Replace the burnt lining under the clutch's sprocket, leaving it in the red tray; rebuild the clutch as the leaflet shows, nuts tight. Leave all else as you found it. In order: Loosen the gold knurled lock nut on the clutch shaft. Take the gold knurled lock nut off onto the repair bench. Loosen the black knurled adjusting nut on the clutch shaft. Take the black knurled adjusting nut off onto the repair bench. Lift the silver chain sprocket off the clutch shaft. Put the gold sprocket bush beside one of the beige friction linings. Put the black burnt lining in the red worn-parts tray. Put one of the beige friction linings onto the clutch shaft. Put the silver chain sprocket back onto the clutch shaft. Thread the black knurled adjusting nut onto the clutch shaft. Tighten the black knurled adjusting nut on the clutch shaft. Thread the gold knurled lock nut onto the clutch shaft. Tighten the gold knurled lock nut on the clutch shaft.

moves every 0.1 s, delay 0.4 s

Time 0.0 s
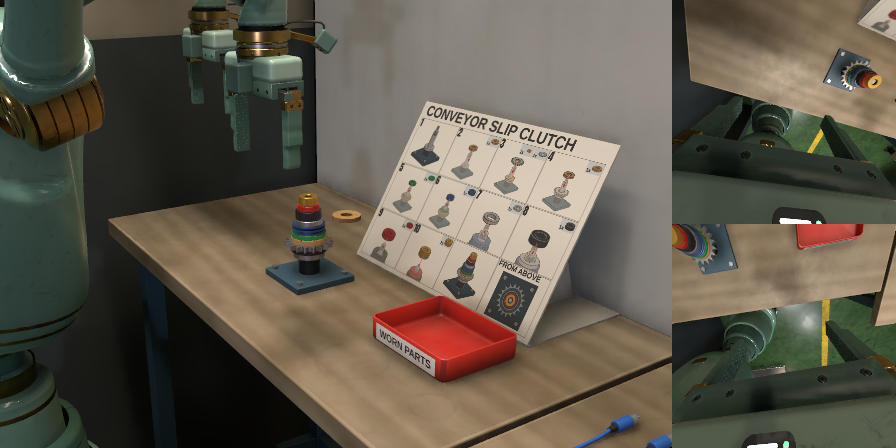C519 R478562497501600500560500420110e436482443 L447561588500600500560500420110e392505634

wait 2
R502500500501500499500
R505500501502501497500
R509500502503502496500
R513500503504503494500 L499499500
R517499505506503492500e502509491
R520498506508504491500e503512488
R523498507509504490500e503512487
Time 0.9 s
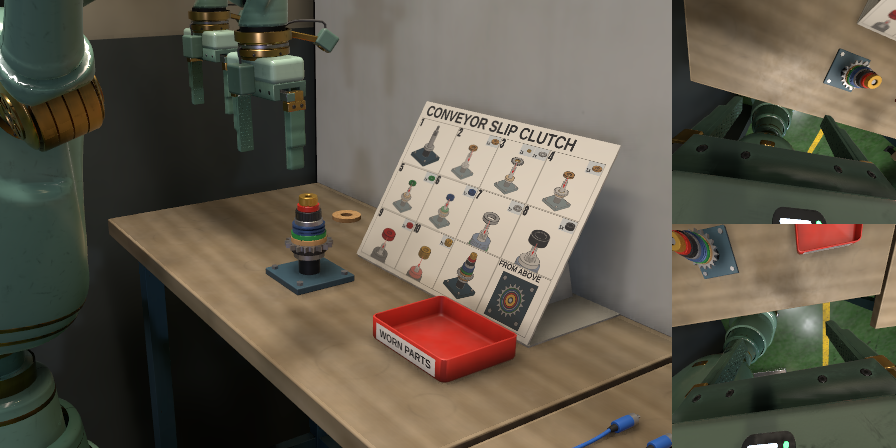C519 R480562497504600503558500419110e436483442 L447561588500600500560500420110e392505634

R526496509511504488500e503513487
R528494511513505486500e503516486
R530491513514505486500e504518485
R531488516516504485500e505520485
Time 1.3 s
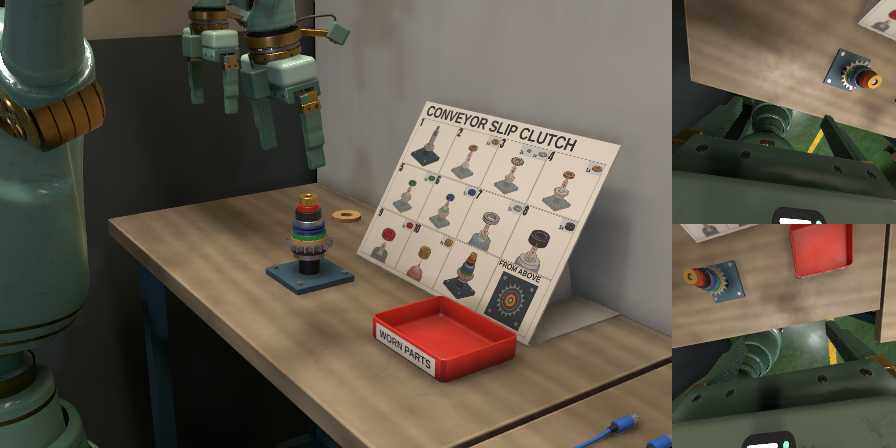C519 R489562500517598513554502416110e437487438 L447561588500600500560500420110e392505634

R532485518518503484500
R530481521520501484500
R528476523522500484500e508527485
R524472526524498484500
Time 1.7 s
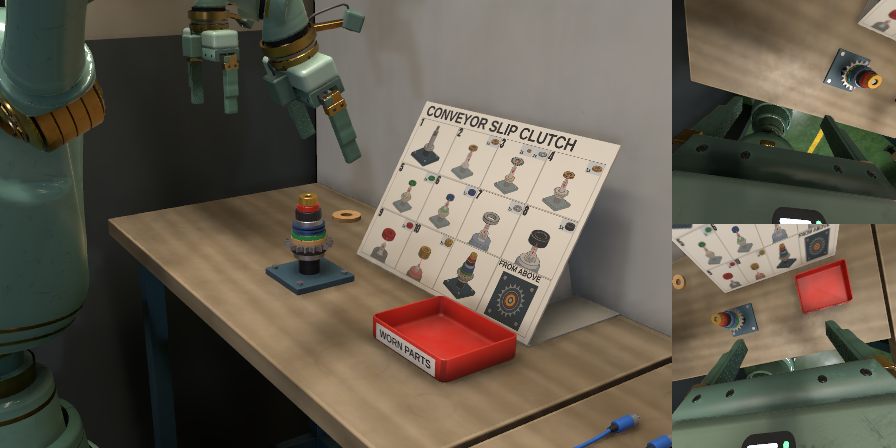C519 R502558505538587531549509413110e440495432 L447561588500600500560500420110e392505634

R519469528525496484500
R514465530526494484500e513530491
R508462529525491484500e513529493
R502462525524489485500e512529495
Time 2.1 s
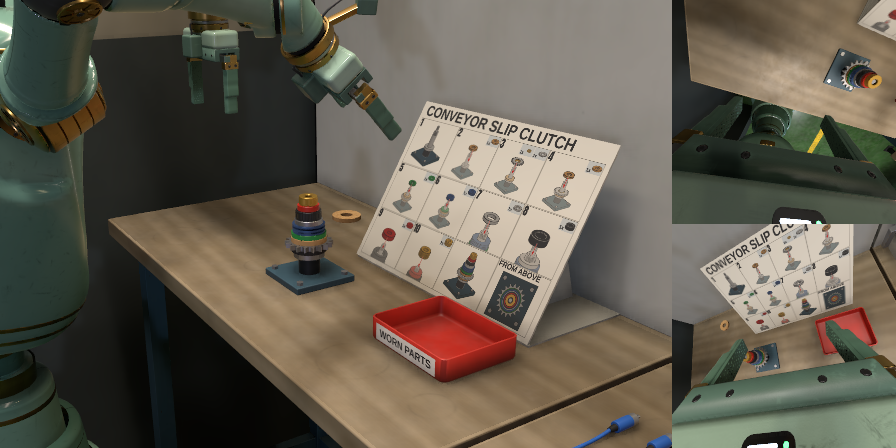C519 R515549515555563555553525419110e444506426 L447561588500600500560500420110e392505634

R496463523523487486500e513529497
R488465523521485486500e514530498
R480469523519482486500e516528502
R472474523516478487500e517528504
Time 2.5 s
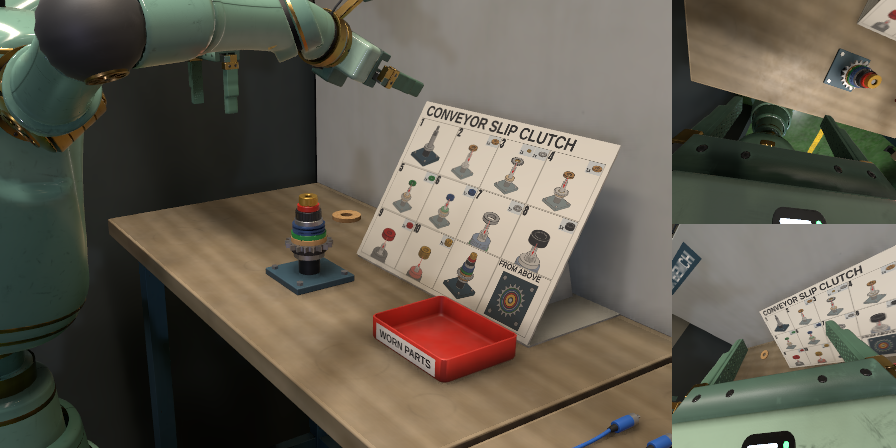C519 R519533527557525579569537438110e449518423 L447561588500600500560500420110e392505634

R465480523513476488500e518525507
R455489524509473488500e520525510
R452497522505472488500e520522512
R450506520501471488500
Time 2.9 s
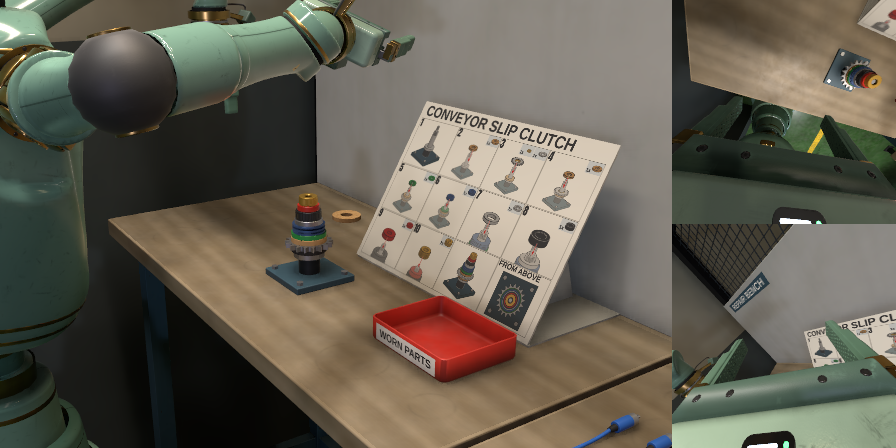C519 R511520537536492593588535469110e455529424 L447561588500600500560500420110e392505634

R449516517496471489500
R451525514491472489500e521514517
R454533510487473489500e521511520
R458538507484475488500e520507521
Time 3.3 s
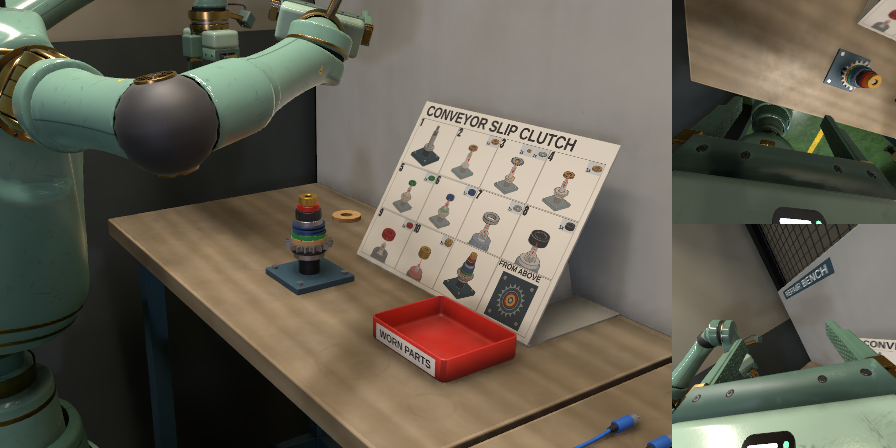C519 R491519547492481598597520511110e464539429 L447561588500600500560500420110e392505634

R466543505480477487500e520505522
R473546502477480487500
R481548498476484486500
R489547495475487485500
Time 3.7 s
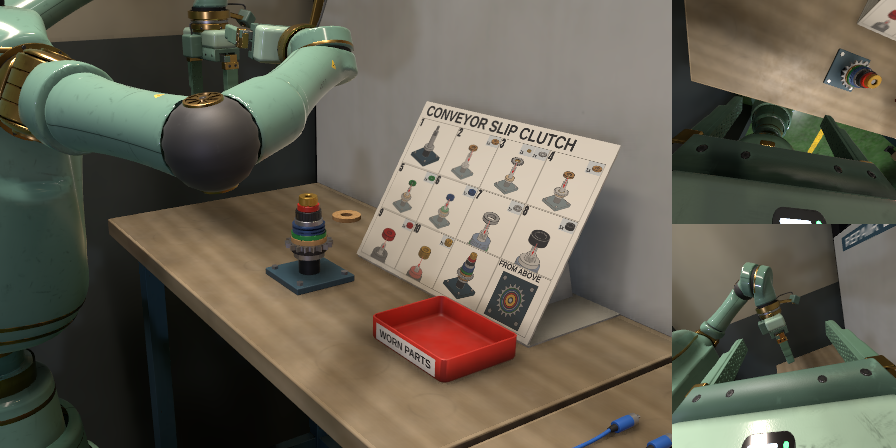C519 R471533552453502588588510546110e472544437 L447561588500600500560500420110e392505634

R497544494474491485500
R504541494473494484500
R510536493474497483500
R515530492476500483500
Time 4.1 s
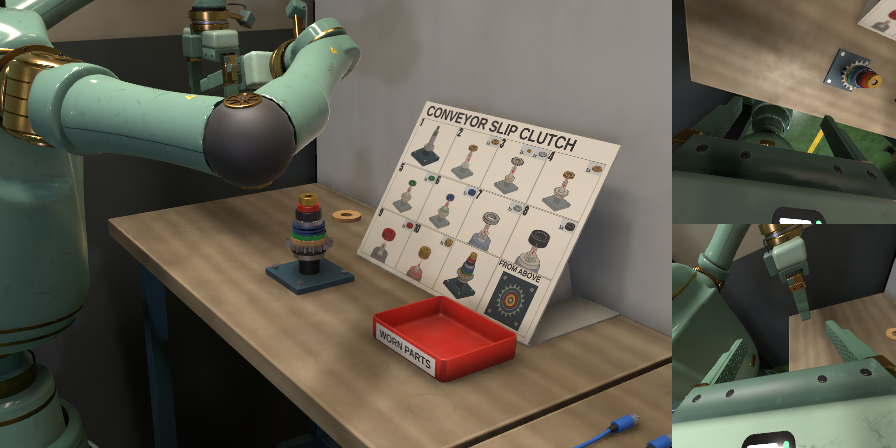C519 R463553552437541566576513564110e480545447 L447561588500600500560500420110e392505634

R519525492478503483500
R521520492479504483500
R521515493481505484500
R522511494484507484500
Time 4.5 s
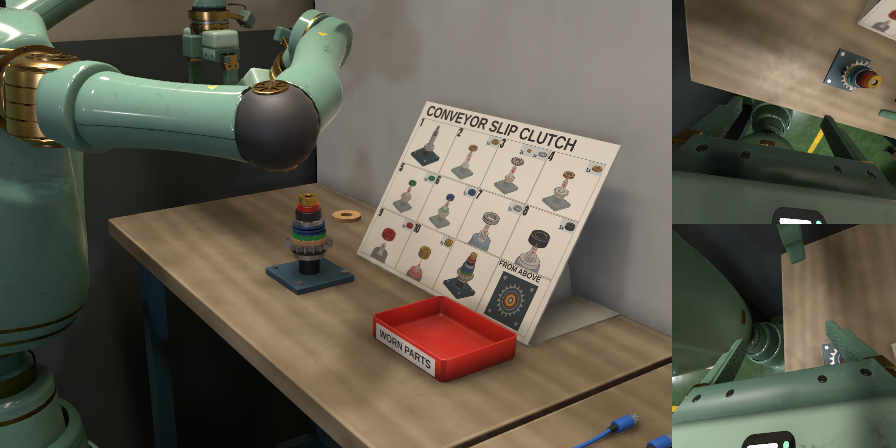C519 R467569549448575540577520561110e485542456 L447561588500600500560500420110e392505634

R521507494486507485500
R519503495488507486500
R518501496490507487500e503493513
R516500497492507489500
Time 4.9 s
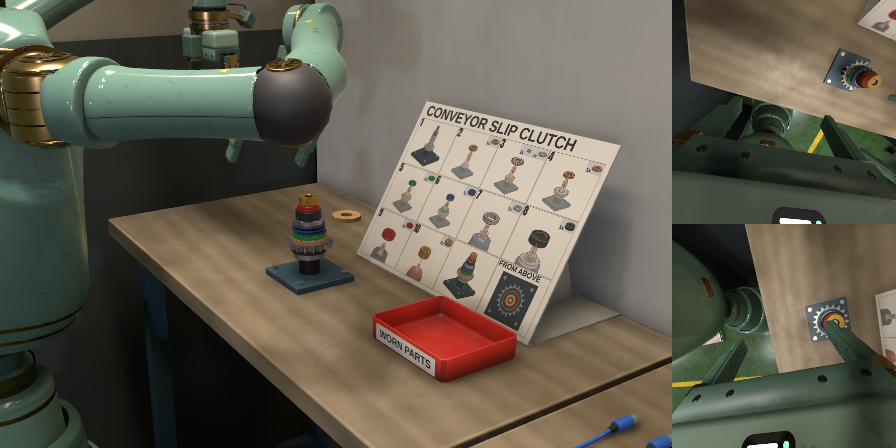C519 R476577546471594519586517548110e488537464 L447561588500600500560500420110e392505634

R512499497493506491500
R510498498495505492500
R507498499497503494500
R505499499498502496500
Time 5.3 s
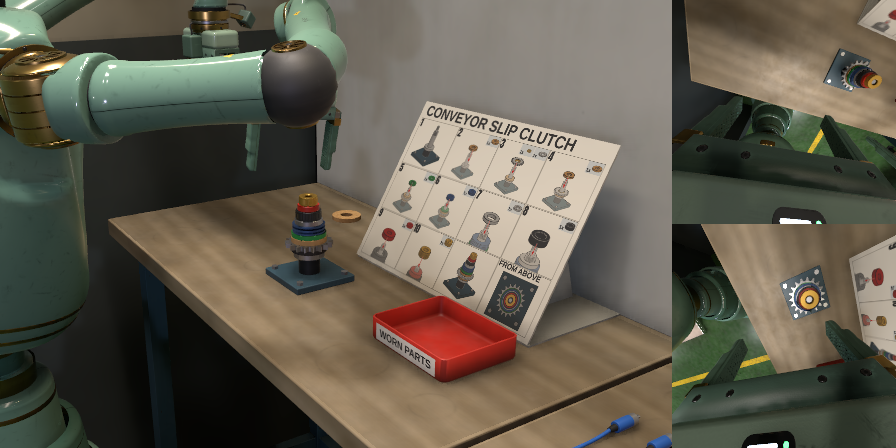C519 R484578544490599506593507536110e489534469 L447561588500600500560500420110e392505634

R503499499499501498500
hold
hold
hold
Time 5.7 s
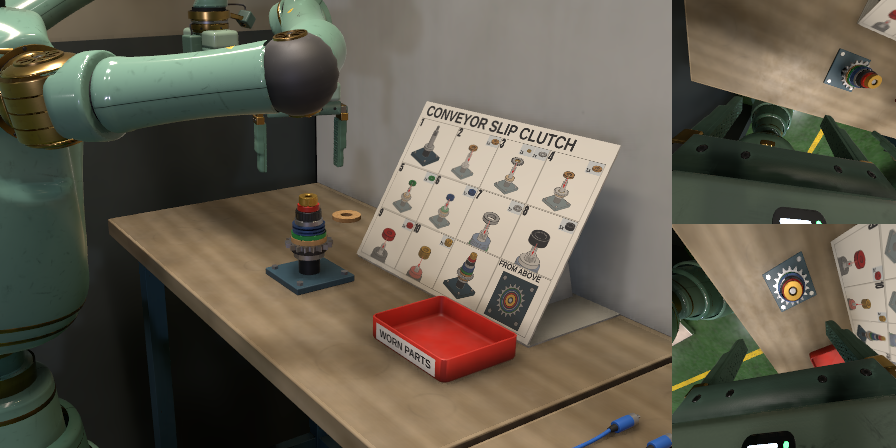C519 R488577543499600501595500531110e489531471 L447561588500600500560500420110e392505634

hold
R499499500
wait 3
B502496494
B506487479
B511475462
R503501496 B514466448
B516461440
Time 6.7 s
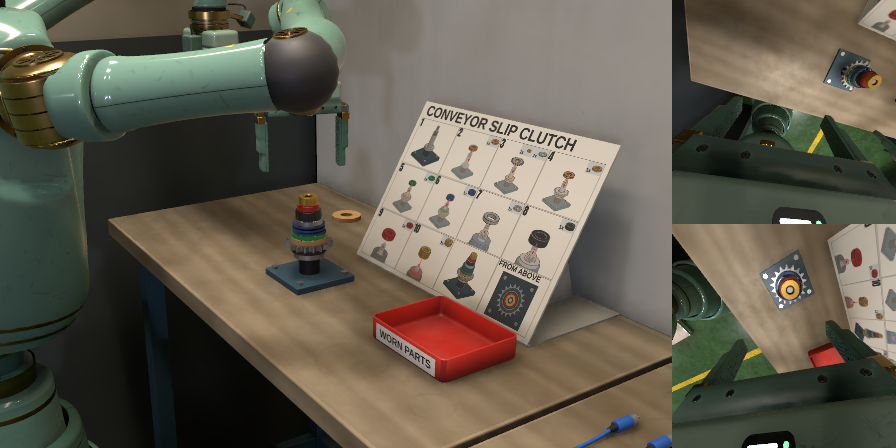C519 R488577543500600500595500530110e490531470 L447561588500600500560500420110e393505633

B516460439
L498499500 B515463444
B513470454
B509481470
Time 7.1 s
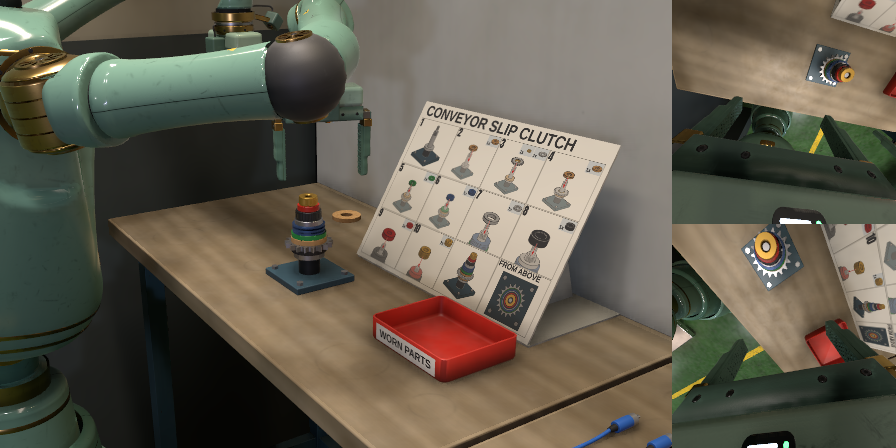C519 R500577520500600500598500518110e493531445 L466561570500600500550500413110e421505620

B503492487
hold
hold
hold
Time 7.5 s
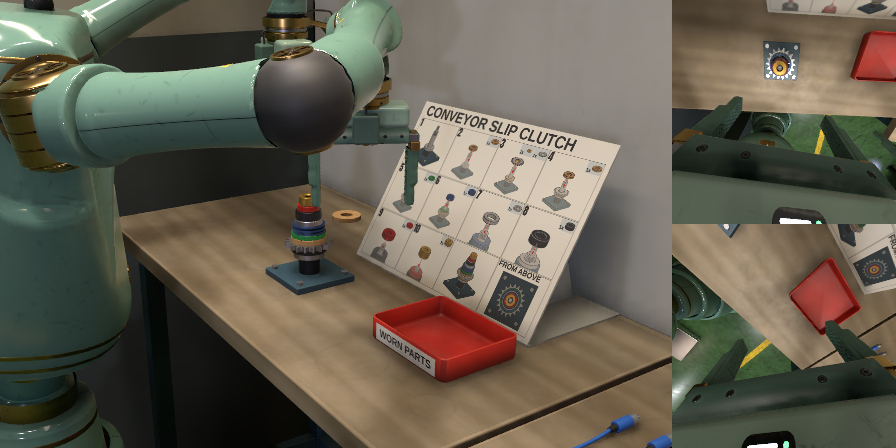C519 R511577490500600501600500503110e492531421 L485561544500600500536500407110e445505604

hold
hold
hold
R497500506500500500460 L496499507
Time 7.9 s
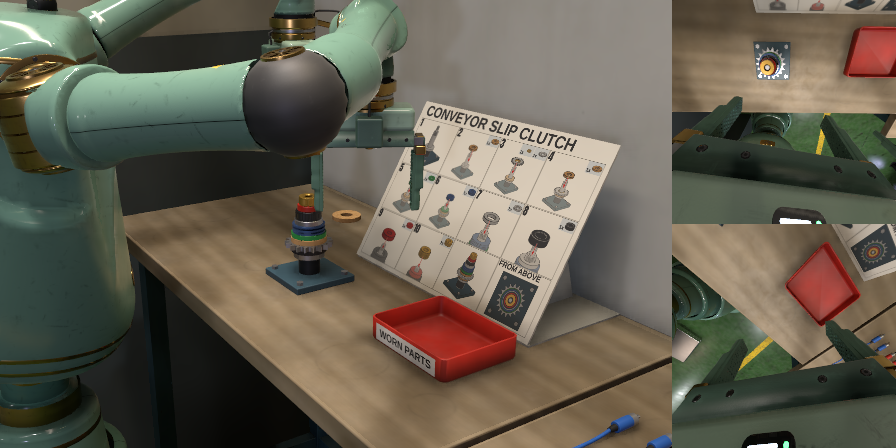C519 R510577489500600500600500501110e492531420 L485561544500600500535500406110e445505603

R495502513500500500460 L494500514
R491503526500500500460 L489500526
R488504537500500500478 L483499538
R485506544 L479499545
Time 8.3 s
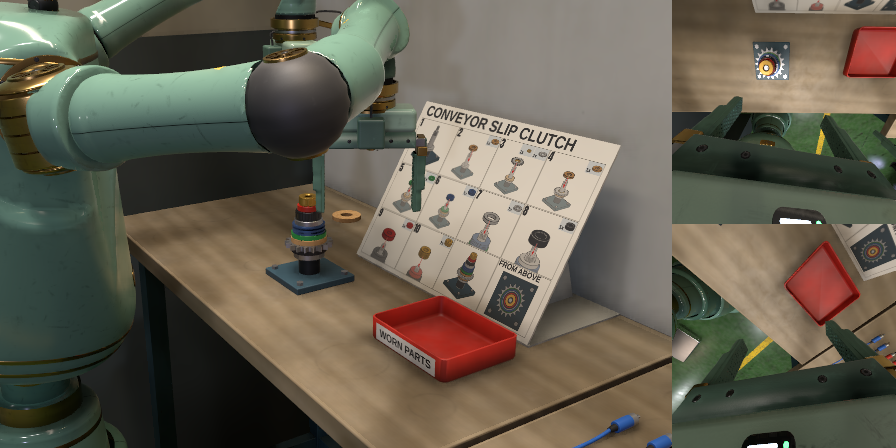C519 R511577489500600500600500501110e492531420 L485561544500600500535500406110e445505604

R484506546 L478499548
R484506547 L479499548
R484506547 L478499548
R484507548 L478500549
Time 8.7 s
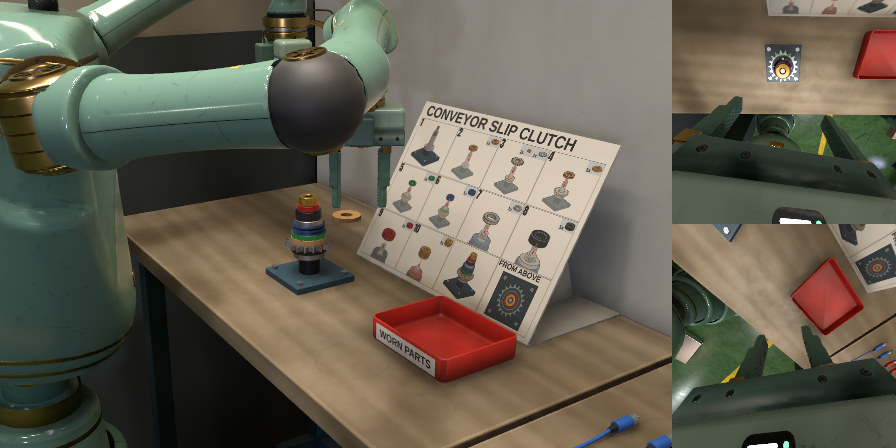C519 R507579502499600500600501501048e498532433 L479561557501600499535499406110e436506618

R484507548 L478499549e462515530
R484506547 L478499548
R484506547 L480499544
R484506546 L484499534
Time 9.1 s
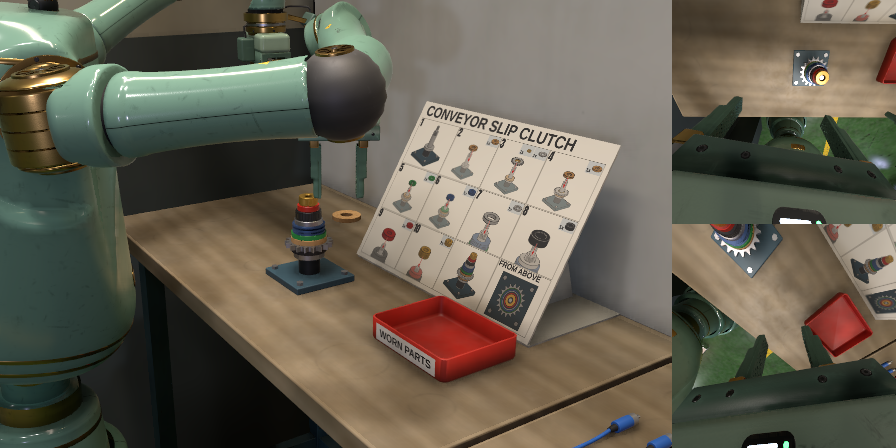C519 R500582523499600500600501501048e502534454 L470561577501600499534499406110e420509634

R485506543 L489500524
R489505533501500499500 L494500513
R493503522
R497501510 L500499499
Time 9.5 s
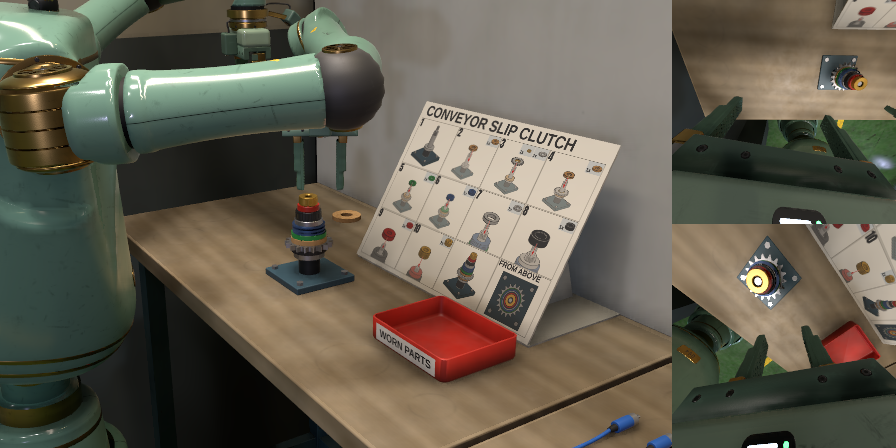C519 R493585544499600500600501501048e501536475 L461561597501600499534498406110e404516643

R499500503
hold
hold
hold
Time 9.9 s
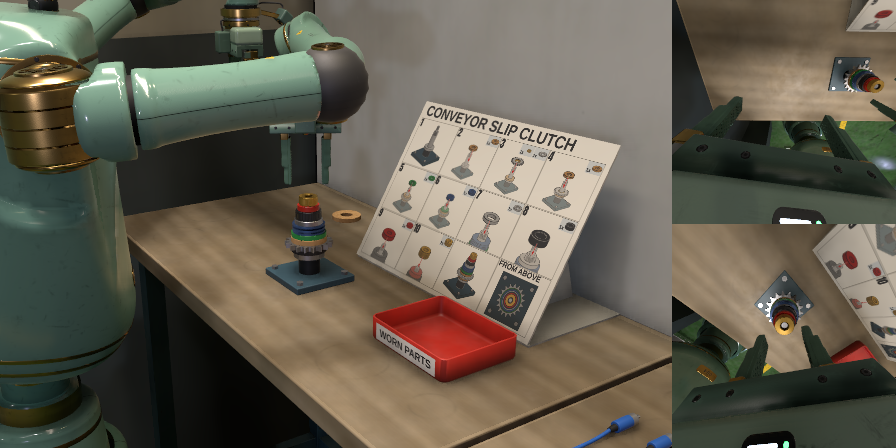C519 R489587557500600500600500501048e498536485 L459561602500600499534499406110e401517644

hold
R500499499 L500499499
R501499498
L500499499
hold
L499499499
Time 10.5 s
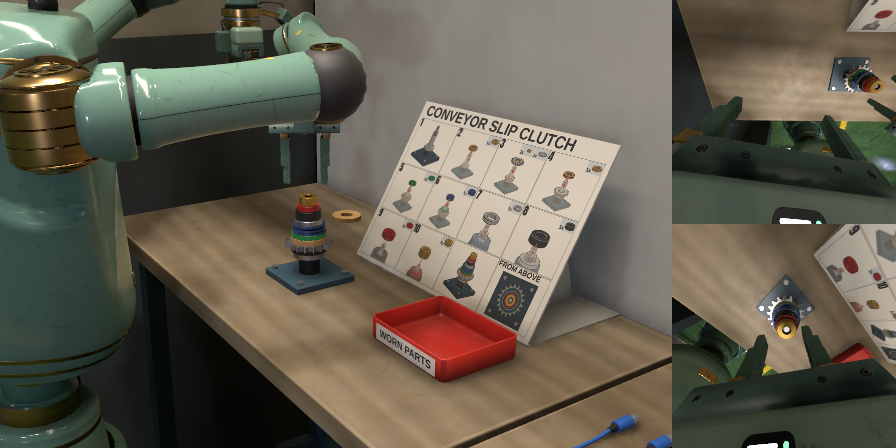C519 R489587557500600500600500501048e498536485 L459561602500600499534499406110e402516644

hold
R500501500
R501504499
R501510499
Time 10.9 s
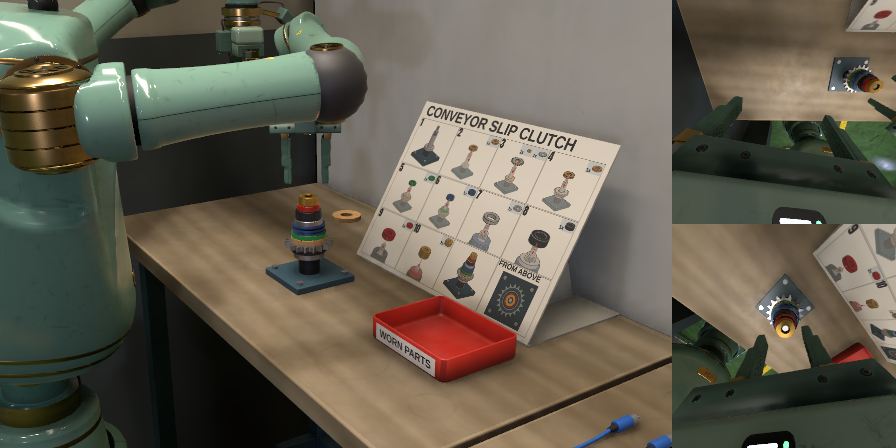C519 R489587556500600500600500501048e498536485 L459561601500600499534499406110e402516644

R500516500
R500516500
R500511500
R499507499
hold
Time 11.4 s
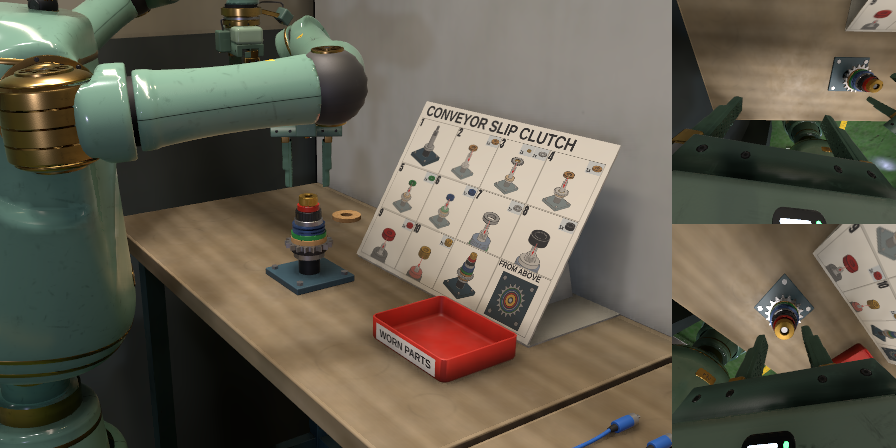C519 R489590556500600500600500501048e498539485 L459561601500600499534499406110e402516644

hold
hold
R500499500500500500460
R500499500500500500460
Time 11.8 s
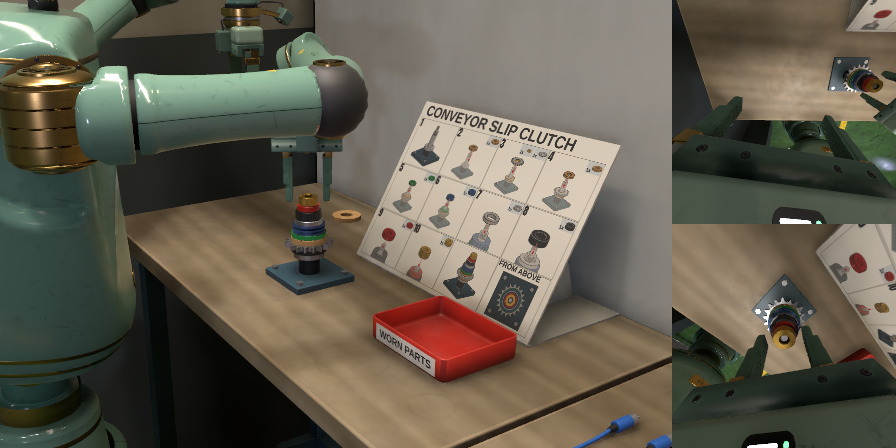C519 R489595556500600500600500501048e498541485 L459561601500600499534499406110e402516644

R499500500500500500463
hold
R499500500500494500500
R499500500500483500500
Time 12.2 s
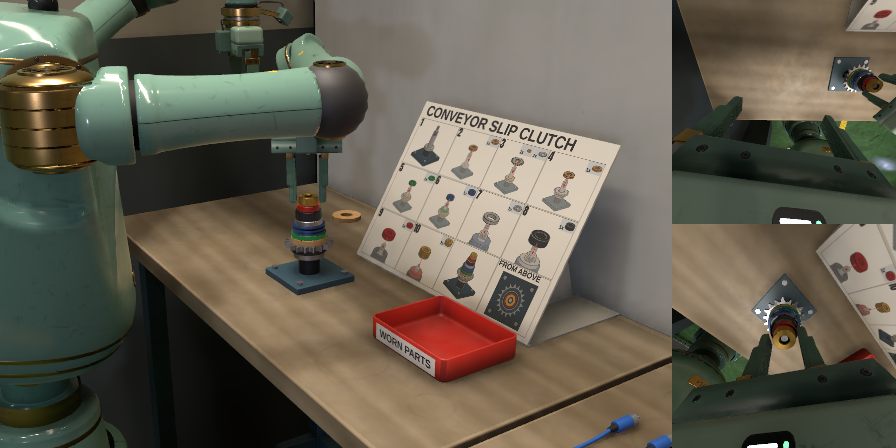C519 R489595556500600500600500501029e498541485 L459561601500600499534499406110e402516644

R499500500500469500500
R499500500500455500500
R499500500500448500500
R499500500500446500500
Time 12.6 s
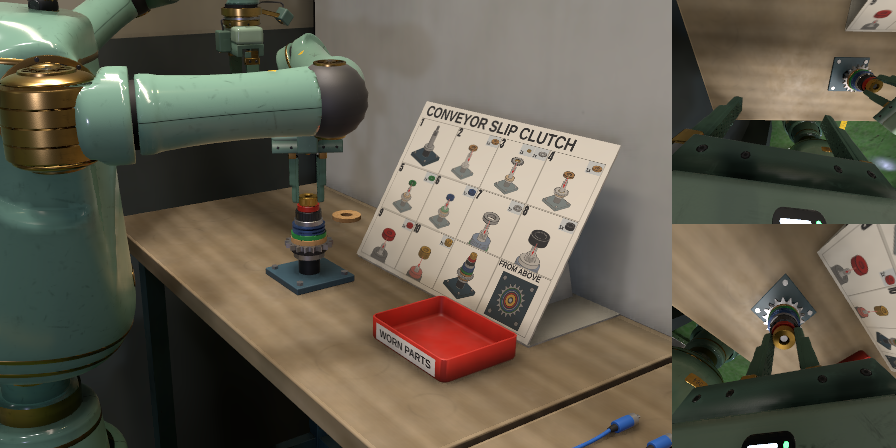C519 R489595556500600500599500513029e498541485 L459561601500600499534499406110e402516644

R499500500500446500500
R499500500500446500500
R499500500500446500500
R499500500500446500500
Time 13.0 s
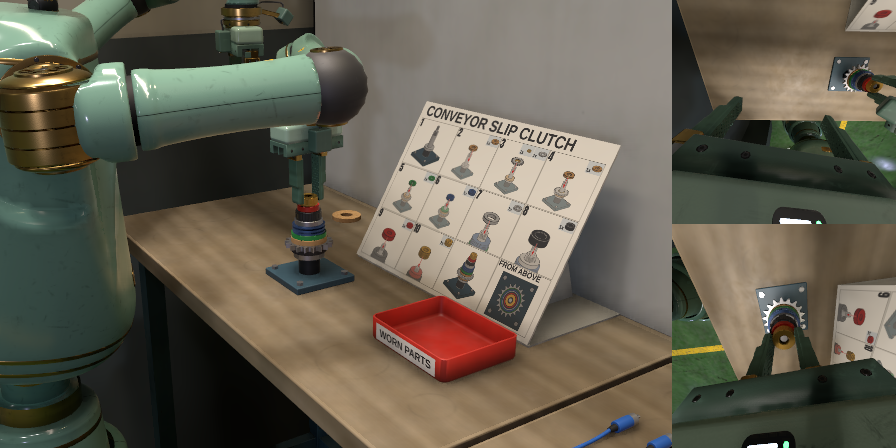C519 R489595556500600501565500576029e498536485 L459561601500600499534499406110e402516644

R499500500500446500500
R499500500500446500500
R499500500500446500500
R499500500500446500500
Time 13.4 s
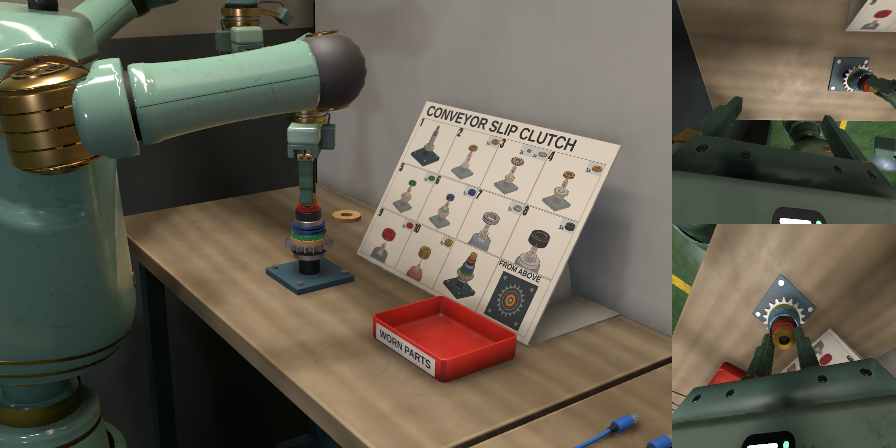C519 R489594556500600500489500599029e497532485 L459561601500600499534499406110e402516644

R499500500500446500500
R499500500500446500500
R499500500500446500500
R499500500500446500500
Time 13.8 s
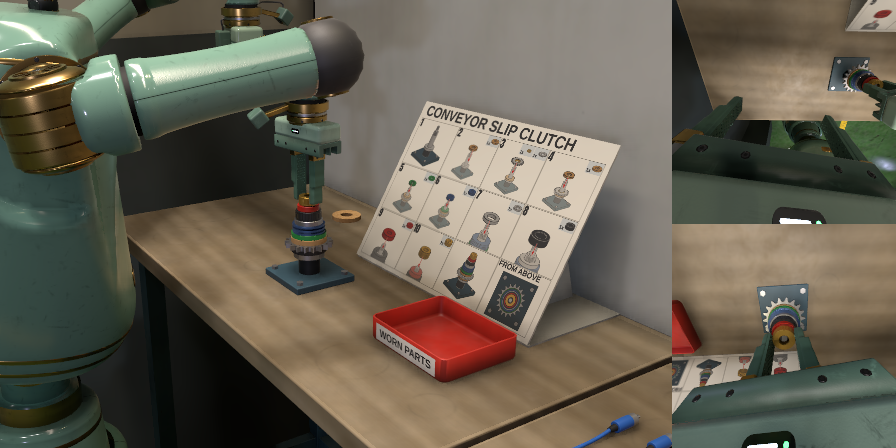C519 R489594556500600500420500560029e497528485 L459561601500600499534499406110e402516644

R499500500500446500500
R499500500500445500500
R499500500500446500500
R499500500500446501500
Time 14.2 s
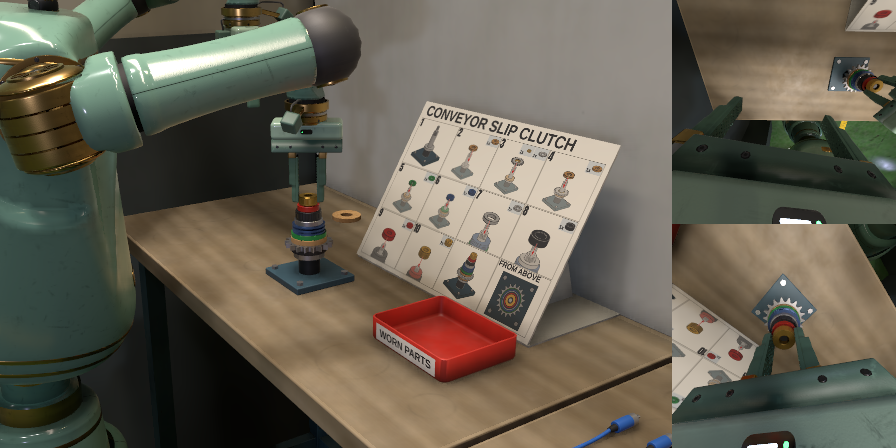C519 R490594556500600500402500482029e496525486 L459561601500600499534499406110e402516644

R499500500500446501500
R499500500500446500500
R498500500500452500500
R498500500500462500500
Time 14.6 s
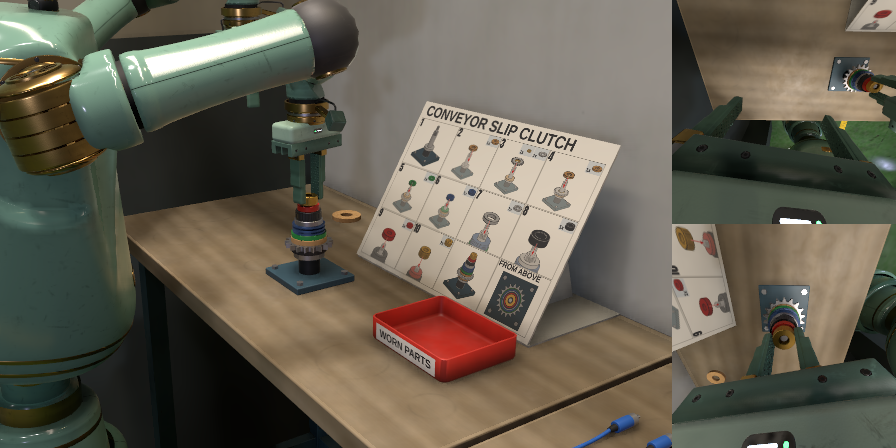C519 R490594556500600500446500416029e495523486 L459561601500600499534499406110e402516644

R498500499499476500500
R499500499499490500500
hold
hold
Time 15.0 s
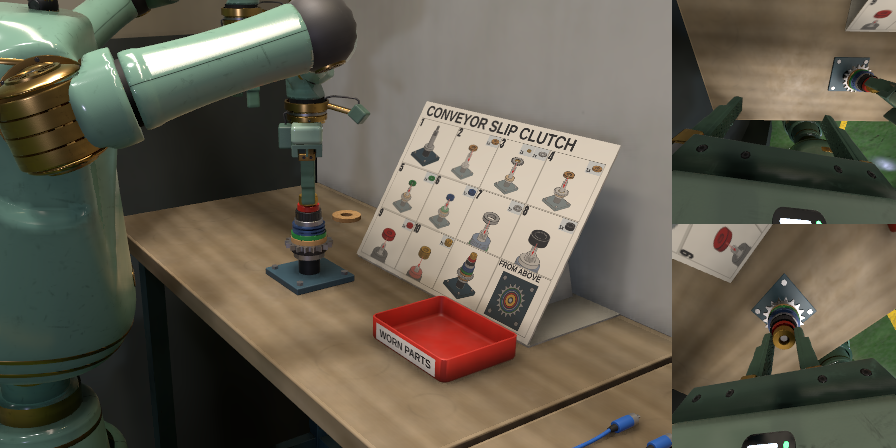C519 R490594556500600500514500401029e495521487 L459561601500600499534499406110e402516644

R499500499500500500514
R498500499500500500511
R499499500499501500500
R500499500
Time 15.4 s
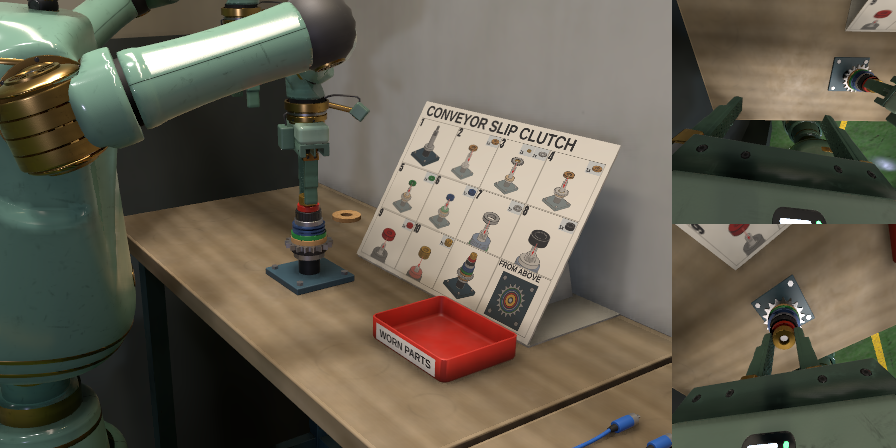C519 R490594556500600500523500403029e495521487 L459561601500600499534499406110e402516644

R501500500500502500500
R500500499500511500500
R500499499500524500500
R500499500500538500500
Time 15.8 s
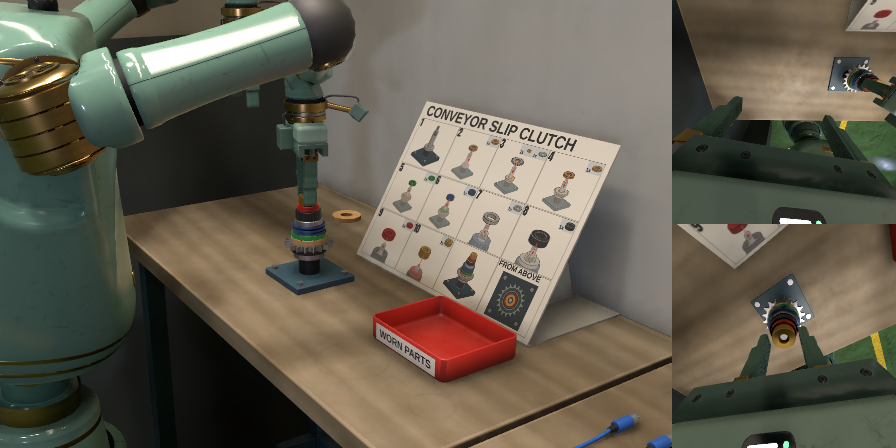C519 R489594556500600500523500403040e494521487 L459561601500600499534499406110e402516644

R500499500500549500500e503507497
R499500500500553499500
R499500500500554499500
R499499500500554500500
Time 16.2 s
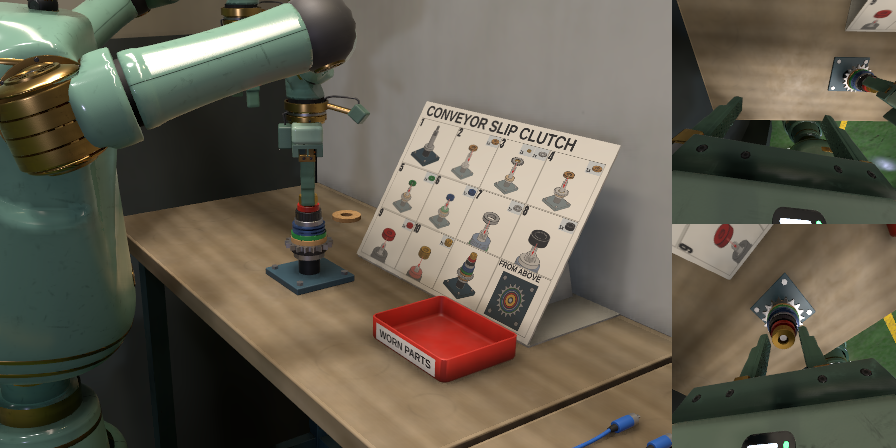C519 R489594556500600500488500401040e495522487 L459561601500600499534499406110e402516644

R499499499500554500500
R500500500500554499500
R500500500500554499500
R499500500500554500500
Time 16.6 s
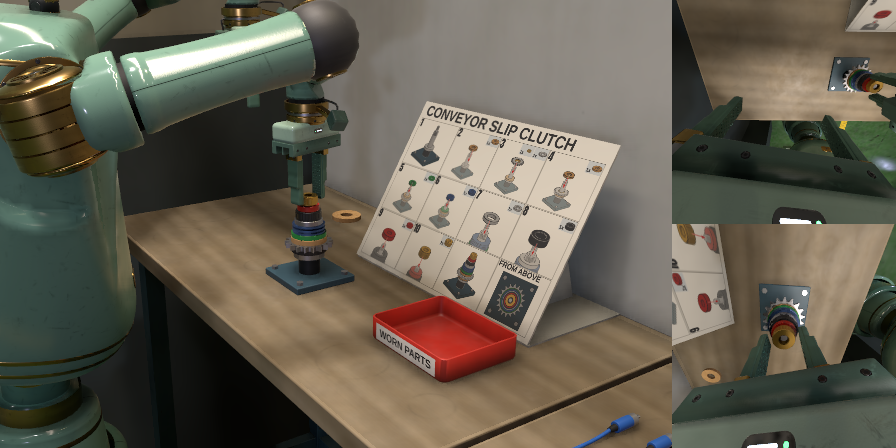C519 R489594556499600500420499440040e496524486 L459561601500600499534499406110e402516644

R499500500500554500500
R500500499500554499500
R500500499500554499500
R500499500500554500500
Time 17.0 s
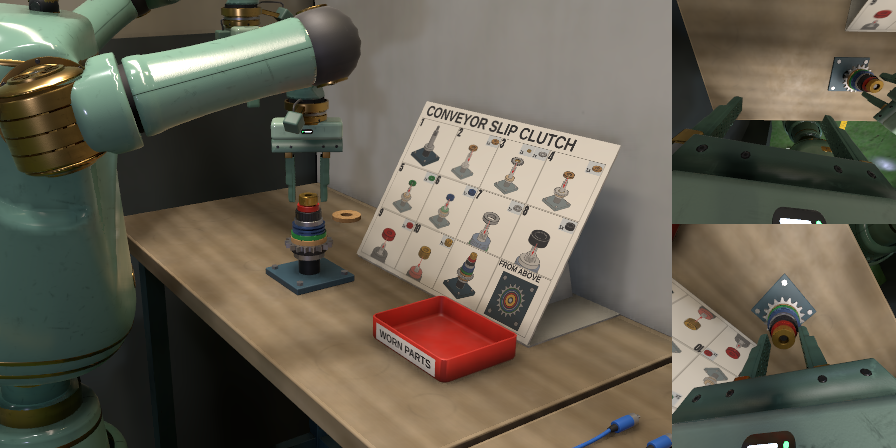C519 R489594556499600500402500518040e496526486 L459561601500600499534499406110e402516644

R500499500500554500500
R500500500500554499500e502511498
R499500500500554499500
R499500500500554500500
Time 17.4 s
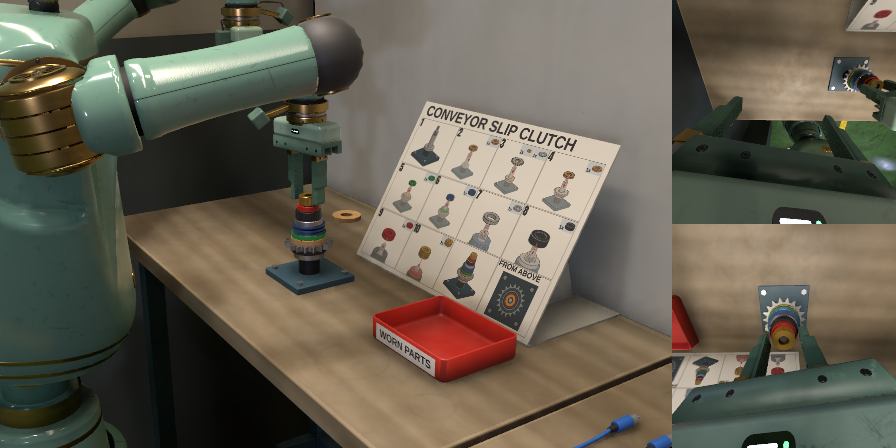C519 R489594556500600500446500584040e497529485 L459561601500600499534499406110e402516644

R499500500500553500500
R500499500500554500500
R500499499500554500500
R499500499500554500500
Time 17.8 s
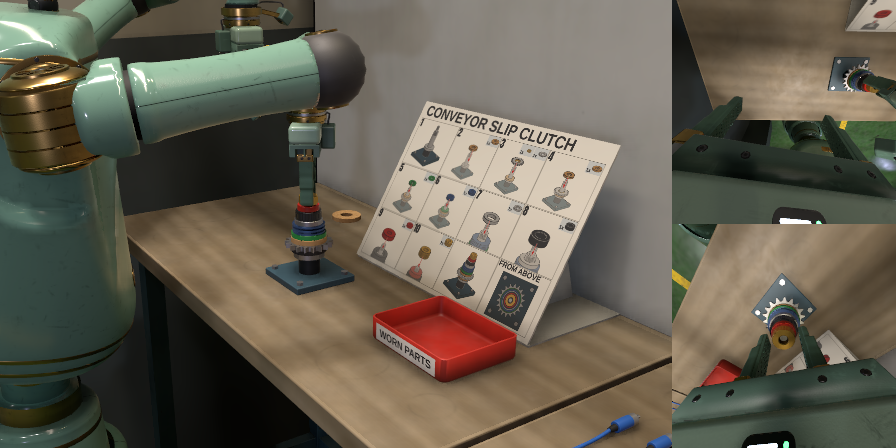C519 R489594556500600500525500597040e498533485 L459561601500600499534499406110e402516644

R499500500500552500500
R500500500500542500500
R500500500500530500500
R500499500500517500500
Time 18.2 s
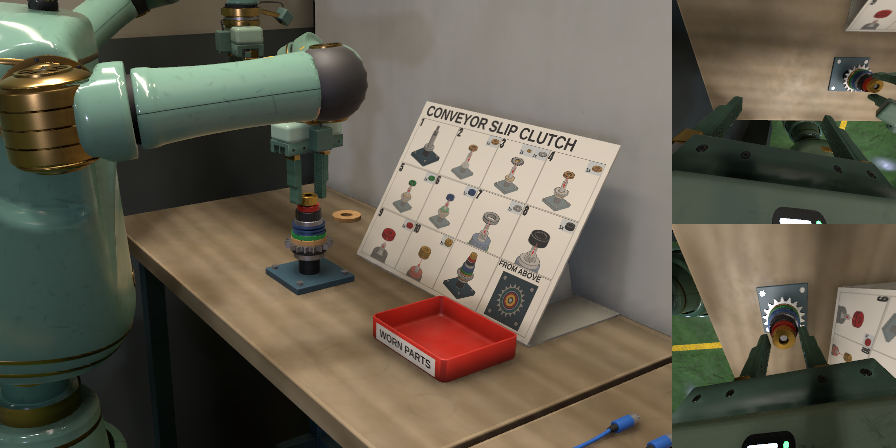C519 R489594556500600500588500548040e498537485 L459561601500600499534499406110e402516644

hold
hold
R499500500500499500460
hold
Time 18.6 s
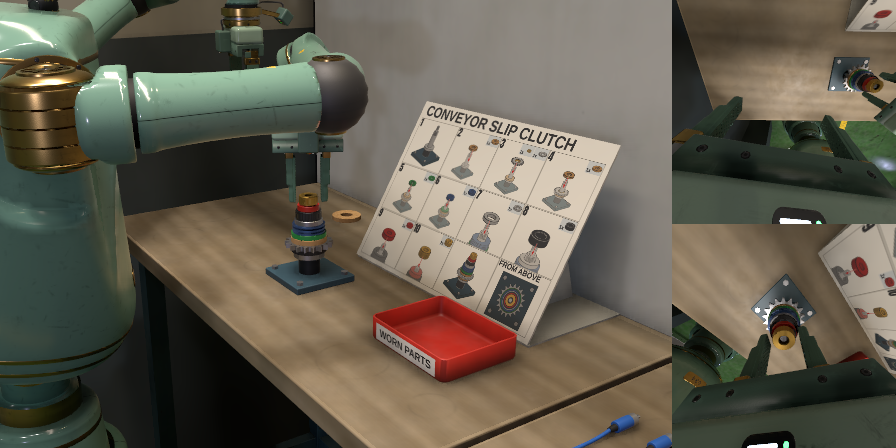C519 R490594556500600500600500502040e498540485 L459561601500600499534499406110e402516644

hold
hold
R499500499500498500500
R499500499500489500500
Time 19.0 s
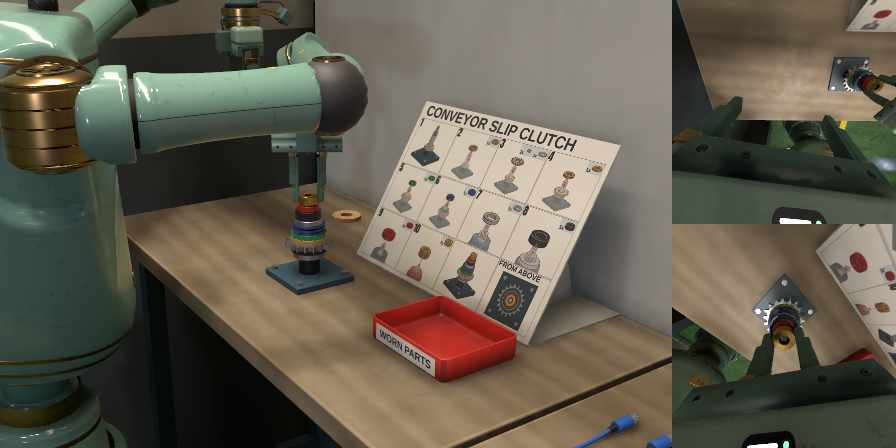C519 R489594556500600500600500501029e498540485 L459561601500600499534499406110e402516644

R499500499500477500500
R499500499500462500500
R500500499500451500500
R500500499500446500500
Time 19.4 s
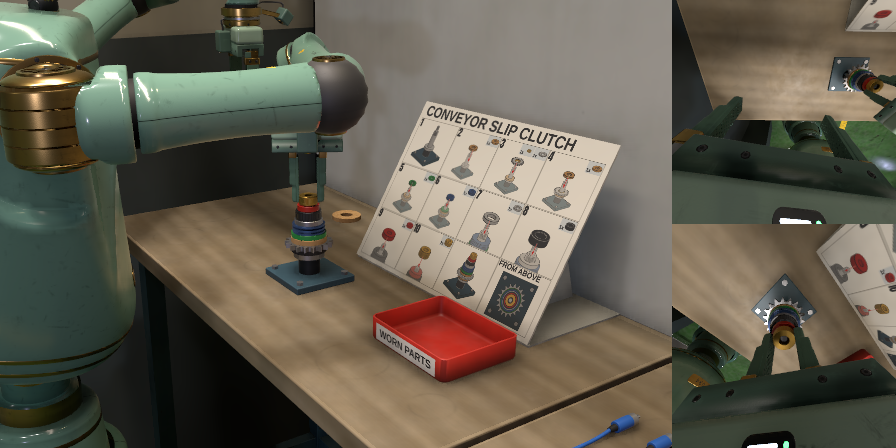C519 R489594556500600500600500508029e498539485 L459561601500600499534499406110e402516644

R500500500500446500500
R500500500500446500500
R500499500500446500500
R500499500500446500500
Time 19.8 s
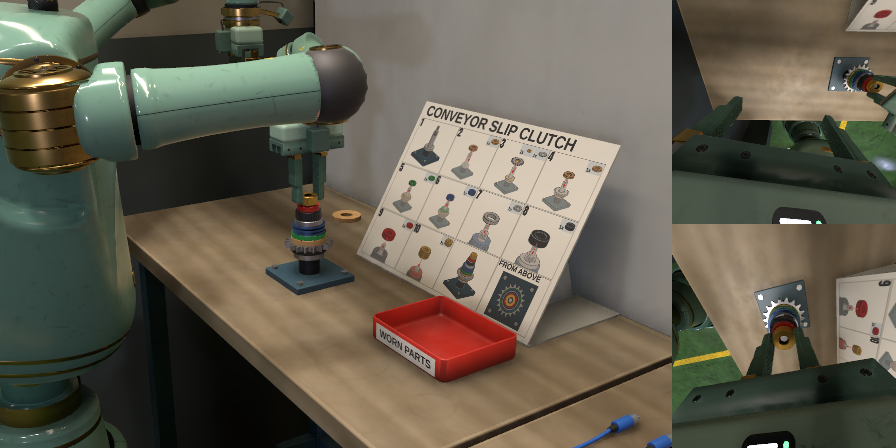C519 R489594556500600500572500569029e498536485 L459561601500600499534499406110e402516644

R500499500500446500500
R500499500500446500500
R500499500500446500500
R500499500500446500500
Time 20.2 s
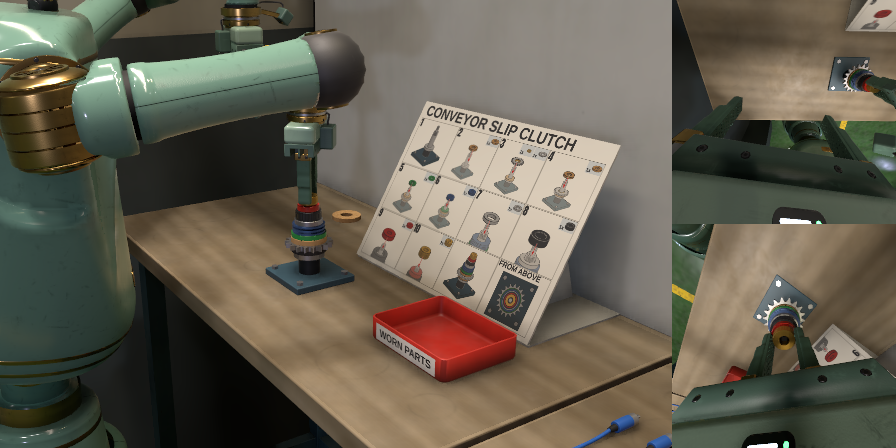C519 R489594556500600500499500600029e497531485 L459561601500600499534499406110e402516644

R500499501500445500500
R500499501500445500500
R500499501500446500500
R499499501500446500500
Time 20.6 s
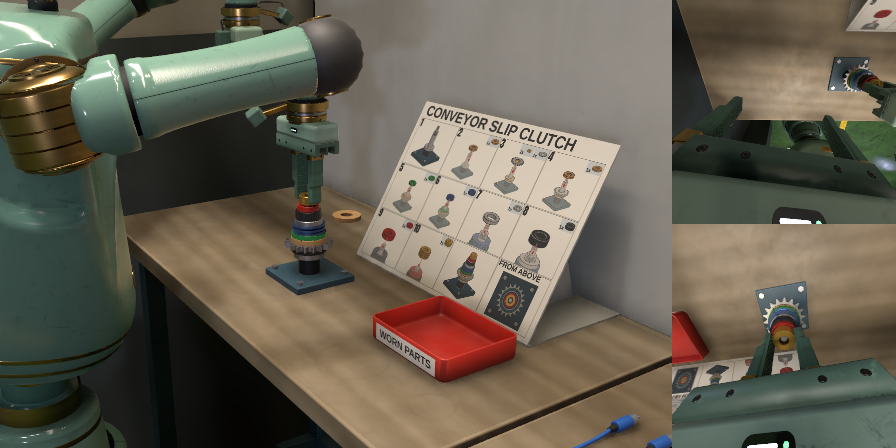C519 R489594556500600500426500568029e497528486 L459561601500600499534499406110e402516644

R499499501500446501500
R499499501500446501500
R499499501500446501500
R499499501500446501500
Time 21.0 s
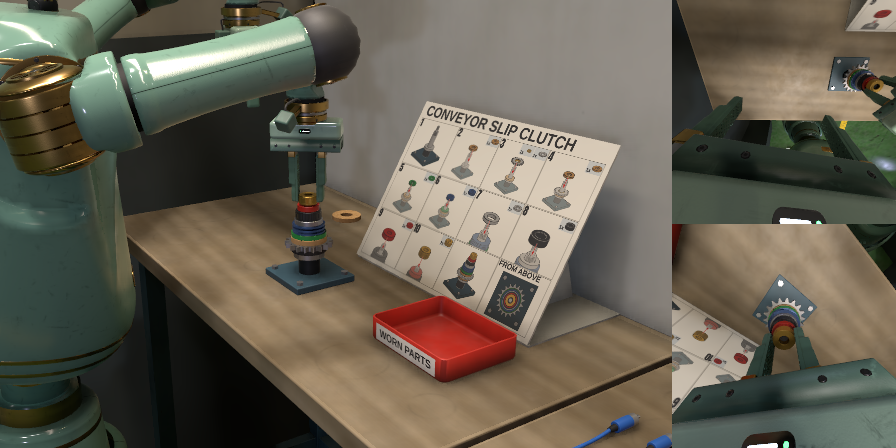C519 R490594556500600500400500492029e496525486 L459561601500600499534499406110e402516644

R499499501500446501500
R498499501500446501500
R498499501500448501500
R498499500499457501500
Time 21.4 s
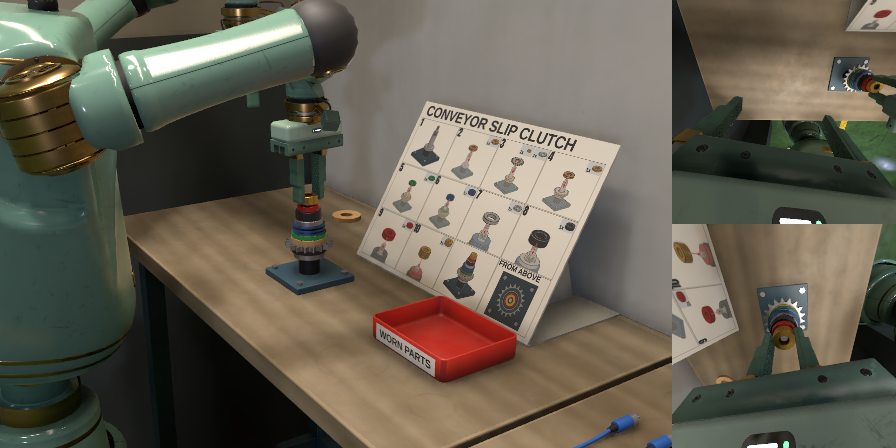C519 R490594556501600500438500422029e495522486 L459561601500600499534499406110e402516644

R498499500499469501500
R498499500499483501500
hold
hold
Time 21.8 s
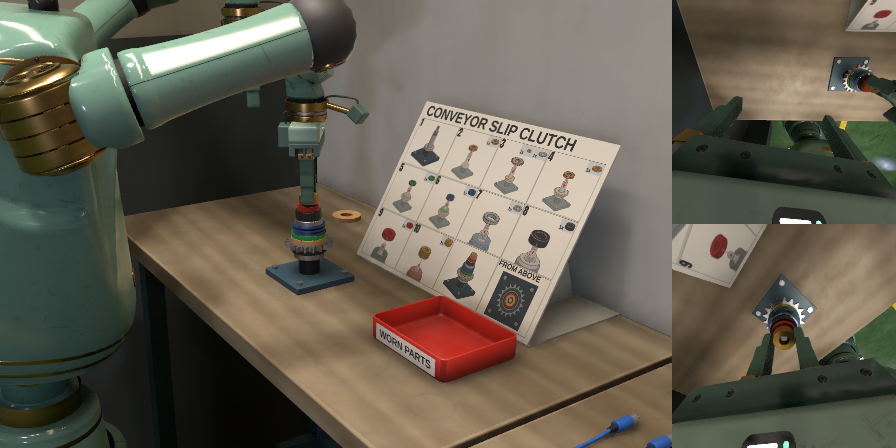C519 R490594556500600500508500400029e495521487 L459561601500600499534499406110e402516644

R498499500500500500514
R498499500500500500511
hold
hold
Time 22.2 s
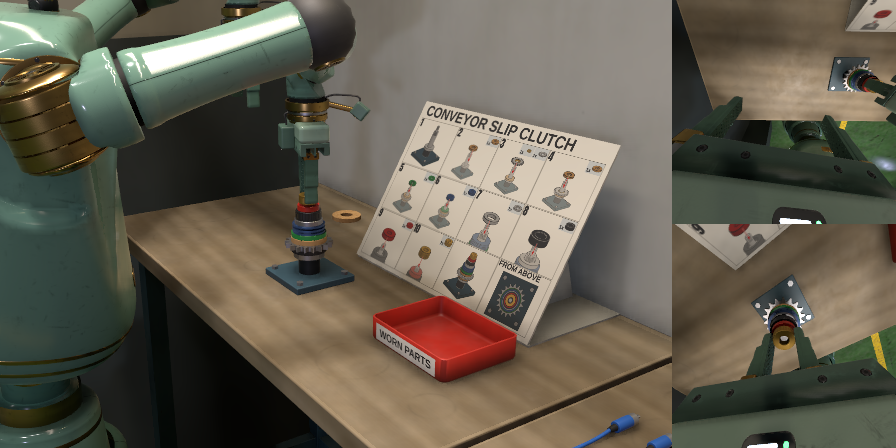C519 R490594556500600500523500403029e494521487 L459561601500600499534499406110e402516644

R500500499500503500500
R500500500500512500500
R500499500500524500500
R500499500500538500500
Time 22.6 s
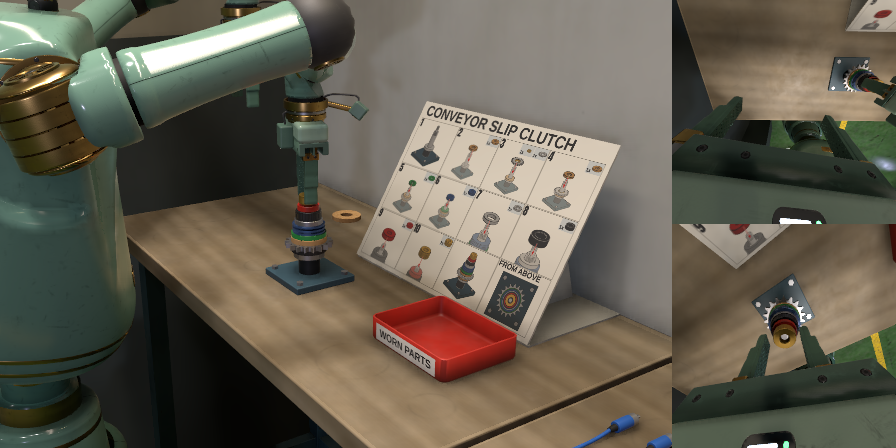C519 R489594557500600500523500403043e494521487 L459561601500600499534499406110e402516644

R500500499500548500500e502506500
R499500499500553500500
R499500500500554500500
R499500500500554499500
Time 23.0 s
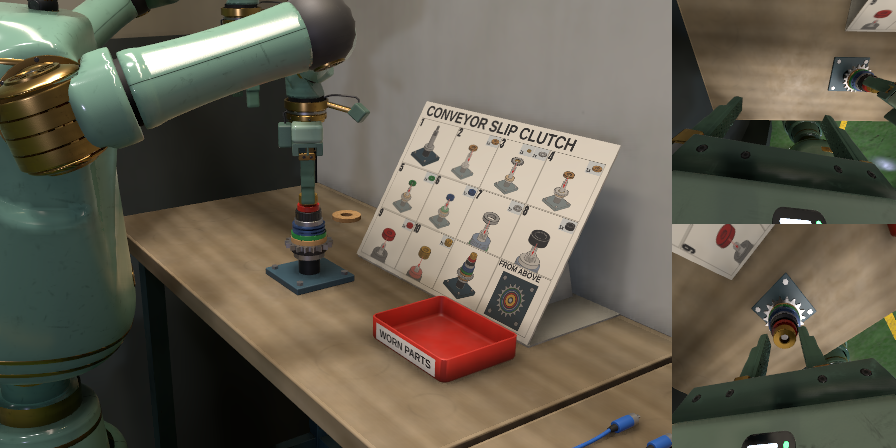C519 R489594557500600500488500401040e495521487 L459561601500600499534499406110e402516644

R499499500500554499500
R500499500500554500500
R500500499500554500500
R499500499500554500500
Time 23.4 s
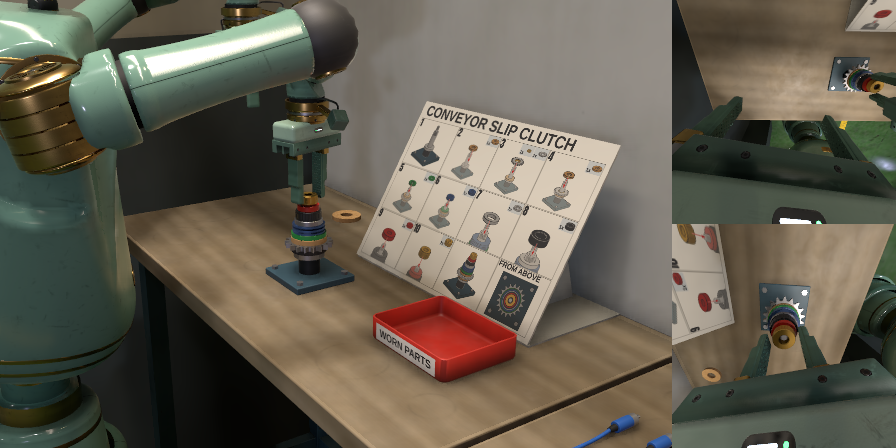C519 R489594557500600500420500440040e495524486 L459561601500600499534499406110e402516644

R499500500500554500500
R500499500500554499500e502508499
R500500499500554499500
R500500499500554500500
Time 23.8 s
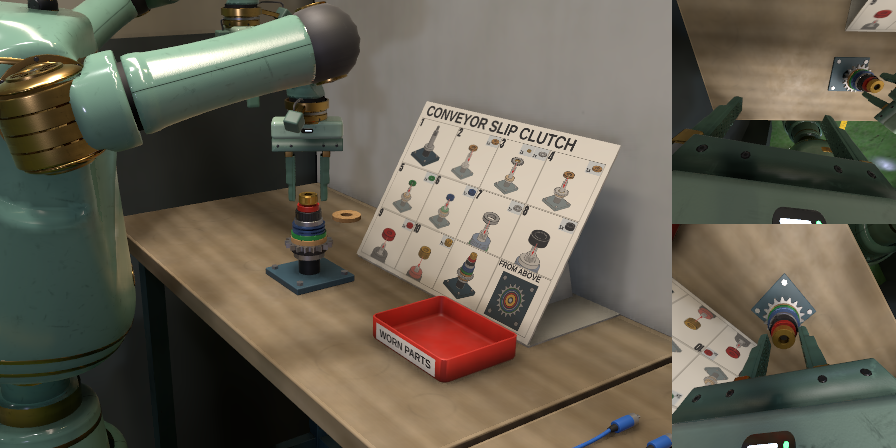C519 R489594556500600500402500518040e496526486 L459561601500600499534499406110e402516644

R500500500500554500500
R499500500500554500500
R499499500500554500500
R500499500500554500500
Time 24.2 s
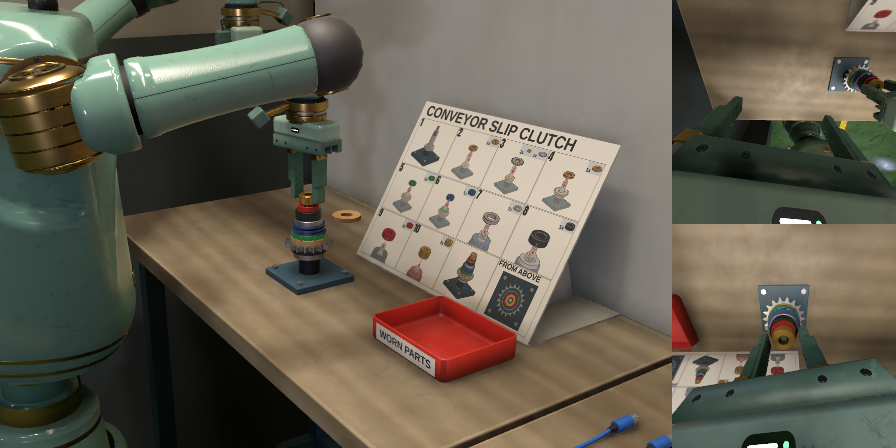C519 R489594556500600500446500584040e497529485 L459561601500600499534499406110e402516644

R500500500500554500500
R499500499499554500500
R499500500500554499500
R500500500500554499500
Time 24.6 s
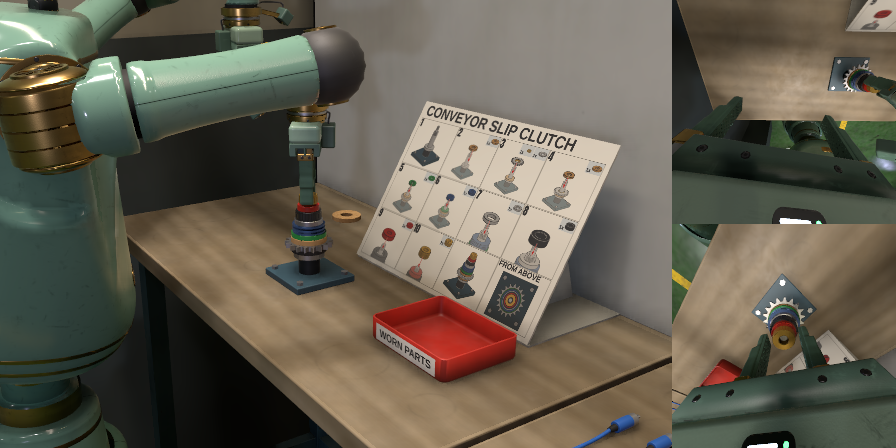C519 R489594557500600501525500597040e498532485 L459561601500600499534499406110e402516644

R500499499500552500500
R499500499500542500500
R499500500500530500500
R499500500500516500500
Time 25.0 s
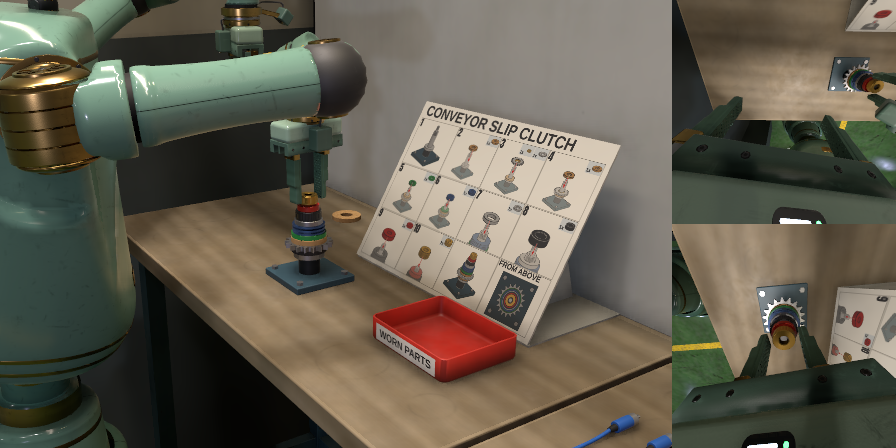C519 R489594556501600500588499548040e498536485 L459561601500600499534499406110e402516644

R500499500500506500500
hold
hold
R499500500500499500460
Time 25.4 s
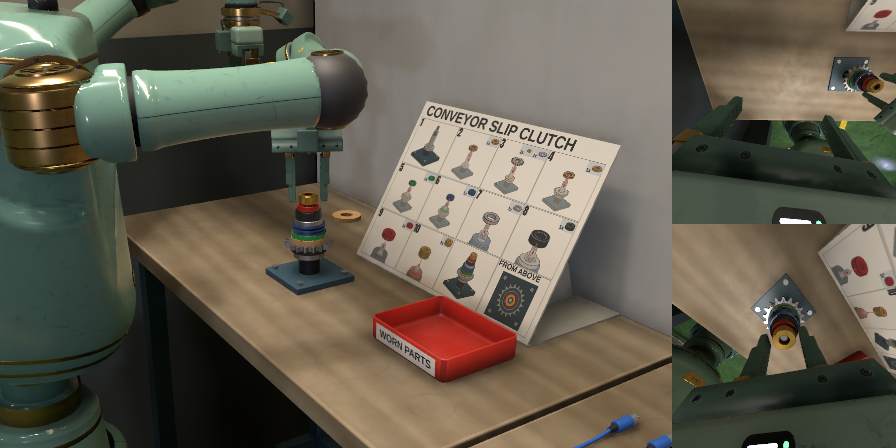C519 R489594556500600500600500502040e498538485 L459561601500600499534499406110e402516644

hold
hold
hold
R499499500500498500500
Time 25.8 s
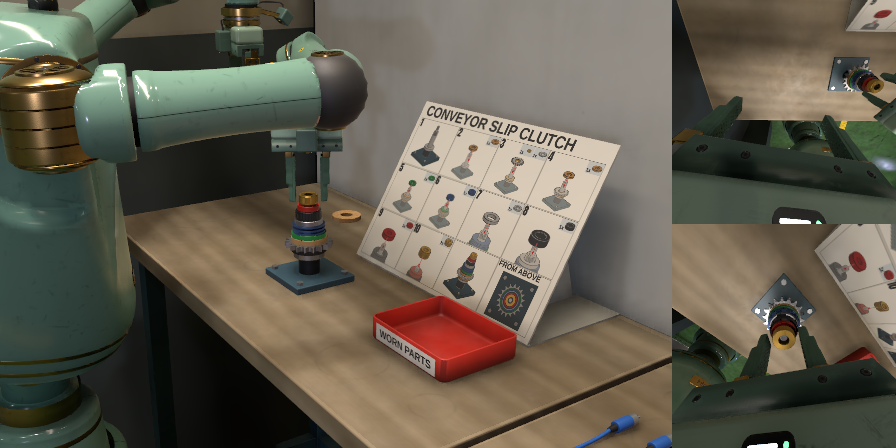C519 R489594556500600500600500501029e498538485 L459561601500600499534499406110e402516644

R499499500500489500500
R499499500500476500500
R499499500500462500500
R499499500500452500500
R499499500500447500500e500495499
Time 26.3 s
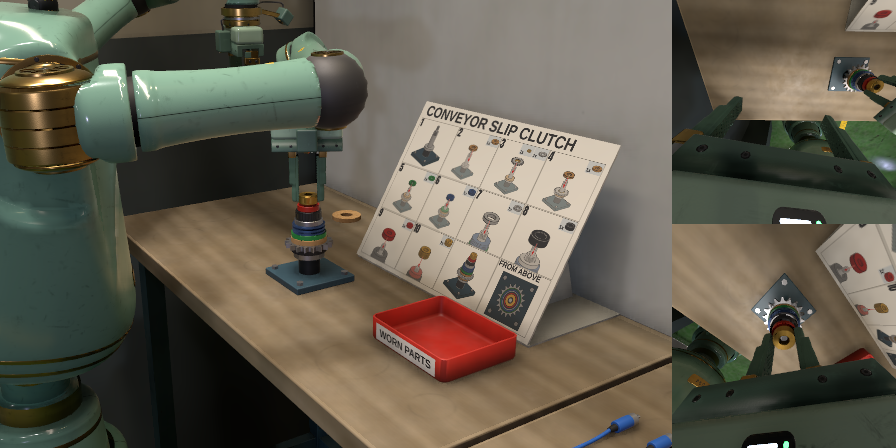C519 R489594556500600500600500508029e498538485 L459561601500600499534499406110e402516644

R499499500500446500500
R499499500500446500500
R500499500500446500500
R500499500500446500500
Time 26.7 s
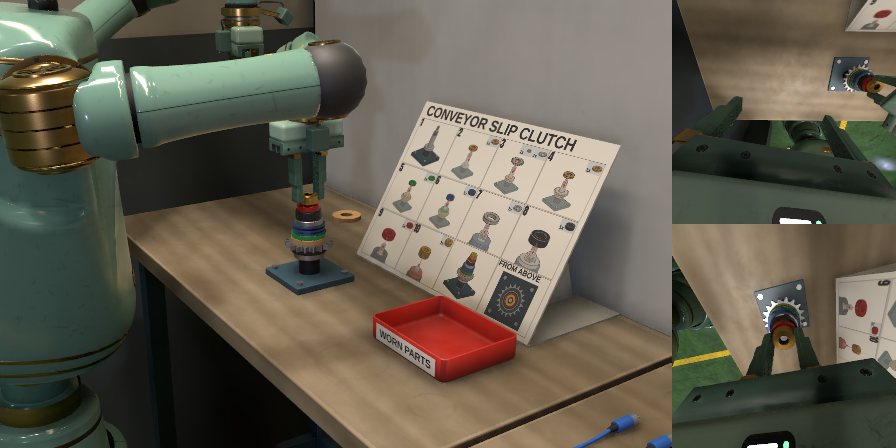C519 R489594556500600500572500569029e498535485 L459561601500600499534499406110e402516644

R500499500500446500500
R499499500500446500500
R499499500500446500500
R499499500500445500500
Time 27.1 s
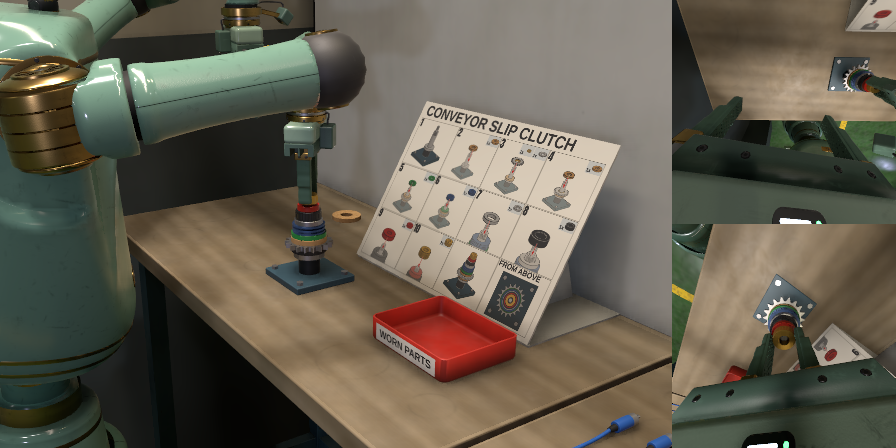C519 R489594556500600501499499600029e497531485 L459561601500600499534499406110e402516644

R499499500500445500500
R499499500499446500500
R499499500499446500500
R499499500500446500500
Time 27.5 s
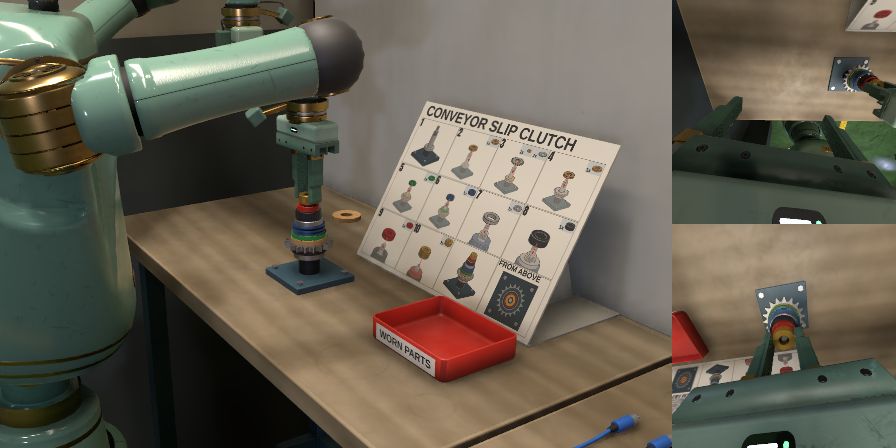C519 R489594556500600501426500567029e497528485 L459561601500600499534499406110e402516644

R499499500500446500500
R499499500500446500500
R499499500500446501500
R499499500500446501500
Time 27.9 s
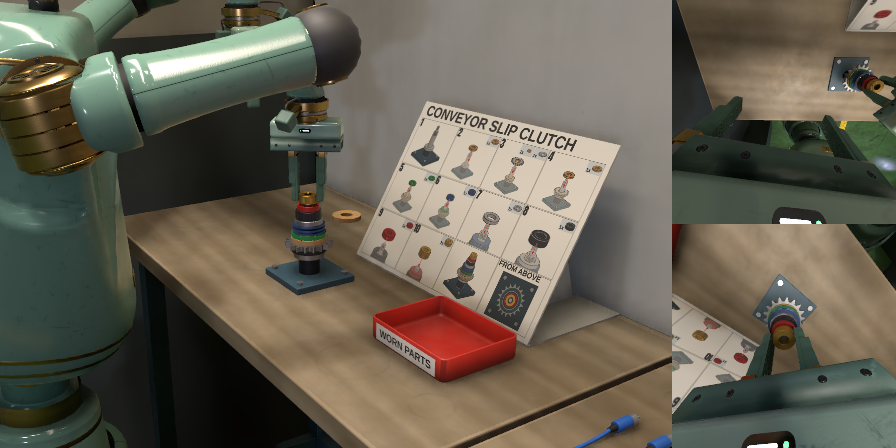C519 R490594556500600500400500492029e496525486 L459561601500600499534499406110e402516644

R499499500500446501500
R499499500500446501500
R499499500500447500500
R499499500500457500500
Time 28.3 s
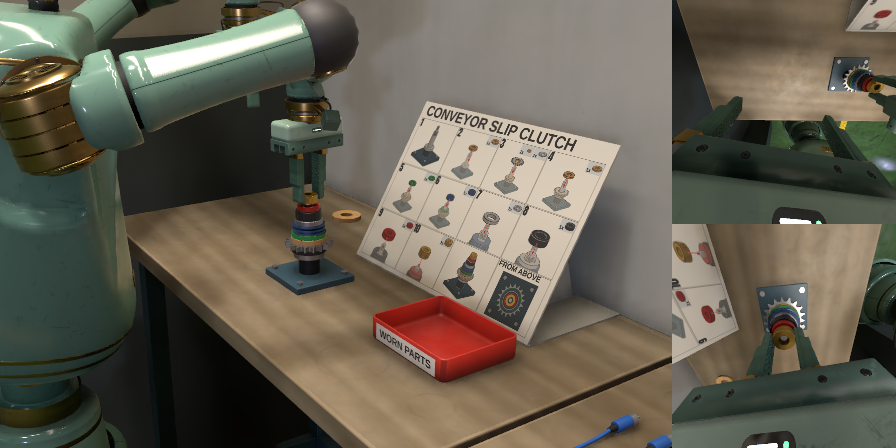C519 R490594556500600500438500422029e495523486 L459561601500600499534499406110e402516644

R499499500500469500500
R499499500500484500500
R499499500499495500500
hold
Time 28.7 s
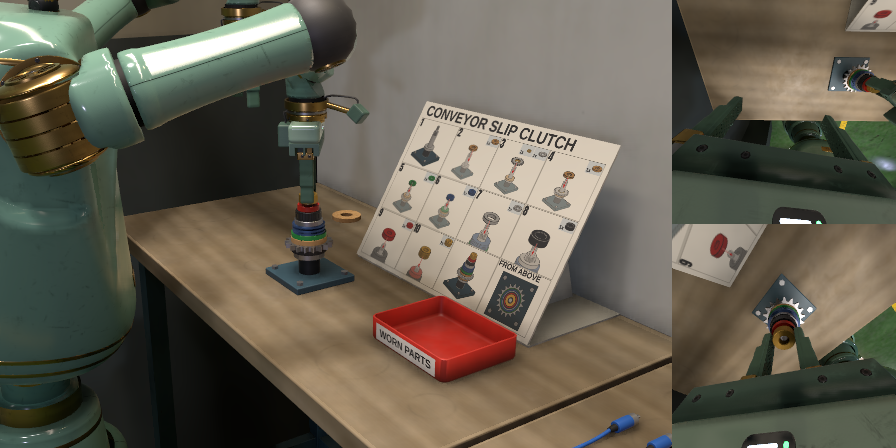C519 R490594556500600500508500400029e495521487 L459561601500600499534499406110e402516644

hold
R499499500500500500515
R499499500500500500511
hold
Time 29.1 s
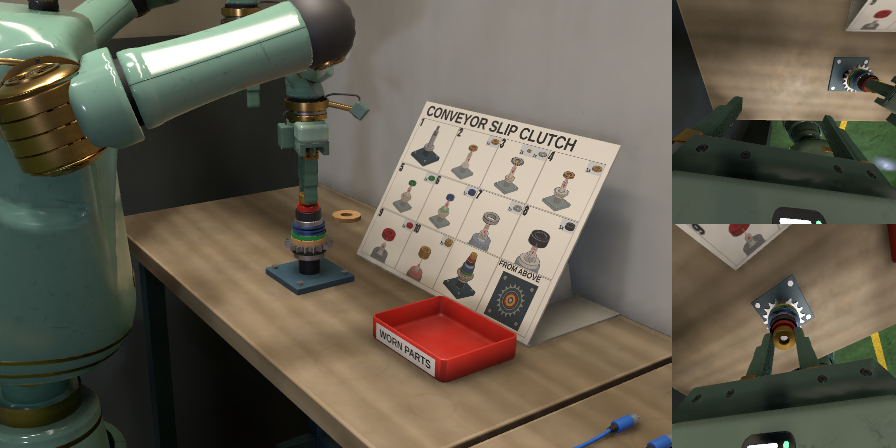C519 R490594556500600500523500403029e494521487 L459561601500600499534499406110e402516644

hold
R500500499500503500500
R499499499500512500500
R499499500500523500500
R500500500500538500500
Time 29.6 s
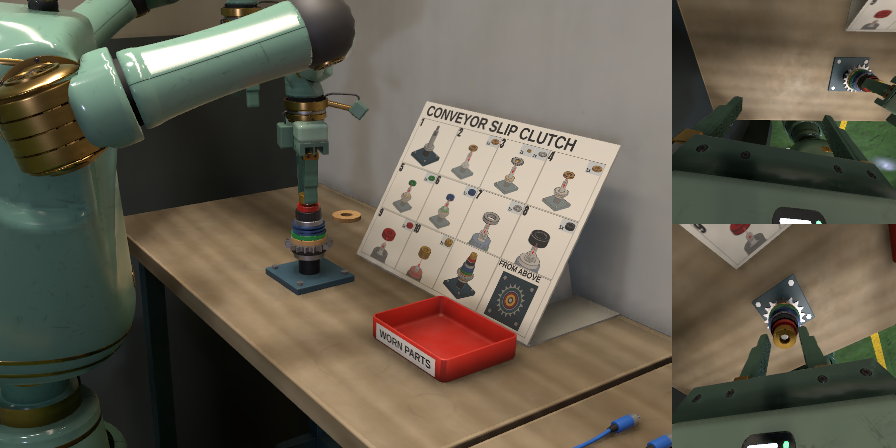C519 R489594557500600500523500403040e494521487 L459561601500600499534499406110e402516644

R500500500500549500500
R500499500500553500500
R500499500500554500500
R499500499500554500500e503508498
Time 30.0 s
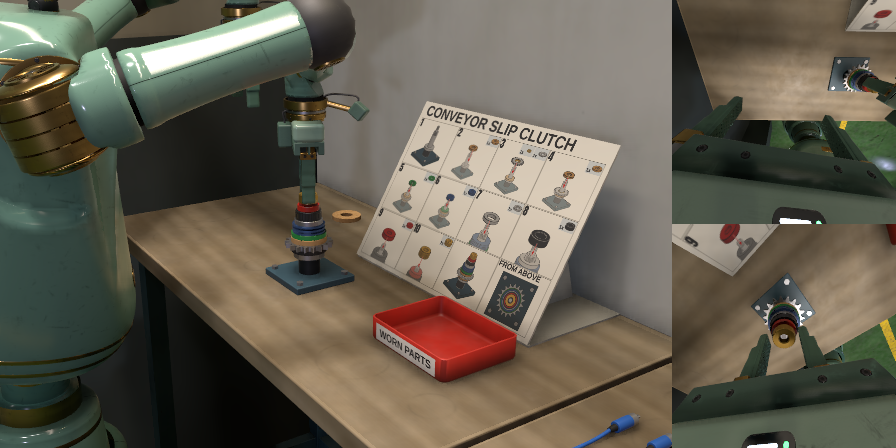C519 R489593557500600500498500400040e495521487 L459561601500600499534499406110e402516644

R499500499500554500500
R499500500500554499500
R500500500500554499500
R499500500500554500500
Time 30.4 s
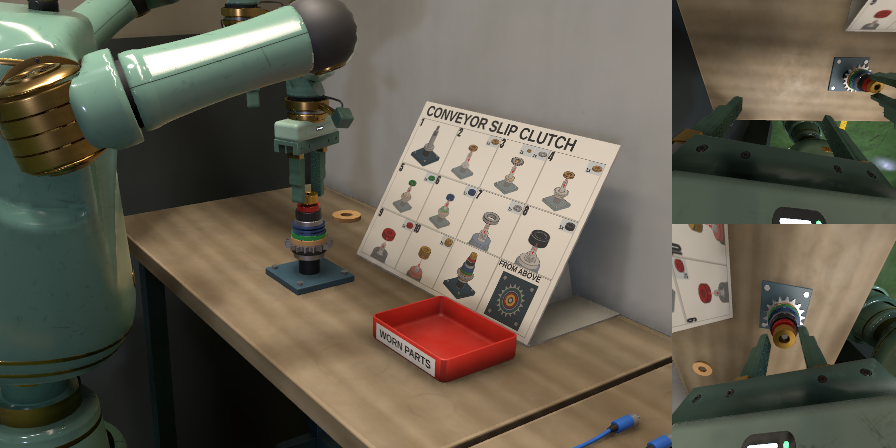C519 R489593557500600500426500432040e495523486 L459561601500600499534499406110e402516644

R500499499500554500500
R500499499500554500500
R500500500500554499500
R499500500500554499500
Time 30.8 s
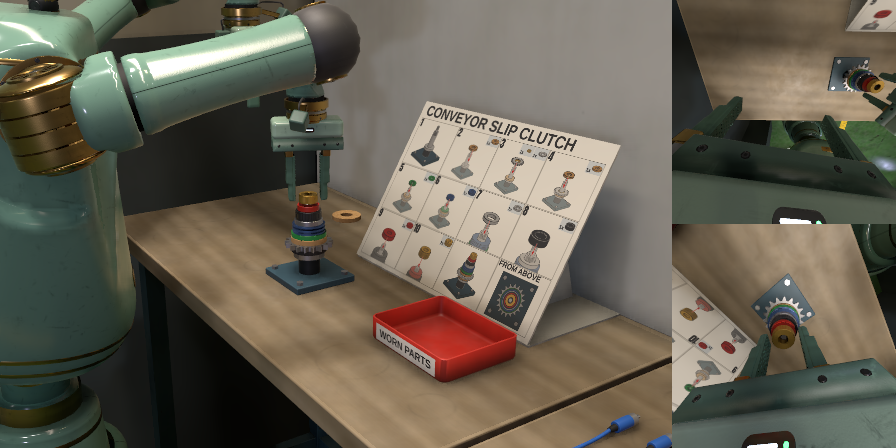C519 R489594557500600500400500508040e496526486 L459561601500600499534499406110e402516644

R499500500500554500500
R500500499500554500500
R500500499500554500500
R499499500500554500500
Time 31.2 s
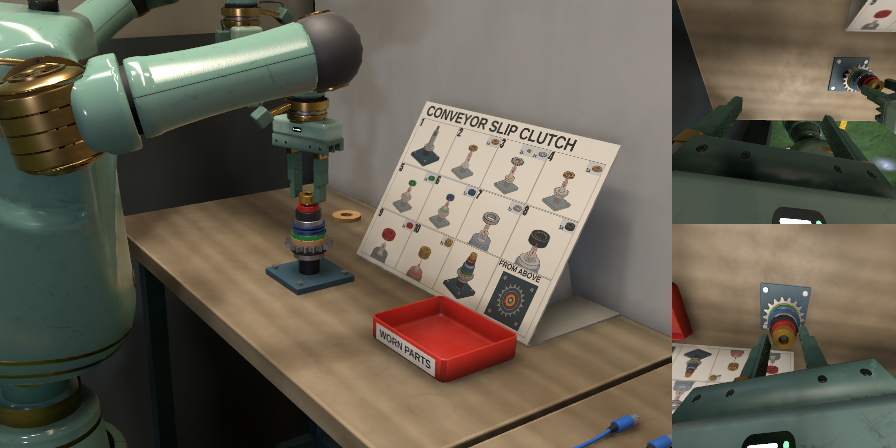C519 R489594556500600500438500578040e497528485 L459561601500600499534499406110e402516644

R500499500500554500500
R500500500500554500500e501511501
R499500500500554500500
R499500500500554500500
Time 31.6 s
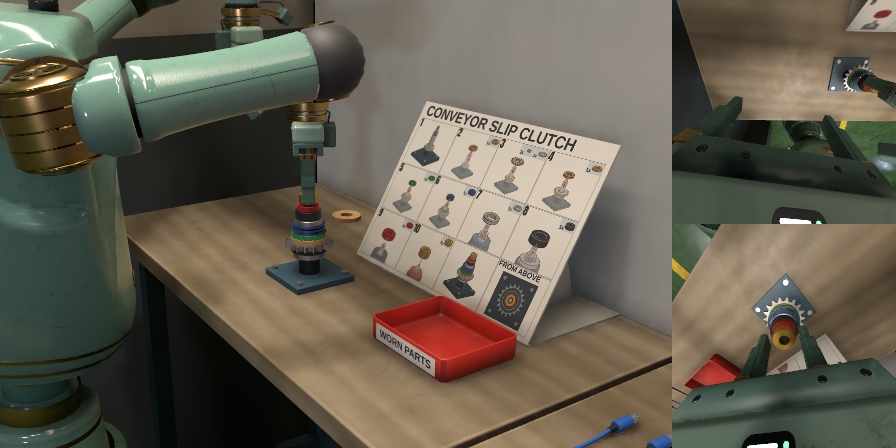C519 R489594556500600500515500599040e497531485 L459561601500600499534499406110e402516644

R499500499500552500500
R500500499499543500500
R500499500499530500500
R499500500500516500500
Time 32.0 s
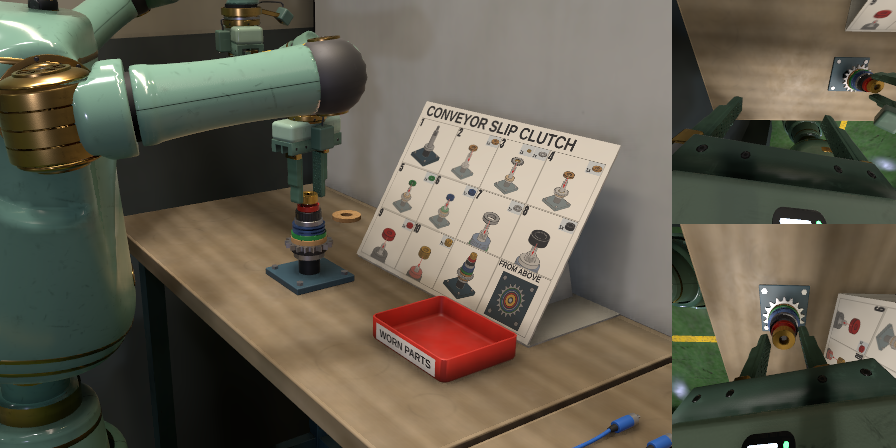C519 R489594556500600501582500557040e498536485 L459561601500600499534499406110e402516644

hold
hold
R500499500
R500499500500500500460
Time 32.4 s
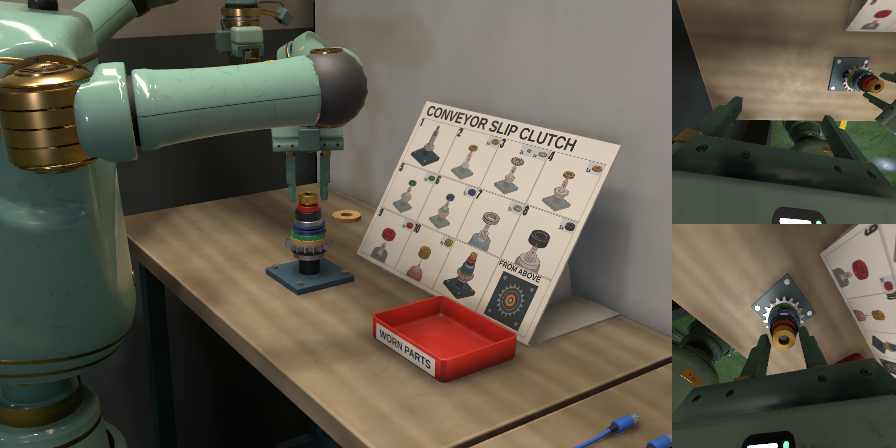C519 R489594556500600500600500503040e498538485 L459561601500600499534499406110e402516644

hold
hold
hold
R499499500500498500500
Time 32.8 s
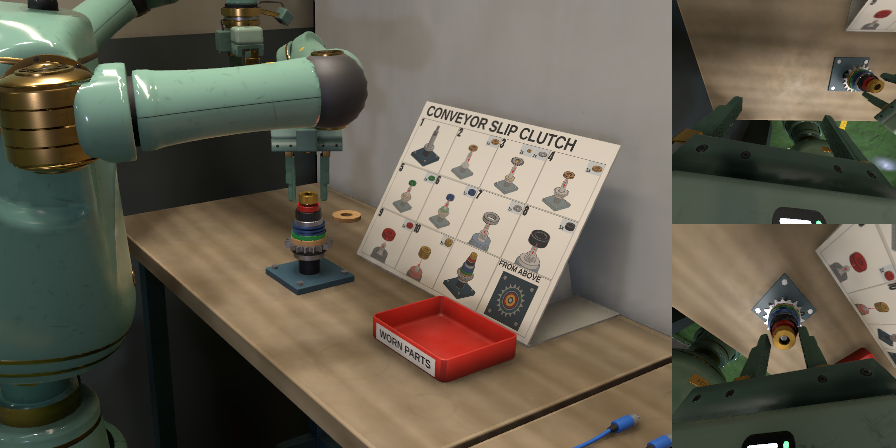C519 R489594556500600500600500501029e498538485 L459561601500600499534499406110e402516644

R499499500500488500500
R499499500500476500500
R499499500500463500500
R499499500500452500500
R500499500500447500500
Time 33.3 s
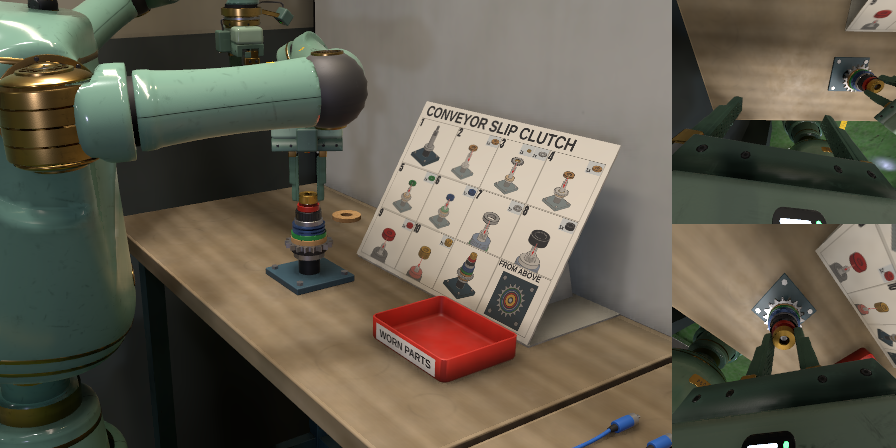C519 R489594556500600500600500505029e498538485 L459561601500600499534499406110e402516644

R500499500500446500500
R500499500500446500500
R500499500500446500500
R500499500500446500500
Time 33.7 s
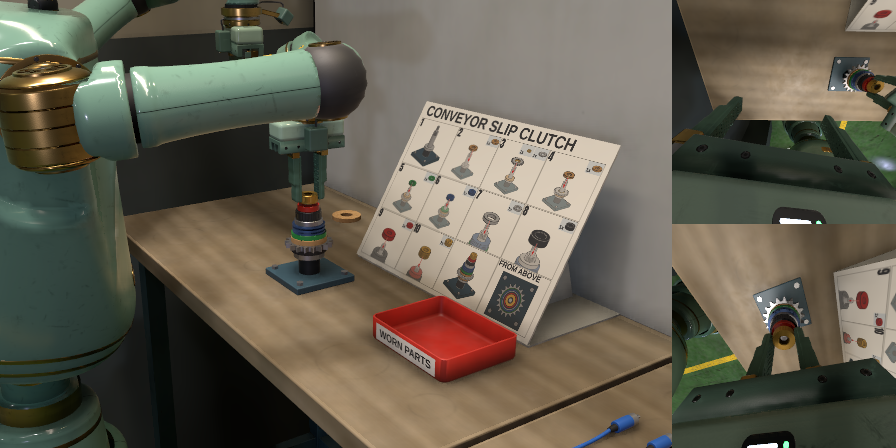C519 R489594556500600500579500561029e498534485 L459561601500600499534499406110e402516644

R500499500500446500500
R500499500500446500500
R500499500500446500500
R500499500500446500500
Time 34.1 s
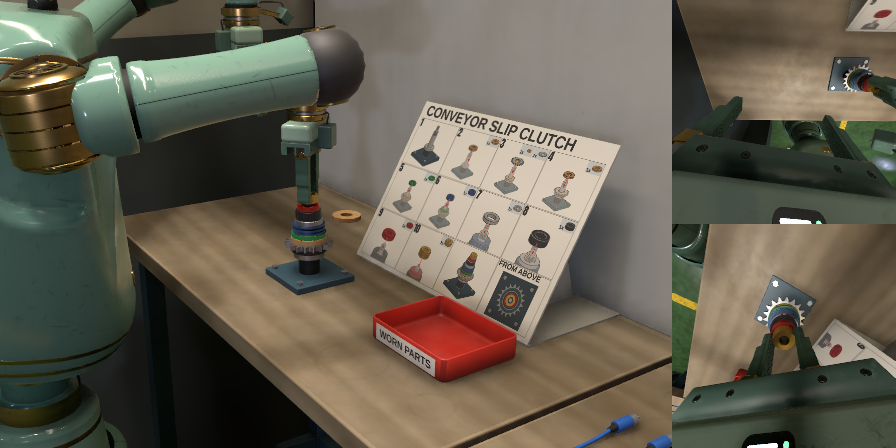C519 R489594556500600500509500600029e497530485 L459561601500600499534499406110e402516644

R499499500500445500500
R499499500500446500500
R499499500500446500500
R499499500500446501500
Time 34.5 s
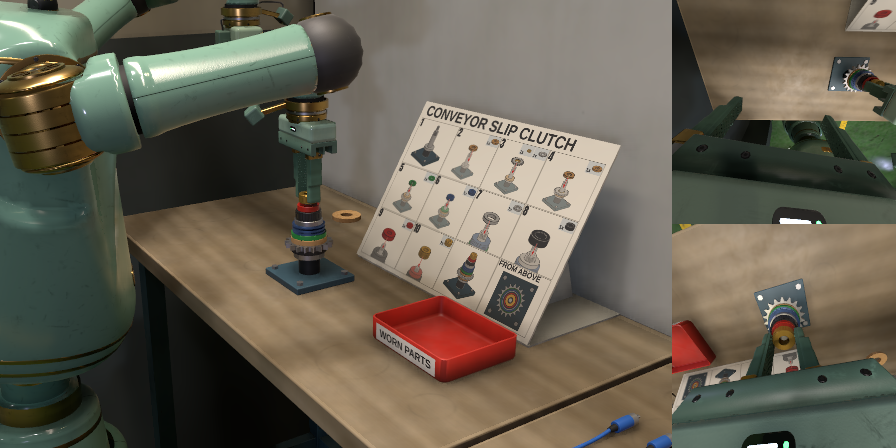C519 R489594556500600500434500575029e496527485 L459561601500600499534499406110e402516644

R499498500499446501500
R499498500500446500500
R499497500500446500500
R499497500500446501500
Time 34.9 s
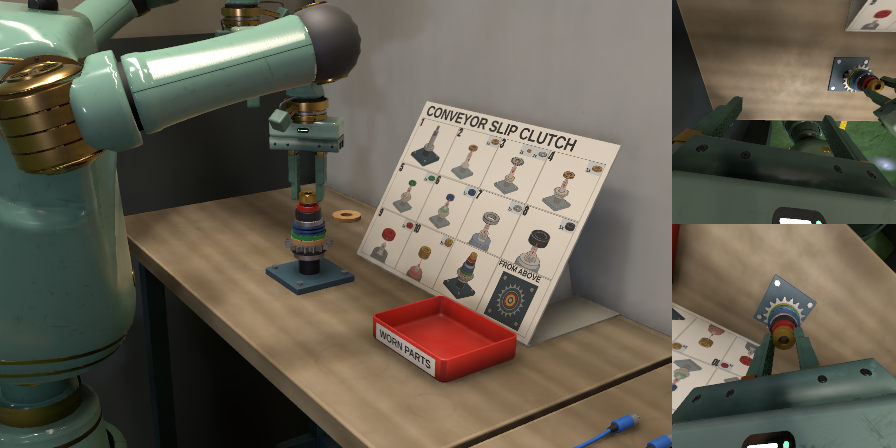C519 R489594556500600500400500502029e496524486 L459561601500600499534499406110e402516644

R499496500500445501500
R499496500500446500500
R499497500500448500500
R500498500500457500500
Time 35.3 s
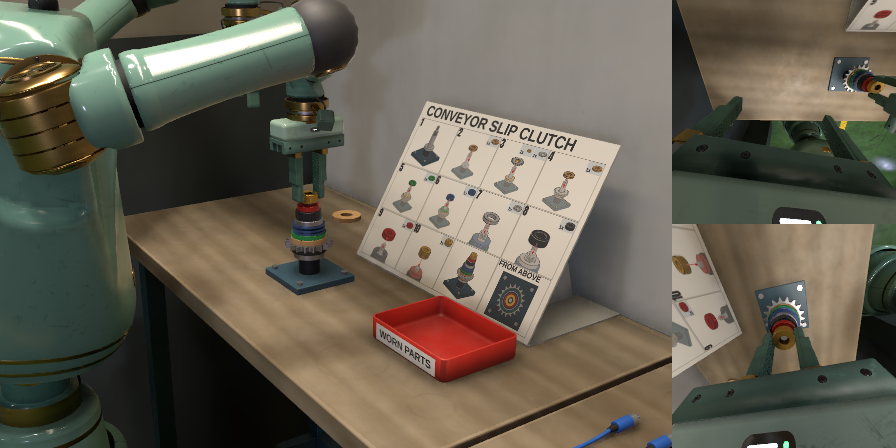C519 R490594556500600500430500428029e495522486 L459561601500600499534499406110e402516644

R500498500500469500500
R500499499500484500500
R499499499499495500500
hold
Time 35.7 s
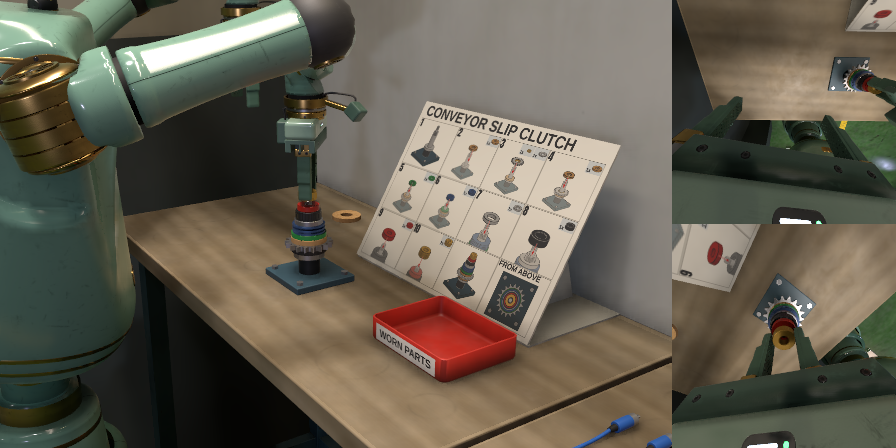C519 R489592557500600500502500400029e494520487 L459561601500600499534499406110e402516644

hold
R501493499 L500500500501513500460
R503486497 L500500500500528500460
R510486489 L499500499500541501460
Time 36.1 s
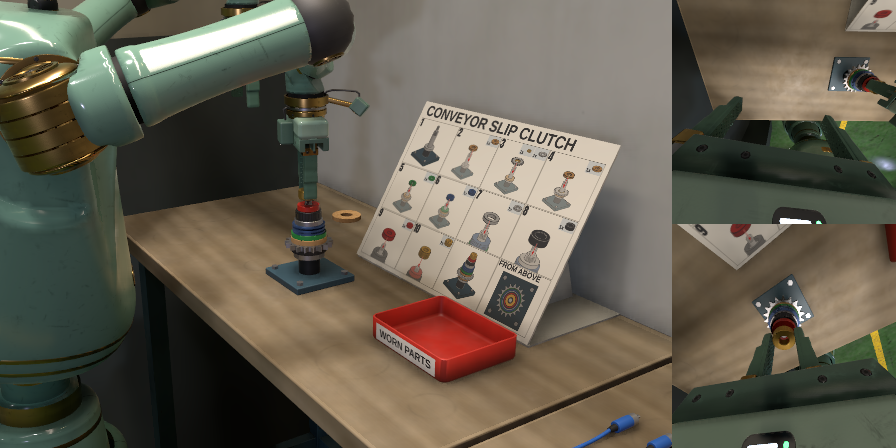C519 R489592557500600500523500403029e494519487 L459561601500600499534499406110e402516644

R518492480 L499499499500550500483
R527504471 L500499499500554500500
R533516466 L500500499500555500500
R532527467 L500500499500555500500
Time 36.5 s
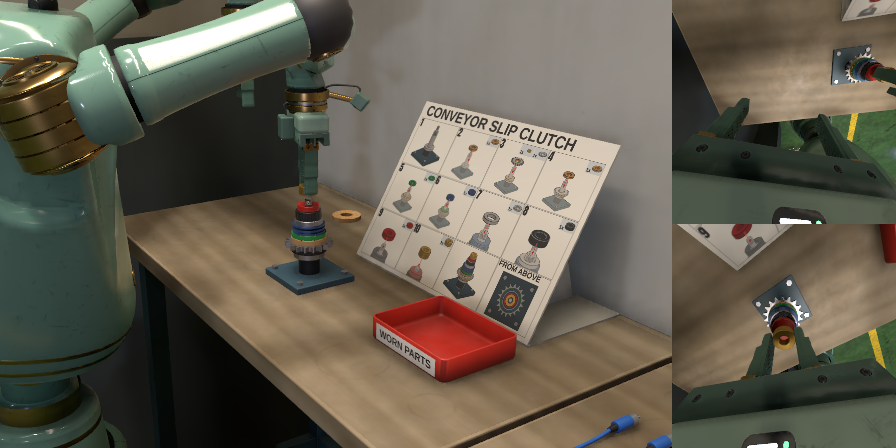C519 R491588556500600500523500403029e494517484 L459561601500600500507500400068e403519644

R529534470500500500500 L499500500500554501500
R527536472 L499500500500554501500
R526537473 L500500500500555500500
R522538477 L500500500500555500500e502507501
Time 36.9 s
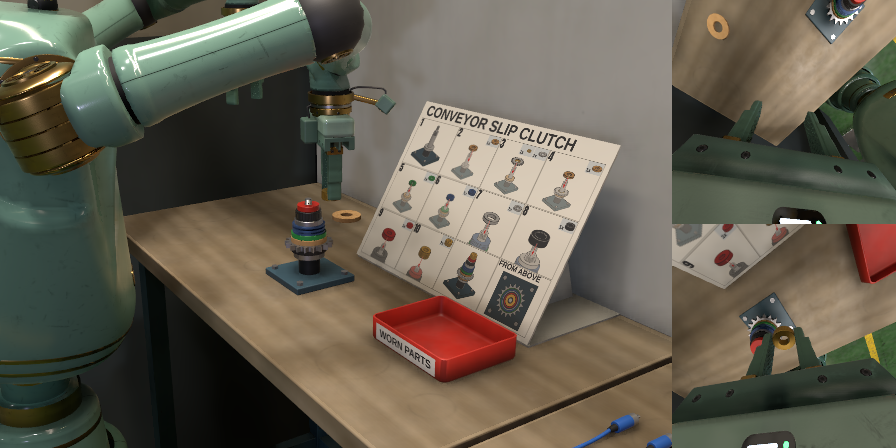C519 R503592543500600500523500403029e499520472 L459561601500600500432500427060e405524645

R516539483 L499500500500555500500e500500500
R508537491 L499499499500555500500e500500500
R503534496 L499499500500554500500e500500500
R500524499 L499499500500554500500e500500500
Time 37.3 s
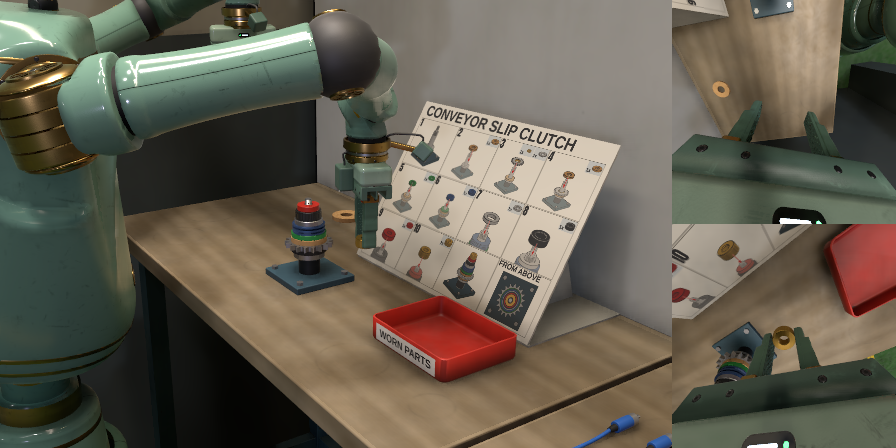C519 R515609531500600500523500403029e502530464 L459561601500600500400500501060e407529646

R499515500 L499499500500555500500e500500500
R499506500 L500500499499555500500e500500500
L500500499499553500500e500500500
L499500500500545500500
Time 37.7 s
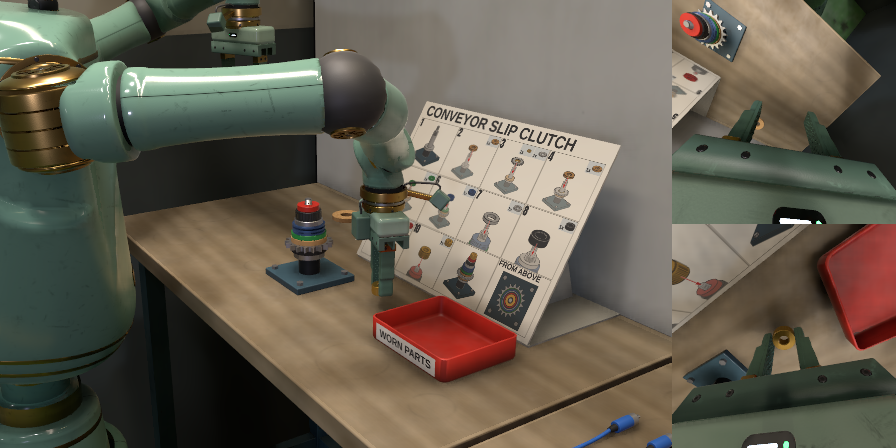C519 R518625527500600499523499403029e502539465 L459561601500600500433500575060e407529646

L499499500500534500500e500500500
L500499500500519500500
hold
hold
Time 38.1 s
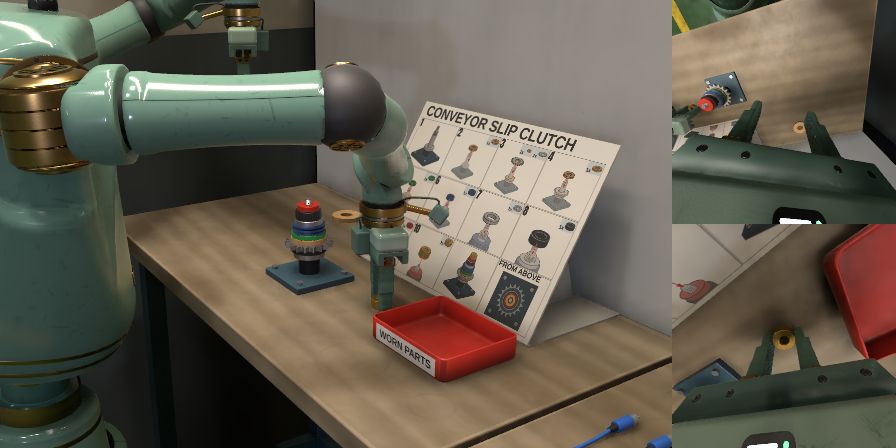C519 R518627527500600500523500403029e503540465 L459561601500600500508500600060e407529646

R500501500500500500515
hold
hold
hold
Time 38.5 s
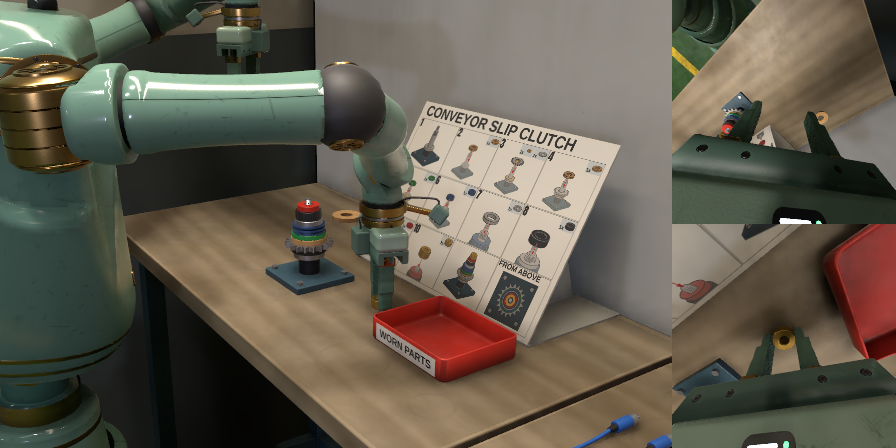C519 R518627527500600499523499403029e502540465 L459561601500600500531500595060e407529646

hold
hold
R499498500 L500500499500501500500
R499493499 L502503494500503500500
R500486499 L506507488500505500500
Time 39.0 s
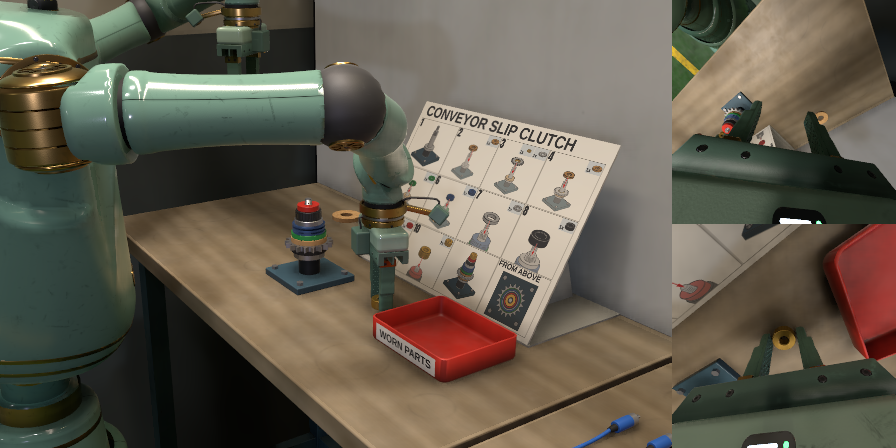C519 R518628527500600500523499403044e502540465 L459561601500600500531500595060e407529646

R502476498 L513513479500510500500
R505468494 L519517471500514500500
R513466486 L522520465500517500500
R518470480 L523522463500518499500
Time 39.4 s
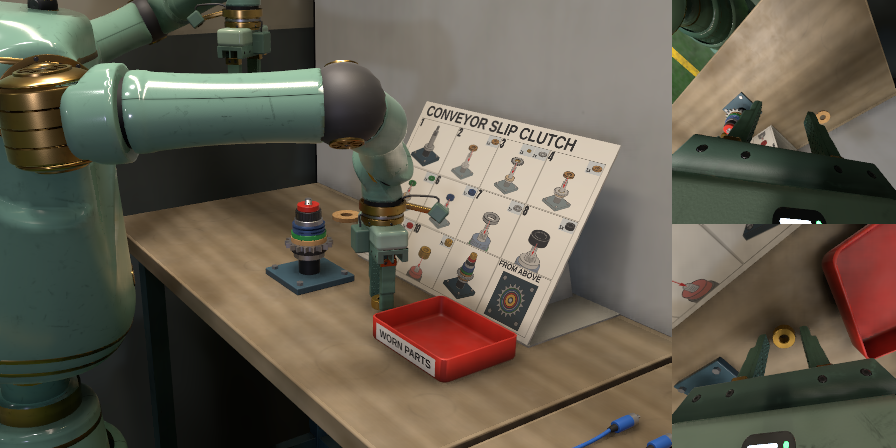C519 R518625527500600500523500403044e502538464 L460563599500600500535500594060e410530645

R517479481 L524523462499518499500
R512486486 L524522463499518499500
R506493493 L523522463500518499500
L523522463500518499500
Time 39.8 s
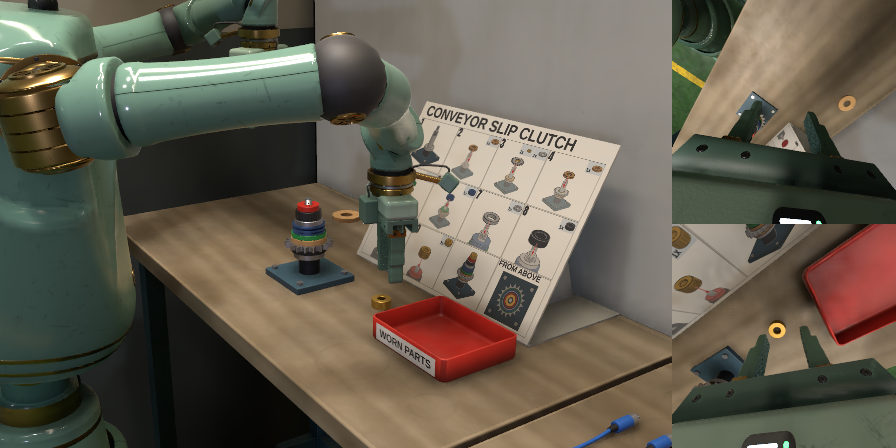C519 R523611522500600500523500403044e502530458 L470571585499600501556500583060e426536638

R500500500 L523522464499517499500
L522521466499516499500
L517517472500514499500
L512511480500510499500
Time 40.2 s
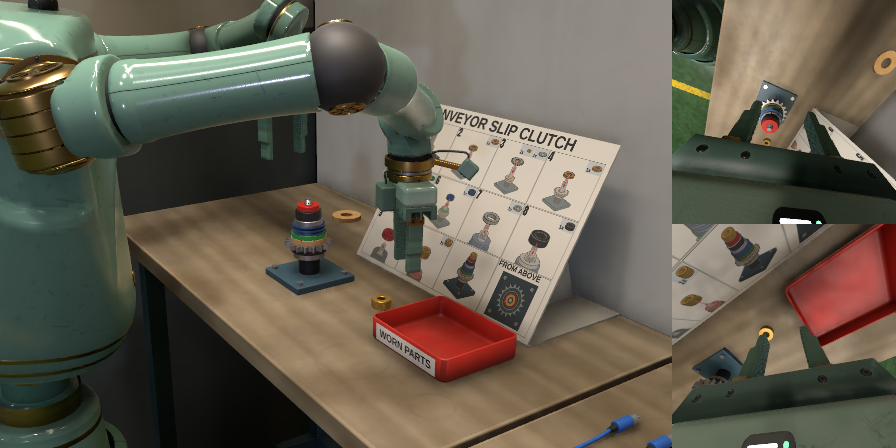C519 R527607518500600500523500403044e501528455 L480581569500600501577500564060e441545625

L506505490
hold
L500500500
L500500500500501500500
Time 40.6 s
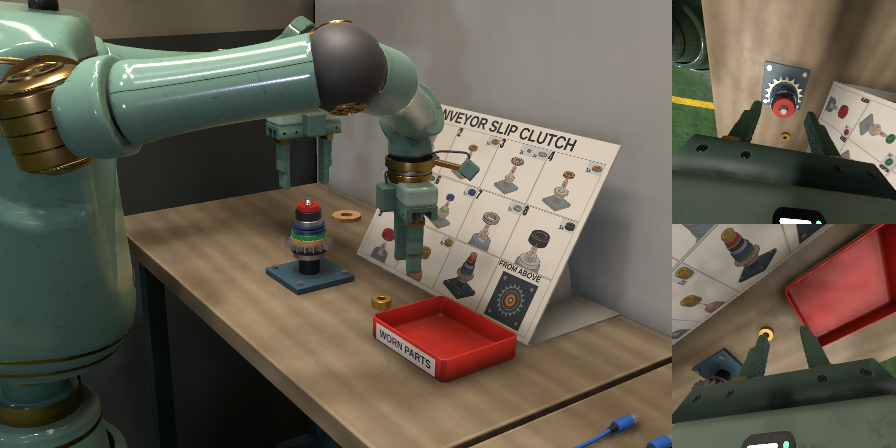C519 R527608518500600500523500403044e501528455 L488589557500600501588500547060e449553614

hold
L499500500500500500500
L499500500500501500500
L499500501500506500500
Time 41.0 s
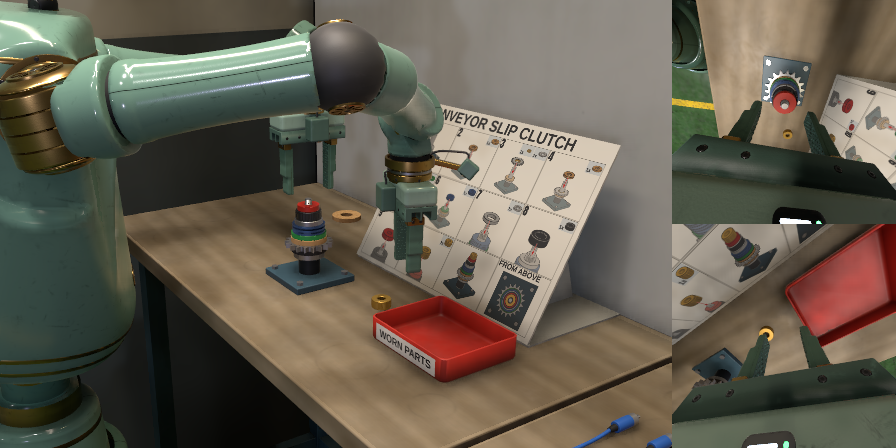C519 R527608518500600500523500403044e501528455 L489589556500600500589500546060e449554613

L499501502500511500500
L499505502500510500500
L499511501500507500500
L499518500e496521498
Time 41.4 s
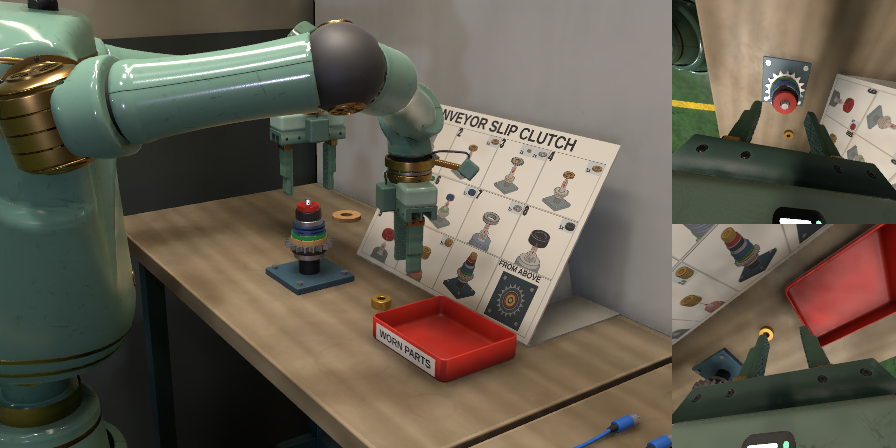C519 R527608518500600500523500403044e501528455 L489589556500600500590500543060e449555613

L499521500
L499518500
L499511500500500499500
L499505499
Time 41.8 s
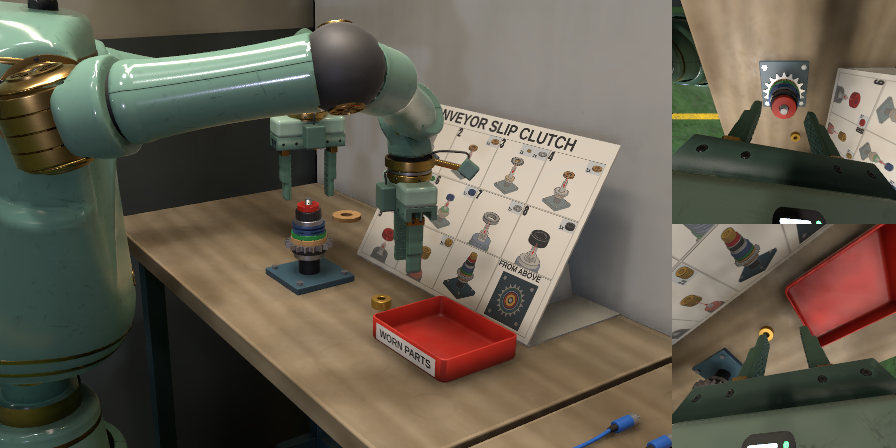C519 R527608518500600500523500403044e501528455 L489594557500600500595500532060e448560612

hold
hold
hold
L500499500500500500460
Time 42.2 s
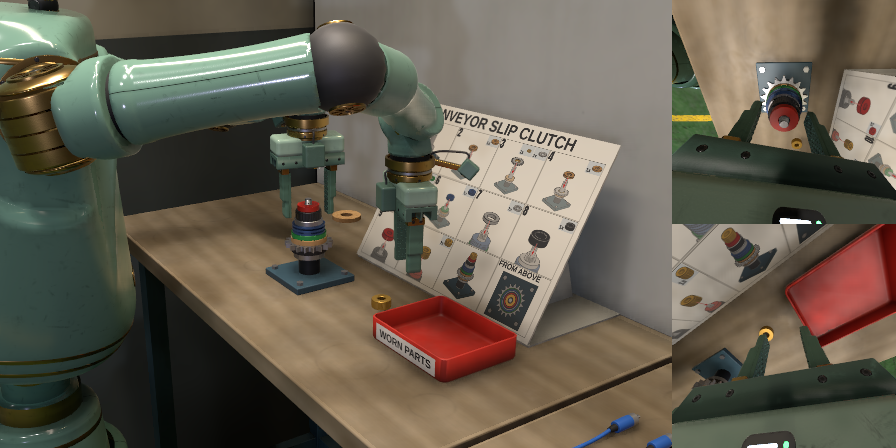C519 R527608518500600500523500403044e501528455 L489600557500600500595500532060e446566612

L500499500500500500460
L499499500500500500460
L499500500500500500490
L499500500500491500490
L499499500500475500490
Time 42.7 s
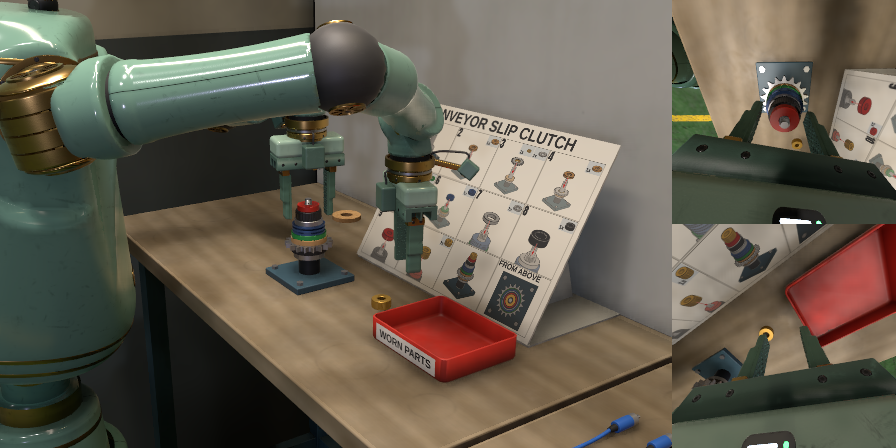C519 R527608518500600500523500403044e501528455 L489600557500600500595500532041e447566612

L499499500500460500500
L499499500500450500500
L499499500500445500500e501484505
L499499500500444501500
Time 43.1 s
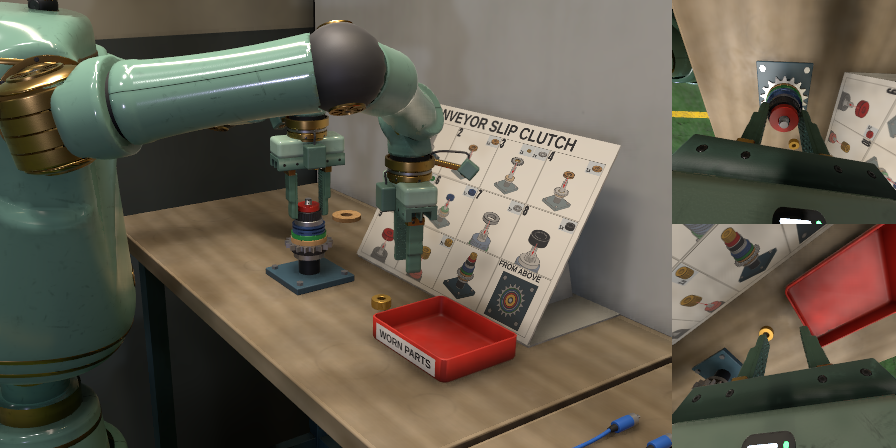C519 R527608518500600500523500403044e501528455 L489600557500600500588500547041e447564612

L499499500500445501500
L499499500500445501500
L499499500500445500500
L499499500500445500500
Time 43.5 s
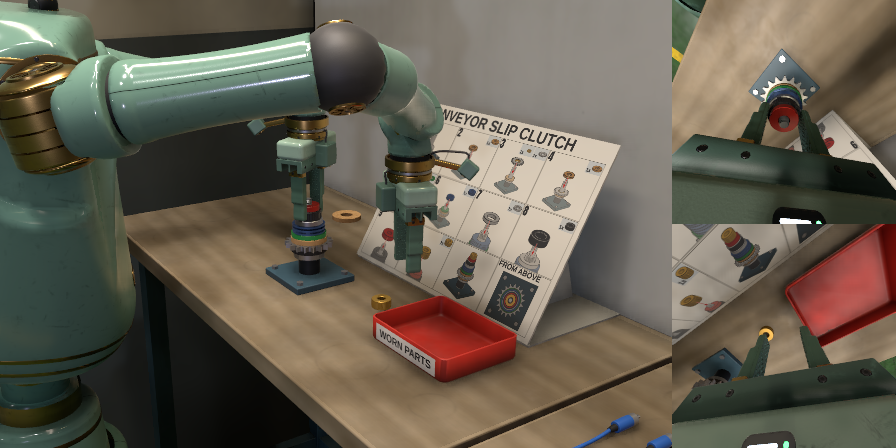C519 R527608518500600500523500403044e501528455 L489600557500600500528500596041e447557615

L499499500500445500500
L499499500500445501500
L499499500500445501500e501485500
L499499500500445500500
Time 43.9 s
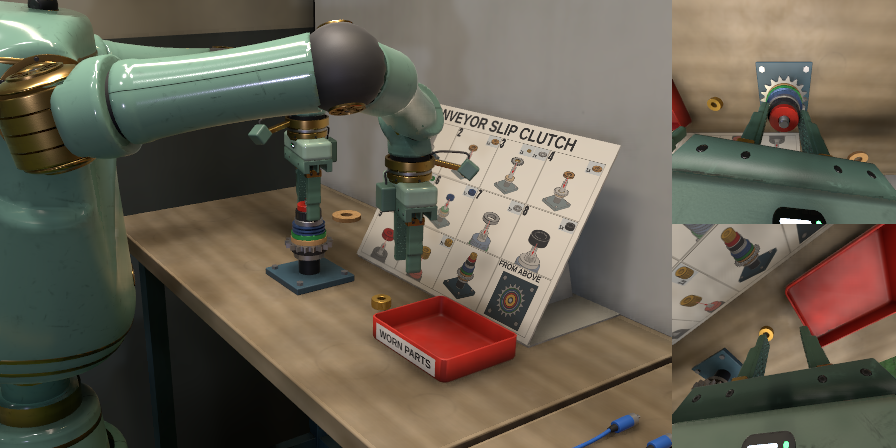C519 R527608518500600500523500403044e501528455 L489600557500600500448500585041e448548616

L499499500501445500500
L499499500501445501500
L499499500500446501500
L499499500500446500500
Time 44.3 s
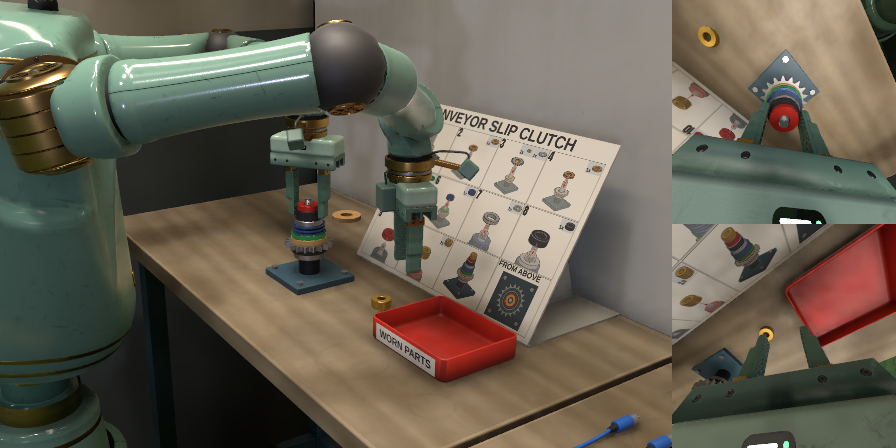C519 R527608518500600500523500403044e501528455 L489600557500600499402500518041e448541616

L499499500500445500500
L499499500500445500500
L499499500500445500500
L499499500500445500500
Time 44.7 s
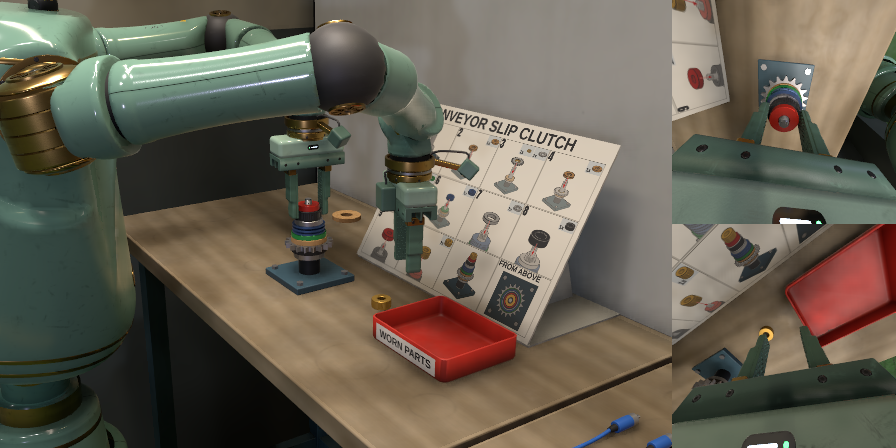C519 R527608518500600500523500403044e501528455 L489600557500600500420500440041e448533615

L499499500500445500500
L499499500500446500500
L499499501500449500500
L499499501500454500500
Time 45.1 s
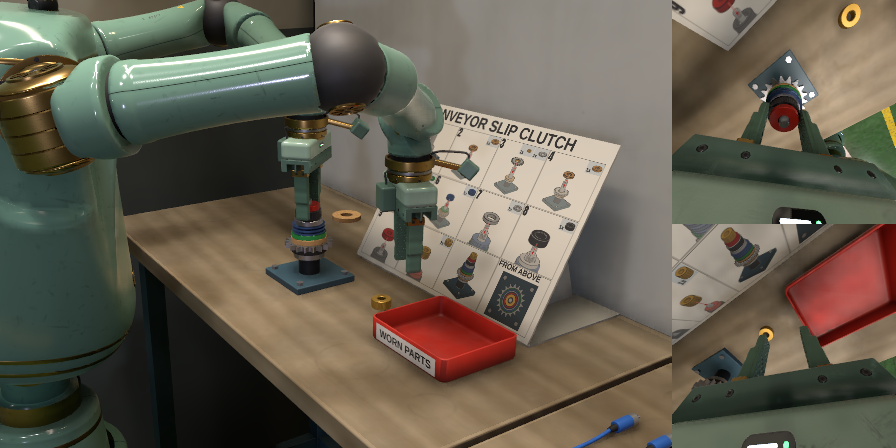C519 R527608518500600500523500403044e501528455 L489600557501600500491500400041e448525613

L499499501500467500500
L499499501500485500500
hold
hold
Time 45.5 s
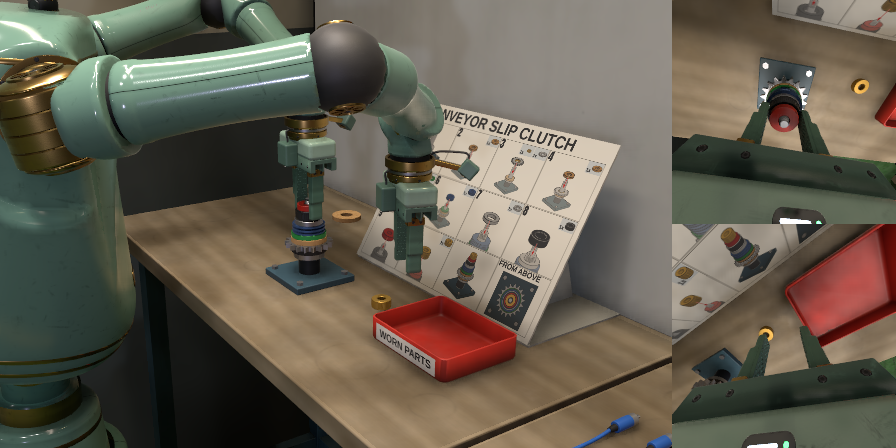C519 R527608518500600500523500403044e501528455 L489600557500600500563500422041e448517609

L499499501500501500514
L499499501500501500511
hold
hold
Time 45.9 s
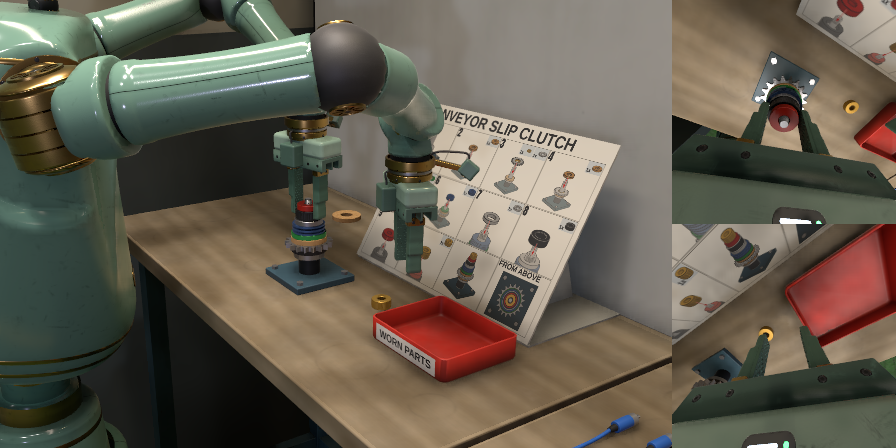C519 R527608518500600500523500403044e501528455 L489600557500600500573500432041e448516608

L500500499500503500500
L500500499500517500500
L499500500500533500500
L499500500500545500500
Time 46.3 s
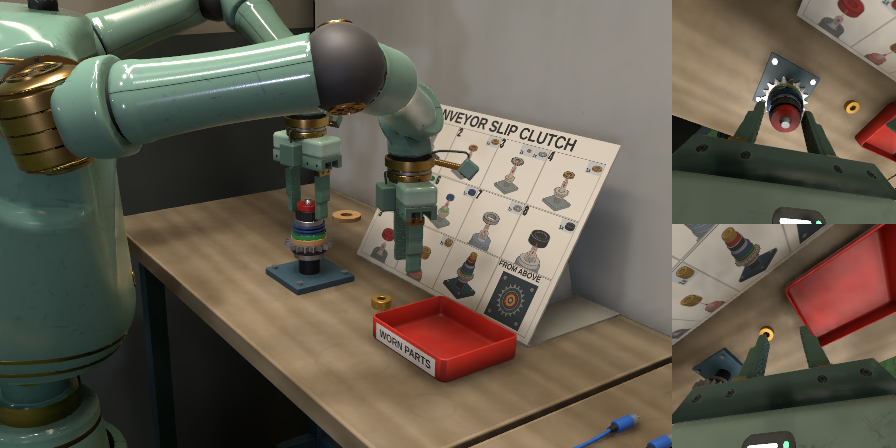C519 R527608518500600500523500403044e501528455 L489599557500600500573500431052e448516609

L500499500500552500500
L500499500500554500500
L499500499500555500500
L499500500500555500500
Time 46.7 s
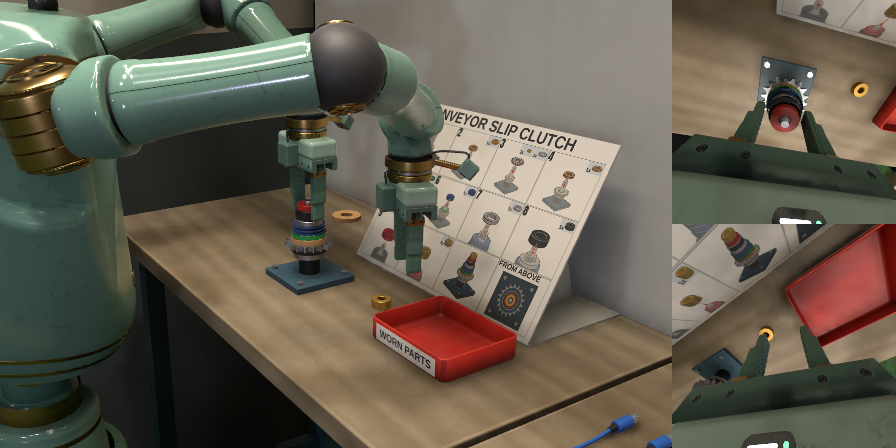C519 R527608518500600500523500403044e501528455 L488600557500600500536500407052e448520611

L500500500500555500500
L500500500500555500500
L499500500500555500500
L499500500500554500500
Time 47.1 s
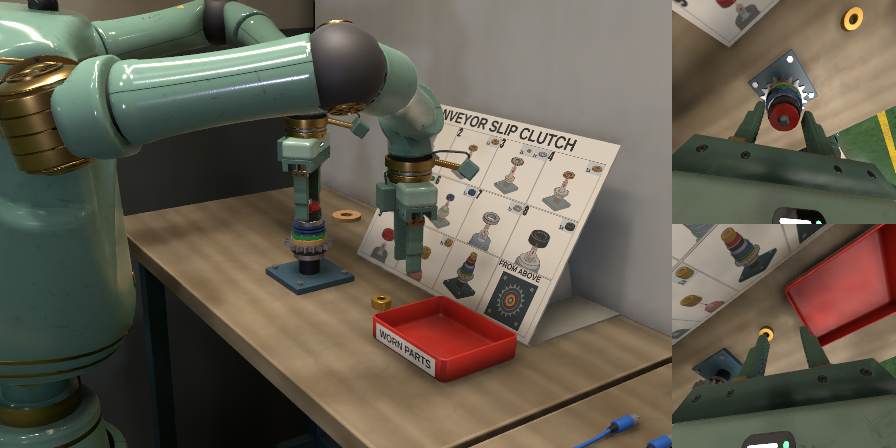C519 R527608518500600500523500403044e501528455 L488599557500600500456500410052e448529614

L500500499500554500500
L500500499500555500500
L499500500500555499500
L499500500500555499500
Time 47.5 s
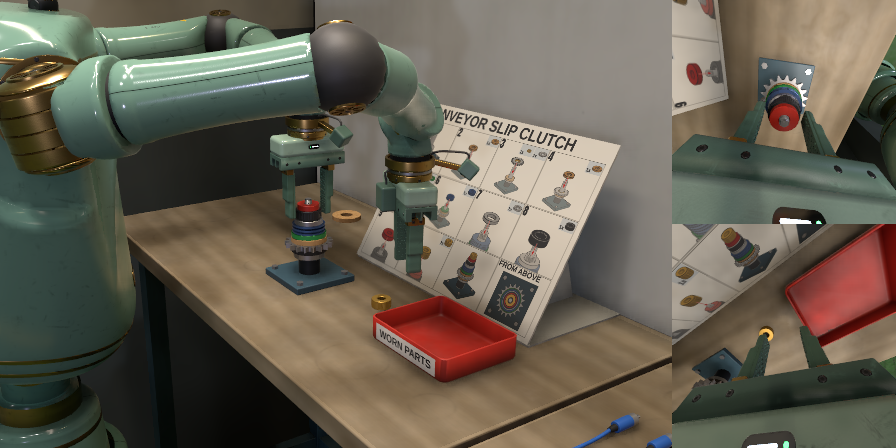C519 R527608518500600500523500403044e501528455 L489600557500600500404499473052e448537616

L499499500500554500500
L500499499500554500500e500520498
L500500499500555500500
L499500500500555500500
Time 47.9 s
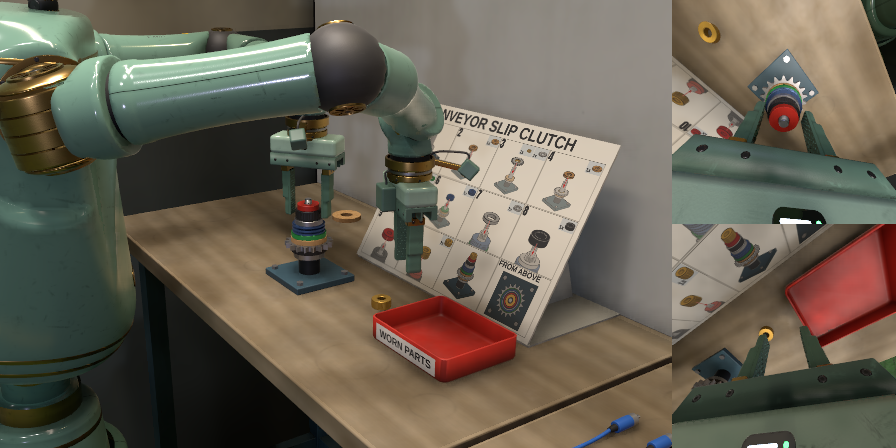C519 R527608518500600500523500403044e501528455 L489600557500600500415500553052e448544616

L499500500500555500500
L500500500500555500500
L500500500500554500500
L499500500499554500500e497521495
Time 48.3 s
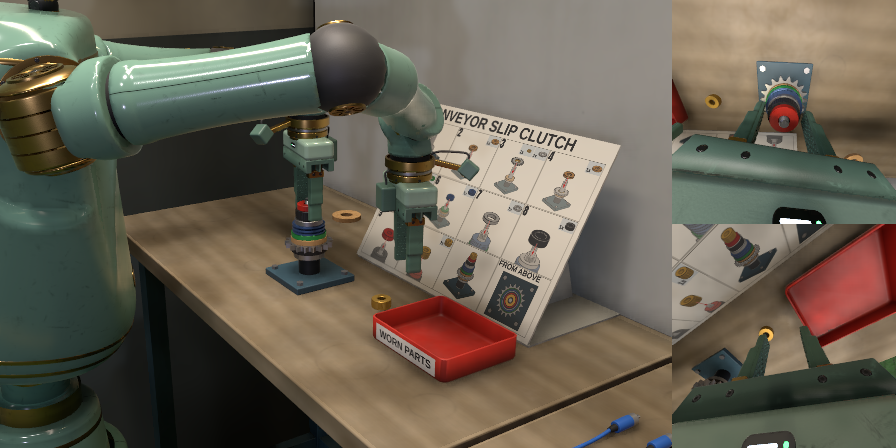C519 R527608518500600500523500403044e501528455 L489600557499600500482500598052e448552616

L499500500499554500500
L499500500500549499500
L500500500500540499500
L500500500500523500500
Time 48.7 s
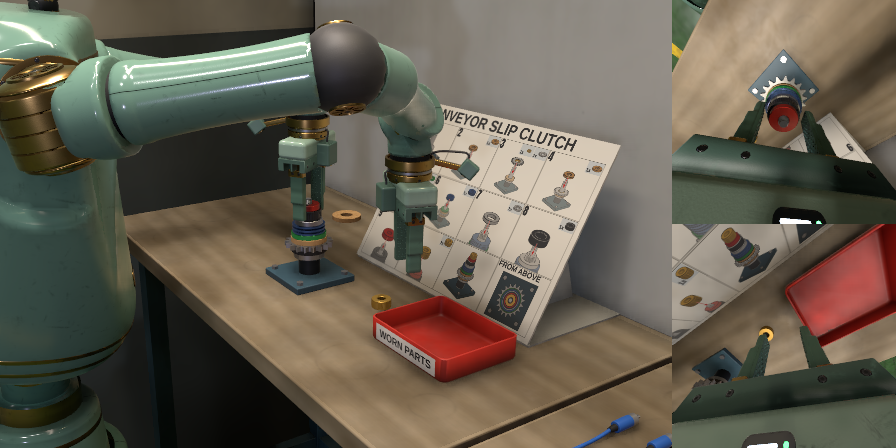C519 R527608518500600500523500403044e501528455 L489600557499600500561500579052e447560614

hold
L499499499500501500500
hold
L499500500500500500460
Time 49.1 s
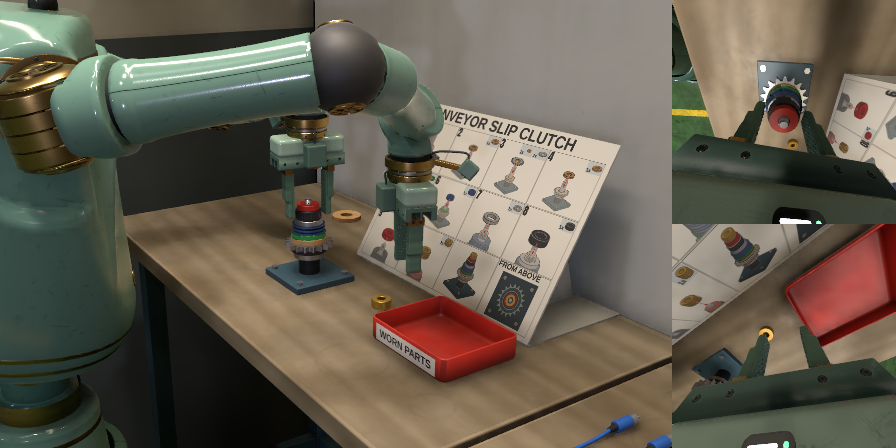C519 R527608518500600500523500403044e501528455 L489600557500600500594500533052e446565612

L500500500500499500460
L499500500500499500460
hold
L499500500500497500500
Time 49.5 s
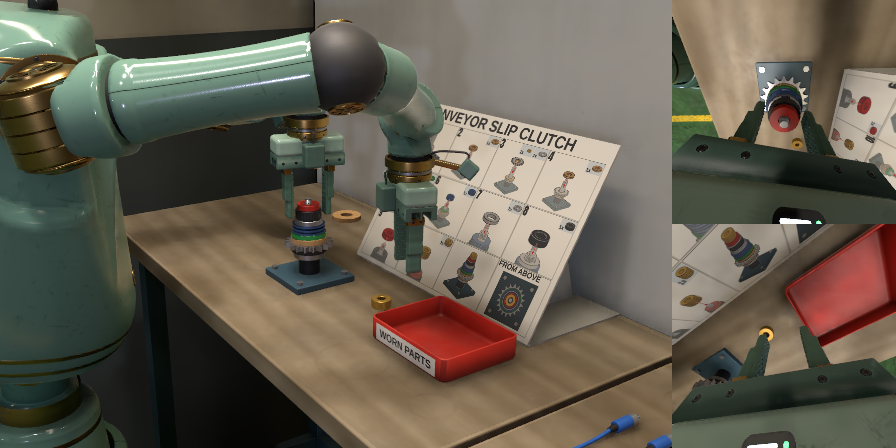C519 R527608518500600500523500403044e501528455 L489600557500600500595500532041e446565612

L499500500500483500500
L499500500500467500500e502491503
L499499500501455500500
L499499500501449500500
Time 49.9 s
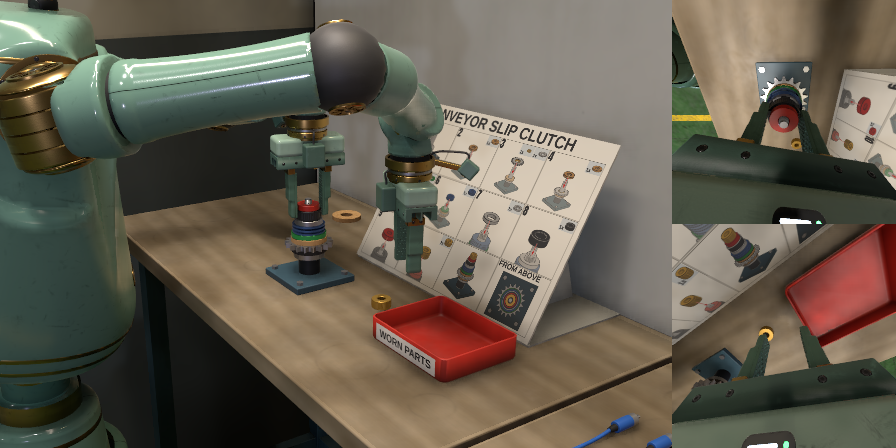C519 R527608518500600500523500403044e501528455 L489600557500600500594500534041e446565612

L500499500501446500500
L500499500500445500500e502484503
L500499500500445500500
L500499500500445500500
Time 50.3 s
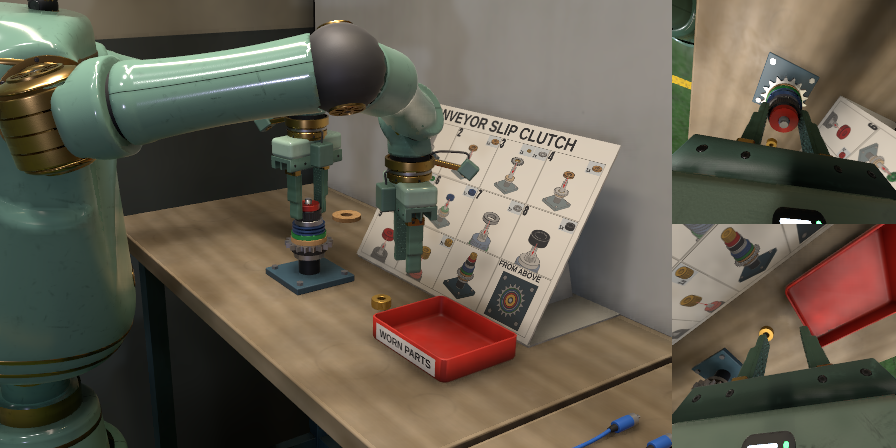C519 R527608518500600500523500403044e501528455 L489600557500600500556500583041e447559614

L500499500500445500500
L500499500500445501500
L500499500500445501500
L500499500501445500500
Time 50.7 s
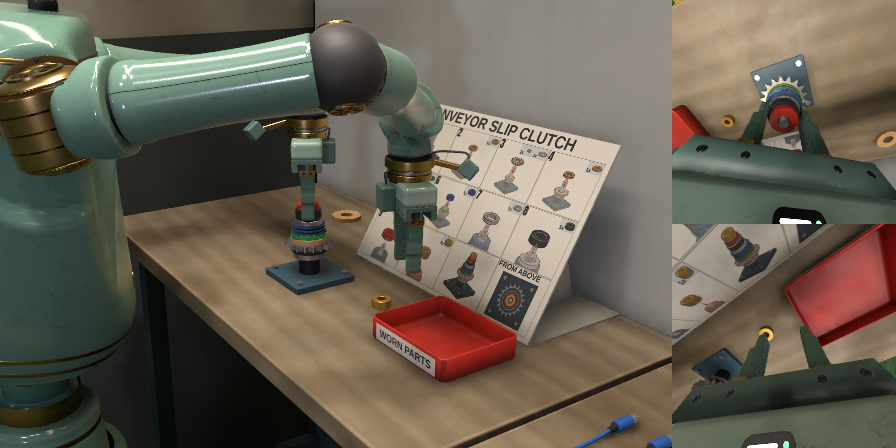C519 R527608518500600500523500403044e501528455 L489600557500600500476500597041e448552616

L500499500501446500500
L500499500501446500500
L499499500500445501500
L499499500500445501500
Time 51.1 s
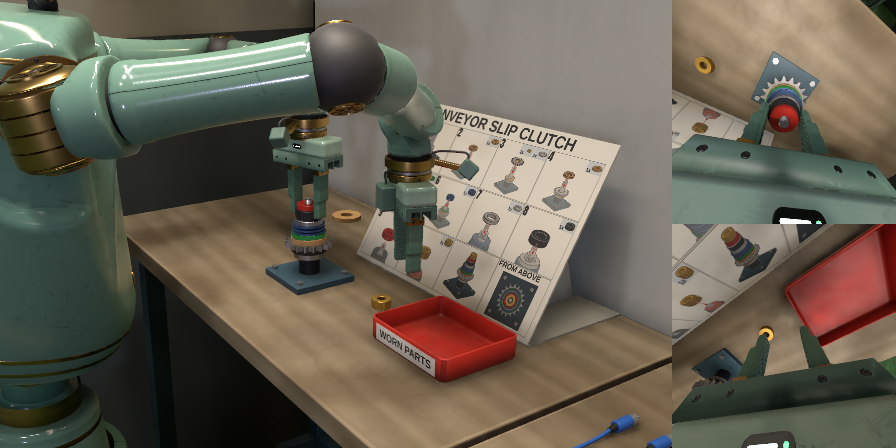C519 R527608518500600500523500403044e501528455 L489600557500600499412500548041e448543616

L499499501500445501500e500486498
L499499500500445501500
L499499500500445501500
L499499500500445501500
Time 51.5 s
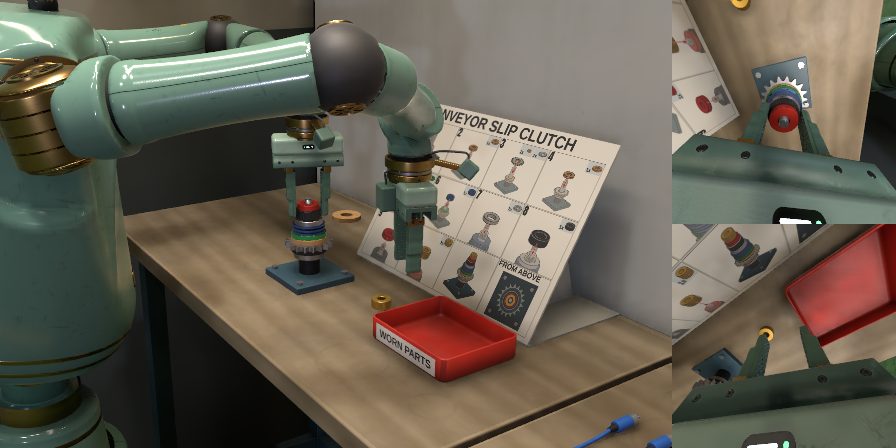C519 R527608518500600500523500403044e501528455 L489599557500600499405500467041e448535616

L499499500500445501500
L499499500500446500500
L499499500500446500500
L499499500500446500500
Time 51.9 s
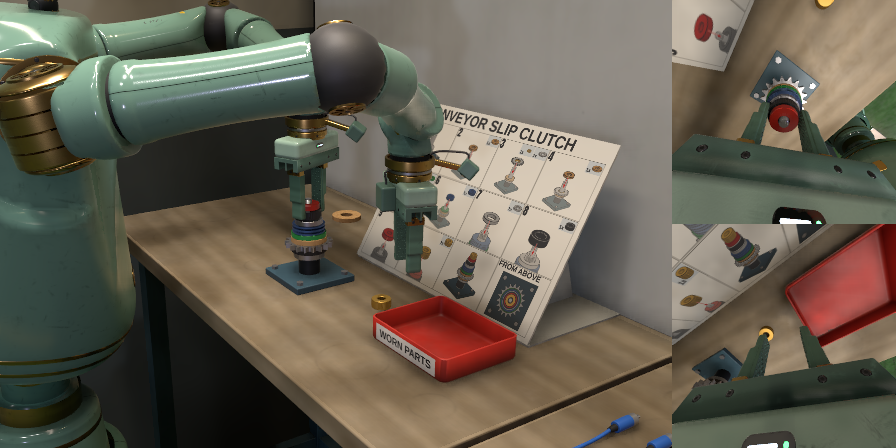C519 R527608518500600500523500403044e501528455 L489599557501600500461500408041e448528614

L499499500500451500500
L499499500500460500500
L499499500500477500500
hold
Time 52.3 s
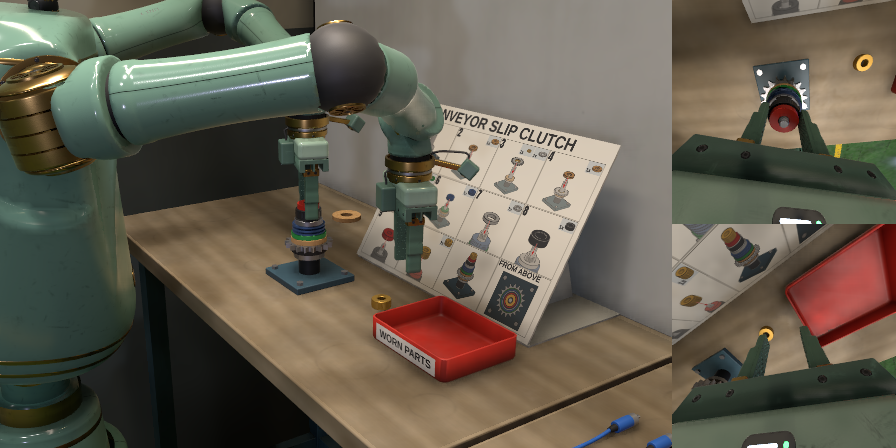C519 R527608518500600500523500403044e502528455 L489599557500600500541500409041e448520611

L499499500500499500500
hold
L499499500500500500514
L499499500500500500511
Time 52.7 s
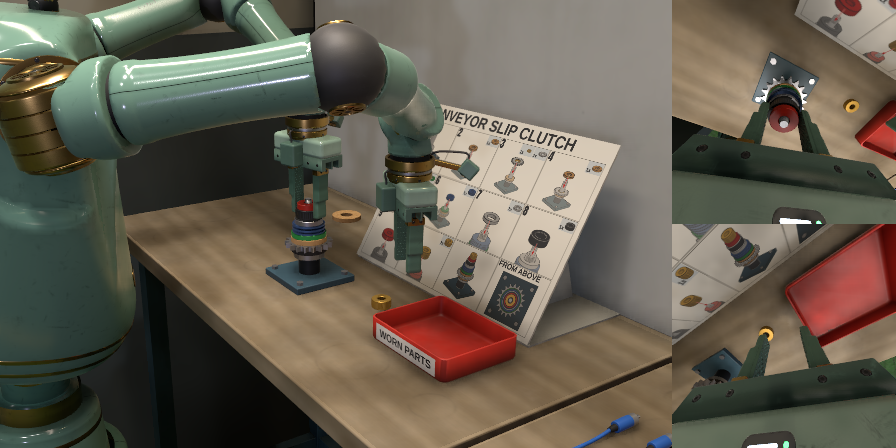C519 R527608518500600500523500403044e501528455 L489599557500600500572500431041e448516609

hold
hold
L500500500500503500500
L500500500500517500500
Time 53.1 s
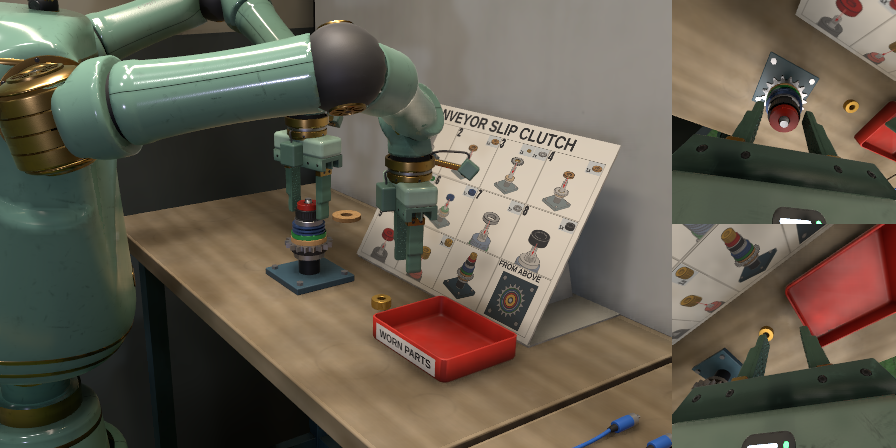C519 R527608518500600500523500403044e501528455 L489599557500600500573500431052e448516609

L499499500500533500500
L499499500500545500500
L499500499500552500500
L500500499500554500500
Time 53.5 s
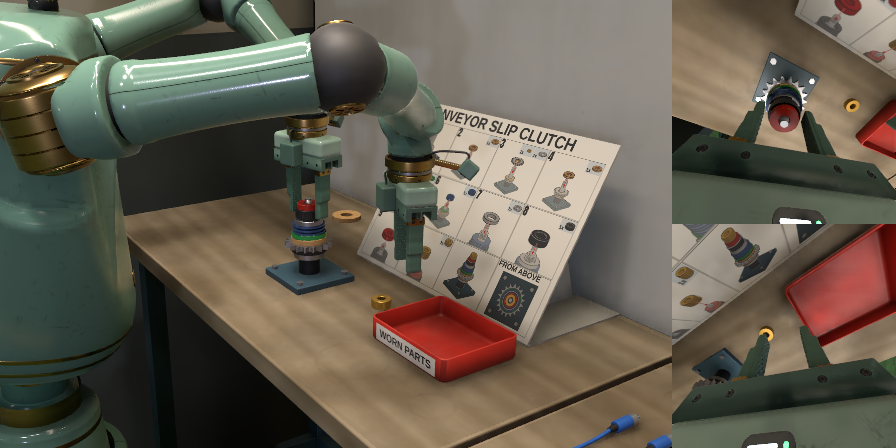C519 R527608518500600500523500403044e501528455 L489599557500600500565500424052e448517609

L500500500500555500500
L499500500500555500500
L499500500500555500500
L500500500500554500500
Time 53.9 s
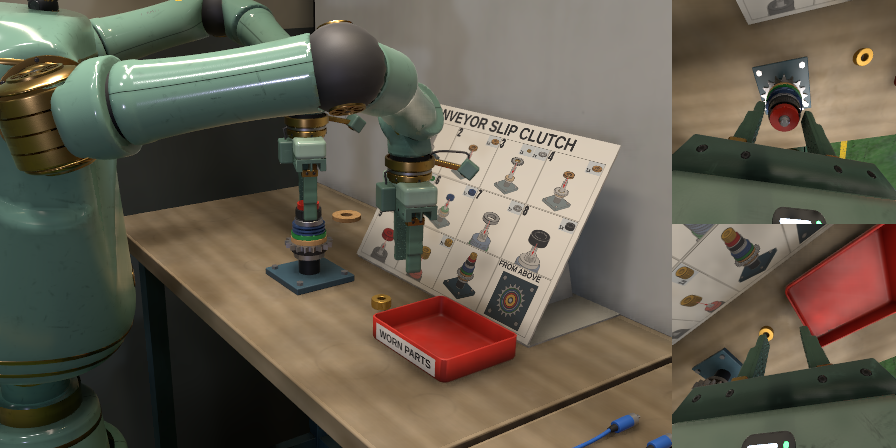C519 R527608518500600500523500403044e501528455 L489599557500600500496500400052e448525613

L500500500500554500500
L499500500500555500500
L499500500500555500500
L499500499500555500500
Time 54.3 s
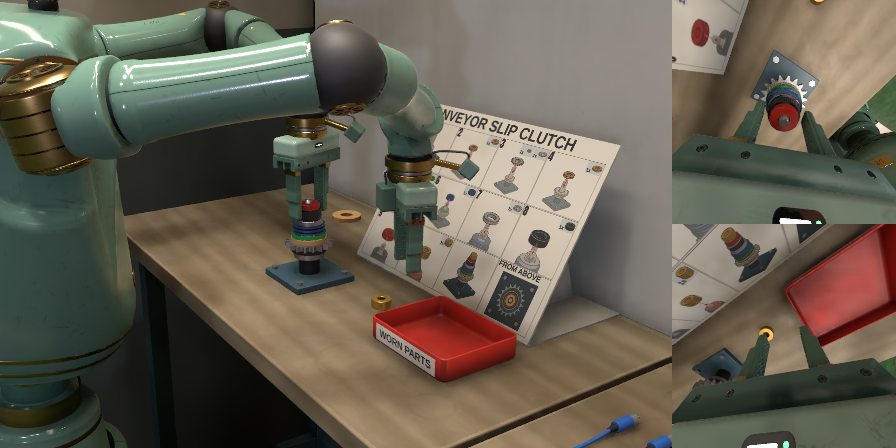C519 R527608518500600500523500403044e501528455 L489599557500600499423500436052e448533615

L500500499500555499500
L500499500500554499500
L499499500500554500500
L499500500500555500500
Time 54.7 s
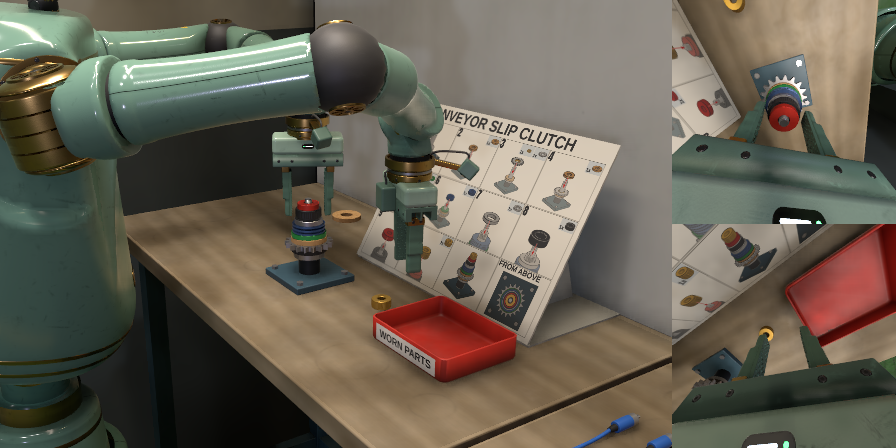C519 R527608518500600500523500403044e501528455 L489599557499600500401499515052e448541616

L500500500500555500500
L500500500500555500500e499521497
L499500499500555500500
L499500500500554500500
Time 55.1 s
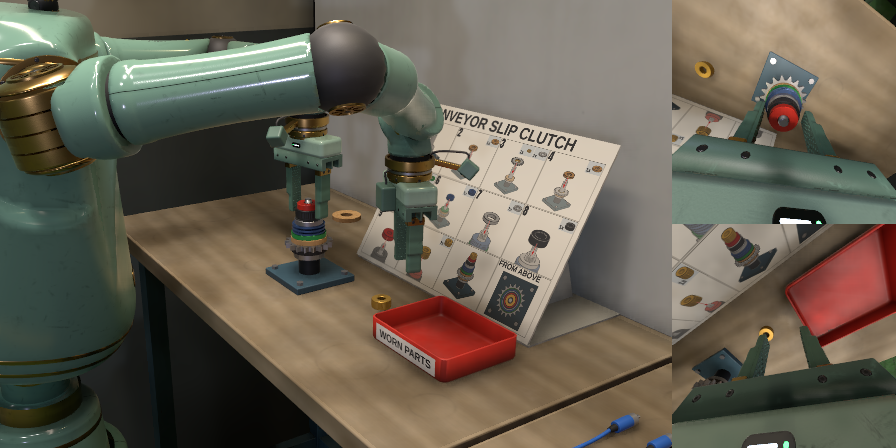C519 R527608518500600500523500403044e501528455 L489599557500600500444500583052e448548616

L499500500500554499500
L499500500499555500500
L499500499500554500500e498520494
L500500499500548500500
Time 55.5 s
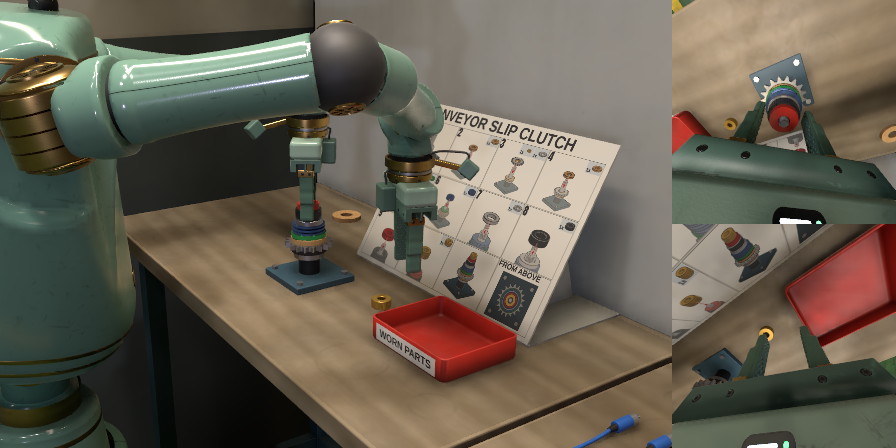C519 R527608518500600500523500403044e501528455 L489599557499600500524500597052e448556615

L500500500500540500500
L499500500500523500500
L499499500500508500500
L499499500500501500500
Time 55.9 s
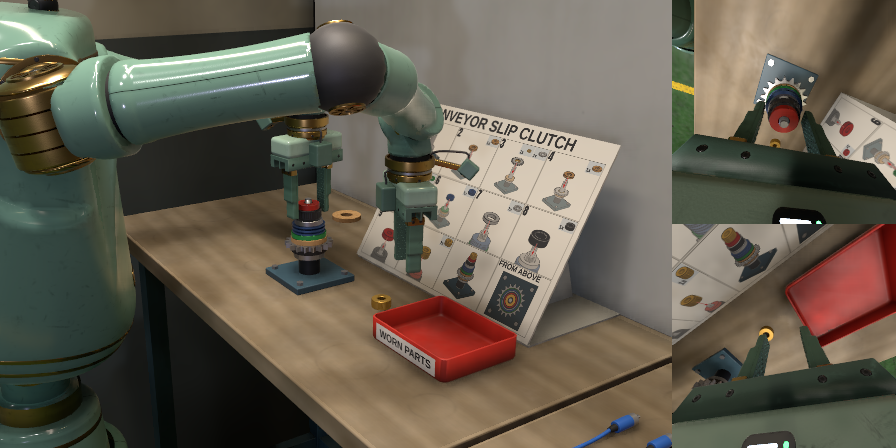C519 R527608518500600500523500403044e501528455 L489599557500600500586500551052e447564612

hold
hold
L500500500
L500500500500500500460
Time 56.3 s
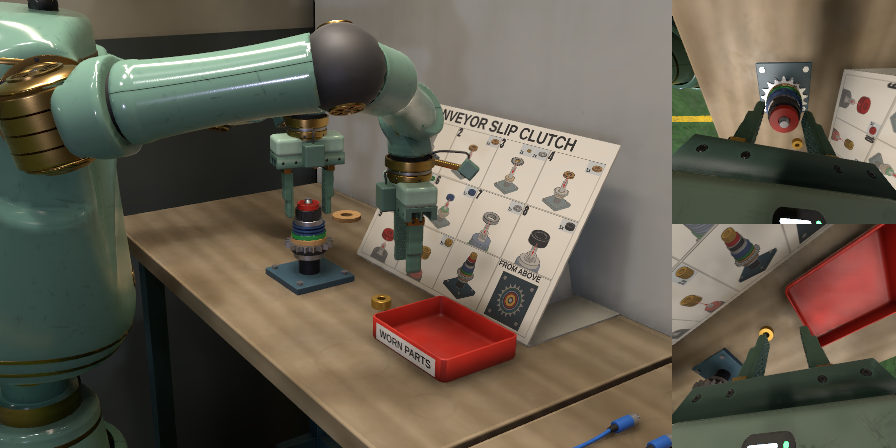C519 R527608518500600500523500403044e501528455 L489599557500600500595500532052e447565612

L499500499500500500460
L499499499500500500460
L499499499500500500490
L499499500500491500490
L499499499500475500490
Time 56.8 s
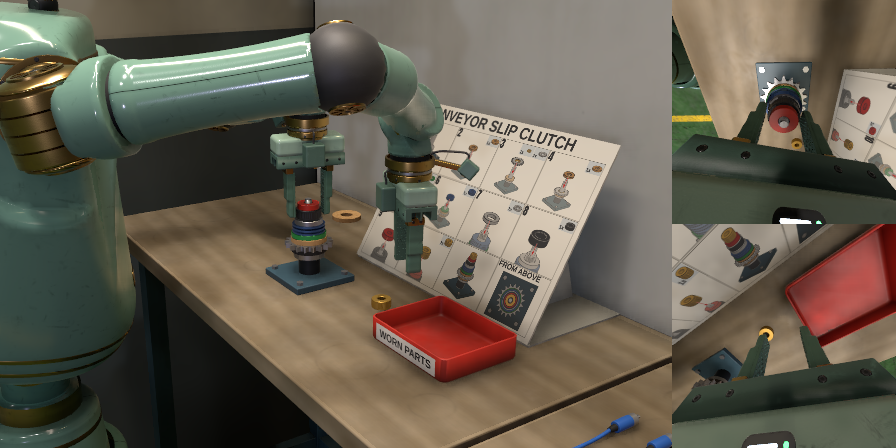C519 R527608518500600500523500403044e501528455 L489600557500600500595500532041e447565612

L499499499500460500500
L499499499500450500500e502485505
L499499500501446500500
L500499500501446500500
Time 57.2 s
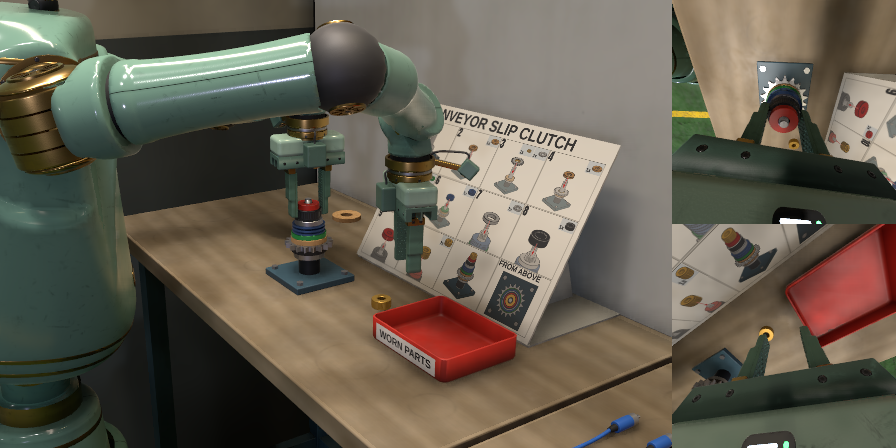C519 R527608518500600500523500403044e501528455 L489599557500600500588500548041e447564613

L500499500501446500500
L500499500501445500500
L500499500501445500500e501484502
L500499500501445500500
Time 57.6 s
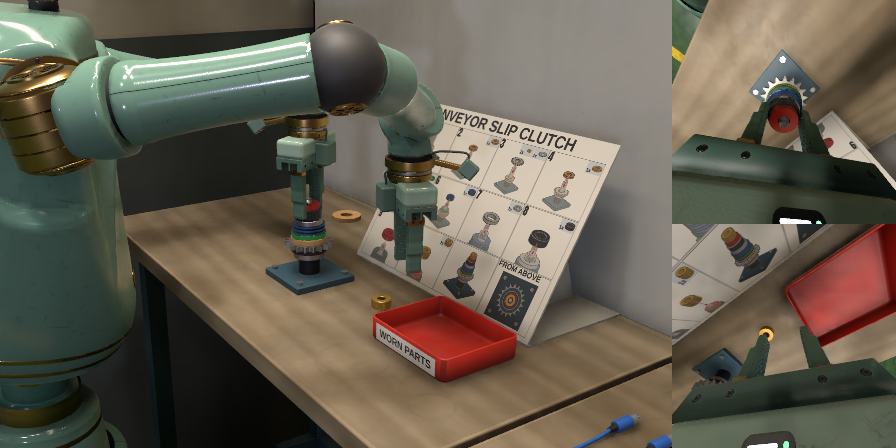C519 R527608518500600500523500403044e501528455 L489599557500600500528500596041e447556615

L500499500501445501500
L500499500500445501500
L500499500501445500500
L500499500501445500500
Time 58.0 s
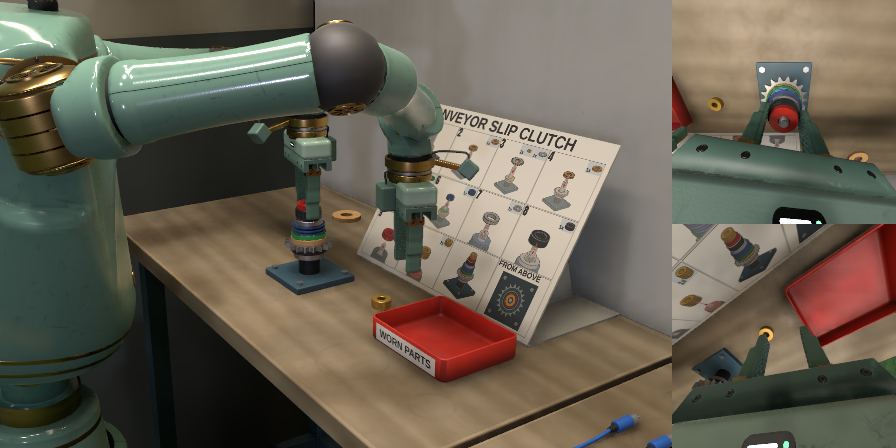C519 R527608518500600500523500403044e501528455 L489599557500600500448500585041e448549616

L500499500500445501500
L499499501500445501500
L499499501500445501500
L499499500500445501500
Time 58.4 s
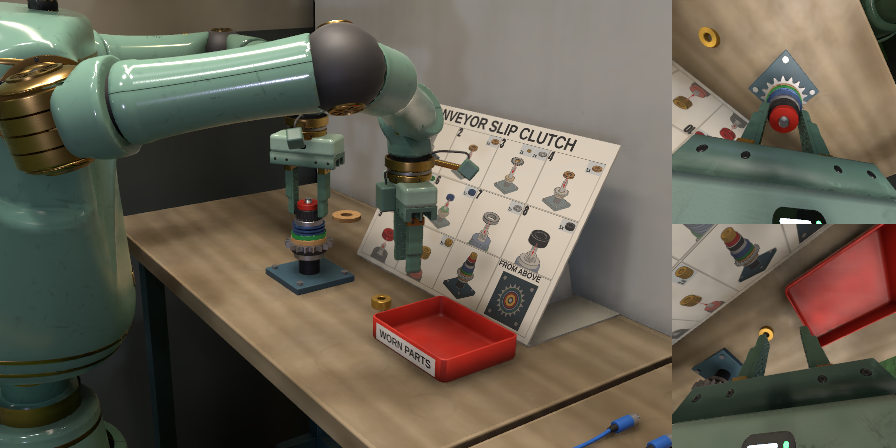C519 R527608518500600500523500403044e501528455 L489599557500600500402500519041e448541616

L499499500500445501500
L499499500500446501500
L499499500500446501500
L499499500500445501500
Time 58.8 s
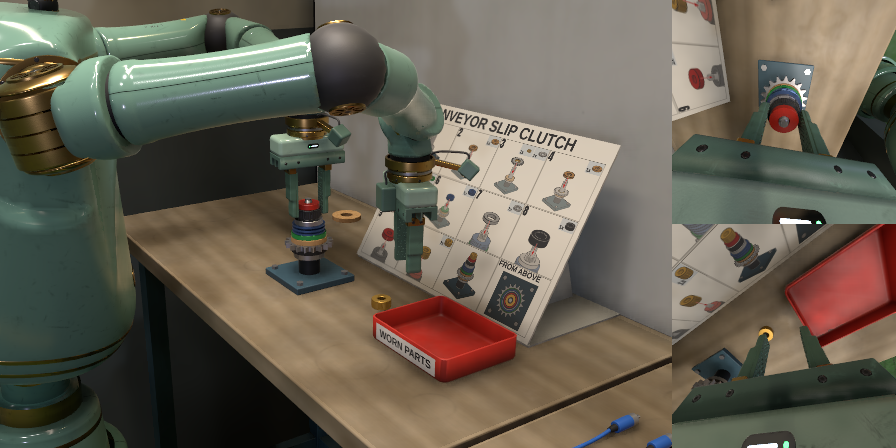C519 R527608518500600500523500403044e501528455 L489599557501600499420500439041e448532615

L499499500500445500500
L499499500500445500500
L499499500500449500500
L499499500500455500500
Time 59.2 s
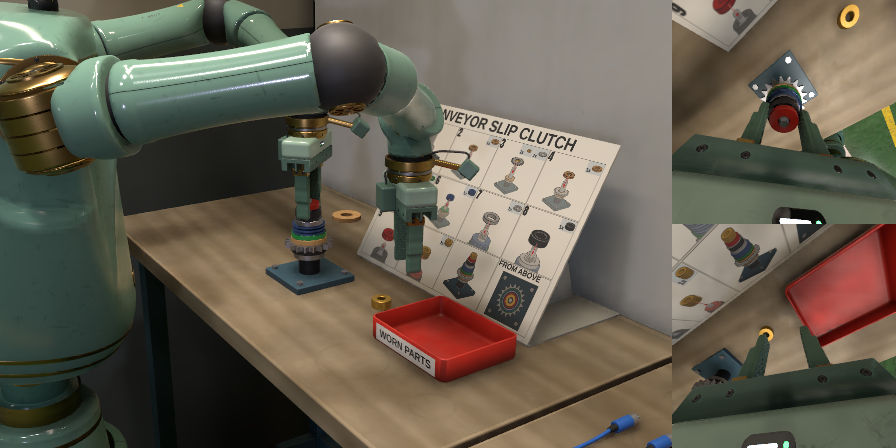C519 R527608518500600500523500403044e501528455 L489599557500600500491500400041e448524613

L499499500500468500500
L499499500500485500500
hold
hold
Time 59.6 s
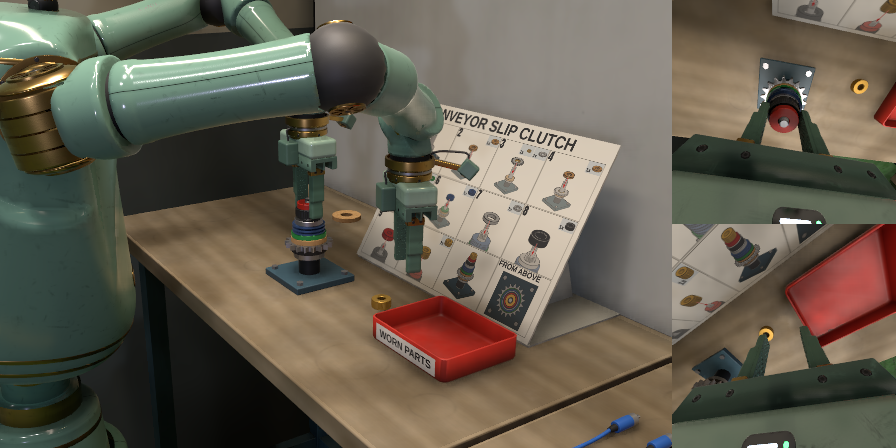C519 R527608518500600500523500403044e501528455 L489599557500600500563500422041e448516609

hold
hold
hold
L498498500
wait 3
L498498500500500500515
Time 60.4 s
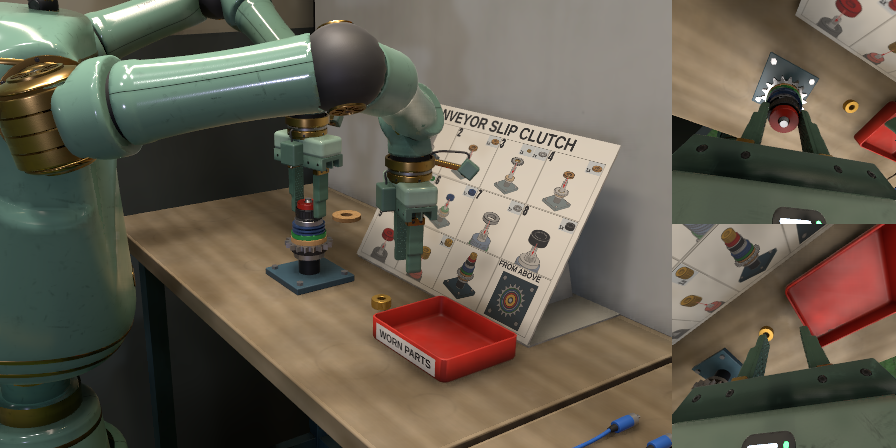C519 R527608518500600500523500403044e501528455 L489599557500600500573500431041e448515608

L498498500500500500511
hold
hold
L500500500500509500500
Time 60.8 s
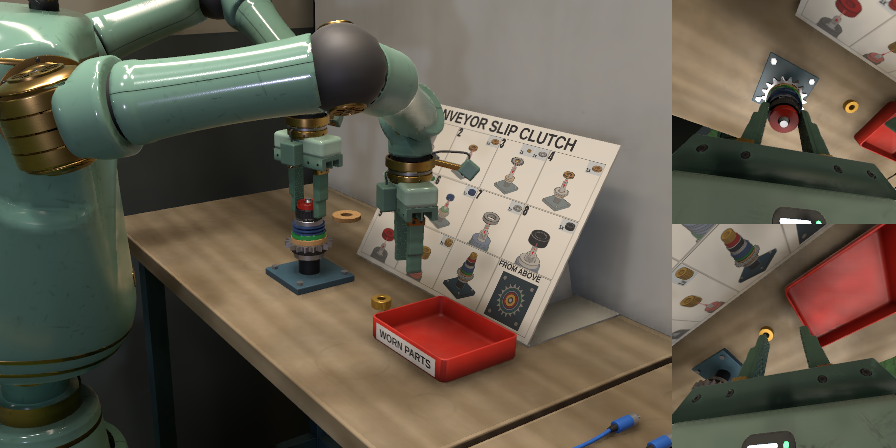C519 R527608518500600500523500403044e501528455 L489599557500600500573500431055e448515608

L500500500500525500500
L500500500500540500500
L500500500500549500500
L499500500500553500500
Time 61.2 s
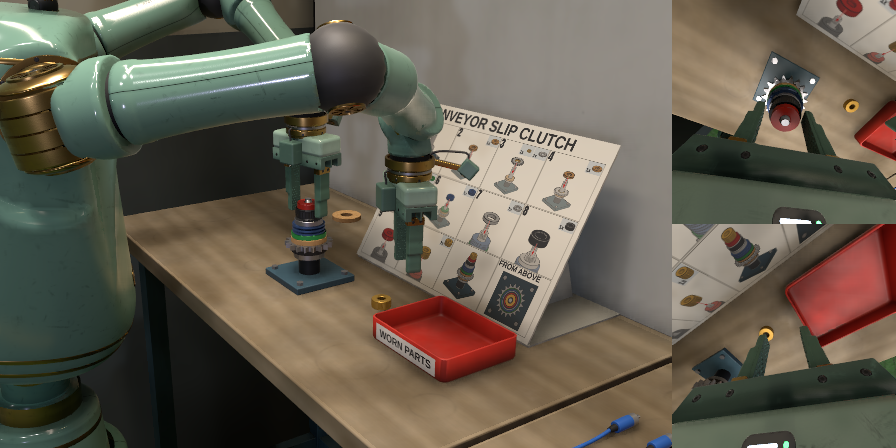C519 R527608518500600500523500403044e501528455 L488599557500600500569500427052e447515609

L499500499500555500500
L500500499500555500500
L500499500500555500500
L499500500500554500500
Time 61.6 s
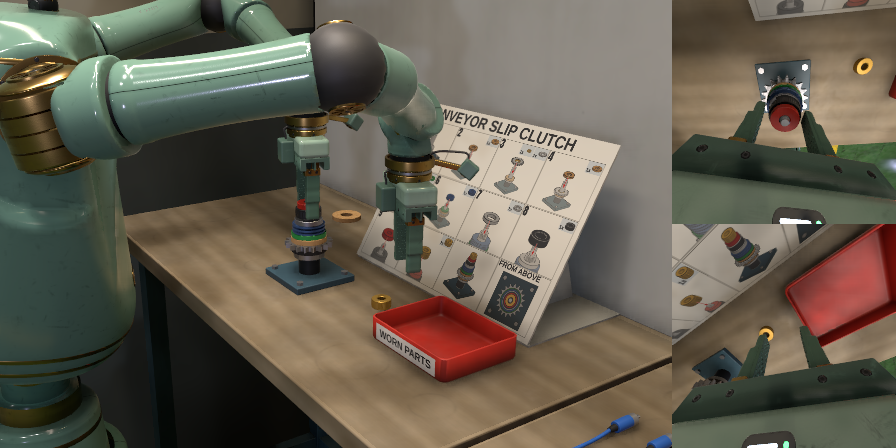C519 R527608518500600500523500403044e501528455 L488599557500600500506500400052e448523613

L499500500500554500500
L499500500500555500500
L500500500500555500500
L500500500500554500500
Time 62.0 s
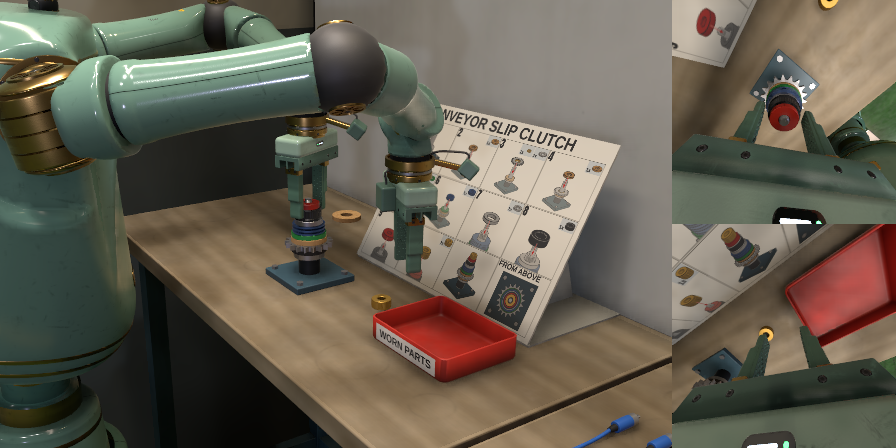C519 R527608518500600500523500403044e501528455 L488599557500600500430499429052e448531615

L499499500500554499500
L499500499500555499500
L499500499500555500500e500521499
L500500500500555500500
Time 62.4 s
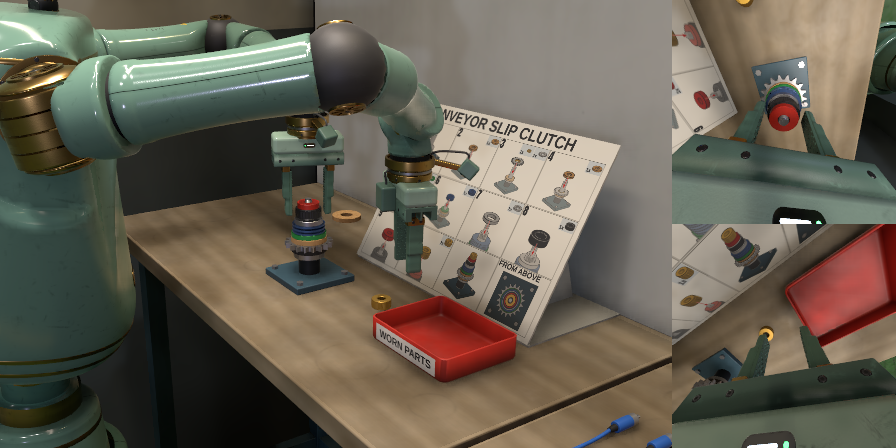C519 R527608518500600500523500403044e501528455 L489599557499600500400499504052e448539616

L500500500500555500500
L499500500500554500500
L499500499500554500500
L499500499500555500500
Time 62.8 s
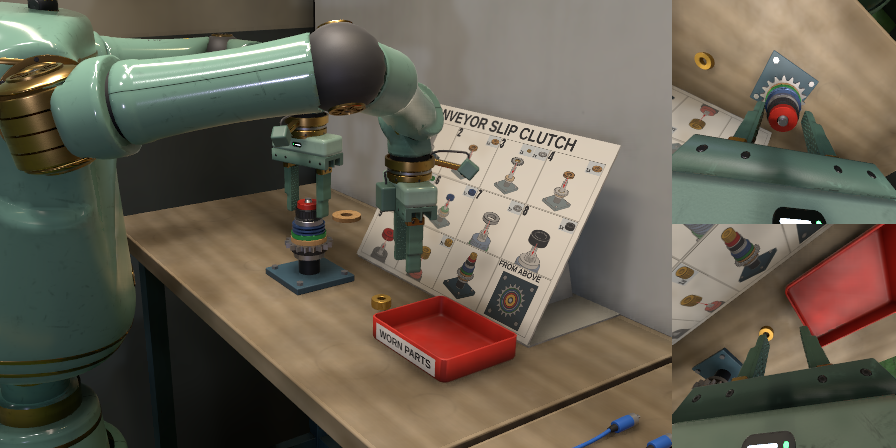C519 R527608518500600500523500403044e501528455 L489599557500600500436500577052e448547616

L500500500500555499500e498520497
L500499500499555499500
L499499500500554500500
L499500500500551500500e499518494
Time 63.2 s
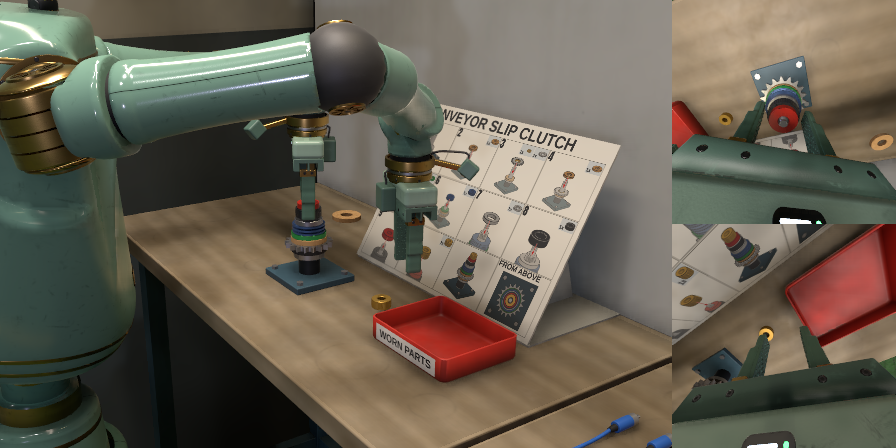C519 R527608518500600500523500403044e501528455 L488599557499600500514500599052e448554615

L499500500500545500500
L499500500500532500500
L500500500500515500500
hold
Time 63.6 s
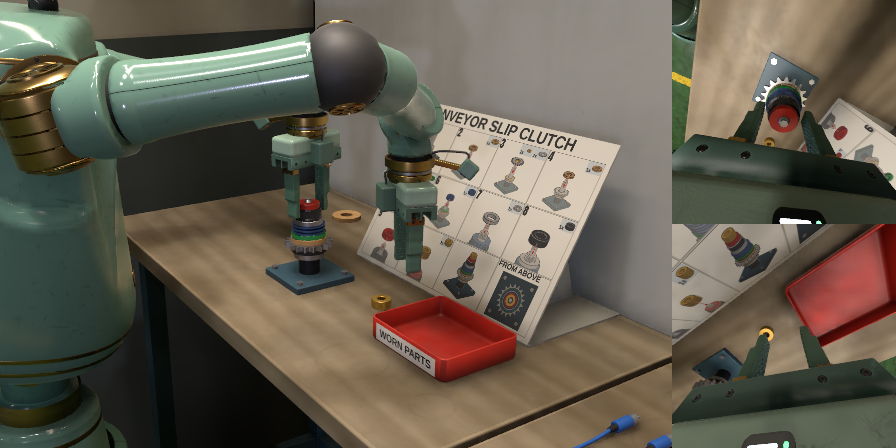C519 R527608518500600500523500403044e501528455 L488599557500600500581500558052e447562613

hold
hold
L499499500500500500460
L499499500500500500460
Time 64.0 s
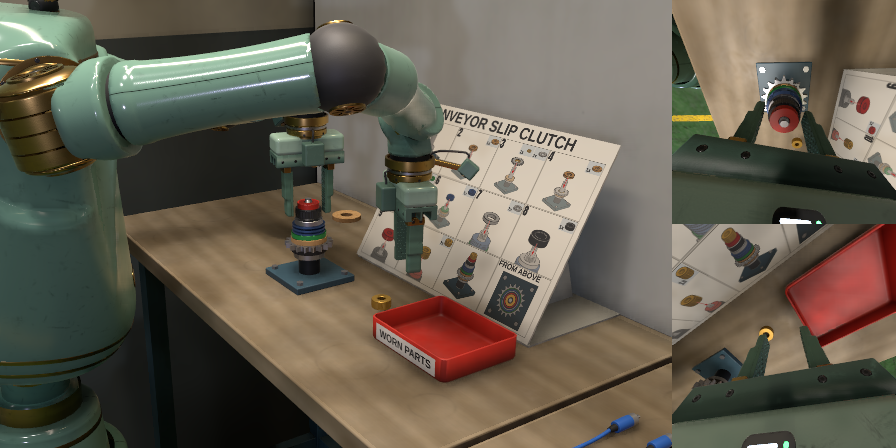C519 R527608518500600500523500403044e502528455 L489599557500600500595500532052e447565612

L499500500500499500460
L499500499500499500490
L499500499500491500490
L499500499500475500490
L499499499500460500500
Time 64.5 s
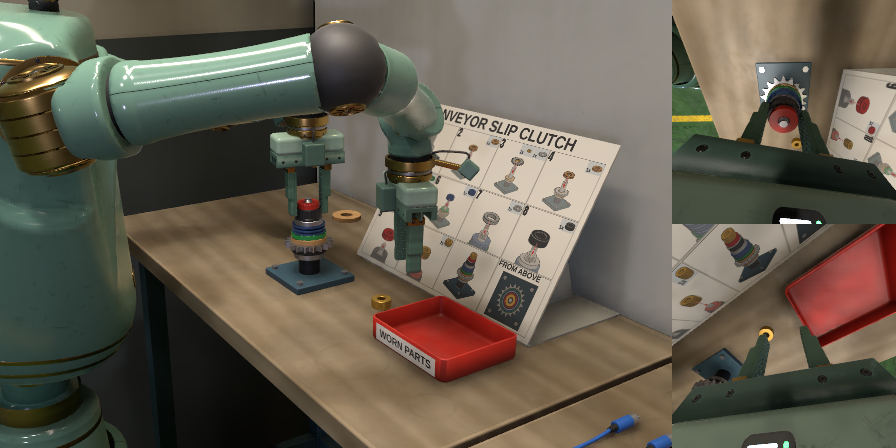C519 R527608518500600500523500403044e502528455 L489599557500600500595500532041e447565612

L499499499500451500500e501486505
L499499500500447500500
L499499500501446500500
L500499500501445501500
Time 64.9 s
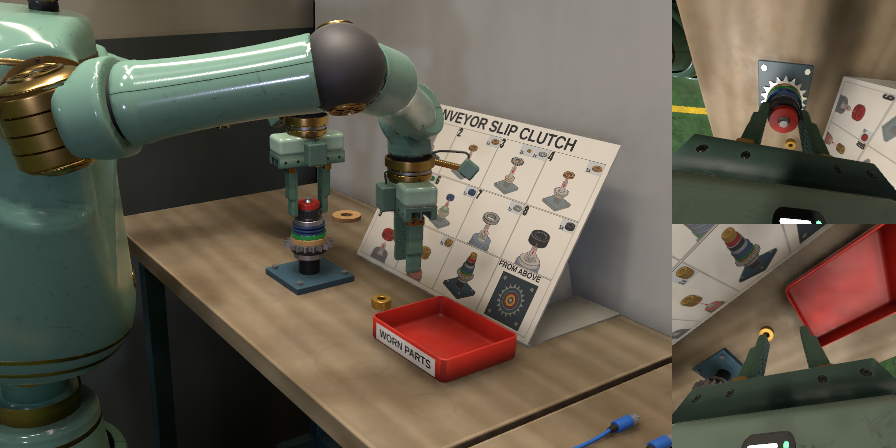C519 R527608518500600500523500403044e502528455 L489599557500600500583500555041e447562614

L500499500500445500500
L500499500501445500500
L500499500501445500500e501484501
L500499501500445500500
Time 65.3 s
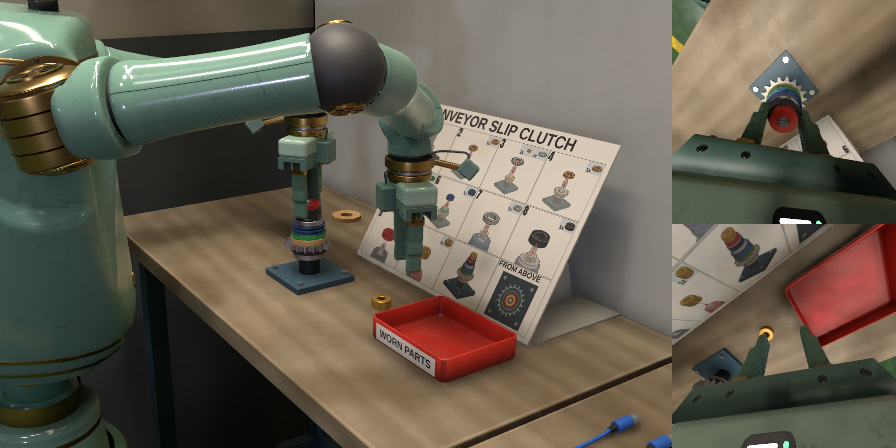C519 R527608518500600500523500403044e501528455 L488599557500600500518500598041e448554615

L500499501500445500500
L500499501501445500500
L499499501501445501500
L499499501501445501500
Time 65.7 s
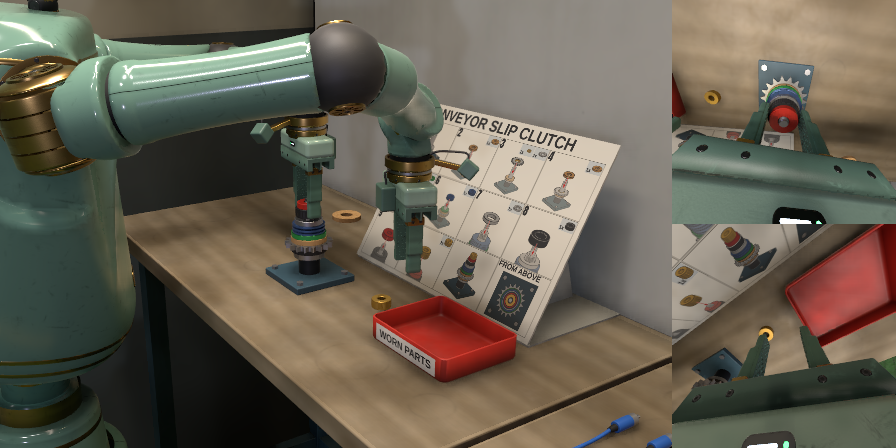C519 R527608518500600500523500403044e501528455 L488599557500600500439500579041e448547616

L499499501501446501500
L499499501500446501500
L498499501500445501500
L498499501500445501500
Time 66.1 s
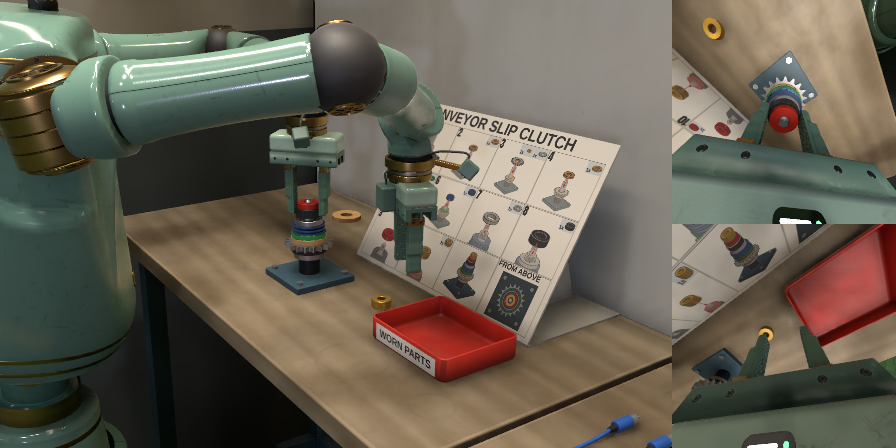C519 R527608518500600500523500403044e501528455 L489599557500600499400500508041e448538616

L498499501500446501500
L498499501500445501500
L498499501500445501500
L497499501500445501500
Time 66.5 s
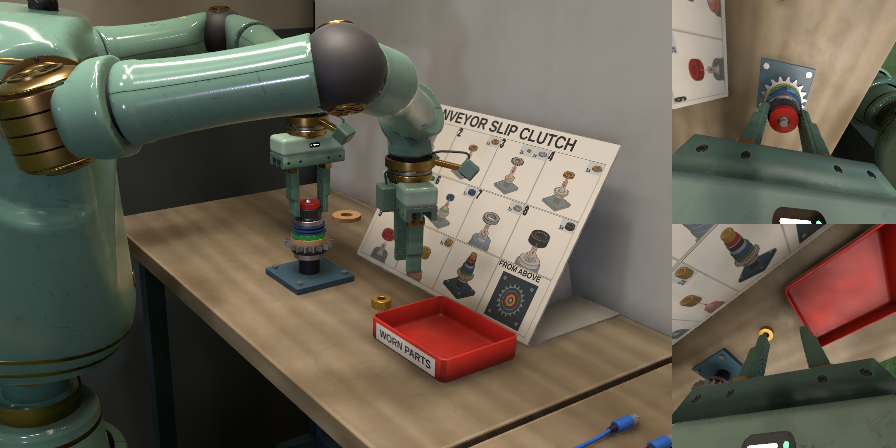C519 R527608518500600500523500403044e501528455 L489599557501600499427500432041e448530615

L497499500500445501500
L497499500500449501500
L497499500500455501500
L497499500500468501500
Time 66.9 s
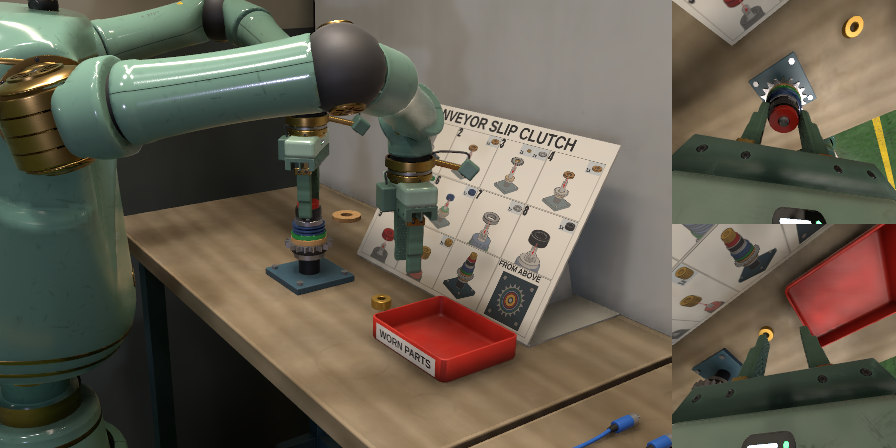C519 R527608518500600500523500403044e501528455 L489599557501600500501500400041e448522612

L498499500500485500500
hold
hold
L498499500500501500514
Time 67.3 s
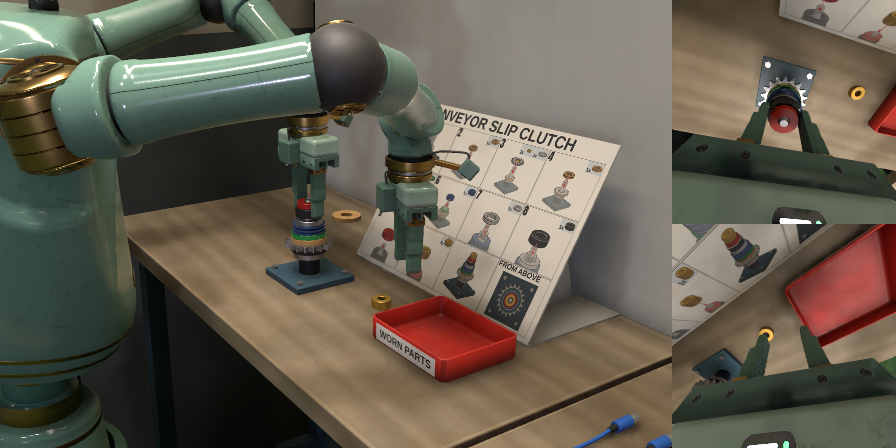C519 R527608518500600500523500403044e501528455 L489599557501600500567500426041e448515608

L498499499500501500511
hold
hold
L499500500500503500500
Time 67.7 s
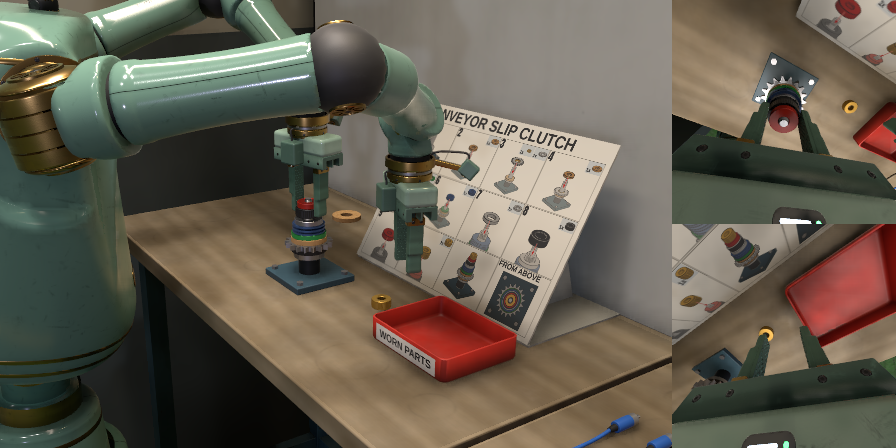C519 R527608518500600500523500403044e501528455 L489599557501600500573500432041e448514608

L499500500500517500500
L499499500500533500500
L500499500500545500500
L500500500500552500500
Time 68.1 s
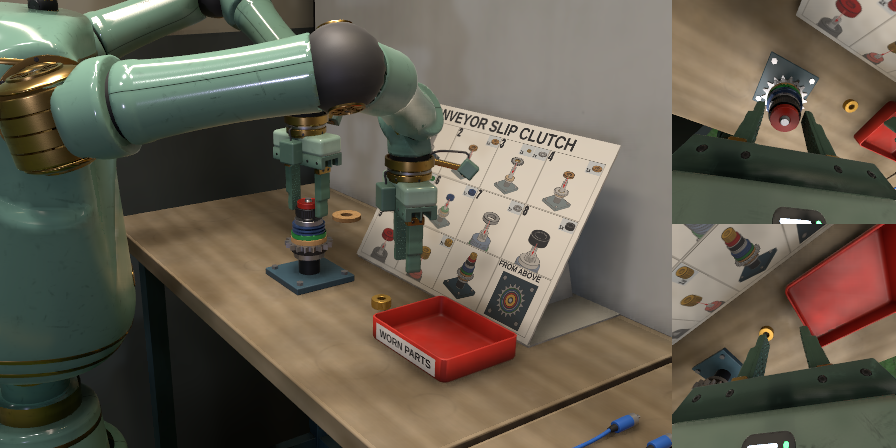C519 R527608518500600500523500403044e501528455 L489599557501600500572500431052e447515608

L500500500500554501500
L499500500500555500500
L499500499500555500500
L499500500500555500500
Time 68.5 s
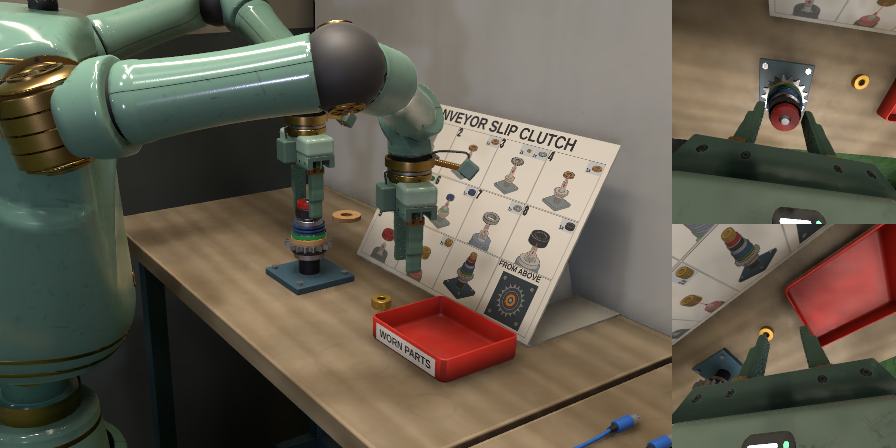C519 R527608518500600500523500403044e501528455 L489598557501600500526500404052e448521612

L500500500500555500500
L500500500500554500500
L499500500500554500500
L499500500500555500500
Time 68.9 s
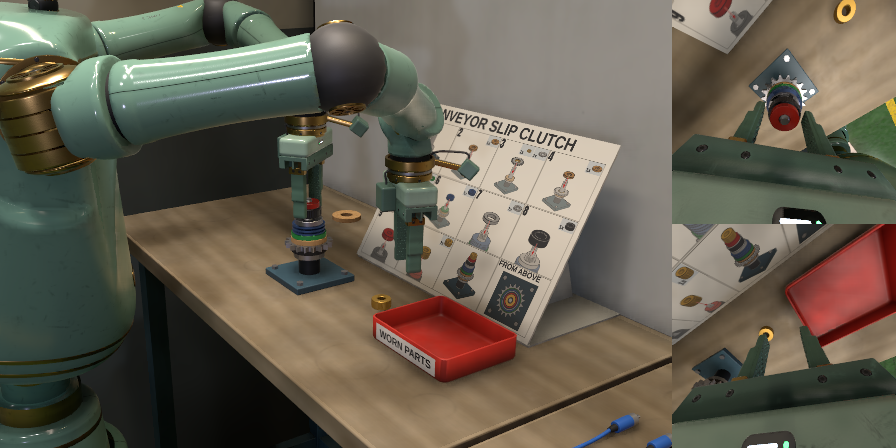C519 R527608518500600500523500403044e501528455 L488598557500600500446500416052e448530615

L499500499500555500500
L500500499500555500500
L500500500500555499500
L499500500500554499500e498521502
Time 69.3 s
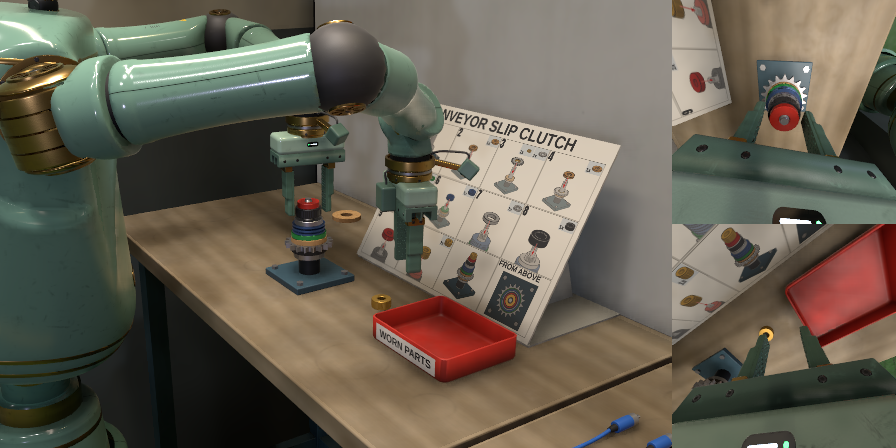C519 R527608518500600500523500403044e501528455 L488599557499600500401499483052e448538616

L499499500500554500500
L499500500500555500500
L500500499500555500500
L500500500500555500500
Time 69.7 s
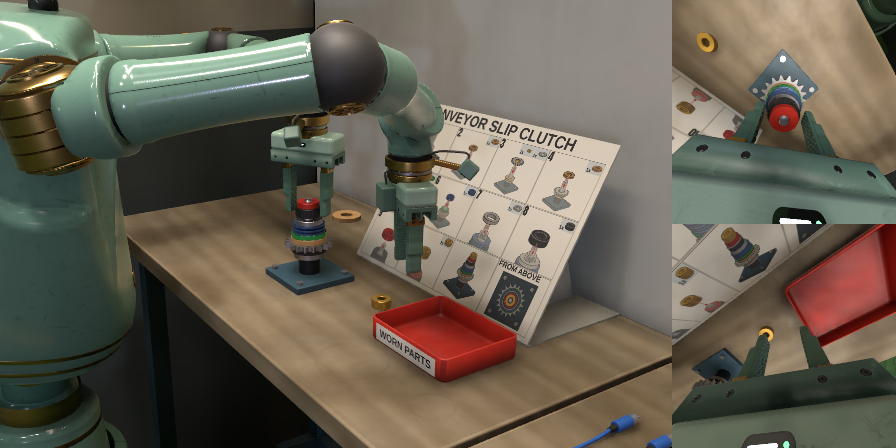C519 R527608518500600500523500403044e501528455 L489599557500600500421500562052e448546616

L499500500500554500500
L499500500500554500500e498521496
L499500500500555500500
L499500500499554500500
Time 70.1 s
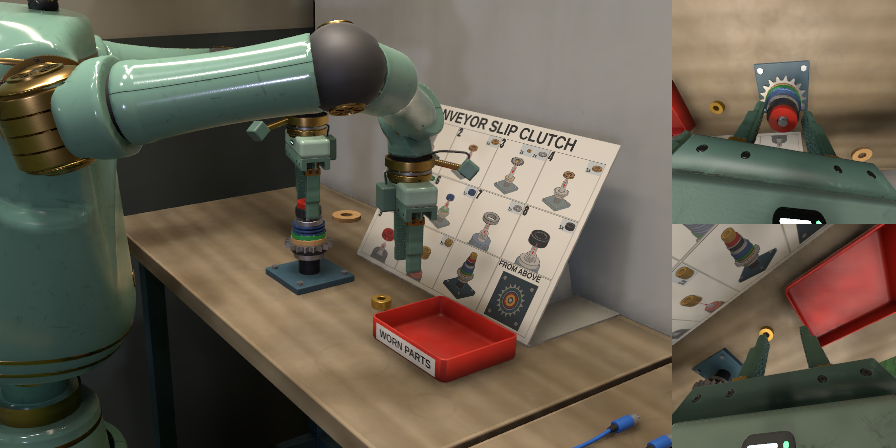C519 R527608518500600500523500403044e501528455 L489599557500600500493500600052e448553615

L500500499499548500500
L500500500500540499500
L499499500500524499500
hold
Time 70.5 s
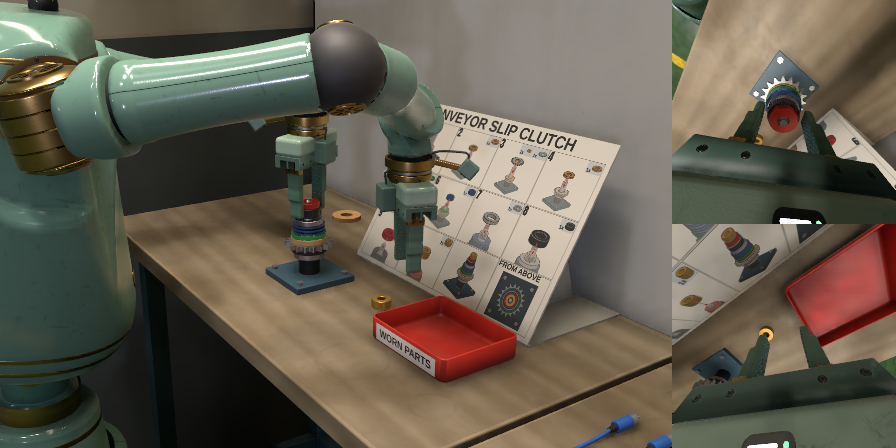C519 R527608518500600500523500403044e501528455 L488599557500600500569500573052e447561614

hold
hold
L500500500
L500500500500500500460
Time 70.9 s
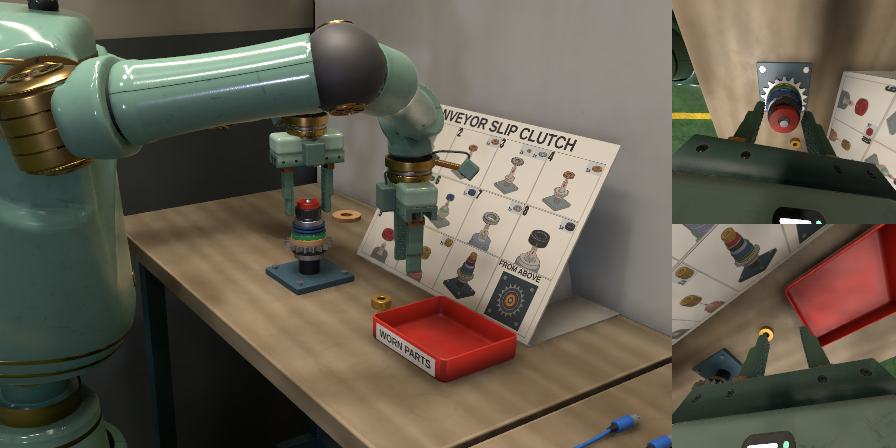C519 R527608518500600500523500403044e501528455 L488599557500600500595500532052e446565612

L499500500500500500460
L499499499500500500460
hold
L499499499500497500500
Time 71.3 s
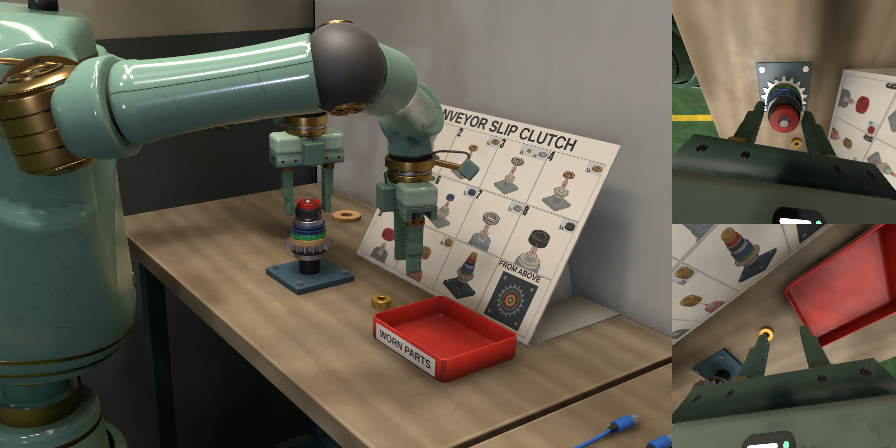C519 R527608518500600500523500403044e501528455 L489599557500600500595500532041e447565612

L499499499500483500500e501497501
L499499499500467500500
L499499500500455501500
L499499500500448501500
L499499500501445501500
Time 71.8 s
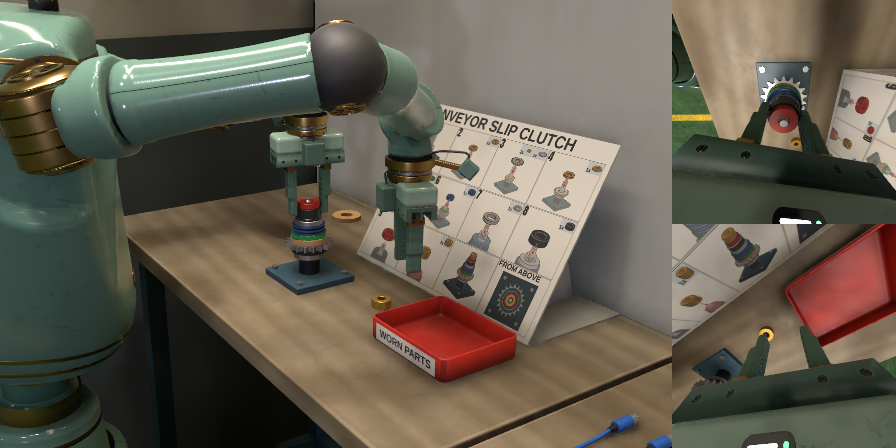C519 R527608518500600500523500403044e502528455 L489599557500600500593500537041e447564613

L500499500500445501500e502483503
L500499500500445500500
L500499500500445500500
L500499500500446500500
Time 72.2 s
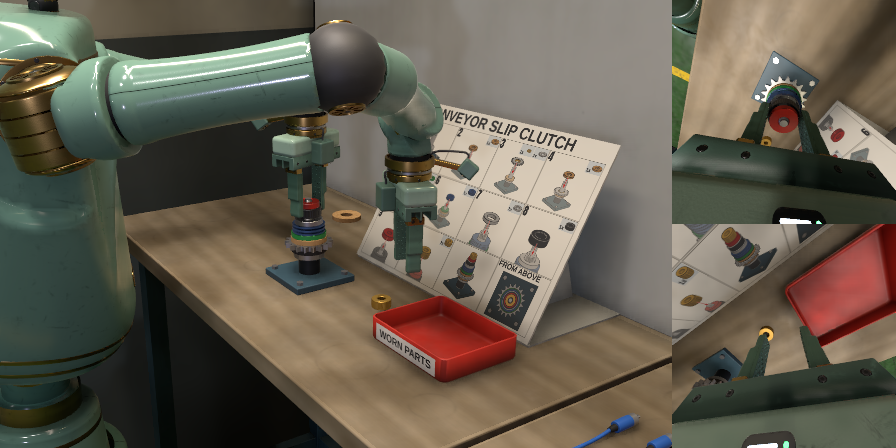C519 R527607518500600500523500403044e501528455 L488599557500600500547500588041e447556615

L500499501501446500500
L500499501501445500500
L500499501501445500500
L500499501501445500500
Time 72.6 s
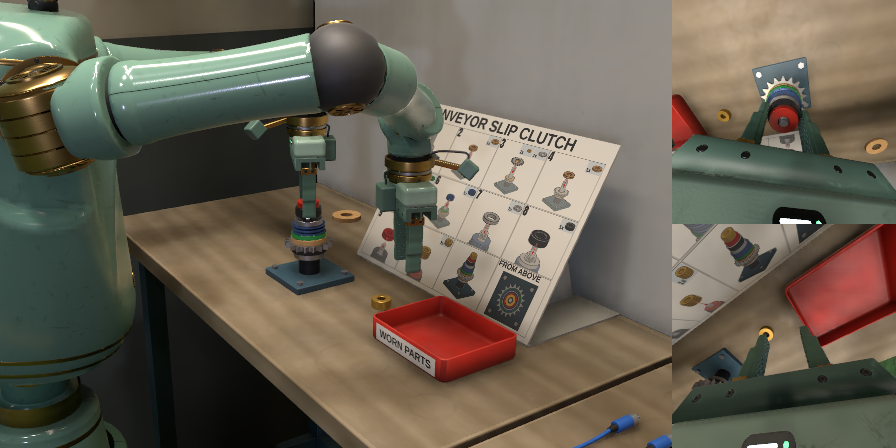C519 R527608518500600500523500403044e501528455 L488599557500600500466500594041e448549616

L499499501501445500500
L499499501500445501500e499485500
L499499501500445501500
L499499501501446501500
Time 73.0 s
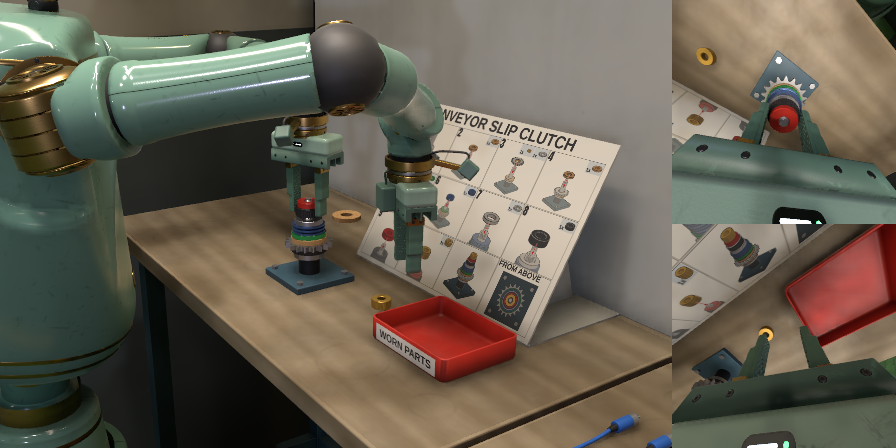C519 R527608518500600500523500403044e502528455 L489599557500600500408500539041e448540616

L498498501501446501500
L498498501500445501500
L498497501500445501500
L498497501500445501500
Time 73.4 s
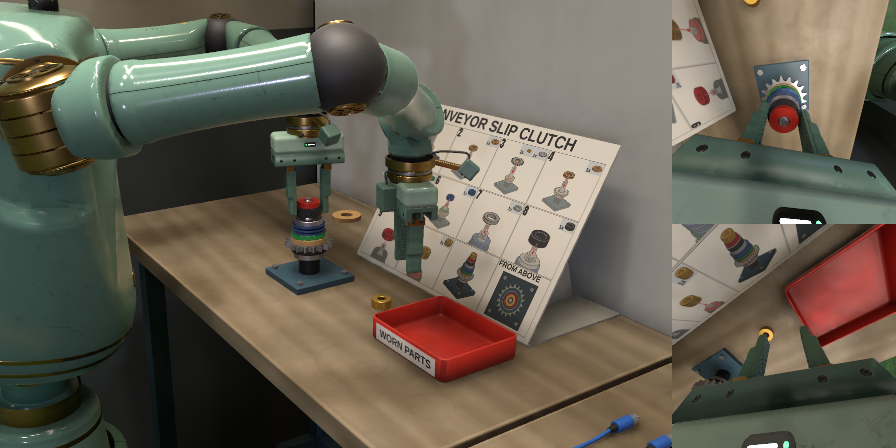C519 R527608518500600500523500403044e501528455 L489599557501600499410500457041e448533615

L498496501500445501500
L498496501500446500500
L498496500500447500500
L498497500500452501500
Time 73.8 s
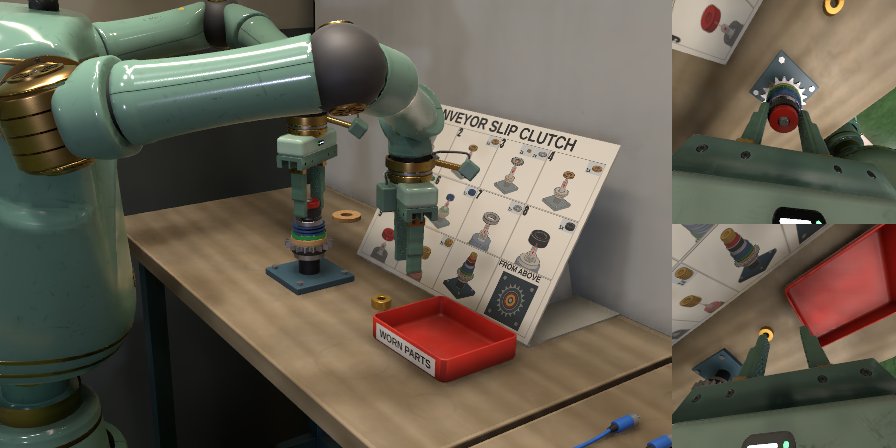C519 R527608518500600500523500403044e501528455 L489598557501600500471500404041e448525613

L499497500500460500500
L499498500501476500500
hold
hold
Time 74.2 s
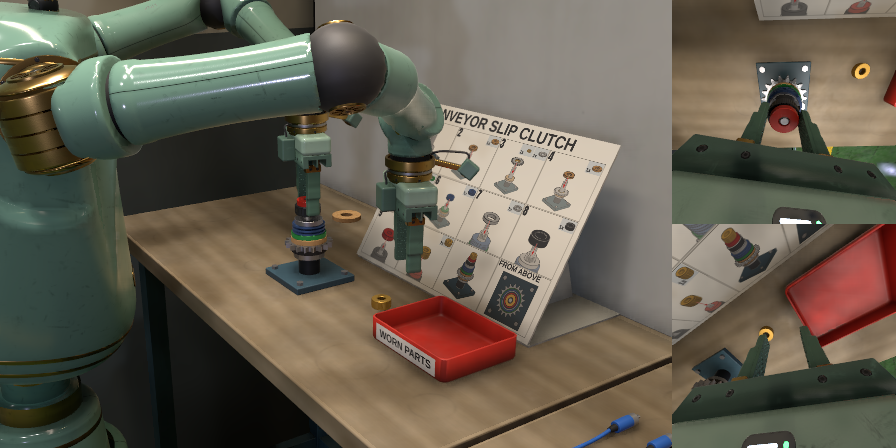C519 R527608518500600500523500403044e501528455 L489598557500600500549500413041e447516610

hold
L500492499
L500484500
L500476502
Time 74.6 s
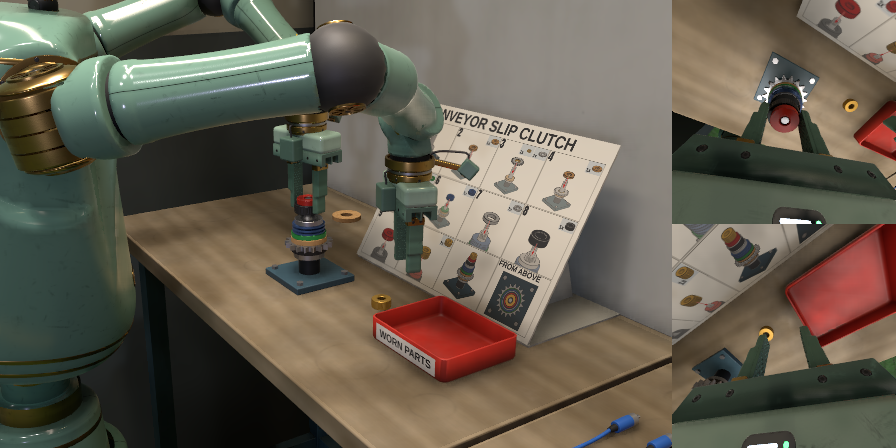C519 R527608518500600500523500403044e501528455 L488597557500600500573500431041e447514608

L500473506
L502480518
L504491530
L505503542
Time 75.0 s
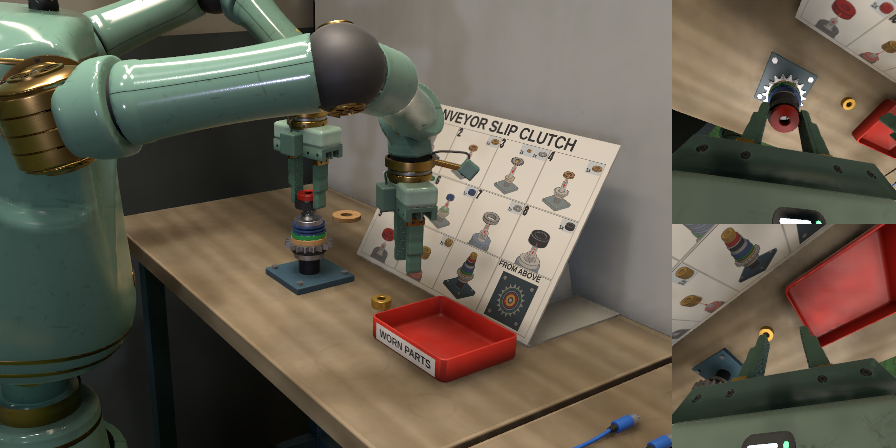C519 R527608518500600500523500403044e501528455 L489593557500600500572500431041e446510608

L506512547
L506520547
L506525545
L506528543
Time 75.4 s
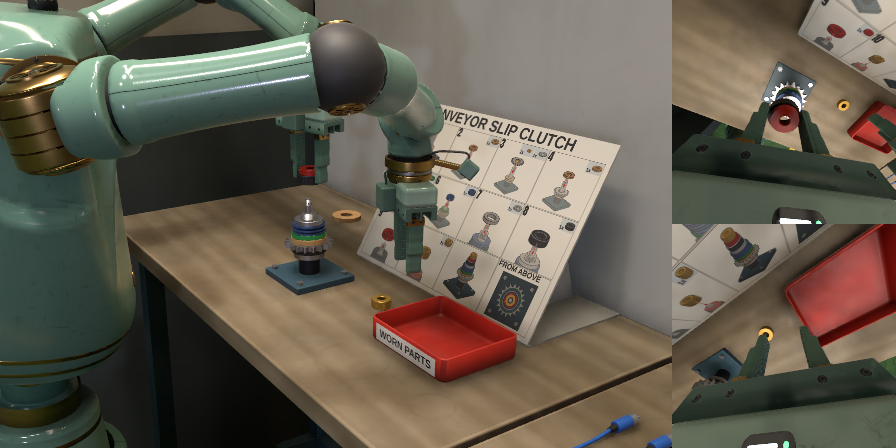C519 R527608518500600500523500403044e501528455 L490586567500600500572500431041e440510616

L506530542
L506530542
L505530540
L504532532
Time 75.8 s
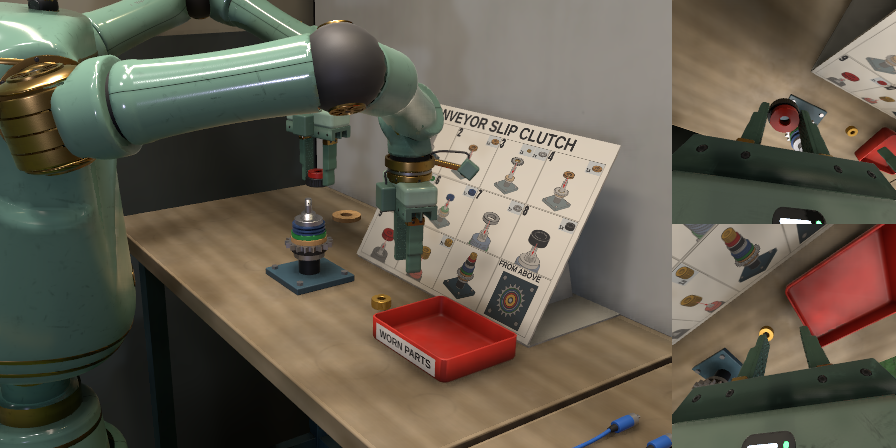C519 R527608518500600500523500403044e501528455 L493596587500600500572500431041e436520626

L503533522
L502533511
L500531503
L500523499
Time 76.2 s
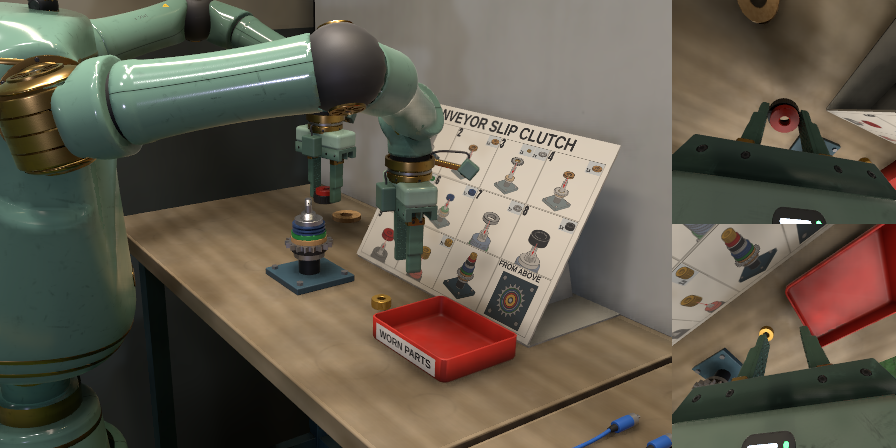C519 R527608518500600500523500403044e501528455 L495610605500600500572500431041e434530631

L500513498
L500505499
hold
hold
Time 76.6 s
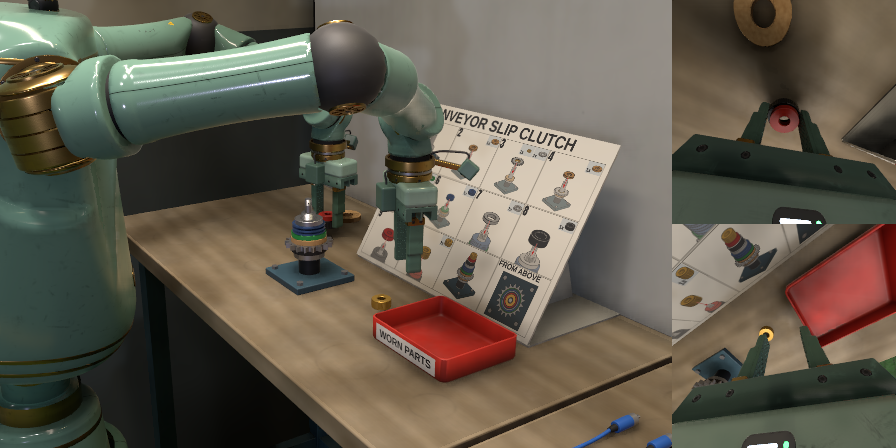C519 R527608518500600500523500403044e501528455 L496624610500600500572500431041e435539631

hold
R500499500500500500540 L499501499500500500515
R500499500500500500540
R500499500500500500536
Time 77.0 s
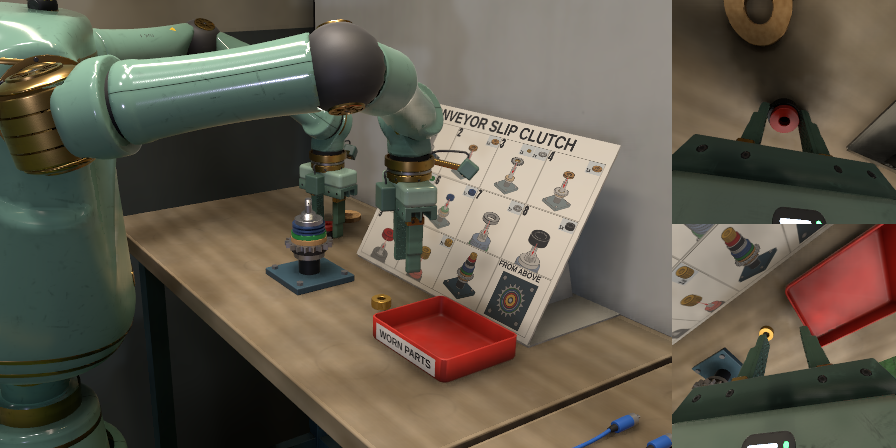C519 R527608518500600500523500403044e501528455 L496626610500600500572500431041e435540631

hold
hold
R499500499
R497498502 L500497500
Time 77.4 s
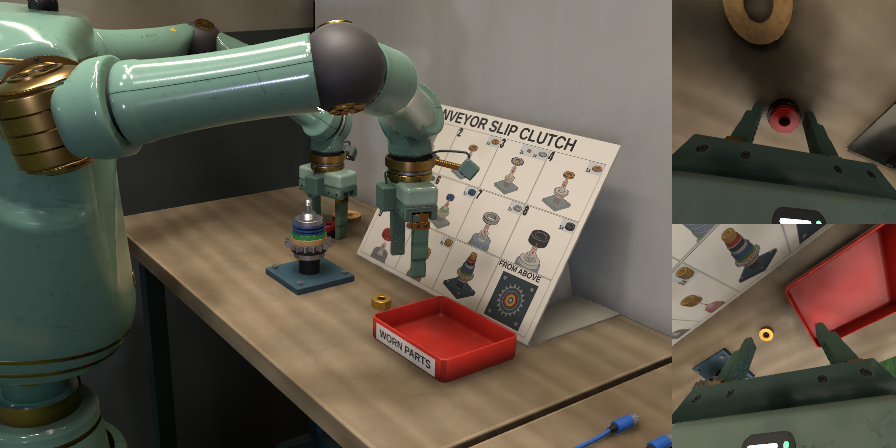C519 R527608518500600500523500403095e501528455 L496627610500600500572500431056e435540631

R494494506 L500493500
R487488513 L500486500
R479481520 L499477500
R473475526 L499470501e497480501
R470472530 L498466502
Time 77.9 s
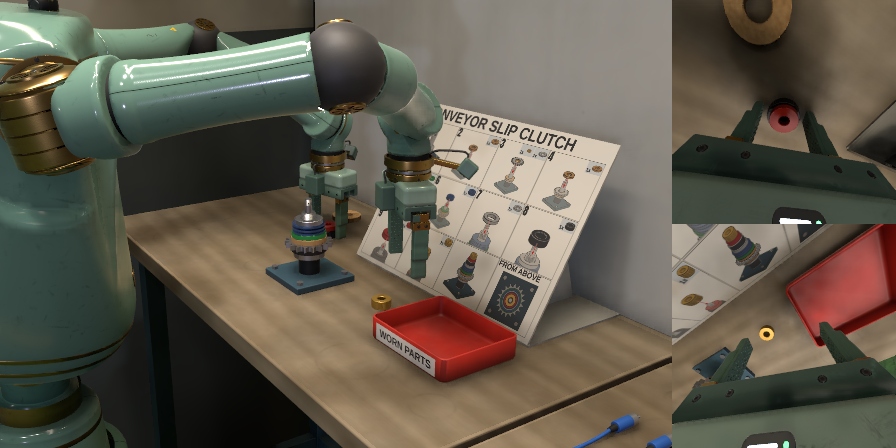C519 R526606519500600500523500403095e501527456 L496625610500600500572500431056e435539631

R468473532 L498470501
R467475533 L499478501
R466480534 L499486501
R465487535
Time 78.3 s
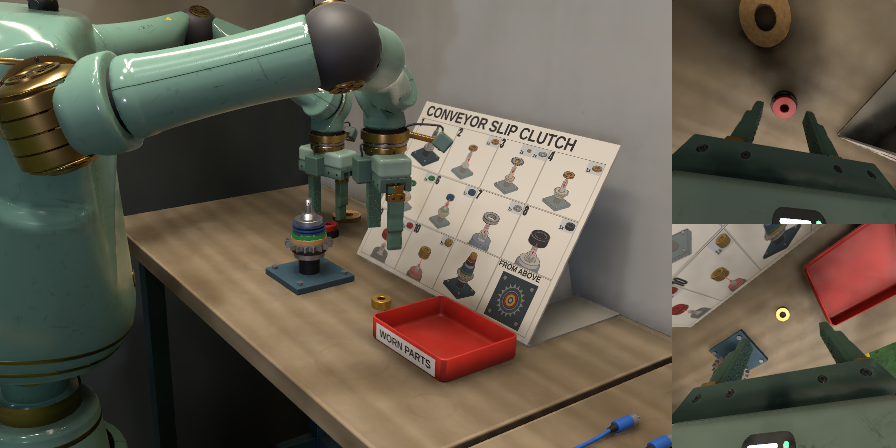C519 R515597530500600500522500403095e500521463 L496613610501600500572499431056e433531632

R466493535
R468498532
R475508524
R485520514
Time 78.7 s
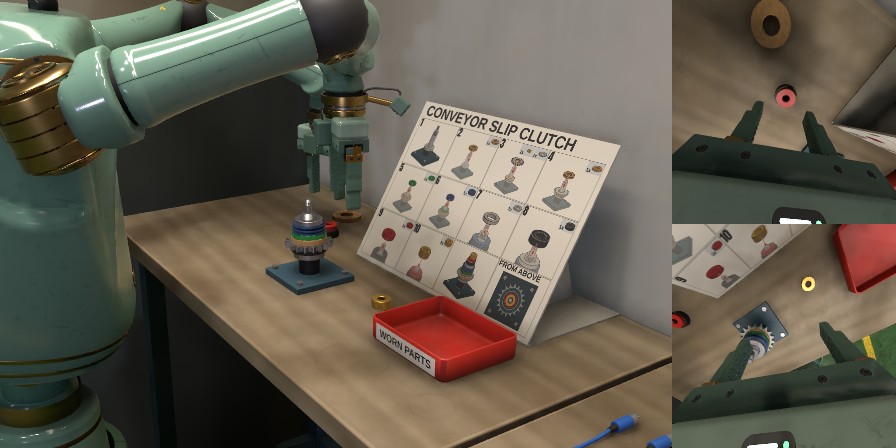C519 R500588545500600499523499403095e497517475 L495607610501600500572500431056e431528633

R494529506
R498534501
R499535499
R499534499
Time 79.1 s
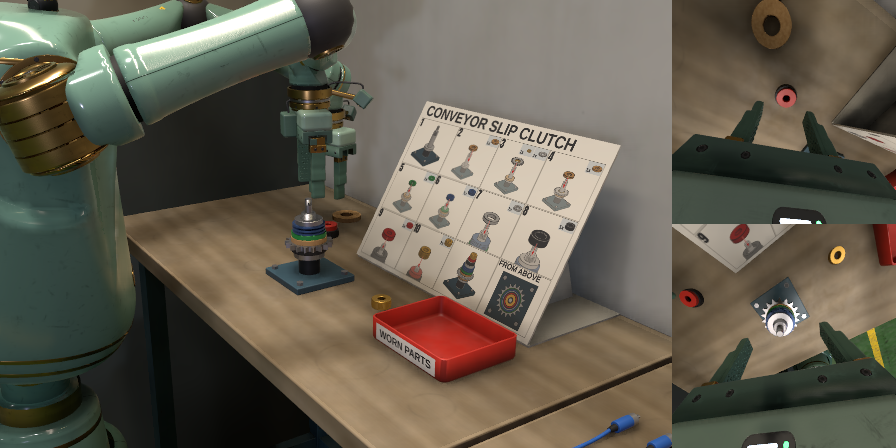C519 R490592556500600499522499403095e494519487 L495607610500600500572500431056e431528633

R499527500
R500518500
R500509500
R500504500
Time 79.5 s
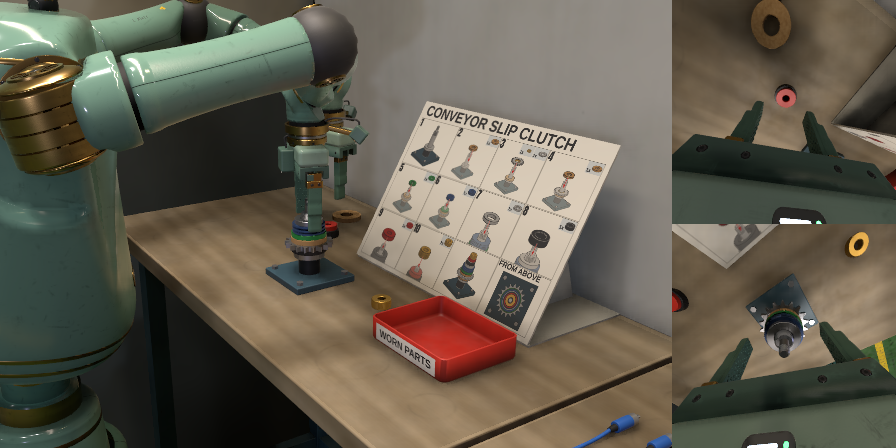C519 R489607556500600499522499403095e495528489 L496607610500600500572500431056e431528633

hold
hold
hold
hold
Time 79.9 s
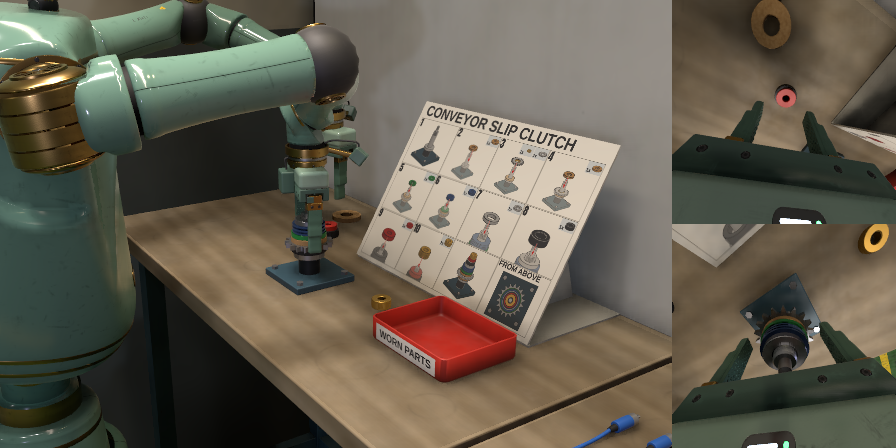C519 R489612557500600500523500403095e496532490 L496607610500600500572500431056e431528633

R499499499500500500460
R499499499500500500460
R500499500500500500460
R500499500500500500490
R500498500500500500490
R500492500500500500490
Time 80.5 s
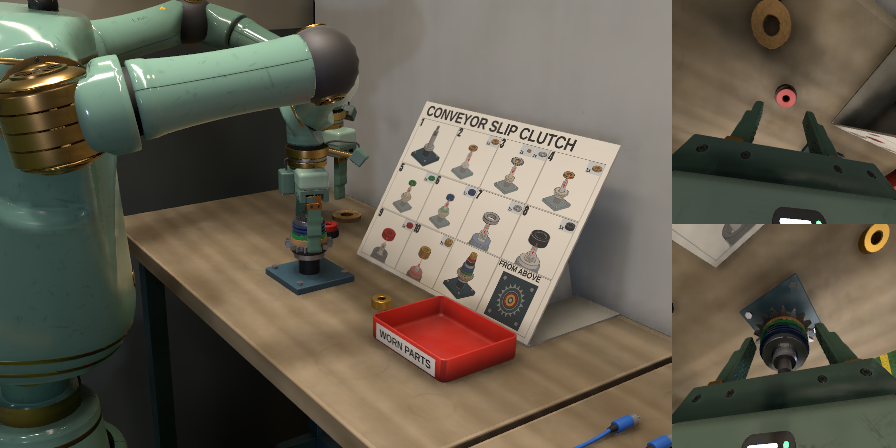C519 R489612556500600500523500403076e496532490 L496607610500600500572500431056e431528633

R500484500
R499473500
R499467500
R499463499
R499463499
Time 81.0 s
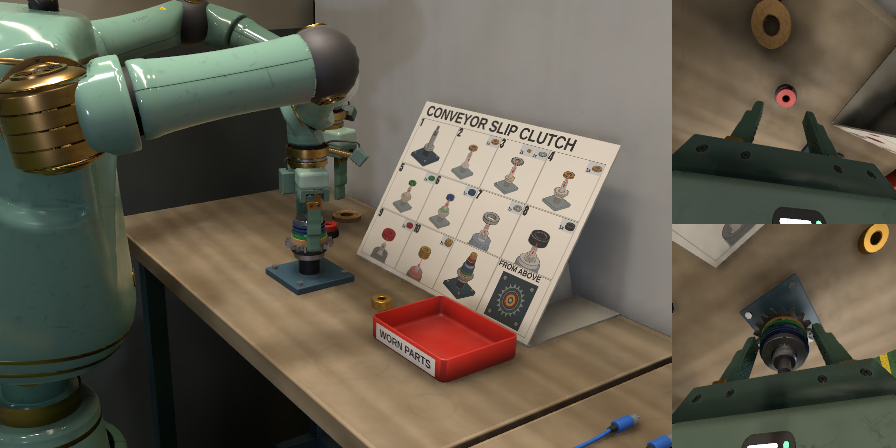C519 R489611556500600499523499403076e496530489 L496607610500600500572500431056e431528633

R500466497
R501470491
R502480477
R502492464e509495465
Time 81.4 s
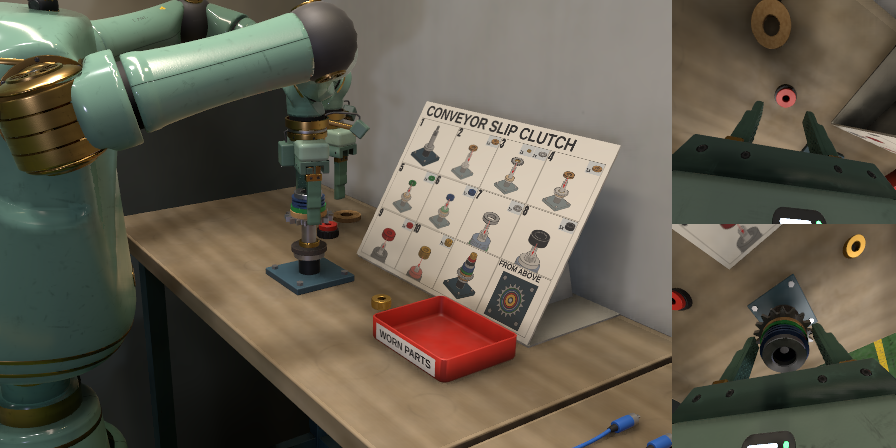C519 R489597556500600500523500403076e494521487 L496607610500600500572500431056e431528633

R503504454
R504514451
R504524455
R502534460
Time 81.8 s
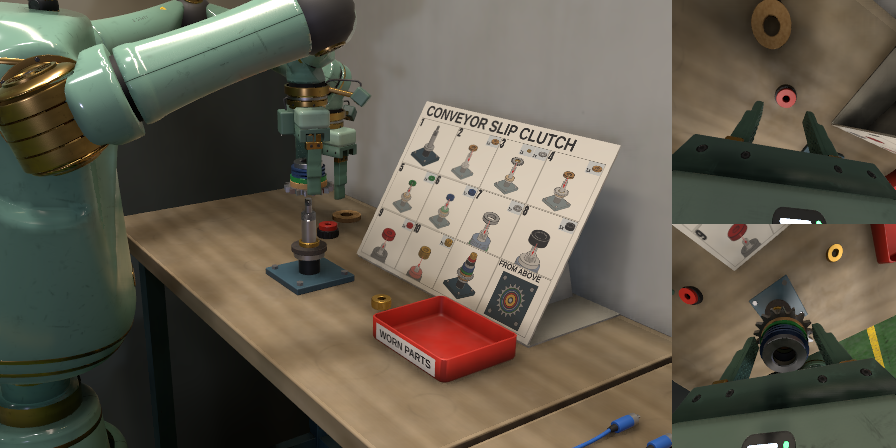C519 R490587550500600500523500403076e496516477 L496607611500600500572499431056e431528633

R502539464
R502539466
R501538473
R500537482
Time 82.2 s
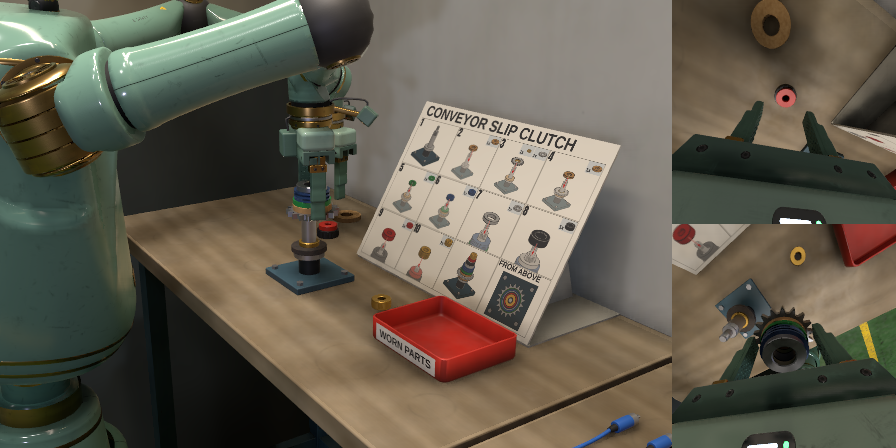C519 R492595530500600500523500403076e500520460 L496607610500600500572500431056e431528633

R500535490
R500531496
R499522499
R499513500
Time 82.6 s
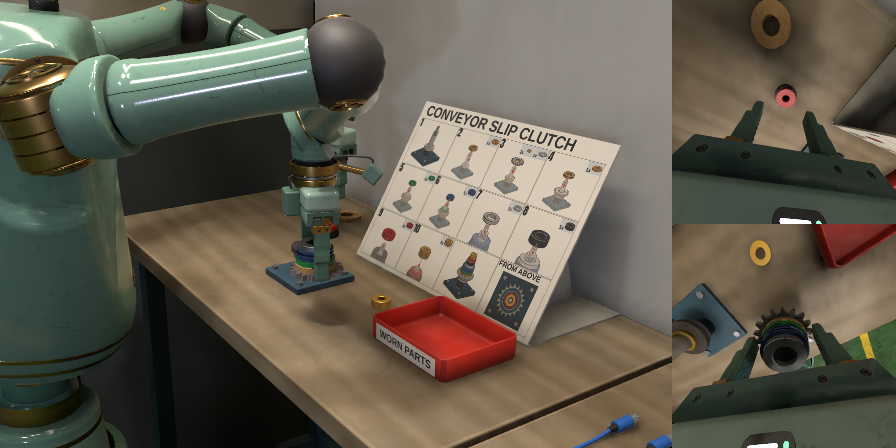C519 R493614517500600500523500403076e502530452 L496607610500600500572500431056e431528633

R499504500
hold
R499499500
hold
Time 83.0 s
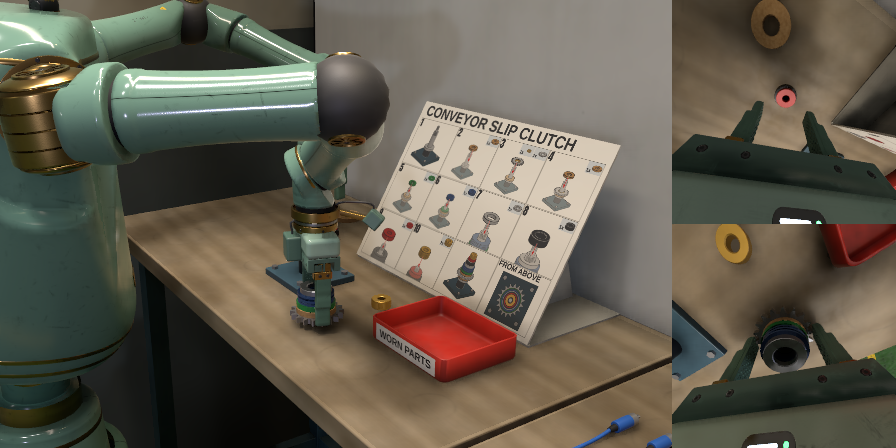C519 R493627515500600499523499403076e502537453 L496607610500600500572500431056e431528633

R499501500501500500515 L499499500500500500495
hold
hold
hold
R500498500 L500499499
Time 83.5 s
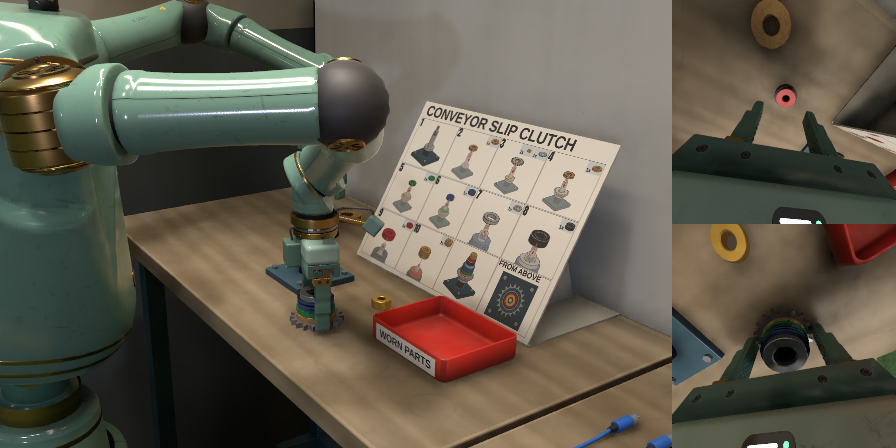C519 R493627515500600499523499403076e502537453 L496607610500600500572500431054e431528633

R500494500 L499496494
R500488500 L498492487
R499477499 L496485475
R499468499 L495480465
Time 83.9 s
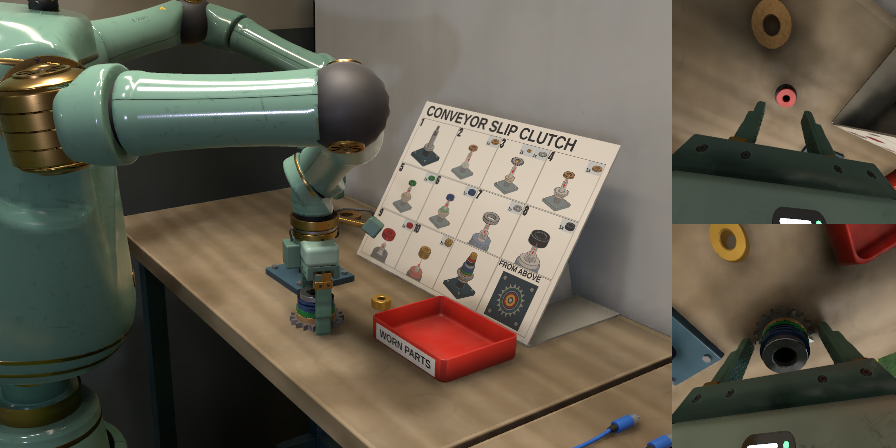C519 R493628515500600500523500403091e502537453 L495607610500600500572500431051e431528633

R500465496 L494476458
R501467492499500500500 L493474455
R502476483 L493474454
R503487475 L493476453
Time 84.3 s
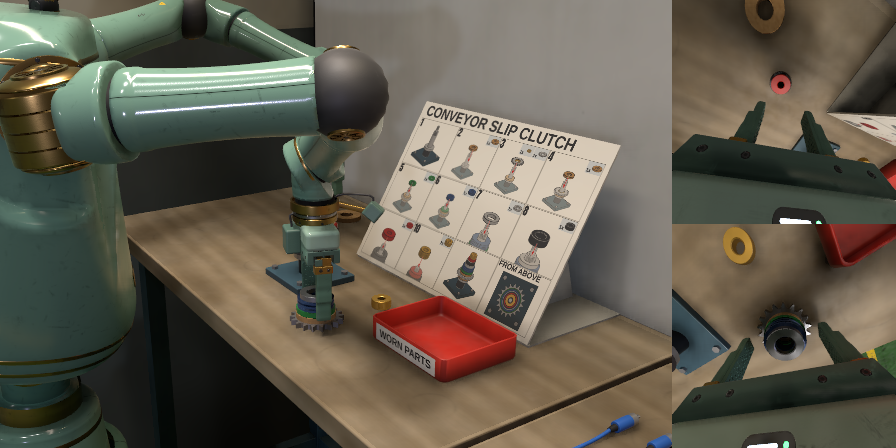C519 R493618515500600500523500403091e502532451 L494601600501600500572500431051e433523630

R503495474 L493481451
R502499480 L493486450
R501500490 L494494454
L495501460
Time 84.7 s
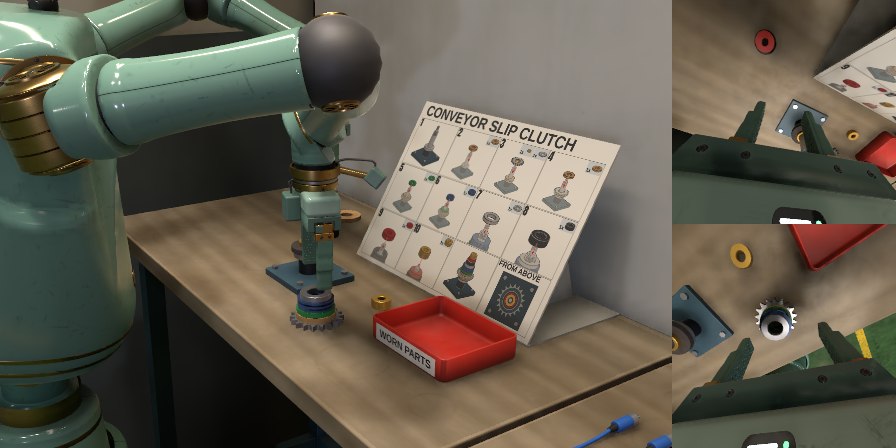C519 R494608509500600500523500403091e499525442 L491590580500600500572500431051e437514622

L496513474
L497525487
L498533495
L499535498
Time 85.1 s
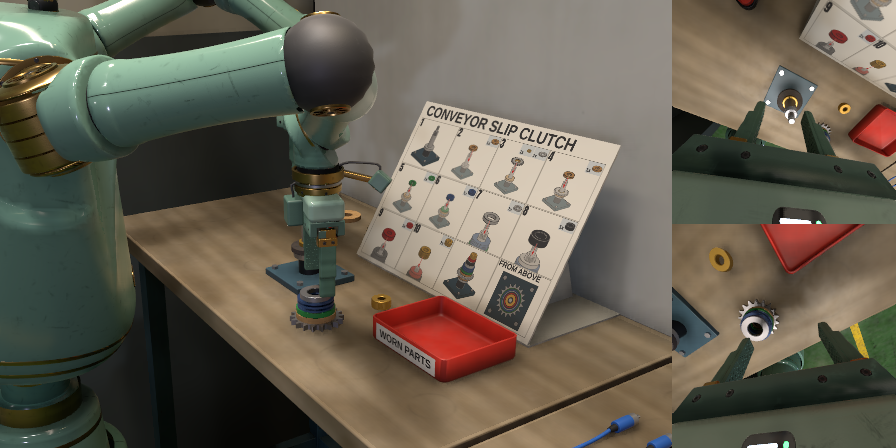C519 R495608503500600500523500403091e498525437 L489588560500600501572500431051e444509610

L499534500
L499531500
L500523500
L500514500
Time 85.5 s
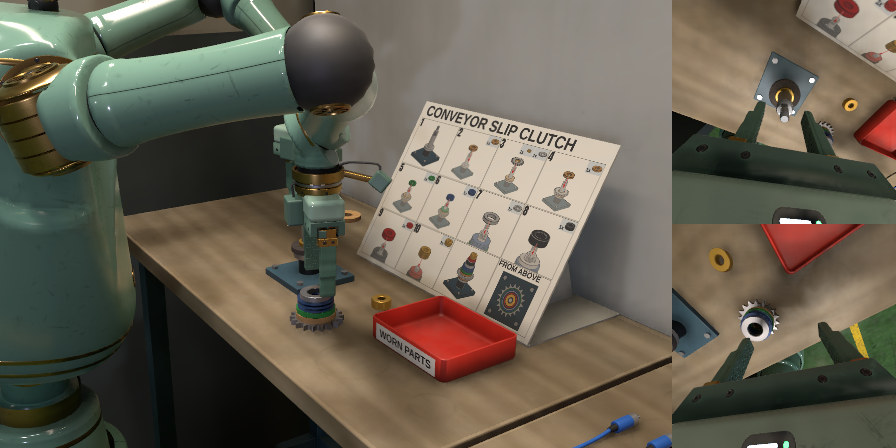C519 R495608503500600500523500403091e498525437 L489601557500600500572501431051e448517608

L499506500
hold
hold
L500499500
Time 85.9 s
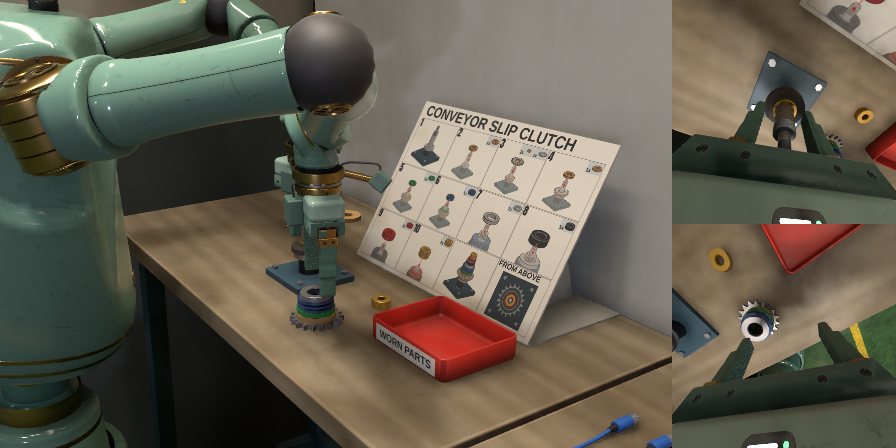C519 R495608503500600500523500403091e498525437 L489611557500600500572500431051e451523607

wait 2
L500499500500500500460
L500500500500500500460
L499500500500500500461
hold
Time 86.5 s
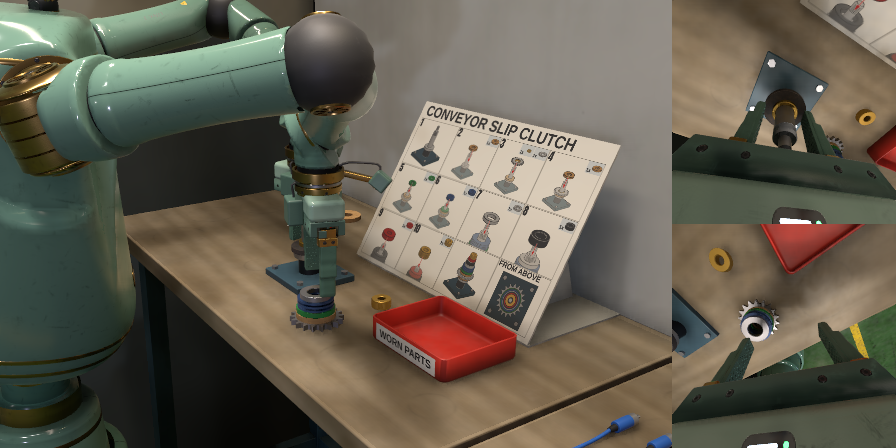C519 R495608503500600500523500403091e498525437 L489612557500600500572500431051e451523608

L499496500
L499489500
R499499499 L500479500
L500471500
L499467500
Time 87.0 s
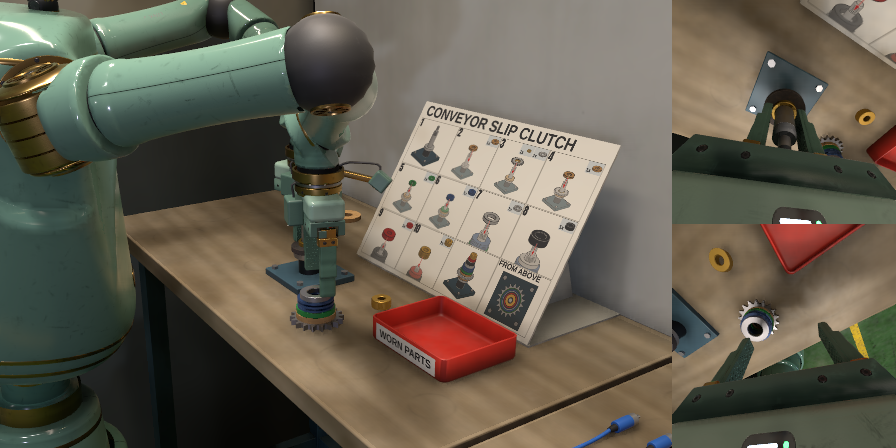C519 R495608503500600500523500403091e498525437 L489612557500600500572500431032e451523608

L500466500
L500467502
L501469505
L502476514
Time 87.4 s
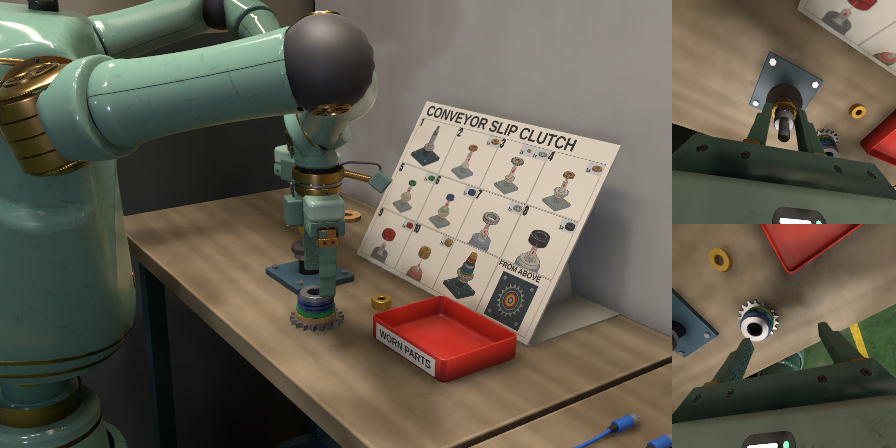C519 R495608503500600500523500403091e498525437 L489602557500600500572500431032e448516608

L505488529
L508500542
L509509549
L509515551
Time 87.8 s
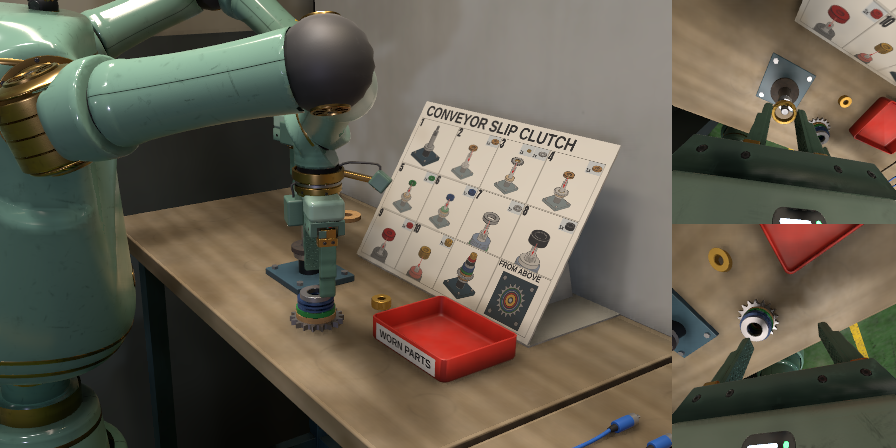C519 R495608503500600500523500403091e498525437 L489588558500600500572500431032e444509610

L510518550
L509521549
L509522549
L510522549
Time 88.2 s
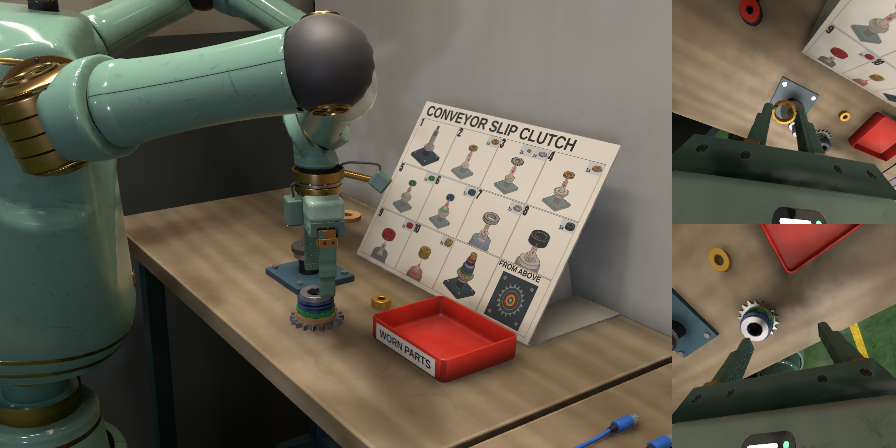C519 R495608503500600500523500403091e498525437 L492589577500600499572500431032e438515621

L510521549e495517510
L510521549
L510521548
L509521548
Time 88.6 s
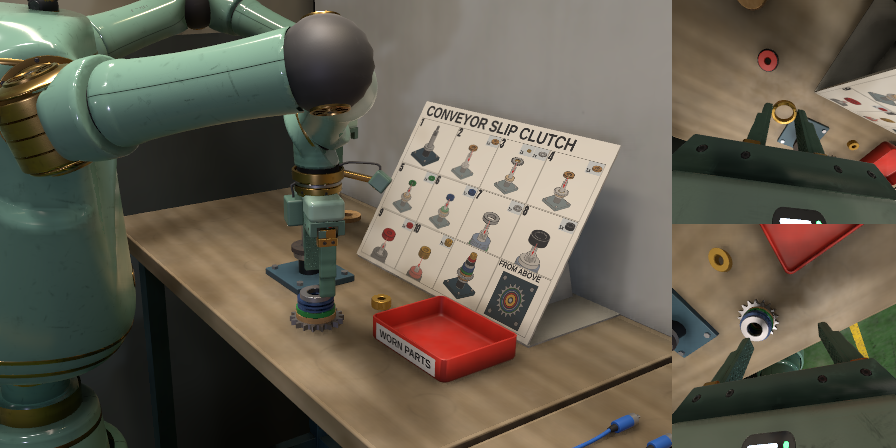C519 R495608503500600500523500403091e498525437 L497598599500600499572500431032e434524629

L509521547
L509518540
L507513529
L504507517
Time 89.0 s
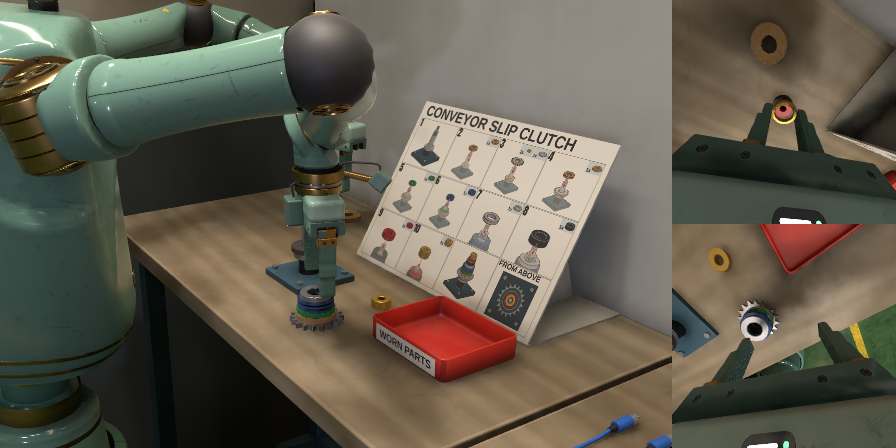C519 R495608503500600500523500403091e498525437 L501608620500600499572500431032e433533632

L502502507
L501499501
hold
hold
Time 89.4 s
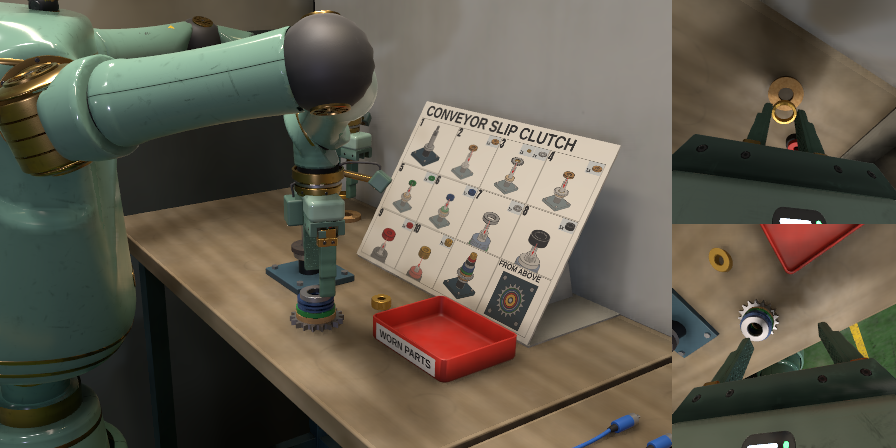C519 R495608503500600500523500403091e498525437 L504615636500600499572500431032e435540631

hold
hold
L501499499
hold
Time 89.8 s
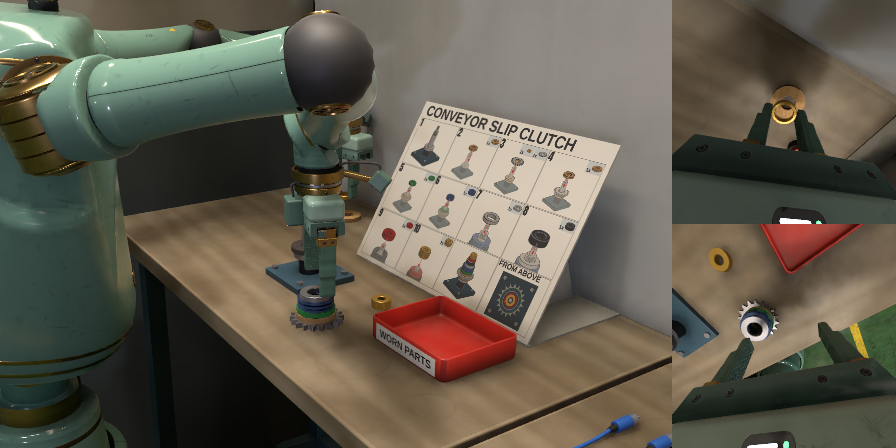C519 R495608503500600500523500403091e498525437 L504615637501600500572499431032e435540631

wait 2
L501502497
L502507494
L501514495
L500519498
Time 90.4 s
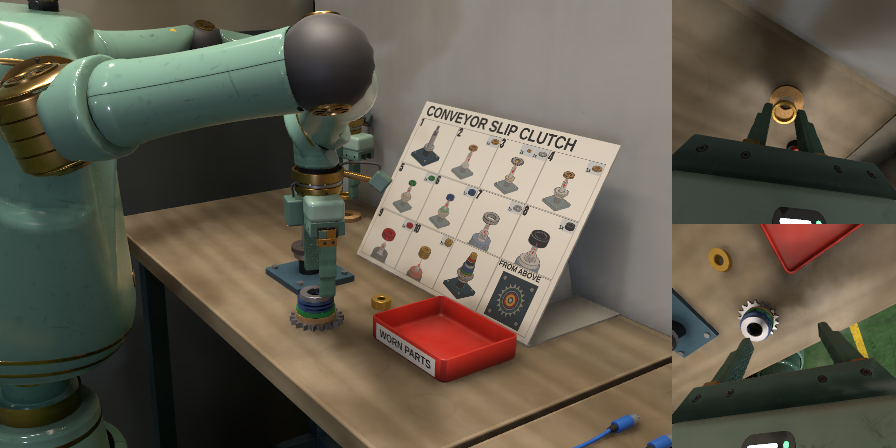C519 R495608503500600500523500403091e498525437 L505615637501600500572499431032e436540631

L499517500
L499512500
L499505500
hold
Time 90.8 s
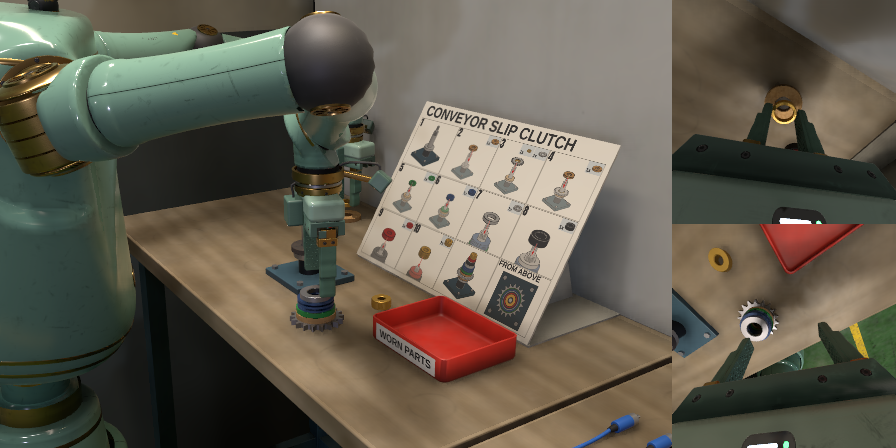C519 R495608503500600500523500403091e498525437 L506621635500600500572500431032e437544629

hold
R500500500500500500486 L500501500500500501515
hold
hold
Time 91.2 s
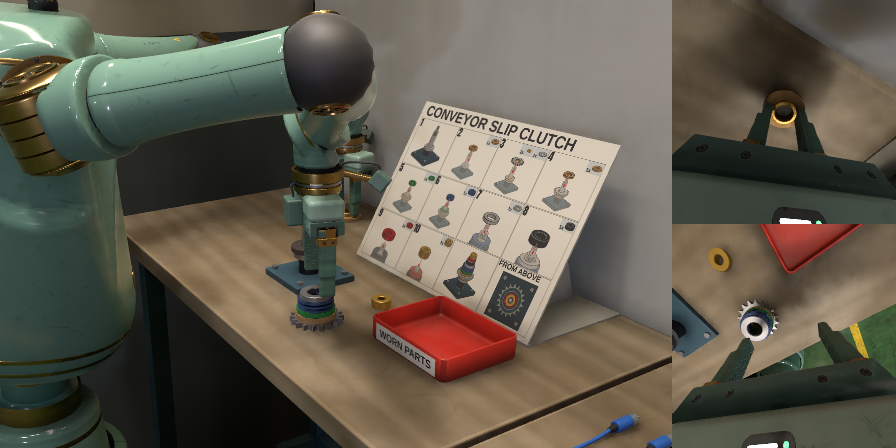C519 R495608503500600500523500403091e498525437 L505624635501600500572499431032e437546629

hold
R499498501 L499498500
R499496506 L499493500
R498492513 L499485500
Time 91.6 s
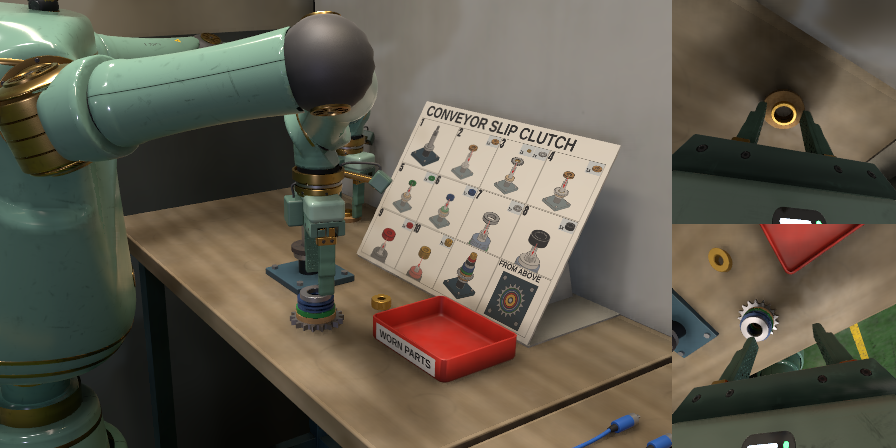C519 R495608503500600500523500403077e498525437 L506624635500600500572500431047e438546628

R497484525 L499473500e496480503
R496477535 L499464501e495477504
R495473541 L499466501e495481503
R495472544 L499475500
R495474546 L500487500
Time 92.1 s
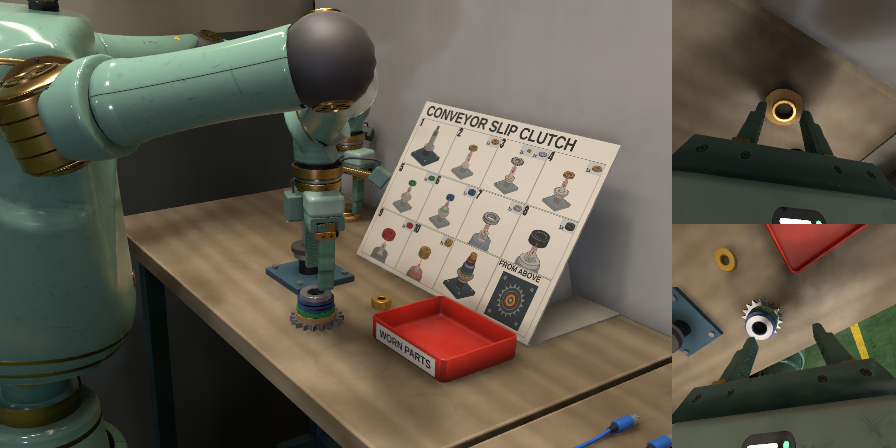C519 R494605507500600500523500403077e499523442 L505620635500600500572500431047e437541630

R494478547
R494484550 L500499500
R494491551
R495498546
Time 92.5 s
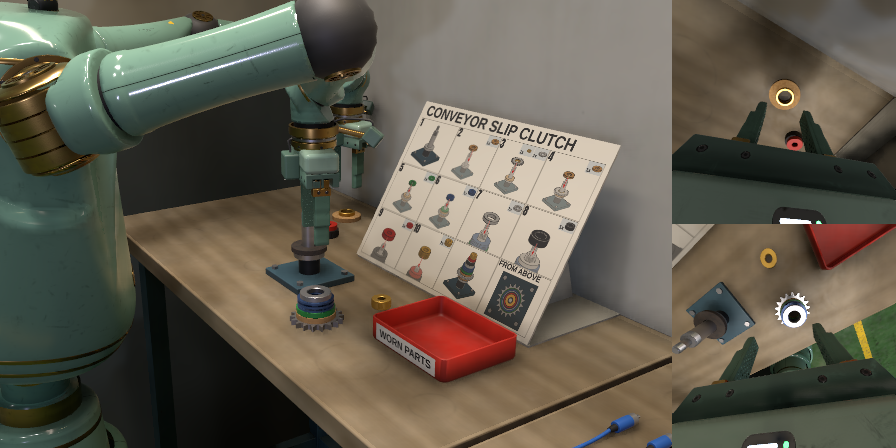C519 R493593526500600499522499403077e499517460 L505607636500600500572500431047e435535631

R496504538
R498516524
R499528511
R500535503
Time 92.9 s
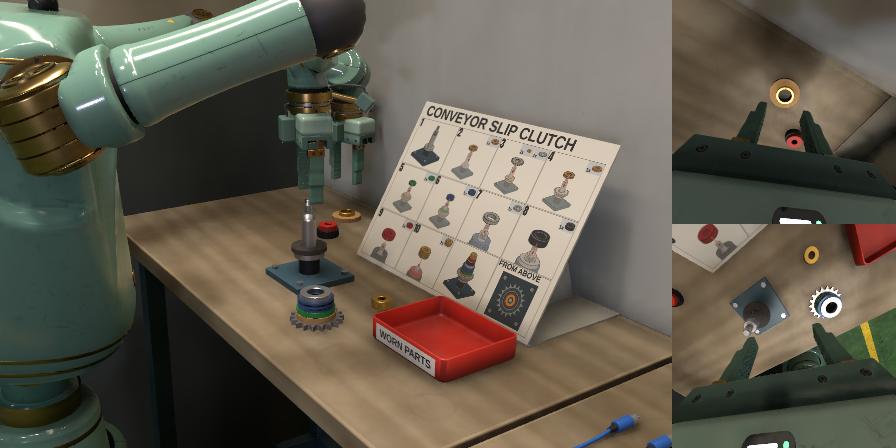C519 R490588547500600499523499403077e495516480 L505607636500600500572500431047e435535630

R500537500
R499536499
R499533499
R500524499
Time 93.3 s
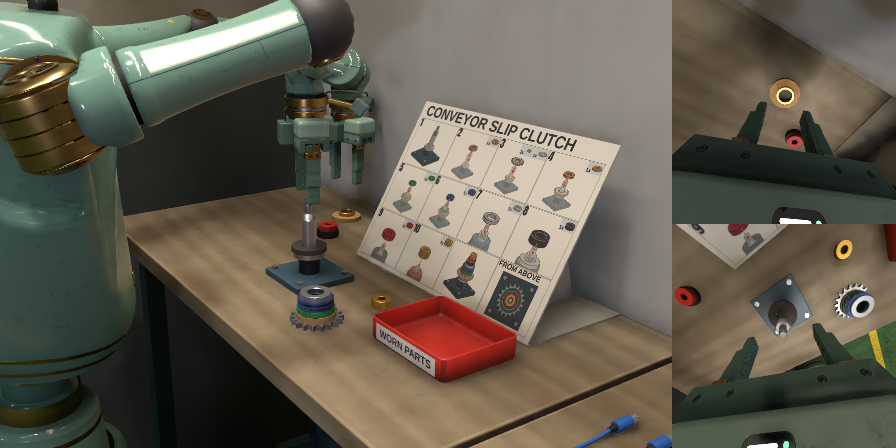C519 R489596557500600499523499403077e495524488 L505607636500600500572500431047e435535630

R500515499
R500506500
hold
hold
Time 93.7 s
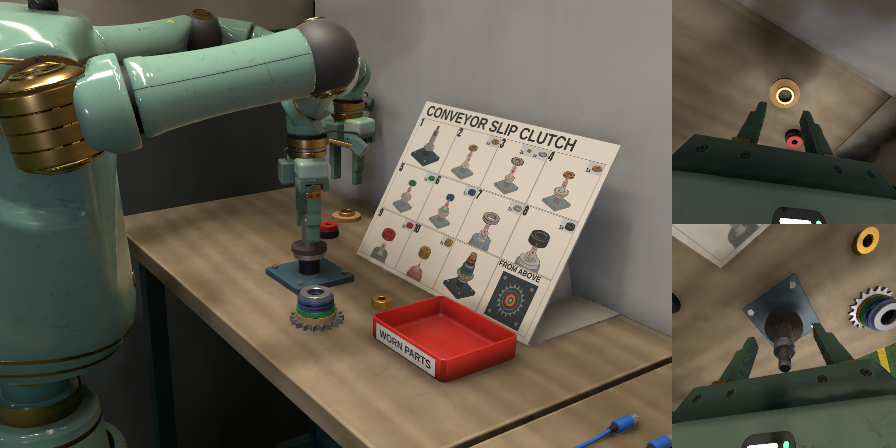C519 R489611556500600499523499403077e496532489 L505607636500600500572500431047e435535630

R499499499500500500460
R499499499500500500460
R499499500500500500460
R500500500500500500490
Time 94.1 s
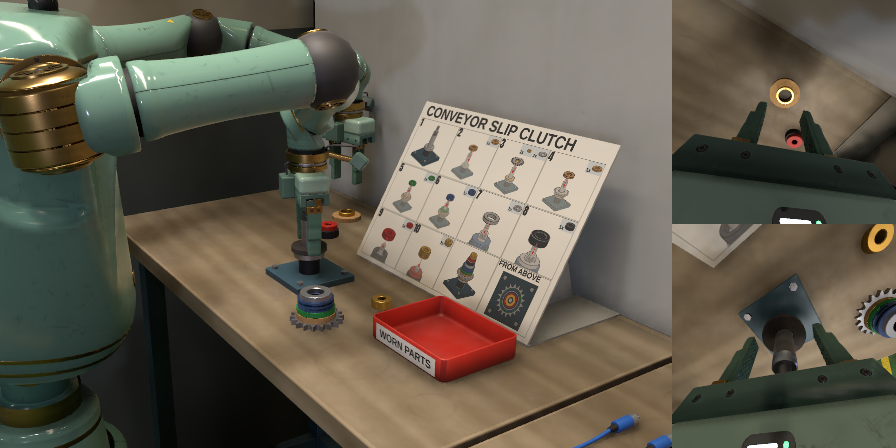C519 R489614556500600500523500403077e496533490 L505607636500600500572500431047e435535630

R500499500500500500490
R500492500500500500490
R500484500
R500475500
R500469500
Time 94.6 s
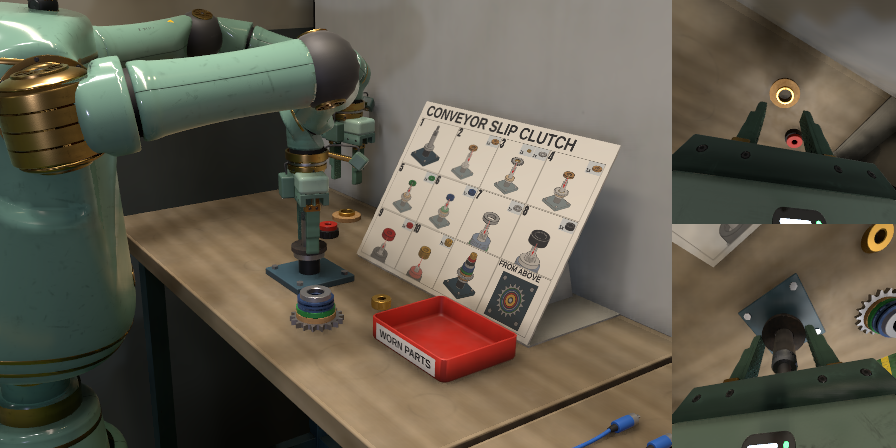C519 R489614556500600500523500403057e496533490 L505607636500600500572500431047e435535630

R500466500
R500465499
R500466499
R502468497
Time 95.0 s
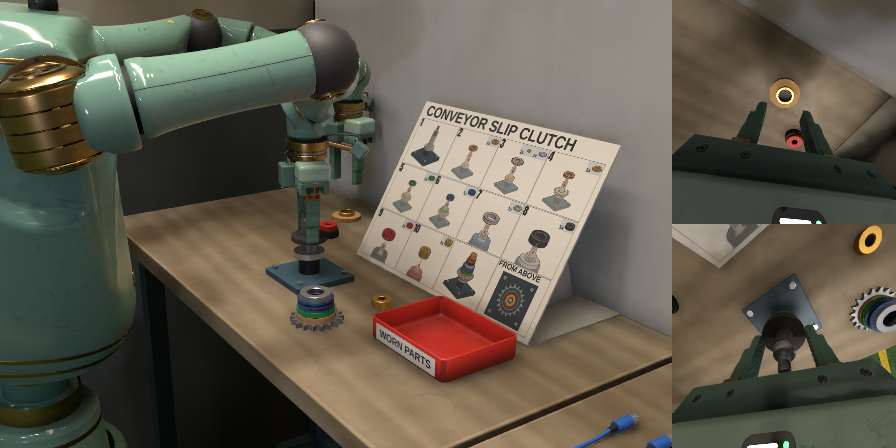C519 R489606556500600500523500403057e495527488 L505607636500600500572500431047e435535630

R509476488
R516487478
R524497467
R529504460
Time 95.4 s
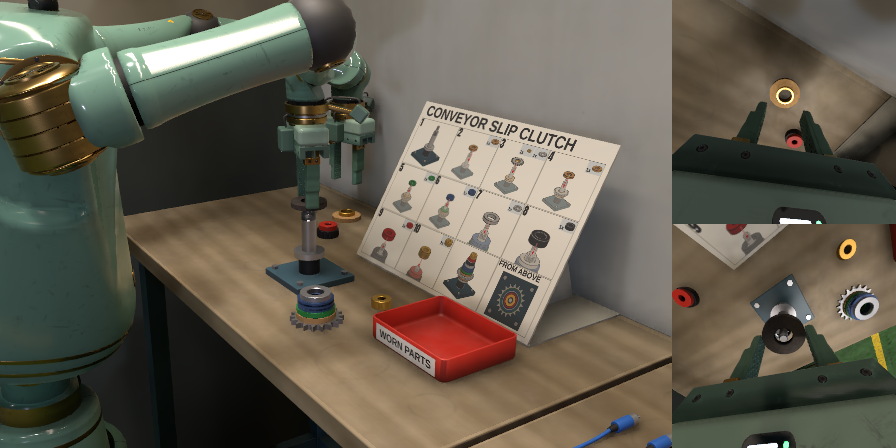C519 R490591556500600500523500403057e494518486 L505607636500600500572500431047e435535630

R530510458
R530515458
R530518459
R530519460
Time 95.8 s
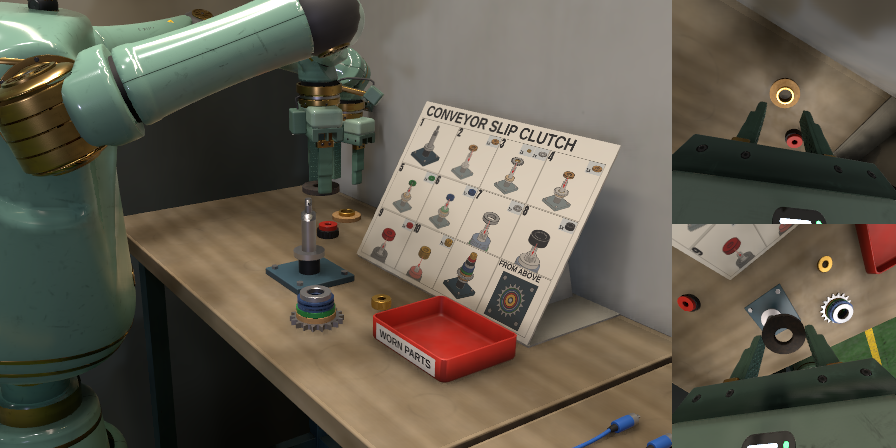C519 R498587545500600500523500403057e497516472 L505607636500600500572500431047e435535630

R530520460
R529520460
R529520460
R529520460
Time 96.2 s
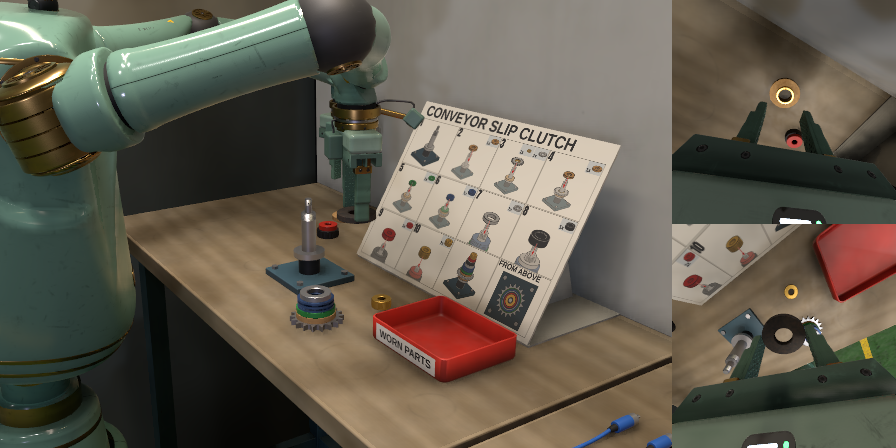C519 R511594527500600500523500403057e500520457 L505607636500600500572500431047e435535630

R529519461
R527518463
R521515471
R515510480
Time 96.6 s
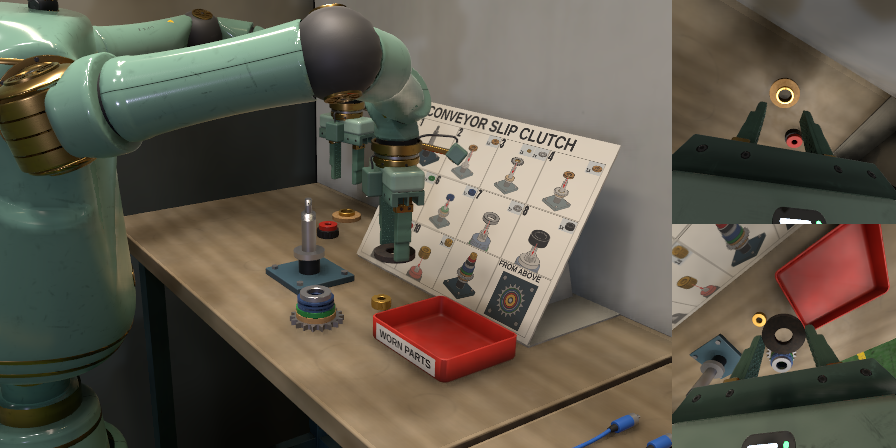C519 R525603509500600500523500403057e500526444 L505607636500600500572500431047e435535630

R507504490
hold
hold
hold
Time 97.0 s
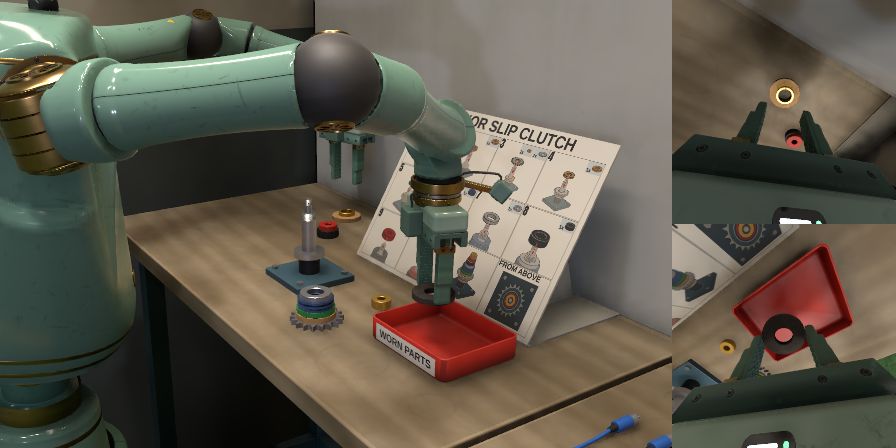C519 R535611495500600500523500403057e499530438 L505607636500600500572500431047e435535630

hold
hold
hold
R499499501
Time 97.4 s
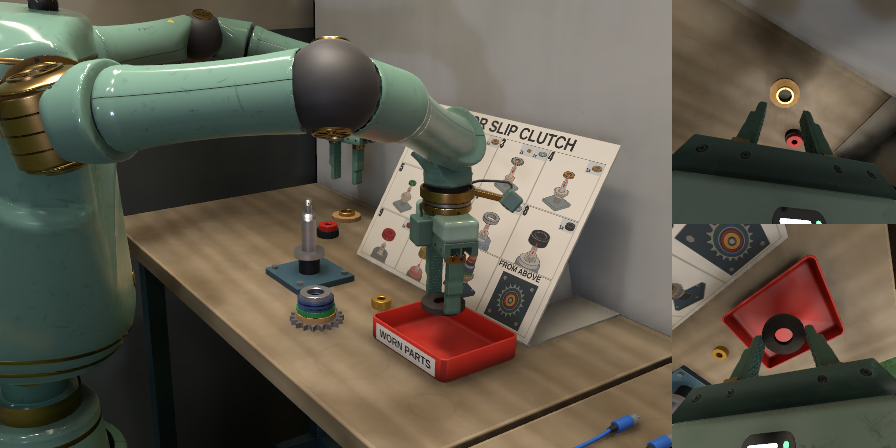C519 R536611493500600499523499403057e499530438 L505607636500600500572500431047e435535630

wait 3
R499503500
R499508500
R500516500
R500522500
R499524500
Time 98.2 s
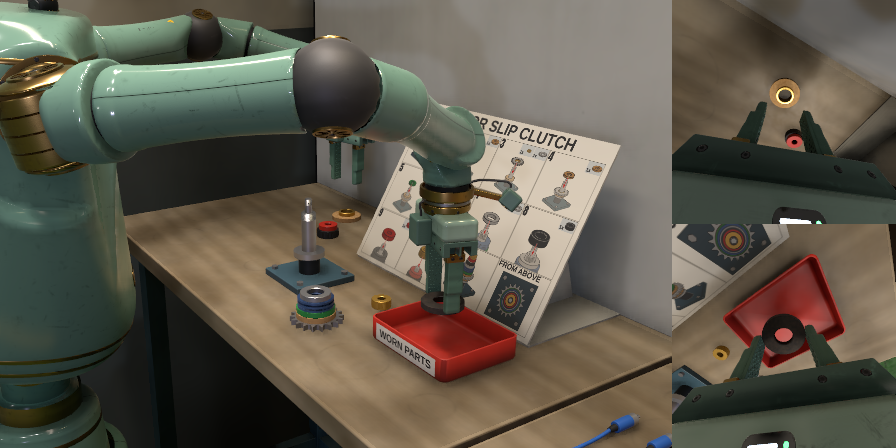C519 R536611494500600499523499403057e499531438 L505607636500600500572500431047e435535630

R499521500
R500515500
R500509500
R499504500
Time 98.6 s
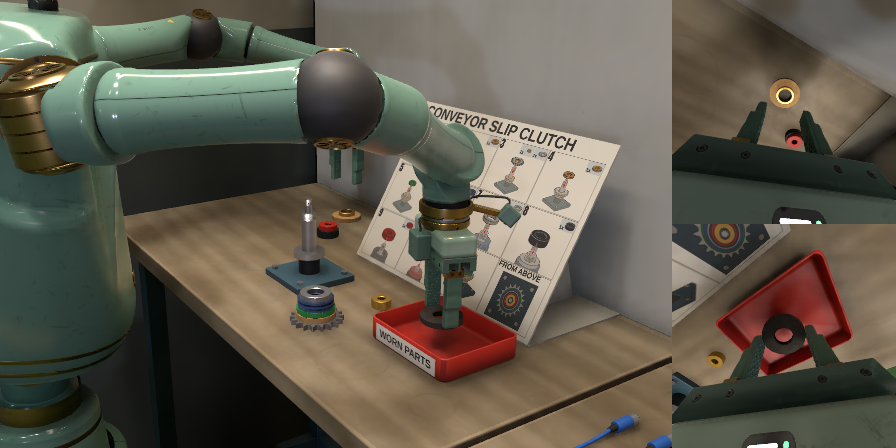C519 R536619494500600499523499403057e500536440 L505607636500600500572500431047e435535630

hold
hold
R499500500500500500516 L499500499500500500530
hold
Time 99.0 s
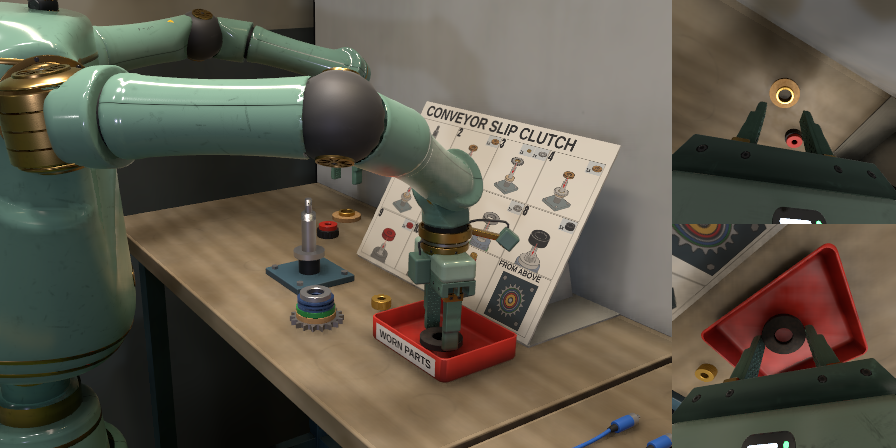C519 R536626494500600499523499403057e501538440 L505607636500600500572500431047e435535630

L500499500
hold
R500496500 L499501500
R500489500 L499505500
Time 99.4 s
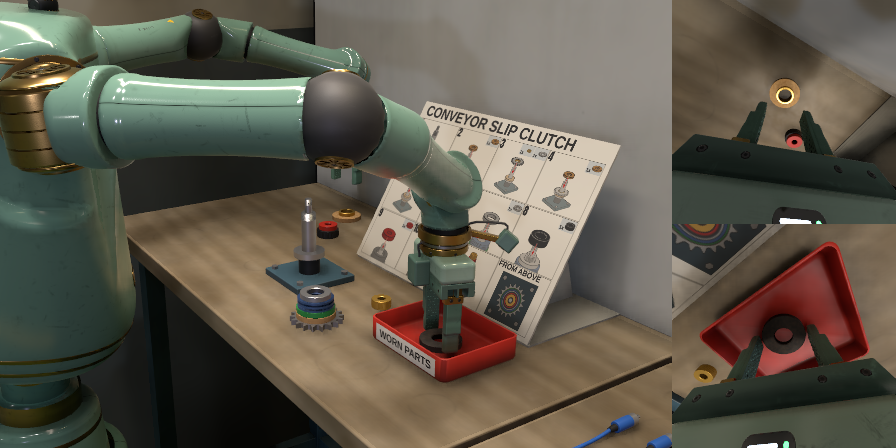C519 R536626494500600499523499403073e501538440 L505607635500600500572500431062e435535630

R499478500 L500511500
R499467499 L501518500
R494464500 L500520500
R485469503 L500516500
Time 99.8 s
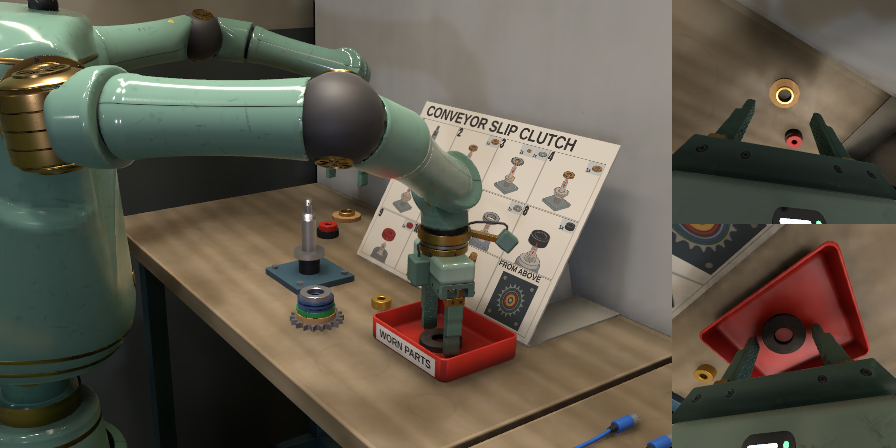C519 R536625494500600499523499403073e500537440 L505608636500600500572500431077e435536630

R472479506 L500510500
R459490508
R451498509
R448500510 L499499500
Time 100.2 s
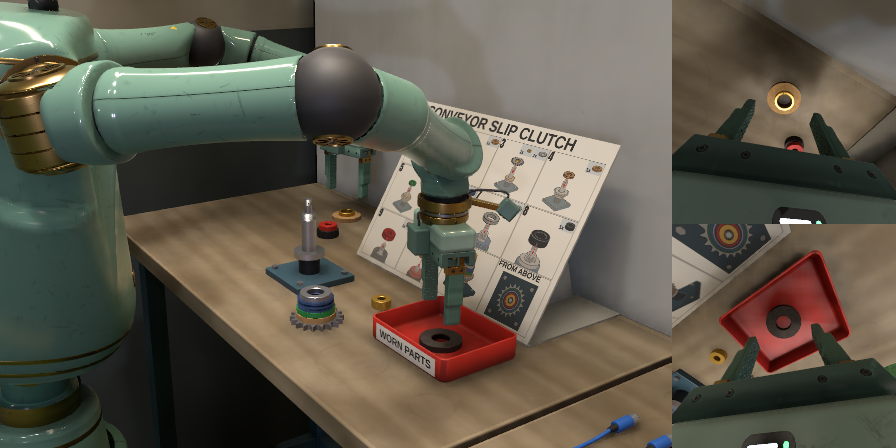C519 R534611494500600500523500403073e499529437 L506615636500600500572500431077e437541629

R448500510
R449500510
R456500509e502497508
R467500507e502497508
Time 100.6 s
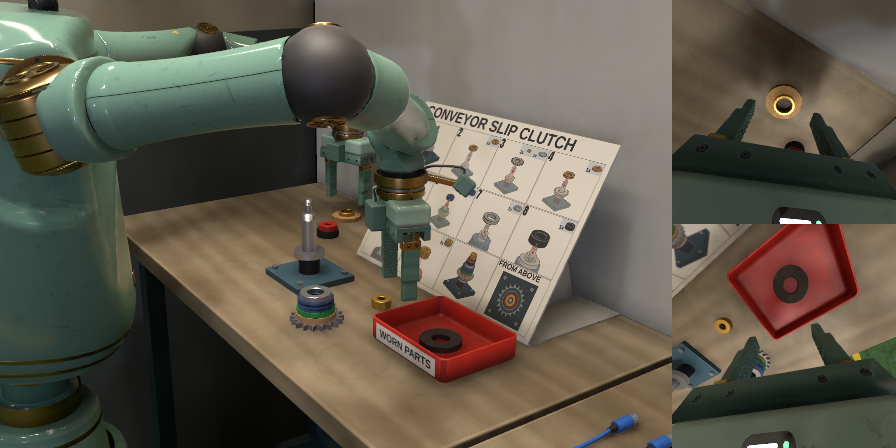C519 R516608498501600500523499403073e497526434 L506617636500600500572500431077e437541629

R480500504e501498506
hold
hold
hold
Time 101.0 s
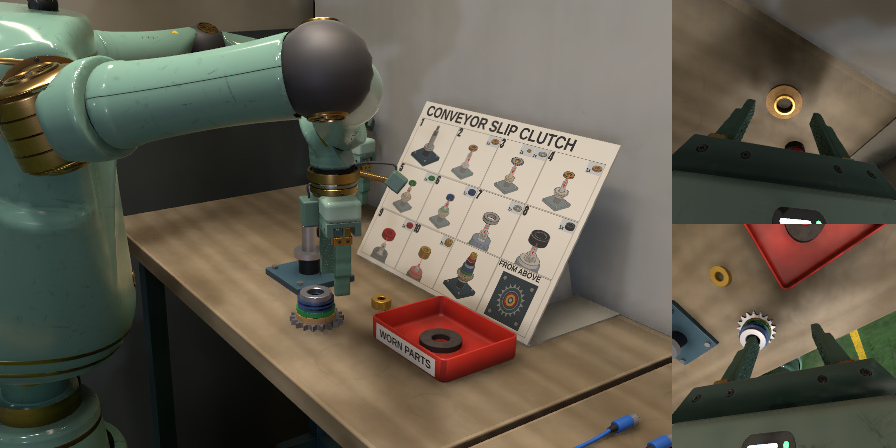C519 R497608502501600499523499403073e498525436 L505617636500600500572500431077e437542629

hold
R499499500
hold
hold
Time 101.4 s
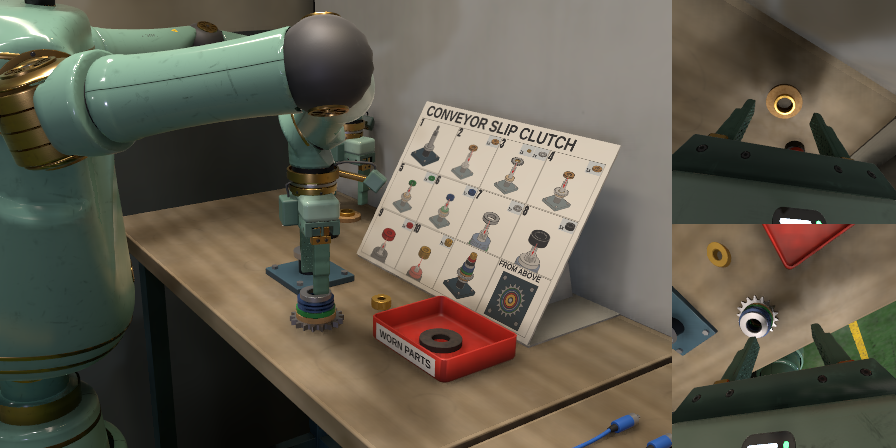C519 R493608503500600499523499403073e498525437 L505617636500600500572500431077e437541629

L499499500
hold
hold
hold
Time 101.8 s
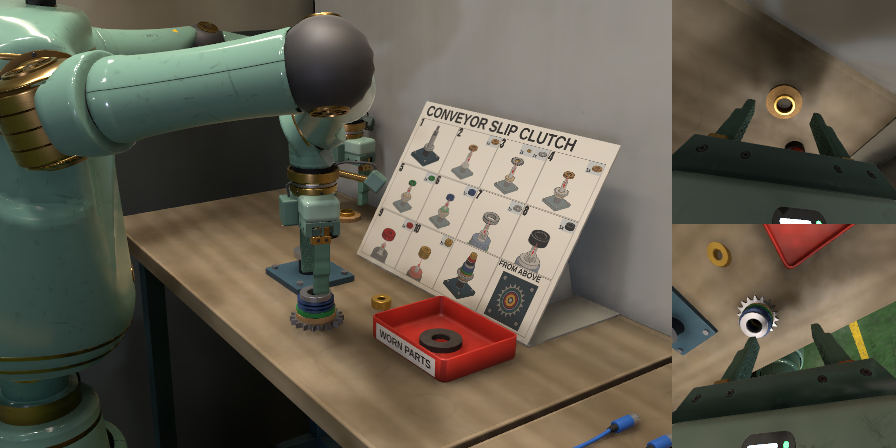C519 R493608503500600500523500403073e498525437 L505617636500600500572500431077e437541629

L500504500
L500509499
L499515499
L499518499
L500515499
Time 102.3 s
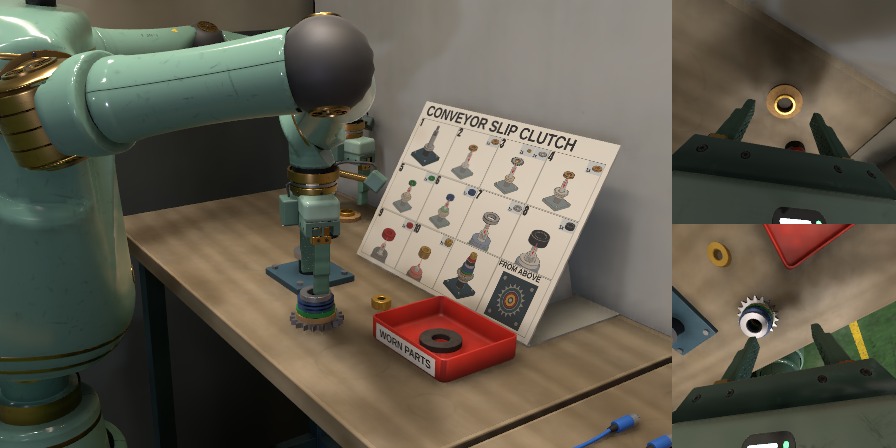C519 R493608503500600500523500403073e498525437 L505617636500600500572500431077e437541629

L500509500
L499504500
hold
hold
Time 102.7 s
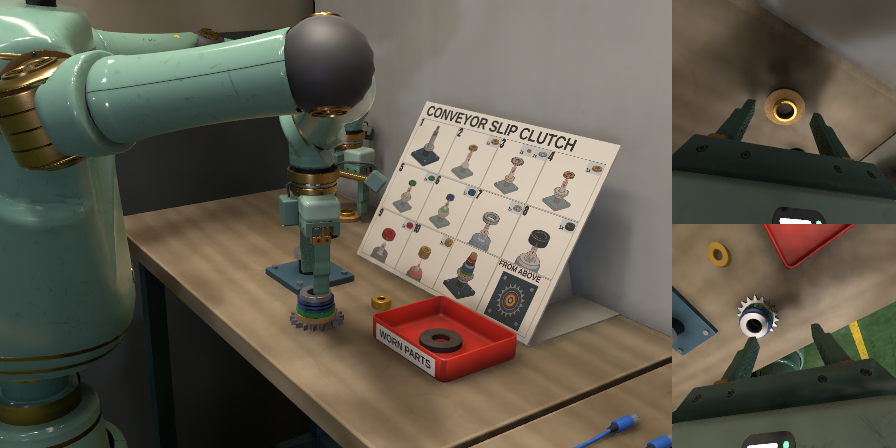C519 R493608503500600500523500403073e498525437 L505624636500600500572500431077e438546627

L500499500500500499460
L500500500500500499460
L500500500500500500460
L499500499500500500490
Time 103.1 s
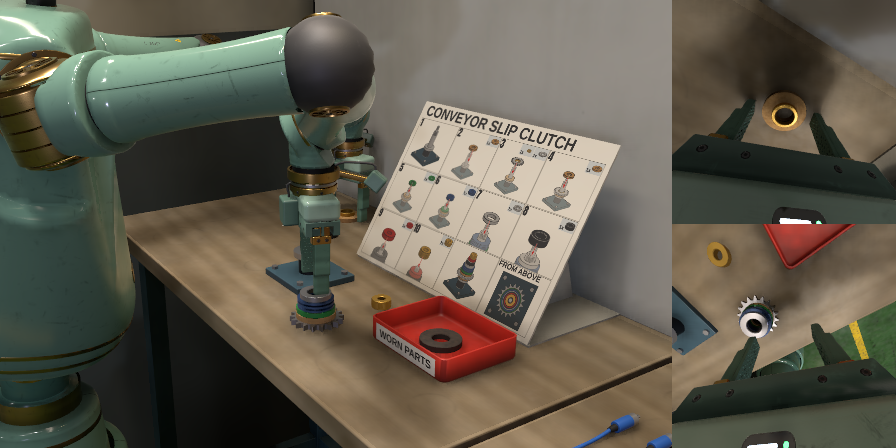C519 R493608503500600500523500403073e498525437 L505626636500600500572500431077e438546627

L499498499500500500490
L500493500500500500490
L500485500
L499473497
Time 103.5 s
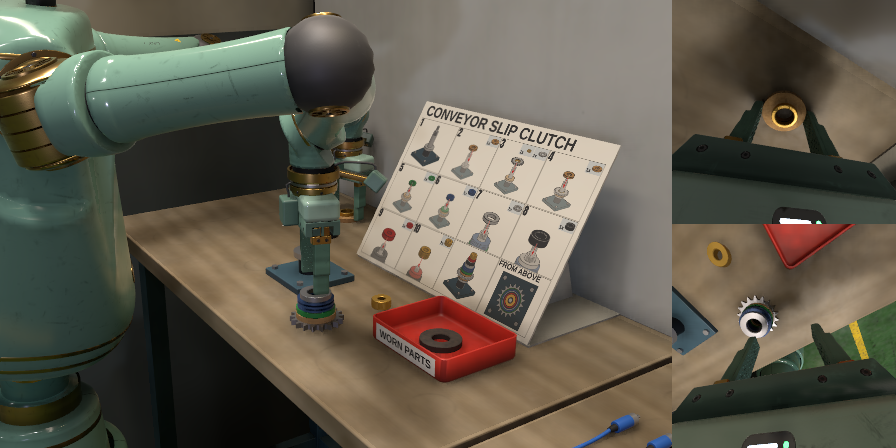C519 R493608503500600500523500403073e498525437 L505626636500600500572500431057e438546628

L498464492
L495465480
L492471466e495473503
L490476457
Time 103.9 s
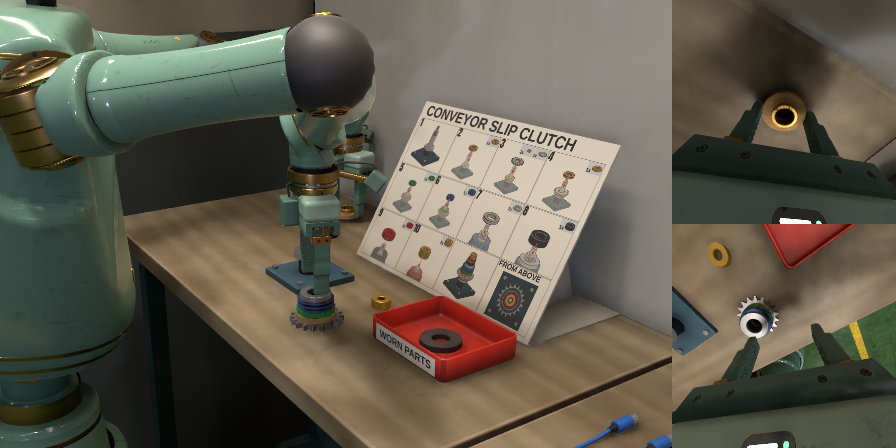C519 R493608503500600500523500403073e498525437 L505621636501600500572500431057e437542629

L489478453
L489480451
L489481451
L489481451
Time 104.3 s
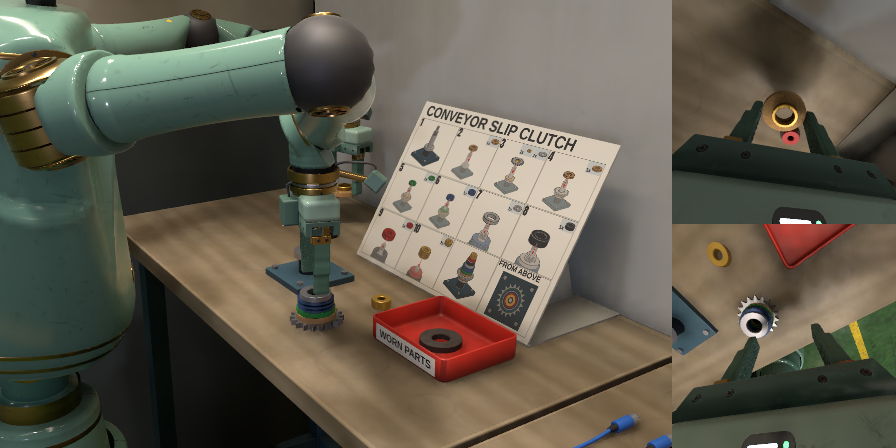C519 R493608503500600499523500403073e498525437 L503608625501600500572500431057e434531631

L489480450
L489480450
L489481451
L489484450
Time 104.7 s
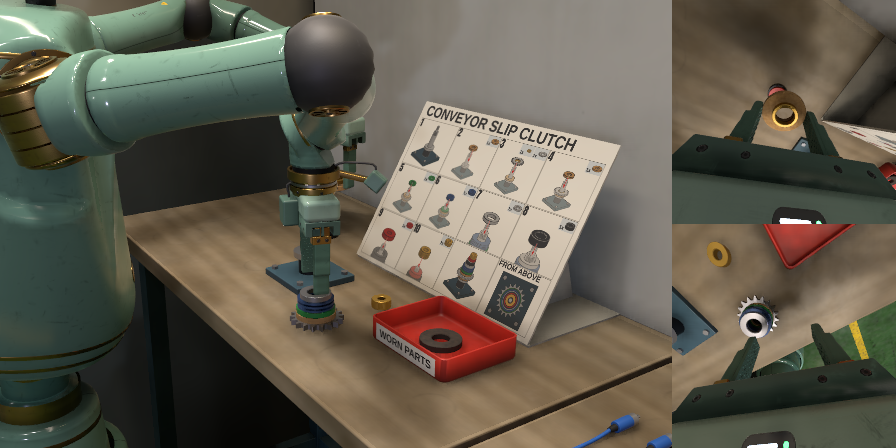C519 R493608503500600499523499403073e498525437 L498599604501600500572500431057e435523628

L489487449e511481477
L489492449
L490496452
L492499463
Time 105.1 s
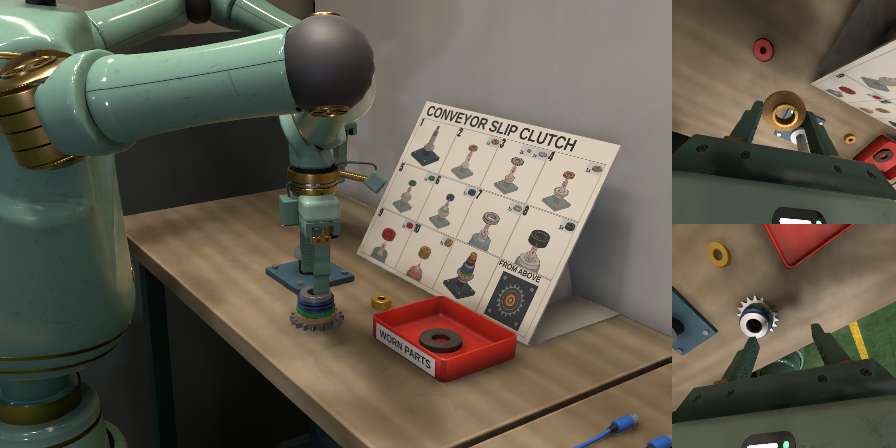C519 R493608503500600499523499403073e498525437 L494591583500600500572500431057e439515621

L494500474
L496500487
hold
L500499500
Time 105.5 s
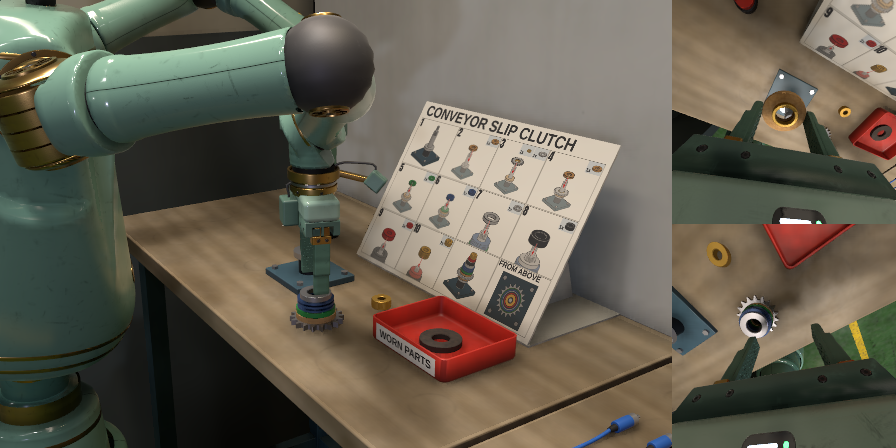C519 R493608503500600499523500403073e498525437 L490588562500600501572501431057e444510610

hold
L500500500
L500506500
L499513500
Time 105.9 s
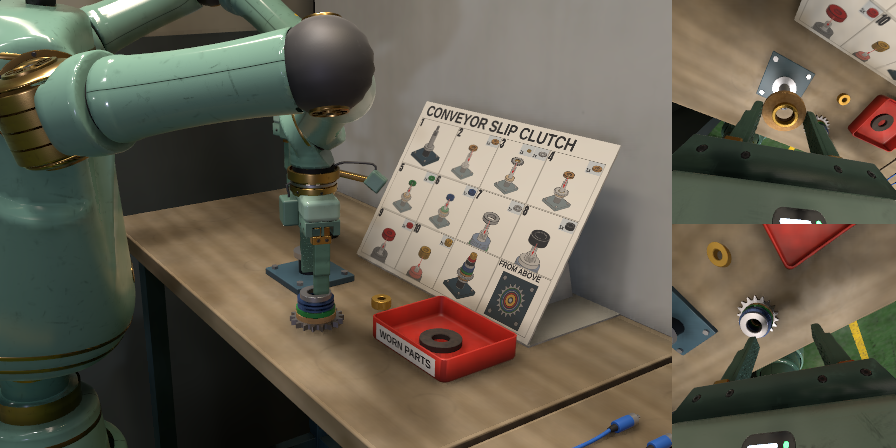C519 R493608503500600500523500403073e498525437 L489589557500600500572500431057e445509608

L499517500500501499500
L500517500500504499500
L499514500500508500500
L499510500500512500500
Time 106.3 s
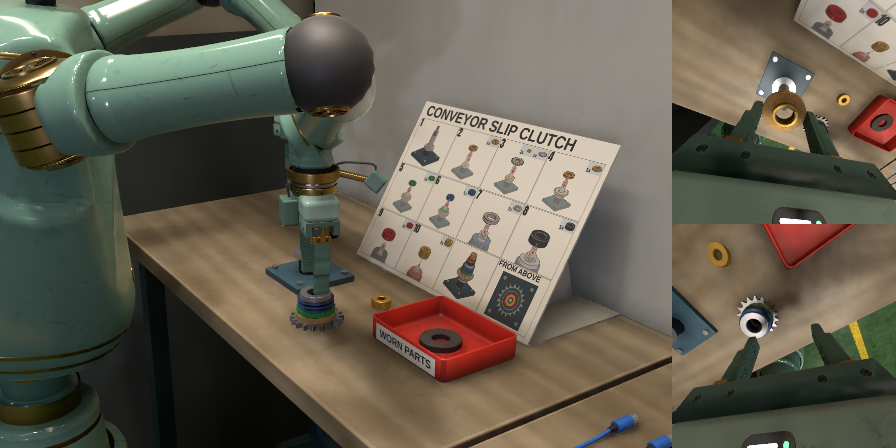C519 R493608503500600500523500403073e498525437 L489591557500600500572500431057e446511608

L499507500499514500500
L500508500500513500500
L499513500500508500500
L499519499
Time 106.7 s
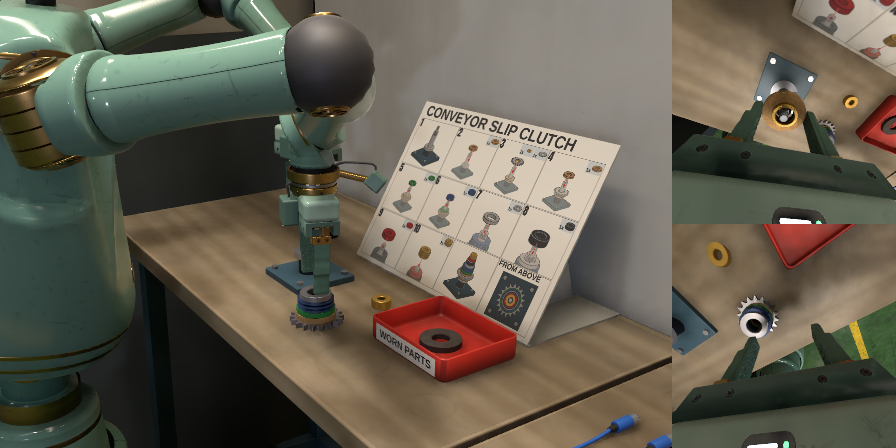C519 R493608503500600500523500403073e498525437 L489598557500600500566500425057e448516609

L499524499500501500500
L500525499
L500520499
L499513499
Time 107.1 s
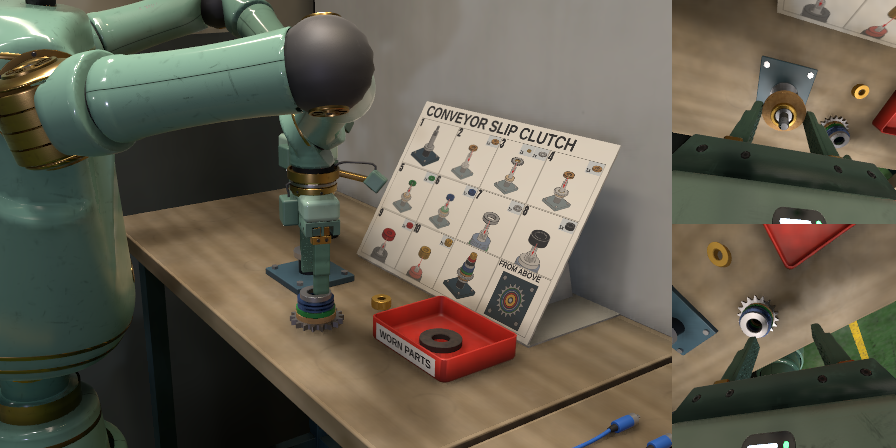C519 R493608503500600500523500403073e498525437 L489603557500600500554500416057e449521609

L499506500
hold
hold
R500500500500500500522 L499500499500500500515
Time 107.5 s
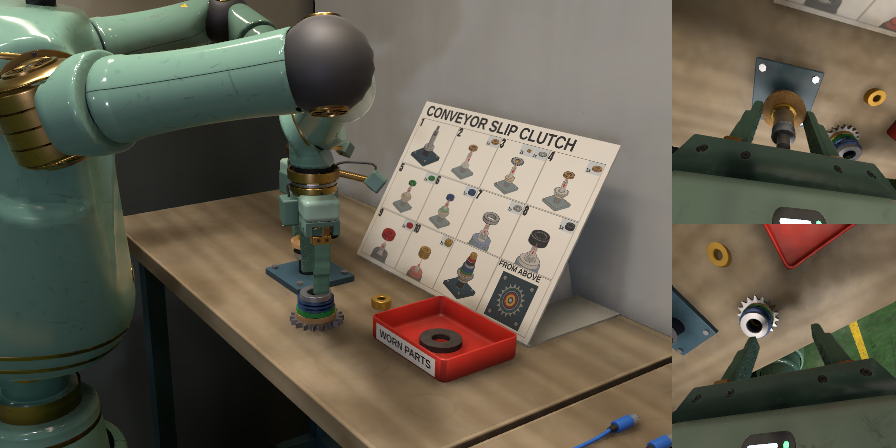C519 R493608503500600499523500403073e498525437 L489613557500600500553500415057e451527609

hold
hold
R499499500 L500499500
L500495500
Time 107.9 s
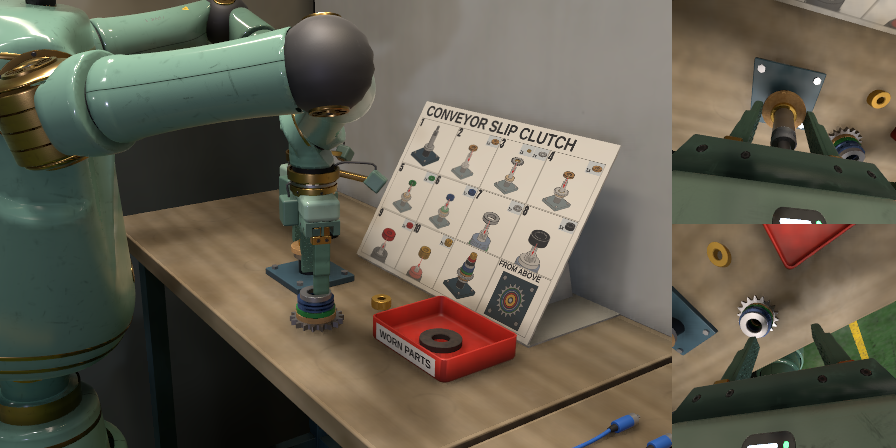C519 R493608503500600500523500403074e498525437 L489614557500600500553500415058e451527609

L500489500
L500481500
L499472501
L500467501
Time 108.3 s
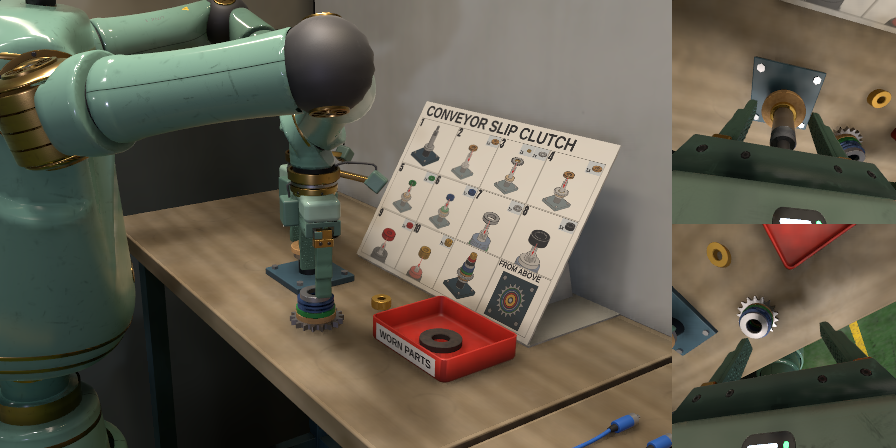C519 R493608503500600500523500403095e498525437 L489613557500600500553500415072e451527609

L500466500
R499500502 L500467501
R499502507 L500467502
R499504515 L501473510
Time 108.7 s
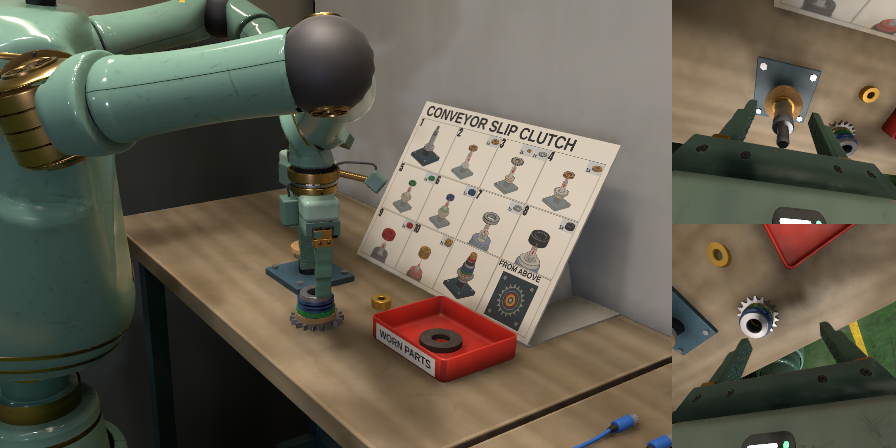C519 R493608503500600500523500403095e498525437 L489604557500600500553500415072e449520610

R499506522 L502484522
R499507524 L504494535
R499505521 L505501546
R499503514 L506509550
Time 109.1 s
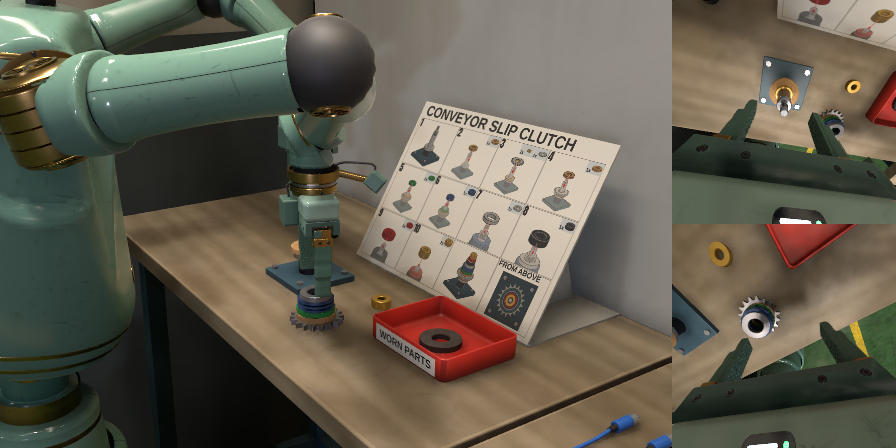C519 R493608505500600500523500403095e499526440 L489590557500600500553500415072e445512611

R499501506 L506516550
L505521548
L505525546
L506526544
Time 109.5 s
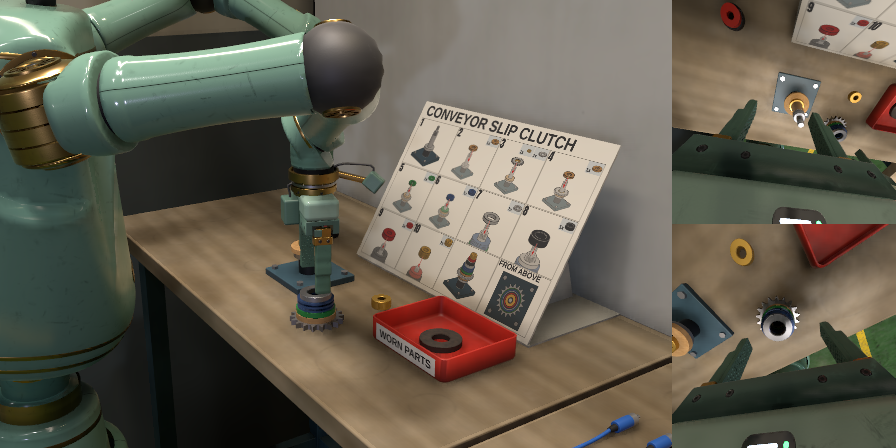C519 R493611514500600499523499403095e501528449 L491588574500600499553499415072e438515622

L506526543
L504522538
L503517528
L502510516
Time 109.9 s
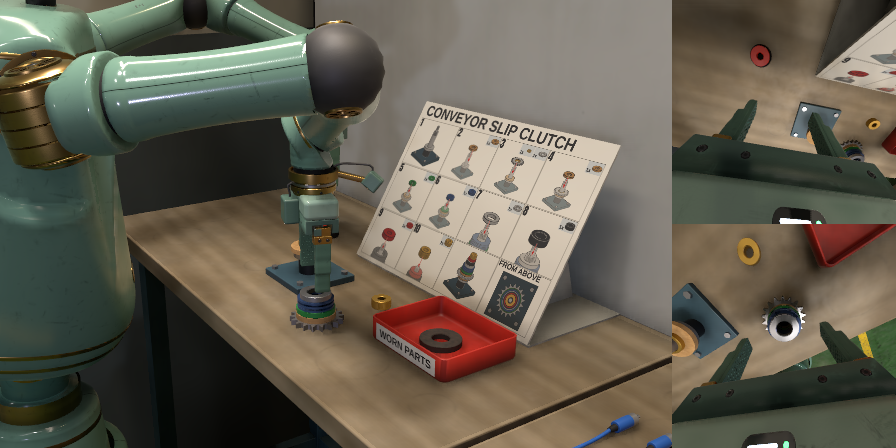C519 R493611515500600500523500403095e501528450 L493598595500600499553499415072e433524630

L501503506
hold
hold
hold
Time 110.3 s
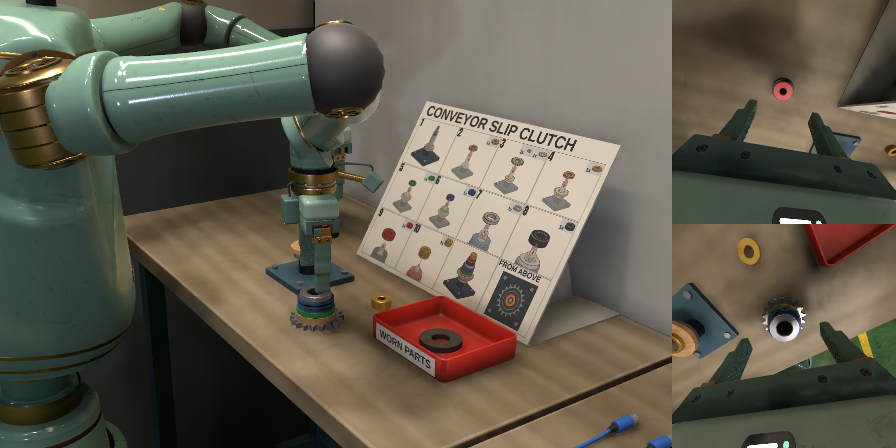C519 R493611515500600500523500403095e501528450 L495607610500600499553500415072e431531633

hold
hold
L500500499
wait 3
R500504500
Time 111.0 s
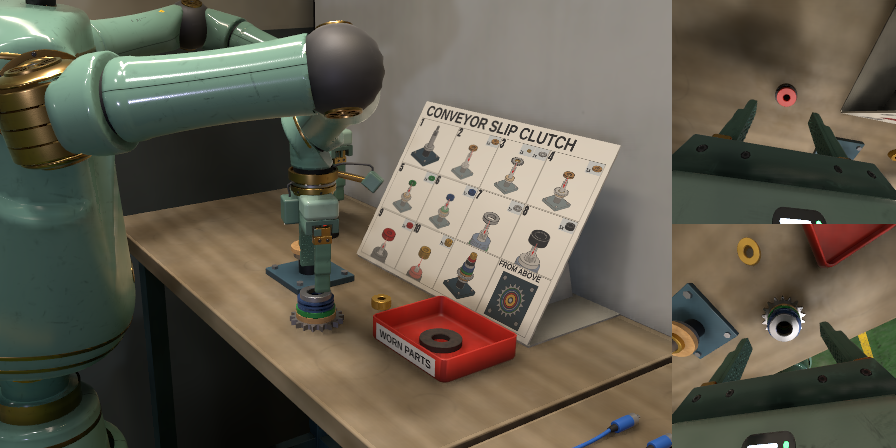C519 R493611515500600500523500403095e501528450 L495607610500600500553500415072e431531633

R501510499
R500518499
R500525500
R500527500
R500524500
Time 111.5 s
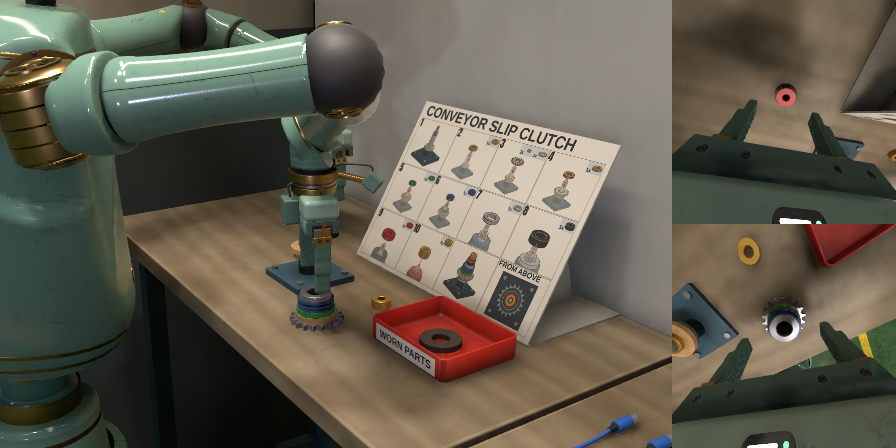C519 R493613515500600499523500403095e501529450 L496607610500600500553500415072e431531633

R499517500
R499511500
R499505500
hold
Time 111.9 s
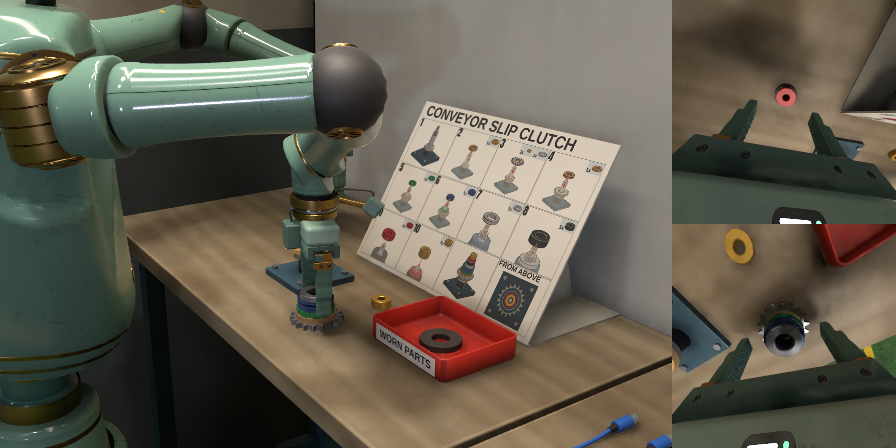C519 R493623515500600499523499403095e502536452 L496607610500600500553500415072e431531633

hold
R500499500500500500460
R500500500500500500460
R500500500500500500460
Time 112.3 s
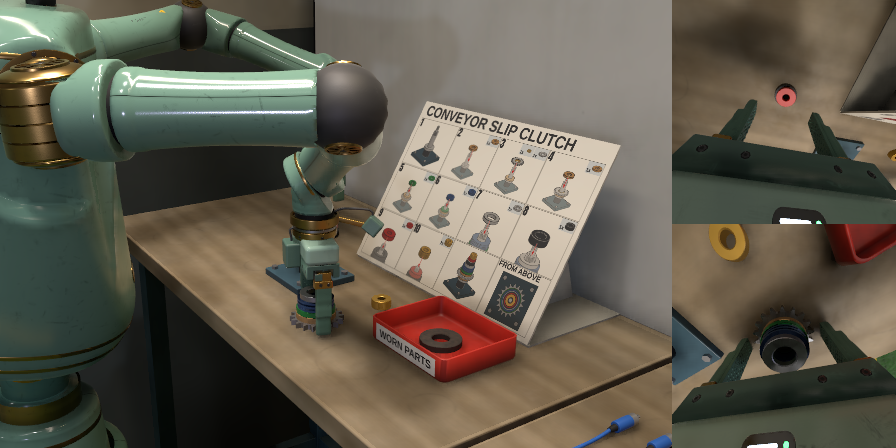C519 R493628515500600499523499403095e502538453 L496607610500600500553500415072e431531633

R500500500501500500490
R500496499501500500490
R500489499500500500490
R499477501
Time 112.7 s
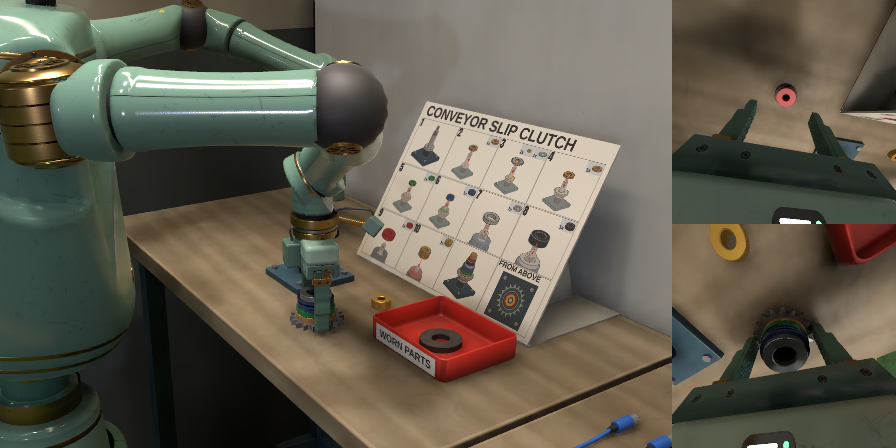C519 R493627515500600499523499403076e502538453 L496607610500600500553500415072e431531633

R498465504
R499456510
R498454520
R497455529
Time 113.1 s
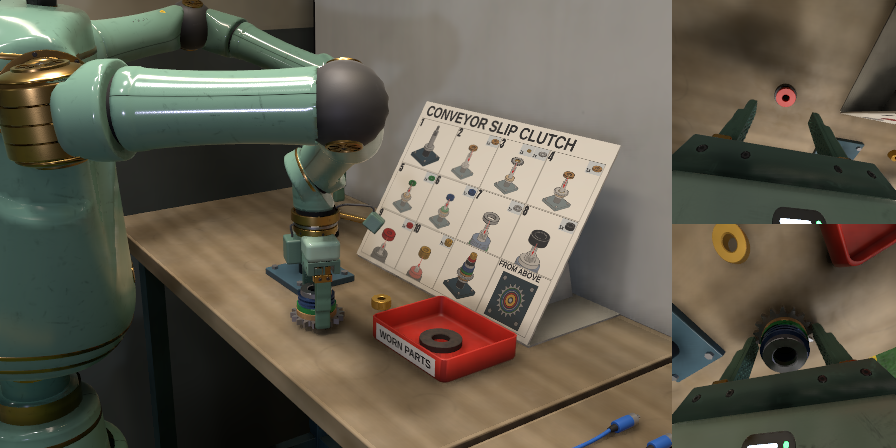C519 R493623515500600500523500403076e502535452 L496607610500600500553500415072e431531633

R496457534
R496461538
R496466542
R495475546
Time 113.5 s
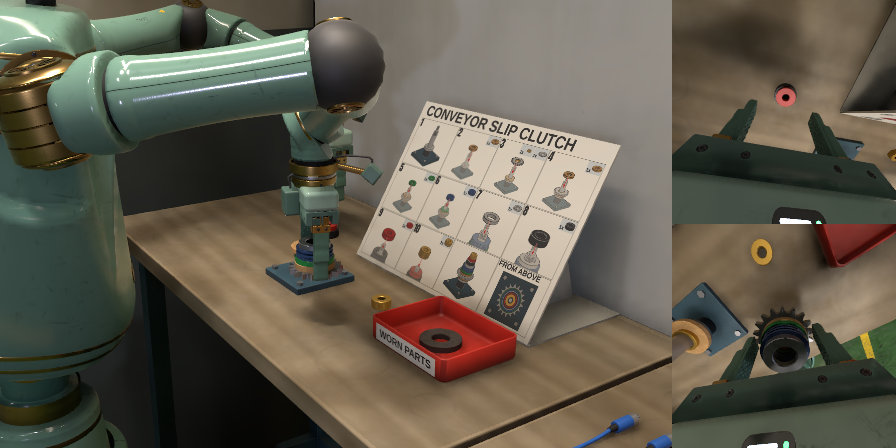C519 R492605523500600500523500403076e501525456 L496607610500600500553500415072e431531633

R495487549
R495495544
R496498533
R498498519
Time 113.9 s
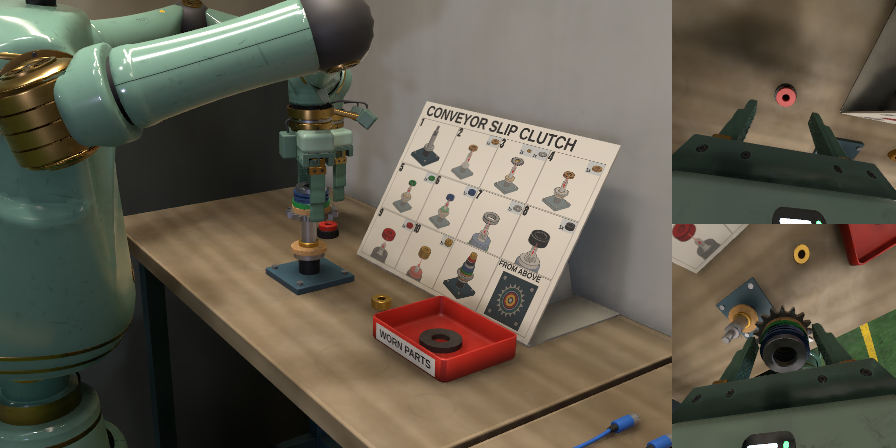C519 R491591541499600499523500403076e498518472 L496607610500600500553500415072e431531633

hold
R500499500
R500499499
hold
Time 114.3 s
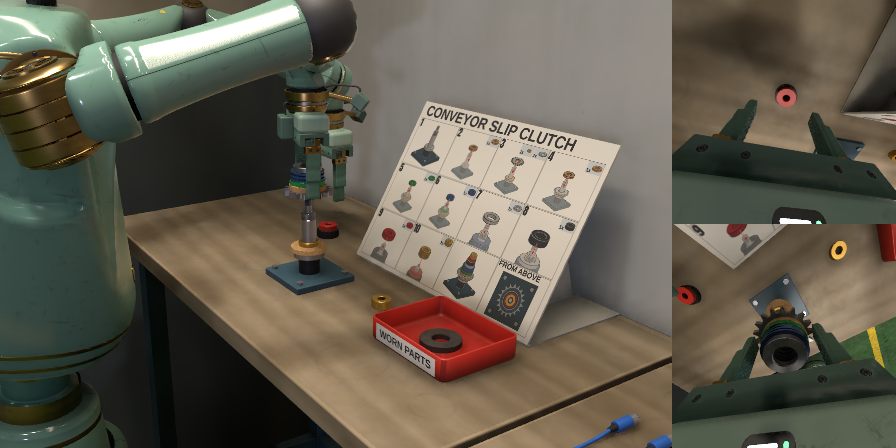C519 R489590556499600499523500403076e494519486 L496607610500600500553500415072e431531633

hold
hold
hold
hold
R500504499
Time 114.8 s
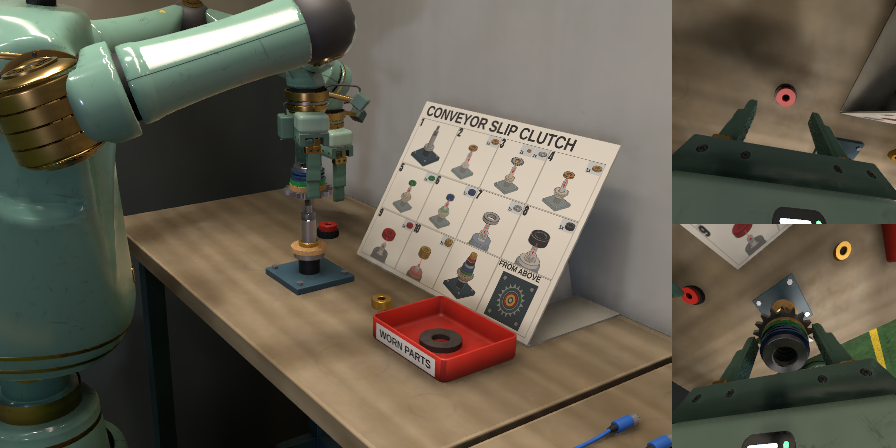C519 R489590556500600500523500403076e494519486 L496607610500600500553500415072e431531633

R500511499
R499518499
R498520500
R499517500
R499512500
R499508500
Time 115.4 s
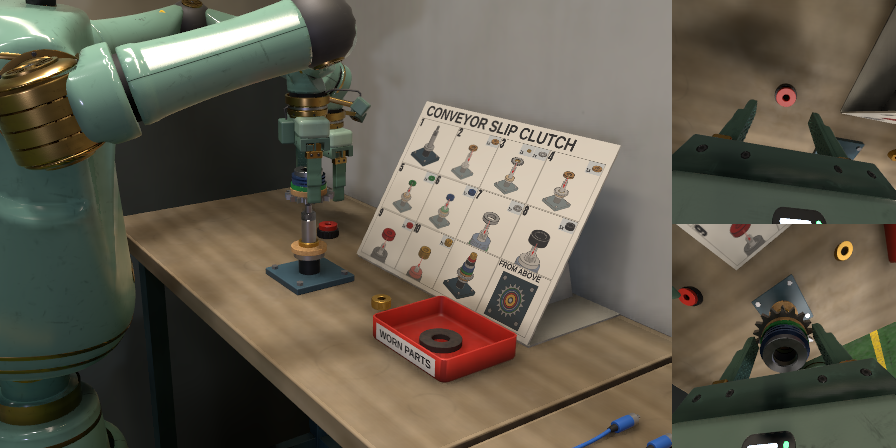C519 R490594556500600500523500403076e495522487 L496607610500600500553500415072e431531633

R499508499
R500508499
R500508499
R499508499
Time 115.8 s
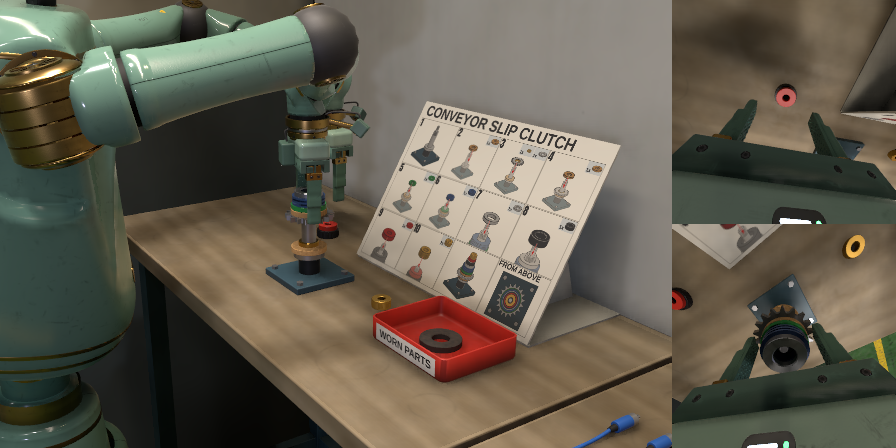C519 R489602556500600500523500403076e495527488 L496607610500600500553500415072e431531633

R499508500
R499508500500502500500
R499507500500505499500
R500505500500510499500
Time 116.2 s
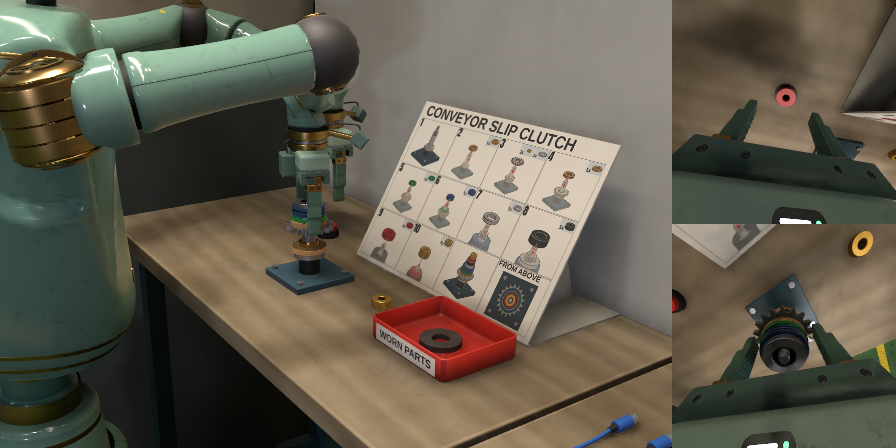C519 R490606556500600500523500403076e496529488 L496607610500600500553500415072e431531633

R499503500500515500500
R499503499500517500500
R500504499500516500500
R500501500500510500500
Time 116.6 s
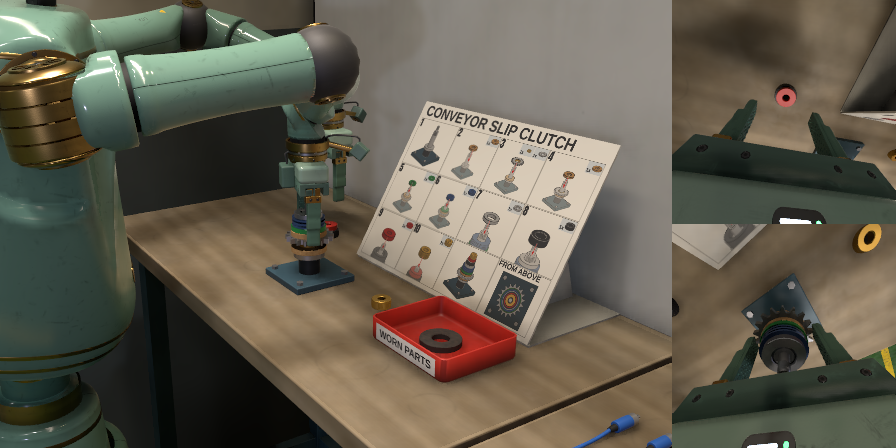C519 R489611556500600500517500402076e496532489 L496607610500600500553500415072e431531633

hold
hold
R500500499500500499515 L500499500500500500487
hold
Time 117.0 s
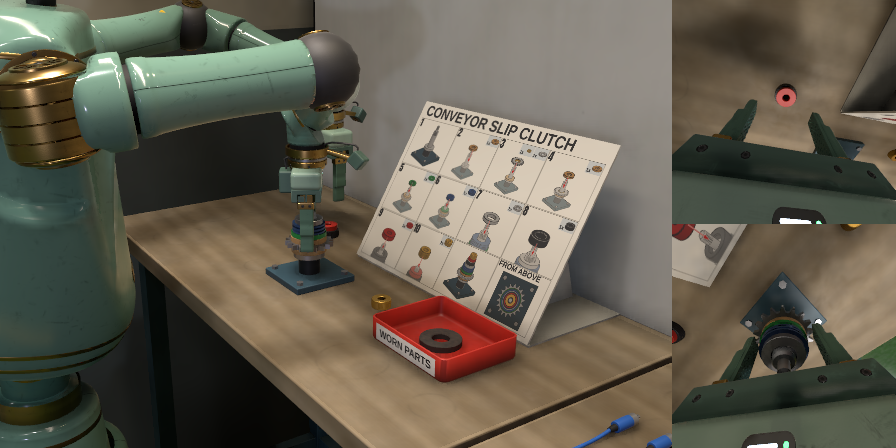C519 R489613556499600500494500400076e496534489 L496607610500600500553500415072e431531633

R500500500500500500500
hold
R499499500 L499501500
R499493499 L500505499
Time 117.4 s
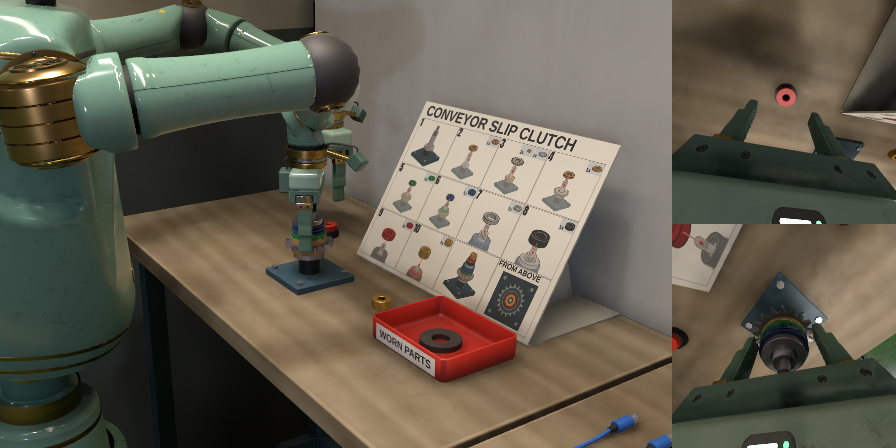C519 R489613556500600500492500400091e496534489 L496607610500600500553500415059e431531633

R499486499 L500512497
R500477500 L501521497
R500470500 L501529497
R500468499 L500532498
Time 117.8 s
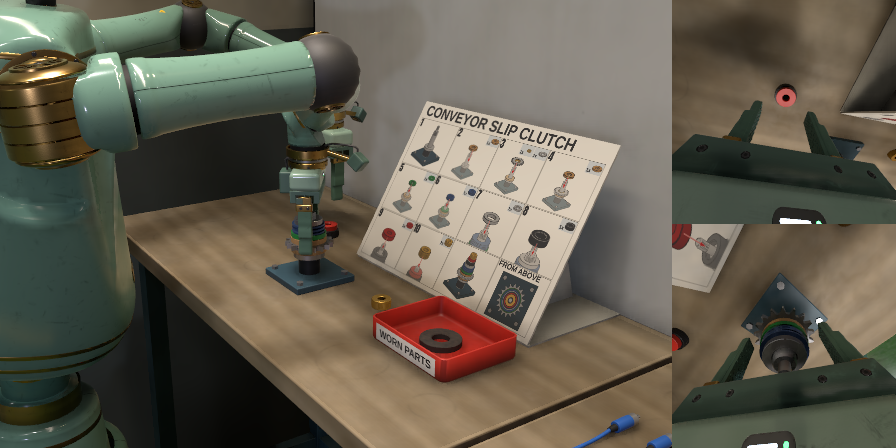C519 R490612556500600500492500400091e496533489 L496608610500600500553500415059e431531633

R500468499 L499529499
R501468498 L499520499
R503471495 L499512500
R511480487 L499506500
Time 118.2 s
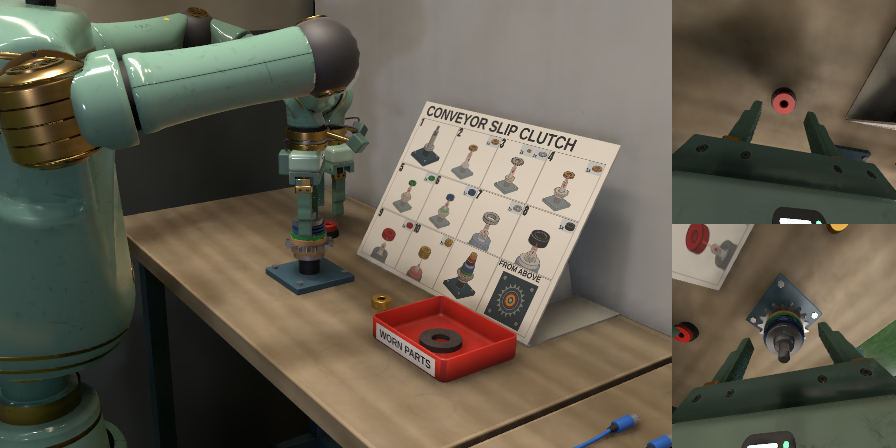C519 R490602556500600500493500400091e495526487 L496618609500600500553500415059e434538632

R521490478
R529499470
R533505465
R534511464
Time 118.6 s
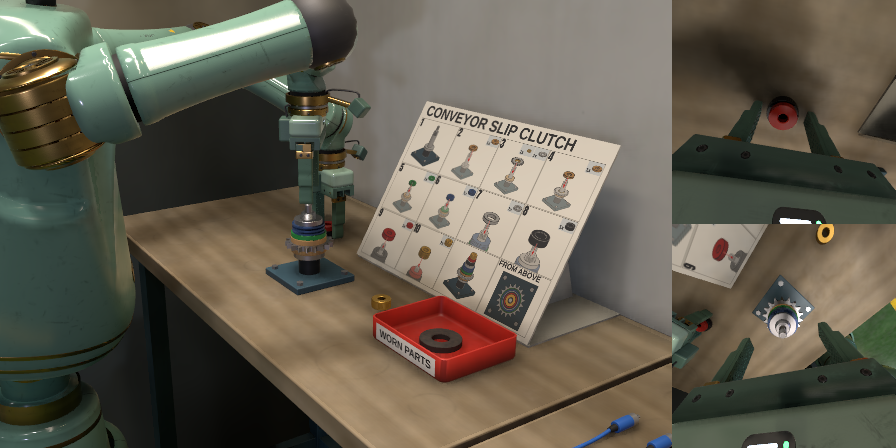C519 R491589555500600500493500400091e495519483 L496626609500600500553500415059e434542631

R533518465
R532523466 L500499500
R531526468
R529527469
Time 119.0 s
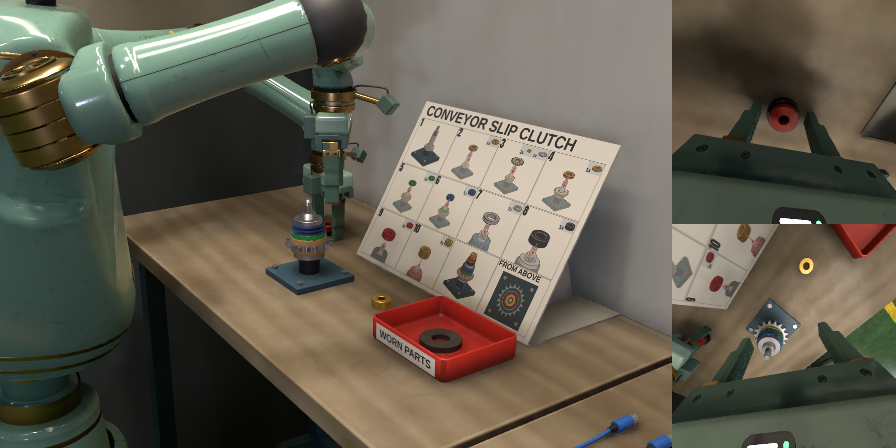C519 R504589541500600500493500400091e499519469 L496627609500600500553500415059e434542631

R527524472
R521519478
R514513485
R507506491
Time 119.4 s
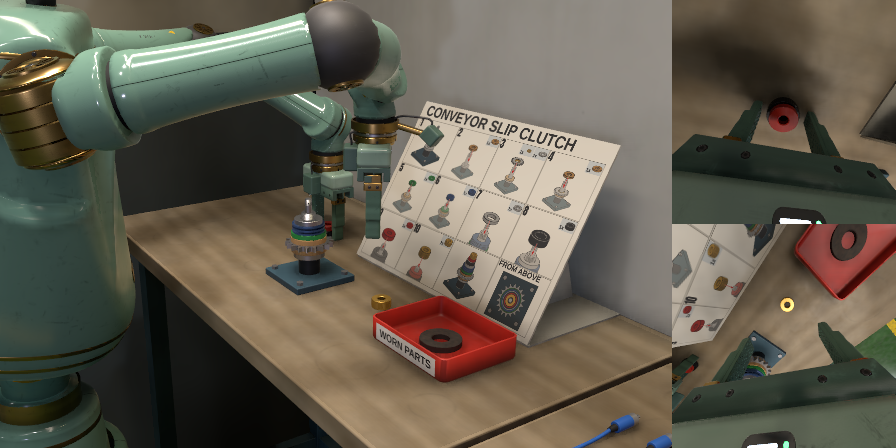C519 R518600527500600500493500400091e501526459 L496626609500600500553500415059e434542631

hold
hold
hold
hold
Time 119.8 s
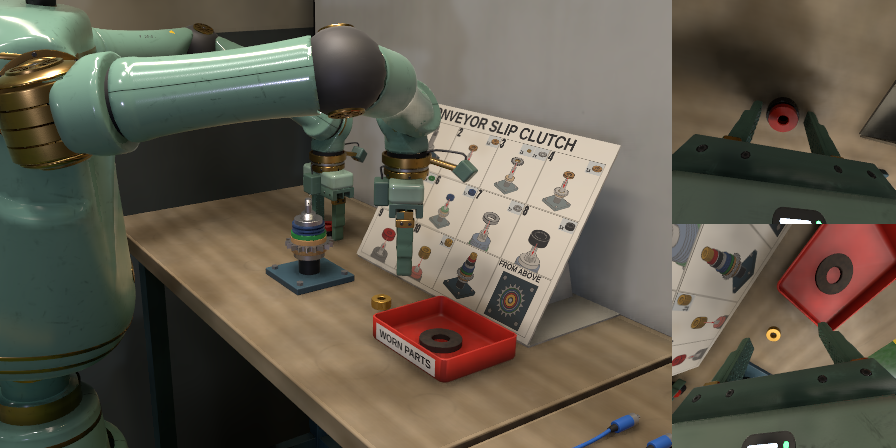C519 R526608518500600500493500400091e501529454 L496626609500600500553500415059e434542631

L499499499500500500460
L499499499500500500460
L500500500500500500460
L500500500500500500490
L500499500500500500490
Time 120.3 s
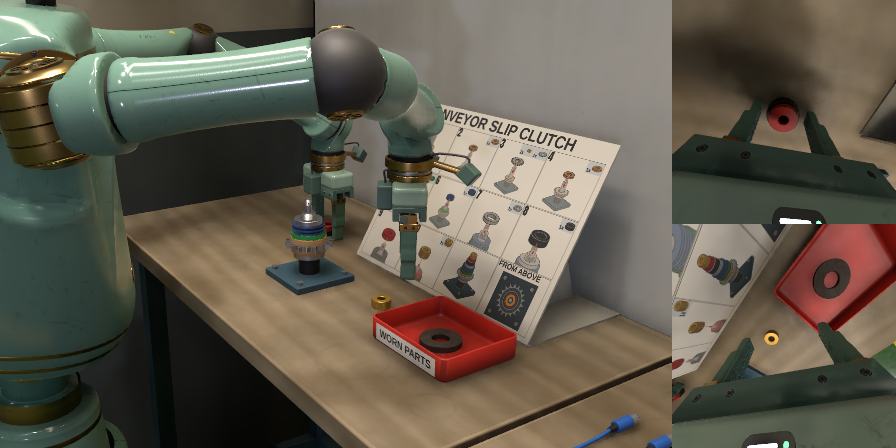C519 R527608518500600500493500400091e501529454 L496626609500600500553500415058e434542631

L500493500500500500490e500493500
L500485500e499488501
L499473498500499500500
L499464494500498500500
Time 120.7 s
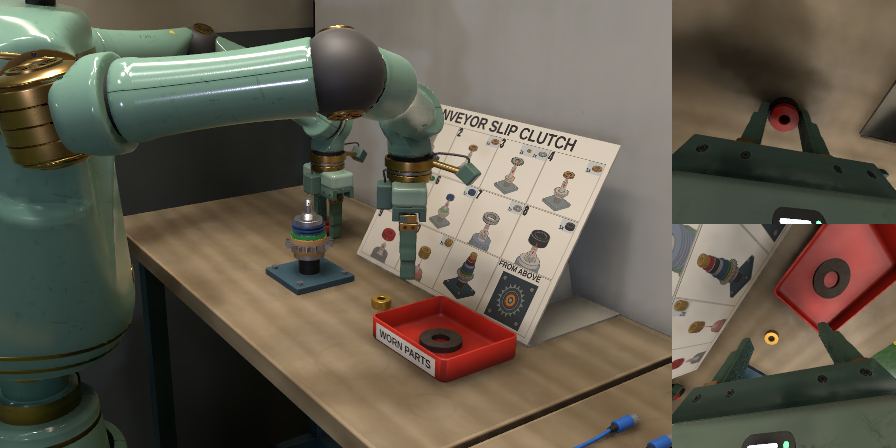C519 R527608518500600500493500400091e501529454 L496626609500600500553500415041e435542631

L498461482500496500500
L496464471500493500500
L494467462500491500500
L493469458500490500500
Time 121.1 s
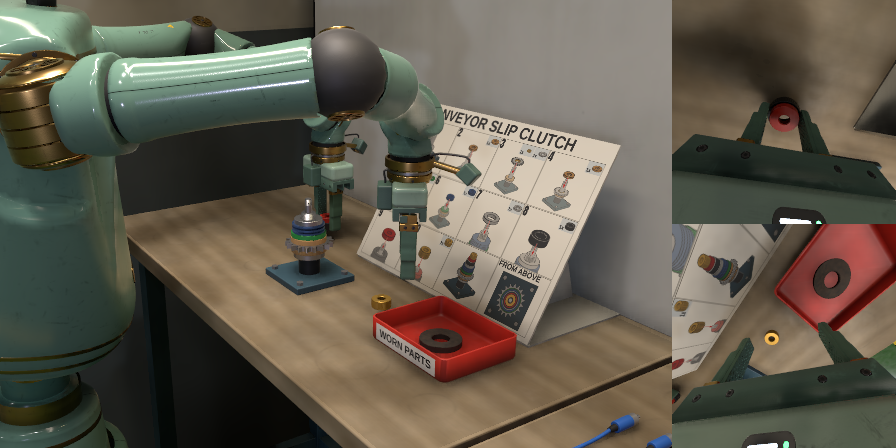C519 R527608518500600500493500400091e501529454 L496618609500600500554500416041e433535632

L493471456500490500500
L493472456499490501500
L493474454499489501500
L493478453500489500500
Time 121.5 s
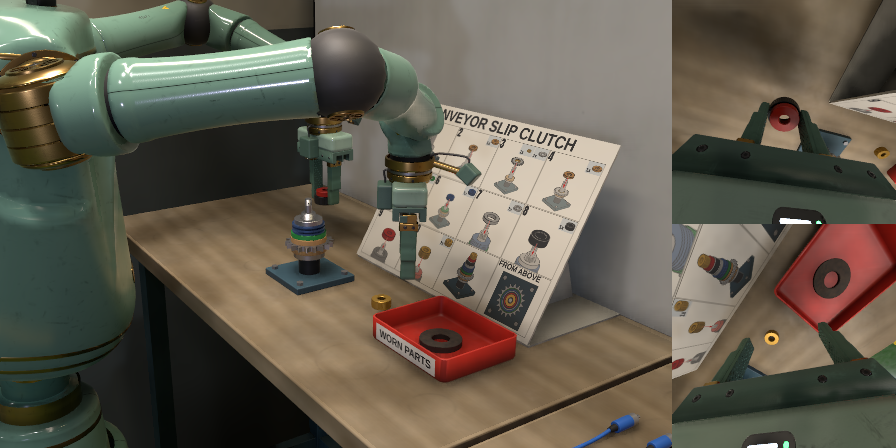C519 R527608518500600500493500400091e501529454 L494603595501600500563500422041e435524628

L493485452500490500500
L494491454499491500500
L495496464499492500500
L496499475500495499500
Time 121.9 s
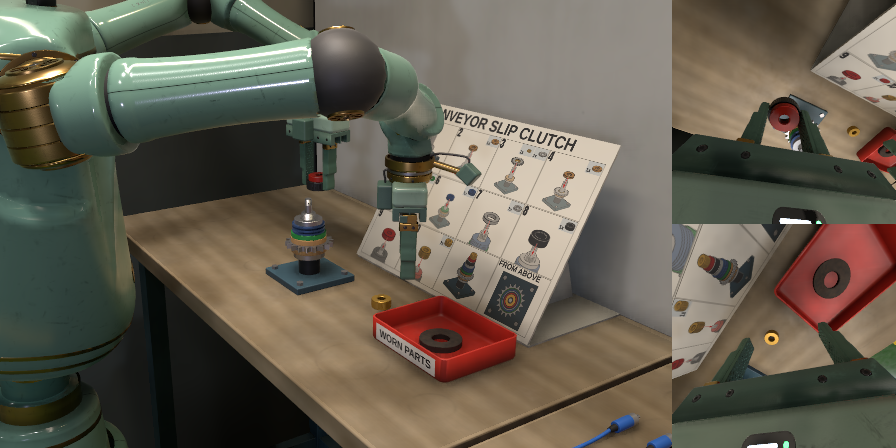C519 R527608518500600500493500400091e501529454 L491592576500600500574500433041e440514619

L497500487500498500500
hold
L500499500
hold
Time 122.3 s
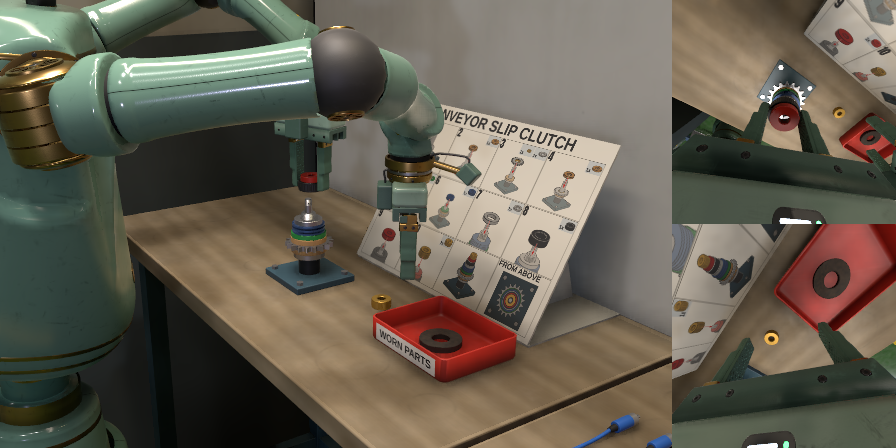C519 R527608518500600500493500400091e501529454 L489589559500600500582500443041e445510608

hold
hold
L499504500
L499510500
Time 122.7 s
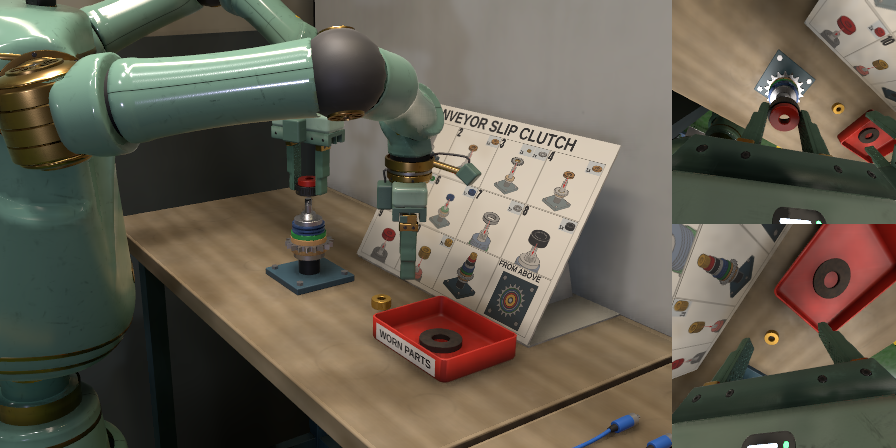C519 R527608518500600500493500400091e501529454 L489589557500600500583500444041e446510608

L499513500e503504498
L499512500500500499500
L499509499
L499507499
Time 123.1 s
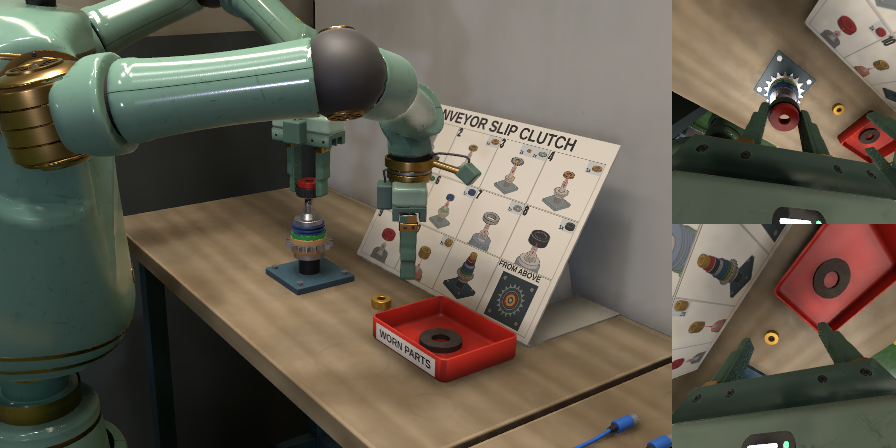C519 R527608518500600500493500400091e501529454 L489592557500600500583500444041e446511608

L499506500
L499506500
L499505500
L499504500500502500500
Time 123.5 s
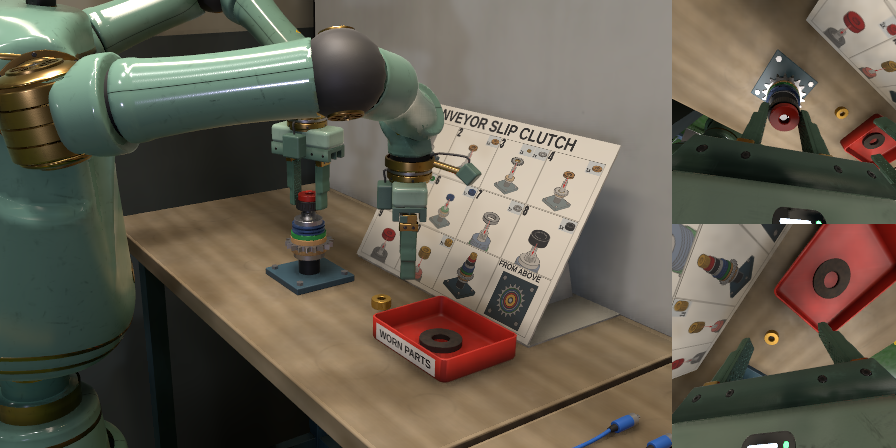C519 R527608518500600500493500400091e501529454 L489597557500600500583500444041e447512607

L500503499500511500500
L500503499500523500500
L500503499499538500500
R500500500 L500503499499549500500
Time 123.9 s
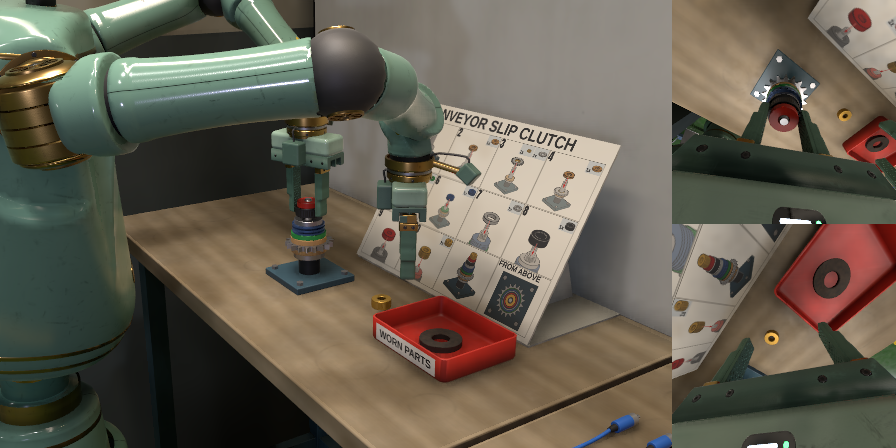C519 R526607518500600500493500400091e501529454 L489599557500600500582500443041e448514607

L500503499499554500500
L500503499499555500500
L501503499499555500500
L501503499499555500500
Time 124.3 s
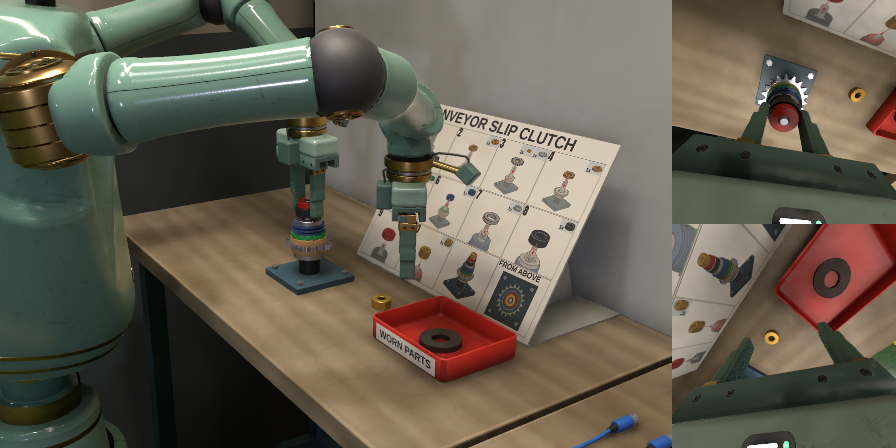C519 R526608518500600500493500400091e501529454 L489599557500600500543500410041e448519610

L501502498500555500500
L500502498500555501500
L500502498499555501500
L500502498499555500500
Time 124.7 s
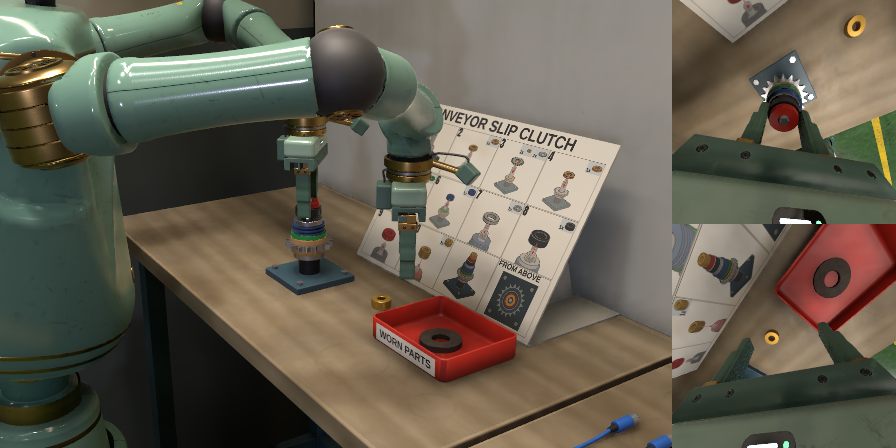C519 R526607518500600500493500400091e501529454 L488599557500600500463500407041e448527614

L500502498499555500500
L500502498499555500500
L500502498499555501500
L500502498499555501500
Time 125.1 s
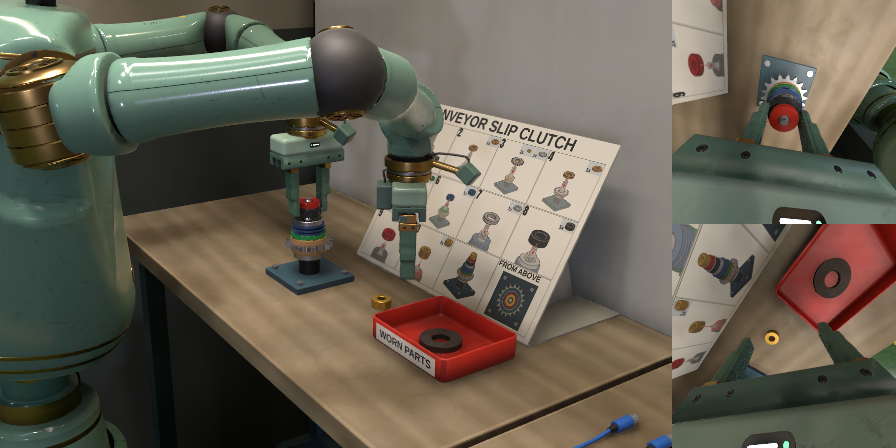C519 R526608518500600500493500400091e501529454 L489599557500600501407500464041e448535615

L499502498499555501500
L499502498499555500500
L499502498500555500500e499523498
L499502498500555500500
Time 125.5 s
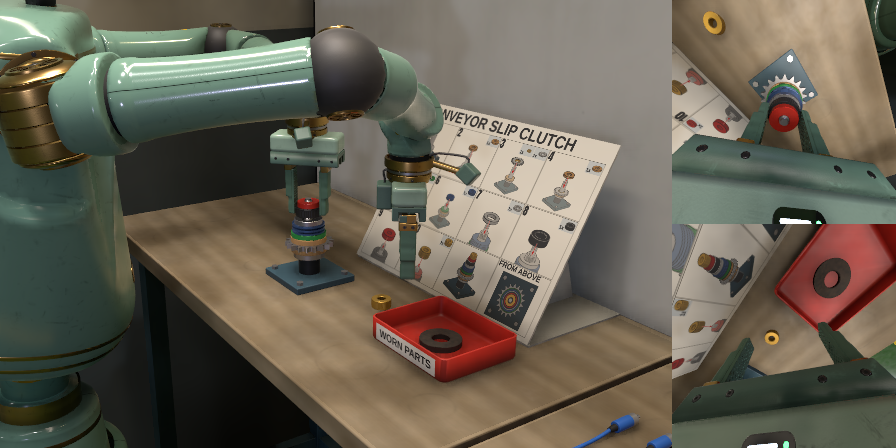C519 R526608518500600500493500400091e501529454 L489599557500600500411500545041e448542616

L499502498500555501500
L499502498500555501500
L499502499500555500500
L499502499499555500500
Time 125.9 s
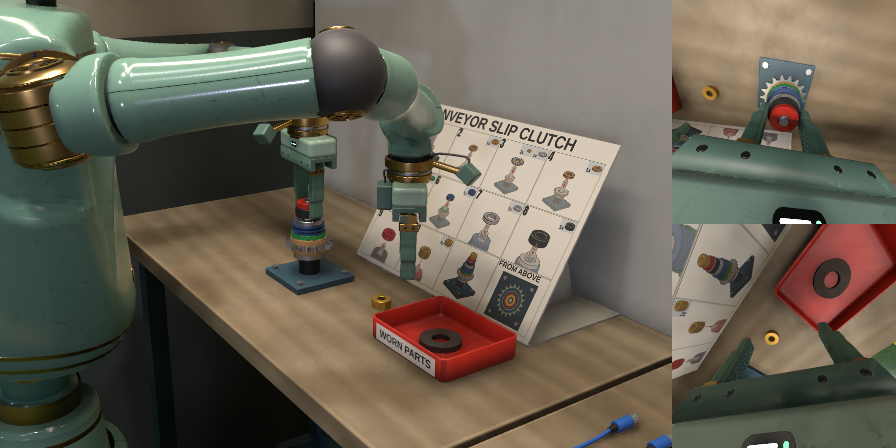C519 R527608518500600500493500400091e501529454 L489599557500600500472500596041e448551615

L499502499500556500500e498522494
L499502499500554500500
L499502499499543500500
L499502500500531500500
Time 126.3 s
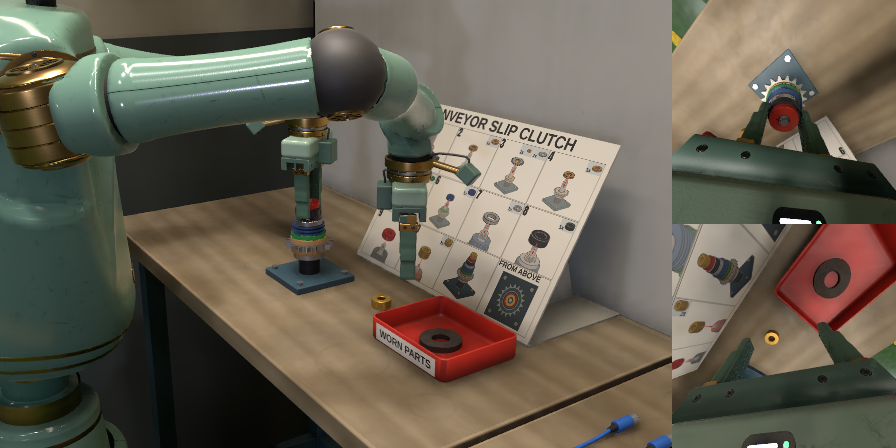C519 R527608518500600500493500400091e501529454 L489599557500600500551499586041e447557614

L499502500500517501500
L499502500500507501500
hold
hold
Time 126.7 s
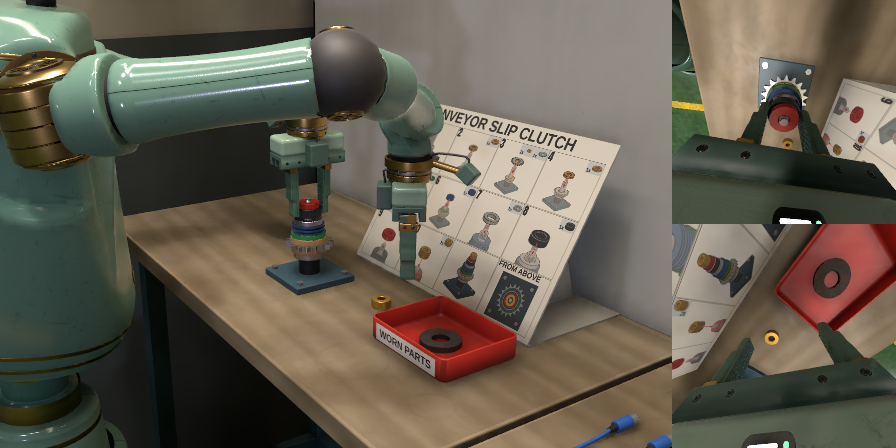C519 R526608518500600500493500400091e501529454 L489599557501600500593499538041e446564612

L499502500500500500514
L499502500500500500511
hold
hold
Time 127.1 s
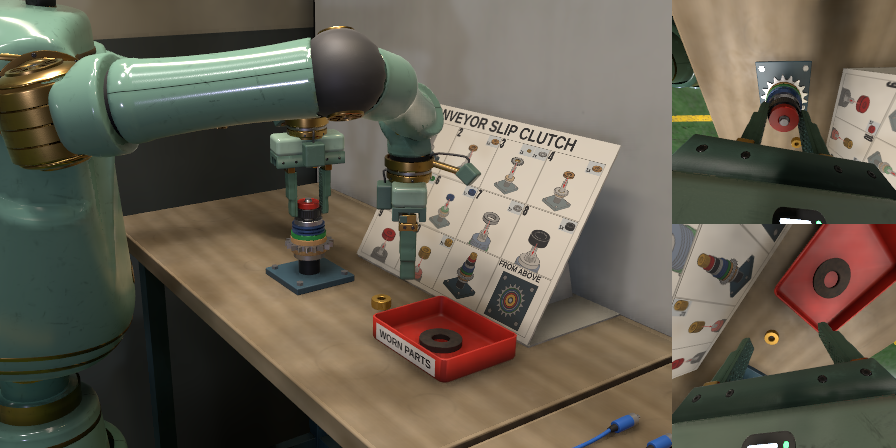C519 R527608518500600500493500400091e501529454 L489599557501600500595499532041e446564612

L500499500500498501500
L500499500500489500500
L499500500500477500500
L499500500500462500500e501490503
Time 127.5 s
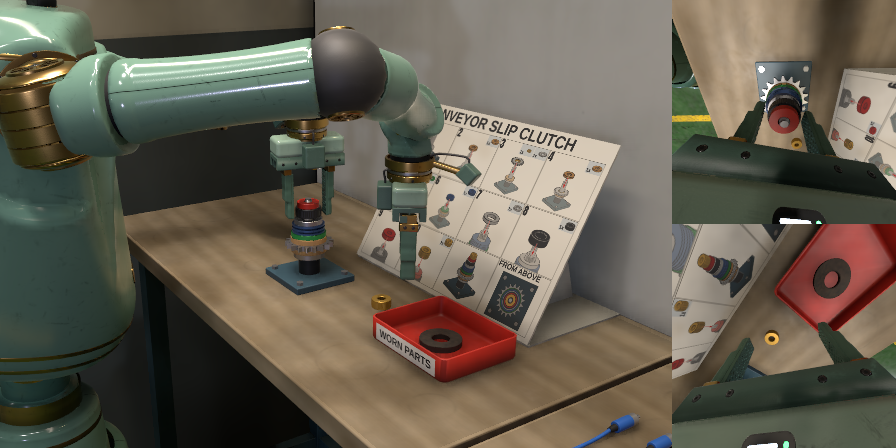C519 R527608518500600500493500400091e501529454 L489600557501600500595499532052e446565612

L500499500500451500500
L500499500500446500500
L500499500500446500500
L499499500500446500500
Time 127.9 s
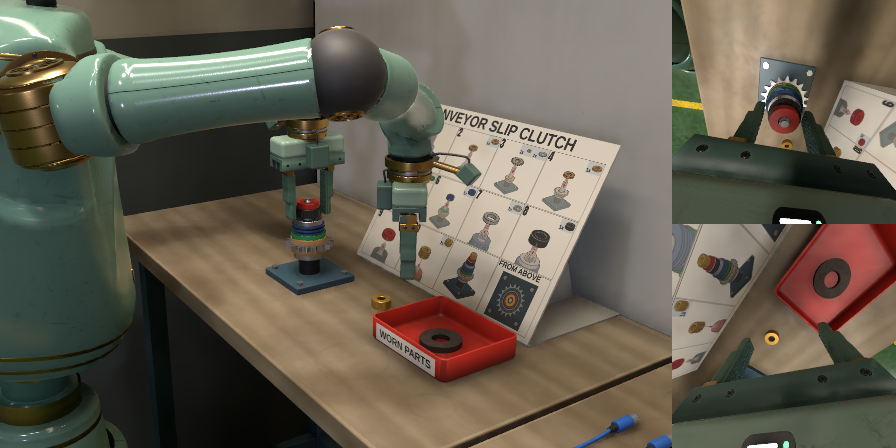C519 R527608518500600500493500400091e501529454 L489600557500600500578500562052e447561613

L499499500500446500500e501485503
L500498500500446500500
L500498500500446500500
L499499500500446500500
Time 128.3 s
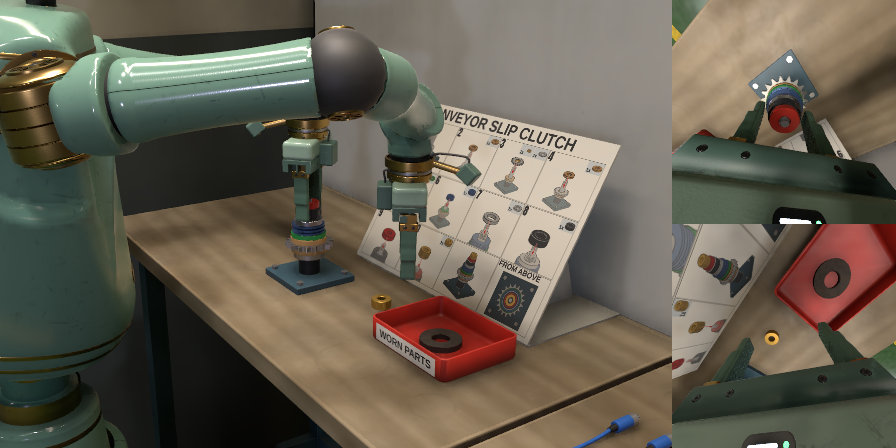C519 R527608518500600500493500400091e501529454 L489600557500600500508500600052e447553615

L499500499500445500500
L500499499500446500500
L500499500500446500500
L499499500500446500500
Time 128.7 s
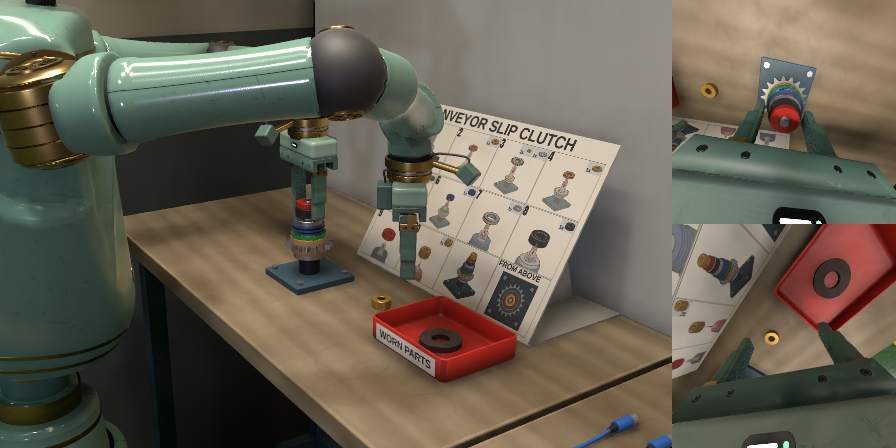C519 R527608518500600500493500400091e501529454 L489599557500600500432500574052e448546616

L499499500500446500500
L499499500500446501500
L499499500500446501500
L500499500500446500500
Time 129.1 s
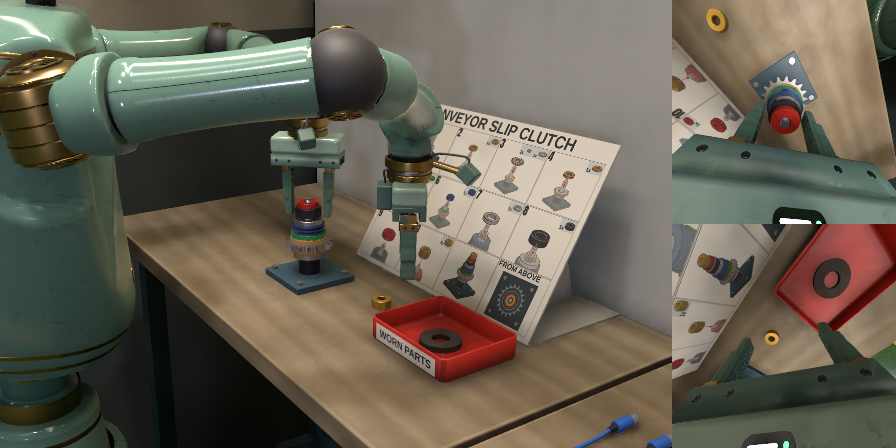C519 R527608518500600500493500400091e501529454 L489599557500600500400500500052e448538616

L500499500500446500500
L499499499500446500500
L499499499500446500500
L500499500500446500500
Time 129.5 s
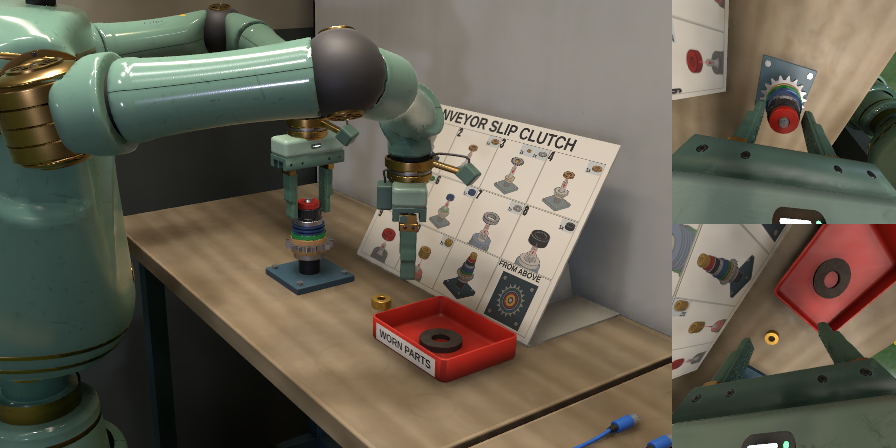C519 R527608518500600500493500400091e501529454 L489599557500600500432500426052e448530614

L500498500500446500500
L499499500500446500500
L499499500500448500500
L499499500500457500500
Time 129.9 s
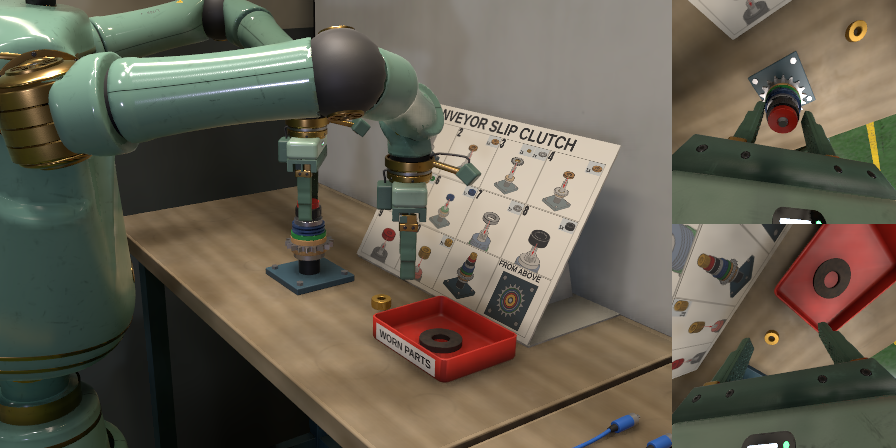C519 R527608518500600500493500400091e501529454 L489599557500600500508500400052e448522611

L499499500501469500500
L499499500500484500500
hold
L500500501500500500500
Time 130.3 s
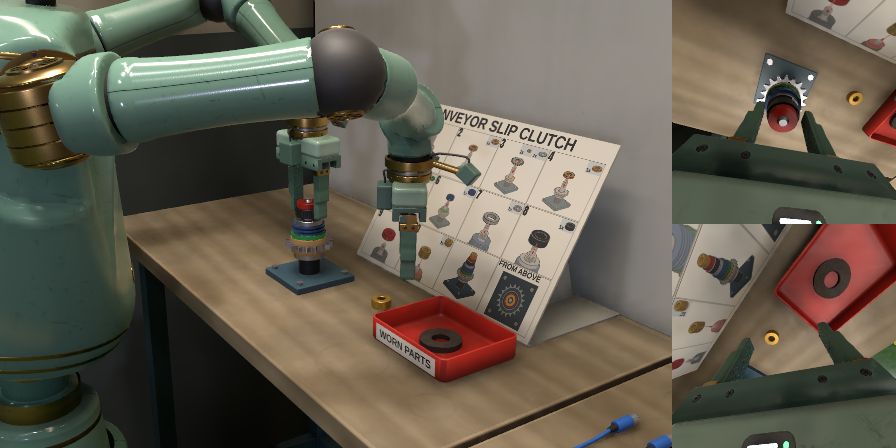C519 R527608518500600500493500400091e501529454 L489599557500600500574500433052e448515608

L500500500
L499500499500500500460
L499499500500500500460
L500499500500500499460
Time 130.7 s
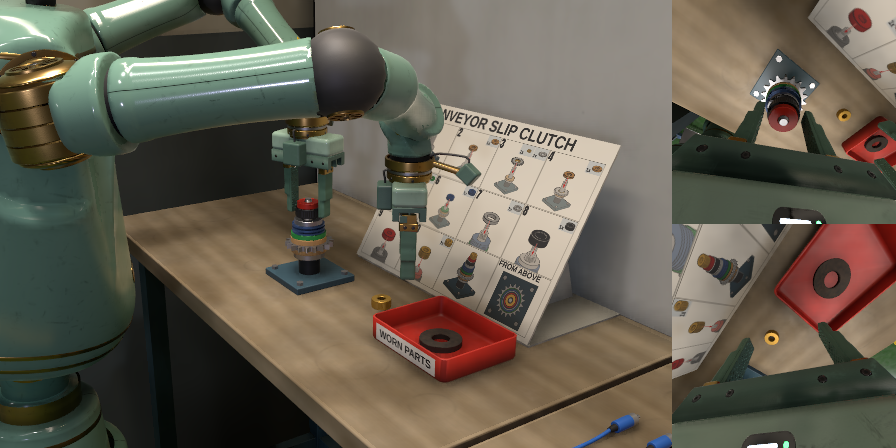C519 R527608518500600500493500400091e501529454 L489599557500600500583500445052e448513607

L500499500500500499490
L500499500500502500490
L500499500500512500490
L500499500500524500500
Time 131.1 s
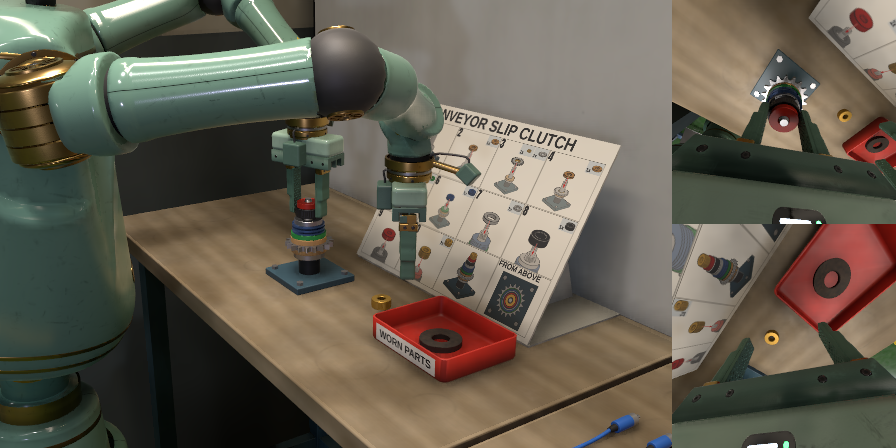C519 R527608518500600500493500400091e501529454 L489599557500600500583500445041e448513607

L500499500500538500500
L500499500500549500500
L500499499499553500500
L500499499499554500500
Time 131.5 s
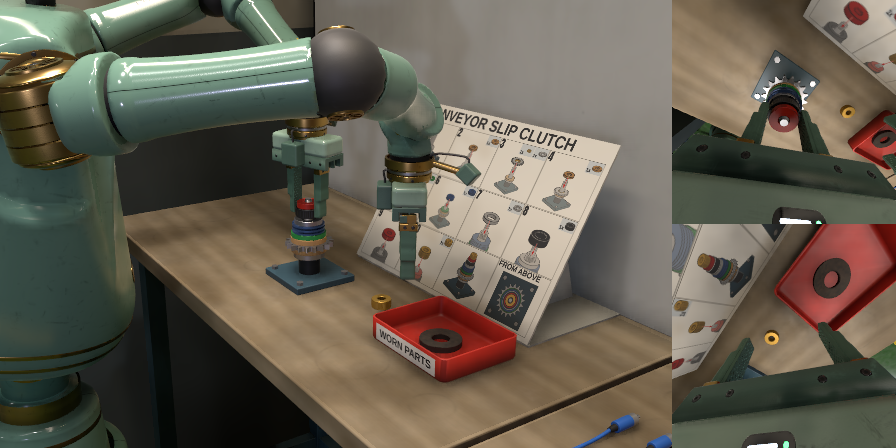C519 R527608518500600500493500400091e501529454 L489599557500600500572500430041e448515608

L500499499500555500500
L501499499500555500500
L500499499499554500500
L500499499499554500500
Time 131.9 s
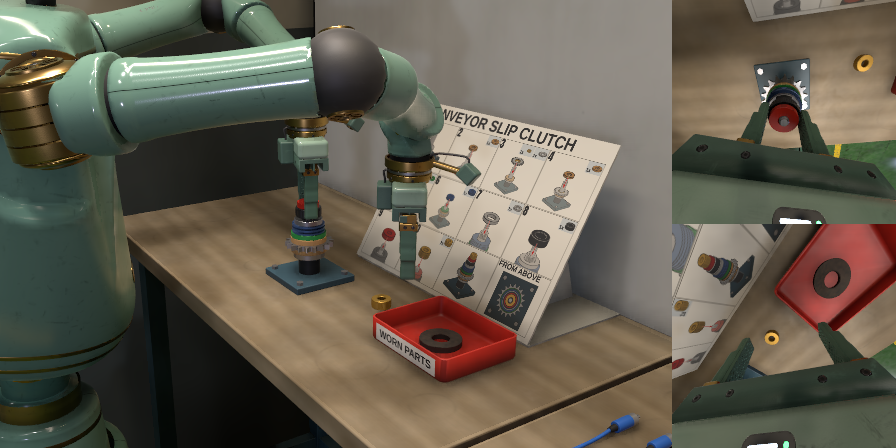C519 R527608518500600500493500400091e501529454 L489599557500600500503500400041e448523612

L500499499499555500500
L500499499499555500500
L500499498500554501500
L500499498500554501500
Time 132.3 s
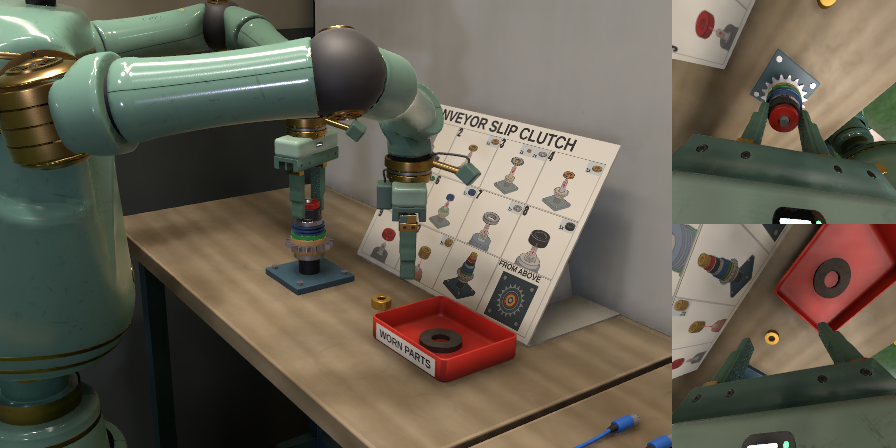C519 R527608518500600500493500400091e501529454 L489599557500600500428500430041e448531615

L500499498499554500500
L500499499499554501500e499522501
L500499499499554501500
L500499499499555500500
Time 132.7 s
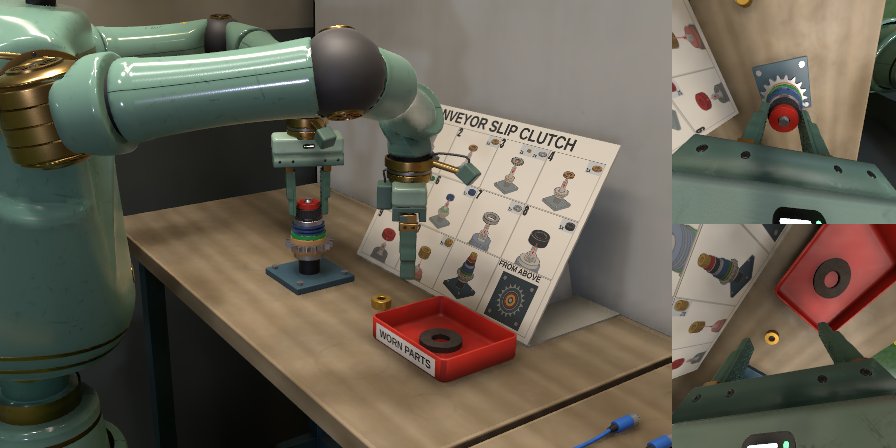C519 R527608518500600500493500400091e501529454 L489599557500600501400500506041e448538615

L500500499500555500500
L499500499500554500500
L499500499499554500500
L499500499499554500500
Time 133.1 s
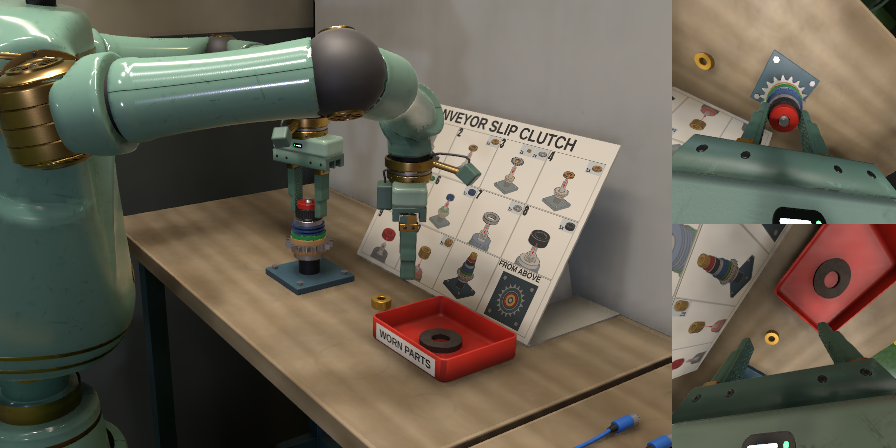C519 R527608518500600500493500400091e501529454 L489599557500600500436500577041e448547616

L499500499499554500500e499520496
L499500499499555500500
L499500499499555500500
L499500499499552500500
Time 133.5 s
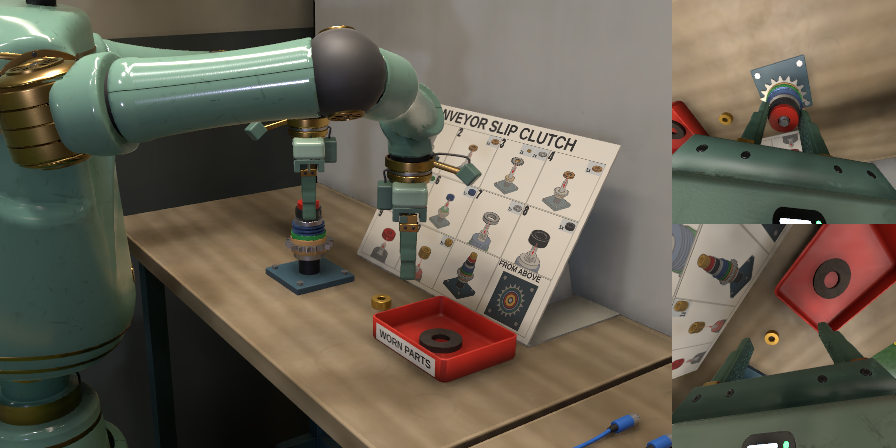C519 R527608518500600500493500400091e501529454 L489599557500600501513500599041e447554615

L499500500499542500500e498516494
L500500500499531500500
L500500500500517500500
hold
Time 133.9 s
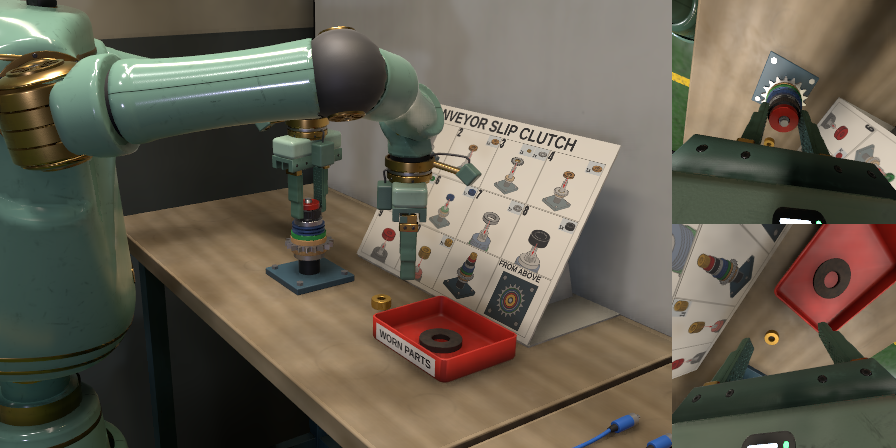C519 R527608518500600500493500400091e502529454 L489599557500600501581499558041e447561613

hold
L500500500500500500514
L500500500500500500511
hold
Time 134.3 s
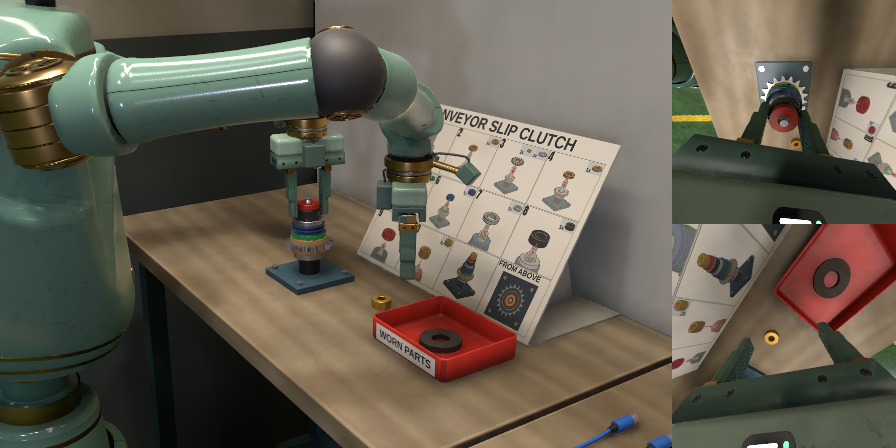C519 R526608518500600500493500400091e501529454 L489599557500600500595499532041e446565611

hold
L499499500500497500500
L499499500500484500500
L499499500500469500500
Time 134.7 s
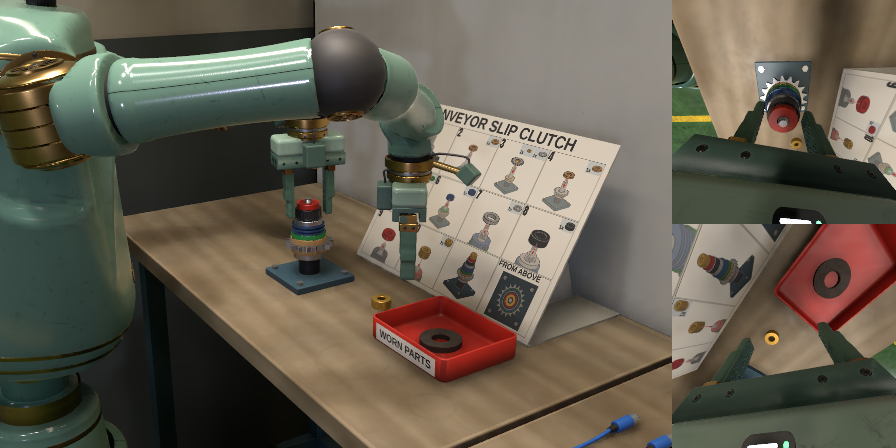C519 R527608518500600500493500400091e502529454 L489600557500600500595499532052e446565611

L499499500500456500500
L500499500500448500500e501485505
L500499500500446500500
L499499499500446500500
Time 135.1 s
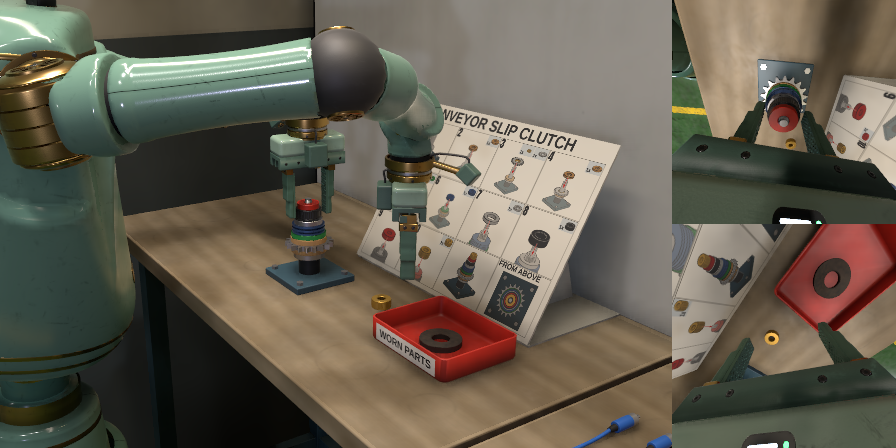C519 R527608518500600500493500400091e502529454 L489599557500600500584500553052e446562612

L499499500500445500500
L500499500500445500500
L500499500500445500500
L499499500500445500500e501486502
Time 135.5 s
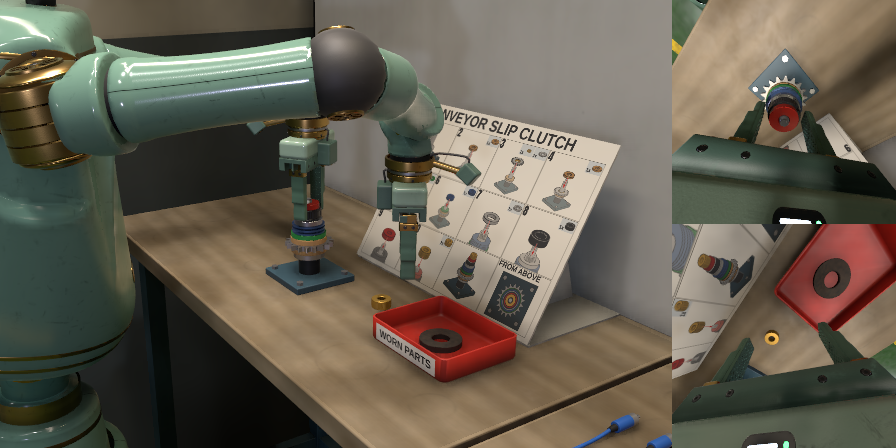C519 R527608518500600500493500400091e501529454 L489599557500600500520500598052e447555614

L499499500500446500500
L499500500500446500500
L500499500500445500500
L500499500500445500500
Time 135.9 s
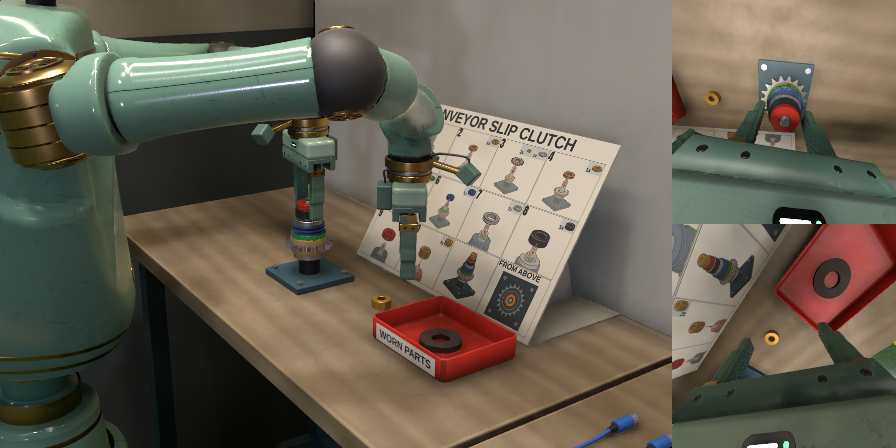C519 R527608518500600500493500400091e501529454 L489599557500600500441500580052e448547616

L499499499500445500500
L499499500500446500500
L499499500500446500500
L499499500500445500500
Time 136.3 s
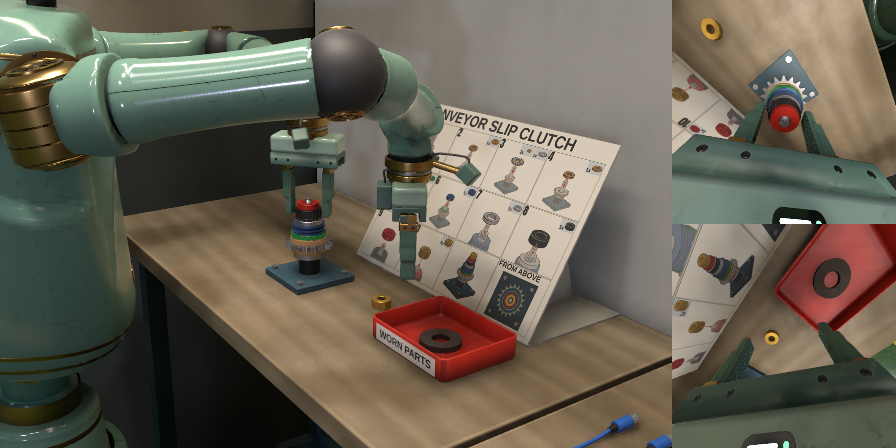C519 R527608518500600500493500400091e501529454 L489599557500600500401500510052e448540616

L500499500500445500500
L500499500500446500500
L499499499500446500500
L499499499500446500500
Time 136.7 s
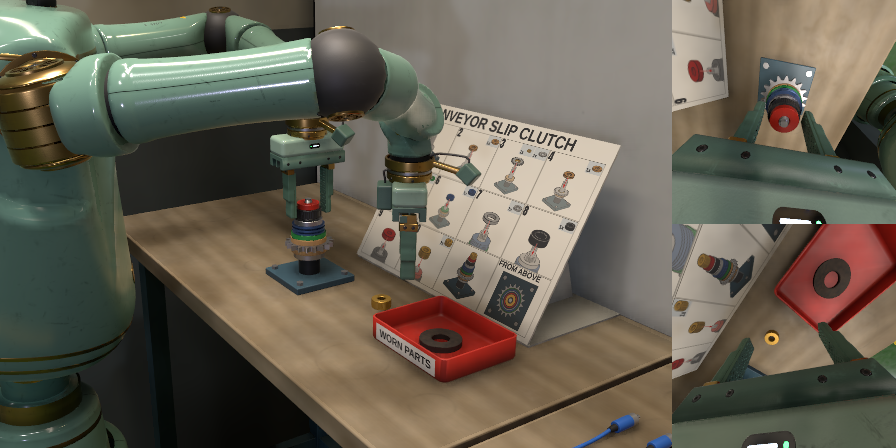C519 R527608518500600500493500400091e502529454 L489599557500600500426500433052e448531615

L499499500500453500500
L499499500500462500500
L500499500500478500500
L500500500500493500500
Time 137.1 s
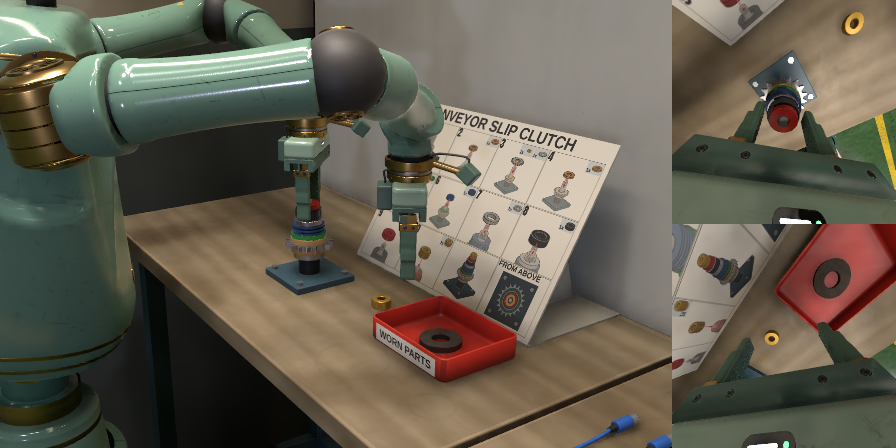C519 R527608518500600500493500400091e502529454 L489599557500600500499500400052e448523612

hold
hold
hold
hold
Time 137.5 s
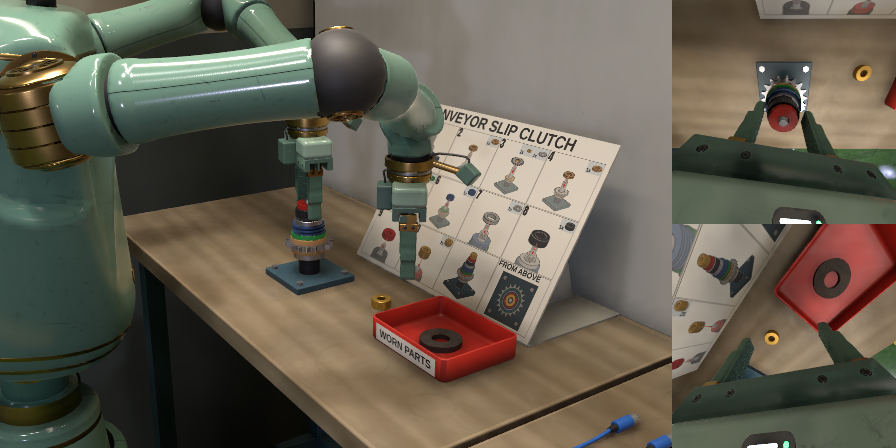C519 R527608518500600500493500400091e502529454 L489599557500600500535500406052e448520610

L499499500500500500460
L499499500500500500460
L500499500500500500460
L500499499499500500490
L500499499499508499490
L500499499499523500490
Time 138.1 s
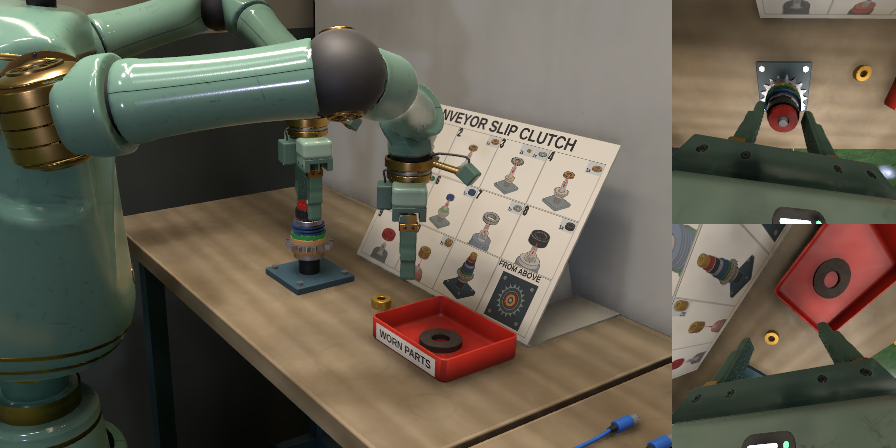C519 R527608518500600500493500400091e502529454 L489599557500600500535500406041e448520610

L500499499499538500500
L500499499499549500500
L500499499499554500500
L500499499499555500500
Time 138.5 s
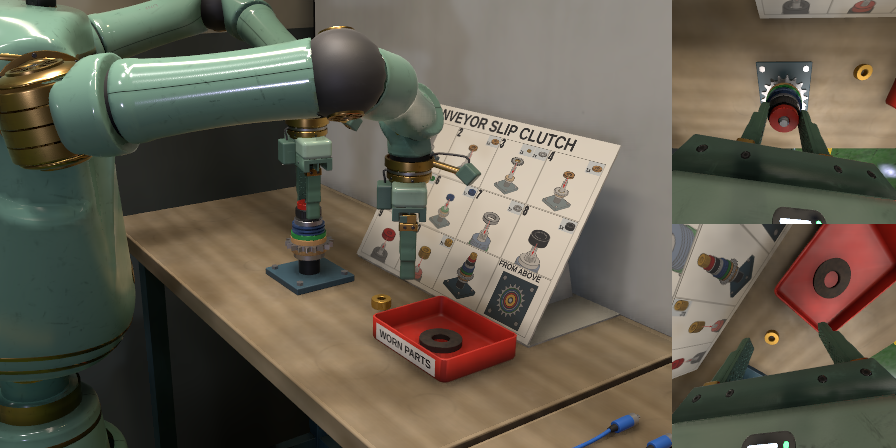C519 R527608518500600500493500400091e502529454 L489599557500600500526500403041e448521611

L500499499499555500500
L500499499499556500500
L500499499499556500500
L500499499499555500500
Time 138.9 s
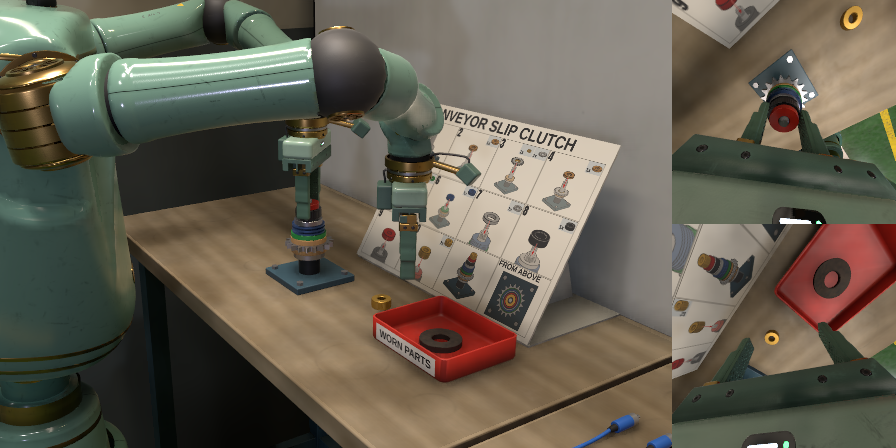C519 R527608518500600500493500400091e502529454 L489599557500600500454500411041e448529614

L500499499499555500500
L500499499499555501500
L500499499500555501500
L500500499500556500500
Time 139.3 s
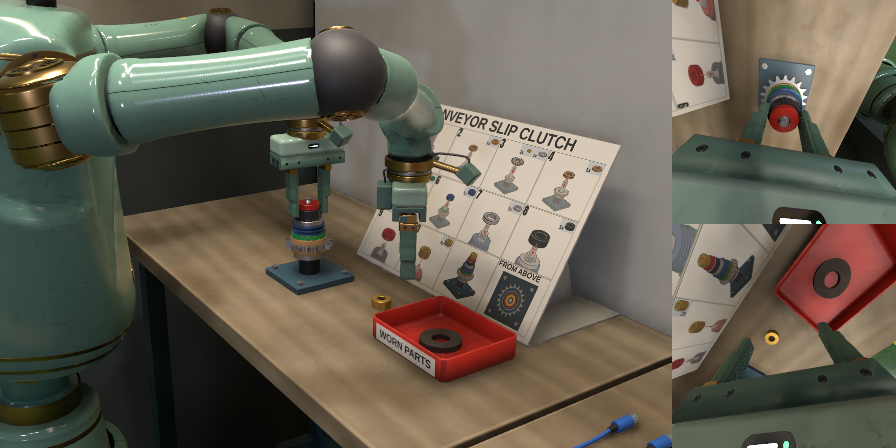C519 R527608518500600500493500400091e502529454 L489599557500600500403500474041e448537616

L500500499500556500500e499521499
L500500499500555500500
L500500499500555500500
L500500500500556500500
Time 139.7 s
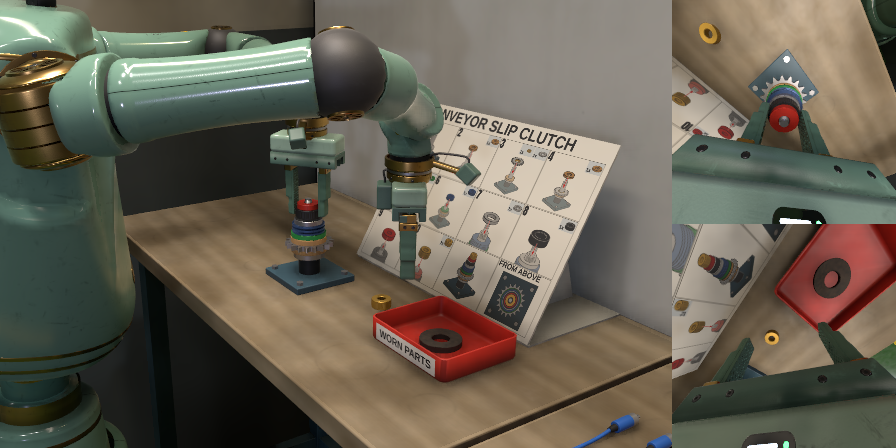C519 R527608518500600500493500400091e501529454 L489599557500600500416500554041e448544616

L500500500500555500500
L500500500500555500500e498520495
L500500499500555500500
L500500499500555500500
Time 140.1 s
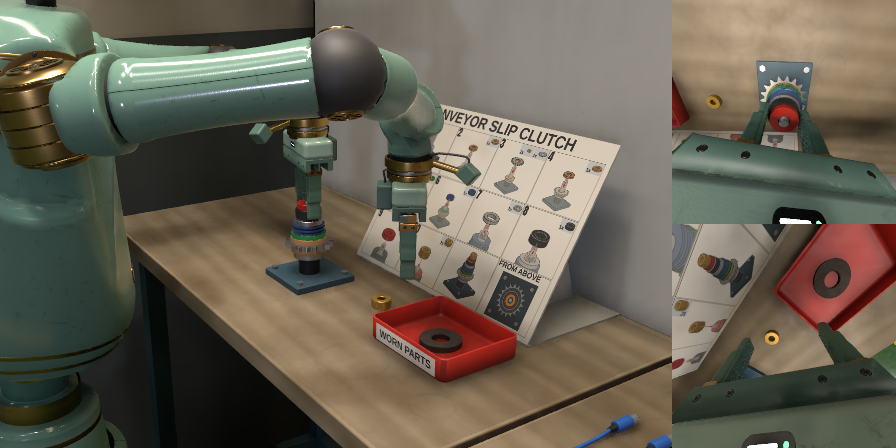C519 R527608518500600500493500400091e501529454 L489599557500600500484500599041e447552615

L500500500500551500500
L500500500500544500500e499516494
L500500500500531500500
L500500500500514500500
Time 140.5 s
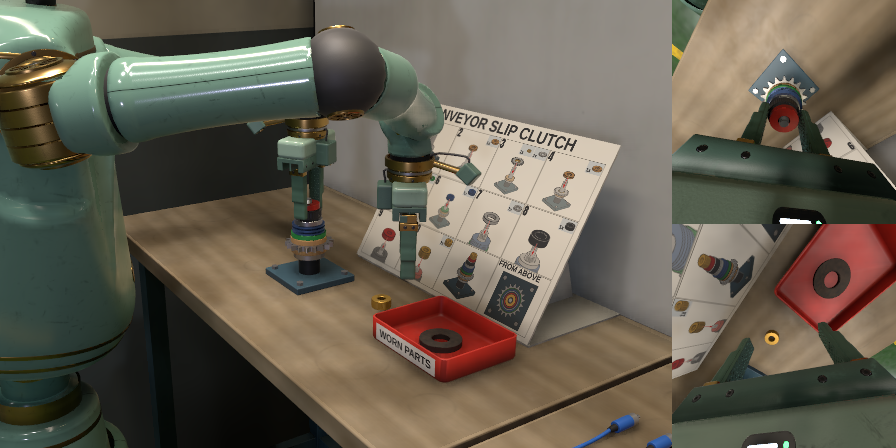C519 R527608518500600500493500400091e501529454 L489599557500600500562499578041e446560613

hold
hold
L500500500500500500514
L500500500500500500511
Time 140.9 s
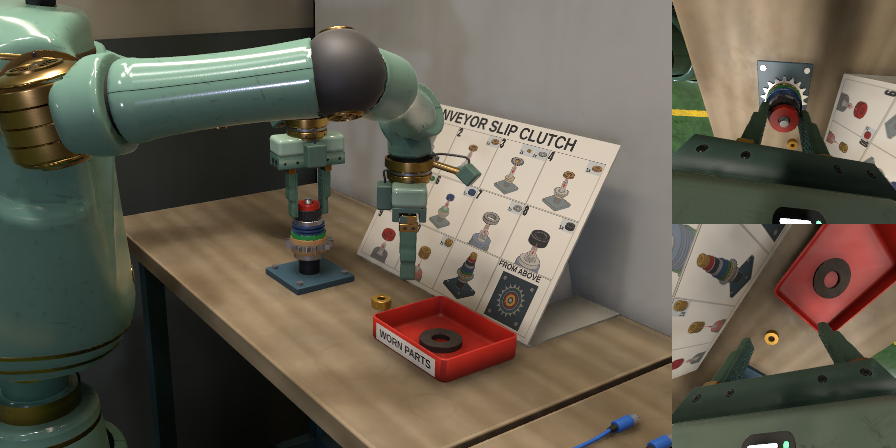C519 R527608518500600500493500400091e501529454 L489599557500600501594499533041e446565612

L500499499500497500500
L499499499500484500500
L499499500500469500500
L499500500500457500500
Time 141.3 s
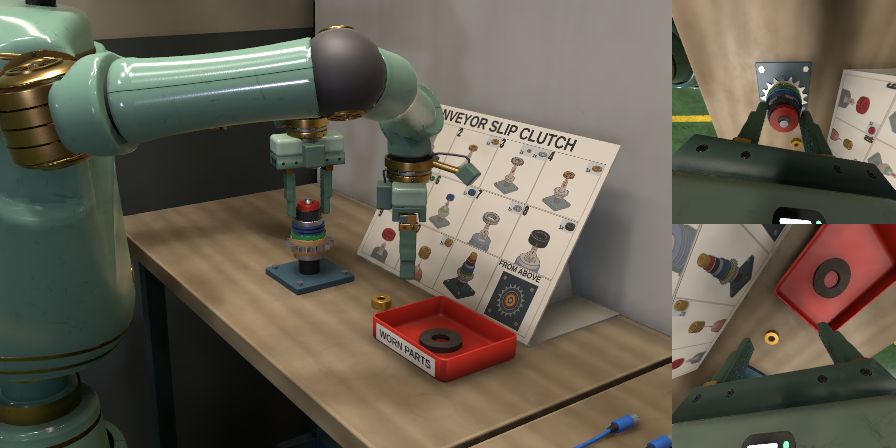C519 R527608518500600500493500400091e501529454 L489600557500600501595499532055e446565612

L500499500500449500500
L500499500500446500500e501485505
L499499500500445500500
L499500500500445500500
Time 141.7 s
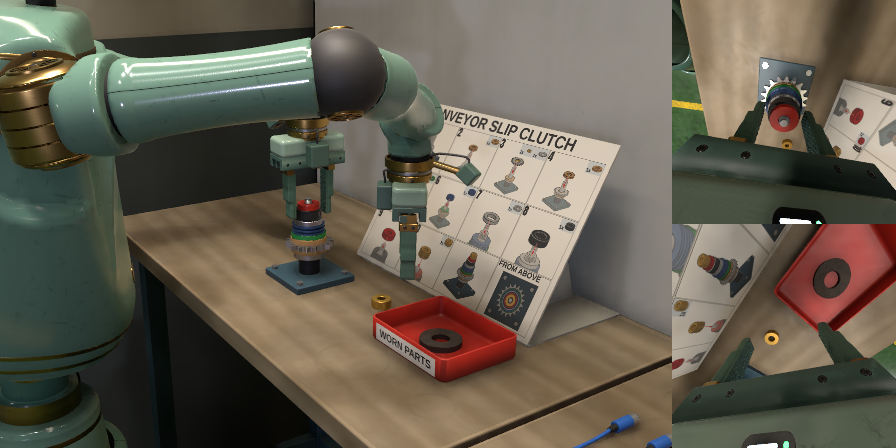C519 R527608518500600500493500400091e501529454 L489599557500600501579500561052e447560613

L499499500500445500500
L499499500500445500500
L500499500500446500500
L500499500500446500500
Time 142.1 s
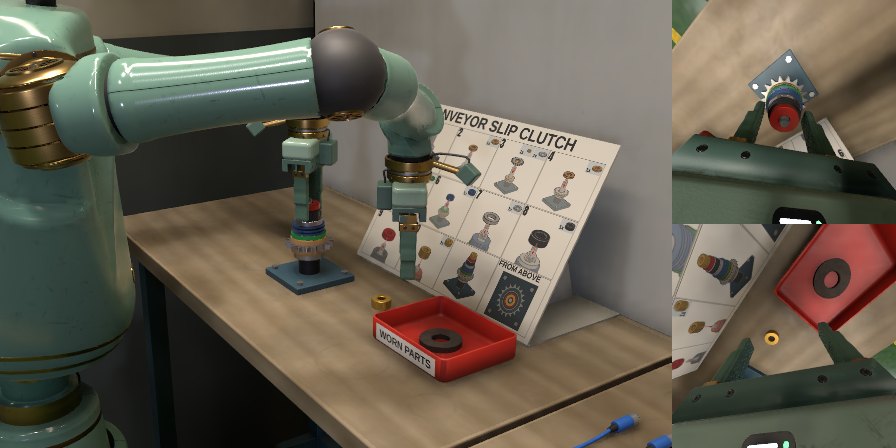C519 R527608518500600500493500400091e501529454 L489599557500600500509500600052e447553615

L499499500500445500500e501486500
L499499499500445500500
L499499499500445500500
L499499500500446500500
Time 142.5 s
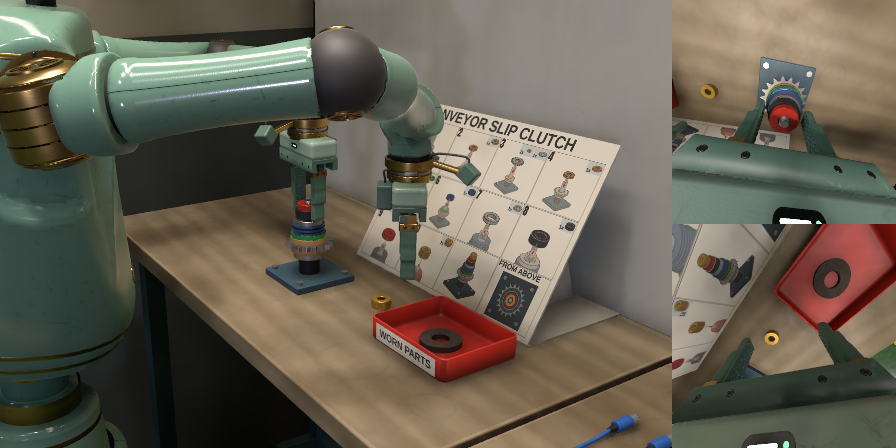C519 R527608518500600500493500400091e501529454 L489599557500600500433500574052e448545616

L500499500500446500500
L500500500500445500500
L499500500500445500500
L499499500500446500500
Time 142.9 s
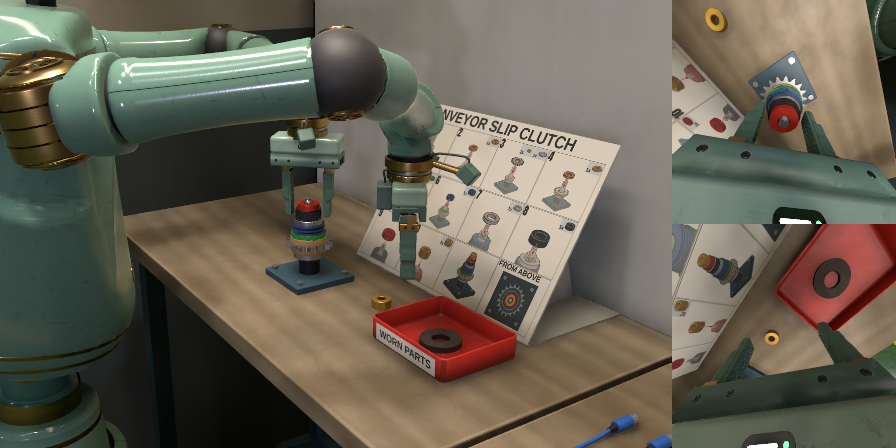C519 R527608518500600500493500400091e501529454 L489599557500600500400500500052e448538616

L499499500500446500500
L499499499500445500500
L500499499500446500500
L500499500500453500500
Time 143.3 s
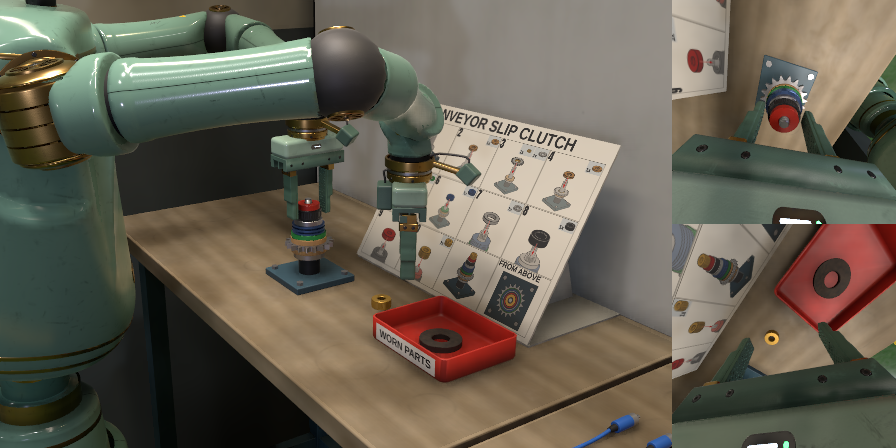C519 R527608518500600500493500400091e501529454 L489600557500600500433500426052e448530614

L499499500500462500500
L499499500500478500500
hold
hold
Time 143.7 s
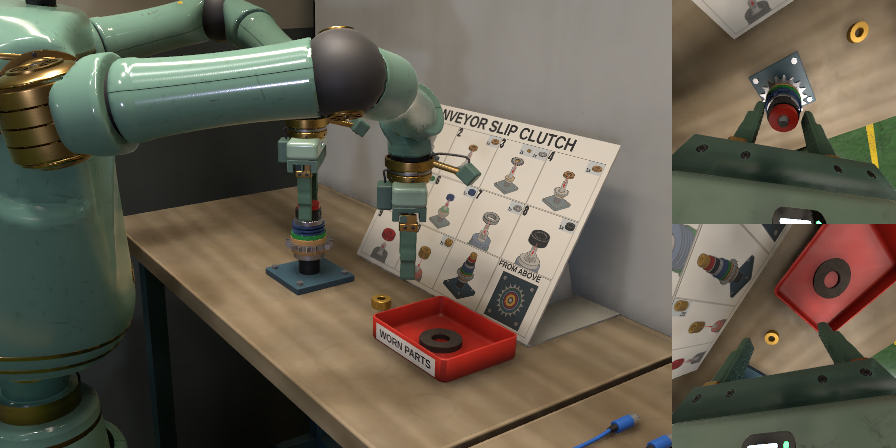C519 R527608518500600500493500400091e501529454 L489599557500600500508500400052e448522611

L500499500500500500460
L500499500500500500460
L499500500500500500460
L499500499499500500490
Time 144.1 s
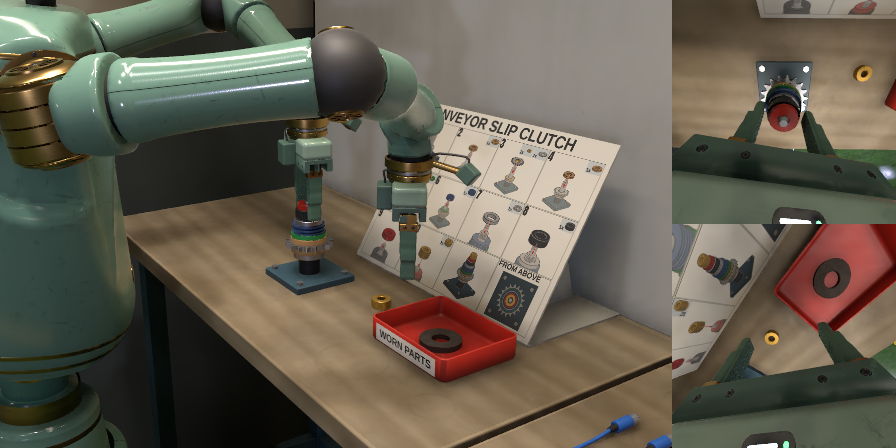C519 R527608518500600500493500400091e501529454 L489599557500600500535500406052e448520610

L499500499499503500490
L499500499500516500490
L499500499500531500500
L499500499499544500500
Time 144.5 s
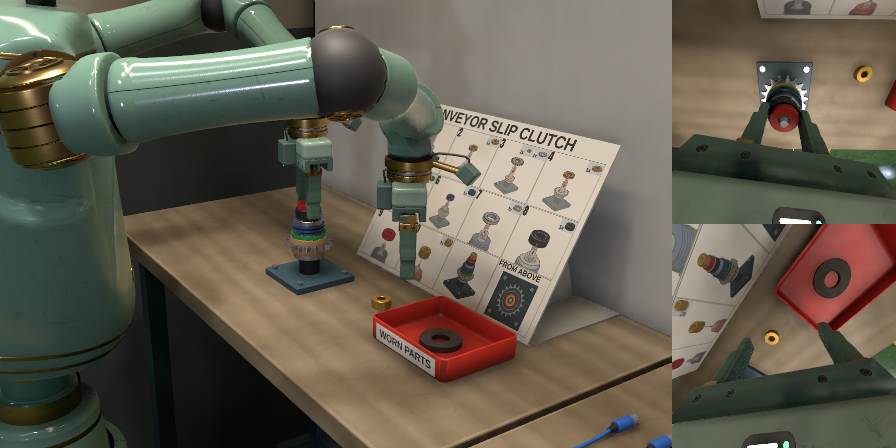C519 R527608518500600500493500400091e501529454 L489599557500600500535500406041e448520611

L499500499499552500500
L499500499499555500500
L499500499499555500500
L499500499499555500500
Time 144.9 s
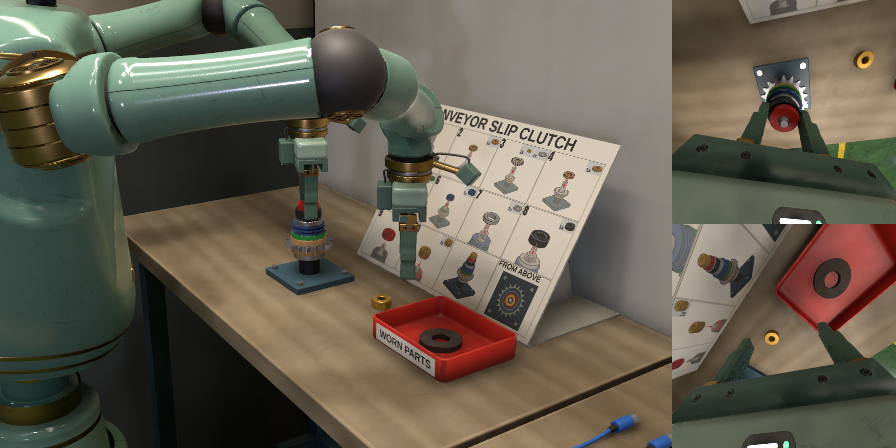C519 R527608518500600500493500400091e501529454 L489599557500600500503500400041e448524612

L499500499499555501500
L499500499499555501500
L499500499499555501500
L499500500499555501500
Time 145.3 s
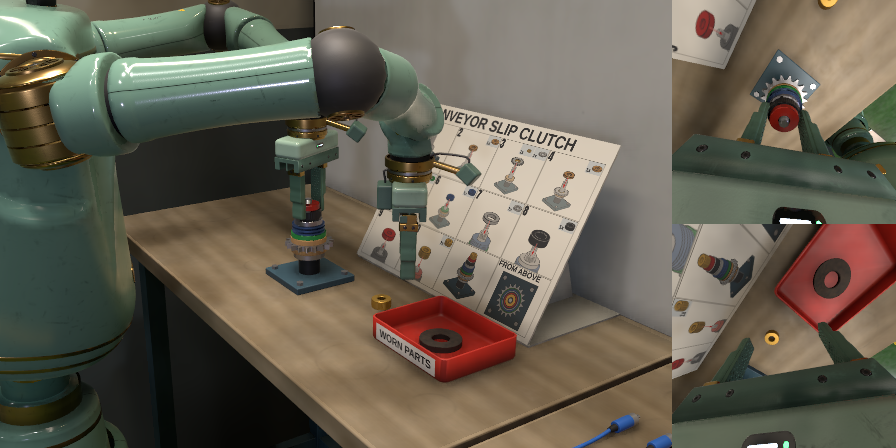C519 R527608518500600500493500400091e501529454 L489599557500600500429501430041e448532615

L500500500500555501500
L500500500500554500500
L500500500500555500500
L500500500500555500500e499519499
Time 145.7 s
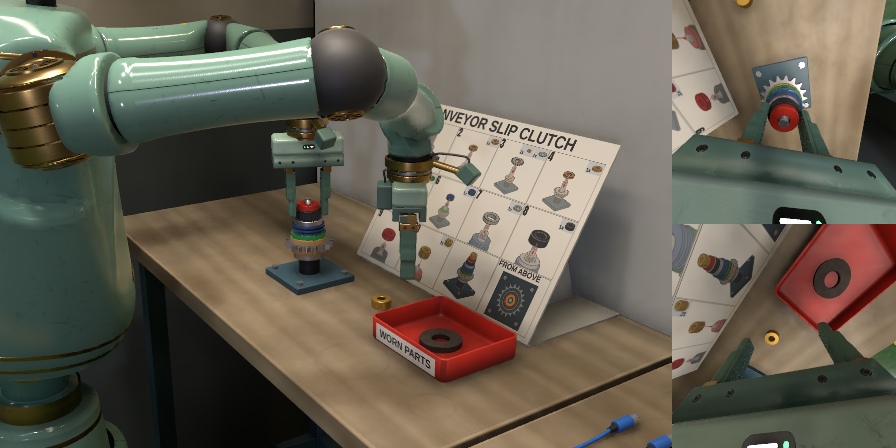C519 R527608518500600500493500400091e501529454 L489599557500600500400500506041e448540616

L500500500500555500500
L500500500500555500500
L500500500500555500500
L500500500500554500500e499520495
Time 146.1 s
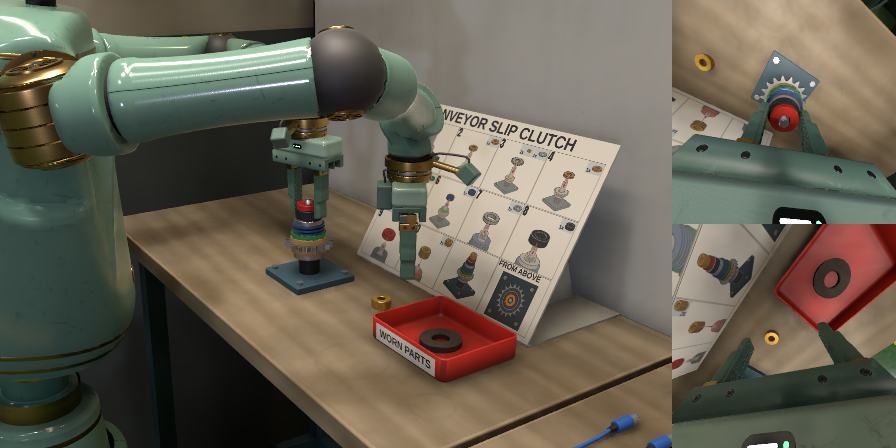C519 R527608518500600500493500400091e501529454 L489599557500600500437500578041e448548616

L500500500500554500500
L500500500500555500500
L500500500499554500500
L500500499499548500500
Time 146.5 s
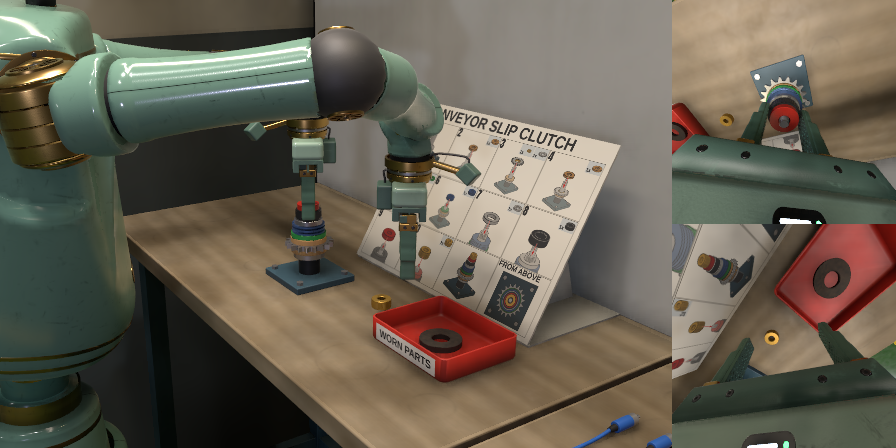C519 R527608518500600500493500400091e501529454 L489600557500600500515500599041e447555615

L500500499499538500500e498515494
L500500499499522500500
hold
L500500500500501500500
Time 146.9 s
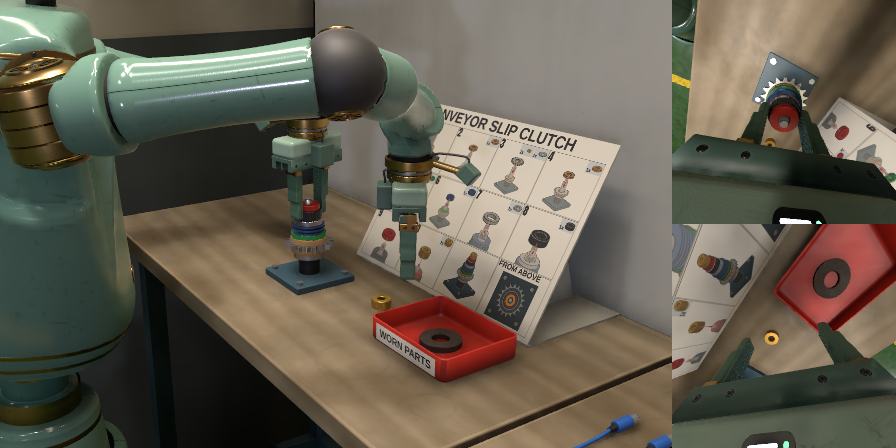C519 R527608518500600500493500400091e501529454 L489600557500600501582500557041e446562613

hold
L500500500500500500514
L500500500500500500511
L499500499
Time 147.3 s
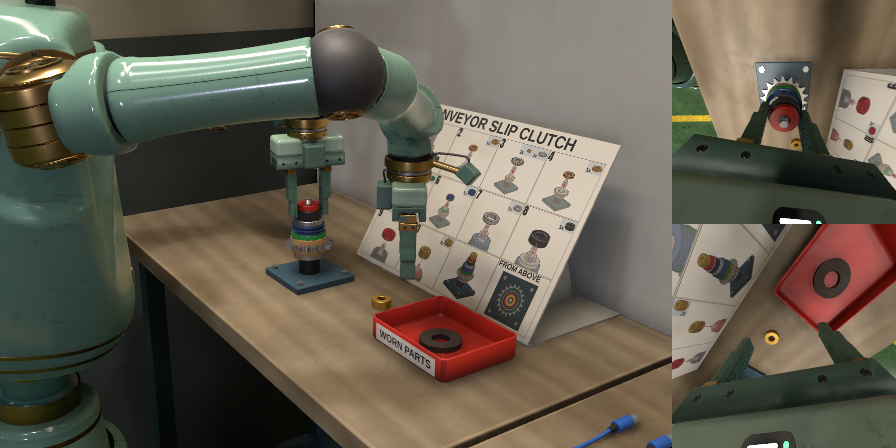C519 R526608518500600500493500400091e501529454 L489600557500600500595500532041e446565612

hold
L499499500500497500500
L500499500500484500500
L500500500500469500500
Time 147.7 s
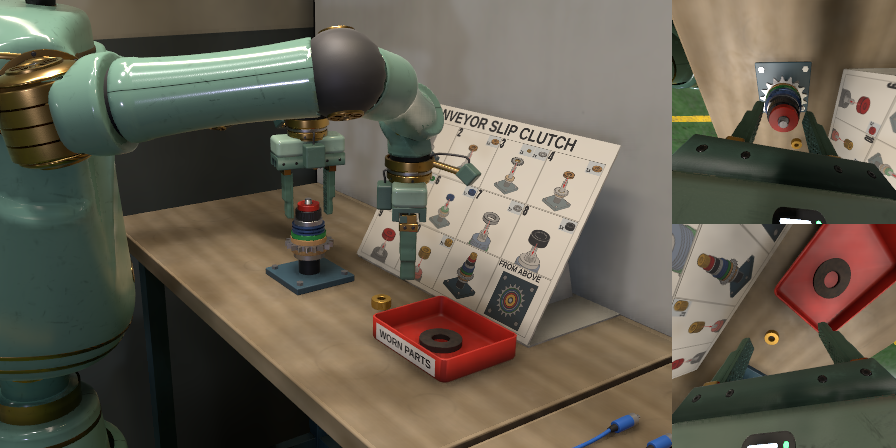C519 R527608518500600500493500400091e501529454 L489600557500600500595500532052e446565611

L499500500500456500500
L499499500500449500500
L499499500500446500500e502485505
L500499500500445500500
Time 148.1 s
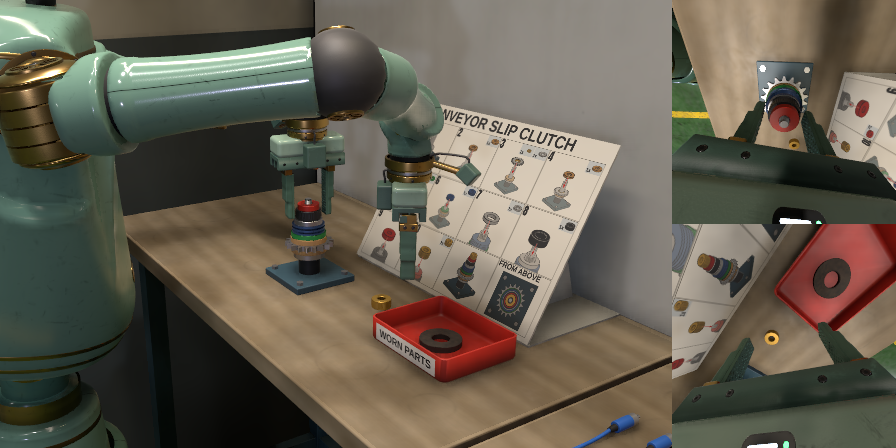C519 R527608518500600500493500400091e501529454 L489600557500600500588500547052e446562612

L500499500500445500500
L500499500500445500500
L499499500500445500500
L499499500500445500500
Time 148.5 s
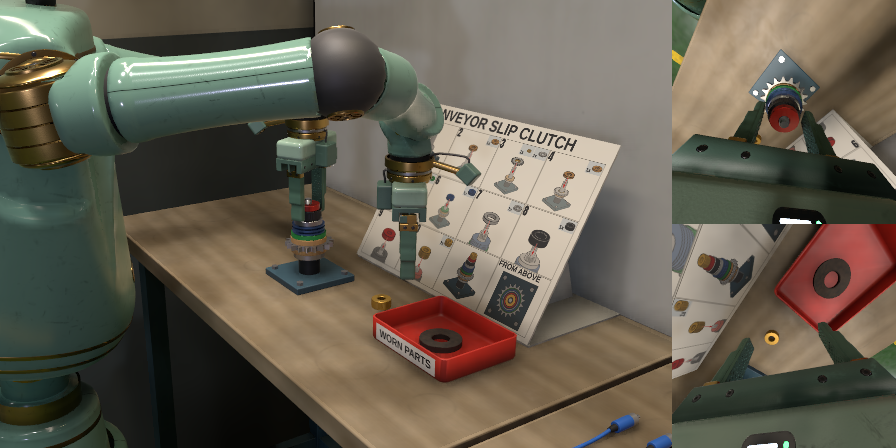C519 R527608518500600500493500400091e502530454 L489600557500600500530500595052e447555615

L499499500500446500500
L500499499500446500500
L500499499500445500500
L499499500500445500500e500486500
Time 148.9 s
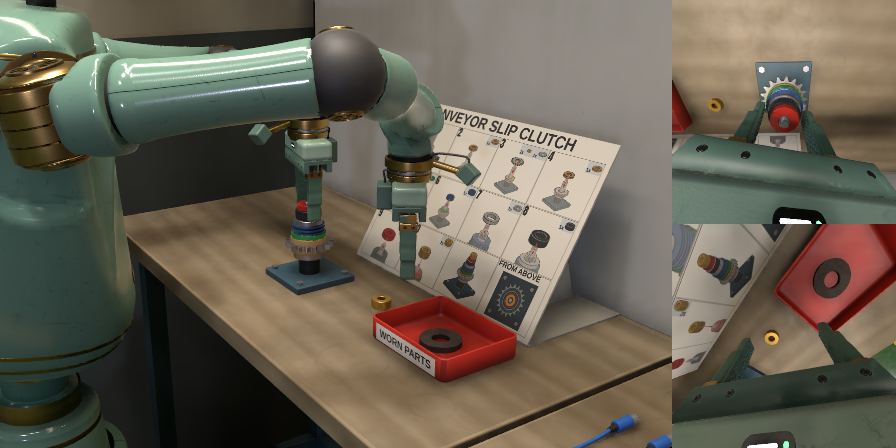C519 R527608518500600500493500400091e501529454 L489600557500600500449500586052e448547616

L499499500500446500500
L499499500500446500500
L500500500500445500500
L500499499500445500500
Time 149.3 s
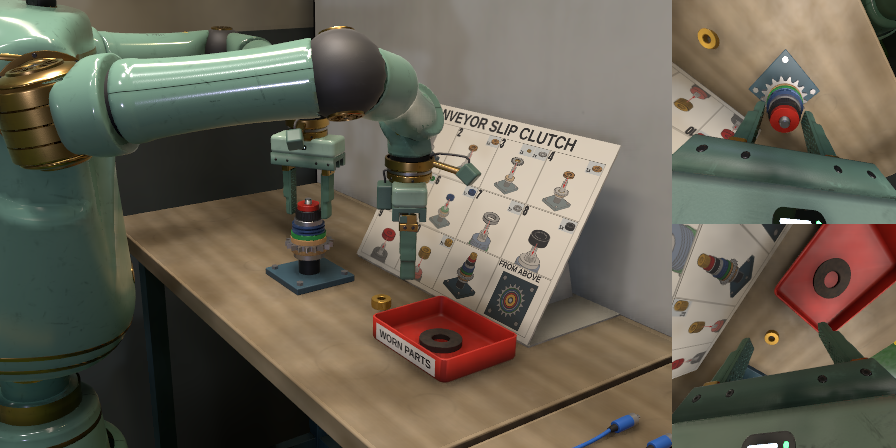C519 R527608518500600500493500400091e501529454 L489600557500600500402500520052e448540616

L499499500500445500500
L499499500500446500500
L499499500500446500500
L500499500500446500500
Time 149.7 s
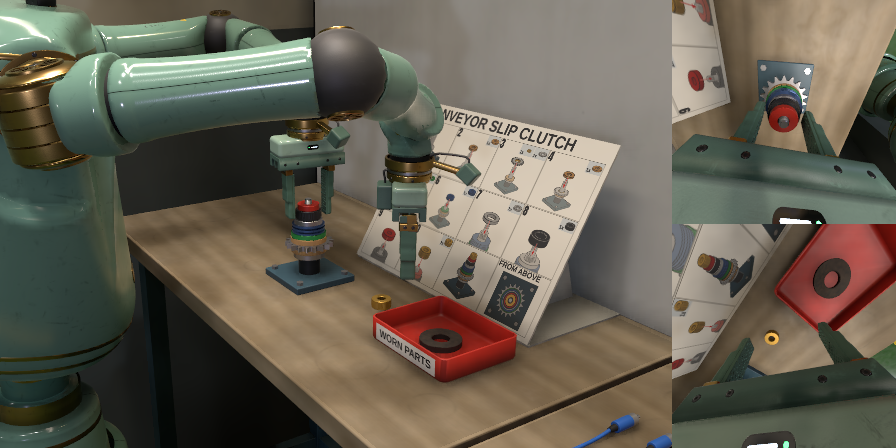C519 R527608518500600500493500400091e502529454 L489600557500600500419500441052e448532615

L500499500500452500500
L499499500500462500500
L499499500500478500500
hold
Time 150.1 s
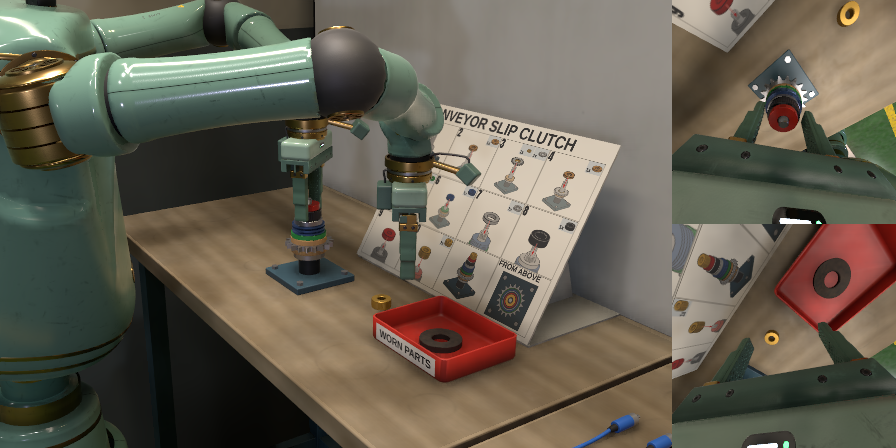C519 R527608518500600500493500400091e501529454 L489600557500600500489500401052e448524612

hold
hold
L500500500500500500460
L500500500500500500460
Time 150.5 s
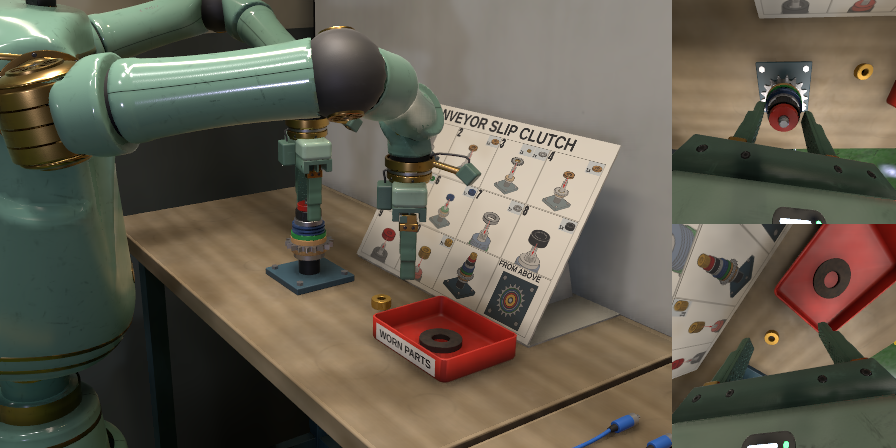C519 R527608518500600500493500400091e502529454 L489600557500600500535500406052e448520610

L499500499499500500460
hold
L499500499500509499500
L499500499500524499500
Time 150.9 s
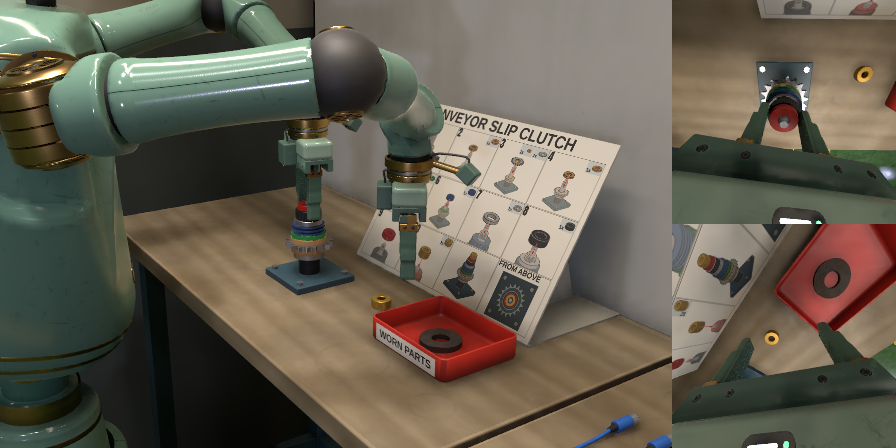C519 R527608518500600500493500400091e502529454 L489600557500600500535500406041e448520610

L499500499499538500500
L499500499499548501500
L499500499499554500500
L499500499499555500500
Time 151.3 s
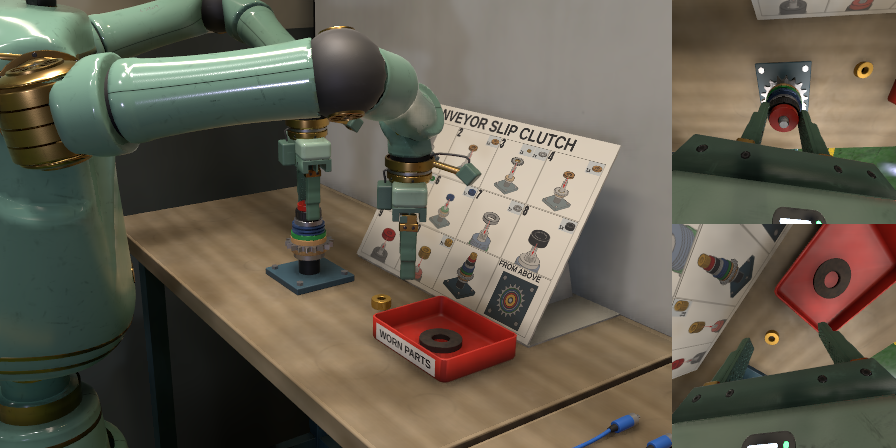C519 R527608518500600500493500400091e502529454 L489600557500600500519500402041e448522611

L499500500499555500500
L499500500499555500500
L499500500500555501500
L500500500500555501500
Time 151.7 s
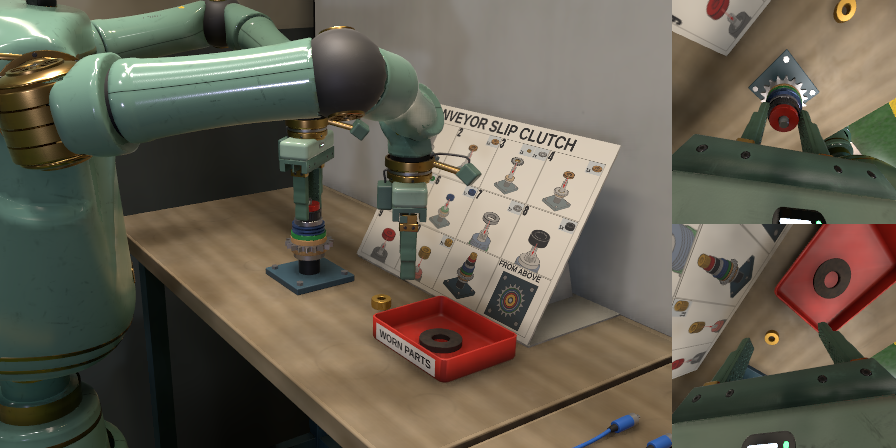C519 R527608518500600500493500400091e501529454 L489600557500600500445500416041e448529614

L500500500499555501500
L500500500499555501500
L500500500500554500500
L500500500500554500500
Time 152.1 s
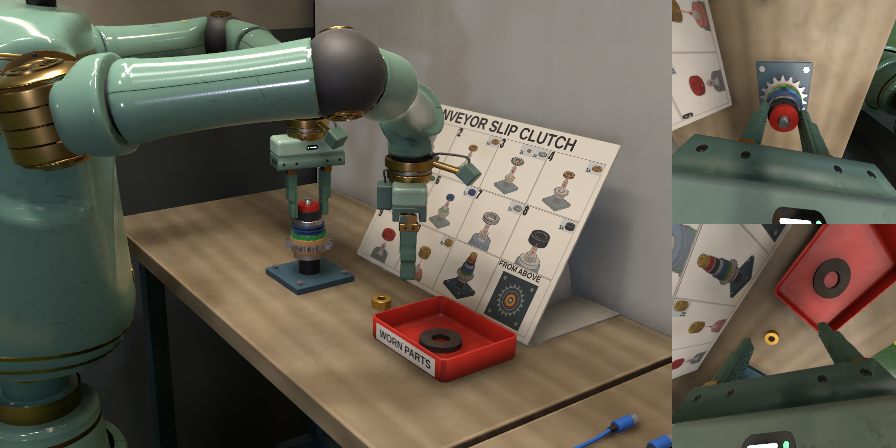C519 R527608518500600500493500400091e501529454 L489600557500600500401500485041e448537615

L500500500500555500500
L500500500500555500500e499520498
L500500500500555500500
L500500500500555500500
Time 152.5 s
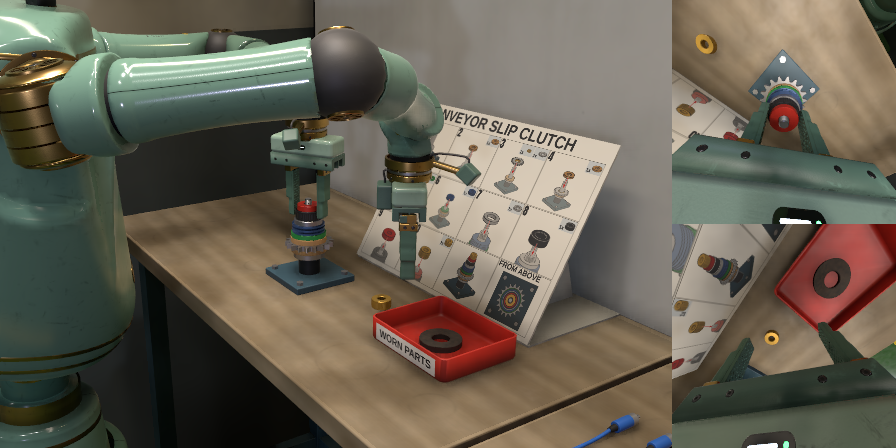C519 R527608518500600500493500400091e501529454 L489600557500600500422500563041e448545616

L500500500500555500500
L500500500500555500500
L500500500499555500500e498520495
L500500500499555500500
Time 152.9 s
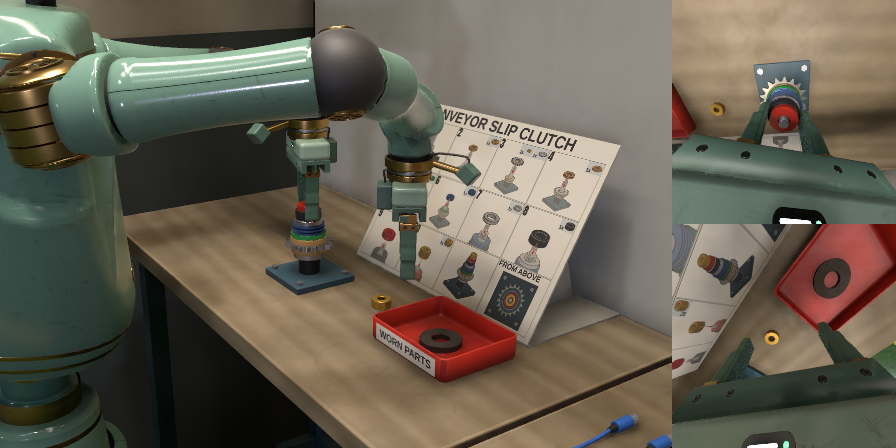C519 R527608518500600500493500400091e501529454 L489600557500600500495500600041e447552615

L500500499499551500500
L500500499499544500500
L500500499499531500500
L500500499499514500500
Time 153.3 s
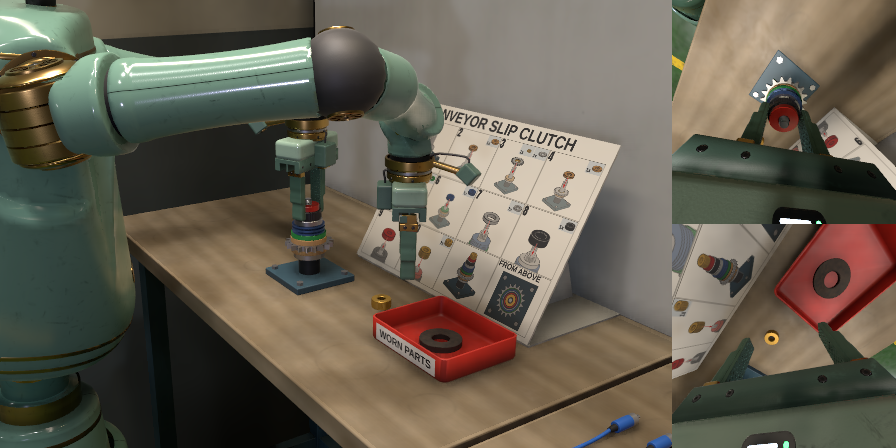C519 R527608518500600500493500400091e501529454 L489600557500600501570500571041e447560613

L500500500500504500500
hold
hold
L500500500500501500515
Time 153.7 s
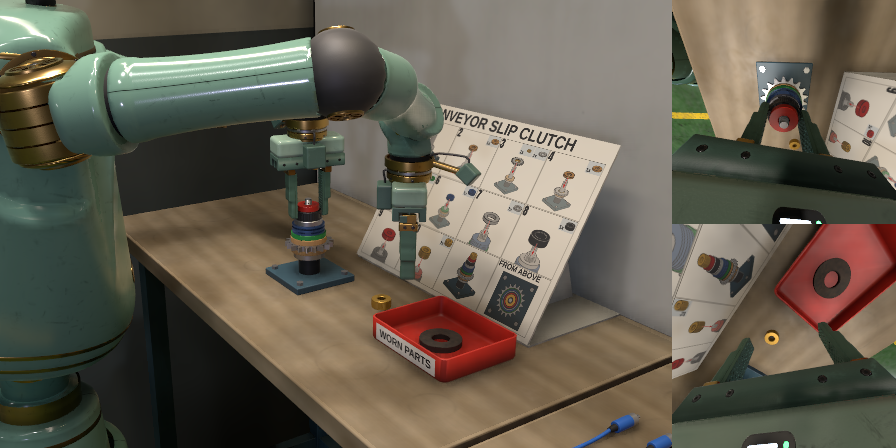C519 R526608518500600500493500400091e501529454 L489600557500600500594500533041e446564612

L500500499500501500511
hold
hold
L499499500500491500500e500501500
L499499500500476500500
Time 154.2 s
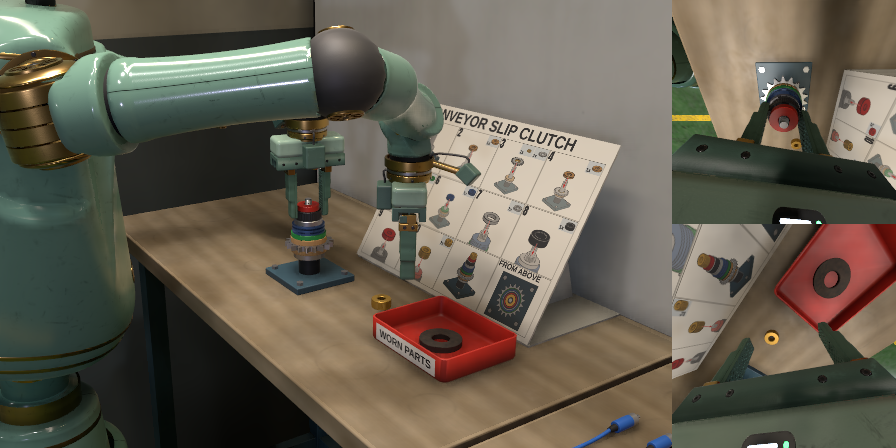C519 R527608518500600500493500400091e501529454 L489600557500600500595500532055e446564612

L499500500500462500500
L499500500500452500500
L499499500500447500500
L500499500500446500500
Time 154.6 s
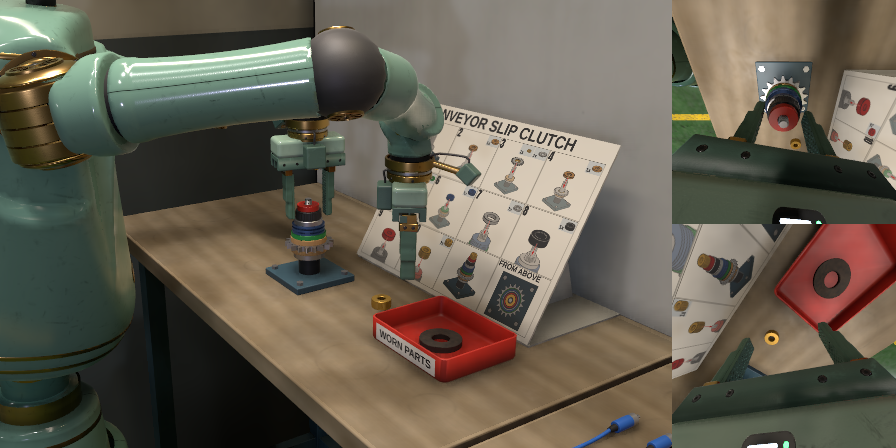C519 R527608518500600500493500400091e502529454 L489600557500600500591500542052e446563612

L500499500500446500500
L500499500500445500500e501485503
L499499500500445500500
L499499500500445500500
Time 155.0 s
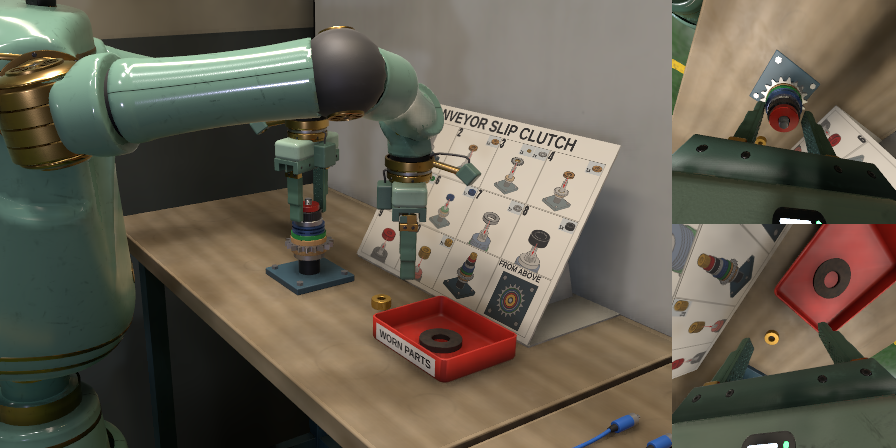C519 R527608518500600500493500400091e501529454 L489600557500600500540500592052e447556615

L500499499500446500500
L500499499500446500500
L499499500500445500500
L499499500500445500500
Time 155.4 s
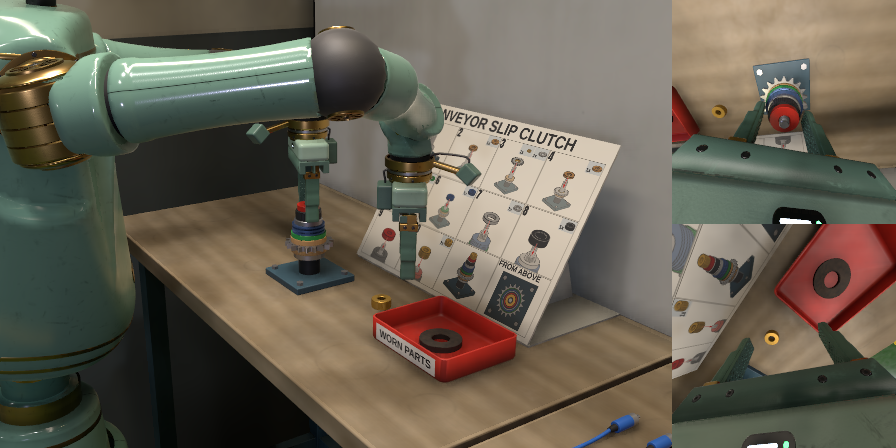C519 R527608518500600500493500400091e501529454 L489600557500600500458500591052e447548616

L499499500500446500500
L500499500500445501500
L500499500500445501500
L499499500500445500500
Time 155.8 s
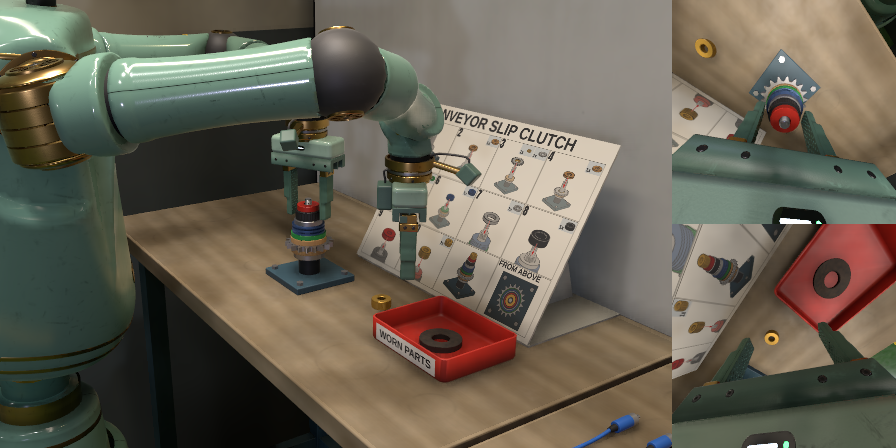C519 R527608518500600500493500400091e501529454 L489600557500600500405500530052e448540616

L499499500500446500500
L499499499500446500500
L500499499500445500500
L500499500500445500500
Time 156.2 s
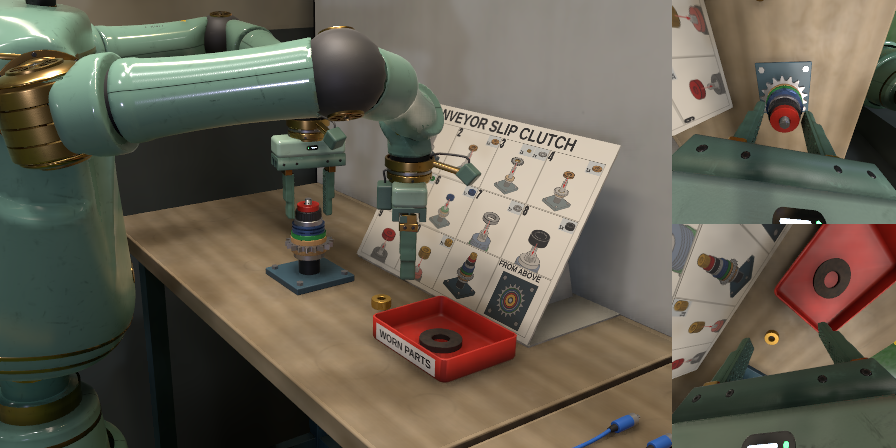C519 R527608518500600500493500400091e501529454 L489600557500600500413500450052e448532615

L499499500500449500500
L499500500500457500500
L499500500500470500500
L499499500500486500500
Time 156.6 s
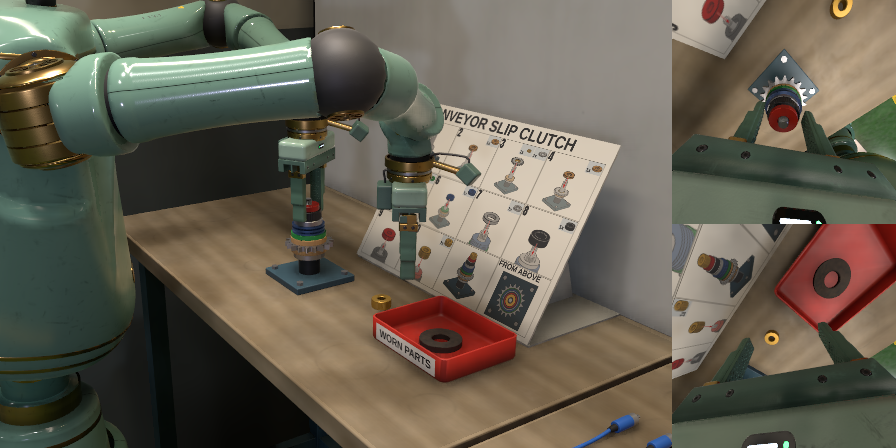C519 R527608518500600500493500400091e501529454 L489600557500600500479500402052e448525612

hold
hold
hold
hold
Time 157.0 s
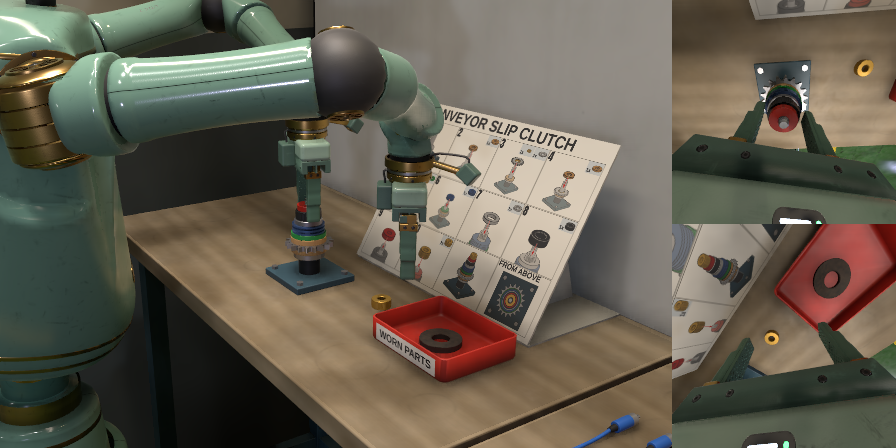C519 R527608518500600500493500400091e501529454 L489600557500600500534500406052e448520611

L500500500500500500460
L500500500500500500460
L500499500500500500460
L500499500500500500490
L500499500500509500490
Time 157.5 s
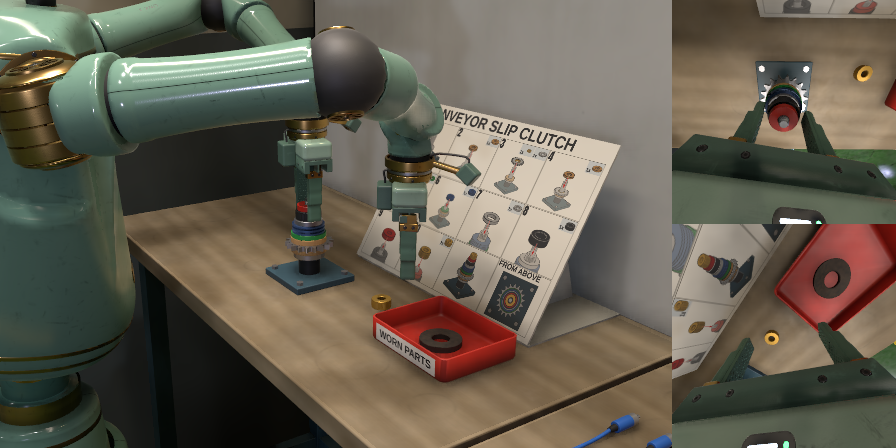C519 R527608518500600500493500400091e501529454 L489600557500600500535500406050e448520611

L500499500500524500490
L499499499500538500500
L499499499500549500500
L499499499500555500500
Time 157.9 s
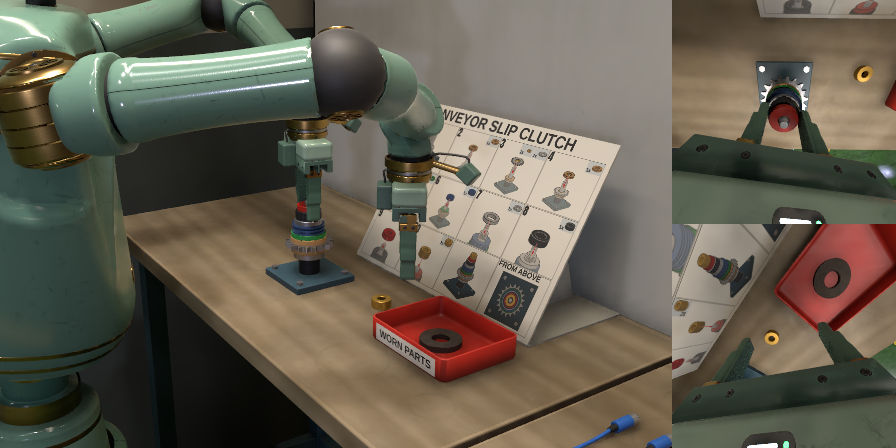C519 R527608518500600500493500400091e501529454 L489600557500600500530500405041e448521611

L500500499499556500500
L500500499499556500500
L499500500499557500500
L499500500500557500500
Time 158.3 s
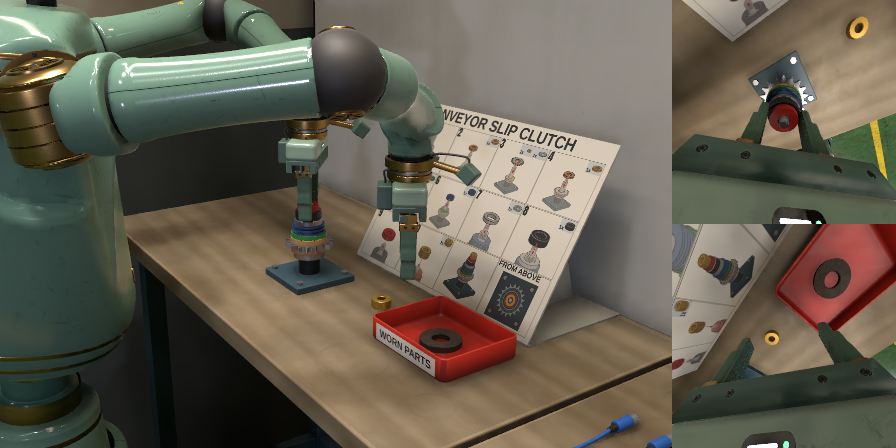C519 R527608518500600500493500400091e501529454 L489600557500600500465500406042e448527613

L499500500500556500500
L499500500500556500500
L500500500500557500500e499522502
L500501500500557500500
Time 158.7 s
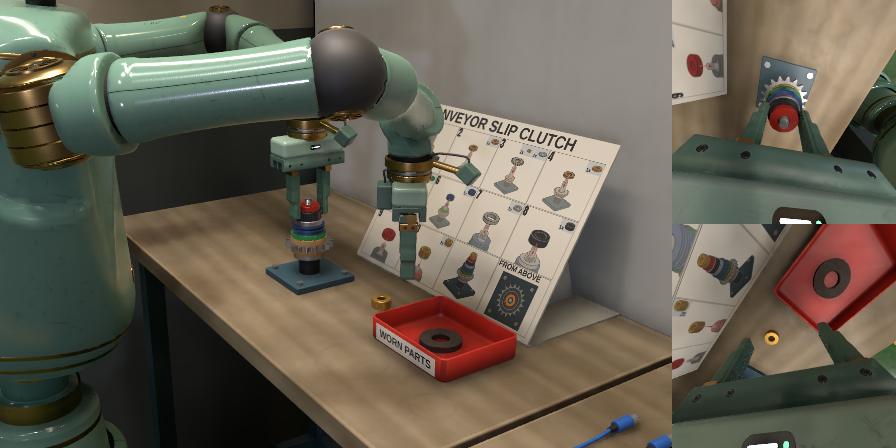C519 R527608518500600500493500400091e501529454 L489600557500600500407500464041e448535615

L500501499500556500500
L500501499500556500500
L500501500499557500500
L499501499499557500500
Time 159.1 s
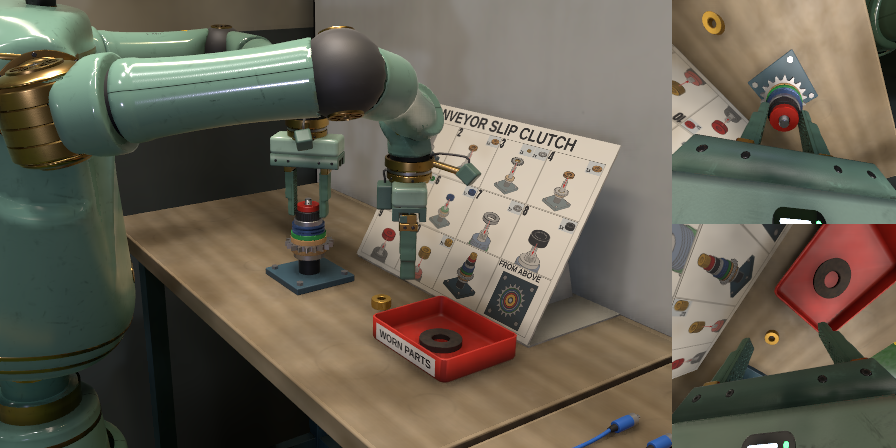C519 R526608518500600500493500400091e501529454 L489600557500600500410500544041e448543616

L499501499500557500500
L499501499500557500500e498521496
L499501500499557500500
L500501500499556500500
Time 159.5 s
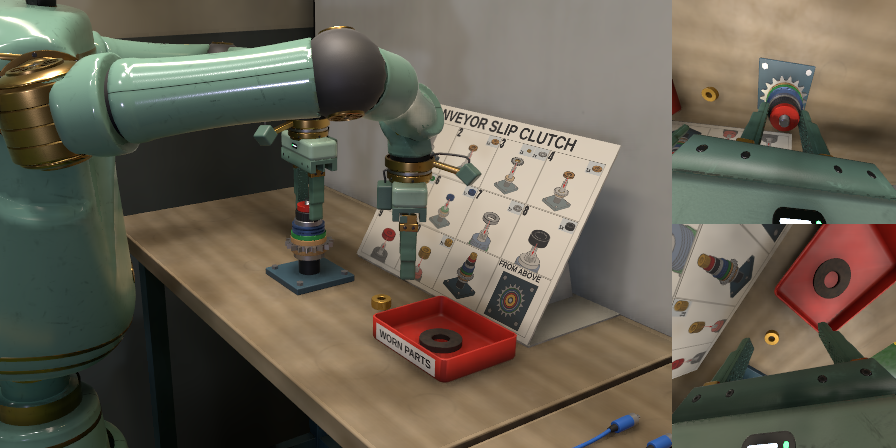C519 R527608518500600500493500400091e501529454 L489600557499600500472500596041e447550616

L499501500500556499500
L499501500500553499500
L499501500499546501500e498518494
L499500500500533500500
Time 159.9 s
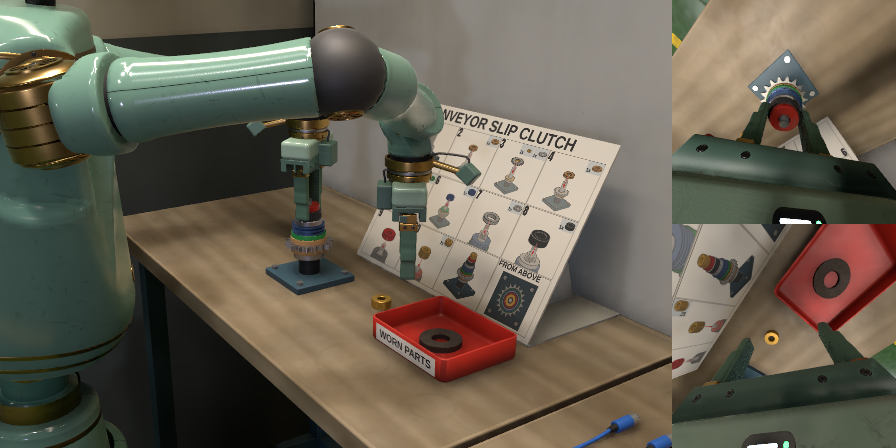C519 R527608518500600500493500400091e501529454 L489600557499600500553500585041e447558614

L500500500500515500500
hold
hold
R500500500500500500460 L500500500500502500514
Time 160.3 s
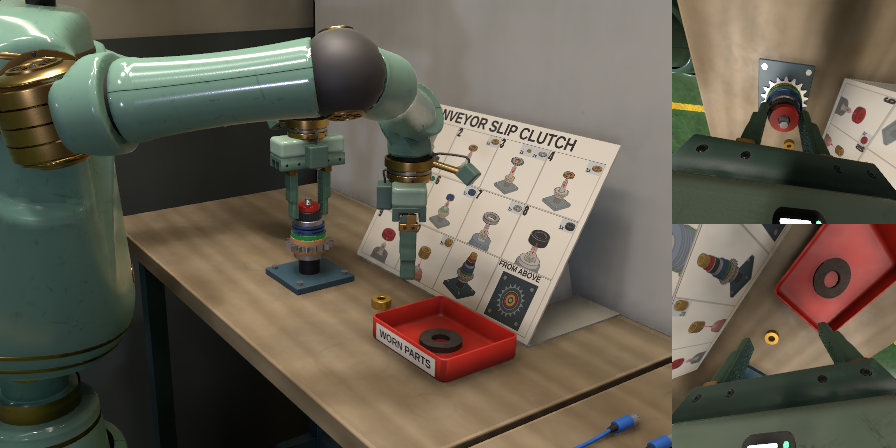C519 R526608518500600500493500400091e501529454 L489600557500600500593500536042e446565612

R500500500500500500460
R499500500500500500462
R499499500
L499498499
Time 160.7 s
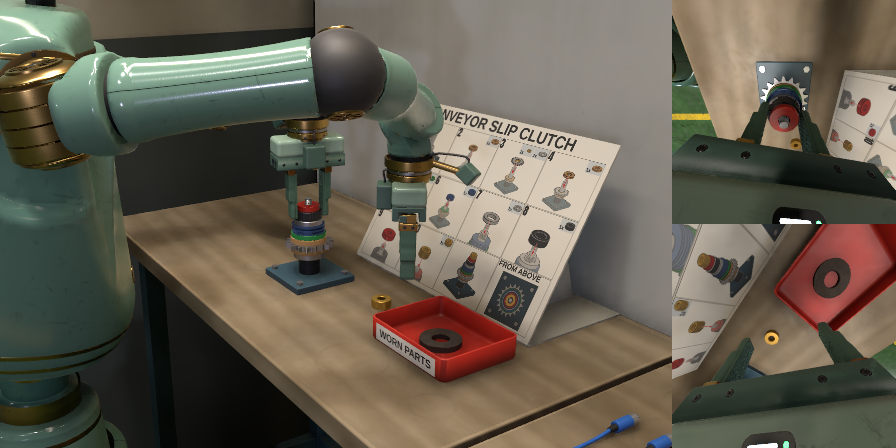C519 R527608518500600500493500400086e501529454 L489600557500600500594500533055e446565612

L499493500
R499500500 L499486500
R496503503 L499478500
R492508508 L498472501
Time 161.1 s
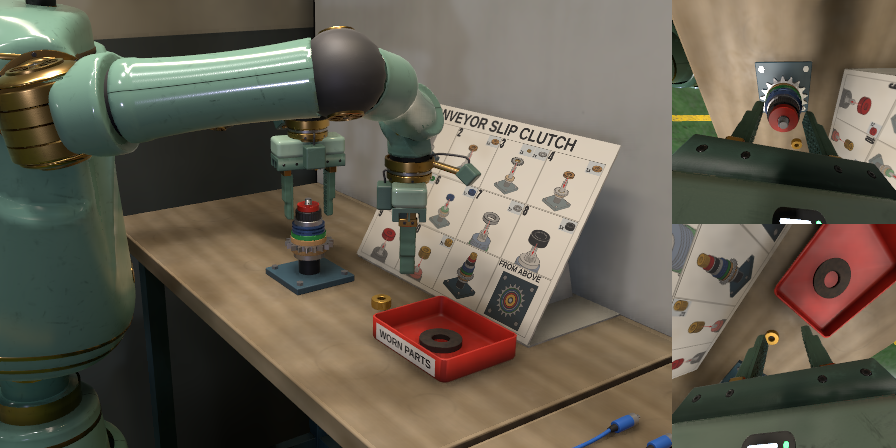C519 R527608518500600500493500400048e501529454 L489600557500600500595500532055e446565612

R486515514 L491476507
R482521518 L482484513
R484519517 L472491521
R488513513 L463497527
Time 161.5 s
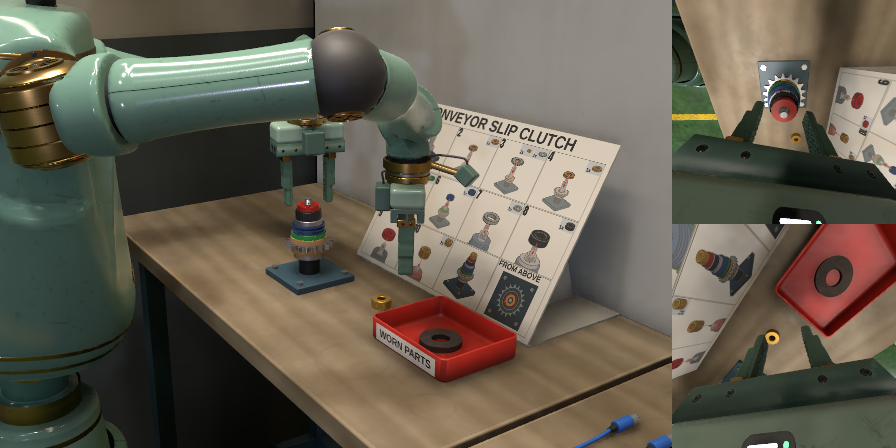C519 R525609519500600500493500400048e502530456 L489591557500600500595500532055e448557613

R493507507 L459499530
R497502502 L458499530
L458498530e462499531
L458498531e459499529
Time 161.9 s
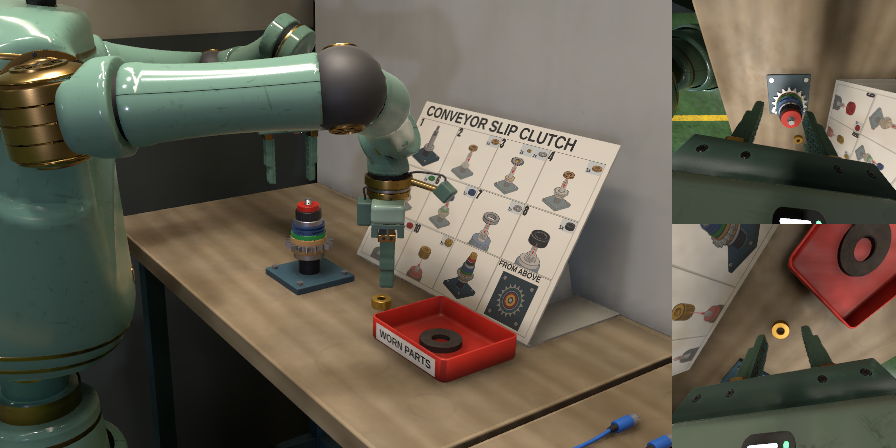C519 R519617526500600499492499400048e502535462 L477587566501600500595499532055e440553624

L459499531e456498527
L461499528
L469499522
L479499515
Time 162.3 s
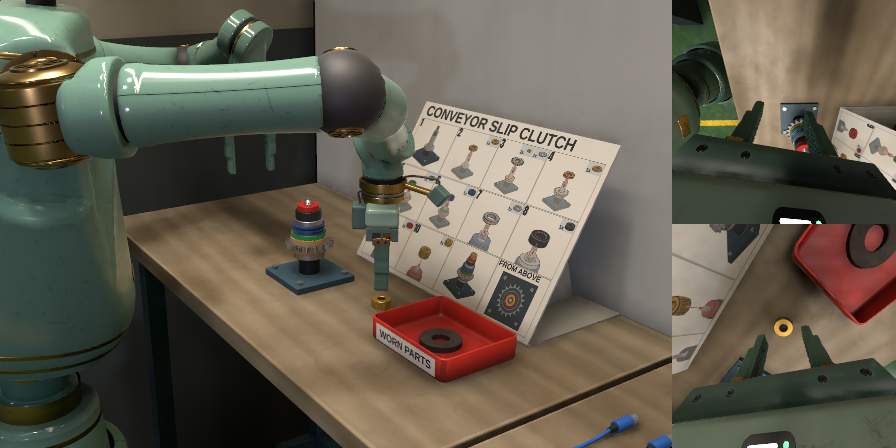C519 R518618527500600500492500400048e502536462 L459586579501600500595499532055e423552638

L489500507
L496500502
hold
hold
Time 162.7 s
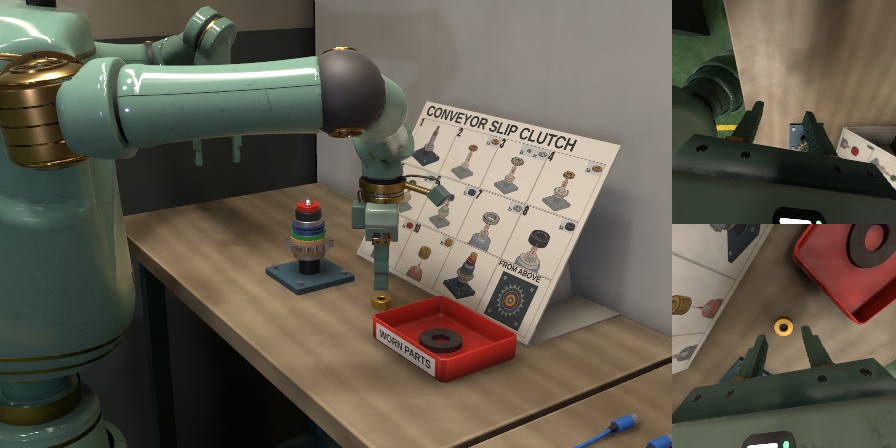C519 R518618527500600500493500400048e502536462 L446586588501600500595499532055e407551646

R500504500
R500510500
R499516500
R499519500
R500515500
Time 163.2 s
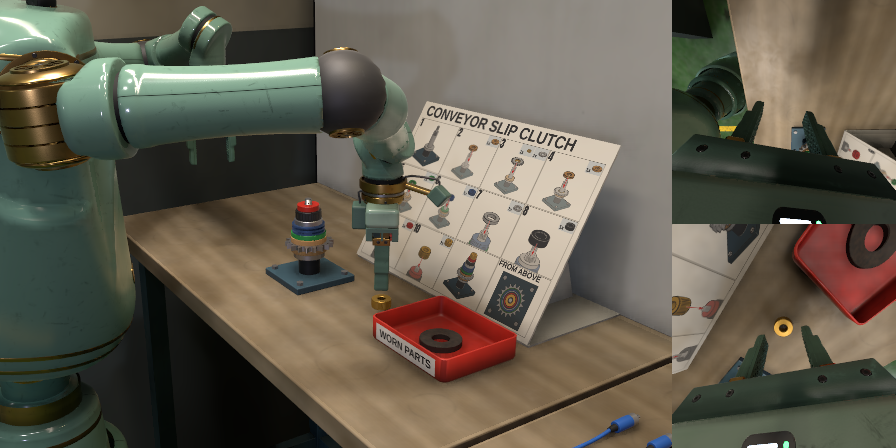C519 R518618527500600500493500400048e502536462 L445586589500600500595500532055e406551646

R500510500
R500505500
hold
hold
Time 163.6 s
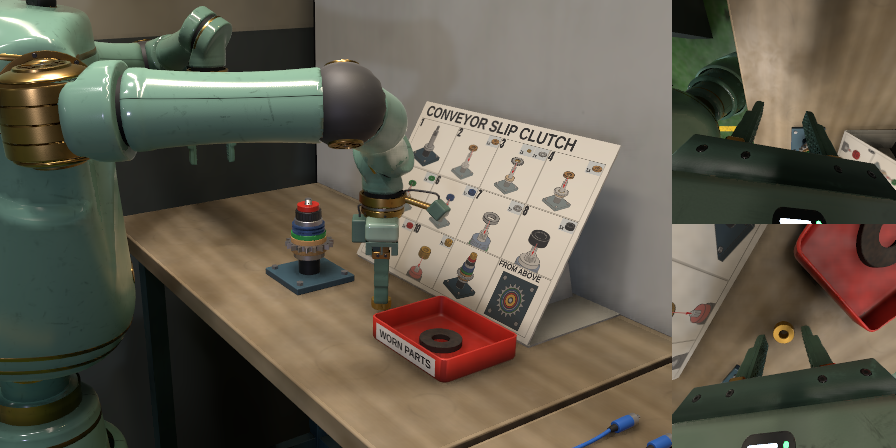C519 R518625527500600499493499400048e502541464 L445586589500600500595500532055e406551646

hold
R499499499500500500460
R499499499500500500460
R500499500500500500460
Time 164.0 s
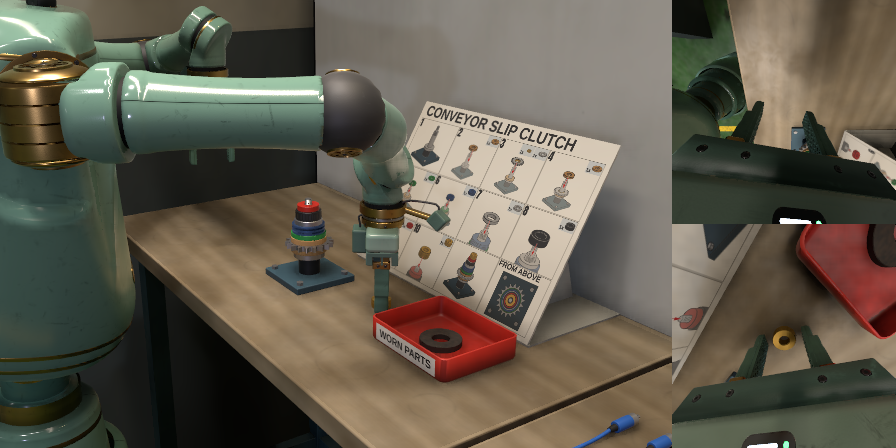C519 R518627527500600500493500400048e502542464 L445586589500600500595500532055e406551646

R500500500500500500490
R499496500500500500490
R499491500500500500490
R499481500500499500500
R499470501
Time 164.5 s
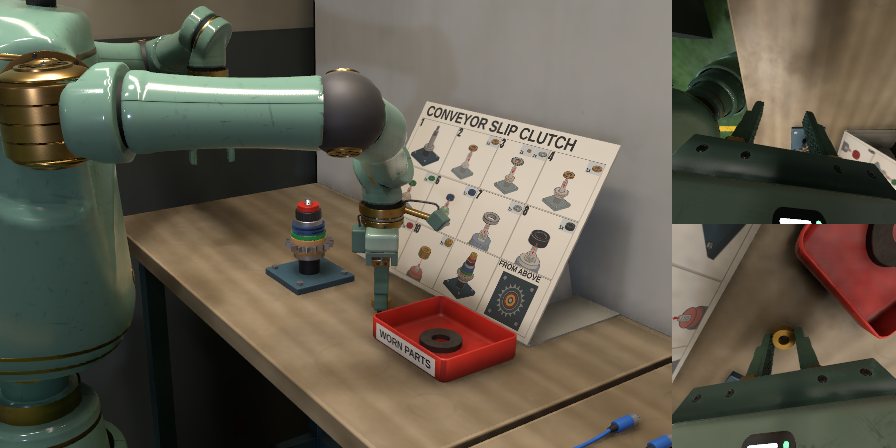C519 R518627527500600500493500400029e502541464 L445586589500600500595500532055e406551646

R494463505500496500500
R488462512500491500500
R482465518500487500500
R479468521500485501500
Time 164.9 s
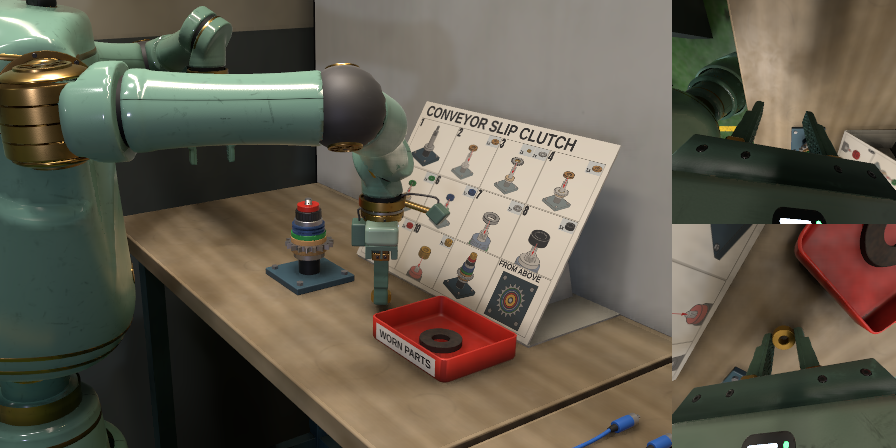C519 R518622527500600500493500400029e502537463 L445586589500600500595500532055e406551646

R478470522499483501500
R477471522499483500500
R477473523500483500500
R476477524500483500500
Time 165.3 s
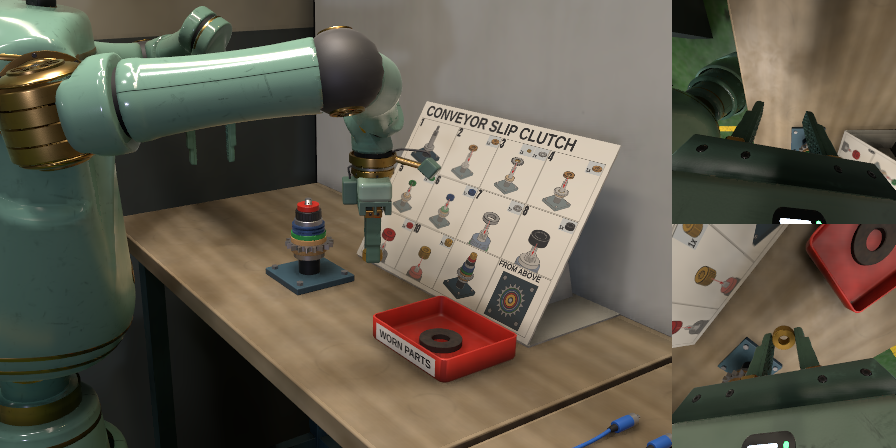C519 R512606533500600500508500400029e501527466 L445586589500600500595500532055e406551646

R475483526500483500500
R473489527500484500500
R475494524501486500500
R481497519501489500500
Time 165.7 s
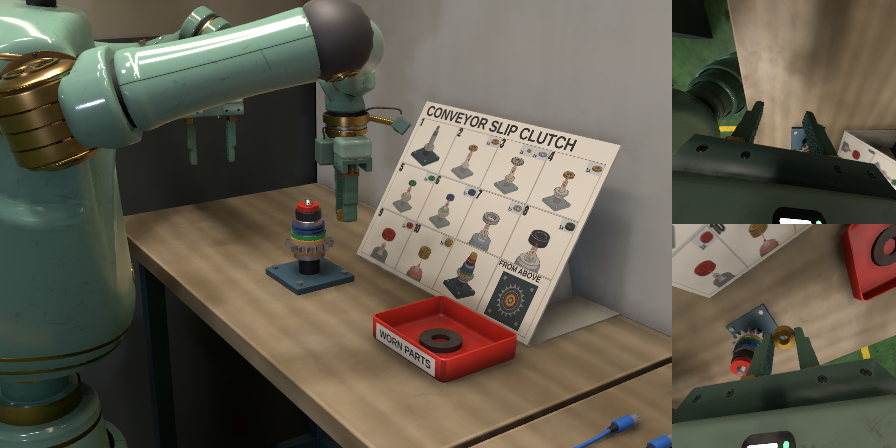C519 R502594543500600499534499406029e498520475 L445586589500600500595500532055e406551646

R488499511500493501500
R495500504
hold
hold
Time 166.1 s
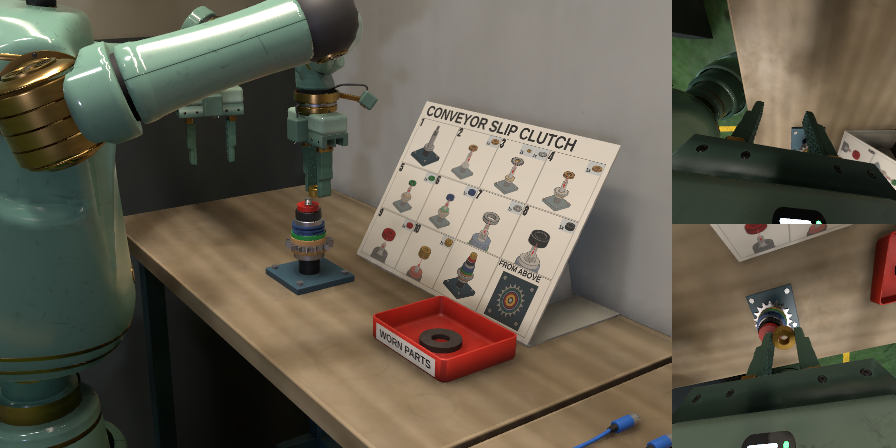C519 R491590554501600500554499416029e494518485 L445586589500600500595500532055e406551646

hold
R499503500
R499506500
R499507500
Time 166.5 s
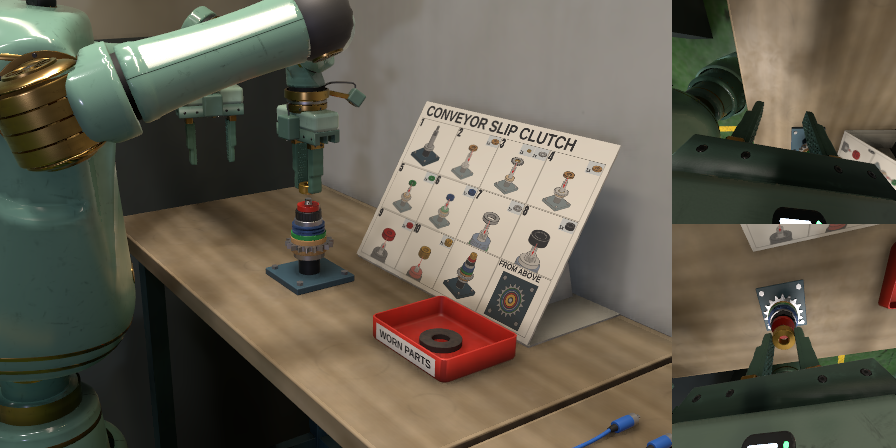C519 R490590556500600499558500418029e494518486 L445586589500600500595500532055e406551646

R499506500
R500505500
R500504499501503499500
R500503499501515499500
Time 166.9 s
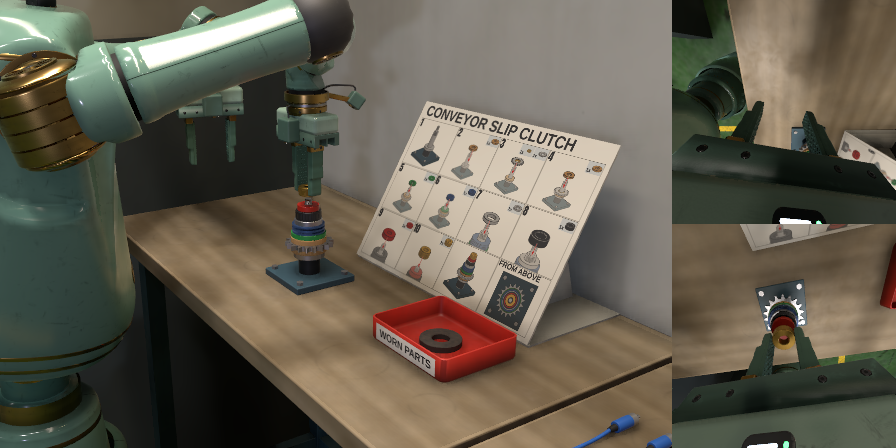C519 R489592556500600499558500418029e494520487 L445586589500600500595500532055e406551646

R499501499500530500500
R499501499500543500500
R499501499500552500500
R499501499500555500500
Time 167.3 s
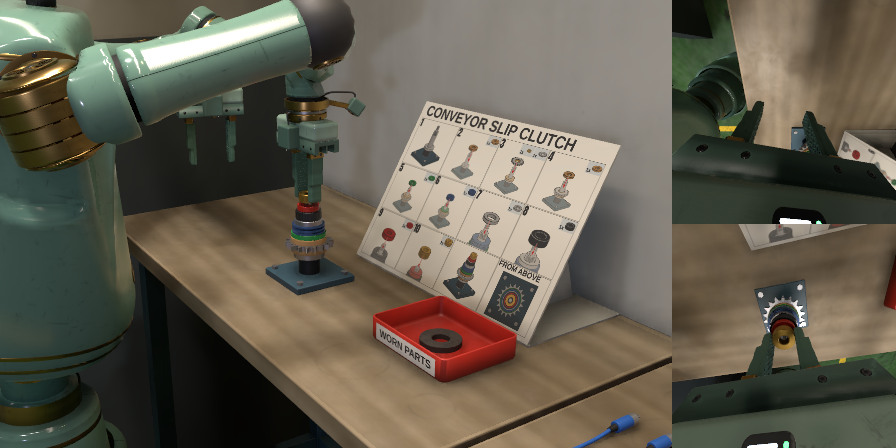C519 R489594556501600500554500416029e494521487 L445586589500600500595500532055e406551646

R499501499500555500500
R499501499500556500500e503510498
R499501499500556500500
R499501499500556500500
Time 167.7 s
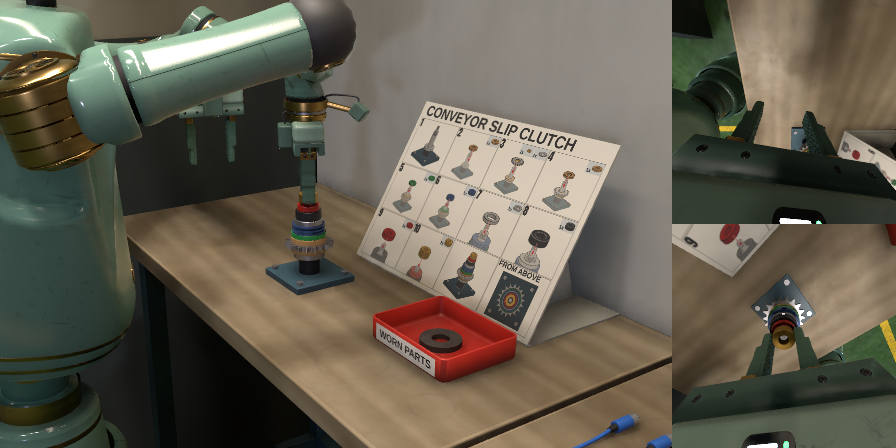C519 R489594556500600500490500401029e495522486 L445586589500600500595500532055e406551646

R499501499500556500500
R499501499500556500500
R499501499500556500500
R499501499500555500500
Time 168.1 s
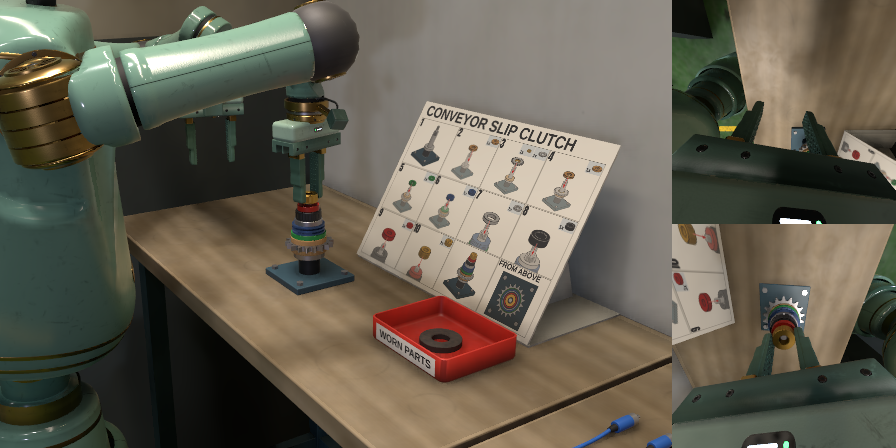C519 R489594556500600500420500440029e496525486 L445586589500600500595500532055e406551646

R499501499500555500500
R499500499500556500500
R499500499500556500500
R499500499500556500500
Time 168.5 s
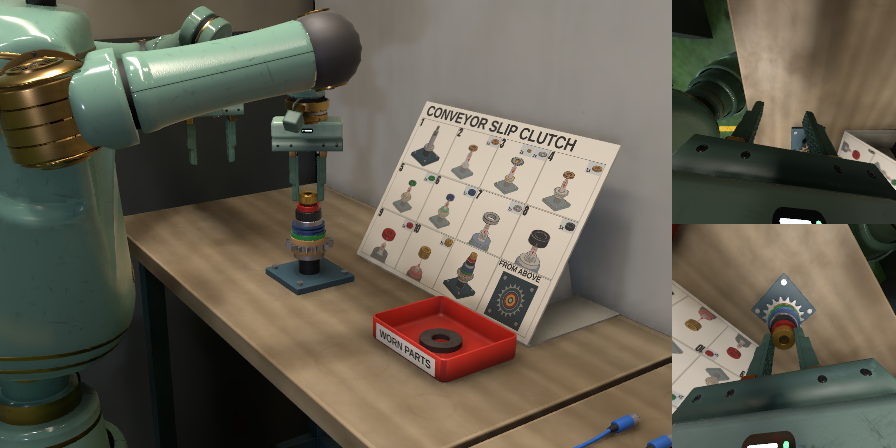C519 R490594556500600500402499520029e497528485 L445586589500600500595500532055e406551646

R499500499499555500500
R499500499499555500500
R498500499500555500500
R498500499500555500500
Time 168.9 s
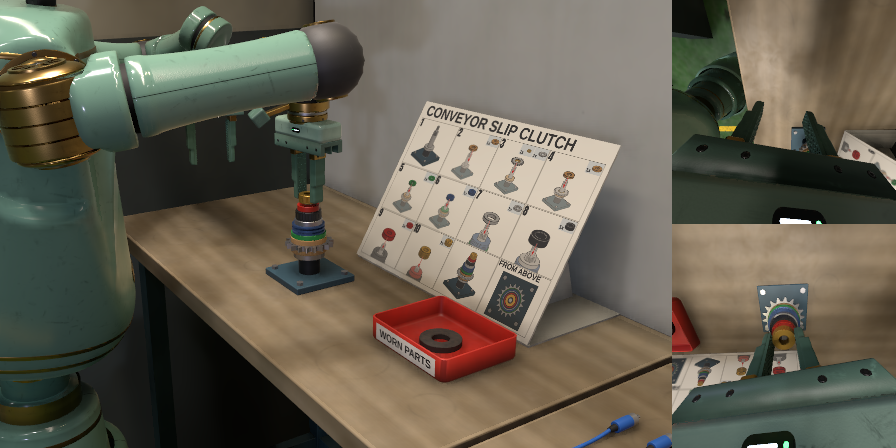C519 R490594556500600501449499586029e497531485 L445586589500600500595500532055e406551646

R499500499499555500500e501513500
R499500499500555500500
R499500499500554500500
R499500499500548500500
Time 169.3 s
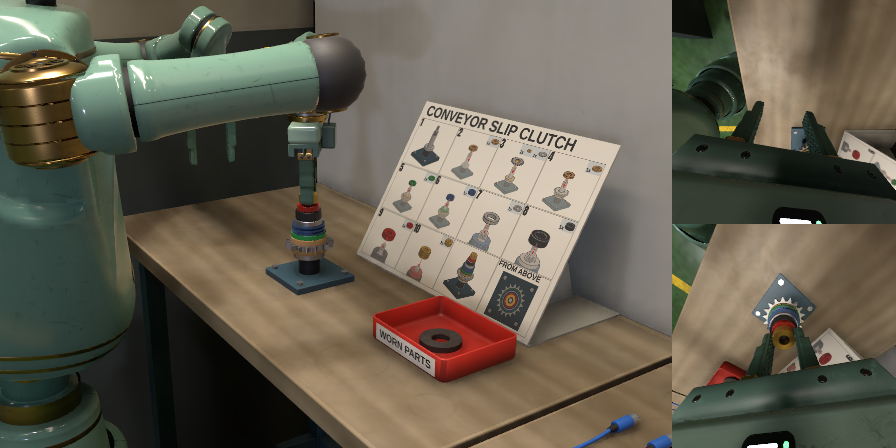C519 R490594556500600501529499596029e498535484 L445586589500600500595500532055e406551646

R499500499500538500500
R499500499500522500500
hold
hold
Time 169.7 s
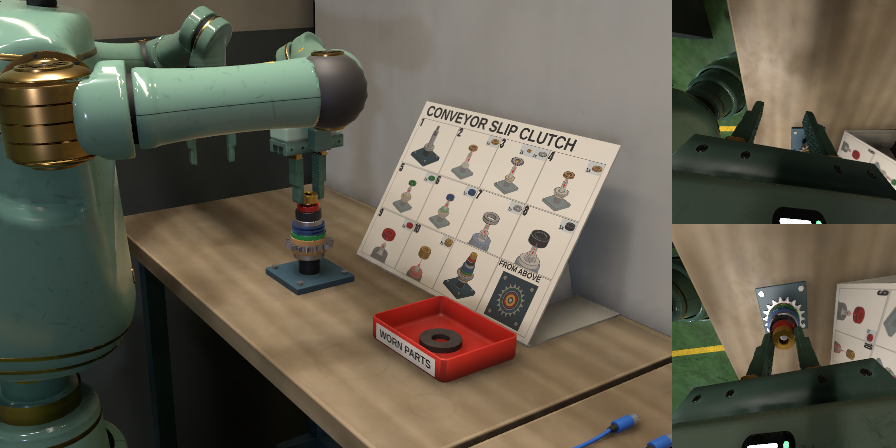C519 R490594556501600500590499545029e498540484 L445586589500600500595500532055e406551646

hold
R499500499500500500515
R499500499500500500511
hold
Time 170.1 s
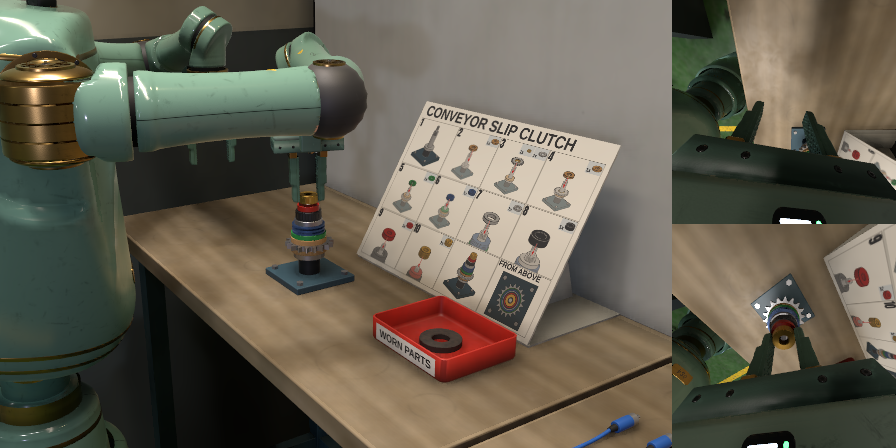C519 R490594556501600500598499518029e498541484 L445586589500600500595500532055e406551646

R500499500500499500500
R500499500500491500500
R499499500500477500500
R499500500500463500500
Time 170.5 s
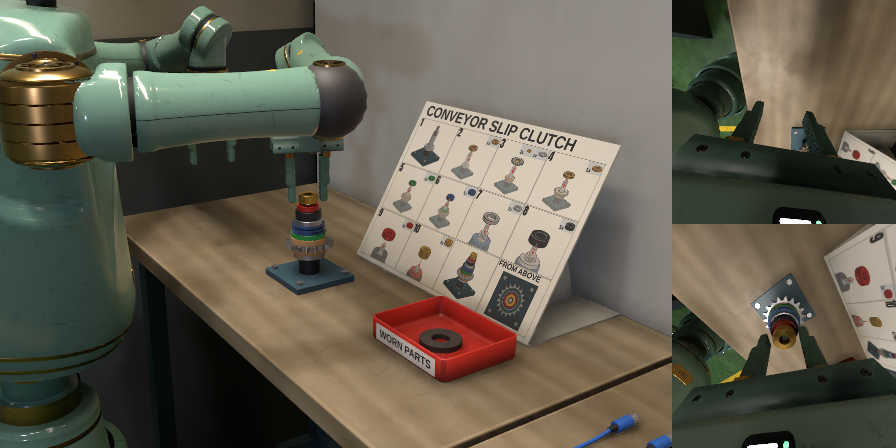C519 R489594556501600500598499518040e498541484 L445586589500600500595500532055e406551646

R500500500500452500500
R500499500500447500500
R499499500500446500500
R499499500500445500500
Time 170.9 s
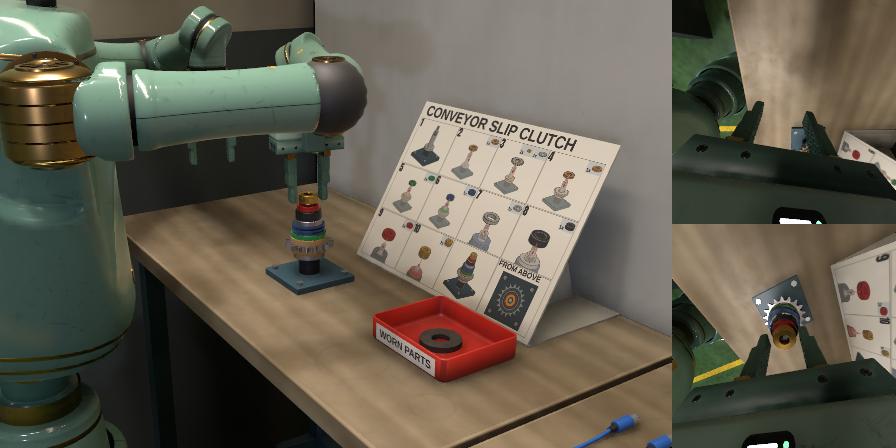C519 R489594556500600500587500549040e498539484 L445586589500600500595500532055e406551646

R500499499500445500500
R500499500500445500500
R500500500500445500500
R500500500500445500500
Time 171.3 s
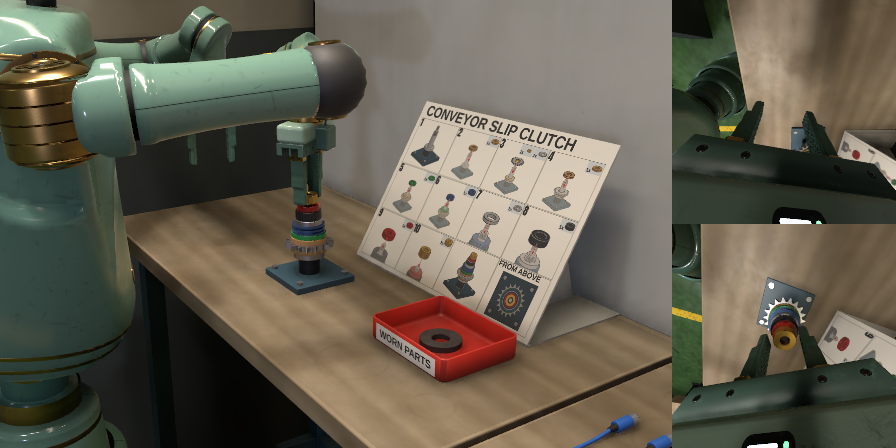C519 R489594556500600500524500597040e498534485 L445586589500600500595500532055e406551646

R500499500500445500500
R499499499500445500500
R499499499500446501500
R500499500500446501500
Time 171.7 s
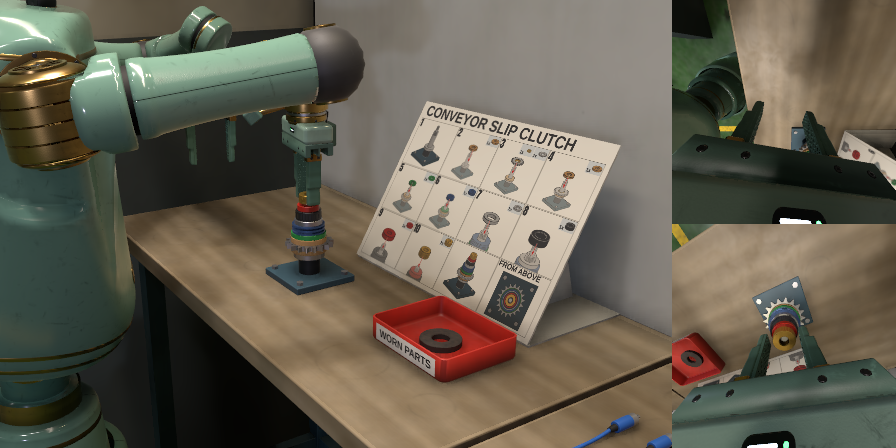C519 R489594556500600500444500583040e497530485 L445586589500600500595500532055e406551646

R500499500500445500500
R500499500500445500500
R499499500500445500500
R499500500500445500500
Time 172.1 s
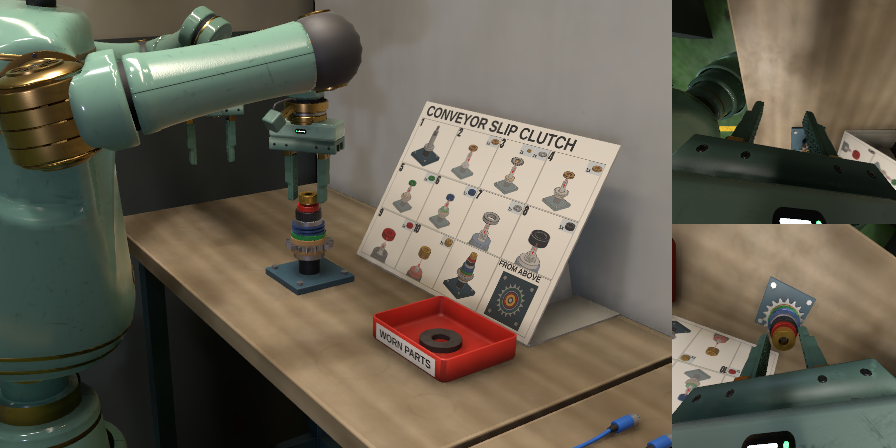C519 R489594556499600500401499515040e496526486 L445586589500600500595500532055e406551646

R500500499500445500500e500500500
R500499499500445501500
R500499500500445501500
R500499500500445500500
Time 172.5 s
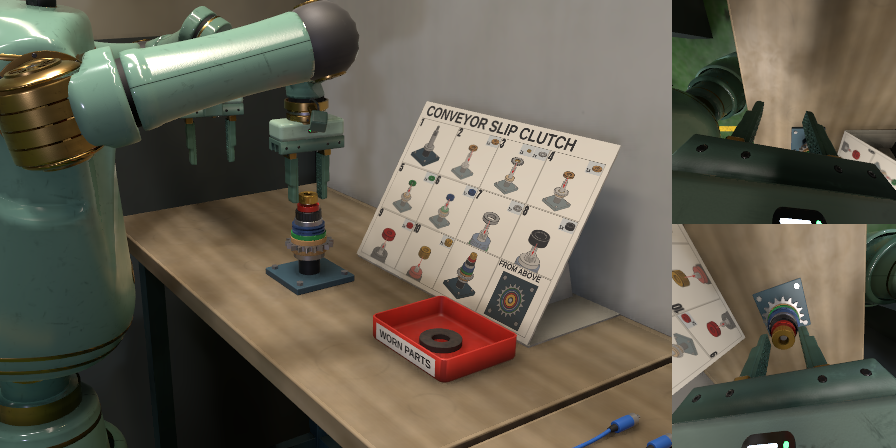C519 R489594556500600500423500436040e495523486 L445586589500600500595500532055e406551646

R499500500500445500500
R499500499500449500500
R500499500500457500500
R500499500500471500500
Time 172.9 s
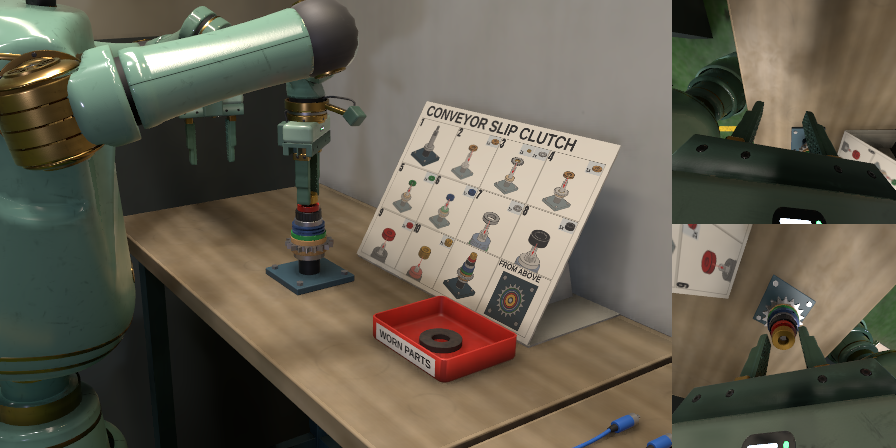C519 R490594556500600500495500400040e495522486 L445586589500600500595500532055e406551646

R499500500500487500500
hold
hold
R500499499500500500460
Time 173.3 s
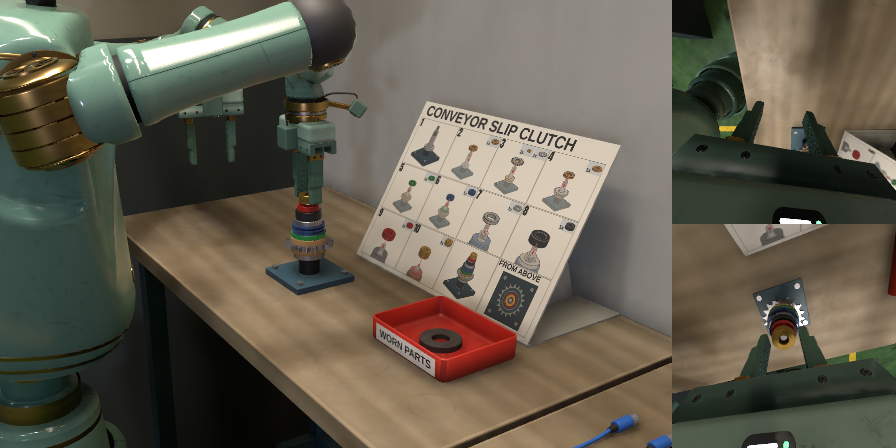C519 R489594556500600500555500417040e494521487 L445586589500600500595500532055e406551646

hold
hold
hold
R500499500500503500500
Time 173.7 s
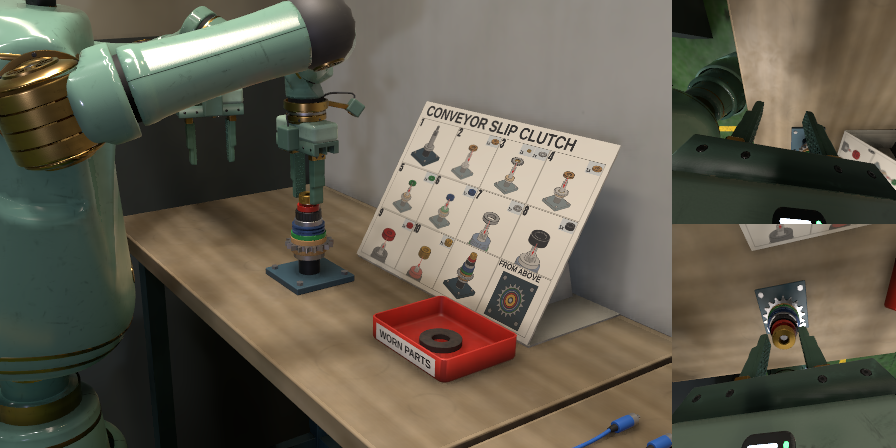C519 R489594556500600500558500418029e494521487 L445586589500600500595500532055e406551646

R500499500500515500500
R500499500500530500500
R500499500500543500500
R500499499500551500500
R500499499500554500500
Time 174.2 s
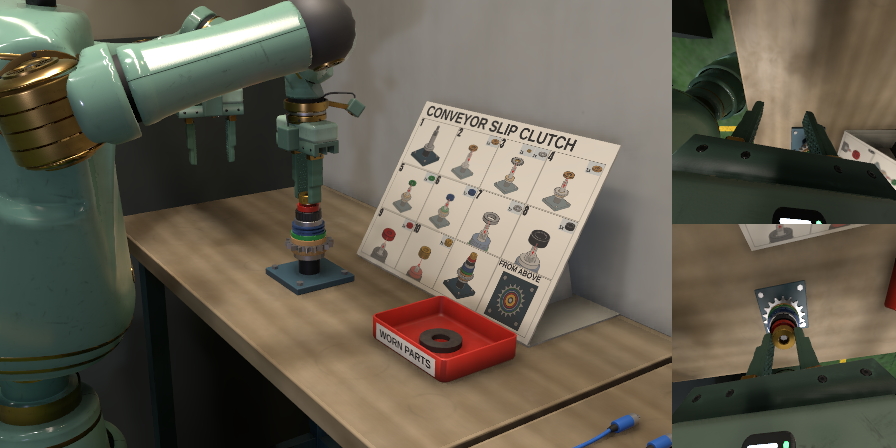C519 R489594556500600500554500416029e494521487 L445586589500600500595500532055e406551646

R500499499500555500500
R500499499500556500500
R500499499500555500500
R500499499500555500500
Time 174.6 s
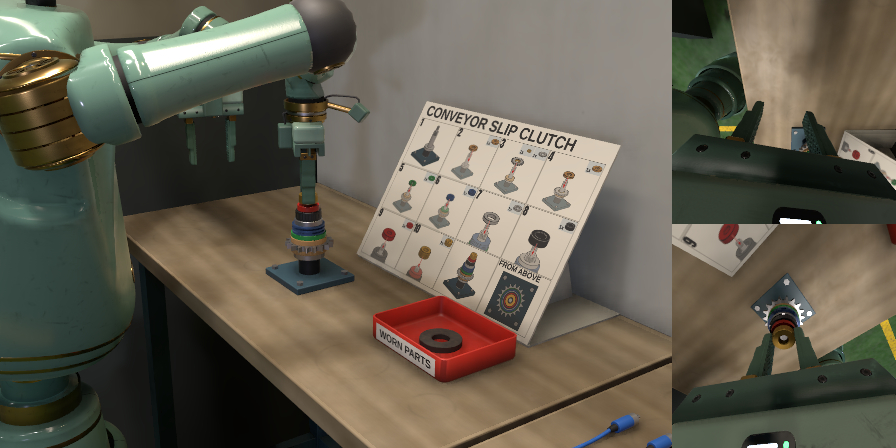C519 R489594556500600500490500401029e495522486 L445586589500600500595500532055e406551646

R500499499500555500500
R500499499500555500500
R500499499499555500500e502509499
R499499499499555500500
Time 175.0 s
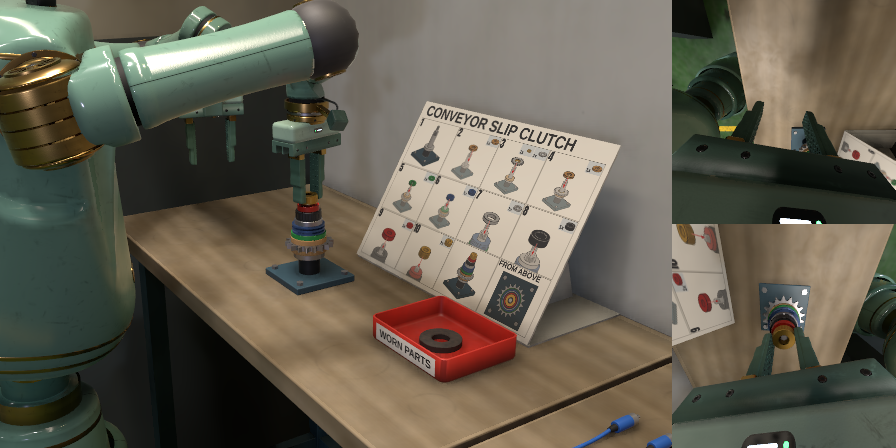C519 R489594557500600500420500441029e496524486 L445586589500600500595500532055e406551646

R499499499500555500500
R499499499500555500500
R499499499500555499500
R499499499500555499500
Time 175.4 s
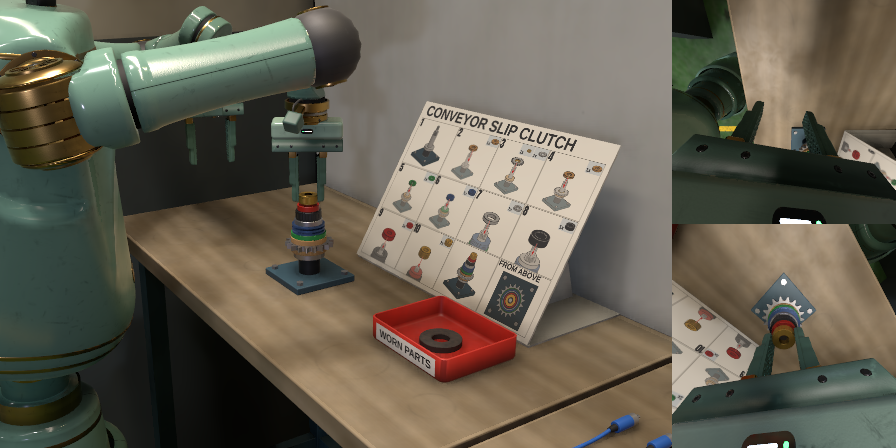C519 R490594557499600500402499520029e496528485 L445586589500600500595500532055e406551646

R499499499500555500500
R499499499500555500500
R499499499500555500500
R499499499500555500500
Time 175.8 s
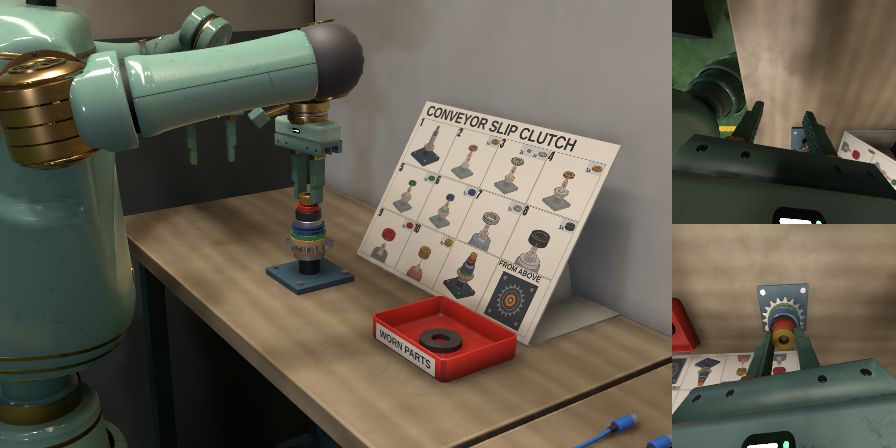C519 R490594556500600501449499586029e497531485 L445586589500600500595500532055e406551646

R499499499500555500500
R499499500500555500500
R499499500500554500500
R499499500500547500500
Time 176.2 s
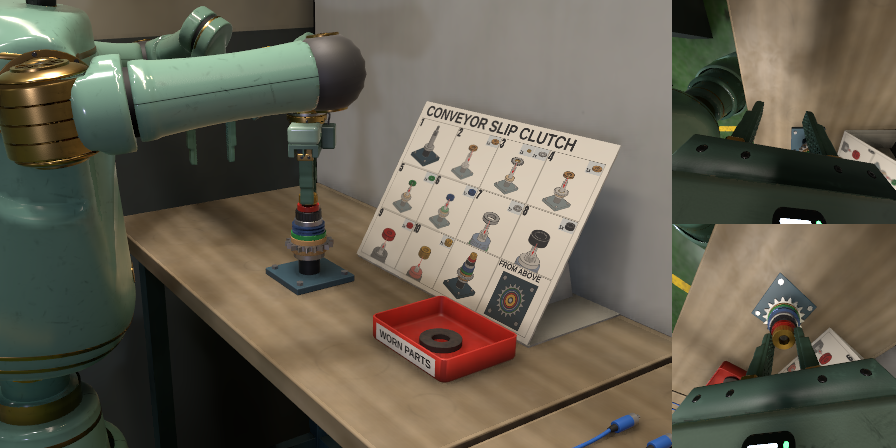C519 R490594556501600500529499596029e498535484 L445586589500600500595500532055e406551646

R499499500500537500500
R499499500500522500500
hold
hold
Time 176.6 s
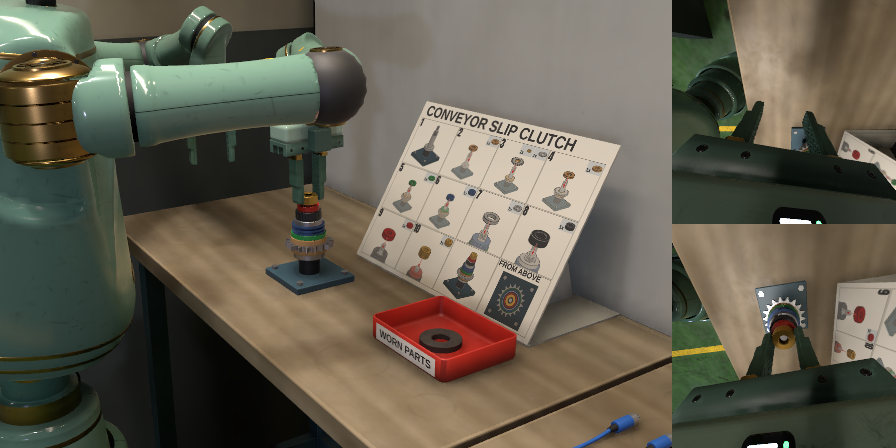C519 R490594556501600500590500544029e498539485 L445586589500600500595500532055e406551646

hold
R499499500500500500514
R499499500500500500511
hold
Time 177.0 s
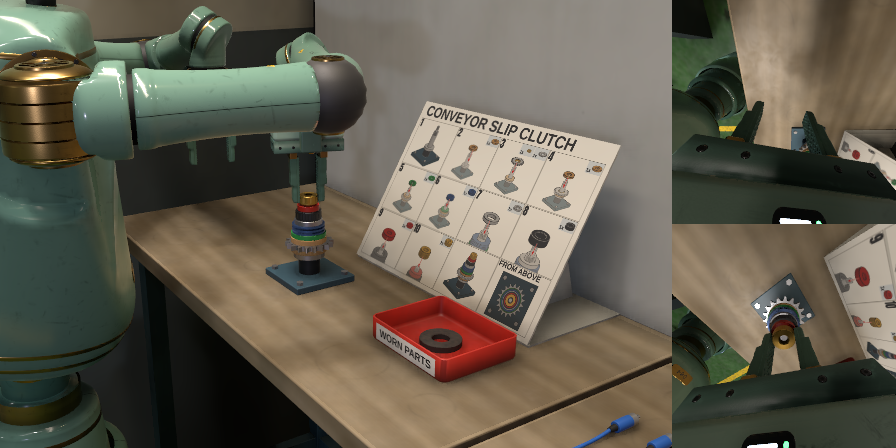C519 R490594556500600500598500518029e498540485 L445586589500600500595500532055e406551646

hold
R500500499500491500500
R500500500500477500500
R500499500500463500500e500496499
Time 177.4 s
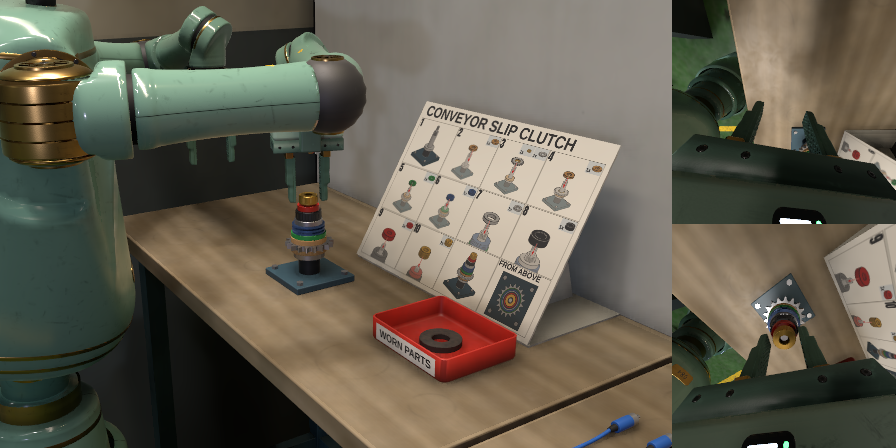C519 R489594556500600500598500518040e498540485 L445586589500600500595500532055e406551646

R499499500500452500500
R499500499500447500500
R500500499500445501500
R500499500500445501500
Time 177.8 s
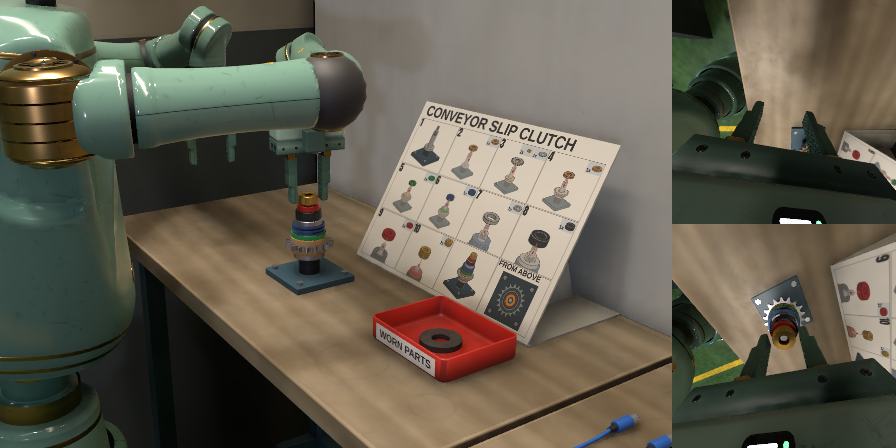C519 R490594556500600500587500549040e498538485 L445586589500600500595500532055e406551646

R500499500500445500500
R499499500500445500500
R499499499500445500500
R500499499500446500500
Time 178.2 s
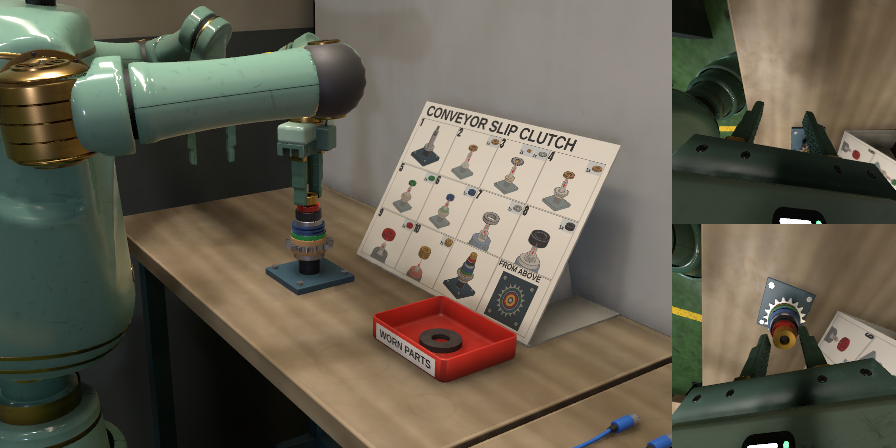C519 R490594556500600500524500597040e497534485 L445586589500600500595500532055e406551646

R500500500501446500500
R500500500500445501500
R500499499500445501500
R500499500500445500500
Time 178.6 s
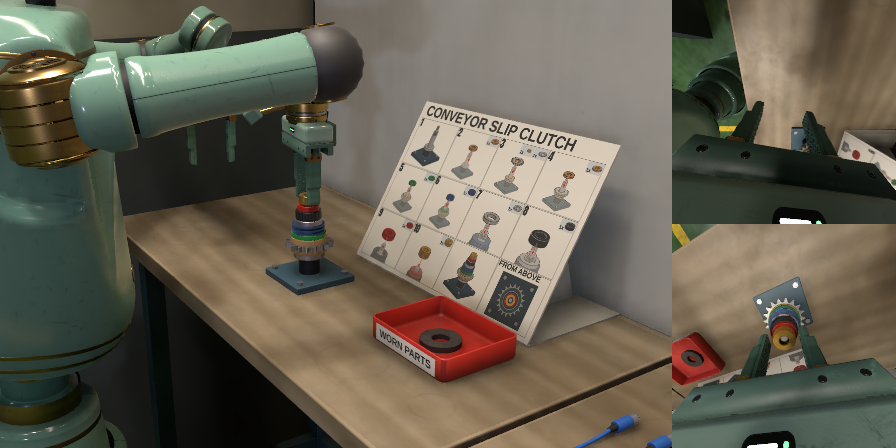C519 R489594556500600500444500583040e497530485 L445586589500600500595500532055e406551646

R499499500500445500500
R499500500500445500500
R500499499501445500500
R500499499500445501500
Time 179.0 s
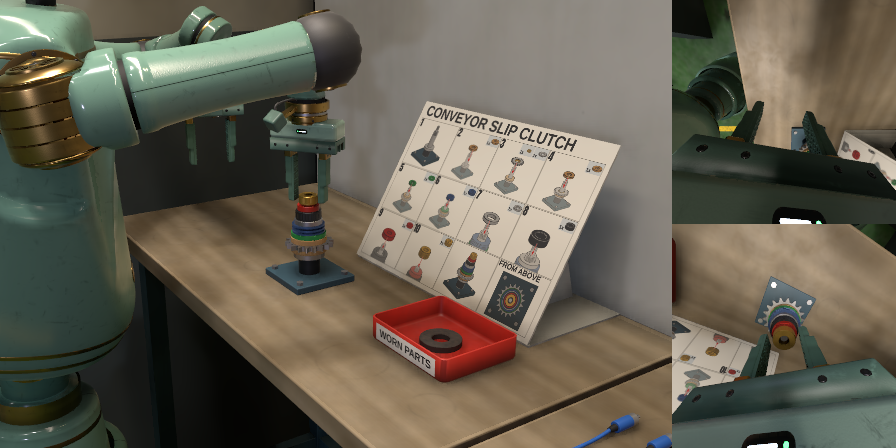C519 R490594556500600500401500515040e496526486 L445586589500600500595500532055e406551646

R500499499500446501500
R499500500500445500500
R499500500500445500500
R499500500500445500500
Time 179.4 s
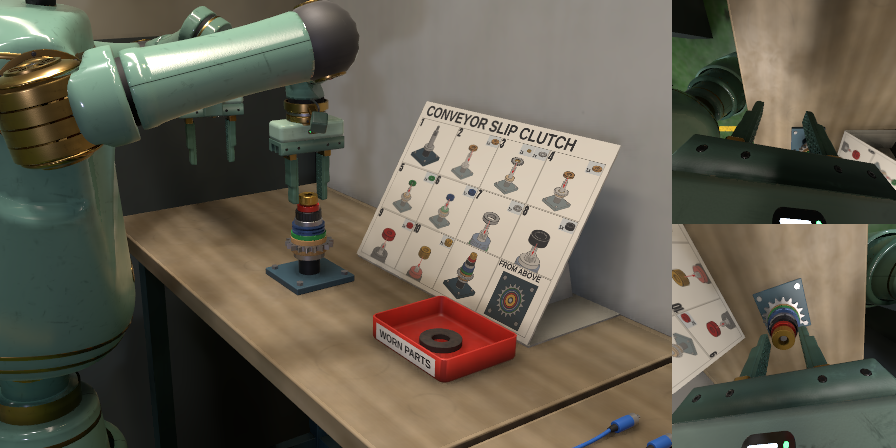C519 R490594556500600500423500436040e495523486 L445586589500600500595500532055e406551646

R500499500500445500500
R500499500500449500500
R500499500500457501500
R500500499500470500500
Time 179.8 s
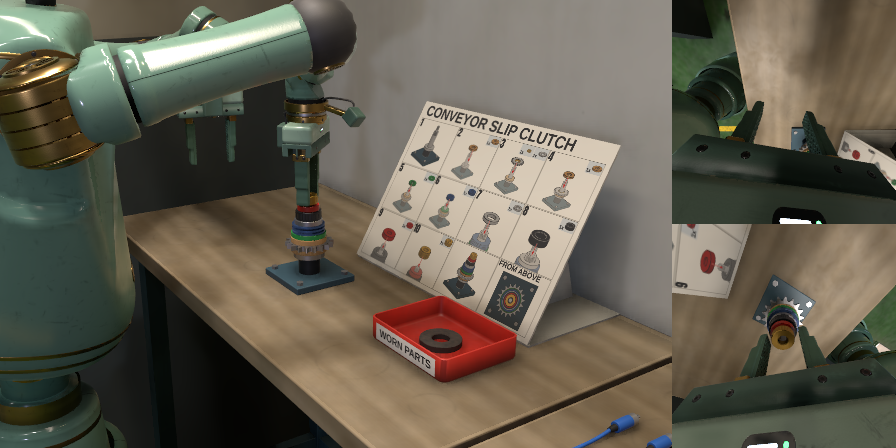C519 R489594556500600500495500400040e495521487 L445586589500600500595500532055e406551646

R500500499500487500500
hold
R499499500500500500500
hold
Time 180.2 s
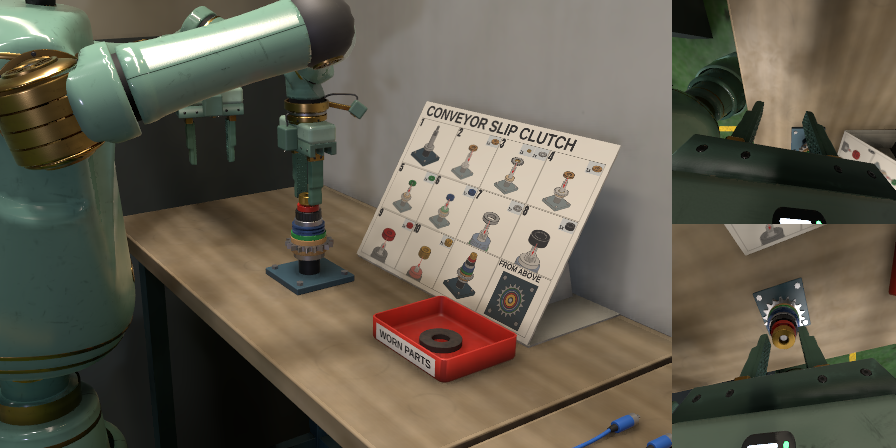C519 R490594556500600500556500417040e494520487 L445586589500600500595500532055e406551646

R500499500500500500460
hold
hold
hold
R500500499500509500500
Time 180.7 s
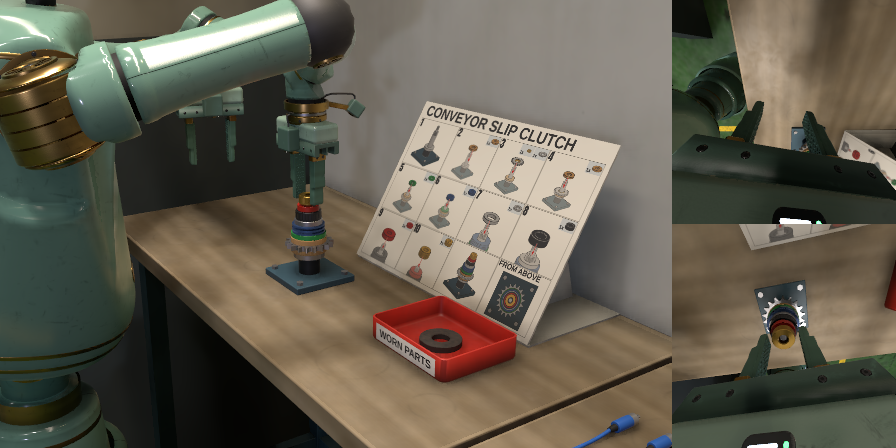C519 R489594556500600500558500418032e494520487 L445586589500600500595500532055e406551646

R500500499500523500500e502506500
R500500499500537500500
R500500499500548500500
R500500499499553499500
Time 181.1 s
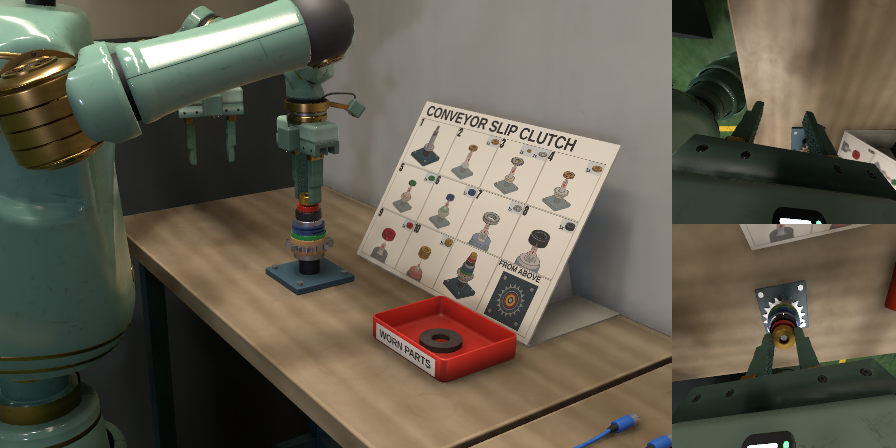C519 R489594556500600500554500416029e494520487 L445586589500600500595500532055e406551646

R500500499499555499500
R500500499500555500500
R500500499500555500500
R500500499500555500500
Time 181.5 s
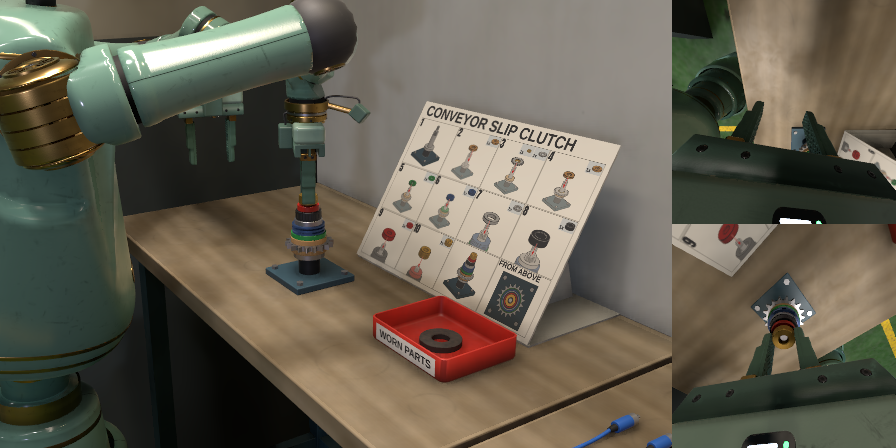C519 R489594556500600500490500401029e495522486 L445586589500600500595500532055e406551646

R500500499499555500500
R500500499499555500500
R500500499500555500500
R499500499500555500500
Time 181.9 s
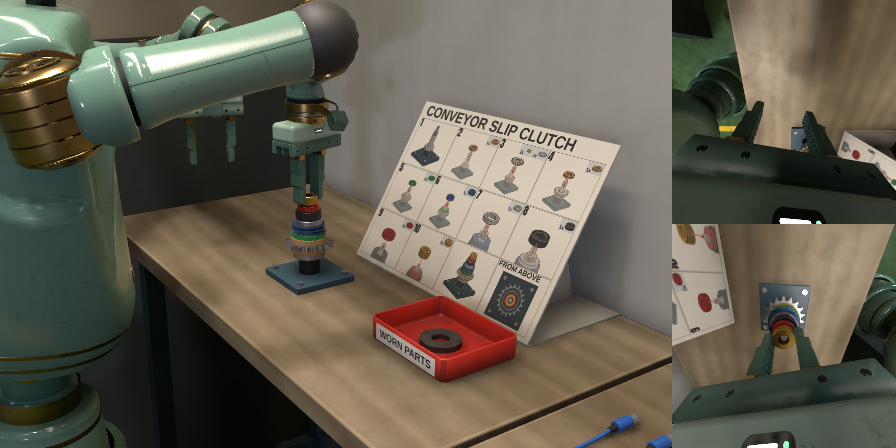C519 R489594556500600500419500441029e496524486 L445586589500600500595500532055e406551646

R499500499500555500500
R499500499500555500500
R499500499500555500500
R499500499500555500500e502511499
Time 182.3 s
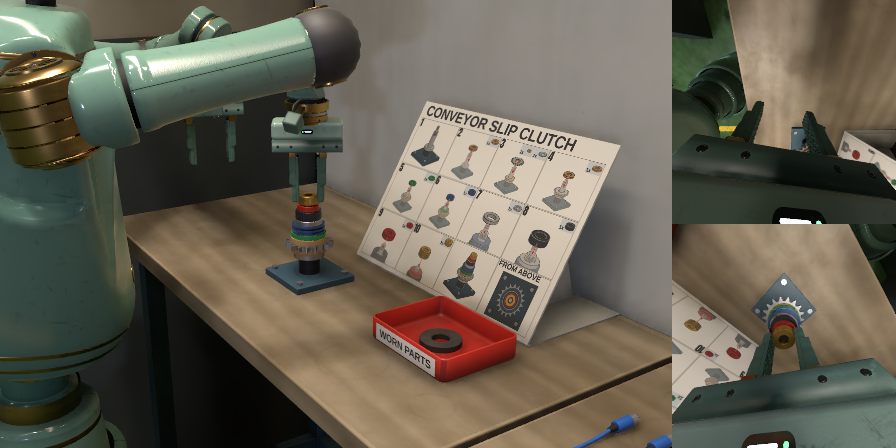C519 R490594556500600500402500520029e496527485 L445586589500600500595500532055e406551646

R499500499499555500500
R499500499500555500500
R499500499500555500500
R499500499500555500500
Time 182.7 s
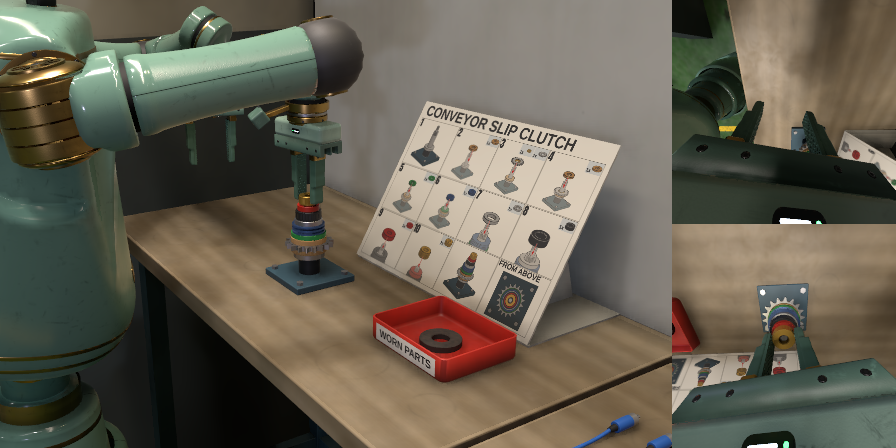C519 R490594556500600501449499586029e497530485 L445586589500600500595500532055e406551646

R499500499500555500500
R499500499500555500500
R499500499500555500500
R499500500500551500500
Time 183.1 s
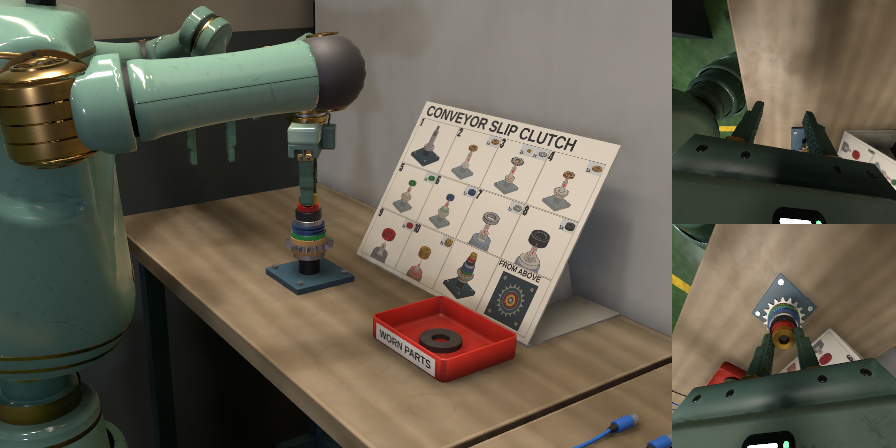C519 R490594556500600501529499596029e498534484 L445586589500600500595500532055e406551646

R499500500500543500500
R499500500500530500500
R499500500500514500500
hold
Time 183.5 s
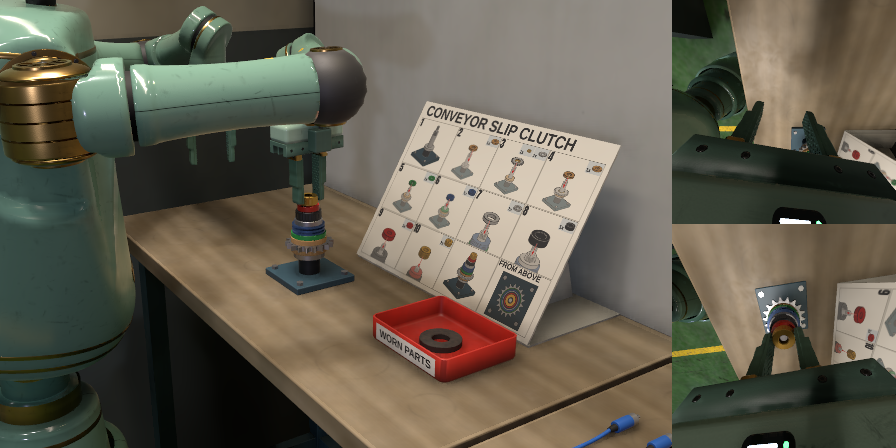C519 R490595556500600500590500544029e498538484 L445586589500600500595500532055e406551646

hold
hold
hold
R499500500500499500515
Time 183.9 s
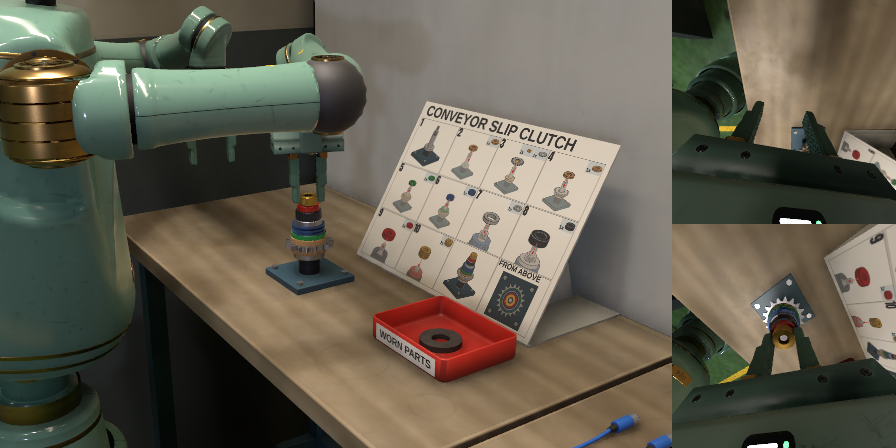C519 R490595556500600500598500518029e498540485 L445586589500600500595500532055e406551646

R499500500500499500511
R499499500500500500500
R500499499
R500499499500492500500
R500500500500477500500
R500500500500463500500
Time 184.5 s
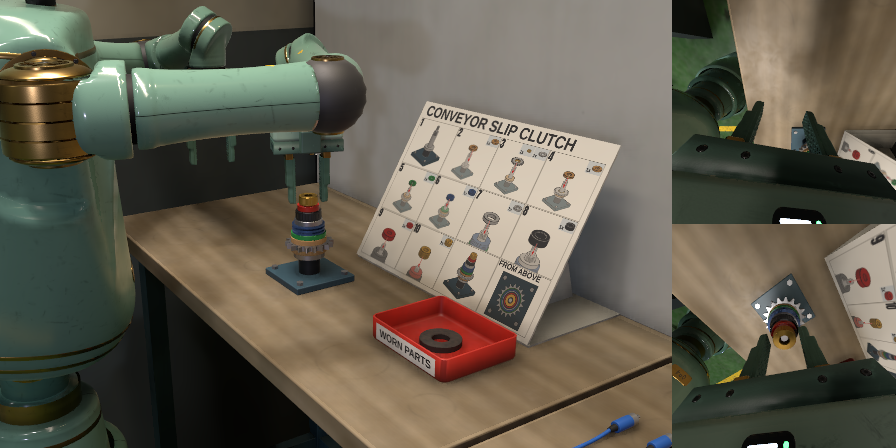C519 R489595556500600500598500519040e498540485 L445586589500600500595500532055e406551646

R500499500500452500500
R500499499500447500500
R499499500500446500500
R499500500500445500500
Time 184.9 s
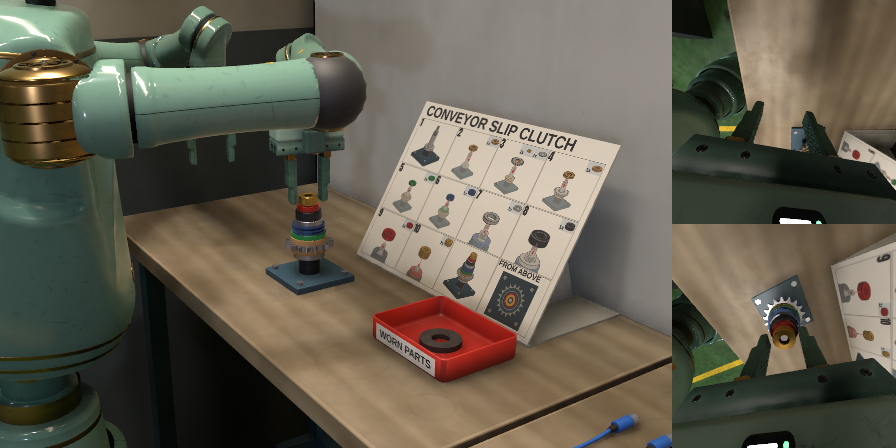C519 R489595556500600500587500549040e498538485 L445586589500600500595500532055e406551646

R500499500500445500500
R500499500500445500500e500496499
R500499499500445500500
R499500499500445501500
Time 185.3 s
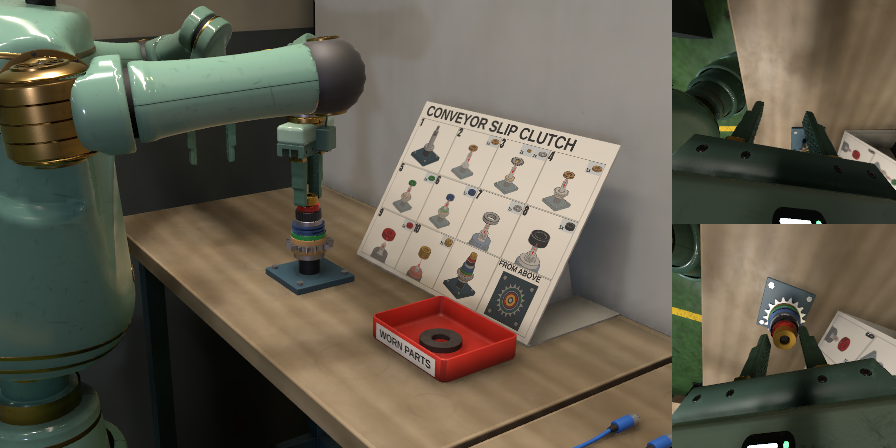C519 R489595556500600500524500597040e497533485 L445586589500600500595500532055e406551646

R499499500500445501500
R499499500500445500500
R500500500500445500500
R500500500500445500500
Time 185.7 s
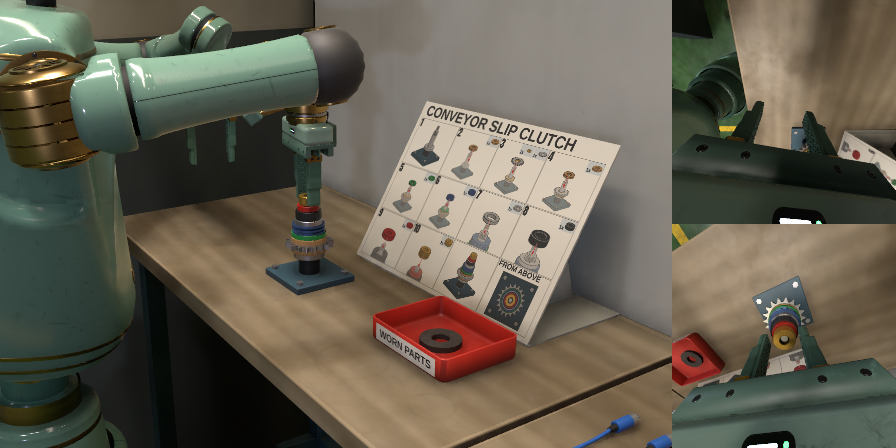C519 R489595556500600500444500583040e497530485 L445586589500600500595500532055e406551646

R500499500500446500500
R500499499500445500500
R499499499500445501500
R499500500500445501500
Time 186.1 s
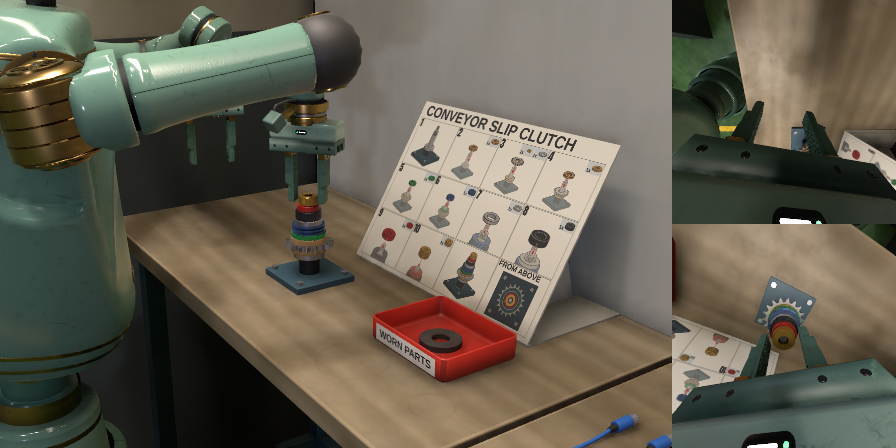C519 R489595556500600500401500514040e496527486 L445586589500600500595500532055e406551646

R500500500500445500500
R500499500500445500500
R500499500500445501500
R499500500500445501500
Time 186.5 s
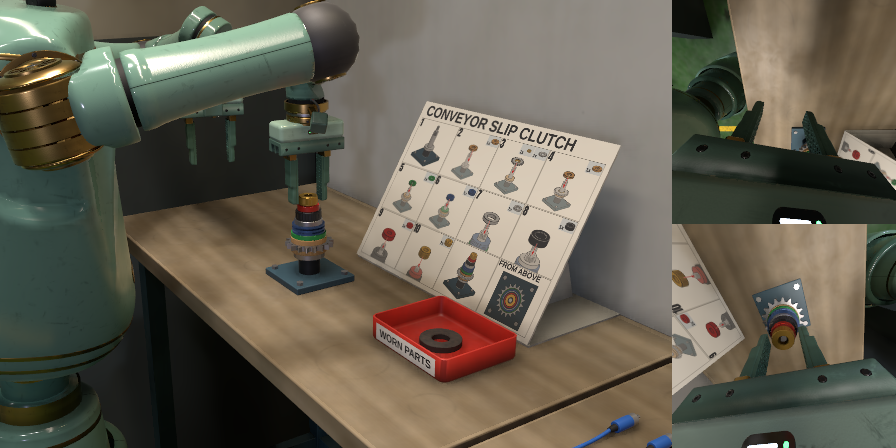C519 R489595556500600500423500437040e495524486 L445586589500600500595500532055e406551646

R499500500500446500500
R500499499500450500500
R500499499500457500500
R500500499500470500500
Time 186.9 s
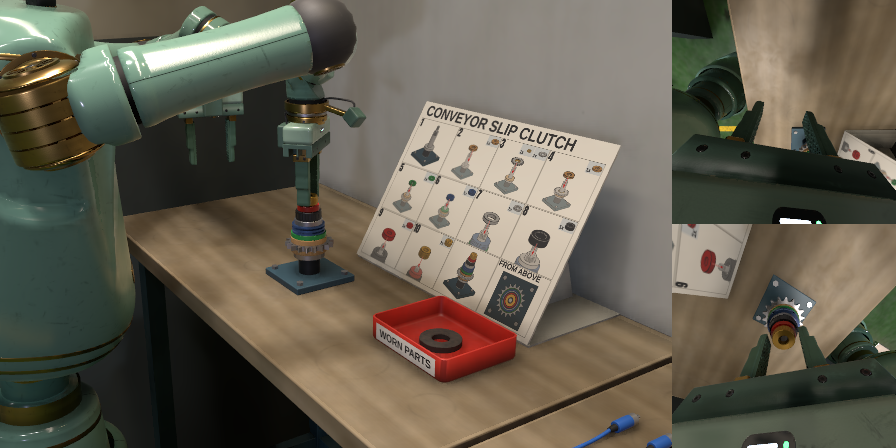C519 R489595556500600500495500400040e495522487 L445586589500600500595500532055e406551646

R500500500500486500500
hold
R499499500
hold
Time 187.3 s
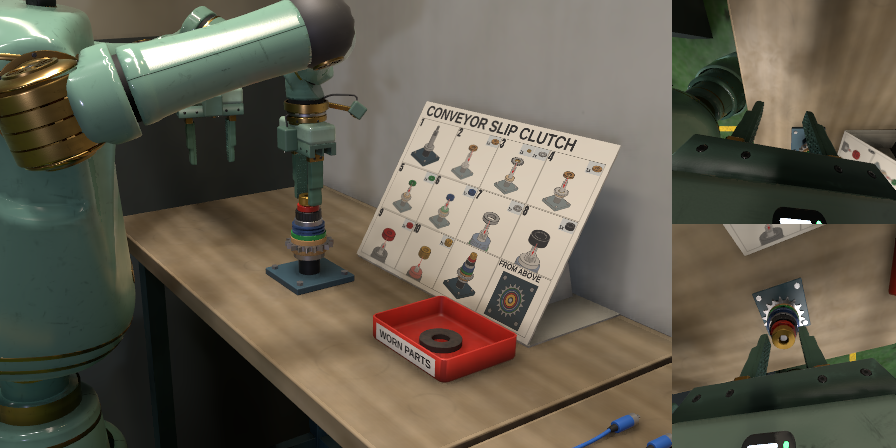C519 R489595556500600500555500417040e494520487 L445586589500600500595500532055e406551646

R500499500500500500460
hold
hold
hold
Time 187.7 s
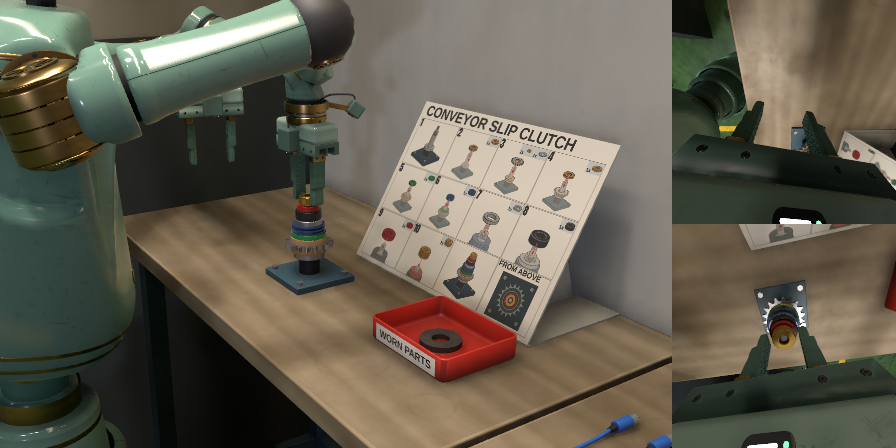C519 R489594556500600500558500418040e494520487 L445586589500600500595500532055e406551646

R499500499500509500500
R499500499500523500500
R499500499500537500500
R499500499500548500500
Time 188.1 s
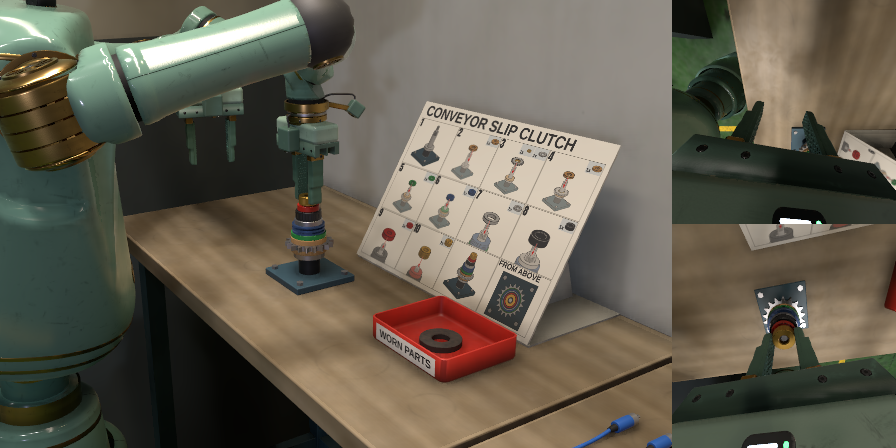C519 R489594556500600500558500418029e494520487 L445586589500600500595500532055e406551646

R499500499500553500500
R499500499500554500500
R499500499500555500500e502506499
R499500499500555499500
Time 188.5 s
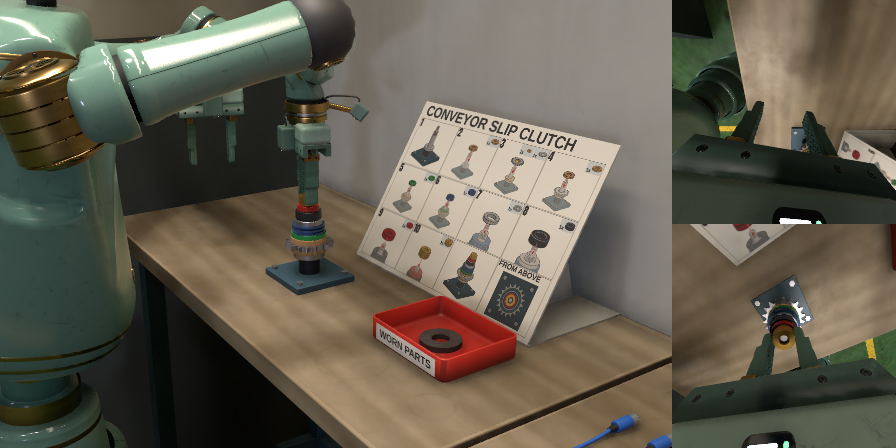C519 R489594556500600500510500400029e494521487 L445586589500600500595500532055e406551646

R499500499500555499500
R499500499500555500500
R499500499500555500500
R499500499500555500500e503510498
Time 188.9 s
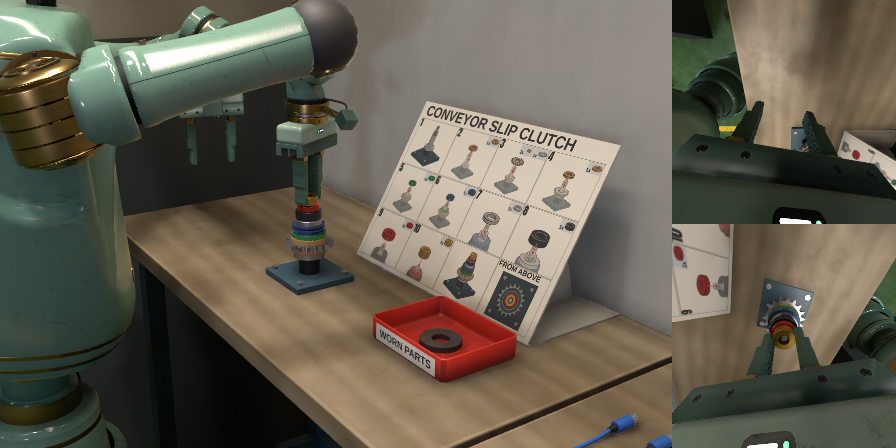C519 R489594556500600500434500425029e495523486 L445586589500600500595500532055e406551646

R499500499500555500500
R499500499500555500500
R499500499500555500500
R499500499500555500500
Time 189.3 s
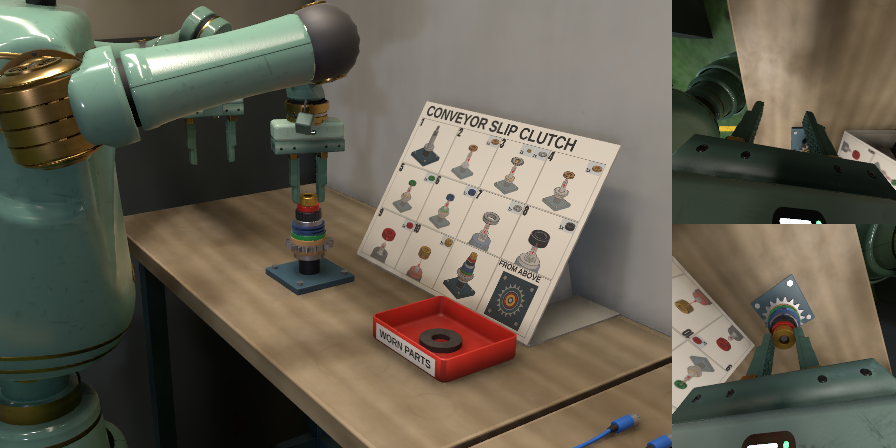C519 R490595556500600500400500499029e496526486 L445586589500600500595500532055e406551646

R499500499500555500500
R499500499500555500500
R499500499499555500500
R499500499499555500500
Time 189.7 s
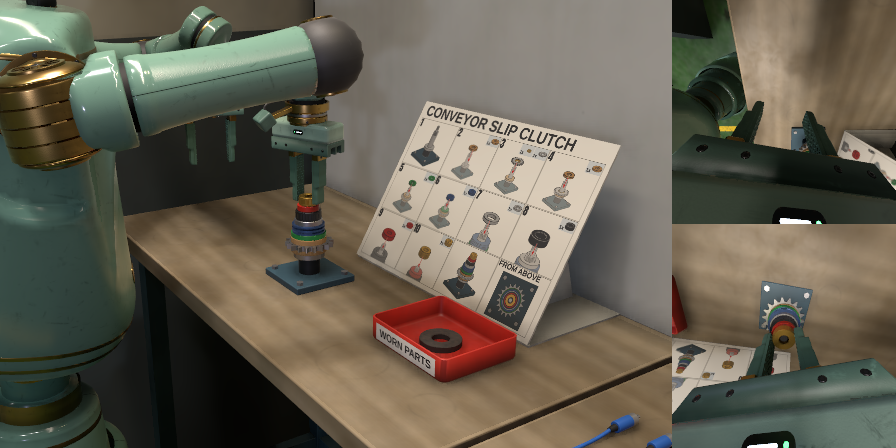C519 R490595556500600501432499574029e497529485 L445586589500600500595500532055e406551646

R499500499500555500500
R499500499500555500500
R500499499499556500500
R500499499499557500500
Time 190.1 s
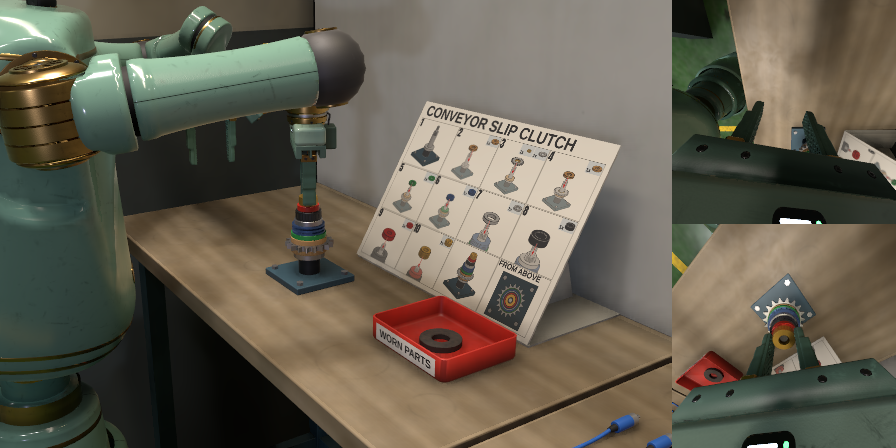C519 R490595556500600501509499600029e497533485 L445586589500600500595500532055e406551646

R500500499500552500500
R499500500500544500500
R499500500500531500500
R499500500500515500500
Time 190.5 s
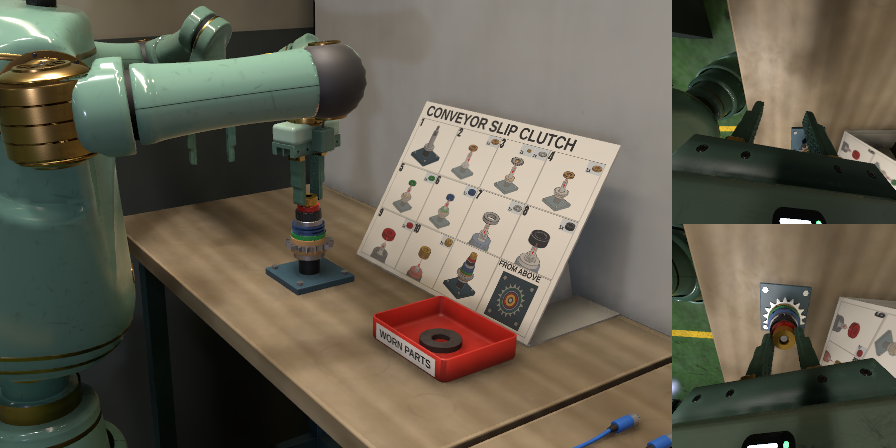C519 R490595556500600500579500561030e498536485 L445586589500600500595500532055e406551646

hold
hold
R499500499500501500540
R499500499500501500540
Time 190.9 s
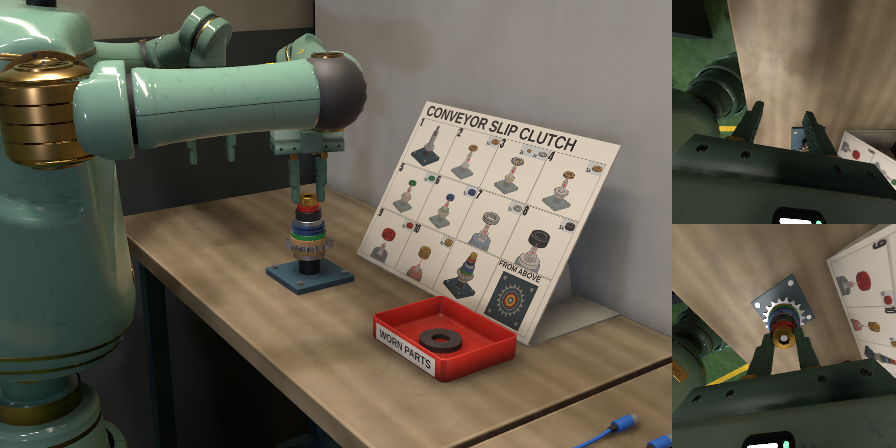C519 R490595556500600500598500520029e498539485 L445586589500600500595500532055e406551646

R500500499500501500539
R500499500
R500498500
R500493500
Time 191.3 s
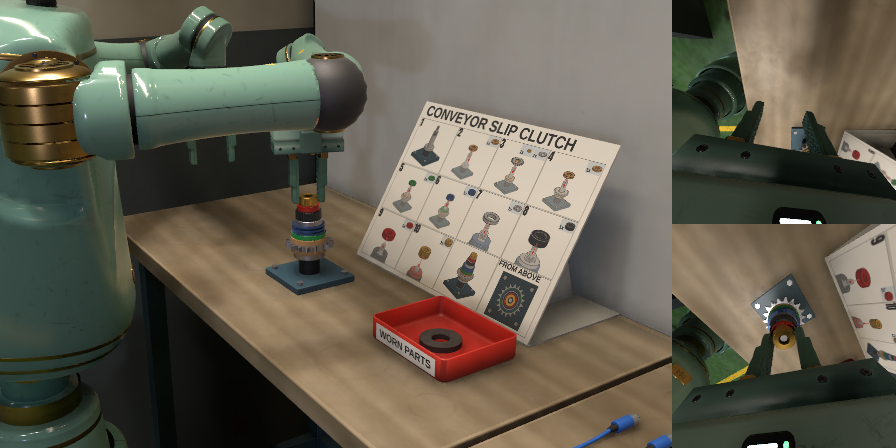C519 R489595556500600500598500519062e498539484 L445586589500600500595500532055e406551646

R500488499
R500482495
R501480488
R503486476
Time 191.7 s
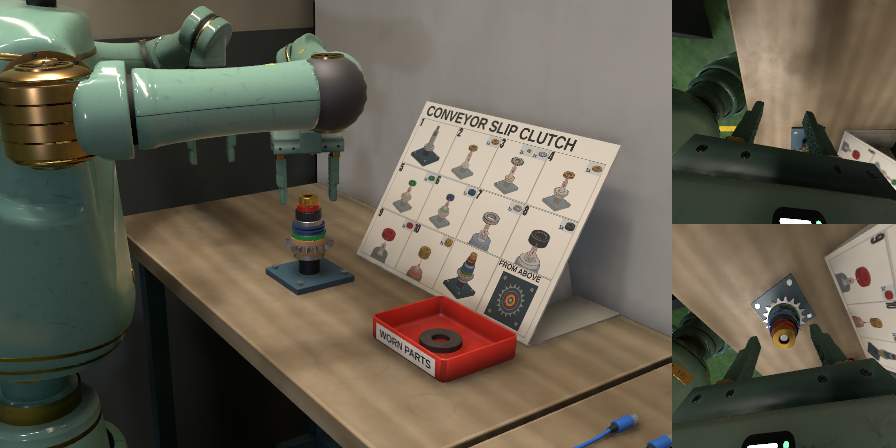C519 R490594556500600500598500518070e498538484 L445586589500600500595500532055e406551646

R505493464
R507496456e508501459
R507495452e506501454
R507492451
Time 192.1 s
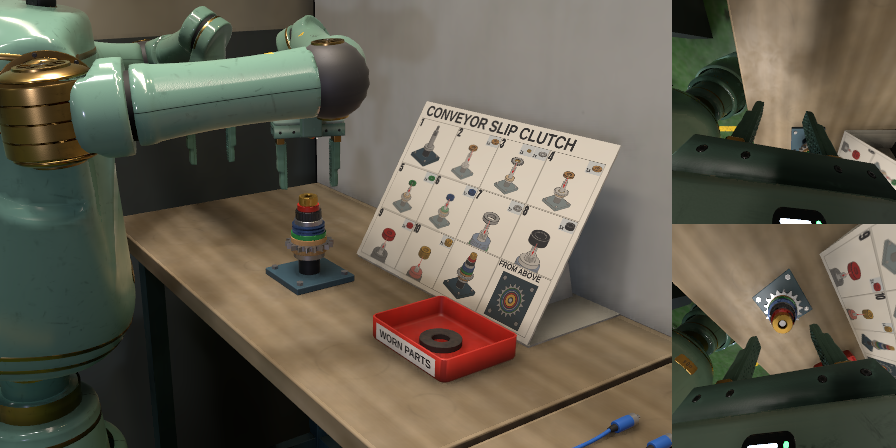C519 R490587551500600500598500518070e499534479 L445586589500600500595500532055e406551646

R507490452
R507489454
R506489457
R505491466
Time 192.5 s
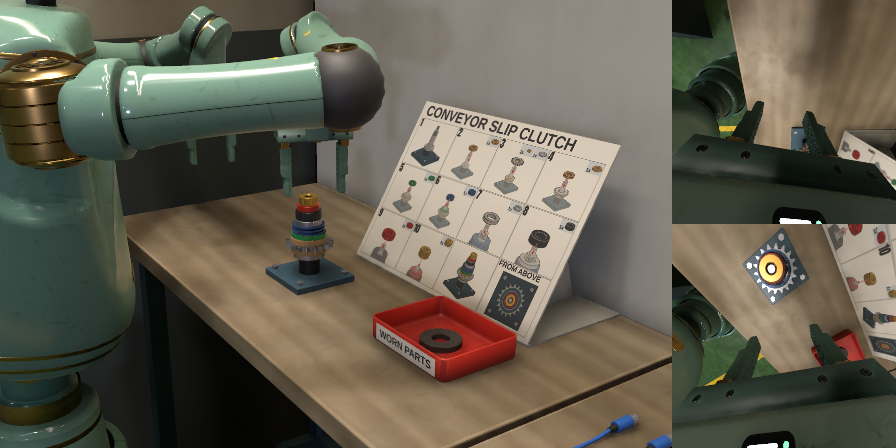C519 R493584531500600501598499518070e502534459 L445586589500600500595500532055e406551646

R503493476
R501497488
hold
hold
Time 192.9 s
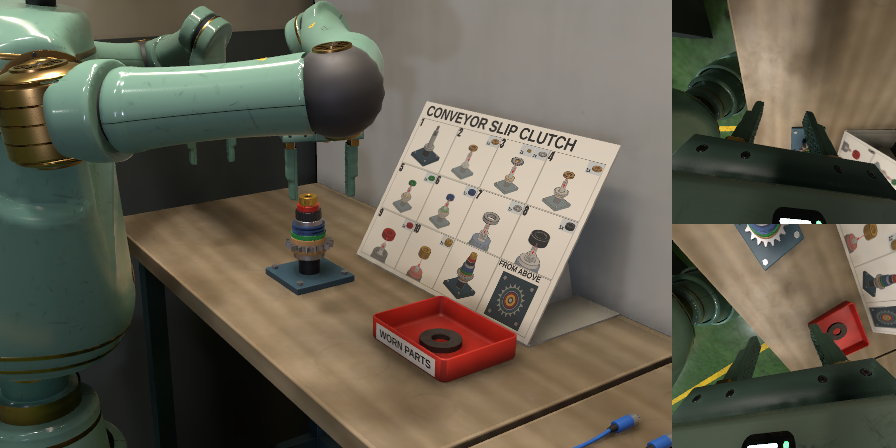C519 R496580513500600501598499518070e500532441 L445586589500600500595500532055e406551646

R500499500
hold
hold
hold
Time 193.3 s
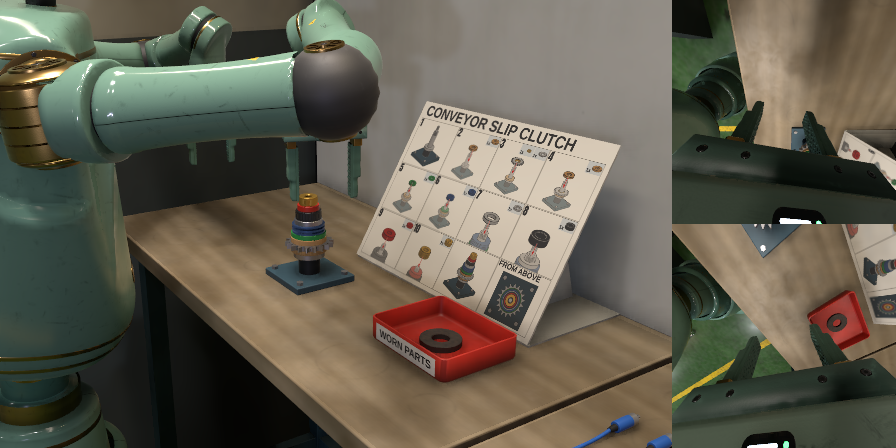C519 R497579510500600500598500519070e499531438 L445586589500600500595500532055e406551646

hold
hold
hold
hold
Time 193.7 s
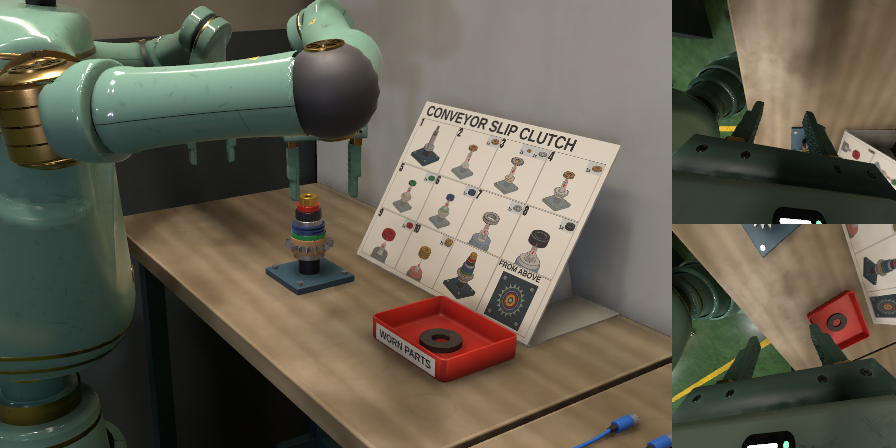C519 R497579510500600500598500518070e499531438 L445586589500600500595500532055e406551646

hold
hold
hold
hold
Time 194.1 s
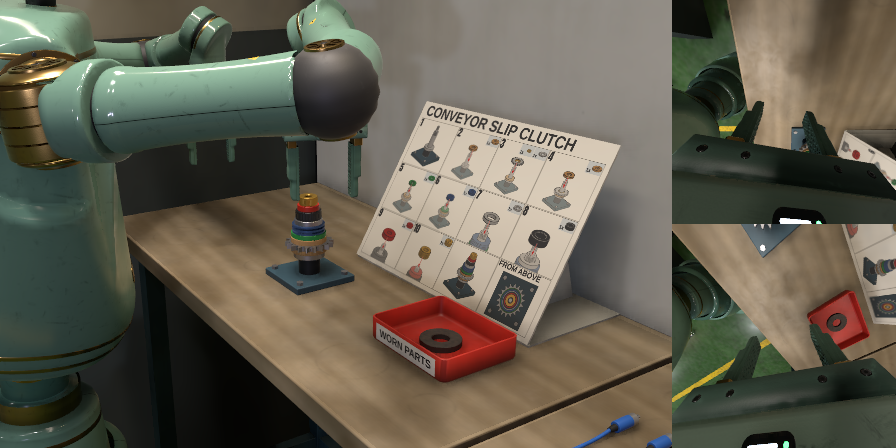C519 R497579510500600500598500518070e499531438 L445586589500600500595500532055e406551646

done
